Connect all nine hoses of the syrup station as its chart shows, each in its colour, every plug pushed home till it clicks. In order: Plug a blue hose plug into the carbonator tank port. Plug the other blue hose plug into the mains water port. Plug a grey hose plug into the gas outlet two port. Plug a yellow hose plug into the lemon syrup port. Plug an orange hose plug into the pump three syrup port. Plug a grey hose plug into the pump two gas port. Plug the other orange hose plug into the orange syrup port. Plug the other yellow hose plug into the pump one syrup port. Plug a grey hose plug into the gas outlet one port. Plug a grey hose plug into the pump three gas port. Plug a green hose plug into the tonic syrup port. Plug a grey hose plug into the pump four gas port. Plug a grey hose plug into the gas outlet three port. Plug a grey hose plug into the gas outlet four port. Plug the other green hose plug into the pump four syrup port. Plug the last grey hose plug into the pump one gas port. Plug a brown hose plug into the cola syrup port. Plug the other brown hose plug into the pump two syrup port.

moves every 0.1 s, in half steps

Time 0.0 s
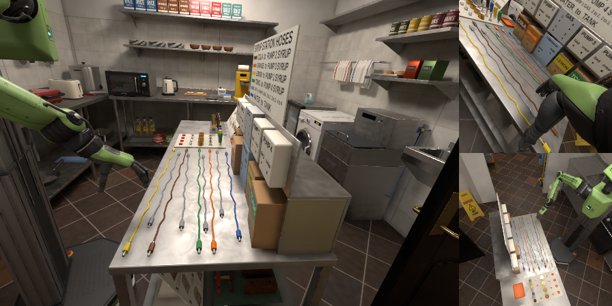C523 R426587382500600500588500547096t515488623i521606624m504606625r487607622e372488329

hold
B501500505
B504500519
R500500502 B507500538
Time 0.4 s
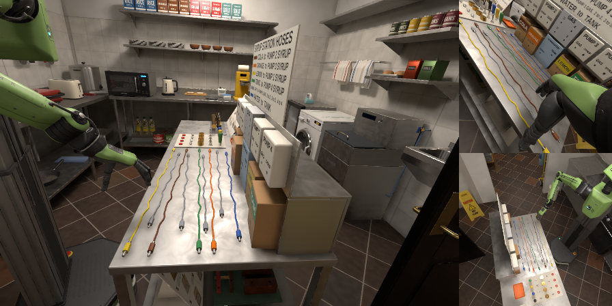C523 R428587386500600500587500550096t515488623i521606624m504606625r487607622e374488330

B509500554
R505500505 B511501562
B512501564
R499498502 B511501558
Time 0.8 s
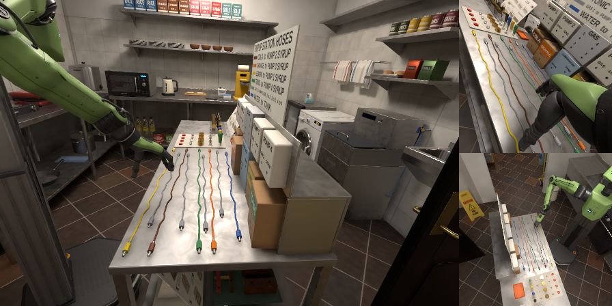C523 R440587410500600500576500565096t515488623i521606624m504606625r487607622e395488344

B508500546
B505500529
R497500497
hold
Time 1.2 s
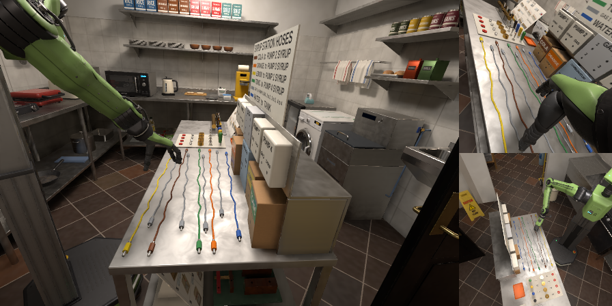C523 R442587420500600500571500570096t515488623i521606624m504606625r487607622e406488353

hold
hold
hold
R500500502
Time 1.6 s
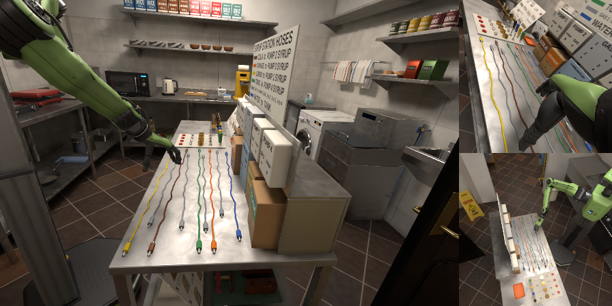C523 R442587420500600500572500570096t515488623i521606624m504606625r487607622e406488353

Rm500497500
Ri498500500m500480498r500487501
Ri496500500m500453483r500460494
Ri495500500m502446459r502440468
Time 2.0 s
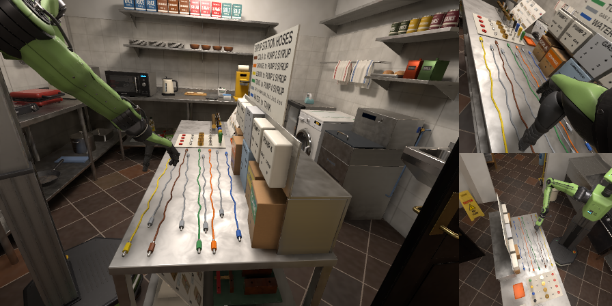C523 R442587419500600500572500570084t515488623i518605624m504568615r487575619e406488353

Rm503463455r503452451
Ri498500500m502487470r503479455
hold
Rm500500496r500500492
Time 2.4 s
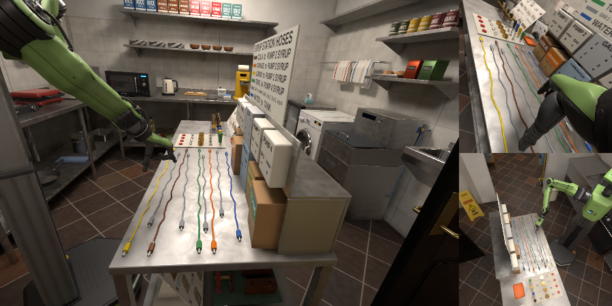C523 R442587420500600500572500570072t515488623i515605624m506544576r490540568e406488353

Rt500501500i500498500r500500498
R504498499498504500500t500510501i500490501
R511496495496508501500t500514501i500487501
R518494490494514501500t500515501i500485501
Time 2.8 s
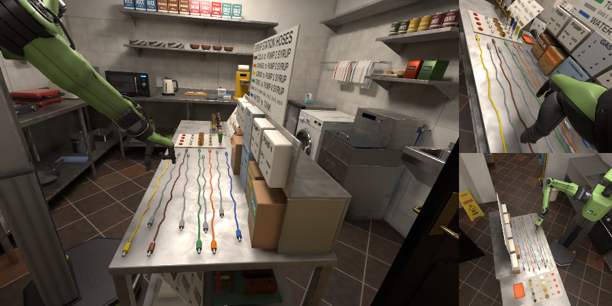C523 R444587419500600499574501567054t515500624i515593625m506544574r490540567e407487353

R523492486494518501500t500513500i500486500
R529490485494524499500t500513500i500487500
R534488479493530498500t500513500i500488500
R538484477495536497500t500511500i500488500
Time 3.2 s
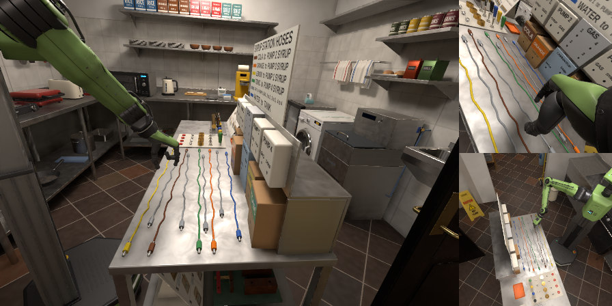C523 R450584415499600494586503551029t515516624i515576625m506544574r490540567e411484355

R538484477497538495500t500509500i500490500
R538484477498538492500t500508500i500495500
R538484477500536492500t500500499r500500499
R538484477502536491500t501510498i501487497m500500498r500500498
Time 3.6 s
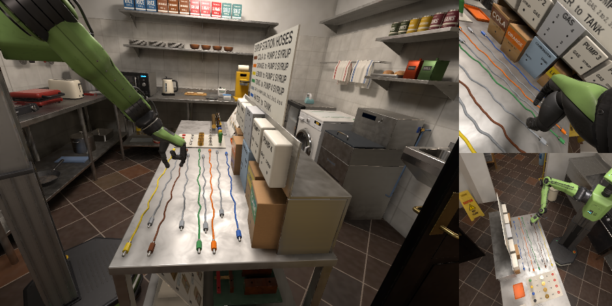C523 R457582410502600494596500529018t515523624i516569625m506544574r490540566e415480357

R535484475504536491500t500503500i500499500m500500501r500499500
R535484475504536489500t501509498i501493498m500500499r500500499
R535482475505536488500t499498501i499506501m500500501
R535482475507536488500i499504501r500500501
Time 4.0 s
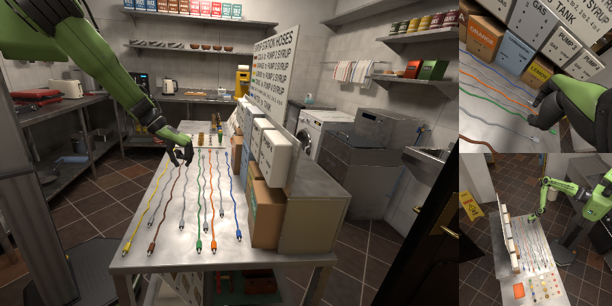C523 R466578405509600497600491500011t515528624i516565624m506544574r490540565e418478359

R535482473507534486500r500500501
R535482473509534486500
R535482473509534486500
R535482473510532483500
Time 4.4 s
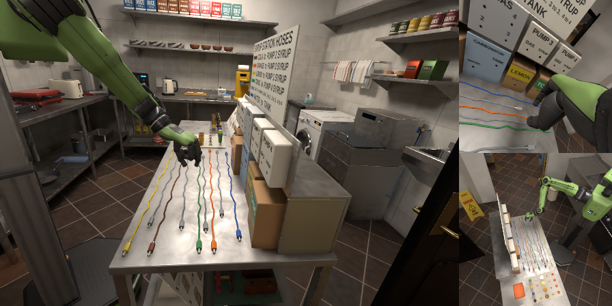C523 R474574399519598500595482474015t515526624i515567625m506544574r490540566e418478359

R535482473510532483500
R535482473512532483500
R535482473514532482500
R535482473514530482500
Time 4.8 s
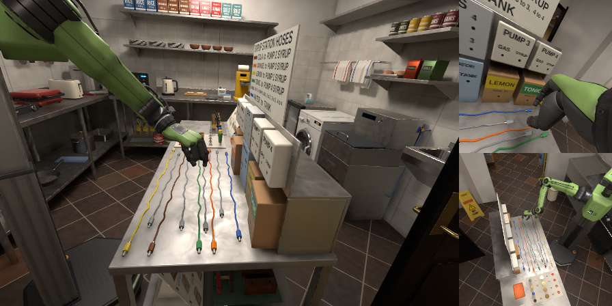C523 R482571393531595504583475451015t515526624i515567625m506544574r490540566e416481358

R535482473514530482500
R537480473514530482500
R535480473514530482500
R535480473514530482500
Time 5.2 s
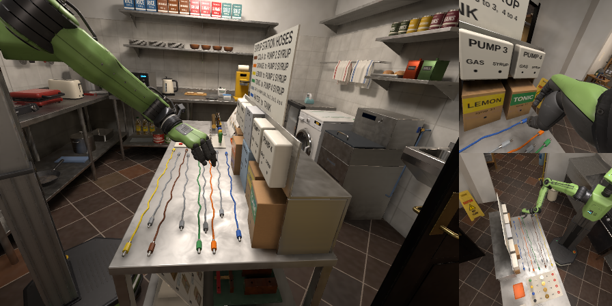C523 R490567388544590505567471432015t515526624i515567625m506544574r490540566e415485358

R537482473516530482500
R537482475516528482500
R537482475516528482500
R537482475516530482500
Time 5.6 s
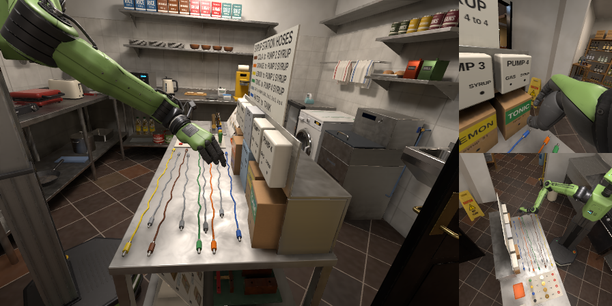C523 R498563382556582505547473416015t515526624i515567625m506544574r490540566e413492359

R537482475516530482500
R539484474517528484500
R541484474517528484500
R540484476517528484500
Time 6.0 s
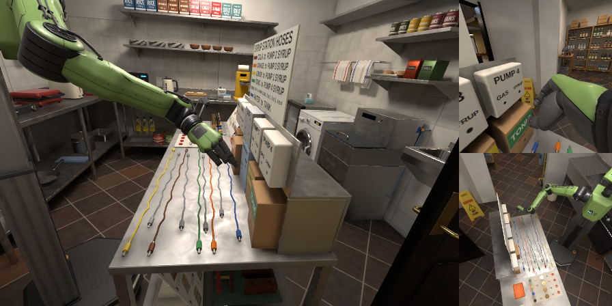C523 R507560377566575502525480405015t515526624i515567625m506544574r490540566e413499363

R536486479515524486500
R531490484512518491500
R524494490511514493500
R519496493509510494500
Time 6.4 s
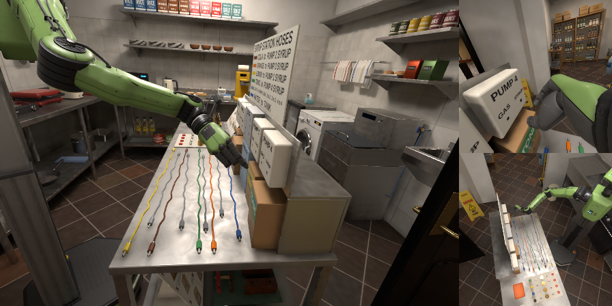C523 R513559374571570500513487402015t515526624i515567625m506544574r490540566e414504368

R516498496507508496500
R510498498
R504500499502502500500
hold
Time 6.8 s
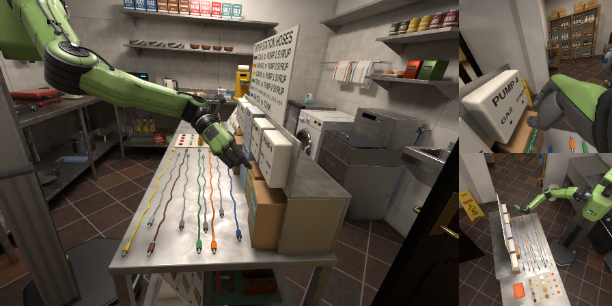C523 R516559373572569499508490401015t515526624i515567625m506544574r490540566e415506370

hold
hold
hold
R499498502
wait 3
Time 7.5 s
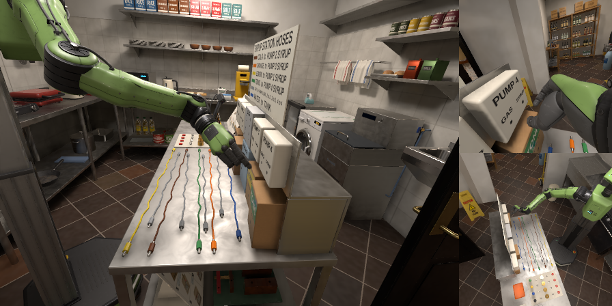C523 R516558373572569499509490401015t515526624i515567625m506544574r490540566e415506370

R500504500
R500512500e500512500
R500526502e500526498
R500538502e500538498
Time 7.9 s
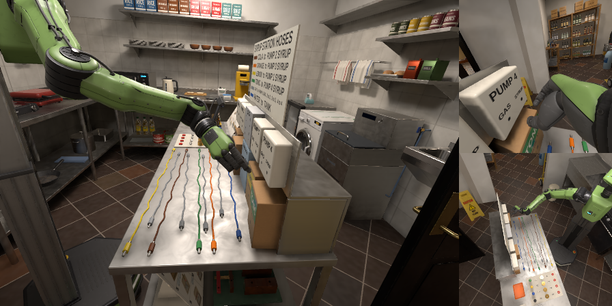C523 R516562373572569500509490401015t515526624i515567625m506544574r490540566e415509370

R500548502e500544500
R500556500e499550502
R500554500e499550502
R500550502e500548500
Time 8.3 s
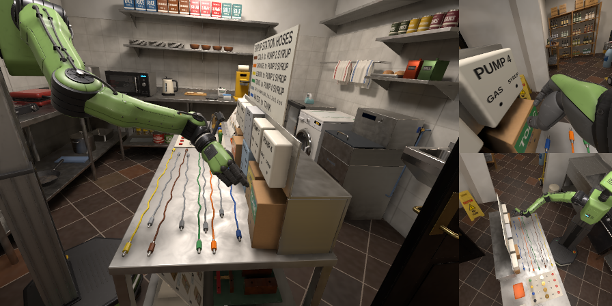C523 R516573373572570500509491401015t515526624i515567625m506544574r490540566e415519370

R500546502e500546500
R500544502e500544500
R500546502e500546500
R500548502e500546500
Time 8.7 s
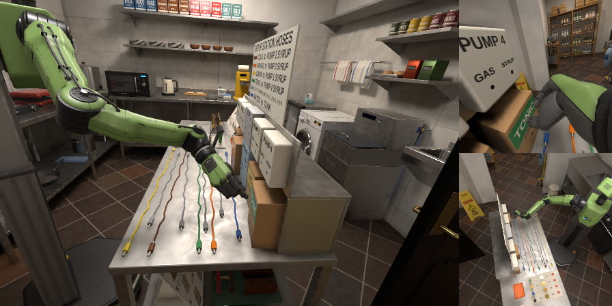C523 R516582373572570500509491401015t515526624i515567625m506544574r490540566e415529370

R500548500e500546500
R500546500e500546500
R500546500e500544500
R500548502e500546500
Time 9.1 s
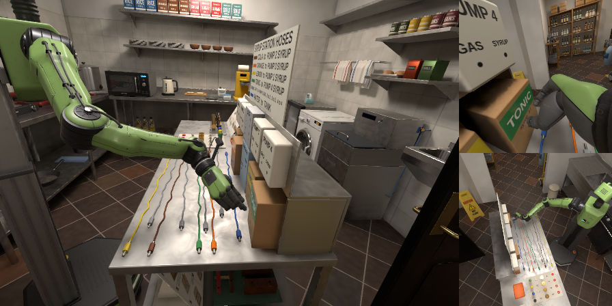C523 R516593373572570500509491401015t515526624i515567625m506544574r490540566e415539370

R500548502e500546500
R500544502e500544500
R500534502e501538496
R500522500e501526496
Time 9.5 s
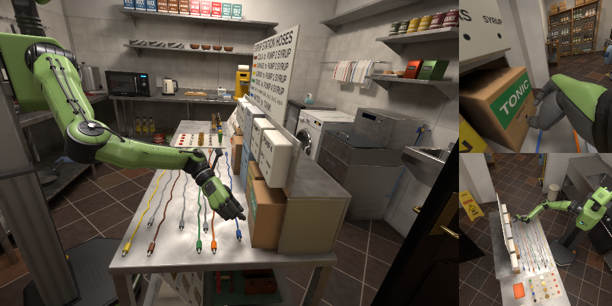C523 R516602374572569500509490401015t515526624i515567625m506544574r490540566e415548370

R500510500e500512498
hold
hold
R508500500
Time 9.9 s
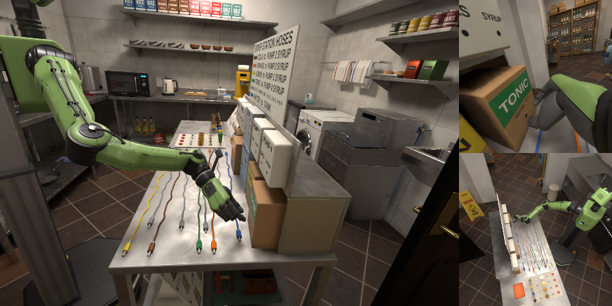C523 R516602374572569500509490401015t515526624i515567625m506544574r490540566e415550370

R521502501502500501500
R527502502502498501500
R525500502502498501500
R525498502502498501500
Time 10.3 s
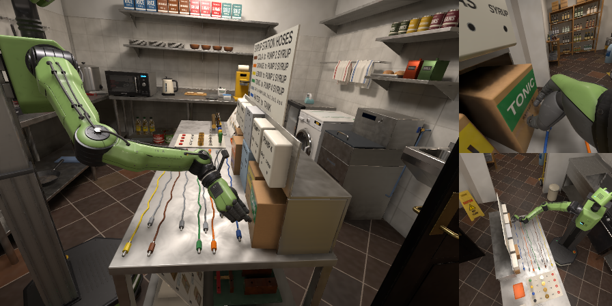C523 R520602374571570501509492401014t515526624i515567625m506544574r490540566e417552373

R528500504504498501500
R538500503504496501500
R541500507i500502501
R530500505502496501500
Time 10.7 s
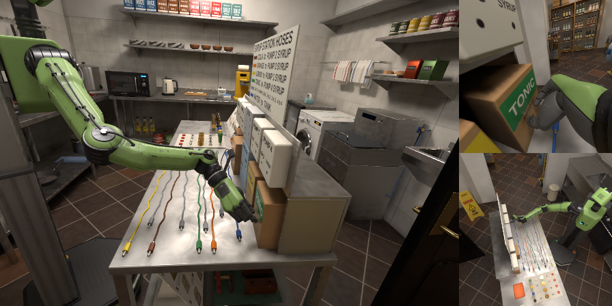C523 R525602374570571503510494401015t515526624i515568625m506544574r490540566e420554378

R514502505
hold
Ri501499500
R509502504
R494502501498498499500i501499500
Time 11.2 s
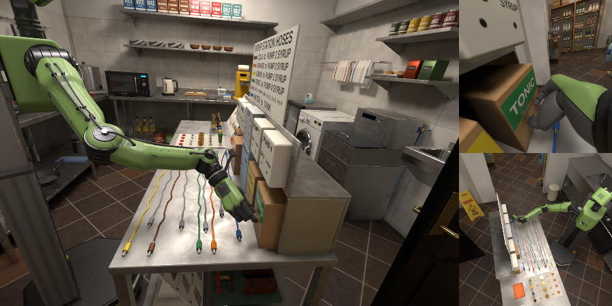C523 R525602374570572503510495401016t515526624i514570626m506544574r490540566e420554379

R479502499492498502500i501498500
R475502498487496507500i501498500
R481498498486492510500i500499500
R490496500481488515500
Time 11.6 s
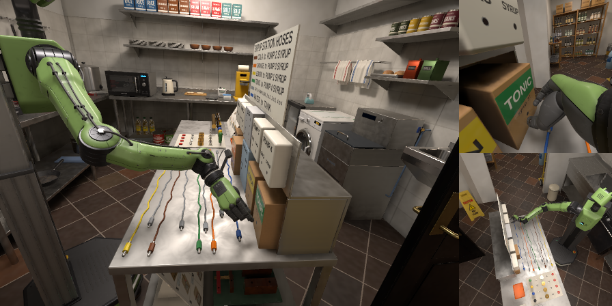C523 R521602374567574499513487402015t515526624i516568626m506544574r490540566e419552375

R494498501478484520500
R496500501476482520500
R496500501476480520500
R496500501476480520500
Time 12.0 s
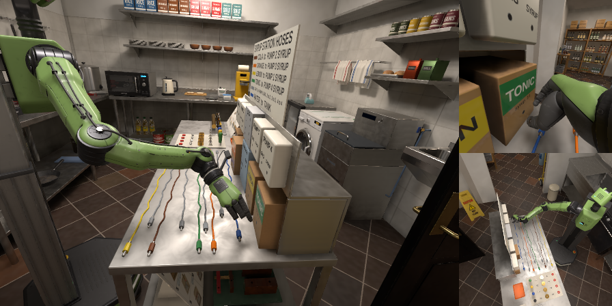C523 R520603374557582495526476406015t515526624i515568626m506544574r490540566e418551374

R496498501476480520500
R499498502476478520500
R499500502476478520500
R496500501476478520500
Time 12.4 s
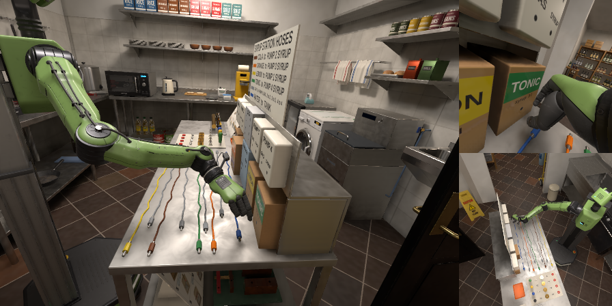C523 R519603373544589487546465419015t515526624i515568626m506544574r490540566e418550373

R496498501478480518500
R497498503478480518500
R497500503476480520500
R494502501476478520500
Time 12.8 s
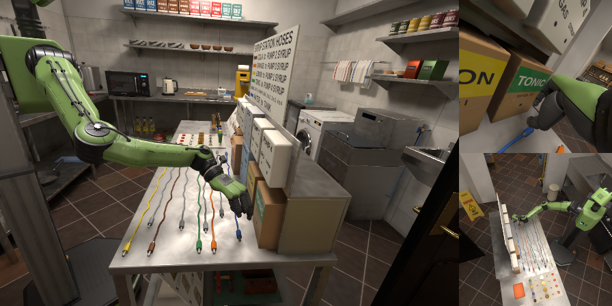C523 R518602373536591479561460432015t515526624i515568626m506544574r490540566e418550373

R494502501476478520500
R494502501476480520500
R494500501478480518500
R494502501476480518500
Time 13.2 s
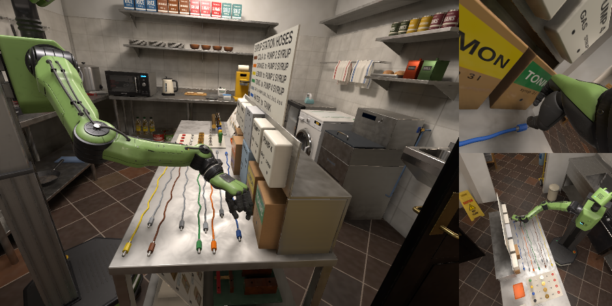C523 R516603373526591466578460452015t515526624i515568626m506544574r490540566e418549372

R494502501476480520500
R495502503476480520500
R495502503476478520500
R496502501476478518500
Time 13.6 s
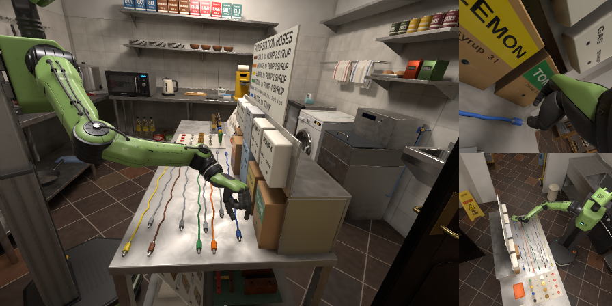C523 R514603373519587453589465471015t515526624i515568626m506544574r490540566e418549372

R496502501478480518500
R497502503476480520500
R497504503476480520500
R498504500476482520500
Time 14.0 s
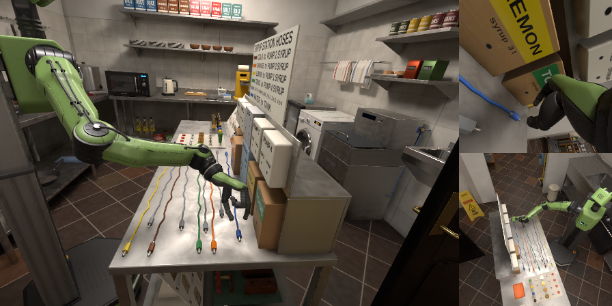C523 R514603373515581443596474489015t515526624i515568626m506544574r490540566e418549372

R498506500476482522500
R498506500478486522500
R500506500482490519500
R501506498487494515500
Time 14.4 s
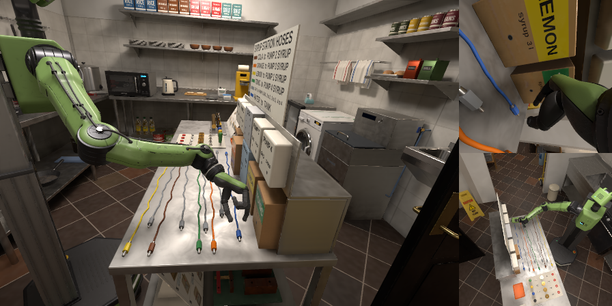C523 R513604372510572431599490504015t515526624i515568626m506544574r490540566e419552375

R501510498491496513500
R501514494495500512500
R501514494498502509500
R499510496
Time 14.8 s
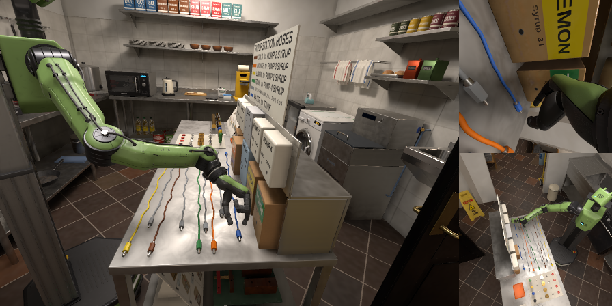C523 R513607371504569428600499505015t515526624i515568626m506544574r490540566e420554379

R500504498
hold
hold
hold
hold
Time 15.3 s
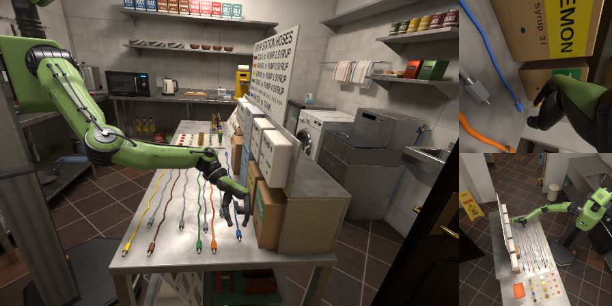C523 R513607371504569428600499505015t515526624i515568626m506544574r490540566e420555379

R507520502499490504500t500503499i500497499
R511542504498482509500t501510498i501490498m500500498r500500499
R507544504500486508500t500503499i500497499m499500500r499500500
R503534503501492506500t501509498i501491498m500500498r500500498
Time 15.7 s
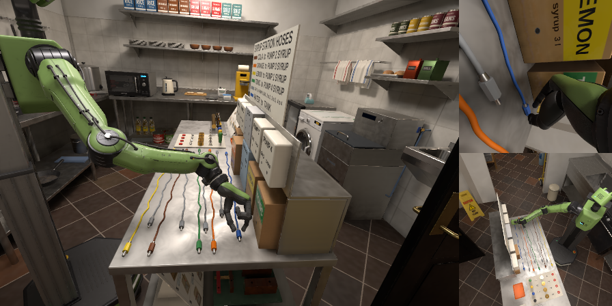C523 R515613371507569428599503513006t515532623i516562624m506544573r490540565e420557382

R500522502502498501500t500499500i499500500m500500501r500500501
R500516500t500506499i500494499m500500499r500500499
R500510498502500500500t500494502i499506502m500500502r500500501
Rt500494502i499506502
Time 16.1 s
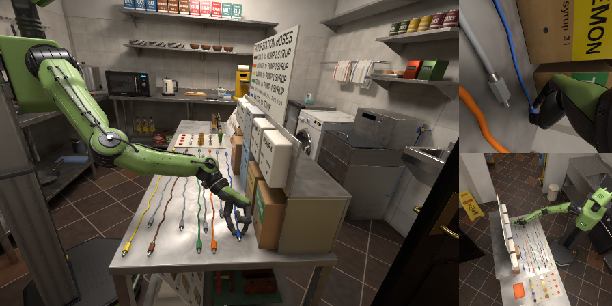C523 R515617371507570429599505515004t515533623i516560624m506544573r490540565e420558384

Rt501494502i499507501
R500502500t500498500
Rt500506500i500497501
Rt500507499i501496500
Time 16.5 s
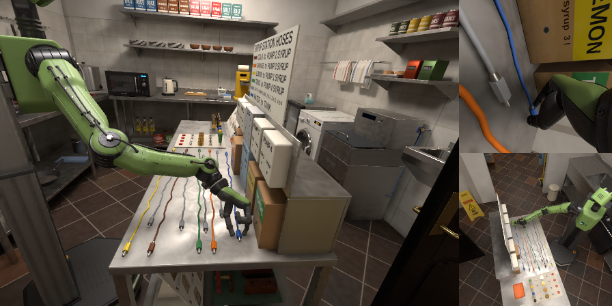C523 R515617371507571430599504515010t515529625i515564626m506544575r490540566e420558383

Rt500506500i501494500
R500504498t500505500i501491499
Rt500499500i501496499
Rt501512496i502486495m500500498r500500499
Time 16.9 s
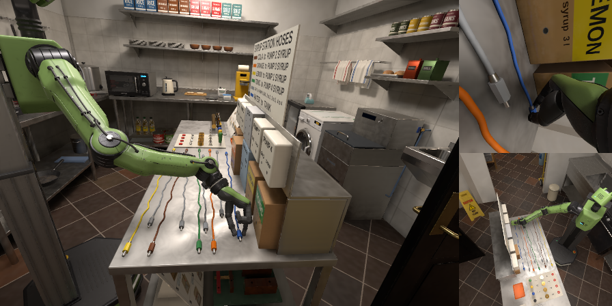C523 R515617371508571430599504515005t515533625i515561626m506544575r490540566e420558383

Rt503526489i505475488m500500497r500500497
Rt505535483i507467483m500500497
Rm500500497r500500497
Rm500500497r500500497
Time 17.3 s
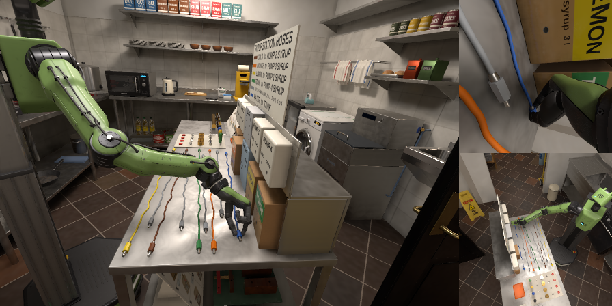C523 R515617371508571430599504515002t515535624i516559625m506544571r490540563e420558383

Rm500500497
Ri507467483m500500497r500500497
hold
Rm500500497r500501497
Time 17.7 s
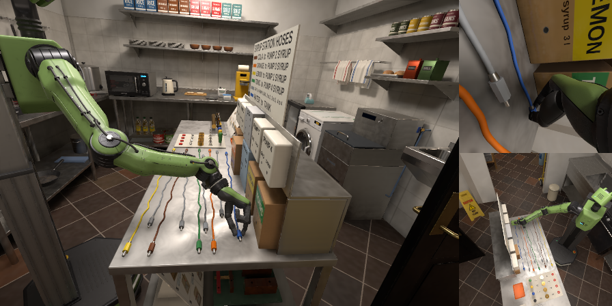C523 R515617371507571430599504515002t515535624i516559625m507544567r490540559e420558383

hold
R500502500m500500497r500501498
R498490500494498501500
R496476501490494502500m500501497r500501499
R492466502486492503500t504529486i506470485r500502499
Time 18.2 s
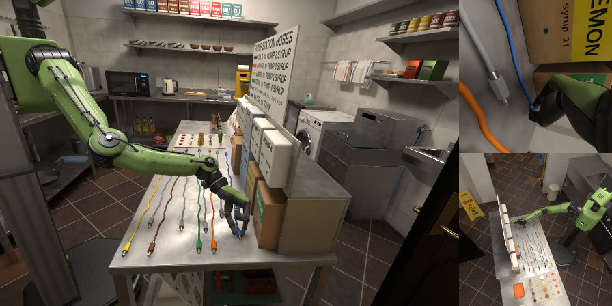C523 R515615371508568427598506517002t515536624i516559626m507545564r490542556e420558382

R486460503482490504500t503522491i504477490
R485448508477488508500t503514495i503484494m500500499r500501499
R487436513473486508500t502516494i501482493
R489428523471484509500t503516494
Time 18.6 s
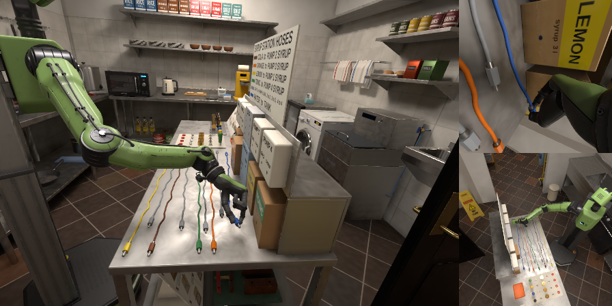C523 R512604372512556418596513524003t515535624i517560626m507545562r490544555e419554376

R493424530472484511500t504521492i503479491m500500501r500500501
R495424532470484513500t504524490i505476489
R496426534472484513500t504527488i505473487
R496426536473484515500t503520493i504480492
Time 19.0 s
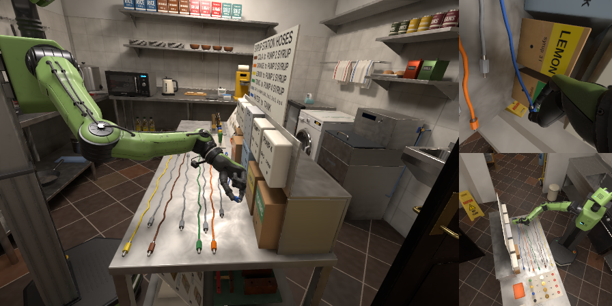C523 R511588379519540410591527531002t516535624i516559625m507545563r490544556e420549374

R499426539473484517500t502515495i503485495m500500499r500500499
R499428548477482516500
R496438559479480517500i501484494
R482460564482478521500m500500501
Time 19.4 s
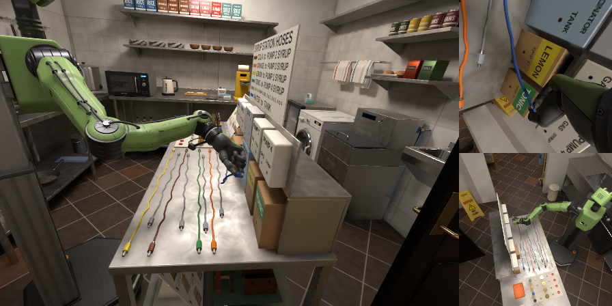C523 R511573389528527408582543537003t516535624i517560626m507545562r490544555e424549378

R473484566485478522500
R467500568487476522500
R464508566489476521500r500500501
R464512564491476523500
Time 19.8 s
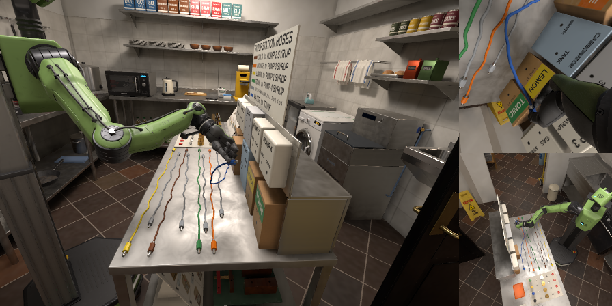C523 R505571403540523411567559545003t516534624i516560626m507545563r490544555e423555384

R466518564491476523500
R470522563491476523500
R471526560491474523500
R475530557493474522500
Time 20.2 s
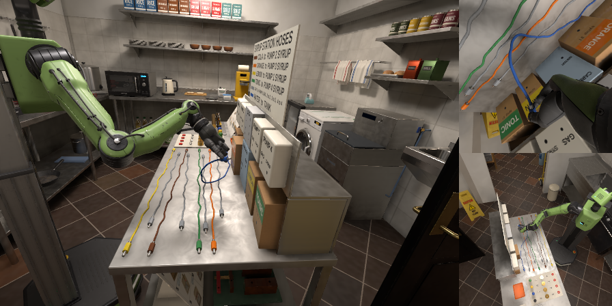C523 R499576416552525418547572551003t516534624i516560626m507545563r490544556e421563391

R476536555493476522500
R482542554493476522500
R485548551491474523500
R493552547491474523500
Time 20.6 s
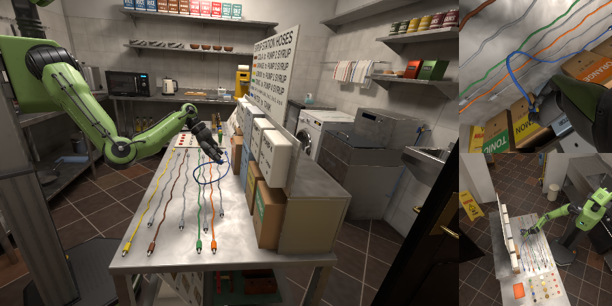C523 R495585428562530427524581553003t516534624i516559626m507545563r490544556e418570400

R500552543491476523500t502519493i503481492
R515546536490478519500t503523491i504477490
R525536529489478515500t503526489i504475488
R536522520490482511500t504529487i505472487
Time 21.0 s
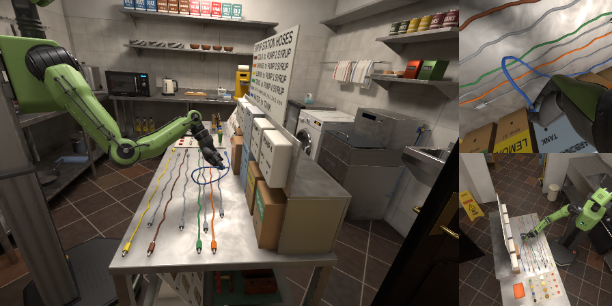C523 R498594435569534436504587549003t516534624i516559625m507545563r490544556e417573409

R538510512492486508500t505532485i506469485
R534502506493490504500t505533484i505468483
R528500504496492501500
R515500503498496500500i506468483
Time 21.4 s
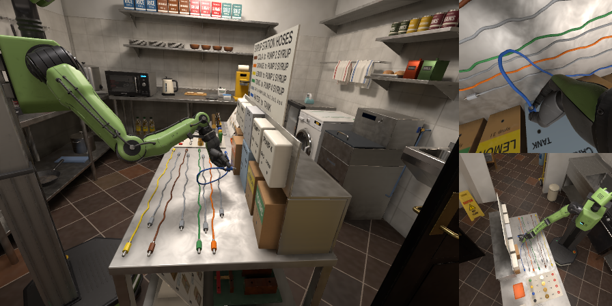C523 R505596437573533440496589545002t515535624i516559625m507545563r490544556e420572414

Rt504527489i504474488m500500499
Rt504519493i503482493r500500499
Rt503516495i502485495
hold
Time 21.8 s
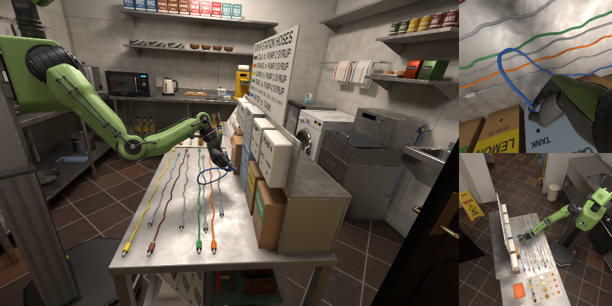C523 R506596437573533440496589545003t515534624i517559626m507545562r490544555e420572414

hold
hold
hold
hold
R522488497499496496500
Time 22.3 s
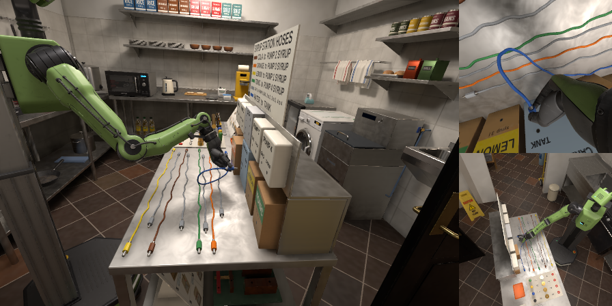C523 R506596437573533440496589545003t515534624i516559626m507545562r490544555e420572414

R540480495496492493500
R540482495499494494500
R526494498
R517498502
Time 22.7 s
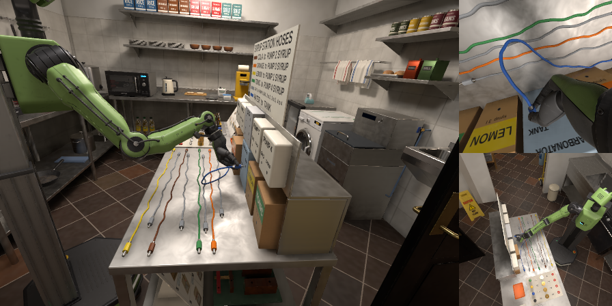C523 R513593437576530443497590544003t515534624i516559626m507545562r490544555e423569415

R511500504
R509498502
R508498500
R508498500t503518493i503483493m500500501r500500501
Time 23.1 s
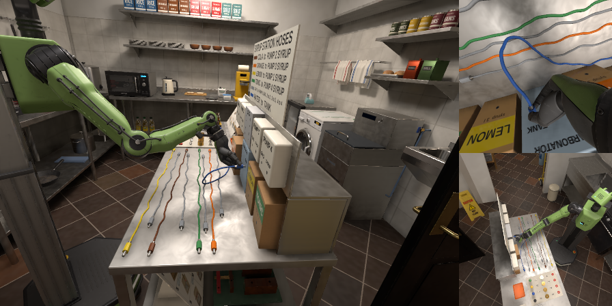C523 R515593437576531443497590544003t516534624i516559626m507545562r490544555e424568417

Rt503521492i504479492
Rt503525490i504476490
Rt503527488i504473487
Rt504532485i503468483
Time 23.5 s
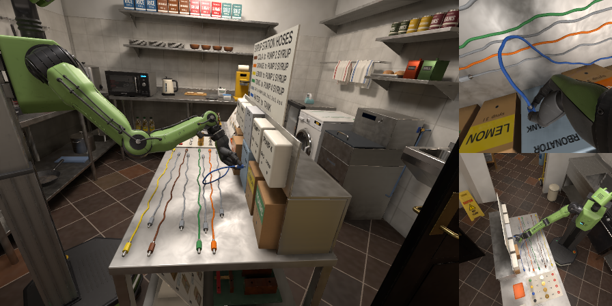C523 R516592437576531443497590544002t517535624i519559626m507545563r490544556e424568417

R506500499t504533484i504467482
R510498500
R516496500i506468483
R520494499
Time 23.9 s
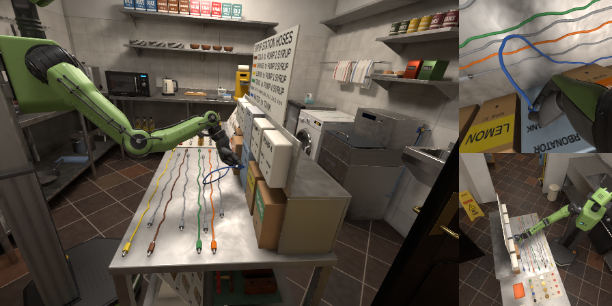C523 R517592437576531443496590544002t516535624i516559626m507545563r490544556e425567418

R524494498501500498500
R526494498
R524494496
R522492497t502532484i506467482
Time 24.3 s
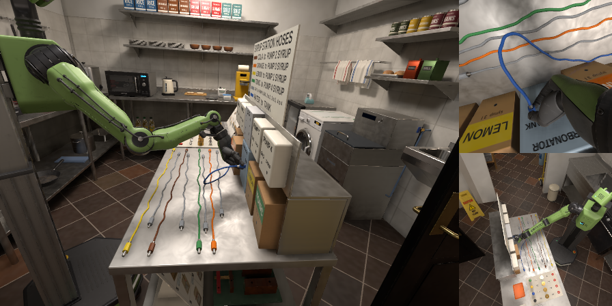C523 R518592437576532443496590544002t517536624i516559626m507545563r490544556e426566419

R524494496
hold
R516496496
R509498496
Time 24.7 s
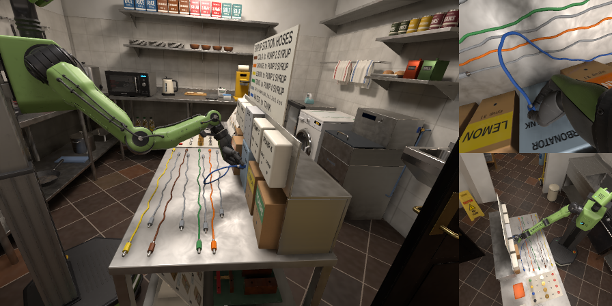C523 R519592437576532443496589544001t518537623i517560626m507545563r490544556e426566419

R505500495
R501500496
hold
hold
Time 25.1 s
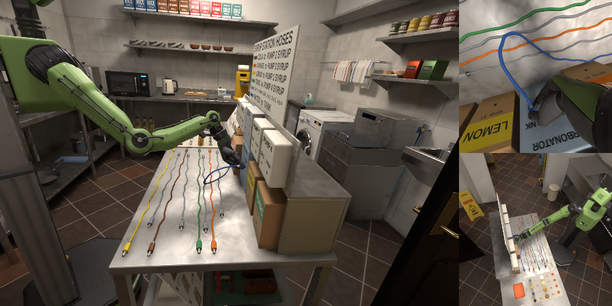C523 R518592437576531443497589545001t517536624i516560626m507545563r490544556e426566418

R500500500500500500500
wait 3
R500500500
hold
Rt503532484
hold
hold
Rt502519493i503480492
Rt500502500i500498500
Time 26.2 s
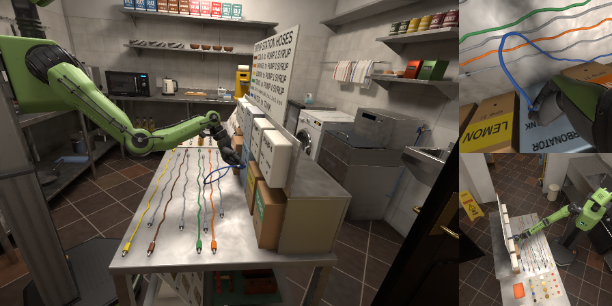C523 R518592437576531443497589545002t517535624i517560626m507545563r490544556e426567418

Rt500499500i500501500
R500500500t500498500i500502500
Rt500497499i500503499
Rt499493499i499506499m500500502r500499502
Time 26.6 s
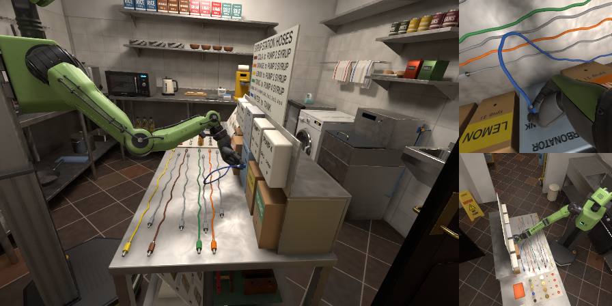C523 R518592438576531443497589545008t517532624i517563625m507545563r490544556e426567418

Rt499493500i499506500m500499506r500498506
Rt499495501i499504500r500497507
Rt499498501m499500506r500498506
Rm499500502r500499504
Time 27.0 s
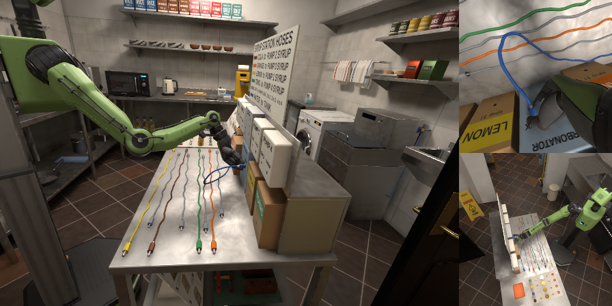C523 R518592438576531443497589545016t516526624i516568625m507544569r490540563e426567418

Rm500500502
Rm500500502
Rr500500501
Rm500500502
Rm500500502
R500498498
R499498496
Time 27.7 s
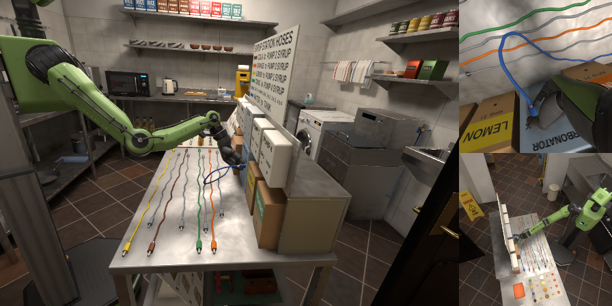C523 R518592437576531443497589545016t515525625i515569625m506544573r490540566e426567418

Rm500500501
hold
R500500500
hold
R492496508503502497500
R483490514507504496500
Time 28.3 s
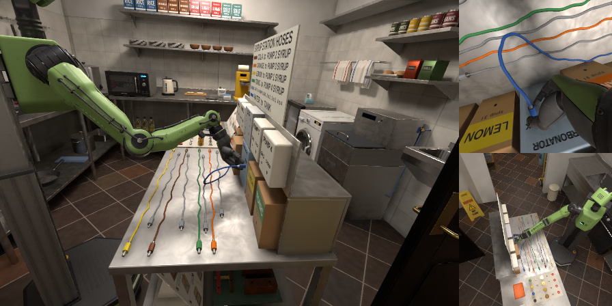C523 R517592438576531443499589546016t515525625i515569625m506544574r490540566e425567418

R470484520511508493500
R460480520515512492500
R442478516518516490500
R428474509521520487500
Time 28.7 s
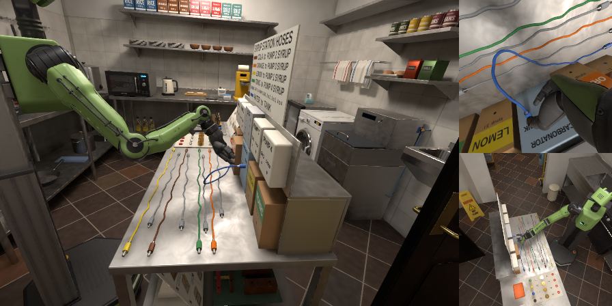C523 R509588441573533440507584554016t515525625i515569625m506544574r490540566e422570415

R418472499523524486500
R414470492525526486500
R413470488525526486500
R414470484525526486500
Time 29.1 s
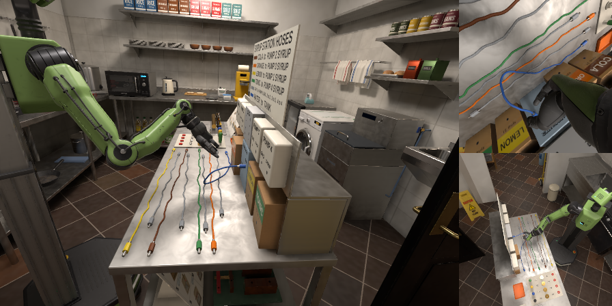C523 R488581440565538434528569567016t515525625i515569625m506544574r490540566e415574405

R414470477525526486500
R416472475525526486500
R419474470525526486500
R424476465523526486500
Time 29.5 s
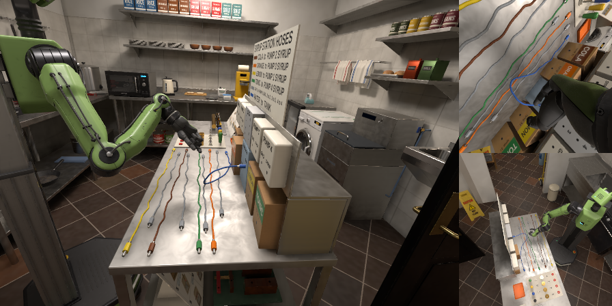C523 R471576434557544431546552572016t515525625i515569625m506544574r490540566e411572393

R434482458521528487500
R447488451520530487500
R467496448516532488500
R486504448514534488500
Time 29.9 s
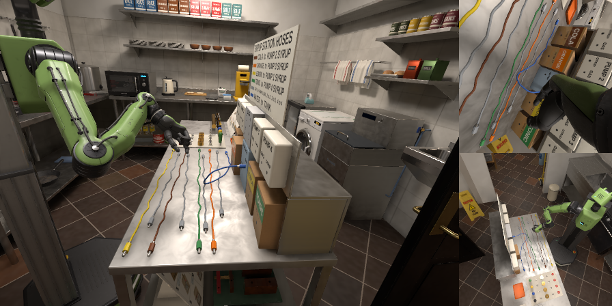C523 R461574424546549426566537566016t515525625i515569625m506544574r490540566e410564378

R503510452512536489500
R516514455510536489500
R527518459510536491500
R535522465510536491500
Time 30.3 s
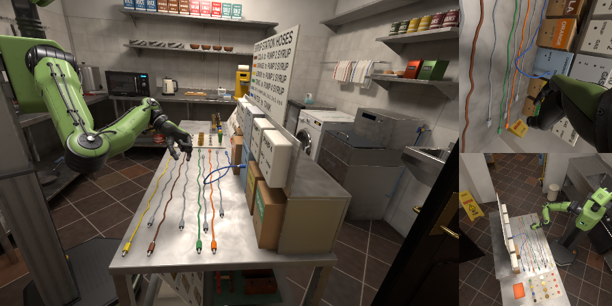C523 R463577415532552420581528551016t515525625i515569625m506544574r490540566e412557372

R540524470513536493500
R545526475513536493500
R550530478515534494500
R553534481515532494500
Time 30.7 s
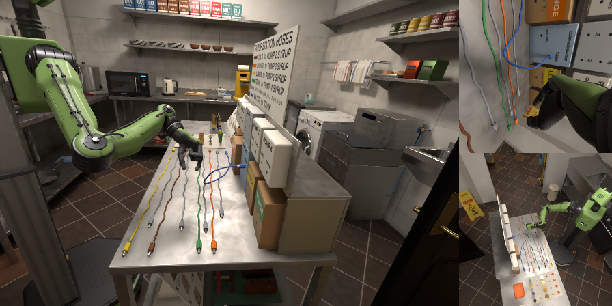C523 R473584409511559420594519527016t515525625i515569625m506544574r490540566e413558375

R552534484515532494500
R550536484517534494500
R545536481515534494500
R540536476512534497500
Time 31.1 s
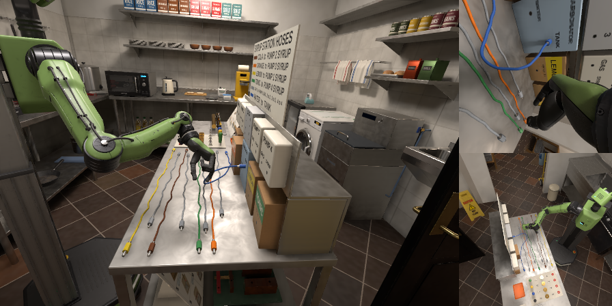C523 R483592405493568427599515505016t515525625i515569625m506544574r490540566e416561381

R528530473508530498500
R516524472504528499500
R504518472502522500500
R496512476500518500500
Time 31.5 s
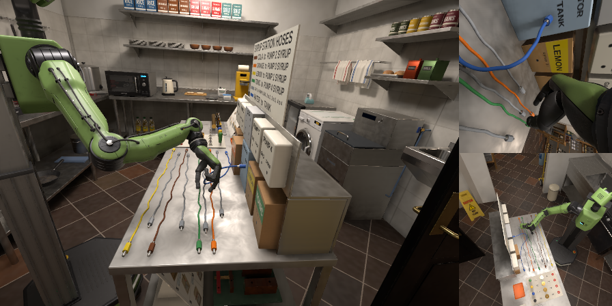C523 R485597400480570432598515486016t515525625i515569625m506544574r490540566e418562385

R495506481498512500500
R496504484499510502500
R496502491
R497500497498502500500
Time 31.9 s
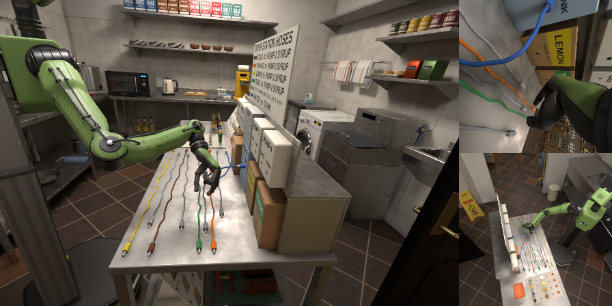C523 R484598397475569432597516480016t515525625i515569625m506544574r490540566e418562385

hold
R500498500500500500500
hold
R500492500e500492500
R498476500e500476498
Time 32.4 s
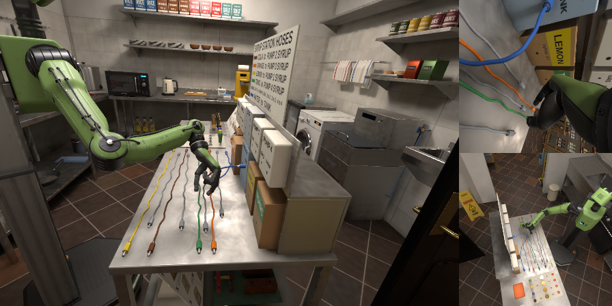C523 R484598397475569432597516480016t515525625i515569625m506544574r490540566e418561385

R498458500e500460498
R498450500e500452500
R500448500e502452500
R500454500e500454500
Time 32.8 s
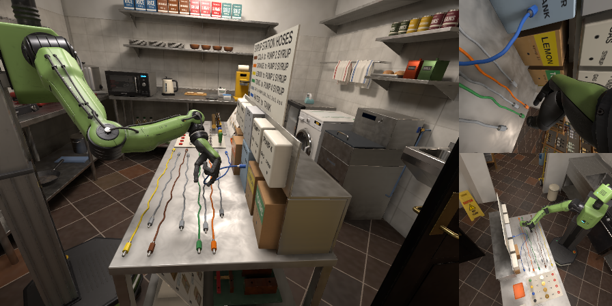C523 R484588397475569432597515480016t515525625i515569625m506544574r490540566e418552385

R500466500e498462499
R500484498
hold
R500500500
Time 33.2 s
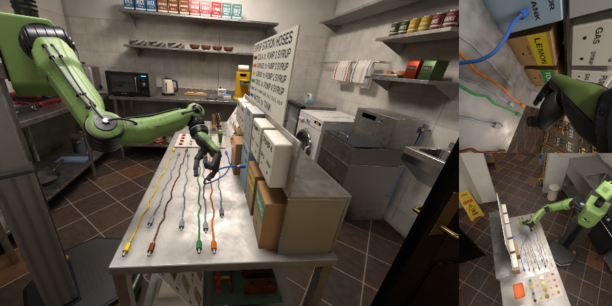C523 R484583397475569432597515480016t515525625i515569625m506544574r490540566e418547385

R500498502
hold
hold
B500500505
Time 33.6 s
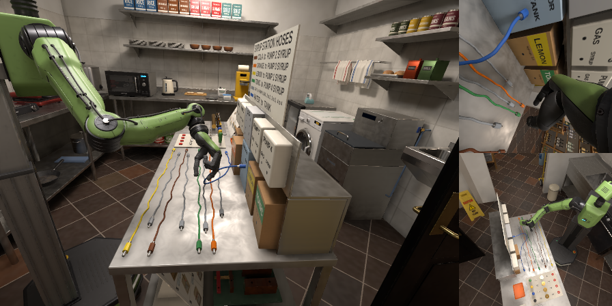C523 R484583397475569432597515480016t515525625i515569625m506544574r490540566e418547385

B500500514
B500500526
B500500537
B500500548
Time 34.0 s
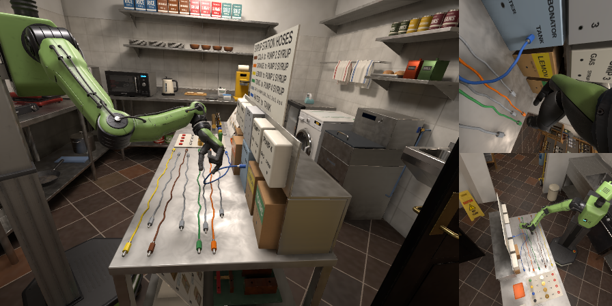C523 R487583411481569430598515488016t515525625i515569625m506544574r490540566e422547392

R499498504 B500500557
B500500564
B500500570
R500500500500498500500 B500500576
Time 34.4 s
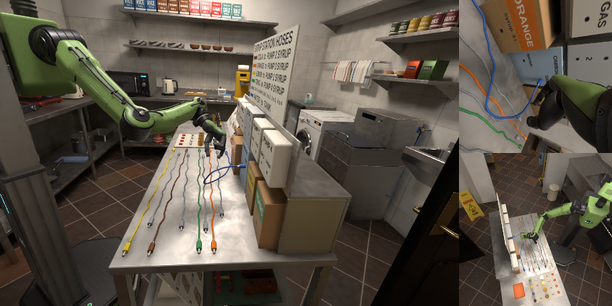C523 R490583443494569428599516507016t515525625i515569625m506544574r490540566e429547411

B500500580
B501500582
R499498502 B501500582
B500500581
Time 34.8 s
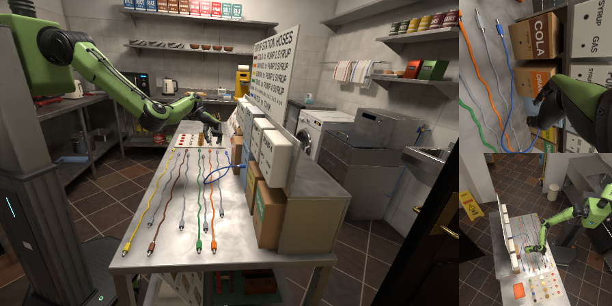C523 R485583484512569429594516531016t515525625i515569625m506544574r490540566e433547437

B500500577
B500500573
R500500498 B500500567
B500500560
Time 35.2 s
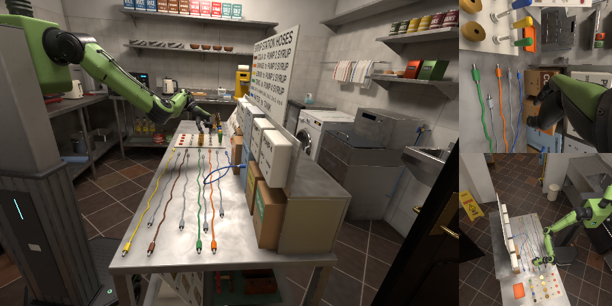C523 R472583516527569433585516550016t515525625i515569625m506544574r490540566e431547461

B501500550
B501500541
R500500498 B500500530
R501500498 B500500519
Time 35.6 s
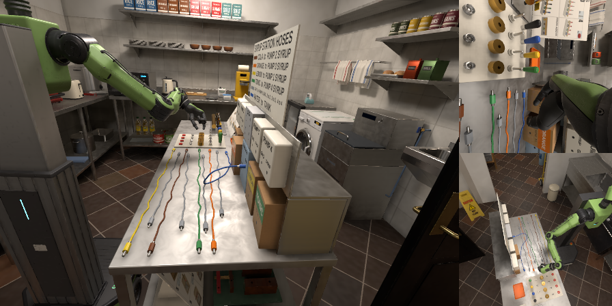C523 R463583533534569436579516559016t515525625i515569625m506544574r490540566e428547475

R501500498500502500500 B500500508
R501500498
hold
hold
hold
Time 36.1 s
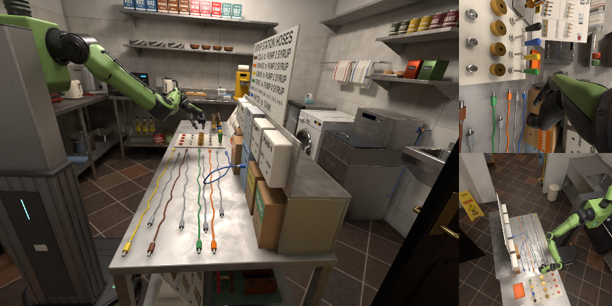C523 R463583533534569436579516559016t515525625i515569625m506544574r490540566e428547476

R507502496503502497500
R517506492508502492500
R521508487512504489500
R523510486516506488500
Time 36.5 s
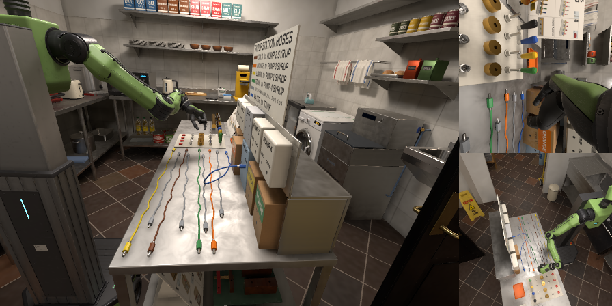C523 R465584532536570439581509558016t515525625i515569625m506544574r490540566e429546473

R527510485521508487500
R529510485527510485500
R527510485531510484500
R527510485534510486500
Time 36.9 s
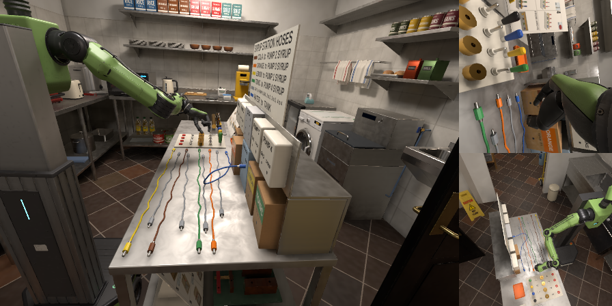C523 R471587529539576448584493553016t515525625i515569625m506544574r490540566e433542466

R527510485534510488500
R527510485534510488500
R525510486536510489500
R525510484537510491500
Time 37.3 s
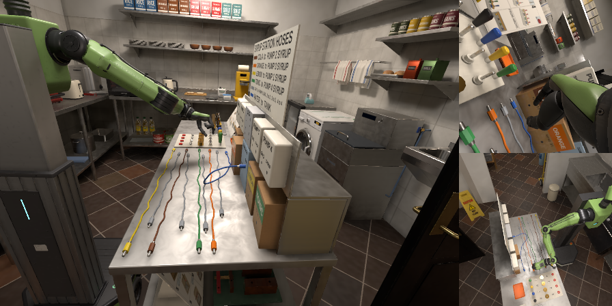C523 R477589527543583465586473543016t515525625i515569625m506544574r490540566e437536460

R525510484535510494500
R525510484536510496500
R527510483536510497500
R527512483536508497500
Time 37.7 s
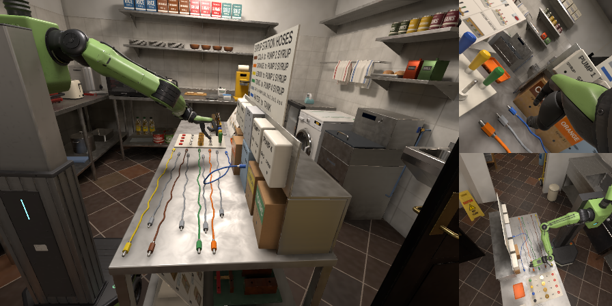C523 R483592524546588487587458525016t515525625i515569625m506544574r490540566e441528456

R527512483537508499500
R527512483537510501500
R529512485538510503500
R530514487536510506500
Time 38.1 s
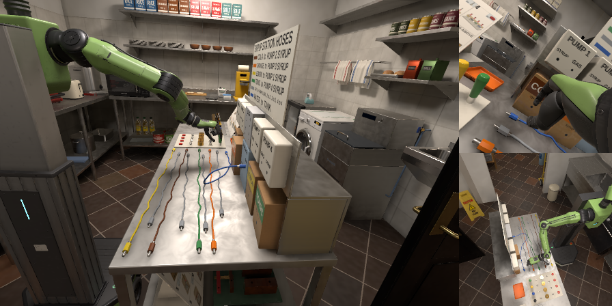C523 R488594522545589506589455510016t515525625i515569625m506544574r490540566e443521454

R530516487535510508500
R528516487535510510500
R528518487534510512500
R526520488534510514500
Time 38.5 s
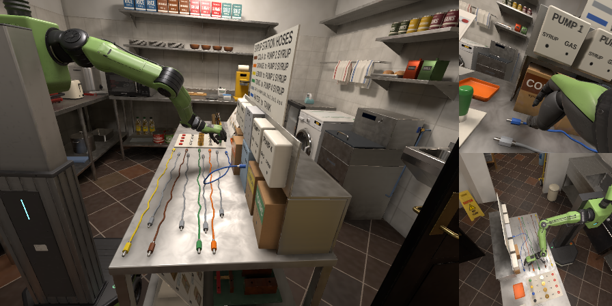C523 R495598519539588528592462490016t515525625i515569625m506544574r490540566e445518453

R522524491533510517500
R519526495531510519500
R514526499527508518500
R511526502523504517500
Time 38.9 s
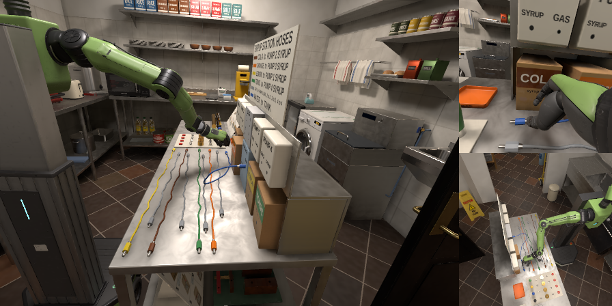C523 R499603519530584545595479477016t515525625i515569625m506544574r490540566e444520451

R507524502516502515500
R505520503513502511500
R503516503510500508500
R501514504508500506500
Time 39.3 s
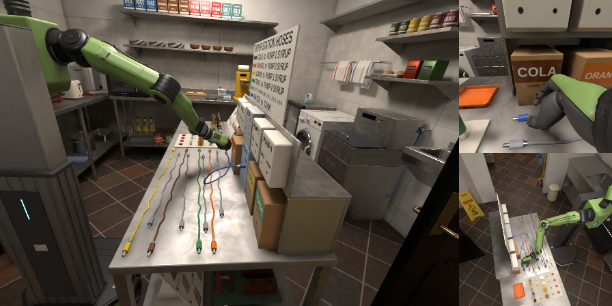C523 R500608520523582553596490474016t515525625i515569625m506544574r490540566e442524450

R500508502
R500502500500500502500
hold
hold
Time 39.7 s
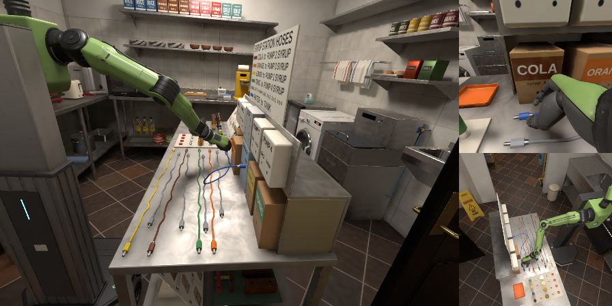C523 R500609520521581555596492474016t515525625i515569625m506544574r490540566e441526450

R505508513500498500500t500503500i500496500
R510516526500496500500t500508499i500494499m500500499r500500499
R512520532500496500500t500503500i500498500m500499500r500500501
R511518530500496500500t500507498i500493498r500500499
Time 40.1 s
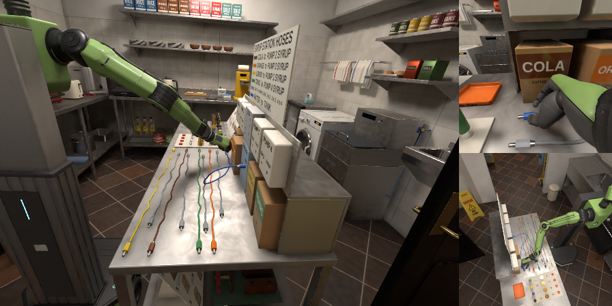C523 R502612524520581555597492476008t516531624i516564625m506544574r490540566e438533452

R507518519t499498500i499501500m500500501r500500501
R502516510
R499516504500500502500
R499514502500498502500i500501501
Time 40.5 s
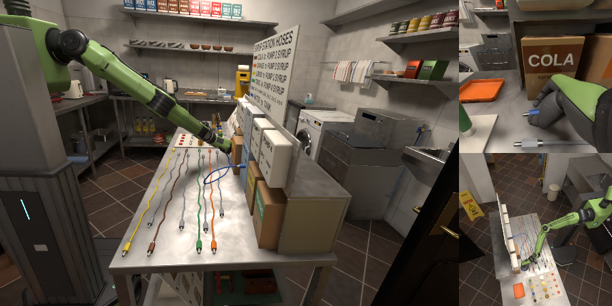C523 R503616527519581555597493477010t515529624i515565625m506543575r490540567e435539455

R496510501503488503500
R493502498505478505500
R492500494506474507500
R492500494506474507500
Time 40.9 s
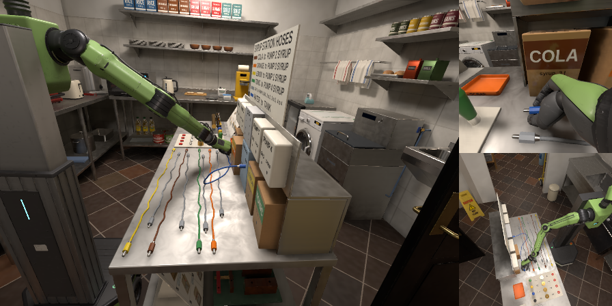C523 R501617527508580559599497490010t515530624i515565626m506543575r490540567e436538453

R493500496508472508500r500500499
R493498496508472508500t500498501
R493500496510472506500t500499501
R493502496511472504500
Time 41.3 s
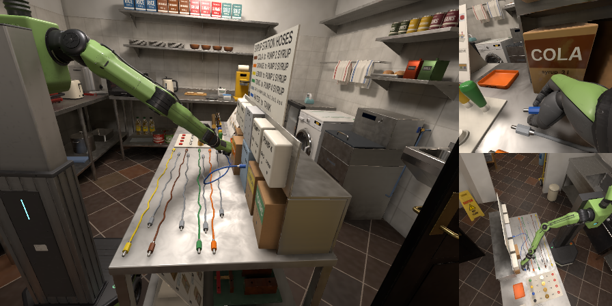C523 R499617526492577564599502510012t515528625i515565626m506543575r490540566e436536452

R493502496513472501500t500501500
R493502496514474499500
R493502498
R496500501504494499500
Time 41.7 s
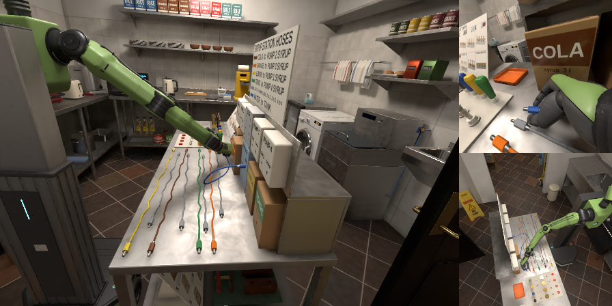C523 R497617525481571568596501526011t515529625i515565626m506543575r490540566e434540455

hold
R500500500
hold
hold
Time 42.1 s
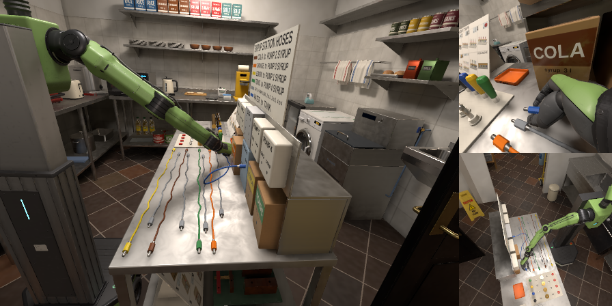C523 R497617525480571568596500528011t515529625i515565626m506543575r490540566e434541455

R504502499502504501500
R506506501502506501500
R504506501502504501500
hold
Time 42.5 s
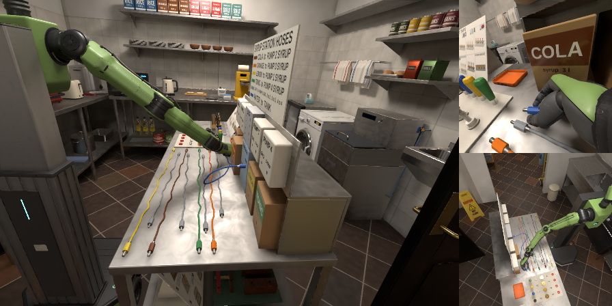C523 R498617526482569570597500525010t516529625i515564626m506543575r490540566e433542456

Rt499500499
hold
Rt499505500i500495500
Rt499504500
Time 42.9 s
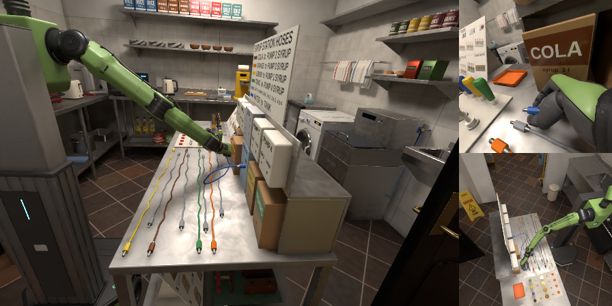C523 R498617526482569570597500525009t516529624i516563626m506543575r490540566e433542456

Rt499504500i500494500
Rt499505500i500493500
Rt499501500i500497499
Rt501514495i503484494m500500498r500500499
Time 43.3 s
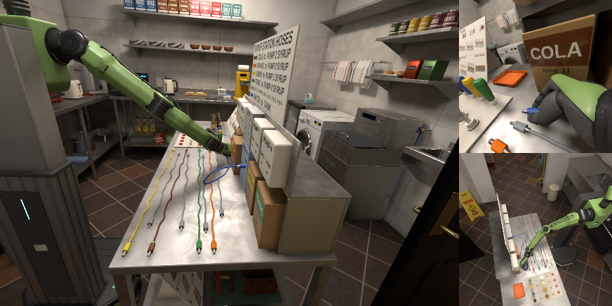C523 R498617526482569570597500525005t516532625i515560627m506543575r490540566e433542457

Rt502527489i505472487m500500497r500500497
Rt503536483i507465481m500500497
Rm500500497r500500497
R500502500498500500500m500500497r500500497
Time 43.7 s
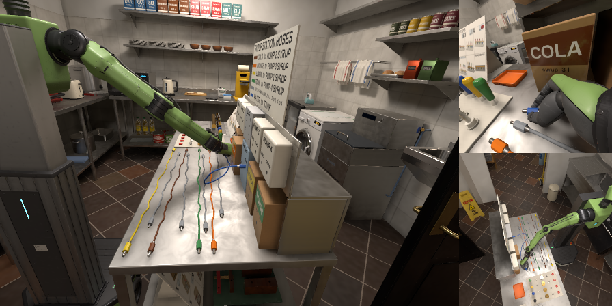C523 R498617526482569570597500525002t516534624i516558625m506544571r490540562e433542456

R500494500494502501500m500500497
R499486502490504502500m500500497r500500497
R497476503486504501500t503531486i506469484m500500497
R493468504482508500500t502524491i504477490m500500497r500501497
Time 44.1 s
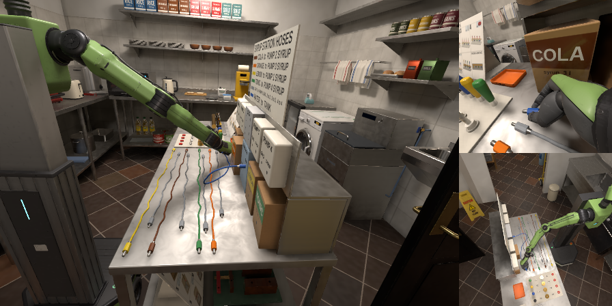C523 R498616526482572567597503523002t515534624i516557625m507544568r490540559e436537453

R491464504479512497500t502517495i503484494m500500497r500501497
R491462504480516493500t502520493i503480492m500500497
R491464506481518490500t503524491i503477490r500501499
R489464507485518487500t504527488i503474487m500501498r500502500
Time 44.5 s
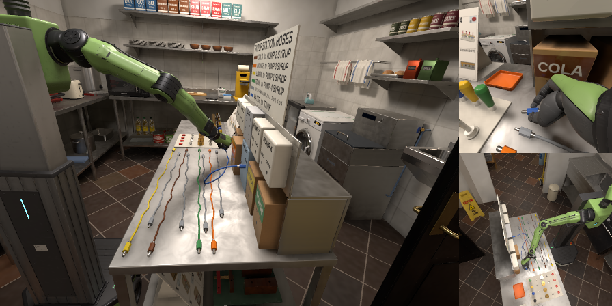C523 R497608526493583556599501511003t515533624i518558626m507544564r490542556e443521451

R481466509488520484500t505530487i504471485r500502500
R473468508491520481500t506533484i507468483
R463468507495520481500t505530487i506471486
R454466507499520480500t506533484i507468483
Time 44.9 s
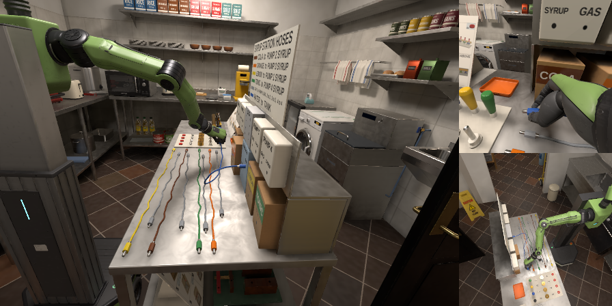C523 R493602528509586551600490499003t515534624i516557625m507545562r490543556e447511456

R446464507502520481500t506535483i507467482
R440460506504520481500
R434456508505518485500
R432454510507516488500
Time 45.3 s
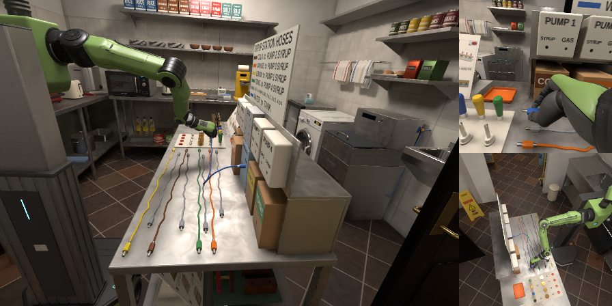C523 R480593529530582550595476483002t515534624i516558626m507545562r490543556e447510458

R433454512509514494500
R435458511507512496500
R445464511506508499500
R457472508506504501500
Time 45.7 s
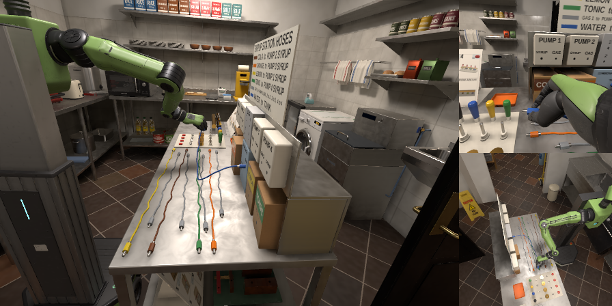C523 R467584532537578551593474473002t515534624i516558626m507545562r490543556e446514457

R469480507t505531486i506469484
R477486506t504524491i504477490r500500499
R486492503t503516495i502484494
hold
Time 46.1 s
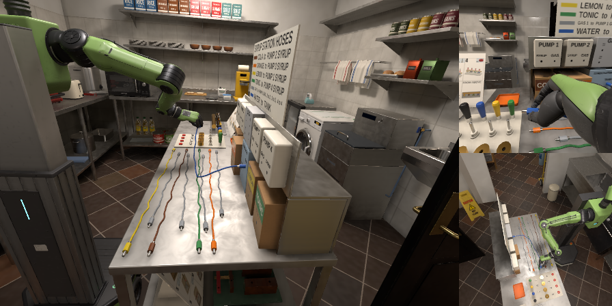C523 R462581533537577552593474472003t516533625i517558626m507545562r490543555e445515457

R500498500t503517494
Ri503484494
R500500498502500500500
B500500494
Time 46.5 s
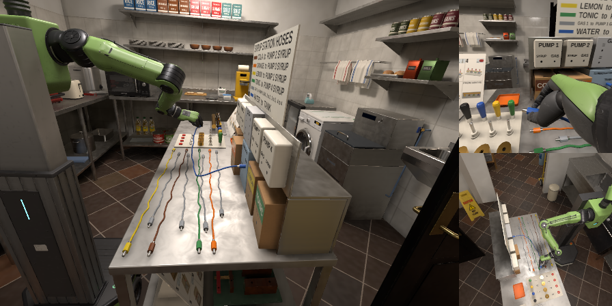C523 R462581533537577552593474472003t517533625i516558626m507545562r490543555e446515457

R500500500500500500500 B500500483
B500500468
R501500496 B500500456
B500500445
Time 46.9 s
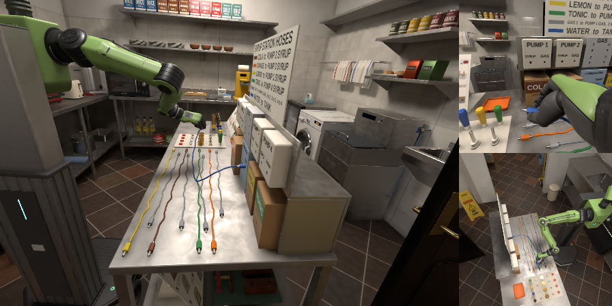C523 R469581521541577549590474465003t517533625i516558626m507545562r490543555e447515447

B500500436
R500500498 B500500428
B500500425
B500500422
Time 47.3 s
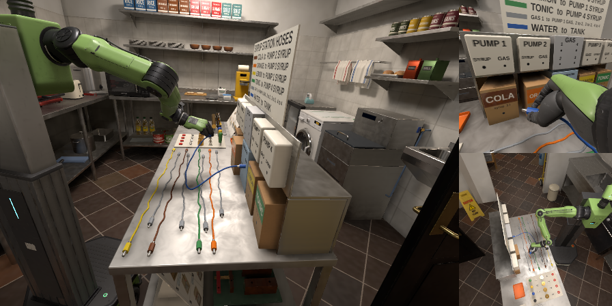C523 R482581490550577540581474447003t518533625i516558626m507545562r490543555e445514422

Rt500517494r500500501 B500500422
B500500423
B500500428
B500500434
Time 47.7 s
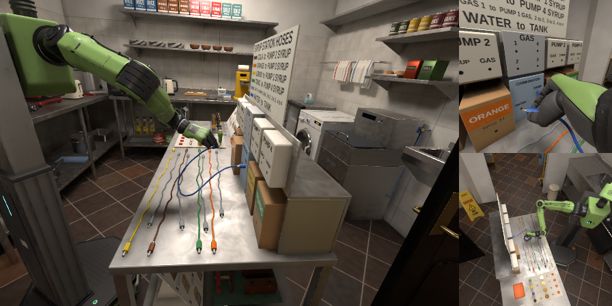C523 R489581453558577528567474431003t517533625i516558626m507545562r490543556e438514395

B500500443
B500500453
B500500465
R500498502 B500500478
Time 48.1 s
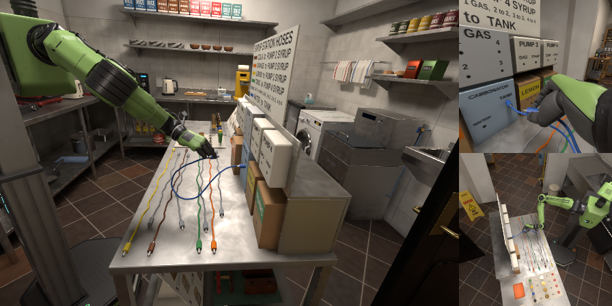C523 R489581428561577519557474422004t517533625i516558626m507545562r490543556e430514379

R501498504 B500500491
hold
hold
Rt499517494i503483493
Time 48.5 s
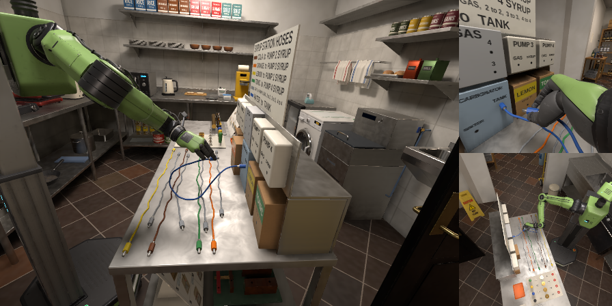C523 R489581426562577518555474421003t517533625i516558626m507545562r490543556e429515377

hold
hold
hold
R502506508503500503500
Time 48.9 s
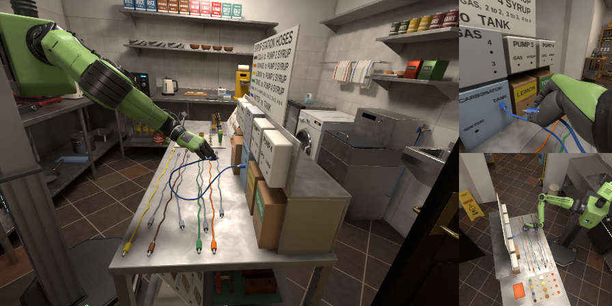C523 R489581426562577518555474421004t517533625i517558626m507545562r490543556e429515377

R502514518508502506500
R504520526512504507500t501519493i502482493
R503524530516506508500t501523492i502479491
R504526532518510508500t502526490i503475489
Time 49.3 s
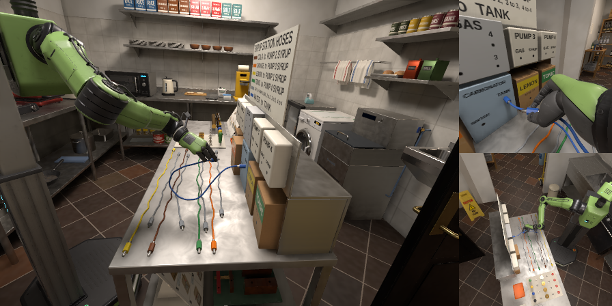C523 R489585431558578523554484417003t516533624i521557626m507545562r490543556e424527377

R504526532520512506500t502529488i500472486
R503524530522514505500t507531486i499470484
R503524530522514505500t510534483i504467481
R503524530522516505500
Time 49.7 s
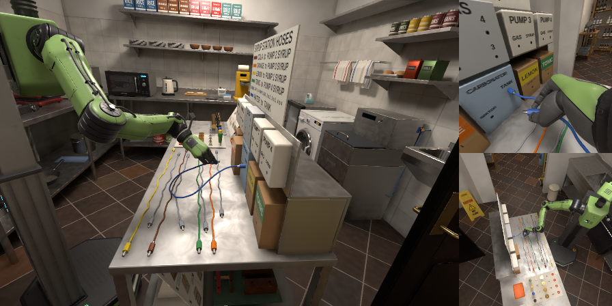C523 R490590438557577529546499411003t515534624i516557625m507545562r490543556e419540383

R503524530520516506500t507535483i507468482
R503524530519516504500t503528488i505474487r500500499
R505524530519516504500t501520493i504481492m500501499
R507524529519518504500t500516494i503484494
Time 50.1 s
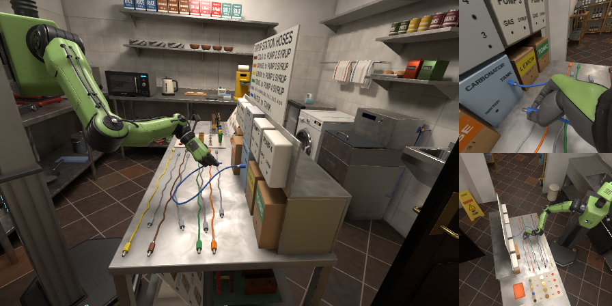C523 R491595444558574533535514407003t518534624i518558626m507545562r490543555e416550391

R509524531519518504500
R513524530519518504500i499483493m500499501
R517524529519518502500
R524522525519518502500
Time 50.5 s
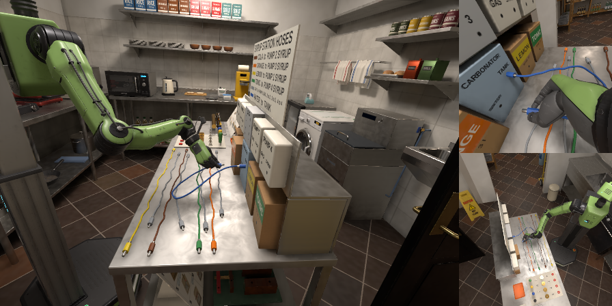C523 R494600451561571535522528406003t516533624i516558626m507545562r490543555e415556400

R533520519516520500500
R538516512512516499500
R537512508510512500500
R532508505506508499500t503517495r500500501
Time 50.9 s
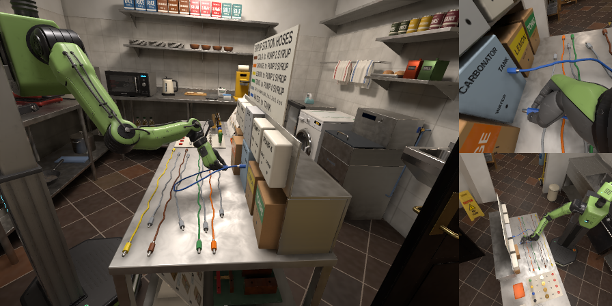C523 R502604454565568535511537408003t516533624i516558626m507545562r490543555e417558409

R525504502504504499500
R515502501i502484494
hold
hold
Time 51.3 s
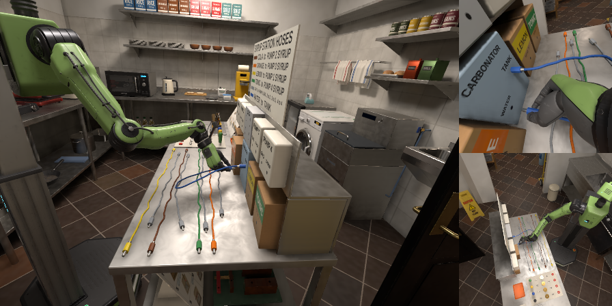C523 R505605454566567535509539408003t518533625i516558626m507545562r490543556e418558411

hold
hold
hold
Rt500517494
hold
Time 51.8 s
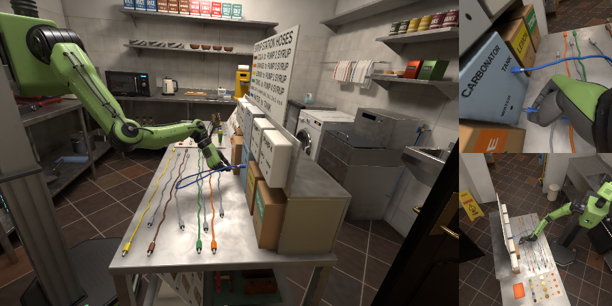C523 R505605454566567535509539408003t517533625i516558626m507545562r490543556e418558411

hold
R518498500498498500500
R537496499496496501500
R537496501496496501500
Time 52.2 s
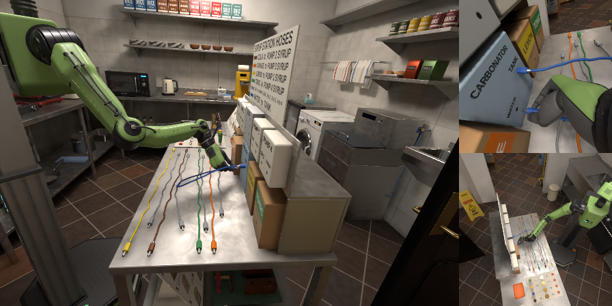C523 R510604454565568535511537408003t517533624i516558626m507545562r490543556e420557413

R525500502
R515500501
R511498502
R509498502
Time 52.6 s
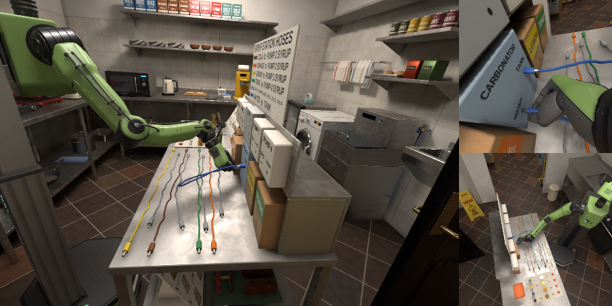C523 R513604454565568535511537408003t517533624i516558626m507545562r490543556e422556416

R509498502
hold
R504498501502500500500t501519494i503481493
Rt502522492i504478491
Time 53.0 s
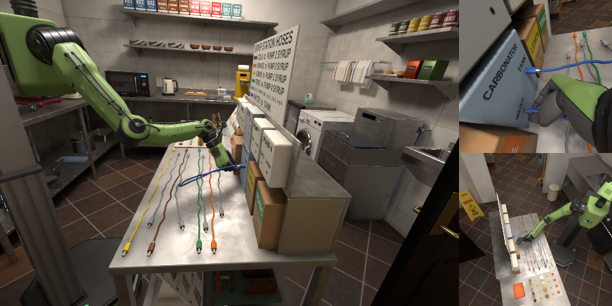C523 R514604454565568535511537408003t516534624i516558626m507545562r490543556e422556417

R502500501t503525490i505474488
R502500501500500500500t504529487i506470485
R507498502t504532485i506467482
R511498504t505534484i507466481
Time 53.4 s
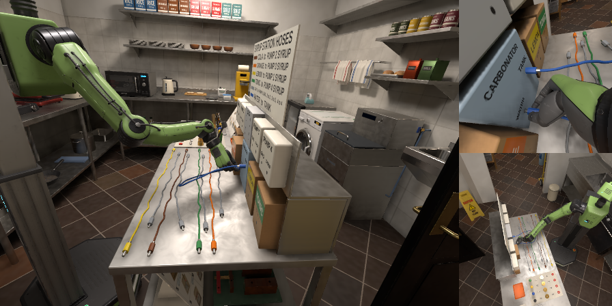C523 R515604454564568535511537408002t515535624i516558626m507545562r490543556e423556417

R516498506502500500500
R520498507t505533484
R523496509
R525498509502500500500
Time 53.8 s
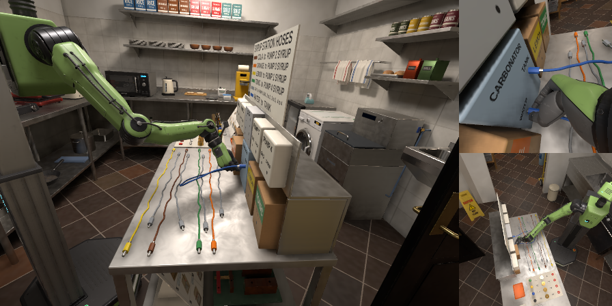C523 R516604455564568535510538408002t515535624i516558626m507545562r490543556e424555420

R525498509
R520498507
R518498508501498498500t505533484
hold
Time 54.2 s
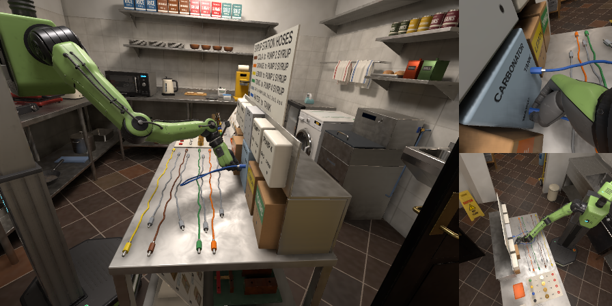C523 R517604455564568535509538408001t513536624i516558626m507545562r490543556e425555421

R512500505
R503502503
R500502502
R499502502500498498500
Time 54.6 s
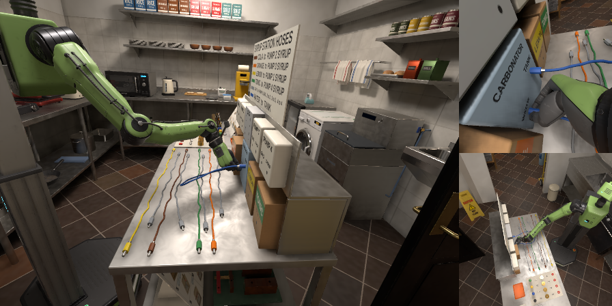C523 R517604455565567535510538408001t514535624i516558626m507545562r490543556e424555420

R499502502
hold
hold
R500500502500500500500
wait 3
R500500500500500500500
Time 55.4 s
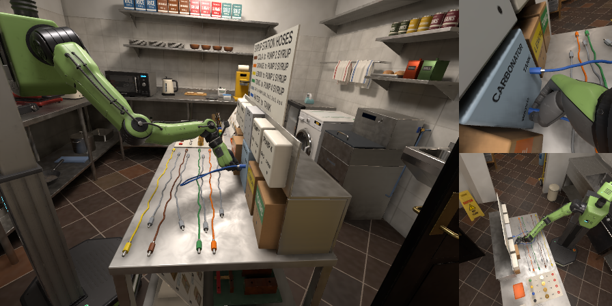C523 R517604455565567535510538408001t514535624i516558626m507545562r490543556e424555419

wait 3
Rt503524490i505475489
Rt500507498i501492498
Rt500499500i500501500
Rt500498500i500502500
Rt501497499i500503499
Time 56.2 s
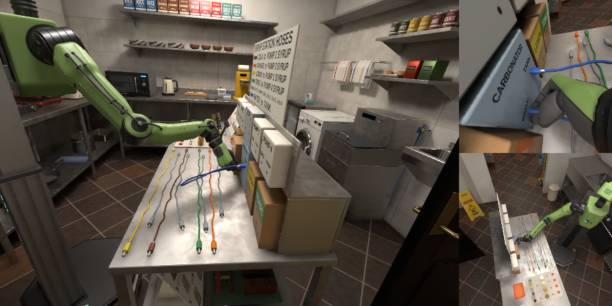C523 R517604455565567535510538408005t514532624i516560626m507545563r490543556e424555419

Rt500497500i499504500
Rt501493500i499508500m500500502r500498504
Rm500499507r500499505
Rt501497500i500503499m500499505r500499505
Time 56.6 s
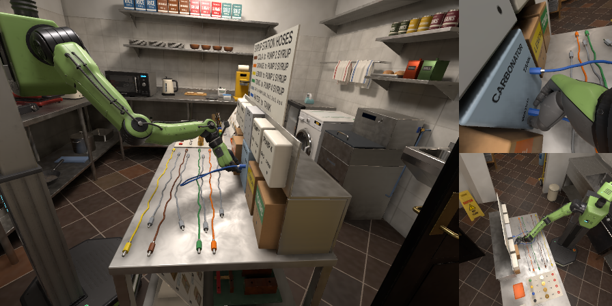C523 R517604455565567535510538408015t515526624i515568626m507544567r490542560e424555419

Rm500499507r500499505
Rm500500505r500499504
Rm499500505r500499504
hold
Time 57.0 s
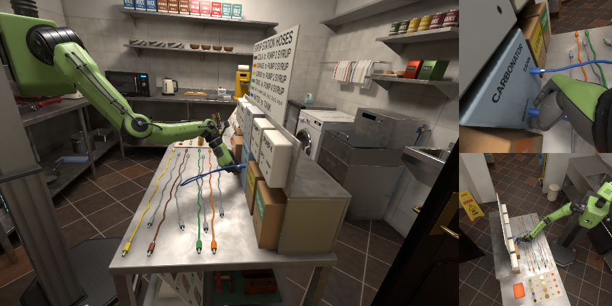C523 R517604455565567535510538408015t515526624i515568625m506543574r490540566e424555419

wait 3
R499500502
R499500504
R499500504500498500500
hold
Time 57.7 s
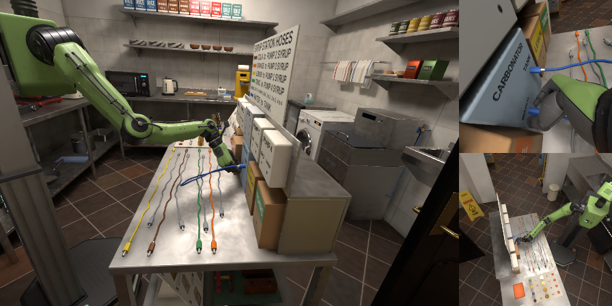C523 R517604455565567536511538408015t515526624i515568625m506543574r490540566e424555419

R500500500
hold
R493494498498504500500
R483486496497508503500
R476478495493506506500
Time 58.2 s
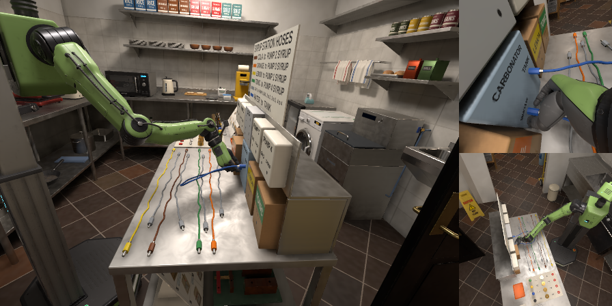C523 R515603455565568534508537408015t515526624i515568625m506543574r490540566e424555419

R474472494487500507500
R473472492480492511500
R473476492477484514500
R477478489475478514500
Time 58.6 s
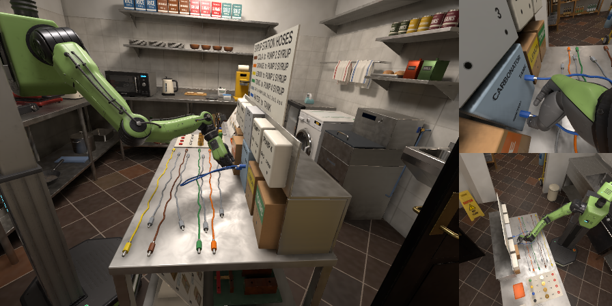C523 R510598453558577527511526404015t515526624i515568625m506543574r490540566e424555416

R480480484472476513500
R481482480472474513500
R481486480472474513500
R481488482474474512500
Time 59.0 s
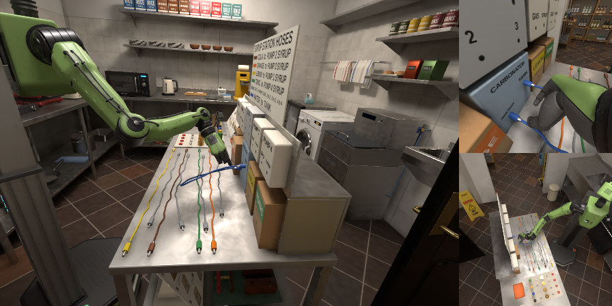C523 R505595450547585521525510404015t515526624i515568625m506543574r490540566e424554411

R482490484474474512500
R480492484475474514500
R480494484475474514500
R477494483474472512500
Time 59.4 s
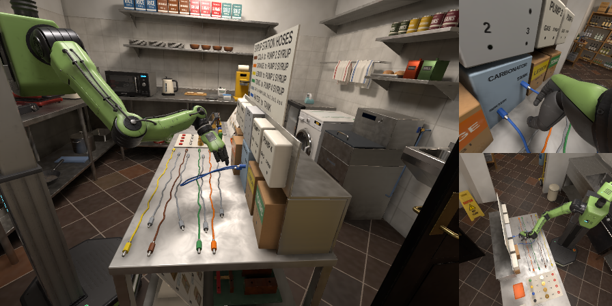C523 R500593445534593511545494411015t515526624i515568625m506543574r490540566e423552407

R477494481474472512500
R477494481474474512500
R477494483474474512500
R478494485476476512500
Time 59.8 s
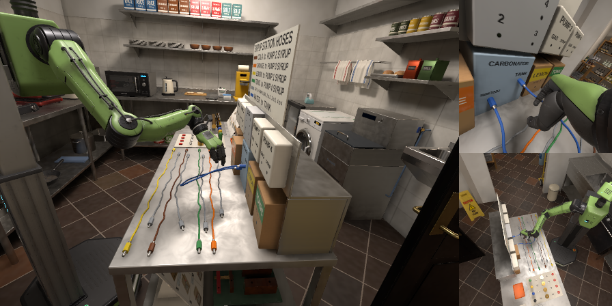C523 R495592441525597499562483424015t515526624i515568625m506543574r490540566e422550401

R478494485480478509500
R476494485481482509500
R476494485485488506500
R478494487488492503500
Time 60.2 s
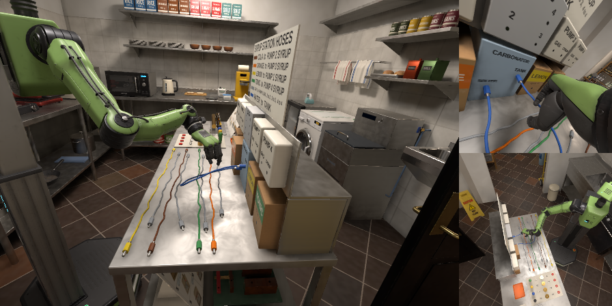C523 R490590437520597488573477436015t515526624i515568625m506543574r490540566e421548396

R478494487490494502500
R483496490
hold
hold
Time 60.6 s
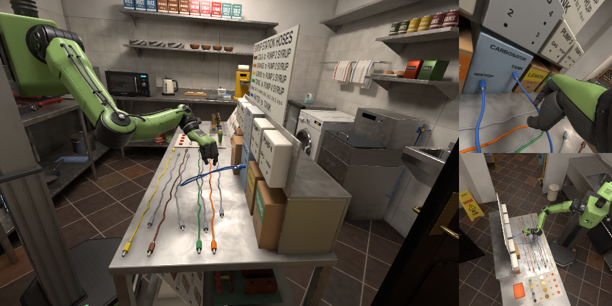C523 R487589434520597484575475439015t515526624i515568625m506543574r490540566e421547393

R500500500500500500500
R500500500 B500500494
B500500479
B500500461
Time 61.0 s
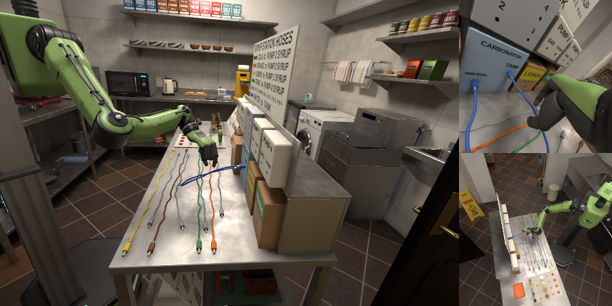C523 R486589429519597483573475436015t515526624i515568625m506543574r490540566e420547391

R499500496 B500500452
R499500496500500500500 B500500454
B500500467
hold
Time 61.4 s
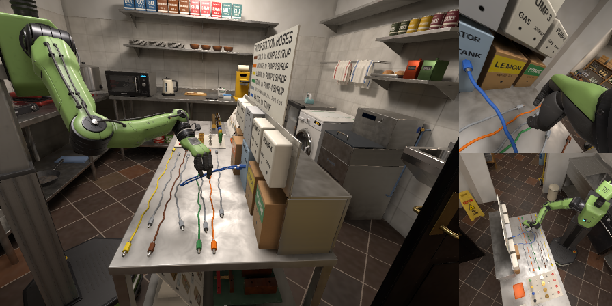C523 R484590409517597481565475428015t515526624i515568625m506543574r490540566e413547379

R501498506
hold
hold
hold
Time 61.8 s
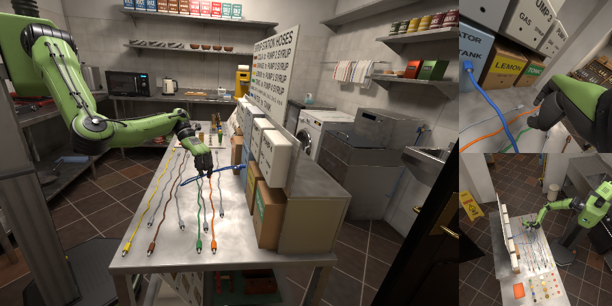C523 R484589410517597481565475428015t515526624i515568625m506543574r490540566e413547379

R498500499
hold
hold
hold
hold
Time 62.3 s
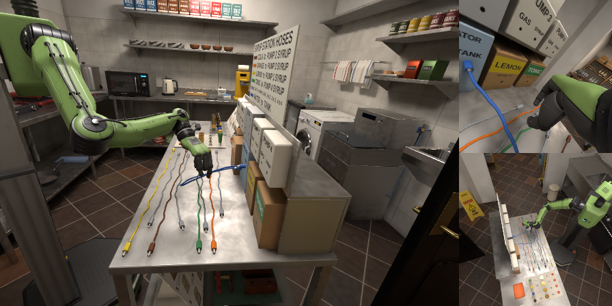C523 R484589410517597481565475428015t515526624i515568625m506543574r490540566e412547379

R511504493498498500500
R523508486495496503500
R527510483491490506500
R525510486490486509500
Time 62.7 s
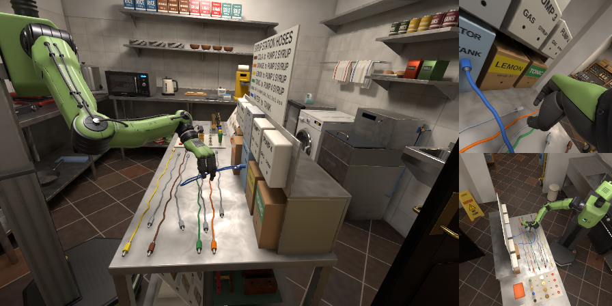C523 R488591407515597479568474431015t515526624i515568625m506543574r490540566e413546379

R523510486486480512500
R523508486483474514500
R521508487481472517500
R520508489481472517500
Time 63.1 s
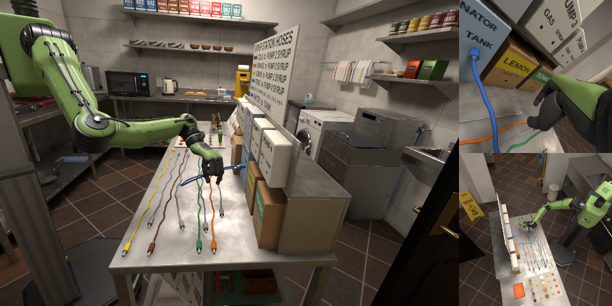C523 R492593404509595470581475447015t515526624i515568625m506543574r490540566e414545379

R518508490481470517500
R518508490481470517500
R518510490481472517500
R517510492481472517500
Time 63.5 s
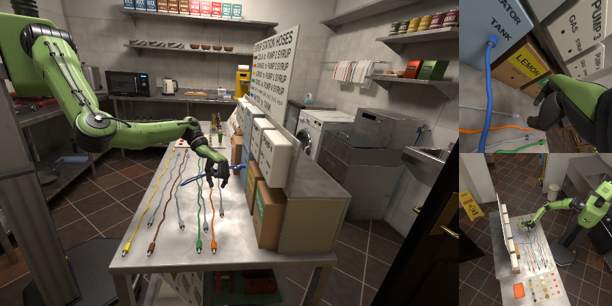C523 R496595401505591458593480469015t515526624i515568625m506543574r490540566e415545380

R515512492481470517500
R514514490481470515500
R512518489481470515500
R510520489481472517500
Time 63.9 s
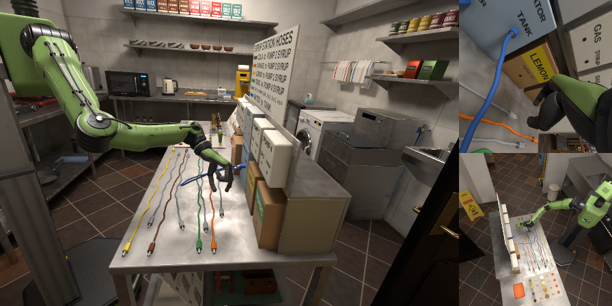C523 R499597399505585447599489493015t515526624i515568625m506543574r490540566e415545380

R508522490483476514500
R506522492487478513500
R502524493490482511500
R502526491492486508500
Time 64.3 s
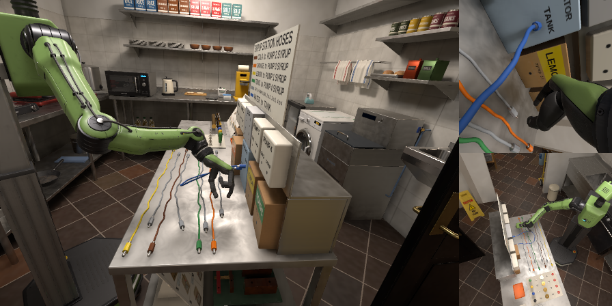C523 R501602397506579439600499509015t515526624i515568625m506543574r490540566e415547381

R500526490496490507500
R500524492
R501516496500498502500
R500506500
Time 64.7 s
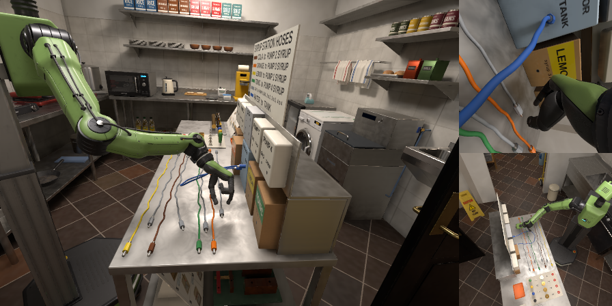C523 R501607395507578438599503514015t515526624i515568625m506543574r490540566e414548382

hold
hold
R500498500
R500490500e500490502
R500474500e500474502
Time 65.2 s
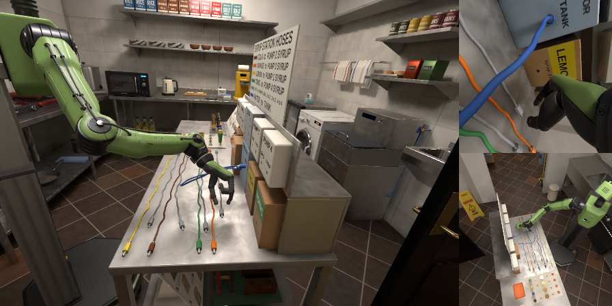C523 R501606395507578438599503514015t515526624i515568625m506543574r490540566e414548382

R500462500e500462502
R498462499e500464500
R498476499e500476500
hold
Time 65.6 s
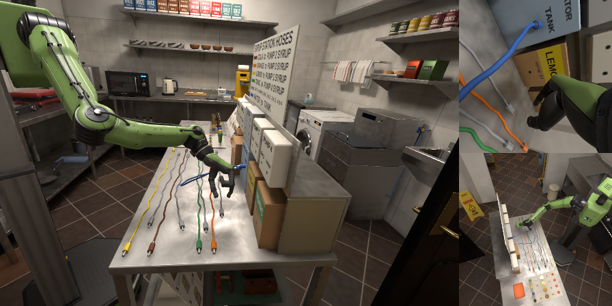C523 R501599395507578438599503514015t515526624i515568625m506543574r490540566e414541382

hold
R500500502
hold
hold
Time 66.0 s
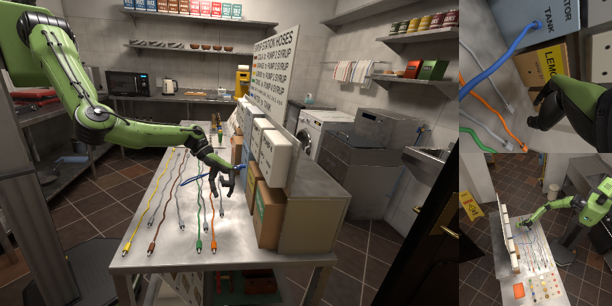C523 R501599395507578438599503514015t515526624i515568625m506543574r490540566e414541382

R500506502500500502500
R501514504
R499524504503500503500
R501528504503498503500
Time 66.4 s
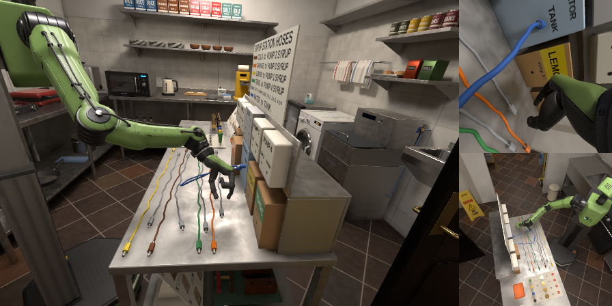C523 R501602396505579439599504514015t515526624i515568625m506543574r490540566e414542384

R500526500503498503500
R499520496
R499510496
hold
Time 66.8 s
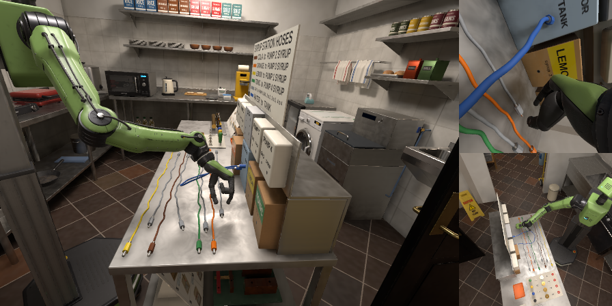C523 R501607395504580440599506515015t515526624i515568625m506543574r490540566e413544385

hold
R500524500504500501500t500503500i500498500
R500546500507498502500t500504500i500497500
R500546500507498504500t501514497i502486497m500500498r500500498
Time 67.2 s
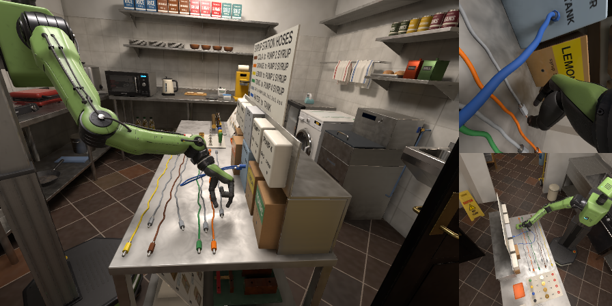C523 R501610395504581441599506515013t515527624i515567625m506543574r490540566e413545387

R502532500t500501500i500499500m500500501r500499500
R500522502502498501500t501510497i501490497m500500499r500500498
R500516502502498501500t500494502i499505502m500501501r500500501
hold
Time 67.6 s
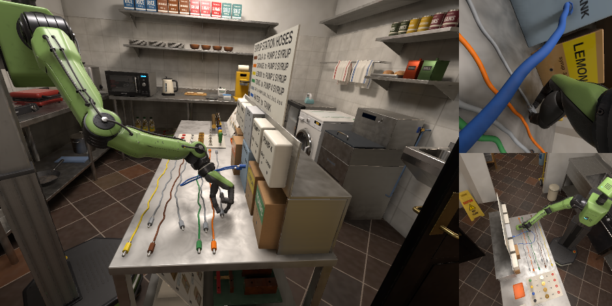C523 R501617395503583444598508517003t514534623i516561624m506543573r490540565e413547390

Rt501494502i499505502
R500504498i499505501m500500501
Rt500499500
Rt500505500i500501501
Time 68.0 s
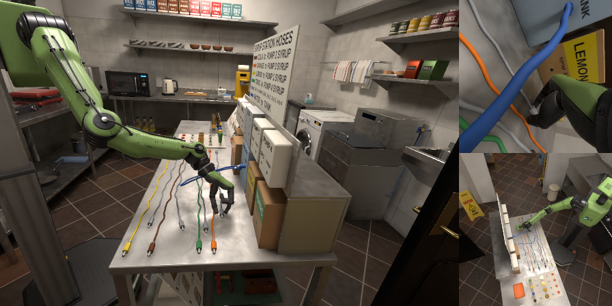C523 R501617395503583444598508517010t515528625i515562625m506544574r490540566e413547390

Rt500507500i500498501
Rt500507500i501497501
R500506498t500502499i501497500
Rt501512496i502489496m500500499r500500499
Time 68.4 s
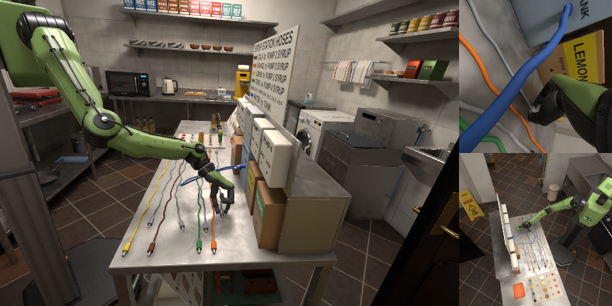C523 R501617396504583444598507517005t515533625i516560626m506544574r490540566e413547390

Rt502525490i504477490m500500497r500500497
Rt504535483i506467482
Ri507468483m500500497r500500497
Rm500500497r500500497
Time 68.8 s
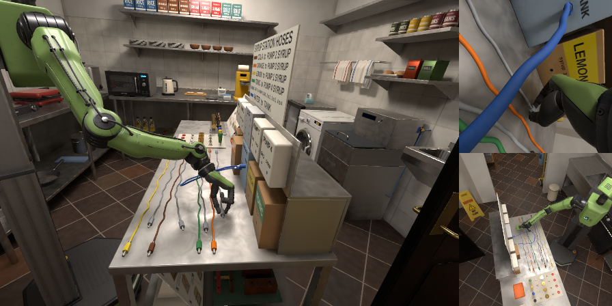C523 R501617395504583444598507517001t515536624i516559625m506544571r490540563e413547390

Rt505533484m500500497r500500497
R500492498498498500500m500500497r500500497
R500474500494496499500
R497456505489492498500t505531485m500500497r500501497
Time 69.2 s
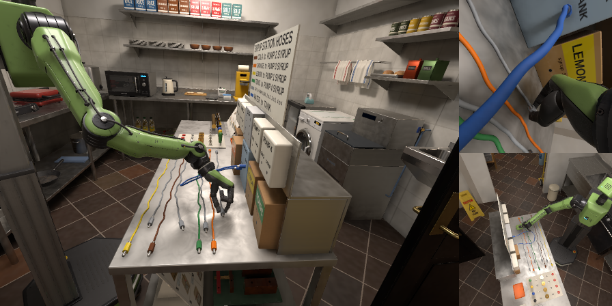C523 R502615395505582442598507518001t515536624i516559625m506544568r490540559e413546389

R486448512486490501500t504524490i505476489m500500497
R464448521482484504500t503516495i503484494m500500497r500501498
R444448532479480507500i503483494m500500497r500501498
R425458539480478511500t503521492i504479491r500501499
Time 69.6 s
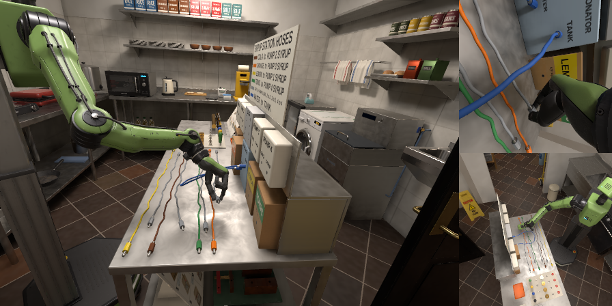C523 R497605398509576435596511527002t515535624i516559625m506544565r490542557e410543381

R419468540482480512500t503525490i504476489m500501498r500502499
R414476543485480516500t504528488i505473487
R414480543486480518500t504531486i504470485
R412484546488478517500t505533483i505468482
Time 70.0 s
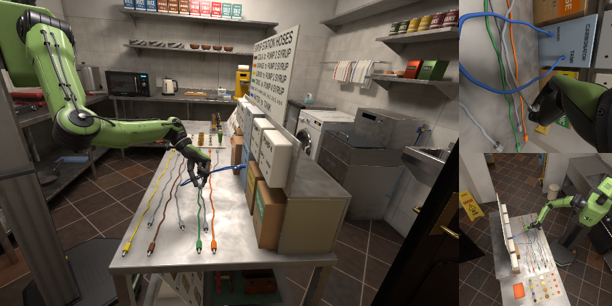C523 R478597407514568428588525540002t515535624i516559625m506545562r490544555e405543376

R412486546490478519500i507468483
R415486547492478518500
R415488549494478520500t505532484
R421488556495478522500
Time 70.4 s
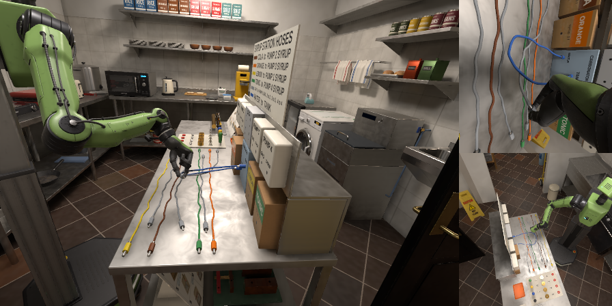C523 R460594416518565426576539552002t516536624i516559625m506545562r490544555e398547375

R424488561497476523500
R438486566499474521500
R453486571501474520500t504531486i507469484
R481482576498472519500t503528488i506472486
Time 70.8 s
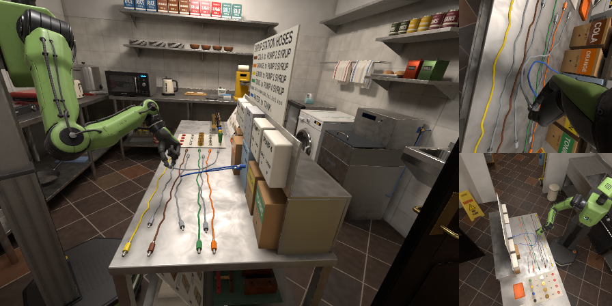C523 R447591430521567429558550564002t516536624i516559625m506545562r490544555e391556385

R509478580497470515500t502520492i504479491
R536472574495472512500t501515495i503484494
R557468565492472508500
R570464553489474505500t502517494i502483493
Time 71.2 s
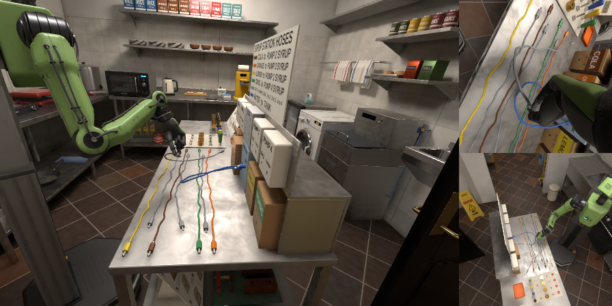C523 R453585445530566431539557572003t516535624i516559625m506545562r490544555e396562404

R576464542486474503500t502521492i503479491
R578462535484476504500t503524490i504476489
R581462530485476506500t503528488i505473487
R582464526485478506500t503531486i506471485
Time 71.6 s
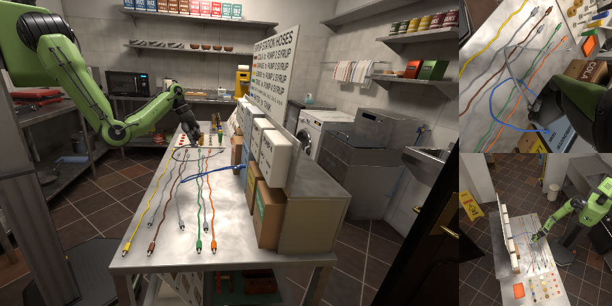C523 R468578452539561431526565572002t516535624i516559625m506545562r490544555e408559418

R583466521485478506500t504533484i507468482
R585466519487476505500
R587468518487476505500i507468483
R582474517489476505500
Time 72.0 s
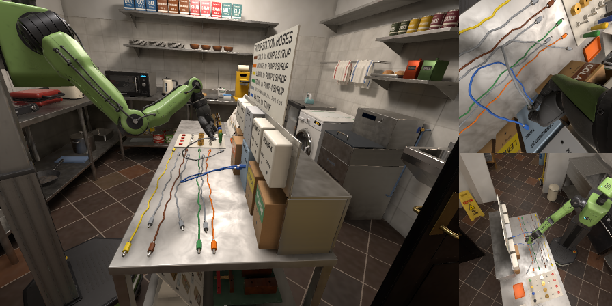C523 R489570457549555432509574567002t516535624i516559625m506545562r490544555e419551429

R576480515491478504500
R564486509493482504500
R551492506495486503500
R538496503497488503500
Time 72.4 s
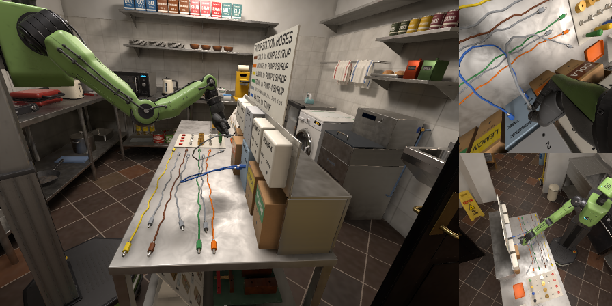C523 R502567459555553435499578563002t516535624i516559625m506545562r490544555e426543435

R528498504496490501500t503531486i506469484
R517498502498494500500t502524490i504476489
Rt502516495i503484494m500500499
Rt501515495
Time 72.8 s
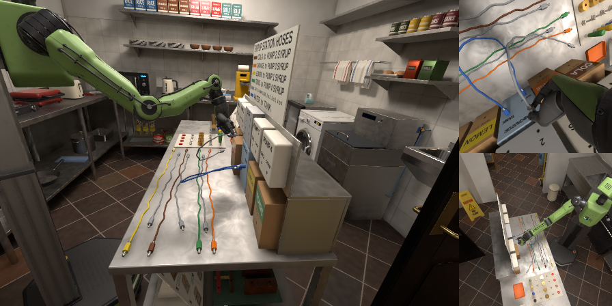C523 R507566460558552438494579561002t516535624i518559625m506545562r490544555e428541437

R498500500t502515495m500500501
Rt502516495m500500501
R505496495500498498500
R514486482498496492500
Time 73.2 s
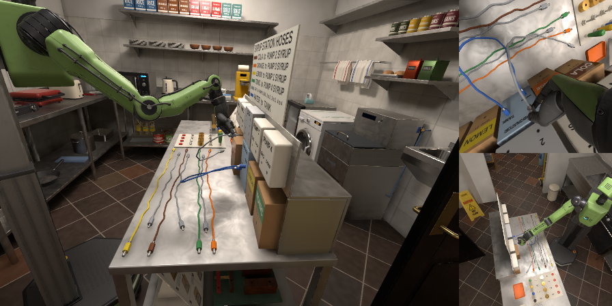C523 R507566460558552438495579561003t516534625i517559625m506545562r490544555e428541436

R522480478498494490500
R521488487499496494500
R518496498
R515500503
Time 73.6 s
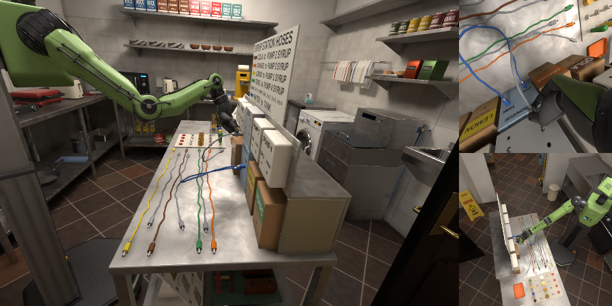C523 R512564457562548439497580560003t516534625i517559625m506545562r490544555e429540435

R513498503
R510498500
R508498498
Rt502520493i502481493
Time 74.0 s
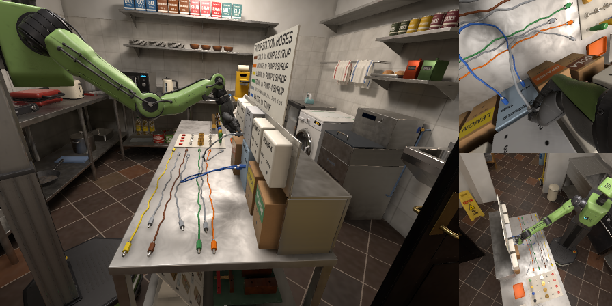C523 R514563457562549439496580560003t516534625i517559625m506545562r490544555e430538436

Rt503523491i503478490
Rt503526489i505475488
Rt503529487i504471485
R502500500t503526489i502473487
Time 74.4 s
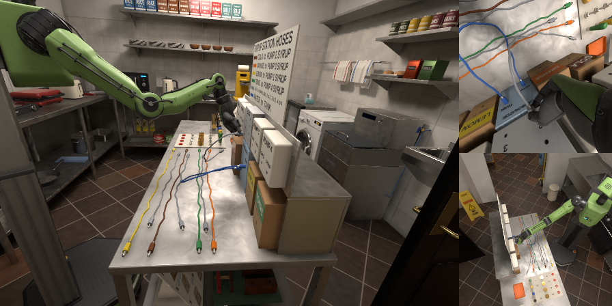C523 R514563457562549439496580560002t516535624i517559625m506545562r490544555e431538436

R508498500t504529487i505471485
R514498499501500498500t505533484i506468483
R520496497
R522494497t504533484
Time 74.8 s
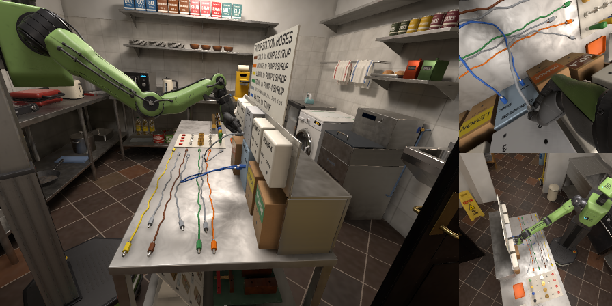C523 R515563457562549439497580560002t517536624i516559625m506545562r490544555e431537436

R526494496
R526496496
R523496494
R521494495
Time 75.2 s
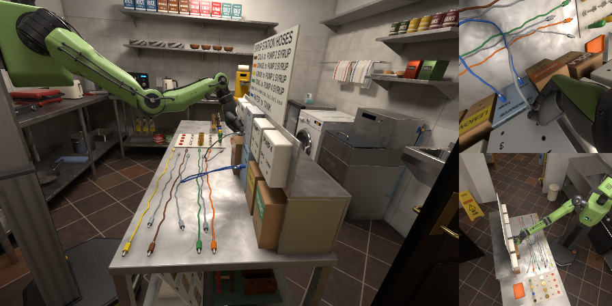C523 R517563458562549439496580560001t518536624i516559625m506545562r490544555e432535437

R521496493501500498500
R519498493
R508502492500500498500
R502504491
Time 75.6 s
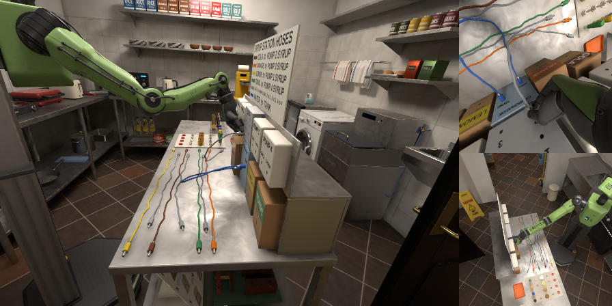C523 R517562458563549440496580561000t519538624i516558625m506545562r490544555e433535438

R498504492
R496504493
hold
hold
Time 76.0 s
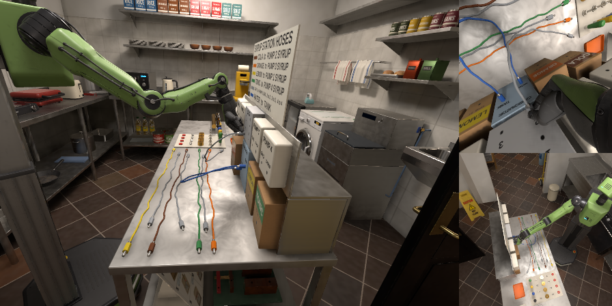C523 R517562458563549440497580561000t518538624i516558625m506545562r490544555e432536437

R500500498500500500500
hold
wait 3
R500500500
hold
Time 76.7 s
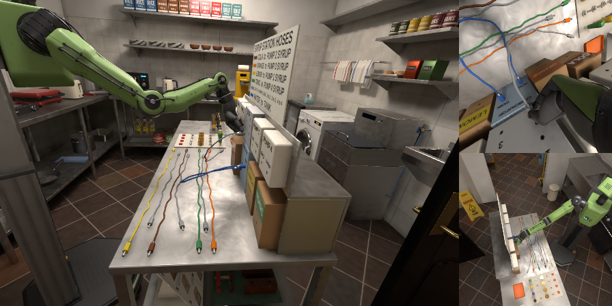C523 R517562458563549440497579561000t518538624i516558625m506545562r490544555e432536437

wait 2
Rt501520492i503480492
Rt500504499i500497499
Rt500499500i500501500
Rt500498500i500502500
Rt500497500i500503500
Rt500493500i500506500m500500502r500499502
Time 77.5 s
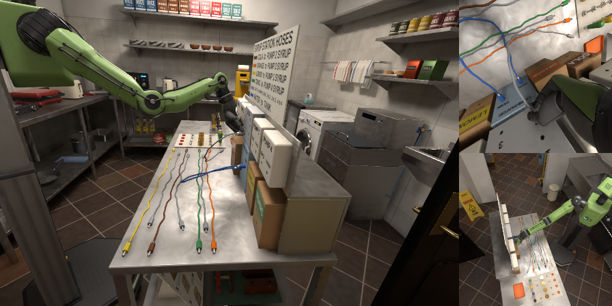C523 R517562458563549440497579561004t518534624i516562625m506545562r490544555e432536437

Rt498491500i499508500r500498506
Ri500504500m500499507r500497506
Rt498497500i500501500m500497506r500498506
Rm500499506r500499505
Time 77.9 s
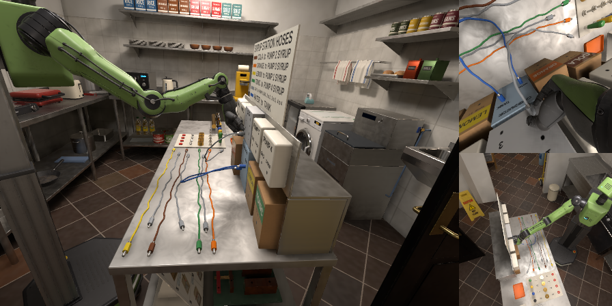C523 R517562458563549440497579561015t516526624i515568625m506543569r490540562e432536437

Rm500500505
Rr500500502
Rr500500502
hold
Rm500500501
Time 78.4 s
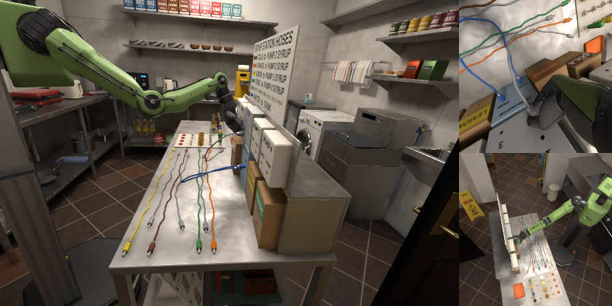C523 R517562458563549440497579561015t516526624i515568625m507543574r490540566e432536437

R497496503502502500500
R488492511505504497500
R478486518509506494500
R467484518510508491500
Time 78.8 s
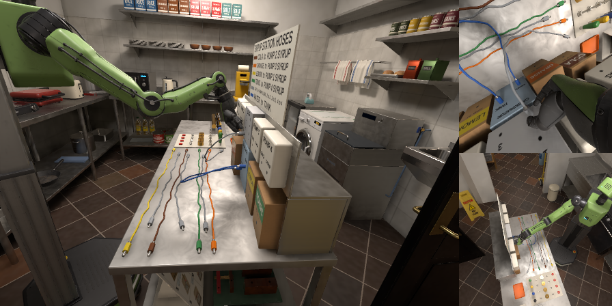C523 R515561460563549440500577564015t516526624i515568625m507543574r490540567e431538437

R460484514514514488500r500500499
R453488501518522488500
R447492486519526485500
R444498474519528485500
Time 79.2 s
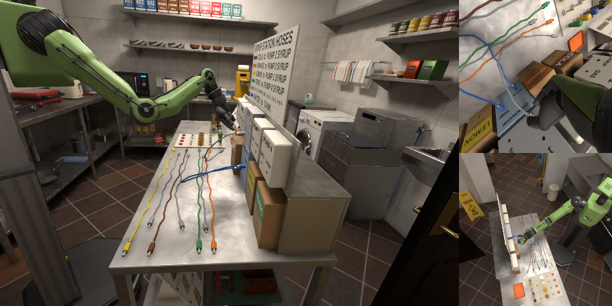C523 R505558461559551438516568571015t516526624i515568625m507543574r490540566e426544431

R445502470521528483500
R448506465521528483500
R450508463521528483500
R452506462523526484500
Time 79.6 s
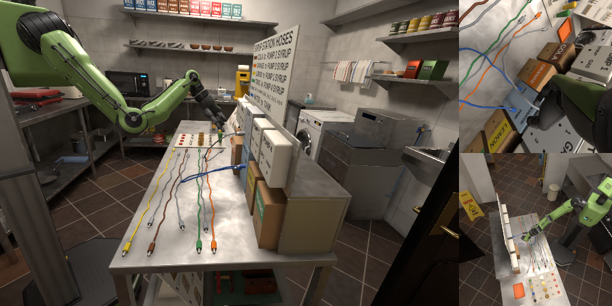C523 R495559454554553435536556575015t516526624i515568625m507543574r490540566e420550418

R452506462523526484500
R454508462523526484500
R453508460525526484500
R453508460525526486500
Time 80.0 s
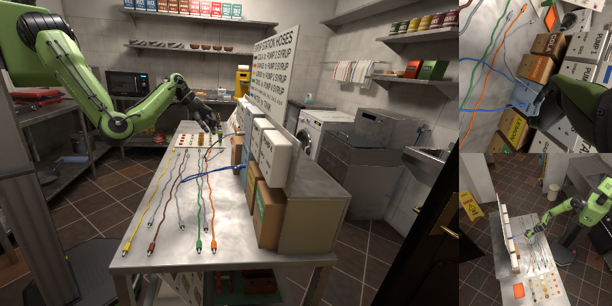C523 R483561445548559435558534574015t516526624i515568625m507543574r490540566e414551402

R451508458525524486500
R450510456528524487500
R451510458528524487500
R455512459524522490500
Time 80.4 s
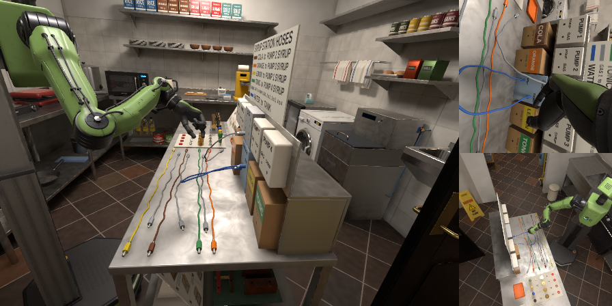C523 R473563437543567440573514567015t516526624i515568625m507543574r490540566e410544383

R461514466521518493500
R469518473518514496500
R478520478514510499500
R488522484510506500500
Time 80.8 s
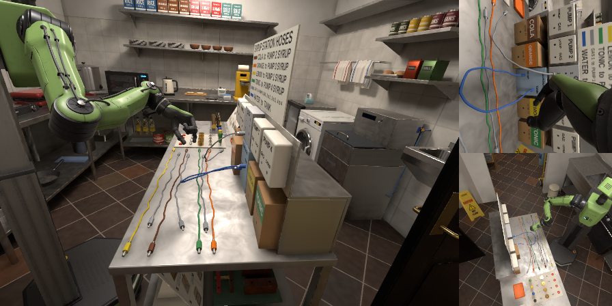C523 R466567430540573445579502561015t516526624i515568625m507543574r490540566e410534370

R493520489508504500500
R497512495
hold
hold
hold
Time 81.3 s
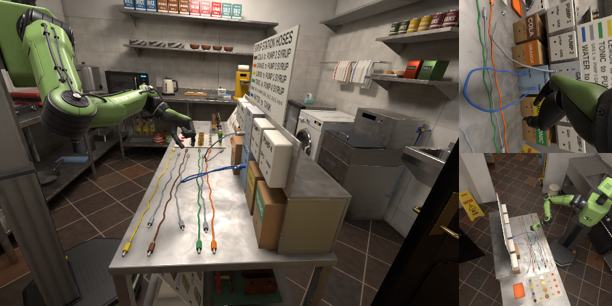C523 R465570429539576447580500559015t516526624i515568625m507543574r490540566e409531368

B500500494
B500500483
B500500468
R500500498 B500500454
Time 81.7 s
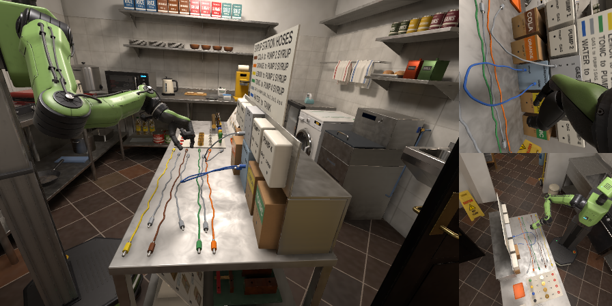C523 R465570422536575445583500556015t516526624i515568625m507543574r490540566e406531364

R499500496 B500500443
B500500434
B500500428
B500500424
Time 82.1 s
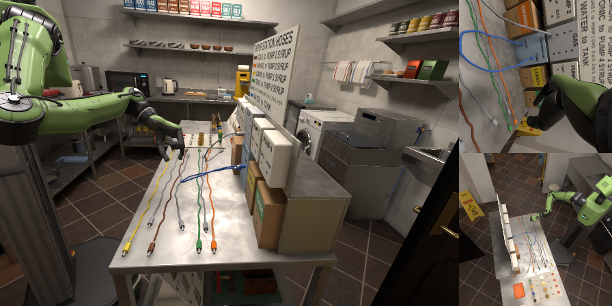C523 R459570396526575440592500539015t516526624i515568625m507543574r490540566e390530349

B500500424
B500500426
B500500432
B500500440
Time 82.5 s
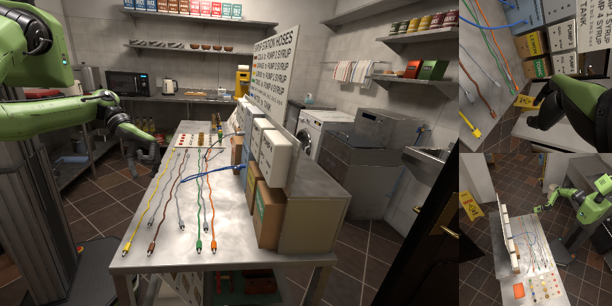C523 R445570367512576436598500519015t516526624i515568625m507543574r490540566e369530337

B500500452
B500500464
B500500478
hold
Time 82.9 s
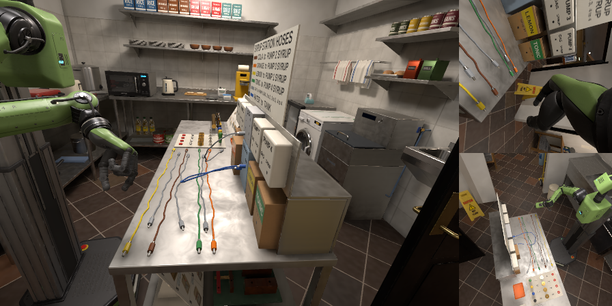C523 R436570354505576435600500507015t516526624i515568625m507543574r490540566e357530332

R503498503
hold
R500500502
hold
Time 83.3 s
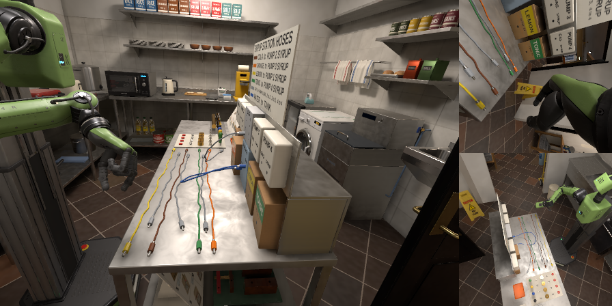C523 R437569354505575435600500507015t516526624i515568625m507543574r490540566e357531332

hold
hold
R500504500
R500514500e500514500
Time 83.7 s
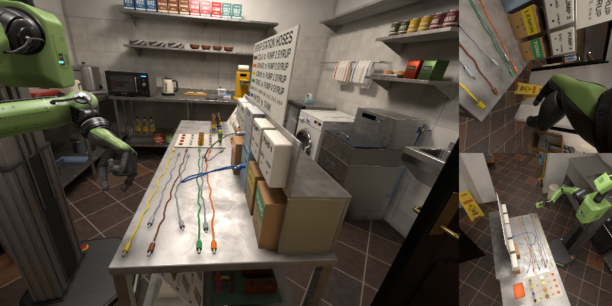C523 R436570354505576435600500507015t516526624i515568625m507543574r490540566e357531332

R500528502e500530500
R500542502e500544502
R500550502e499550502
R500560502e495552503
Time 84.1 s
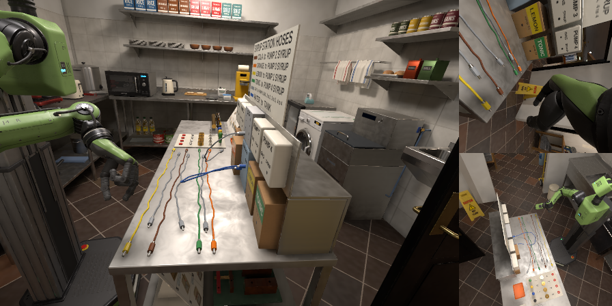C523 R437578354505576435600500507015t516526624i515568625m507543574r490540566e357539332

R499558502e497550503
R498550500e498546500
R500546502e500546500
R500548502e499548502
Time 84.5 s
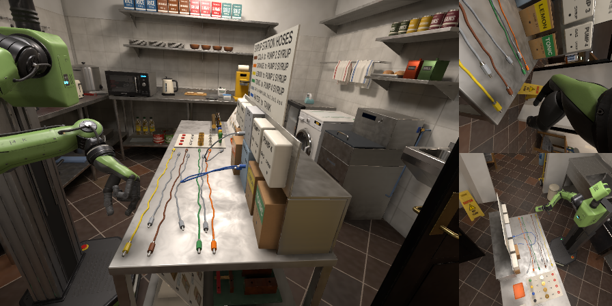C523 R436589354504576435600501508015t516526624i515568625m507543574r490540566e356549332

R500546502e500546500
R499548502e500546500
R499546502e500546500
R500546502e500546500
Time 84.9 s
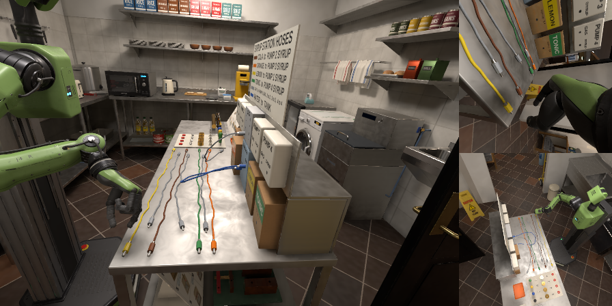C523 R436599354504576435600501508015t516526624i515568625m507543574r490540566e356559332

R500544502e500546500
R500538502e502544500
R500526502e504532499
hold
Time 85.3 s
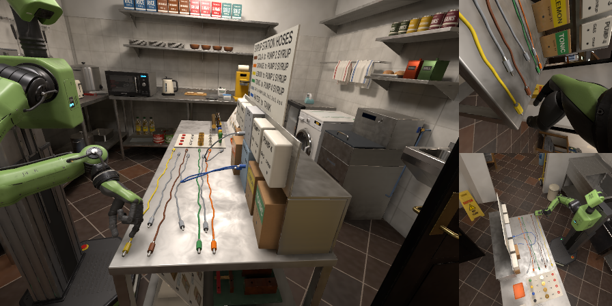C523 R436607354505575435600500507015t516526624i515568625m507543574r490540566e357568332

hold
hold
hold
hold
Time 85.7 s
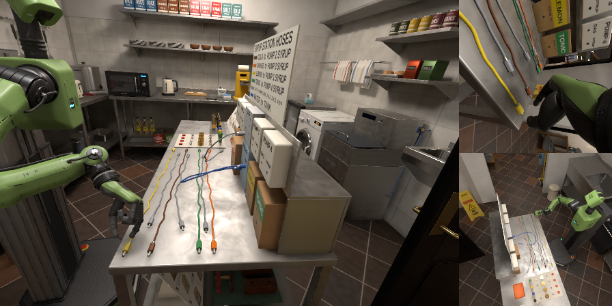C523 R437607354505575435600500507015t516526624i515568625m507543574r490540566e357568332

R503524497503502503500t500502500i500498500
R507546494505502505500t500511497i501489497m500500498r500500498
R507546496507500504500t500504499i500496499m499500500r500501500
R503534497505500503500t500512497i501489497m500500498r500500498
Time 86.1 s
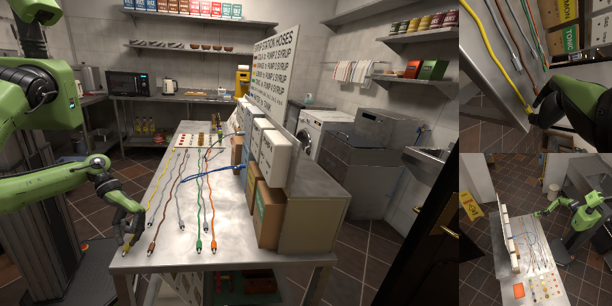C523 R438615353502578437600503507005t516533623i516561624m506543573r490541565e355573335

R500524500503500503500t500498501i500502501m500500501r500500501
R500516500t501506499i501494499m500500498r500500499
R500510500t502502500i501498500m500500497r500500497
Rt502502500i500498500
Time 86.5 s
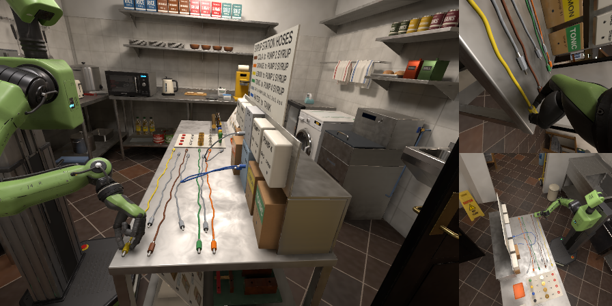C523 R438617354501579438600504507004t514533623i516560624m506543571r490540563e354575337

R500504498502500500500t502501500i499500500m500500497r500500497
Rm500500497r500501498
Rt502500500i500501500m500501498
Rt501501500m500501500r500500501
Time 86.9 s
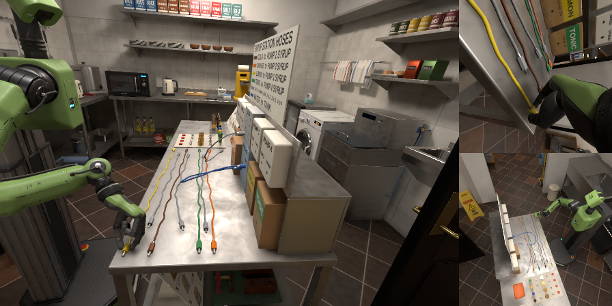C523 R437617354501579439600504507005t515532624i516560624m506544568r490541560e354575336

Rt502511497i502491498m500500501r500500501
Rt503523491i504480492m500499500r500500499
Rt504531486i505472486m500500498r500501498
Ri505472485m500500497r500501497
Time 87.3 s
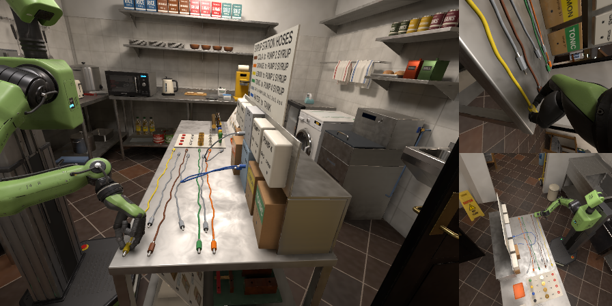C523 R438617353502579438600503507002t516535623i517560624m507544568r490541560e354574336

Ri504470485m500500497r500501497
Rt504529486m500500497
Ri506471486m500501498r500501498
Rm500501498
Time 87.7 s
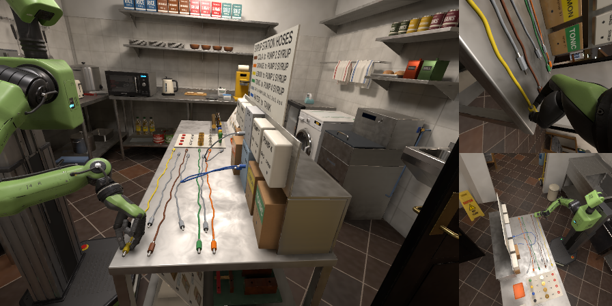C523 R438617354501579439600503507002t515535623i516559624m507544564r490543556e354575336

hold
R500492500497498503500
R500480500491496504500
R500464502487494505500t504524490i505476489
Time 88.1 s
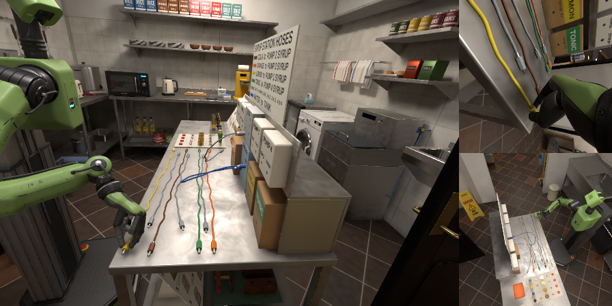C523 R438615353501577436600505508002t515535623i516559624m507545563r490543556e355575336

R501452504483492506500t503516494i503483493m500501499r500500499
R501434504478490509500t502512497i502488496
R501422504472488513500t501512496
R503414505470484513500t501514495i502487495
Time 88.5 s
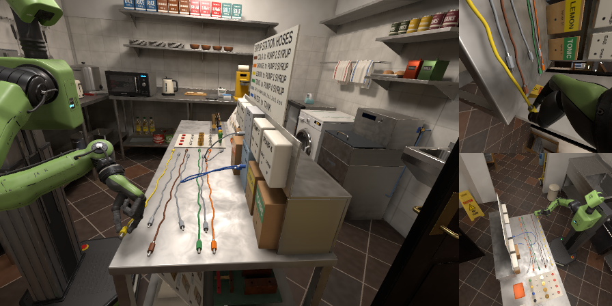C523 R438600354502564423598515515004t516534623i516559625m507546562r490543555e360575337

R504412507472482511500t502518493i503483493m500499501
R507412511472480511500
R512414514474478510500t501512496i502488496
R520426522478476511500
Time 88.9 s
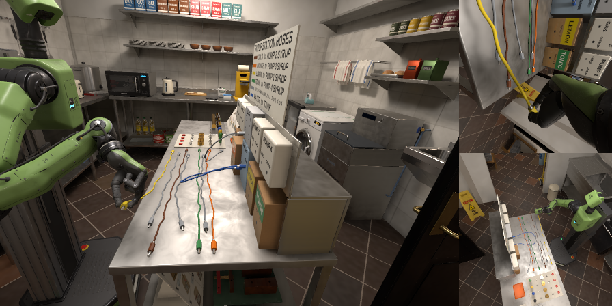C523 R440581356510549413593526526003t516534623i516559625m507545563r490543555e369576340

R526440531482474512500
R528460541488470511500
R527478551491468513500
R526496556495468514500i502487495r500500501
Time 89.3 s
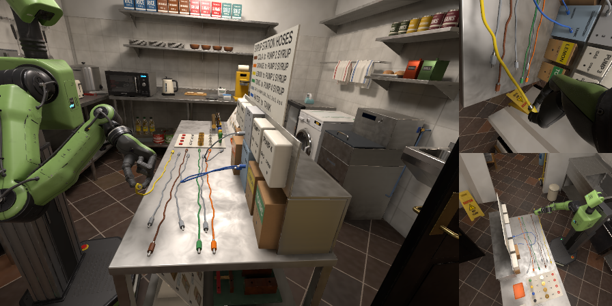C523 R446574366525544414583537543003t516534623i516560625m507545563r490543555e378583351

R526508558497468515500
R530520559496468517500t500513496
R536528555496470517500
R543534549496470517500t501516494i503485494
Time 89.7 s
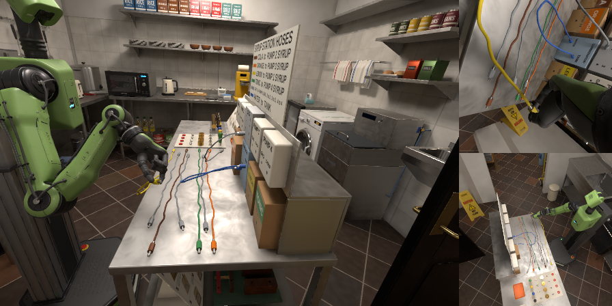C523 R454578378539545420566547558003t515534624i516559624m507545563r490543556e383592367

R550540546494472520500t502520492i504481492
R554544538493472522500t502523490i504478490
R560546535491472521500t502526489i503475488
R561548533491474521500t504528487i503472485
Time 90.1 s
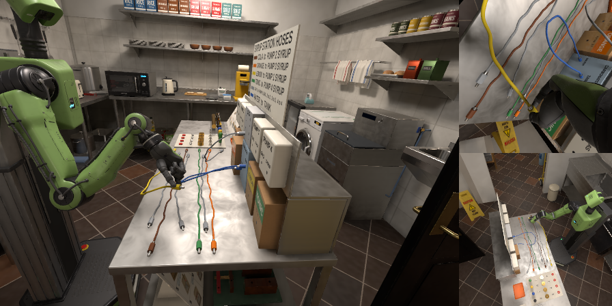C523 R466588386547547425545560566002t514535623i517559625m507545563r490543556e387596381

R563548532491474521500t505529486i504471484
R568546535490472519500i505471485
R571544541492472518500
R575538546494472518500
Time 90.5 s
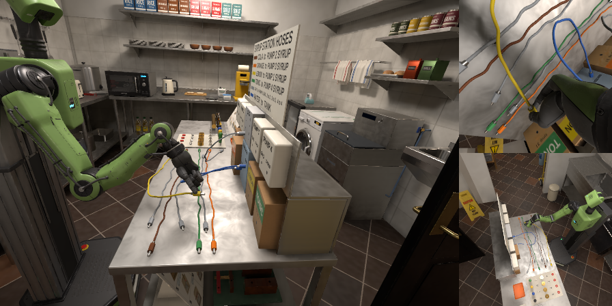C523 R479597392553549431525568568002t515535623i516559624m507545563r490543556e394594391

R578532551494470518500
R579530553495472515500
R579528553499476513500
R572526553500480508500
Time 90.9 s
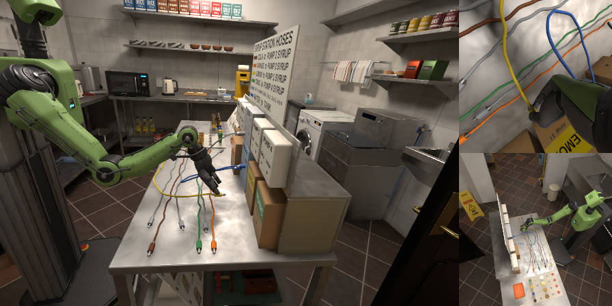C523 R498604404560555441501572569002t515535623i516559624m507545563r490543556e406587402

R564524553501484506500
R551522543503488503500
R542520531502492501500
R533518517
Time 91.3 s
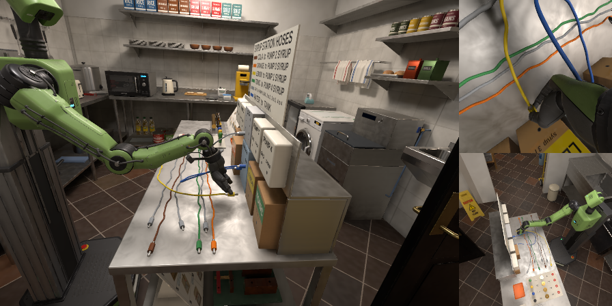C523 R508609411563557447494572569002t515535623i516559624m507545563r490543556e413578409

R525516509500498500500
R515510505500498500500t505528487i506473486
Rt504520492i504480491m500501499r500500499
R500500502t503512496i502488496
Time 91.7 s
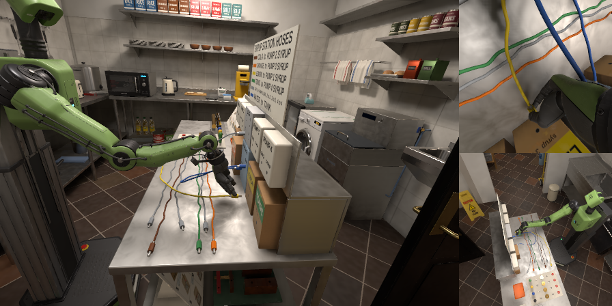C523 R511611412563557447493572569002t516535623i517559624m507545563r490543556e416575410

Rt502512496
hold
hold
R511492487494494499500
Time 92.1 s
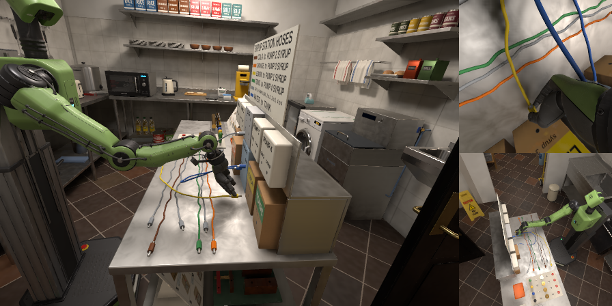C523 R511611412564557448493572569003t516534623i516560625m507546562r490543555e416575410

R523484476489488498500
R526484479
R521494495498496500500
R516498500
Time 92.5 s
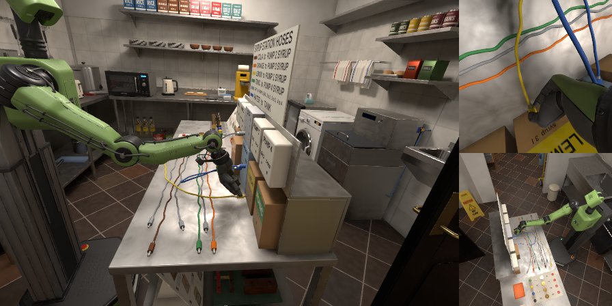C523 R517609409566554449489575565003t517534623i516560625m507546562r490543555e419571409

R513498503
R511498502
R508498500
hold
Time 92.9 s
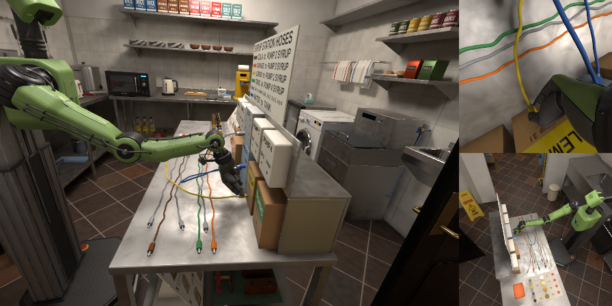C523 R518608409566555449489575566003t517535623i516560625m507546562r490543555e421568410

R506498499t500515495i503484494m500499501r500500501
Rt500519493i503480492
Rt500522491i504477490
Rt501526488i505473486
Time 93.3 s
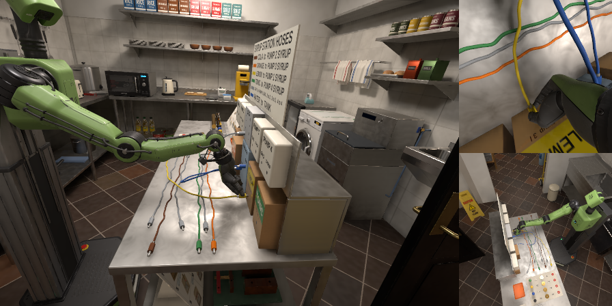C523 R518608409566555449489575566002t516535623i516559625m507545563r490543556e421567410

R508498500t502529486i506470484
R510498500
hold
hold
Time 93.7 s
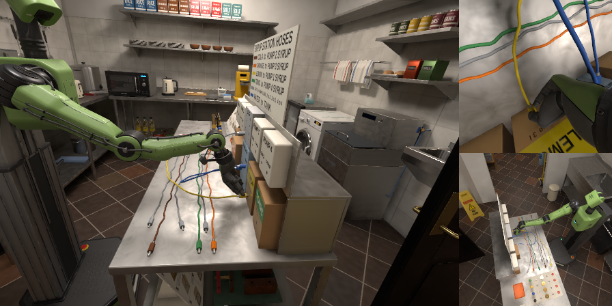C523 R519608409566555449489575566001t517536623i517559624m507545563r490543556e422566410

R508500498
R512498499
R518498498
R522496499
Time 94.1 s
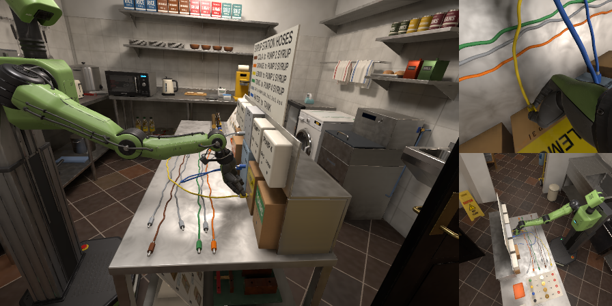C523 R520608409566555449489575566001t517536623i517559624m507545563r490543556e423565410

R524496496
R528496495501500498500
R528496495
R523496494
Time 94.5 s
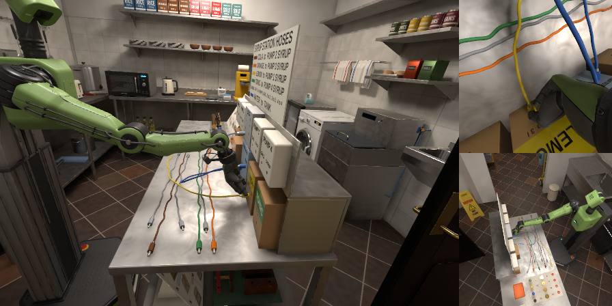C523 R521608410566556449488574566001t518536623i517559624m507545563r490543556e425560411

hold
hold
R513498495
R507498494
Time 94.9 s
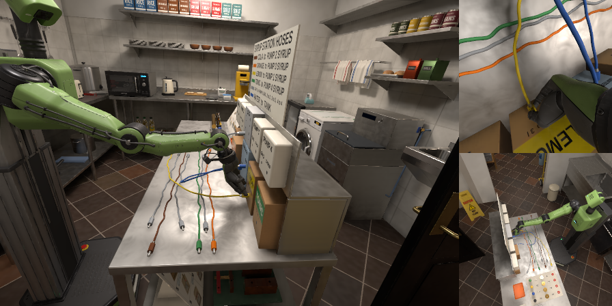C523 R521608410566555449488574566001t518536623i517560624m507545563r490543556e425560411

R503500495
R501500496
R501500496
hold
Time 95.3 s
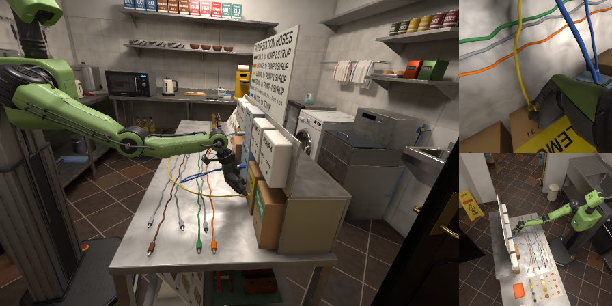C523 R521608410566555449489574566001t517536623i516560624m507545563r490543556e424563410

Rt502528486i505471485
hold
Rt502522491i504477490
Rt501508498i501492498
Rt500499500i501501500
Rt500498500i500502500
Rt500497500i500502500
R501500498500500500500t500496500i500503500
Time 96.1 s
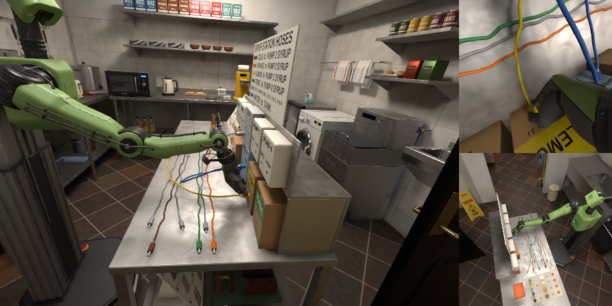C523 R521608409567554449489575566006t517534623i516563625m507545563r490543556e424563410

Rt499493501i500505500m500499505r500498504
Ri500505500m500498507r500499505
Rt499496501i499502500m500499507r500499505
Rm499500506r500499505
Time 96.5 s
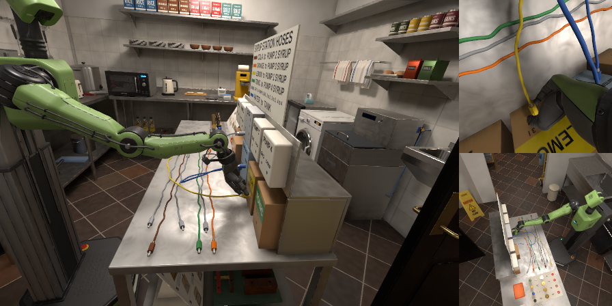C523 R521608409567554449489575566014t516527624i516568625m507543569r490542561e424563410

Rt499499500r500499505
hold
Rm500501502
R498498500
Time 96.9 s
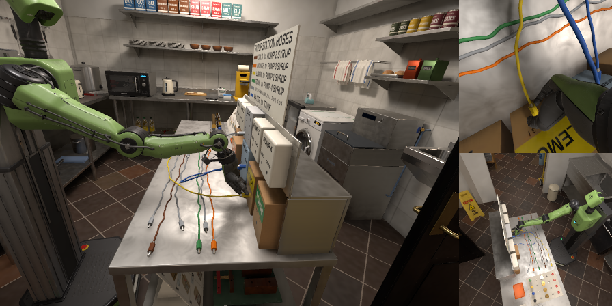C523 R521608409567554449489575566015t515526624i515568625m506543574r490541566e424563410

R494492501502506500500
R490484500506510499500
R482478502508514498500
R474478502510518498500
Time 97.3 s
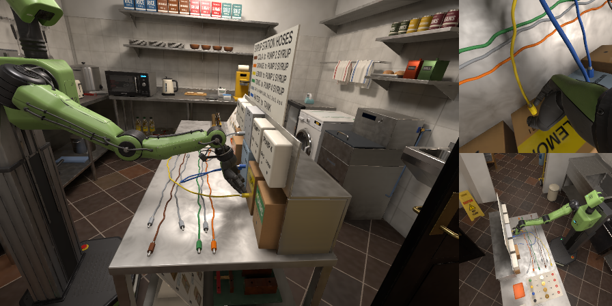C523 R518604409563556446496572569015t515526624i515568625m506544574r490541566e422566410

R464480494511524495500
R457482482513530493500
R459488465512534491500
R464492451512536489500
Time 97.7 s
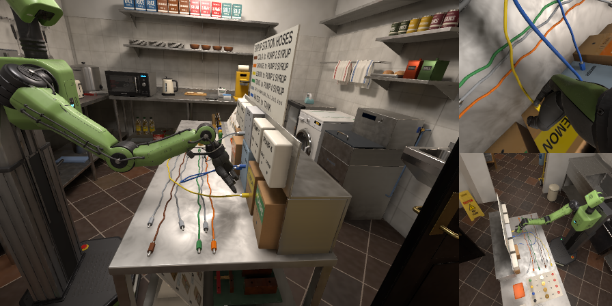C523 R510601404553558438516565575015t515526624i515568625m506544574r490541566e416575406

R468498442511536487500
R473500439509534486500
R475502438509534486500
R477500440511534485500
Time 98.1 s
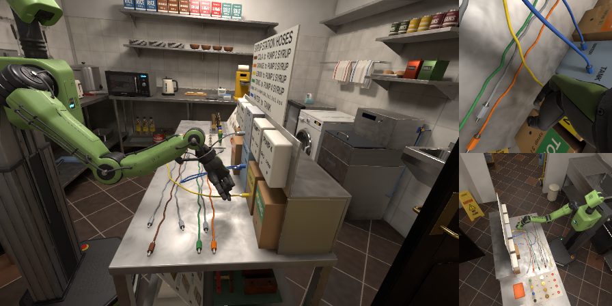C523 R504601393544558431538557573015t515526624i515568625m506544574r490541566e410582398

R479500439511534485500
R479500439511534485500
R479500439511534485500
R479500439511534485500
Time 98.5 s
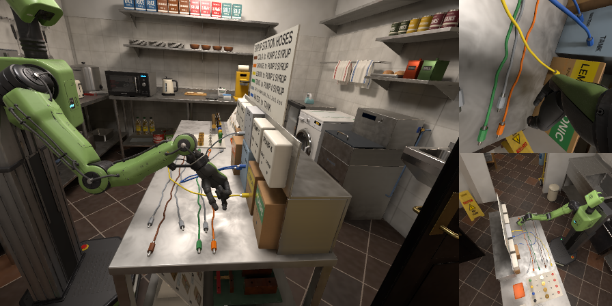C523 R499601379531560426563545563015t515526624i515568625m506544574r490541566e405585388

R479498439511534485500
R477500440511534485500
R477500440511534487500
R479500439511534487500
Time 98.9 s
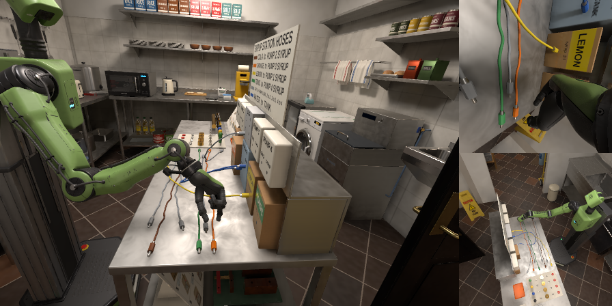C523 R494601366519564426581532548015t515526624i515568625m506544574r490541566e401586379

R479498437511534485500
R477500438511534485500
R477500440511534485500
R477500440511534485500
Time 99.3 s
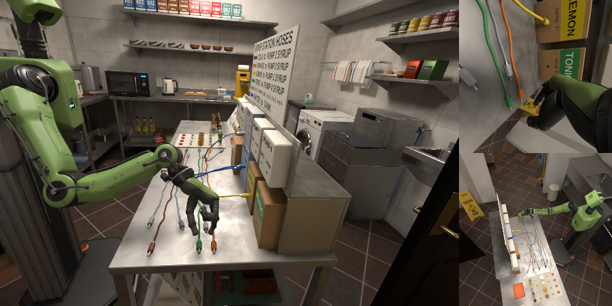C523 R489602355509568427593521531015t515526624i515568625m506544574r490541566e396585369

R479500439511534485500
R479502437511534485500
R482506443509530487500
R484508448507526488500
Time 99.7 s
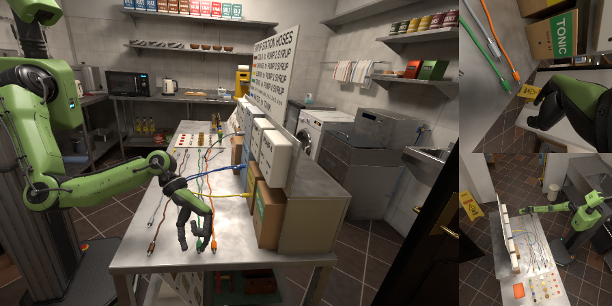C523 R485603341499574433599508507015t515526624i515568625m506544574r490541566e392582360

R488510460506520490500
R491512469504514493500
R495514479505510495500
R497516486505508495500
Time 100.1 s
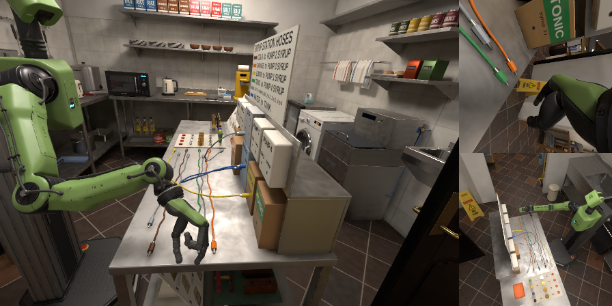C523 R483606335496577436600502497015t515526624i515568625m506544574r490541566e390581356

R497512495
R498504499
R500498500500500500500
hold
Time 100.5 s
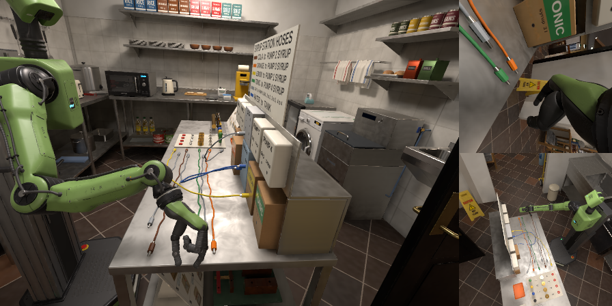C523 R483607335496577436600502496015t515526624i515568625m506544574r490541566e389581356

B500500501
B500500511
B500500528
R501500504 B500500544
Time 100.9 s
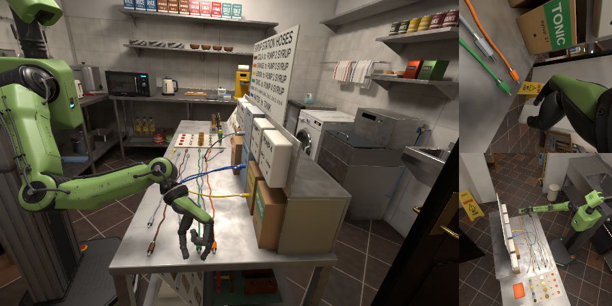C523 R488607343499577437600502501015t515526624i515568625m506544574r490541566e392581358

B500500548
B500500540
B500500522
hold
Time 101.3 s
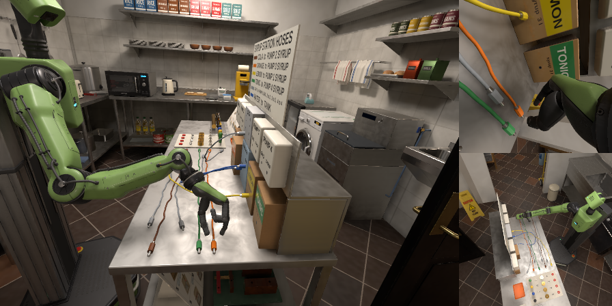C523 R497607360505577437599502511015t515526624i515568625m506544574r490541566e401581367

R499500496
hold
hold
hold
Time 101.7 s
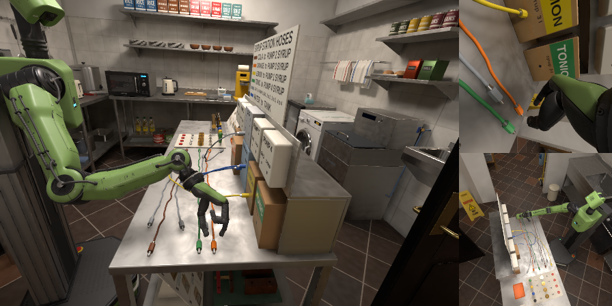C523 R496607359505577437599502510015t515526624i515568625m506544574r490541566e401581367

R502522500504502501500i500499500
R503544497506502501500t501508499i501493499m500500499r500500499
R501546498506500501500t500502500i500498500m500499500r500499500
R500534500t501507499i501493499
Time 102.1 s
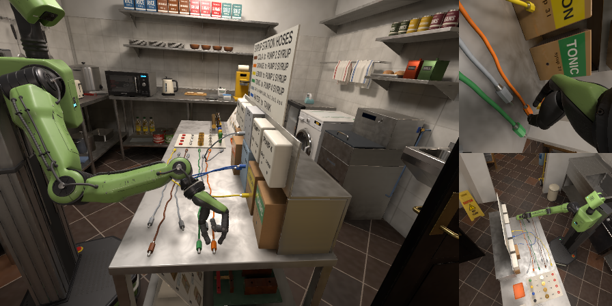C523 R497614359504579439600502509009t516530624i516564625m506544574r490541565e400582368

R500522500t501517495i502483495m500500497r500500498
R500514500t500502500i500498500m500501500r500501500
R500508502t499493502i499506502r500500501
R500508500t500492502i499507502m500500502
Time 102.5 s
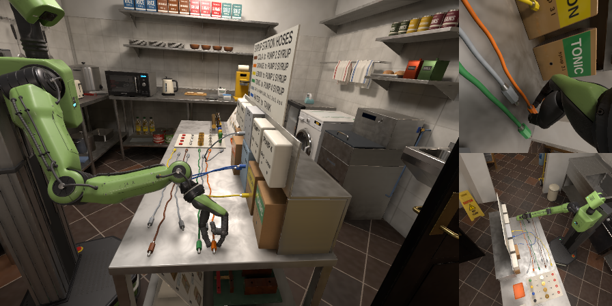C523 R497617359504580440599502510008t515531624i516563625m506544574r490540566e400583368

R502504500500500500500t500494501
R500502500t500499500i499502500
Rt500506500i500496500
hold
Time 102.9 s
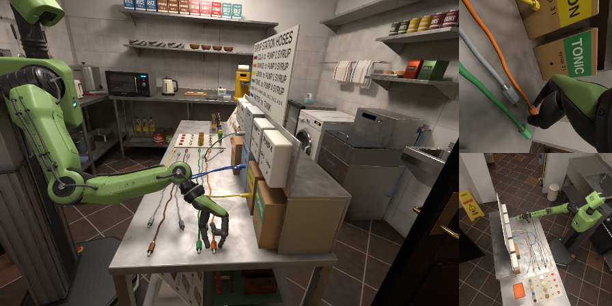C523 R497617359505580440599502510008t515531625i515564626m506543574r490540566e400583368

Rt500506500i501495500
Rt500505500i501493500
Rt500501500i501495500
Rt501513496i502486495m500500499r500500499
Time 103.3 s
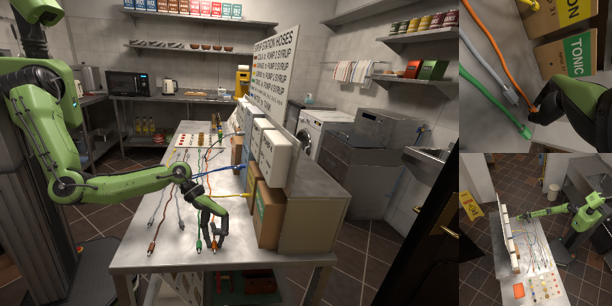C523 R497617359505580440599502510004t515533625i515561627m506543574r490540566e400583368

Rt503526489i505474488m500500497r500500497
Rt505535482i507467481
Rt505534483i507468482m500500497r500500497
Rt505534483i507466482m500500497r500500497
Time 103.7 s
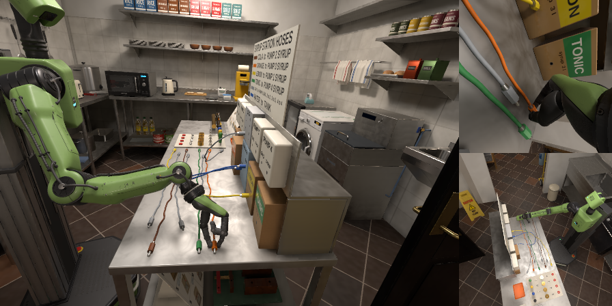C523 R497617359505580440599502510001t515536624i516560625m506544571r490540562e400583368

Rm500500497r500500497
Rm500500497r500500497
R500492500497498503500
R500480502493494506500m500500497r500501497
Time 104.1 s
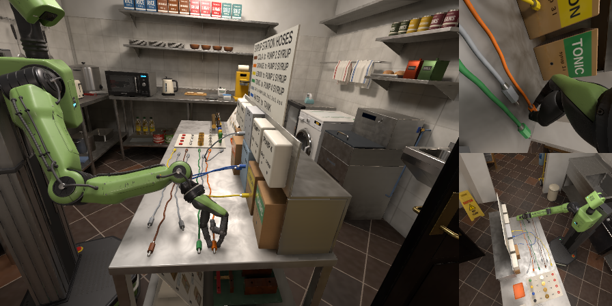C523 R497616359504579439599503511001t515536624i516560625m507544567r490540559e400583368

R501466504489492507500t504531486i506469485m500500497
R499460504486488510500t503523491i504476490m500500497r500501498
R498454511482484510500t502516495i503483494m500500497r500501498
R500452516480480513500m500501498
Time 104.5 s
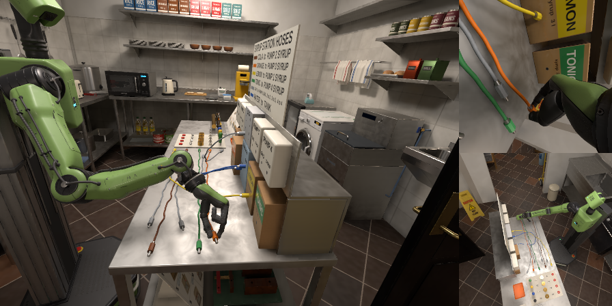C523 R497607360506572431597512520002t515535624i518560626m507544563r490542556e402582369

R499452523481478515500r500502499
R499456529483478514500t503517494
R498460533483476514500
R498462533483476516500
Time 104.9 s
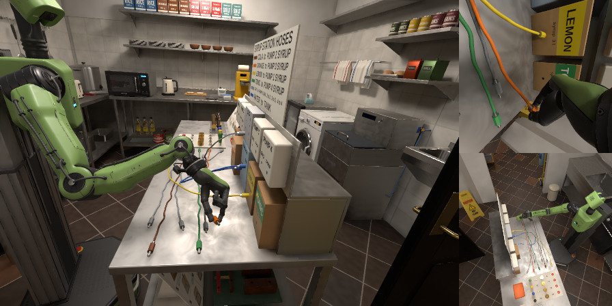C523 R497598366511563423591525534003t515535625i516560626m507545563r490544555e405581372

R498464533483476516500
R498464535485476516500
R497466538485476516500
R497466538485474516500
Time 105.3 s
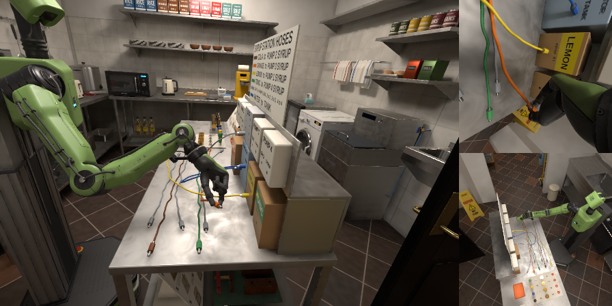C523 R497591372517557419581538544003t515535625i516560626m507545563r490544555e408581377

R497468538487474515500
R498468535487476515500
R499468537487474515500
R497468538487474515500
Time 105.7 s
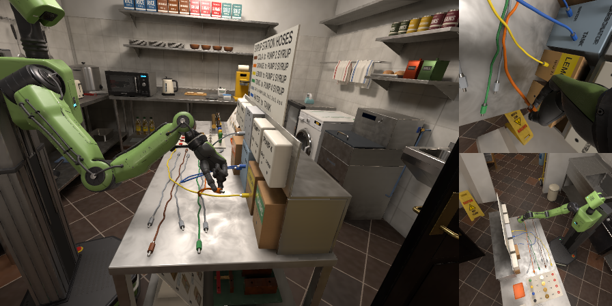C523 R497583381528550418565553555003t515535625i516560626m507545563r490544555e412580383

R497468538487474515500
R496466536487474515500
R498466535489474515500
R500468535489474515500
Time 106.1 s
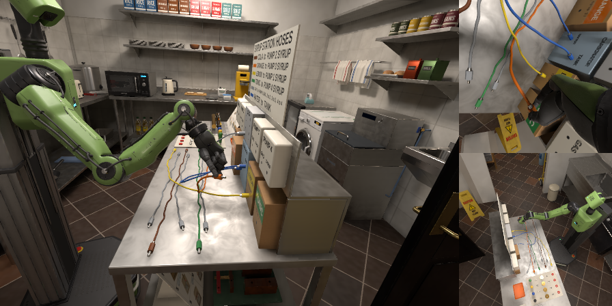C523 R496577388538547420549563560003t516535625i516560626m507545563r490544555e416579390

R501470537489474515500
R503468536489472515500
R506468535489472515500
R510470533492472516500
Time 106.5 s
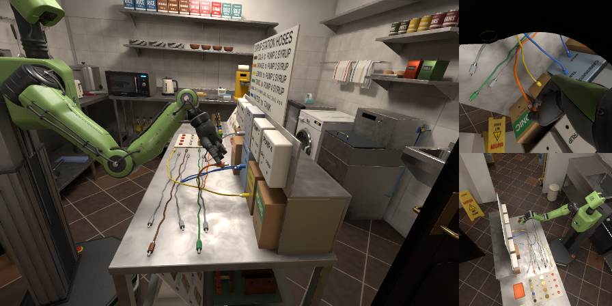C523 R498570396550546426526573563002t517535625i516560626m507545563r490544555e420575397

R516472533491472514500
R522474530491472514500
R526480525493474514500
R531484517493478512500
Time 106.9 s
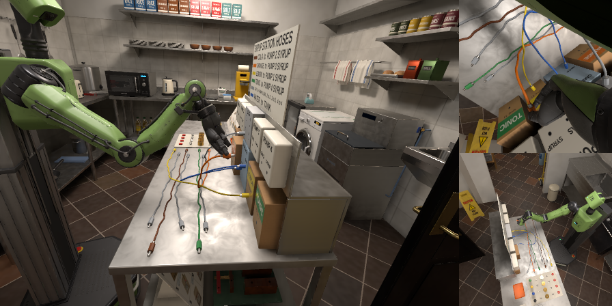C523 R502565402557547433509578562002t517536624i516560626m507545563r490544555e425569404

R531492511494482510500
R528496506496486507500
R523498503496488507500
R519498502497492505500
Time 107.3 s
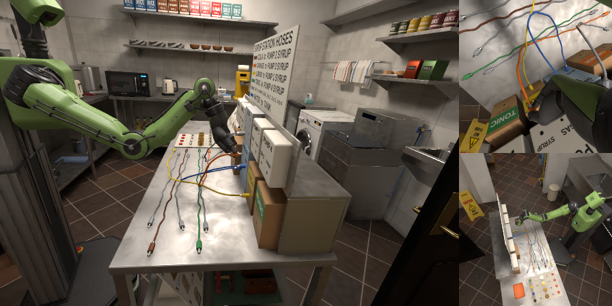C523 R509564404562548438495581559002t517536624i516561626m507545563r490544555e429564406

R511500502499496502500
hold
hold
hold
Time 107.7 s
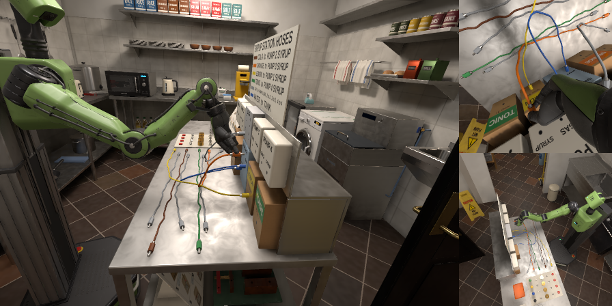C523 R510564404562549439495581558002t517536624i516561626m507545563r490544555e429562407

R523486492495490503500
R541474484491480506500
R540478486493484506500t500518493i503480492
R526492498499494502500t499516494i502482493
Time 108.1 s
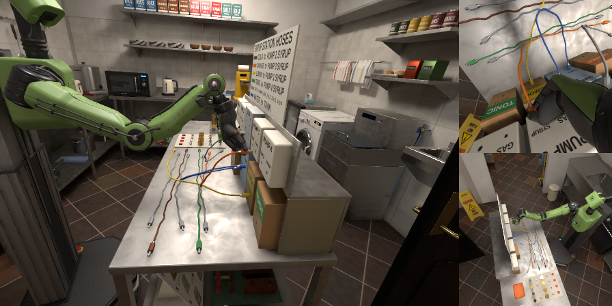C523 R517561402566548443486583554002t517536624i515560626m507545563r490544555e433556407

R517498502
R511498504502500500500
R511498502
R508498500
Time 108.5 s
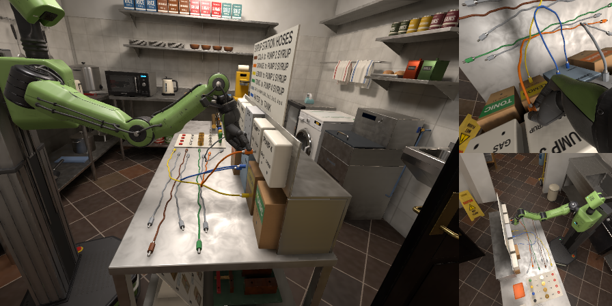C523 R519561402566549443486582555002t517536624i515561626m507545563r490544555e434553408

R506498501t499517494i503480493
Rt499520492i504476490
Rt500524490i505473488
Rt500527488i502470486
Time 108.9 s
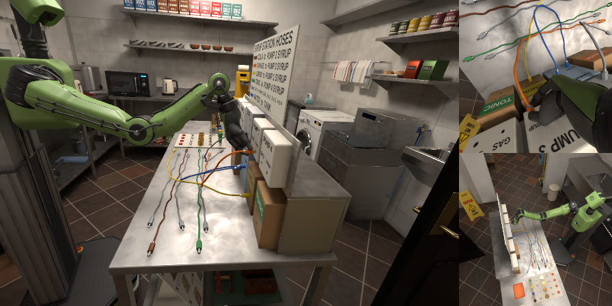C523 R520560402567549444487582555001t516536624i521559626m507545563r490544555e434552408

Rt502532484i499467482
R508500500500500500500t505533484i504466481
R513498503502500500500
R517496502
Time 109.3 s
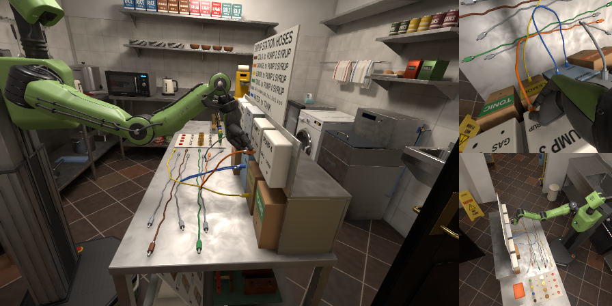C523 R520561402566550444486582556001t516536624i516560626m507545563r490544555e434551408

R520494499502500500500
R524494498
R526494496501500498500
R523494494501500498500
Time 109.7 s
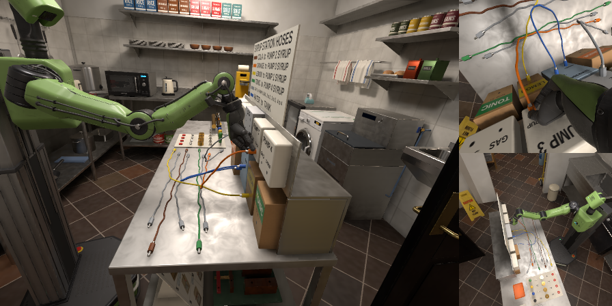C523 R522560402565551444485581557000t518537624i516561626m507545563r490544555e435547409

R521494495
hold
hold
R509500494
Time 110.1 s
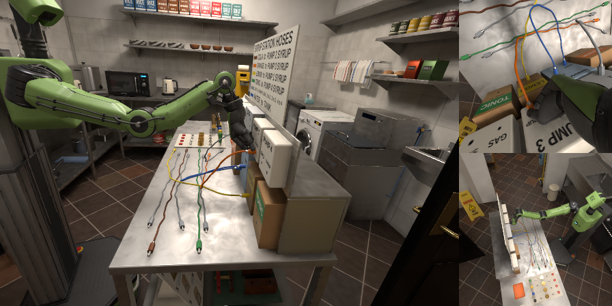C523 R523560403565552445485581557000t521539624i516561626m507545563r490544555e436546409

R502502493
R499502494497500497500
R497502495
R497502495
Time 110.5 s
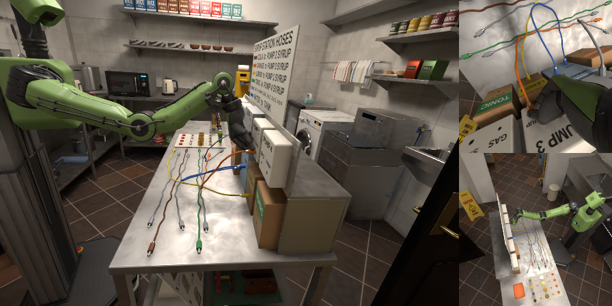C523 R523560403566550444486581556000t520539624i515561626m507545563r490544555e435548409

hold
hold
Rt500518492i504479492
Rt500502500i500498500
Rt500499500i500501500
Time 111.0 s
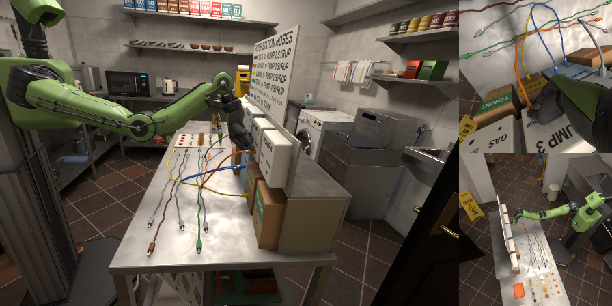C523 R523560403567550444486581556001t520538624i516562626m507545563r490544555e435549409

Rt500498500i499502500
Rt500497499i500502499
Rt499491500i500505499m500500502r500499502
Rt497491500i500506499m500499505r500499505
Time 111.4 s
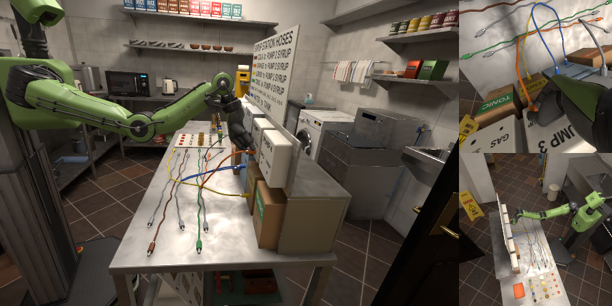C523 R522560402566550444486581556008t520533624i515566626m507545563r490543556e435549409

R499500502t496493501i500504500m500497506r500499505
Ri500499500m500499507r500499505
R500500502m500500506r500499505
Rm500500502r500499504
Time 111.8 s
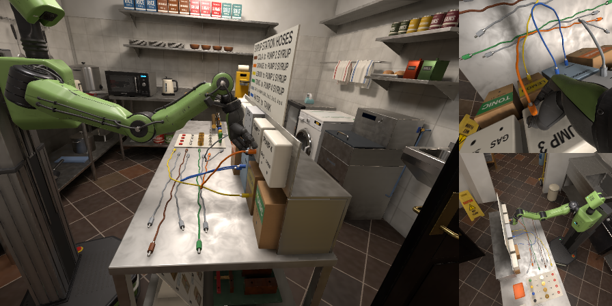C523 R522560402566550444486581556015t516526625i515569625m507543572r490541563e435549409

Rt499500500m499500502r500499503
Rr500499502
hold
Rt498499500m500501501
R497496503502502500500
R490492509503506497500
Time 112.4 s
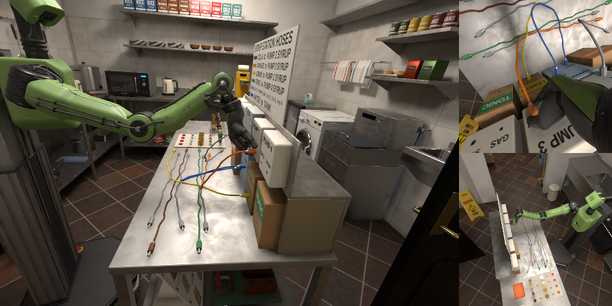C523 R522560402566550444487581557015t515526625i515568625m506543574r490540566e435549409

R483488514504510493500
R478484520508512490500
R472484519511516487500t501500500
R467486516513522487500
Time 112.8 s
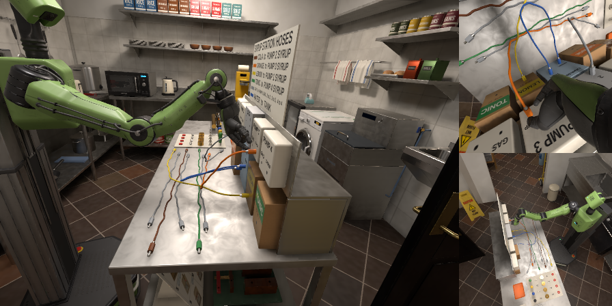C523 R518556406564548441498578562015t514526625i515568625m506543574r490540566e433553409

R464490513517526484500
R463492509519530483500
R462496505519530483500
R463498501519528483500
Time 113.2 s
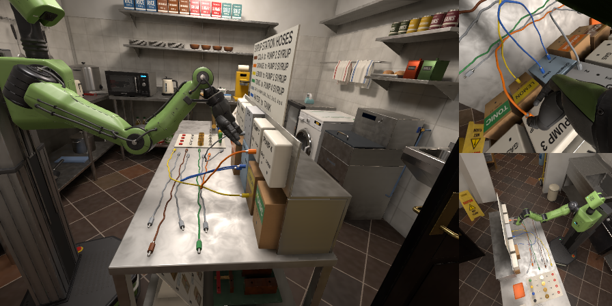C523 R509555407558549435520569570015t515526625i515568625m506543574r490540566e430561408

R463500499519528483500
R462500497521528483500
R462500497520528481500
R464500494520526481500
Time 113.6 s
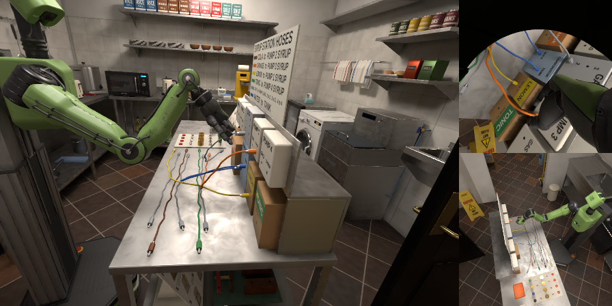C523 R501555407551552431543554573015t515526625i515568625m506543574r490540566e426568405

R464502494521526483500
R464502494522526482500
R464502494522524482500
R463502492522524480500
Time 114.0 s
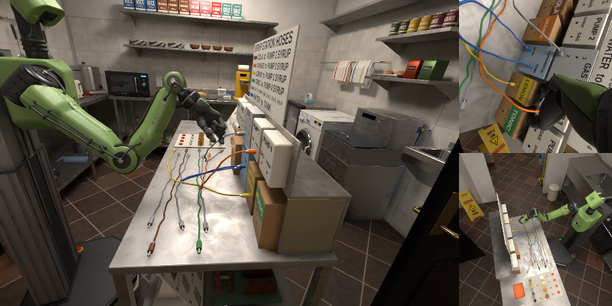C523 R493555406546557431562535570015t515526625i515568625m506543574r490540566e422574400

R463504492524524482500
R463504492524524482500
R463502492524522482500
R461502493524522482500
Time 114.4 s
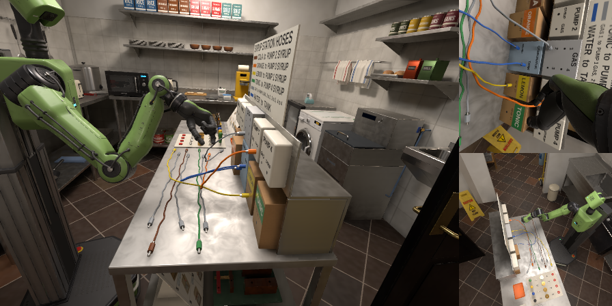C523 R485556404543563435577513563015t515526625i515568625m506543574r490540566e416579393

R459502491527522483500
R459502491527522483500
R461502491525520484500
R463502492523516484500
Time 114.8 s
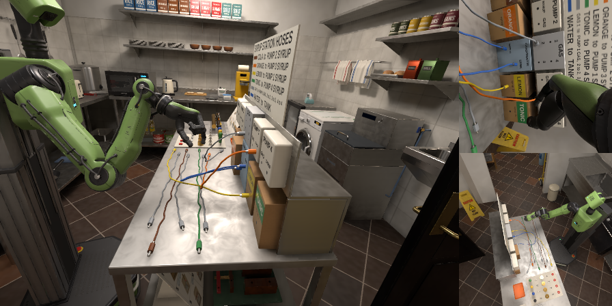C523 R478557403541569440585494552015t515526625i515568625m506543574r490540566e411582385

R465502492520514487500
R468502493516512490500
R472502494513508493500
R474502496509506494500
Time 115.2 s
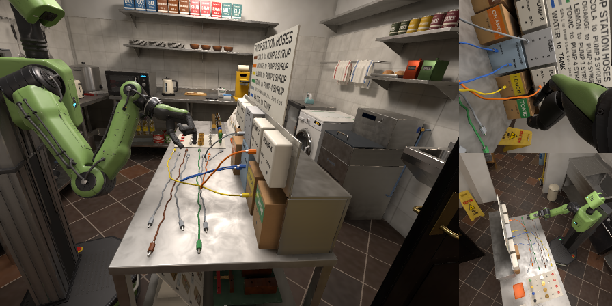C523 R471558402542573446588480542015t515526625i515568625m506543574r490540566e406583379

R481502496505504495500
hold
R498500500
hold
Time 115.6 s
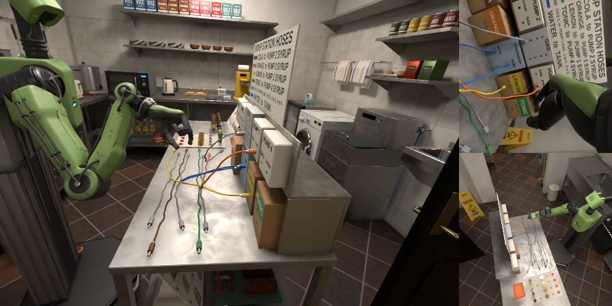C523 R467558401543573447589476539015t515526625i515568625m506543574r490540566e404584376

hold
B500500502
B500500508
B500500518
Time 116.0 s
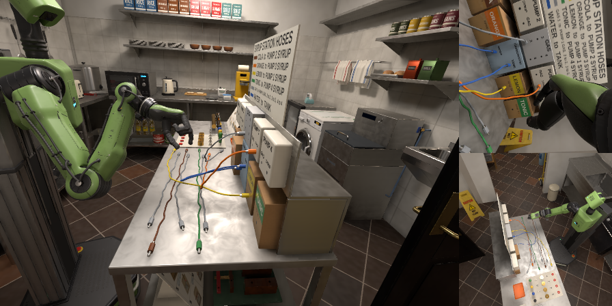C523 R468558402544573448588476540015t515526625i515568625m506543574r490540566e405584377

B500500529
R501500504500500500500 B500500539
B500500547
B500500555
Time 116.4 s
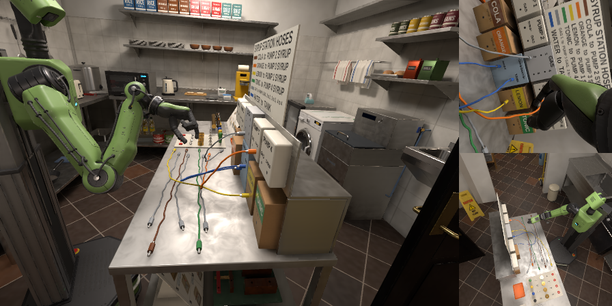C523 R471558415548573452585476548015t515526625i515568625m506543574r490540566e411584386

B500500563
R500498502 B500500569
B500500574
B500500578
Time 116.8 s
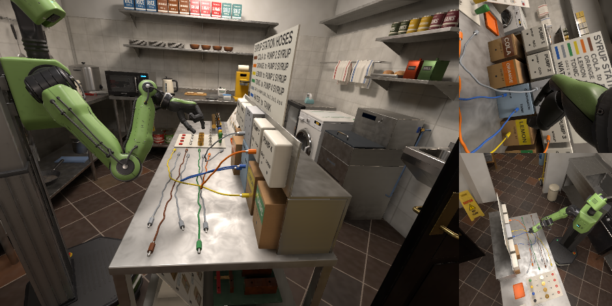C523 R473558444556573462574476563015t515526625i515568625m506543574r490540566e421584405

R499500502 B500500581
B500500584
R499500502500500500500 B500500584
B500500583
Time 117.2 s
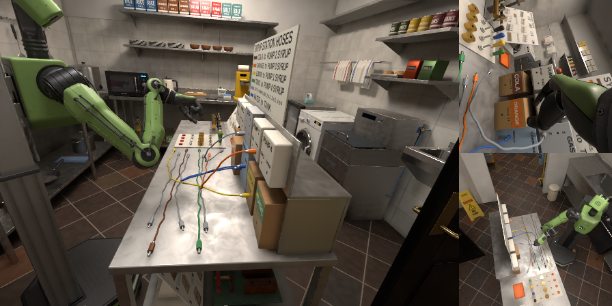C523 R467558484564573478555476580015t515526625i515568625m506543574r490540566e426584430

B500500580
B500500577
B500500572
R500500500 B500500566
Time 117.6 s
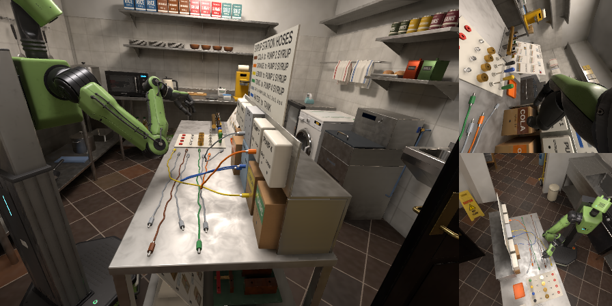C523 R453558516568573493535476591015t515526625i515568625m506543574r490540566e426584454

B500500559
R500500498 B500500552
B500500543
B500500534
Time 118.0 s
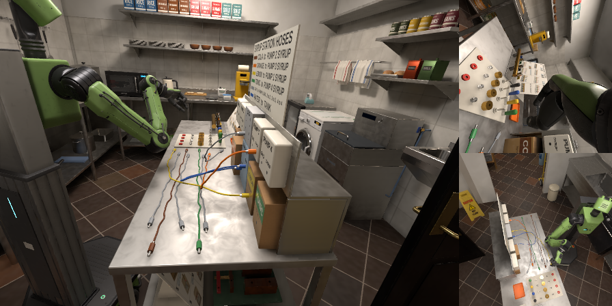C523 R440558536568573504521476595015t515526625i515568625m506543574r490540566e423584470

B500500524
R501500498 B500500514
hold
R501500498500500500500
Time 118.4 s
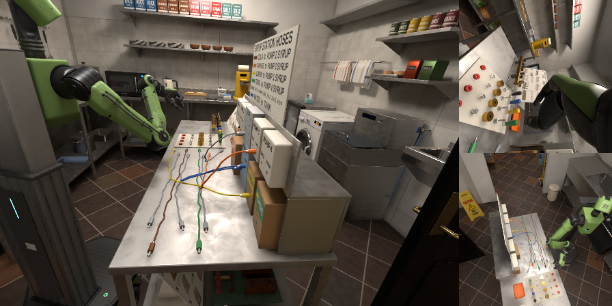C523 R435558541568573507516476596015t515526625i515568625m506543574r490540566e422584475

hold
hold
hold
R508506498502504501500
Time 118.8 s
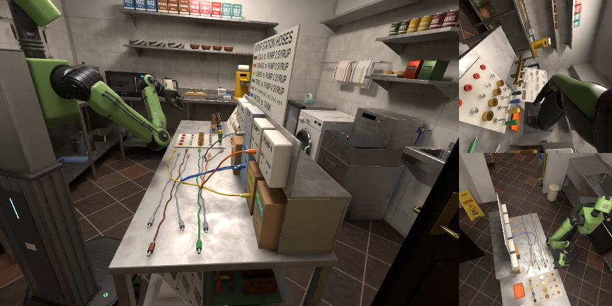C523 R436558541568573507516476596015t515526625i515568625m506543574r490540566e422584475

R515512494507508502500
R520516491509512504500
R524518490512514507500
R530524489517520510500
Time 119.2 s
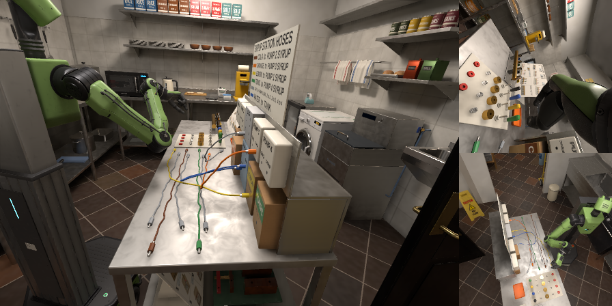C523 R441562539565576506527470591015t515526625i515568625m506543574r490540566e426582467

R536528487522522513500
R539528484522524515500
R539528484522526515500
R538526485522526515500
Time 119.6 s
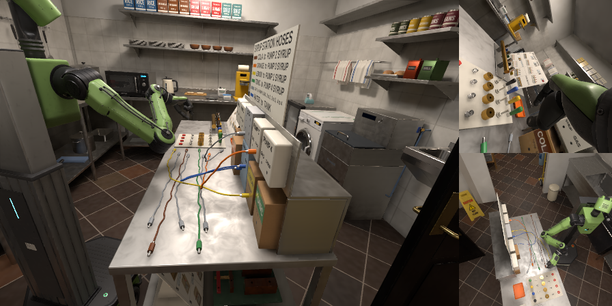C523 R449568536558581508546460579015t515526625i515568625m506543574r490540566e433577455

R536526487524524515500
R536526485524524515500
R537526483524526515500
R537526483524526515500
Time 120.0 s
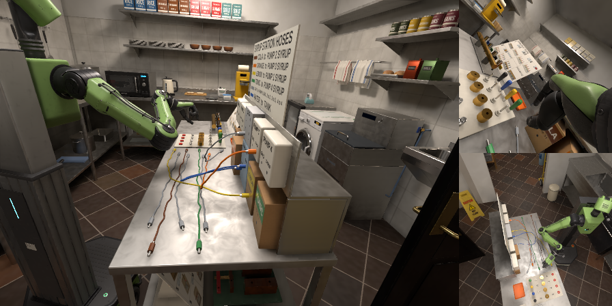C523 R456574533551585512564453561015t515526625i515568625m506543574r490540566e438570446

R536528485524526515500
R536528485524524515500
R536526485526524512500
R535526483526526512500
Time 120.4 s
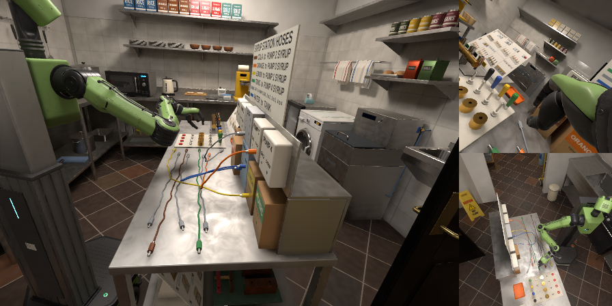C523 R464580530545587519578451540015t515526625i515568625m506543574r490540566e442563440

R535526483526526512500
R534528486526526512500
R536528485526524512500
R536528485526524512500
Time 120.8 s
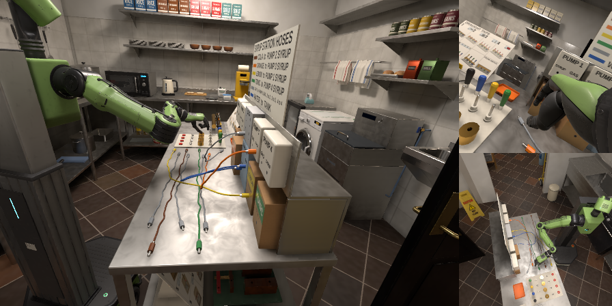C523 R470585527541587527587454518015t515526625i515568625m506543574r490540566e443559436

R535528483526526512500
R533528484526526512500
R534528486525524510500
R534530486525524510500
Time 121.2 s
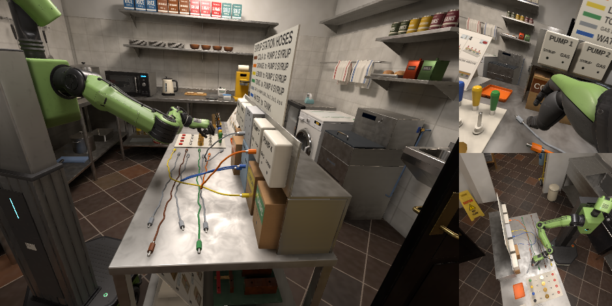C523 R478592524539584537592461491015t515526625i515568625m506543574r490540566e443558435

R532530486528524512500
R532532486528524512500
R532532488526524512500
R531536491526522512500
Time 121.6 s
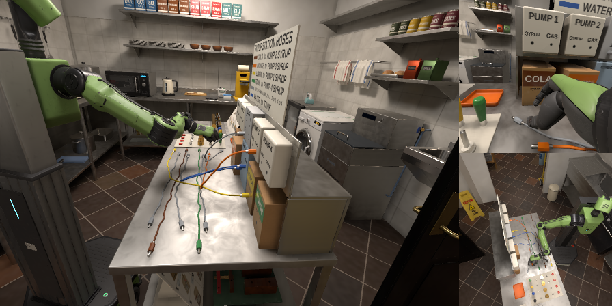C523 R485599522539580546591474468015t515526625i515568625m506543574r490540566e442561434

R527536493528522512500
R524536496526518512500
R517534502521514511500
R511528504517510510500
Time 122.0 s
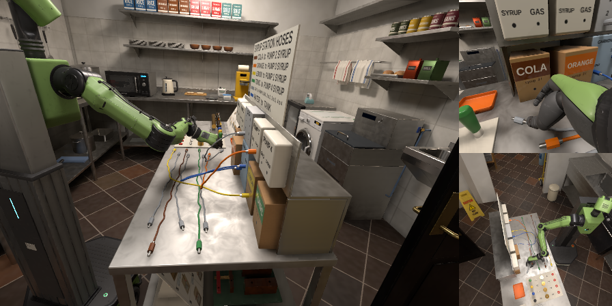C523 R490606522538574555588488454015t515526625i515568625m506543574r490540566e439566435

R507524504512508507500
R505520505510506506500
R503516505507504504500
R500508502505502503500
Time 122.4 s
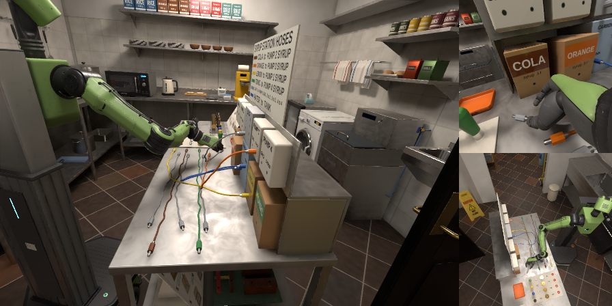C523 R491610523537572558587495450015t515526625i515568625m506543574r490540566e437570436

hold
R500500500
hold
R500500502t500503500i500497500
R508504517499500502500t501507499i501494499r500500499
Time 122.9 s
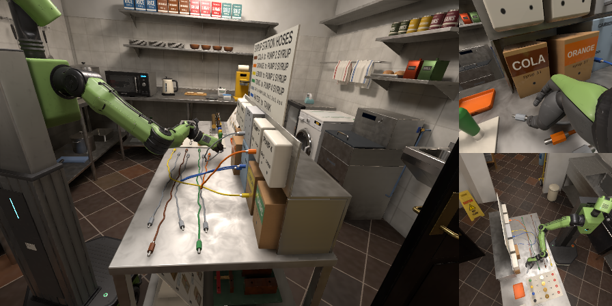C523 R491610524537572558586496450013t515527625i515567625m506543574r490540566e437570436

R516508531499500504500t500503500i500497500r499500500
R518512541498500507500t500507498i501494498r500500499
R517512537498500507500t499498500i499501500r500500501
R512518526499500506500
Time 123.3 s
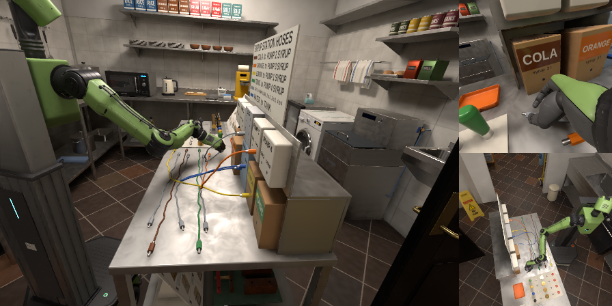C523 R494613532533575557587500450008t515531624i516563625m506544574r490540566e433577445

R507522511501498504500
R500520502500498502500
R500514500500498502500
R500508500
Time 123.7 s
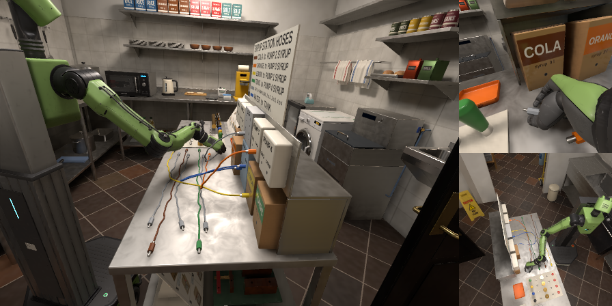C523 R495617532531575558587501451011t515529624i515565625m506544574r490540566e432579448

hold
Rt500503500i500498500r500500499
Rt500507499i501494499m500500497r500500497
Rt501513497i502488497
R500502500t502522492i504479492m500500497r500500497
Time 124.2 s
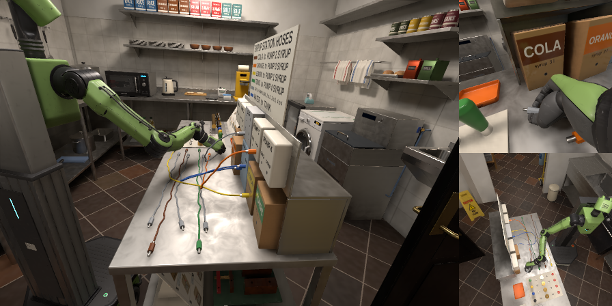C523 R495617532531575558587502451005t516533624i516561625m506544572r490540564e432579448

Rt502523491i504479491m500500497r500500497
Rt500514495i501487495m500500497r500500497
Rt501511496i499489496m500500497r500500497
Rm500500497r500501497
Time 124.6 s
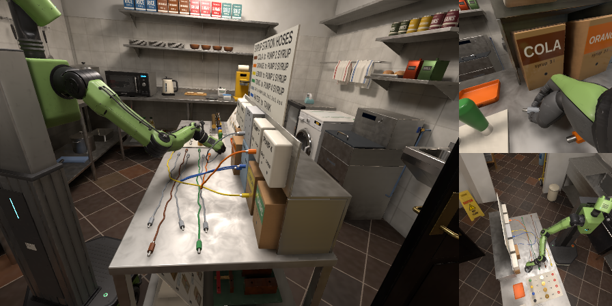C523 R495617533531575558587502451002t516535623i518560624m506544568r490540561e432579448

Rt502514495i501485494m500500497r500501497
Rt502518494i502482493m500500497
Rt503521492i504479491m500500497r500501498
Rt503524490i504476489m500501498
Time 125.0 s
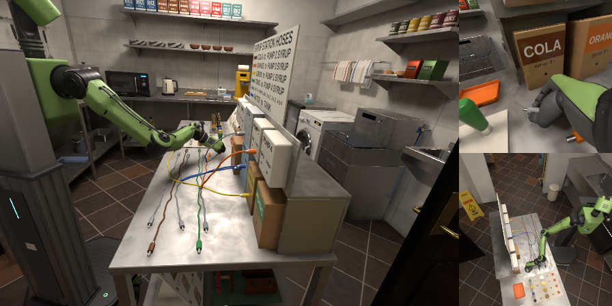C523 R495617532531575558587502451002t516535623i519560624m506544564r490542557e432579448

Rt503527488i502473487r500501499
Rt503524490i497477489m500501499r500501499
Rt505527488i500474487
Rt506528486i502472485
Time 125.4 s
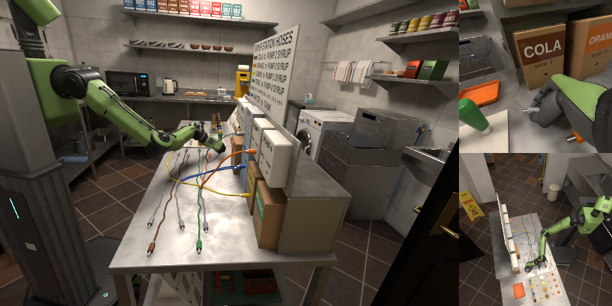C523 R495617533531575558587502451002t515536623i519559624m506545563r490543556e432579448

Rt507531486i504470485
R500496500i504470485e500494500
R500486500e500484500
R502474500t505527488i505474487e500472500
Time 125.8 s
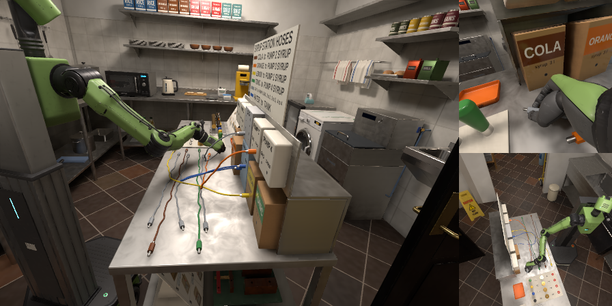C523 R495616533531575558587502451001t517536623i516559625m506545562r490543555e432577448

R500460500t502518493i503481492e500462500
R500450498t500512496i502487495r500501499e502456500
R500442498r500501500e502450500
R500444498e502452500
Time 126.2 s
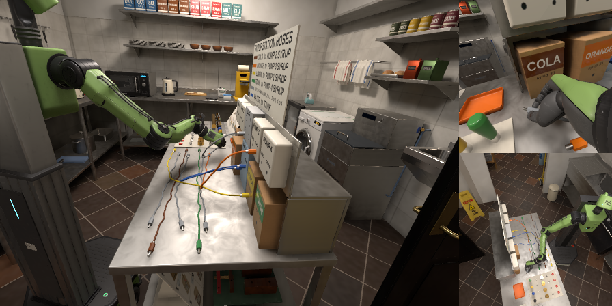C523 R495606532531575558587501451003t518535624i516560625m506545562r490544555e432568447

R500446500e502452501
R500452500e500454502
R500454500e500456502
R500452500e500454500
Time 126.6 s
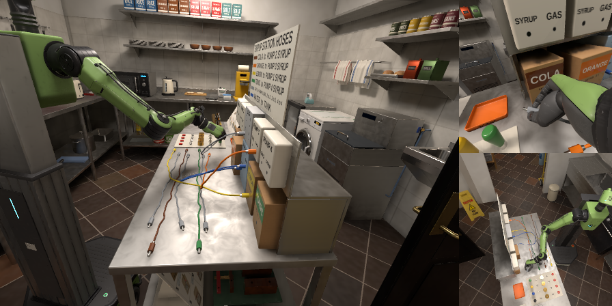C523 R495596533532575558587501451003t518535624i516560625m506545562r490544555e432558448

R500450500e500454500
R500452498e500454500
R500456498e500456500
R500452500e500454500
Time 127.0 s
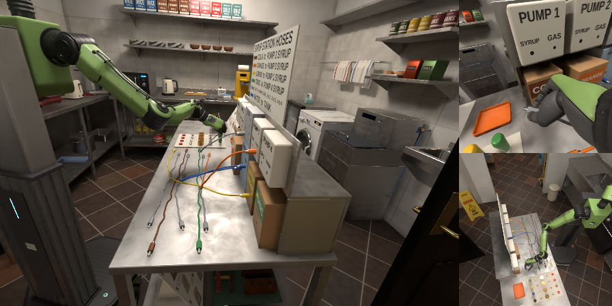C523 R495586532532575558587501451003t518535624i516560624m506545562r490544555e432548447

R500450500e500454502
R500450500e500454500
R500454498t499514495r500499500e500454500
R500452498e500454500
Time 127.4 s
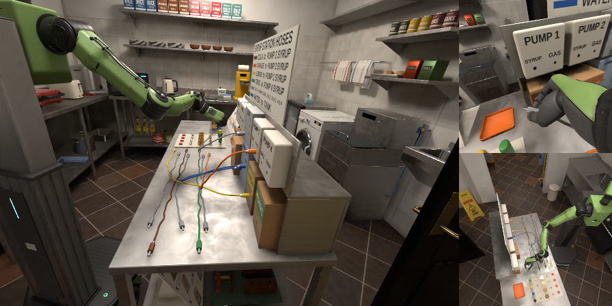C523 R495576533532575558587501451003t517535624i516560625m506545562r490544555e432538448

R500454498e500454500
R500456500e500456500
R500464500e497458503
R500472500e499468502
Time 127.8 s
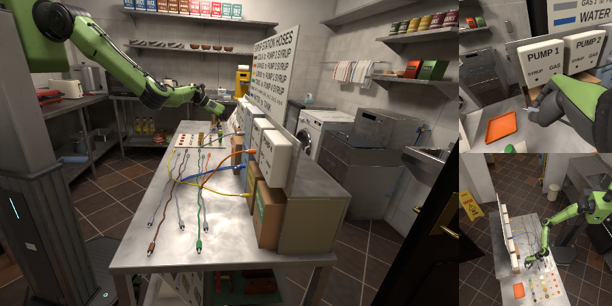C523 R495567532531575558587501451003t516535624i516560625m506545562r490543555e432528448

R498484500e498482500
hold
hold
hold
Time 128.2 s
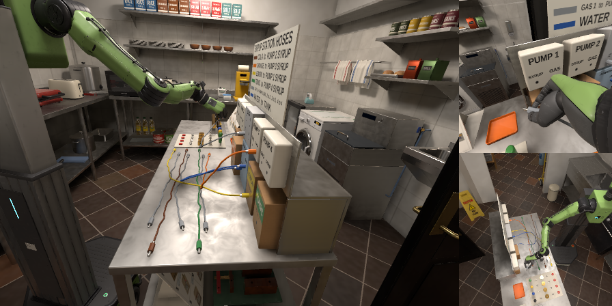C523 R495565532531575558587502451003t516535624i516560625m506545562r490543555e431526448

hold
R498486492500504498500
R498476482499508496500
R496478466497514497500
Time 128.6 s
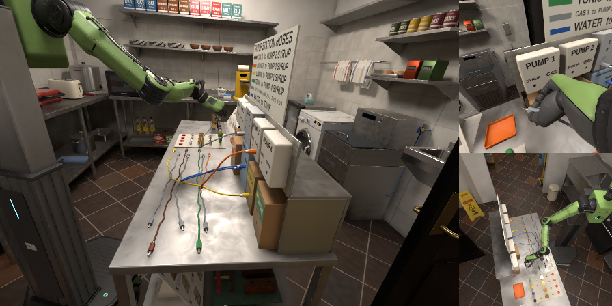C523 R495563531533575557586501449003t516535624i516560625m506545562r490543555e432525446

R495486452495518497500
R493492436493524498500
R493494428491530496500i502486495
R492496424491532496500t500517494i503483494
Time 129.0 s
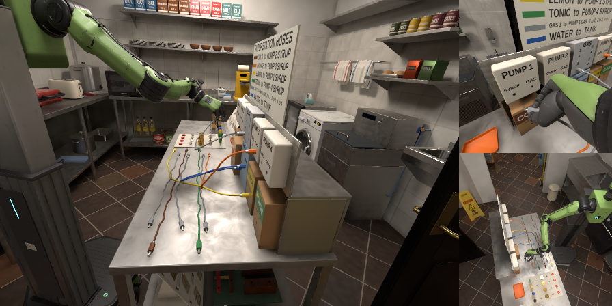C523 R494560516545577545574496433003t516535624i516560625m506545562r490543555e435521440

R492498424493532496500t501520492i504479492
R494498425492532494500t501523490i504476489
R494498425492532494500t502526488i504474487
R493500428492532494500t503529487i502471485
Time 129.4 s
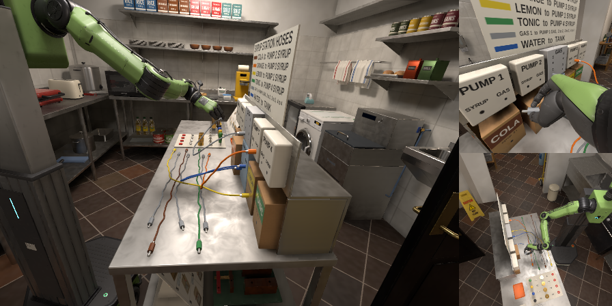C523 R493560499557576530557489418001t513536623i518559625m506545562r490543555e436518435

R495500429492532492500t506530486i502470484
R498498431490532492500t508530485
R503500434488532495500t508531485
R510502438488532495500
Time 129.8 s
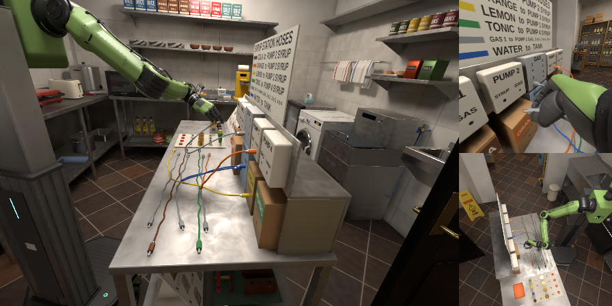C523 R493560484566575510536481409001t514536623i517558625m506545562r490543555e436517433

R520504446491530496500t507528488i504474487
R531502458493530498500t506520492i502481492
R540500470494528501500t505513496i501488496m500500499r500501499
R539496484497522503500
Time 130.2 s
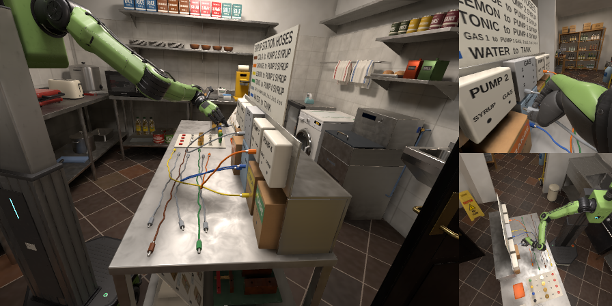C523 R500561475567574493516476404002t518535624i516559625m506545562r490544555e436518437

R532496495501516504500t501513495m500500501r499500500
R523496501501512504500i502487495m500500501r500499501
R517496502501510504500t499517494i503483493
R511498502t499513496i502487495
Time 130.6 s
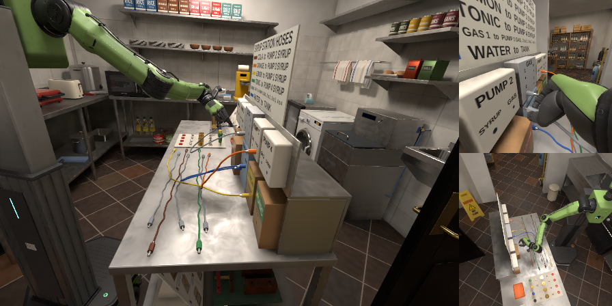C523 R505560475564576488509477403002t518535624i516559625m506545562r490543555e437519443

hold
R500500500500500500500
hold
hold
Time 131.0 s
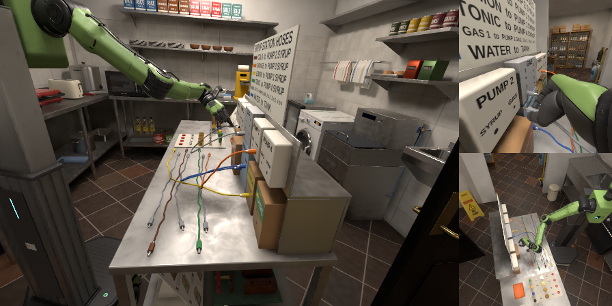C523 R505560475563577488509478403003t518535624i516559625m506545562r490543556e437519443

R506498501495494505500
R513498501489490513500
R516496500486488518500
R515496501487488515500t498514495
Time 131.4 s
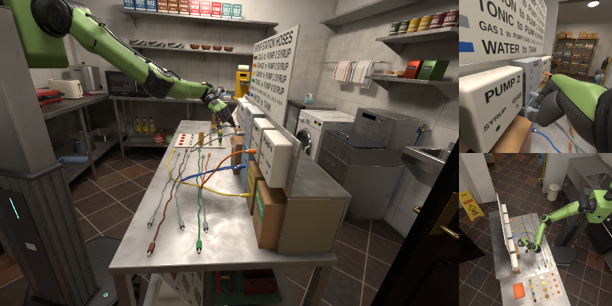C523 R508560475557581486518472406003t518535624i516559625m506545562r490543556e437518444

R516496500494492510500
R517498502
R515498503502500501500
R513500501
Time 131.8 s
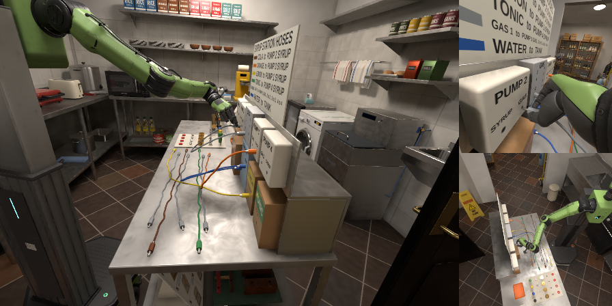C523 R511560476554583487521472406002t516535624i516559625m506545562r490543556e438517446

R511500502502500500500
R509500502502500500500
Rt502515495i503485494
Rt503518493i503481492
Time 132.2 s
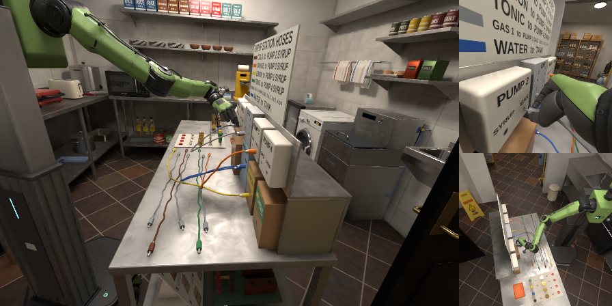C523 R512560476554583488520473406002t514535624i516559625m506545562r490543556e438517447

Rt504521492i504478491
Rt505525490i505476489
Rt506529486i506471485
Rt506530485i506470484
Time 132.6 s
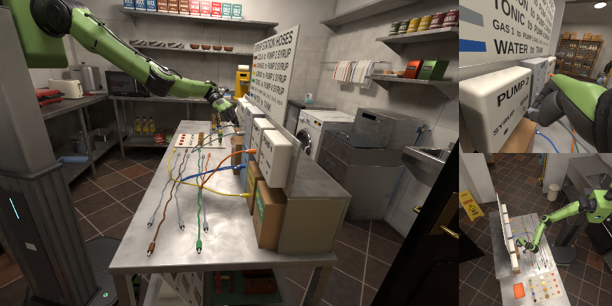C523 R512560476554583488520473406001t514536623i516559624m506545562r490543556e438517447

hold
R503502503
R503500505502500500500
hold
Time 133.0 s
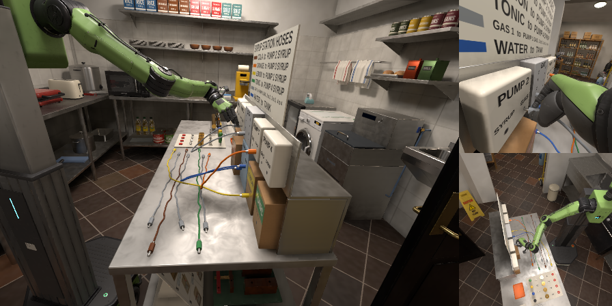C523 R512560476554583488520473406000t515537623i516559625m506545562r490543556e438517447

R504498501
R503498497498500499500
R505500495
R503506495t503524488i504478488
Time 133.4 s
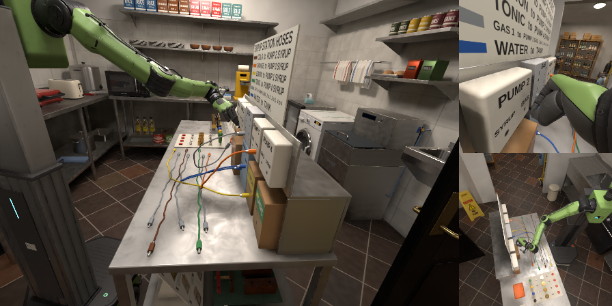C523 R513560475555583487520472406000t515543621i517551622m506545562r490543556e438516446

R501508496
R498506500t500497503i498505503m500499512r500497511
R499502502500500500500t501498503
Ri499502502r500499508
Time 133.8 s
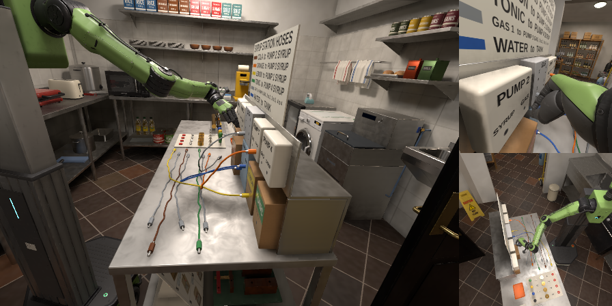C523 R513561475555583488520473406000t515541624i516556625m506544573r490540565e438517446

R500500502500500500500t501502501i500498501
R500500500t500488500i499508500
Rt500484500i499512500
hold
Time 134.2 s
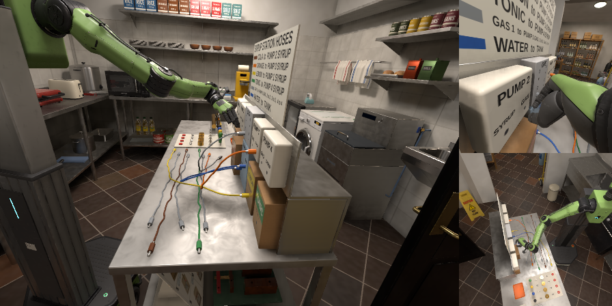C523 R513561475555583488520473406010t515530624i515564625m506544574r490540566e438517447

hold
hold
hold
hold
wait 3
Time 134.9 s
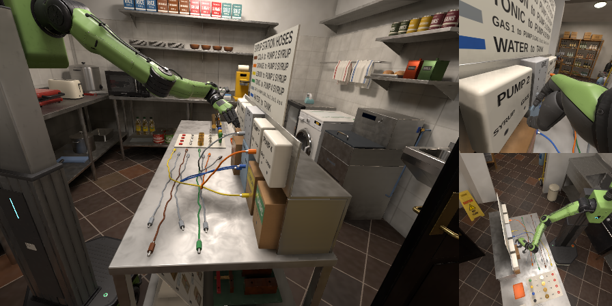C523 R513561475555583488520473406015t515526624i515567626m506544574r490540566e438517446

R490488502497498497500
R482476504497496495500
R475470508494490491500
R470472513496484491500
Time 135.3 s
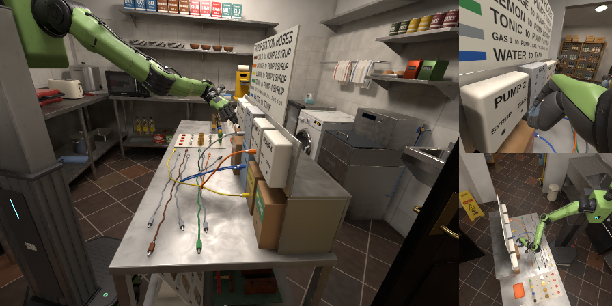C523 R509556477559580488524469408015t515526624i515567626m506544574r490540566e439516443

R464488521498478492500
R463504527502470493500
R466518529505466495500
R470524530508466498500
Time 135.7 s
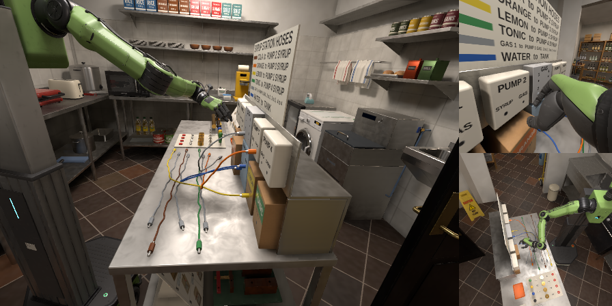C523 R502557482564577504542469415015t515526624i515567626m506544574r490540566e439514435

R474528529510466500500
R478530528511466502500
R479530525511466504500
R479532525512466505500
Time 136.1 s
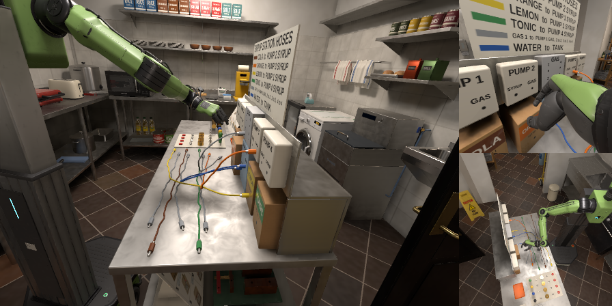C523 R497563489559577525562476425015t515526624i515567626m506544574r490540566e439511428

R481532525512466505500
R482532527512466507500
R482532527511466510500
R484532527509468512500
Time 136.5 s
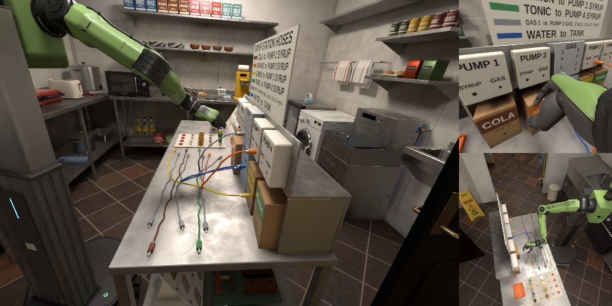C523 R493570495546577544580486442015t515526624i515567626m506544574r490540566e440505424

R485534524509472512500
R489532523509476512500
R492528518507482511500
R495526514504486509500
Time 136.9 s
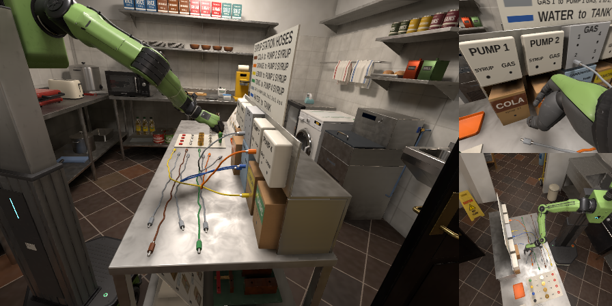C523 R490576500532578555589496454015t515526624i515567626m506544574r490540566e440504422

R498524511504490507500
R501520506503492505500
R500510502503496503500
R500502500
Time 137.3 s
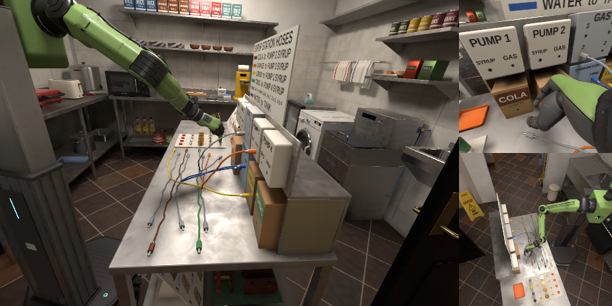C523 R490579501526577558591500459015t515526624i515567626m506544574r490540566e439507422

hold
hold
R500504500
R500514500e500514500
R500528500e502528500
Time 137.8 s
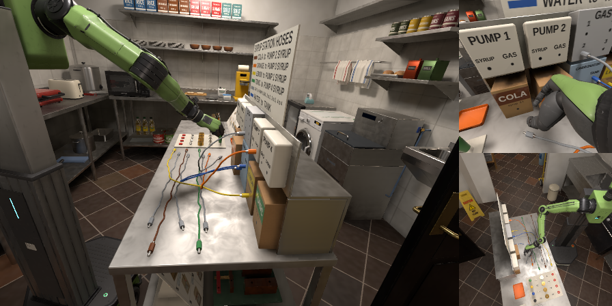C523 R490581501526577558591500459015t515526624i515567626m506544574r490540566e438508422

R498542500e500542500
R500552500e496554499
R500558500e494560499
R498554500e496554499
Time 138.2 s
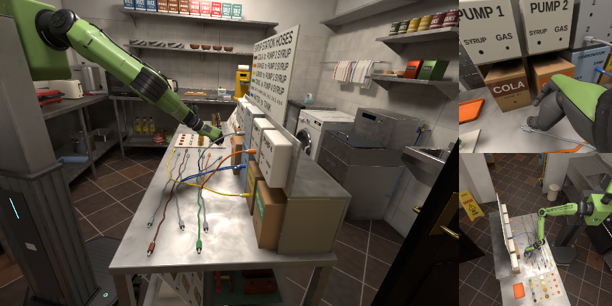C523 R491591501526578557591500459015t515526624i515567626m506544574r490540566e438519422

R498548500e498548500
R500546500e500546500
R500546500e500546500
R498546500e500546500
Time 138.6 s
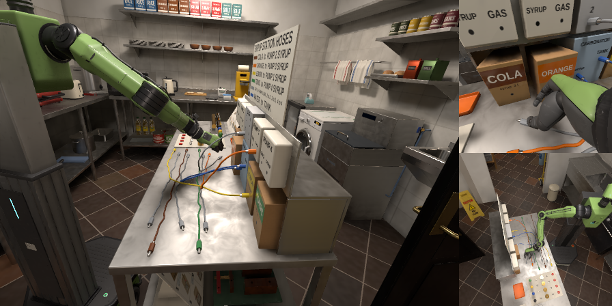C523 R490602501526578557591500458015t515526624i515567626m506544574r490540566e438529422

R498546500e500544500
R500538500e504536499
R500526500e508524500
R498512500
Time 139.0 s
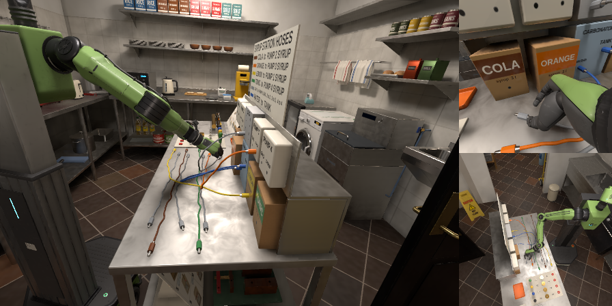C523 R490609501526577558591500459015t515526624i515567626m506544574r490540566e439537422

hold
hold
hold
hold
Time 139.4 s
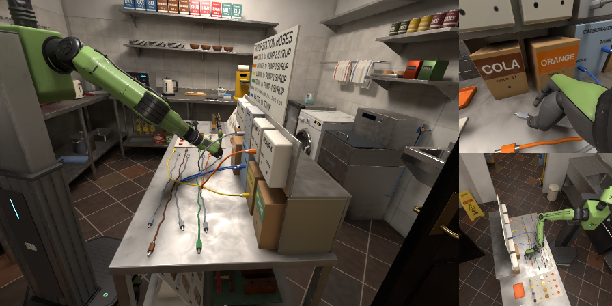C523 R490609501526577558591500459015t515526624i515567626m506544574r490540566e439537422

R507508513t500503500i500497500
R514514525500502500500t501509498i501490497m500499498r500500498
R514516534t500503499i500496499m500499500r500500499
R514516532498502500500t500508498i501492498m500500498r500500498
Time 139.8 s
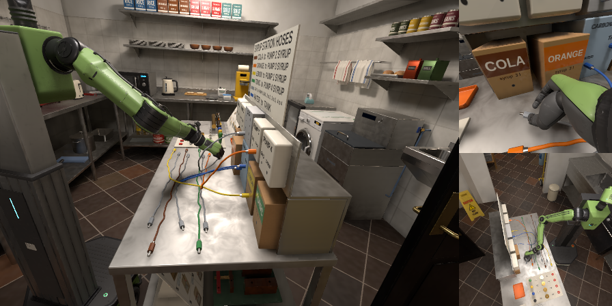C523 R493612506526578557591500458006t516531623i516561624m507543574r490540565e435545425

R511520522499502502500t500498501i500502501m500500501r500500501
R507524511t500505499i500496499m500500499r500500499
R503520503500500502500t500495502i499506502m500500501r500500501
R500514502500498502500r500500501
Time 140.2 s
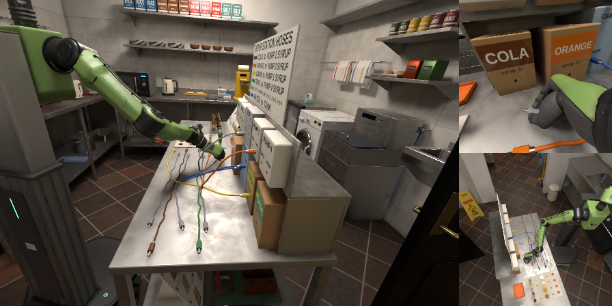C523 R494617508525579557590502457006t515531624i515562625m507543573r490540565e432552429

R500508500i499506501
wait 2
Rt499500500
Rt499505500i500498501
Rt499506500i500497501
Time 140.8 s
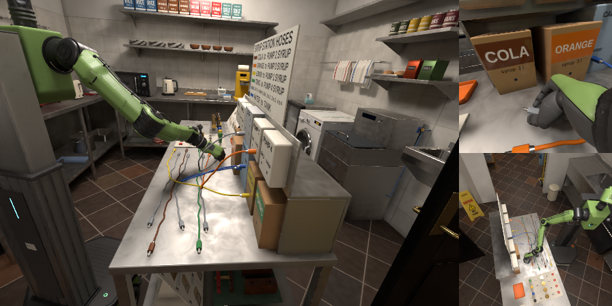C523 R494617509525579557591502458009t516530625i515563625m507544574r490540566e431552429

Rt499506499i500496500
R500504500t500506500i501493500
Rt500506498i501492498
Rt502519493i503480492m500500498r500500498
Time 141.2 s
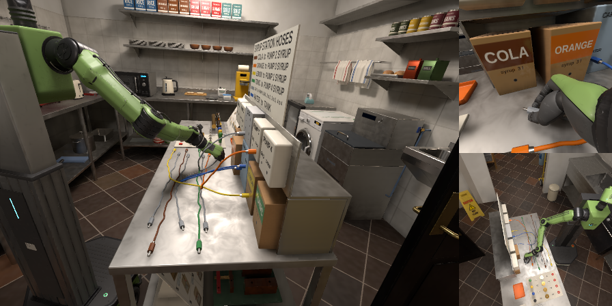C523 R494617508525579557591502458003t515534625i516561627m507544574r490540566e432552429

Rt504531485i506469484m500500497r500500497
Rt504535483i507467482m500500497r500500497
Rm500500497r500500497
Rm500500497r500500497
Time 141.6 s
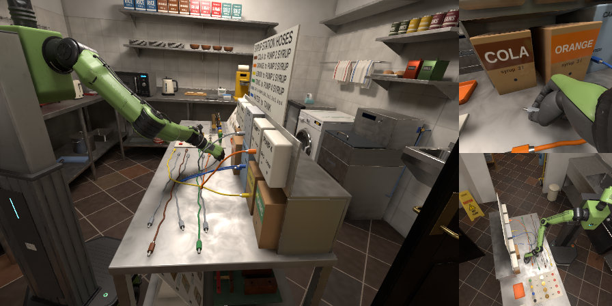C523 R494617508525579557591502458001t515535624i516559625m507544570r490540562e432552429

R500496500m500500497r500500497e498496500
R500482500e498482500
R500466500t504531486i506470485m500500497r500501497e500466500
R498450500t502523490i504477490m500500497e501454498
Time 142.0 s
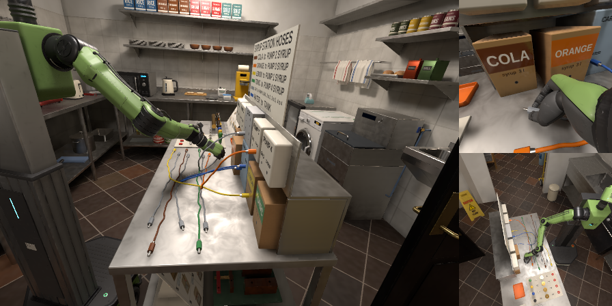C523 R494614509525579557591502458001t515535624i516559625m507544567r490541559e432548429

R498442499t502516494i503484494m500500497r500501497e503448497
R500446500m500500497r500501498e504450499
R502452500m500501498e500454500
R500454500r500501499e500456500
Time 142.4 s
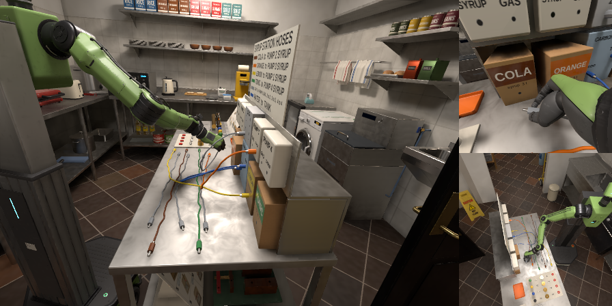C523 R494602508525578557591502458002t514535624i517560626m507544563r490542556e432538429

R500450500e502454500
R500452500e500454500
R500454500e500456500
R500456500e498458500
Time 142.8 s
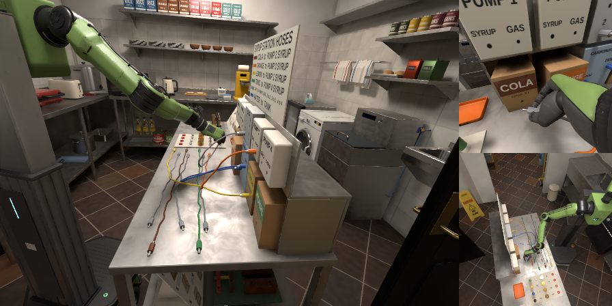C523 R494593508525578557591502458003t514535624i516560626m507545563r490543555e432528429

R500464500t504517495e495462503
R500478500e495476503
hold
hold
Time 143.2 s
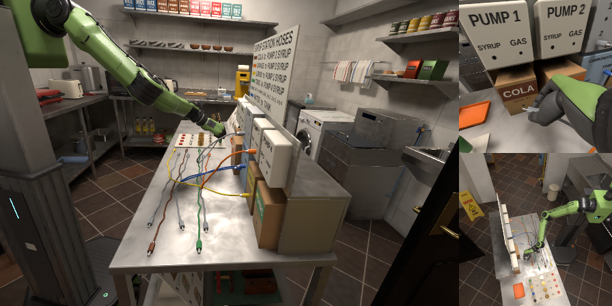C523 R494587508524579557591502458003t516535625i516559626m507545563r490543555e431522429

hold
hold
hold
hold
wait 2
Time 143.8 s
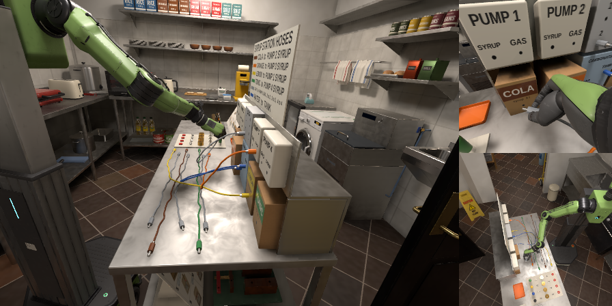C523 R494588508524579557591502458003t516535625i516559626m507545563r490543555e431522429

R497486497500504498500
R496472493497508497500
R496466484495514495500
R496468474495518495500
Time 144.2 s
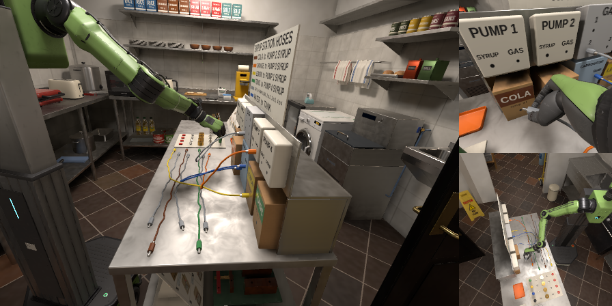C523 R494582506531579553587499451003t516535625i516559626m507545563r490543555e433520428

R494468466494524493500
R493468463492528494500
R493470461492530494500t503521492i502481492
R493470461494530493500t504524490i504477490
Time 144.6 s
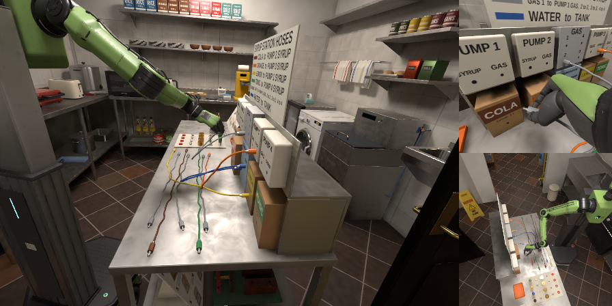C523 R493576497544579542575492435003t516535625i515559625m507545563r490543555e435516427

R495472462494530493500t504528488i505475489
R495472462492530494500t504530486i506472486
R495472462492530494500t504533484i507469484
R495472462492530492500t504534483i507467483
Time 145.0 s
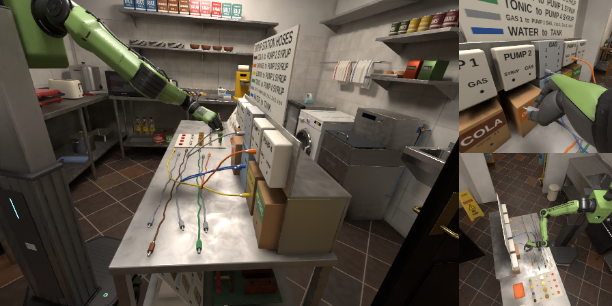C523 R492570489557578527559485421002t517536624i516559625m507545563r490543555e435516428

R497472464494530491500
R499472463492530492500t503534483
R504474464492530494500t502527488i505473488m500500499
R508476465492530494500t501519493i503481493r500501499
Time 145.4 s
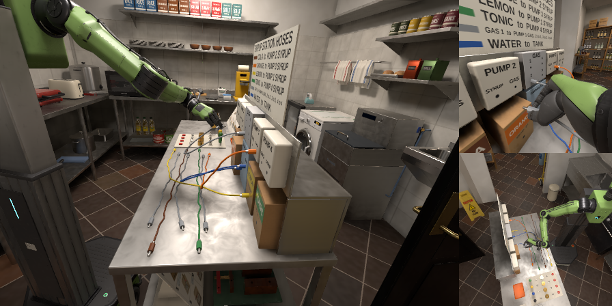C523 R493564481565576509539478411002t517536624i516560626m507545562r490543555e436517430

R519478469493530496500t501516494i503484494r500501500
R531482474493530498500i503483494
R539486484496530501500
R542490494499526504500t500516495
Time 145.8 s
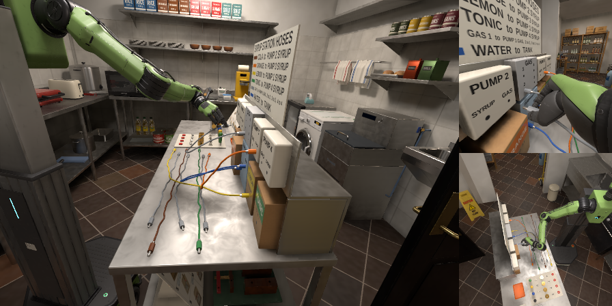C523 R500561475565575492519474405002t517535624i516560626m507545562r490544555e436518436

R535492500501522506500t500518494i503481493
R525496500502516508500t501521492i504478491
R515496501501512506500t502525490i505475489
R511496502501508506500t502528488i505472487m500500501
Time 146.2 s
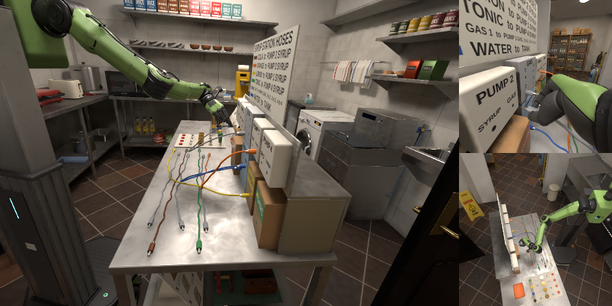C523 R505561475560579486509476403002t516535624i515560626m507545562r490544555e437519444

Rt501521492i503479491m500501500
Rt500516494i503483494
R500500500
hold
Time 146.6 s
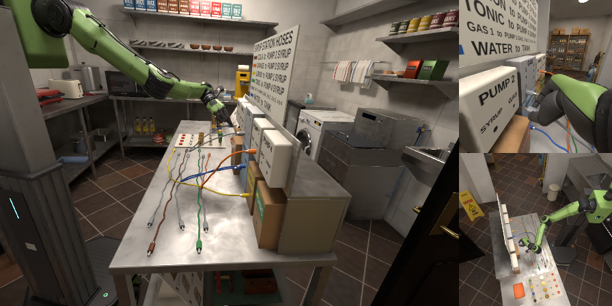C523 R505561476559579486509476403003t516535624i516560626m507546562r490544555e437519445

Rm500499500
hold
hold
hold
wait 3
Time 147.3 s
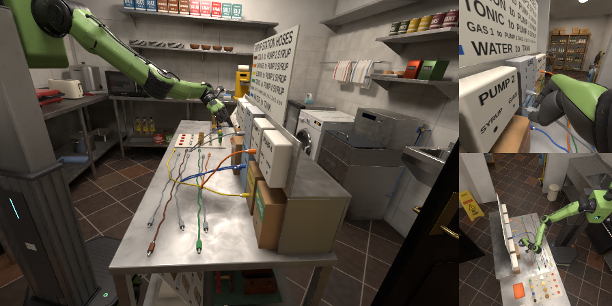C523 R505560476559579486509476403002t516535624i516560626m507545562r490544555e437519445

hold
hold
hold
hold
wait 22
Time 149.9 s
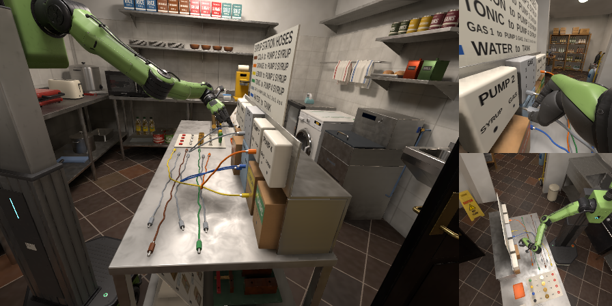C523 R505560476559579486509476403002t516535624i516560626m507545562r490544555e437519445

hold
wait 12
Rt500516494
hold
hold
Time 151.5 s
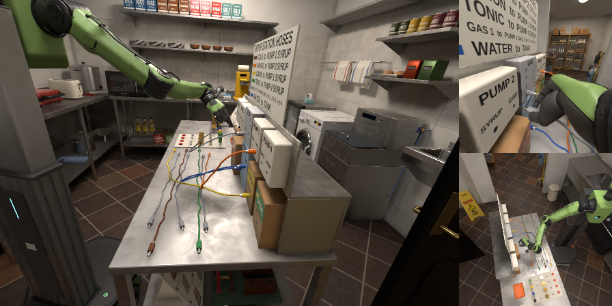C523 R505560476559579486509476403002t515535624i516560626m507545562r490544555e437519445

hold
hold
hold
hold
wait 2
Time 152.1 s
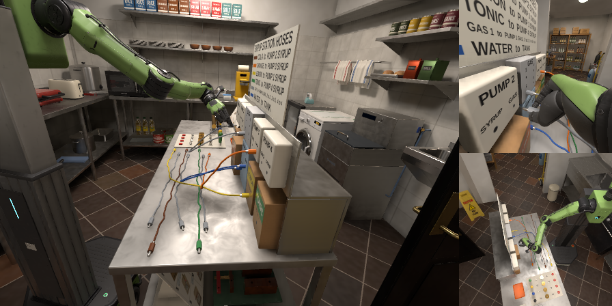C523 R505560476559579486509476403002t515535624i516560626m507545562r490544555e437519445

hold
hold
hold
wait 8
Rt502516495
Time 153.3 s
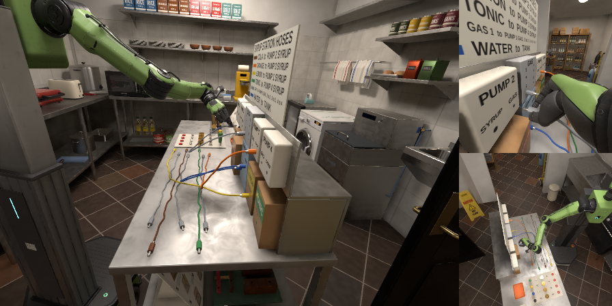C523 R505560476559579486509476403002t514535624i516560626m507545562r490544555e437519445

hold
hold
hold
hold
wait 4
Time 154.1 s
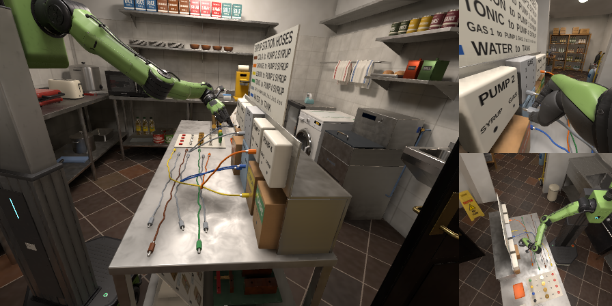C523 R505560476559579486509476403003t515535624i516560626m507545562r490544555e437519445

hold
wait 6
Rt503516494
hold
hold
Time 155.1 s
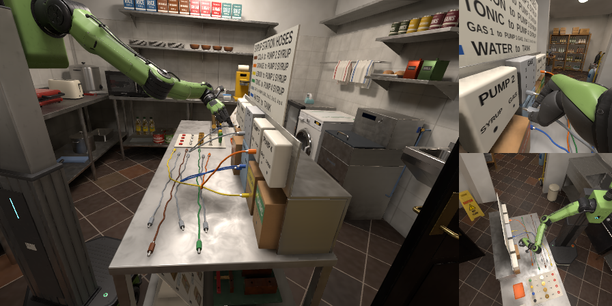C523 R505560476559579486509476403003t516535624i516560626m507545562r490544555e437519445

hold
hold
hold
hold
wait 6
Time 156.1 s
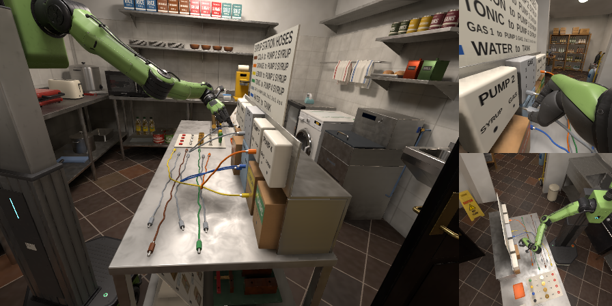C523 R505560476559579486509476403003t516535624i516560626m507545562r490544555e437519445

hold
hold
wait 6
Rt500516495i503483493
hold
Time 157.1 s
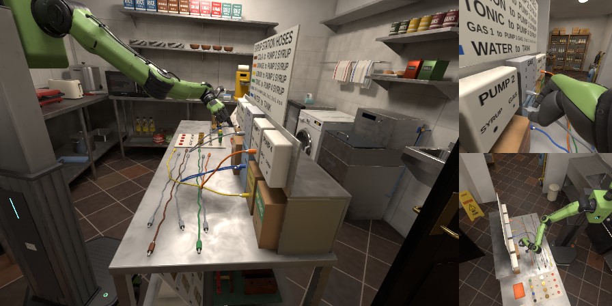C523 R505560476559579486509476403003t516535624i516560626m507545562r490544555e437519445

hold
R515498501496502511500
R527496502495504522500
R530496503498504517500
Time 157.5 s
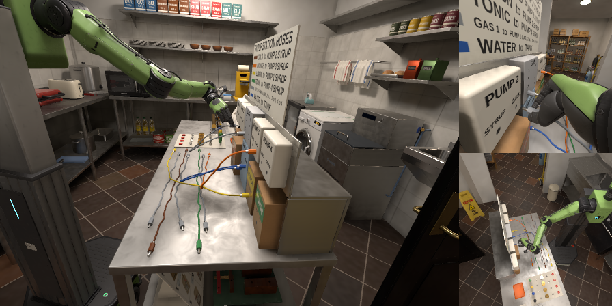C523 R508560475553583483509475404003t515534625i516559625m507545562r490544555e438518449

R521500503501502506500t502521492i503481492m500500501
R516500500502500501500t503525490i504478490
R512498499504500499500t502518494i503485494
R508498498
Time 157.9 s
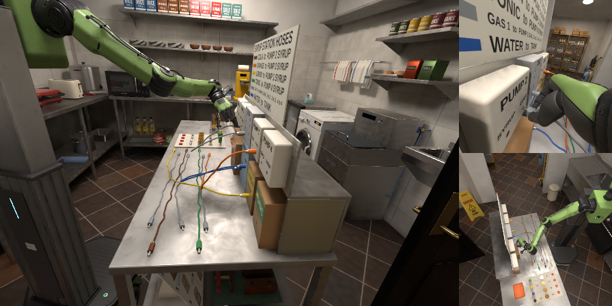C523 R512560476550585484509477403003t515534624i516559625m507545563r490544555e438517452

hold
Ri502484494
hold
hold
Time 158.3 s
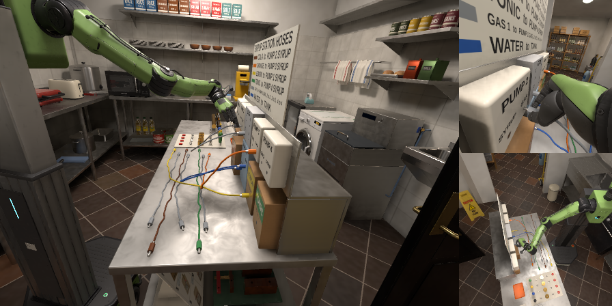C523 R512560476550585485509477403003t515534624i516559625m507545563r490544555e438517452

R507500502502498500500
R514500505504498501500
R520500506506500501500t502519493i503482493
R522502507506500501500t503522492i504478492
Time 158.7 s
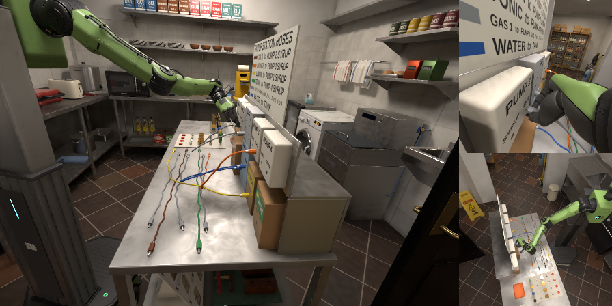C523 R514560476550585487509479403002t514535624i516560625m507545563r490544555e439516454

R522502507506500501500t504525490i505475489
R522502507506498501500t506527488i505471486
R520504507t508528487i506467483
R518504506504498499500t509531485i508464481
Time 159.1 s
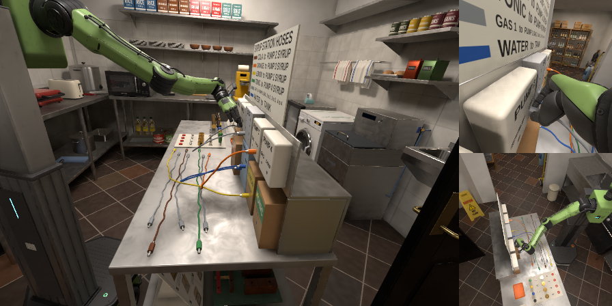C523 R516560477550586489509482402001t512537624i515561626m507545563r490544555e439515456

hold
R514504507502498500500i507465481
R509504504500498500500
R503504503498498499500t507531484
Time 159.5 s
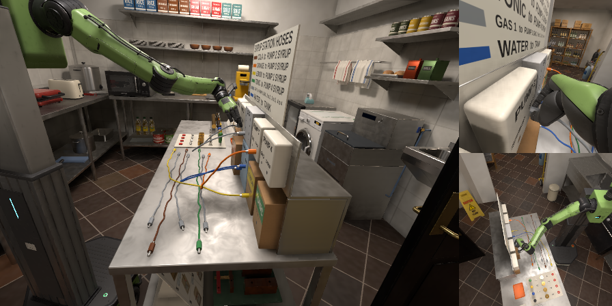C523 R516560477550586489509483402000t512537623i515561626m507545563r490544555e439515456

R499504502496498499500
R496504501
hold
hold
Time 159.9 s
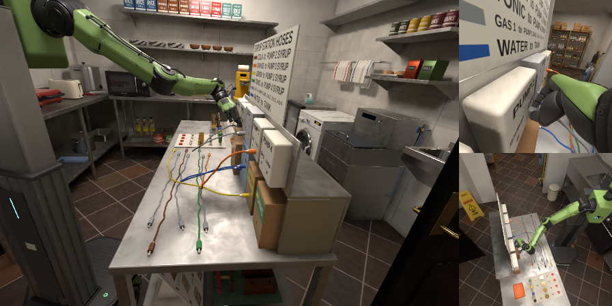C523 R516560477550586488509481402000t513537623i516561626m507545563r490544555e439516455

hold
Rt503517494i503481493
Rt499500500i500499500
Rt500499500i500501500
R499502502t500498500i499502500
Rt500497499i499503499
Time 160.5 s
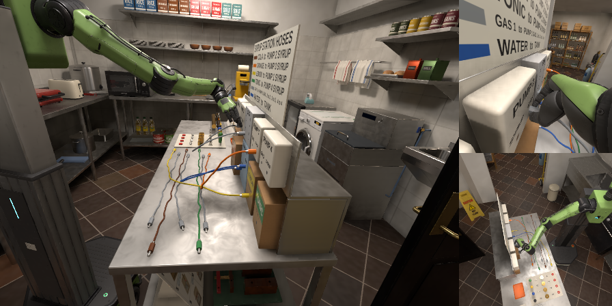C523 R515560477550586488509481402004t513535624i516564626m507545563r490544555e439516454

Rt500491500i499506499m500499503r500499503
Rt501492500i499506499m500498504r500497506
Rt501494501i499502500m499498507r500497506
Ri500499500m499500506r500498506
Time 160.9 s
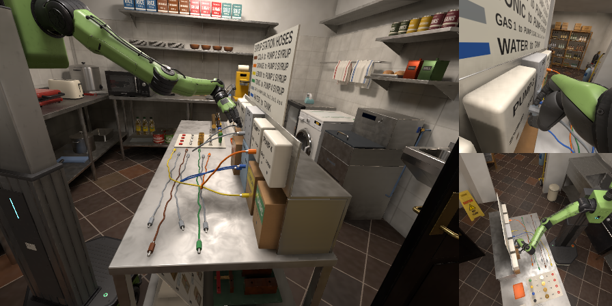C523 R515560477550586488509481402014t514527624i515570625m507543568r490541561e439516454

Rm500500503r500499505
Rt501500500m500500502
Rt501500500m500500502
Rm500500502
Rm500501502
hold
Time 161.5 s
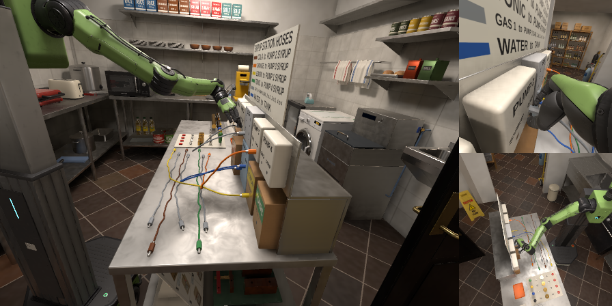C523 R515560477550586488509481402015t515526624i515569625m506543573r490540566e439516454

R496494501498498499500m500501502
R488484503495496497500
R481474507494494493500
R474470510494490491500
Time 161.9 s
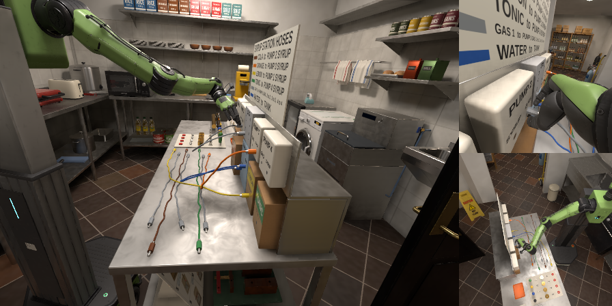C523 R514558477552585487511479403015t515526624i515569625m506544574r490540566e439516452

R463478517494482491500
R448494525494474493500
R438514531499470496500
R432528535504468499500
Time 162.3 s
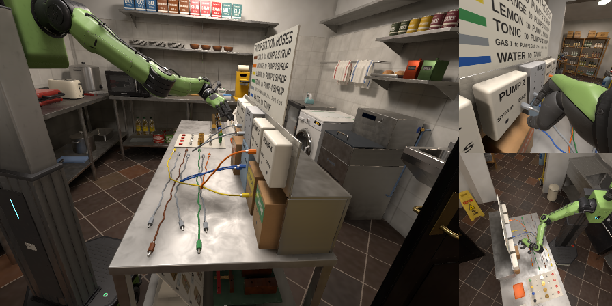C523 R504556483559581494526474407015t515526624i515568625m506544574r490540566e438517443

R432534535507468502500
R434538534509468504500
R440540533510468508500
R444542532511468510500
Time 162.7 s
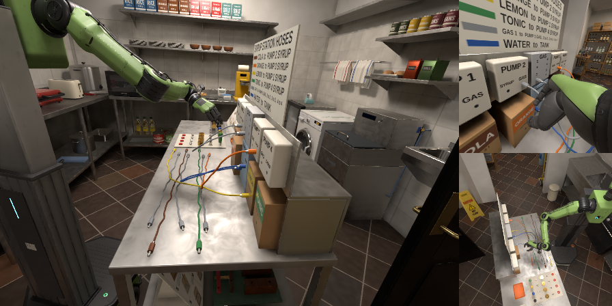C523 R490563490556582512548480415015t515526624i515568625m506544574r490540566e435520435

R446540533513468509500
R446540533513470511500
R448538533511472512500
R454536530511476512500
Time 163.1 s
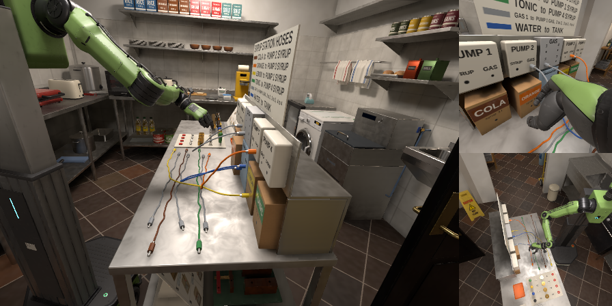C523 R478571497545584530567491426015t515526624i515568625m506544574r490540566e431523430

R461530526509480510500
R466526521506484509500
R474520519506488509500
R479516513506492507500
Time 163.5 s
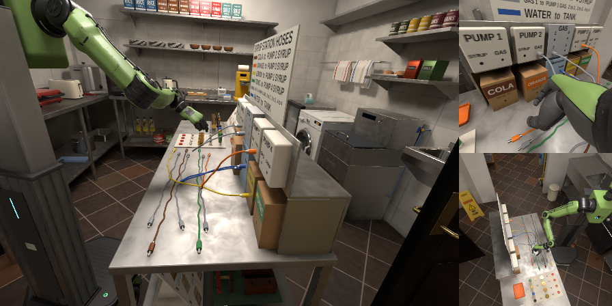C523 R472576502536585539575499434015t515526624i515568625m506544574r490540566e428525427

R484510510
hold
R499502502
R500502500500500500500
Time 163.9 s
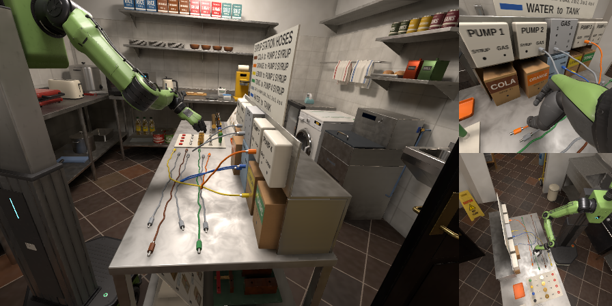C523 R469578504533585542577502436015t515526624i515568625m506544574r490540566e427526427

hold
hold
hold
R500508500e500508500
R500524500e500522500
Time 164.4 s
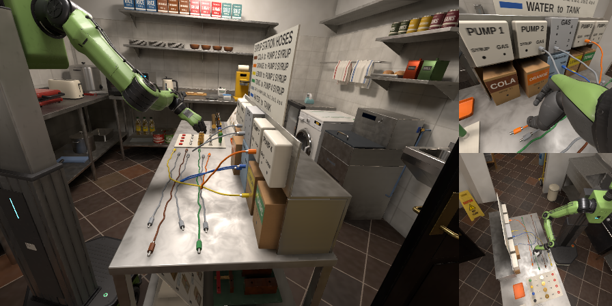C523 R469579503533585542577502436015t515526624i515568625m506544574r490540566e427527427

R500540500e500538500
R498552500e498548500
R498560500e496552501
R499554502e496548501
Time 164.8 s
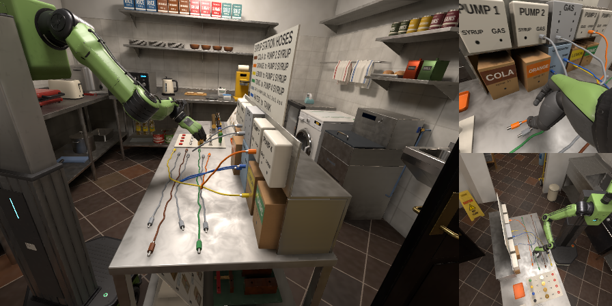C523 R469591503532585542577503436015t515526624i515568625m506544574r490540566e427536427

R499546502e500546500
R499546502e500546500
R498542500e502544500
R498530500e504538499
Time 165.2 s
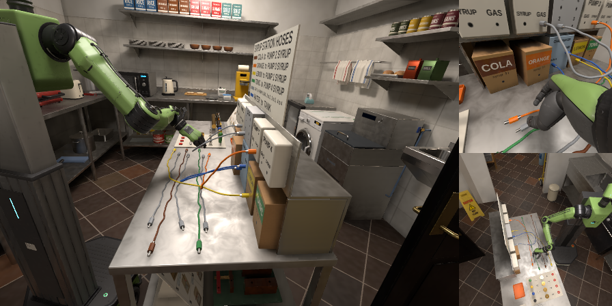C523 R469600504532585542577503436015t515526624i515568625m506544574r490540566e427546427

R498514500
R500504500
hold
hold
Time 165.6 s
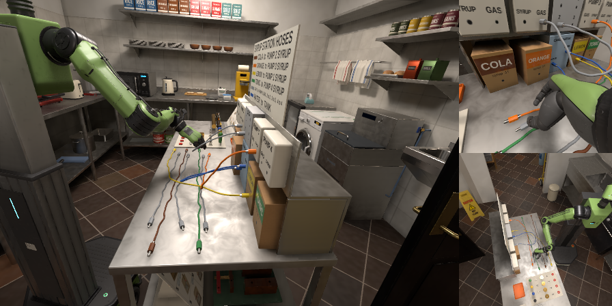C523 R469601504533585542577502436015t515526624i515568625m506544574r490540566e427549427

hold
R487498497502496500500
R472496496502490501500
R460496495503484503500
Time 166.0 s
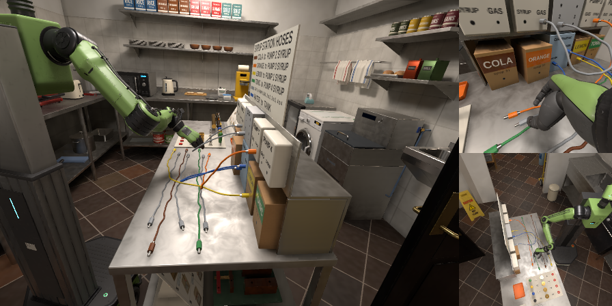C523 R466600503531584544579503438015t515526624i515568625m506544574r490540566e427548425

R455498494505480503500
R453498493505474503500
R461498493505468503500
R503498497503466497500
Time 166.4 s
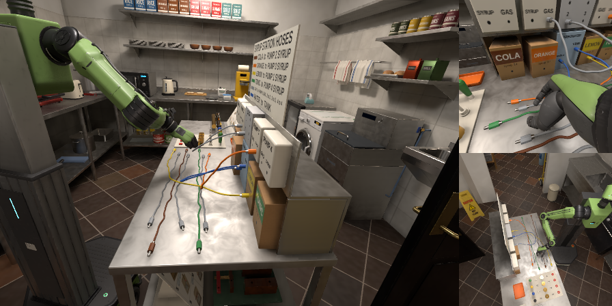C523 R457599502519583552590506457015t515526624i515568625m506544574r490540566e430541418

R550498502502464493500
R580504510500464492500
R588510514499464494500
R577518514498468499500
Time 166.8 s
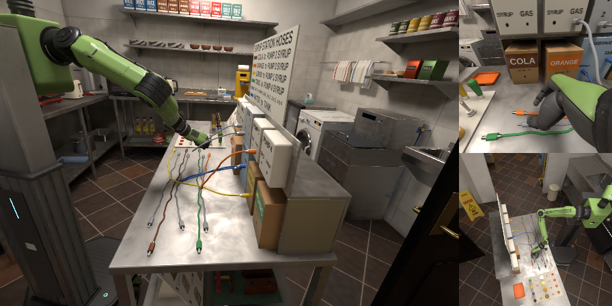C523 R473601504509582556598502482015t515526624i515568625m506544574r490540566e441522420

R559524513500472500500
R536530512503478503500
R515532511505484503500
R505530511505490503500
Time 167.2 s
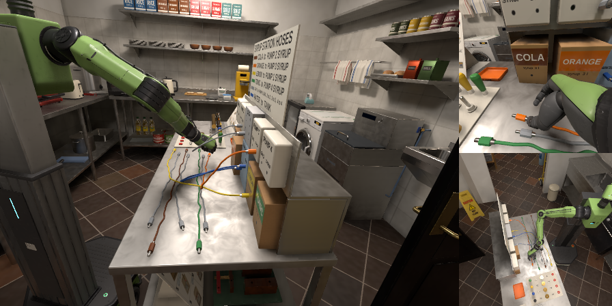C523 R479607506499581558600504497015t515526624i515568625m506544574r490540566e440526420

R502524510505492503500
R499514506
R499506504
hold
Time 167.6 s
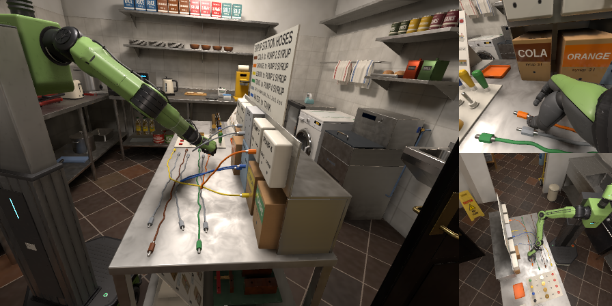C523 R479610508497580560600505499015t515526624i515568625m506544574r490540566e437531420

R500500500500500500500
hold
R500500502t500503500i500496500
R499506515501502498500t501507499i501493499m500500499
R498512527501502496500t500502500i500497500m499500500
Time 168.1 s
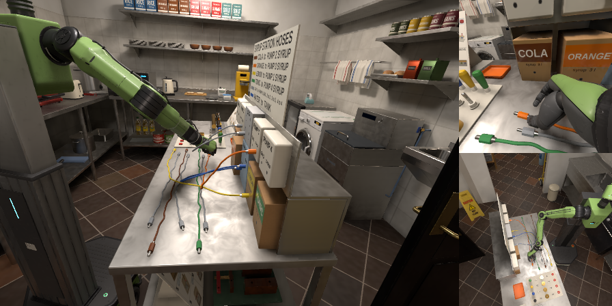C523 R479610509498580560600504499010t515529624i516565625m506544574r490540566e436533420

R498514533501502496500t501507498i501493498m500500499r500500499
R500514533501502496500t499498500i499501500m500500501r500500501
R500520525t499498501r500500501
R501524514i499504501
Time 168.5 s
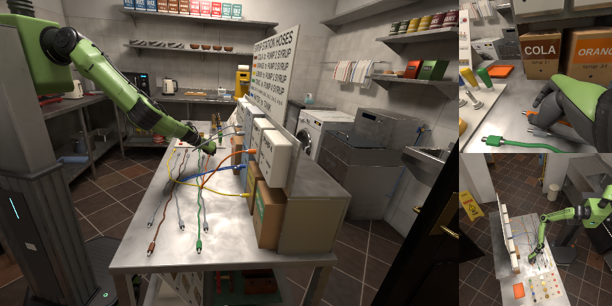C523 R479614515500580561600501498008t515530624i515563625m506544575r490540566e430544424

R501520506500500500500
R500516502m500500499
hold
hold
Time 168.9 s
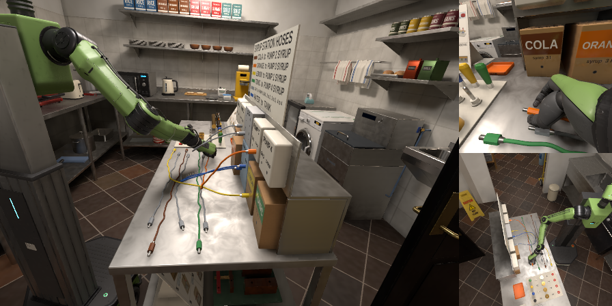C523 R479617516500580561600502498010t515529625i515565625m506544574r490540566e428547426

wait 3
Rt499506500i500496501
R500502500i500496500
Rt500506500i501494500
Ri501495500
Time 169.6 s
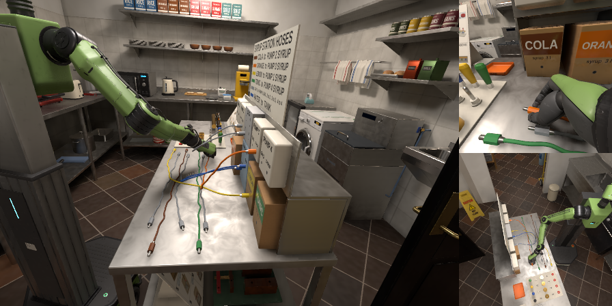C523 R479617515500580560600502498004t515534625i515562626m506544574r490540566e428547426

Rt501513495i502486495m500500499r500500498
Rt502526489i504474488m500500497r500500497
Rt504535483i507466482r500500497
R498502500500500500500i505468483m500500497r500500497
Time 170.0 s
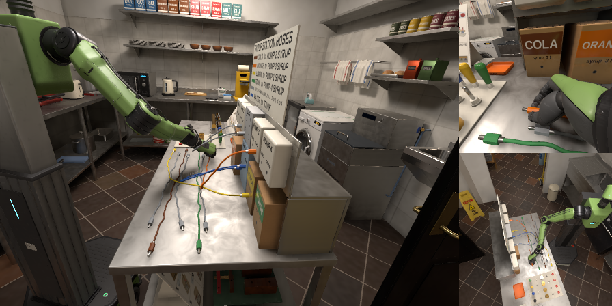C523 R479617516500580560600502498002t516535624i518559626m506544572r490540564e428547426

Rt504534483i505467483m500500497r500500497
R500502500m500500497r500500497
R500500500m500500497r500500497
R500490500498506500500
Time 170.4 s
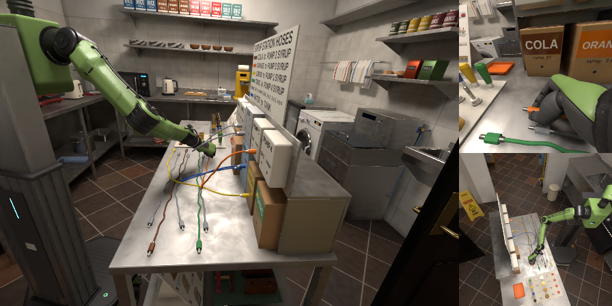C523 R479617516500580561600502498001t515536624i516560626m506544568r490540560e428547426

R500478500498510499500i507467482m500500497r500501497
R498466500498514499500t503526488i505473487m500500497
R498462499498520499500t503518493i504480492m500500497r500501498
R499460494496526499500t502515495i502483494m500500497r500501499
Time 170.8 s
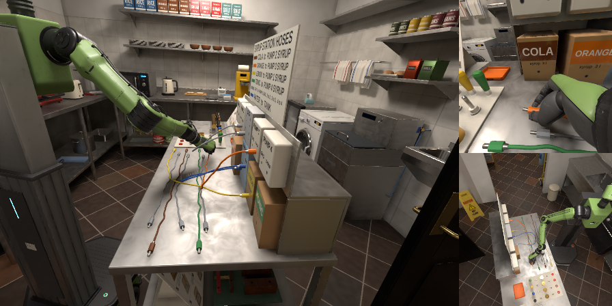C523 R479611515507581559599501487001t515536624i517560626m507544564r490541557e430544425

R499462488496528499500t503517494i502482493m500501498r500501499
R499468480496530499500t503518494i502482493r500502499
R500478473496530499500t504522491i504479491
R501484469496532499500t504525490i504475489
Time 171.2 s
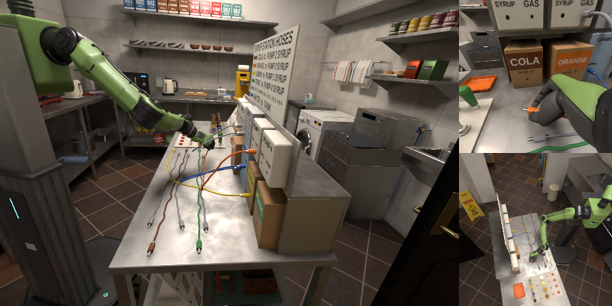C523 R479605512518582554595499469002t515535624i517560626m507545562r490543556e432542425

R502488467496532499500t503523491i502477490
R502490467496530499500t503516495i501484494
R502492467496530499500
R502494465496532499500
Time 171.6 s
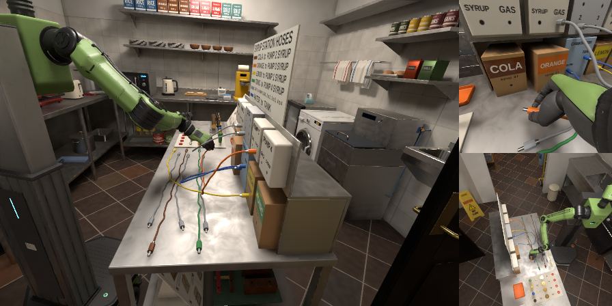C523 R480602504532583545584497446003t515535624i516559626m507545562r490543555e432543426

R502496465496532499500t503517494
R502498467494530499500
R504500466496530499500
R505502468496532499500
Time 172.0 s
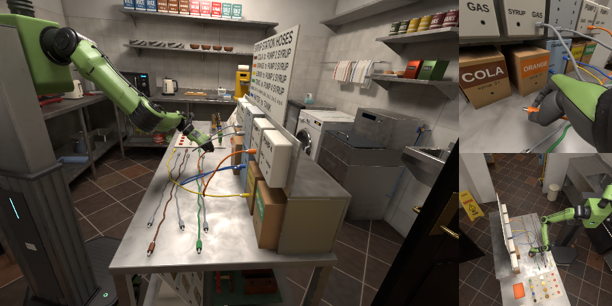C523 R481602497540584535572494431003t515535624i516559626m507545562r490543555e430546428

R507502468496532499500
R507502470496532499500
R509506469496532499500
R511506471498530499500
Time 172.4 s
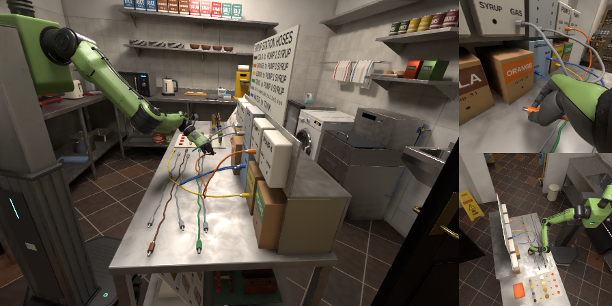C523 R483603489549585521551492415003t516535624i516559626m507545562r490543555e428549432

R515506468497530497500
R518506465495532497500
R523506466495530495500
R527506469497528495500
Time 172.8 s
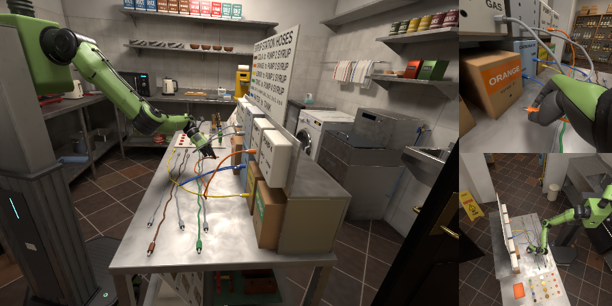C523 R487605482554584507531488406003t516535624i516559626m507545562r490543555e428551436

R531506476501526494500
R532508488503522495500
R532512496506516499500
R527512502506510499500
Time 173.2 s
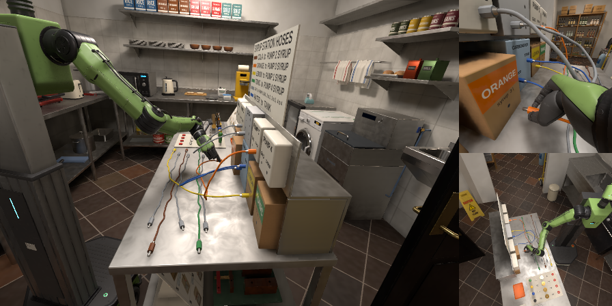C523 R493606478557582500516489402003t516535625i516559626m507545562r490543555e428552442

R523510503504506499500t502519493i502483493
R513506501502504500500t502517494i502484494
hold
hold
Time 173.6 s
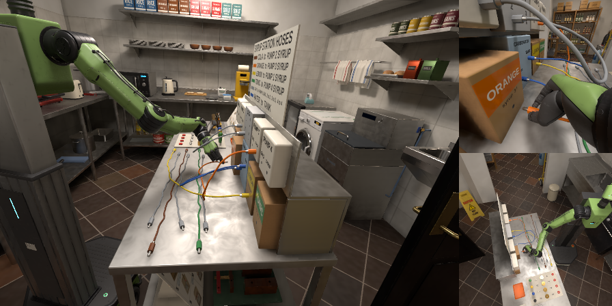C523 R497608478557582500512492401003t516535624i516560625m507545562r490543555e429552445

hold
hold
hold
R513498501505494495500
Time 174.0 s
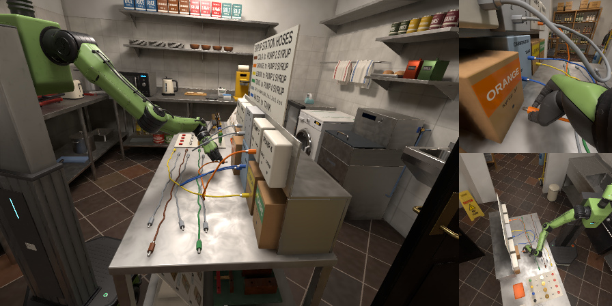C523 R497608478557582500512492401003t516535624i516560625m507545562r490543555e429552445

R523498503508488490500
R523498503506490492500
R519498502503496497500
R517500502502500500500
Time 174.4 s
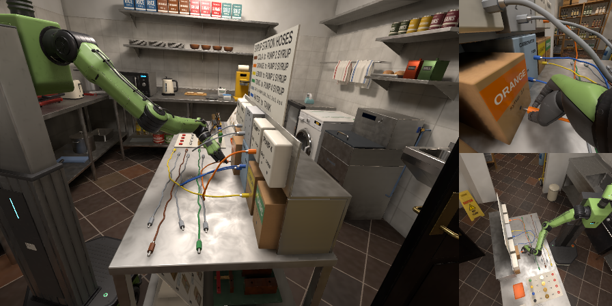C523 R502608479560580507517495402003t516535624i516560625m507545562r490543555e430550443

R515500503
hold
hold
hold
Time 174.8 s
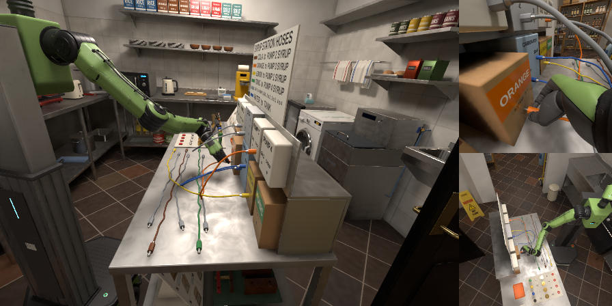C523 R504608479560580507517496402003t516535624i516560625m507545562r490543555e430550444

R502500501
R507500504502500500500
R514500505
R518500506504500499500t502520492i504481492
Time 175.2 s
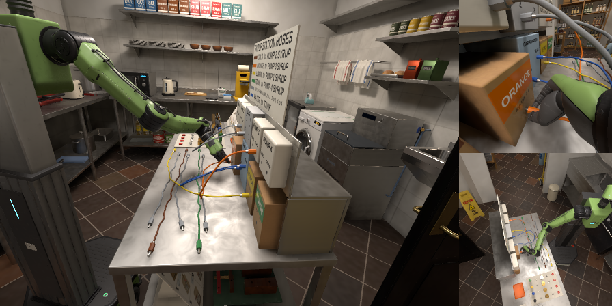C523 R505608479560580508517497401003t516535624i516560625m507545562r490543555e430550445

R520500507t502523491i504477491
R521500509504498501500t504526489i505474488
R523500509t505528487i503470485
R523500509t508530486i504466483
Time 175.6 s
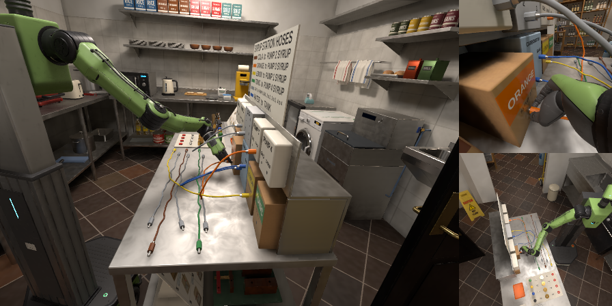C523 R507607480560580509517498401001t511537623i515561626m507545562r490543555e431549447

R521502509504498499500t510532484i507465482
Rt508532484
hold
hold
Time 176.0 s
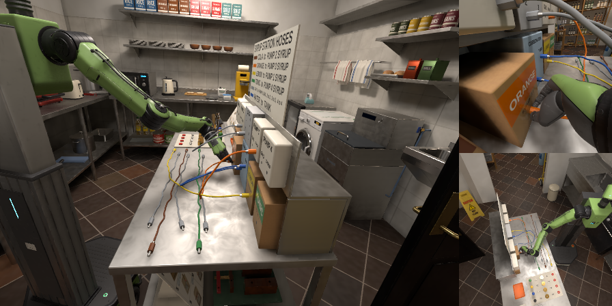C523 R508607481560579510516499401001t512537623i515561626m507545562r490543555e431549448

hold
R505502503500498500500
R500504502
R496504501
R494502499500498500500
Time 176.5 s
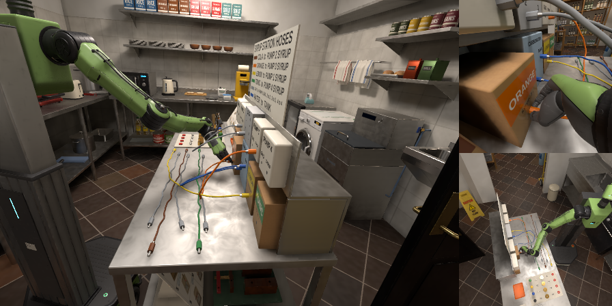C523 R508608481560579509517499401001t513537623i516561626m507545562r490543555e431549447

R494502499
R494502501
hold
hold
R498498500500500500500
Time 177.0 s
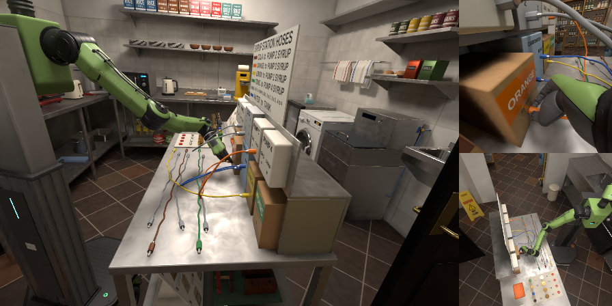C523 R508608481561579509517499401001t513537624i516561626m507545562r490543555e431549447

hold
hold
hold
R498498500
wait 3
Rt504524490i504475489
Rt501507498i501492498
Rt500499500i500501500
Rt500498500i500502500
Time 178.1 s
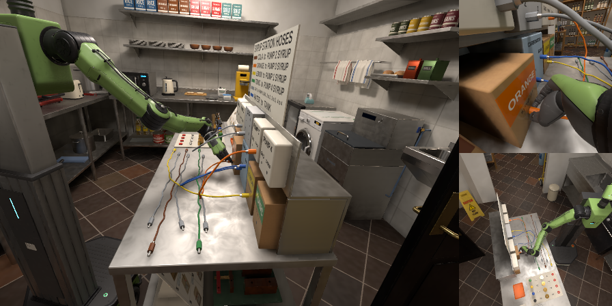C523 R508607480561579509517499401003t512535624i516562626m507545562r490543555e431549447

Rt501497500i500503500
Rt501496500i500503500m500500501
Rt501492500i499506499m500500502r500498505
Rt501493500i499503499m500498507r500499505
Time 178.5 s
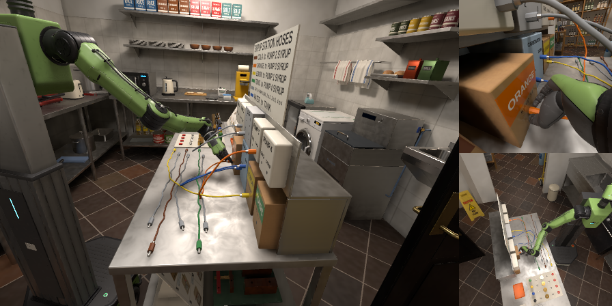C523 R508607480561579509517499401009t513531624i516565626m507545563r490543556e431549447

Rt501496500m500499508r500499505
Rm500499507r500499505
Rm500500505r500499505
R500500500m500500502r500499504
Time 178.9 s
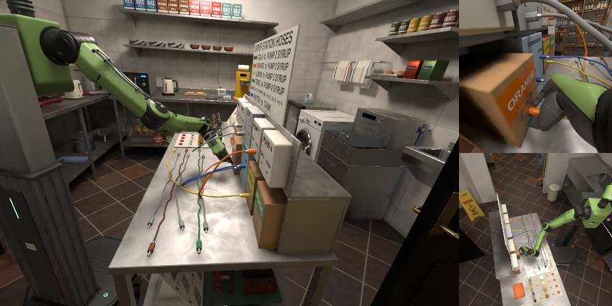C523 R508607480561579509517499401015t514526624i515568625m507543572r490541564e431549447

Rt501500500m499501502
hold
hold
R490488500498498499500
R479476499495494495500
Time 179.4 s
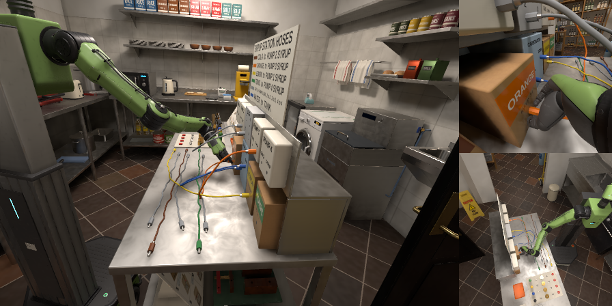C523 R508607481561579509517498401015t515526624i515568625m506544574r490540566e431549446

R466466502492490494500
R453464511495488495500
R435472528498480499500
R420480542503472503500
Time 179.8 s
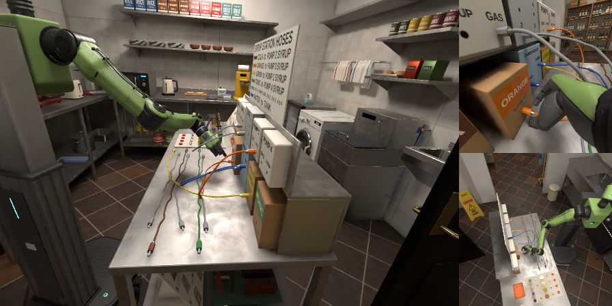C523 R498600483562577513527494404015t515526624i515568625m506544574r490540566e431548438

R413480550505466505500
R415474549505462505500
R420470544503462505500
R424464537501462504500
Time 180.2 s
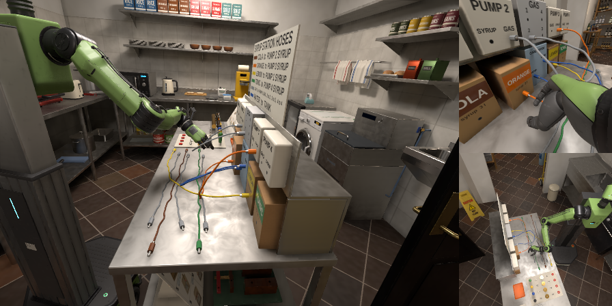C523 R482595492555578528548498412015t515526624i515568625m506544574r490540566e430546430

R430462527497460503500
R438462517494460499500
R442466516494462499500
R443472520496462501500
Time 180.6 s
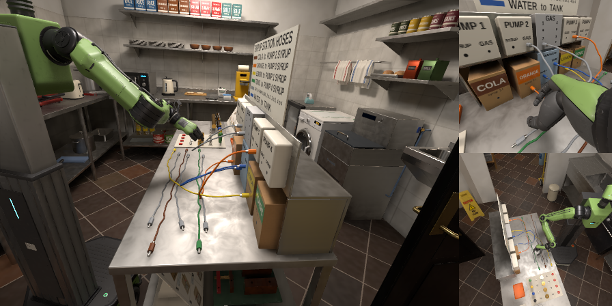C523 R466586498543580542573496432015t515526624i515568625m506544574r490540566e433540424

R442476524497462503500
R443478528497462503500
R441478530499460504500
R441480530499460504500
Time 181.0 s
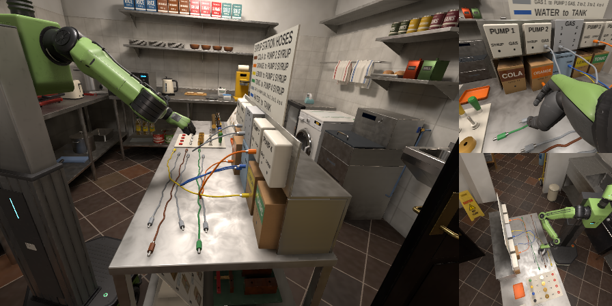C523 R453581504529582550589496455015t515526624i515568625m506544574r490540566e436534421

R441482530499462504500
R444484532499462504500
R444484532501460504500
R444486532501462504500
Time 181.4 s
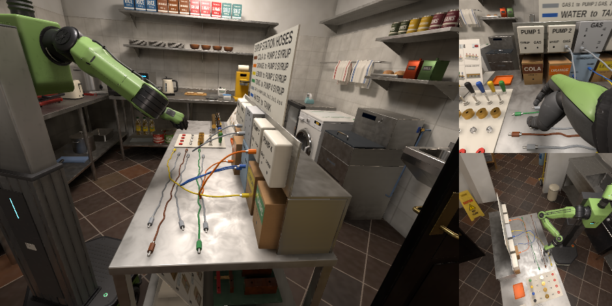C523 R440578510511582556598498482015t515526624i515568625m506544574r490540566e438530421

R450492531501466504500
R458496529503470503500
R468500522503476503500
R477506516503482503500
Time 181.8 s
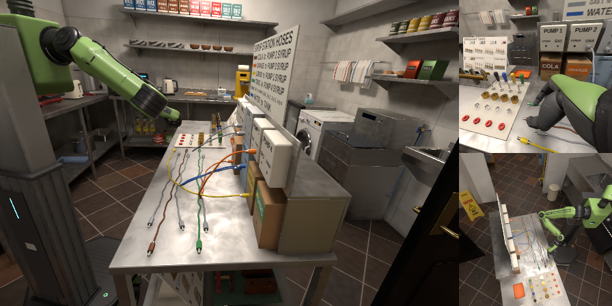C523 R431576516497582558600501504015t515526624i515568625m506544574r490540566e437531420

R484512512500486502500
R490514509500490502500
R495510505500494502500
hold
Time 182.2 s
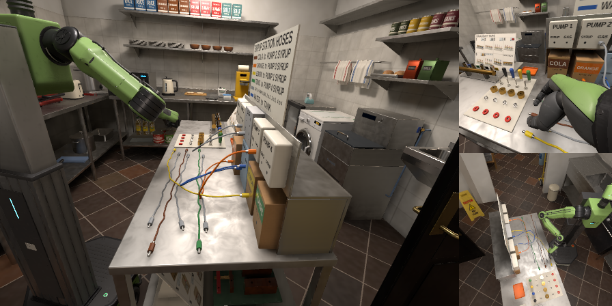C523 R428579518492581558599502512015t515526624i515568625m506544574r490540566e436533419

hold
hold
R500502500
R500512500e500514500
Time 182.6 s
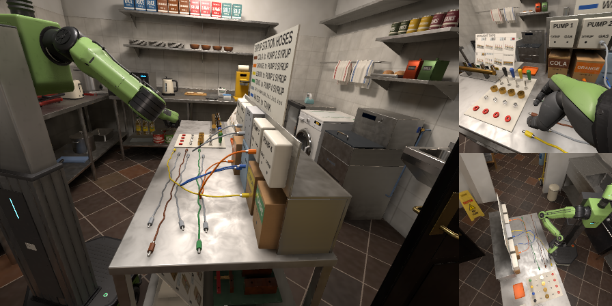C523 R428579518491581557599502512015t515526624i515568625m506544574r490540566e436533419

R498528500e500530500
R498544500e498546499
R500554500e493554498
R500554500e493554498
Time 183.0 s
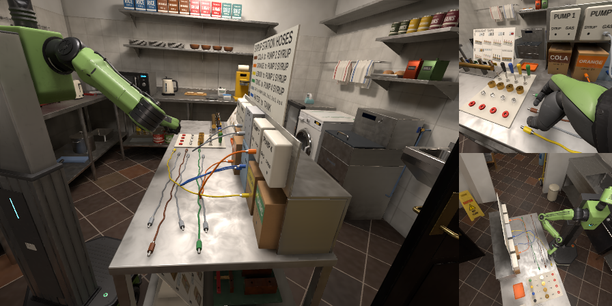C523 R429589518491582557599503512015t515526624i515568625m506544574r490540566e435542419

R498550500e496550499
R498546499e498548499
R500548498e500546500
R500548500e498548499
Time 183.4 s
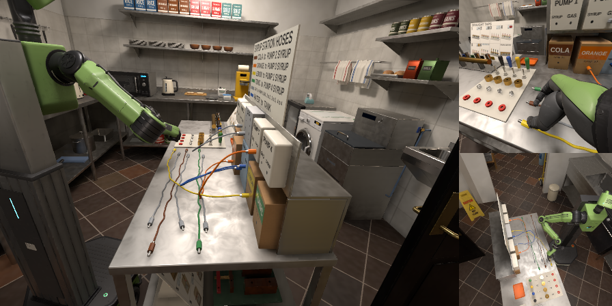C523 R428598518491582557599503512015t515526624i515568625m506544574r490540566e435552419

R500546500e500546500
R498546500e500544500
R498538499e504538501
R498526499e509526504
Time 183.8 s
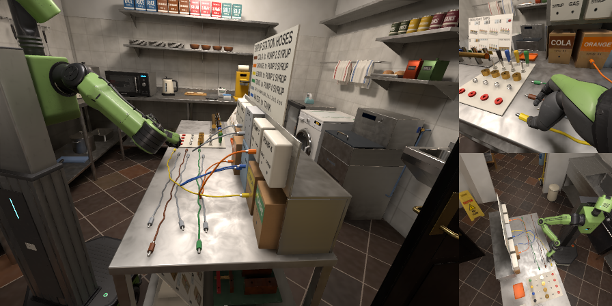C523 R428608518491581557599502512015t515526624i515568625m506544574r490540566e435562419

R500512500
hold
hold
hold
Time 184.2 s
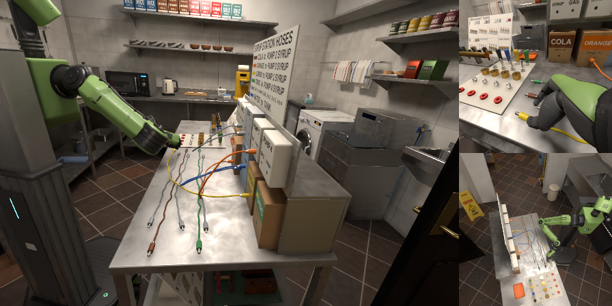C523 R428609518491581558599502512015t515526624i515568625m506544574r490540566e436563419

R500500500
R500502502t500503500i500497500
R496512517498506500500t500504499
R492522535497512505500t501514496i502486496m500500498r500500498
R489526540496510507500t500503499i500497499m501500500r500499500
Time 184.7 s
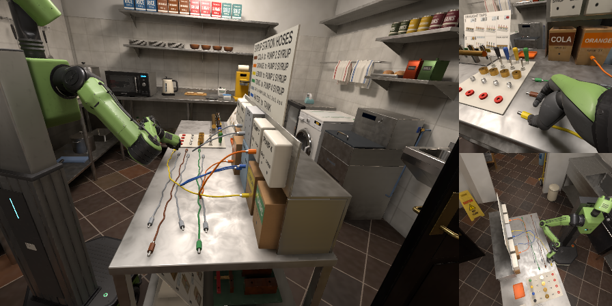C523 R428611520492582557600503509010t515529623i515565625m506544574r490540566e426577421

R496526526497504505500t501510498i501490497m500500498r500500498
R500526510499500502500t500495502i499504502m500500501r500500501
R502520501499498502500t501504499i501495499m500500499r500501499
R500512500t499492502i499508502m500500502r500500502
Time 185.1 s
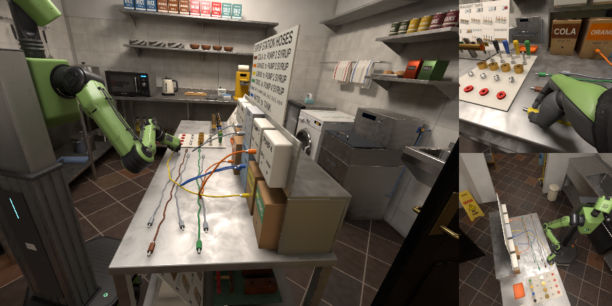C523 R427616525491583555600507506002t517534623i516559624m506544573r490540565e419585424

R500508500t498493502i499508502r500500501
Rt497492502i498508502
R502502500t499497501i499504501
Rt500501500i499504501
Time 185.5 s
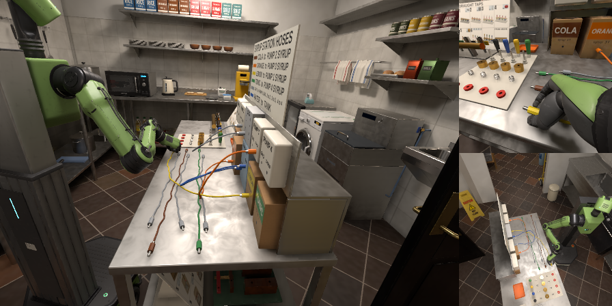C523 R427617525490583555600507507012t515527625i516563625m506544574r490540566e419585424

Rt501507500i500498501
R502504500t500507500i500497501
Rt500506500i500496500
Rt500501500i500494500
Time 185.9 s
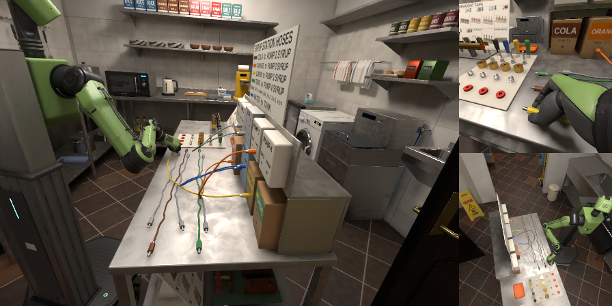C523 R427617525490583555600507507005t515533625i516561626m506544574r490540566e419585424

Rt501512496i502487496m500500499r500500499
Rt502525490i504476489m500500497r500500497
Rt504535483i506467482
Ri505468482m500500497r500500497
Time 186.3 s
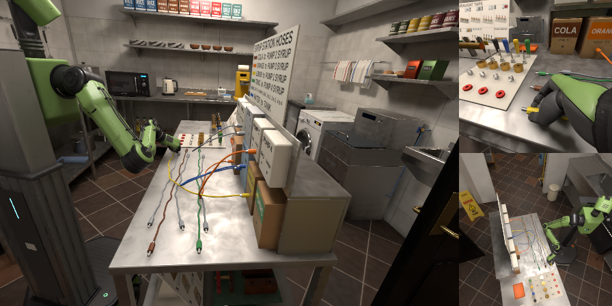C523 R427617525490583555600507507002t515535624i519559626m506544572r490540563e419585424

Ri504467482m500500497r500500497
R500502500m500500497
R500494500t505533484m500500497r500500497e498492499
R500482500e500478498
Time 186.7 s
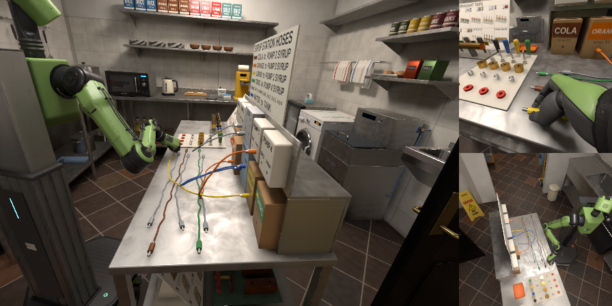C523 R427617525490583555600507507001t514535624i516559625m506544568r490540560e419585424

R500468500t506531485i506469484m500500497r500501497e500464498
R500456498t505524491i504477490m500500497r500501497e502456500
R500446500t504516495i502484494m500500497e504452501
R500444500m500500497r500501499e504450501
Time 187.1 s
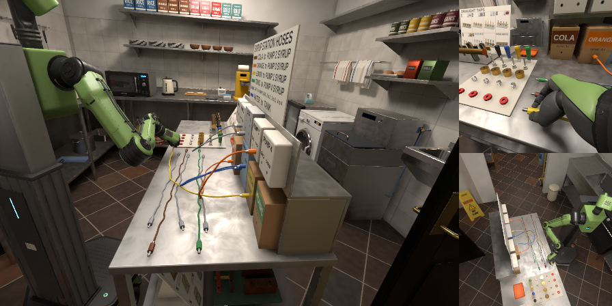C523 R427609525490583555600507507002t514535624i516559626m506544565r490541557e419576424

R500446500t504517494m500501498e504452501
R500448500i503485494r500502499e502452500
R500452500500500502500e502454500
R500454500e500454500
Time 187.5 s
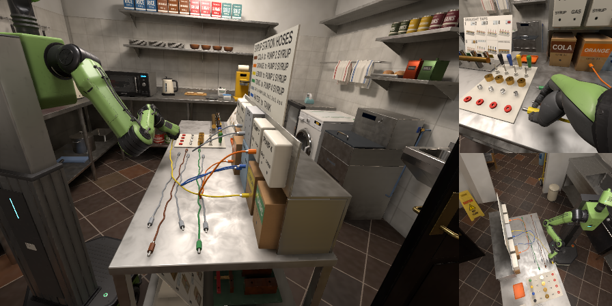C523 R427597525491583556600507506003t515535624i516559625m506545563r490543555e420566424

R502454500e502454500
R502454500e500454500
R500452500e500454500
R500452500e500454500
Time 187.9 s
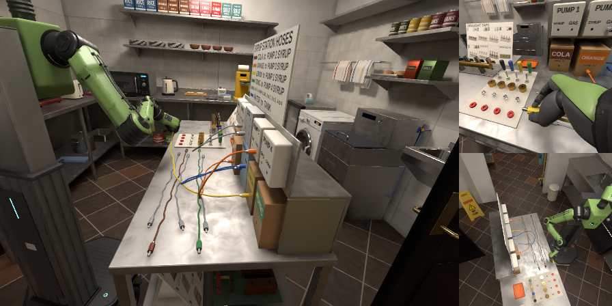C523 R427587525491583556600507506003t515535624i517559625m506545563r490544555e420556424

R500452500e500454502
R500454502e500454500
R500454500e500454500
R500458500e500456500
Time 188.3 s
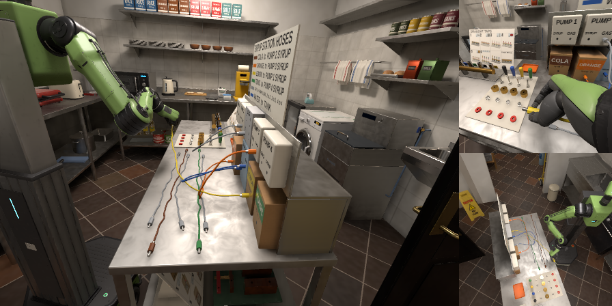C523 R427577525491583556600507506003t515535624i517559625m506545563r490544555e419546424

R500466500t505516494i502484494e498460499
R500480500e498474499
R500492500
hold
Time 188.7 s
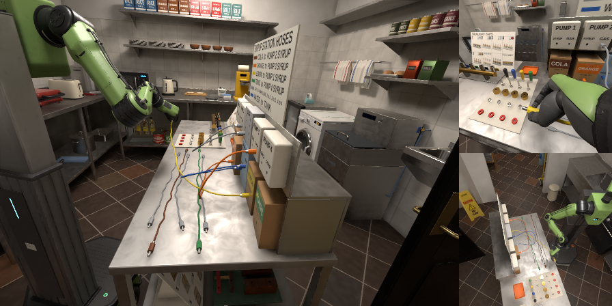C523 R427573525490583555600508506003t517535624i516559625m506545563r490544555e419540424

hold
hold
Rt502516495
hold
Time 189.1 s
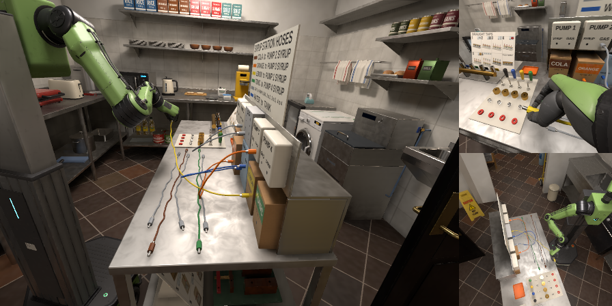C523 R427573525490583555600508506003t517535624i516559625m506545563r490544555e419540424

hold
R500498500
R504488501500504500500
R510478500502510500500
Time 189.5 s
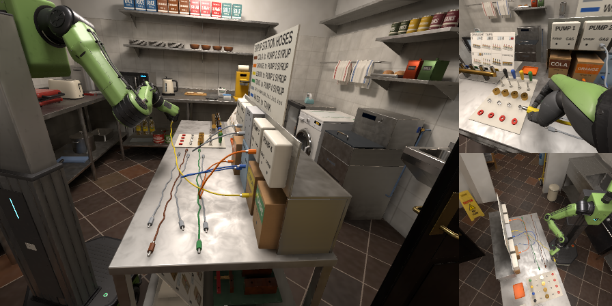C523 R428572525491583556600507505003t517535624i516559625m506545563r490544555e419540424

R520476499502516500500
R531482499500522500500
R541486498500526500500
R547488497502530501500
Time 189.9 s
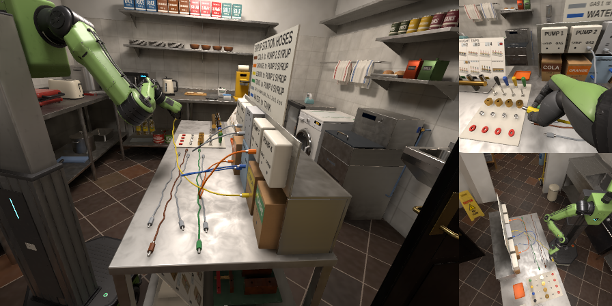C523 R434568525499582557599507491003t516535624i516559625m506545563r490544555e422539428

R549490497502534501500
R549490499502534501500
R547490499502534501500
R547490499502532501500
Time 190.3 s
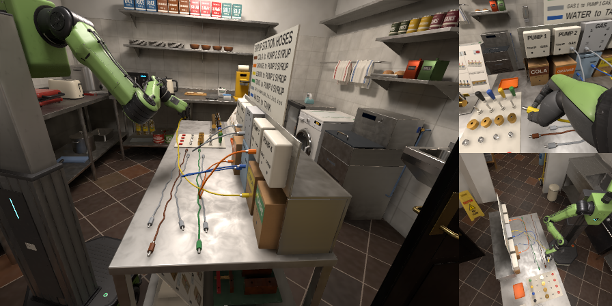C523 R444566524512581557594509467003t516535624i516559625m506545563r490544555e424539433

R547492497502532501500
R549492497502534501500t501516494
R549492497502534501500
R549492499502532501500
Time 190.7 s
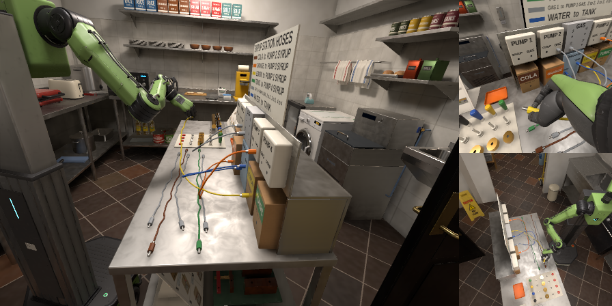C523 R455565524525580555583511446003t515535624i516559625m506545563r490544555e425540440

R549492499504532501500
R549492499504534501500
R547492499502534501500
R547492499503532503500
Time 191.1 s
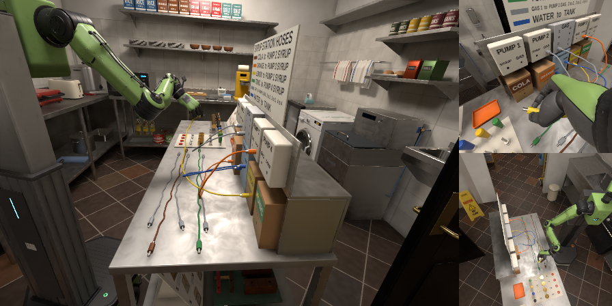C523 R465563524536579549568514428003t514535624i516559625m506545563r490544555e426539447

R549492499503532503500
R549494499503534503500t504516495
R549494501505534503500
R549494501505532503500
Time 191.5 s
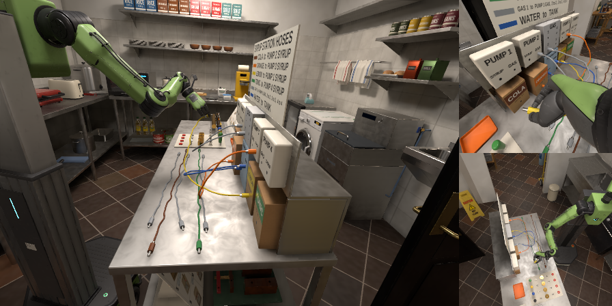C523 R476562524545579541548518414003t514535624i516559625m506545563r490544555e428538456

R551494500503532505500
R551494500503532505500
R549494501504532507500
R548494501506532507500
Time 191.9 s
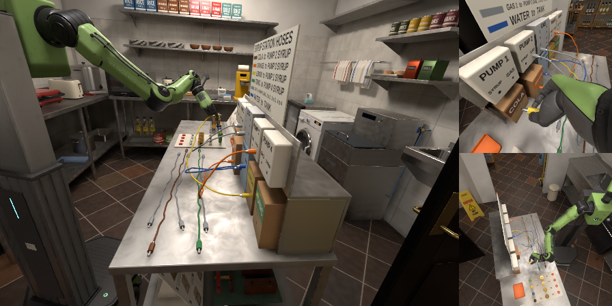C523 R487561524550580532526522406002t515535624i516559625m506545563r490544555e429534467

R546494501506530509500t504517494i502482493
R543494500506526509500t504517494
R537496501504520507500t500511496i502490496
R531498501506516507500t501514494i503487494
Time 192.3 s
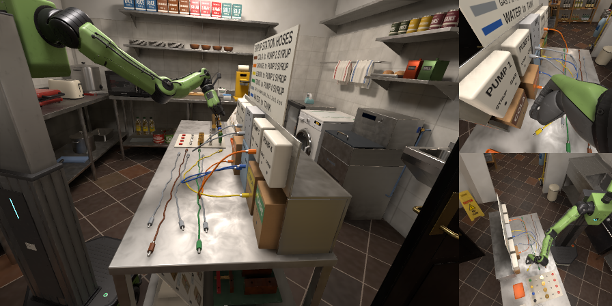C523 R496560524551582526507526404000t517542622i517552623m506545563r490544555e431527477

R523498501505510503500t498498502i499502502m500499511r500497511
R510498500502504501500t499498502i498502502
Rt499500502i497500502
Rt500503500i500497500
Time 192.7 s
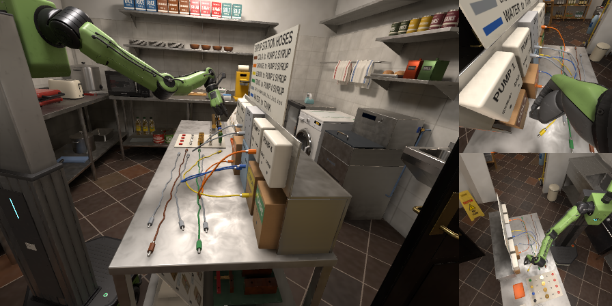C523 R500560524550583525501528404000t515540624i517554625m507544573r490540565e432525479

Rt500502500m500500501
R500500500t500496500i500502500
Rt500489500i499510500
Rt500486500i498515500
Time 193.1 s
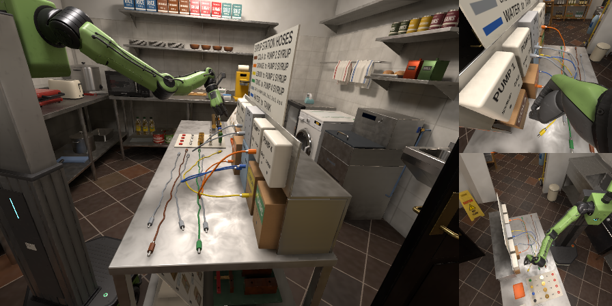C523 R500560524550583525501528404000t515537625i516556626m506544574r490541566e432525479

Ri499512500
hold
hold
hold
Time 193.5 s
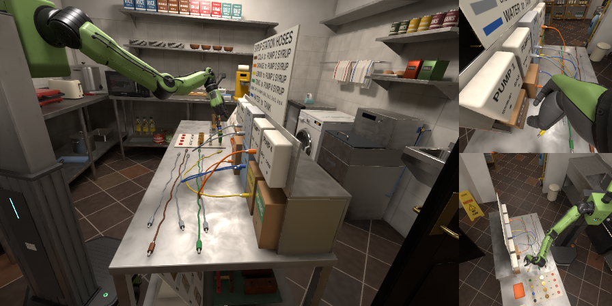C523 R500560524550583525501528404015t515526625i515568626m507544574r490541566e432525479

hold
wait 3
R493490498499498496500
R486480495498496492500
R484478492499492488500
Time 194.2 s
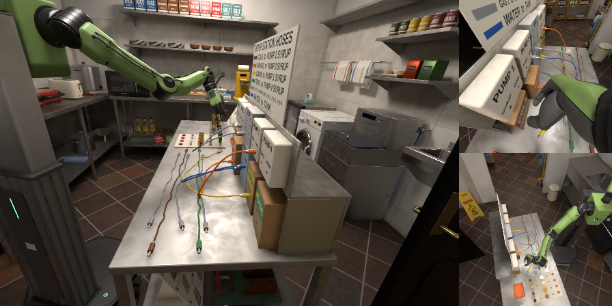C523 R499559524551582525502528404015t515526625i515568626m507544574r490541566e432526477

R483478490499488486500
R484482483496484482500
R481488474493480481500
R477504462488478482500
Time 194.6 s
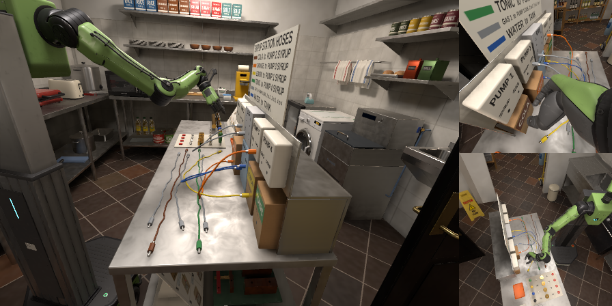C523 R495554520559576529517524404015t515526625i515568626m507544574r490541566e433530467

R476520450480478486500
R480538443475478491500
R487546444474480496500
R490548449477482499500
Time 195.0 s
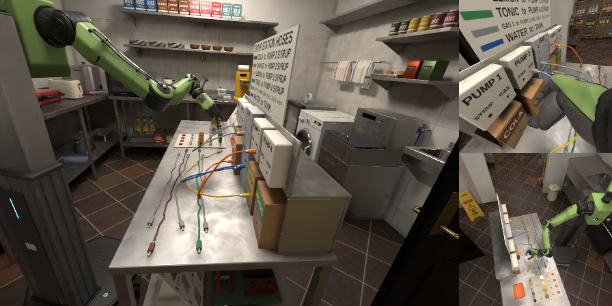C523 R491561509559576527534507406015t515526625i515568626m507544574r490541566e433532451

R491544455481484498500
R491538463485488499500
R493530469490494500500
R494522477494498499500
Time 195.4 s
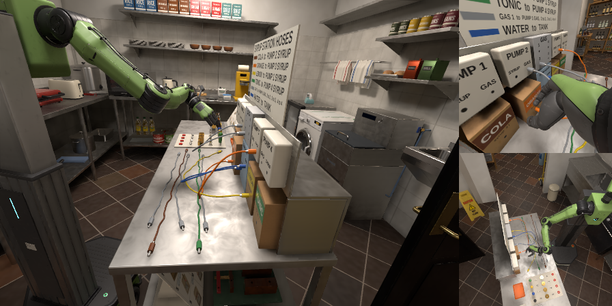C523 R489569500558578524542497409015t515526625i515568626m507544574r490541566e433531442

R496518482
R498510490
hold
hold
B500500501
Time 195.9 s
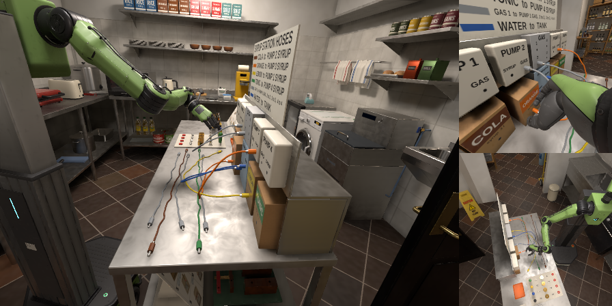C523 R489572498558578523542495409015t515526625i515568626m507544574r490541566e433531439

B500500511
B500500529
R499500502 B500500547
R497500505500498500500 B500500555
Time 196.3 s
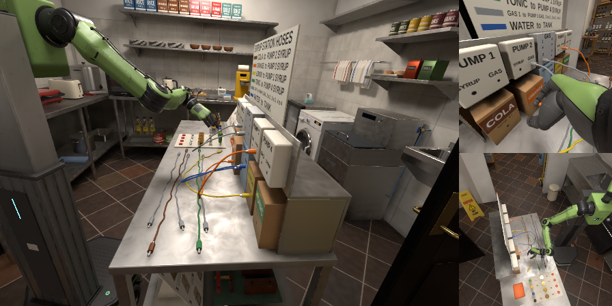C523 R486572506556578526547496412015t515526625i515568626m507544574r490541566e432532448

B500500555
B500500544
B500500527
hold
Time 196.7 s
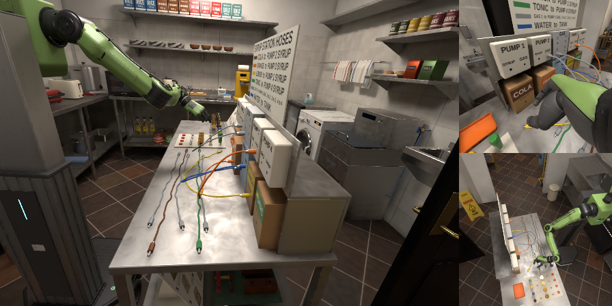C523 R474572530552578534560495420015t515526625i515568626m507544574r490541566e431531462

R501500496500502500500
R501500498
R500500500500500500500
hold
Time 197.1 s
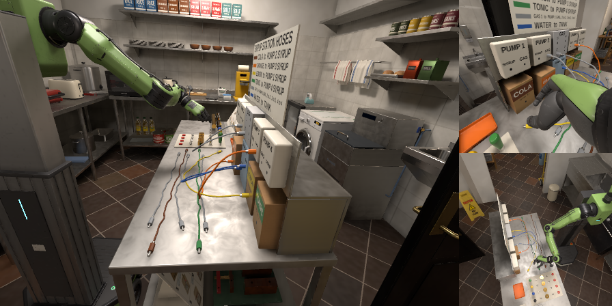C523 R474572530552578534560495420015t515526625i515568626m507544574r490541566e431531462

hold
R500500500
R500508500e500508500
R500524500e500524500
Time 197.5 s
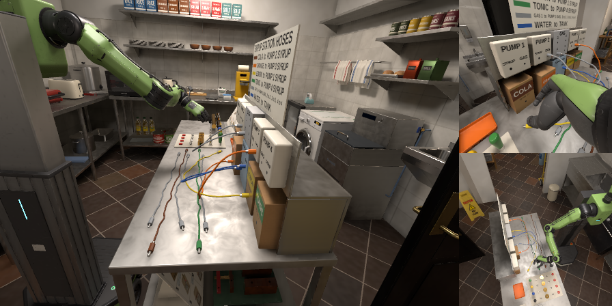C523 R474573530552578534560495420015t515526625i515568626m507544574r490541566e431532462

R498540500e500538500
R498552500e498548500
R500556500e498550499
R500552500e498548500
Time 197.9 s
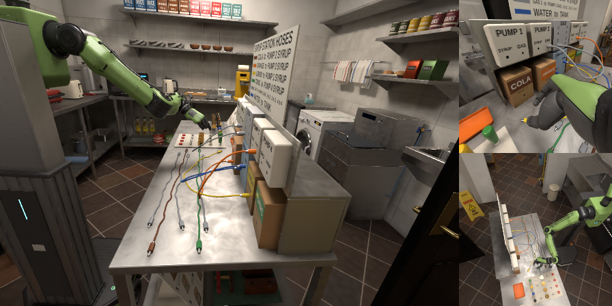C523 R474584530552579534560496420015t515526625i515568626m507544574r490541566e430541461

R499548502e500546500
R499544502e500546500
R498540500e500544502
R500530500e502538501
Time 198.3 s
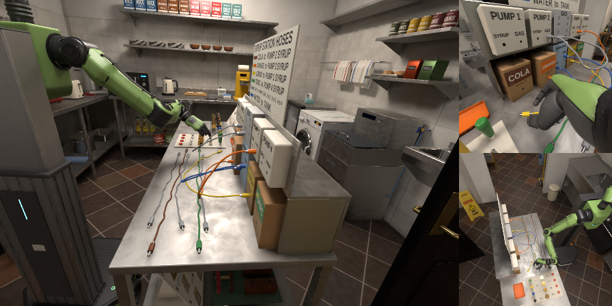C523 R474593530552578534560495420015t515526625i515568626m507544574r490541566e431551461

R500516500e502522501
hold
hold
hold
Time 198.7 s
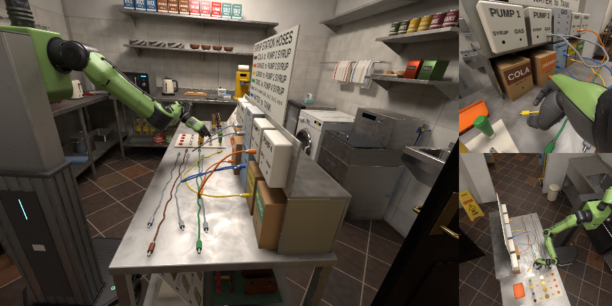C523 R474594530552578534560495420015t515526625i515568626m507544574r490541566e431554462

hold
R506504492500500498500
R515508484499500496500
R521512475499498494500
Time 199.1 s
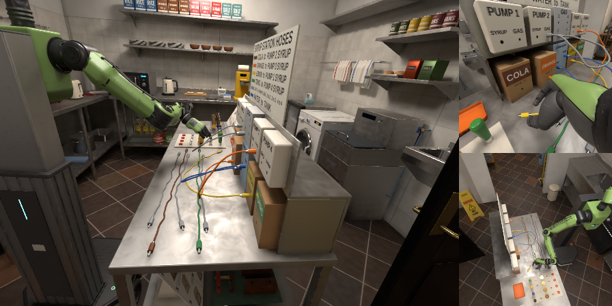C523 R476595528554577534560494420015t515526625i515568626m507544574r490541566e431553460

R526516469500492492500
R531522466502484489500
R533528467504478491500
R530534478505478497500
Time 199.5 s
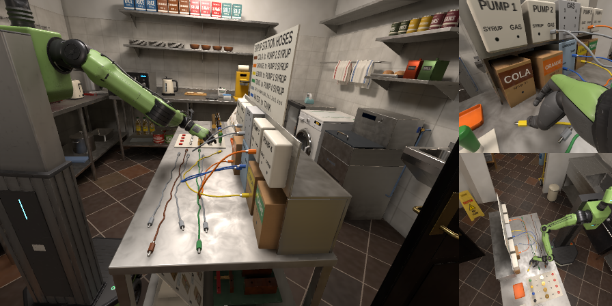C523 R483600522554573542568491428015t515526625i515568626m507544574r490541566e435547452

R522538491505480503500
R515538501503486505500
R512532505502492508500
R508528508501496506500
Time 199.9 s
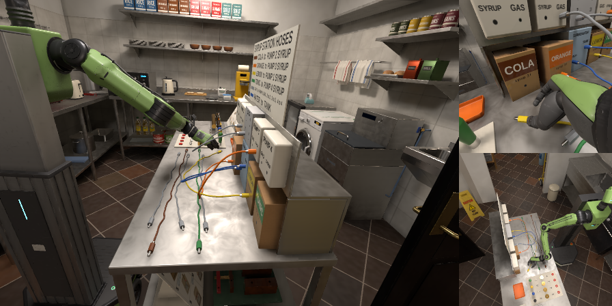C523 R486608522547574548575495434015t515526625i515568626m507544574r490541566e436546449

R505522505501498506500
R501512504
hold
hold
hold
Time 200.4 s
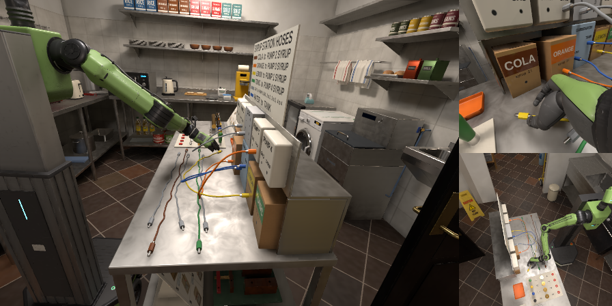C523 R486610523545575549575497434015t515526625i515568626m507544574r490541566e435548450

R510504508498496500500t500505499i500495499
R521510518499492502500t501509498i501491498m500500498r500500498
R526514523499490502500t500503499i500497499m500499500r500499500
R524516523499490504500t500505499i500496499m500500499r500500499
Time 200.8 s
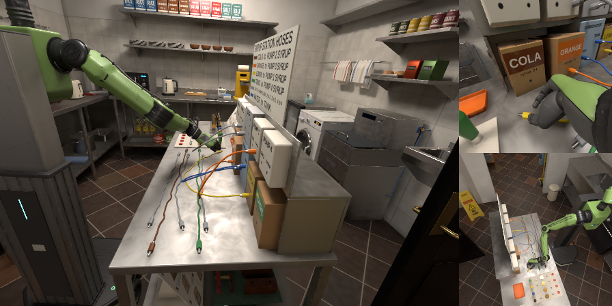C523 R490612526542576550578497438006t516532623i516561624m507544573r490540565e434549452

R516520517499492504500t499497501i499503501m500500501r500500501
R508522508499496504500
R503520503499500504500
R500514500
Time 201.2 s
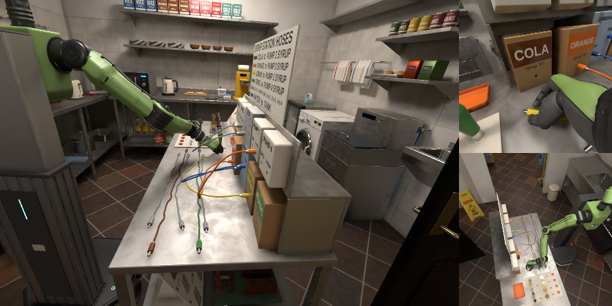C523 R492616528538578551580500441009t515530624i515564625m507544574r490540566e432552455

R498506500500500502500
hold
Rt500499500
hold
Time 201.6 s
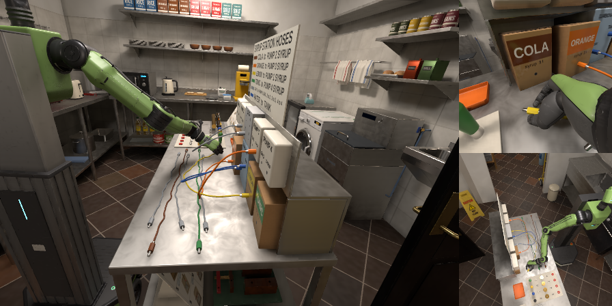C523 R492617528537578551580500441009t515530624i515564625m507544574r490540566e432553455

Rt500502500i500498500
R502502500t500504500i501495500
hold
R500502500t499504500i500495500
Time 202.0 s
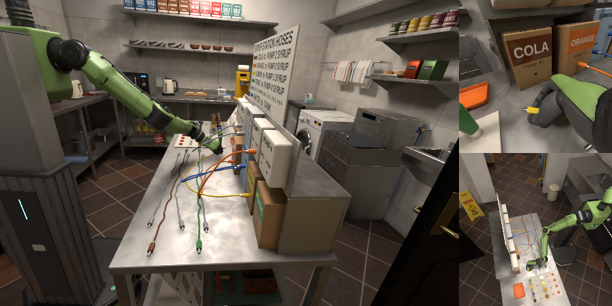C523 R492617528537578551580500441006t516532624i516561626m507544574r490540566e431553455

Rt499503499i500496499
Rt501516494i503483493m500500498r500500498
Rt502528488i505472486m500500497r500500497
Rt503533484i506469483m500500497r500500497
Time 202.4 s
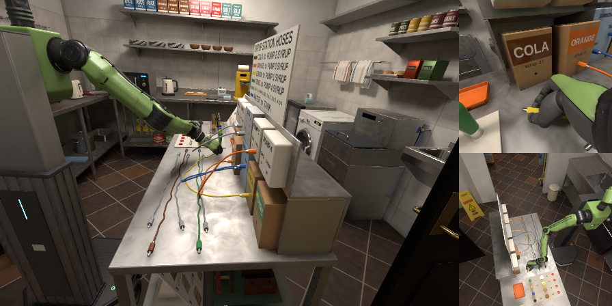C523 R492617528537578551580500441003t516533624i517558625m507544572r490540564e431553455

Ri505470484m500500497r500500497
Rm500500497r500500497
Rt503532485m500500497r500500497
R500498500i506469484m500500497r500500497
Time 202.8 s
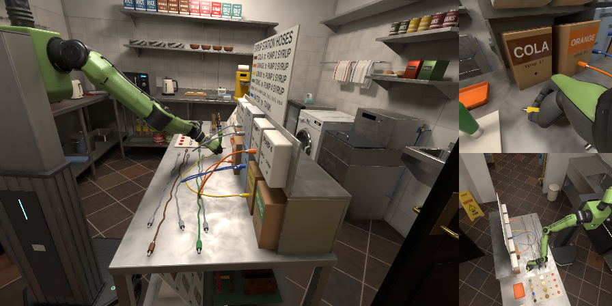C523 R492617528537578551580501441002t516534624i516558625m507544569r490540560e431553455

R500488500e500488500
R502472500t503530486i506471485m500500497r500501497e500472500
R500456500t502522491i504478490m500500497e502458500
R500444498t501514496i502486495m500500497r500501498e503450497
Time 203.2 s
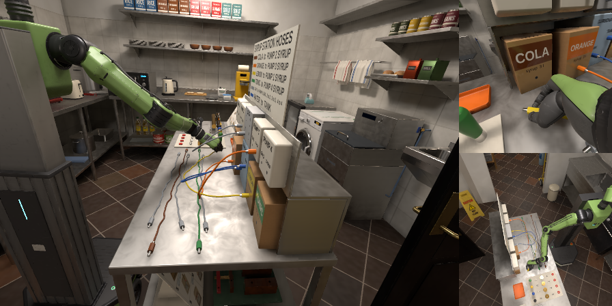C523 R492614528537578551580500441002t515534624i516559625m507544566r490541557e431548455

R500440498m500501497r500501499e505448497
R500444500t502514495r500501499e504450499
R500450500t503515495r500502499e502454500
R500452500e500454500
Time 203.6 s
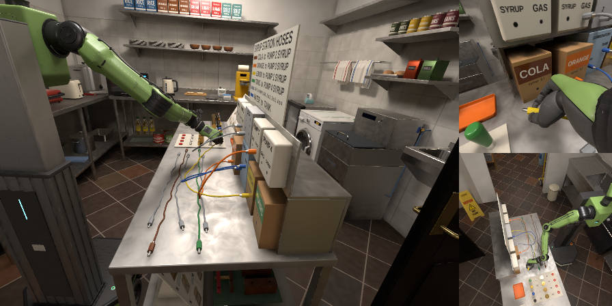C523 R492601528538577551580500440004t515534624i516559625m507545562r490543555e432537454

R500454500e500454500
R500452500e500454500
R500452500e500454500
R500458500e498458500
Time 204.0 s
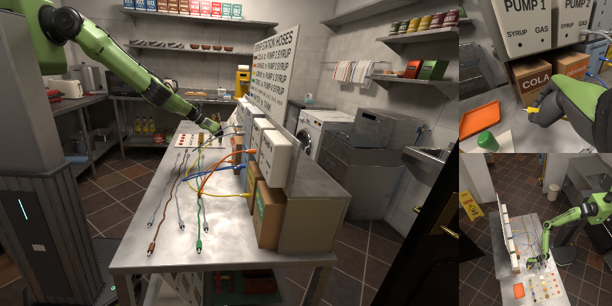C523 R492591528538577551580500441004t516534624i516559625m507545562r490544555e432527454

R500472500e497466503
R500488498
hold
hold
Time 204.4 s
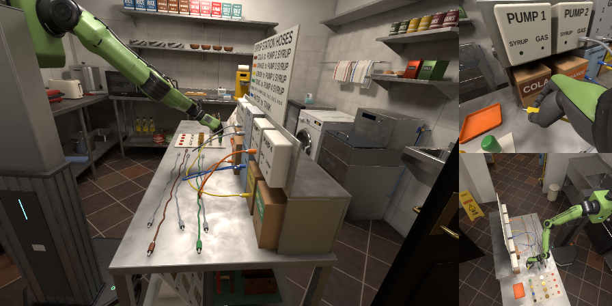C523 R492587528537578551580500441004t516534624i516559625m507545562r490544555e431523455

hold
hold
hold
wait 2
R500496502
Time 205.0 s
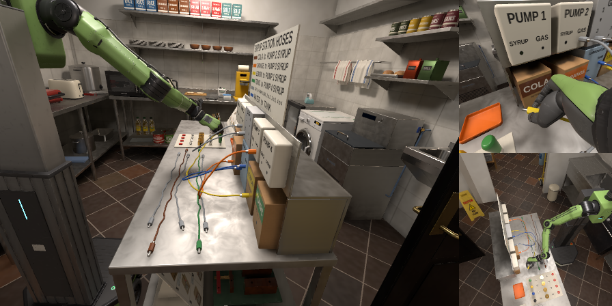C523 R492587528537578551580500441004t516534624i516559625m507545562r490544555e431523455

R498484500500504498500
R496470499499508494500
R495464497497514495500
R493464498497518495500
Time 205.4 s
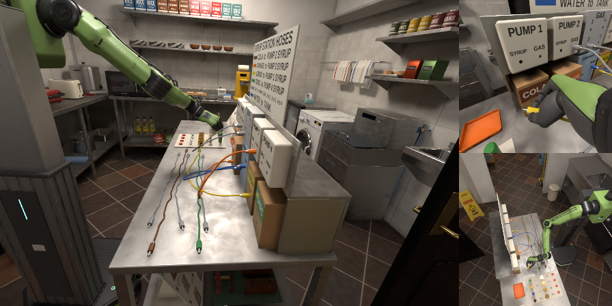C523 R491581528543577547576497435004t516534624i516559625m507545562r490544555e433521455

R493468498499522496500t502517494i503484494
R493470496500524498500t502515495i502486495
R493472496500524498500
R493474496500522498500
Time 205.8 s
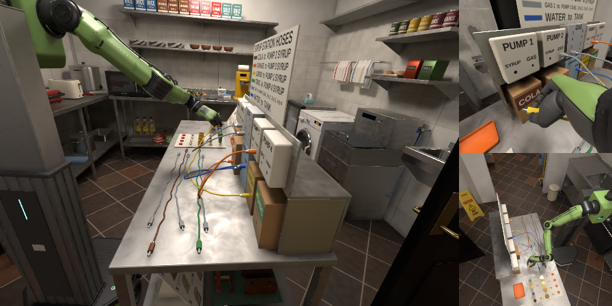C523 R490575527552576539564495423004t515534624i516559625m507545562r490544555e432522458

R493474496500522500500
R493474498500524500500
R495476497498524500500
R497476497498524500500
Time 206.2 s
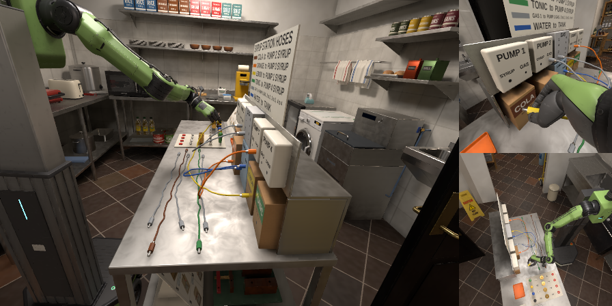C523 R489571526557576530552495415004t515534624i516559625m507545562r490544555e431523463

R497476497500524500500
R497476497500522502500
R499476496499522502500
R503474497500524502500
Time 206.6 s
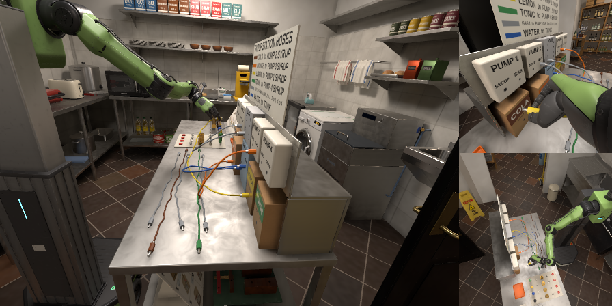C523 R489566525560577520537495407003t515534624i516559625m507545562r490544555e431523469

R508476498500524502500
R512476497500522502500
R520480497503522503500
R527484500505522503500
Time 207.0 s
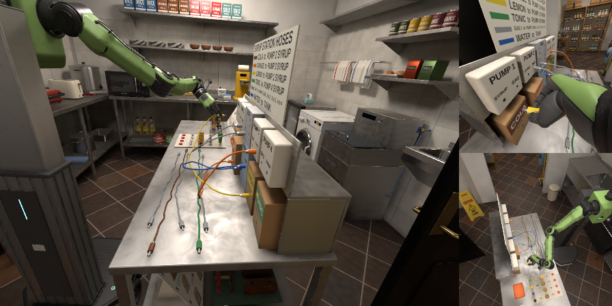C523 R492561524562578511521497402003t515534624i516559625m507545562r490544555e430521476

R533490500505520505500
R535494502505514505500
R533498502505508505500
R529498501505504503500
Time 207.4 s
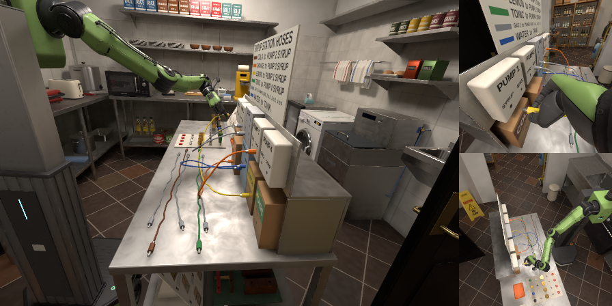C523 R500560524559580507510502401003t515534624i516559625m507545562r490544555e431518484

R517498502
hold
R498500500500500500500
hold
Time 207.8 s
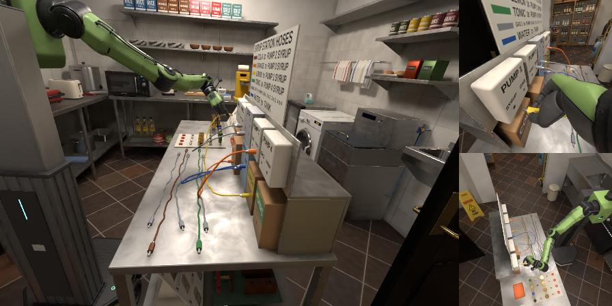C523 R501560524559580508510503401003t515534624i516559625m507545562r490544555e431517485

hold
hold
hold
hold
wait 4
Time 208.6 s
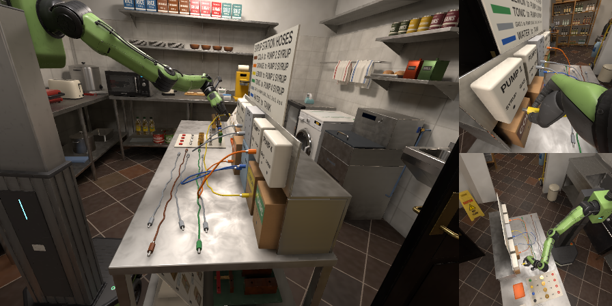C523 R501560524559580508510503401003t515534624i516559625m507545562r490544555e431517485

Rt504515495
hold
hold
hold
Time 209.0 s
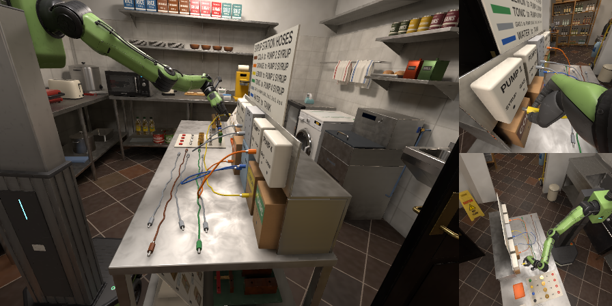C523 R501560524559580508510503401004t517534624i516559625m507545562r490544555e431517485

hold
hold
hold
hold
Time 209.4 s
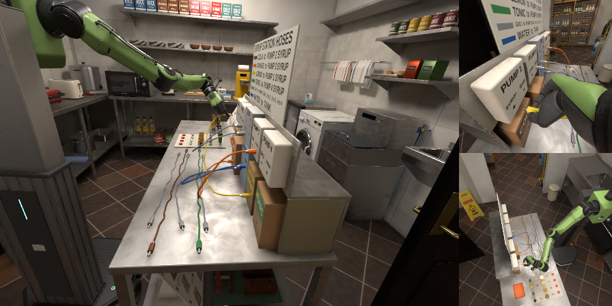C523 R501560524559580508510503401003t517534624i516559625m507545562r490544555e431517485

hold
Rt501515495
hold
hold
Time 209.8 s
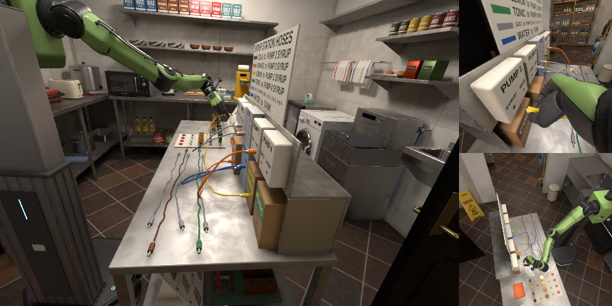C523 R501560524559580508510503401003t516534624i516559625m507545562r490544555e431517485

R513500501502502508500
R523500503501504514500
R523500503503502512500
R519500502503500505500
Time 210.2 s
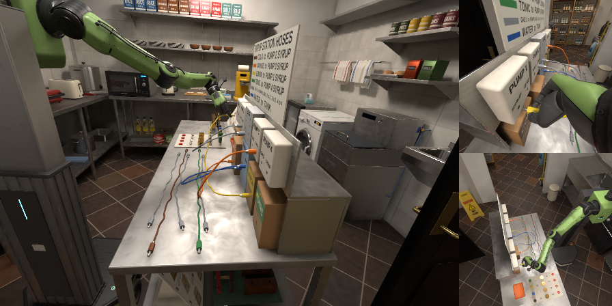C523 R504561525553584508508505400003t516534624i516559625m507545562r490544555e431514490

R516500500504500501500
R512498499504500499500
R506498501
hold
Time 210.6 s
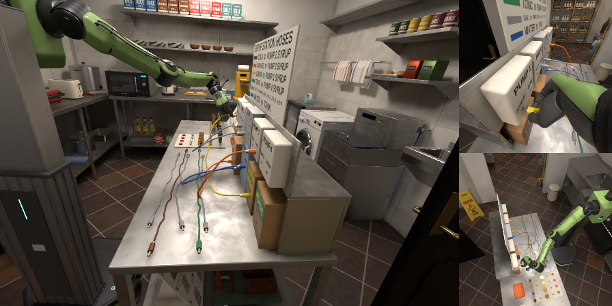C523 R507560525553584510508507401003t515534624i516559625m507545562r490544555e431512491

hold
R502500500
Rt502514495
hold
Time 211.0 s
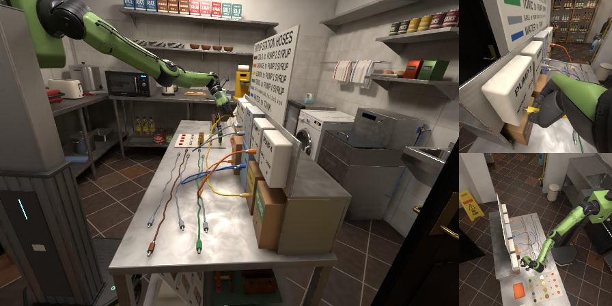C523 R507561525553584510508507401003t516534624i516559625m507545562r490544555e432512491

hold
hold
hold
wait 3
R507500502504502501500
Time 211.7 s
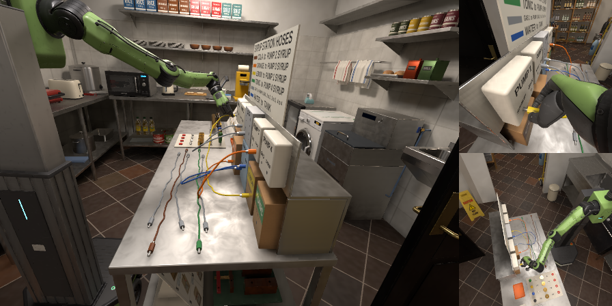C523 R507560525553584510508507401003t516534624i516559625m507545562r490544555e432512491

R514500505506502501500
R518498506508500500500
R520500506506498501500t503517494i503481492
R520500507506498501500t503520493i504477491
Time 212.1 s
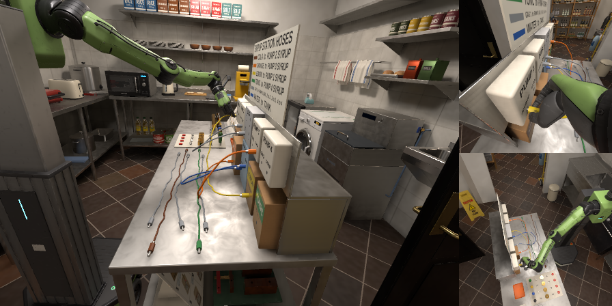C523 R510560526553584514507512401003t515535623i515560625m507545562r490544555e432510493

R520500507508500500500t504522491i505474488
R520500507t506524490i506470486
R520500507504498499500t507526488i507466483
R516500506504498499500t507528487i507465481
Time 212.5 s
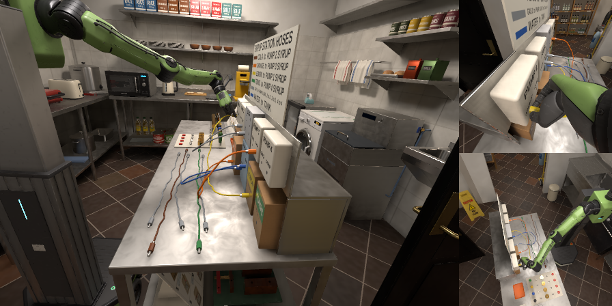C523 R511560526552584516506515401001t514537623i515561626m507545562r490544555e432508494

R514500505t505528486i507466482
R507500504500498498500
R501500504495498497500
R498500500496498499500
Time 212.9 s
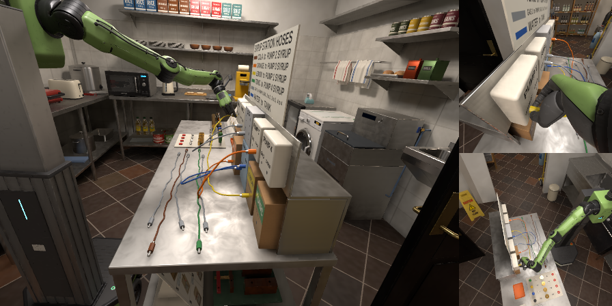C523 R511560526553584515507514401001t514538622i515562626m507545562r490544555e432509494

R496500501496498499500
R496500501
R496500501
hold
hold
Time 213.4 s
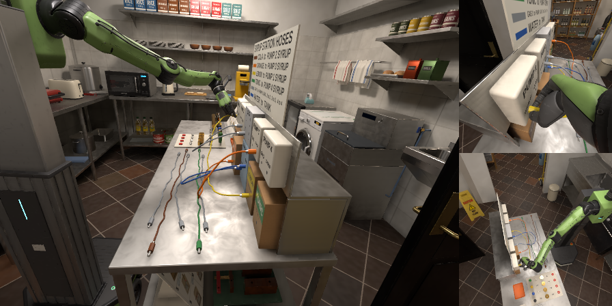C523 R511560526553584514507512401001t515537623i516561626m507545562r490544555e432510493

Rt501515494i503482493
Rt499500500i500499500
Rt500499500i500501500
Rt500498500i500502500
Rt500497500i500503500
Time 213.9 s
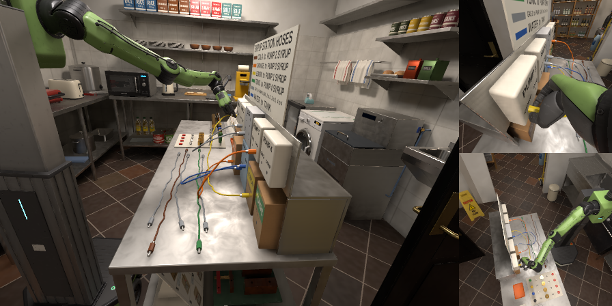C523 R510560526553584514507512401005t515535623i515564626m507545562r490544555e432510493

Rt500493500i500505499m500500502r500499503
Rt500493501m500499507r500497506
Rt500494501i500502500m500498508r500497506
Rm499499507r500498506
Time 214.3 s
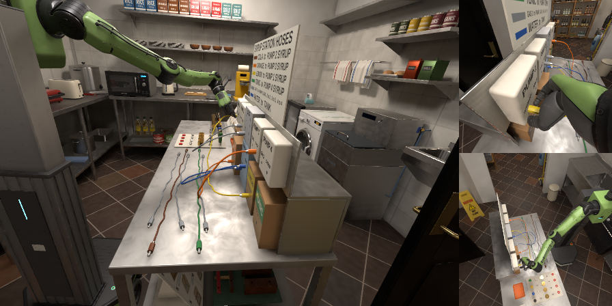C523 R510561526553584514507512401014t515527624i515569625m507543570r490541561e432510493

Rm499500505r500499505
Rm500500502
Rm500500502
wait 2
R496490499496498501500r500500501
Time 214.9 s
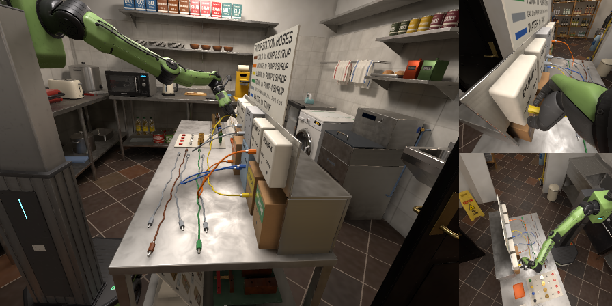C523 R510560526553584514507512401015t515526624i515569626m506543574r490540565e432510493

R489480498492494500500
R485476497488488501500
R483474496484486502500e505508478
R481476496480480503500
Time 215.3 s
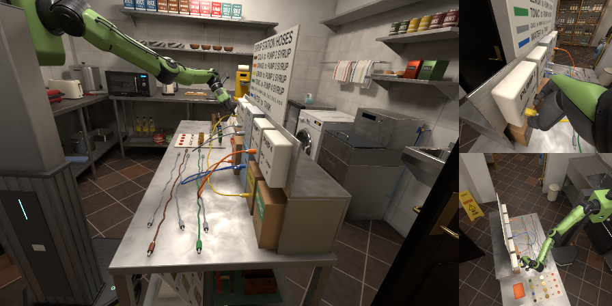C523 R508556525552585511514504401015t515526624i515569626m506543574r490540566e432510489

R479480497477474506500
R479480499475472506500
R477486497475470506500
R475488498477470506500
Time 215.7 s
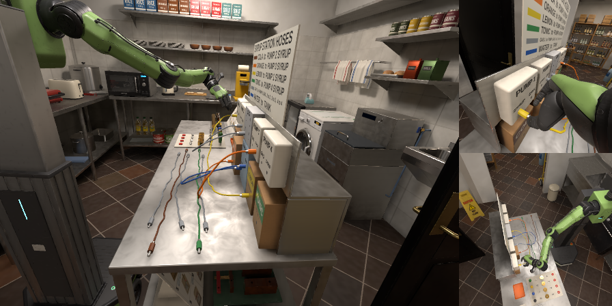C523 R504553525547588506531489406015t515526624i515569626m506543574r490540566e434513483

R475490500477470506500
R475494500477470506500
R475494500475470506500
R475496500475470508500
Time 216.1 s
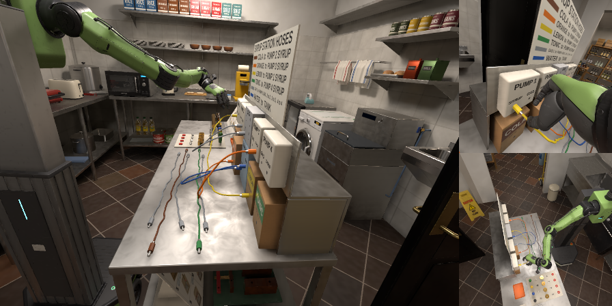C523 R498551524543590500552475418015t515526624i515569626m506543574r490540566e435514477

R474496502477470508500
R474498502477470506500
R473498500477470506500
R475498500477470506500
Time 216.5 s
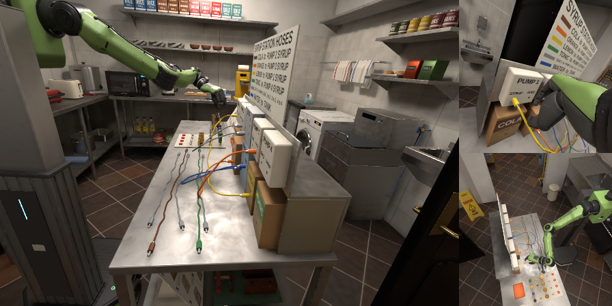C523 R493550524540591493569465437015t515526624i515569626m506543574r490540566e436514471

R476498502477470506500
R474500502475470506500
R474500502475470506500
R474500504477470506500
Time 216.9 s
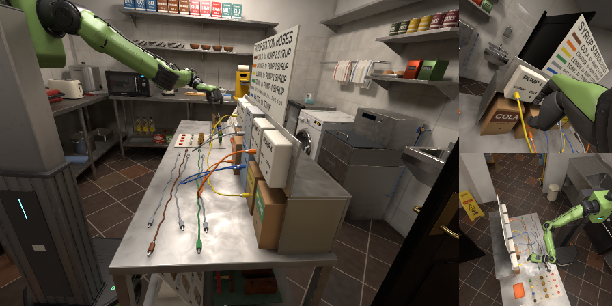C523 R487550524538591484584459464015t515526624i515569626m506543574r490540566e437513467

R472500505477470506500
R472502503477470506500
R474502502474470504500
R474500502474470504500
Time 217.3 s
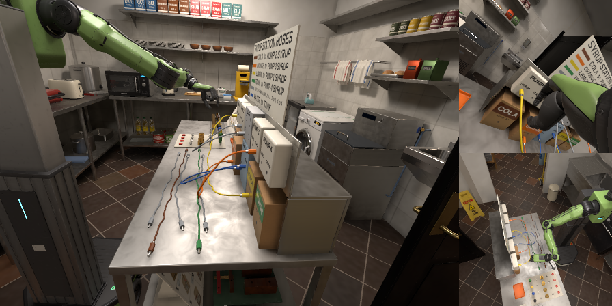C523 R482550524539589478590458488015t515526624i515569626m506543574r490540566e438512463

R472500503474470504500
R470502503476470504500
R470502503476470504500
R469502501478474503500
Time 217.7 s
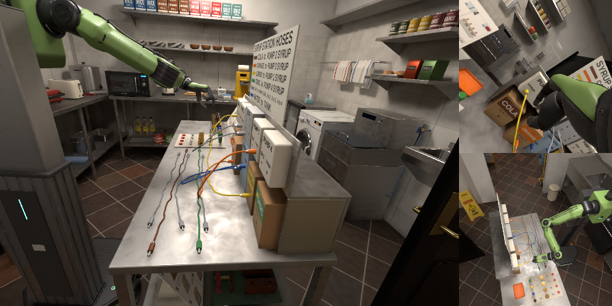C523 R475550524543585470590461519015t515526624i515569626m506543574r490540566e439510460

R469502501482478504500
R472500503486482503500
R474500502488486503500
R475500500491490504500
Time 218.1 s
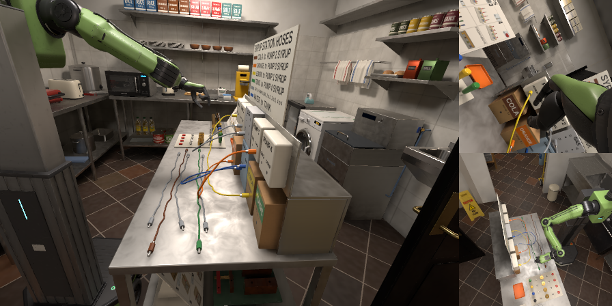C523 R470550524546583467587466536015t515526624i515569626m506543574r490540566e440510458

R477502499495492503500
R486500501
hold
hold
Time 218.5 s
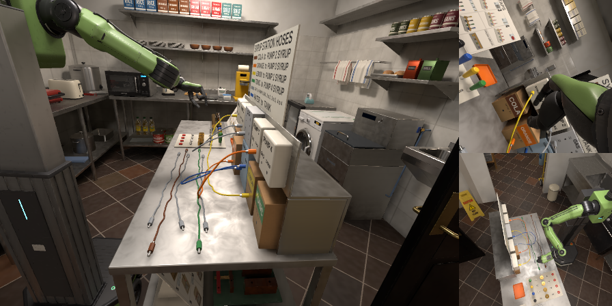C523 R467550524546582467586468540015t515526624i515569626m506543574r490540566e439511458

R500502500498500500500
hold
R498500500500500500500
hold
B500500495
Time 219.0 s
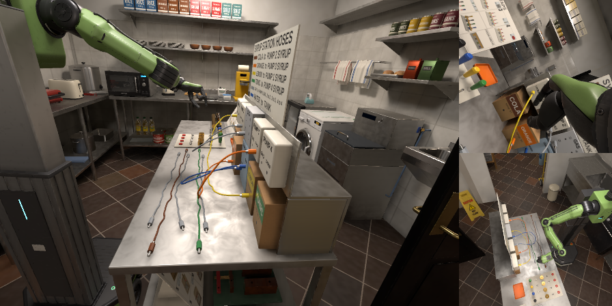C523 R467550524546582467586469540015t515526624i515569626m506543574r490540566e439511458

B500500487
B500500476
R501500498 B500500467
B500500457
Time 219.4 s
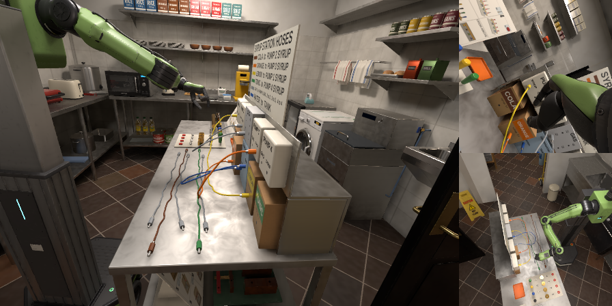C523 R471550515544582464588469535015t515526624i515569626m506543574r490540566e440511451

B500500449
R500500498 B500500442
B500500435
R500498498 B500500429
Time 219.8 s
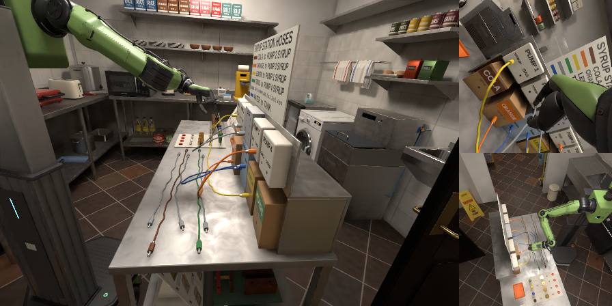C523 R482550489537582457593468520015t515526624i515569626m506543574r490540566e440511431

B500500424
R500500498 B500500421
R500500498 B500500418
B500500417
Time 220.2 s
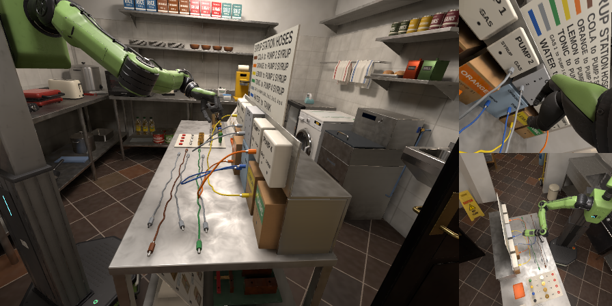C523 R489550451526582450595468498015t515526624i515569626m506543574r490540566e434511404

B500500416
R498498500500500500500 B500500416
B500500419
B500500422
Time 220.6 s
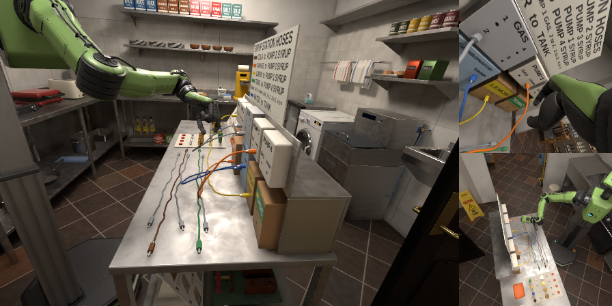C523 R486550410513582445591468475015t515526624i515569626m506543574r490540566e422511378

B500500427
B500500432
B500500439
B500500446
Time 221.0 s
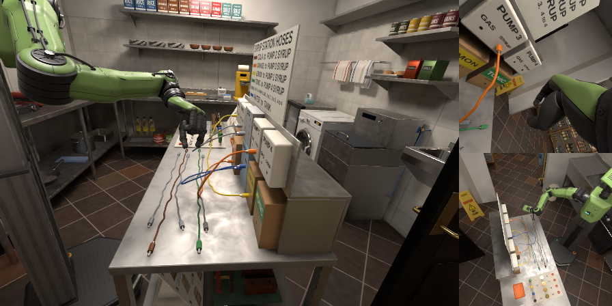C523 R476550378502582443585468457015t515526624i515569626m506543574r490540566e407511359

B500500454
B500500463
B500500472
R500498502 B500500481
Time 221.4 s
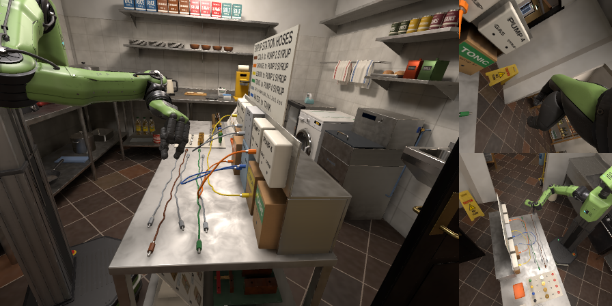C523 R468550361495582443579468448015t515526624i515569626m506543574r490540566e397511350

B500500491
R501500504
hold
hold
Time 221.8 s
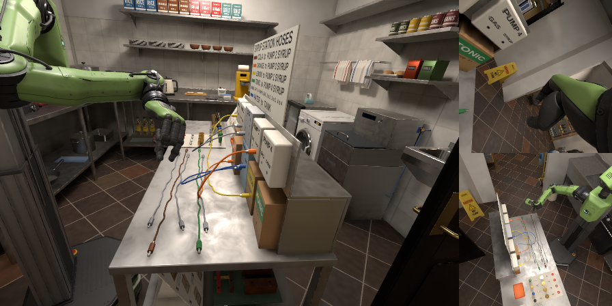C523 R467550359494582444578469446015t515526624i515569626m506543574r490540566e396511349

R500498500
hold
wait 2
R500502500
R500510500e500510500
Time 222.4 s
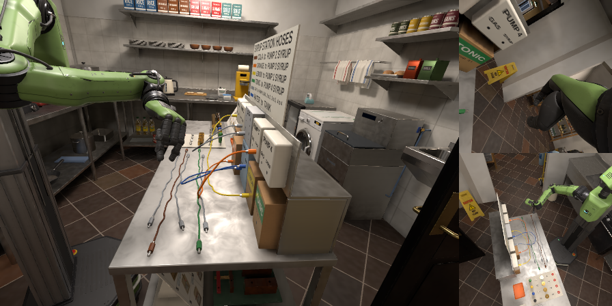C523 R467550359495582444578468446015t515526624i515569626m506543574r490540566e396511349

R500522500e500522500
R500534502e500536500
R500544502e500544500
R500554502e498550500
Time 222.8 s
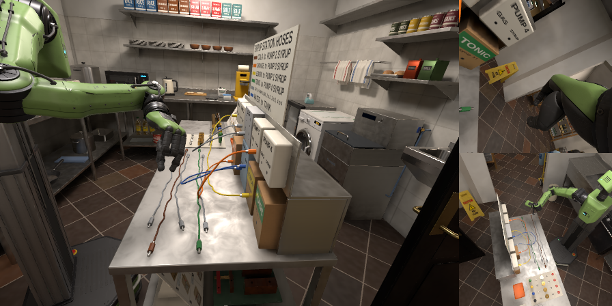C523 R467558359495582444578469446015t515526624i515569626m506543574r490540566e396518349

R500558502e496550501
R500552502e498548500
R500550502e498546500
R500546502e500546500
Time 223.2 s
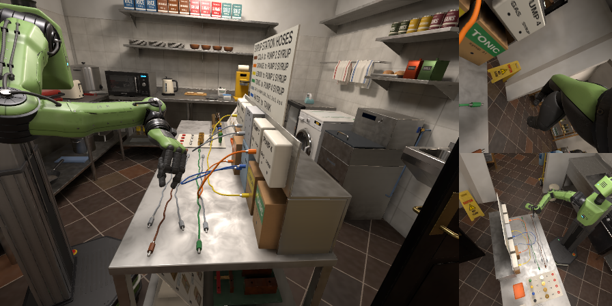C523 R467570359495583444579469446015t515526624i515569626m506543574r490540566e395528349

R500548502e500546500
R500548502e500546500
R500548502e500546500
R500546502e500546500
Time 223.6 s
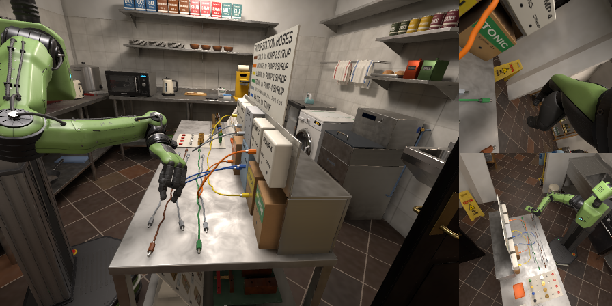C523 R467580359494583444579469446015t515526624i515569626m506543574r490540566e395538349

R500546502e500546500
R500548502e500546500
R500544502e500546500
R500534502e504542499
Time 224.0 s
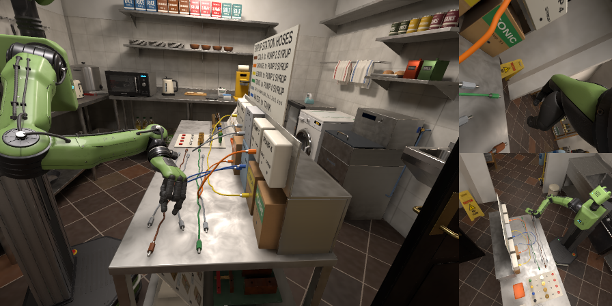C523 R467589359494583444578469446015t515526624i515569626m506543574r490540566e395548349

R500520502e504528499
hold
hold
hold
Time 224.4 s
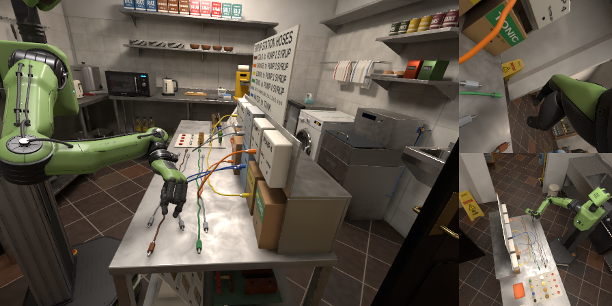C523 R467591359495582443578468446015t515526624i515569626m506543574r490540566e396552349

hold
R500502500
R500504502
R508508508504496501500
R514514517507492504500
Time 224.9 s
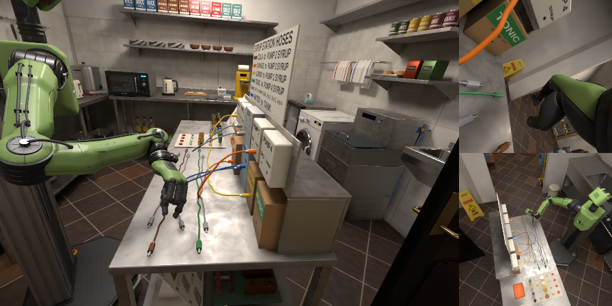C523 R467591359495583444579469447015t515526624i515569626m506543574r490540566e396552349

R520518522508488506500
R520520522504484509500
R520520524503476512500
R521522526499470515500
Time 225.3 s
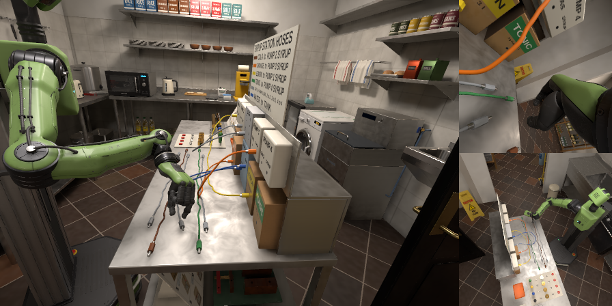C523 R471595364495585447585476454015t515526624i515569626m506543574r490540566e396557352

R521520526497468515500
R521520526495468515500
R520522524495468514500
R520522524495468514500
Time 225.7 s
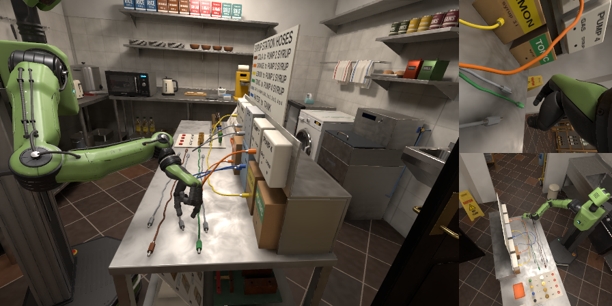C523 R476600369499582443597486478015t515526624i515569626m506543574r490540566e395560355

R522522524493466514500
R524520523493466512500
R524518521492470510500
R523516519494476510500
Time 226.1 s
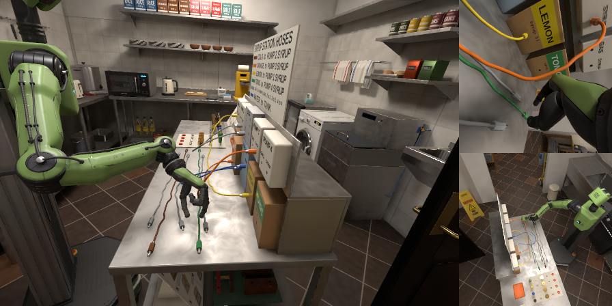C523 R481604374505579439600495501015t515526624i515569626m506543574r490540566e395564358

R527516518496482507500
R530514515497486505500
R528510514499490504500
R521508511500494502500
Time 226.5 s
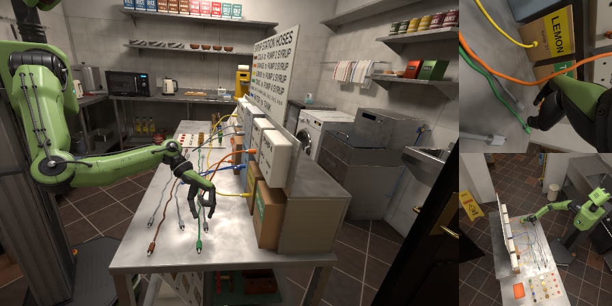C523 R486607376508578438599500512015t515526624i515569626m506543574r490540566e397568363

R512504507
hold
hold
hold
hold
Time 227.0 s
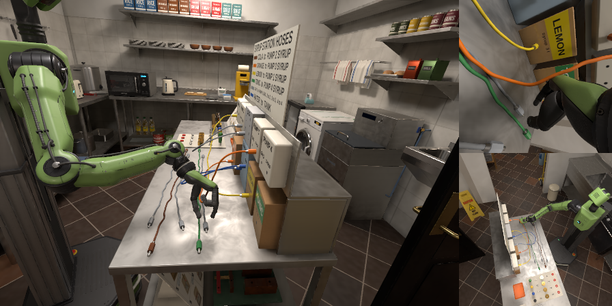C523 R489607378508579439599500514015t515526624i515569626m506543574r490540566e398569365

hold
R500500498
R499500496
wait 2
R500502502i499498499
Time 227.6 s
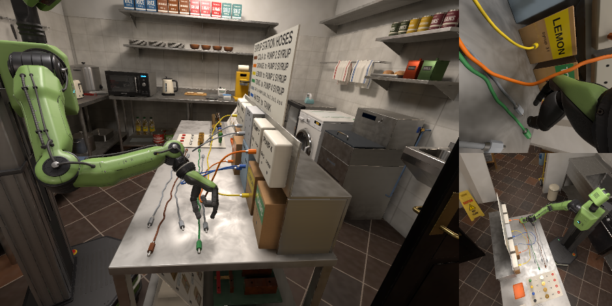C523 R489607377508578439599500513015t515526624i515569626m506543574r490540566e398569364

R500520502500494502500t500502500i500496499
R500538502501490504500t501511498i501488497m500500499r500501498
R500540500501492504500t500502500i500498500m500501501r500501500
R502530500502496501500t501511497i501491497m500500499r500500498
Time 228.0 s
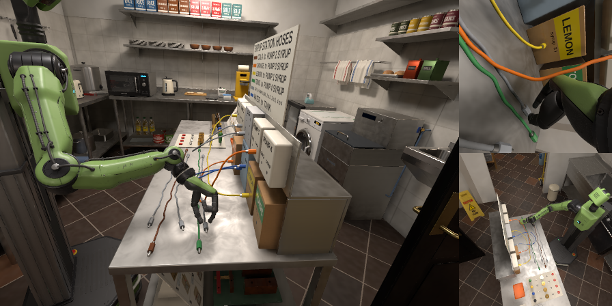C523 R489613378510579439598502518005t515532623i516561624m506543573r490541565e396571366

R507516502t500496501i500505501m500500501r500500501
R511506504t500504499i500497499m500500499r500500499
R513500503500500500500t500494502i499506502m500500501r500500501
R511500504t500495502
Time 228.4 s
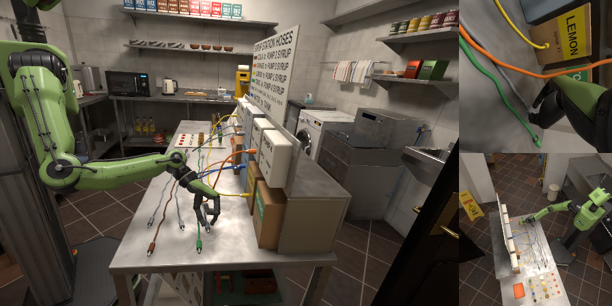C523 R491615378510580440598502519004t515533623i516560624m506543573r490541565e397572368

R504500501t500493502
R498502499500500500500
R493506498t501499500
R494510499t500501499
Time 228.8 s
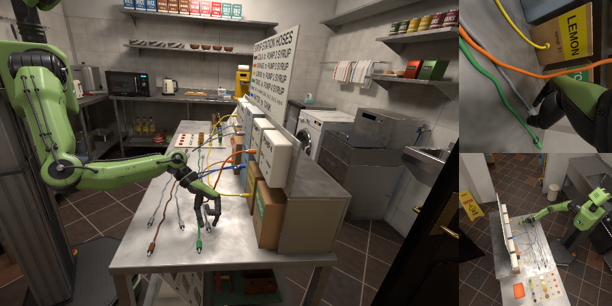C523 R491616378510580441598502519012t515527625i515565625m506543574r490540566e397572368

Rt500502499
R498504500500500500500
hold
hold
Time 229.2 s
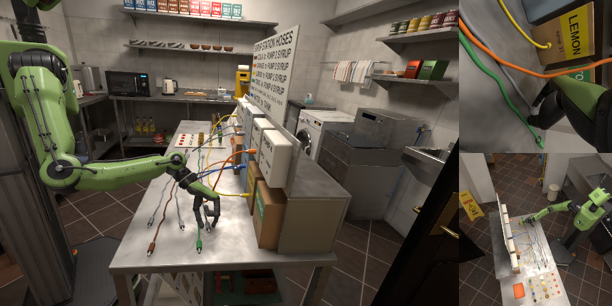C523 R490617378510580441598502519011t515528624i515565625m506543574r490540566e397572368

Rt500504500i500496500
R500502498
Rt500504500i501495500
Rt500504500i501495500
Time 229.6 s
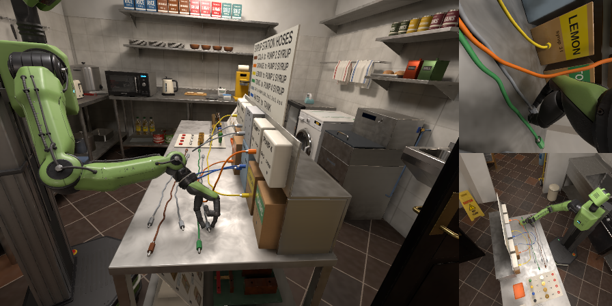C523 R491617378510580441598502519006t515532624i515562626m506543574r490540566e397572368

Rt500504500i501495500
R500504500t500504499i501494498
Rt501517494i503481493m500500498r500500498
Rt504529487i506470485m500500497r500500497
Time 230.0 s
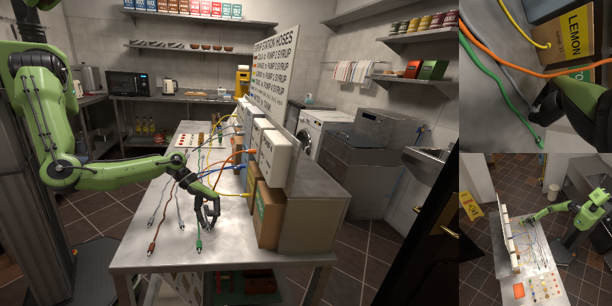C523 R491617378510580441598502519002t515535624i516560625m506543573r490540565e397572368

Rt505532484i507468483m500500497r500500497
Rt505532484i507467482m500500497r500500497
Ri507467483m500500497r500500497
Rm500500497r500500497
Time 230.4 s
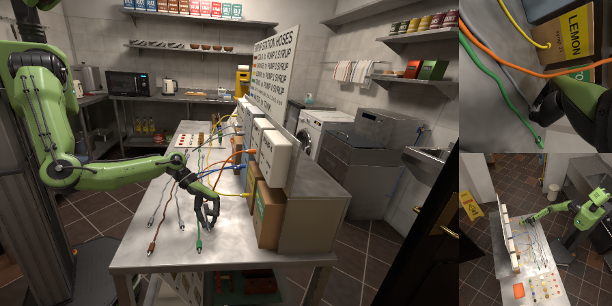C523 R491617378510580441598502519001t515536624i516559625m507544569r490541561e397572368

Rm500500497r500500497
hold
Rm500500497r500501498
R497496497498500500500
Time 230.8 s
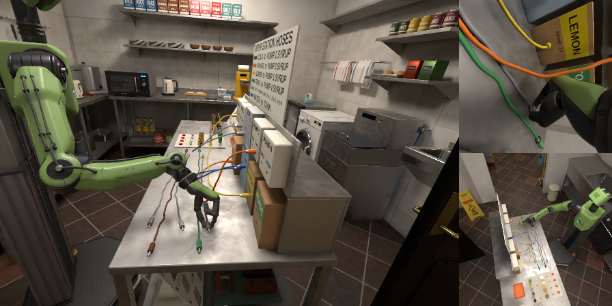C523 R490617378510580441598502519001t515536623i516560625m507544566r490541558e397572368

R490484494496500501500m500500497r500501498
R479470491492498500500t504528487i506469485r500501498
R467464489488498501500t502520492i504476490m500501498
R447464494484496504500t502513496i503483494m500501498r500501499
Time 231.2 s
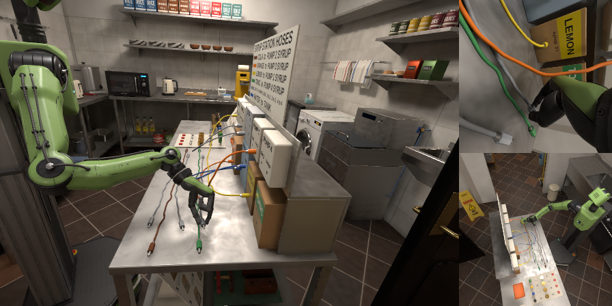C523 R485611376510576436598504520002t515536624i519560626m507544563r490542556e395569363

R429470503483492508500t502515495i502481493
R417478516484490512500t503519493i501478491
R414482527487488513500t503524490i503476489
R417482540491484513500t504527489i502473487
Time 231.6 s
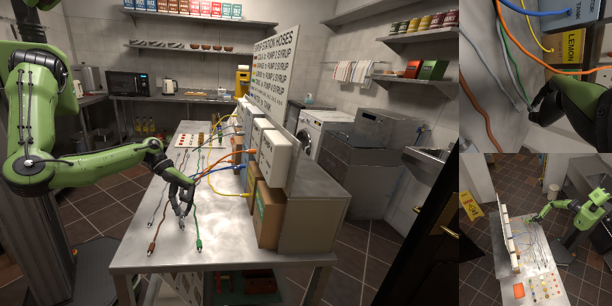C523 R468606379511569429595513528002t515535624i516559625m507545562r490543555e389565355

R424484551493482514500t505530486i503470484m500500501
R430486560497480513500t505533484i507468483
R433486565501480512500
R439486570503478514500
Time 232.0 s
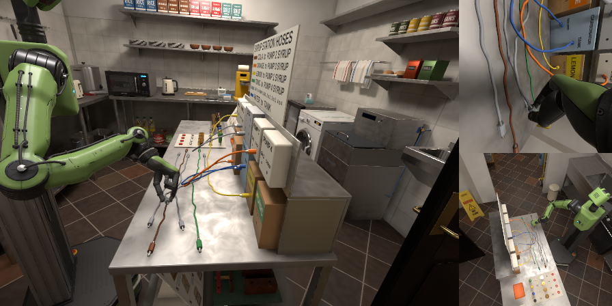C523 R454602391516570430589522541002t516535624i516559625m507545563r490543555e384567355

R444488575505476513500
R449488580509476512500t503529486i506470485
R456488582511476510500t503531486i506469484
R463490585511474510500t503529487i506470485
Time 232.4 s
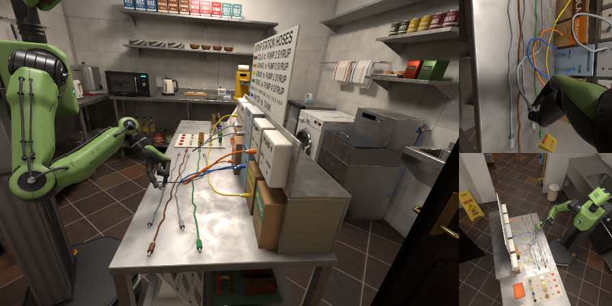C523 R444600408522575438578525558002t516535624i516559625m507545563r490543555e378579365

R471490587511474512500t502521491i504478490m500501499
R478490590511474510500t501514495i502485494r499501500
R485488590511474510500
R490484589510472508500
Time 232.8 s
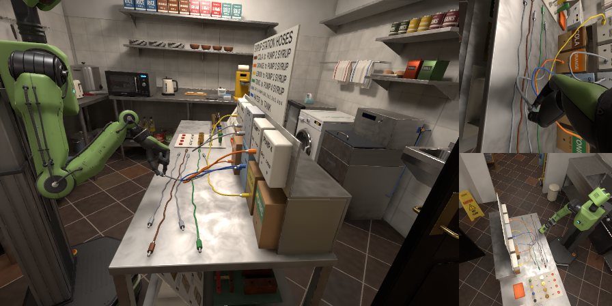C523 R440598425527580447565525572003t516535624i516560625m507546562r489544555e374590385

R496476587509472504500
R504464583508472500500
R510454578507472496500
R517446570504472493500
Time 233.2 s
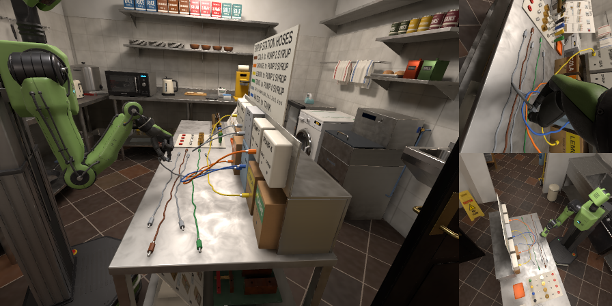C523 R441590444538583460546521586003t516534624i516559625m507546562r489544555e376595407

R523440560502474489500
R532434550499476486500
R541434542496478484500
R552438535492478485500
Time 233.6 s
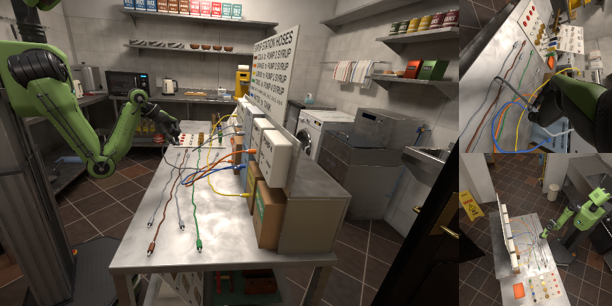C523 R448578453551579466534518592003t516534624i516559625m507546562r489544555e386592422

R560442529488480484500t501519494i503481493m500499501
R567448523487484487500t502522492i504478491
R574454517483486490500t502525490i505475489
R579458514480486493500t503528488i506471486
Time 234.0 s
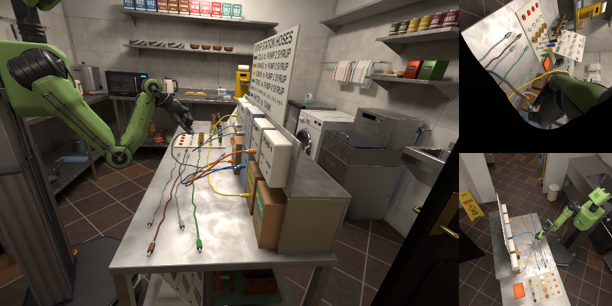C523 R464565459563569465523527594002t516535624i516559625m507545563r489544555e399584430

R582462509479488497500t503531486i506468484
R586466506478488501500t504532484i507467482
R587468504476488504500
R586470500475488508500
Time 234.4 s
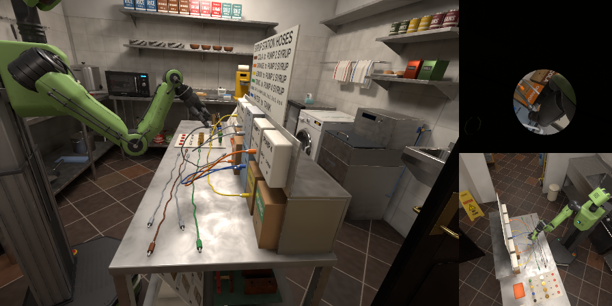C523 R481558460566564460516541590002t516536624i516559625m507545563r489544555e414573434

R586472498476488512500
R582474497477488514500
R574478499479488515500
R562486500485488514500
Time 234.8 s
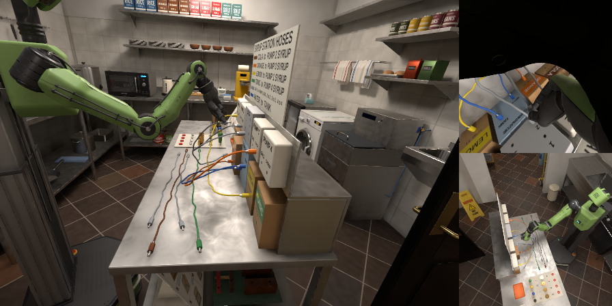C523 R499553459562563454502558581001t516536624i516559625m507545563r489544555e426557437

R548492501488490511500
R535496500492492508500
R525498502493492506500
R515498503497494503500t502528487i506470485
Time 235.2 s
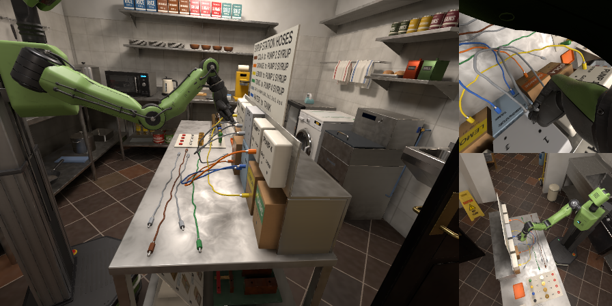C523 R507552459561564453493563577001t516536624i516559625m507545563r489544555e431548439

R507498502t501521492i504477490m500501499
Rt500513495i503484494
R500500500500500500500
Rt501514495
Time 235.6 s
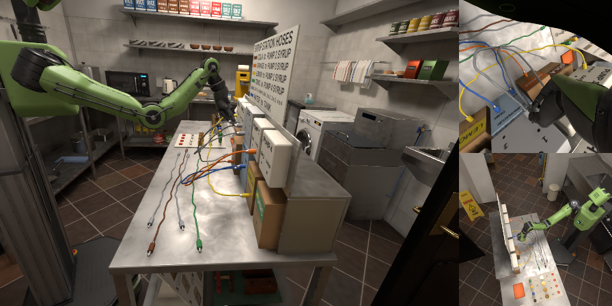C523 R507552459561564453493563577003t515534624i517559625m507546562r489544555e431547439

Rm500500501
R500498500
R510492489498496499500
R520484479493492498500
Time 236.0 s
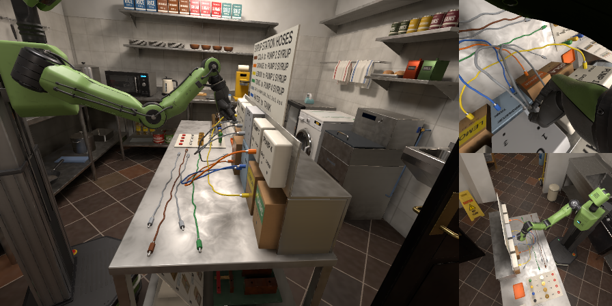C523 R509551458563562453492565576003t515534624i516559625m507546563r489544555e432546439

R525486484495494497500
R521494495
R516498500
R513498501
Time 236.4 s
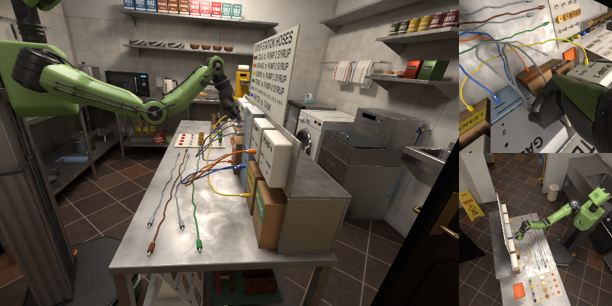C523 R513549457564561453492566575003t515534624i516559625m507546563r489544555e434543438

R508498500
hold
R500500502
hold
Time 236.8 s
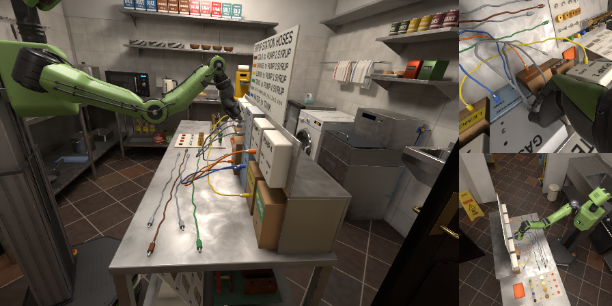C523 R514549457564561454492566575003t516534624i516559625m507546563r489544555e434542438

hold
hold
hold
R500500502
hold
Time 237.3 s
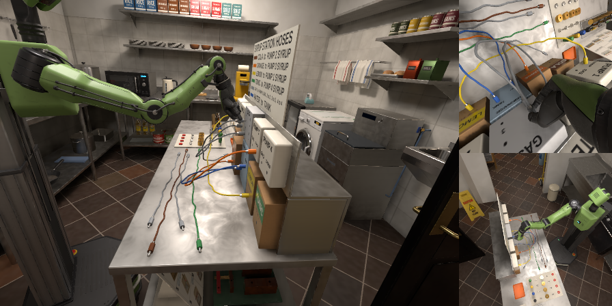C523 R514549457564561454492566575003t516534624i516559625m507546563r489544555e434542438

hold
R504500501
R506500501
R506498501
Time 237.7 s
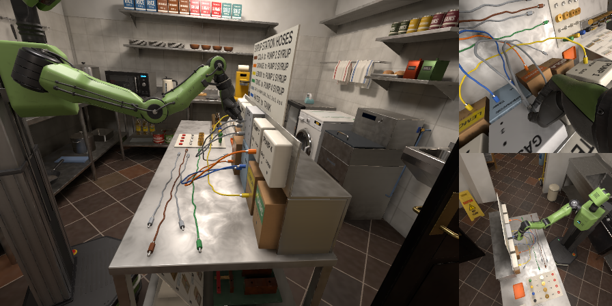C523 R514549457564561454491566575003t517534624i516559625m507546563r489544555e434541438

Rt501519493i502481492
Rt502522492i504478491
Rt502525490i505475489
Rt502530487i506470485
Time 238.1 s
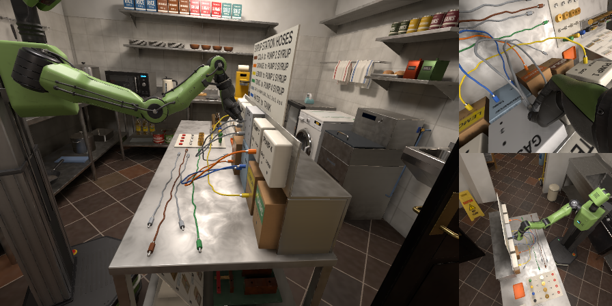C523 R514549457564561454491566575003t517535624i516559625m507546563r489544555e434541438

R506500501t503532485i507467483
R512498499
R516498498
R522498497t502531485
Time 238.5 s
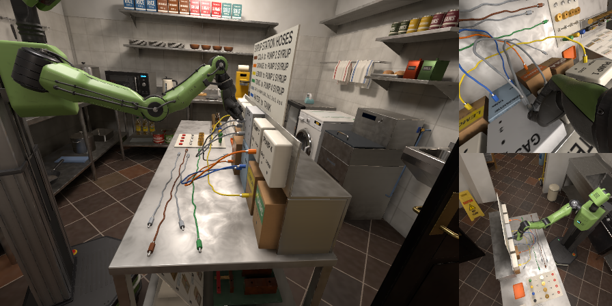C523 R515549457564562454491566575002t518536624i516559625m507546563r489544555e435540438

R522496497
R526496496
R526498496
R521498495
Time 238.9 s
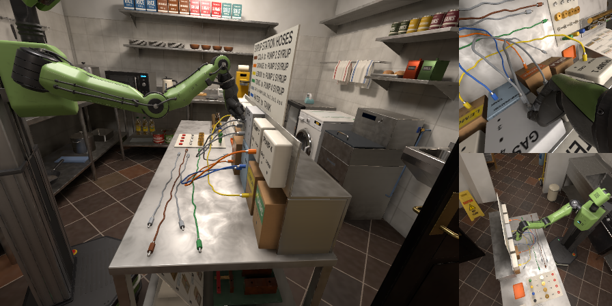C523 R517549457563562454491566575002t519536624i516559625m507546563r489544555e436537439

R519498495
hold
R513500495
R505500495
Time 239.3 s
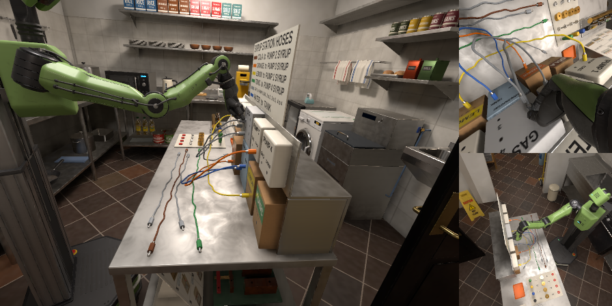C523 R517549457564562454491566575002t519536623i516559626m507546563r489544555e436537439

R501502496
R499502496
hold
Rt502531484
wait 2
Rt501517494i503482493
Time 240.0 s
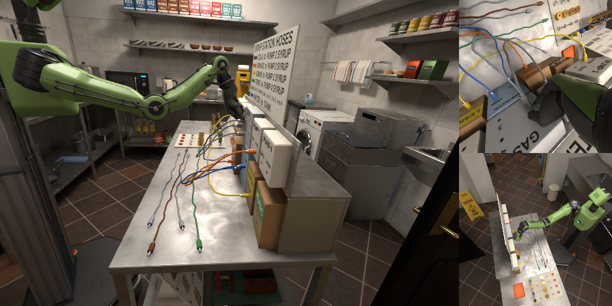C523 R517549457564561454491566575002t518536623i516559626m507546563r489544555e435539438

Rt500499500i500499500
Rt500498500i500501500
Rt500498500i500502500
Rt500497500i500503500
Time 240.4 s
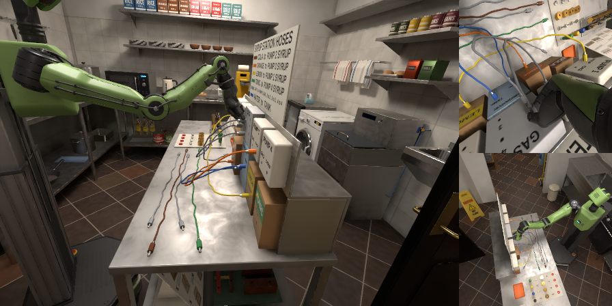C523 R517549457564561454491566575006t518533624i515563626m507546563r489544555e435539438

Rt499493500i499506499m500500502r500499503
Rt498493500i499506499m500498506r501497506
Ri500504500m500499504r501497506
Ri500501500m499499506r500498506
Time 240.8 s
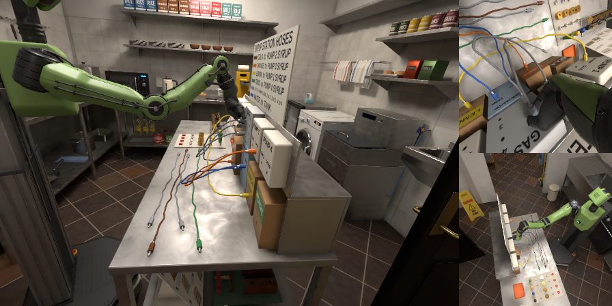C523 R517549456564561454492566575015t516526624i515569625m507544568r490541561e435539438

Rt499499501i500499500m499501504r500499505
hold
Rm500500502
Rm500500502
hold
Rm500500502
R495494505501500498500
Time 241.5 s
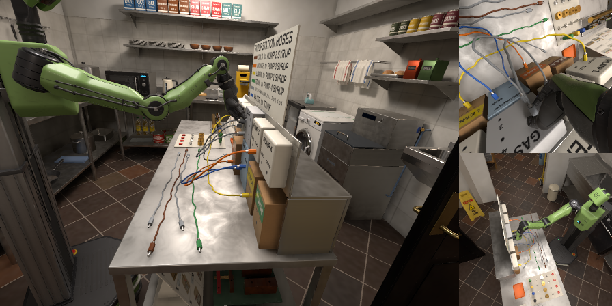C523 R517549456564561454491566575016t515526625i515568625m506544573r490540566e435539438

R486486512505502495500
R475480514508506492500
R462478513512508489500m500500501
R446482507515512486500
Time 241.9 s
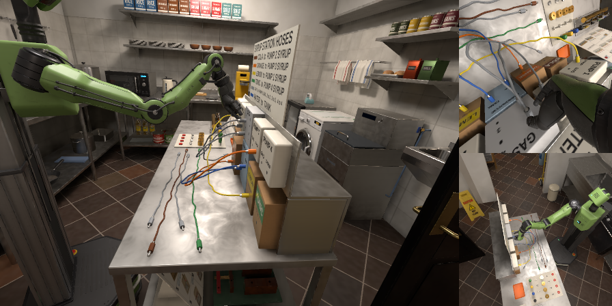C523 R512545459566560455498562579016t515526625i515568625m506544574r490540566e433543439

R427490495519516483500
R413502482521520483500
R410514466522522482500
R413526453522526482500
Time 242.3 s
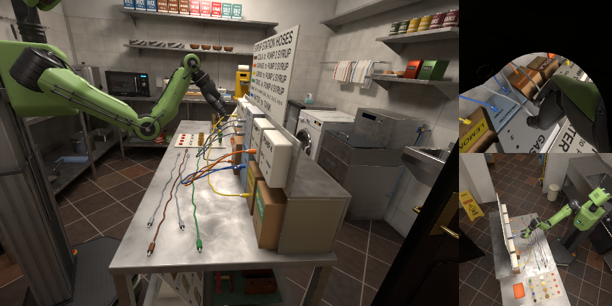C523 R495545456568558455516548586016t515526625i515568625m506544574r490540566e426560435

R420534439519526483500
R429538428515528486500
R436540421515530486500
R449540414513532487500
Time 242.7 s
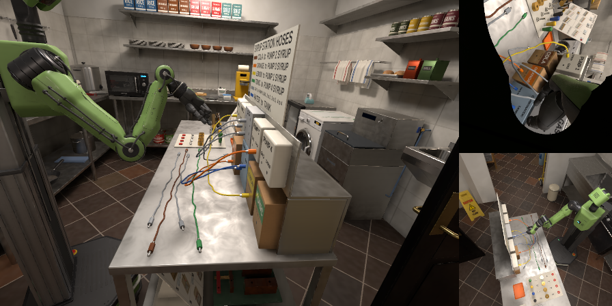C523 R481551445566556450535535587016t515526625i515568625m506544574r490540566e415575419

R461540406509534487500
R477540405509536487500
R489540404507536488500
R498542404507534488500
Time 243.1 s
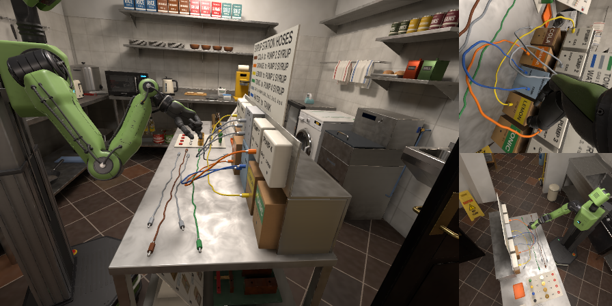C523 R474561422556554438561523576016t515526625i515568625m506544574r490540566e407578392

R501546403507534488500
R502552405510532489500
R499558410510530491500
R495564417513528493500
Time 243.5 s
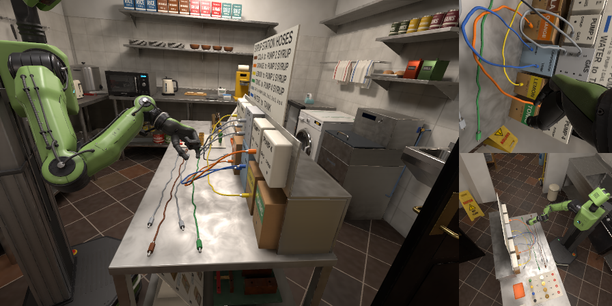C523 R473572402545554429579513560016t515526625i515568625m506544574r490540566e399568364

R488572425516526496500
R484580434518522498500
R484586440520518499500
R486586448523516501500
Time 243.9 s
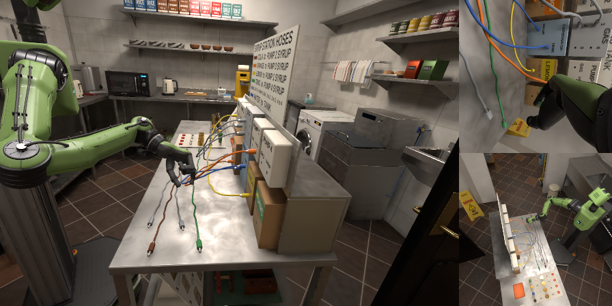C523 R471586389536561429587506549016t515526625i515568625m506544574r490540566e393552347

R490578457525514502500
R495566468523510501500
R496552476519506502500
R498540484515504501500
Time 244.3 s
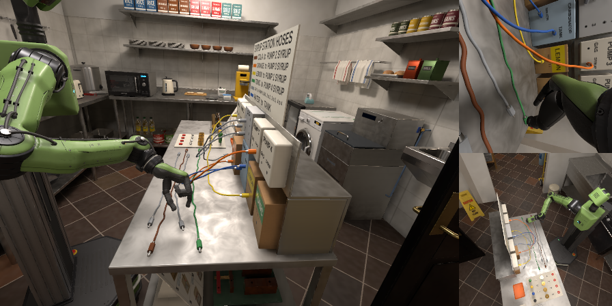C523 R469603379529573438591499541016t515526625i515568625m506544574r490540566e391545342

R499528488513502501500
R500518492508500500500
hold
hold
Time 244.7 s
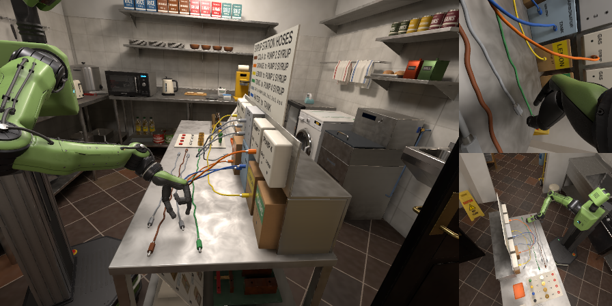C523 R469607378528577442591497540016t515526625i515568625m506544574r490540566e390542341

hold
hold
R500500500
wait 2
R502522501501508504500t500503499i501498499
R503544505500516508500t500511497i501490498m500500498r500500499
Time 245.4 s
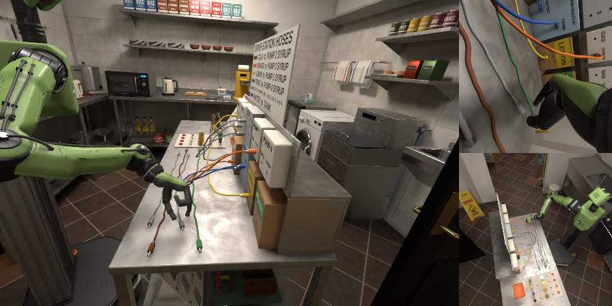C523 R469608378527577442592497539015t515526625i515568625m506544574r490540566e389547342

R502546508502512510500t500503499i500498500m500499500r500500501
R501530506t501510498i501491498m500500498r500501499
R500520502501500504500t499496501i499502501m500500501r500500501
R500514500t500504499i500495499m500500499r500500499
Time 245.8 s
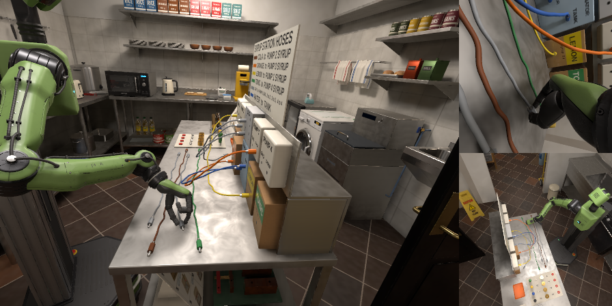C523 R469617379519579441594502533005t515533623i516562624m506543573r490540566e384560349

R500508498t500494502i499504502m500500501r500500501
hold
Rt500495502i499504501
Rt500499500i500504500
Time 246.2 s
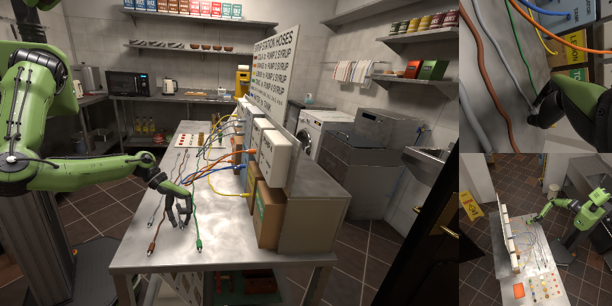C523 R469617379519579441594502534011t515528625i515563625m506543574r490540566e384561349

R502502500t500506499i500496500
Rt500508499
Rt500505500
Rt500499500
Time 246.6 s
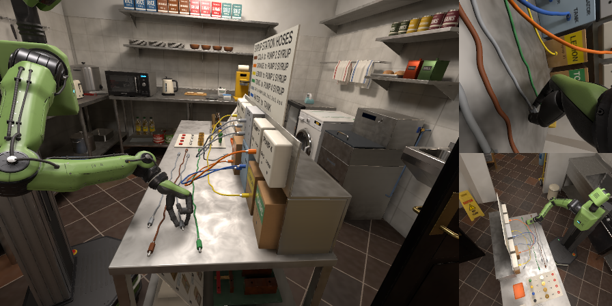C523 R469617379519579441594502534005t515533625i515562626m506544574r490540566e384561349

Rt501511496i502485495m500500499r500500499
R500504500t503524490i505474488m500500497r500500497
Rt504533484i507467482
Rm500500497r500500497
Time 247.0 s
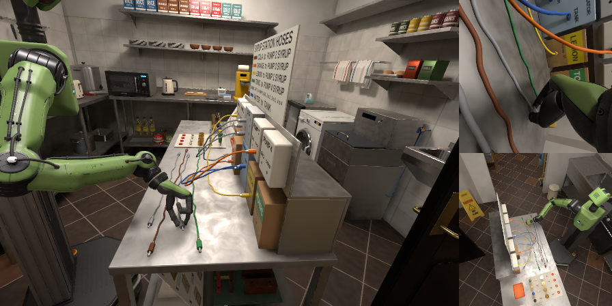C523 R469617379519579441594502534002t515535623i516559625m506544571r490540563e384561349

Rm500500497r500500497
Rm500500497
Rt505531485m500500497r500500497
hold
Rm500500497r500501497
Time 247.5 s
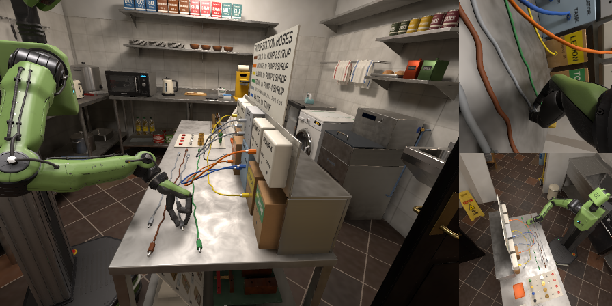C523 R469617379519579441594502534001t515535623i516559625m507544567r490541559e384561349

R498502500
R498492500496498501500m500500497r500501498
R500478500490496502500
R499464504484494502500t504528487i506471486m500501498r500501499
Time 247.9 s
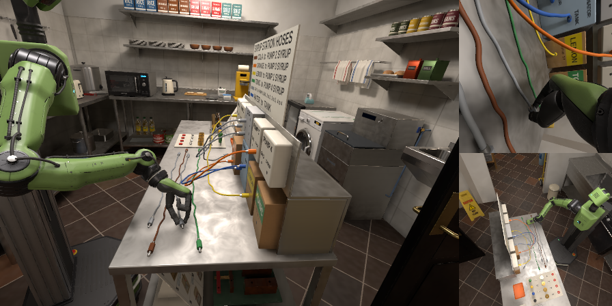C523 R469615378520577439594504535002t515535623i516559625m507544564r490542557e385560349

R498454507480492503500t503521492i504478491m500501498r500501499
R490448511477490506500t502514496i502485495r500501498
R481444515473488508500r500501499
R469446524474486510500
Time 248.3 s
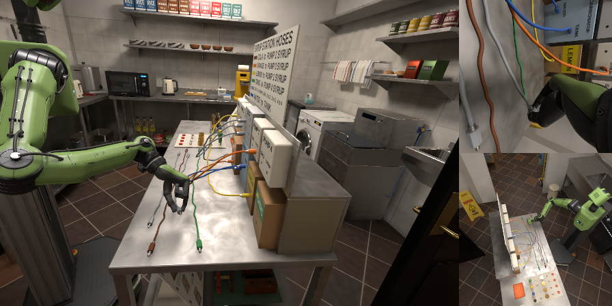C523 R466603381522565427590515541003t515534624i516559626m507545562r490543555e387559349

R460448532474484512500t502516494i503483493
R458450539477482514500t503520492i504480491
R461450544479478515500t503523491i504477490
R470446548480476513500t503526489i504474488
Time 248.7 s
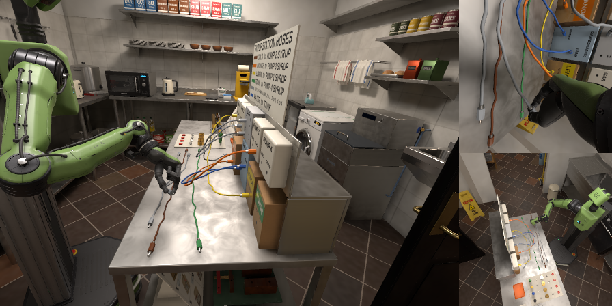C523 R459593388527556422582529549003t516535624i519559625m507545562r490543555e388563352

R477444551482476512500t504529487i503471485
R490444552484476512500t505532484i502468482
R500446551484474510500t506528487i504471485
R516448548484472510500t506527488i505472487
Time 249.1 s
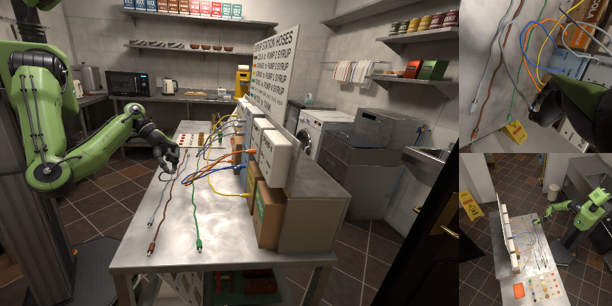C523 R457580400539549422567543560002t515535624i516559625m507545562r490543555e391573364

R527452545484472510500t504519493i503480492
R541458542484474512500t502514495i502486495
R552466537482476512500t501517494i503482493
R561472533482476512500t501521492i504478491
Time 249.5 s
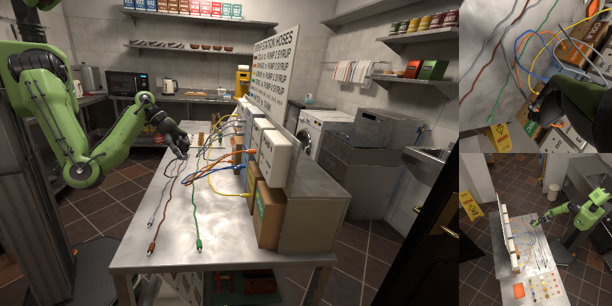C523 R467571409549543424551556565003t517535624i516559625m507545562r490543555e400578381

R565476530481476515500t502524490i505475489
R566480525481476517500t503527488i506472487
R567484523481478517500t503530486i506469484
R569486521484480518500t503531485i507468483
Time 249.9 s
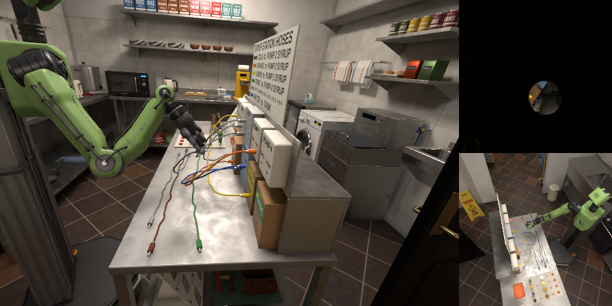C523 R481567414556540428533569564002t517535624i516559625m507545562r490543555e410576394

R568486519484480518500
R568488517484478520500
R565490515486478520500
R562490512488480519500
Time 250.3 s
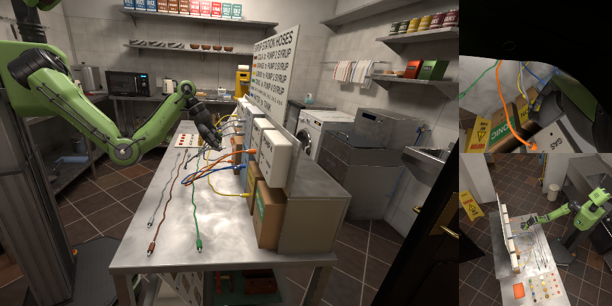C523 R494565417560541431515579560002t517536624i516559625m507545562r490543555e420570405

R558494509490482517500
R549496507491484514500
R540498505495488512500
R530498505496490509500
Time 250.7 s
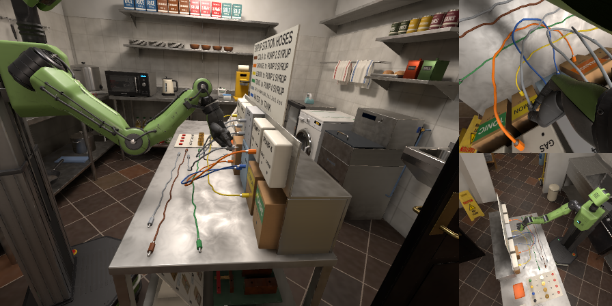C523 R506565418563544436498583555002t517536624i516559625m507545562r490543555e426563411

R524498505498492507500t500524490i505474488
R513498503t499516494i503481492
Rt499513495i503484494
hold
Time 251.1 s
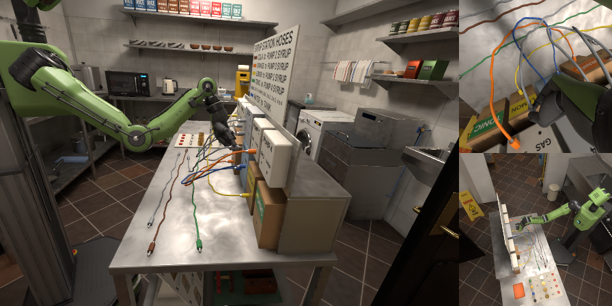C523 R508564419563545437495584554003t517535624i516559625m507545562r490543555e428560413

hold
R504498499498498500500
R521486493494488508500
R539476484489480513500
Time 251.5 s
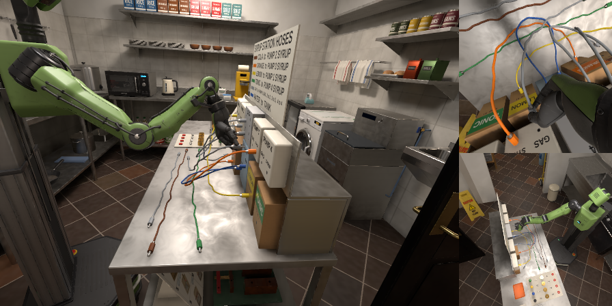C523 R511563418565545439489585551003t516535623i516559625m507545562r490543555e429559413

R538480489492484510500
R526492496
R517498502
R513498501502500500500
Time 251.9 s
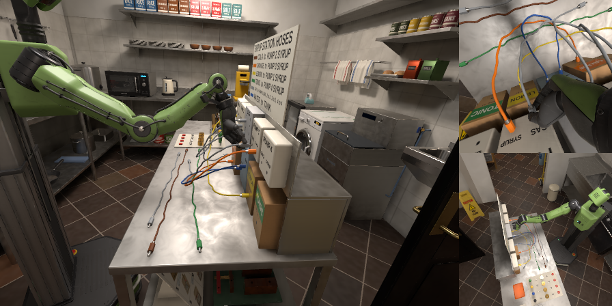C523 R517561417567546442484586549003t516535623i516559625m507545562r490543555e433552415

R507500502
Rt499515495i503482493
Rt499519493i503479491m500500501
Rt500522491i504476489
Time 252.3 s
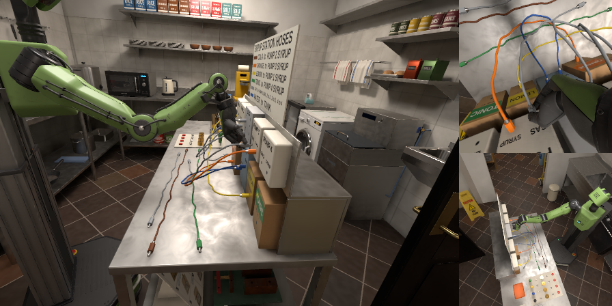C523 R517561417567546442484585549003t517535623i516559625m507545562r490543555e433552415

Rt500525490i505473487
hold
Rt501528487i506471485
Rt501531485i506468483
R504500499
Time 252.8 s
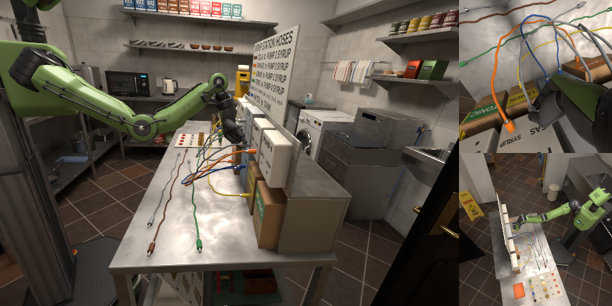C523 R517561417567546442484585549002t517535623i516559625m507545563r490543555e433552415

R500498500t501530486
R496498499500500498500
hold
R500500498t501524490i504474487m500500499
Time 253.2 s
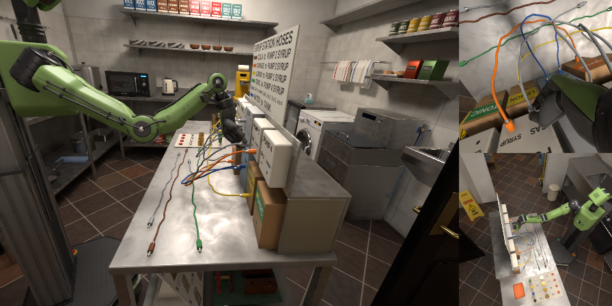C523 R516561417567546442484586549002t515535623i517559625m507545563r490543555e433553415

R504498499t501516494i503481492
R506498501t501512496i502484494
Rt501513496
Rt501517494i501481492
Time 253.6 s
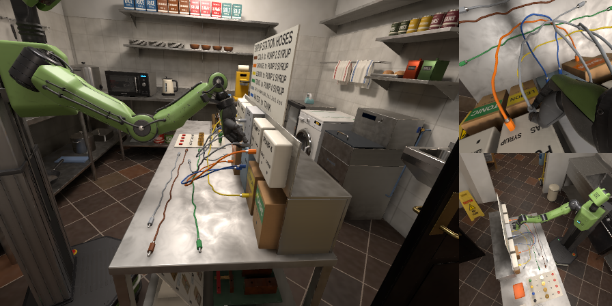C523 R517561417567546442484586549003t515534624i517559625m507545562r490543555e433552415

Rt502521492i503478490
R506500501500500500500t502524490i504475489m500500501
Rt503527488i506473487
R504500501t503530486i505470484
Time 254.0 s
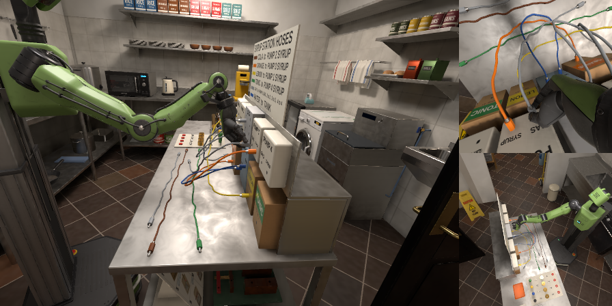C523 R517560417567546442484586549002t515535623i517559625m507545563r490543555e434552415

Rt503531485i505468483
hold
hold
hold
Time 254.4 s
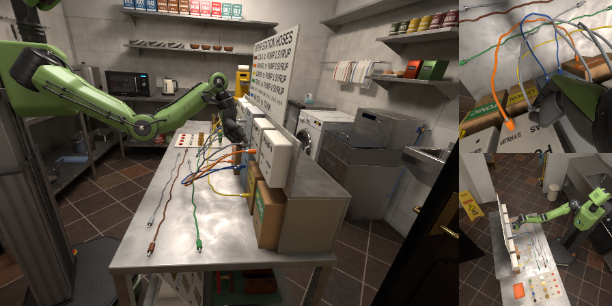C523 R517560417567546442484586549002t516535623i516559625m507545563r490543555e434552415

hold
R502502501502502493500
R503504503504504489500
R507504502504504491500
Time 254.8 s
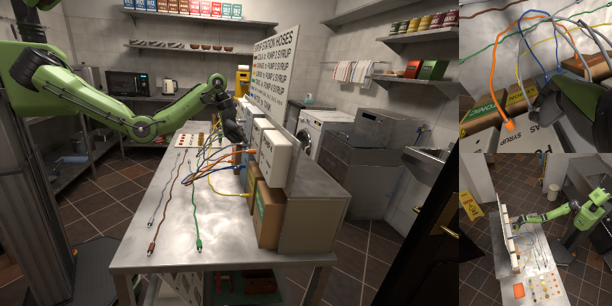C523 R517561417568544441488586550002t516535623i516559625m507545563r490543555e433553415

R510500500
hold
hold
hold
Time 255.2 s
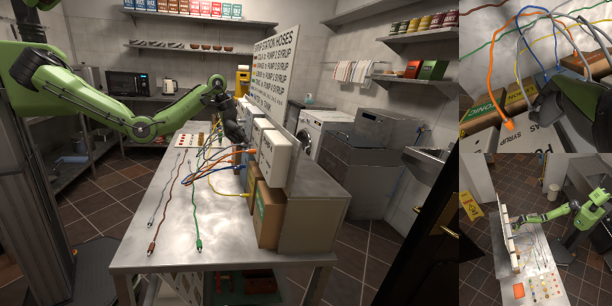C523 R518561417568543441491585552002t516535623i516559625m507545563r490543555e433553415

hold
R504500501
R506500501
R512498499
R518496498
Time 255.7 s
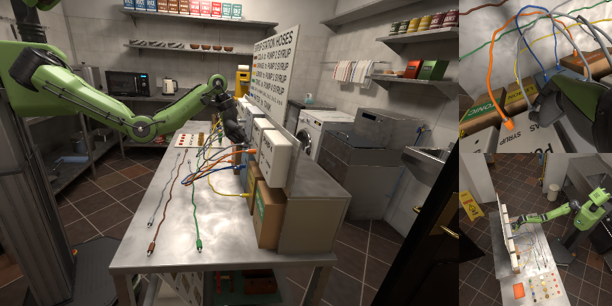C523 R519561417568544441490585552002t516536623i517559625m507545563r490543555e433552415

R522496499502500500500
R526496498
R526496498
R524496496t502529486
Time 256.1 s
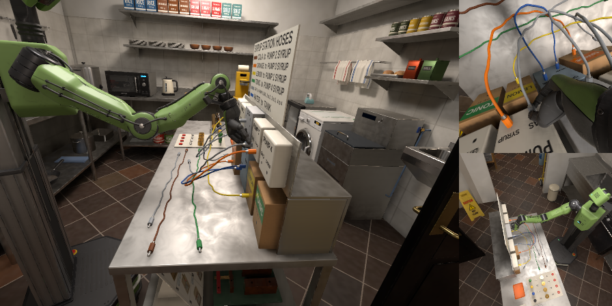C523 R521560417567545441490584553001t517536623i517560625m507545563r490543555e434550416

hold
hold
R514498497
R505500497
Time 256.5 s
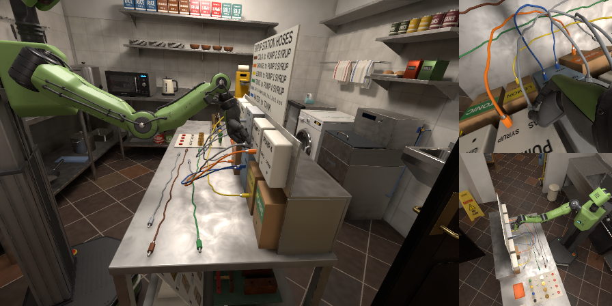C523 R521560417567545441490584553001t518537623i517560625m507545563r490543555e434550416

R501500496
R499500496
hold
hold
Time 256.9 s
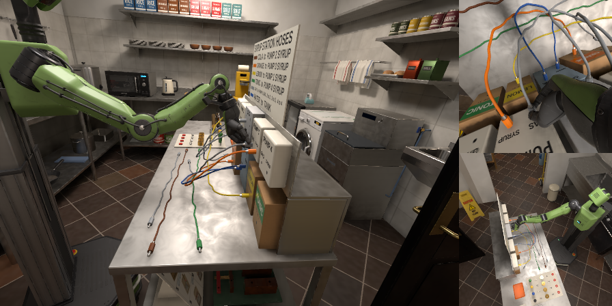C523 R520561417568544441491585552001t517536623i516560625m507545563r490543555e434551415

Rt502523490i504474488
Rt501508497i501491497
Rt500499500i500501500
Rt500498500i500502500
Rt500497500i500502500
Rt500496500i500503500
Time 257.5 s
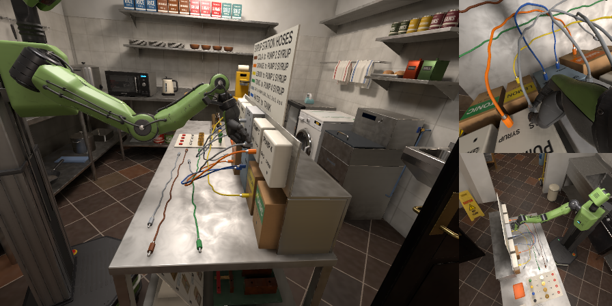C523 R520560417568544441491585552005t517534623i516563626m507545563r490543555e434551415

Rt499493501i499505500m500499505r500498504
Rt499494501m500499506r500497506
Rm499500506r500498508
Rm499500502
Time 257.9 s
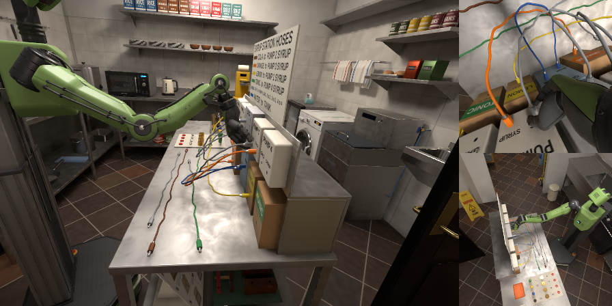C523 R520560417568544441491585552014t516527624i515568626m507544569r490541561e434551415

Rm500500502r500500504
Rm500500502
Rm500500502
Rm500500502r500500501
Rt500499500m500500502
R499500502m500500502
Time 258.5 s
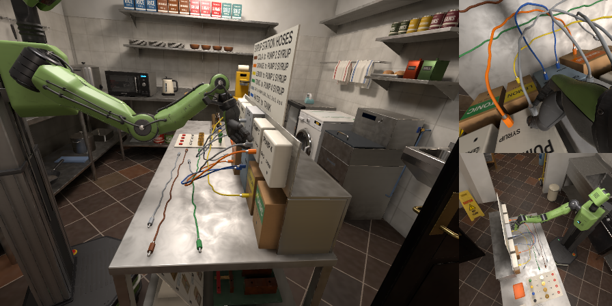C523 R520560417568544441491585552015t516526624i515569626m506544572r490541566e434551415

R488494511501500498500m500500502
R478486518503502495500
R462482523506504490500
R450482524509508486500
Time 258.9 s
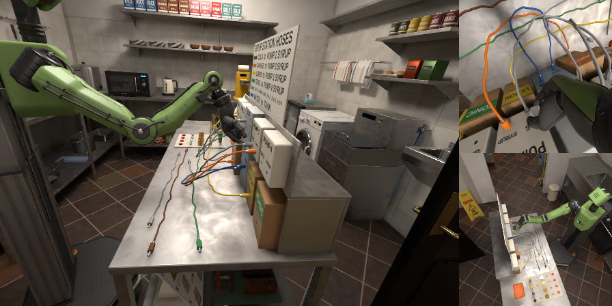C523 R515558421569542441496583555016t516526624i515569626m506544574r490541566e432554415

R430486515512514481500
R412490501515518476500
R401498489516520472500
R398504479516522472500
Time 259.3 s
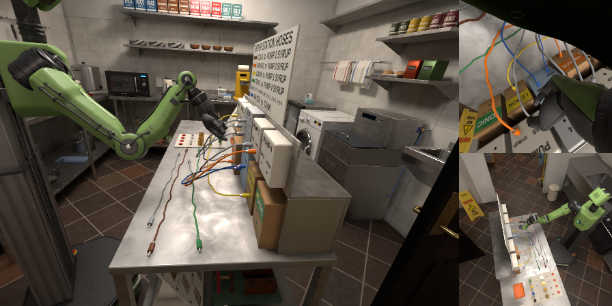C523 R496556421569536437519576563016t516526624i515569626m506544574r490541566e423567409

R410508468517524475500
R431510463517526477500
R485510464516524480500
R534508471514518482500
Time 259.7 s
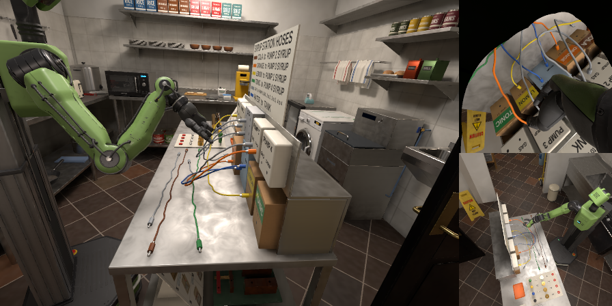C523 R487557414563533430541563566016t516526624i515569626m506544574r490541566e414573395

R554508477511514487500
R545506481508510490500
R522504480504508493500
R500504482501506496500
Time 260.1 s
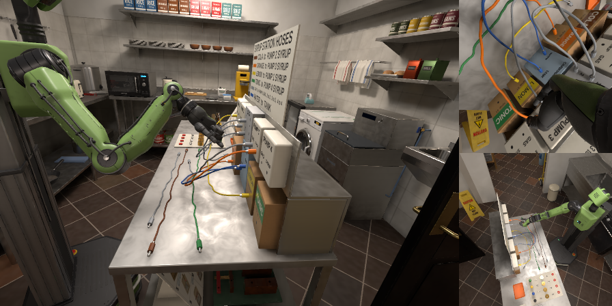C523 R494559410560533427549557566016t516526624i515569626m506544574r490541566e415571391

R493504489
hold
hold
hold
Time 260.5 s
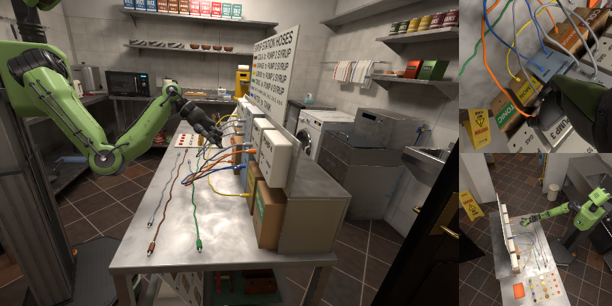C523 R493559408559532426550557565016t516526624i515569626m506544574r490541566e414571389

hold
hold
B500500495
B500500483
B500500465
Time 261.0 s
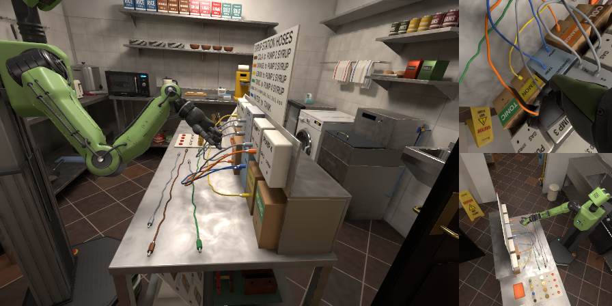C523 R493559405558532425551557564016t516526624i515569626m506544574r490541566e413571388

R499500496 B500500449
R499500494 B500500438
B500500434
B500500436
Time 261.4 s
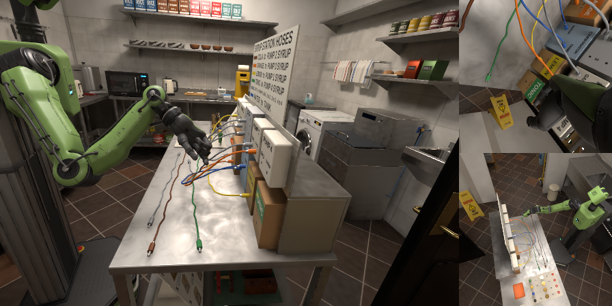C523 R483559373543532415563557553016t516526624i515569626m506544574r490541566e403571373

R499498502500500500500 B500500444
B500500458
R500500502 B500500475
hold
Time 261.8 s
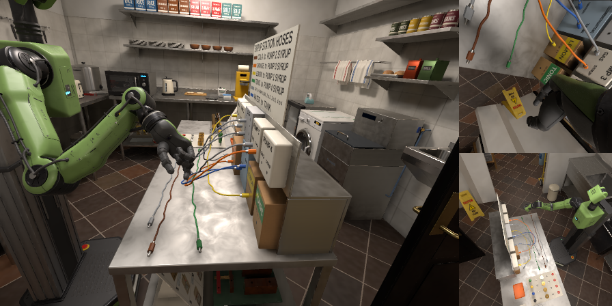C523 R474559356533532411568557546016t516526624i515569626m506544574r490541566e393571363

R503500503
R501498504500500500500
hold
hold
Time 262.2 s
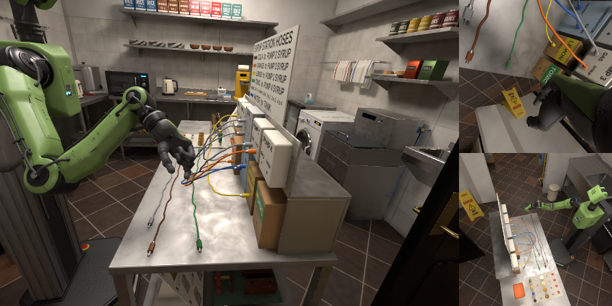C523 R474559357533532411568557546016t516526624i515569626m506544574r490541566e393571363

hold
R500502500
R500514500e500514500
R500530500e500532500
R500544500e500544500
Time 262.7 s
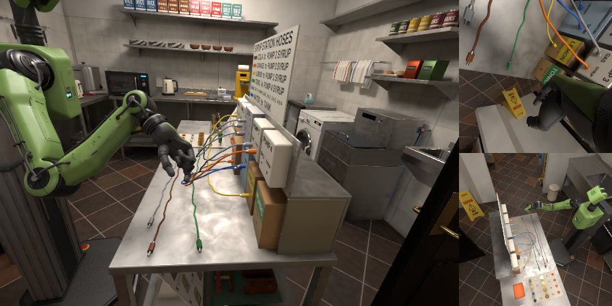C523 R474562357533532411568557546016t516526624i515569626m506544574r490541566e393574363

R500554502e496548499
R500554502e494548499
R500548502e498546500
R500546500e500544500
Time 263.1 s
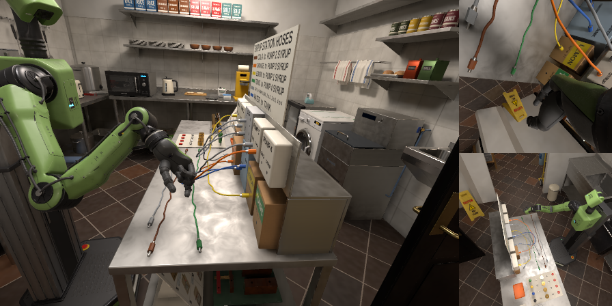C523 R474573357534533412568556547016t516526624i515569626m506544574r490541566e393584363

R500544500e500544500
R500542500e502542500
R500532502e507540502
R500516502e507526502
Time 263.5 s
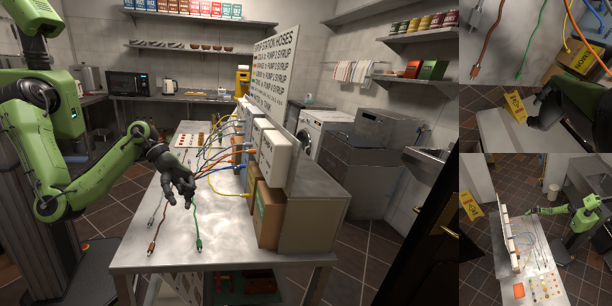C523 R474582357534532412568557547016t516526624i515569626m506544574r490541566e393593363

hold
hold
hold
hold
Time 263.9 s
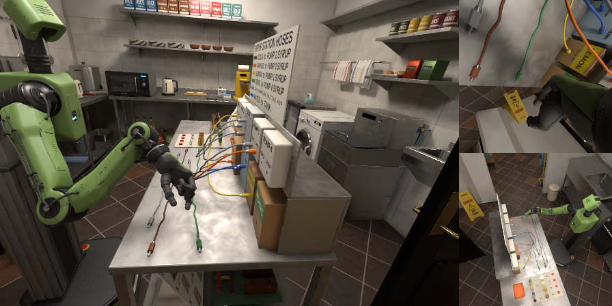C523 R475582357534532412568556546016t516526624i515569626m506544574r490541566e394594363

R507512504504500499500
R515524511508500498500
R520528514513504495500
R519524512517508492500
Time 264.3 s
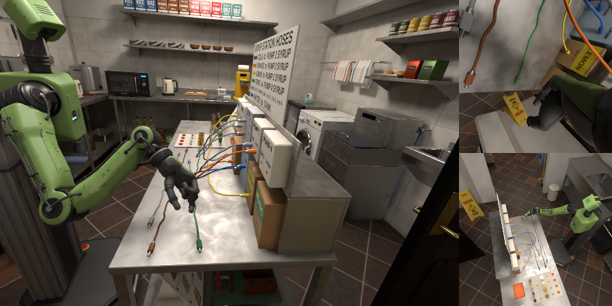C523 R477586358533536413570553549016t516526624i515569626m506544574r490541566e394596365

R519522512522514489500
R519520512525518486500
R517520512527520485500
R517520510527520485500
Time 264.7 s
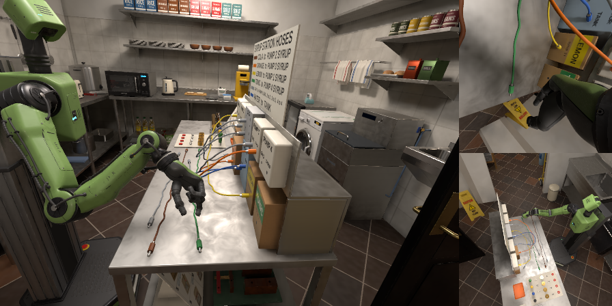C523 R480591360528547416578540548016t516526624i515569626m506544574r490541566e395596367

R516520508529522485500
R514520505529522483500
R513522503527522483500
R512524499527522485500
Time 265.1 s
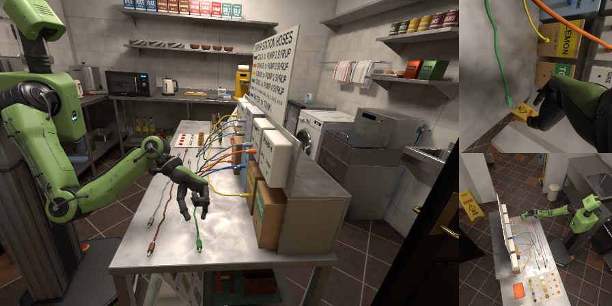C523 R484596362520563425590519539016t516526624i515569626m506544574r490541566e395597368

R510524498523522486500
R507526496520518489500
R504528493516514490500
R504530491513512493500
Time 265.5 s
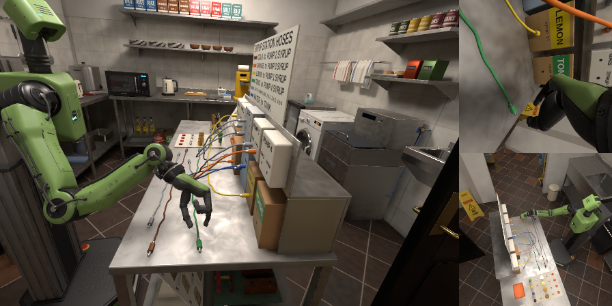C523 R485602361516572433596505528016t516526624i515569626m506544574r490541566e393597367

R504528489507506496500
R502524491503502497500
R501516494
hold
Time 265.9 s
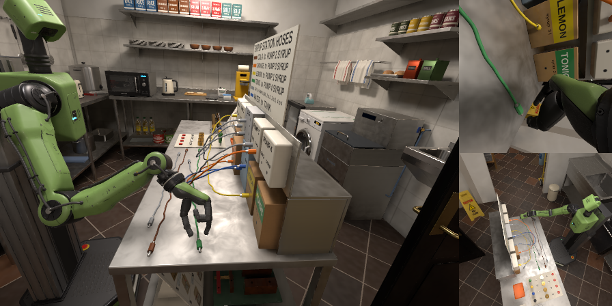C523 R486607359515574435597502525016t516526624i515569626m506544574r490541566e391598366

R500500500500500500500
hold
R500502500t500503500i500496499
R502522500502498500500t500506499i501492498r500500499
R502540501t500502501i500497500r500499500
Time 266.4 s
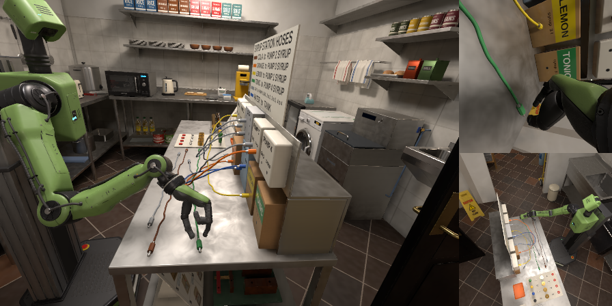C523 R486610359516575435597502526009t516529624i516563625m506544574r490540566e390599366

R502544500502498501500t500505499i500494499r500500499
R502532500502498500500t501515496i502485496m500500497r500500497
R500524502t499499500i499502500m500500501r500500501
R499516502i499508502m500500501r500500502
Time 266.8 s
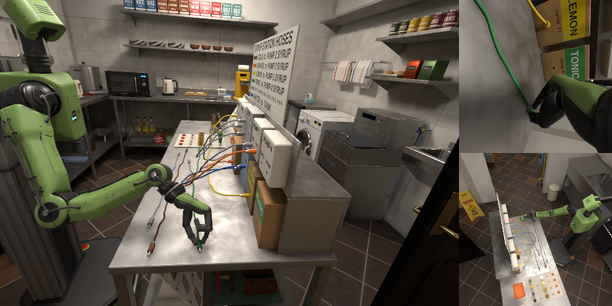C523 R486616359517575436596501527000t515536622i516557624m506544573r490540564e388600366

R498514500500500502500t500491502i498510502r500500502
Rt501496501i500504501
Rt501499500i500501500
Rt500501500i500501500
Rt500506500i500496500
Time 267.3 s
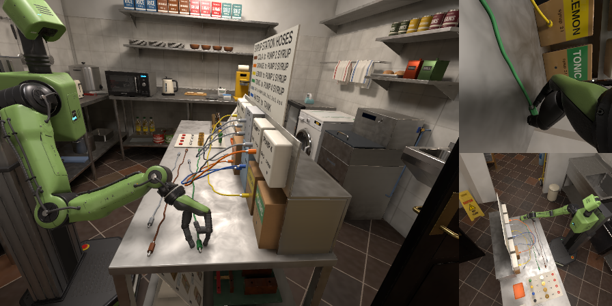C523 R486617359516575436596502527011t515528624i515565625m506544574r490540566e388601366

Rt500505500
R500502500t500505500i501495500
Rt500504500i501494500
Rt500499500i501494500
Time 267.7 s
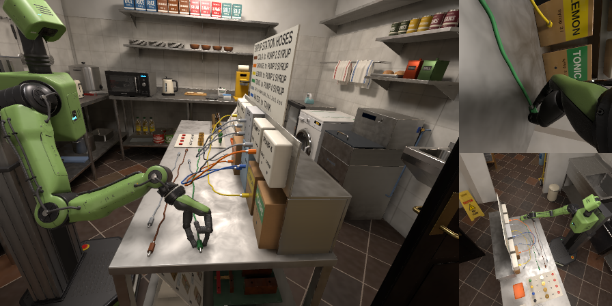C523 R486617359517575436596501527005t515533625i515562626m506544574r490540566e388601366

R500504500t501511496i502487495m500500499r500500499
Rt503524490i505476489m500500497r500500497
Rt505535483i507468482
Rt504533484i506469484m500500497r500500497
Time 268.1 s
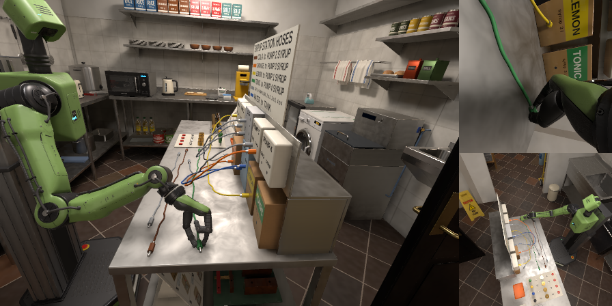C523 R486617359517575437596501527002t515535624i516559625m507544572r490540564e388601366

Rm500500497r500500497
Rm500500497
R500502500m500500497r500500497
R500492500497498503500
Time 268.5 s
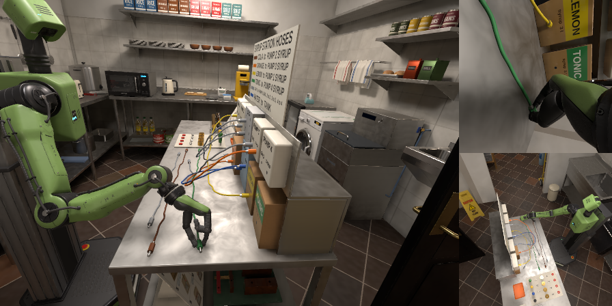C523 R486617359517575436596502527001t515535624i516559625m507544568r490540560e388601366

R500478500493494506500i506468483m500500497r500501497
R500468502487492507500t504529487i505471486m500500497
R501466504485488508500t503522492i503478491m500500497r500501498
R501468506481484509500t502514495i502485494m500500497r500501498
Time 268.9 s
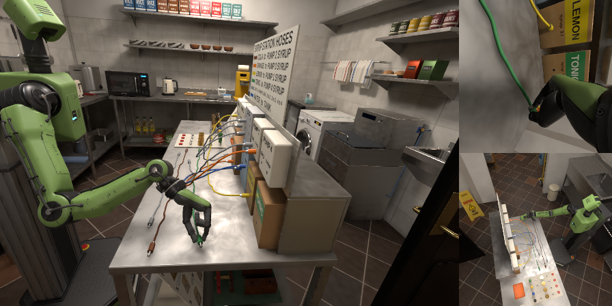C523 R486612359517571432594508532002t515535624i516559625m507544565r490541557e390599367

R501470506480482511500m500501498
R504472509479480513500r500501499
R507476513480478513500t502515495
R509482519480478513500
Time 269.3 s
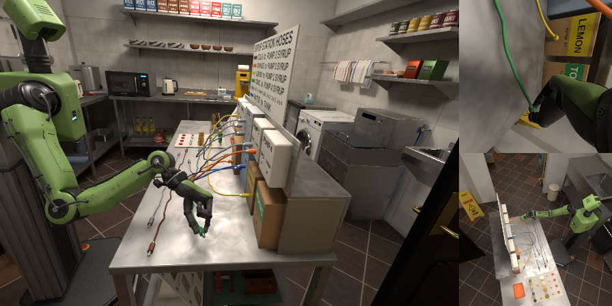C523 R487606361521563425589520542003t515534624i516560625m507545563r490543556e393599370

R509486520482476512500
R511490522482476512500
R511494522482476512500
R512494524482476512500
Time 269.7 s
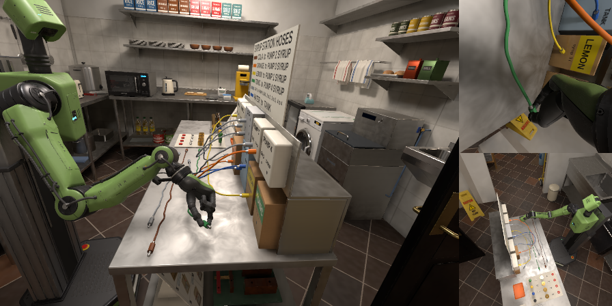C523 R489603365529555422578534553003t515534624i516559625m507545563r490543556e396599374

R512496524483476514500
R512500524485476514500
R514500523485476514500
R514502523485476514500
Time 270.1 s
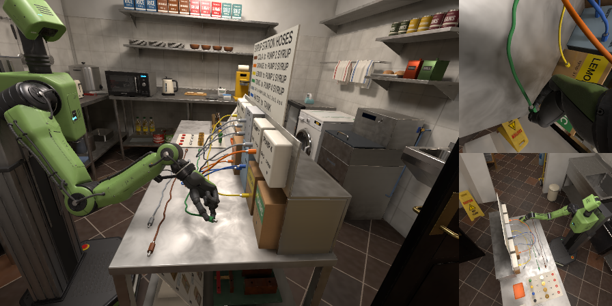C523 R492603370538548421564548560003t515534624i516559625m507545563r490543556e399598379

R513500521484476512500
R513502520484476512500
R515502519485476514500
R518504516483476514500
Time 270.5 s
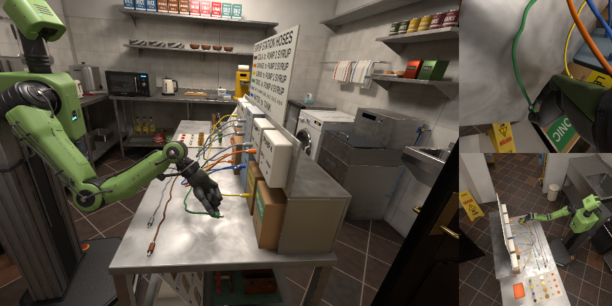C523 R496603374548543424545562564003t515534624i516559625m507545563r490543556e402598384

R518504516483476514500
R520506514485476514500
R520508514485476514500
R521510511485476516500
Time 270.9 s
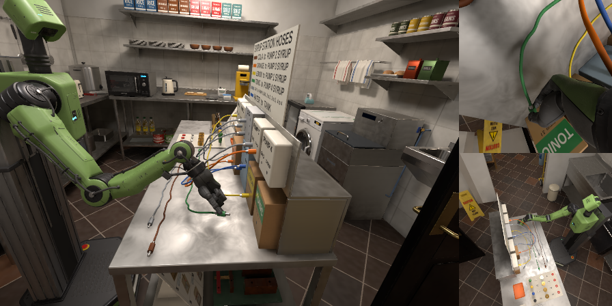C523 R501604377557539428527574562003t516534624i516559625m507545563r490543556e406596388

R525512509485476516500
R526514506487478515500
R528514506489480515500
R528510504491484514500
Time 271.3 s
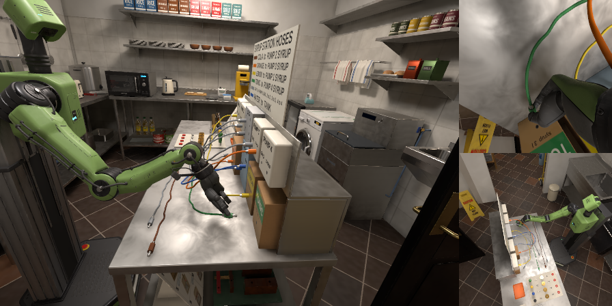C523 R506607379564539434508582557003t516534624i516559625m507545563r490543556e410592391

R526510504495488512500
R521510503496490509500
R517508502498492507500
R511504502499496504500
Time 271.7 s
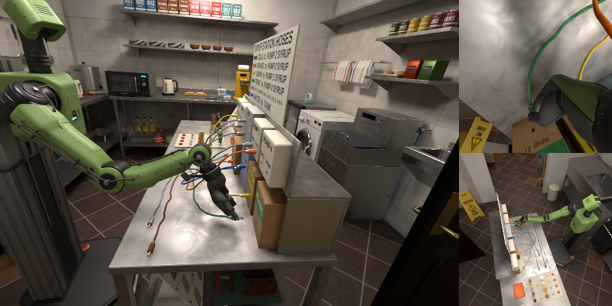C523 R511609379566542437498584554003t516534624i516559625m507545563r490543556e415587393

hold
hold
hold
R512498489496496501500
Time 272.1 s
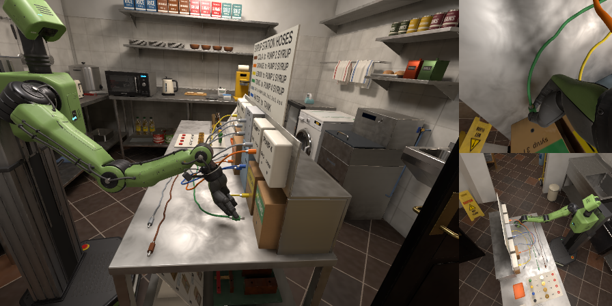C523 R512609380566542438497584554003t516534624i516559625m507545563r490543556e415586393

R524498478492490502500
R528496471490488502500
R525498476490490502500
R523496486496494501500
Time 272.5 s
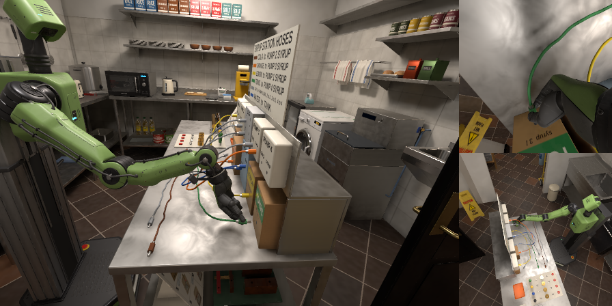C523 R517609375570540440492587549003t516534624i516559625m507545563r490543556e418581392

R520498497
R517498502
R513500503502500500500
R509500502
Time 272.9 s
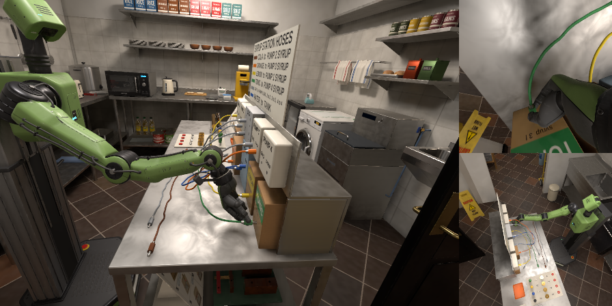C523 R521608374570540441492587549003t517534624i516559625m507545563r490543556e421577393

hold
hold
hold
hold
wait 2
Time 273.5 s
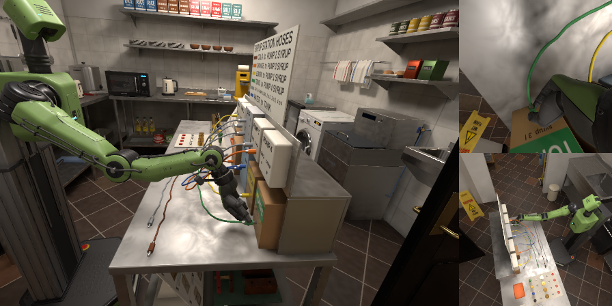C523 R521608374570540441492587549003t517534624i516559625m507545563r490543556e422577393

R502500500
Rt500516495i503485495
hold
hold
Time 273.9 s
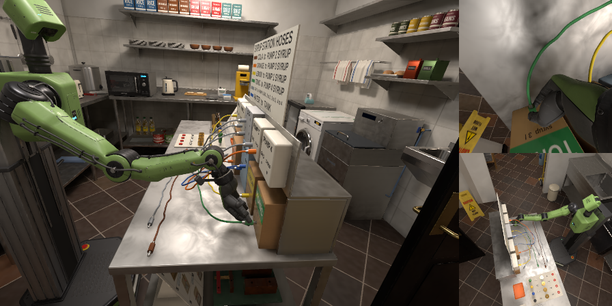C523 R521608374570540441492587549003t517535624i517560626m507545563r490543556e422576393

hold
R504500499
R508500498
Rt499516494i502482493
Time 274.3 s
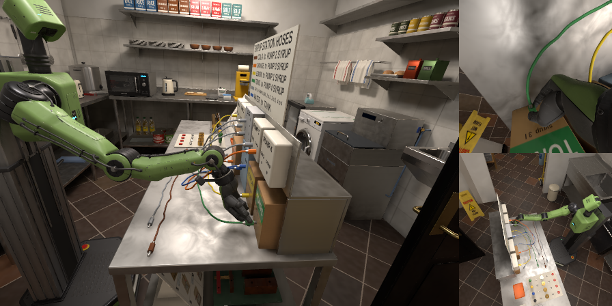C523 R522608374570540441492587549003t517535624i517560626m507545563r490543556e422576393

Rt500519492i503479491
Rt500523491i503476490
Rt501526489i504473487
Rt502530486i502469484
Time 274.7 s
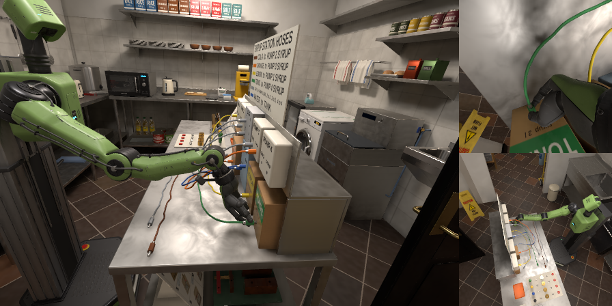C523 R522608374570540441492587549002t516536624i518560625m507545563r490543556e422575393

R504502499t503532484i502467482
R510498500i506468483
R515496501502500500500
R518494500
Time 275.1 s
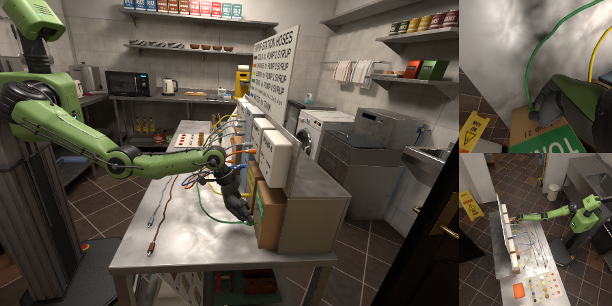C523 R523608374570541441492586550001t517536623i516560625m507545563r490543556e423574394

R522494499502498500500
R526494498502498500500t502530486i506467483
R524494496
R520494497501500498500
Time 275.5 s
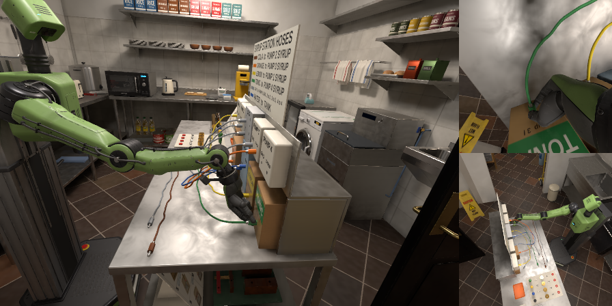C523 R525608374569543442490585551001t517537623i516561625m507545563r490543556e426568394

R521494495
hold
R514496497
R505498497t501530485
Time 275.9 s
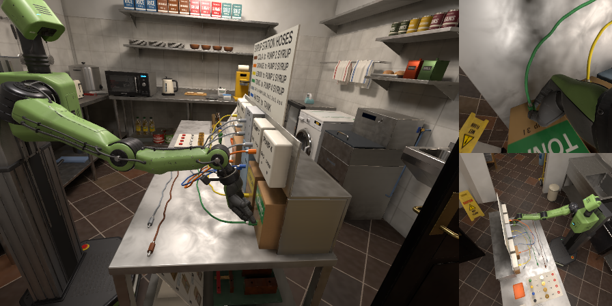C523 R525608374569543442490585551001t518537623i517561625m507545563r490543556e426568395

R501500498497498497500
R500500498
R500500500
hold
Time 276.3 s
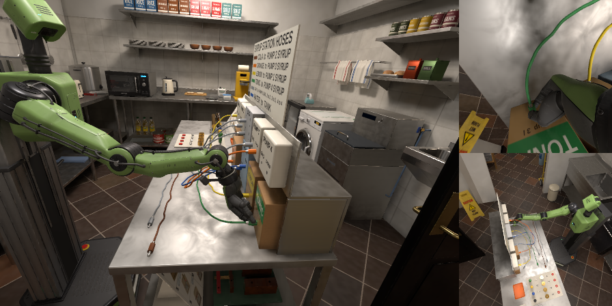C523 R524608374570541442491586550001t517536623i515560625m507545563r490543556e425571394

hold
Rt501519492i503479491
Rt500503499i500496499
R502498500500500498500t500499500i500501500
Rt500498500i500502500
Rt500497500i500503500
Rt500493500i501505500m500500502r500499502
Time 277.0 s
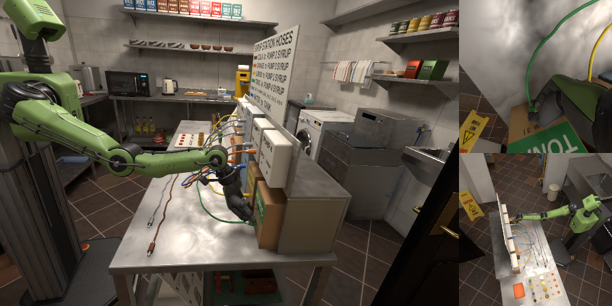C523 R525608374570541442491586550006t517534623i515564626m507545563r490543556e424571394

Rt499492501i500506500r500499505
Ri500503500m500499507r500499505
Rt498497501i499500500m500500506r500499506
Rt499499500m499500506r500499505
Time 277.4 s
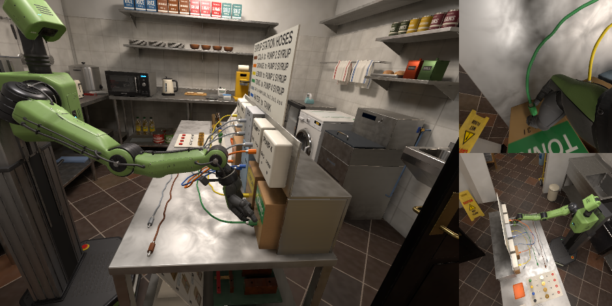C523 R525608374570541442492586550016t516526625i515569626m507544569r490541562e424571394

Rm499499504r500499504
Rm500499504
Rm500500502r500500501
hold
Rm500500501
R497498503502502500500
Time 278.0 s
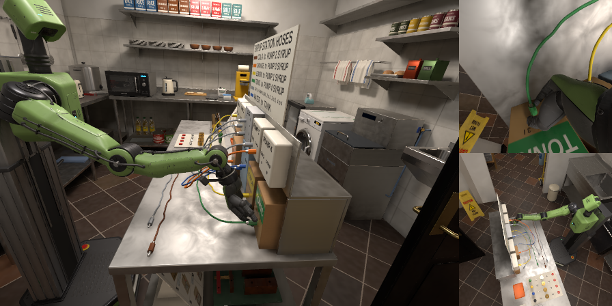C523 R525608374570541442491586550015t515526624i515568626m506544574r490540566e424571394

R491494506504506499500
R482488510506512499500
R473484508507516496500
R464482504509520494500
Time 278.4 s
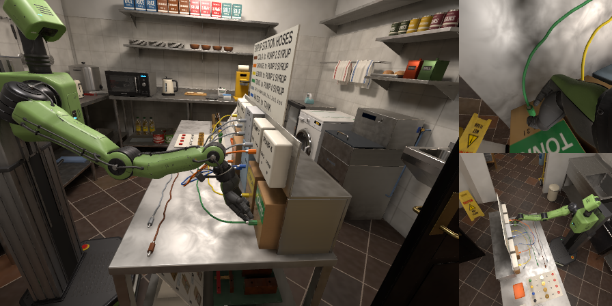C523 R521606375567542438497584554015t515526624i515568626m506543574r490540566e422575394

R453480495511528493500
R444480491512532491500
R439482488514534488500
R437490486514536488500
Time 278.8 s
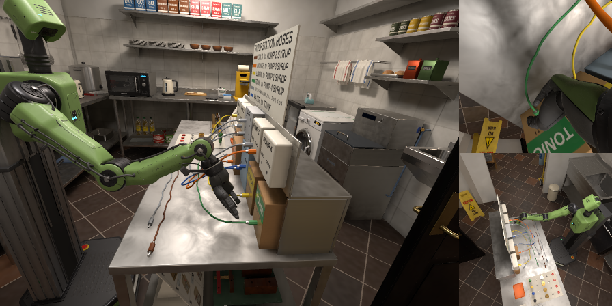C523 R510602374555544429514579560015t515526624i515568626m506543574r490540566e416585390

R435496487514536488500
R434504491515534486500
R437508493515534486500
R438508492515534486500
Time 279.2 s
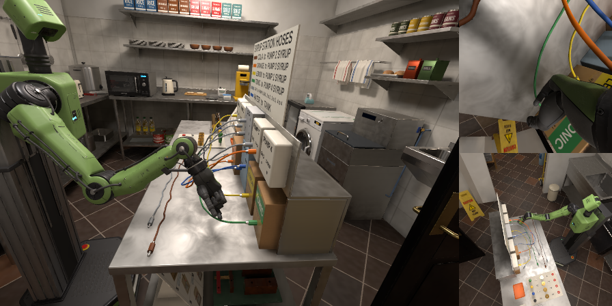C523 R497602372543547423535571562015t515526624i515568626m506543574r490540566e407593385

R442504489515534486500
R441502487515534486500
R443498485515534486500
R443498485513532485500
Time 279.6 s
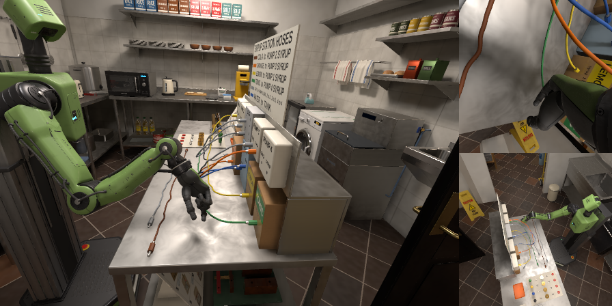C523 R484603370528552420556559558015t515526624i515568626m506543574r490540566e399599379

R444494482513532485500
R444494482513534485500
R444492481513534485500
R442492479512534483500
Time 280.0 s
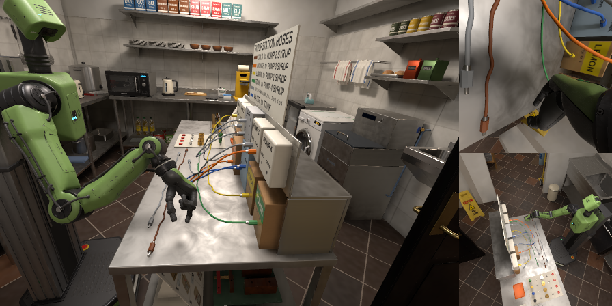C523 R470602366514558420577544545015t515526624i515568626m506543574r490540566e391601371

R438494482512534481500
R435498485512532481500
R434502489512532483500
R432504490512532483500
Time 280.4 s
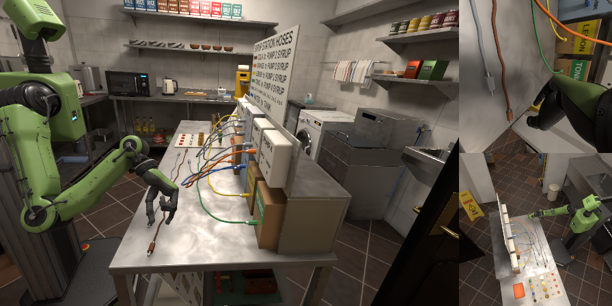C523 R456602363504564423591529529015t515526624i515568626m506543574r490540566e382601361

R429504488512532481500
R429502486511532479500
R429502486511532479500
R435504485512530481500
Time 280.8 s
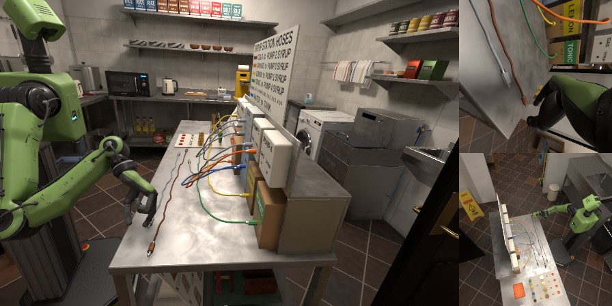C523 R443602361498570428598515512015t515526624i515568626m506543574r490540566e370596349

R443506485510528483500
R455510484507524488500
R468512487506520490500
R477514489506516492500
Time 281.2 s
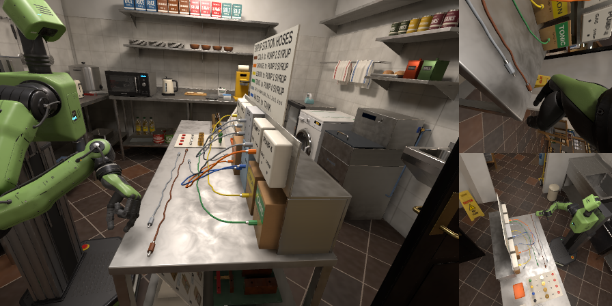C523 R431605357493575434600502492015t515526624i515568626m506543574r490540566e363590340

R486514491505512497500
R490512492503508497500
R495506497502504500500
hold
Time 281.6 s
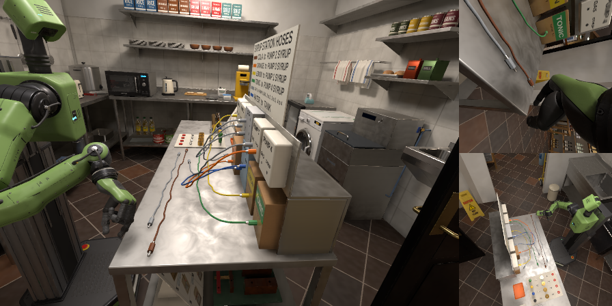C523 R429607356491577437599500486015t515526624i515568626m506543574r490540566e360588338

hold
R500500500
B500500503
B500500515
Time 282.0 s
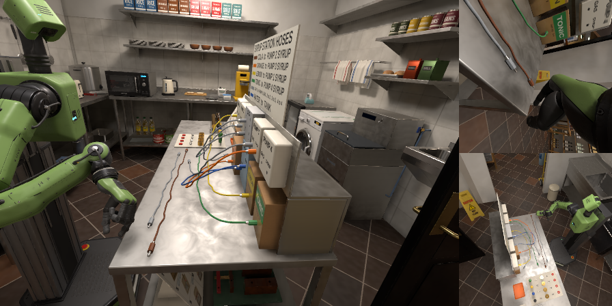C523 R429607357491577437599500486015t515526624i515568626m506543574r490540566e361588338

B500500534
R502500501 B500500551
B500500558
B500500555
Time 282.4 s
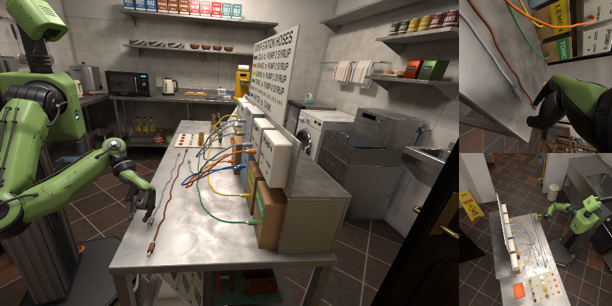C523 R439607371499577436600500498015t515526624i515568626m506543574r490540566e373588344

B500500543
B500500524
hold
R498500499
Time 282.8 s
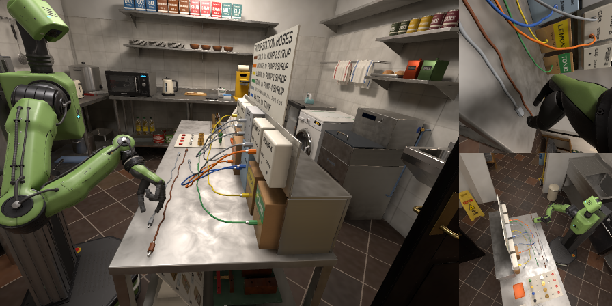C523 R444607381504577436600500507015t515526624i515568626m506543574r490540566e382588349

hold
hold
hold
R502522500502500501500i500498500
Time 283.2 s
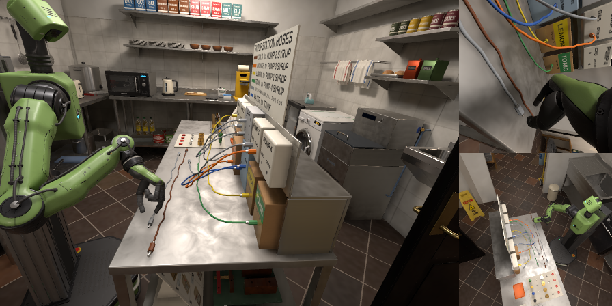C523 R444607380504577436600500507015t515526624i515568626m506543574r490540566e381588348

R503542497505500503500t500506499i501492498m500500499
R503544497505500505500t500503500i500497500m500501500
R502532500505500503500t500506499i501493499m500500499
R500522502t499499501i499502501m500500501
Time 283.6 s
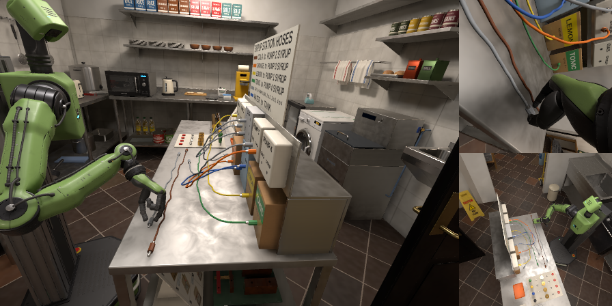C523 R445615380502579439600503506008t516530624i516563625m506544574r490540566e378589348

R498516500502498501500
Ri499503500
R500504500
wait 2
Rt500506499i500497500
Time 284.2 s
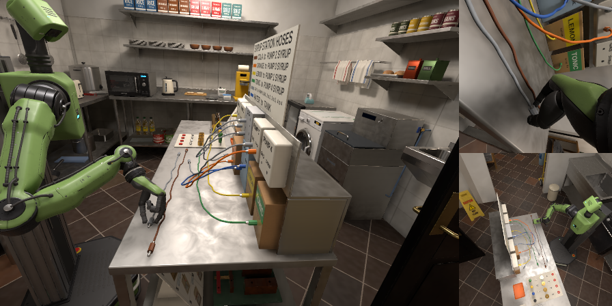C523 R445617380502580440600503507011t515528625i515564625m506544575r490540566e377589348

Rt500507499i500496500
Rt500506500
Rt500504500i500495500
Rt500499500i500496500
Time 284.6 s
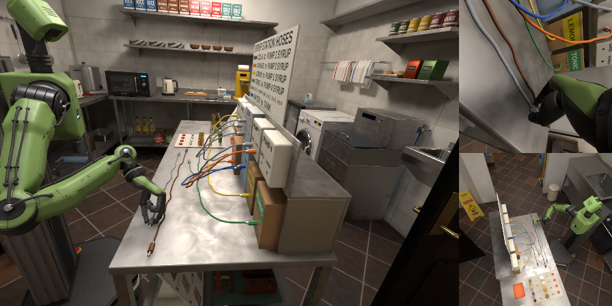C523 R445617380502580440600503507004t515534625i515563626m506544575r490540566e377589348

Rt501511496i502487496m500500498r500500499
Rt503524490i505475489m500500497r500500497
Rt505533484i507467483m500500497
Rm500500497r500500497
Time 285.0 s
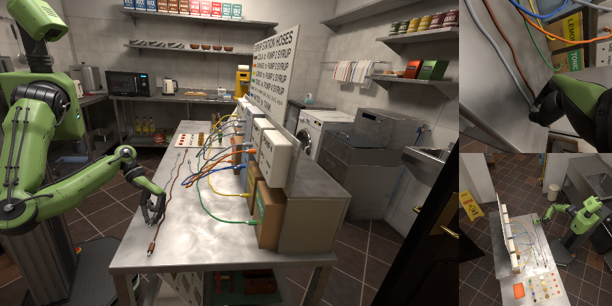C523 R445617380502580440600503507001t515536624i516560625m507544572r490540563e377589348

R498500500t505533484m500500497r500500497
R498488500496498501500t505532484m500500497
R500474502492496502500m500500497r500500497
R501462504488492501500t504525489i505474488m500500497
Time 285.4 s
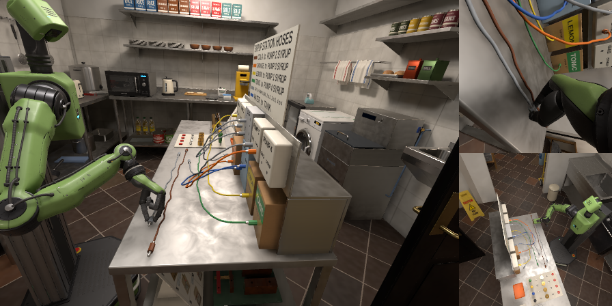C523 R445616380503579438600503508001t515536624i516560625m507544569r490540560e378589348

R503458505486486501500t502517494i503482493m500500497r500501497
R507454504482482502500t502514495i503485494m500500497
R512454507481478505500m500500497r500501498
R519458510481476505500t502515495r500501499
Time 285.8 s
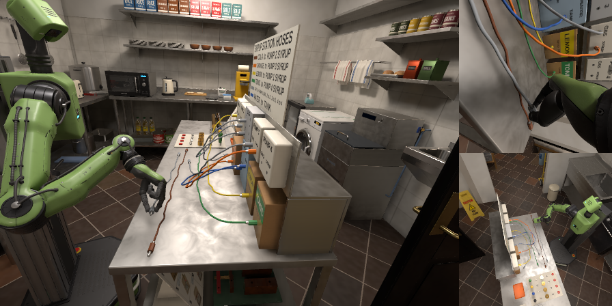C523 R446605381510570430598507521002t515536624i516561625m507544564r490541557e382588349

R524464513482474502500m500501498r500501499
R528466512482472500500
R528468514482472500500
R528470516482474500500
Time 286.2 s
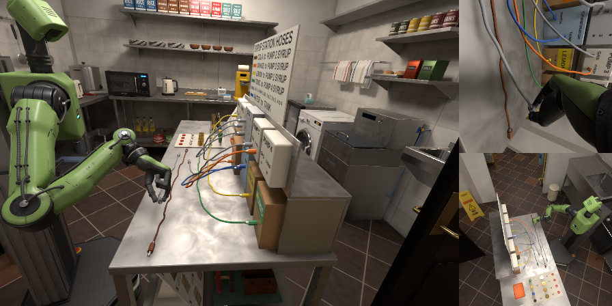C523 R452597383523561424592512538003t515535624i516560625m507545563r490542556e386588351

R527474518482474500500
R527476516482474500500
R528476516481474498500
R530476515481474498500
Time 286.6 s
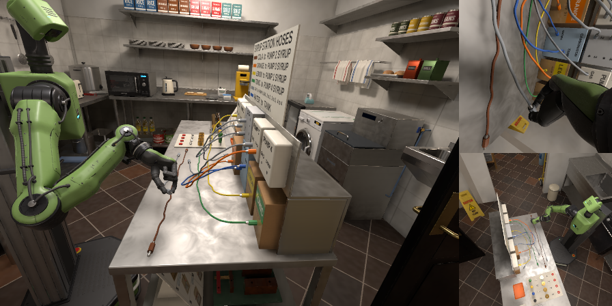C523 R459591387538550422583519553003t515535624i516560625m507545563r490542556e388590354

R531476517481474498500
R531476517479476499500
R530476515479476497500
R530478515481478496500
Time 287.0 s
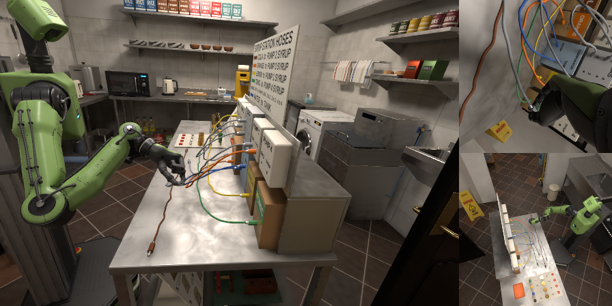C523 R466586390553538424573527563003t515535624i516560625m507545563r490542556e391591356

R530478515481480496500
R528478516485484495500
R526478514487486497500
R523482511491490498500
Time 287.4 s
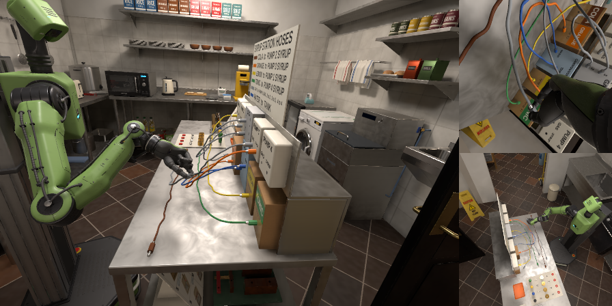C523 R472582393562529427566532568003t515535624i516560625m507545563r490542556e393593360

R519486510493494498500
R512492505
hold
hold
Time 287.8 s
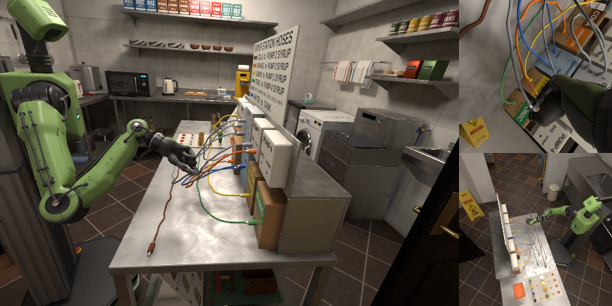C523 R475579395565525428563534569003t515535624i516560625m507545563r490542556e395594363

hold
hold
hold
R499500502500500500500
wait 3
B500500496
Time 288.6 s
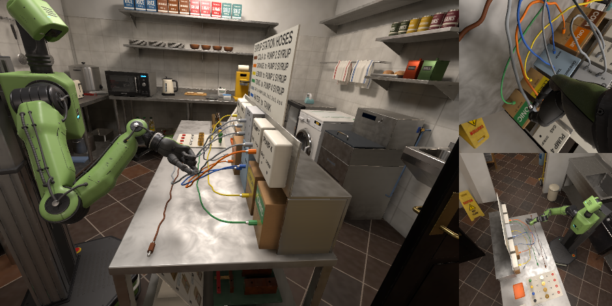C523 R475579395565526428563534569003t515535624i516560625m507545563r490542556e395594363

Rt503516494i502485495r500501500 B500500482
B500500463
R498500499 B500500447
R497500497 B500500441
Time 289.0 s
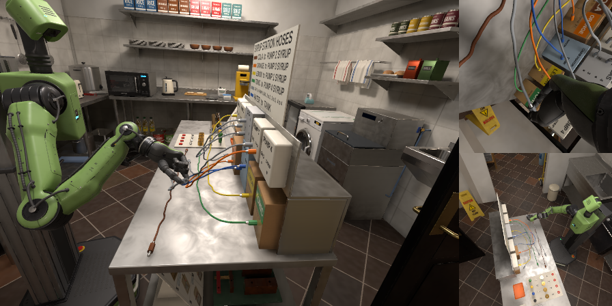C523 R470579381558526423570534563002t517536624i516561625m507545563r490543556e388594356

Rt501515495 B500500444
B500500455
B500500472
hold
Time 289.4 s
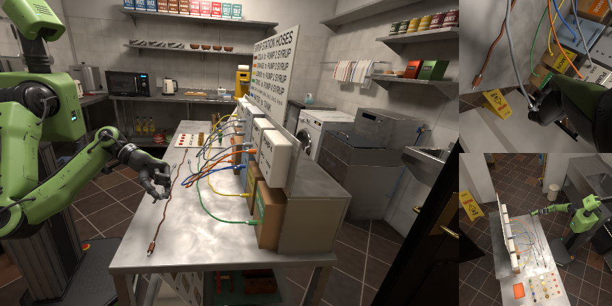C523 R461579361547525416577534553002t517536624i516561625m507545563r490543556e375593348

R503498503
hold
R500500502
hold
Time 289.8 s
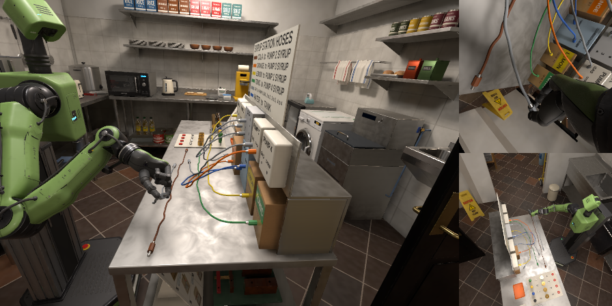C523 R461579362547526416577534554002t517536624i516561625m507545563r490543556e376594348

hold
hold
R512494507499498502500
R524490515498496507500t500514495
R536486520495494512500
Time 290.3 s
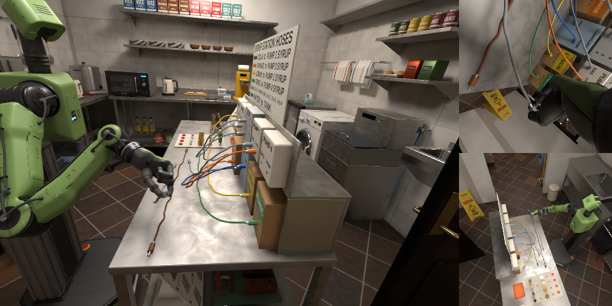C523 R463578363548526416576536554002t517536624i516561625m507545563r490543556e379596353

R543482525494492516500
R545480526491490521500
R546478528489486523500t500516494i502482493
R546478528487484524500t501520493i503479492
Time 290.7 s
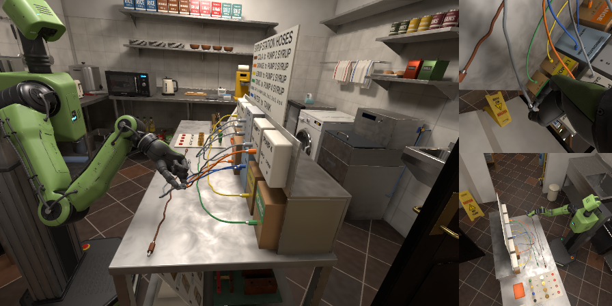C523 R471575368549527417568548556002t517536624i516561625m507545563r490543556e393598368

R545478526490484525500t501523491i504476490
R545478524490484525500t502526489i505473488
R543478525491482525500t502529486i505469485
R543480525491482525500t503531484i507467483
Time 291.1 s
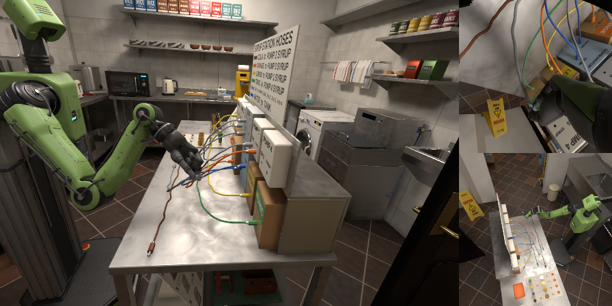C523 R482570374555531422548565559001t516537624i516561625m507545562r490543556e406592380

R543480525491480525500t502528486i506470485
R542482523493480524500t502529486i506468484
R544482520493482524500t502528487i506469485
R546482520495480524500t501520492i504477490m500500499r500500499
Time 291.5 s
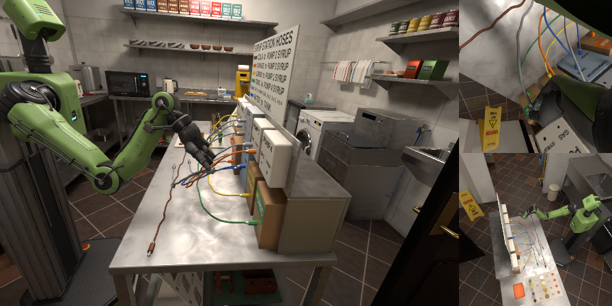C523 R492566378559537428527575561001t516537624i516561625m507545562r490543556e416583388

R548484519495480524500t500513495i503484494
R547488516495480522500i503484494
R546492512496482519500t500515494i503482493m500500501
R541494509498484517500t500514495i502484494
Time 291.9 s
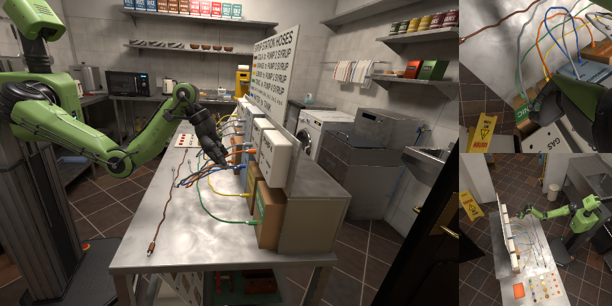C523 R502564382562545435505580560002t516536624i516561625m507545562r490543555e424571394

R539496507499488513500t500516495i503482494r500500501
R534496506500492508500t501520493i504479492
R528498504499494506500t500515495i502484494
R515498503t500514495
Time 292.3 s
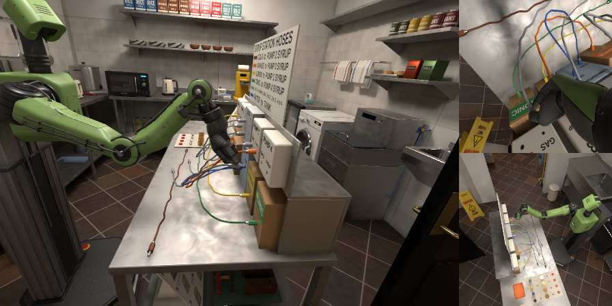C523 R508564383562549439496580560002t516536624i518561626m507545563r490543556e428563396

hold
R500498502500500500500
hold
hold
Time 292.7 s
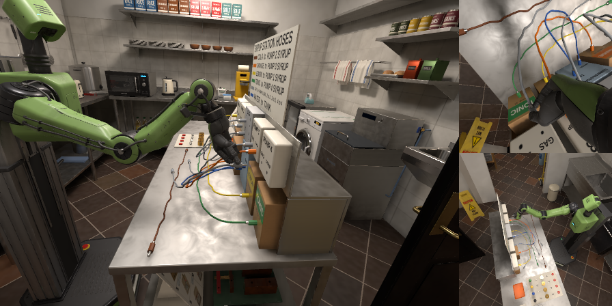C523 R510564383562550440494580560002t515536624i515561625m507545563r490543556e428562396

hold
hold
R500500498
hold
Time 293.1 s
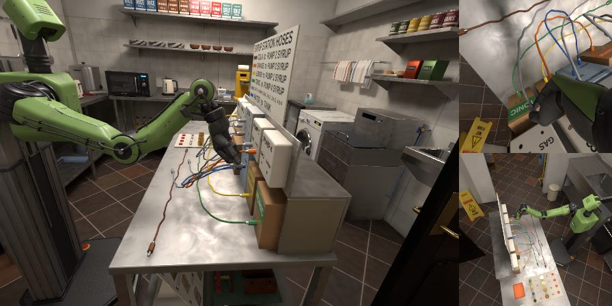C523 R510564383562550440494580560002t515536624i515561625m507545563r490543556e428562396

R500498498
hold
hold
hold
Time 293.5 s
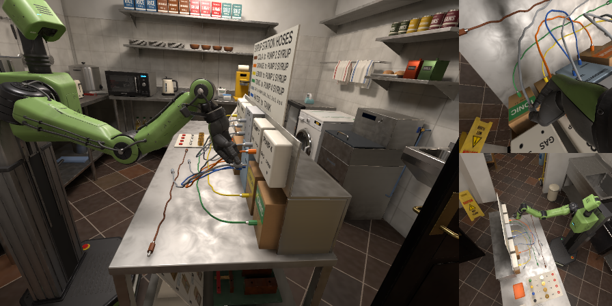C523 R510564383562550440494580560002t515536624i515561625m507545563r490543556e428562396

R514494499498496500500
R528488495498492500500
R535486494498490500500
R534488496499490502500
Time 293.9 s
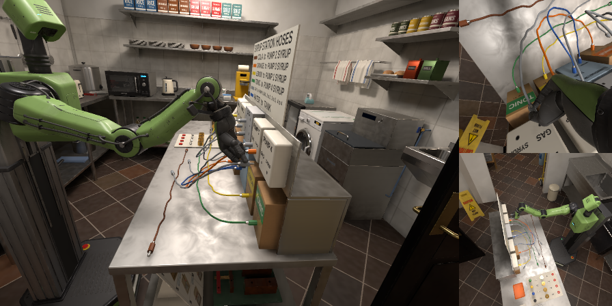C523 R515562382565549442491581558002t515536624i515561625m507545563r490543556e430556396

R529490499t501516494i503482494
R521494501500496500500t501520493i504479492
R517498502502498500500t501518493i504480492
R515500503t500514495i502484494
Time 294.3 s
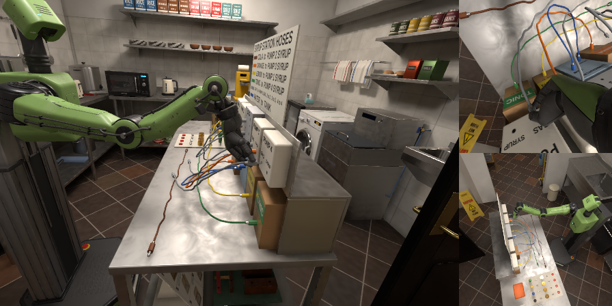C523 R520561382566550444489580559002t515536624i517561626m507545563r490543556e431549397

hold
Rt501514495
Rt501518493i503481492
R504500501t501521492i504477491
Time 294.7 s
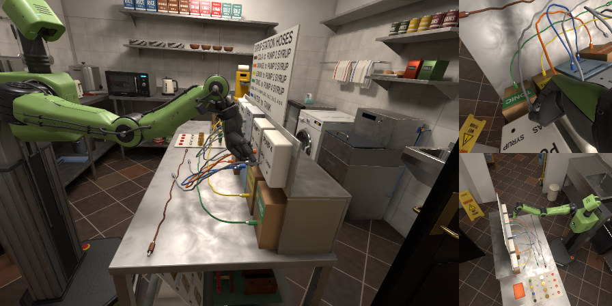C523 R520561382566550445489580559002t516536624i515560625m507545563r490543556e431548397

Rt501525489i505475489
Rt502528487i506472487
Rt502528487i506471486
Rt502531485i506468484
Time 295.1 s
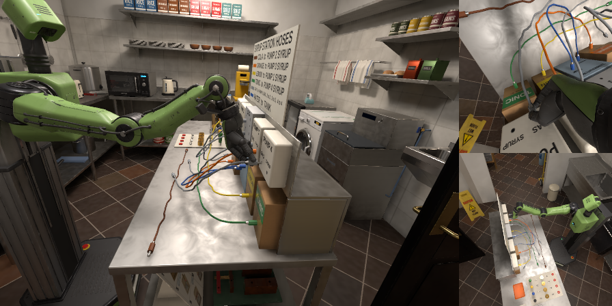C523 R520561382566550445489580559001t516537624i516560625m507545563r490543556e431548397

Ri507467483
hold
hold
hold
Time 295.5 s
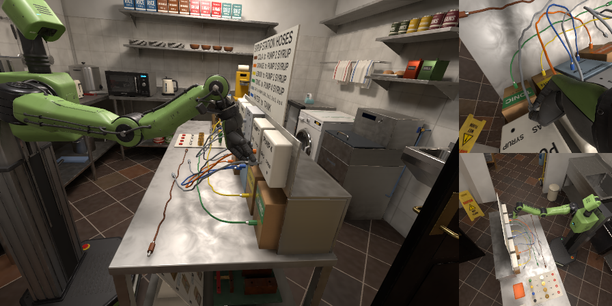C523 R520560382566550445489580559001t516537624i516560625m507545563r490543556e431548397

hold
hold
hold
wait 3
R498500500498496499500
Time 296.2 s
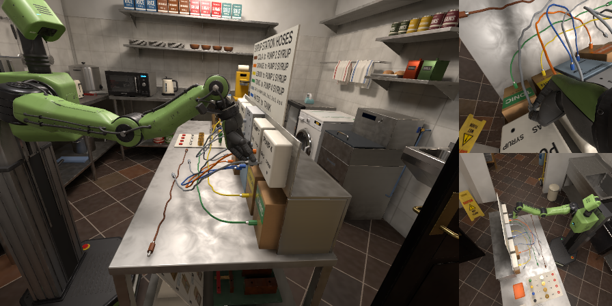C523 R520560382566550445489580559001t516537624i516560625m507545563r490543556e431548397

R494500501494492499500
Rt502528486i506470485
R500498500t500521491i504477490m500500499r500500499
R504498499t500513495i503484494
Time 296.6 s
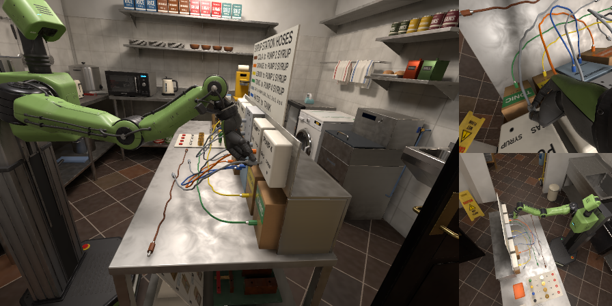C523 R520560382569549446487581557000t513537623i522560626m507545562r490543555e431550397

R508500500502500500500
Rt504512496
Rt505515495i500483493m500500501r500500501
Rt506520493i502480492
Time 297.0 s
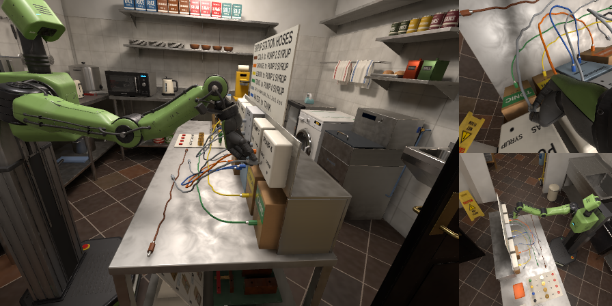C523 R520560382568549446487581557002t514535624i516560625m507545562r490543555e431549397

Rt505524491i504477491
Rt503527488i505475489
Rt502527488i505473488
Rt502530486i506469485
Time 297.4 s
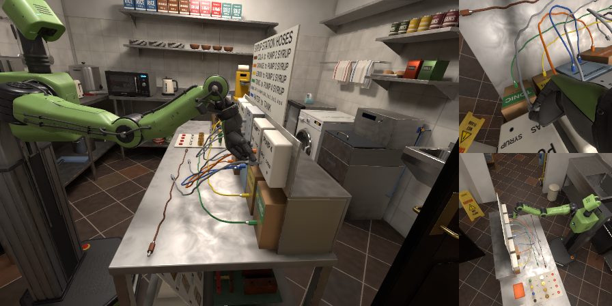C523 R520560382568549446487581557001t516537624i516560625m507545563r490543556e431549397

Rt503531484i507468483
hold
hold
hold
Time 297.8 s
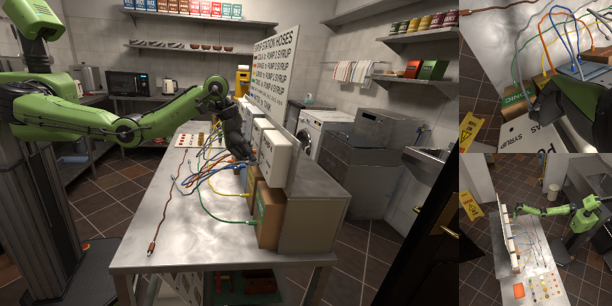C523 R520560382568549446487581557000t516537623i516560625m507545563r490543556e431549397

hold
hold
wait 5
R500500500500500500500
R494500499
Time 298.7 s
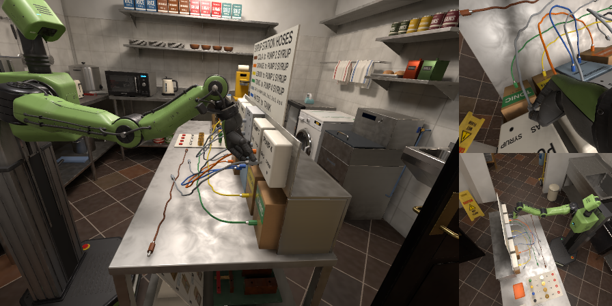C523 R520560382568549446487581557000t516537624i516560625m507545563r490543556e431549397

R491500498498500500500t502528487i506471486
R491498498t500520492i504478491m500500499r500500499
Rt499513496i503485495
hold
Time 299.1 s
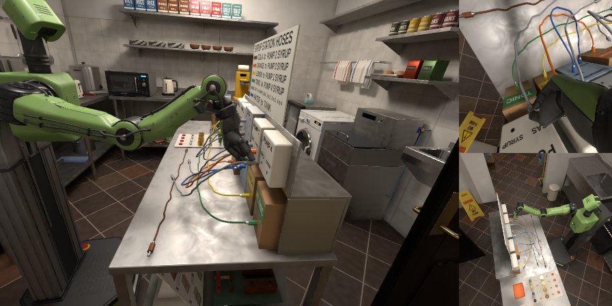C523 R519560382568549446487581556001t514536624i516560625m507545562r490543555e431551397

Rt500514495
Rt503514495i502486495m500500501
Rt503513495i501488495r500500501
Rt503512495
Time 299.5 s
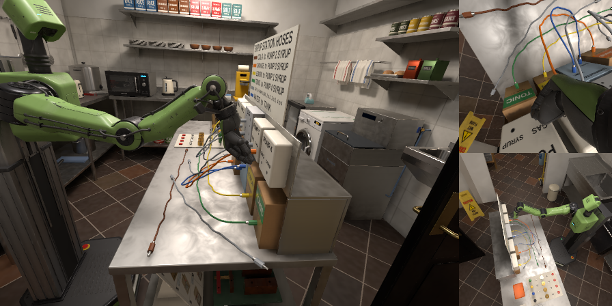C523 R519560382568549446487581556000t514543622i517552623m507545562r490543555e431551397

Rt503513495
hold
Ri502488495
Rt501495502i499506502m499499503r500499502
Rt501499502i499502502m499499512r500497510
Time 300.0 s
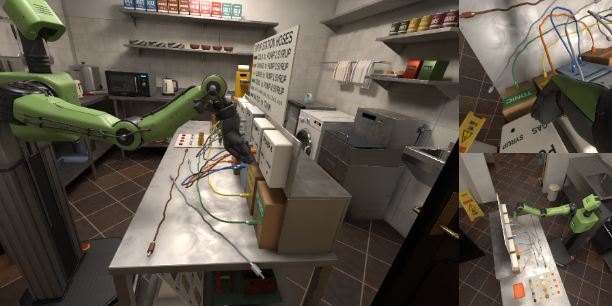C523 R519560382568549446487581556000t514543622i517552623m507545563r490543556e431551397

hold
Rt500495501i499505501m500500507
R493498498501504498500t500485500i499513500
R486496495502510493500
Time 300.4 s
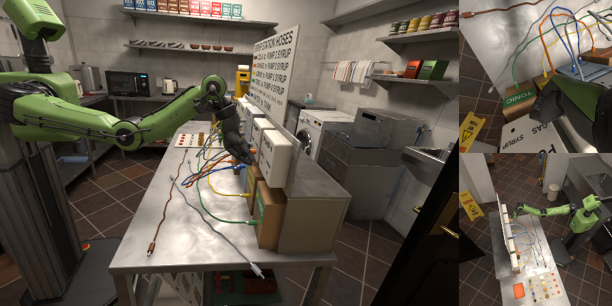C523 R518560382568549445488581557002t515535625i516560626m506544574r490540566e431551397

R479496489502514491500
R473496484502516489500
R468502471503522485500
R462508460504528481500
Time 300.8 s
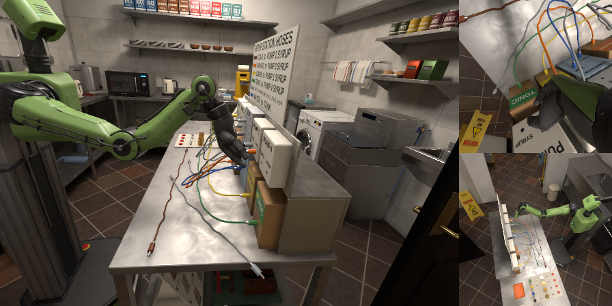C523 R513559378565544438502581559015t515526624i515568625m506544574r490540566e428560394

R460514452503528477500
R461518450502528475500
R465522449502528475500
R467524446502528473500
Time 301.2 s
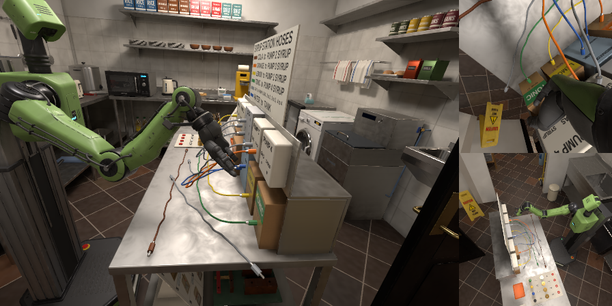C523 R505563367557535426528577558015t515526624i515568625m506544574r490540566e421573385

R467526446502526473500
R469526446504524472500
R470526445503524470500
R470526443505524470500
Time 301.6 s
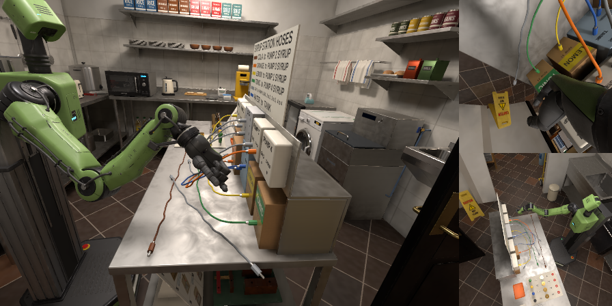C523 R498568356549525417554567552015t515526624i515568625m506544574r490540566e411583374

R470528441505522470500
R469528440507520468500
R467528438509520467500
R466528434509518469500
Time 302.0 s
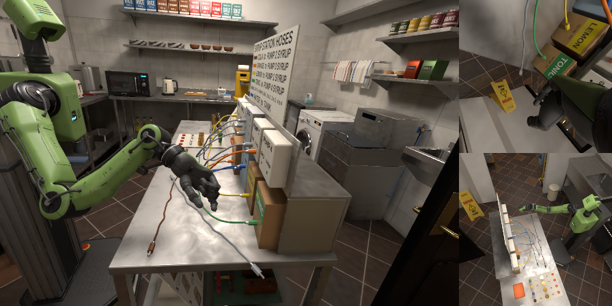C523 R492573344542520411572552546015t515526624i515568625m506544574r490540566e397588359

R465530430511516469500
R464532426515514468500
R462534421519512469500
R464536416522512470500
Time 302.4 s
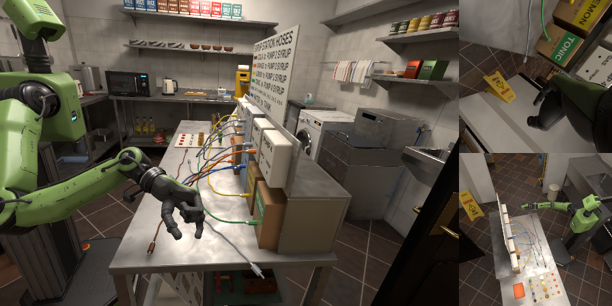C523 R483580327535520409588526540015t515526624i515568625m506544574r490540566e380582340

R468538411526510473500
R474540410529506477500
R480542408533504482500
R486544409536504485500
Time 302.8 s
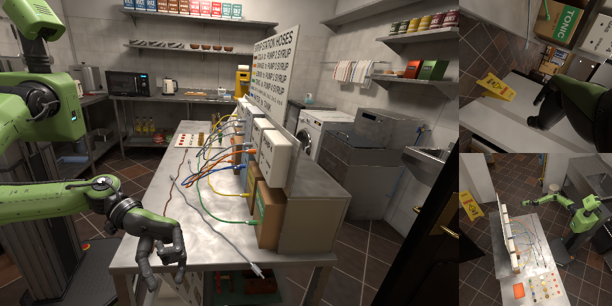C523 R478588307535532412592503538015t515526624i515568625m506544574r490540566e368560325

R489544410538504489500
R489542412539502491500
R486536417539500493500
R481532420539500493500
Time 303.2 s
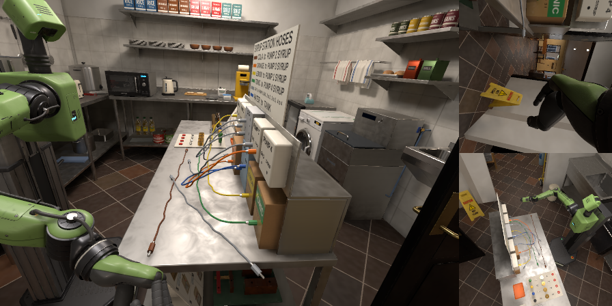C523 R476597291536550421593488535015t515526624i515568625m506544574r490540566e368548322

R476526424537500493500
R468522425537500493500
R460518429539500491500
R456516435536500487500
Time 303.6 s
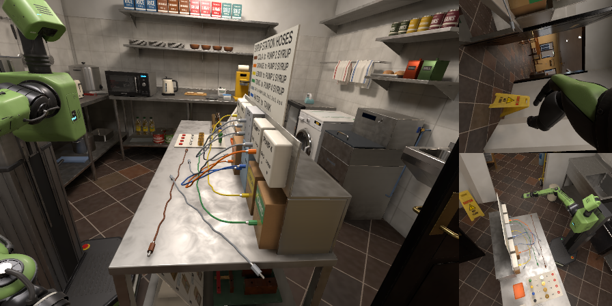C523 R471603275540568438592474530015t515526624i515568625m506544574r490540566e367548321

R451518440533502484500
R448518447533504482500
R453518458528504481500
R462518472522506482500
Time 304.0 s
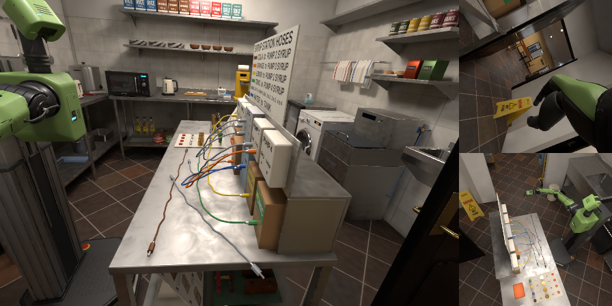C523 R460607263549576457587455519015t515526624i515568625m506544574r490540566e366556323

R475518483517506486500
R483516490514504488500
R488514495510502489500
R493510498506502492500
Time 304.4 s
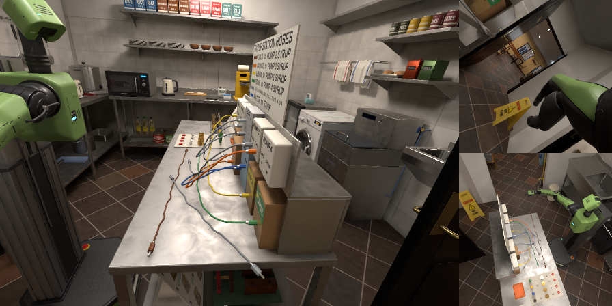C523 R456611260555576464583445511015t515526624i515568625m506544574r490540566e366562325

hold
hold
hold
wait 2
R500500500 B500500507
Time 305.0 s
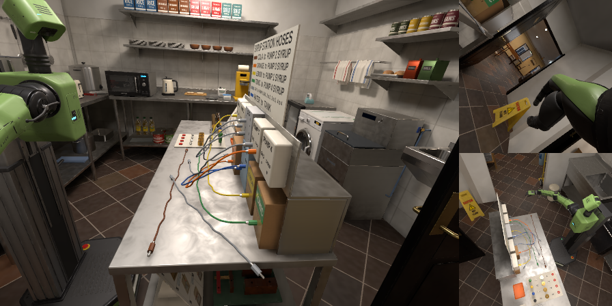C523 R455612260555575465582444510015t515526624i515568625m506544574r490540566e367563325

B500500521
R502500501 B500500538
R505500503 B500500551
R505500505 B500500562
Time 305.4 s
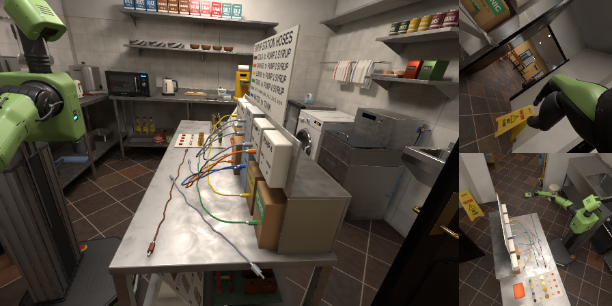C523 R468612271558575469581444516015t515526624i515568625m506544574r490540566e378563330

B500500570
B500500573
R500498502 B500500571
B500500566
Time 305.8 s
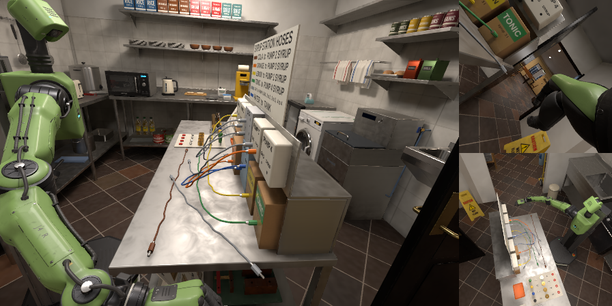C523 R503612309563576483576444534015t515526624i515568625m506544574r490540566e399563344

B500500558
B500500546
R498500499 B500500531
R497500497 B500500514
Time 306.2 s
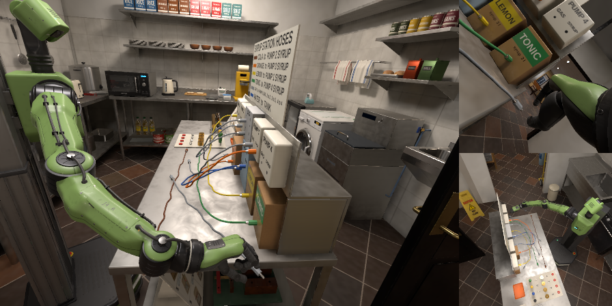C523 R520612336565576492570444544015t515526624i515568625m506544574r490540566e412563356

R496500493502500500500
hold
hold
hold
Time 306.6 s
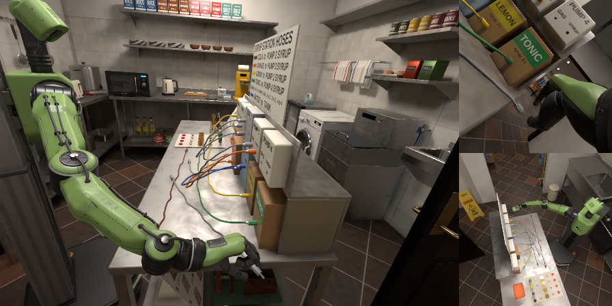C523 R520612336565575493570444544015t515526624i515568625m506544574r490540566e413564356

R510512514497504497500
R517526527496506493500
R518530531496506493500
R516524523497506495500
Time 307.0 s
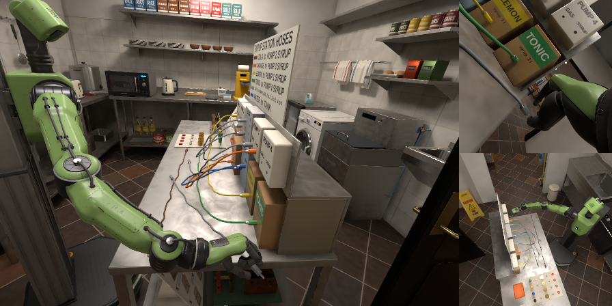C523 R523616340568573489569442543015t515526624i515568625m506544574r490540566e413568359

R510518516497506497500
R507514511497504497500
R504510507
R503506503500502498500
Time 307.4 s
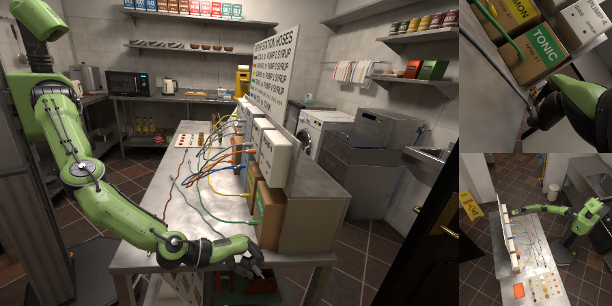C523 R525619342569571486569441542015t515526624i515568625m506544574r490540566e414571362

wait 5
R500498502
hold
hold
hold
Rt500505500i500495500
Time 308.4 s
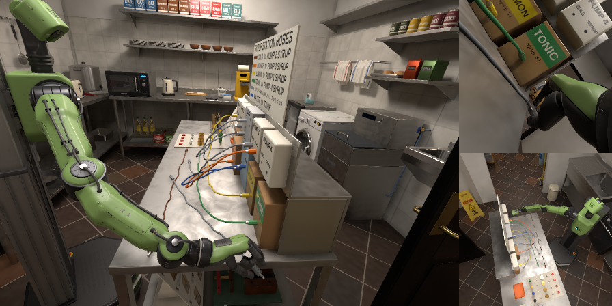C523 R525619342569571485569441541015t515526624i515568625m506544574r490540566e414572362

hold
Rt500505500i500495500
Rt500504500i500495500
Rt500503500i500495500
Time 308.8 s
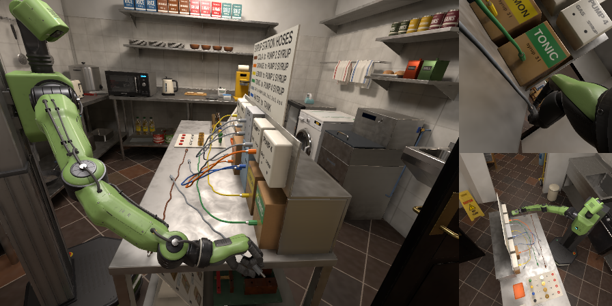C523 R525619342569571485569441541007t515531624i515563626m506543574r490540566e414572362

Rt500504500i500495500
Rt501506498i501493498
Rt502519493i503481492m500500497r500500498
Rt504530486i506471485r500500497
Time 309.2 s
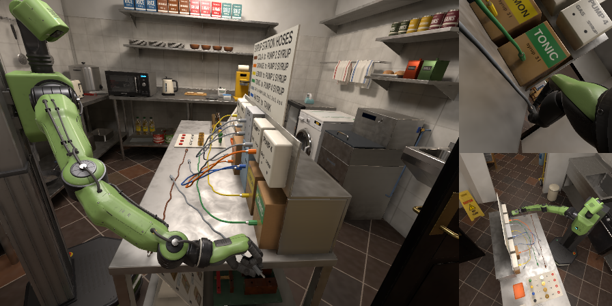C523 R525619342569571485569441541003t515533624i516559625m506544574r490540565e414572362

Rt504533484i506469483m500500497r500500497
Rt504533484i507468483m500500497r500500497
Rm500500497r500500497
Rm500500497r500500497
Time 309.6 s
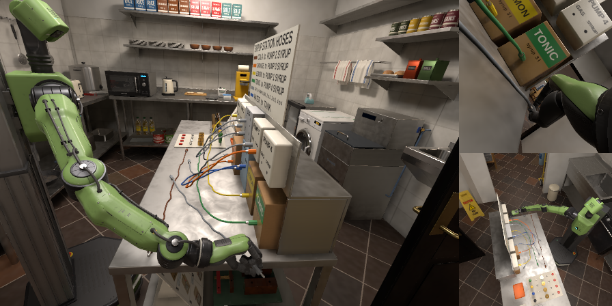C523 R525619342569571485569441541002t515535624i516558625m506544570r490540562e414572362

Rm500500497r500501497
hold
R500496500499500502500t504532485m500500497r500501498
R504486499495502505500
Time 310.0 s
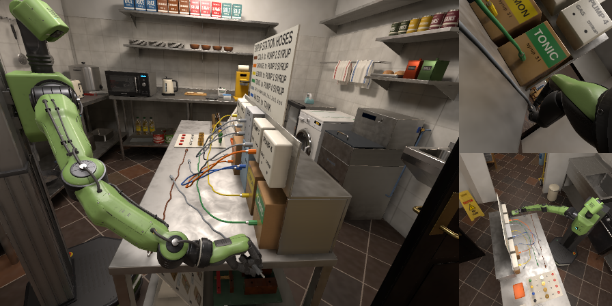C523 R525619342569571485570442542002t515535624i516558625m507544566r490542558e414571362

R506480499490506509500m500500497r500501498
R506480499486508512500
R502484500485512514500
R496486499481516517500
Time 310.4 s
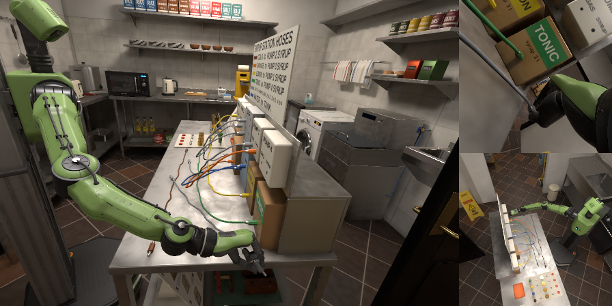C523 R526616342562574475576451542002t515535624i516558625m507544563r490543556e412566357

R490490500479518517500
R484492504477520516500
R483492506476520512500
R480486511475520508500
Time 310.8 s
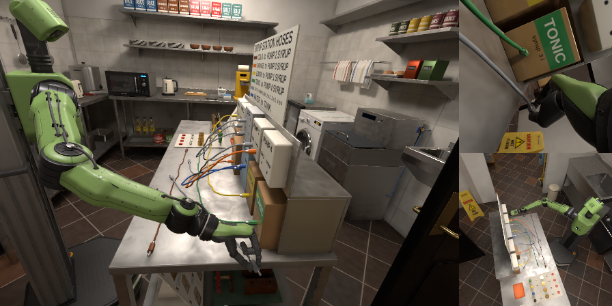C523 R523614341549575455586466537002t515535624i516558625m507544563r490543556e412556353

R480476519477522506500
R478466528475522500500
R473462535473522498500
R468462538472520494500
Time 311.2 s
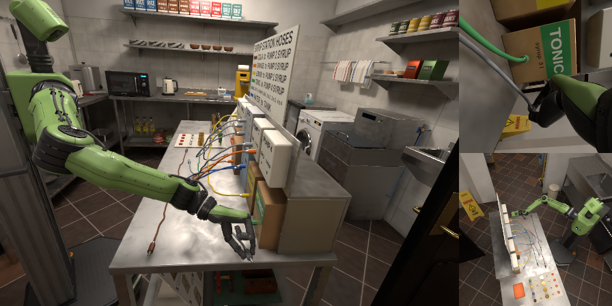C523 R519608345540567437591472530002t515535624i516558625m507544563r490543556e414546352

R462462538474520494500
R453464536474520494500
R445462536474520494500
R439454539474520494500
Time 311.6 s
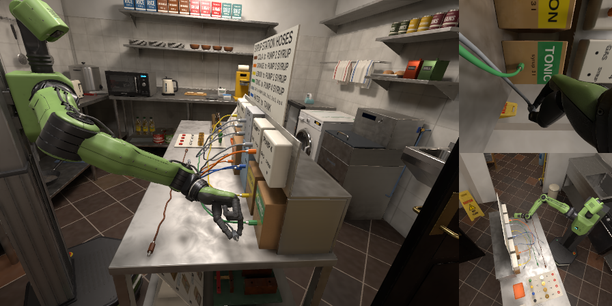C523 R509599353532549419594473521002t515535624i516558625m507544563r490543556e417539354

R434450542474518494500
R432448543476516495500
R435446544479512499500
R440444549484510502500
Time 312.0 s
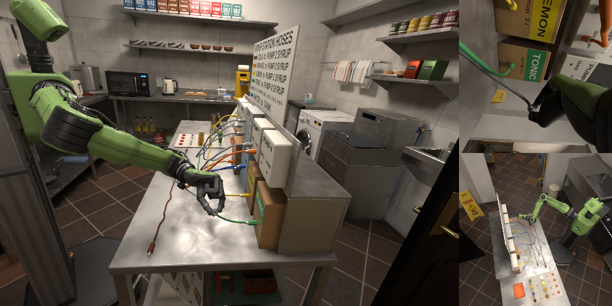C523 R496589361525535410595472516002t515535624i516558625m507544563r490543556e419536355

R445444554487504505500
R448444558489498507500
R455444562492492508500
R460446567496486509500
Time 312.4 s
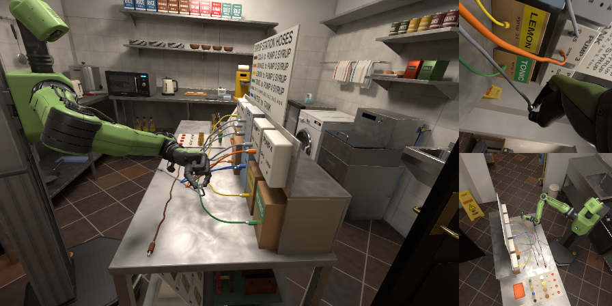C523 R485577373524528407596477517002t515535624i516558625m507544563r490543556e418537355

R467448570498480511500
R476452572498474511500
R486460571500470508500
R494468569502468508500
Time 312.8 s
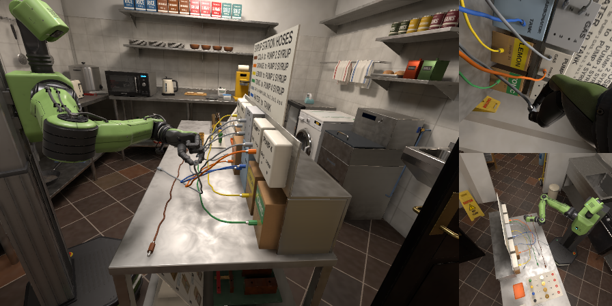C523 R479566390539530413592485536002t515535624i516558625m507544563r490543556e417542354

R503476565502468508500
R513482563501468506500
R524492564501466506500
R532502564501466506500
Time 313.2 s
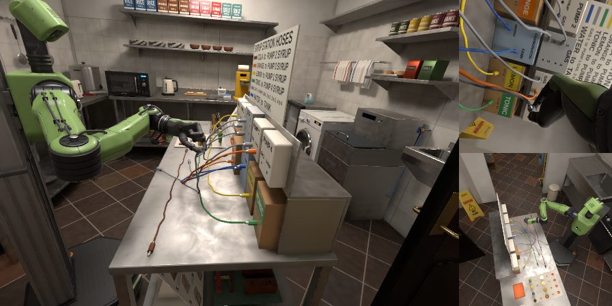C523 R482562404556533424582489556002t515535624i516558625m507544563r490543556e417555357

R539508567501466504500
R540510573500466502500
R533506576500468500500
R518494576499470496500
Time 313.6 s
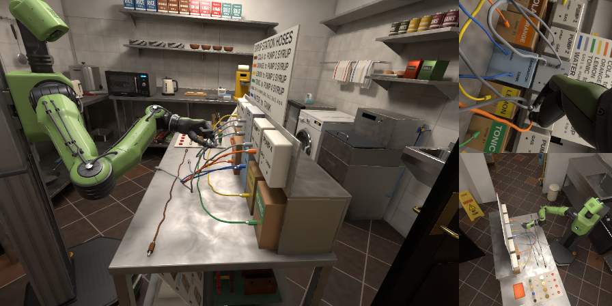C523 R490564420572535440567491574002t515535624i516558625m507544563r490543556e417575367

R504484569499474494500
R495480555499480494500
R491482541499486494500
R490486529499490494500
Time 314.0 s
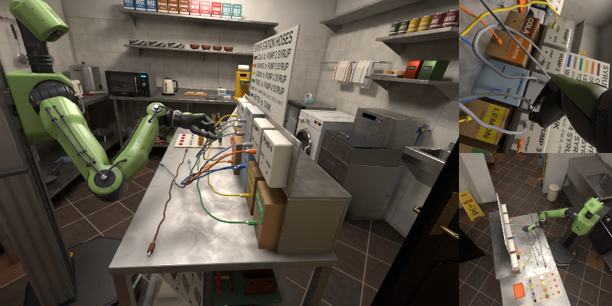C523 R490560432581532451554489583002t515535624i516558625m507544563r490543556e418584378

R493490520499492496500
hold
hold
hold
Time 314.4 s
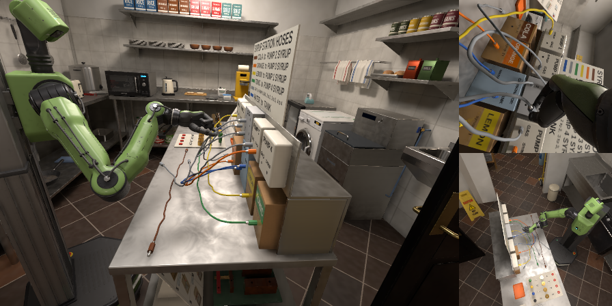C523 R489559435583530454551489585002t515535624i516558625m507544563r490543556e418586380

hold
hold
R500502500
hold
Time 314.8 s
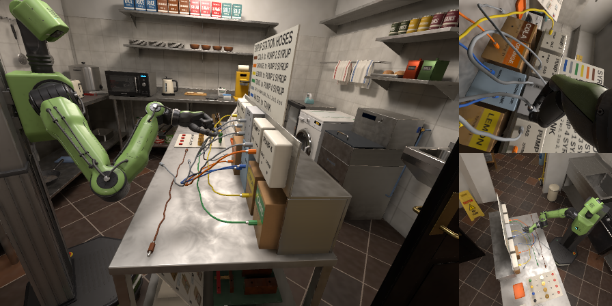C523 R490559435583530454551489585002t515535624i516558625m507544563r490543556e418586380

hold
hold
B500500497
B500500487
B500500472
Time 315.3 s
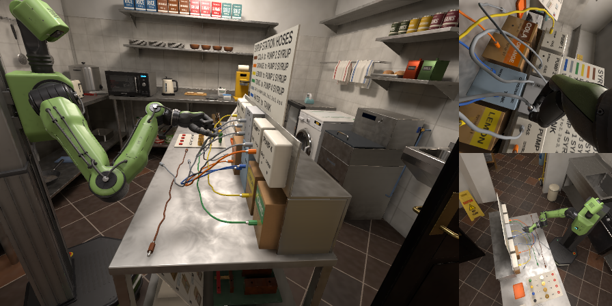C523 R490559433583530453552489585002t515535624i516558625m507544563r490543556e417586378

R500500498 B500500457
R499500496 B500500445
B500500436
R498500499 B500500429
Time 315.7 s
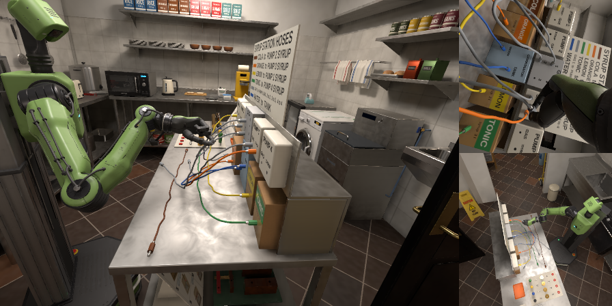C523 R486559407575530441564489576002t515535624i516558625m507544563r490543556e406585364

B500500425
B500500424
B500500426
R500498500 B500500433
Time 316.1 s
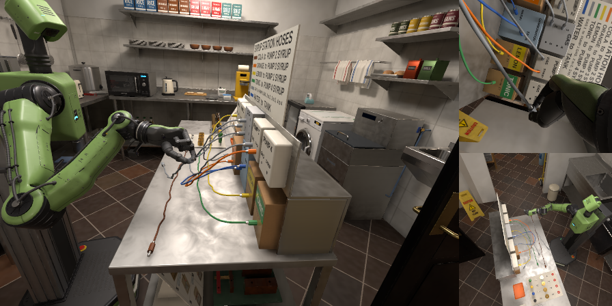C523 R475559372560530426579489560002t515535624i516558625m507544563r490543556e387585347

B500500442
B500500453
R500500502 B500500466
B500500481
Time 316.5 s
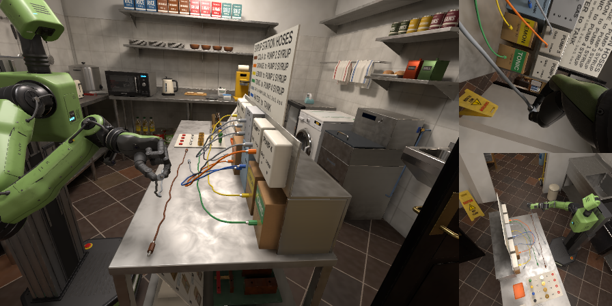C523 R464559352550530419587489549002t515535624i516558625m507544563r490543556e373585339

R503498503t506532485m500501499r500501500
R503498503
hold
hold
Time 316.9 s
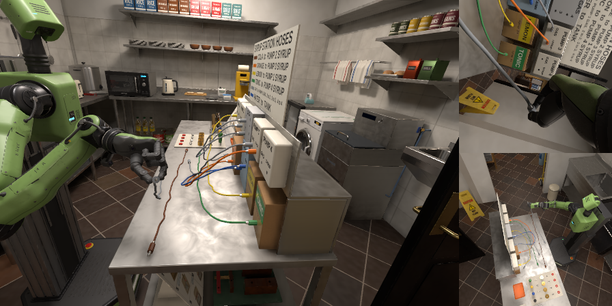C523 R463559350548530417588489547002t517535624i516558625m507545563r490543556e372586339

hold
R509500510499498504500
R519502520496496507500
R527504526493494512500
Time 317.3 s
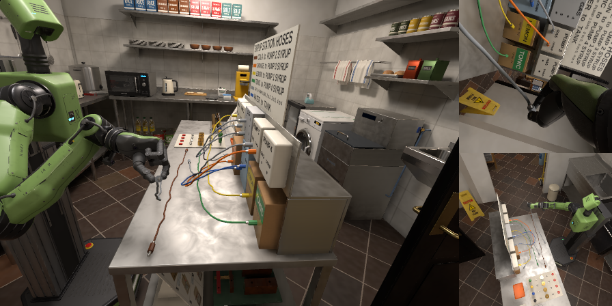C523 R464559351548530418587491548002t517535624i516558625m507545562r490543556e376589344

R529504528489492515500t502532485
R532504529486490518500
R532504531484488520500
R530504532483488523500
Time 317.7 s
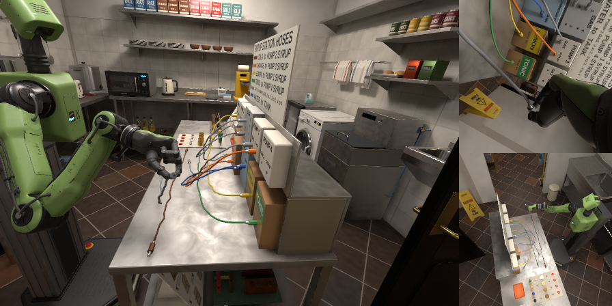C523 R471560358550529418584507554002t517535624i516558625m507545562r490543556e386595358

R528504530483488525500
R528502530485488524500
R528502530487486522500
R528502530487484522500
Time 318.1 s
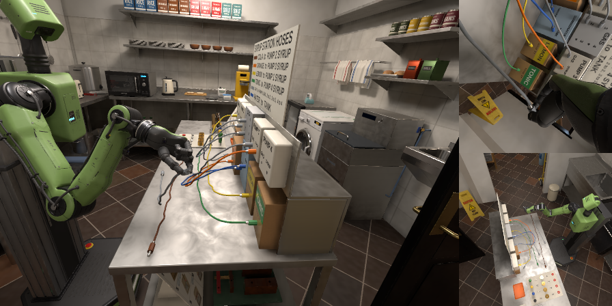C523 R476561363552528419577525559002t517535624i516558625m507545562r490543556e396595370

R527504528485484524500
R527502528487484524500
R527502526487484524500
R527502526487484524500
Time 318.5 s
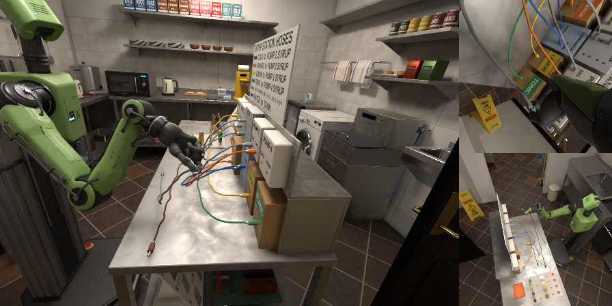C523 R483562370557529423562546564002t517535624i516558625m507545562r490543556e404592379

R527502526489482521500
R526502525489482521500
R526502525489482523500
R528502522489482523500
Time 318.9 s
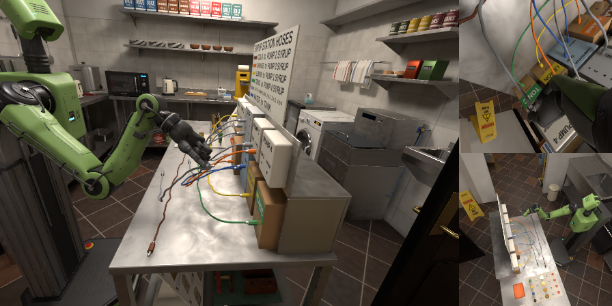C523 R489562375561533428545561566002t517535624i516558625m507545562r490543556e410587386

R528500522489482523500
R530500522491480521500
R530500522491480521500
R531502519491480521500
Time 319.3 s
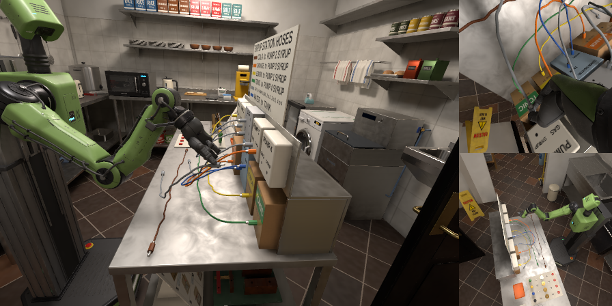C523 R495563380565537434525571565002t517535624i516558625m507545562r490543556e416580391

R533500517491480521500t501532485
R536500512491482521500
R537498510492482518500
R535498508495484514500
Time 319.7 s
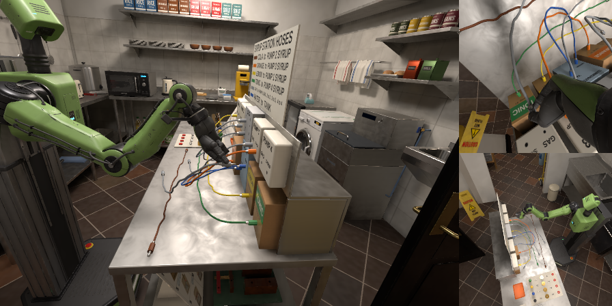C523 R502563382568543440507577563002t516535624i516558625m507545562r490543556e421571395

R530498505496488511500
R528498504498490509500
R523498503498492507500
R513498503
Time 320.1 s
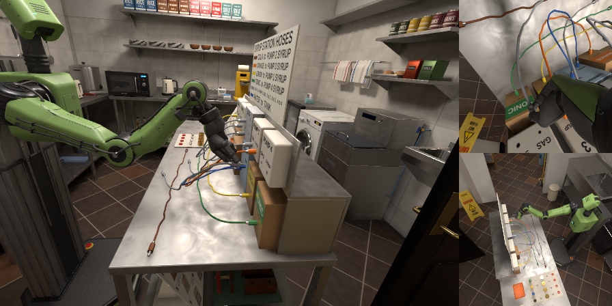C523 R509563383569546445495580560002t515535624i516558625m507545562r490543556e424563396

R504500501
hold
hold
hold
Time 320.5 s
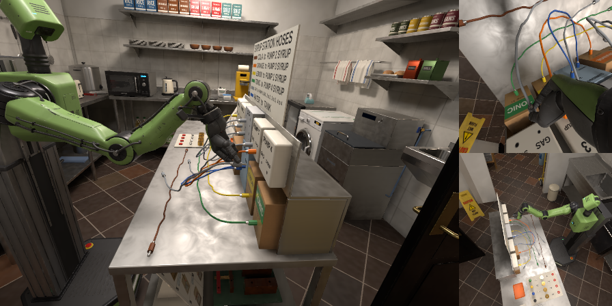C523 R510563383569547445494580560002t515535624i516558625m507545562r490543556e424563396

hold
hold
R500498498
hold
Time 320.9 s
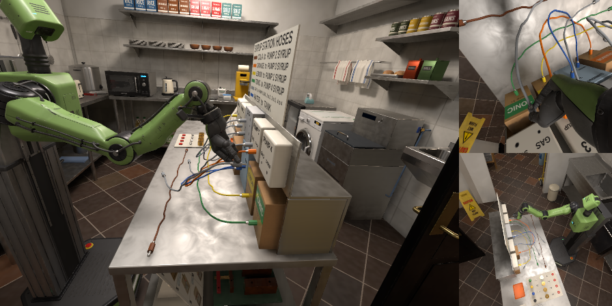C523 R510563383569547445494580560002t515535624i516558625m507545562r490543556e424563396

hold
hold
R514496499498496500500
R528492495496494499500
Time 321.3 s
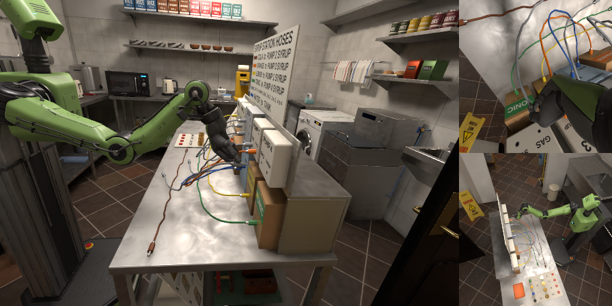C523 R511563383570546445494580560002t515535624i516558625m507545562r490543556e425561396

R534490494496492499500
R534492494496492499500
R526494498
R518496500500498500500
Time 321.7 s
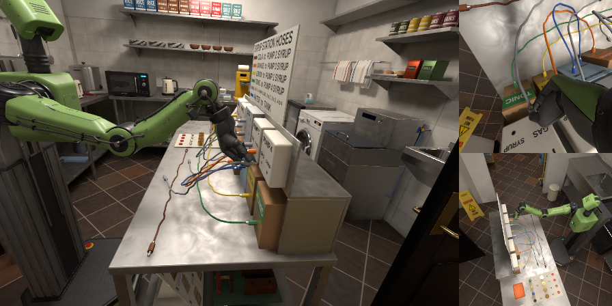C523 R517561382573545448491581557002t514535624i516558625m507545562r490543556e426555396

R511498502
R507500502
hold
hold
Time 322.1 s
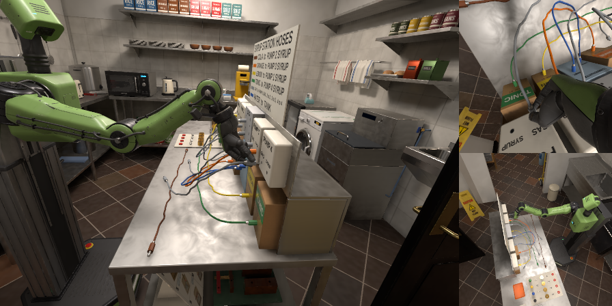C523 R519561382573545448491581558002t514535624i516558625m507545562r490543556e427552396

hold
hold
Rt505531485
hold
hold
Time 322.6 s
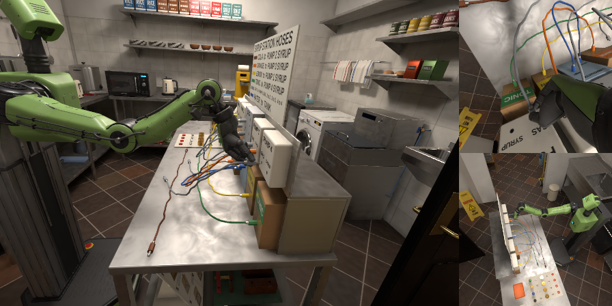C523 R519561382573545448491581558002t514535624i516558625m507545562r490543556e427553396

R500498502
R501498504
R503498503
R502498501500500500500
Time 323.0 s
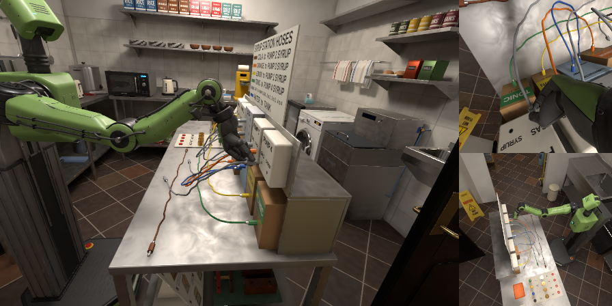C523 R519561382573545448491581558002t515535624i516558625m507545562r490543556e427552396

hold
hold
hold
hold
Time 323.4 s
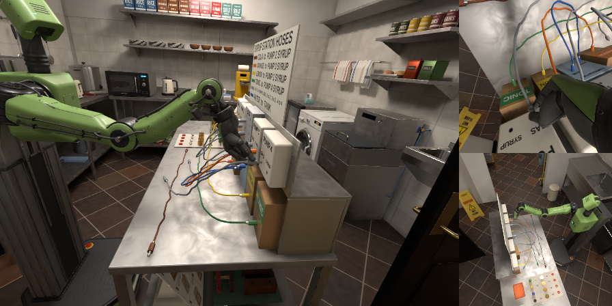C523 R520561382573545448491581558002t515535624i516558625m507545562r490543556e427552396

hold
hold
hold
hold
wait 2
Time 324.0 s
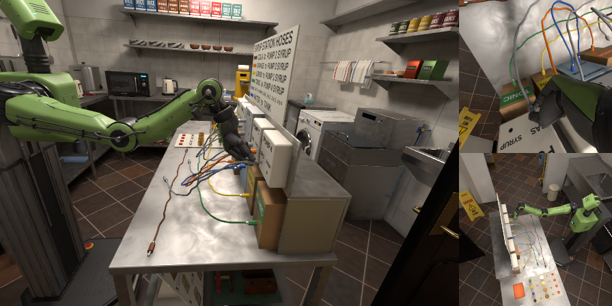C523 R520561382573545448491581558002t515535624i516558625m507545562r490543556e427552396

R500500500
hold
hold
hold
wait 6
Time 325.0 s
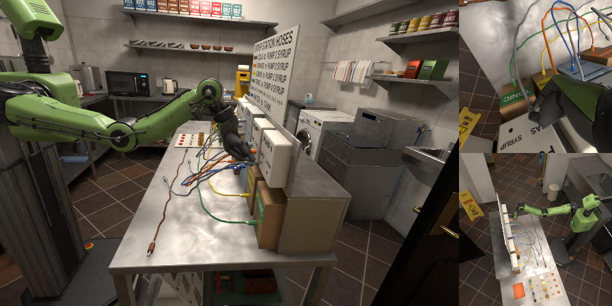C523 R520561382573545448491581558002t516535624i516558625m507545562r490543556e427552396

hold
hold
hold
hold
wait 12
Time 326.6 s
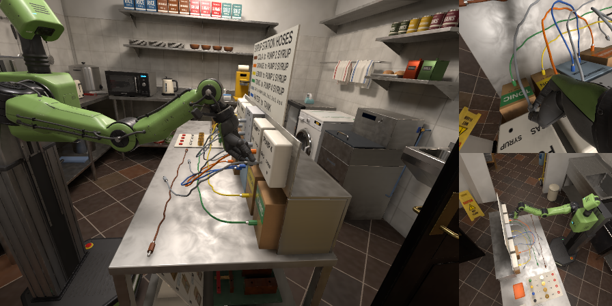C523 R520561382573545448491581558002t516535624i516558625m507545562r490543556e427552396

hold
Rt502531486i507467482
hold
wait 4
R502500500
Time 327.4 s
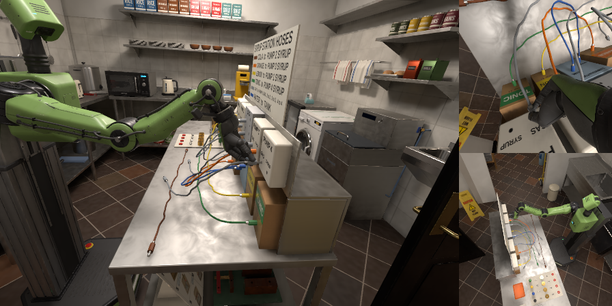C523 R520561382573545448491581558002t516535624i516558625m507545562r490543556e427552396

R506500501
R506498501
R506498501
R504500501500500500500
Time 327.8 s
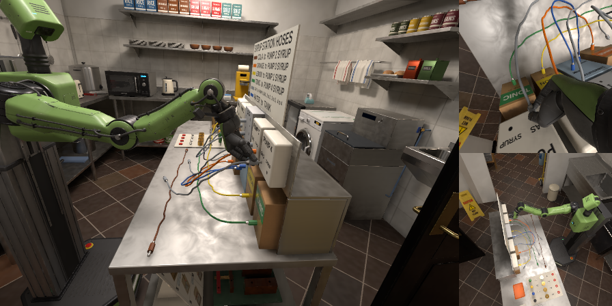C523 R521561382573545448491581558002t516535624i516558625m507545562r490543556e427550396

hold
hold
hold
R502500501500502502500
R504500501502502501500
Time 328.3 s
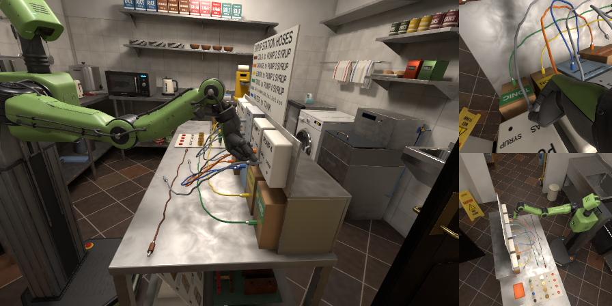C523 R521561382572546448491580559002t516535624i516558625m507545562r490543556e428549396

R508498500
R508500500
R508500500
hold
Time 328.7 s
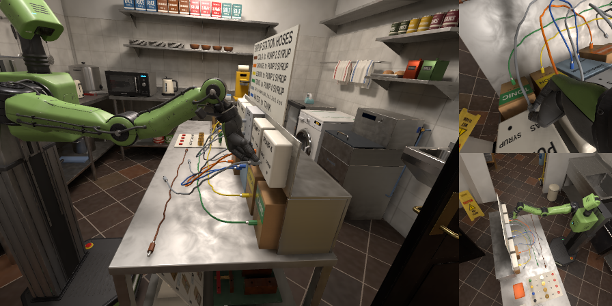C523 R522561382572546448491580559002t516535624i516558625m507545562r490543556e428547396

hold
hold
hold
R506498499500500502500
R512498499
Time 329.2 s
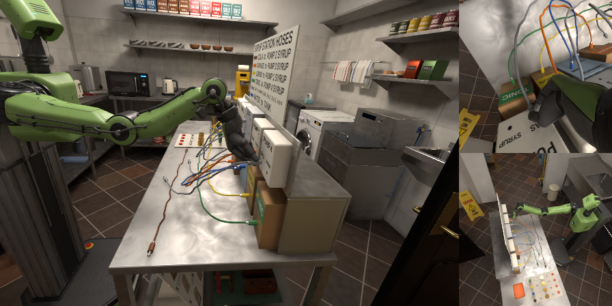C523 R522561382572546448491580559002t516535624i516558625m507545562r490543556e428546397

R518496498502500500500
R522496499t501531485
R524496496
R524496496501500498500
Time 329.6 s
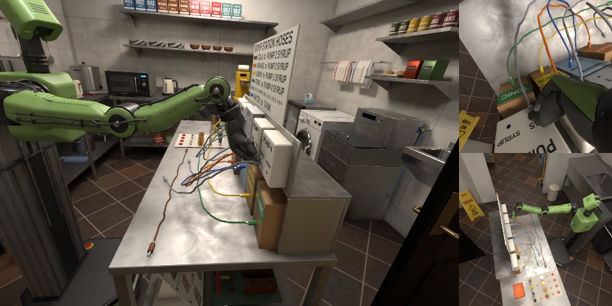C523 R524560383571548449490579560002t517535624i516559625m507545562r490543556e429540397

R521494495t499530486i507466481
Rt502531485i507467482
R518496496
R512498497
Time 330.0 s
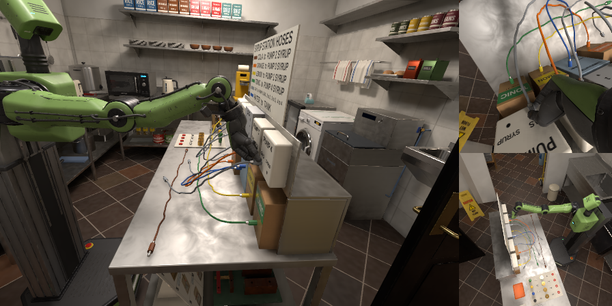C523 R524560382571549449490579561001t519537623i516560626m507545562r490543556e429537397

R503500497497498497500
R500500498
R498500499
hold
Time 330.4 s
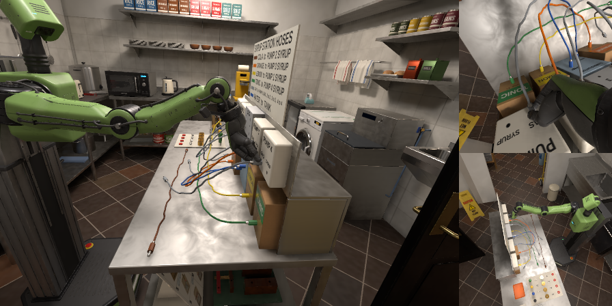C523 R524560383572547449490579560001t518537623i516560625m507545562r490543556e429542397

R499500496
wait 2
Rt500516494i503482493
Rt501500500i500499500
Rt500499500i500501500
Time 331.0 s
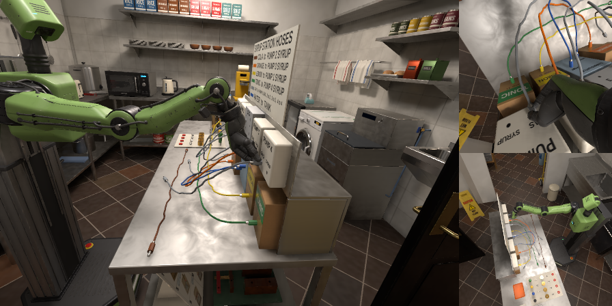C523 R524560382572547449491580560003t518535624i515562626m507545562r490543556e429543397

Rt500497500i500502500
R500502498500500500500t500497500i500502500
Rt500492500i500506499m500500502r500499502
Rt499493500i500506499m500497504r500499505
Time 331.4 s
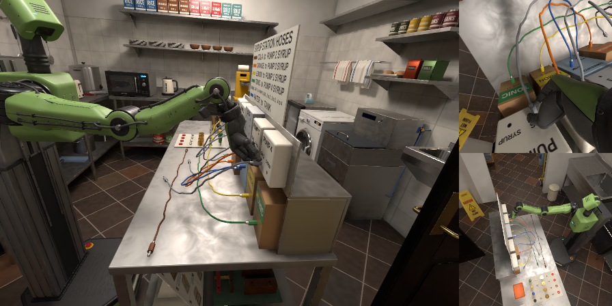C523 R524560382572547448491580560009t518531624i515565626m507545563r490543556e428543396

Rt498495501i500503500m500500505r500499505
R500500502m500500506r500499505
Rt498499500i500499500m500500506r500499504
Rm500500502r500498504
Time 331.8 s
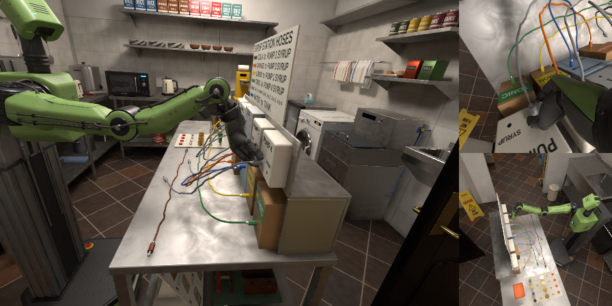C523 R524560382572547448491580560015t516526624i515568625m507543571r490541564e428543396

Rm499500502
Rm499500502
hold
Rm500500502
R493496504500502500500
R484488510502504500500
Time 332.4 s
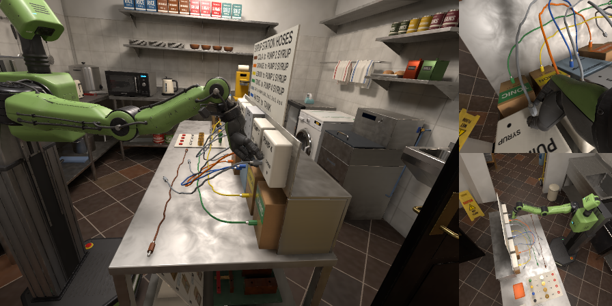C523 R523560382571547448491580560015t515526624i515568625m506543573r490540566e428544397

R474482512504508499500
R467478510507512496500
R462482505511520493500
R461488501515526492500
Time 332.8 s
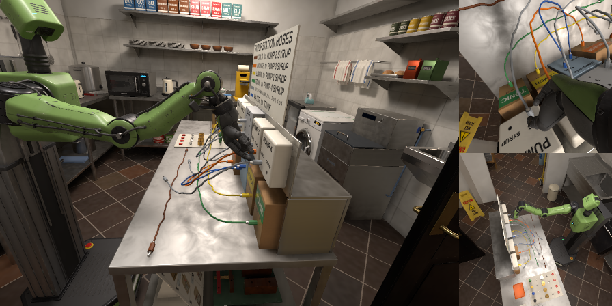C523 R517556384568548444499577564015t515526624i515568625m506543574r490540566e427551397

R462496497516530490500
R465502492516530488500
R468504485515530486500
R471504480517530486500
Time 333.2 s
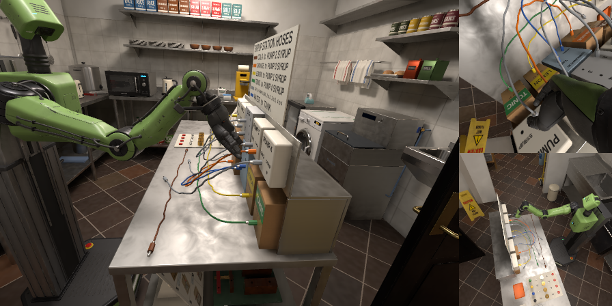C523 R509556383559549436520568571015t515526624i515568625m506543574r490540566e425560396

R472504478517532484500
R472506476517530484500
R471508474515530484500
R473510474515528484500
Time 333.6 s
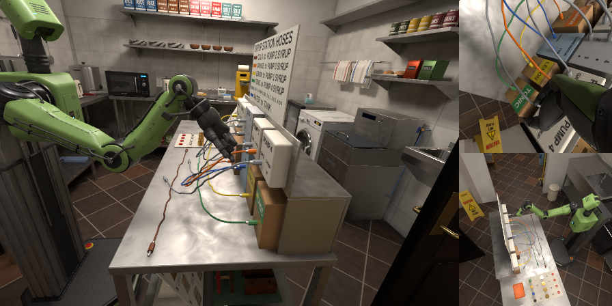C523 R503557378550551430543555571015t515526624i515568625m506543574r490540566e422568392

R475514473517528484500
R477518473517530484500
R479520472517530484500
R479522474517528484500
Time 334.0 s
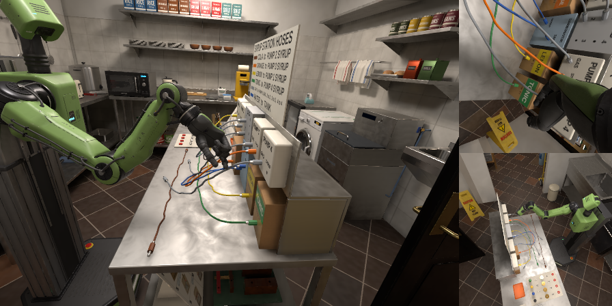C523 R498561372542554427564540566015t515526624i515568625m506543574r490540566e417576386

R481522474519528483500
R484522475519528483500
R483522473518526481500
R482520476518526481500
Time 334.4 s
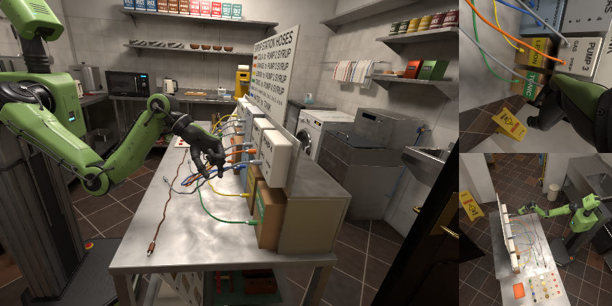C523 R494566367534559427580522556015t515526624i515568625m506543574r490540566e412582381

R481516474518526481500
R479514474521526483500
R477514473521526483500
R475514471521526483500
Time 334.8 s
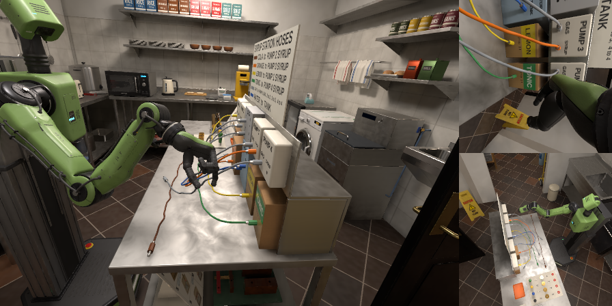C523 R489569361529566430591504541015t515526624i515568625m506543574r490540566e406587374

R475514471518524481500
R477512473515522484500
R478512476512518489500
R481510480510514489500
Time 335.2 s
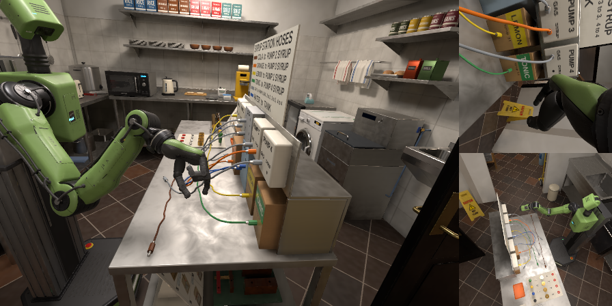C523 R484572356526571434596489526015t515526624i515568625m506543574r490540566e399590367

R483510481506512492500
R486508483505508495500
R489506488503506495500
hold
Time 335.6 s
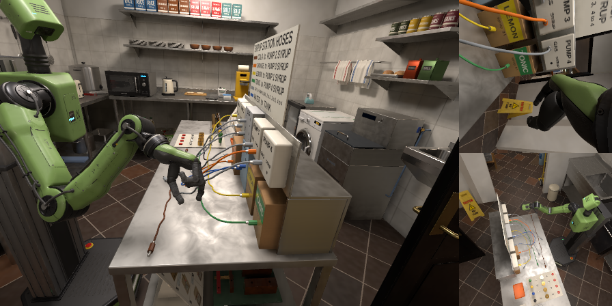C523 R481574352525572435597483519015t515526624i515568625m506543574r490540566e395591362

hold
R500498500
hold
R500498500
R500492500e500492500
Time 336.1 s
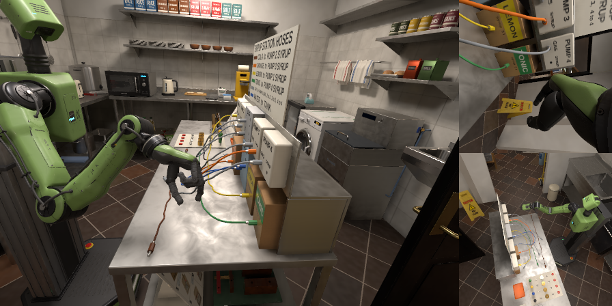C523 R481574352525572435597483518015t515526624i515568625m506543574r490540566e395591362

R500482500e500482500
R500472500e500472500
R498466500e500466500
R498458500e502460501
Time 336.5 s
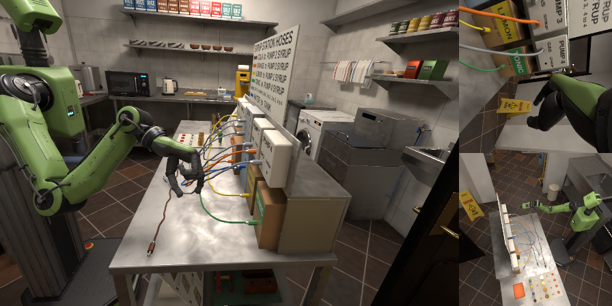C523 R481568352525572435597483518015t515526624i515568625m506543574r490540566e395586362

R500450500e506454501
R500448500e507452502
R500452500e504454501
R500456500e500458500
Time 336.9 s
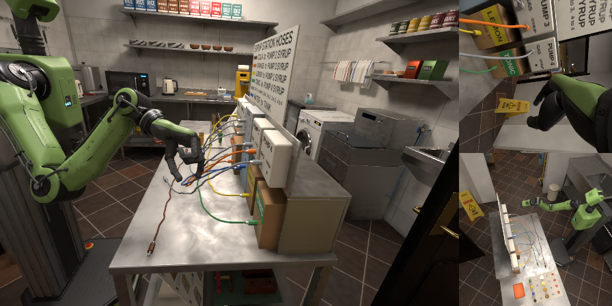C523 R481557352525572435597483518015t515526624i515568625m506543574r490540566e396576362

R500458500e500458500
R500458500e500458500
R500456500e500456500
R500456500e500456500
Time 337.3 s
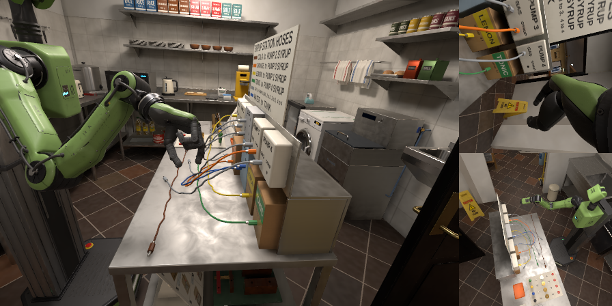C523 R481548352525572435597483518015t515526624i515568625m506543574r490540566e396567362

R498458500e500456500
R498456500e500456500
R500454500e502454500
R500456500e500456500
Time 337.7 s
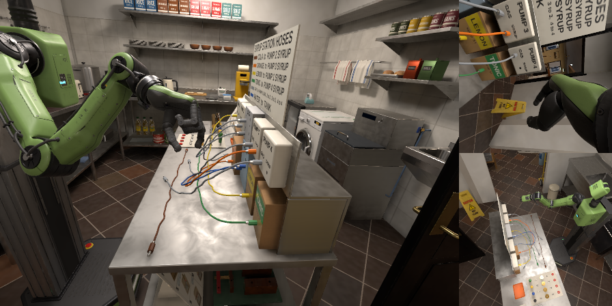C523 R481538352525572435597483518015t515526624i515568625m506543574r490540566e396558362

R500456500e500456500
R500454500e500456500
R500454500e502454500
R500456500e500456500
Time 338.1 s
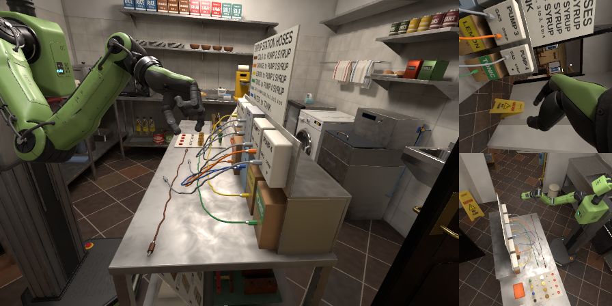C523 R481529352525572435597483518015t515526624i515568625m506543574r490540566e396548362

R500456500e500456500
R500456500e500456500
R498456500e500456500
R498456500e500456500
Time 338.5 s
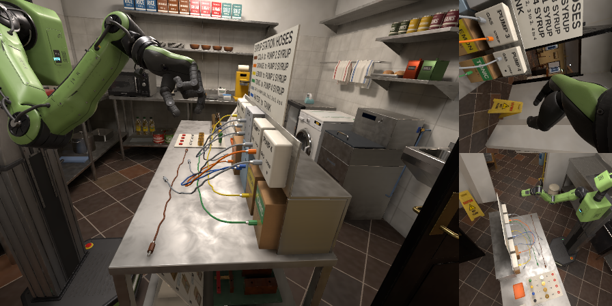C523 R481521352525572435597483518015t515526624i515568625m506543574r490540566e396539362

R500458500e500456500
R500456500e500456500
R500454500e502456500
R500456500e500458500
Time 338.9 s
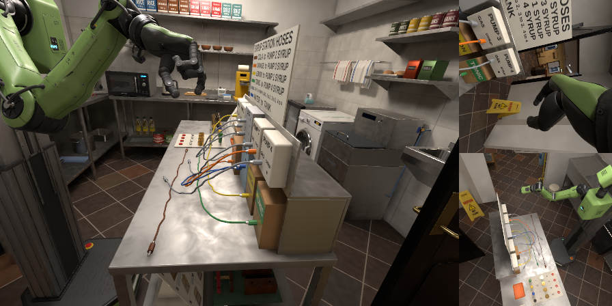C523 R481510352525572435597483518015t515526624i515568625m506543574r490540566e396529362

R500464500e496460499
R500474500e494468499
R498484500e496478499
hold
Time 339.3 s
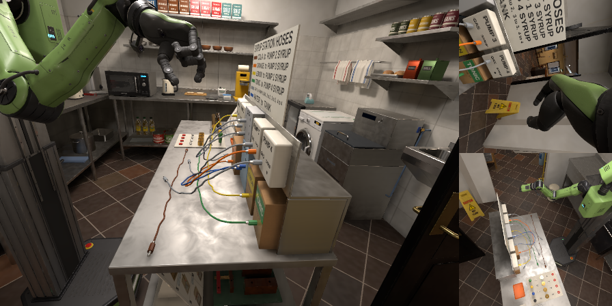C523 R481506352525572435597483518015t515526624i515568625m506543574r490540566e395523362

R500496500
hold
hold
hold
hold
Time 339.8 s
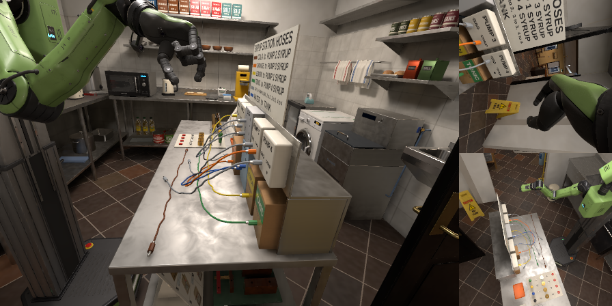C523 R481505352525572435597483518015t515526624i515568625m506543574r490540566e395522362

B500500504
B500500512
B500500523
R503500503 B500500533
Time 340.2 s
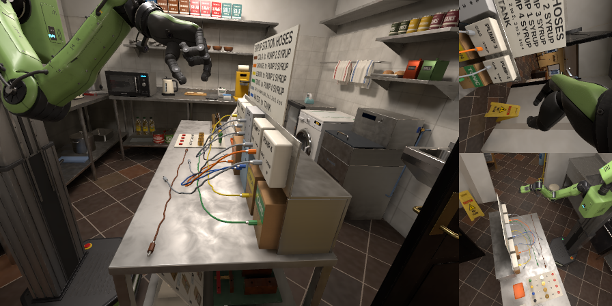C523 R484505359528572437596483523015t515526624i515568625m506543574r490540566e397522364

B500500542
B500500550
R500498502 B500500558
B500500565
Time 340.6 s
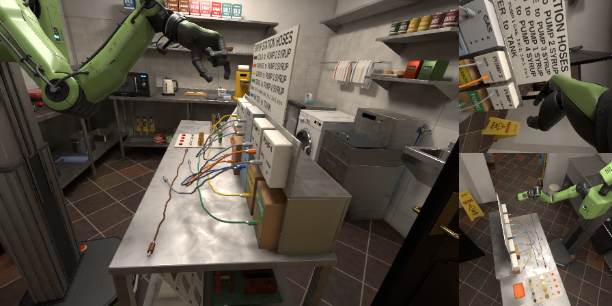C523 R495505385537572442591483537015t515526624i515568625m506543574r490540566e407522376

R499500504 B500500570
B500500575
B500500579
B500500583
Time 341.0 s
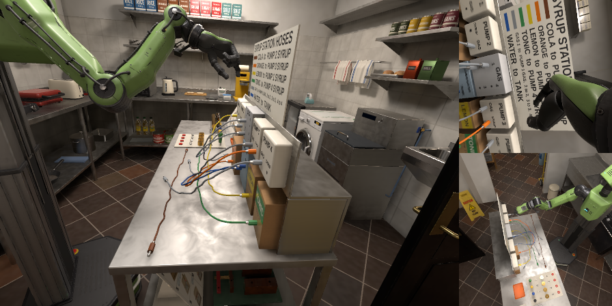C523 R503506426549572451581483557015t515526624i515568625m506543574r490540566e419522396

B500500584
R500498502 B500500584
B500500583
B500500581
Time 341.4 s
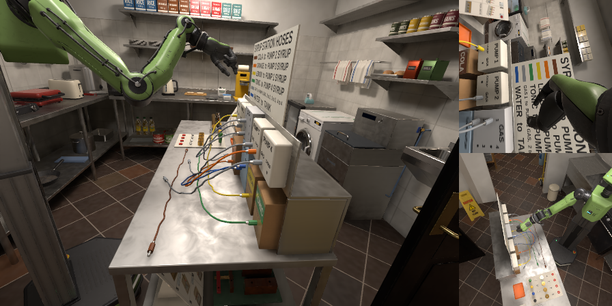C523 R502505470559572465565483575015t515526624i515568625m506543574r490540566e428522422

R498500500 B500500577
B500500573
B500500567
B500500561
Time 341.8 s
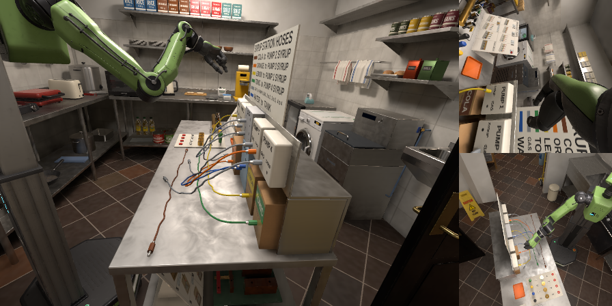C523 R492505507566572478548483586015t515526624i515568625m506543574r490540566e429522445

B500500553
R500500498 B500500545
B500500535
B500500526
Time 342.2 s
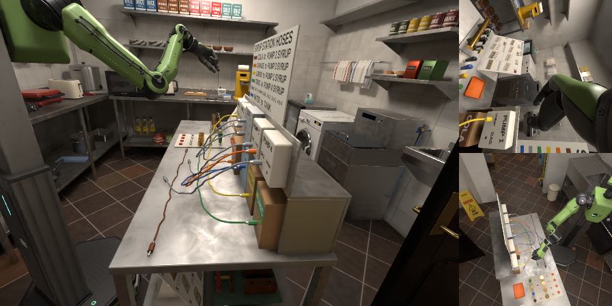C523 R482506527568572486537483591015t515526624i515568625m506543574r490540566e428522459

B500500517
R501498498
hold
hold
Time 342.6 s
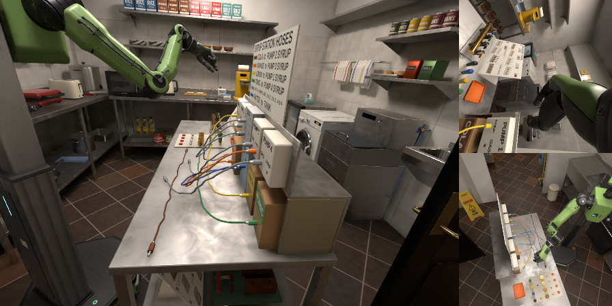C523 R481505530568572487535483592015t515526624i515568625m506543574r490540566e427522462

hold
hold
hold
R496512493504504501500
R494526485507506504500
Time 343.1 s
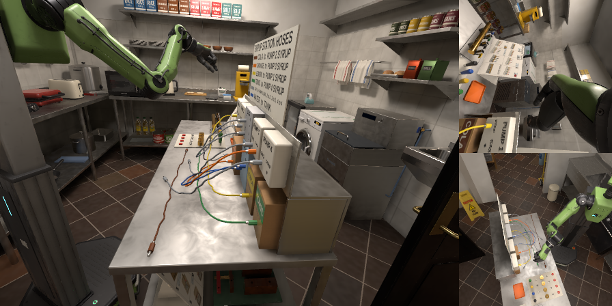C523 R481505530568572487535483592015t515526624i515568625m506543574r490540566e427523461

R492538475512508505500
R489546472516512506500
R485560462521516509500
R482574457524518515500
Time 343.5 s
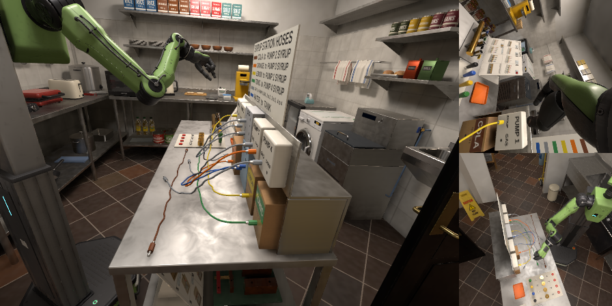C523 R478516524563577490545474586015t515526624i515568625m506543574r490540566e427527449

R481580453527518516500
R481582453527518518500
R480582451527518520500
R479582454528516522500
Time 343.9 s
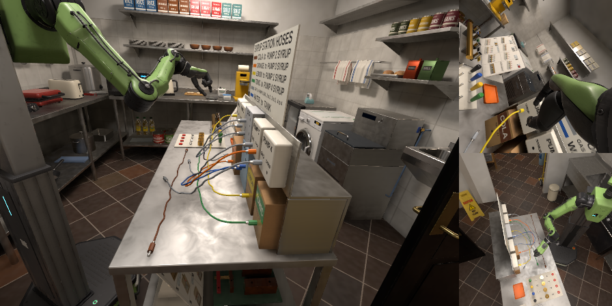C523 R474534514552586499559466573015t515526624i515568625m506543574r490540566e426528428

R479582454526516523500
R481582453526514525500
R481582455524514525500
R481582455523514527500
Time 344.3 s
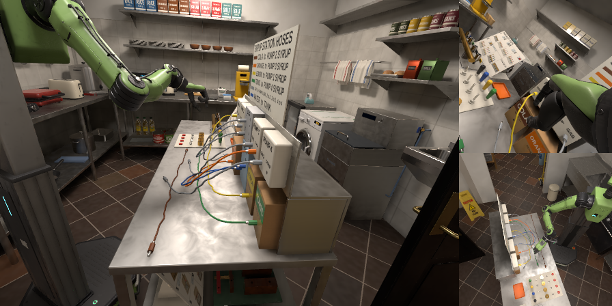C523 R470549506539592509570464561015t515526624i515568625m506543574r490540566e425522411

R482580457523512527500
R482578457523512529500
R482578457522512530500
R482576457522510530500
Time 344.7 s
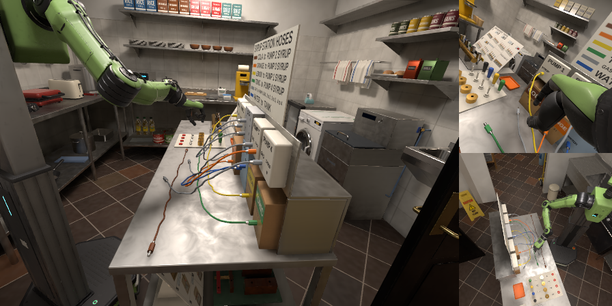C523 R465568496519595524584472547015t515526624i515568625m506543574r490540566e423517400

R484576459522510530500
R484576459522510530500
R484576459522512530500
R482576461521512528500
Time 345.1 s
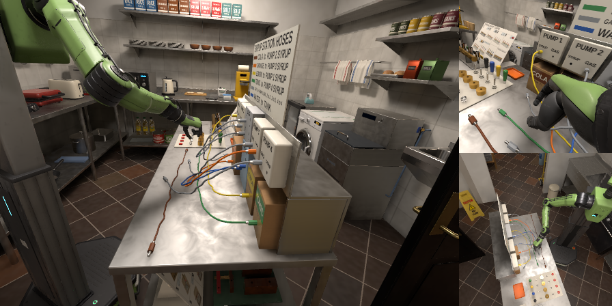C523 R461584488500592538592484537015t515526624i515568625m506543574r490540566e419517394

R483578463523512525500
R484580467524512525500
R486574475522514522500
R488564484518514516500
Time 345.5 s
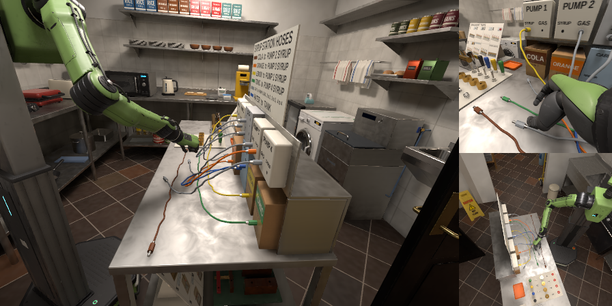C523 R458600482489584554596496526015t515526624i515568625m506543574r490540566e410524393

R491550496515510513500
R494540501513508509500
R497530505510506506500
R499522504507506504500
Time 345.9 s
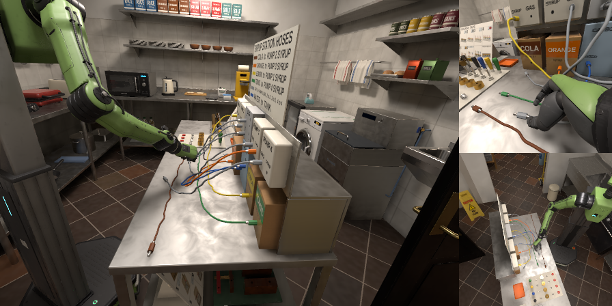C523 R456609482486577562598501520015t515526624i515568625m506543574r490540566e404531397

R499512504
hold
hold
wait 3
R500498502
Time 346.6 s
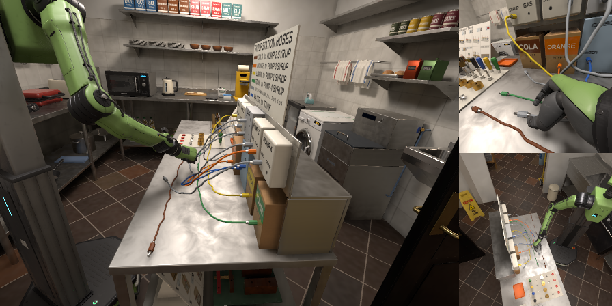C523 R456610482487576564598502519015t515526624i515568625m506543574r490540566e403532398

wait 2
R498500500
hold
R499502502t500503500i500496500
R497506515t501507499i501493499
R497510530501502498500t500502500i500498500
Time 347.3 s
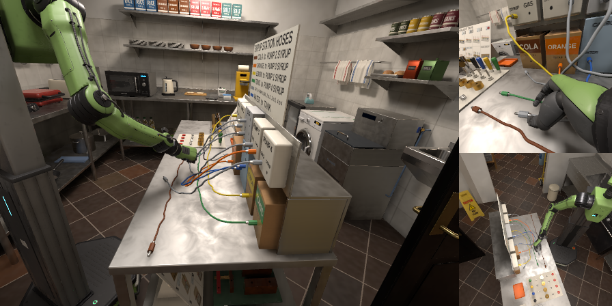C523 R456611483487576564598501518010t515529624i516565625m506543574r490540566e402533399

R495512538t501507499i501492498
R494516536501502498500t501516495i502483494m500500497r500500497
R497520523t500501500i500498500m500500501r500501500
R498524511t499492502i498509503r500500501
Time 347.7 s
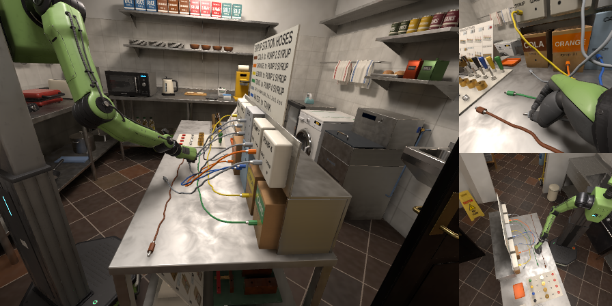C523 R455614490489575565598500517000t516539621i517553622m506543572r490540564e400538406

R499522504r500500502
R499516502
hold
R500502500
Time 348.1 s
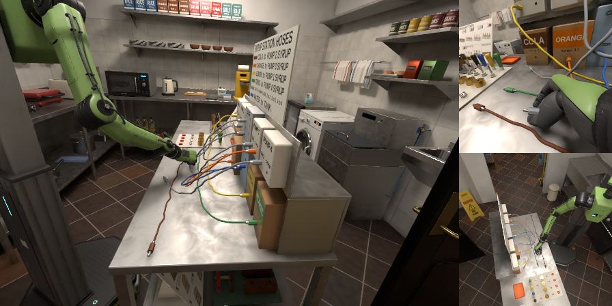C523 R455617491489575565599500517010t516529624i515564626m506543575r490540566e399540409

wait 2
Rt499505500i500495500
R500504500
Ri501494500
Rt499500500
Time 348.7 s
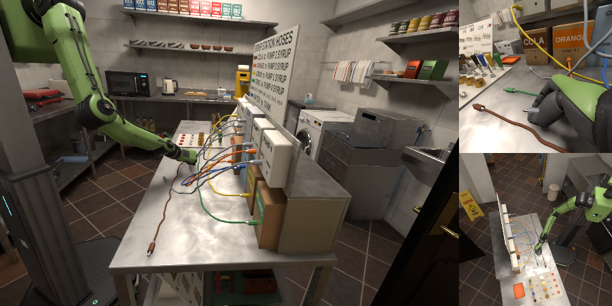C523 R455617491489575565599499517005t516532624i515561626m506543575r490540566e399540409

Rt500512496i502486495m500500498r500500499
Rt502525490i505475488m500500497r500500497
Rt503534484i506468482m500500497
R500502500m500500497r500500497
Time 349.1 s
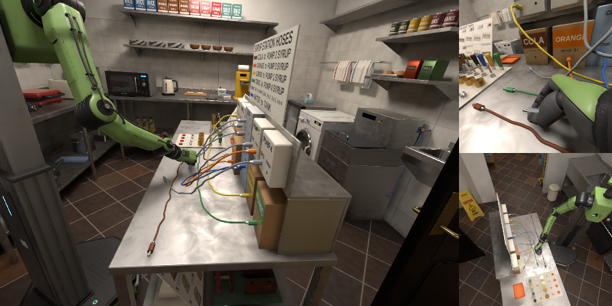C523 R455617491489575565599499517003t517533624i516557625m506544572r490540563e399540409

Rt502534484i506470484m500500497r500500497
R500494502t503534484m500500497
R502480501499504504500t503533484m500500497r500500497
R502462500496508507500t503531486i505472486m500500497
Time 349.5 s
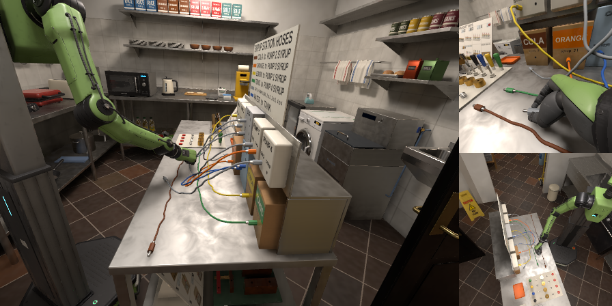C523 R455617491489575565599500517002t515533624i516557625m506544569r490540561e399539408

R500450492494512510500t502523491i503480491m500500497r500501497
R493444479491516513500m500500497
R487444462487520513500t504526489i503476489m500500497r500501498
R482450449485522514500t506529487i501473486r500501499
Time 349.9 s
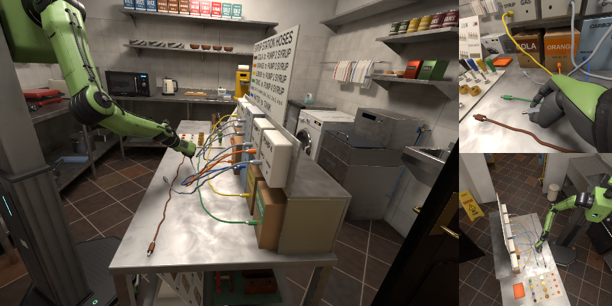C523 R454606488489578562599509506002t513534624i521557625m506544565r490541557e403532398

R480460441482524512500t509531485i503470484m500501498r500501499
R479468437482524510500t509533484i506469483r500501499
R476472434482526510500r500501499
R475476432483526508500i506470484
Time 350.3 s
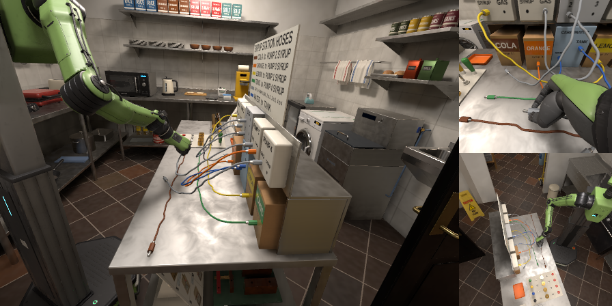C523 R450597473493585552597518484003t515534624i516557625m506545563r490543556e408521388

R477478429483526506500
R476480427482526504500
R478482427484528504500
R480486427484528502500
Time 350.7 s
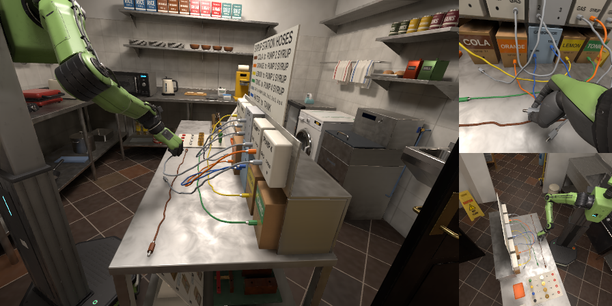C523 R446593460498590543592518466002t516534624i516557625m506545563r490543555e413510382

R482488426484528500500
R489488427483528498500
R495488429485528495500
R505488433486528491500
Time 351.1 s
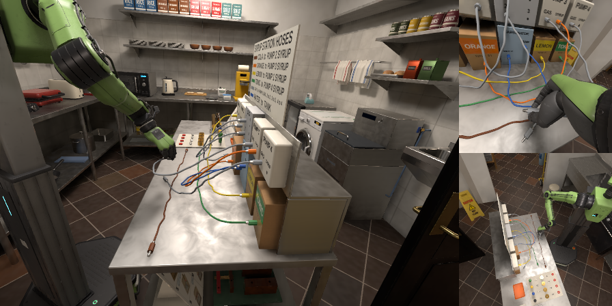C523 R444590442509595531582511444002t516534624i516558625m506545563r490543555e415503379

R512488439485528489500t506530486i505472486
R525484451486526485500t505526489i504477489
R539478464490524482500t505524490i504479490
R550474476491522480500t503516495i502486495
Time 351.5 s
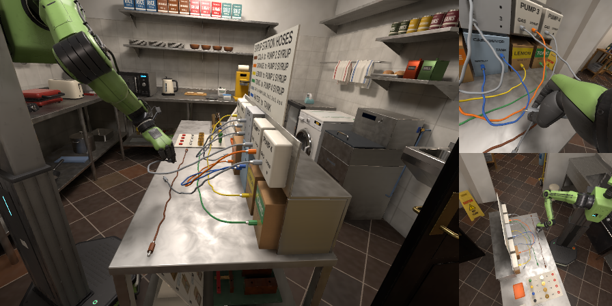C523 R448588431521596521572499430003t517534624i516558625m506545563r490543555e418501379

R559472488492522477500i502487495
R565468497494522475500
R569464504496522474500
R572462508496522476500
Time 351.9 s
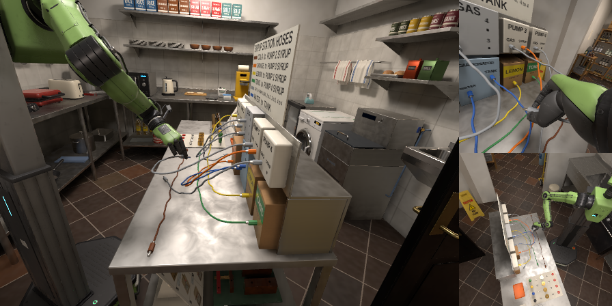C523 R464580429542590511556484419003t518534624i516559625m506545563r490543555e421503384

R575460511496522476500
R577460514497524478500t501517494i503484494
R580460516499524480500t500515495i502485495
R582460515502524481500t500517494i503484494
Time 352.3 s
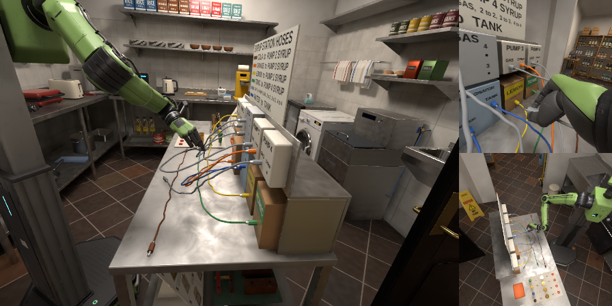C523 R480572432556583501538475411003t518534624i516559625m506545563r490543555e424508391

R583462513502524483500t500516495i503485495
R581466512503524487500t500517494i503484494
R578472510506522490500t501521492i503480492
R569480506507518494500t501524490i504477489
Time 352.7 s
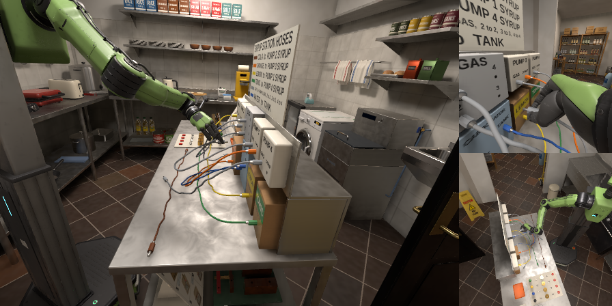C523 R498565434563577492520475405003t518534624i516559625m506545563r490543555e429512402

R556486503507516496500t502527488i505474487
R544490502506512499500t502530486i506471486
R532494503506508499500t502533484i506469484
R521496501504504499500t502530486i506472486
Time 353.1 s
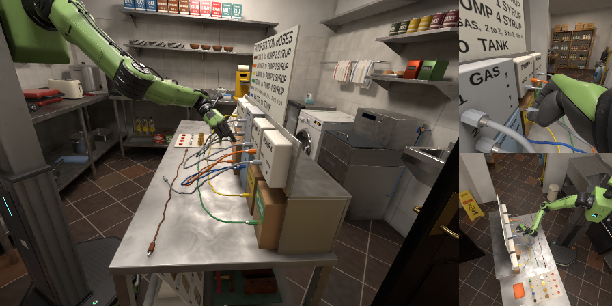C523 R508563435563577490510479403002t518535624i516558625m506545562r490543555e431514409

Rt501526489i505474488
Rt499518493i503481493m500501499r500501499
R498500500t499514495i503485495
hold
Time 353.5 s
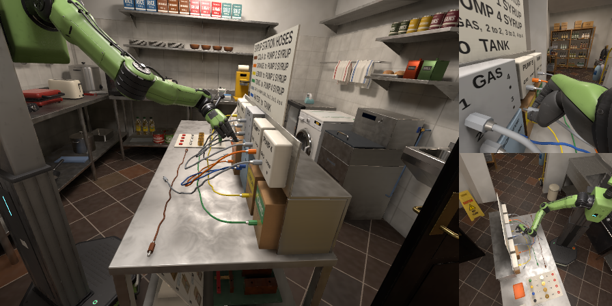C523 R509563435563577490510479403003t518535624i516559626m506546562r490544555e431514410

Ri503484494m500500501r500500501
hold
hold
hold
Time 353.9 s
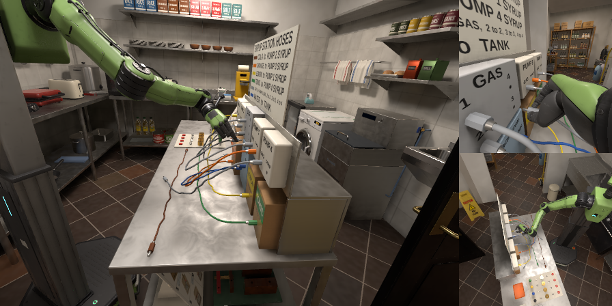C523 R509563435563577490510479403003t517534624i516559626m506546562r490544556e431514410

hold
hold
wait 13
Rt498514495r500499500
hold
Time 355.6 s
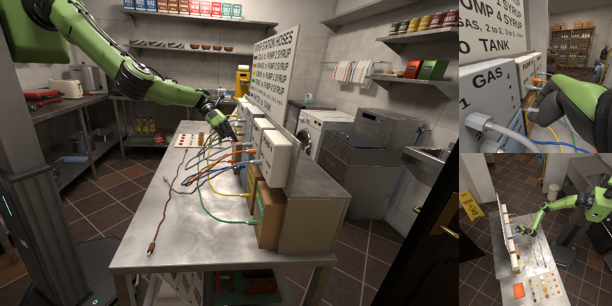C523 R509563435563577490510479403003t517534624i516559626m506546563r490544556e431514410

hold
hold
hold
hold
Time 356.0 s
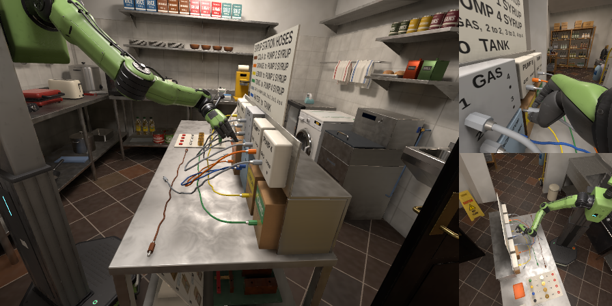C523 R509563435563577490510479403003t515534624i516559626m506546563r490543556e431514410

Rt501514495
hold
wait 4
R513498501508500492500
R523498503515500484500
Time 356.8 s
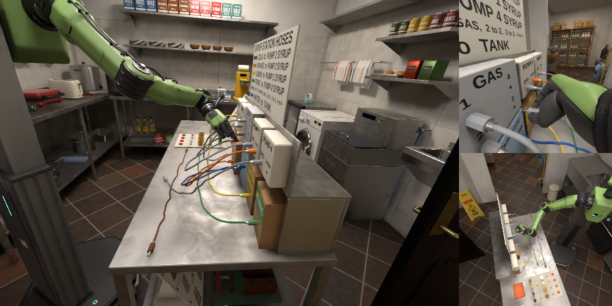C523 R510563435565576492509481402003t515534624i516559626m506546563r490543556e432514410

R525498502512500489500
R521500501t502515495
R517500502502500500500
R513500503502498500500
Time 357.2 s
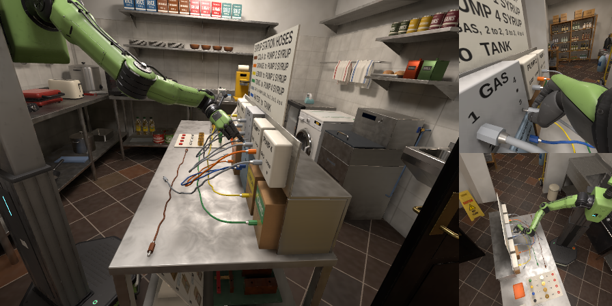C523 R515563435568573496508487401003t516534624i516559626m506546563r490543556e432514411

R506498501
R504498501t503516494i503483493
Rt503520493i503479491
Rt504523491i504476489
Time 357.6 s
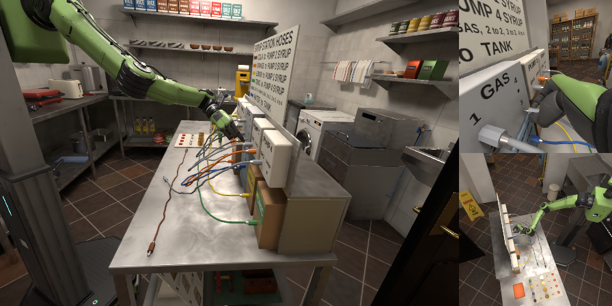C523 R516563435568573497509487401003t515534624i516558625m506546563r490543556e432514411

Rt505526489i506474488
Ri505474488
Rt505529487i506471486
Rt506532485i507468483
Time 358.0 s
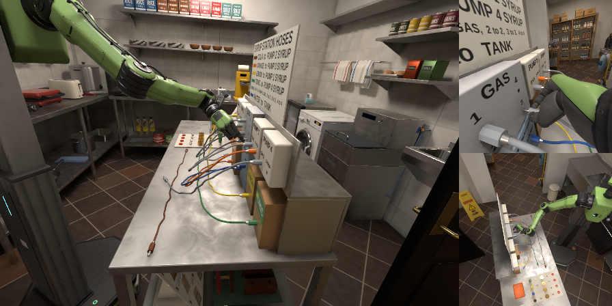C523 R516563435568573497509487401002t515535624i516558625m506546563r490543556e432514411

hold
hold
hold
hold
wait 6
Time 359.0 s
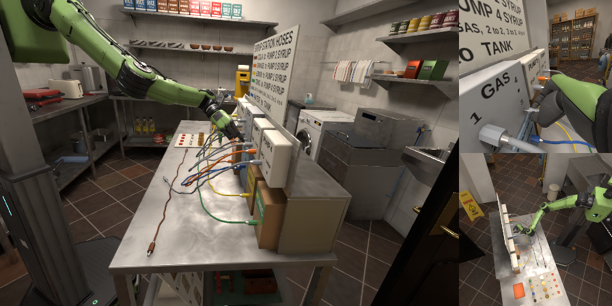C523 R516563435568573497509487401002t515535624i516558625m506546563r490543556e432514411

R502496501
R503496503
hold
R507498502502500500500
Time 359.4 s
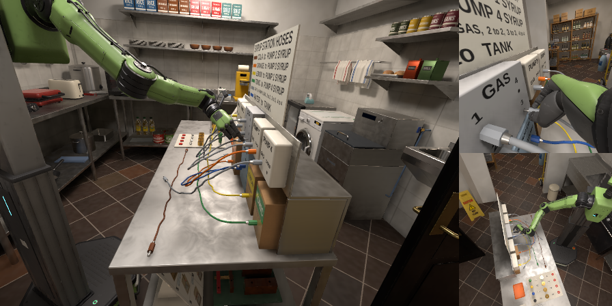C523 R516563436568573496509487401002t515535624i516558625m506546563r490543556e432514411

R509498504
R512498505502500500500
hold
hold
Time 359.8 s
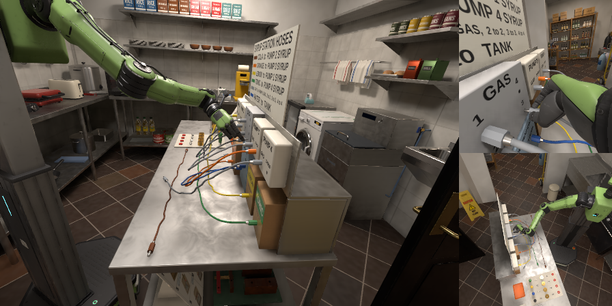C523 R516563436568573497508488401002t514536623i516558625m506546563r490543556e433514412

hold
Rt509531485
hold
hold
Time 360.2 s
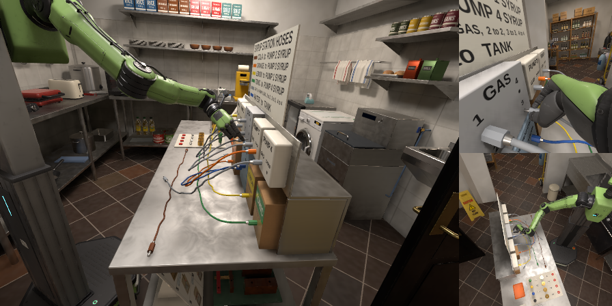C523 R516563436568573497508488401002t515536623i516558625m506546563r490543556e433514412

hold
hold
hold
hold
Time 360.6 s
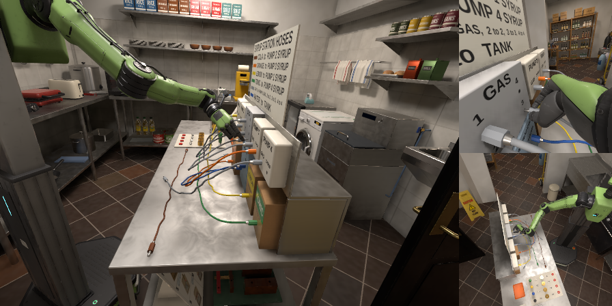C523 R516563436568573497508488401002t515536623i516558625m506546563r490543556e433514412

R505500503
R499500502
R497500503500500498500
R496498501
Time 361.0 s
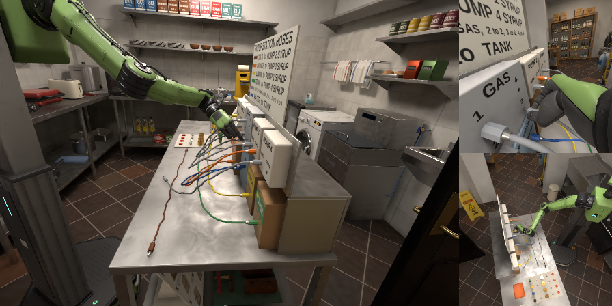C523 R515563436569573497508488401002t518535624i516558625m506546563r490543556e432514411

R498498499
R497500497
Rt501528487i506472486
Rt498520492i504479491m500500499r500501499
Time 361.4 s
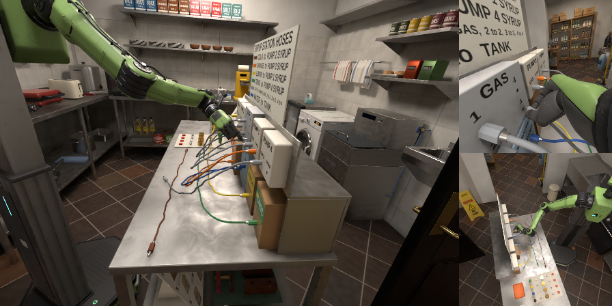C523 R515563436569572497508488401001t522536623i516558625m506546563r490543556e432514410

Rt495512496i502486495
R500500500
Ri503485494r500500501
Rt498514495m500500501
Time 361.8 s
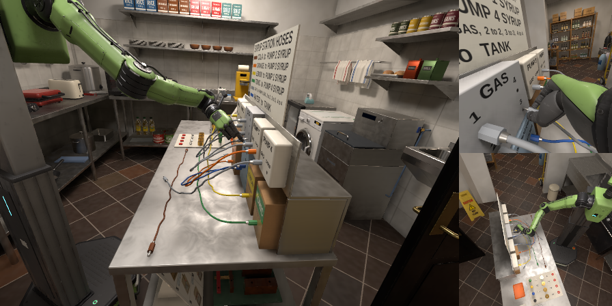C523 R515563436569572497508488401003t519534624i516558625m506546562r490544555e432514410

hold
hold
hold
hold
hold
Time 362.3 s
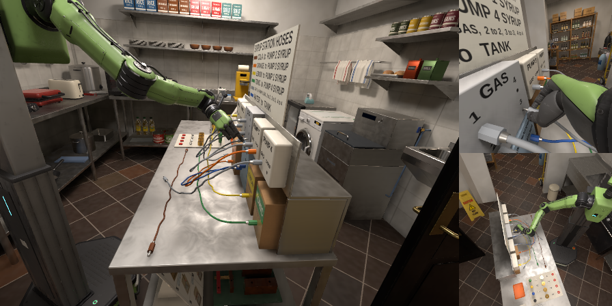C523 R515563436569572497508488401003t518534624i517558625m506546563r490544556e432514410

hold
hold
hold
hold
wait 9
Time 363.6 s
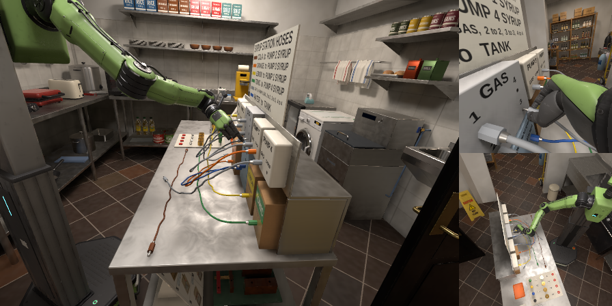C523 R515563436569572497508488401003t518534624i517558625m506546563r490544556e432514410

hold
hold
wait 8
Rt499514495
hold
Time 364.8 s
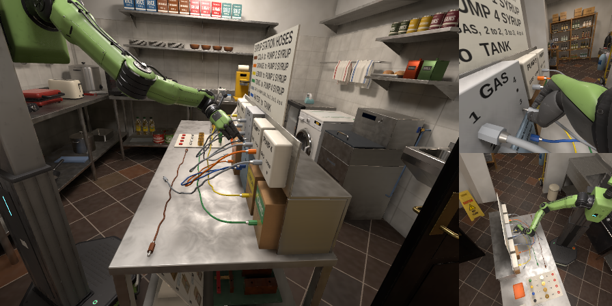C523 R515563436569572497508488401003t517534624i517558625m506546563r490544556e432514410

hold
hold
hold
hold
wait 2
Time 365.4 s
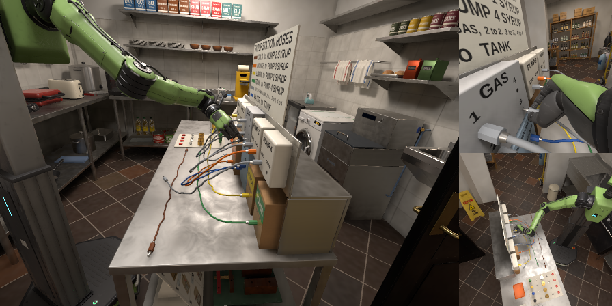C523 R515563436569572497508488401003t517534624i517558625m506546563r490544556e432514410

hold
hold
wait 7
R498500500
R498502499
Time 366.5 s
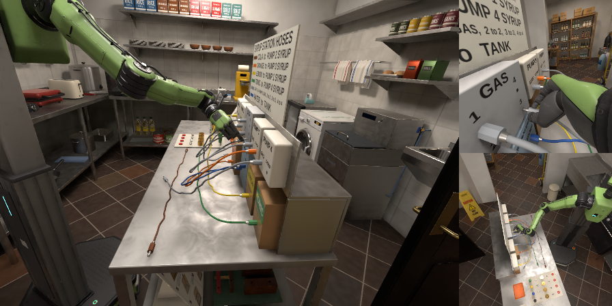C523 R515563436569572497508488401003t516534624i517558625m506546563r490544556e432514410

hold
R500502500
R500502500
hold
hold
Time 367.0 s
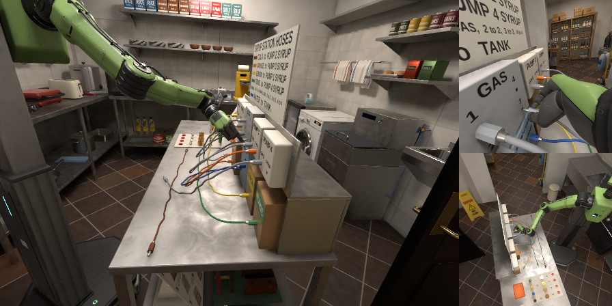C523 R515564435569572497508488401003t516534624i517558625m506546563r490544556e432514410

hold
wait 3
Rt502515495
hold
hold
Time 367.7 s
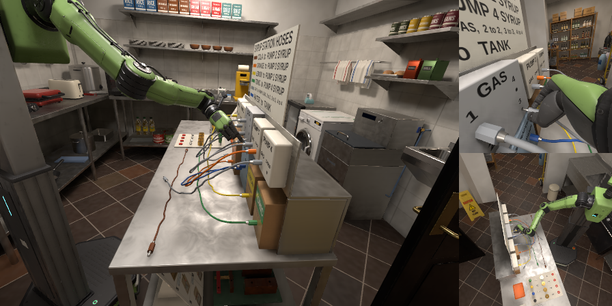C523 R515564435569572497508488401003t517534624i517558625m506546563r490544556e432514410

hold
hold
hold
hold
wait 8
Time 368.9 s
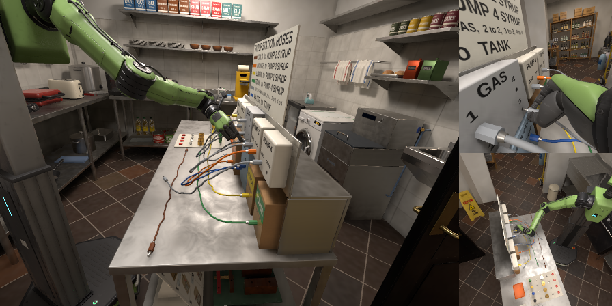C523 R515564435569572497508488401003t517534624i517558625m506546563r490544556e432514410

hold
hold
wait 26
Rt500515495
hold
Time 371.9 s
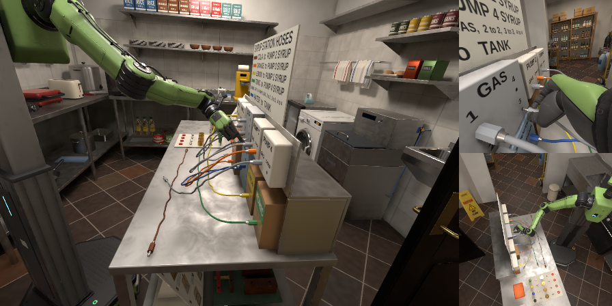C523 R515564435569572497508488401003t517534624i517558625m506546563r490544556e432514410

R500502500
hold
R502500500
R504500501500500500500
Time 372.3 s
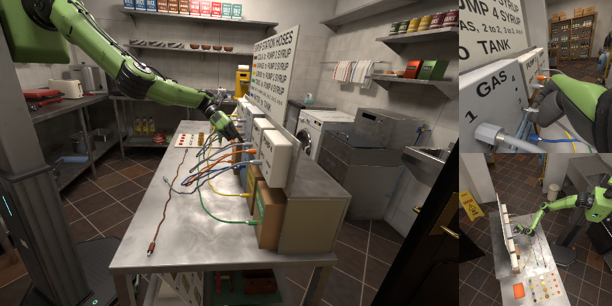C523 R515564435569572497508488401003t517534624i517558625m506546563r490544556e432514410

R506500501
R504500501
hold
R500500500500500500500
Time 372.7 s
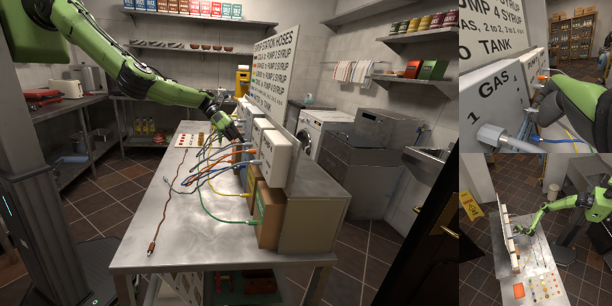C523 R516564435569573497508488401003t517534624i517558625m506546563r490544556e432514411

hold
hold
R502498501
R503494503
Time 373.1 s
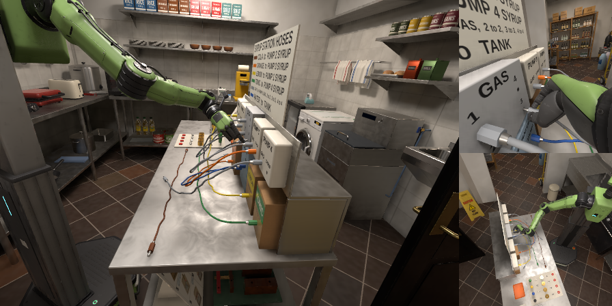C523 R516564435569573497508488401003t517534624i517558625m506546563r490544556e432514411

R503494503t501517494i502484494
R505494503t501520492i502481492
R507496502t502524490i504478490
R507496502t503527489i505475488
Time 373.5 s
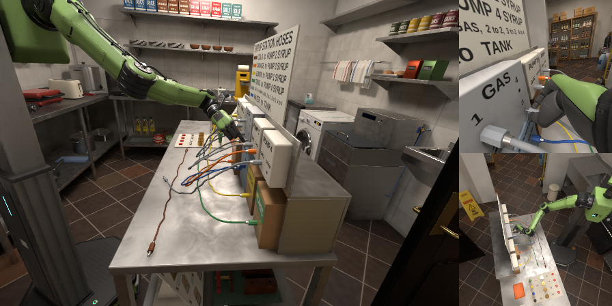C523 R516563436569573497508488401003t516535624i516558625m507546563r490544556e433514411

Rt504529487i506471486
Rt504532484i506469483
hold
Rt504531485
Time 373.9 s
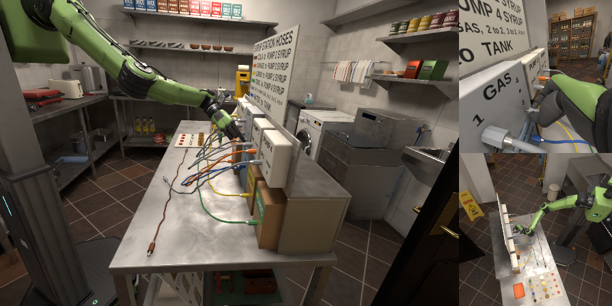C523 R516563436569573497508488401001t516536623i516558625m507546563r490544556e433514412

Ri506468483
R507500504502500500500
R512500505504500499500
R516500506504500499500
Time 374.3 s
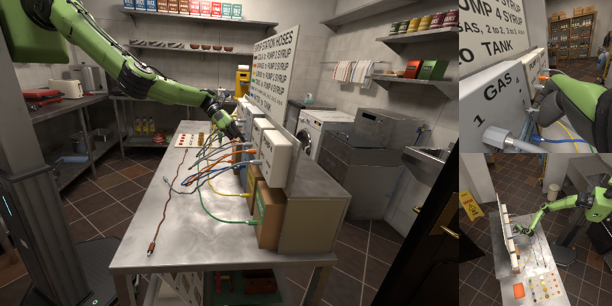C523 R517563436569573497507489401001t515536623i516558625m507546563r490544556e433514412

R523500509504500501500
R527502510504498501500
R528504512
R527506510506496499500
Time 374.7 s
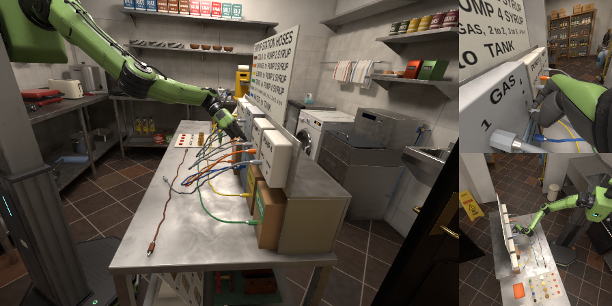C523 R518562436568573498507491401000t511538623i516558625m507546563r490544556e433514414

R527508510t507528486
R518514508502498501500t504520490i506471485m500499500r500499500
Rt504521490i506470484
R512514505t505522489i507469483
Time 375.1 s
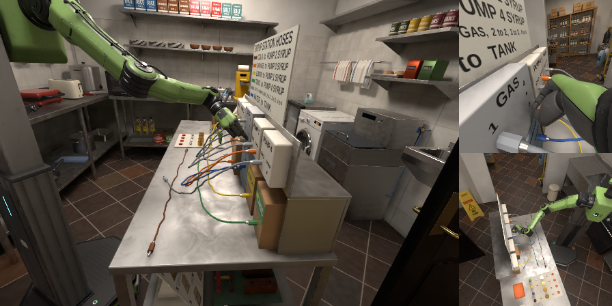C523 R519561437569573499507492401000t514543621i516557625m507545563r490543556e434514415

R505514503500496500500
R502514501498498500500
R499514502
R499514502
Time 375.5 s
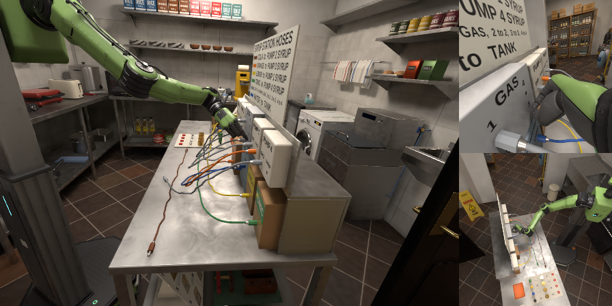C523 R519561437569572498507491401000t515543621i516557625m507545563r490543556e434514414

R500514502
R500512502500498502500
hold
Rt502519492i505475488
R501508504500500502500t501508497i502490496
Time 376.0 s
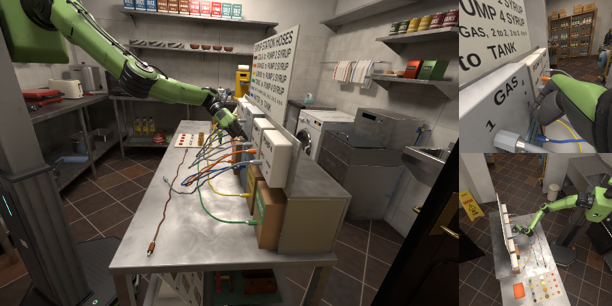C523 R519561437569572498507490401000t516542622i516557625m507545563r490543556e434514413

R501502504500500500500t500499500i500501500
Rt500498500i500502500
Rt500496500i499503500
R500502500t500495501i499503500
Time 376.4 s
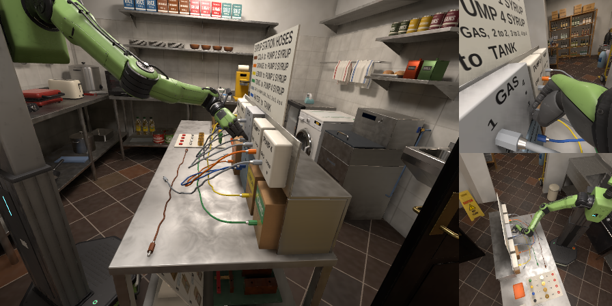C523 R519561437569572498507490401000t516540621i516560625m507545563r490543556e434514413

Rt499487502i499509500m500500502r500498504
R501506498494500510500t499487502i499511500m500499507r500499505
R501510496488498517500i499507500m500499505r500499505
R491506496489498513500t500495501i500501500m500498505r500499506
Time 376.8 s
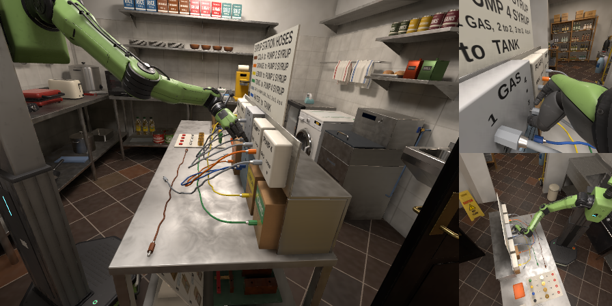C523 R519563436564577495509486401015t515527623i515570625m507544568r490541561e434514415

R479502497m500500505
R481500498t500498501m500500505r500499503
hold
R500500500500500500500r500500501
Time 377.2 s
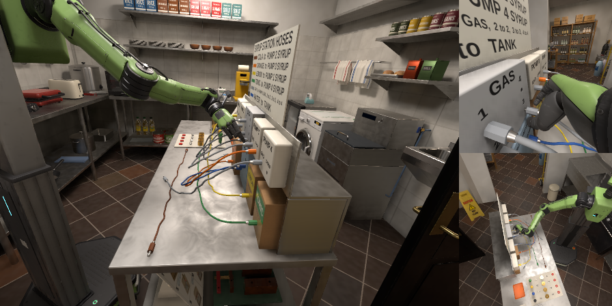C523 R516563436564577493509484402017t515525625i515569625m507543573r490540565e433514414

hold
Rt500504500i500498500
Rt500506500i500496500
Rt500506500
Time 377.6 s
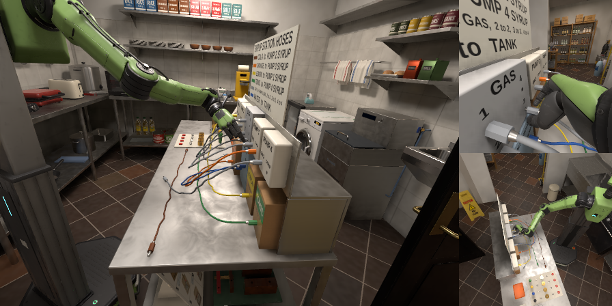C523 R516563436564577493509484402011t515529625i515567625m507543573r490540566e433514414

Rt500505500i500496500
Rt500505500i500496500
Rt500505500i500496500
Rt500500499i500496500
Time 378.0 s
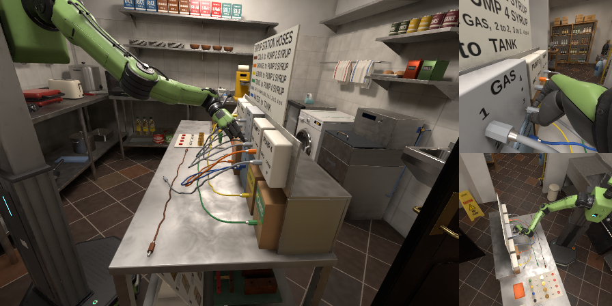C523 R516563436564577493509484402005t515533625i515563625m507543574r490540566e433514414

Rt500499499i500496500
Rt500506498i500496499
Rt502520494i503484494m500500498r500500498
Rt503531487i505473487m500500497r500500497
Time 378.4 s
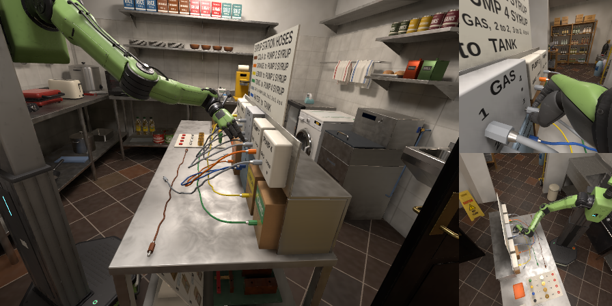C523 R516563436564577493509484402002t515535624i516560625m507543572r490540565e433514414

Rt504534484i506469484m500500497r500500497
Rm500500497r500500497
Rm500500497r500500497
R504500501m500500497r500500497
R507500502502500501500m500500497r500501497
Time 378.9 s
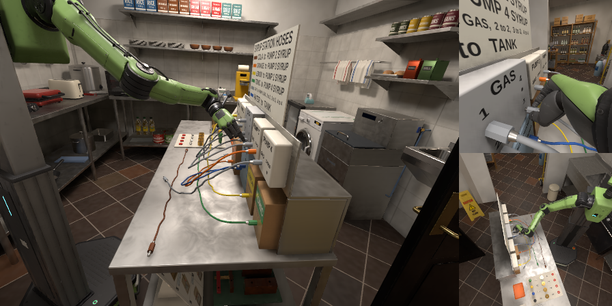C523 R516563436563577493509484402000t515536624i516560625m507543568r490540560e433514414

R512500505
R518500506504500501500t506532485m500500497r500501497
R520500506
R522502507504498499500
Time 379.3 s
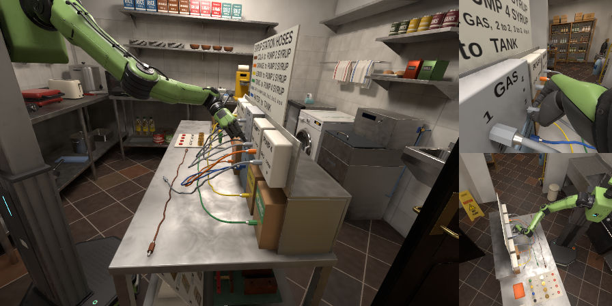C523 R517563436563578494508486401000t513537624i516560625m507543565r490542557e434515416

R520502507m500501498r500501499
hold
hold
R507502504
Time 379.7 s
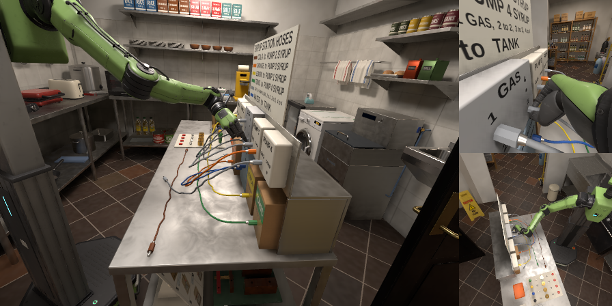C523 R518563437563578495508487401000t514538623i516561625m507544563r490542556e434515416

R500502502
R496502501498498499500
R494502501
R494502499498500500500
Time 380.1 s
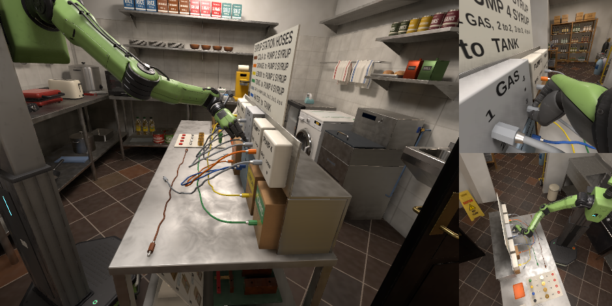C523 R518563437563577494509485401000t516537624i516561625m507544563r490543556e433515415

hold
R496500501
hold
R498498500
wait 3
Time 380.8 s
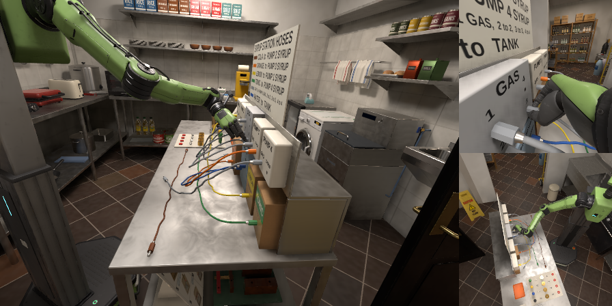C523 R518563436563577494509485402000t516537624i516561625m507544563r490543556e433515415

Rt503527488i504472487m500501500r500501500
Rt501512496i501488496m500501500
Rt500499500i499500500m500499500r500499500
Rt500498500i499502500m500499500r500499500
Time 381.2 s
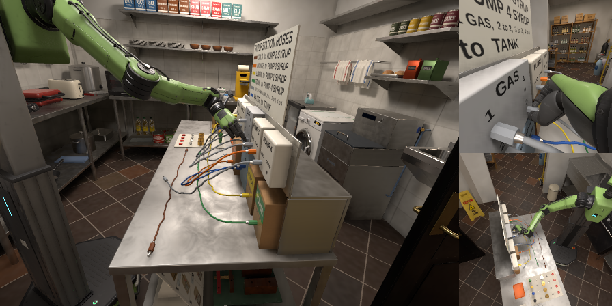C523 R518563436563577494509485402004t516535624i516562626m507544563r490542556e433514415

Rt500498500i500503500
Rt500497500i500504500
Rt500491500i500506500m500499504r500499504
Rt500492500i500503500m500499507r500499505
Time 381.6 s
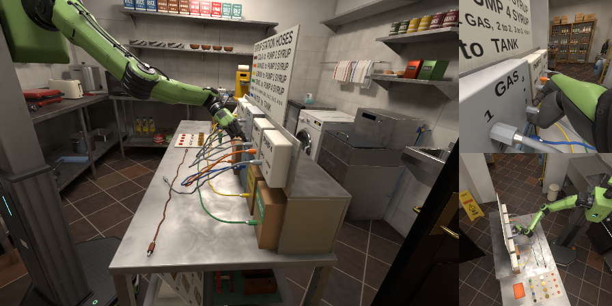C523 R518563436563577494509485402012t516529624i516568625m507543565r490541558e433515415

Rt499495500i499501500m500499507r500499506
Rm499500506r500499506
Rm499501504
Rm500500502r500500503
Rm500501502
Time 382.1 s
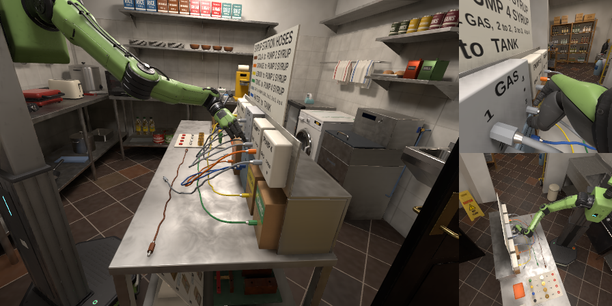C523 R518563436563577494509485402015t515526624i515568626m506543573r490540566e433515415

Rr500500501
hold
Rm500500501
R492492500498500499500
R479482499495500495500
R467470502492498494500
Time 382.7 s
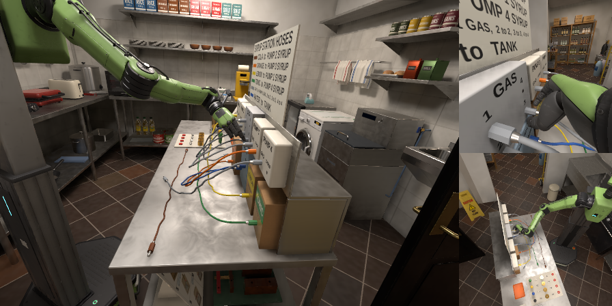C523 R516561436564576492509483402015t515526624i515568626m506543574r490540566e433514413

R456464504490498492500
R438462507488492493500
R417464507486486493500
R410470503483478496500
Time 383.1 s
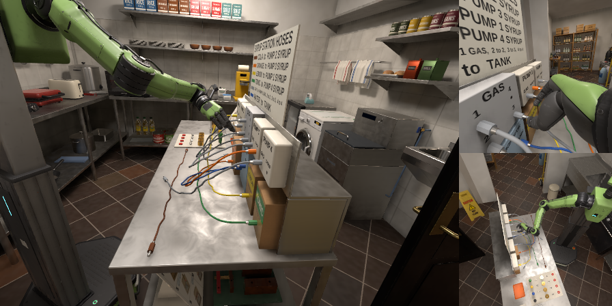C523 R506554437568572490512476404015t515526624i515568626m506543574r490540566e433509405

R413482496482472500500
R421496494481470507500
R428506492482468510500
R433514493485470514500
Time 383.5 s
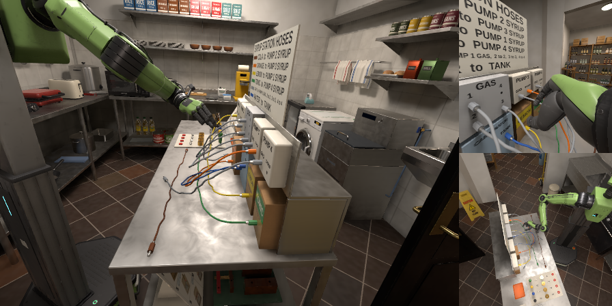C523 R486552436569572496534463414015t515526624i515568626m506543574r490540566e433499395

R437520493485470516500
R441526494486470520500
R445532495487472522500
R452536497489474523500
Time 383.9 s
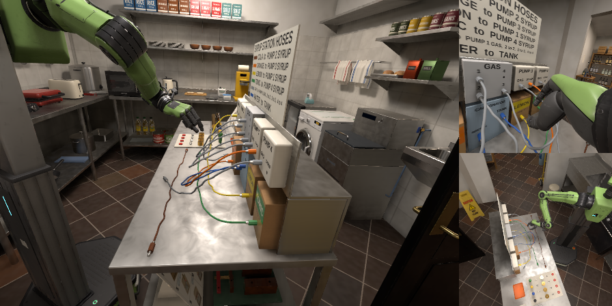C523 R473557435559581502556461427015t515526624i515568626m506543574r490540566e434490392

R459538500490472525500
R463542501491472525500
R467544502492474527500
R470548503494474526500
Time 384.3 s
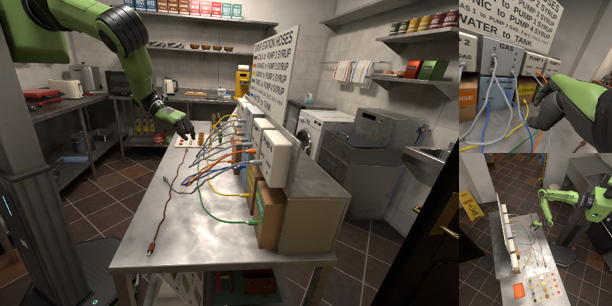C523 R466564435545589506574467441015t515526624i515568626m506543574r490540566e436484391

R472550505496474528500
R477552506496474528500
R479552507498474527500
R481552509500474527500
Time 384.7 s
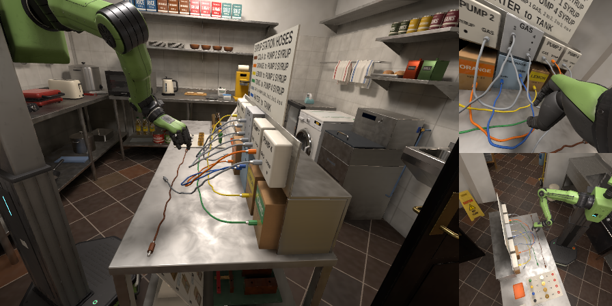C523 R459576436523597511590483460015t515526624i515568626m506543574r490540566e436482391

R483550508502474526500
R483550508504472526500
R485548508504472526500
R485546508506472523500
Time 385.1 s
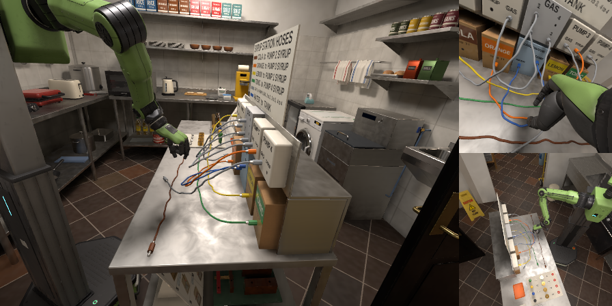C523 R456586438504599514597499476015t515526624i515568626m506543574r490540566e435483390

R487544505508472523500
R486540501509472522500
R483538498511472522500
R481534496513470520500
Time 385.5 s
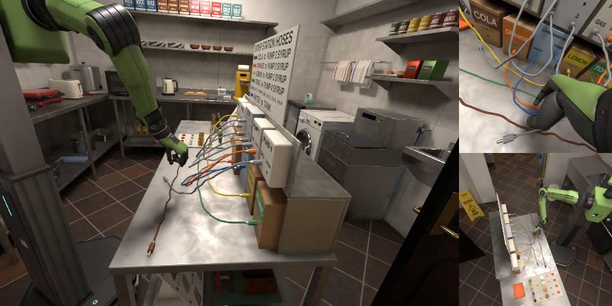C523 R451596439482596519598518500015t515526624i515568626m506543574r490540566e432485387

R480532493515470519500
R481526490518472516500
R481524490520472514500
R484520492523474511500
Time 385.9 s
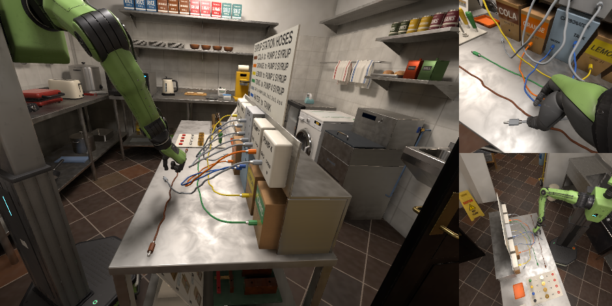C523 R447602437466591525593528523015t515526624i515568626m506543574r490540566e427489382

R484518494526476506500
R485518495529476501500
R485516495532480496500
R487516497530484495500
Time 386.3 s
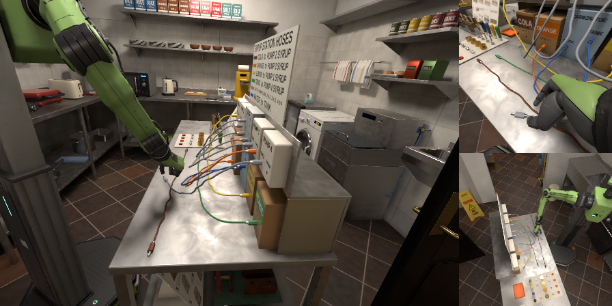C523 R444605436460585535587524542015t515526624i515568626m506543574r490540566e417498378

R489516498525488494500
R492516502520492491500
R495514503517496492500
R495512503513498493500
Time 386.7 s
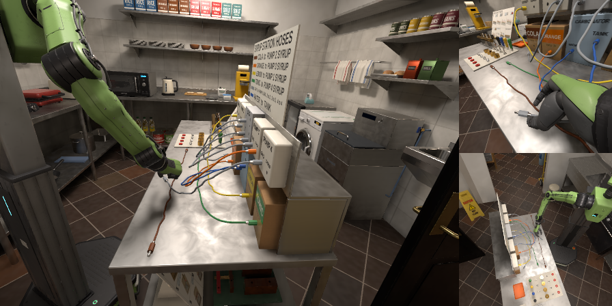C523 R442608436461579547584510553015t515526624i515568626m506543574r490540566e410507378

R494510501509498494500
R496506501505500497500
hold
hold
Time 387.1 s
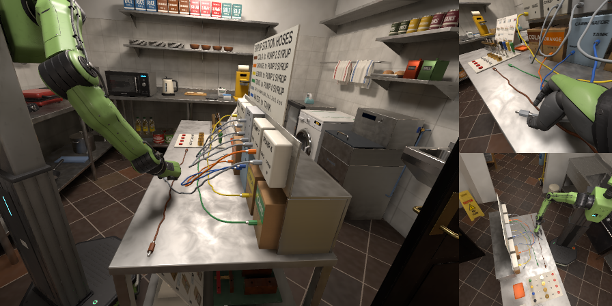C523 R441609437463578550584506553015t515526624i515568626m506543574r490540566e407511378

hold
hold
R493506514499500496500t500501500i500498500
R488512526499502494500t501508498i501491498m500500499r500500499
R485516532499504494500t500503500i500497500m499500500r500499500
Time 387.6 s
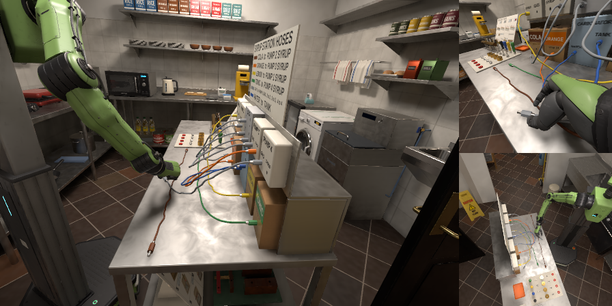C523 R440611439464579550585504553012t515528624i515565625m506543574r490540566e406512379

R487516530499504494500t500507499i501493499m500500499r500500499
R489520521499504494500t499498501i499502501m500500501r500500501
R493524512501504494500
R497524503501504494500t500497501
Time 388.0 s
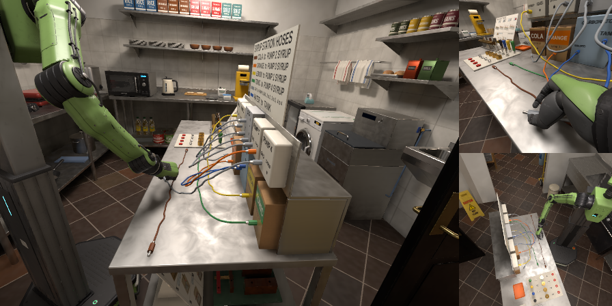C523 R438614444469580551586502551007t515531624i515562625m506543574r490540566e401518380

R498518500
R498508500500502498500i500501500
hold
R498502500
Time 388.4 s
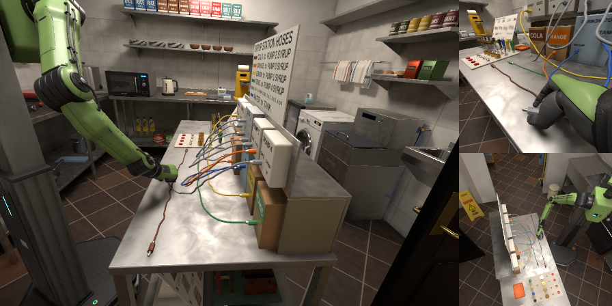C523 R438617444471581551587499549010t516529624i515564625m506544575r490540567e400520381

hold
Rt498504500i500496500
Ri500495500
R500502500t499505500i501494500
Rt499506500i501494500
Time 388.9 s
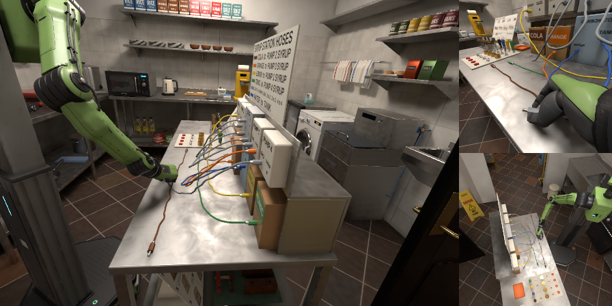C523 R438617444471581551587499549006t517532625i516560626m506543575r490540567e400520381

Rt499506498i501494498m500500499r500500499
Rt500519493i503482492m500500497r500500497
Rt501531486i505471485
Rt502535483i506469483m500500497r500500497
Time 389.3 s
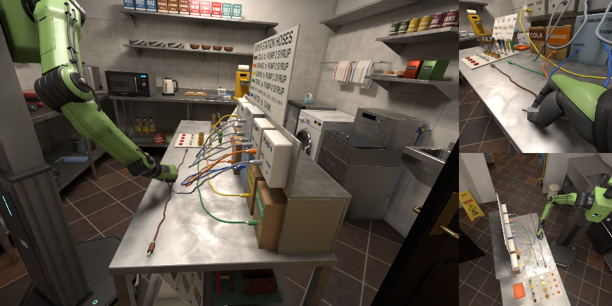C523 R438617444471581551587499549002t517534624i517558625m506544572r490540564e400520381

Ri506469483m500500497r500500497
Rm500500497r500500497
Rt502533484m500500497r500500497
R500500500m500500497r500500497
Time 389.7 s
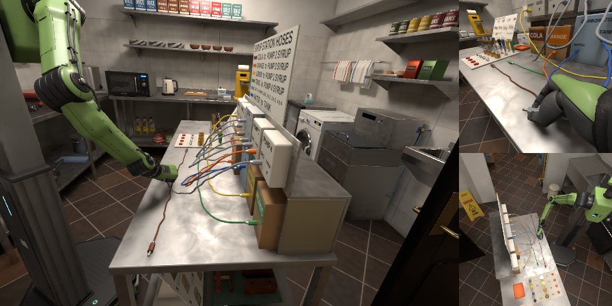C523 R438617444472581551587499549002t517534624i516558625m506544568r490540560e400520381

R500494500497502503500
R500486502493502506500m500500497r500501498
R502478501490504509500t502529487i505472486m500500497r500501498
R503472503486506510500t501521492i504480492m500500497r500501498
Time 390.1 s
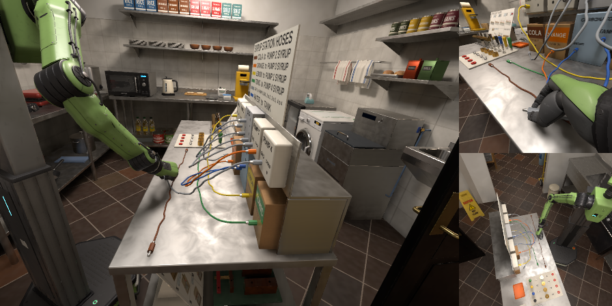C523 R438615444469582548588505548002t516534624i516558625m507544565r490541557e402516379

R503468503480510511500t500516494i502485494m500500497r500501498
R503464505476512512500t501520493i500481492m500501498r500501499
R507462504476516510500t505523491i500477489r500502499
R510462506475518506500t507527489i505474488
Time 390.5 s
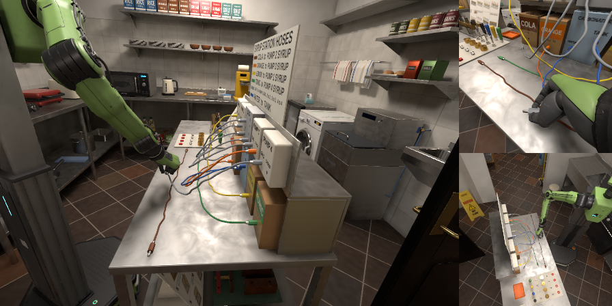C523 R439607444467587536591520535003t514534624i516558625m507545562r490543555e412505377

R514464505476520502500t507531486i506472486
R517466504477522497500t506534484i506469484
R521466501478524495500
R522464499479524491500
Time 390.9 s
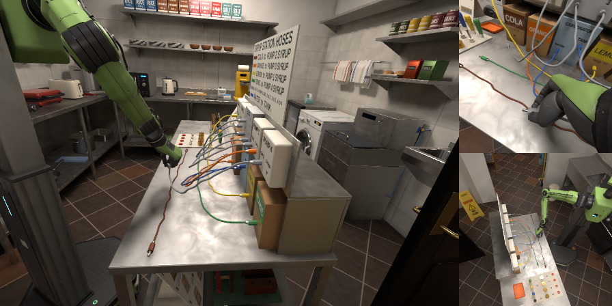C523 R443601445473592527596523519003t516534624i516558625m507545562r490544555e422495380

R524464498483524488500
R524466496485526487500
R525464494486526485500
R525462492488526482500t505530487i505473487
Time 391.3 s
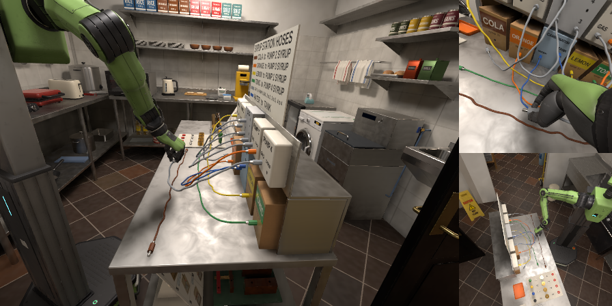C523 R450592443488597520599513496003t516534624i516558625m507545562r490544555e429489385

R522462491490524482500t505527489i504476489
R522462491491524481500t505531486i505472486
R522462491493524479500t505534484i507469484
R522460491495524479500t503531486i505472486
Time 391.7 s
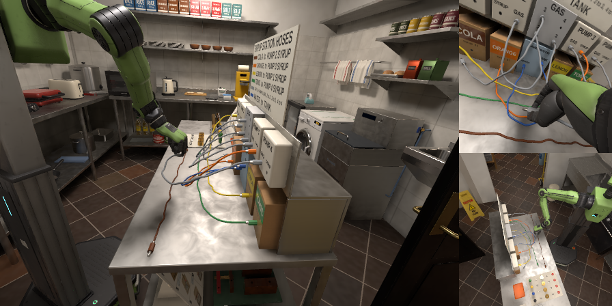C523 R455584441505599515597498477003t518534624i516558625m507545562r490544555e434485389

R524460488497524478500t504533484i506470484
R524460488497524478500
R524460490496524476500t502526489i504477489
R526458490496524476500t501522492i503480492
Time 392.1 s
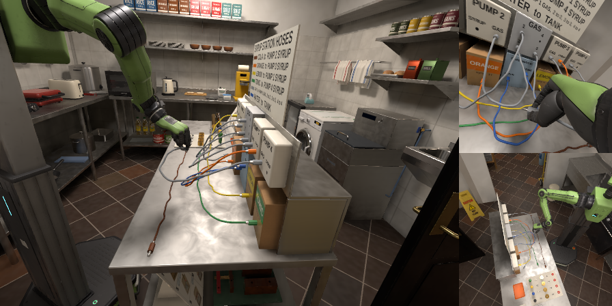C523 R461576439524597510590482461003t518534624i516558625m507545562r490544555e435485390

R526458490499524478500t501519493i503483493
R529460491501524477500t502522492i504480492
R531460493501524477500t502524490i504478490
R533460492501524477500t501516494i501485494
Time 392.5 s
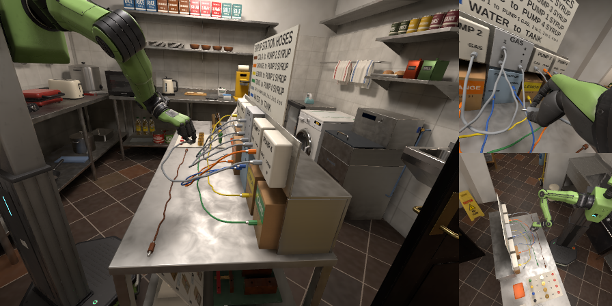C523 R467569437538592505580470448003t518534624i520558626m507545562r490544555e434487390

R537462491501524477500
R539464493501524479500
R542464494501526479500
R544464496502526481500
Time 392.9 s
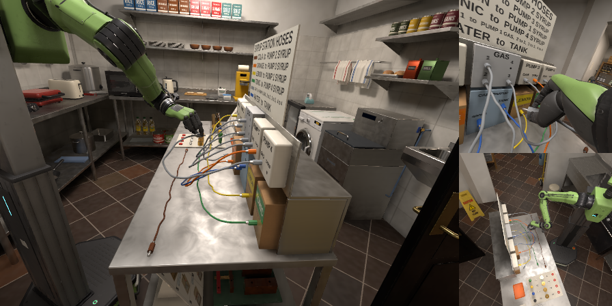C523 R477560435554584497561458433003t518534624i516559625m507545562r490544555e433492391

R549468497502528481500
R553470498504528483500
R555474499505528485500
R560474500507528486500
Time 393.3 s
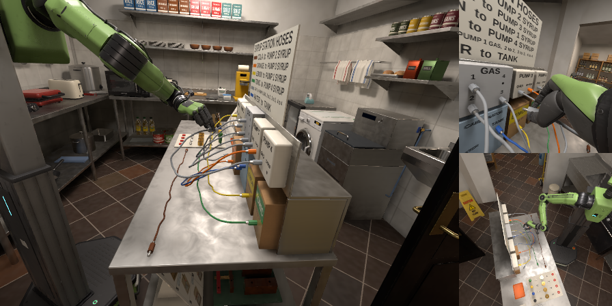C523 R488554435561578487541455421003t518534624i516559625m507545562r490544555e433499395

R562478500508530490500
R564480499510530491500t502520493i503481492
R560484500511528495500t502523491i504477490
R554486502512526497500t502527489i504474488
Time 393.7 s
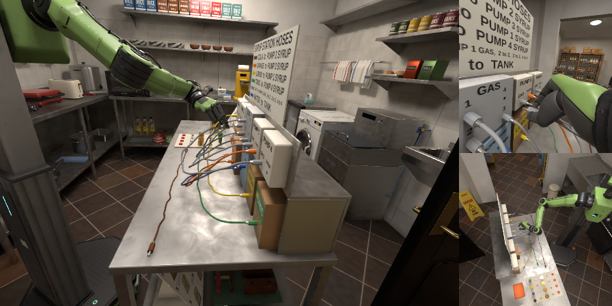C523 R501550435561576480521460411003t518534624i516558625m507545562r490544555e434506403

R541490500510522500500t502530487i506472486
R533494500508516500500t502533484i506469483
R525498502508512500500i506468483
R521498501506508501500t502531485
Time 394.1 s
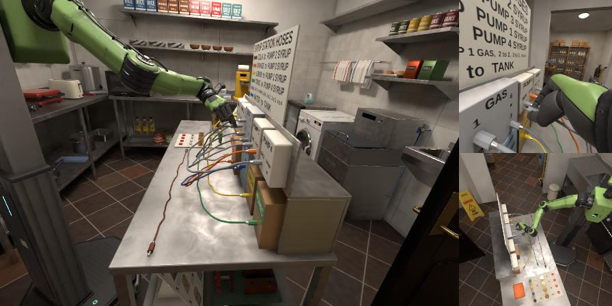C523 R507549435558578477511465407002t519535624i516558625m507545562r490544555e435509410

R513498501504506501500t500524490i504475489
Rt499515495i502483494m500501499
R500498502t499514495i502484494
Rm500500501
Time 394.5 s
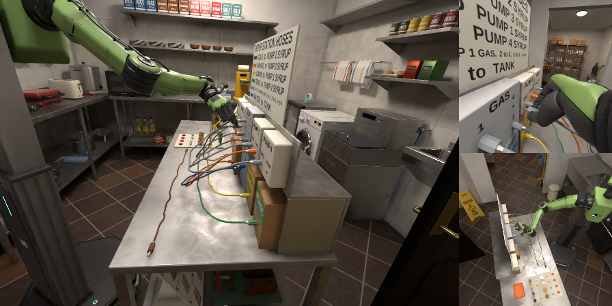C523 R509549435557579477508467406003t518534624i516559626m507546561r490544555e436510412

hold
hold
R513500501499496504500
R523498503499494506500
R523498503499496506500
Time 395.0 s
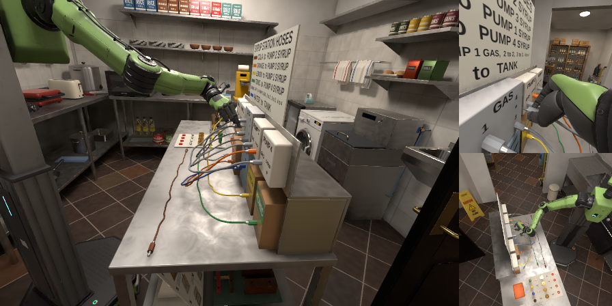C523 R512549435556580478511467406003t518534624i516559626m507545563r490544555e436510413

R517498502
R511500502502500500500
hold
hold
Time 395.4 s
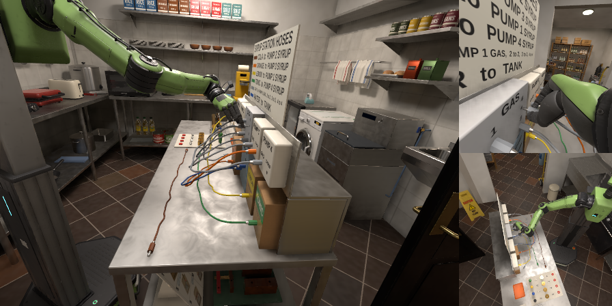C523 R514549436555581480512468406003t518534624i516559626m507545563r490544555e437509414

R500498500500500500500
hold
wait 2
R500498502
R502498501
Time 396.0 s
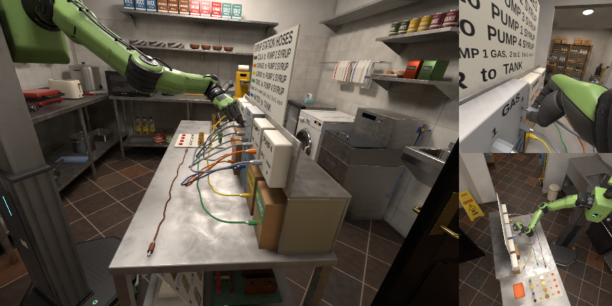C523 R515549436555581480512468406003t518534624i516559626m507545563r490544555e437509414

R504500501
R506500501500500502500t498515495
R509500502
hold
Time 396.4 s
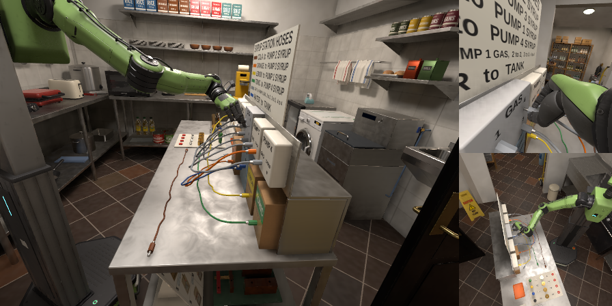C523 R516549436554582480513469406003t516534624i516559626m507545563r490544555e437509415

Rt500516495i503482493
Rt500515495i503483494
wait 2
R507500502504500499500
R514502505506500499500
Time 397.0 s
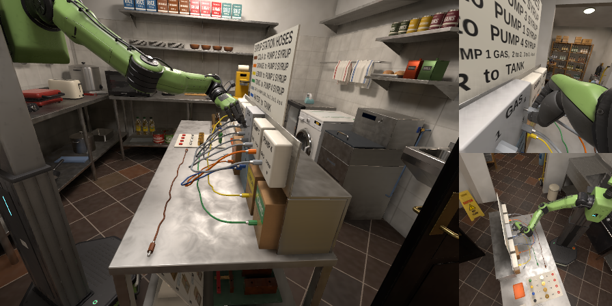C523 R516549436555581481512469406003t516534624i516559626m507545563r490544555e437509416

R518502506506500501500t500516494i503482492
R520502507506500501500t502519493i504478491
R522504507t504522491i505475488
R523504509506498501500t505525489i506472486
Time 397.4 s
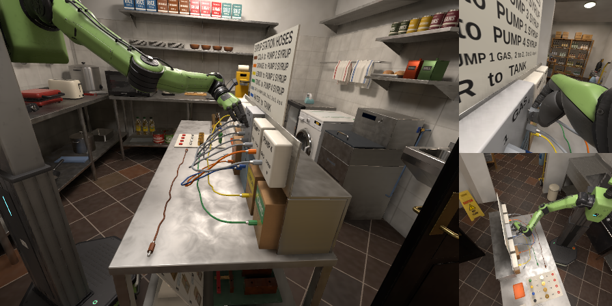C523 R519549436554582483512473404002t514536624i516559625m507545563r490544555e438510418

R523504509t505528488i506469484
R523506509t506530486i507466481
hold
R514506507t505530485i507466482
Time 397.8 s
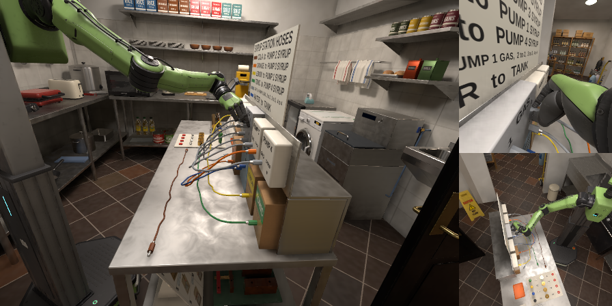C523 R520549437554583485512475404000t514537623i516560625m507545563r490544555e438510419

R510506506
R503504503498496499500
R499504502496496499500
R497504503
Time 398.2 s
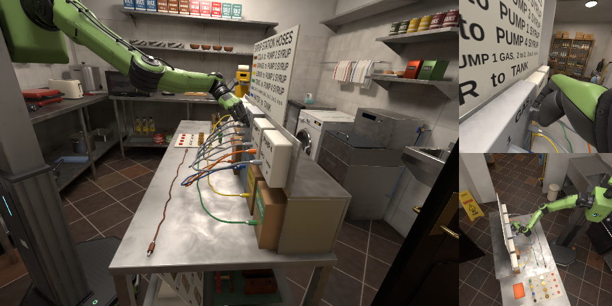C523 R519549437555582484512473405000t515537623i516560626m507545563r490544555e438509418

R497504503
R499504502500500500500
R499504502
hold
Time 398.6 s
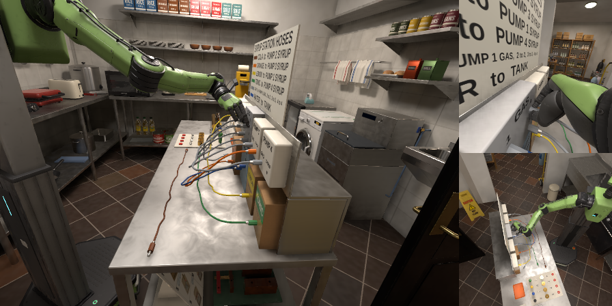C523 R519549437555582484512472405000t516537623i516560625m507545563r490544555e438509417

R500500502
hold
hold
hold
R500500502500500500500
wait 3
Rt502529486i506468483
Rt501514495i503483494
Rt500499500i499500500
Rt500498500i499501500
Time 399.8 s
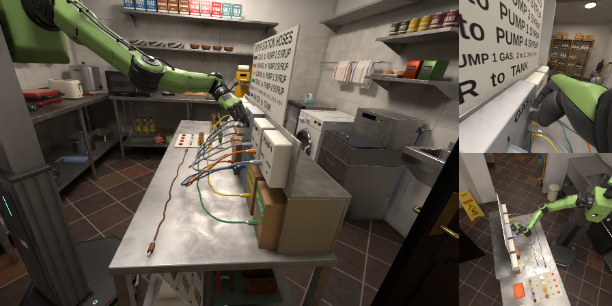C523 R519549437555582483512472405002t515536624i516561626m507545563r490544555e438509417

Rt500498500i499502500
Rt500497500i500503500
Rt500492500i500507499m500499503r500499503
Ri500507499r500499505
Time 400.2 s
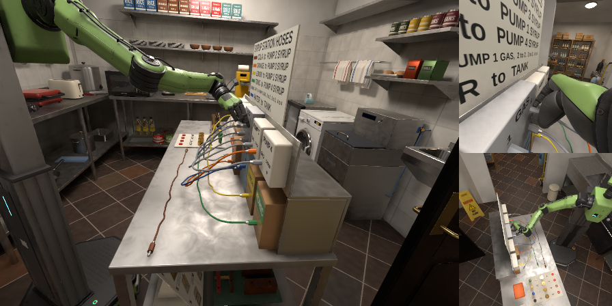C523 R519549437555582483512472405007t515533624i515564626m507545563r490544555e438509417

Rt500495501i500503500m500499507r500499505
Rm500500506r500499505
Rm500500506r500499505
Rm500499503r500499504
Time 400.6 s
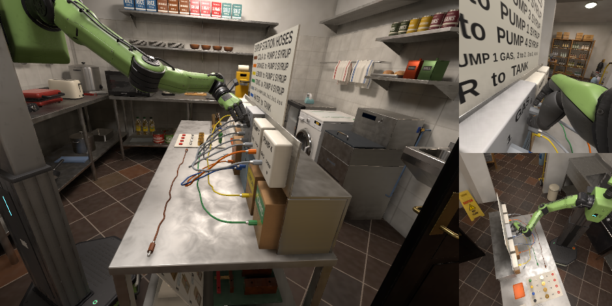C523 R519549437555582483512472405015t515526625i515569626m507544571r490542562e438509417

Rm500500502r500499503
Rm500500502
hold
hold
R494494501498498499500
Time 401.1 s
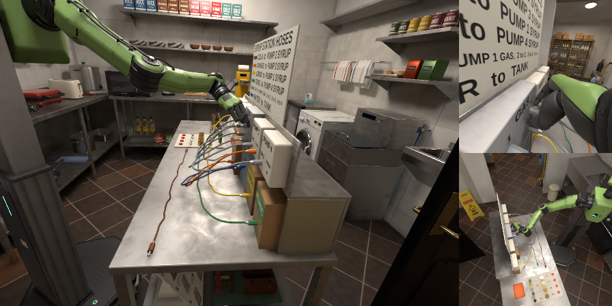C523 R519549437555582483512472405015t515526625i515568626m507543574r490541566e438509417

R487484505495494495500
R476474510492490494500
R466468514490486492500
R450470522487480491500
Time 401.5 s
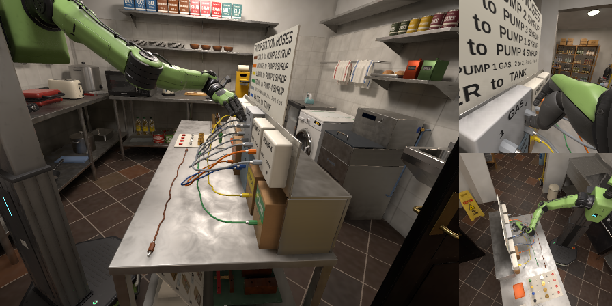C523 R514543439561578483519465408015t515526625i515568626m507543574r490541566e438507412

R430476533488472493500
R418486544491466496500
R413496550496464501500
R415500557501462504500
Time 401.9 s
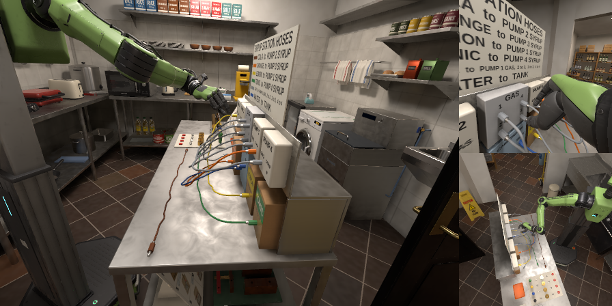C523 R497540449565576495540460417015t515526625i515568626m507543574r490541566e437501404

R420498562506462507500
R428496571509462510500
R440492576511464512500
R451494580511464512500
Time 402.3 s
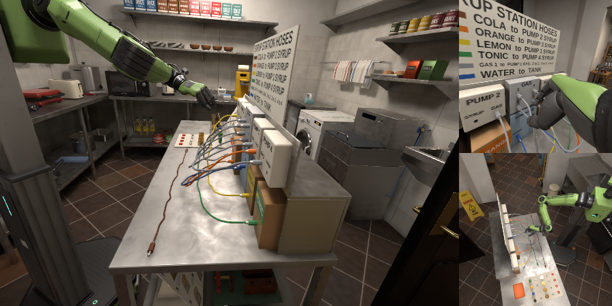C523 R483539464559579517563469429015t515526625i515568626m507543574r490541566e436500401

R462498581513464511500
R470508581513464513500
R476520580512466514500
R479536577512466516500
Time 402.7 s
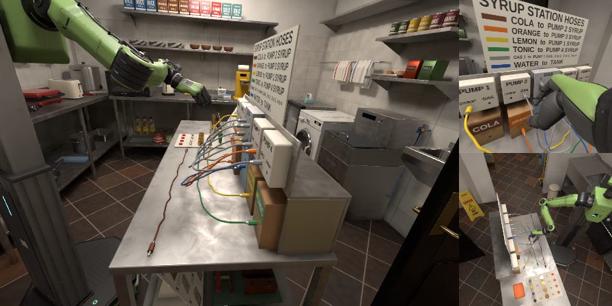C523 R476542481544582537582481445015t515526625i515568626m507543574r490541566e433507403

R482556572510464516500
R484574563510464516500
R484590555508466517500
R484600545506468515500
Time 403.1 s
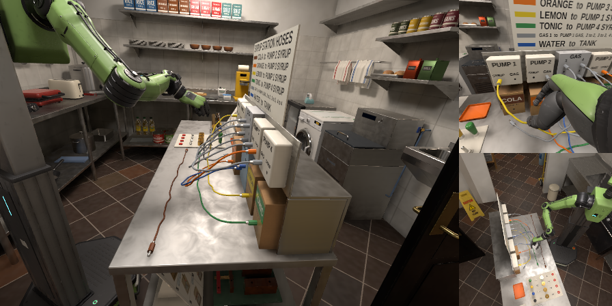C523 R472558495523584550594494467015t515526625i515568626m507543574r490541566e425519405

R485606539505470513500
R485608530505470511500
R486612526506472507500
R485612522507472504500
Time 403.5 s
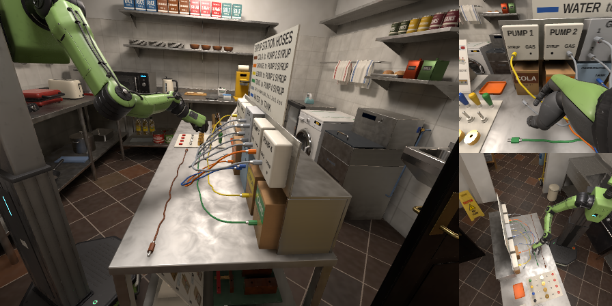C523 R468580502506583556599502487015t515526625i515568626m507543574r490541566e415530409

R483612523507474502500
R483602523508478500500
R487592522508482500500
R494576516506488499500
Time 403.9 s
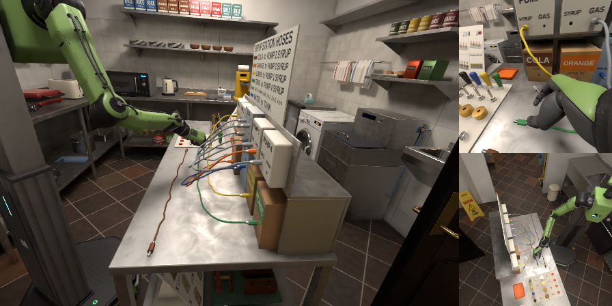C523 R464601507497579561600502503015t515526625i515568626m507543574r490541566e405539416

R498560511503490497500
R502544508503494497500
R504534507503496497500
R503522503
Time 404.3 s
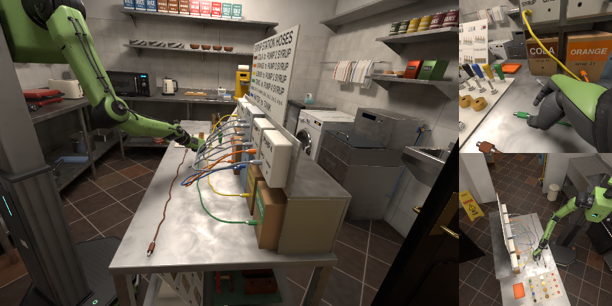C523 R465610509496578563600500507015t515526625i515568626m507543574r490541566e403542422

R502508501
hold
hold
hold
R500502502t500502500i500498500
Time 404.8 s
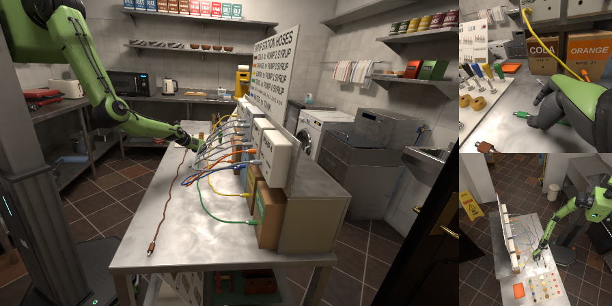C523 R465610509496578563600500507015t515526625i515568626m507543574r490541566e403542423

R499506515498500500500t500504499i500496499
R499510531496500499500t501510498i501490498m500500498r500500498
R499510539494498499500t500503499i500496499m499500500r500499500
R499512537t501506499i501494499m500500498r500500499
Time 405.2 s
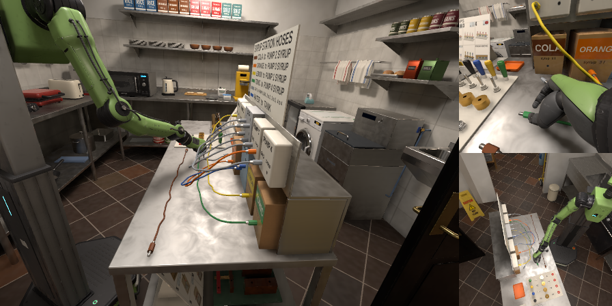C523 R465612514495579561600500508004t516533623i516561624m506543573r490540565e402544429

R498518525t499495501i499504501m500500501r500500501
R501522512498500500500
R499522504
R500516500500500500500
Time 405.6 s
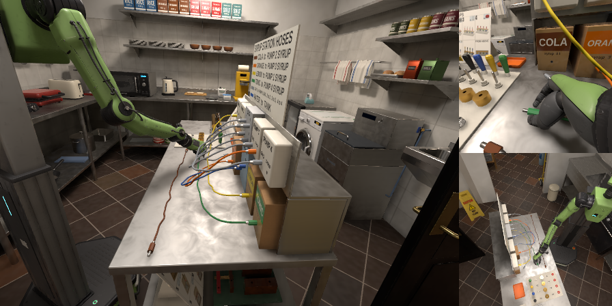C523 R464617518495580560600501508010t515529624i515564625m506544574r490540566e402544436

R500508500
hold
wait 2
Rt500504500i501496500
hold
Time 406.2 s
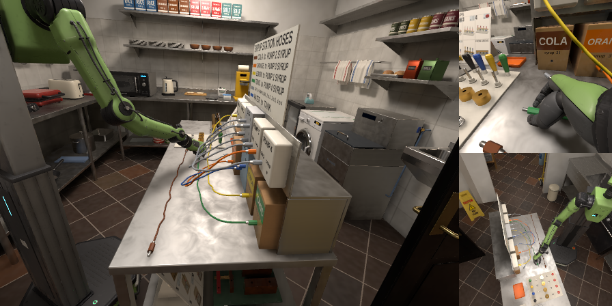C523 R464617518495580560600500508008t516530624i516563625m506544574r490540566e402544436

Rt499505500i500495500
R502502500t499504500i500495500
Rt499500500i499499500
Rt501512496i502488495m500500499r500500499
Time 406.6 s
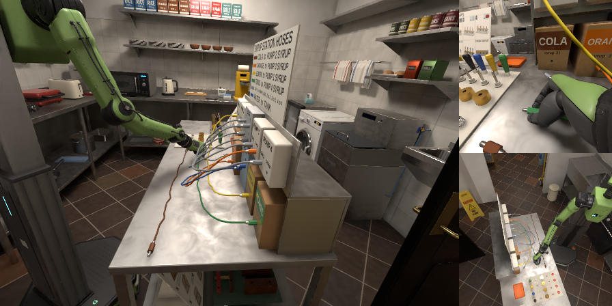C523 R464617518495580560600500508005t516532625i515560626m506544574r490540566e402544436

Rt502525490i505476489m500500497r500500497
Rt503534484i506469483
Ri506470484m500500497r500500497
R498494500m500500497r500500497
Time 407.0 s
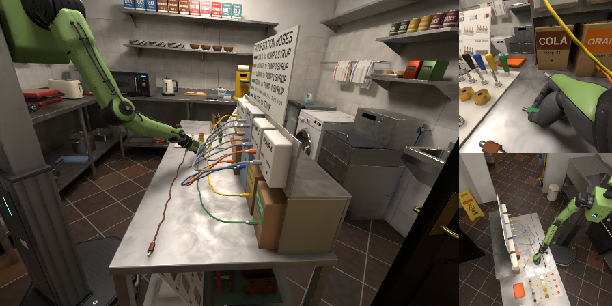C523 R465617517495580560600500508002t516534624i516558625m507544571r490540563e402544436

R496480501i506469484m500500497
R491464498t502529487i505472486m500500497r500500497
R482454494502500501500t502521492i504479491m500500497
R463456484501500504500t501516495i502484494m500500497r500501497
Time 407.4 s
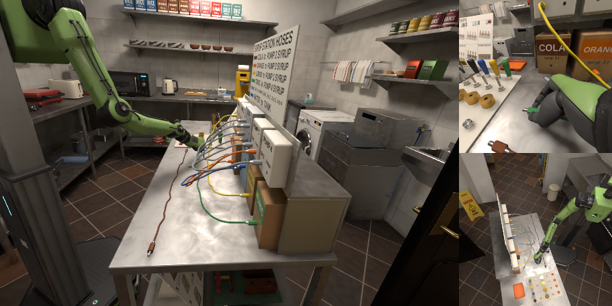C523 R462610517494580560600501508002t515534624i516559625m507544567r490540559e401544430

R444466472499500506500i503484494m500500497
R433478462498500509500t502520492i504481492m500500497r500501498
R431488459498500511500t502524490i504477490r500501499
R432494455498500511500t503526489i504474488m500501498
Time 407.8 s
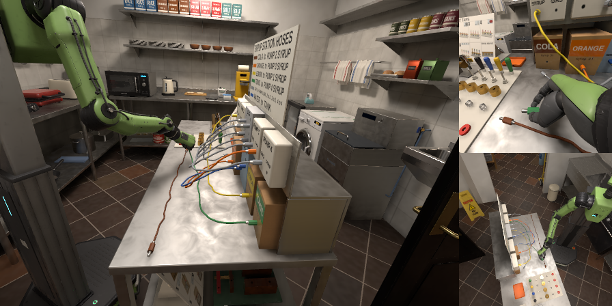C523 R449605508489580559599508508001t514535624i519559625m507544563r490542556e397543417

R433496450498500511500t505528487i503471485r499501499
R439496443498500509500t506521492i502477490
R446496437498500509500t506522491r500501499
R453494431496500509500t505521492i504479491
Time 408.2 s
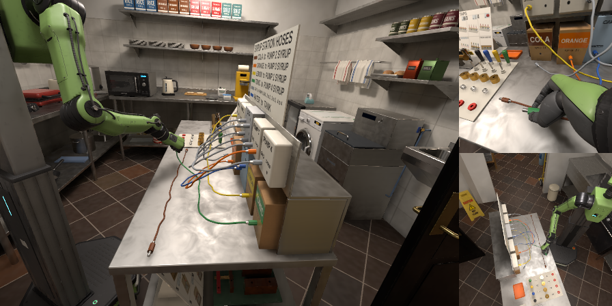C523 R437604496484580558599515507002t515535624i516559625m507545562r490543555e392540403

R458492428496500507500t504514495i503485495
R460492427496498509500t503514495
R461492433496498509500
R462494443498498509500
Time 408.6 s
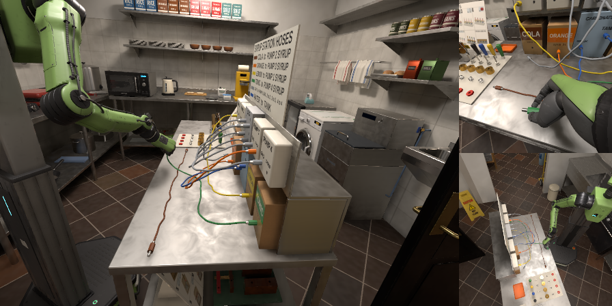C523 R429602481479581555598521508003t516535624i517559626m507545562r490543555e393531389

R465496455498498509500
R471496466
R477496475499500504500
R484498483499500504500
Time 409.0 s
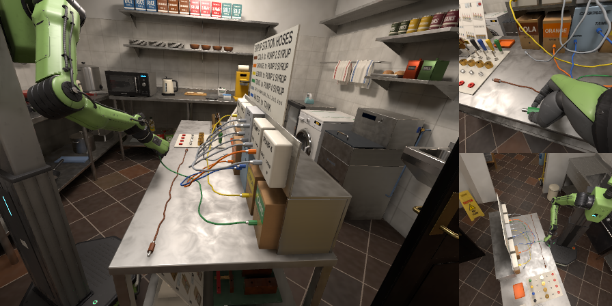C523 R423602475475580554597525508003t516535624i517559626m507545562r490543555e393525383

hold
hold
hold
hold
Rt503514496i501484494
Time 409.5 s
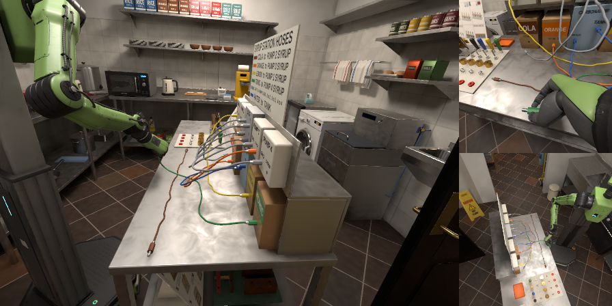C523 R422602474474580554596526508003t516535624i517559626m507545562r490543555e392524382

hold
hold
B500500495
B500500482
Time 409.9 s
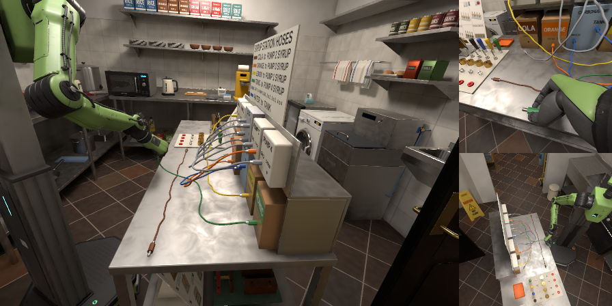C523 R423602473475580554596526507003t516534624i516559625m507545562r490543555e392524382

R501500498 B500500463
B500500448
B500500443
B500500448
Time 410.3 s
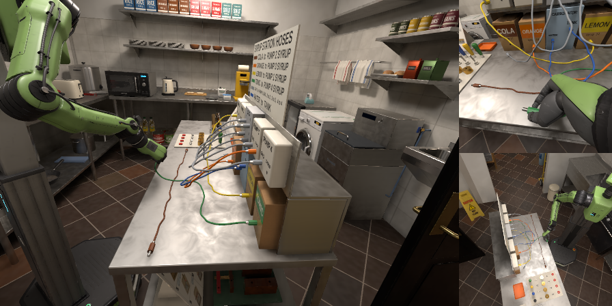C523 R426602458483580558596526493003t516534624i516559625m507545562r490543555e384524373

B500500461
B500500480
hold
R501500504
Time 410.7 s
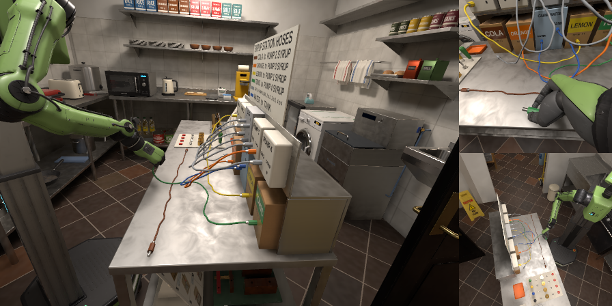C523 R427602452486580558596526488003t516534624i516559625m507545562r490543555e379524368

hold
hold
hold
R508494490496504501500
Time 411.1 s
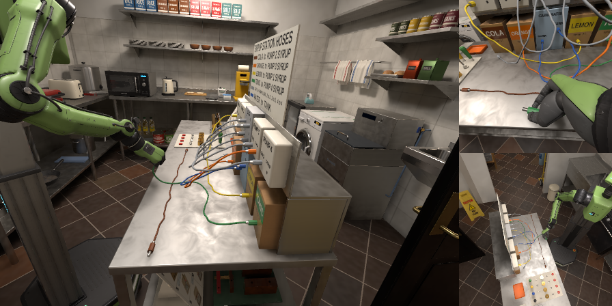C523 R427602452486580558596526488003t516534624i516559625m507545562r490543555e379524369

R518490481490506502500
R526484471486510501500
R530480464484512502500
R532476455480516501500
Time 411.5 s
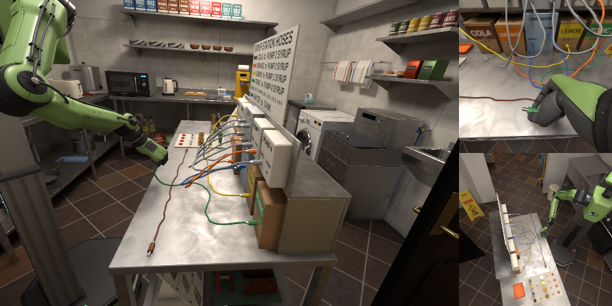C523 R433598445490586551594525478003t517534624i516559625m507545562r490543555e386519366

R529474448477520499500
R521474443477520499500
R512474439477520499500t501518493i503481492
R501476436475522500500t501521491i504478490r500500501
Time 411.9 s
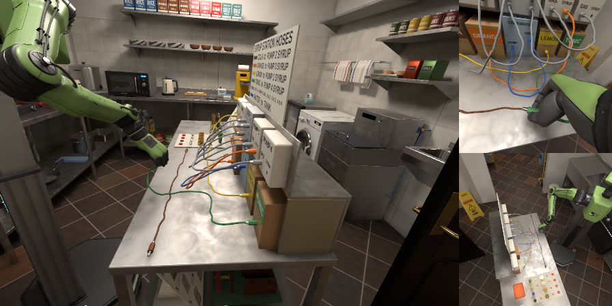C523 R437594434496592539590520462003t517534624i516559625m507545562r490543555e396510363

R492476434475522500500t502525490i505475489
R488476433477522497500t502528488i504472486
R486478433477520497500t503530486i503469484
R490478434478520495500t505532485i506468483
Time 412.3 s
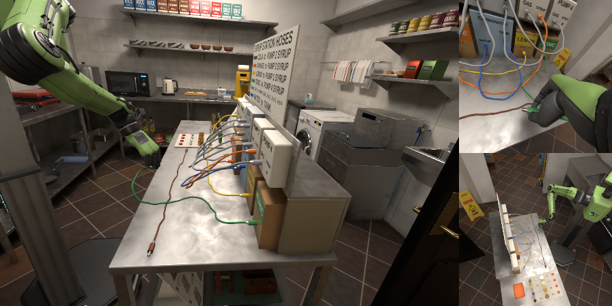C523 R435588418503598521582509444002t516535624i517558625m507545562r490543556e401501360

R497476435478520493500
R505476435477520489500
R512476438478520487500
R521476440480518484500
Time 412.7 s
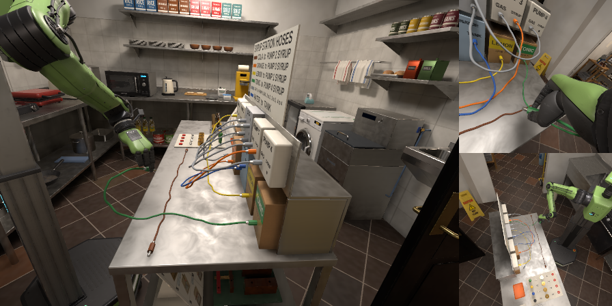C523 R437584405512599507575496433002t517535624i516558625m507545562r490543556e407494360

R527476442480516484500
R532476443479516482500t502525489i505475488r500500499
R534476445481516480500t500517494i503483493m500501499
R538476446481516480500t500514495i503486494
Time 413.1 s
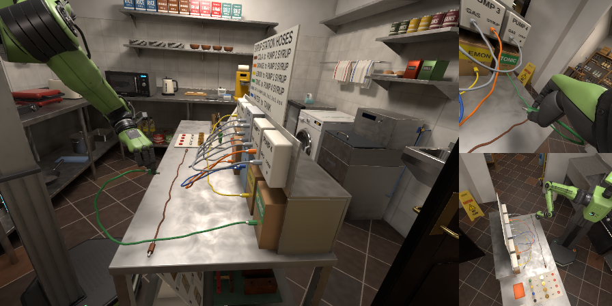C523 R445578391526596489563475427003t517534624i516559625m507546562r490543555e411490361

R541476447483516479500
R547476448482516478500m500499501
R551478447484514477500
R558478449484514477500
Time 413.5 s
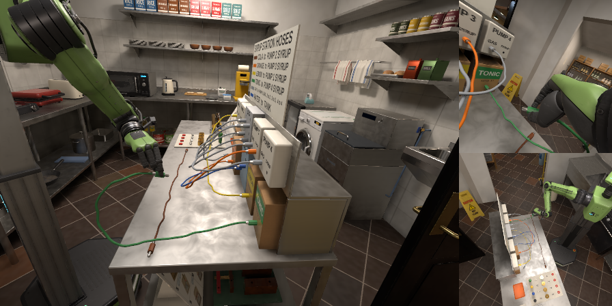C523 R455573379539588474549457425003t517534624i517559625m507545562r490543555e414488363

R563476452486514477500
R568476457488514476500
R573476462491514478500
R577478469495512479500
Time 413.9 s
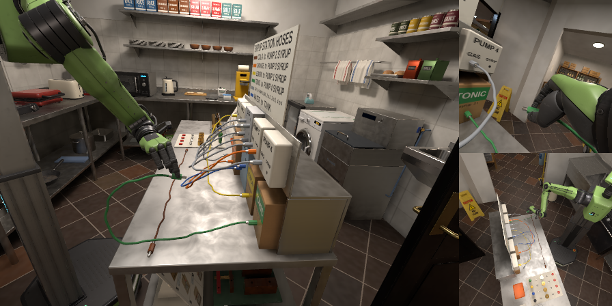C523 R471569370549579463533444424003t517534624i517559625m507545562r490543555e416490365

R580478475497512480500t500518494i502482493
R584478480502510481500t501521492i503478491r500500501
R585480486505510485500t501524490i504475489
R584480490507510486500t502528488i506473487
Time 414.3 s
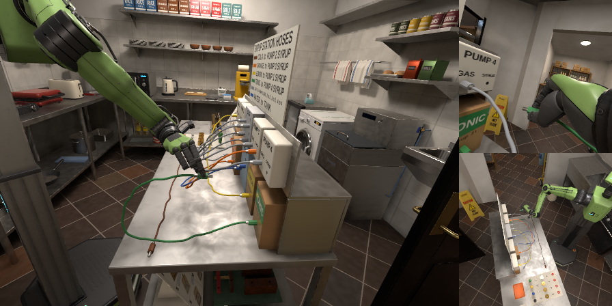C523 R489564366556573460519442421002t517534624i516558625m507545562r490543556e419494368

R584482492509510487500t502531486i506470485
R583484495512508489500t503532485i507469484
R577486496514506490500i506469483
R564488499515504492500
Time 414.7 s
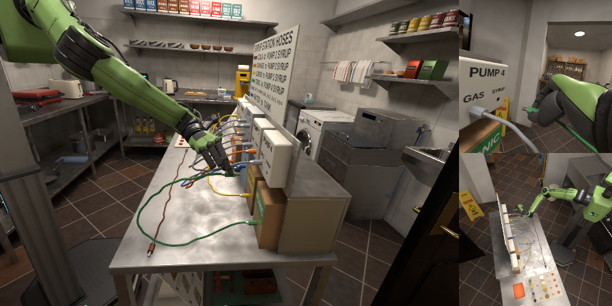C523 R506561365558572463510448415002t517535624i516558625m507545562r490543556e421499374

R550492502513502495500
R538496503512500497500
R528498504508500498500
R515498503
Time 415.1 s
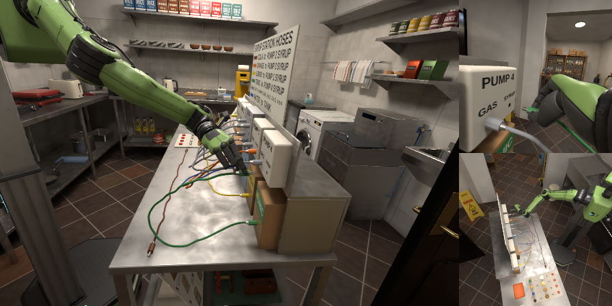C523 R513561365559574468508455411002t517535624i517558625m507545562r490543556e423502378

Rt501525489i504475488r500500499
R500498500t500517494i503482493m500501499
Rt499514495i502485494
hold
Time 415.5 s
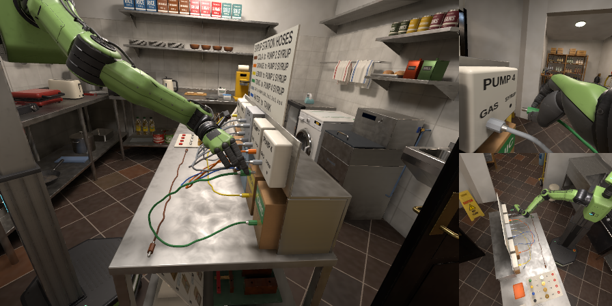C523 R514561365560574468508454411003t516534624i517559625m507546562r490543555e424502378

Ri501485494m500500501
hold
hold
hold
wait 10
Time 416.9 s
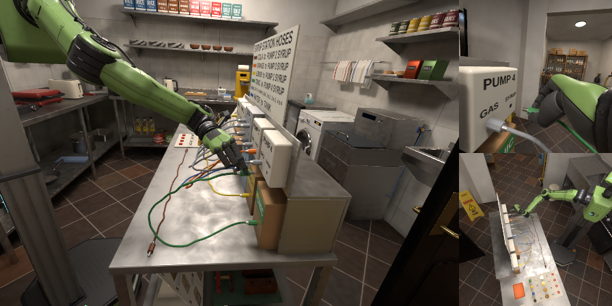C523 R514560365560574468508454411003t516534624i516559625m507546563r490543555e424502378

hold
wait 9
R521500503506504501500
R540498503513508501500
R538498503513508501500
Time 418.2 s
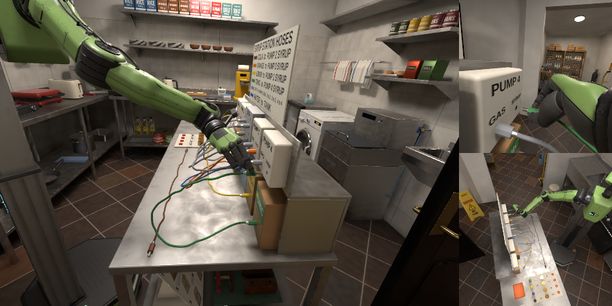C523 R519560366558576470505460409003t516534624i516559625m507546563r490543555e425504381

R521500503t502518493i503482493
R511500502504500501500t503522492i504479491r500500501
R504498499t501515495i502486495
hold
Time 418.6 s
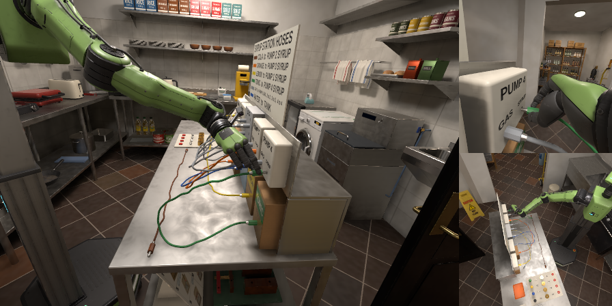C523 R521560366557577472505462408003t516534624i517559625m507546563r490543556e427506385

Ri499485494
hold
hold
hold
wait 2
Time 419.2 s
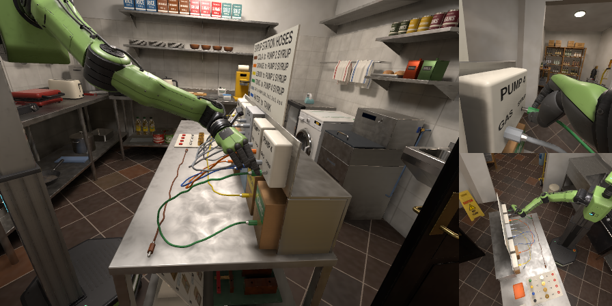C523 R521560366557577472505462408003t516534624i516559625m507546563r490543556e427506384

hold
hold
hold
R498498499
hold
R500498500500500500500
hold
hold
R498500500
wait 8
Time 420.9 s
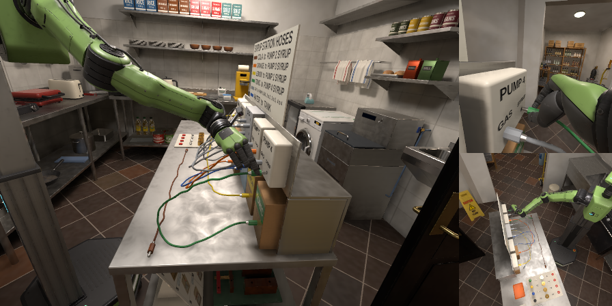C523 R521560366557577471505462408003t516534624i516559625m507546563r490543556e427505384

hold
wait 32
R499498504
R501498504
hold
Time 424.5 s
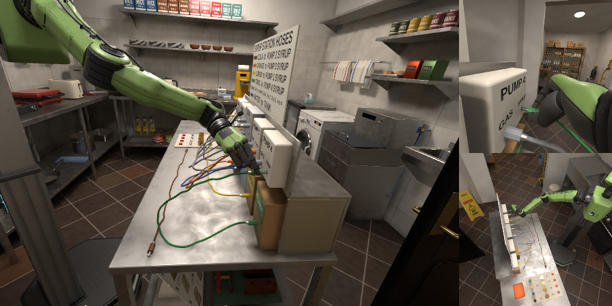C523 R521560366557577471505462408003t516534624i516559625m507546563r490543556e427505384

R504500501
R506500501502498500500
R506500501
R504500501
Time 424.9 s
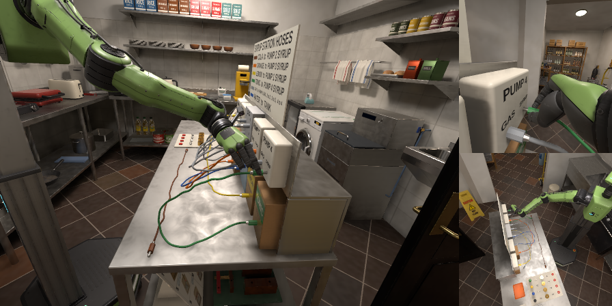C523 R522560366558577473506463407003t516534624i516559625m507546563r490543556e427506385

R502498501500500502500
hold
R502500500500500500500
hold
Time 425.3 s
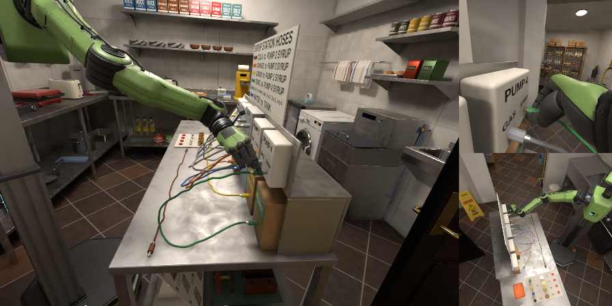C523 R522560367557577473506463407003t516534624i516559625m507546563r490543556e427506385

Rt500516494i503483493
Rt501521492i504478491
R507500502502500500500t501520492i504479491
R514500505506502499500t500514495i502485494r500500499
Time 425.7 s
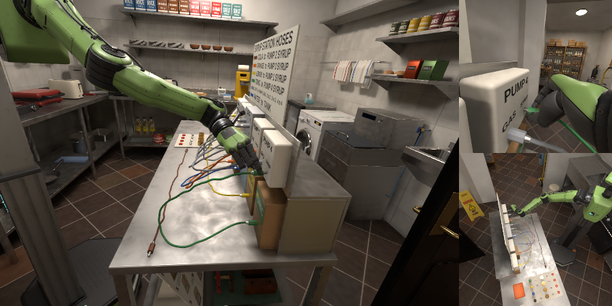C523 R523560366557577473506464407003t515535624i517559625m507546563r490543556e427506386

R520500507508500500500t502517494i502481492
R523500509508500500500t504520492i503478490
R522502507506500501500t504524491i505475489
R523502509506498501500t506526489i506472486
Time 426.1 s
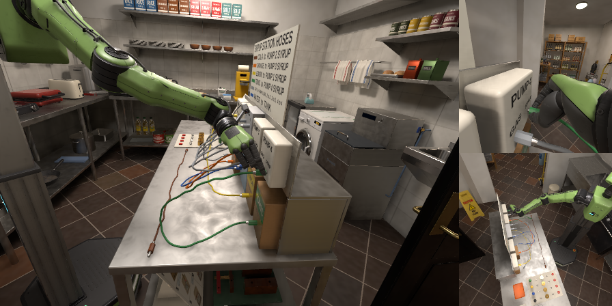C523 R525560367557579476504468405002t513535623i516559625m507546563r490543555e429507389

R523502509506498501500t507529487i506469484
R518504508t507530486i507467483
R516504508t507530485i507468483
hold
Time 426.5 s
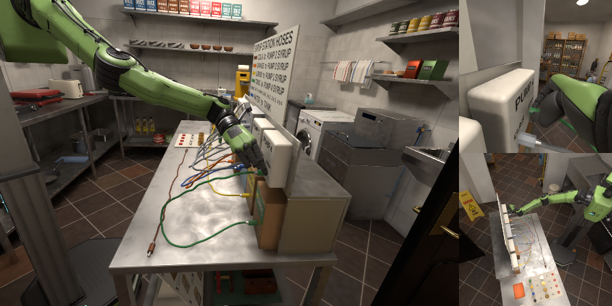C523 R526560367556580478504470405001t512536623i516559625m507546563r490543555e430507391

R510504506500496498500
R503504503498496499500
R500504502496498499500
R499502502
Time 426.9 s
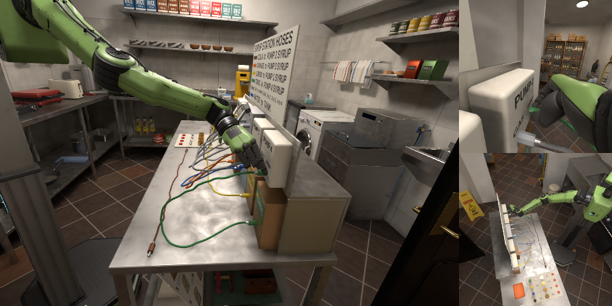C523 R526560367557579476504468405001t513537623i516560625m507546563r490543555e429507389

R499502504498498500500
R499502502
Rt505529486
hold
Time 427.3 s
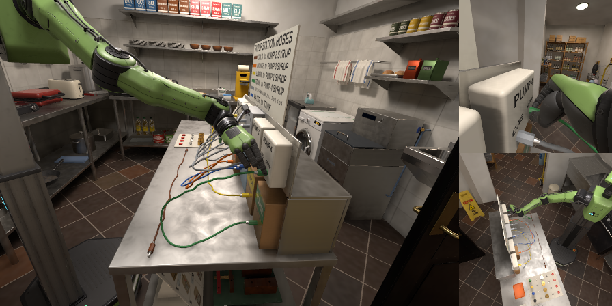C523 R526560367557578476505467406001t514537623i516560625m507546563r490543555e429506388

R500500502500500500500
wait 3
Rt504528487i506469484
Rt502514495i503484494
Rt500499500i499500500
Rt500499500i499502500
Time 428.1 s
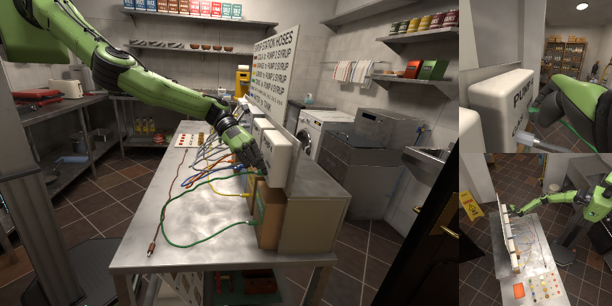C523 R526560367557578476505467406004t513535623i515561626m507546563r490543555e429506388

Rt500498500i499502500
Rt500497500i500503500
Rt501492500i500506500m500499503r500499503
Rt501493501i500506500r500497506
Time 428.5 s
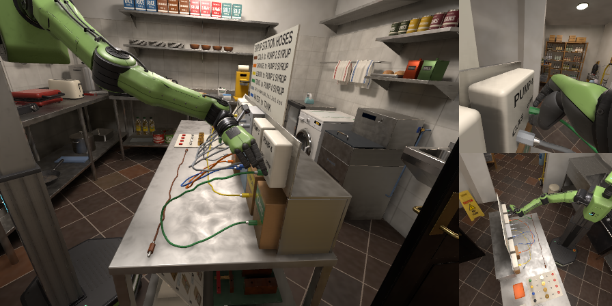C523 R526560367557578476505467406012t514529623i515566626m507545564r490542557e429506388

Ri500503500m500499507r500497507
Rt501498501m499500506r500499506
Rm499500503r500500505
Rm500500502
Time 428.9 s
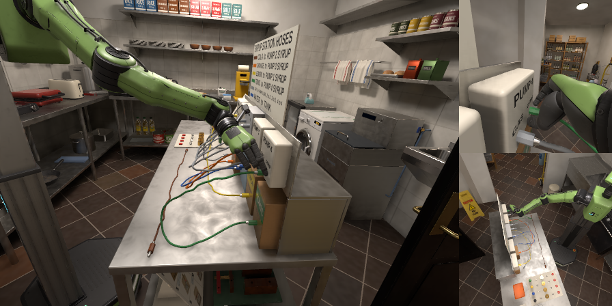C523 R526560367557578476505467406016t515526625i515568626m506544570r490540565e429506388

Rm500500502
hold
Rm500500502
Rm500500502
hold
R500500502m500500501
R503500503
hold
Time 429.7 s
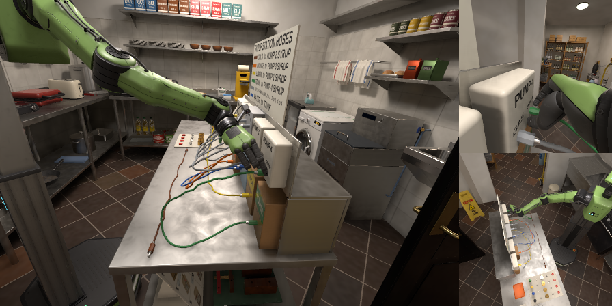C523 R526560367557578476505468406016t515526625i515568626m506544574r490540566e429506389

R500500502500500500500
hold
hold
R490492500496500499500
R480482501491502496500
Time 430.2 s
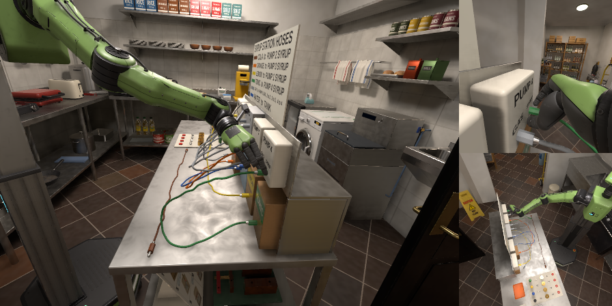C523 R525559368558578474505465406015t515526625i515568626m506544574r490540566e429506388

R466474504485502495500
R456470513482502494500
R438472531480498493500
R421478550482492494500
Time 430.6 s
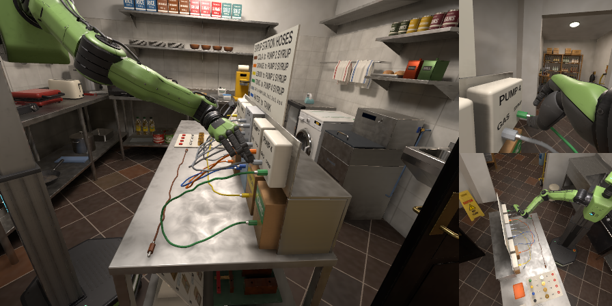C523 R514553372562571465503453412016t515526625i515568626m506544574r490540566e426501380

R414486564486488495500
R416492569493486498500
R422498576499482502500
R429502581503480505500
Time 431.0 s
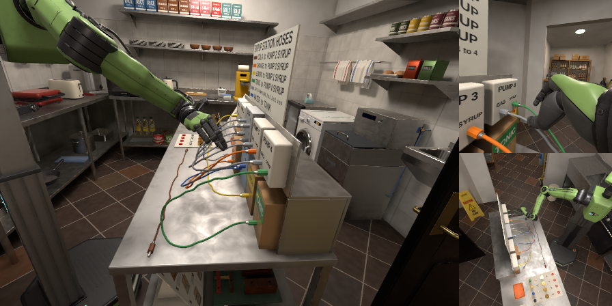C523 R499552385566568468511449415016t515526625i515568626m506544574r490540566e424495374

R438506587511478510500
R448508591515476513500
R459510594518474514500
R467512596520474516500
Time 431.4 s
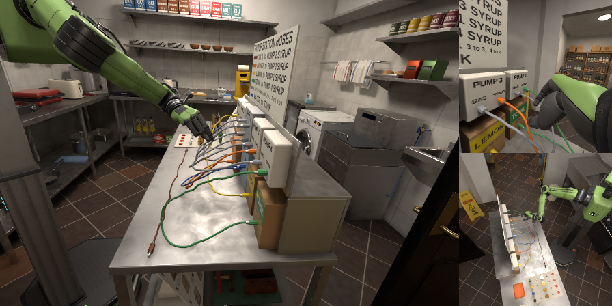C523 R487553406563577489532461414016t515526625i515568626m506544574r490540566e423494373

R472514599523474517500
R474514597522472515500
R473512587520474514500
R471512575517478512500
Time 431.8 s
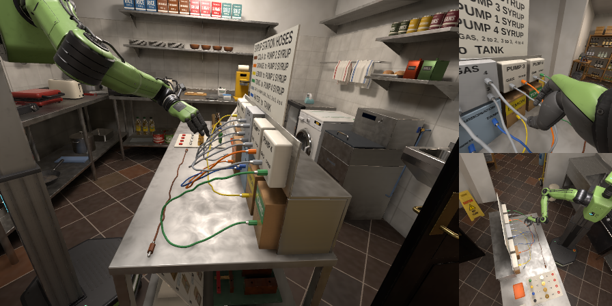C523 R481556426554583511551478417016t515526625i515568626m506544574r490540566e421501374

R473510560513484511500
R478506544510488508500
R483504533508492506500
R485504524505494505500
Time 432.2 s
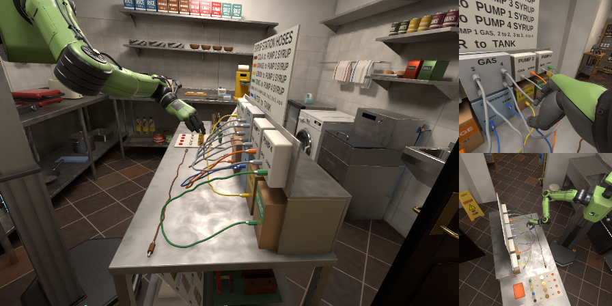C523 R476558435548585521559486420016t515526625i515568626m506544574r490540566e418507376

R491502514
R498500507502498500500
hold
hold
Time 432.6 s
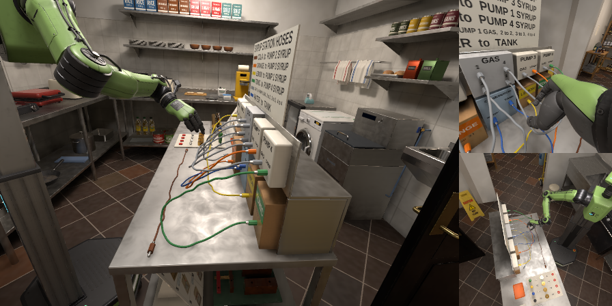C523 R475558436548585523560488421016t515526625i515568626m506544574r490540566e417508376

R500500498 B500500501
B500500508
B500500521
B500500536
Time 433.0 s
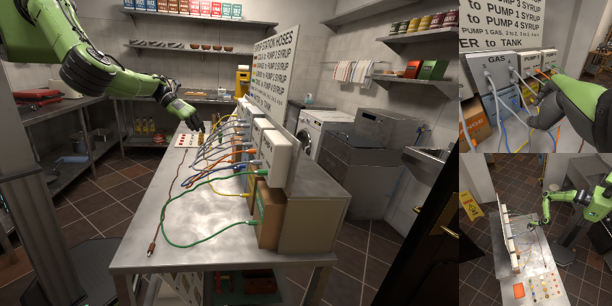C523 R475558442547585525563488423016t515526625i515568626m506544574r490540566e419508378

R499500504 B500500549
R499500506 B500500560
B500500568
R500500502500500500500 B500500574
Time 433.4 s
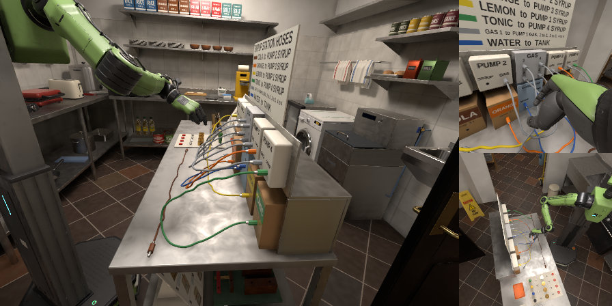C523 R473558470541585533576488436016t515526625i515568626m506544574r490540566e428508395

B500500576
B500500575
B500500570
B500500564
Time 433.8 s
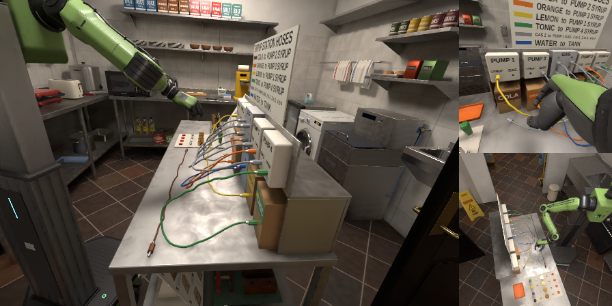C523 R465558498534585540586488451016t515526625i515568626m506544574r490540566e435509419

B500500553
B500500540
B500500526
R499500496 B500500512
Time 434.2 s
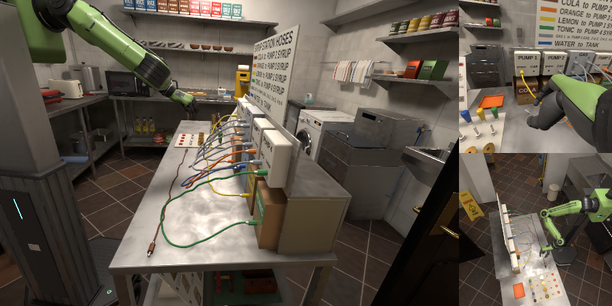C523 R456558517529585544592488463016t515526625i515568626m506544574r490540566e437509434

R501500496
hold
hold
hold
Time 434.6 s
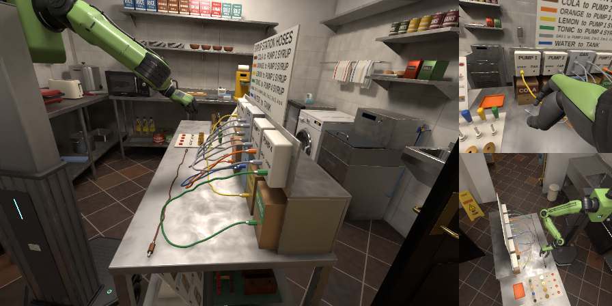C523 R456558516529585544592488463016t515526625i515568626m506544574r490540566e437508434

hold
R500502500
R500510500e500510500
R500522500e500524500
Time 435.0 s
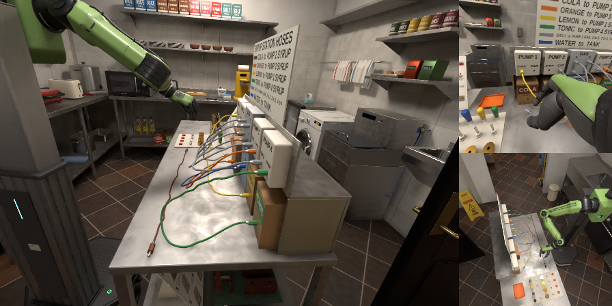C523 R456559516529585544592488463016t515526625i515568626m506544574r490540566e437509434

R498536500e500536500
R498546500e498544500
R498556500e498550499
R500554500e498550499
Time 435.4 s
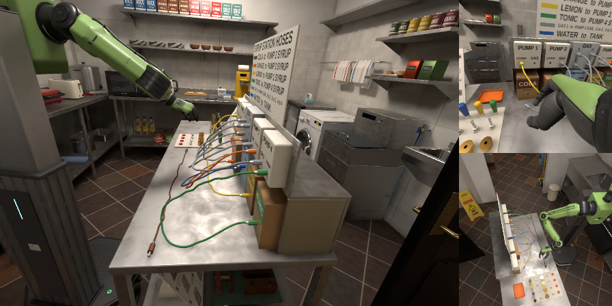C523 R456570516528585544592489463016t515526625i515568626m506544574r490540566e437518434

R498550500e498548499
R498550500e498548500
R498548500e498548500
R498548500e500546500
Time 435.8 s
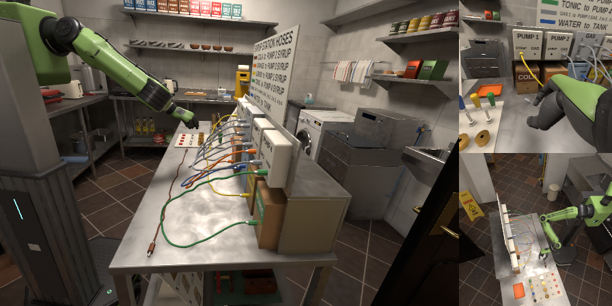C523 R456580516528585544592489463016t515526625i515568626m506544574r490540566e437528434

R499546502e500546500
R498546500e500546500
R498546500e500546500
R498546500e500546500
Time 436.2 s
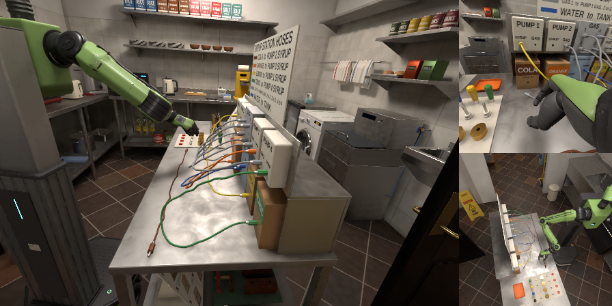C523 R456590516528585544592489463016t515526625i515568626m506544574r490540566e437538434

R500546502e500546500
R500544502e500546500
R498538500e502542501
R498526500e502530501
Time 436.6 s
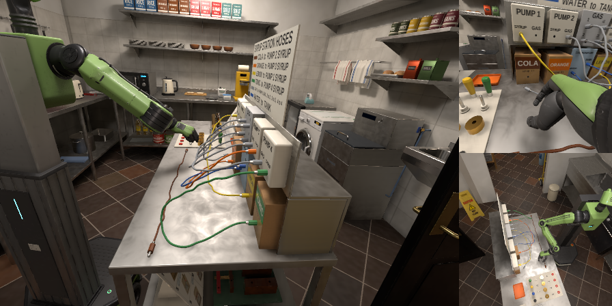C523 R456598516529585544592488463016t515526625i515568626m506544574r490540566e437547434

Re502514501
hold
hold
hold
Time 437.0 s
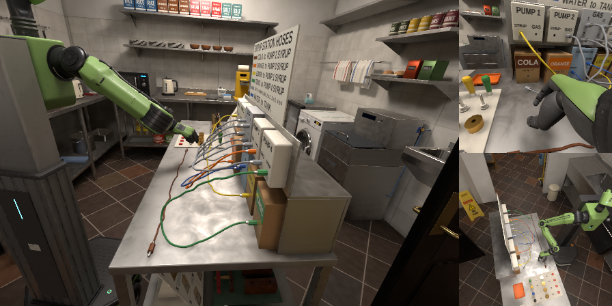C523 R456599516529585544592488463016t515526625i515568626m506544574r490540566e437549434

R510506500
R523512501502502500500
R533518500504506499500
R542522502506508499500
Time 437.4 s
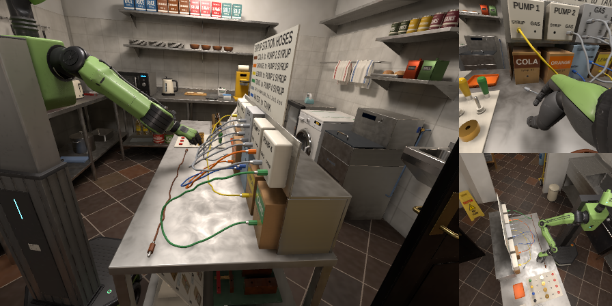C523 R461602516531584545591488460016t515526625i515568626m506544574r490540566e437549434

R554530503510514500500
R566534503515520501500
R572534501517524502500
R574530499516524500500
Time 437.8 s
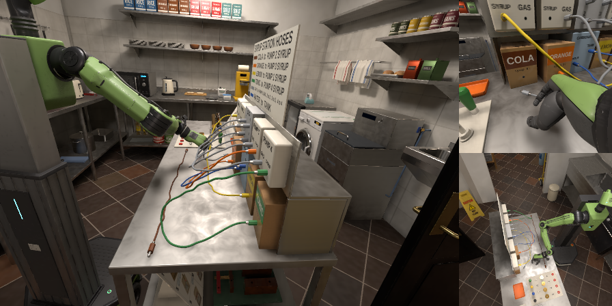C523 R476609517536580549584494447016t515526625i515568626m506544574r490540566e436552436

R567524498515522501500
R561516498512518499500
R550508496510512498500
R540506497505508497500
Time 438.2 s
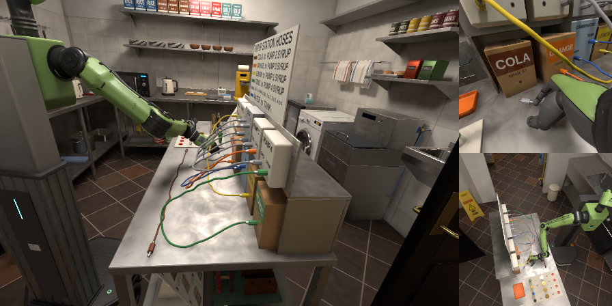C523 R488612517542575550578499437016t515526625i515568626m506544574r490540566e435555440

R532504496
R522502497501502498500
R512500497
hold
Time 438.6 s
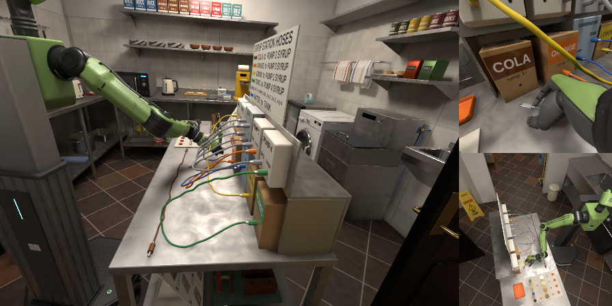C523 R492612516543575550577499436016t515526625i515568626m506544574r490540566e435555441

hold
hold
R515500503t500503500i499496500
R532502505501498498500t501507499i501494499
R541502507503498497500t500502500i500497500
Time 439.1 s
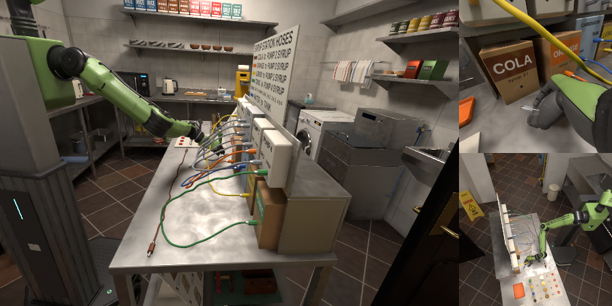C523 R495613517543574551577499436011t515529624i515565625m506544574r490540566e435555442

R536502506504498499500
R524512505502498501500
R511520504501498504500
R503520503
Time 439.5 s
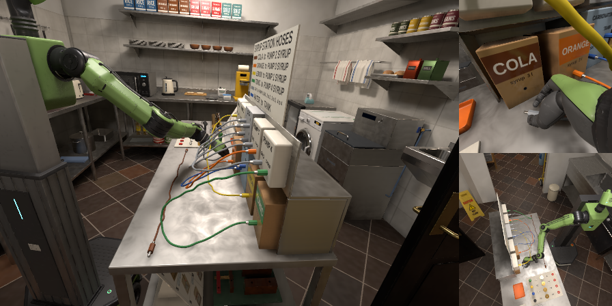C523 R501615518542574553578500438011t515529625i515565626m506544574r490540566e435556444

R500514502500500502500
R500508500
R500504500500500500500
hold
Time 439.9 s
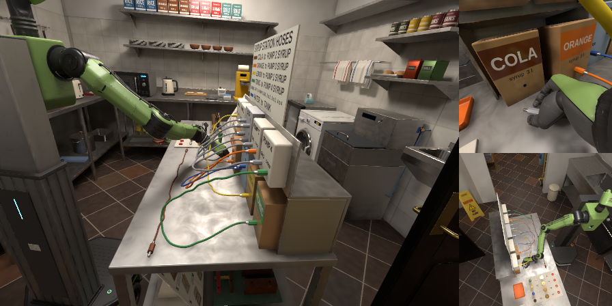C523 R501617518541574553578502438011t515529625i515565626m506544574r490540566e434558445

hold
Rt500505500i500494500
hold
Rt500505500i501493500
Rt500501500
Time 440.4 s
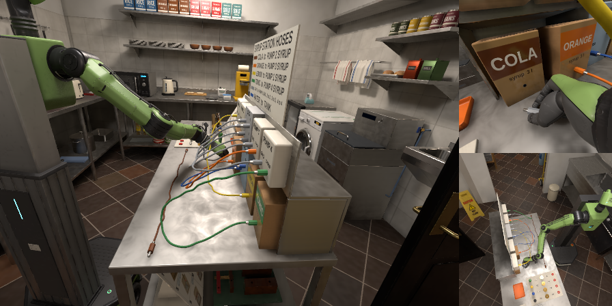C523 R501617518541574553578502438005t515532625i516560626m506544574r490540566e434558445

Rt501513496i502486495m500500499r500500499
Rt502526489i504474488m500500497r500500497
Rt504535483i507467481
Ri506468482m500500497r500500497
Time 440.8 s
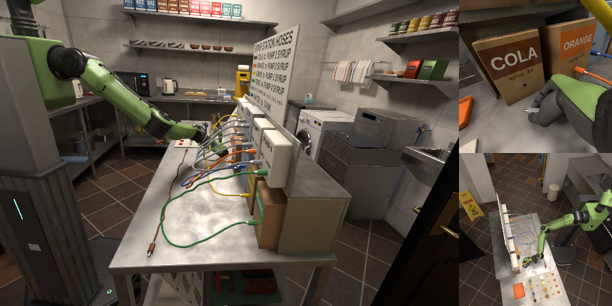C523 R501617518541574553578502438002t516534624i517558626m506544571r490540563e434558445

Rt503526489i504474487m500500497r500500497
R500502498t502518493i503482492m500500497
R498500499t502523490i504477489m500500497r500500497
R488490503t503527488i505474487m500500497
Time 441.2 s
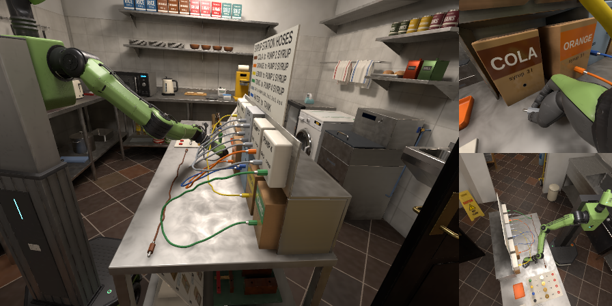C523 R501617518541574553578502438002t516534624i517558625m506544568r490540560e434558445

R477478508498502499500t503525489i504475488m500500497r500501497
R462472511498506499500t503517494i501483493m500500497r500501497
R448470514498510500500t503515495i502485494m500500497
R433466514497514503500t504517494i503483493m500501498r500501499
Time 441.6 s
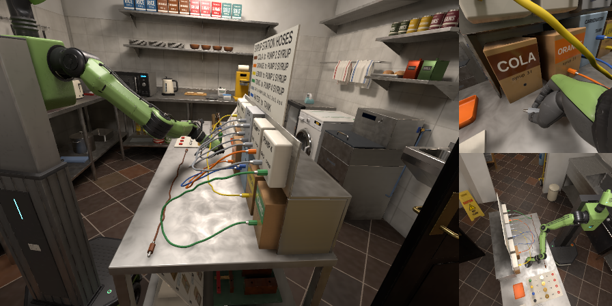C523 R493612520543575550576501435003t515534624i516558625m507544564r490541556e434557444

R425462512495516503500t504521493i504480492r500502499
R425458504493518504500t504524491i505477490
R431458496493518504500t504527489i504473487
R441464494495512503500t505530487i505470485
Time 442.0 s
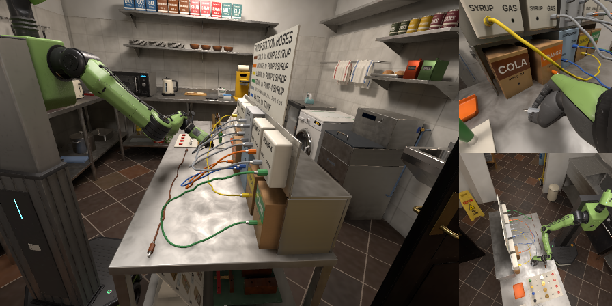C523 R478604520546578542567500426003t515534624i516558625m507545563r490543555e432561447

R454472497497508503500t505533484i507468483
R465480500
R473486500500502502500
R485492499t505526489i505474488
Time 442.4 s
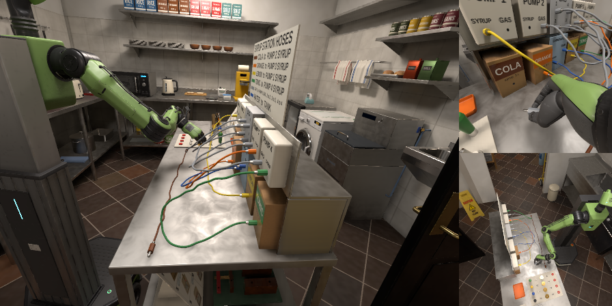C523 R471599520546579539565500424002t515535624i516558625m507545563r490543555e431562448

Rt503517494i503482493m500500499
Rt503514495i502485494
Ri503484494
hold
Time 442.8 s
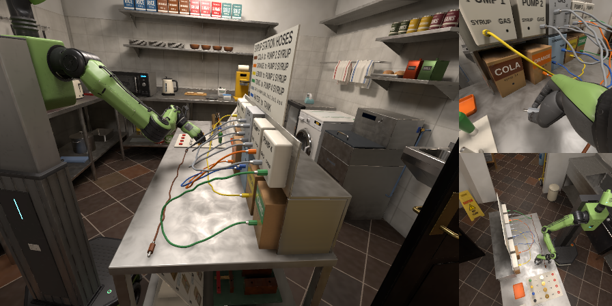C523 R470599520546579539564500423003t515534624i516559625m507545562r490543555e431562448

R498494500
R498482500e500484502
R500468500e500468500
R500456500e500456500
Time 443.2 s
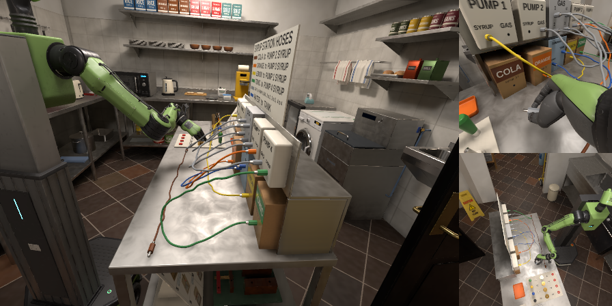C523 R470595520546579539564500423003t515534624i516559625m507545562r490543555e431559448

R500448498e502454501
R500440498e502450501
R500444498e502452501
R500452500e500454502
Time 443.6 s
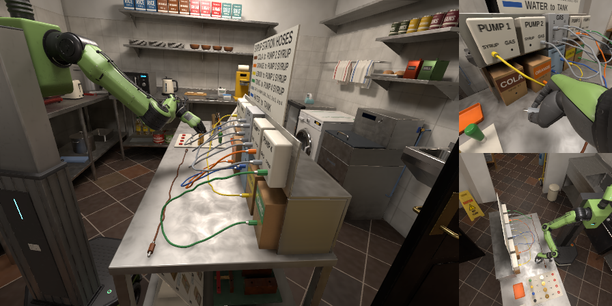C523 R469584520547579539564499423003t516534624i516559625m507545562r490543555e431548448

R500454500e500456502
R500454498e500454500
R500452498e500454500
R501452498e500454500
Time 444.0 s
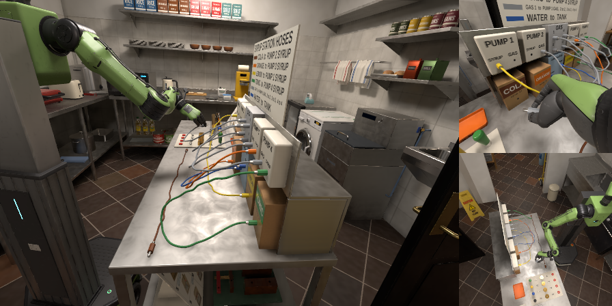C523 R469574520547579539564500423003t516534624i516559626m507545562r490543555e431538448

R502452500e500454502
R500452500e500454500
R500456498e500456500
R500466498e498458499
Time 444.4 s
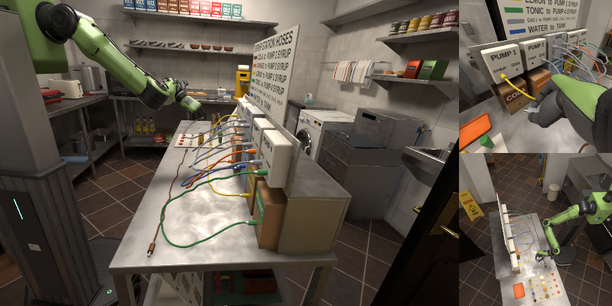C523 R470565520547579539564500423003t516534624i516559625m507545562r490543555e431528448

R500478498e498472499
hold
hold
hold
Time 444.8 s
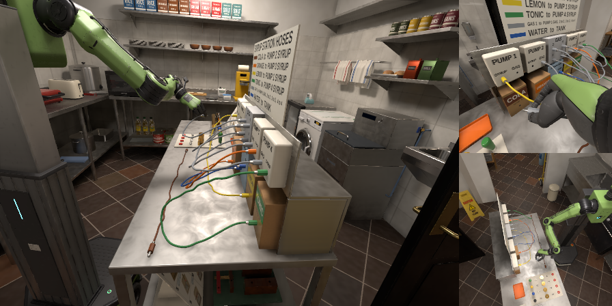C523 R470562520546579539564500423003t516534624i516559626m507545562r490543555e431525448

Rt504515495m500500501
hold
R503498497
R514496490497504497500
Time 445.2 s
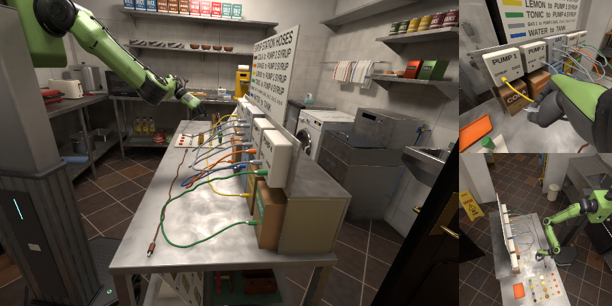C523 R470562520547579539564500423003t518534624i516559625m507545563r490543555e431525448

R524496482497508495500
R529490477498514492500t501515495
R533486474500520490500
R534486471500526492500
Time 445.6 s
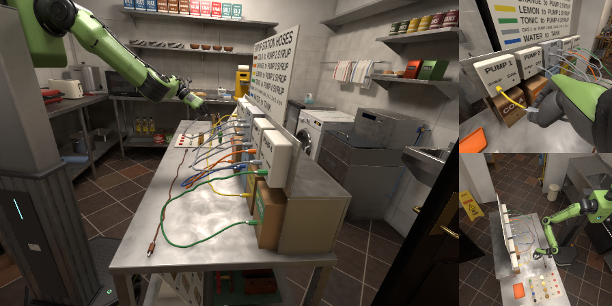C523 R475560516553578534558496419003t518534624i516559625m507545563r490543555e433522447

R537490473500528492500
R540496476501530494500
R542502480503532497500
R543508483504532499500
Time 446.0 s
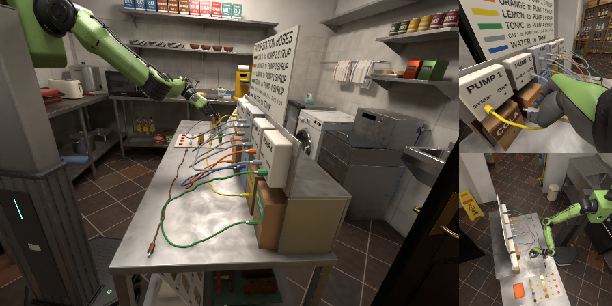C523 R484559510562575523540495409003t518534624i516559626m507545563r490543555e433522452

R545506489504530501500
R544504496505530503500
R543500500505526505500t500517494i502482493
R542500502505520505500t500521493i503478491
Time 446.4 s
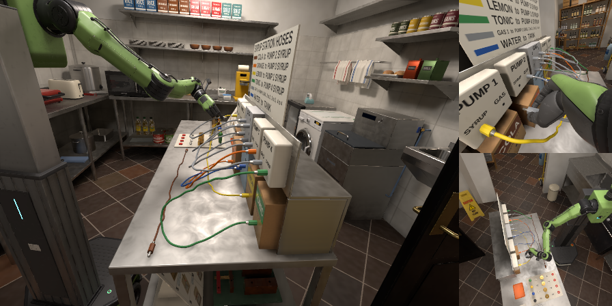C523 R494560508565576510517499401003t517534624i516558625m507545563r490543555e433522461

R540498503503514505500t502524491i505475489
R535498502503508503500t502527489i503472486
R527498500502504501500t506529487i501471484
Rt506521492i502479490m500500499
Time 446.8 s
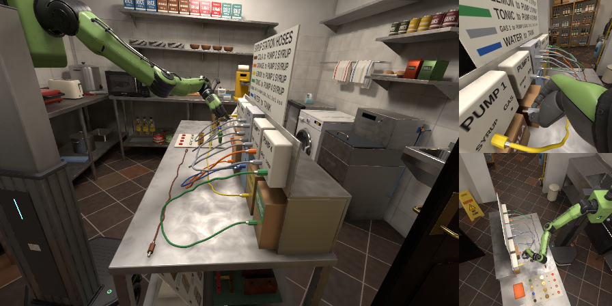C523 R502560508563577507509502400003t514534624i517558625m507545563r490543555e434520467

R502498501t506515495i502485494
Rt504515495
Rt505515495i496484493
Ri500484494
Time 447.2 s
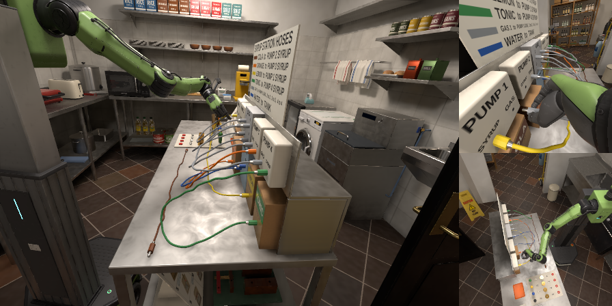C523 R502560508563577507509502400003t516533624i517558625m507545562r490543555e434520467

hold
hold
hold
hold
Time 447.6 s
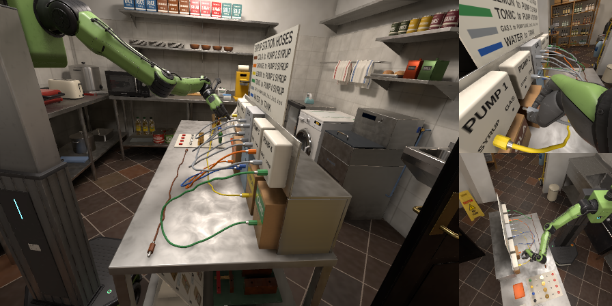C523 R502560508563577508509502400003t518534624i516558625m507545562r490543555e434520467

hold
Rt500515495i502485494m500500501
hold
hold
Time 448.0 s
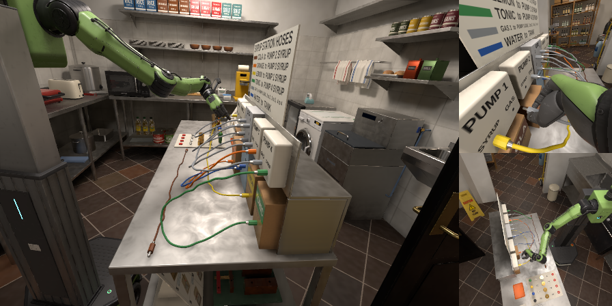C523 R502560508563577508509502400003t518534624i516558625m507545562r490543555e434520467

hold
hold
R514498507495494512500
R527498510491490521500
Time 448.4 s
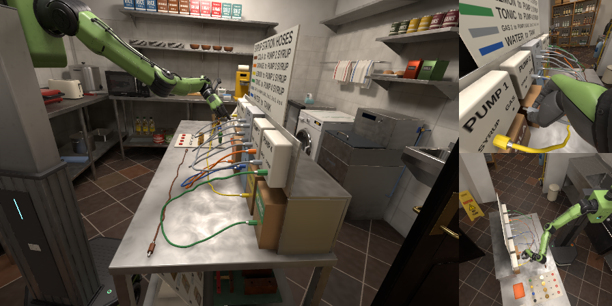C523 R503560509561579507511501401003t517534624i516559625m507545563r490543555e434519468

R527500508494492518500
R517500504t500515495i503484494
R509498502
R504498499502500500500
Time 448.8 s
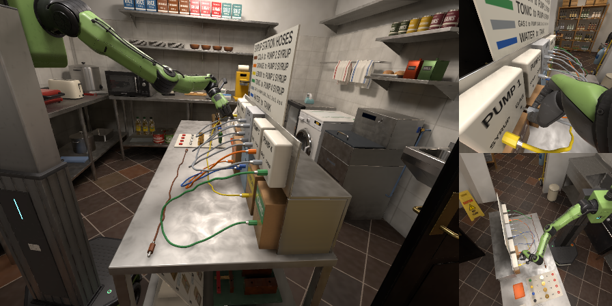C523 R507561510554584507514499401003t517534624i516559625m507545563r490543555e434517472

R502498500
hold
hold
hold
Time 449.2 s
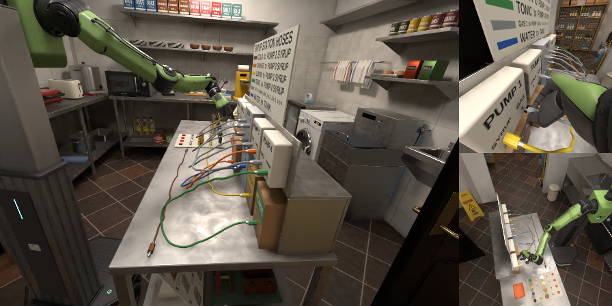C523 R508560510554584508514500401003t517534624i516559625m507545563r490543555e434517473

hold
hold
R500498498
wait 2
R504500499
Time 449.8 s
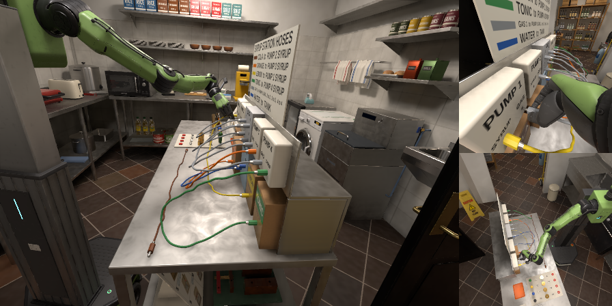C523 R508560510554584508514500401003t517534624i516559625m507545563r490543555e435517473

R506500499
R506498501
R506498501
hold
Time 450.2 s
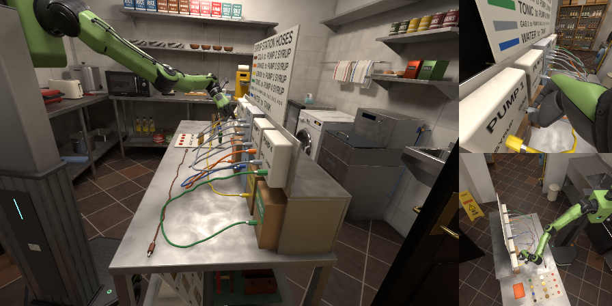C523 R509560510554584508515500401003t516534624i516559625m507545563r490543555e435516473

hold
hold
R509500502502500500500
R515500505506500499500t502516494i503482493
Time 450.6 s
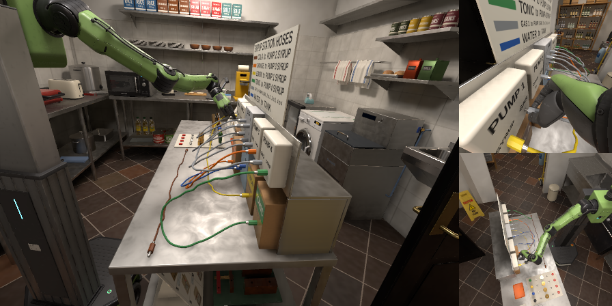C523 R510560510554584509515501401003t515534624i516559625m507545563r490543555e435516473

R518500506506500501500t502520493i503479491
R520502507506500501500t503523491i504476489
R522502507506500501500t504526489i506473487
R522502507t505529487i506470484
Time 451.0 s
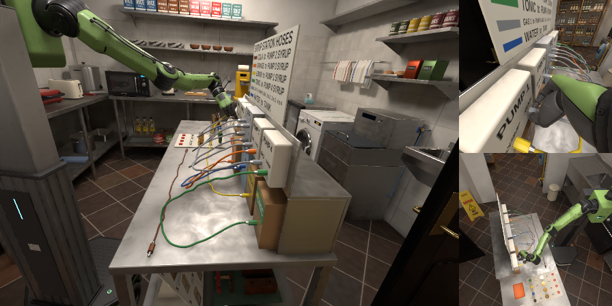C523 R512560510554584511514505401002t514535624i516559625m507545563r490543555e435515476

R520502507504498499500t506531485i507467482
R518502508504498499500
Rt506531485
hold
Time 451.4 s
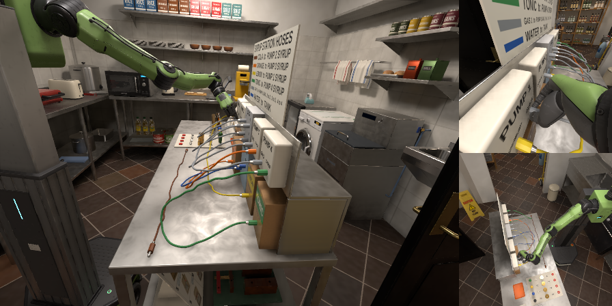C523 R513560511553584512513506401002t513536623i516559625m507545563r490543555e435514477

R512502505500498498500
R505502503498498499500
R500502502
R498502500498498499500
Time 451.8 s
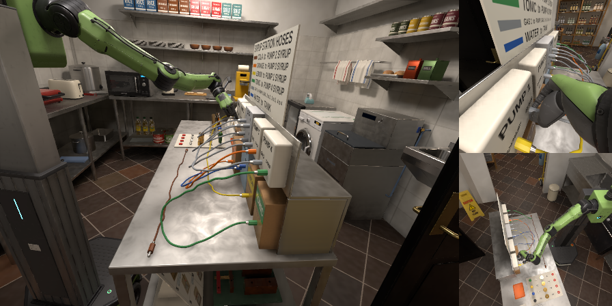C523 R512560511554584511513504401002t514536623i516559625m507545563r490543555e435515476

hold
hold
Rt502522491i504476490
Rt501508498i502492498
Rt500499500i499501500
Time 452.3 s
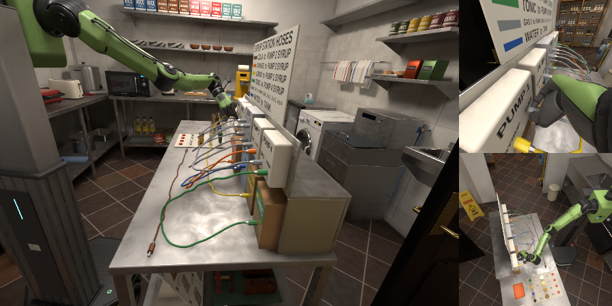C523 R512560510554583511514504401003t515535624i518560626m507545563r490543555e435515475

Rt500498500i499502500
Rt500497499i499502499
Rt500496499i499503499
Rt500493500i499506499m500498503r500498504
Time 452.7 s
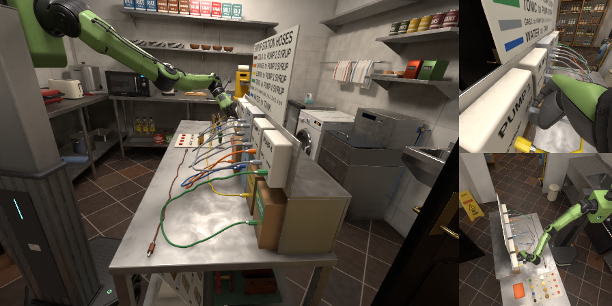C523 R513560511554583511514504401008t515532623i516563625m507545563r490543555e435515475

R498500500t500494501i499505500m500497505r500497506
Rm500500506r500498508
Rm500500506
Rr500500504
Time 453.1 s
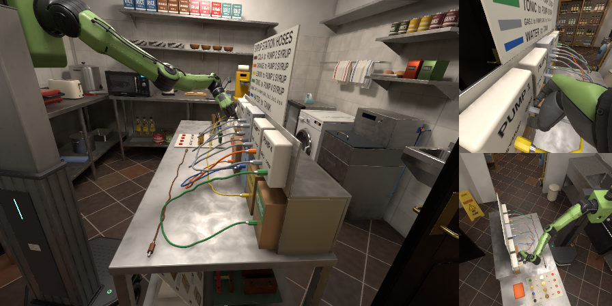C523 R512560511554583511514504401015t515526624i515568625m507543569r490541564e435515475

Rm499500505
Rm499500502
R498498500m500501502r500500501
R492488500496498499500
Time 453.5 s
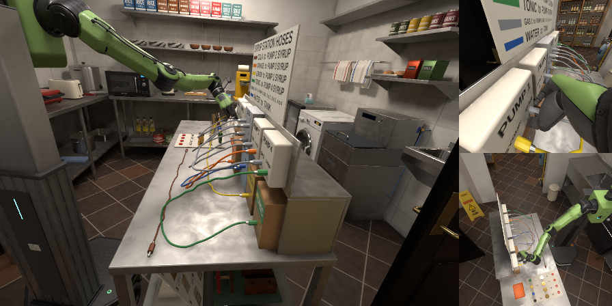C523 R512560511554583511514504401015t515526624i515568625m506543573r490540566e435515475

R485478497493494496500
R475472498490490492500
R466470502489484490500
R450474508489476490500
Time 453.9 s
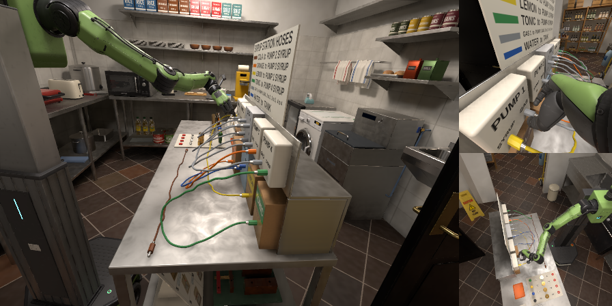C523 R508555511557581510522497402016t515526624i515568625m507544574r490540566e436516469

R437480513489470490500
R430490515490466492500
R428496515492464494500
R430500517497464495500
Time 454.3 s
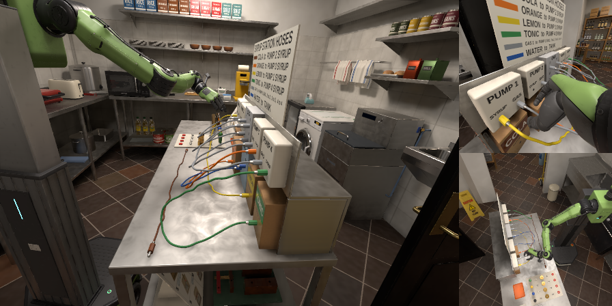C523 R493552514559578519544488411016t515526624i515568625m507544574r490540566e436518457

R434502518497464497500
R435504520498462499500
R437506519500462500500
R437506519500462502500
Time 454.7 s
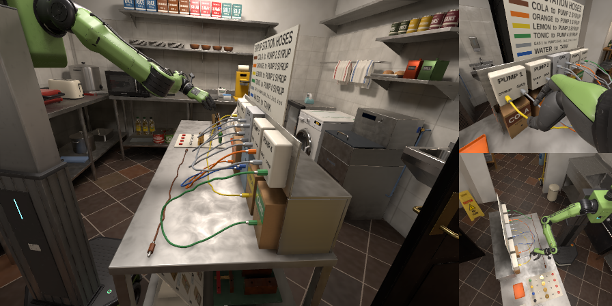C523 R480552518553578533566486426016t515526624i515568625m507544574r490540566e437517447

R439506519500462502500
R439506519501462504500
R441506518501462504500
R441506520501462504500
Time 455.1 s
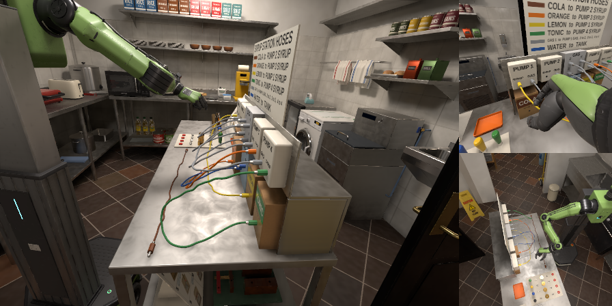C523 R466553522541578547584488447016t515526624i515568625m507544574r490540566e438514441

R441508520499462504500
R441508520499462506500
R441508520501462506500
R441508520501462506500
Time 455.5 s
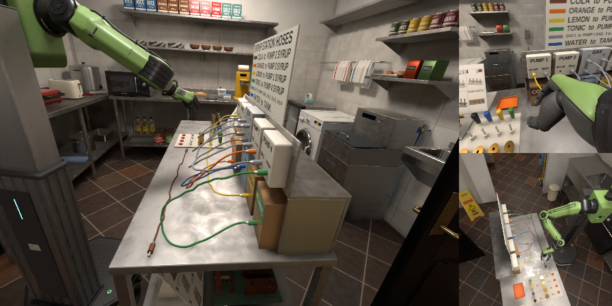C523 R454555526524579556596491472016t515526624i515568625m507544574r490540566e439509437

R444508522499462506500
R444510522499462506500
R444512522502464508500
R451514520502468508500
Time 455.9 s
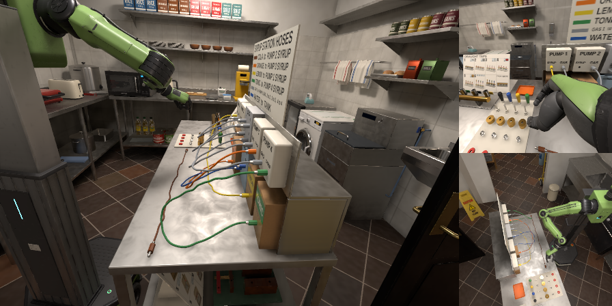C523 R441556531504580560600496499016t515526624i515568625m507544574r490540566e440506435

R459516518502472508500
R471516515501476506500
R478516511503482505500
R488518509501486504500
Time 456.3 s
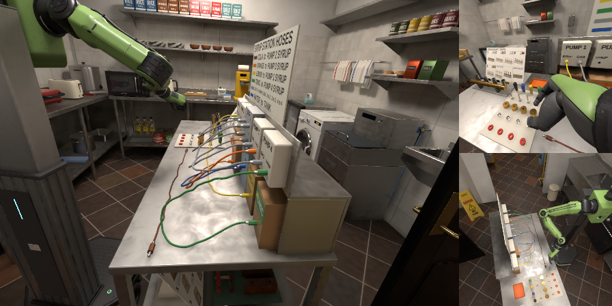C523 R434560534490579560599500516016t515526624i515568625m507544574r490540566e439507433

R493518506501490504500
hold
hold
R500500500
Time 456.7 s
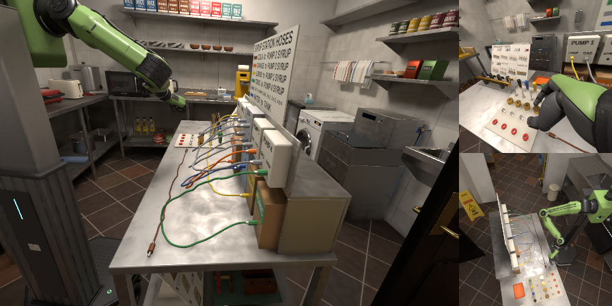C523 R433562535486578560598502521016t515526624i515568625m507544574r490540566e439508432

hold
B500500499
B500500489
B500500472
R501500498 B500500457
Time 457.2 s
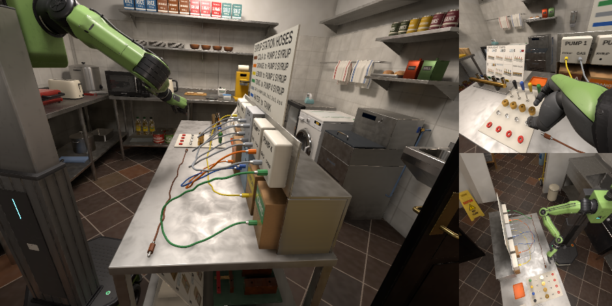C523 R437562529489579561599502516016t515526624i515568625m507544574r490540566e438508428

B500500453
B500500461
B500500479
hold
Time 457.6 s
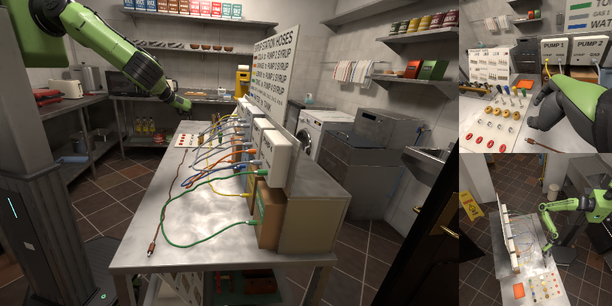C523 R446562517495578562600502507016t515526624i515568625m507544574r490540566e437508416

R497500505
hold
hold
hold
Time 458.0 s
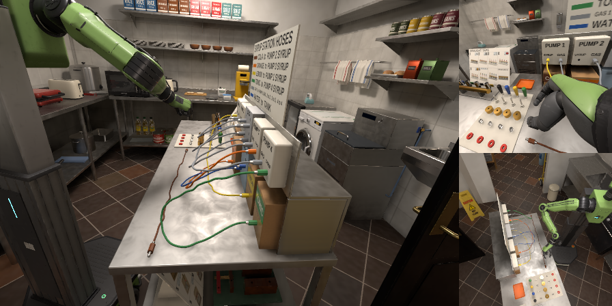C523 R445562518495579562600502507016t515526624i515568625m507544574r490540566e436508416

R500502500
R498508500e500508500
R498518500e502518500
R500532500e502530500
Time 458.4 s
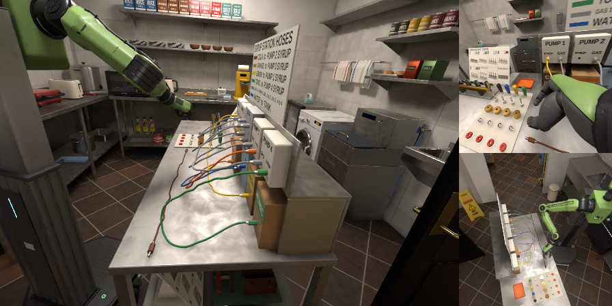C523 R445565518495579562600502507016t515526624i515568625m507544574r490540566e436510416

R500542500e498542500
R500552500e494554499
R500556500e491558498
R500552500e494554499
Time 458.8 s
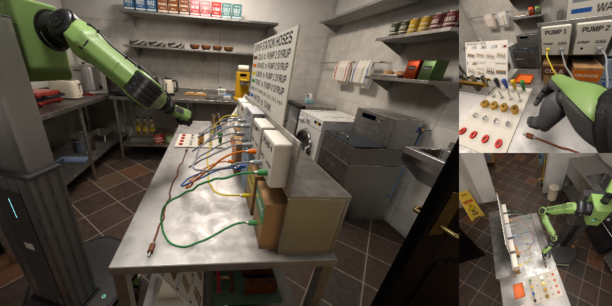C523 R445575518494579561600502507016t515526624i515568625m507544574r490540566e435521416

R498548500e498550499
R498546500e500546500
R500544498e502544500
R500546500e500546500
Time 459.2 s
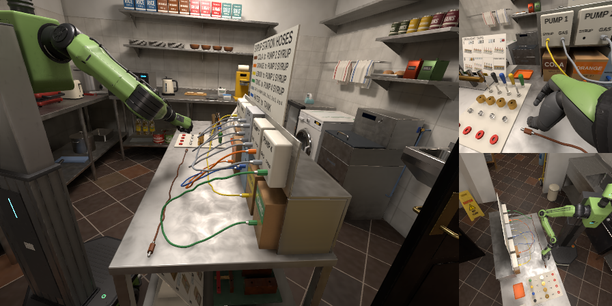C523 R445586518494579561600502507016t515526624i515568625m507544574r490540566e435531416

R500548500e500546500
R498548500e498548499
R498546499e500544500
R500544498e500544500
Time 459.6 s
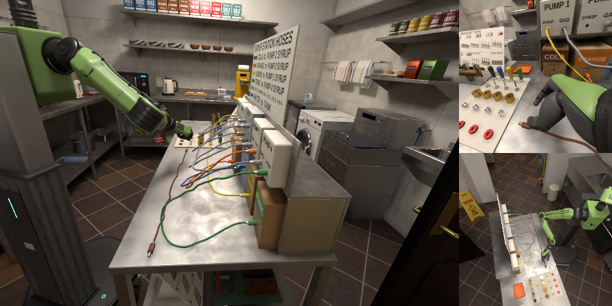C523 R445596518494579561600502507016t515526624i515568625m507544574r490540566e435542416

R500546500e500546500
R500546500e498546500
R500546500e500546500
R500542498e504540501
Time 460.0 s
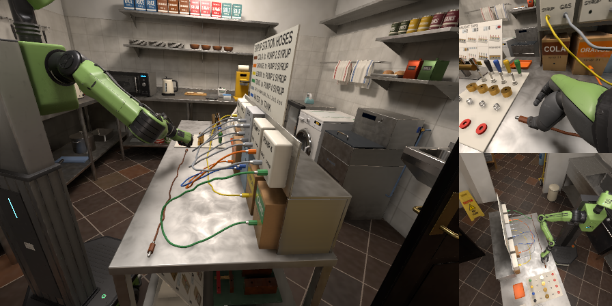C523 R445606518494579561600502507016t515526624i515568625m507544574r490540566e435551416

R498534499e511528502
R498522500e509518502
hold
R500502500
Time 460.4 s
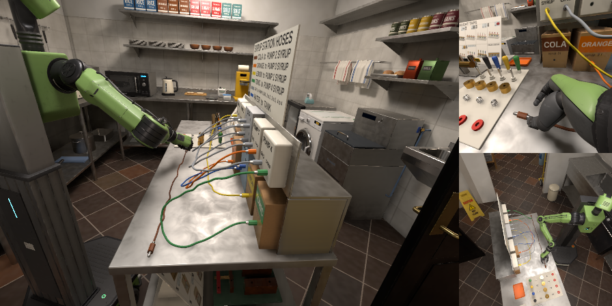C523 R445609518495578562600502507016t515526624i515568625m507544574r490540566e437555416

hold
hold
R499508515500502498500t500502500i500497500
R499514531t501503500i501496500
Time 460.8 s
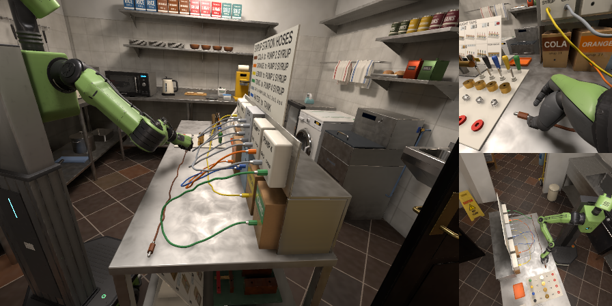C523 R445610519495579562600501506015t515526624i515568625m507544574r490540566e435559416

R497516540500504498500t501514497i502486496m500500498r500500498
R497514538498504500500t500502500i500497500m499500500r500499500
R496520528498500500500t501510497i501490497m500500499r500500498
R499524515499498502500t500494502i499506502m500500501r500500501
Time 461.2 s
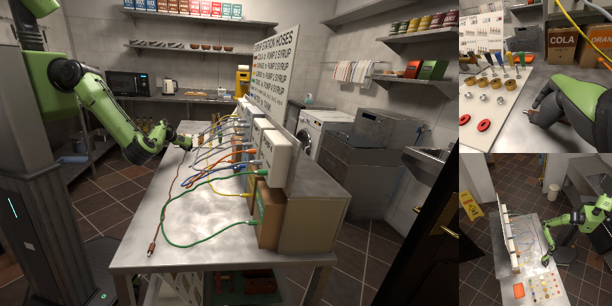C523 R444615527496580560600501505000t516536622i516557623m506544573r490540565e424575422

R501522504t500495502m500500501
R502514500
R502508500498500500500
hold
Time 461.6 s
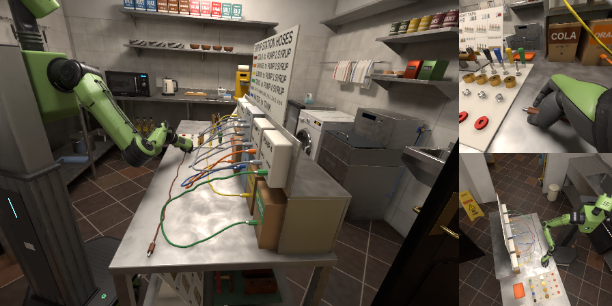C523 R444617527495580560600502505010t515529625i516564625m506544574r490540566e422578422

R500502500
hold
Rt500505500i500497500
Rt500506500i500496500
Rt499506500i500495500
Ri500495500
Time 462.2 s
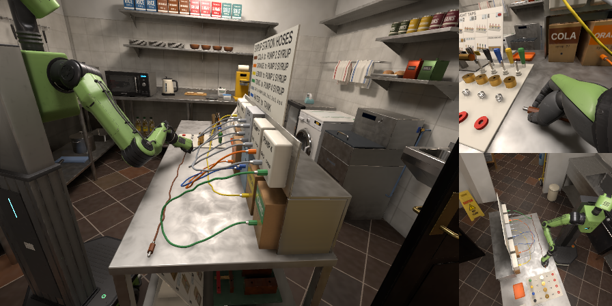C523 R444617527495580560600502505005t516533625i516562626m506544574r490540566e422578422

R500504500t501513496i502488496m500500499r500500499
R500504500t502525489i504476489m500500497r500500497
Rt504535482i506468482
Rt503533483m500500497r500500497
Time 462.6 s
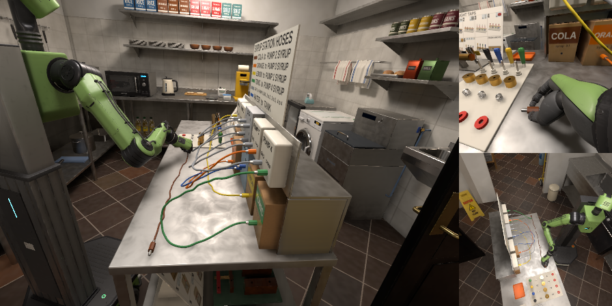C523 R444617527495580560600502505000t515536624i522559625m506544572r490540564e422578422

Rt505533484i500468483m500500497r500500497
Rm500500497
Rt506532484i505467483m500500497r500500497
hold
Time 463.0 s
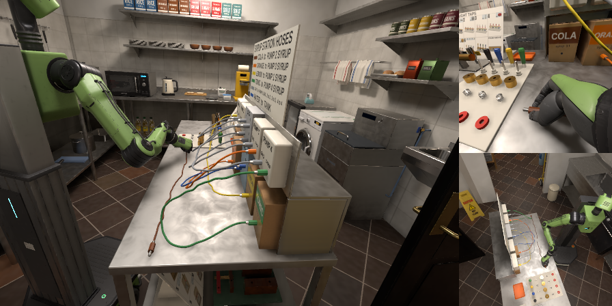C523 R444617527495580560600502505001t514537624i516560625m506544568r490540560e422578422

R502500500m500500497r500501497
R502488500500502498500
R502472500501502496500t507532484m500500497r500501498
R500454500501500494500t506526489i504473488m500500497r500501498
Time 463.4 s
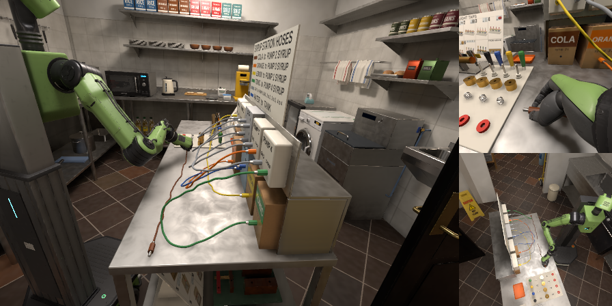C523 R445614527496580560600501505000t514537624i516560625m506544565r490541557e423576422

R498442499500500492500t505518494i502481493
R502430500499500488500t505515495i502484494m500501498r500501499
R506422501498500484500m500501499r500501499
R510420500498500482500m500501500r500501500
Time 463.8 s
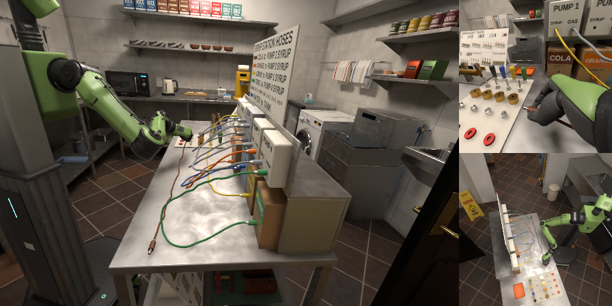C523 R445601527504580560600492504002t517535624i516560625m506545562r490543555e430569423

R512424499498502482500t501516494
R510436498500502484500
R506448499501502487500
R506462499502502491500
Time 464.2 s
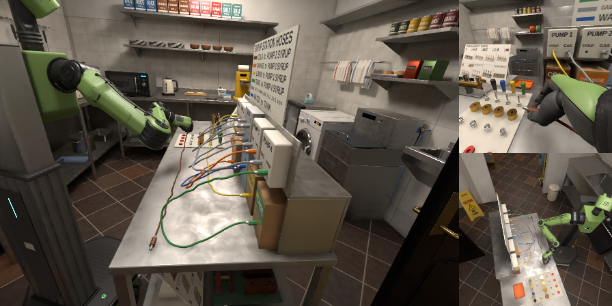C523 R448586526514579560598480503003t517535624i516560625m506545562r490543556e437561426

R506472501
R502484500501502498500
R500494500
hold
hold
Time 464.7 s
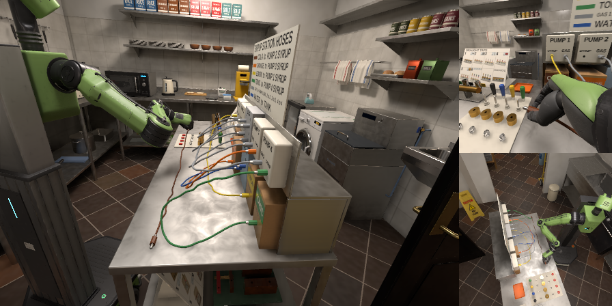C523 R448583526516578560598479502003t517535624i516560625m506545562r490543556e439559426

hold
B500500501
B500500510
B500500527
R499498502 B500500546
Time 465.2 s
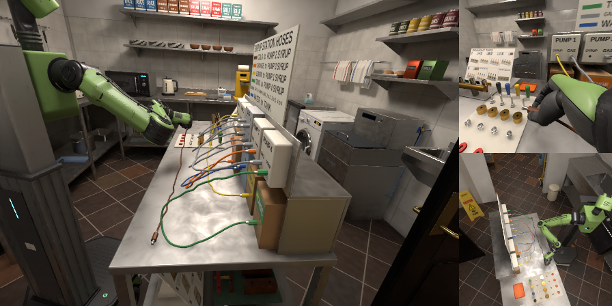C523 R444583532513578561597479507003t517535624i516560625m506545562r490543556e439558430

Rt500516495 B500500557
R497500505 B500500559
B500500551
R500500498 B500500537
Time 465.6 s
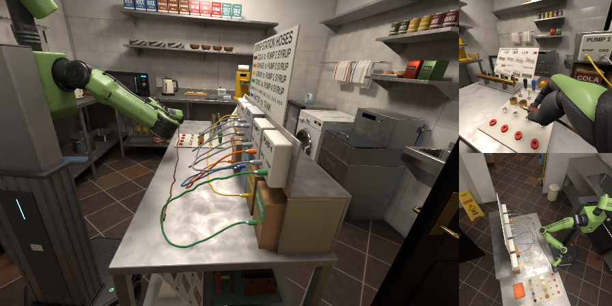C523 R428583551503578562595479522003t517535625i516560625m506545562r490543556e439560450

B500500517
R501500498
R501500498
R501500498
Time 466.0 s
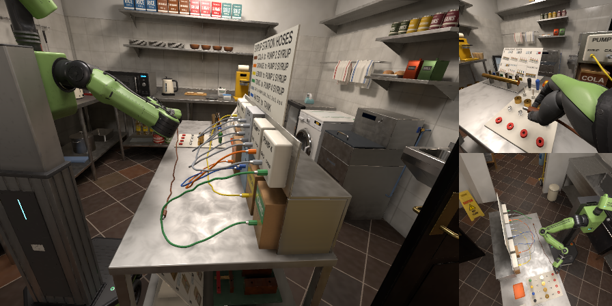C523 R426583553502578562595479524003t517535625i516560625m506545562r490543556e439559453

hold
hold
R509502496500506500500
R518506490500510502500
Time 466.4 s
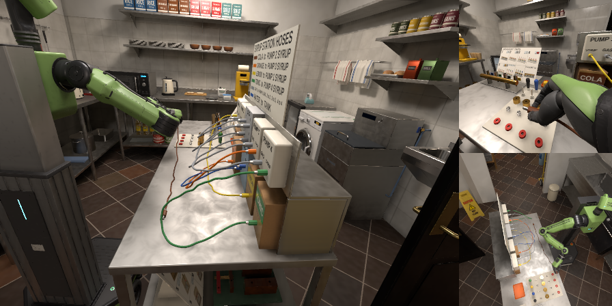C523 R428583552504578562595479521003t517535625i516560625m506545562r490543556e439558453

R525510484500516502500
R530510480501520504500
R534510479501526504500
R538506477503528503500
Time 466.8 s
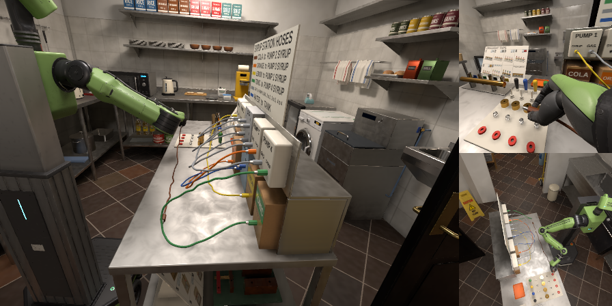C523 R435586548511578562598482506003t517535625i516560625m506545562r490543556e441555452

R539504474505530503500
R539500474507530502500
R537500475507530502500
R537500473506530501500
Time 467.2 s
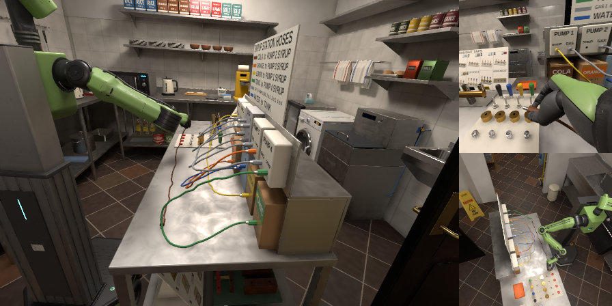C523 R442586543522575562598483486003t517535625i516560625m506545562r490543556e442553452

R537502473506530501500
R537502473506530501500
R535504473506530501500
R535506473506530501500
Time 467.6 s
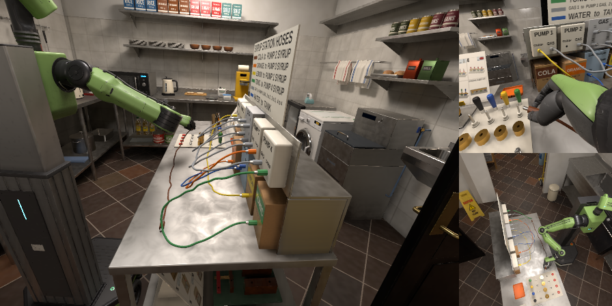C523 R451587537536572559591485462003t517535625i516560625m506545562r490543556e442553452

R537510473504530501500
R537516473504530501500
R537518473506530501500
R537518475506530501500
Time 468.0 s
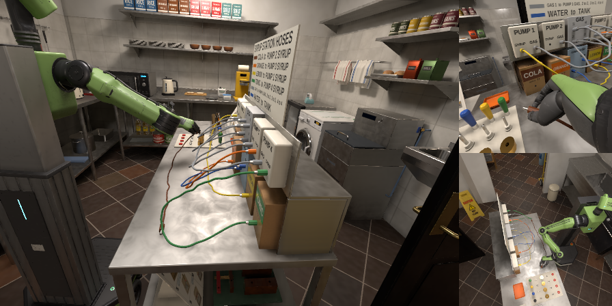C523 R460590531548570553581488442003t517535625i516560625m506545562r490543556e440556452

R538518479506530501500
R539518481506530501500
R541520482506530501500
R541522484507530502500
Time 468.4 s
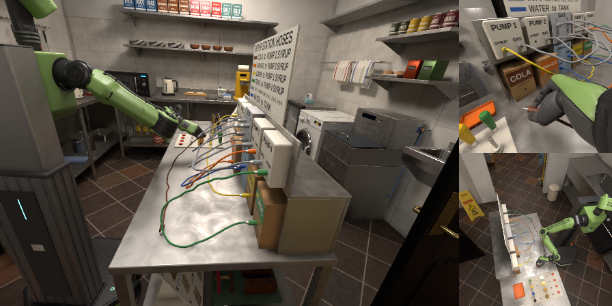C523 R469594527558568544566492426003t517535625i516560625m506545562r490543556e438560453

R542524486507530502500
R542526488507530502500
R543526490505530503500
R541524490505530503500
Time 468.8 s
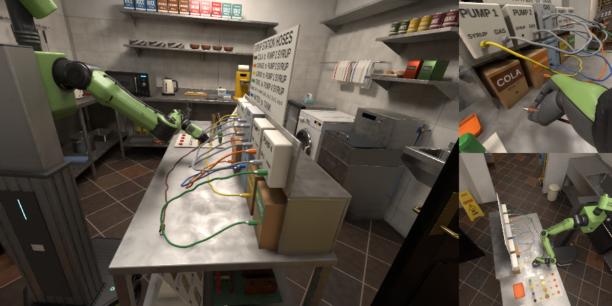C523 R477599524564568535551496414003t516535625i516560625m506545562r490543556e435565457

R539522491505530505500t501520492i503481492
R537522493503530505500t501518493i503482493
R535518494503528505500t500516494i502484494
R535516494503528505500
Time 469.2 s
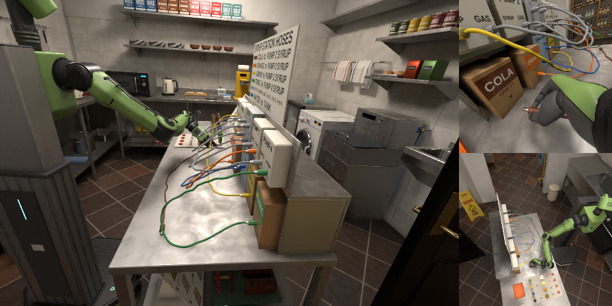C523 R486604522568570521529501404003t514535624i516560625m506545562r490543556e433568465

R534514494502530508500t502516494
R531512493500530510500
R529508493500528510500
R529504491502528510500t503516495
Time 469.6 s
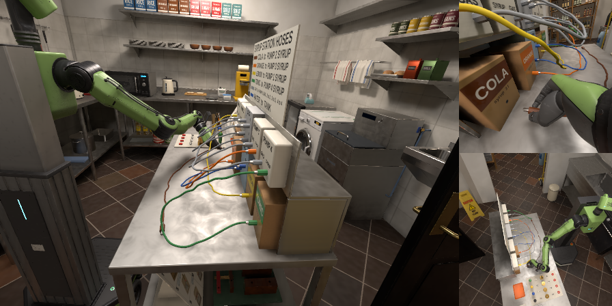C523 R493607520566575507508503400003t514535624i516560625m506545562r490543556e431568475

R527502492502526510500
R522502491501524512500
R520500491502520510500
R517500494502516508500
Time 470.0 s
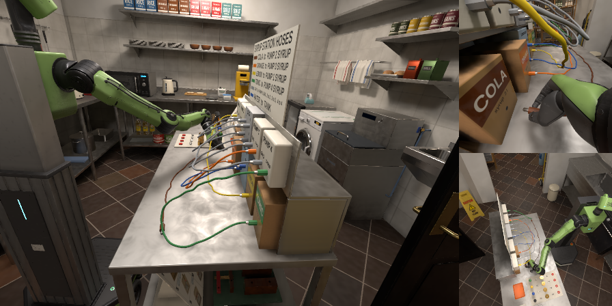C523 R497608518561579498492504400003t514535624i516560625m506545562r490543556e430565484

R513500495504512507500
R512502497503508505500
hold
hold
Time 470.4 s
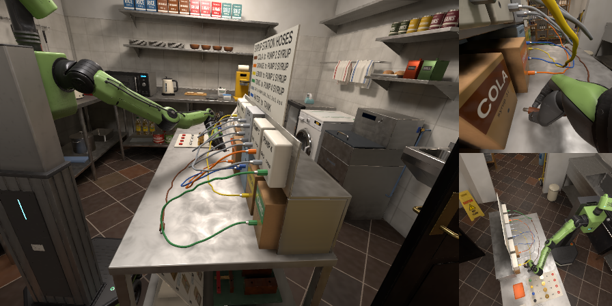C523 R500608517558582496485506401003t514535624i516560625m506545562r490543556e431562488

R500498500500500500500
Rt504516494
hold
hold
hold
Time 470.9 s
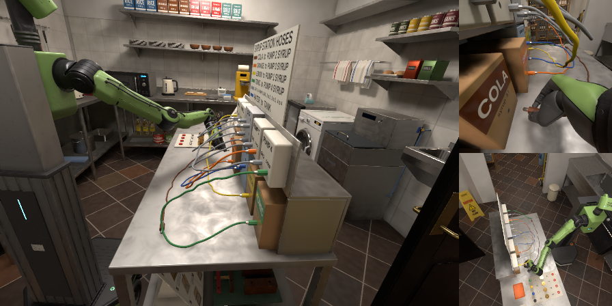C523 R500608517558582496486506401003t515535624i516560625m506545562r490543556e431562488

hold
hold
hold
hold
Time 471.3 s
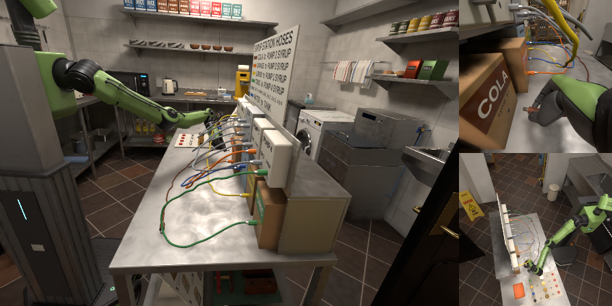C523 R500608517558582496486506401003t516535624i516560625m506545562r490543556e431562488

hold
hold
hold
hold
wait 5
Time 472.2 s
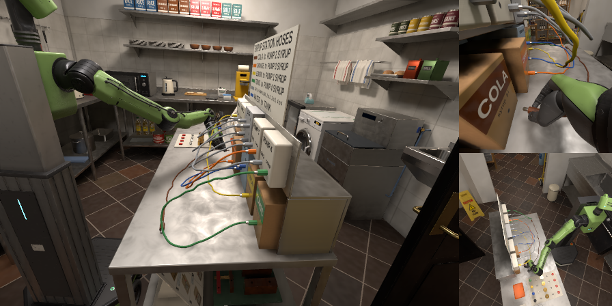C523 R500608517558582496486506401003t516535624i516560625m506545562r490543556e431562488

R510498500497490503500
R520498499493478506500
R527496500492474508500
R527496500494476508500
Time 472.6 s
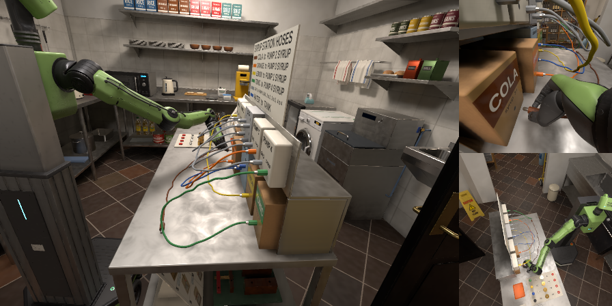C523 R504608517554584501500501400003t516535624i516560625m506545562r490543556e432562486

R521496501497484505500
R515500503500494502500
R511500502
R506500501502500500500
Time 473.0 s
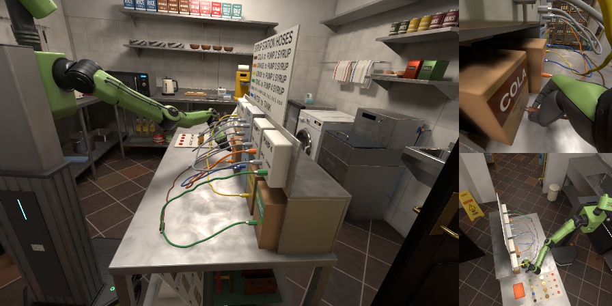C523 R507608518553585503505501400003t516535624i516560625m506545562r490543556e433560486

hold
R500498500
hold
hold
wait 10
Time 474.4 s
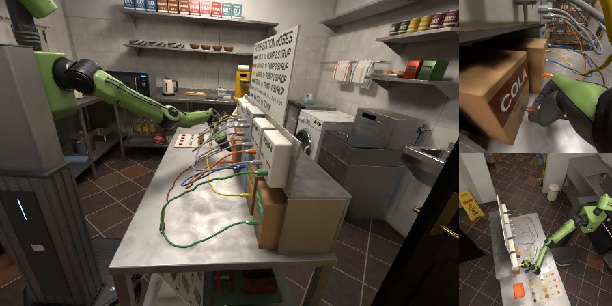C523 R507608518553585504505501400003t516535624i516560625m506545562r490543556e433560486

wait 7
Rt501516495
hold
hold
hold
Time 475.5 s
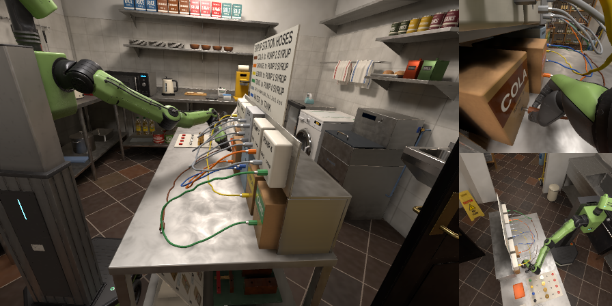C523 R507608518553585504505501400003t515535624i516560625m506545562r490543556e433560486

hold
hold
hold
hold
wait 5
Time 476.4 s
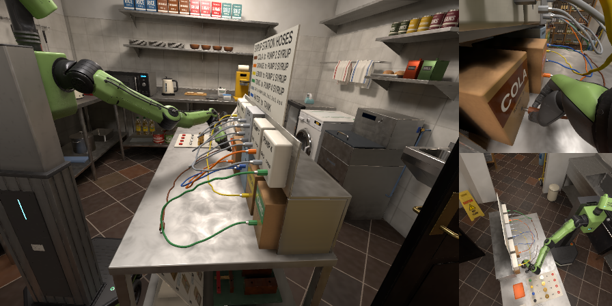C523 R507608518553585504505501400003t515535624i516560625m506545562r490543556e433560486

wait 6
R500500500
hold
R502500501502500500500t504516494
R506500501
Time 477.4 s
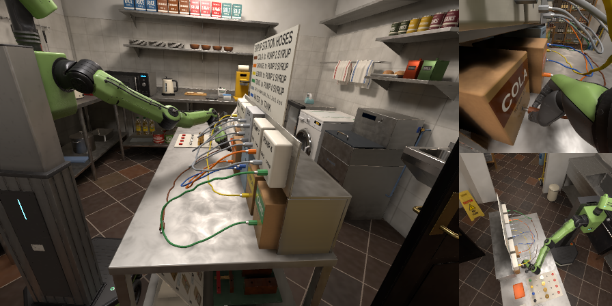C523 R507608518553585505505502400003t516535624i516560625m506545562r490543556e433560486

R508500500
R506498501
R504498501500500500500e500498502
Re499492502
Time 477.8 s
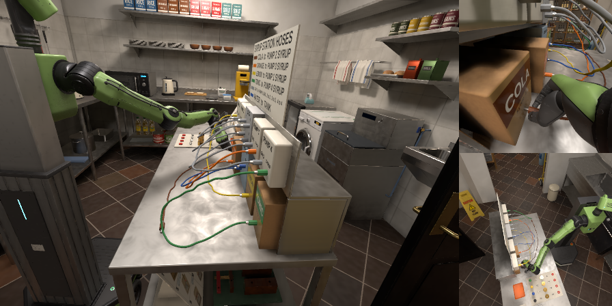C523 R509607518553585505505503400003t516535624i516560625m506545562r490543556e433561487

hold
R500502498500500500500t503519493i504481492
Rt502516495i503484494
hold
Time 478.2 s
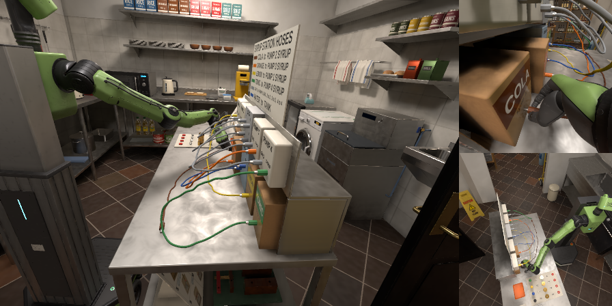C523 R509608518553585505505503400003t516535624i517560625m506545562r490543556e433560487

R502500501502500500500t503521493i502479492
R509500504504500501500t503516495i502484494
R515500505506500501500t504517494i503483493
R519500504508500500500t504520492i504479491
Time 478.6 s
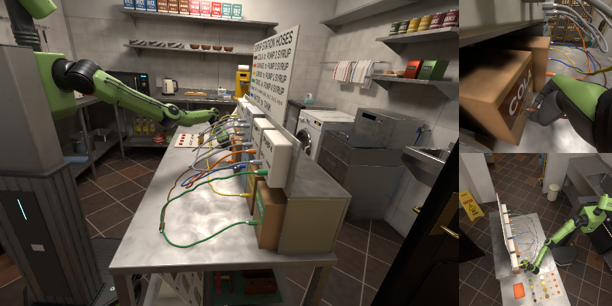C523 R510608518552585507505506400002t515536624i516560625m506545562r490543556e433558488

R520500506508500500500t505524491i504475489
R522500507508500500500t506525489i505471486
R522500507508498500500t507528488i505468484
R520500506506498499500t508530486i507465482
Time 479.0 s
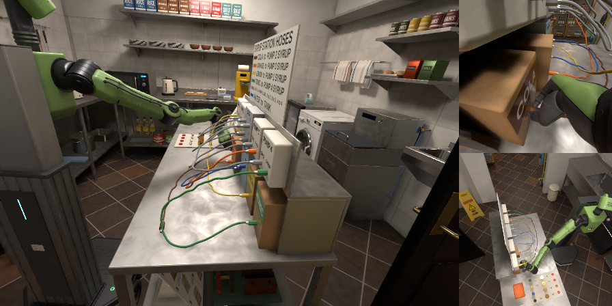C523 R512607519552585510504510401000t512538623i515561625m506545562r490543556e433556490

R516500506506498499500t507531484i507466483
R516502506t507531484
R514502505501498498500
R502502501498498499500
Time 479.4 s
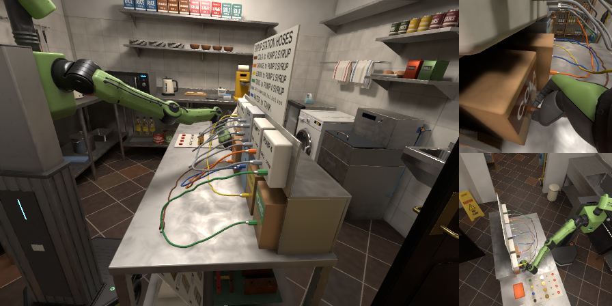C523 R513607519552585511504511401000t511539623i515562626m507545562r490543556e433556491

R498502500496498499500
R496502499496498499500
R494502499
Rt506530485i507467484
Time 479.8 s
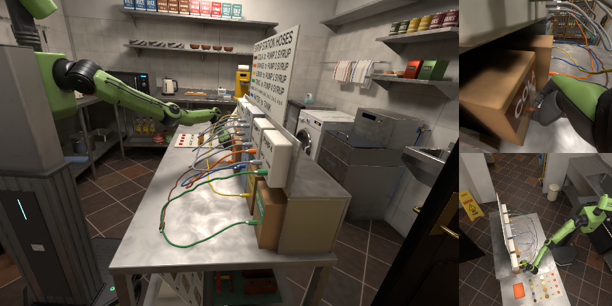C523 R512607519553584509505508400001t513538624i515561625m507545562r490543556e433557489

Rt504524490i505474489
Rt504527487i505471486
Rt504531485i506468484
Rt502519492i503480492
Rt500503499i499496499
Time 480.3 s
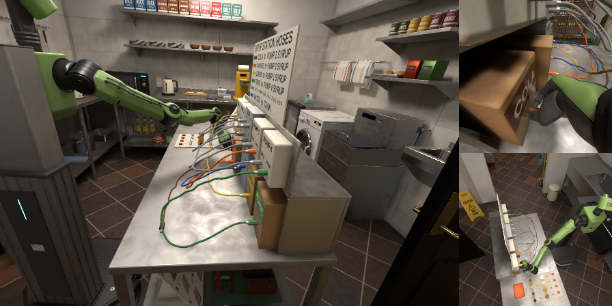C523 R512607519553584509505508400001t513537624i515561625m507545562r490543556e433557489

Rt500499500i499501500
Rt500498500i499503500
Rt500497500i500503500
R498500500500500500500t500492500i500505500m500500502r500499502
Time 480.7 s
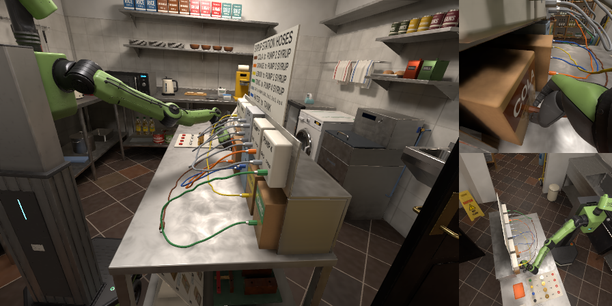C523 R512608519552585509505508400007t513534624i515565626m507545562r490543556e433557489

Rt501491500i500506499r500499505
Ri500503499m500499507r500497506
Rt501497500i500499500m500498508r500498506
Ri500498500m500499508r500499505
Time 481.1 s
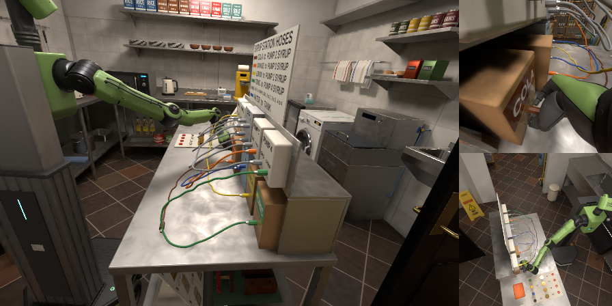C523 R512608519553585509505508400015t514526624i515569625m507543571r490540563e433557489

Ri500499500m500499504
Rm500500502r500500502
hold
Rm500501501
hold
R498496499498498500500
R491490498494496499500
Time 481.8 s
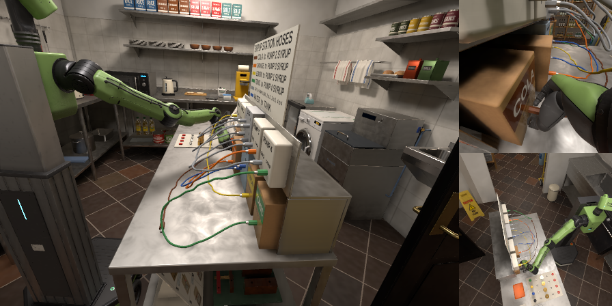C523 R512607519552585509505507400016t514526624i515568625m507544574r490540566e433557489

R483484498490494500500
R475482500486490501500
R471480501484486502500
R466480504480480503500
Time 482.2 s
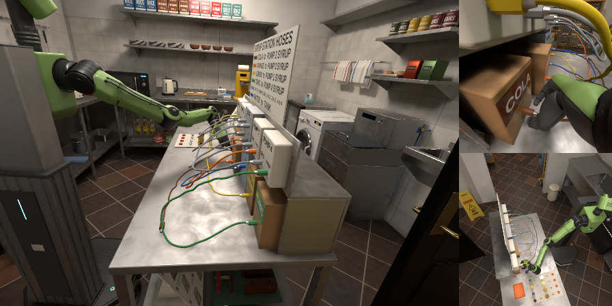C523 R507604519552586504512498401016t514526624i515568625m507544574r490540566e434560485

R463482507479474505500
R461488509479470507500
R463492509481468507500
R465496510481468507500
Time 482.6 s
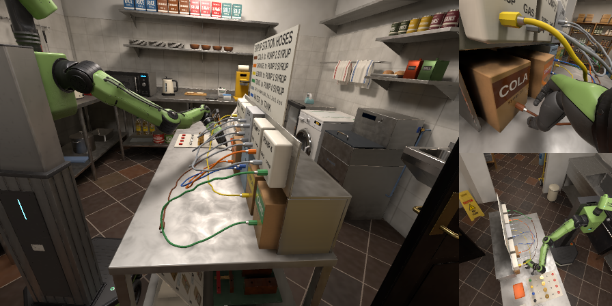C523 R499601520548588502533484407016t514526624i515568625m507544574r490540566e434563478

R468498512483468506500
R468500512483468506500
R468500512483466506500
R470500511483466506500
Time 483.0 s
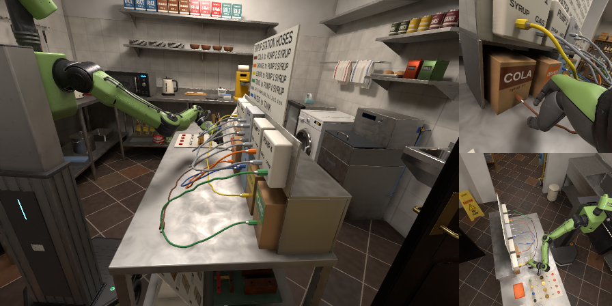C523 R492601523543590501555475420016t514526624i515568625m507544574r490540566e434565472

R469500509483468506500
R467500508483468506500
R465500506481468507500
R466502504481468507500
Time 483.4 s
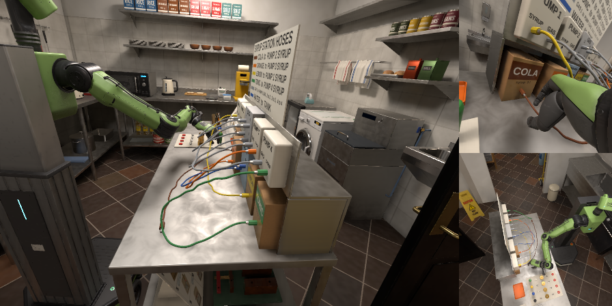C523 R485601524540592499573468439016t514526624i515568625m507544574r490540566e435565467

R466502502479470507500
R466502502479470507500
R465500500479470507500
R465502498479470505500
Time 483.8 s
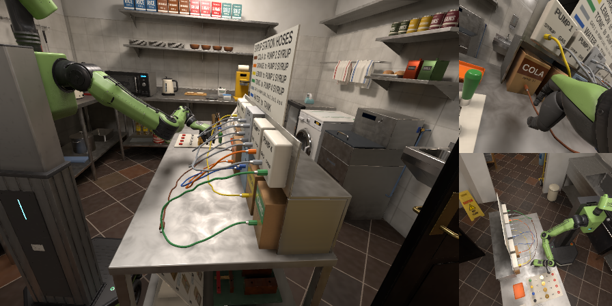C523 R478601524536593493585464463016t514526624i515568625m507544574r490540566e436565462

R464502496479470505500
R462502497479470505500
R462504495477470506500
R464504494477472506500
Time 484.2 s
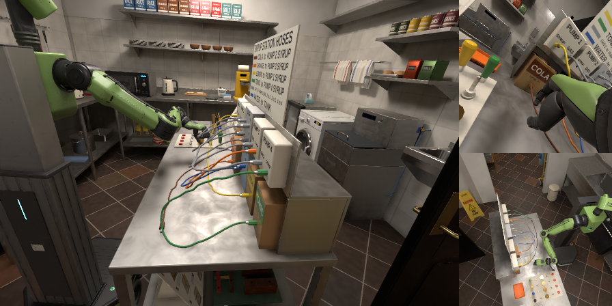C523 R470602523536592486592463489016t514526624i515568625m507544574r490540566e436564458

R463504492477472506500
R463504492477472506500
R463504490475472506500
R463504490475472506500
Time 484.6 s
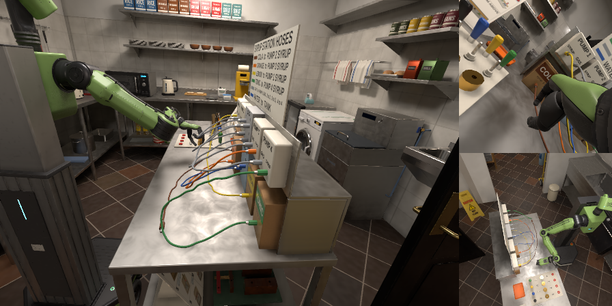C523 R463602521536591479593466511016t514526624i515568625m507544574r490540566e437563455

R463504490477472506500
R462504488477472506500
R462502488477472506500
R462504488475472506500
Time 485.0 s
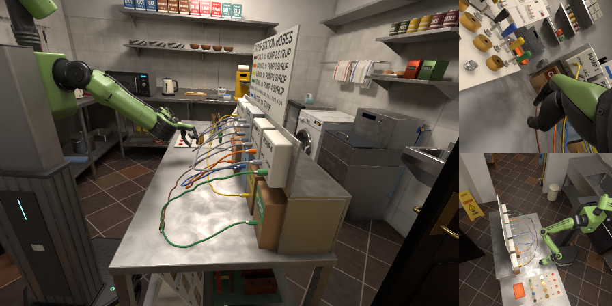C523 R456603518538588470589473536016t514526624i515568625m507544574r490540566e437563452

R463504490475472506500
R463506490477470506500
R463506490479470505500
R463506492479470505500
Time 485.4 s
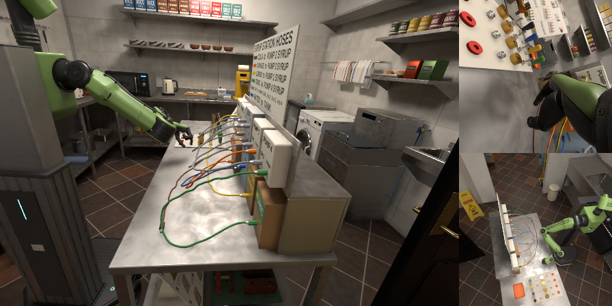C523 R447604515543583463578486561016t514526624i515568625m507544574r490540566e436564449

R463506492479470507500
R461506493479470507500
R461504493479470505500
R462504495479470505500
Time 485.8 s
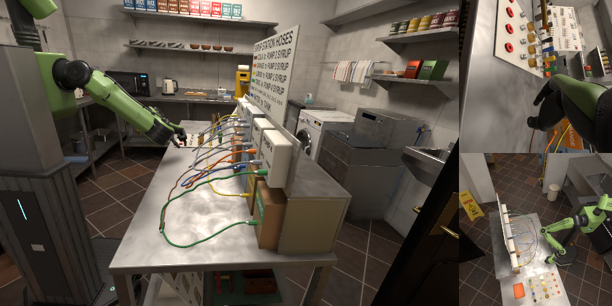C523 R440604513548578461563500578016t514526624i515568625m507544574r490540566e434566447

R462504495481470507500
R464504496485472506500
R468504497487476505500
R475502498489482505500
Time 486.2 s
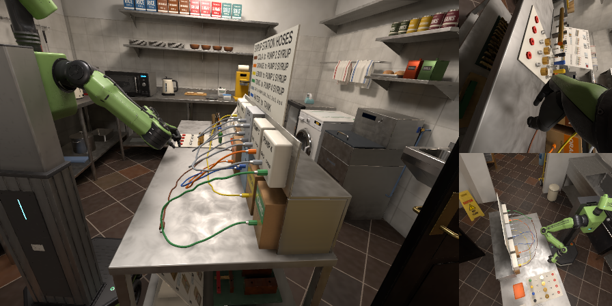C523 R433605512553575462548510587016t514526624i515568625m507544574r490540566e432569445

R481502498493486504500
R485502499495490503500
R489502498497492503500
hold
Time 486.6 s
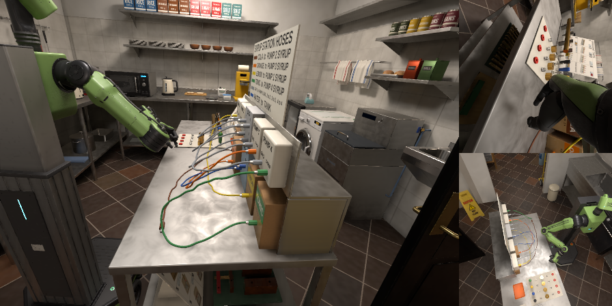C523 R430605512556574463539516591016t514526624i515568625m507544574r490540566e430571444

hold
hold
B500500499
B500500493
B500500484
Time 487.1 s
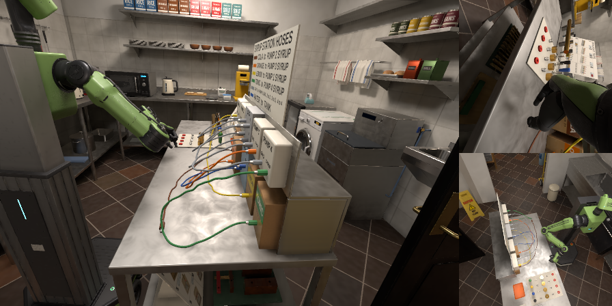C523 R430606511556574463538516591016t514526624i515568625m507544574r490540566e430571443

R500498500 B500500473
R501498498500500500500 B500500464
B500500455
B500500447
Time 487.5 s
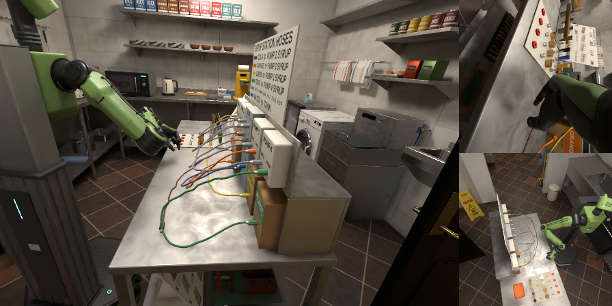C523 R436605500552574458547516587016t514526624i515568625m507544574r490540566e430571432

B500500440
B500500433
B500500427
R500500498 B500500423
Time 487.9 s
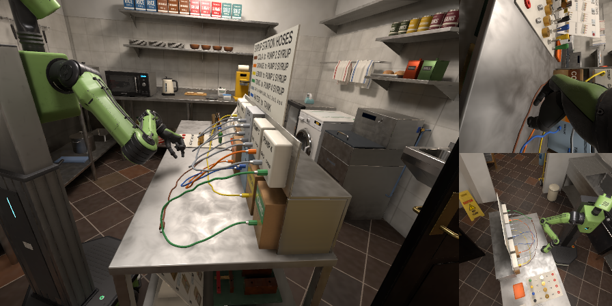C523 R445605477543574449563516576016t514526624i515568625m507544574r490540566e426571412

B500500420
B500500418
B500500416
B500500416
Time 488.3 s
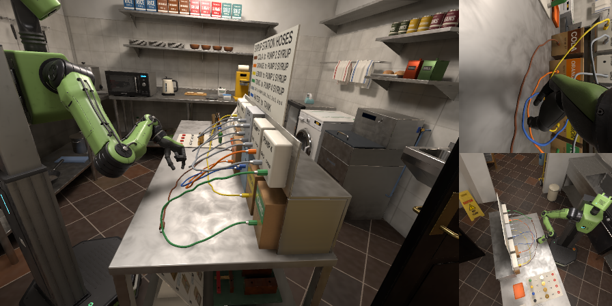C523 R450606447529574440579516559016t514526624i515568625m507544574r490540566e416570388

B500500417
B500500420
B500500423
B500500428
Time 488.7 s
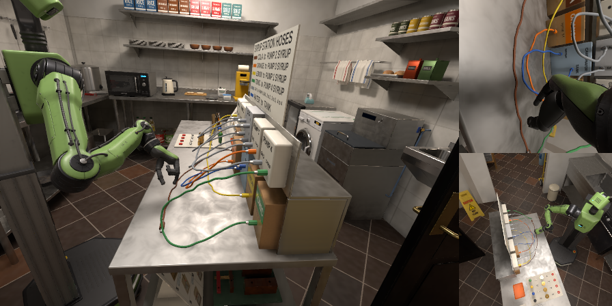C523 R448606416514574435591516539016t514526624i515568625m507544574r490540566e401570367

B500500434
B500500441
B500500448
B500500457
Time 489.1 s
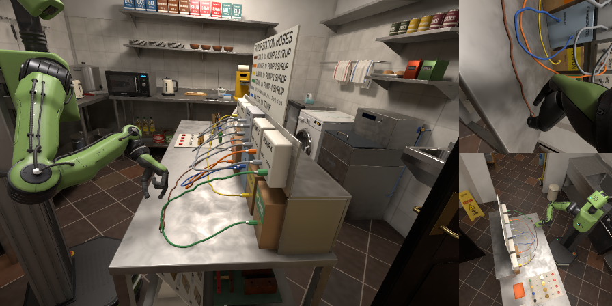C523 R441605394503574433596516522016t514526624i515568625m507544574r490540566e386570354

B500500465
R502500501 B500500475
B500500485
R501498504
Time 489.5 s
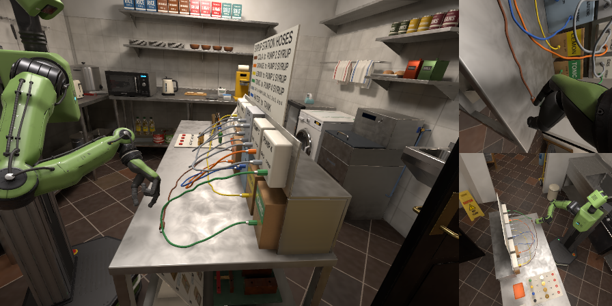C523 R438606385497574433598516514016t514526624i515568625m507544574r490540566e379571350

R500498502
hold
hold
R502500500
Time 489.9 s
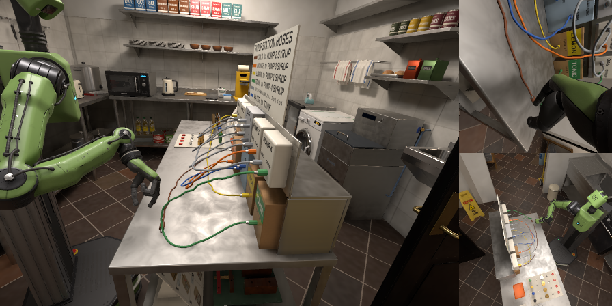C523 R438605385497574433598516514016t514526624i515568625m507544574r490540566e379571350

R511500495498500499500
R522500491
R534500486497502495500
R543500482496502493500
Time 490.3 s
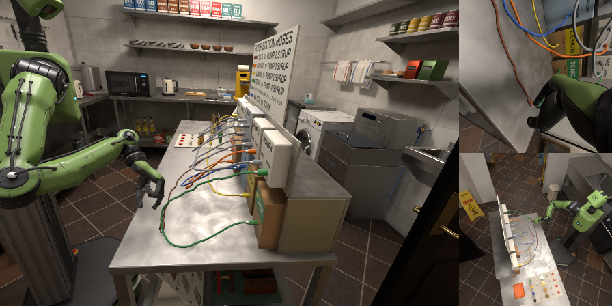C523 R442605383498573432598515513016t514526624i515568625m507544574r490540566e381570350

R544502477499502488500
R541502474504502483500
R531502474506504482500
R524504480505504486500
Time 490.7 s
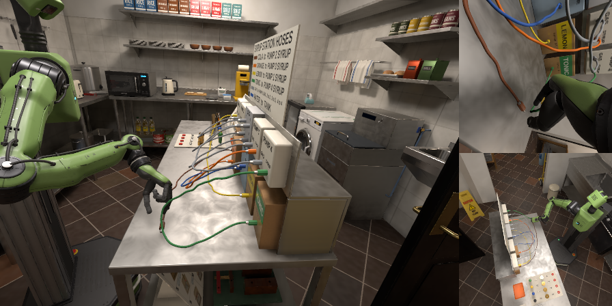C523 R451606378505574433599503511016t514526624i515568625m507544574r490540566e384563345

R521504483504502491500
R517504486502500493500
hold
hold
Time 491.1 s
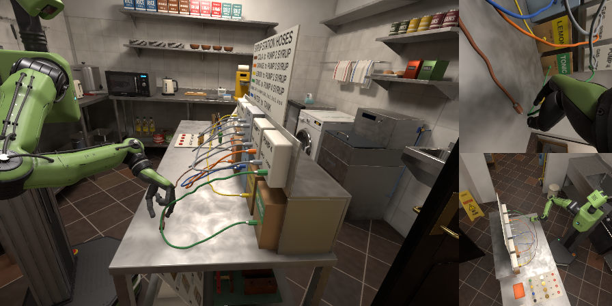C523 R454607375507575434599499510016t514526624i515568625m507544574r490540566e386558343

R500500500
hold
R500504502500498500500t501503500i500497500
R502522501501488504500t501504500
R502542501502480508500t502514496i502486496m500500498r500500498
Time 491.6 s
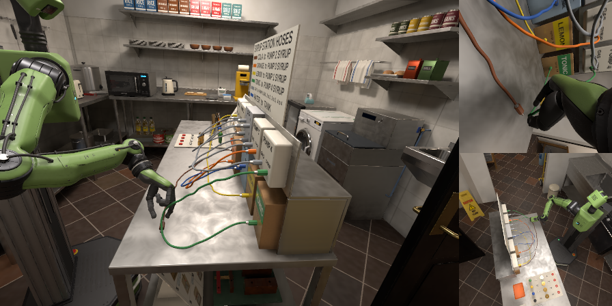C523 R454608376508575435599499512013t515527624i515567625m507544574r490540566e385558343

R502544501502486508500t500502500i500497500m499500500r500500501
R500534502503494505500t501510497i502490497m500500498r500500499
R500522502503498503500t499494502i499506502m500500501r500500501
R500516502
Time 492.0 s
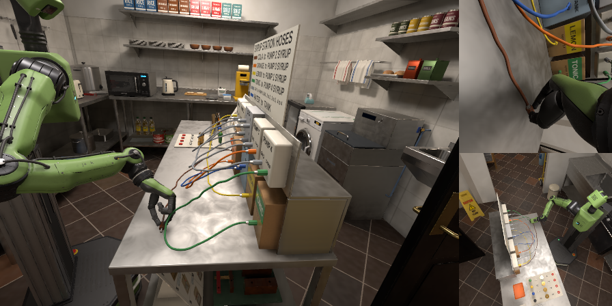C523 R455616376510577437598504521001t515535622i517559624m506544573r490540565e382560343

R500512500502500501500t500492502i498507502
Rt500497501
hold
hold
Rt500506500i500498501
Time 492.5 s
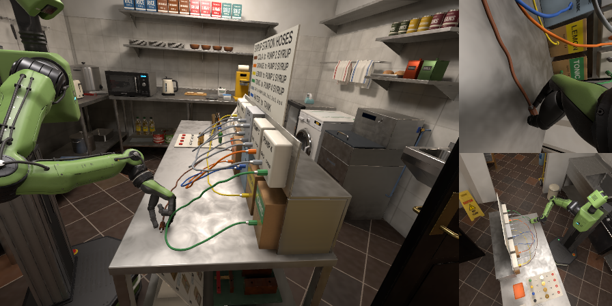C523 R455617376510578438598505521011t515528625i515563625m506544574r490540566e382561344

Ri500497501
Rt500506500i500495500
Rt500505500i501493500
Rt501506498i501491497
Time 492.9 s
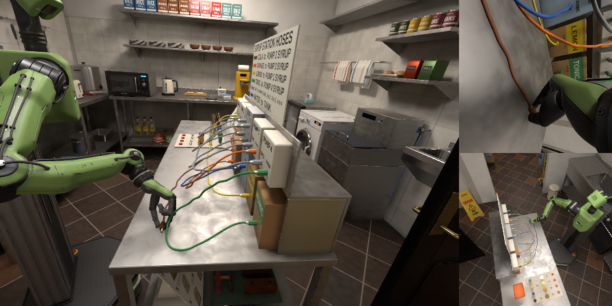C523 R455617376510578438598504521004t514533625i515561627m506544574r490540566e382561344

Rt502521493i504478492m500500498r500500498
Rt504533485i507466483m500500497r500500497
Rt505536482i508463480m500500497r500500497
Rm500500497r500500497
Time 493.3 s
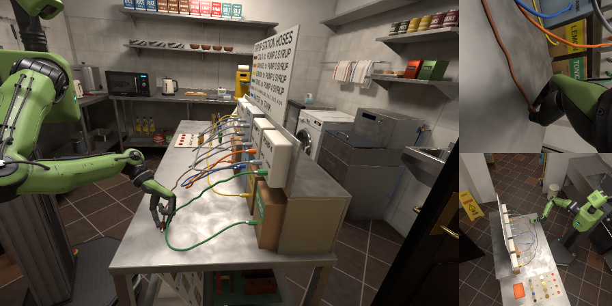C523 R455617376510578438598504521001t514535624i516559626m506544571r490540563e382561344

Rt505535483m500500497r500500497
Rm500500497r500500497
Rm500500497r500501497
R495498505499500502500
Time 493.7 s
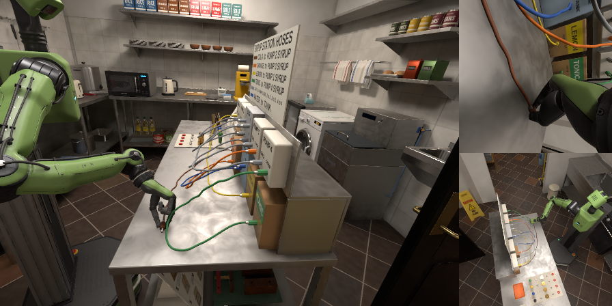C523 R455617376510578438598504521001t514536624i516559626m507544568r490541559e382561344

R490488517497498505500m500500497r500501498
R485476530495494505500i507464481m500500497r500501498
R479466542494492508500t504527489i505471487m500500497r500501498
R474458554494488508500t503519493i504479492m500500497r500501498
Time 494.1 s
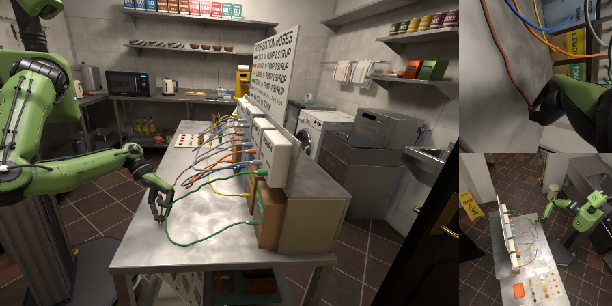C523 R452613381509576435597509524002t514535624i516559626m507544564r490542557e381566346

R472452564496484509500t503517494i503480492m500501498r500501499
R476450570498482509500i501480492
R480450571500482508500t504520493i500478491
R489452573502480508500t504522492i502476490
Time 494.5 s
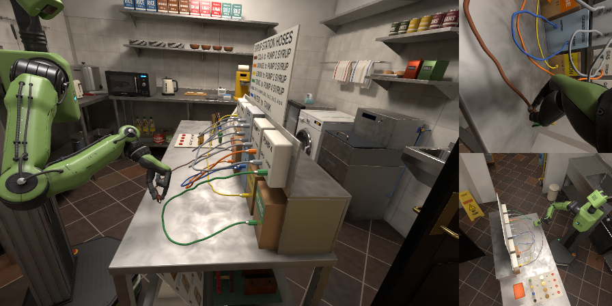C523 R447602395513575436592515536002t513535624i517559626m507545562r490543556e381577356

R496456577502478508500t504518494i502480493
R505460579504476507500
R511464580505474505500t503518494
R513466579507474502500
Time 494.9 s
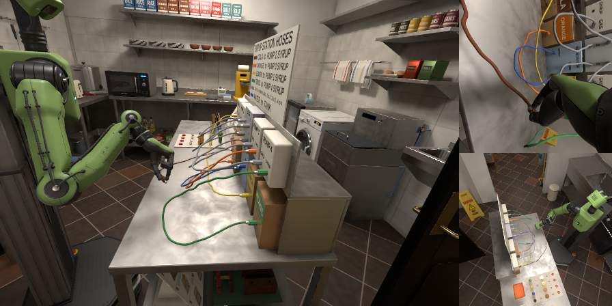C523 R448594412520578441584518552003t513534625i517559627m507545562r490543556e386589376

R513466579509472502500
R511466580508472500500
R509466580510472498500
R507466581509470496500
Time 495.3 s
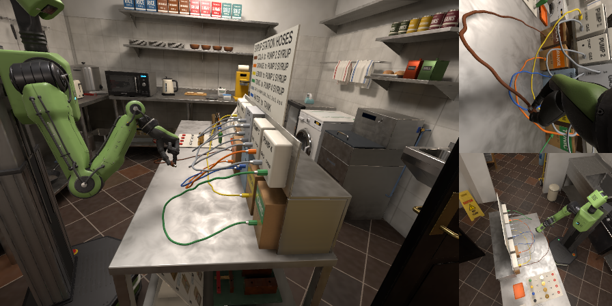C523 R450588427530581449573515567003t512534625i517559627m507545562r490543556e390595396

R505464581509470494500
R503462580511472493500
R500460578510472491500
R496458577508472492500
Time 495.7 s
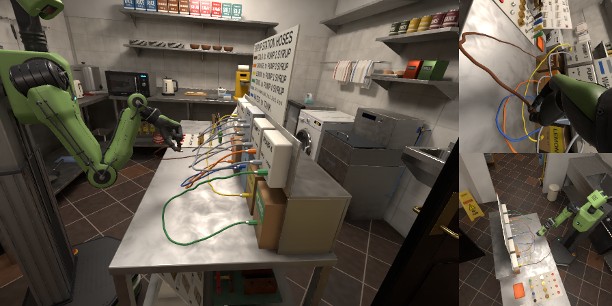C523 R452579446544582464555506583003t512534625i517559627m507545562r490543556e392596415

R493456576508472492500
R495454573508472490500
R497454575506472490500
R505454573504472491500
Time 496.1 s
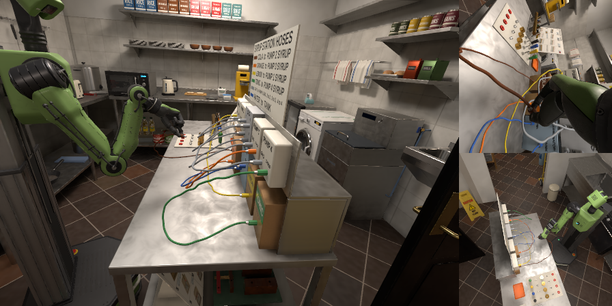C523 R451569462556580479537498593003t512534624i517559627m507545562r490543556e392593433

R516458574500474492500
R531462571493474496500
R543468570487476499500t502519494i502480492
R556476563484478500500t503523492i503476490
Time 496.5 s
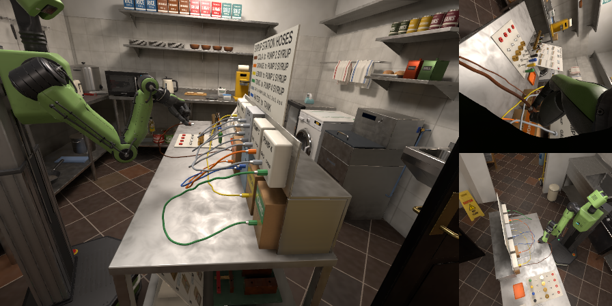C523 R457561477562577486519502598003t512534625i516558627m507545562r490543556e397585448

R565482556480480501500t504526489i504473487
R573488548476484504500t506530487i506470485
R580494541476486504500t506533485i506467483
R584502533476486504500t508536483i506465481
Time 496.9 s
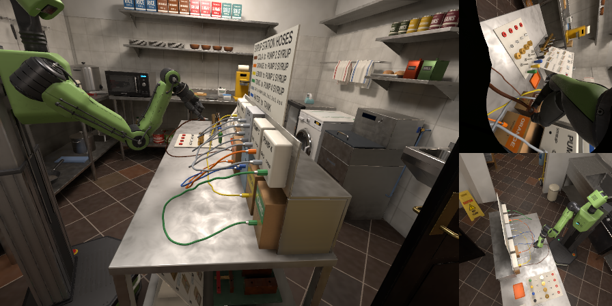C523 R473558488562576481507519598001t508535624i517557626m507545562r490543556e409573454

R585506527476488504500t510536483i506465480
R583508521476488504500t513535483
R582510515478488503500t516535484
R570510510482490502500t517533485
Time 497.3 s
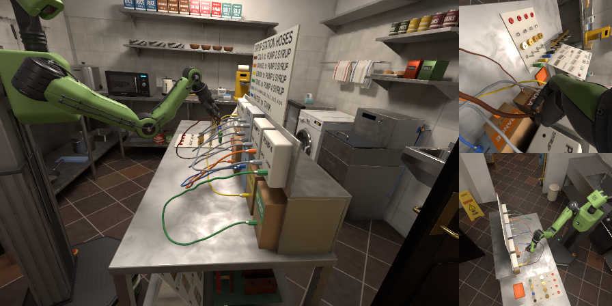C523 R490560493562574474497536593000t500541621i518551624m507545562r490543556e419560455

R557508507486492501500t518530487i505471483
R542506504490494500500t509513493i502493496
R532504503494496499500t506483508i496522511m500499503r500499502
R518502500496498499500t506487508i497517510m500498512r500497511
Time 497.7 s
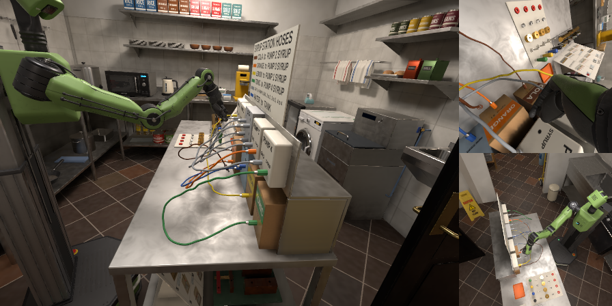C523 R500561494562573470492544590000t509553618i519537618m507545563r490543556e424551455

Rt505488506i497514507
Rt506491505
Rt507492504i499507503
R500500500500500500500t507493503
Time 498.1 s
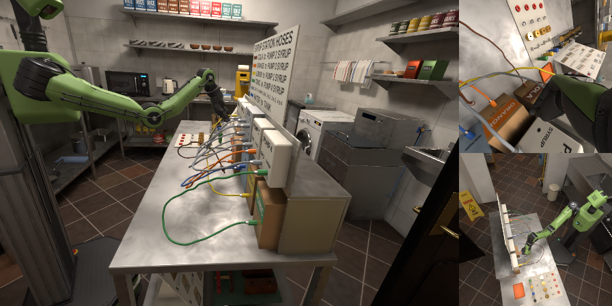C523 R501561493562572470492544589000t507549621i518542623m507544574r490540566e424551455

Rt507489503i498513503
Rt506481503i497522504
Rt506478503i497525503
Ri497521503
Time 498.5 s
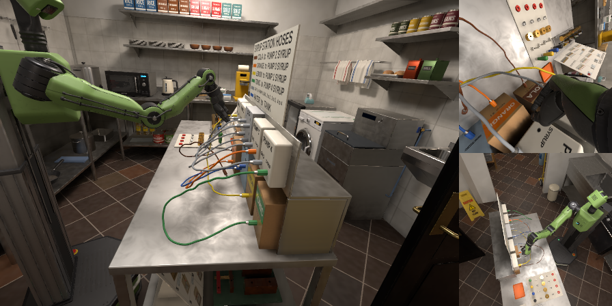C523 R501561493562572470492544589003t512534624i516560625m507544574r490540566e424551455

Rt503492501i499508500
hold
hold
hold
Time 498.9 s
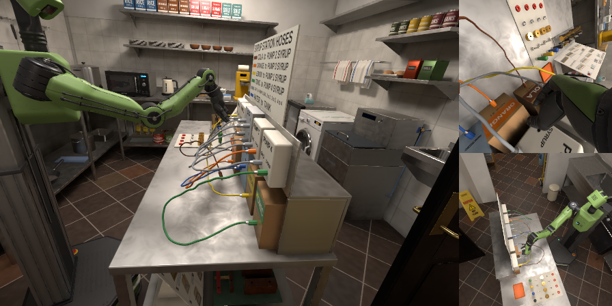C523 R501561493562572470492544589015t515526625i515567625m507544574r490540566e424551455

hold
hold
hold
hold
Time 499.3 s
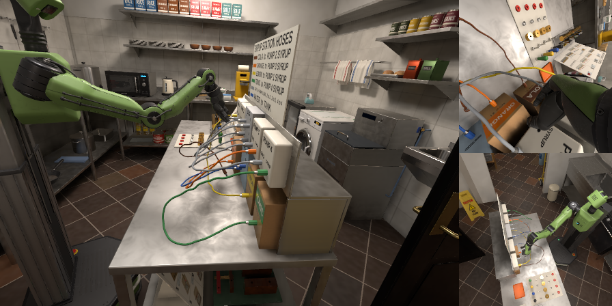C523 R501561493562572470492544589015t515526625i515567625m507544574r490540566e424551455

hold
hold
hold
hold
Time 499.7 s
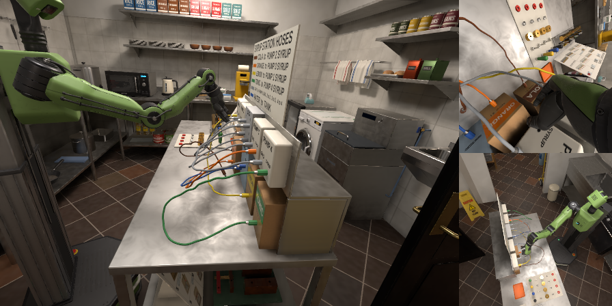C523 R501561493562572470492544589015t515526625i515567625m507544574r490540566e424551455

hold
hold
hold
hold
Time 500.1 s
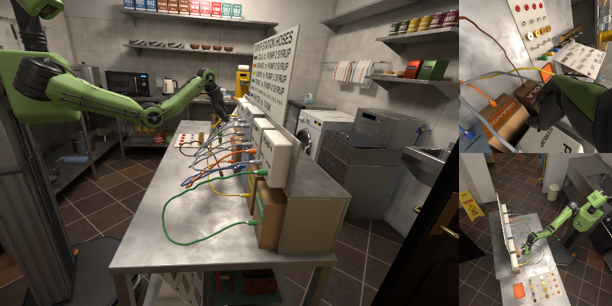C523 R501561493562572470492544589015t515526625i515567625m507544574r490540566e424551455

hold
hold
hold
hold
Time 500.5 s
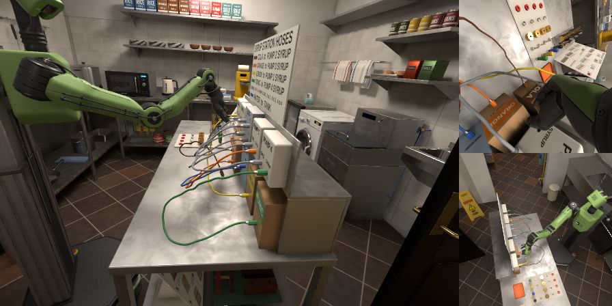C523 R501561493562572470492544589015t515526625i515567625m507544574r490540566e424551455

hold
hold
hold
hold
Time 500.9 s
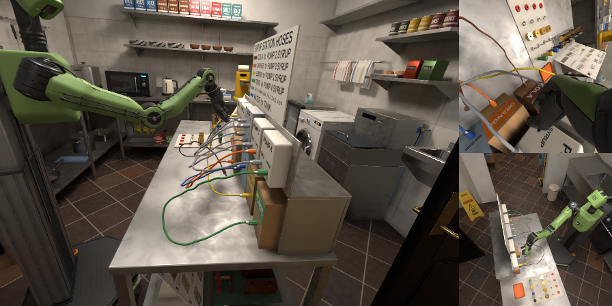C523 R501561493562572470492544589015t515526625i515567625m507544574r490540566e424551455

hold
hold
hold
hold
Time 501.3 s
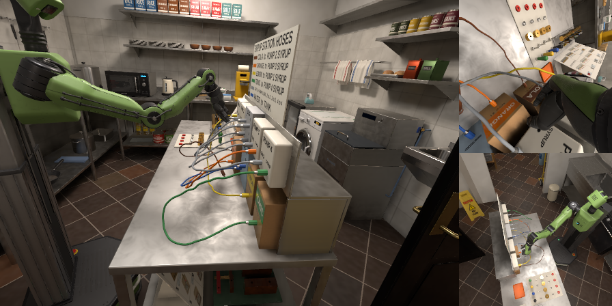C523 R501561493562572470492544589015t515526625i515567625m507544574r490540566e424551455

hold
hold
hold
hold
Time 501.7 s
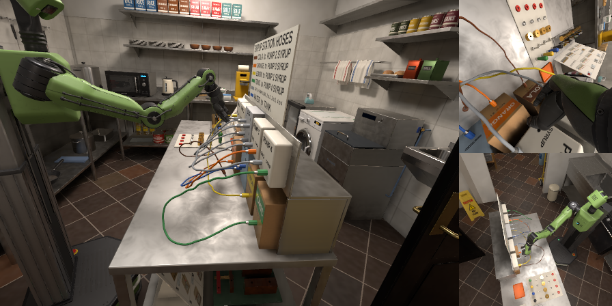C523 R501561493562572470492544589015t515526625i515567625m507544574r490540566e424551455

hold
hold
hold
hold
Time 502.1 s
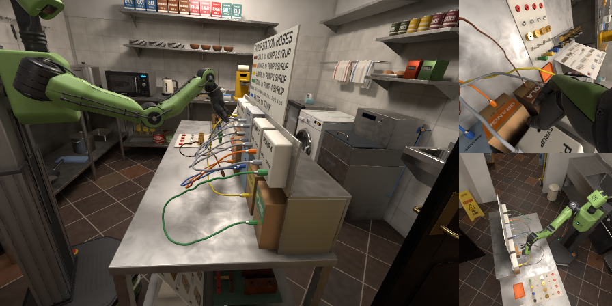C523 R501561493562572470492544589015t515526625i515567625m507544574r490540566e424551455

hold
hold
hold
hold
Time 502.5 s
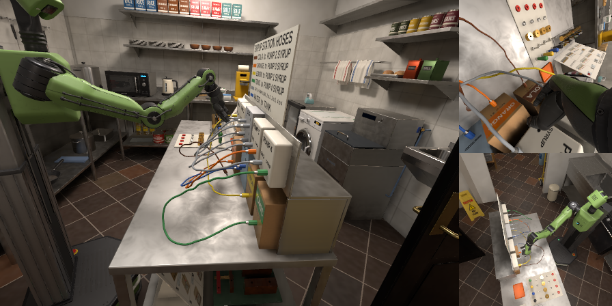C523 R501561493562572470492544589015t515526625i515567625m507544574r490540566e424551455

hold
hold
hold
hold
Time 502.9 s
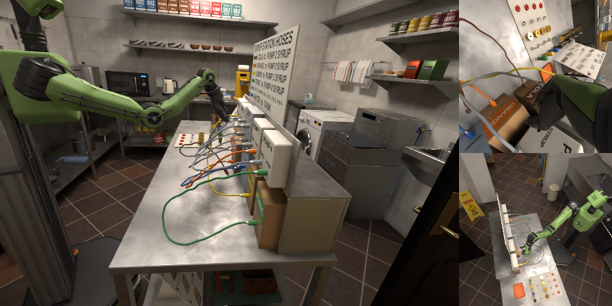C523 R501561493562572470492544589015t515526625i515567625m507544574r490540566e424551455

hold
hold
hold
hold
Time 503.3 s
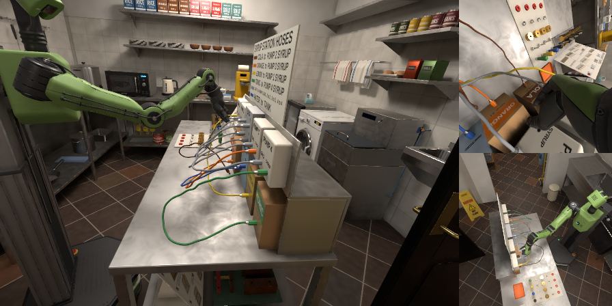C523 R501561493562572470492544589015t515526625i515567625m507544574r490540566e424551455

hold
R487498499504502499500
R472496496508504498500
R459498491512506497500
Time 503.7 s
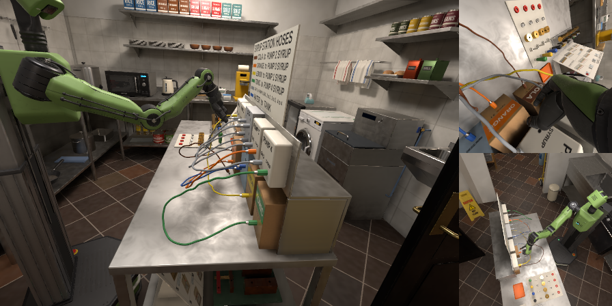C523 R499561493562573471493542591015t515526625i515567625m507544574r490540566e423554455

R451500485513508495500
R440508471517512494500
R429514459521516493500
R425524454525518492500
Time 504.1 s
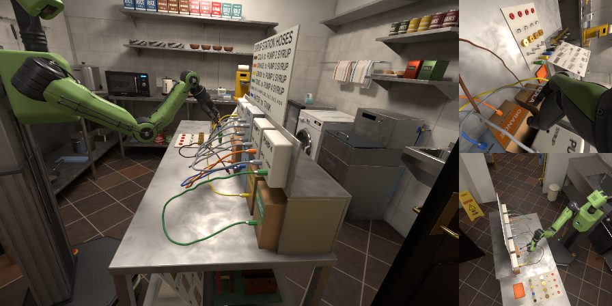C523 R486562488564573475503530595015t515526625i515567625m507544574r490540566e415568452

R427532452524518490500
R429544453525518492500
R436550458523518492500
R450556465519516495500
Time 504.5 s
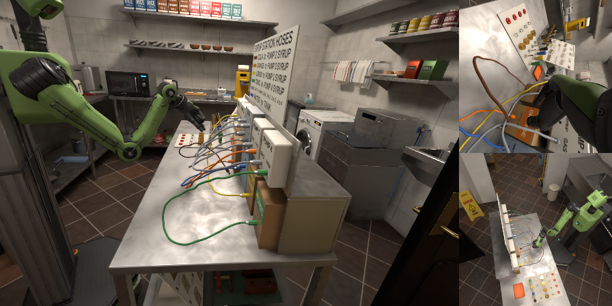C523 R473569480565573479515514598015t515526625i515567625m507544574r490540566e399586443

R468556471516514496500
R489550480509510496500
R504540489505506497500
R511532493503504497500
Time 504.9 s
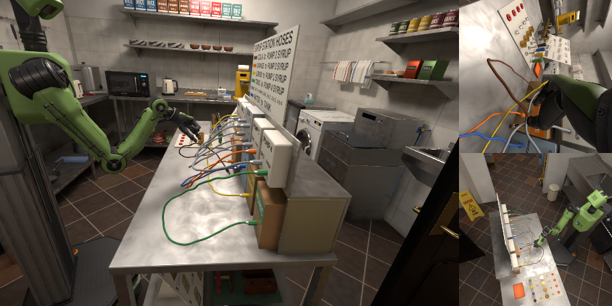C523 R467579474566572481524503597015t515526625i515567625m507544574r490540566e389594435

R511524495501504498500
R508512498
R502504500
hold
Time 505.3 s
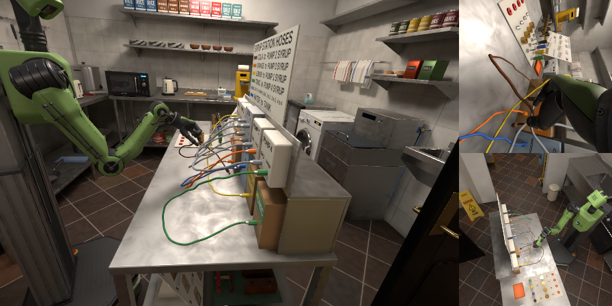C523 R469584474567572480526502596015t515526625i515567625m507544574r490540566e388595433

hold
R500502500t500507500i500496500
hold
R500502500t500506500i500495500
Rt500505500i500495500
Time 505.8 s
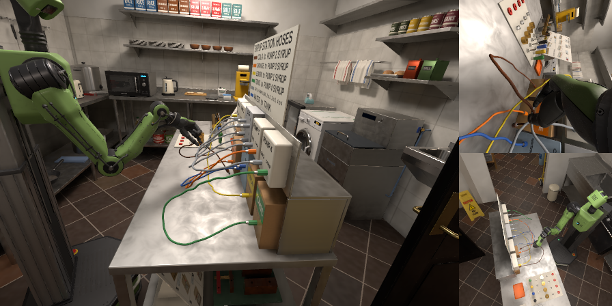C523 R469584474567572480526502596007t515532625i515563625m507544574r490540566e387595433

Rt500505500i501495500
Rt500505500i501495500
Rt500506500i501495500
Rt500505500i500495500
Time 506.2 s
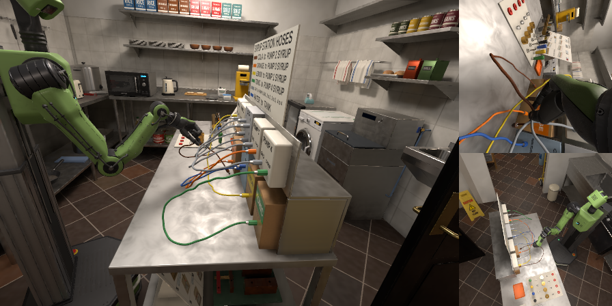C523 R469584474567572480526502596000t515538625i516558626m507544574r490540566e387595433

Rt499506500i500495500
Rt500508499i501493499
Rt500509499i501492499
Rt500508497
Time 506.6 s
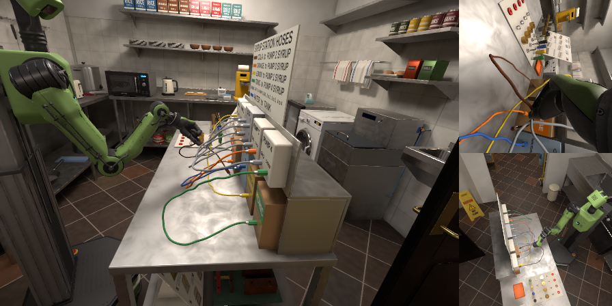C523 R469584474567572480526502596000t515539626i516556627m507544574r490540566e387595433

Rt501518494i503482494m500500498r500500498
Rt502528490i504476490m500500497r500500497
Rt503532488i505474488m500500497r500500497
Rm500500497r500500497
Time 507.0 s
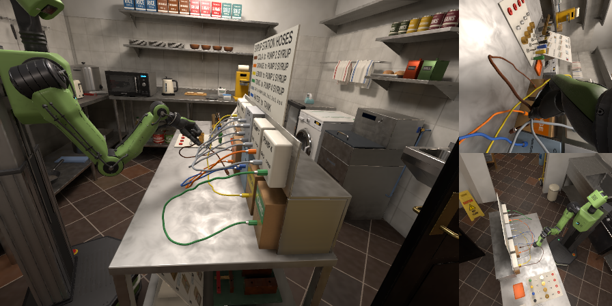C523 R469584474567572480526502596000t515539626i517554626m507544572r490540564e387595433

Rm500500497r500500497
Rm500500497r500500497
Rm500500497r500500497
Rm500500497r500501497
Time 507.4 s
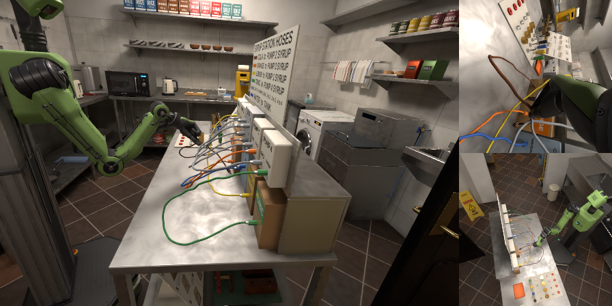C523 R469584474567572480526502596000t515539626i516555626m507544568r490540560e387595433

R499492502m500500497r500501497
R497482505500498500500m500500497
R494470508m500501498r500501498
R492464508500496500500m500501498
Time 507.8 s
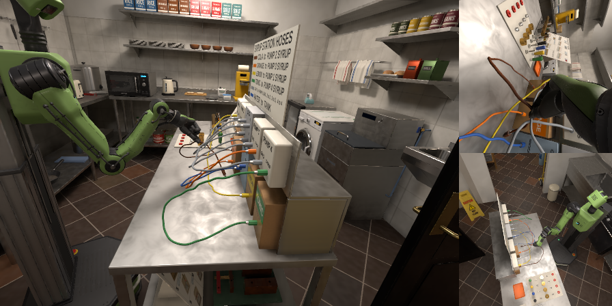C523 R468581474567572481525502597000t515539626i516555626m507544564r490541557e389594435

R490454511500494500500r500502499
R489448515500494500500
R488442517500492500500
R486444520500492502500
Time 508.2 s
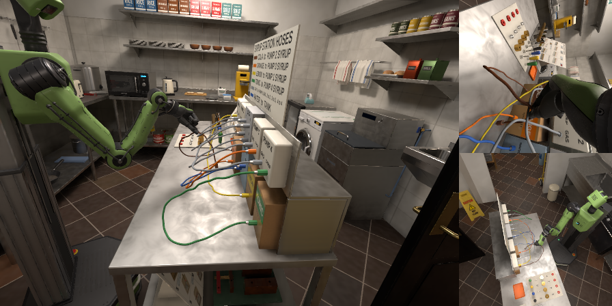C523 R466572477568572484522502598000t515539626i516555626m507545562r490543556e393590441

R484444520500492500500
R484446520500490500500
R486452518500492500500
R490458517500492500500
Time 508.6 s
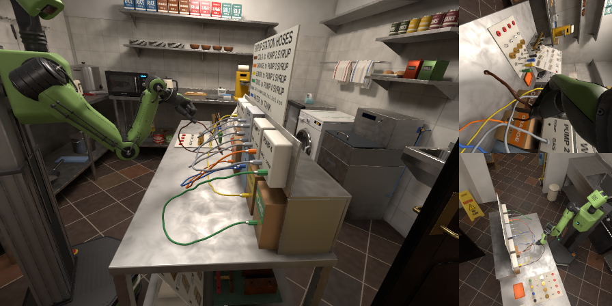C523 R463559481568572489514502599000t515540626i516555626m507545562r490543556e398584449

R491468514500494500500
R492476510500496500500
R495486505
R499494502500498500500
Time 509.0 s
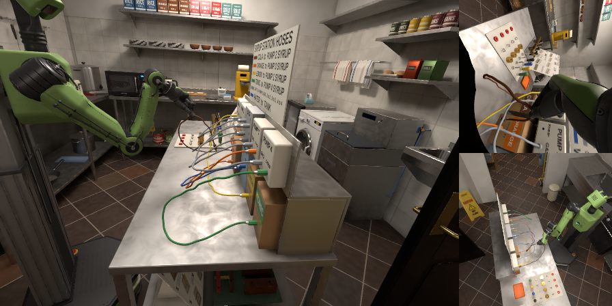C523 R462554484569572491511502599000t515540626i516555626m507545562r490543556e400581453

hold
hold
hold
hold
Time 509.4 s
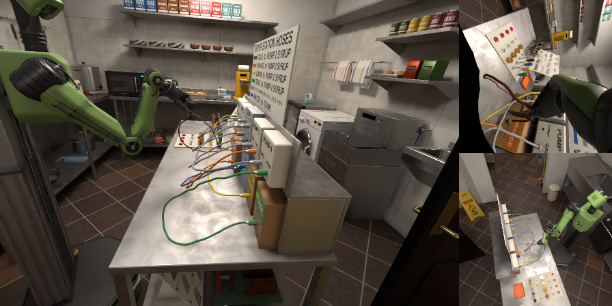C523 R462554484569572491511502599000t515540626i516555626m507545562r490543556e400580453

hold
R501490504500498498500
R504480509501496494500
R506472515500494490500
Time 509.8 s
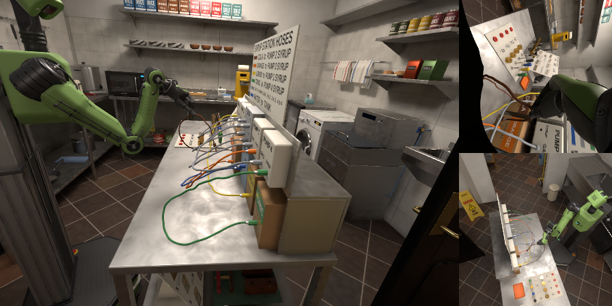C523 R462552485570571492509502600000t515540626i516555626m507545562r490543556e401579454

R506466517499492488500
R509458520499490486500
R511454522501492485500
R511458520501492487500
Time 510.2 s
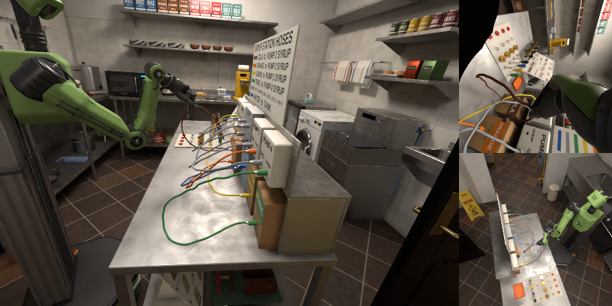C523 R464544488576565496504502600000t515540626i516555626m507545562r490543556e403575457

R510462518501494487500
R508468515502494489500
R507476511500496492500
R503486505
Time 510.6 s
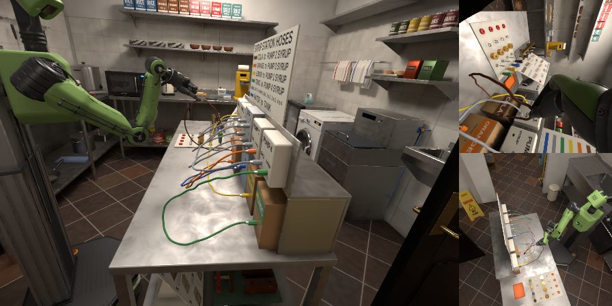C523 R466536492582558500500501600000t515540626i516555626m507545562r490543556e405572460

hold
hold
hold
hold
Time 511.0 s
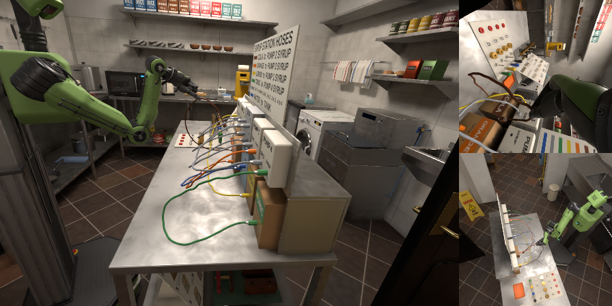C523 R466536492582557500499501600000t515540626i516555626m507545562r490543556e405571460

B496500500
B485500500
B469500500
B456500501
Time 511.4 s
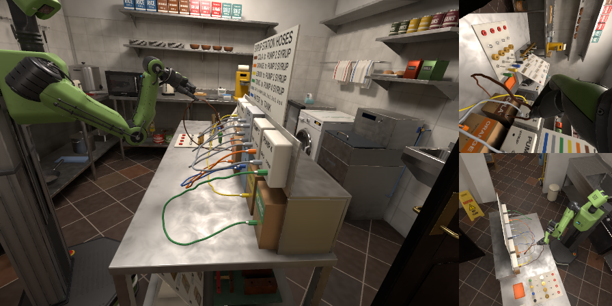C523 R462537490582558500499501600000t515540626i516555626m507545562r490543556e399571457

B446500501
B443500501
B446500501
B454500501
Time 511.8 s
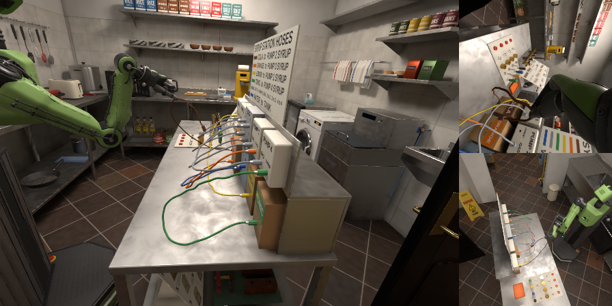C523 R441535478582557500499501600000t515540626i516555626m507545562r490543556e380571446

B467500500
B483500500
hold
hold
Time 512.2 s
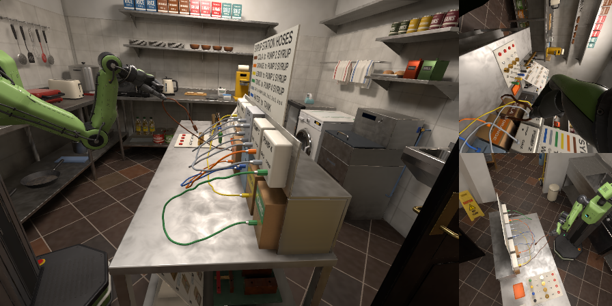C523 R433535474582557500499501600000t515540626i516555626m507545562r490543556e372571442

hold
hold
hold
R498498500
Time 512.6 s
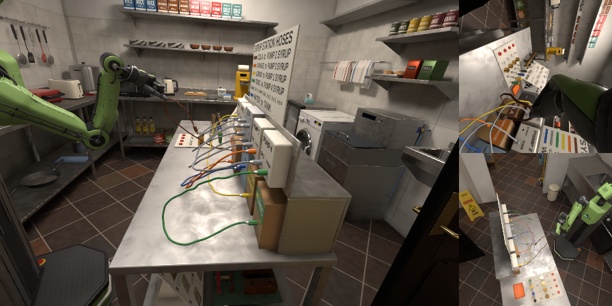C523 R433536474582557500499501600000t515540626i516555626m507545562r490543556e372571442

hold
hold
hold
hold
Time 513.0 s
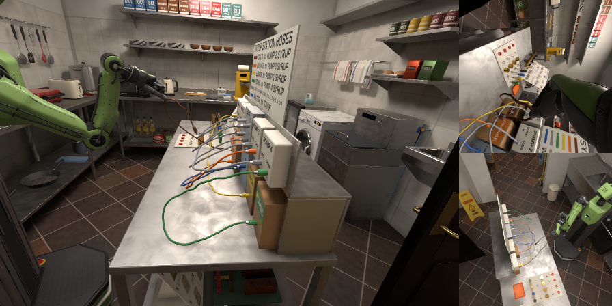C523 R433536474582557500499501600000t515540626i516555626m507545562r490543556e372571442

hold
hold
hold
hold
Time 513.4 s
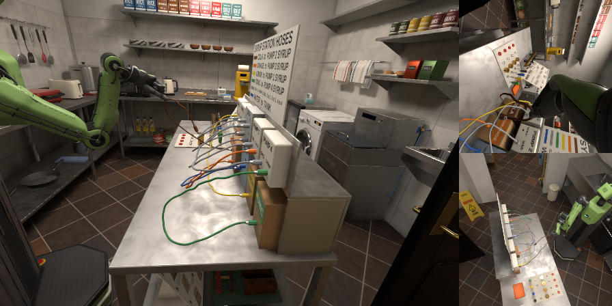C523 R434536475582557500499501600000t515540626i516555626m507545562r490543556e372571442

hold
hold
hold
hold
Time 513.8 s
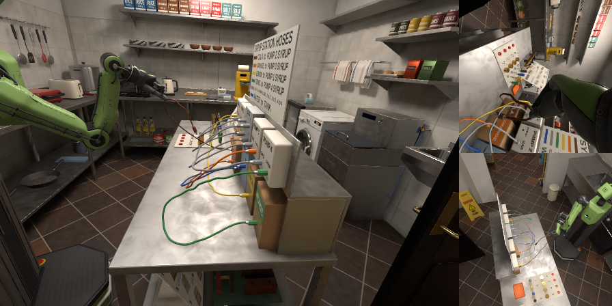C523 R433536474582557500499501600000t515540626i516555626m507545562r490543556e372571442

hold
hold
hold
hold
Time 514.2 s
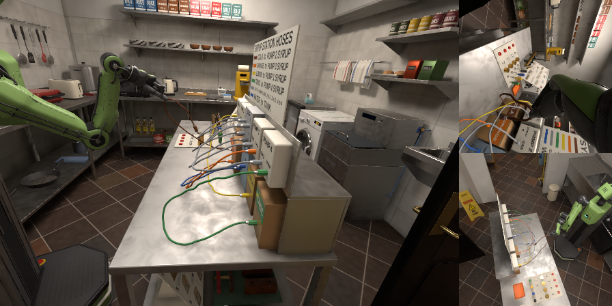C523 R433536474582557500499501600000t515540626i516555626m507545562r490543556e372571442

hold
hold
hold
hold
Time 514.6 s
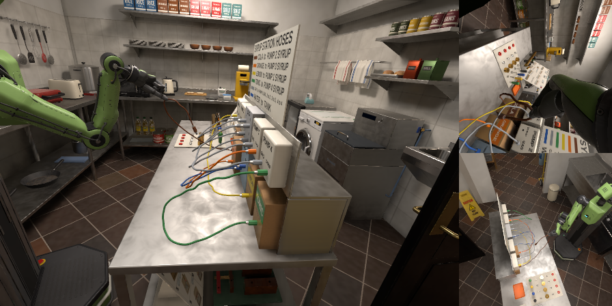C523 R433536474582557500499501600000t515540626i516555626m507545562r490543556e372571442

hold
hold
hold
hold
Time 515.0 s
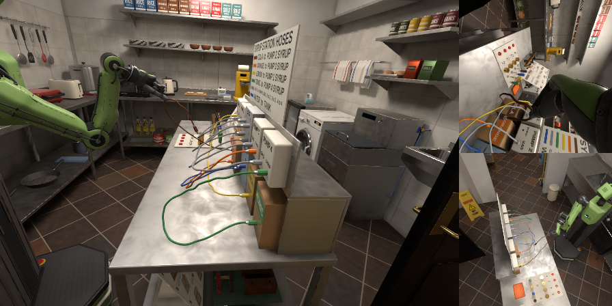C523 R433536474582557500499501600000t515540626i516555626m507545562r490543556e372571442

hold
hold
hold
hold
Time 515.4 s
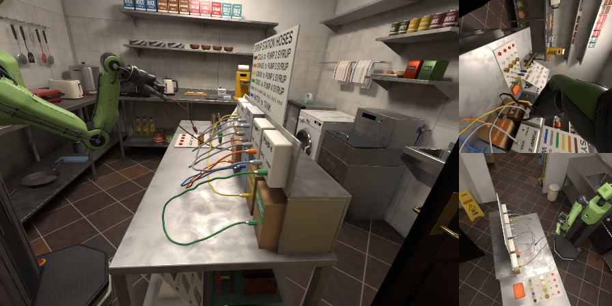C523 R433536474582557500499501600000t515540626i516555626m507545562r490543556e372571442

hold
hold
hold
R493506496503502503500
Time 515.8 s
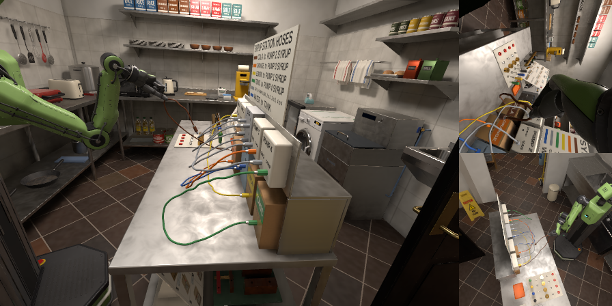C523 R433536474582557500499501600000t515540626i516555626m507545562r490543556e372571442

R487512491506506509500
R482518486509508512500
R477522483512510514500
R475528479514514517500
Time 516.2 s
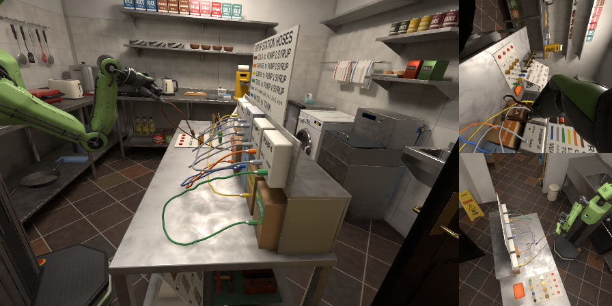C523 R431539472578562500503496600000t515540626i516555626m507545562r490543556e370574441

R476532475517518519500
R479536472519520518500
R484536469518522516500
R488538468518522516500
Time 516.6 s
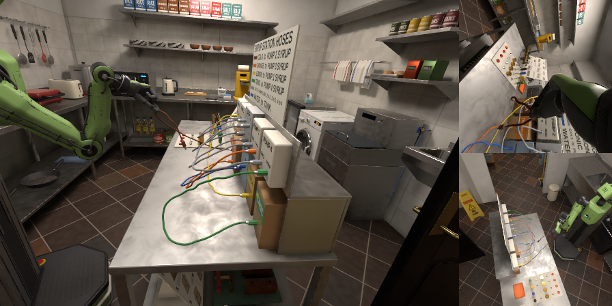C523 R425547466568573499520483597000t514540626i516555626m507545562r490543556e366581436

R491538469517522512500
R493532471514520509500
R494524477512516507500t503529489
R496518482510512506500
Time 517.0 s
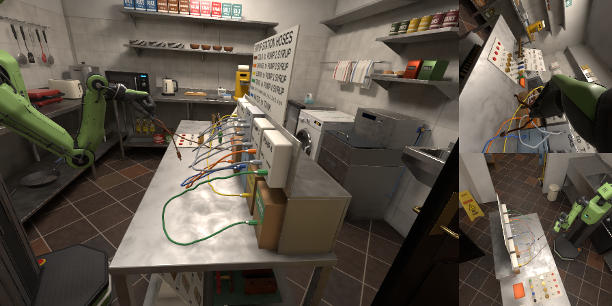C523 R424554461562578498533476591000t514540626i516555626m507545562r490543556e362587428

R497514486507508504500
R498508490
R499502496500502500500
hold
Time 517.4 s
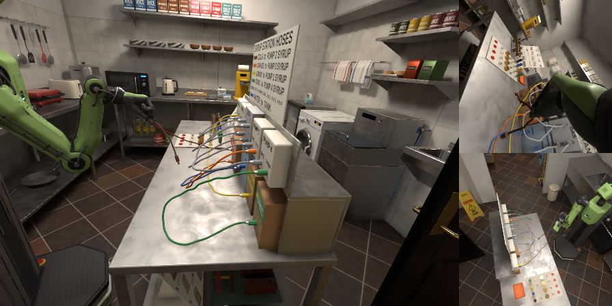C523 R423557458560580498539473588000t514540626i516555627m507545562r490543556e361589426

hold
R500500500500500500500 B500500501
B500500509
R498500500 B500500526
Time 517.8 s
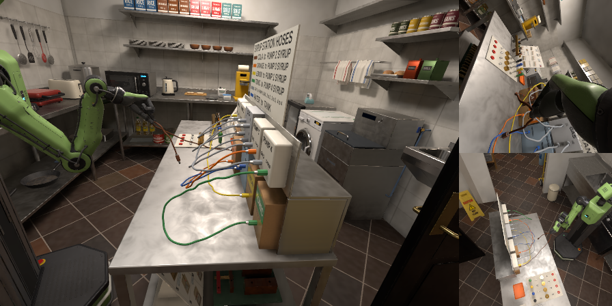C523 R423556458560580498539473588000t514540626i516555627m507545562r490543556e361589426

B500500544
R499500504 B500500557
R499500504 B500500563
B500500560
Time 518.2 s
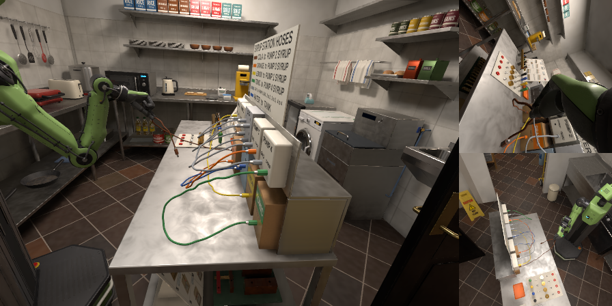C523 R416557479560580508524473593000t514540626i516555627m507545562r490543556e359589437

R498498500 B500500550
B500500533
R500498498
hold
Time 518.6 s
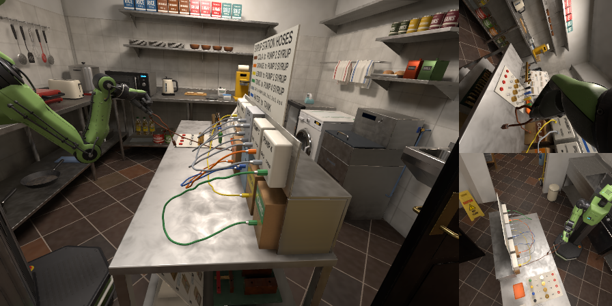C523 R409557492559580514514473595000t514540626i516555627m507545562r490543556e358589445

hold
hold
R498500500
hold
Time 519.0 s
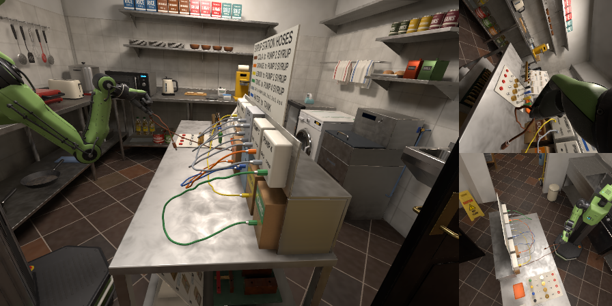C523 R409556492559580514515473595000t514540626i516555627m507545562r490543556e358589444

hold
hold
hold
hold
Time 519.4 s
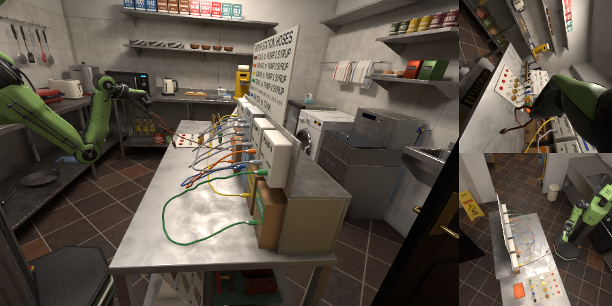C523 R409557491559580514515473595000t514540626i516555627m507545562r490543556e358589444

hold
hold
hold
hold
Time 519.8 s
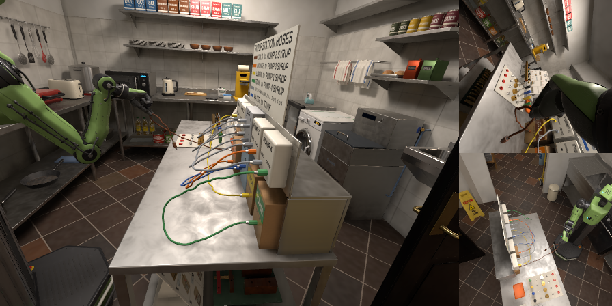C523 R409557491559580514515473595000t514540626i516555627m507545562r490543556e358589444

hold
hold
hold
hold
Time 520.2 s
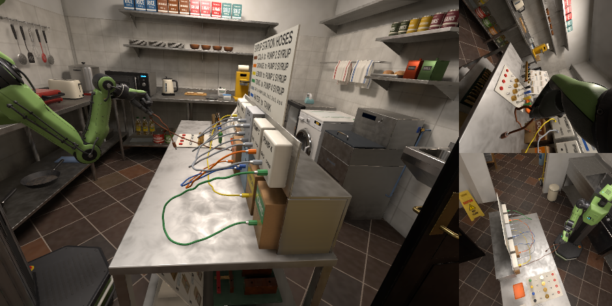C523 R409557491559580514515473595000t514540626i516555627m507545562r490543556e358589444

hold
hold
hold
hold
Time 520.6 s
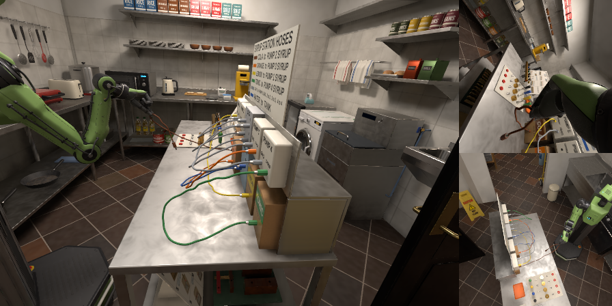C523 R409557491559580514515473595000t514540626i516555627m507545562r490543556e358589444

hold
hold
hold
hold
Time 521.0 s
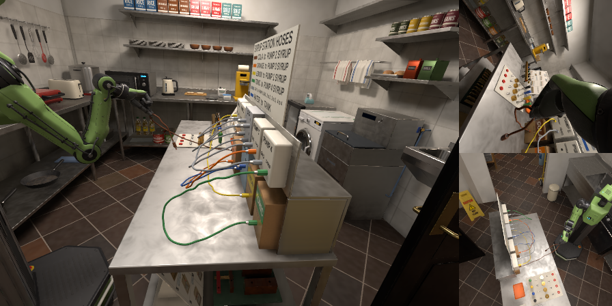C523 R409557491559580514515473595000t514540626i516555627m507545562r490543556e358589444

hold
hold
hold
hold
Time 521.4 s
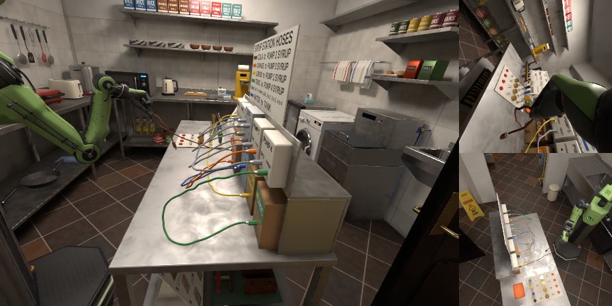C523 R409557491559580514515473595000t514540626i516555627m507545562r490543556e358589444

hold
hold
hold
hold
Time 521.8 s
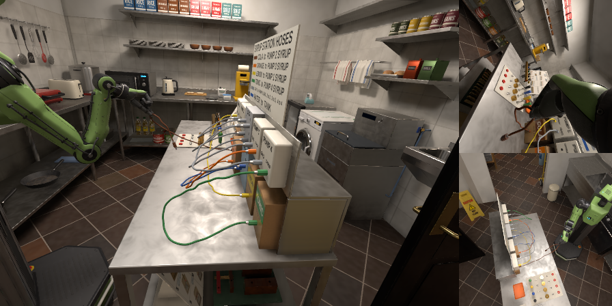C523 R409557491559580514515473595000t514540626i516555627m507545562r490543556e358589444

hold
hold
hold
hold
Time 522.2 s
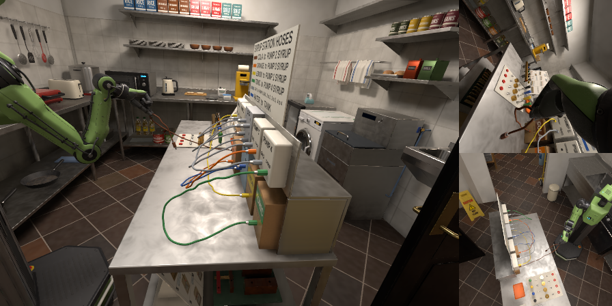C523 R409557491559580514515473595000t514540626i516555627m507545562r490543556e358589444

hold
hold
hold
R500500500
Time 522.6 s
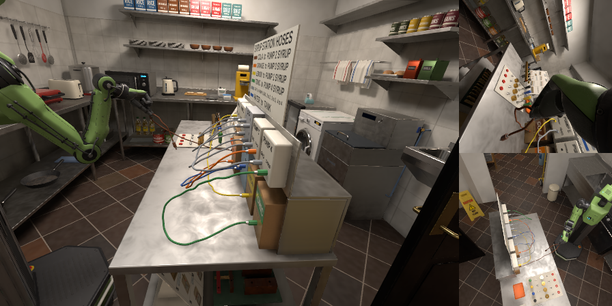C523 R409557491559580514515473595000t514540626i516555627m507545562r490543556e358589444

R502510500506504501500
R502520500513508501500
R501532498517510502500
R503538495521512503500
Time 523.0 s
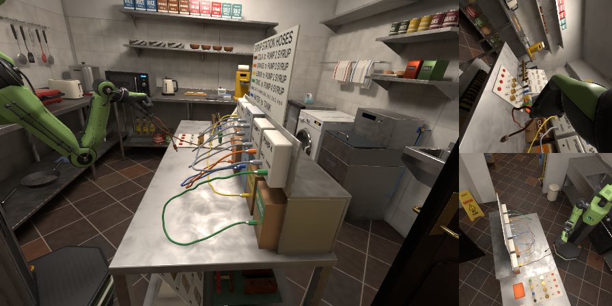C523 R410559491559579516519467593000t514540626i516555627m507545562r490543556e354593439

R501546494524514507500
R498550492523514509500
R498552492515512511500
R501552494505508513500
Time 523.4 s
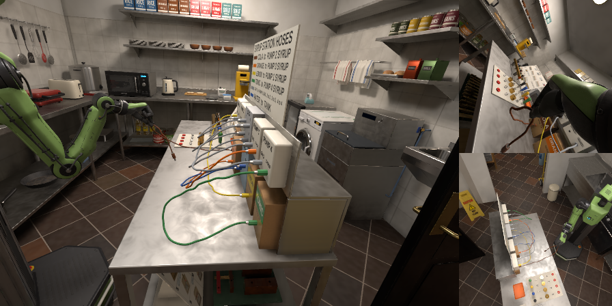C523 R410571490556580523531454584000t514540626i516555627m507545562r490543556e345599428

R501552498494504518500
R504552501486502520500
R504550501480500521500
R502548500476500522500
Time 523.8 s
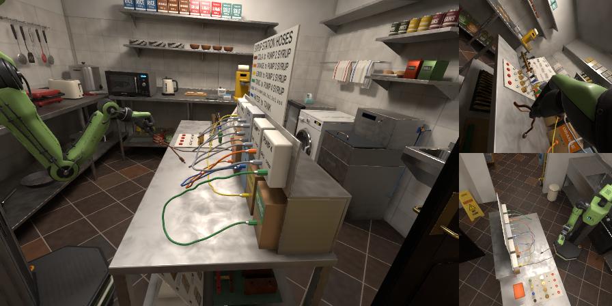C523 R410582490545588515538466586000t514540626i516555627m507545562r490543556e346599426

R500548498476500522500
R497550497476498522500
R496550499480498519500
R496550499485498514500
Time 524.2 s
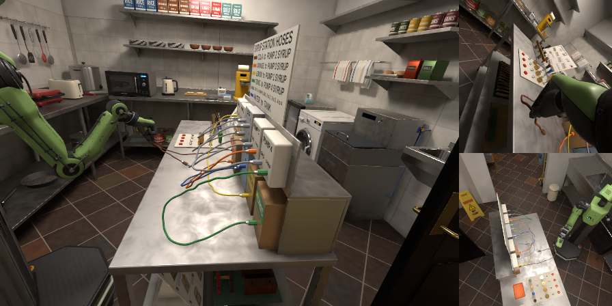C523 R409593489530595500541487590000t514540626i516555627m507545562r490543556e349598428

R494552499488498511500
R492552500492498508500
R492546502496498507500
R492538502497500505500
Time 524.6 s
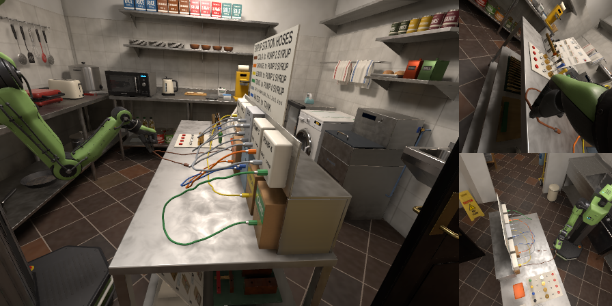C523 R408604488524597494541496591000t514540626i516555627m507545562r490543556e347599427

R492530500
R494524499499498502500
R496514501
hold
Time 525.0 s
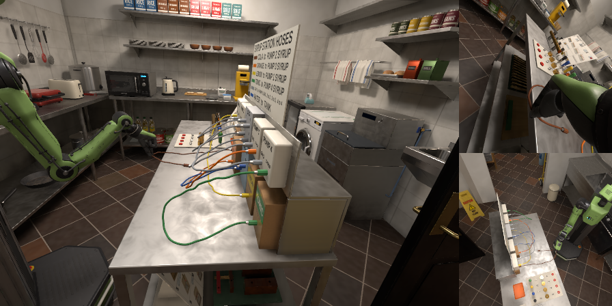C523 R407609488522597492540498592000t514540626i516555627m507545562r490543556e345600425

hold
R500498500
Ri505473488
Rt502518493i503482493m500499503r500499502
Rt501500498i500499498m500498507r500497506
R500500500500500500500t501486499i499511499m499500508r500498506
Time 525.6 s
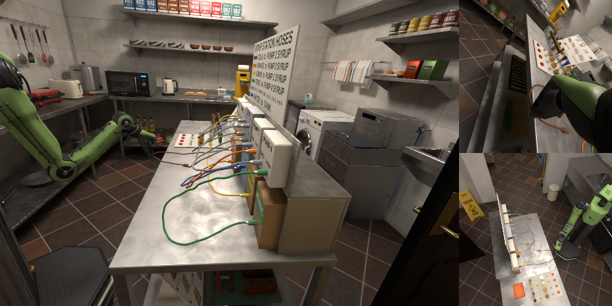C523 R407609488522597493540498592000t514539626i516556626m507544566r490542558e345600425

Rt501485498i499513498m499500508r500499506
Rt501486498i499512499r500499505
Rt500495499i499505500m500500502
Ri500501501m500500501r500500502
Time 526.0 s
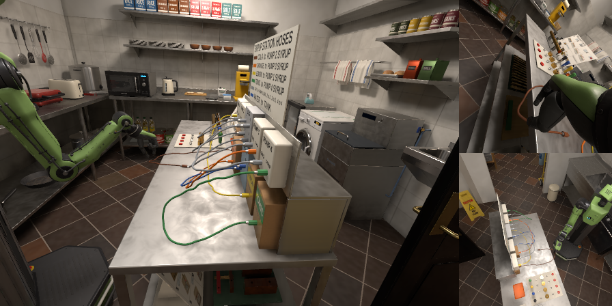C523 R407609488522597492540498592017t515525623i515569625m506544574r490540565e345600425

Rt500501501
Ri500499500
hold
hold
R500496500
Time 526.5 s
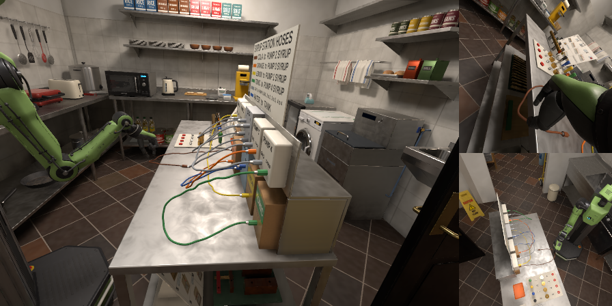C523 R407609488522597492540498592016t515525624i515568625m506544574r490540566e345600425

R500488500e500490500
R500478500e500476500
R500466500e498464499
R500456500e500458500
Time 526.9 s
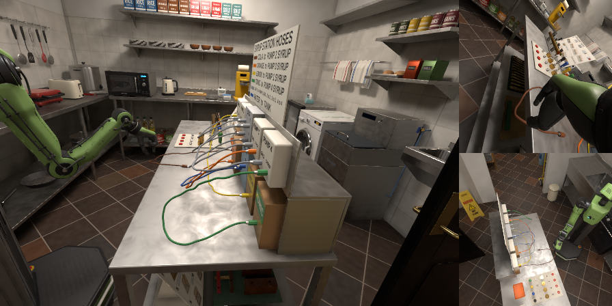C523 R407605488522597492540498592016t515526624i515568625m506544574r490540566e345595426

R500446500e503454503
R500446500e503454503
R500452500e500456502
R500456500e500458500
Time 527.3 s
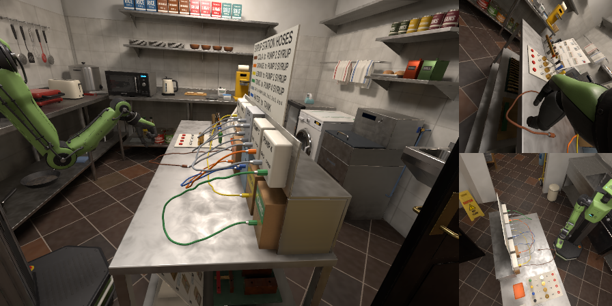C523 R407594488523597493540498592016t515526624i515568625m506544574r490540566e345586426

R500458500e500458500
R500460500e498458499
R500460500e498458499
R500458500e500458500
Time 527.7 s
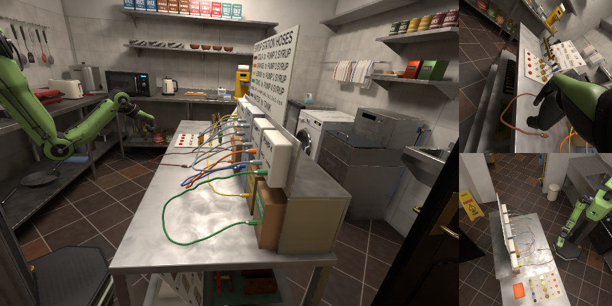C523 R407585488522597493540498592016t515526624i515568625m506544574r490540566e345577426

R500456500e500458500
R500458500e500458500
R500460500e498458499
R500456500e500456500
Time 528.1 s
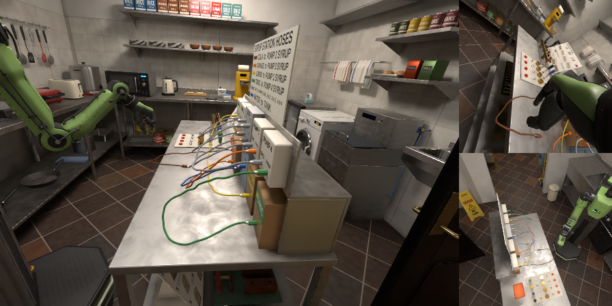C523 R407575488523597493540498592016t515526624i515568625m506544574r490540566e345568426

R498458500e498456500
R500456502e498456500
R500460500e498456499
R500466500e497458495
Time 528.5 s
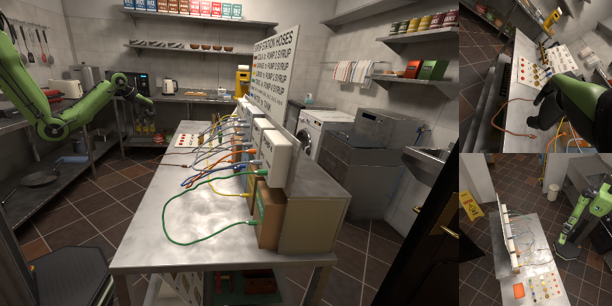C523 R407566488523597493540498592016t515526624i515568625m506544574r490540566e345558426

R500478500e495468495
R500488500
hold
hold
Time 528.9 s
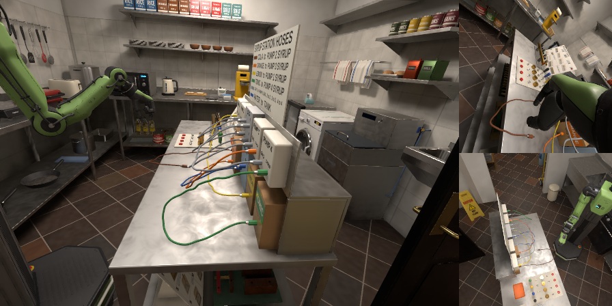C523 R407563488522597492540498592016t515526624i515568625m506544574r490540566e345554425

hold
hold
hold
B507500498
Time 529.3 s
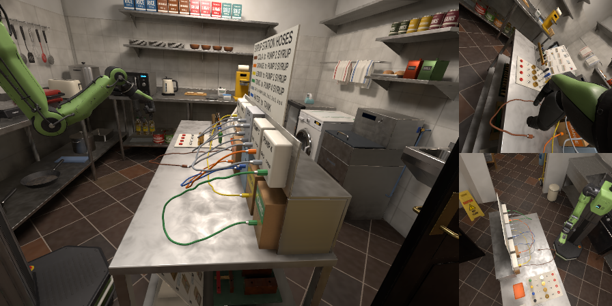C523 R407563488522597492540498592016t515526624i515568625m506544574r490540566e345554425

B520500493
R503502503 B536500487
B548499483
B554499481
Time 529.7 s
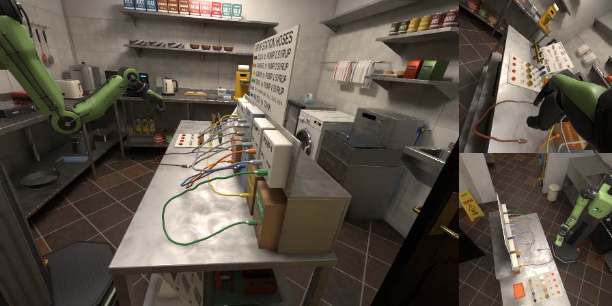C523 R421563494522597492544498590016t515526624i515568625m506544574r490540566e354554433

B553499483
B545499486
B531500489
B514500495
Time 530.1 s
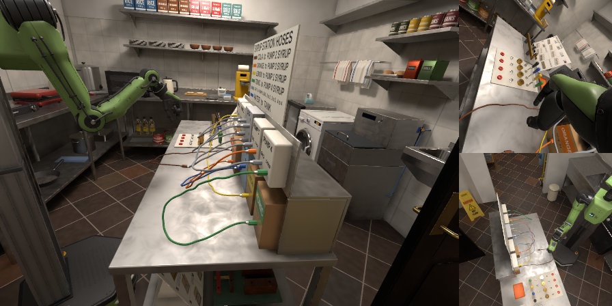C523 R436564502521597490547498588016t515526624i515568625m506544574r490540566e368554443

hold
hold
hold
hold
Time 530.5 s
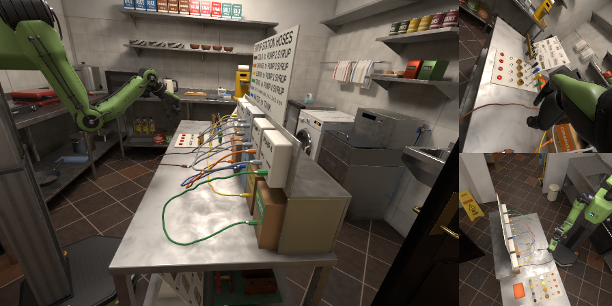C523 R435563501522597491547498588016t515526624i515568625m506544574r490540566e369554443

hold
R505512495500500498500
R505524485497498495500
R508536473495496489500
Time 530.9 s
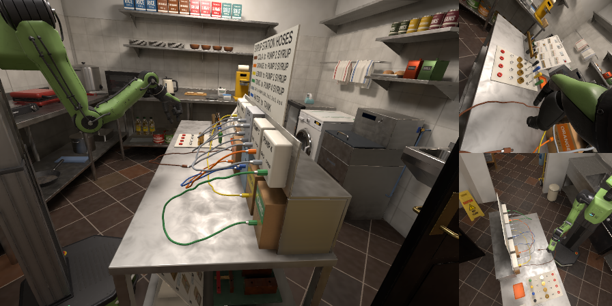C523 R436567499525596489546498589016t515526624i515568625m506544574r490540566e368555441

R513546470494494485500
R516558465491490480500
R519566458490486474500
R518572455489484472500
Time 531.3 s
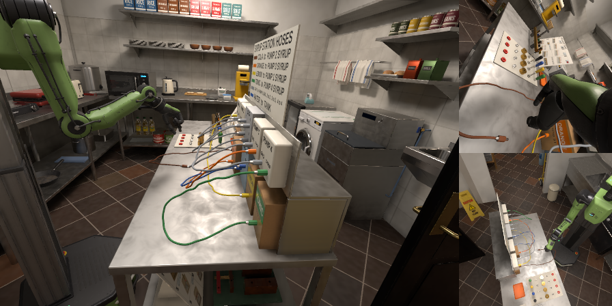C523 R441579491541590486539497592016t515526624i515568625m506544574r490540566e364557430

R518574455489482470500
R520574456489482470500
R521574460489482470500
R523570466490484474500
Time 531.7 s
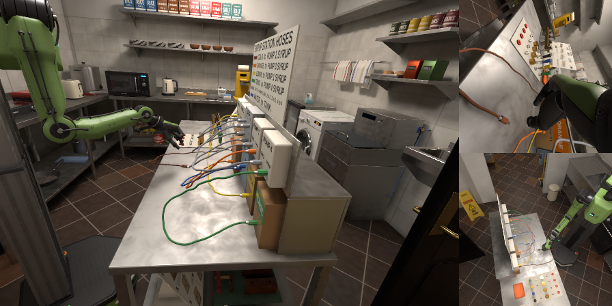C523 R445592483558580486527498596016t515526624i515568625m506544574r490540566e359557418

R520564473491486478500
R518554481494490483500
R516544490495494489500
R514534497498496492500
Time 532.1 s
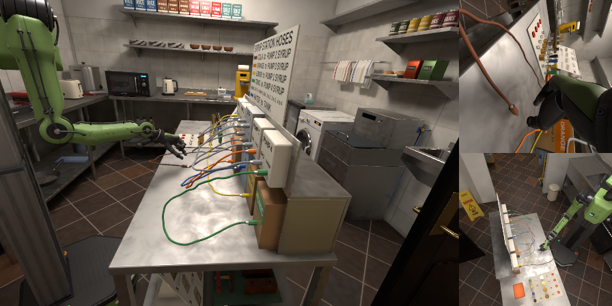C523 R450604479569571487519500598016t515526624i515568625m506544574r490540566e359557414

R510524500499498496500
R504514499
R502504500
hold
hold
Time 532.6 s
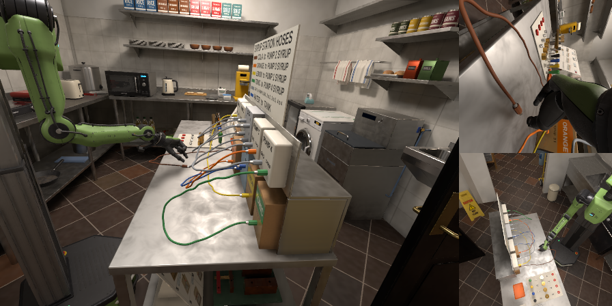C523 R451607478570570487519500598016t515526624i515568625m506544574r490540566e360557414

R498520500499498496500t500503500i500496500
R498542500499496494500t500506499i500495499r500500499
R496544501t500503500i500497500r500500499
R498532500t501506499i501494499m500500499
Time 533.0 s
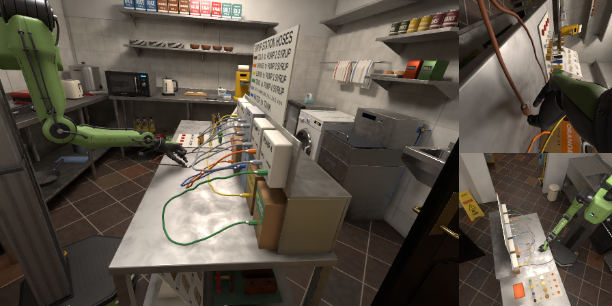C523 R451613478572568488517500599010t515529624i515565625m506544574r490540566e361557416

R498524500t500499500i500501500m500500501r500500501
R498516500m500500501
R500508502i499503501
R500502502500500500500
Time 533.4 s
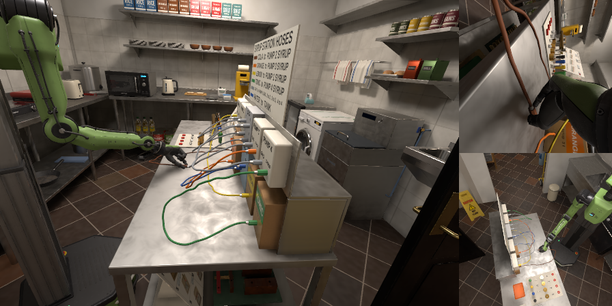C523 R451617479572568488517500599010t515529624i515565625m506544575r490540566e361557417

hold
hold
R500502498
hold
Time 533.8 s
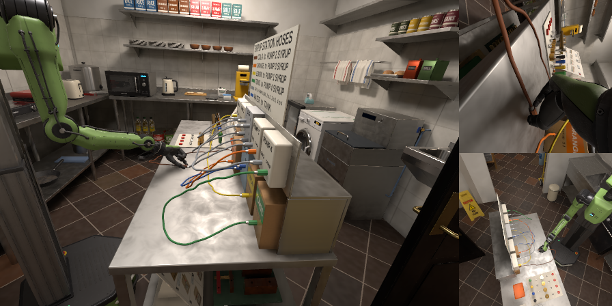C523 R451617479572568488517500599011t515529624i515565626m506544575r490540566e361557417

R500502500
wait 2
R500502500t500504501i501494500
hold
R500504500t500505500i501493499
Rt500506499i501492499
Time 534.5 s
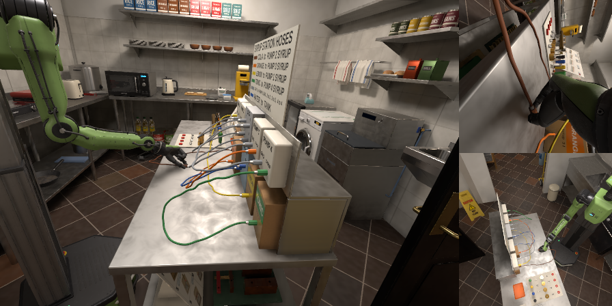C523 R451617479573568488517499599006t515532625i515562626m506544575r490540566e361557417

Rt501502499i501495499
Rt502514496i503485495m500500498r500500498
R500504498t503526490i505473488m500500497r500500497
Rt504535483i507466481m500500497r500500497
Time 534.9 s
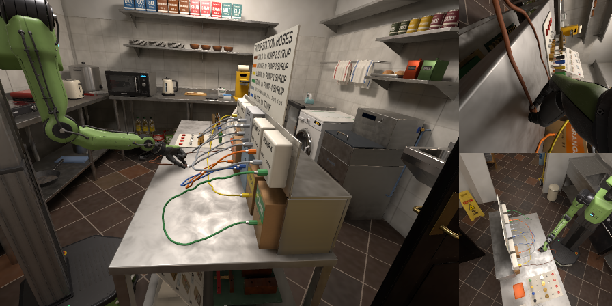C523 R451617479573568488517499599002t515534624i516560626m506544573r490540565e361557417

Rm500500497r500500497
R500494498i507466482m500500497r500500497
R498476500496498501500t505533484m500500497r500500497
R499456504494496499500t504530486i506468484m500500497r500500497
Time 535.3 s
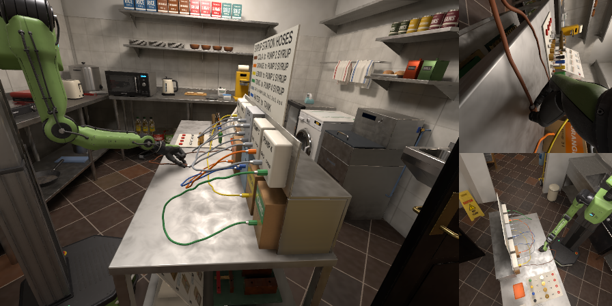C523 R451616479572568488516500599001t514535624i516559626m506544569r490540561e361557416

R497444505492496500500t503523491i504476489m500500497r500501497
R492432502488496501500t503515495i503482494m500500497r500501497
R490420500486494501500i501482493m500500497
R488412503484494502500t504517494i500480492m500500497r500501498
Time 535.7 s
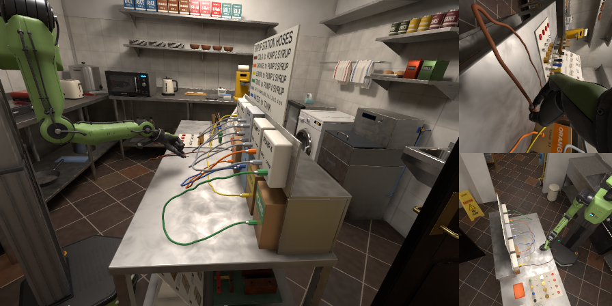C523 R449604479573567486513507599002t514535624i518560626m506544566r490541557e359557415

R490410502484494504500t504521492i503477490m500500497
R495410505486494503500t504525490i505474488m500501498r500501499
R502410508486494501500t505528488i506471486r500501500
R513412509486494501500t505531486i507468484
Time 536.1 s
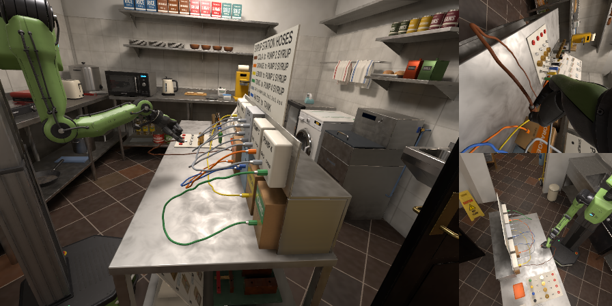C523 R448583480572566481508519598002t515535624i516559626m506545563r490543556e361557417

R523414511485494499500t505534484i507466482
R536420514484494500500t505531486i507469484
R548428519484494500500t504528488i505472486
R559440523484494500500t504523491i505476490r500500499
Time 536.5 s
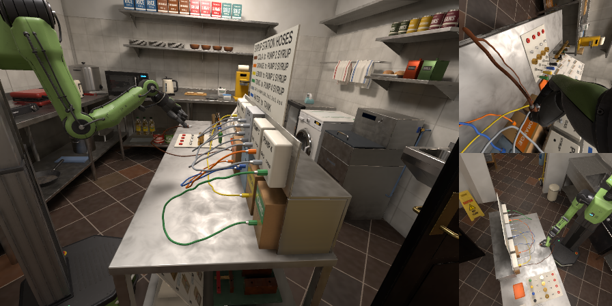C523 R453567483573564478504529596002t515535624i516559626m506545563r490543556e373555427

R570452524484496500500t503516495i503483494
R578468527484496500500
R583484528482494502500
R584498525482494504500t503520492i503479491
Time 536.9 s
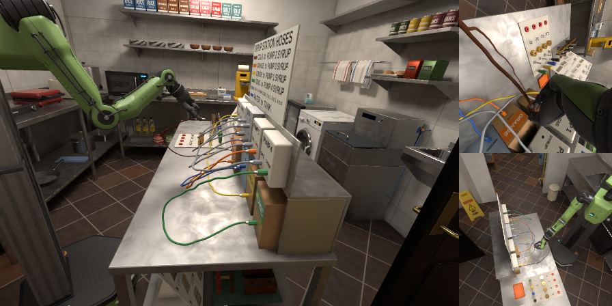C523 R470558488574561472500542591003t515534625i516560626m506545563r490543555e389549438

R586506525482494504500t503523491i504476489r500500501
R583510521484494504500t504527489i506473487
R581510520486494503500t504530487i506470486
R572510516488494503500t505533484i507468483
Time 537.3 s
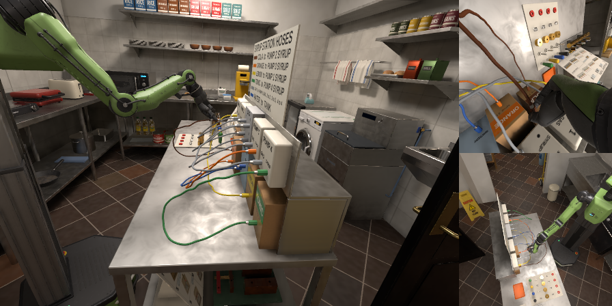C523 R488560493573560467495553585003t515535624i516559626m506545563r490543556e403538447

R558508511492496500500t505534483i507466482
R543506506494496499500
R532504505496498501500
R522502505498498500500
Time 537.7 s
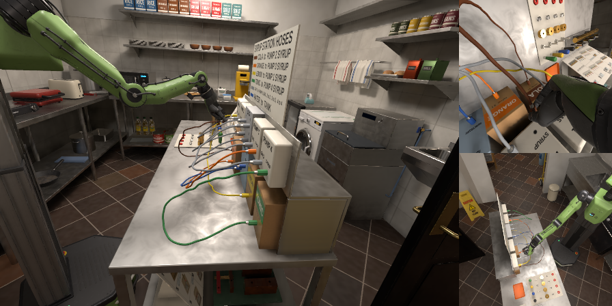C523 R499561494574559466492557582002t515535624i516559626m506545563r490543556e410530451

Rt503526489i505472487r500500499
R500502502t502518494i504479492m500500499r500501499
Rt502515495i503482493
hold
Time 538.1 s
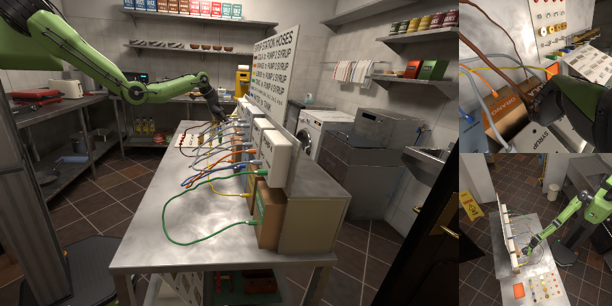C523 R500562494574558466492557581003t515535624i519559626m506545562r490544555e411529452

hold
hold
R526496488497498495500
R546492477494496491500
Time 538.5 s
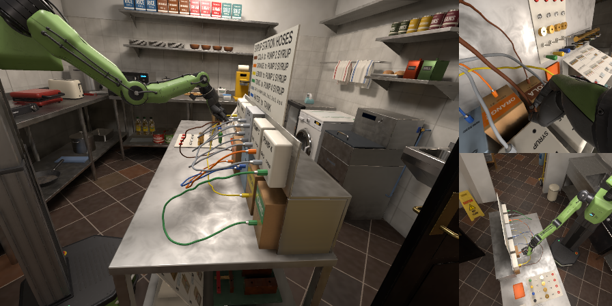C523 R502561494575557466492558581003t515534624i517559626m506545562r490544555e412529451

R542492480
R523500492498500499500
R511500502
R505498503
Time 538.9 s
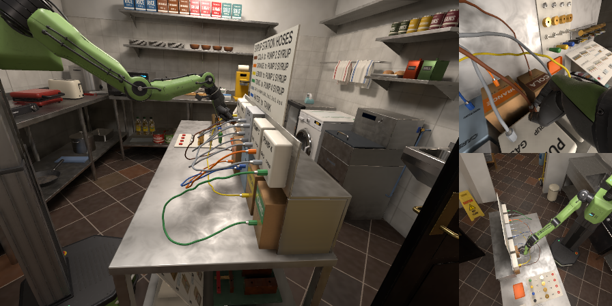C523 R508561491577554466493560580003t515534624i517559626m506545562r490544555e415525451

hold
hold
hold
Rt504517494m500500501r500499501
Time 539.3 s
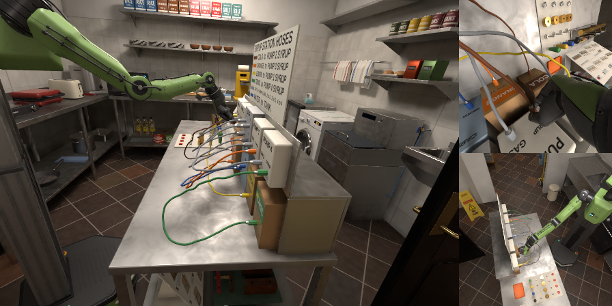C523 R508560491577554466493560580003t515534624i517559626m506545562r490544555e415524452

hold
hold
hold
hold
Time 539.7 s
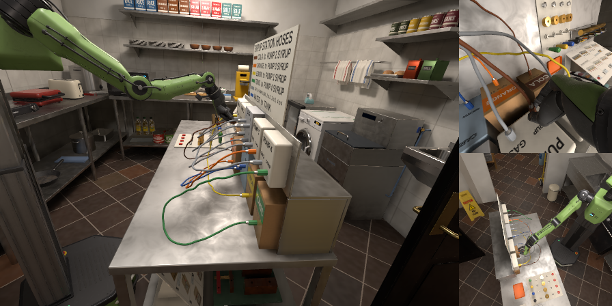C523 R508560491577554465493560579003t516534624i517559626m506545562r490543556e415525451

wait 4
R500500500
hold
hold
hold
R500500500t501517494
R500502498
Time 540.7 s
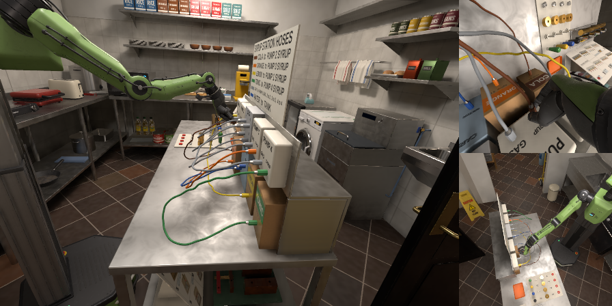C523 R508561491577554465493560579003t516534624i517559626m506545563r490543556e415524452

hold
R502500500
R504500501
R506500501
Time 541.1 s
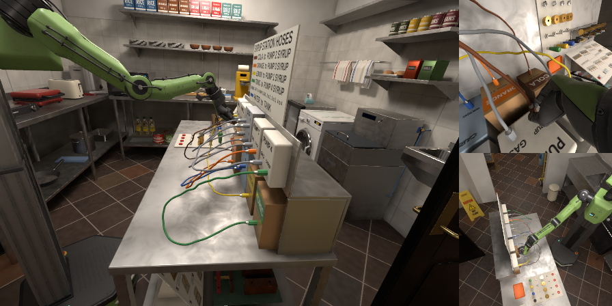C523 R509561491577554465493560579003t516534624i517559626m506545563r490543556e416524452

R506500501
R506498501
hold
hold
R500500500
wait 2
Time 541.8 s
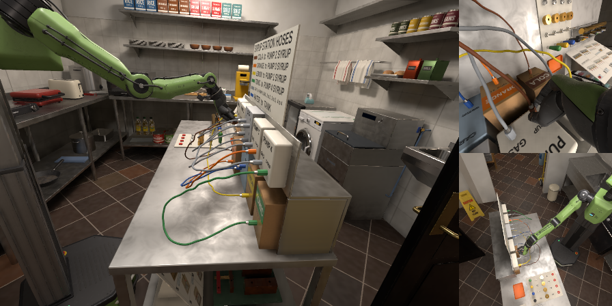C523 R510561491577554465493560579003t516534624i517559626m506545563r490543556e416523452

R506498501
R514496499
R518496498498500500500
R518496498t503520493i503479491
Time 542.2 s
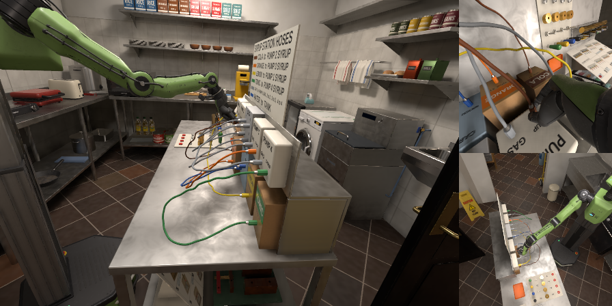C523 R511561491576554465493561579003t516534624i517559626m506545563r490543556e418521453

R522494499t503523491i504475489
R524496496500500498500t503526489i503472487
R524496496t502529487i504469484
R523494494t502532485i507467483
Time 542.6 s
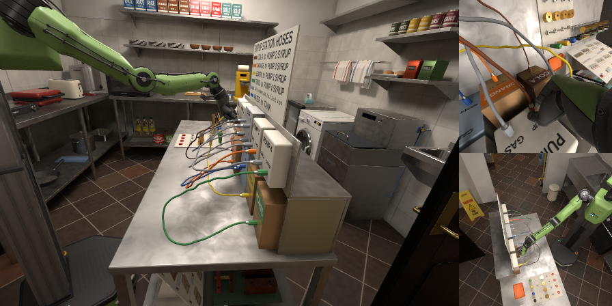C523 R514561491576554465492561579002t517535624i516559626m506545563r490543556e420517454

R519494493t502533484i507465481
hold
R509496494
R503496495
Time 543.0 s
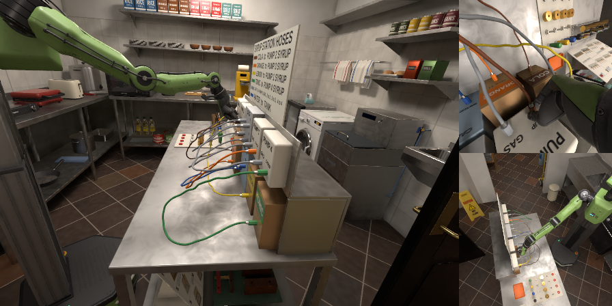C523 R514561491576554465493561579002t517536624i516559626m506545563r490543556e420517454

R499496494
R495498495
hold
hold
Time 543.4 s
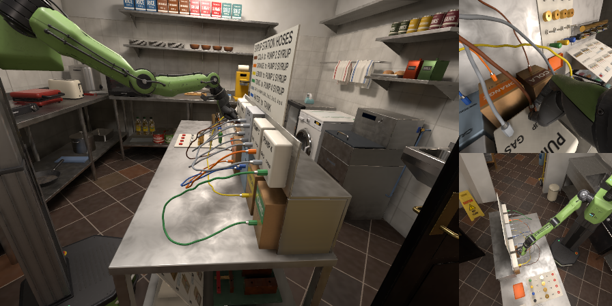C523 R514561491577554465493561579002t516535624i516559626m506545563r490543556e419519453

R498498499500500500500
hold
hold
hold
R498498500
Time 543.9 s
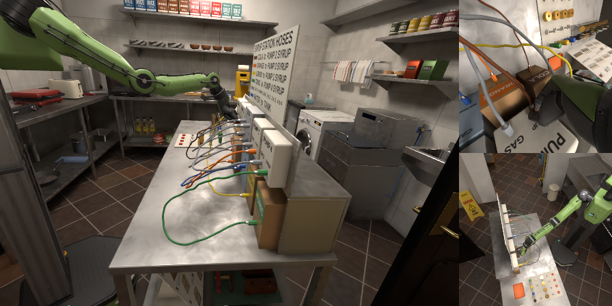C523 R514561491577554465493561579002t516535624i516559626m506545563r490543556e419519454

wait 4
Rt501518494i503481493
Rt499500500i500499500
Rt500499500i500501500
Rt500498500i500502500
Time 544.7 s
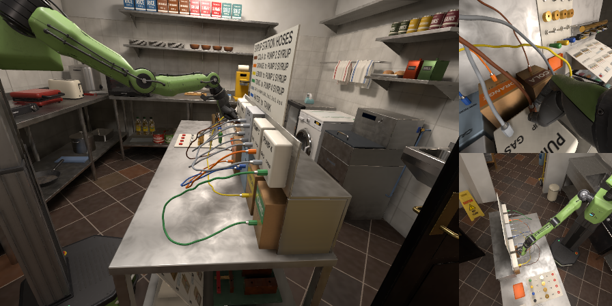C523 R513561491577554465493561579005t516533625i516561626m506545563r490543556e419519454

Rt501497499i500503499
Rt500493499i499507499m500500502r500499502
Rm500497504r500499505
Rt499496500i499504500m500500505r500499505
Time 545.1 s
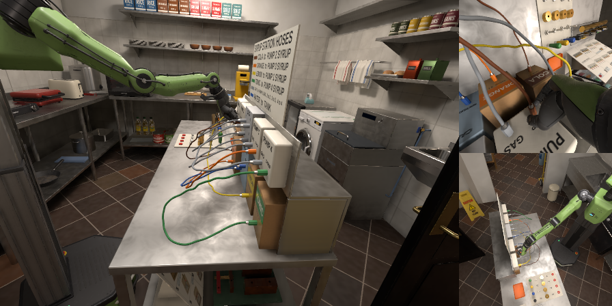C523 R513560491577554465493561579014t516527624i515567625m506544565r490542558e419519454

Rm500498505r500499506
Ri500499500m500500507r500499505
Ri500499500r500499504
hold
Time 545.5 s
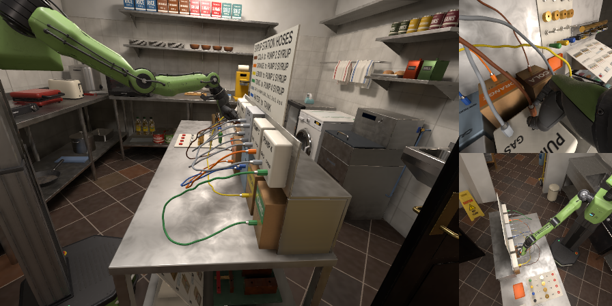C523 R513561491577554465493561579015t515526624i515568625m507543572r490541565e419519454

Rm500501502
hold
R500500500
hold
R498498500
R491492504
R480484509500498502500
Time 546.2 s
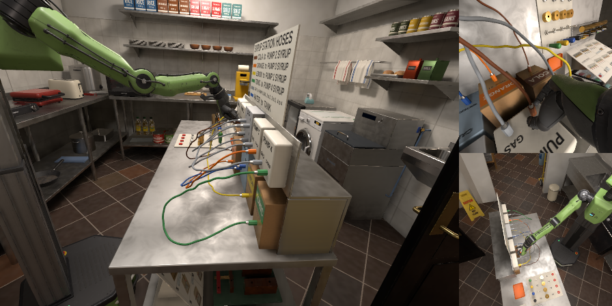C523 R513560492577554465493561579015t515526624i515568625m507544574r490540566e418519454

R468478514499498504500
R459472518501500506500
R447460521502502510500
R438452523505502511500
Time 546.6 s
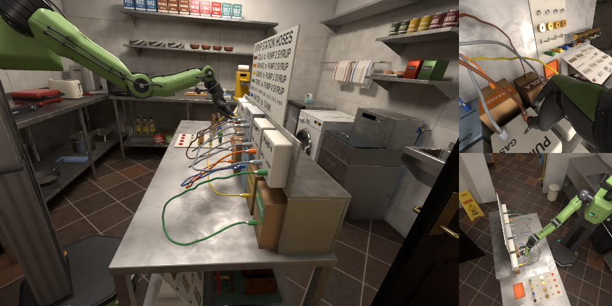C523 R504554495574558466490560579015t515526624i515568625m507544574r490540566e415523454

R432444525505504511500
R427444522505504513500
R428442519505504513500
R431444521505504513500
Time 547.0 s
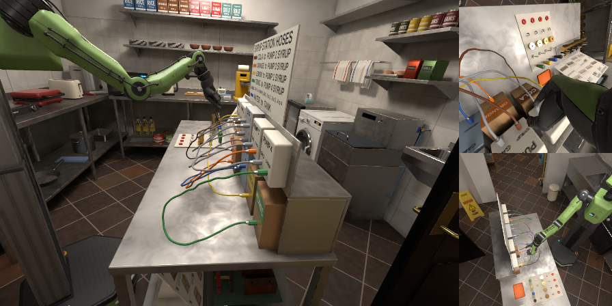C523 R489543500569565467487556582015t515526624i515568625m507544574r490540566e411526458

R437448519505504513500
R446454515505504511500
R458464512504502507500
R467472510503500505500
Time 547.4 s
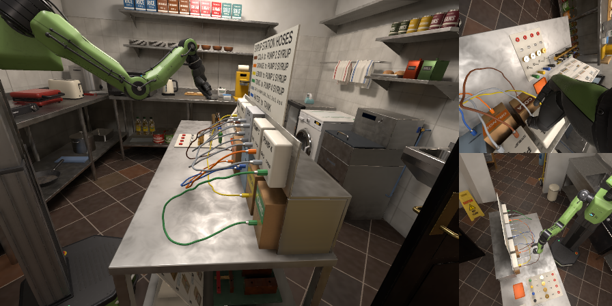C523 R477533503563571468484551584015t515526624i515568625m507544574r490540566e409525462

R475480506
R481484505501500504500
R488492503
hold
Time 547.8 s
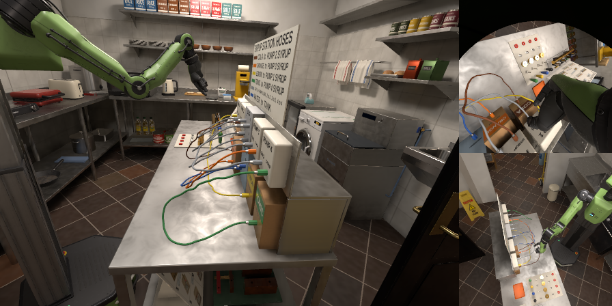C523 R473530505561573469483550585015t515526624i515568625m507544574r490540566e408525464

hold
hold
R500500500
hold
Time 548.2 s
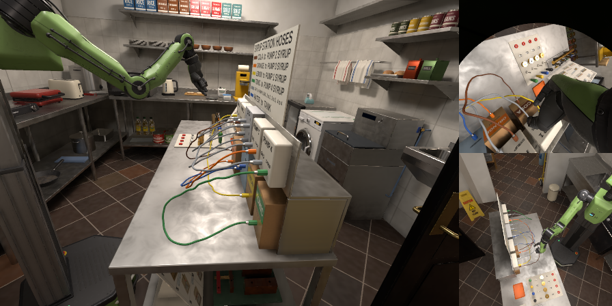C523 R473530505561573469483550585015t515526624i515568625m507544574r490540566e408525464

hold
hold
hold
hold
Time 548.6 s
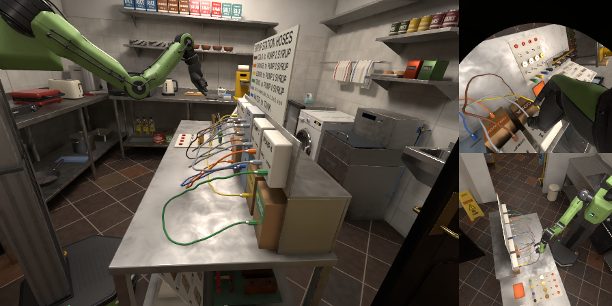C523 R473530505561573469483550585015t515526624i515568625m507544574r490540566e408525464

done
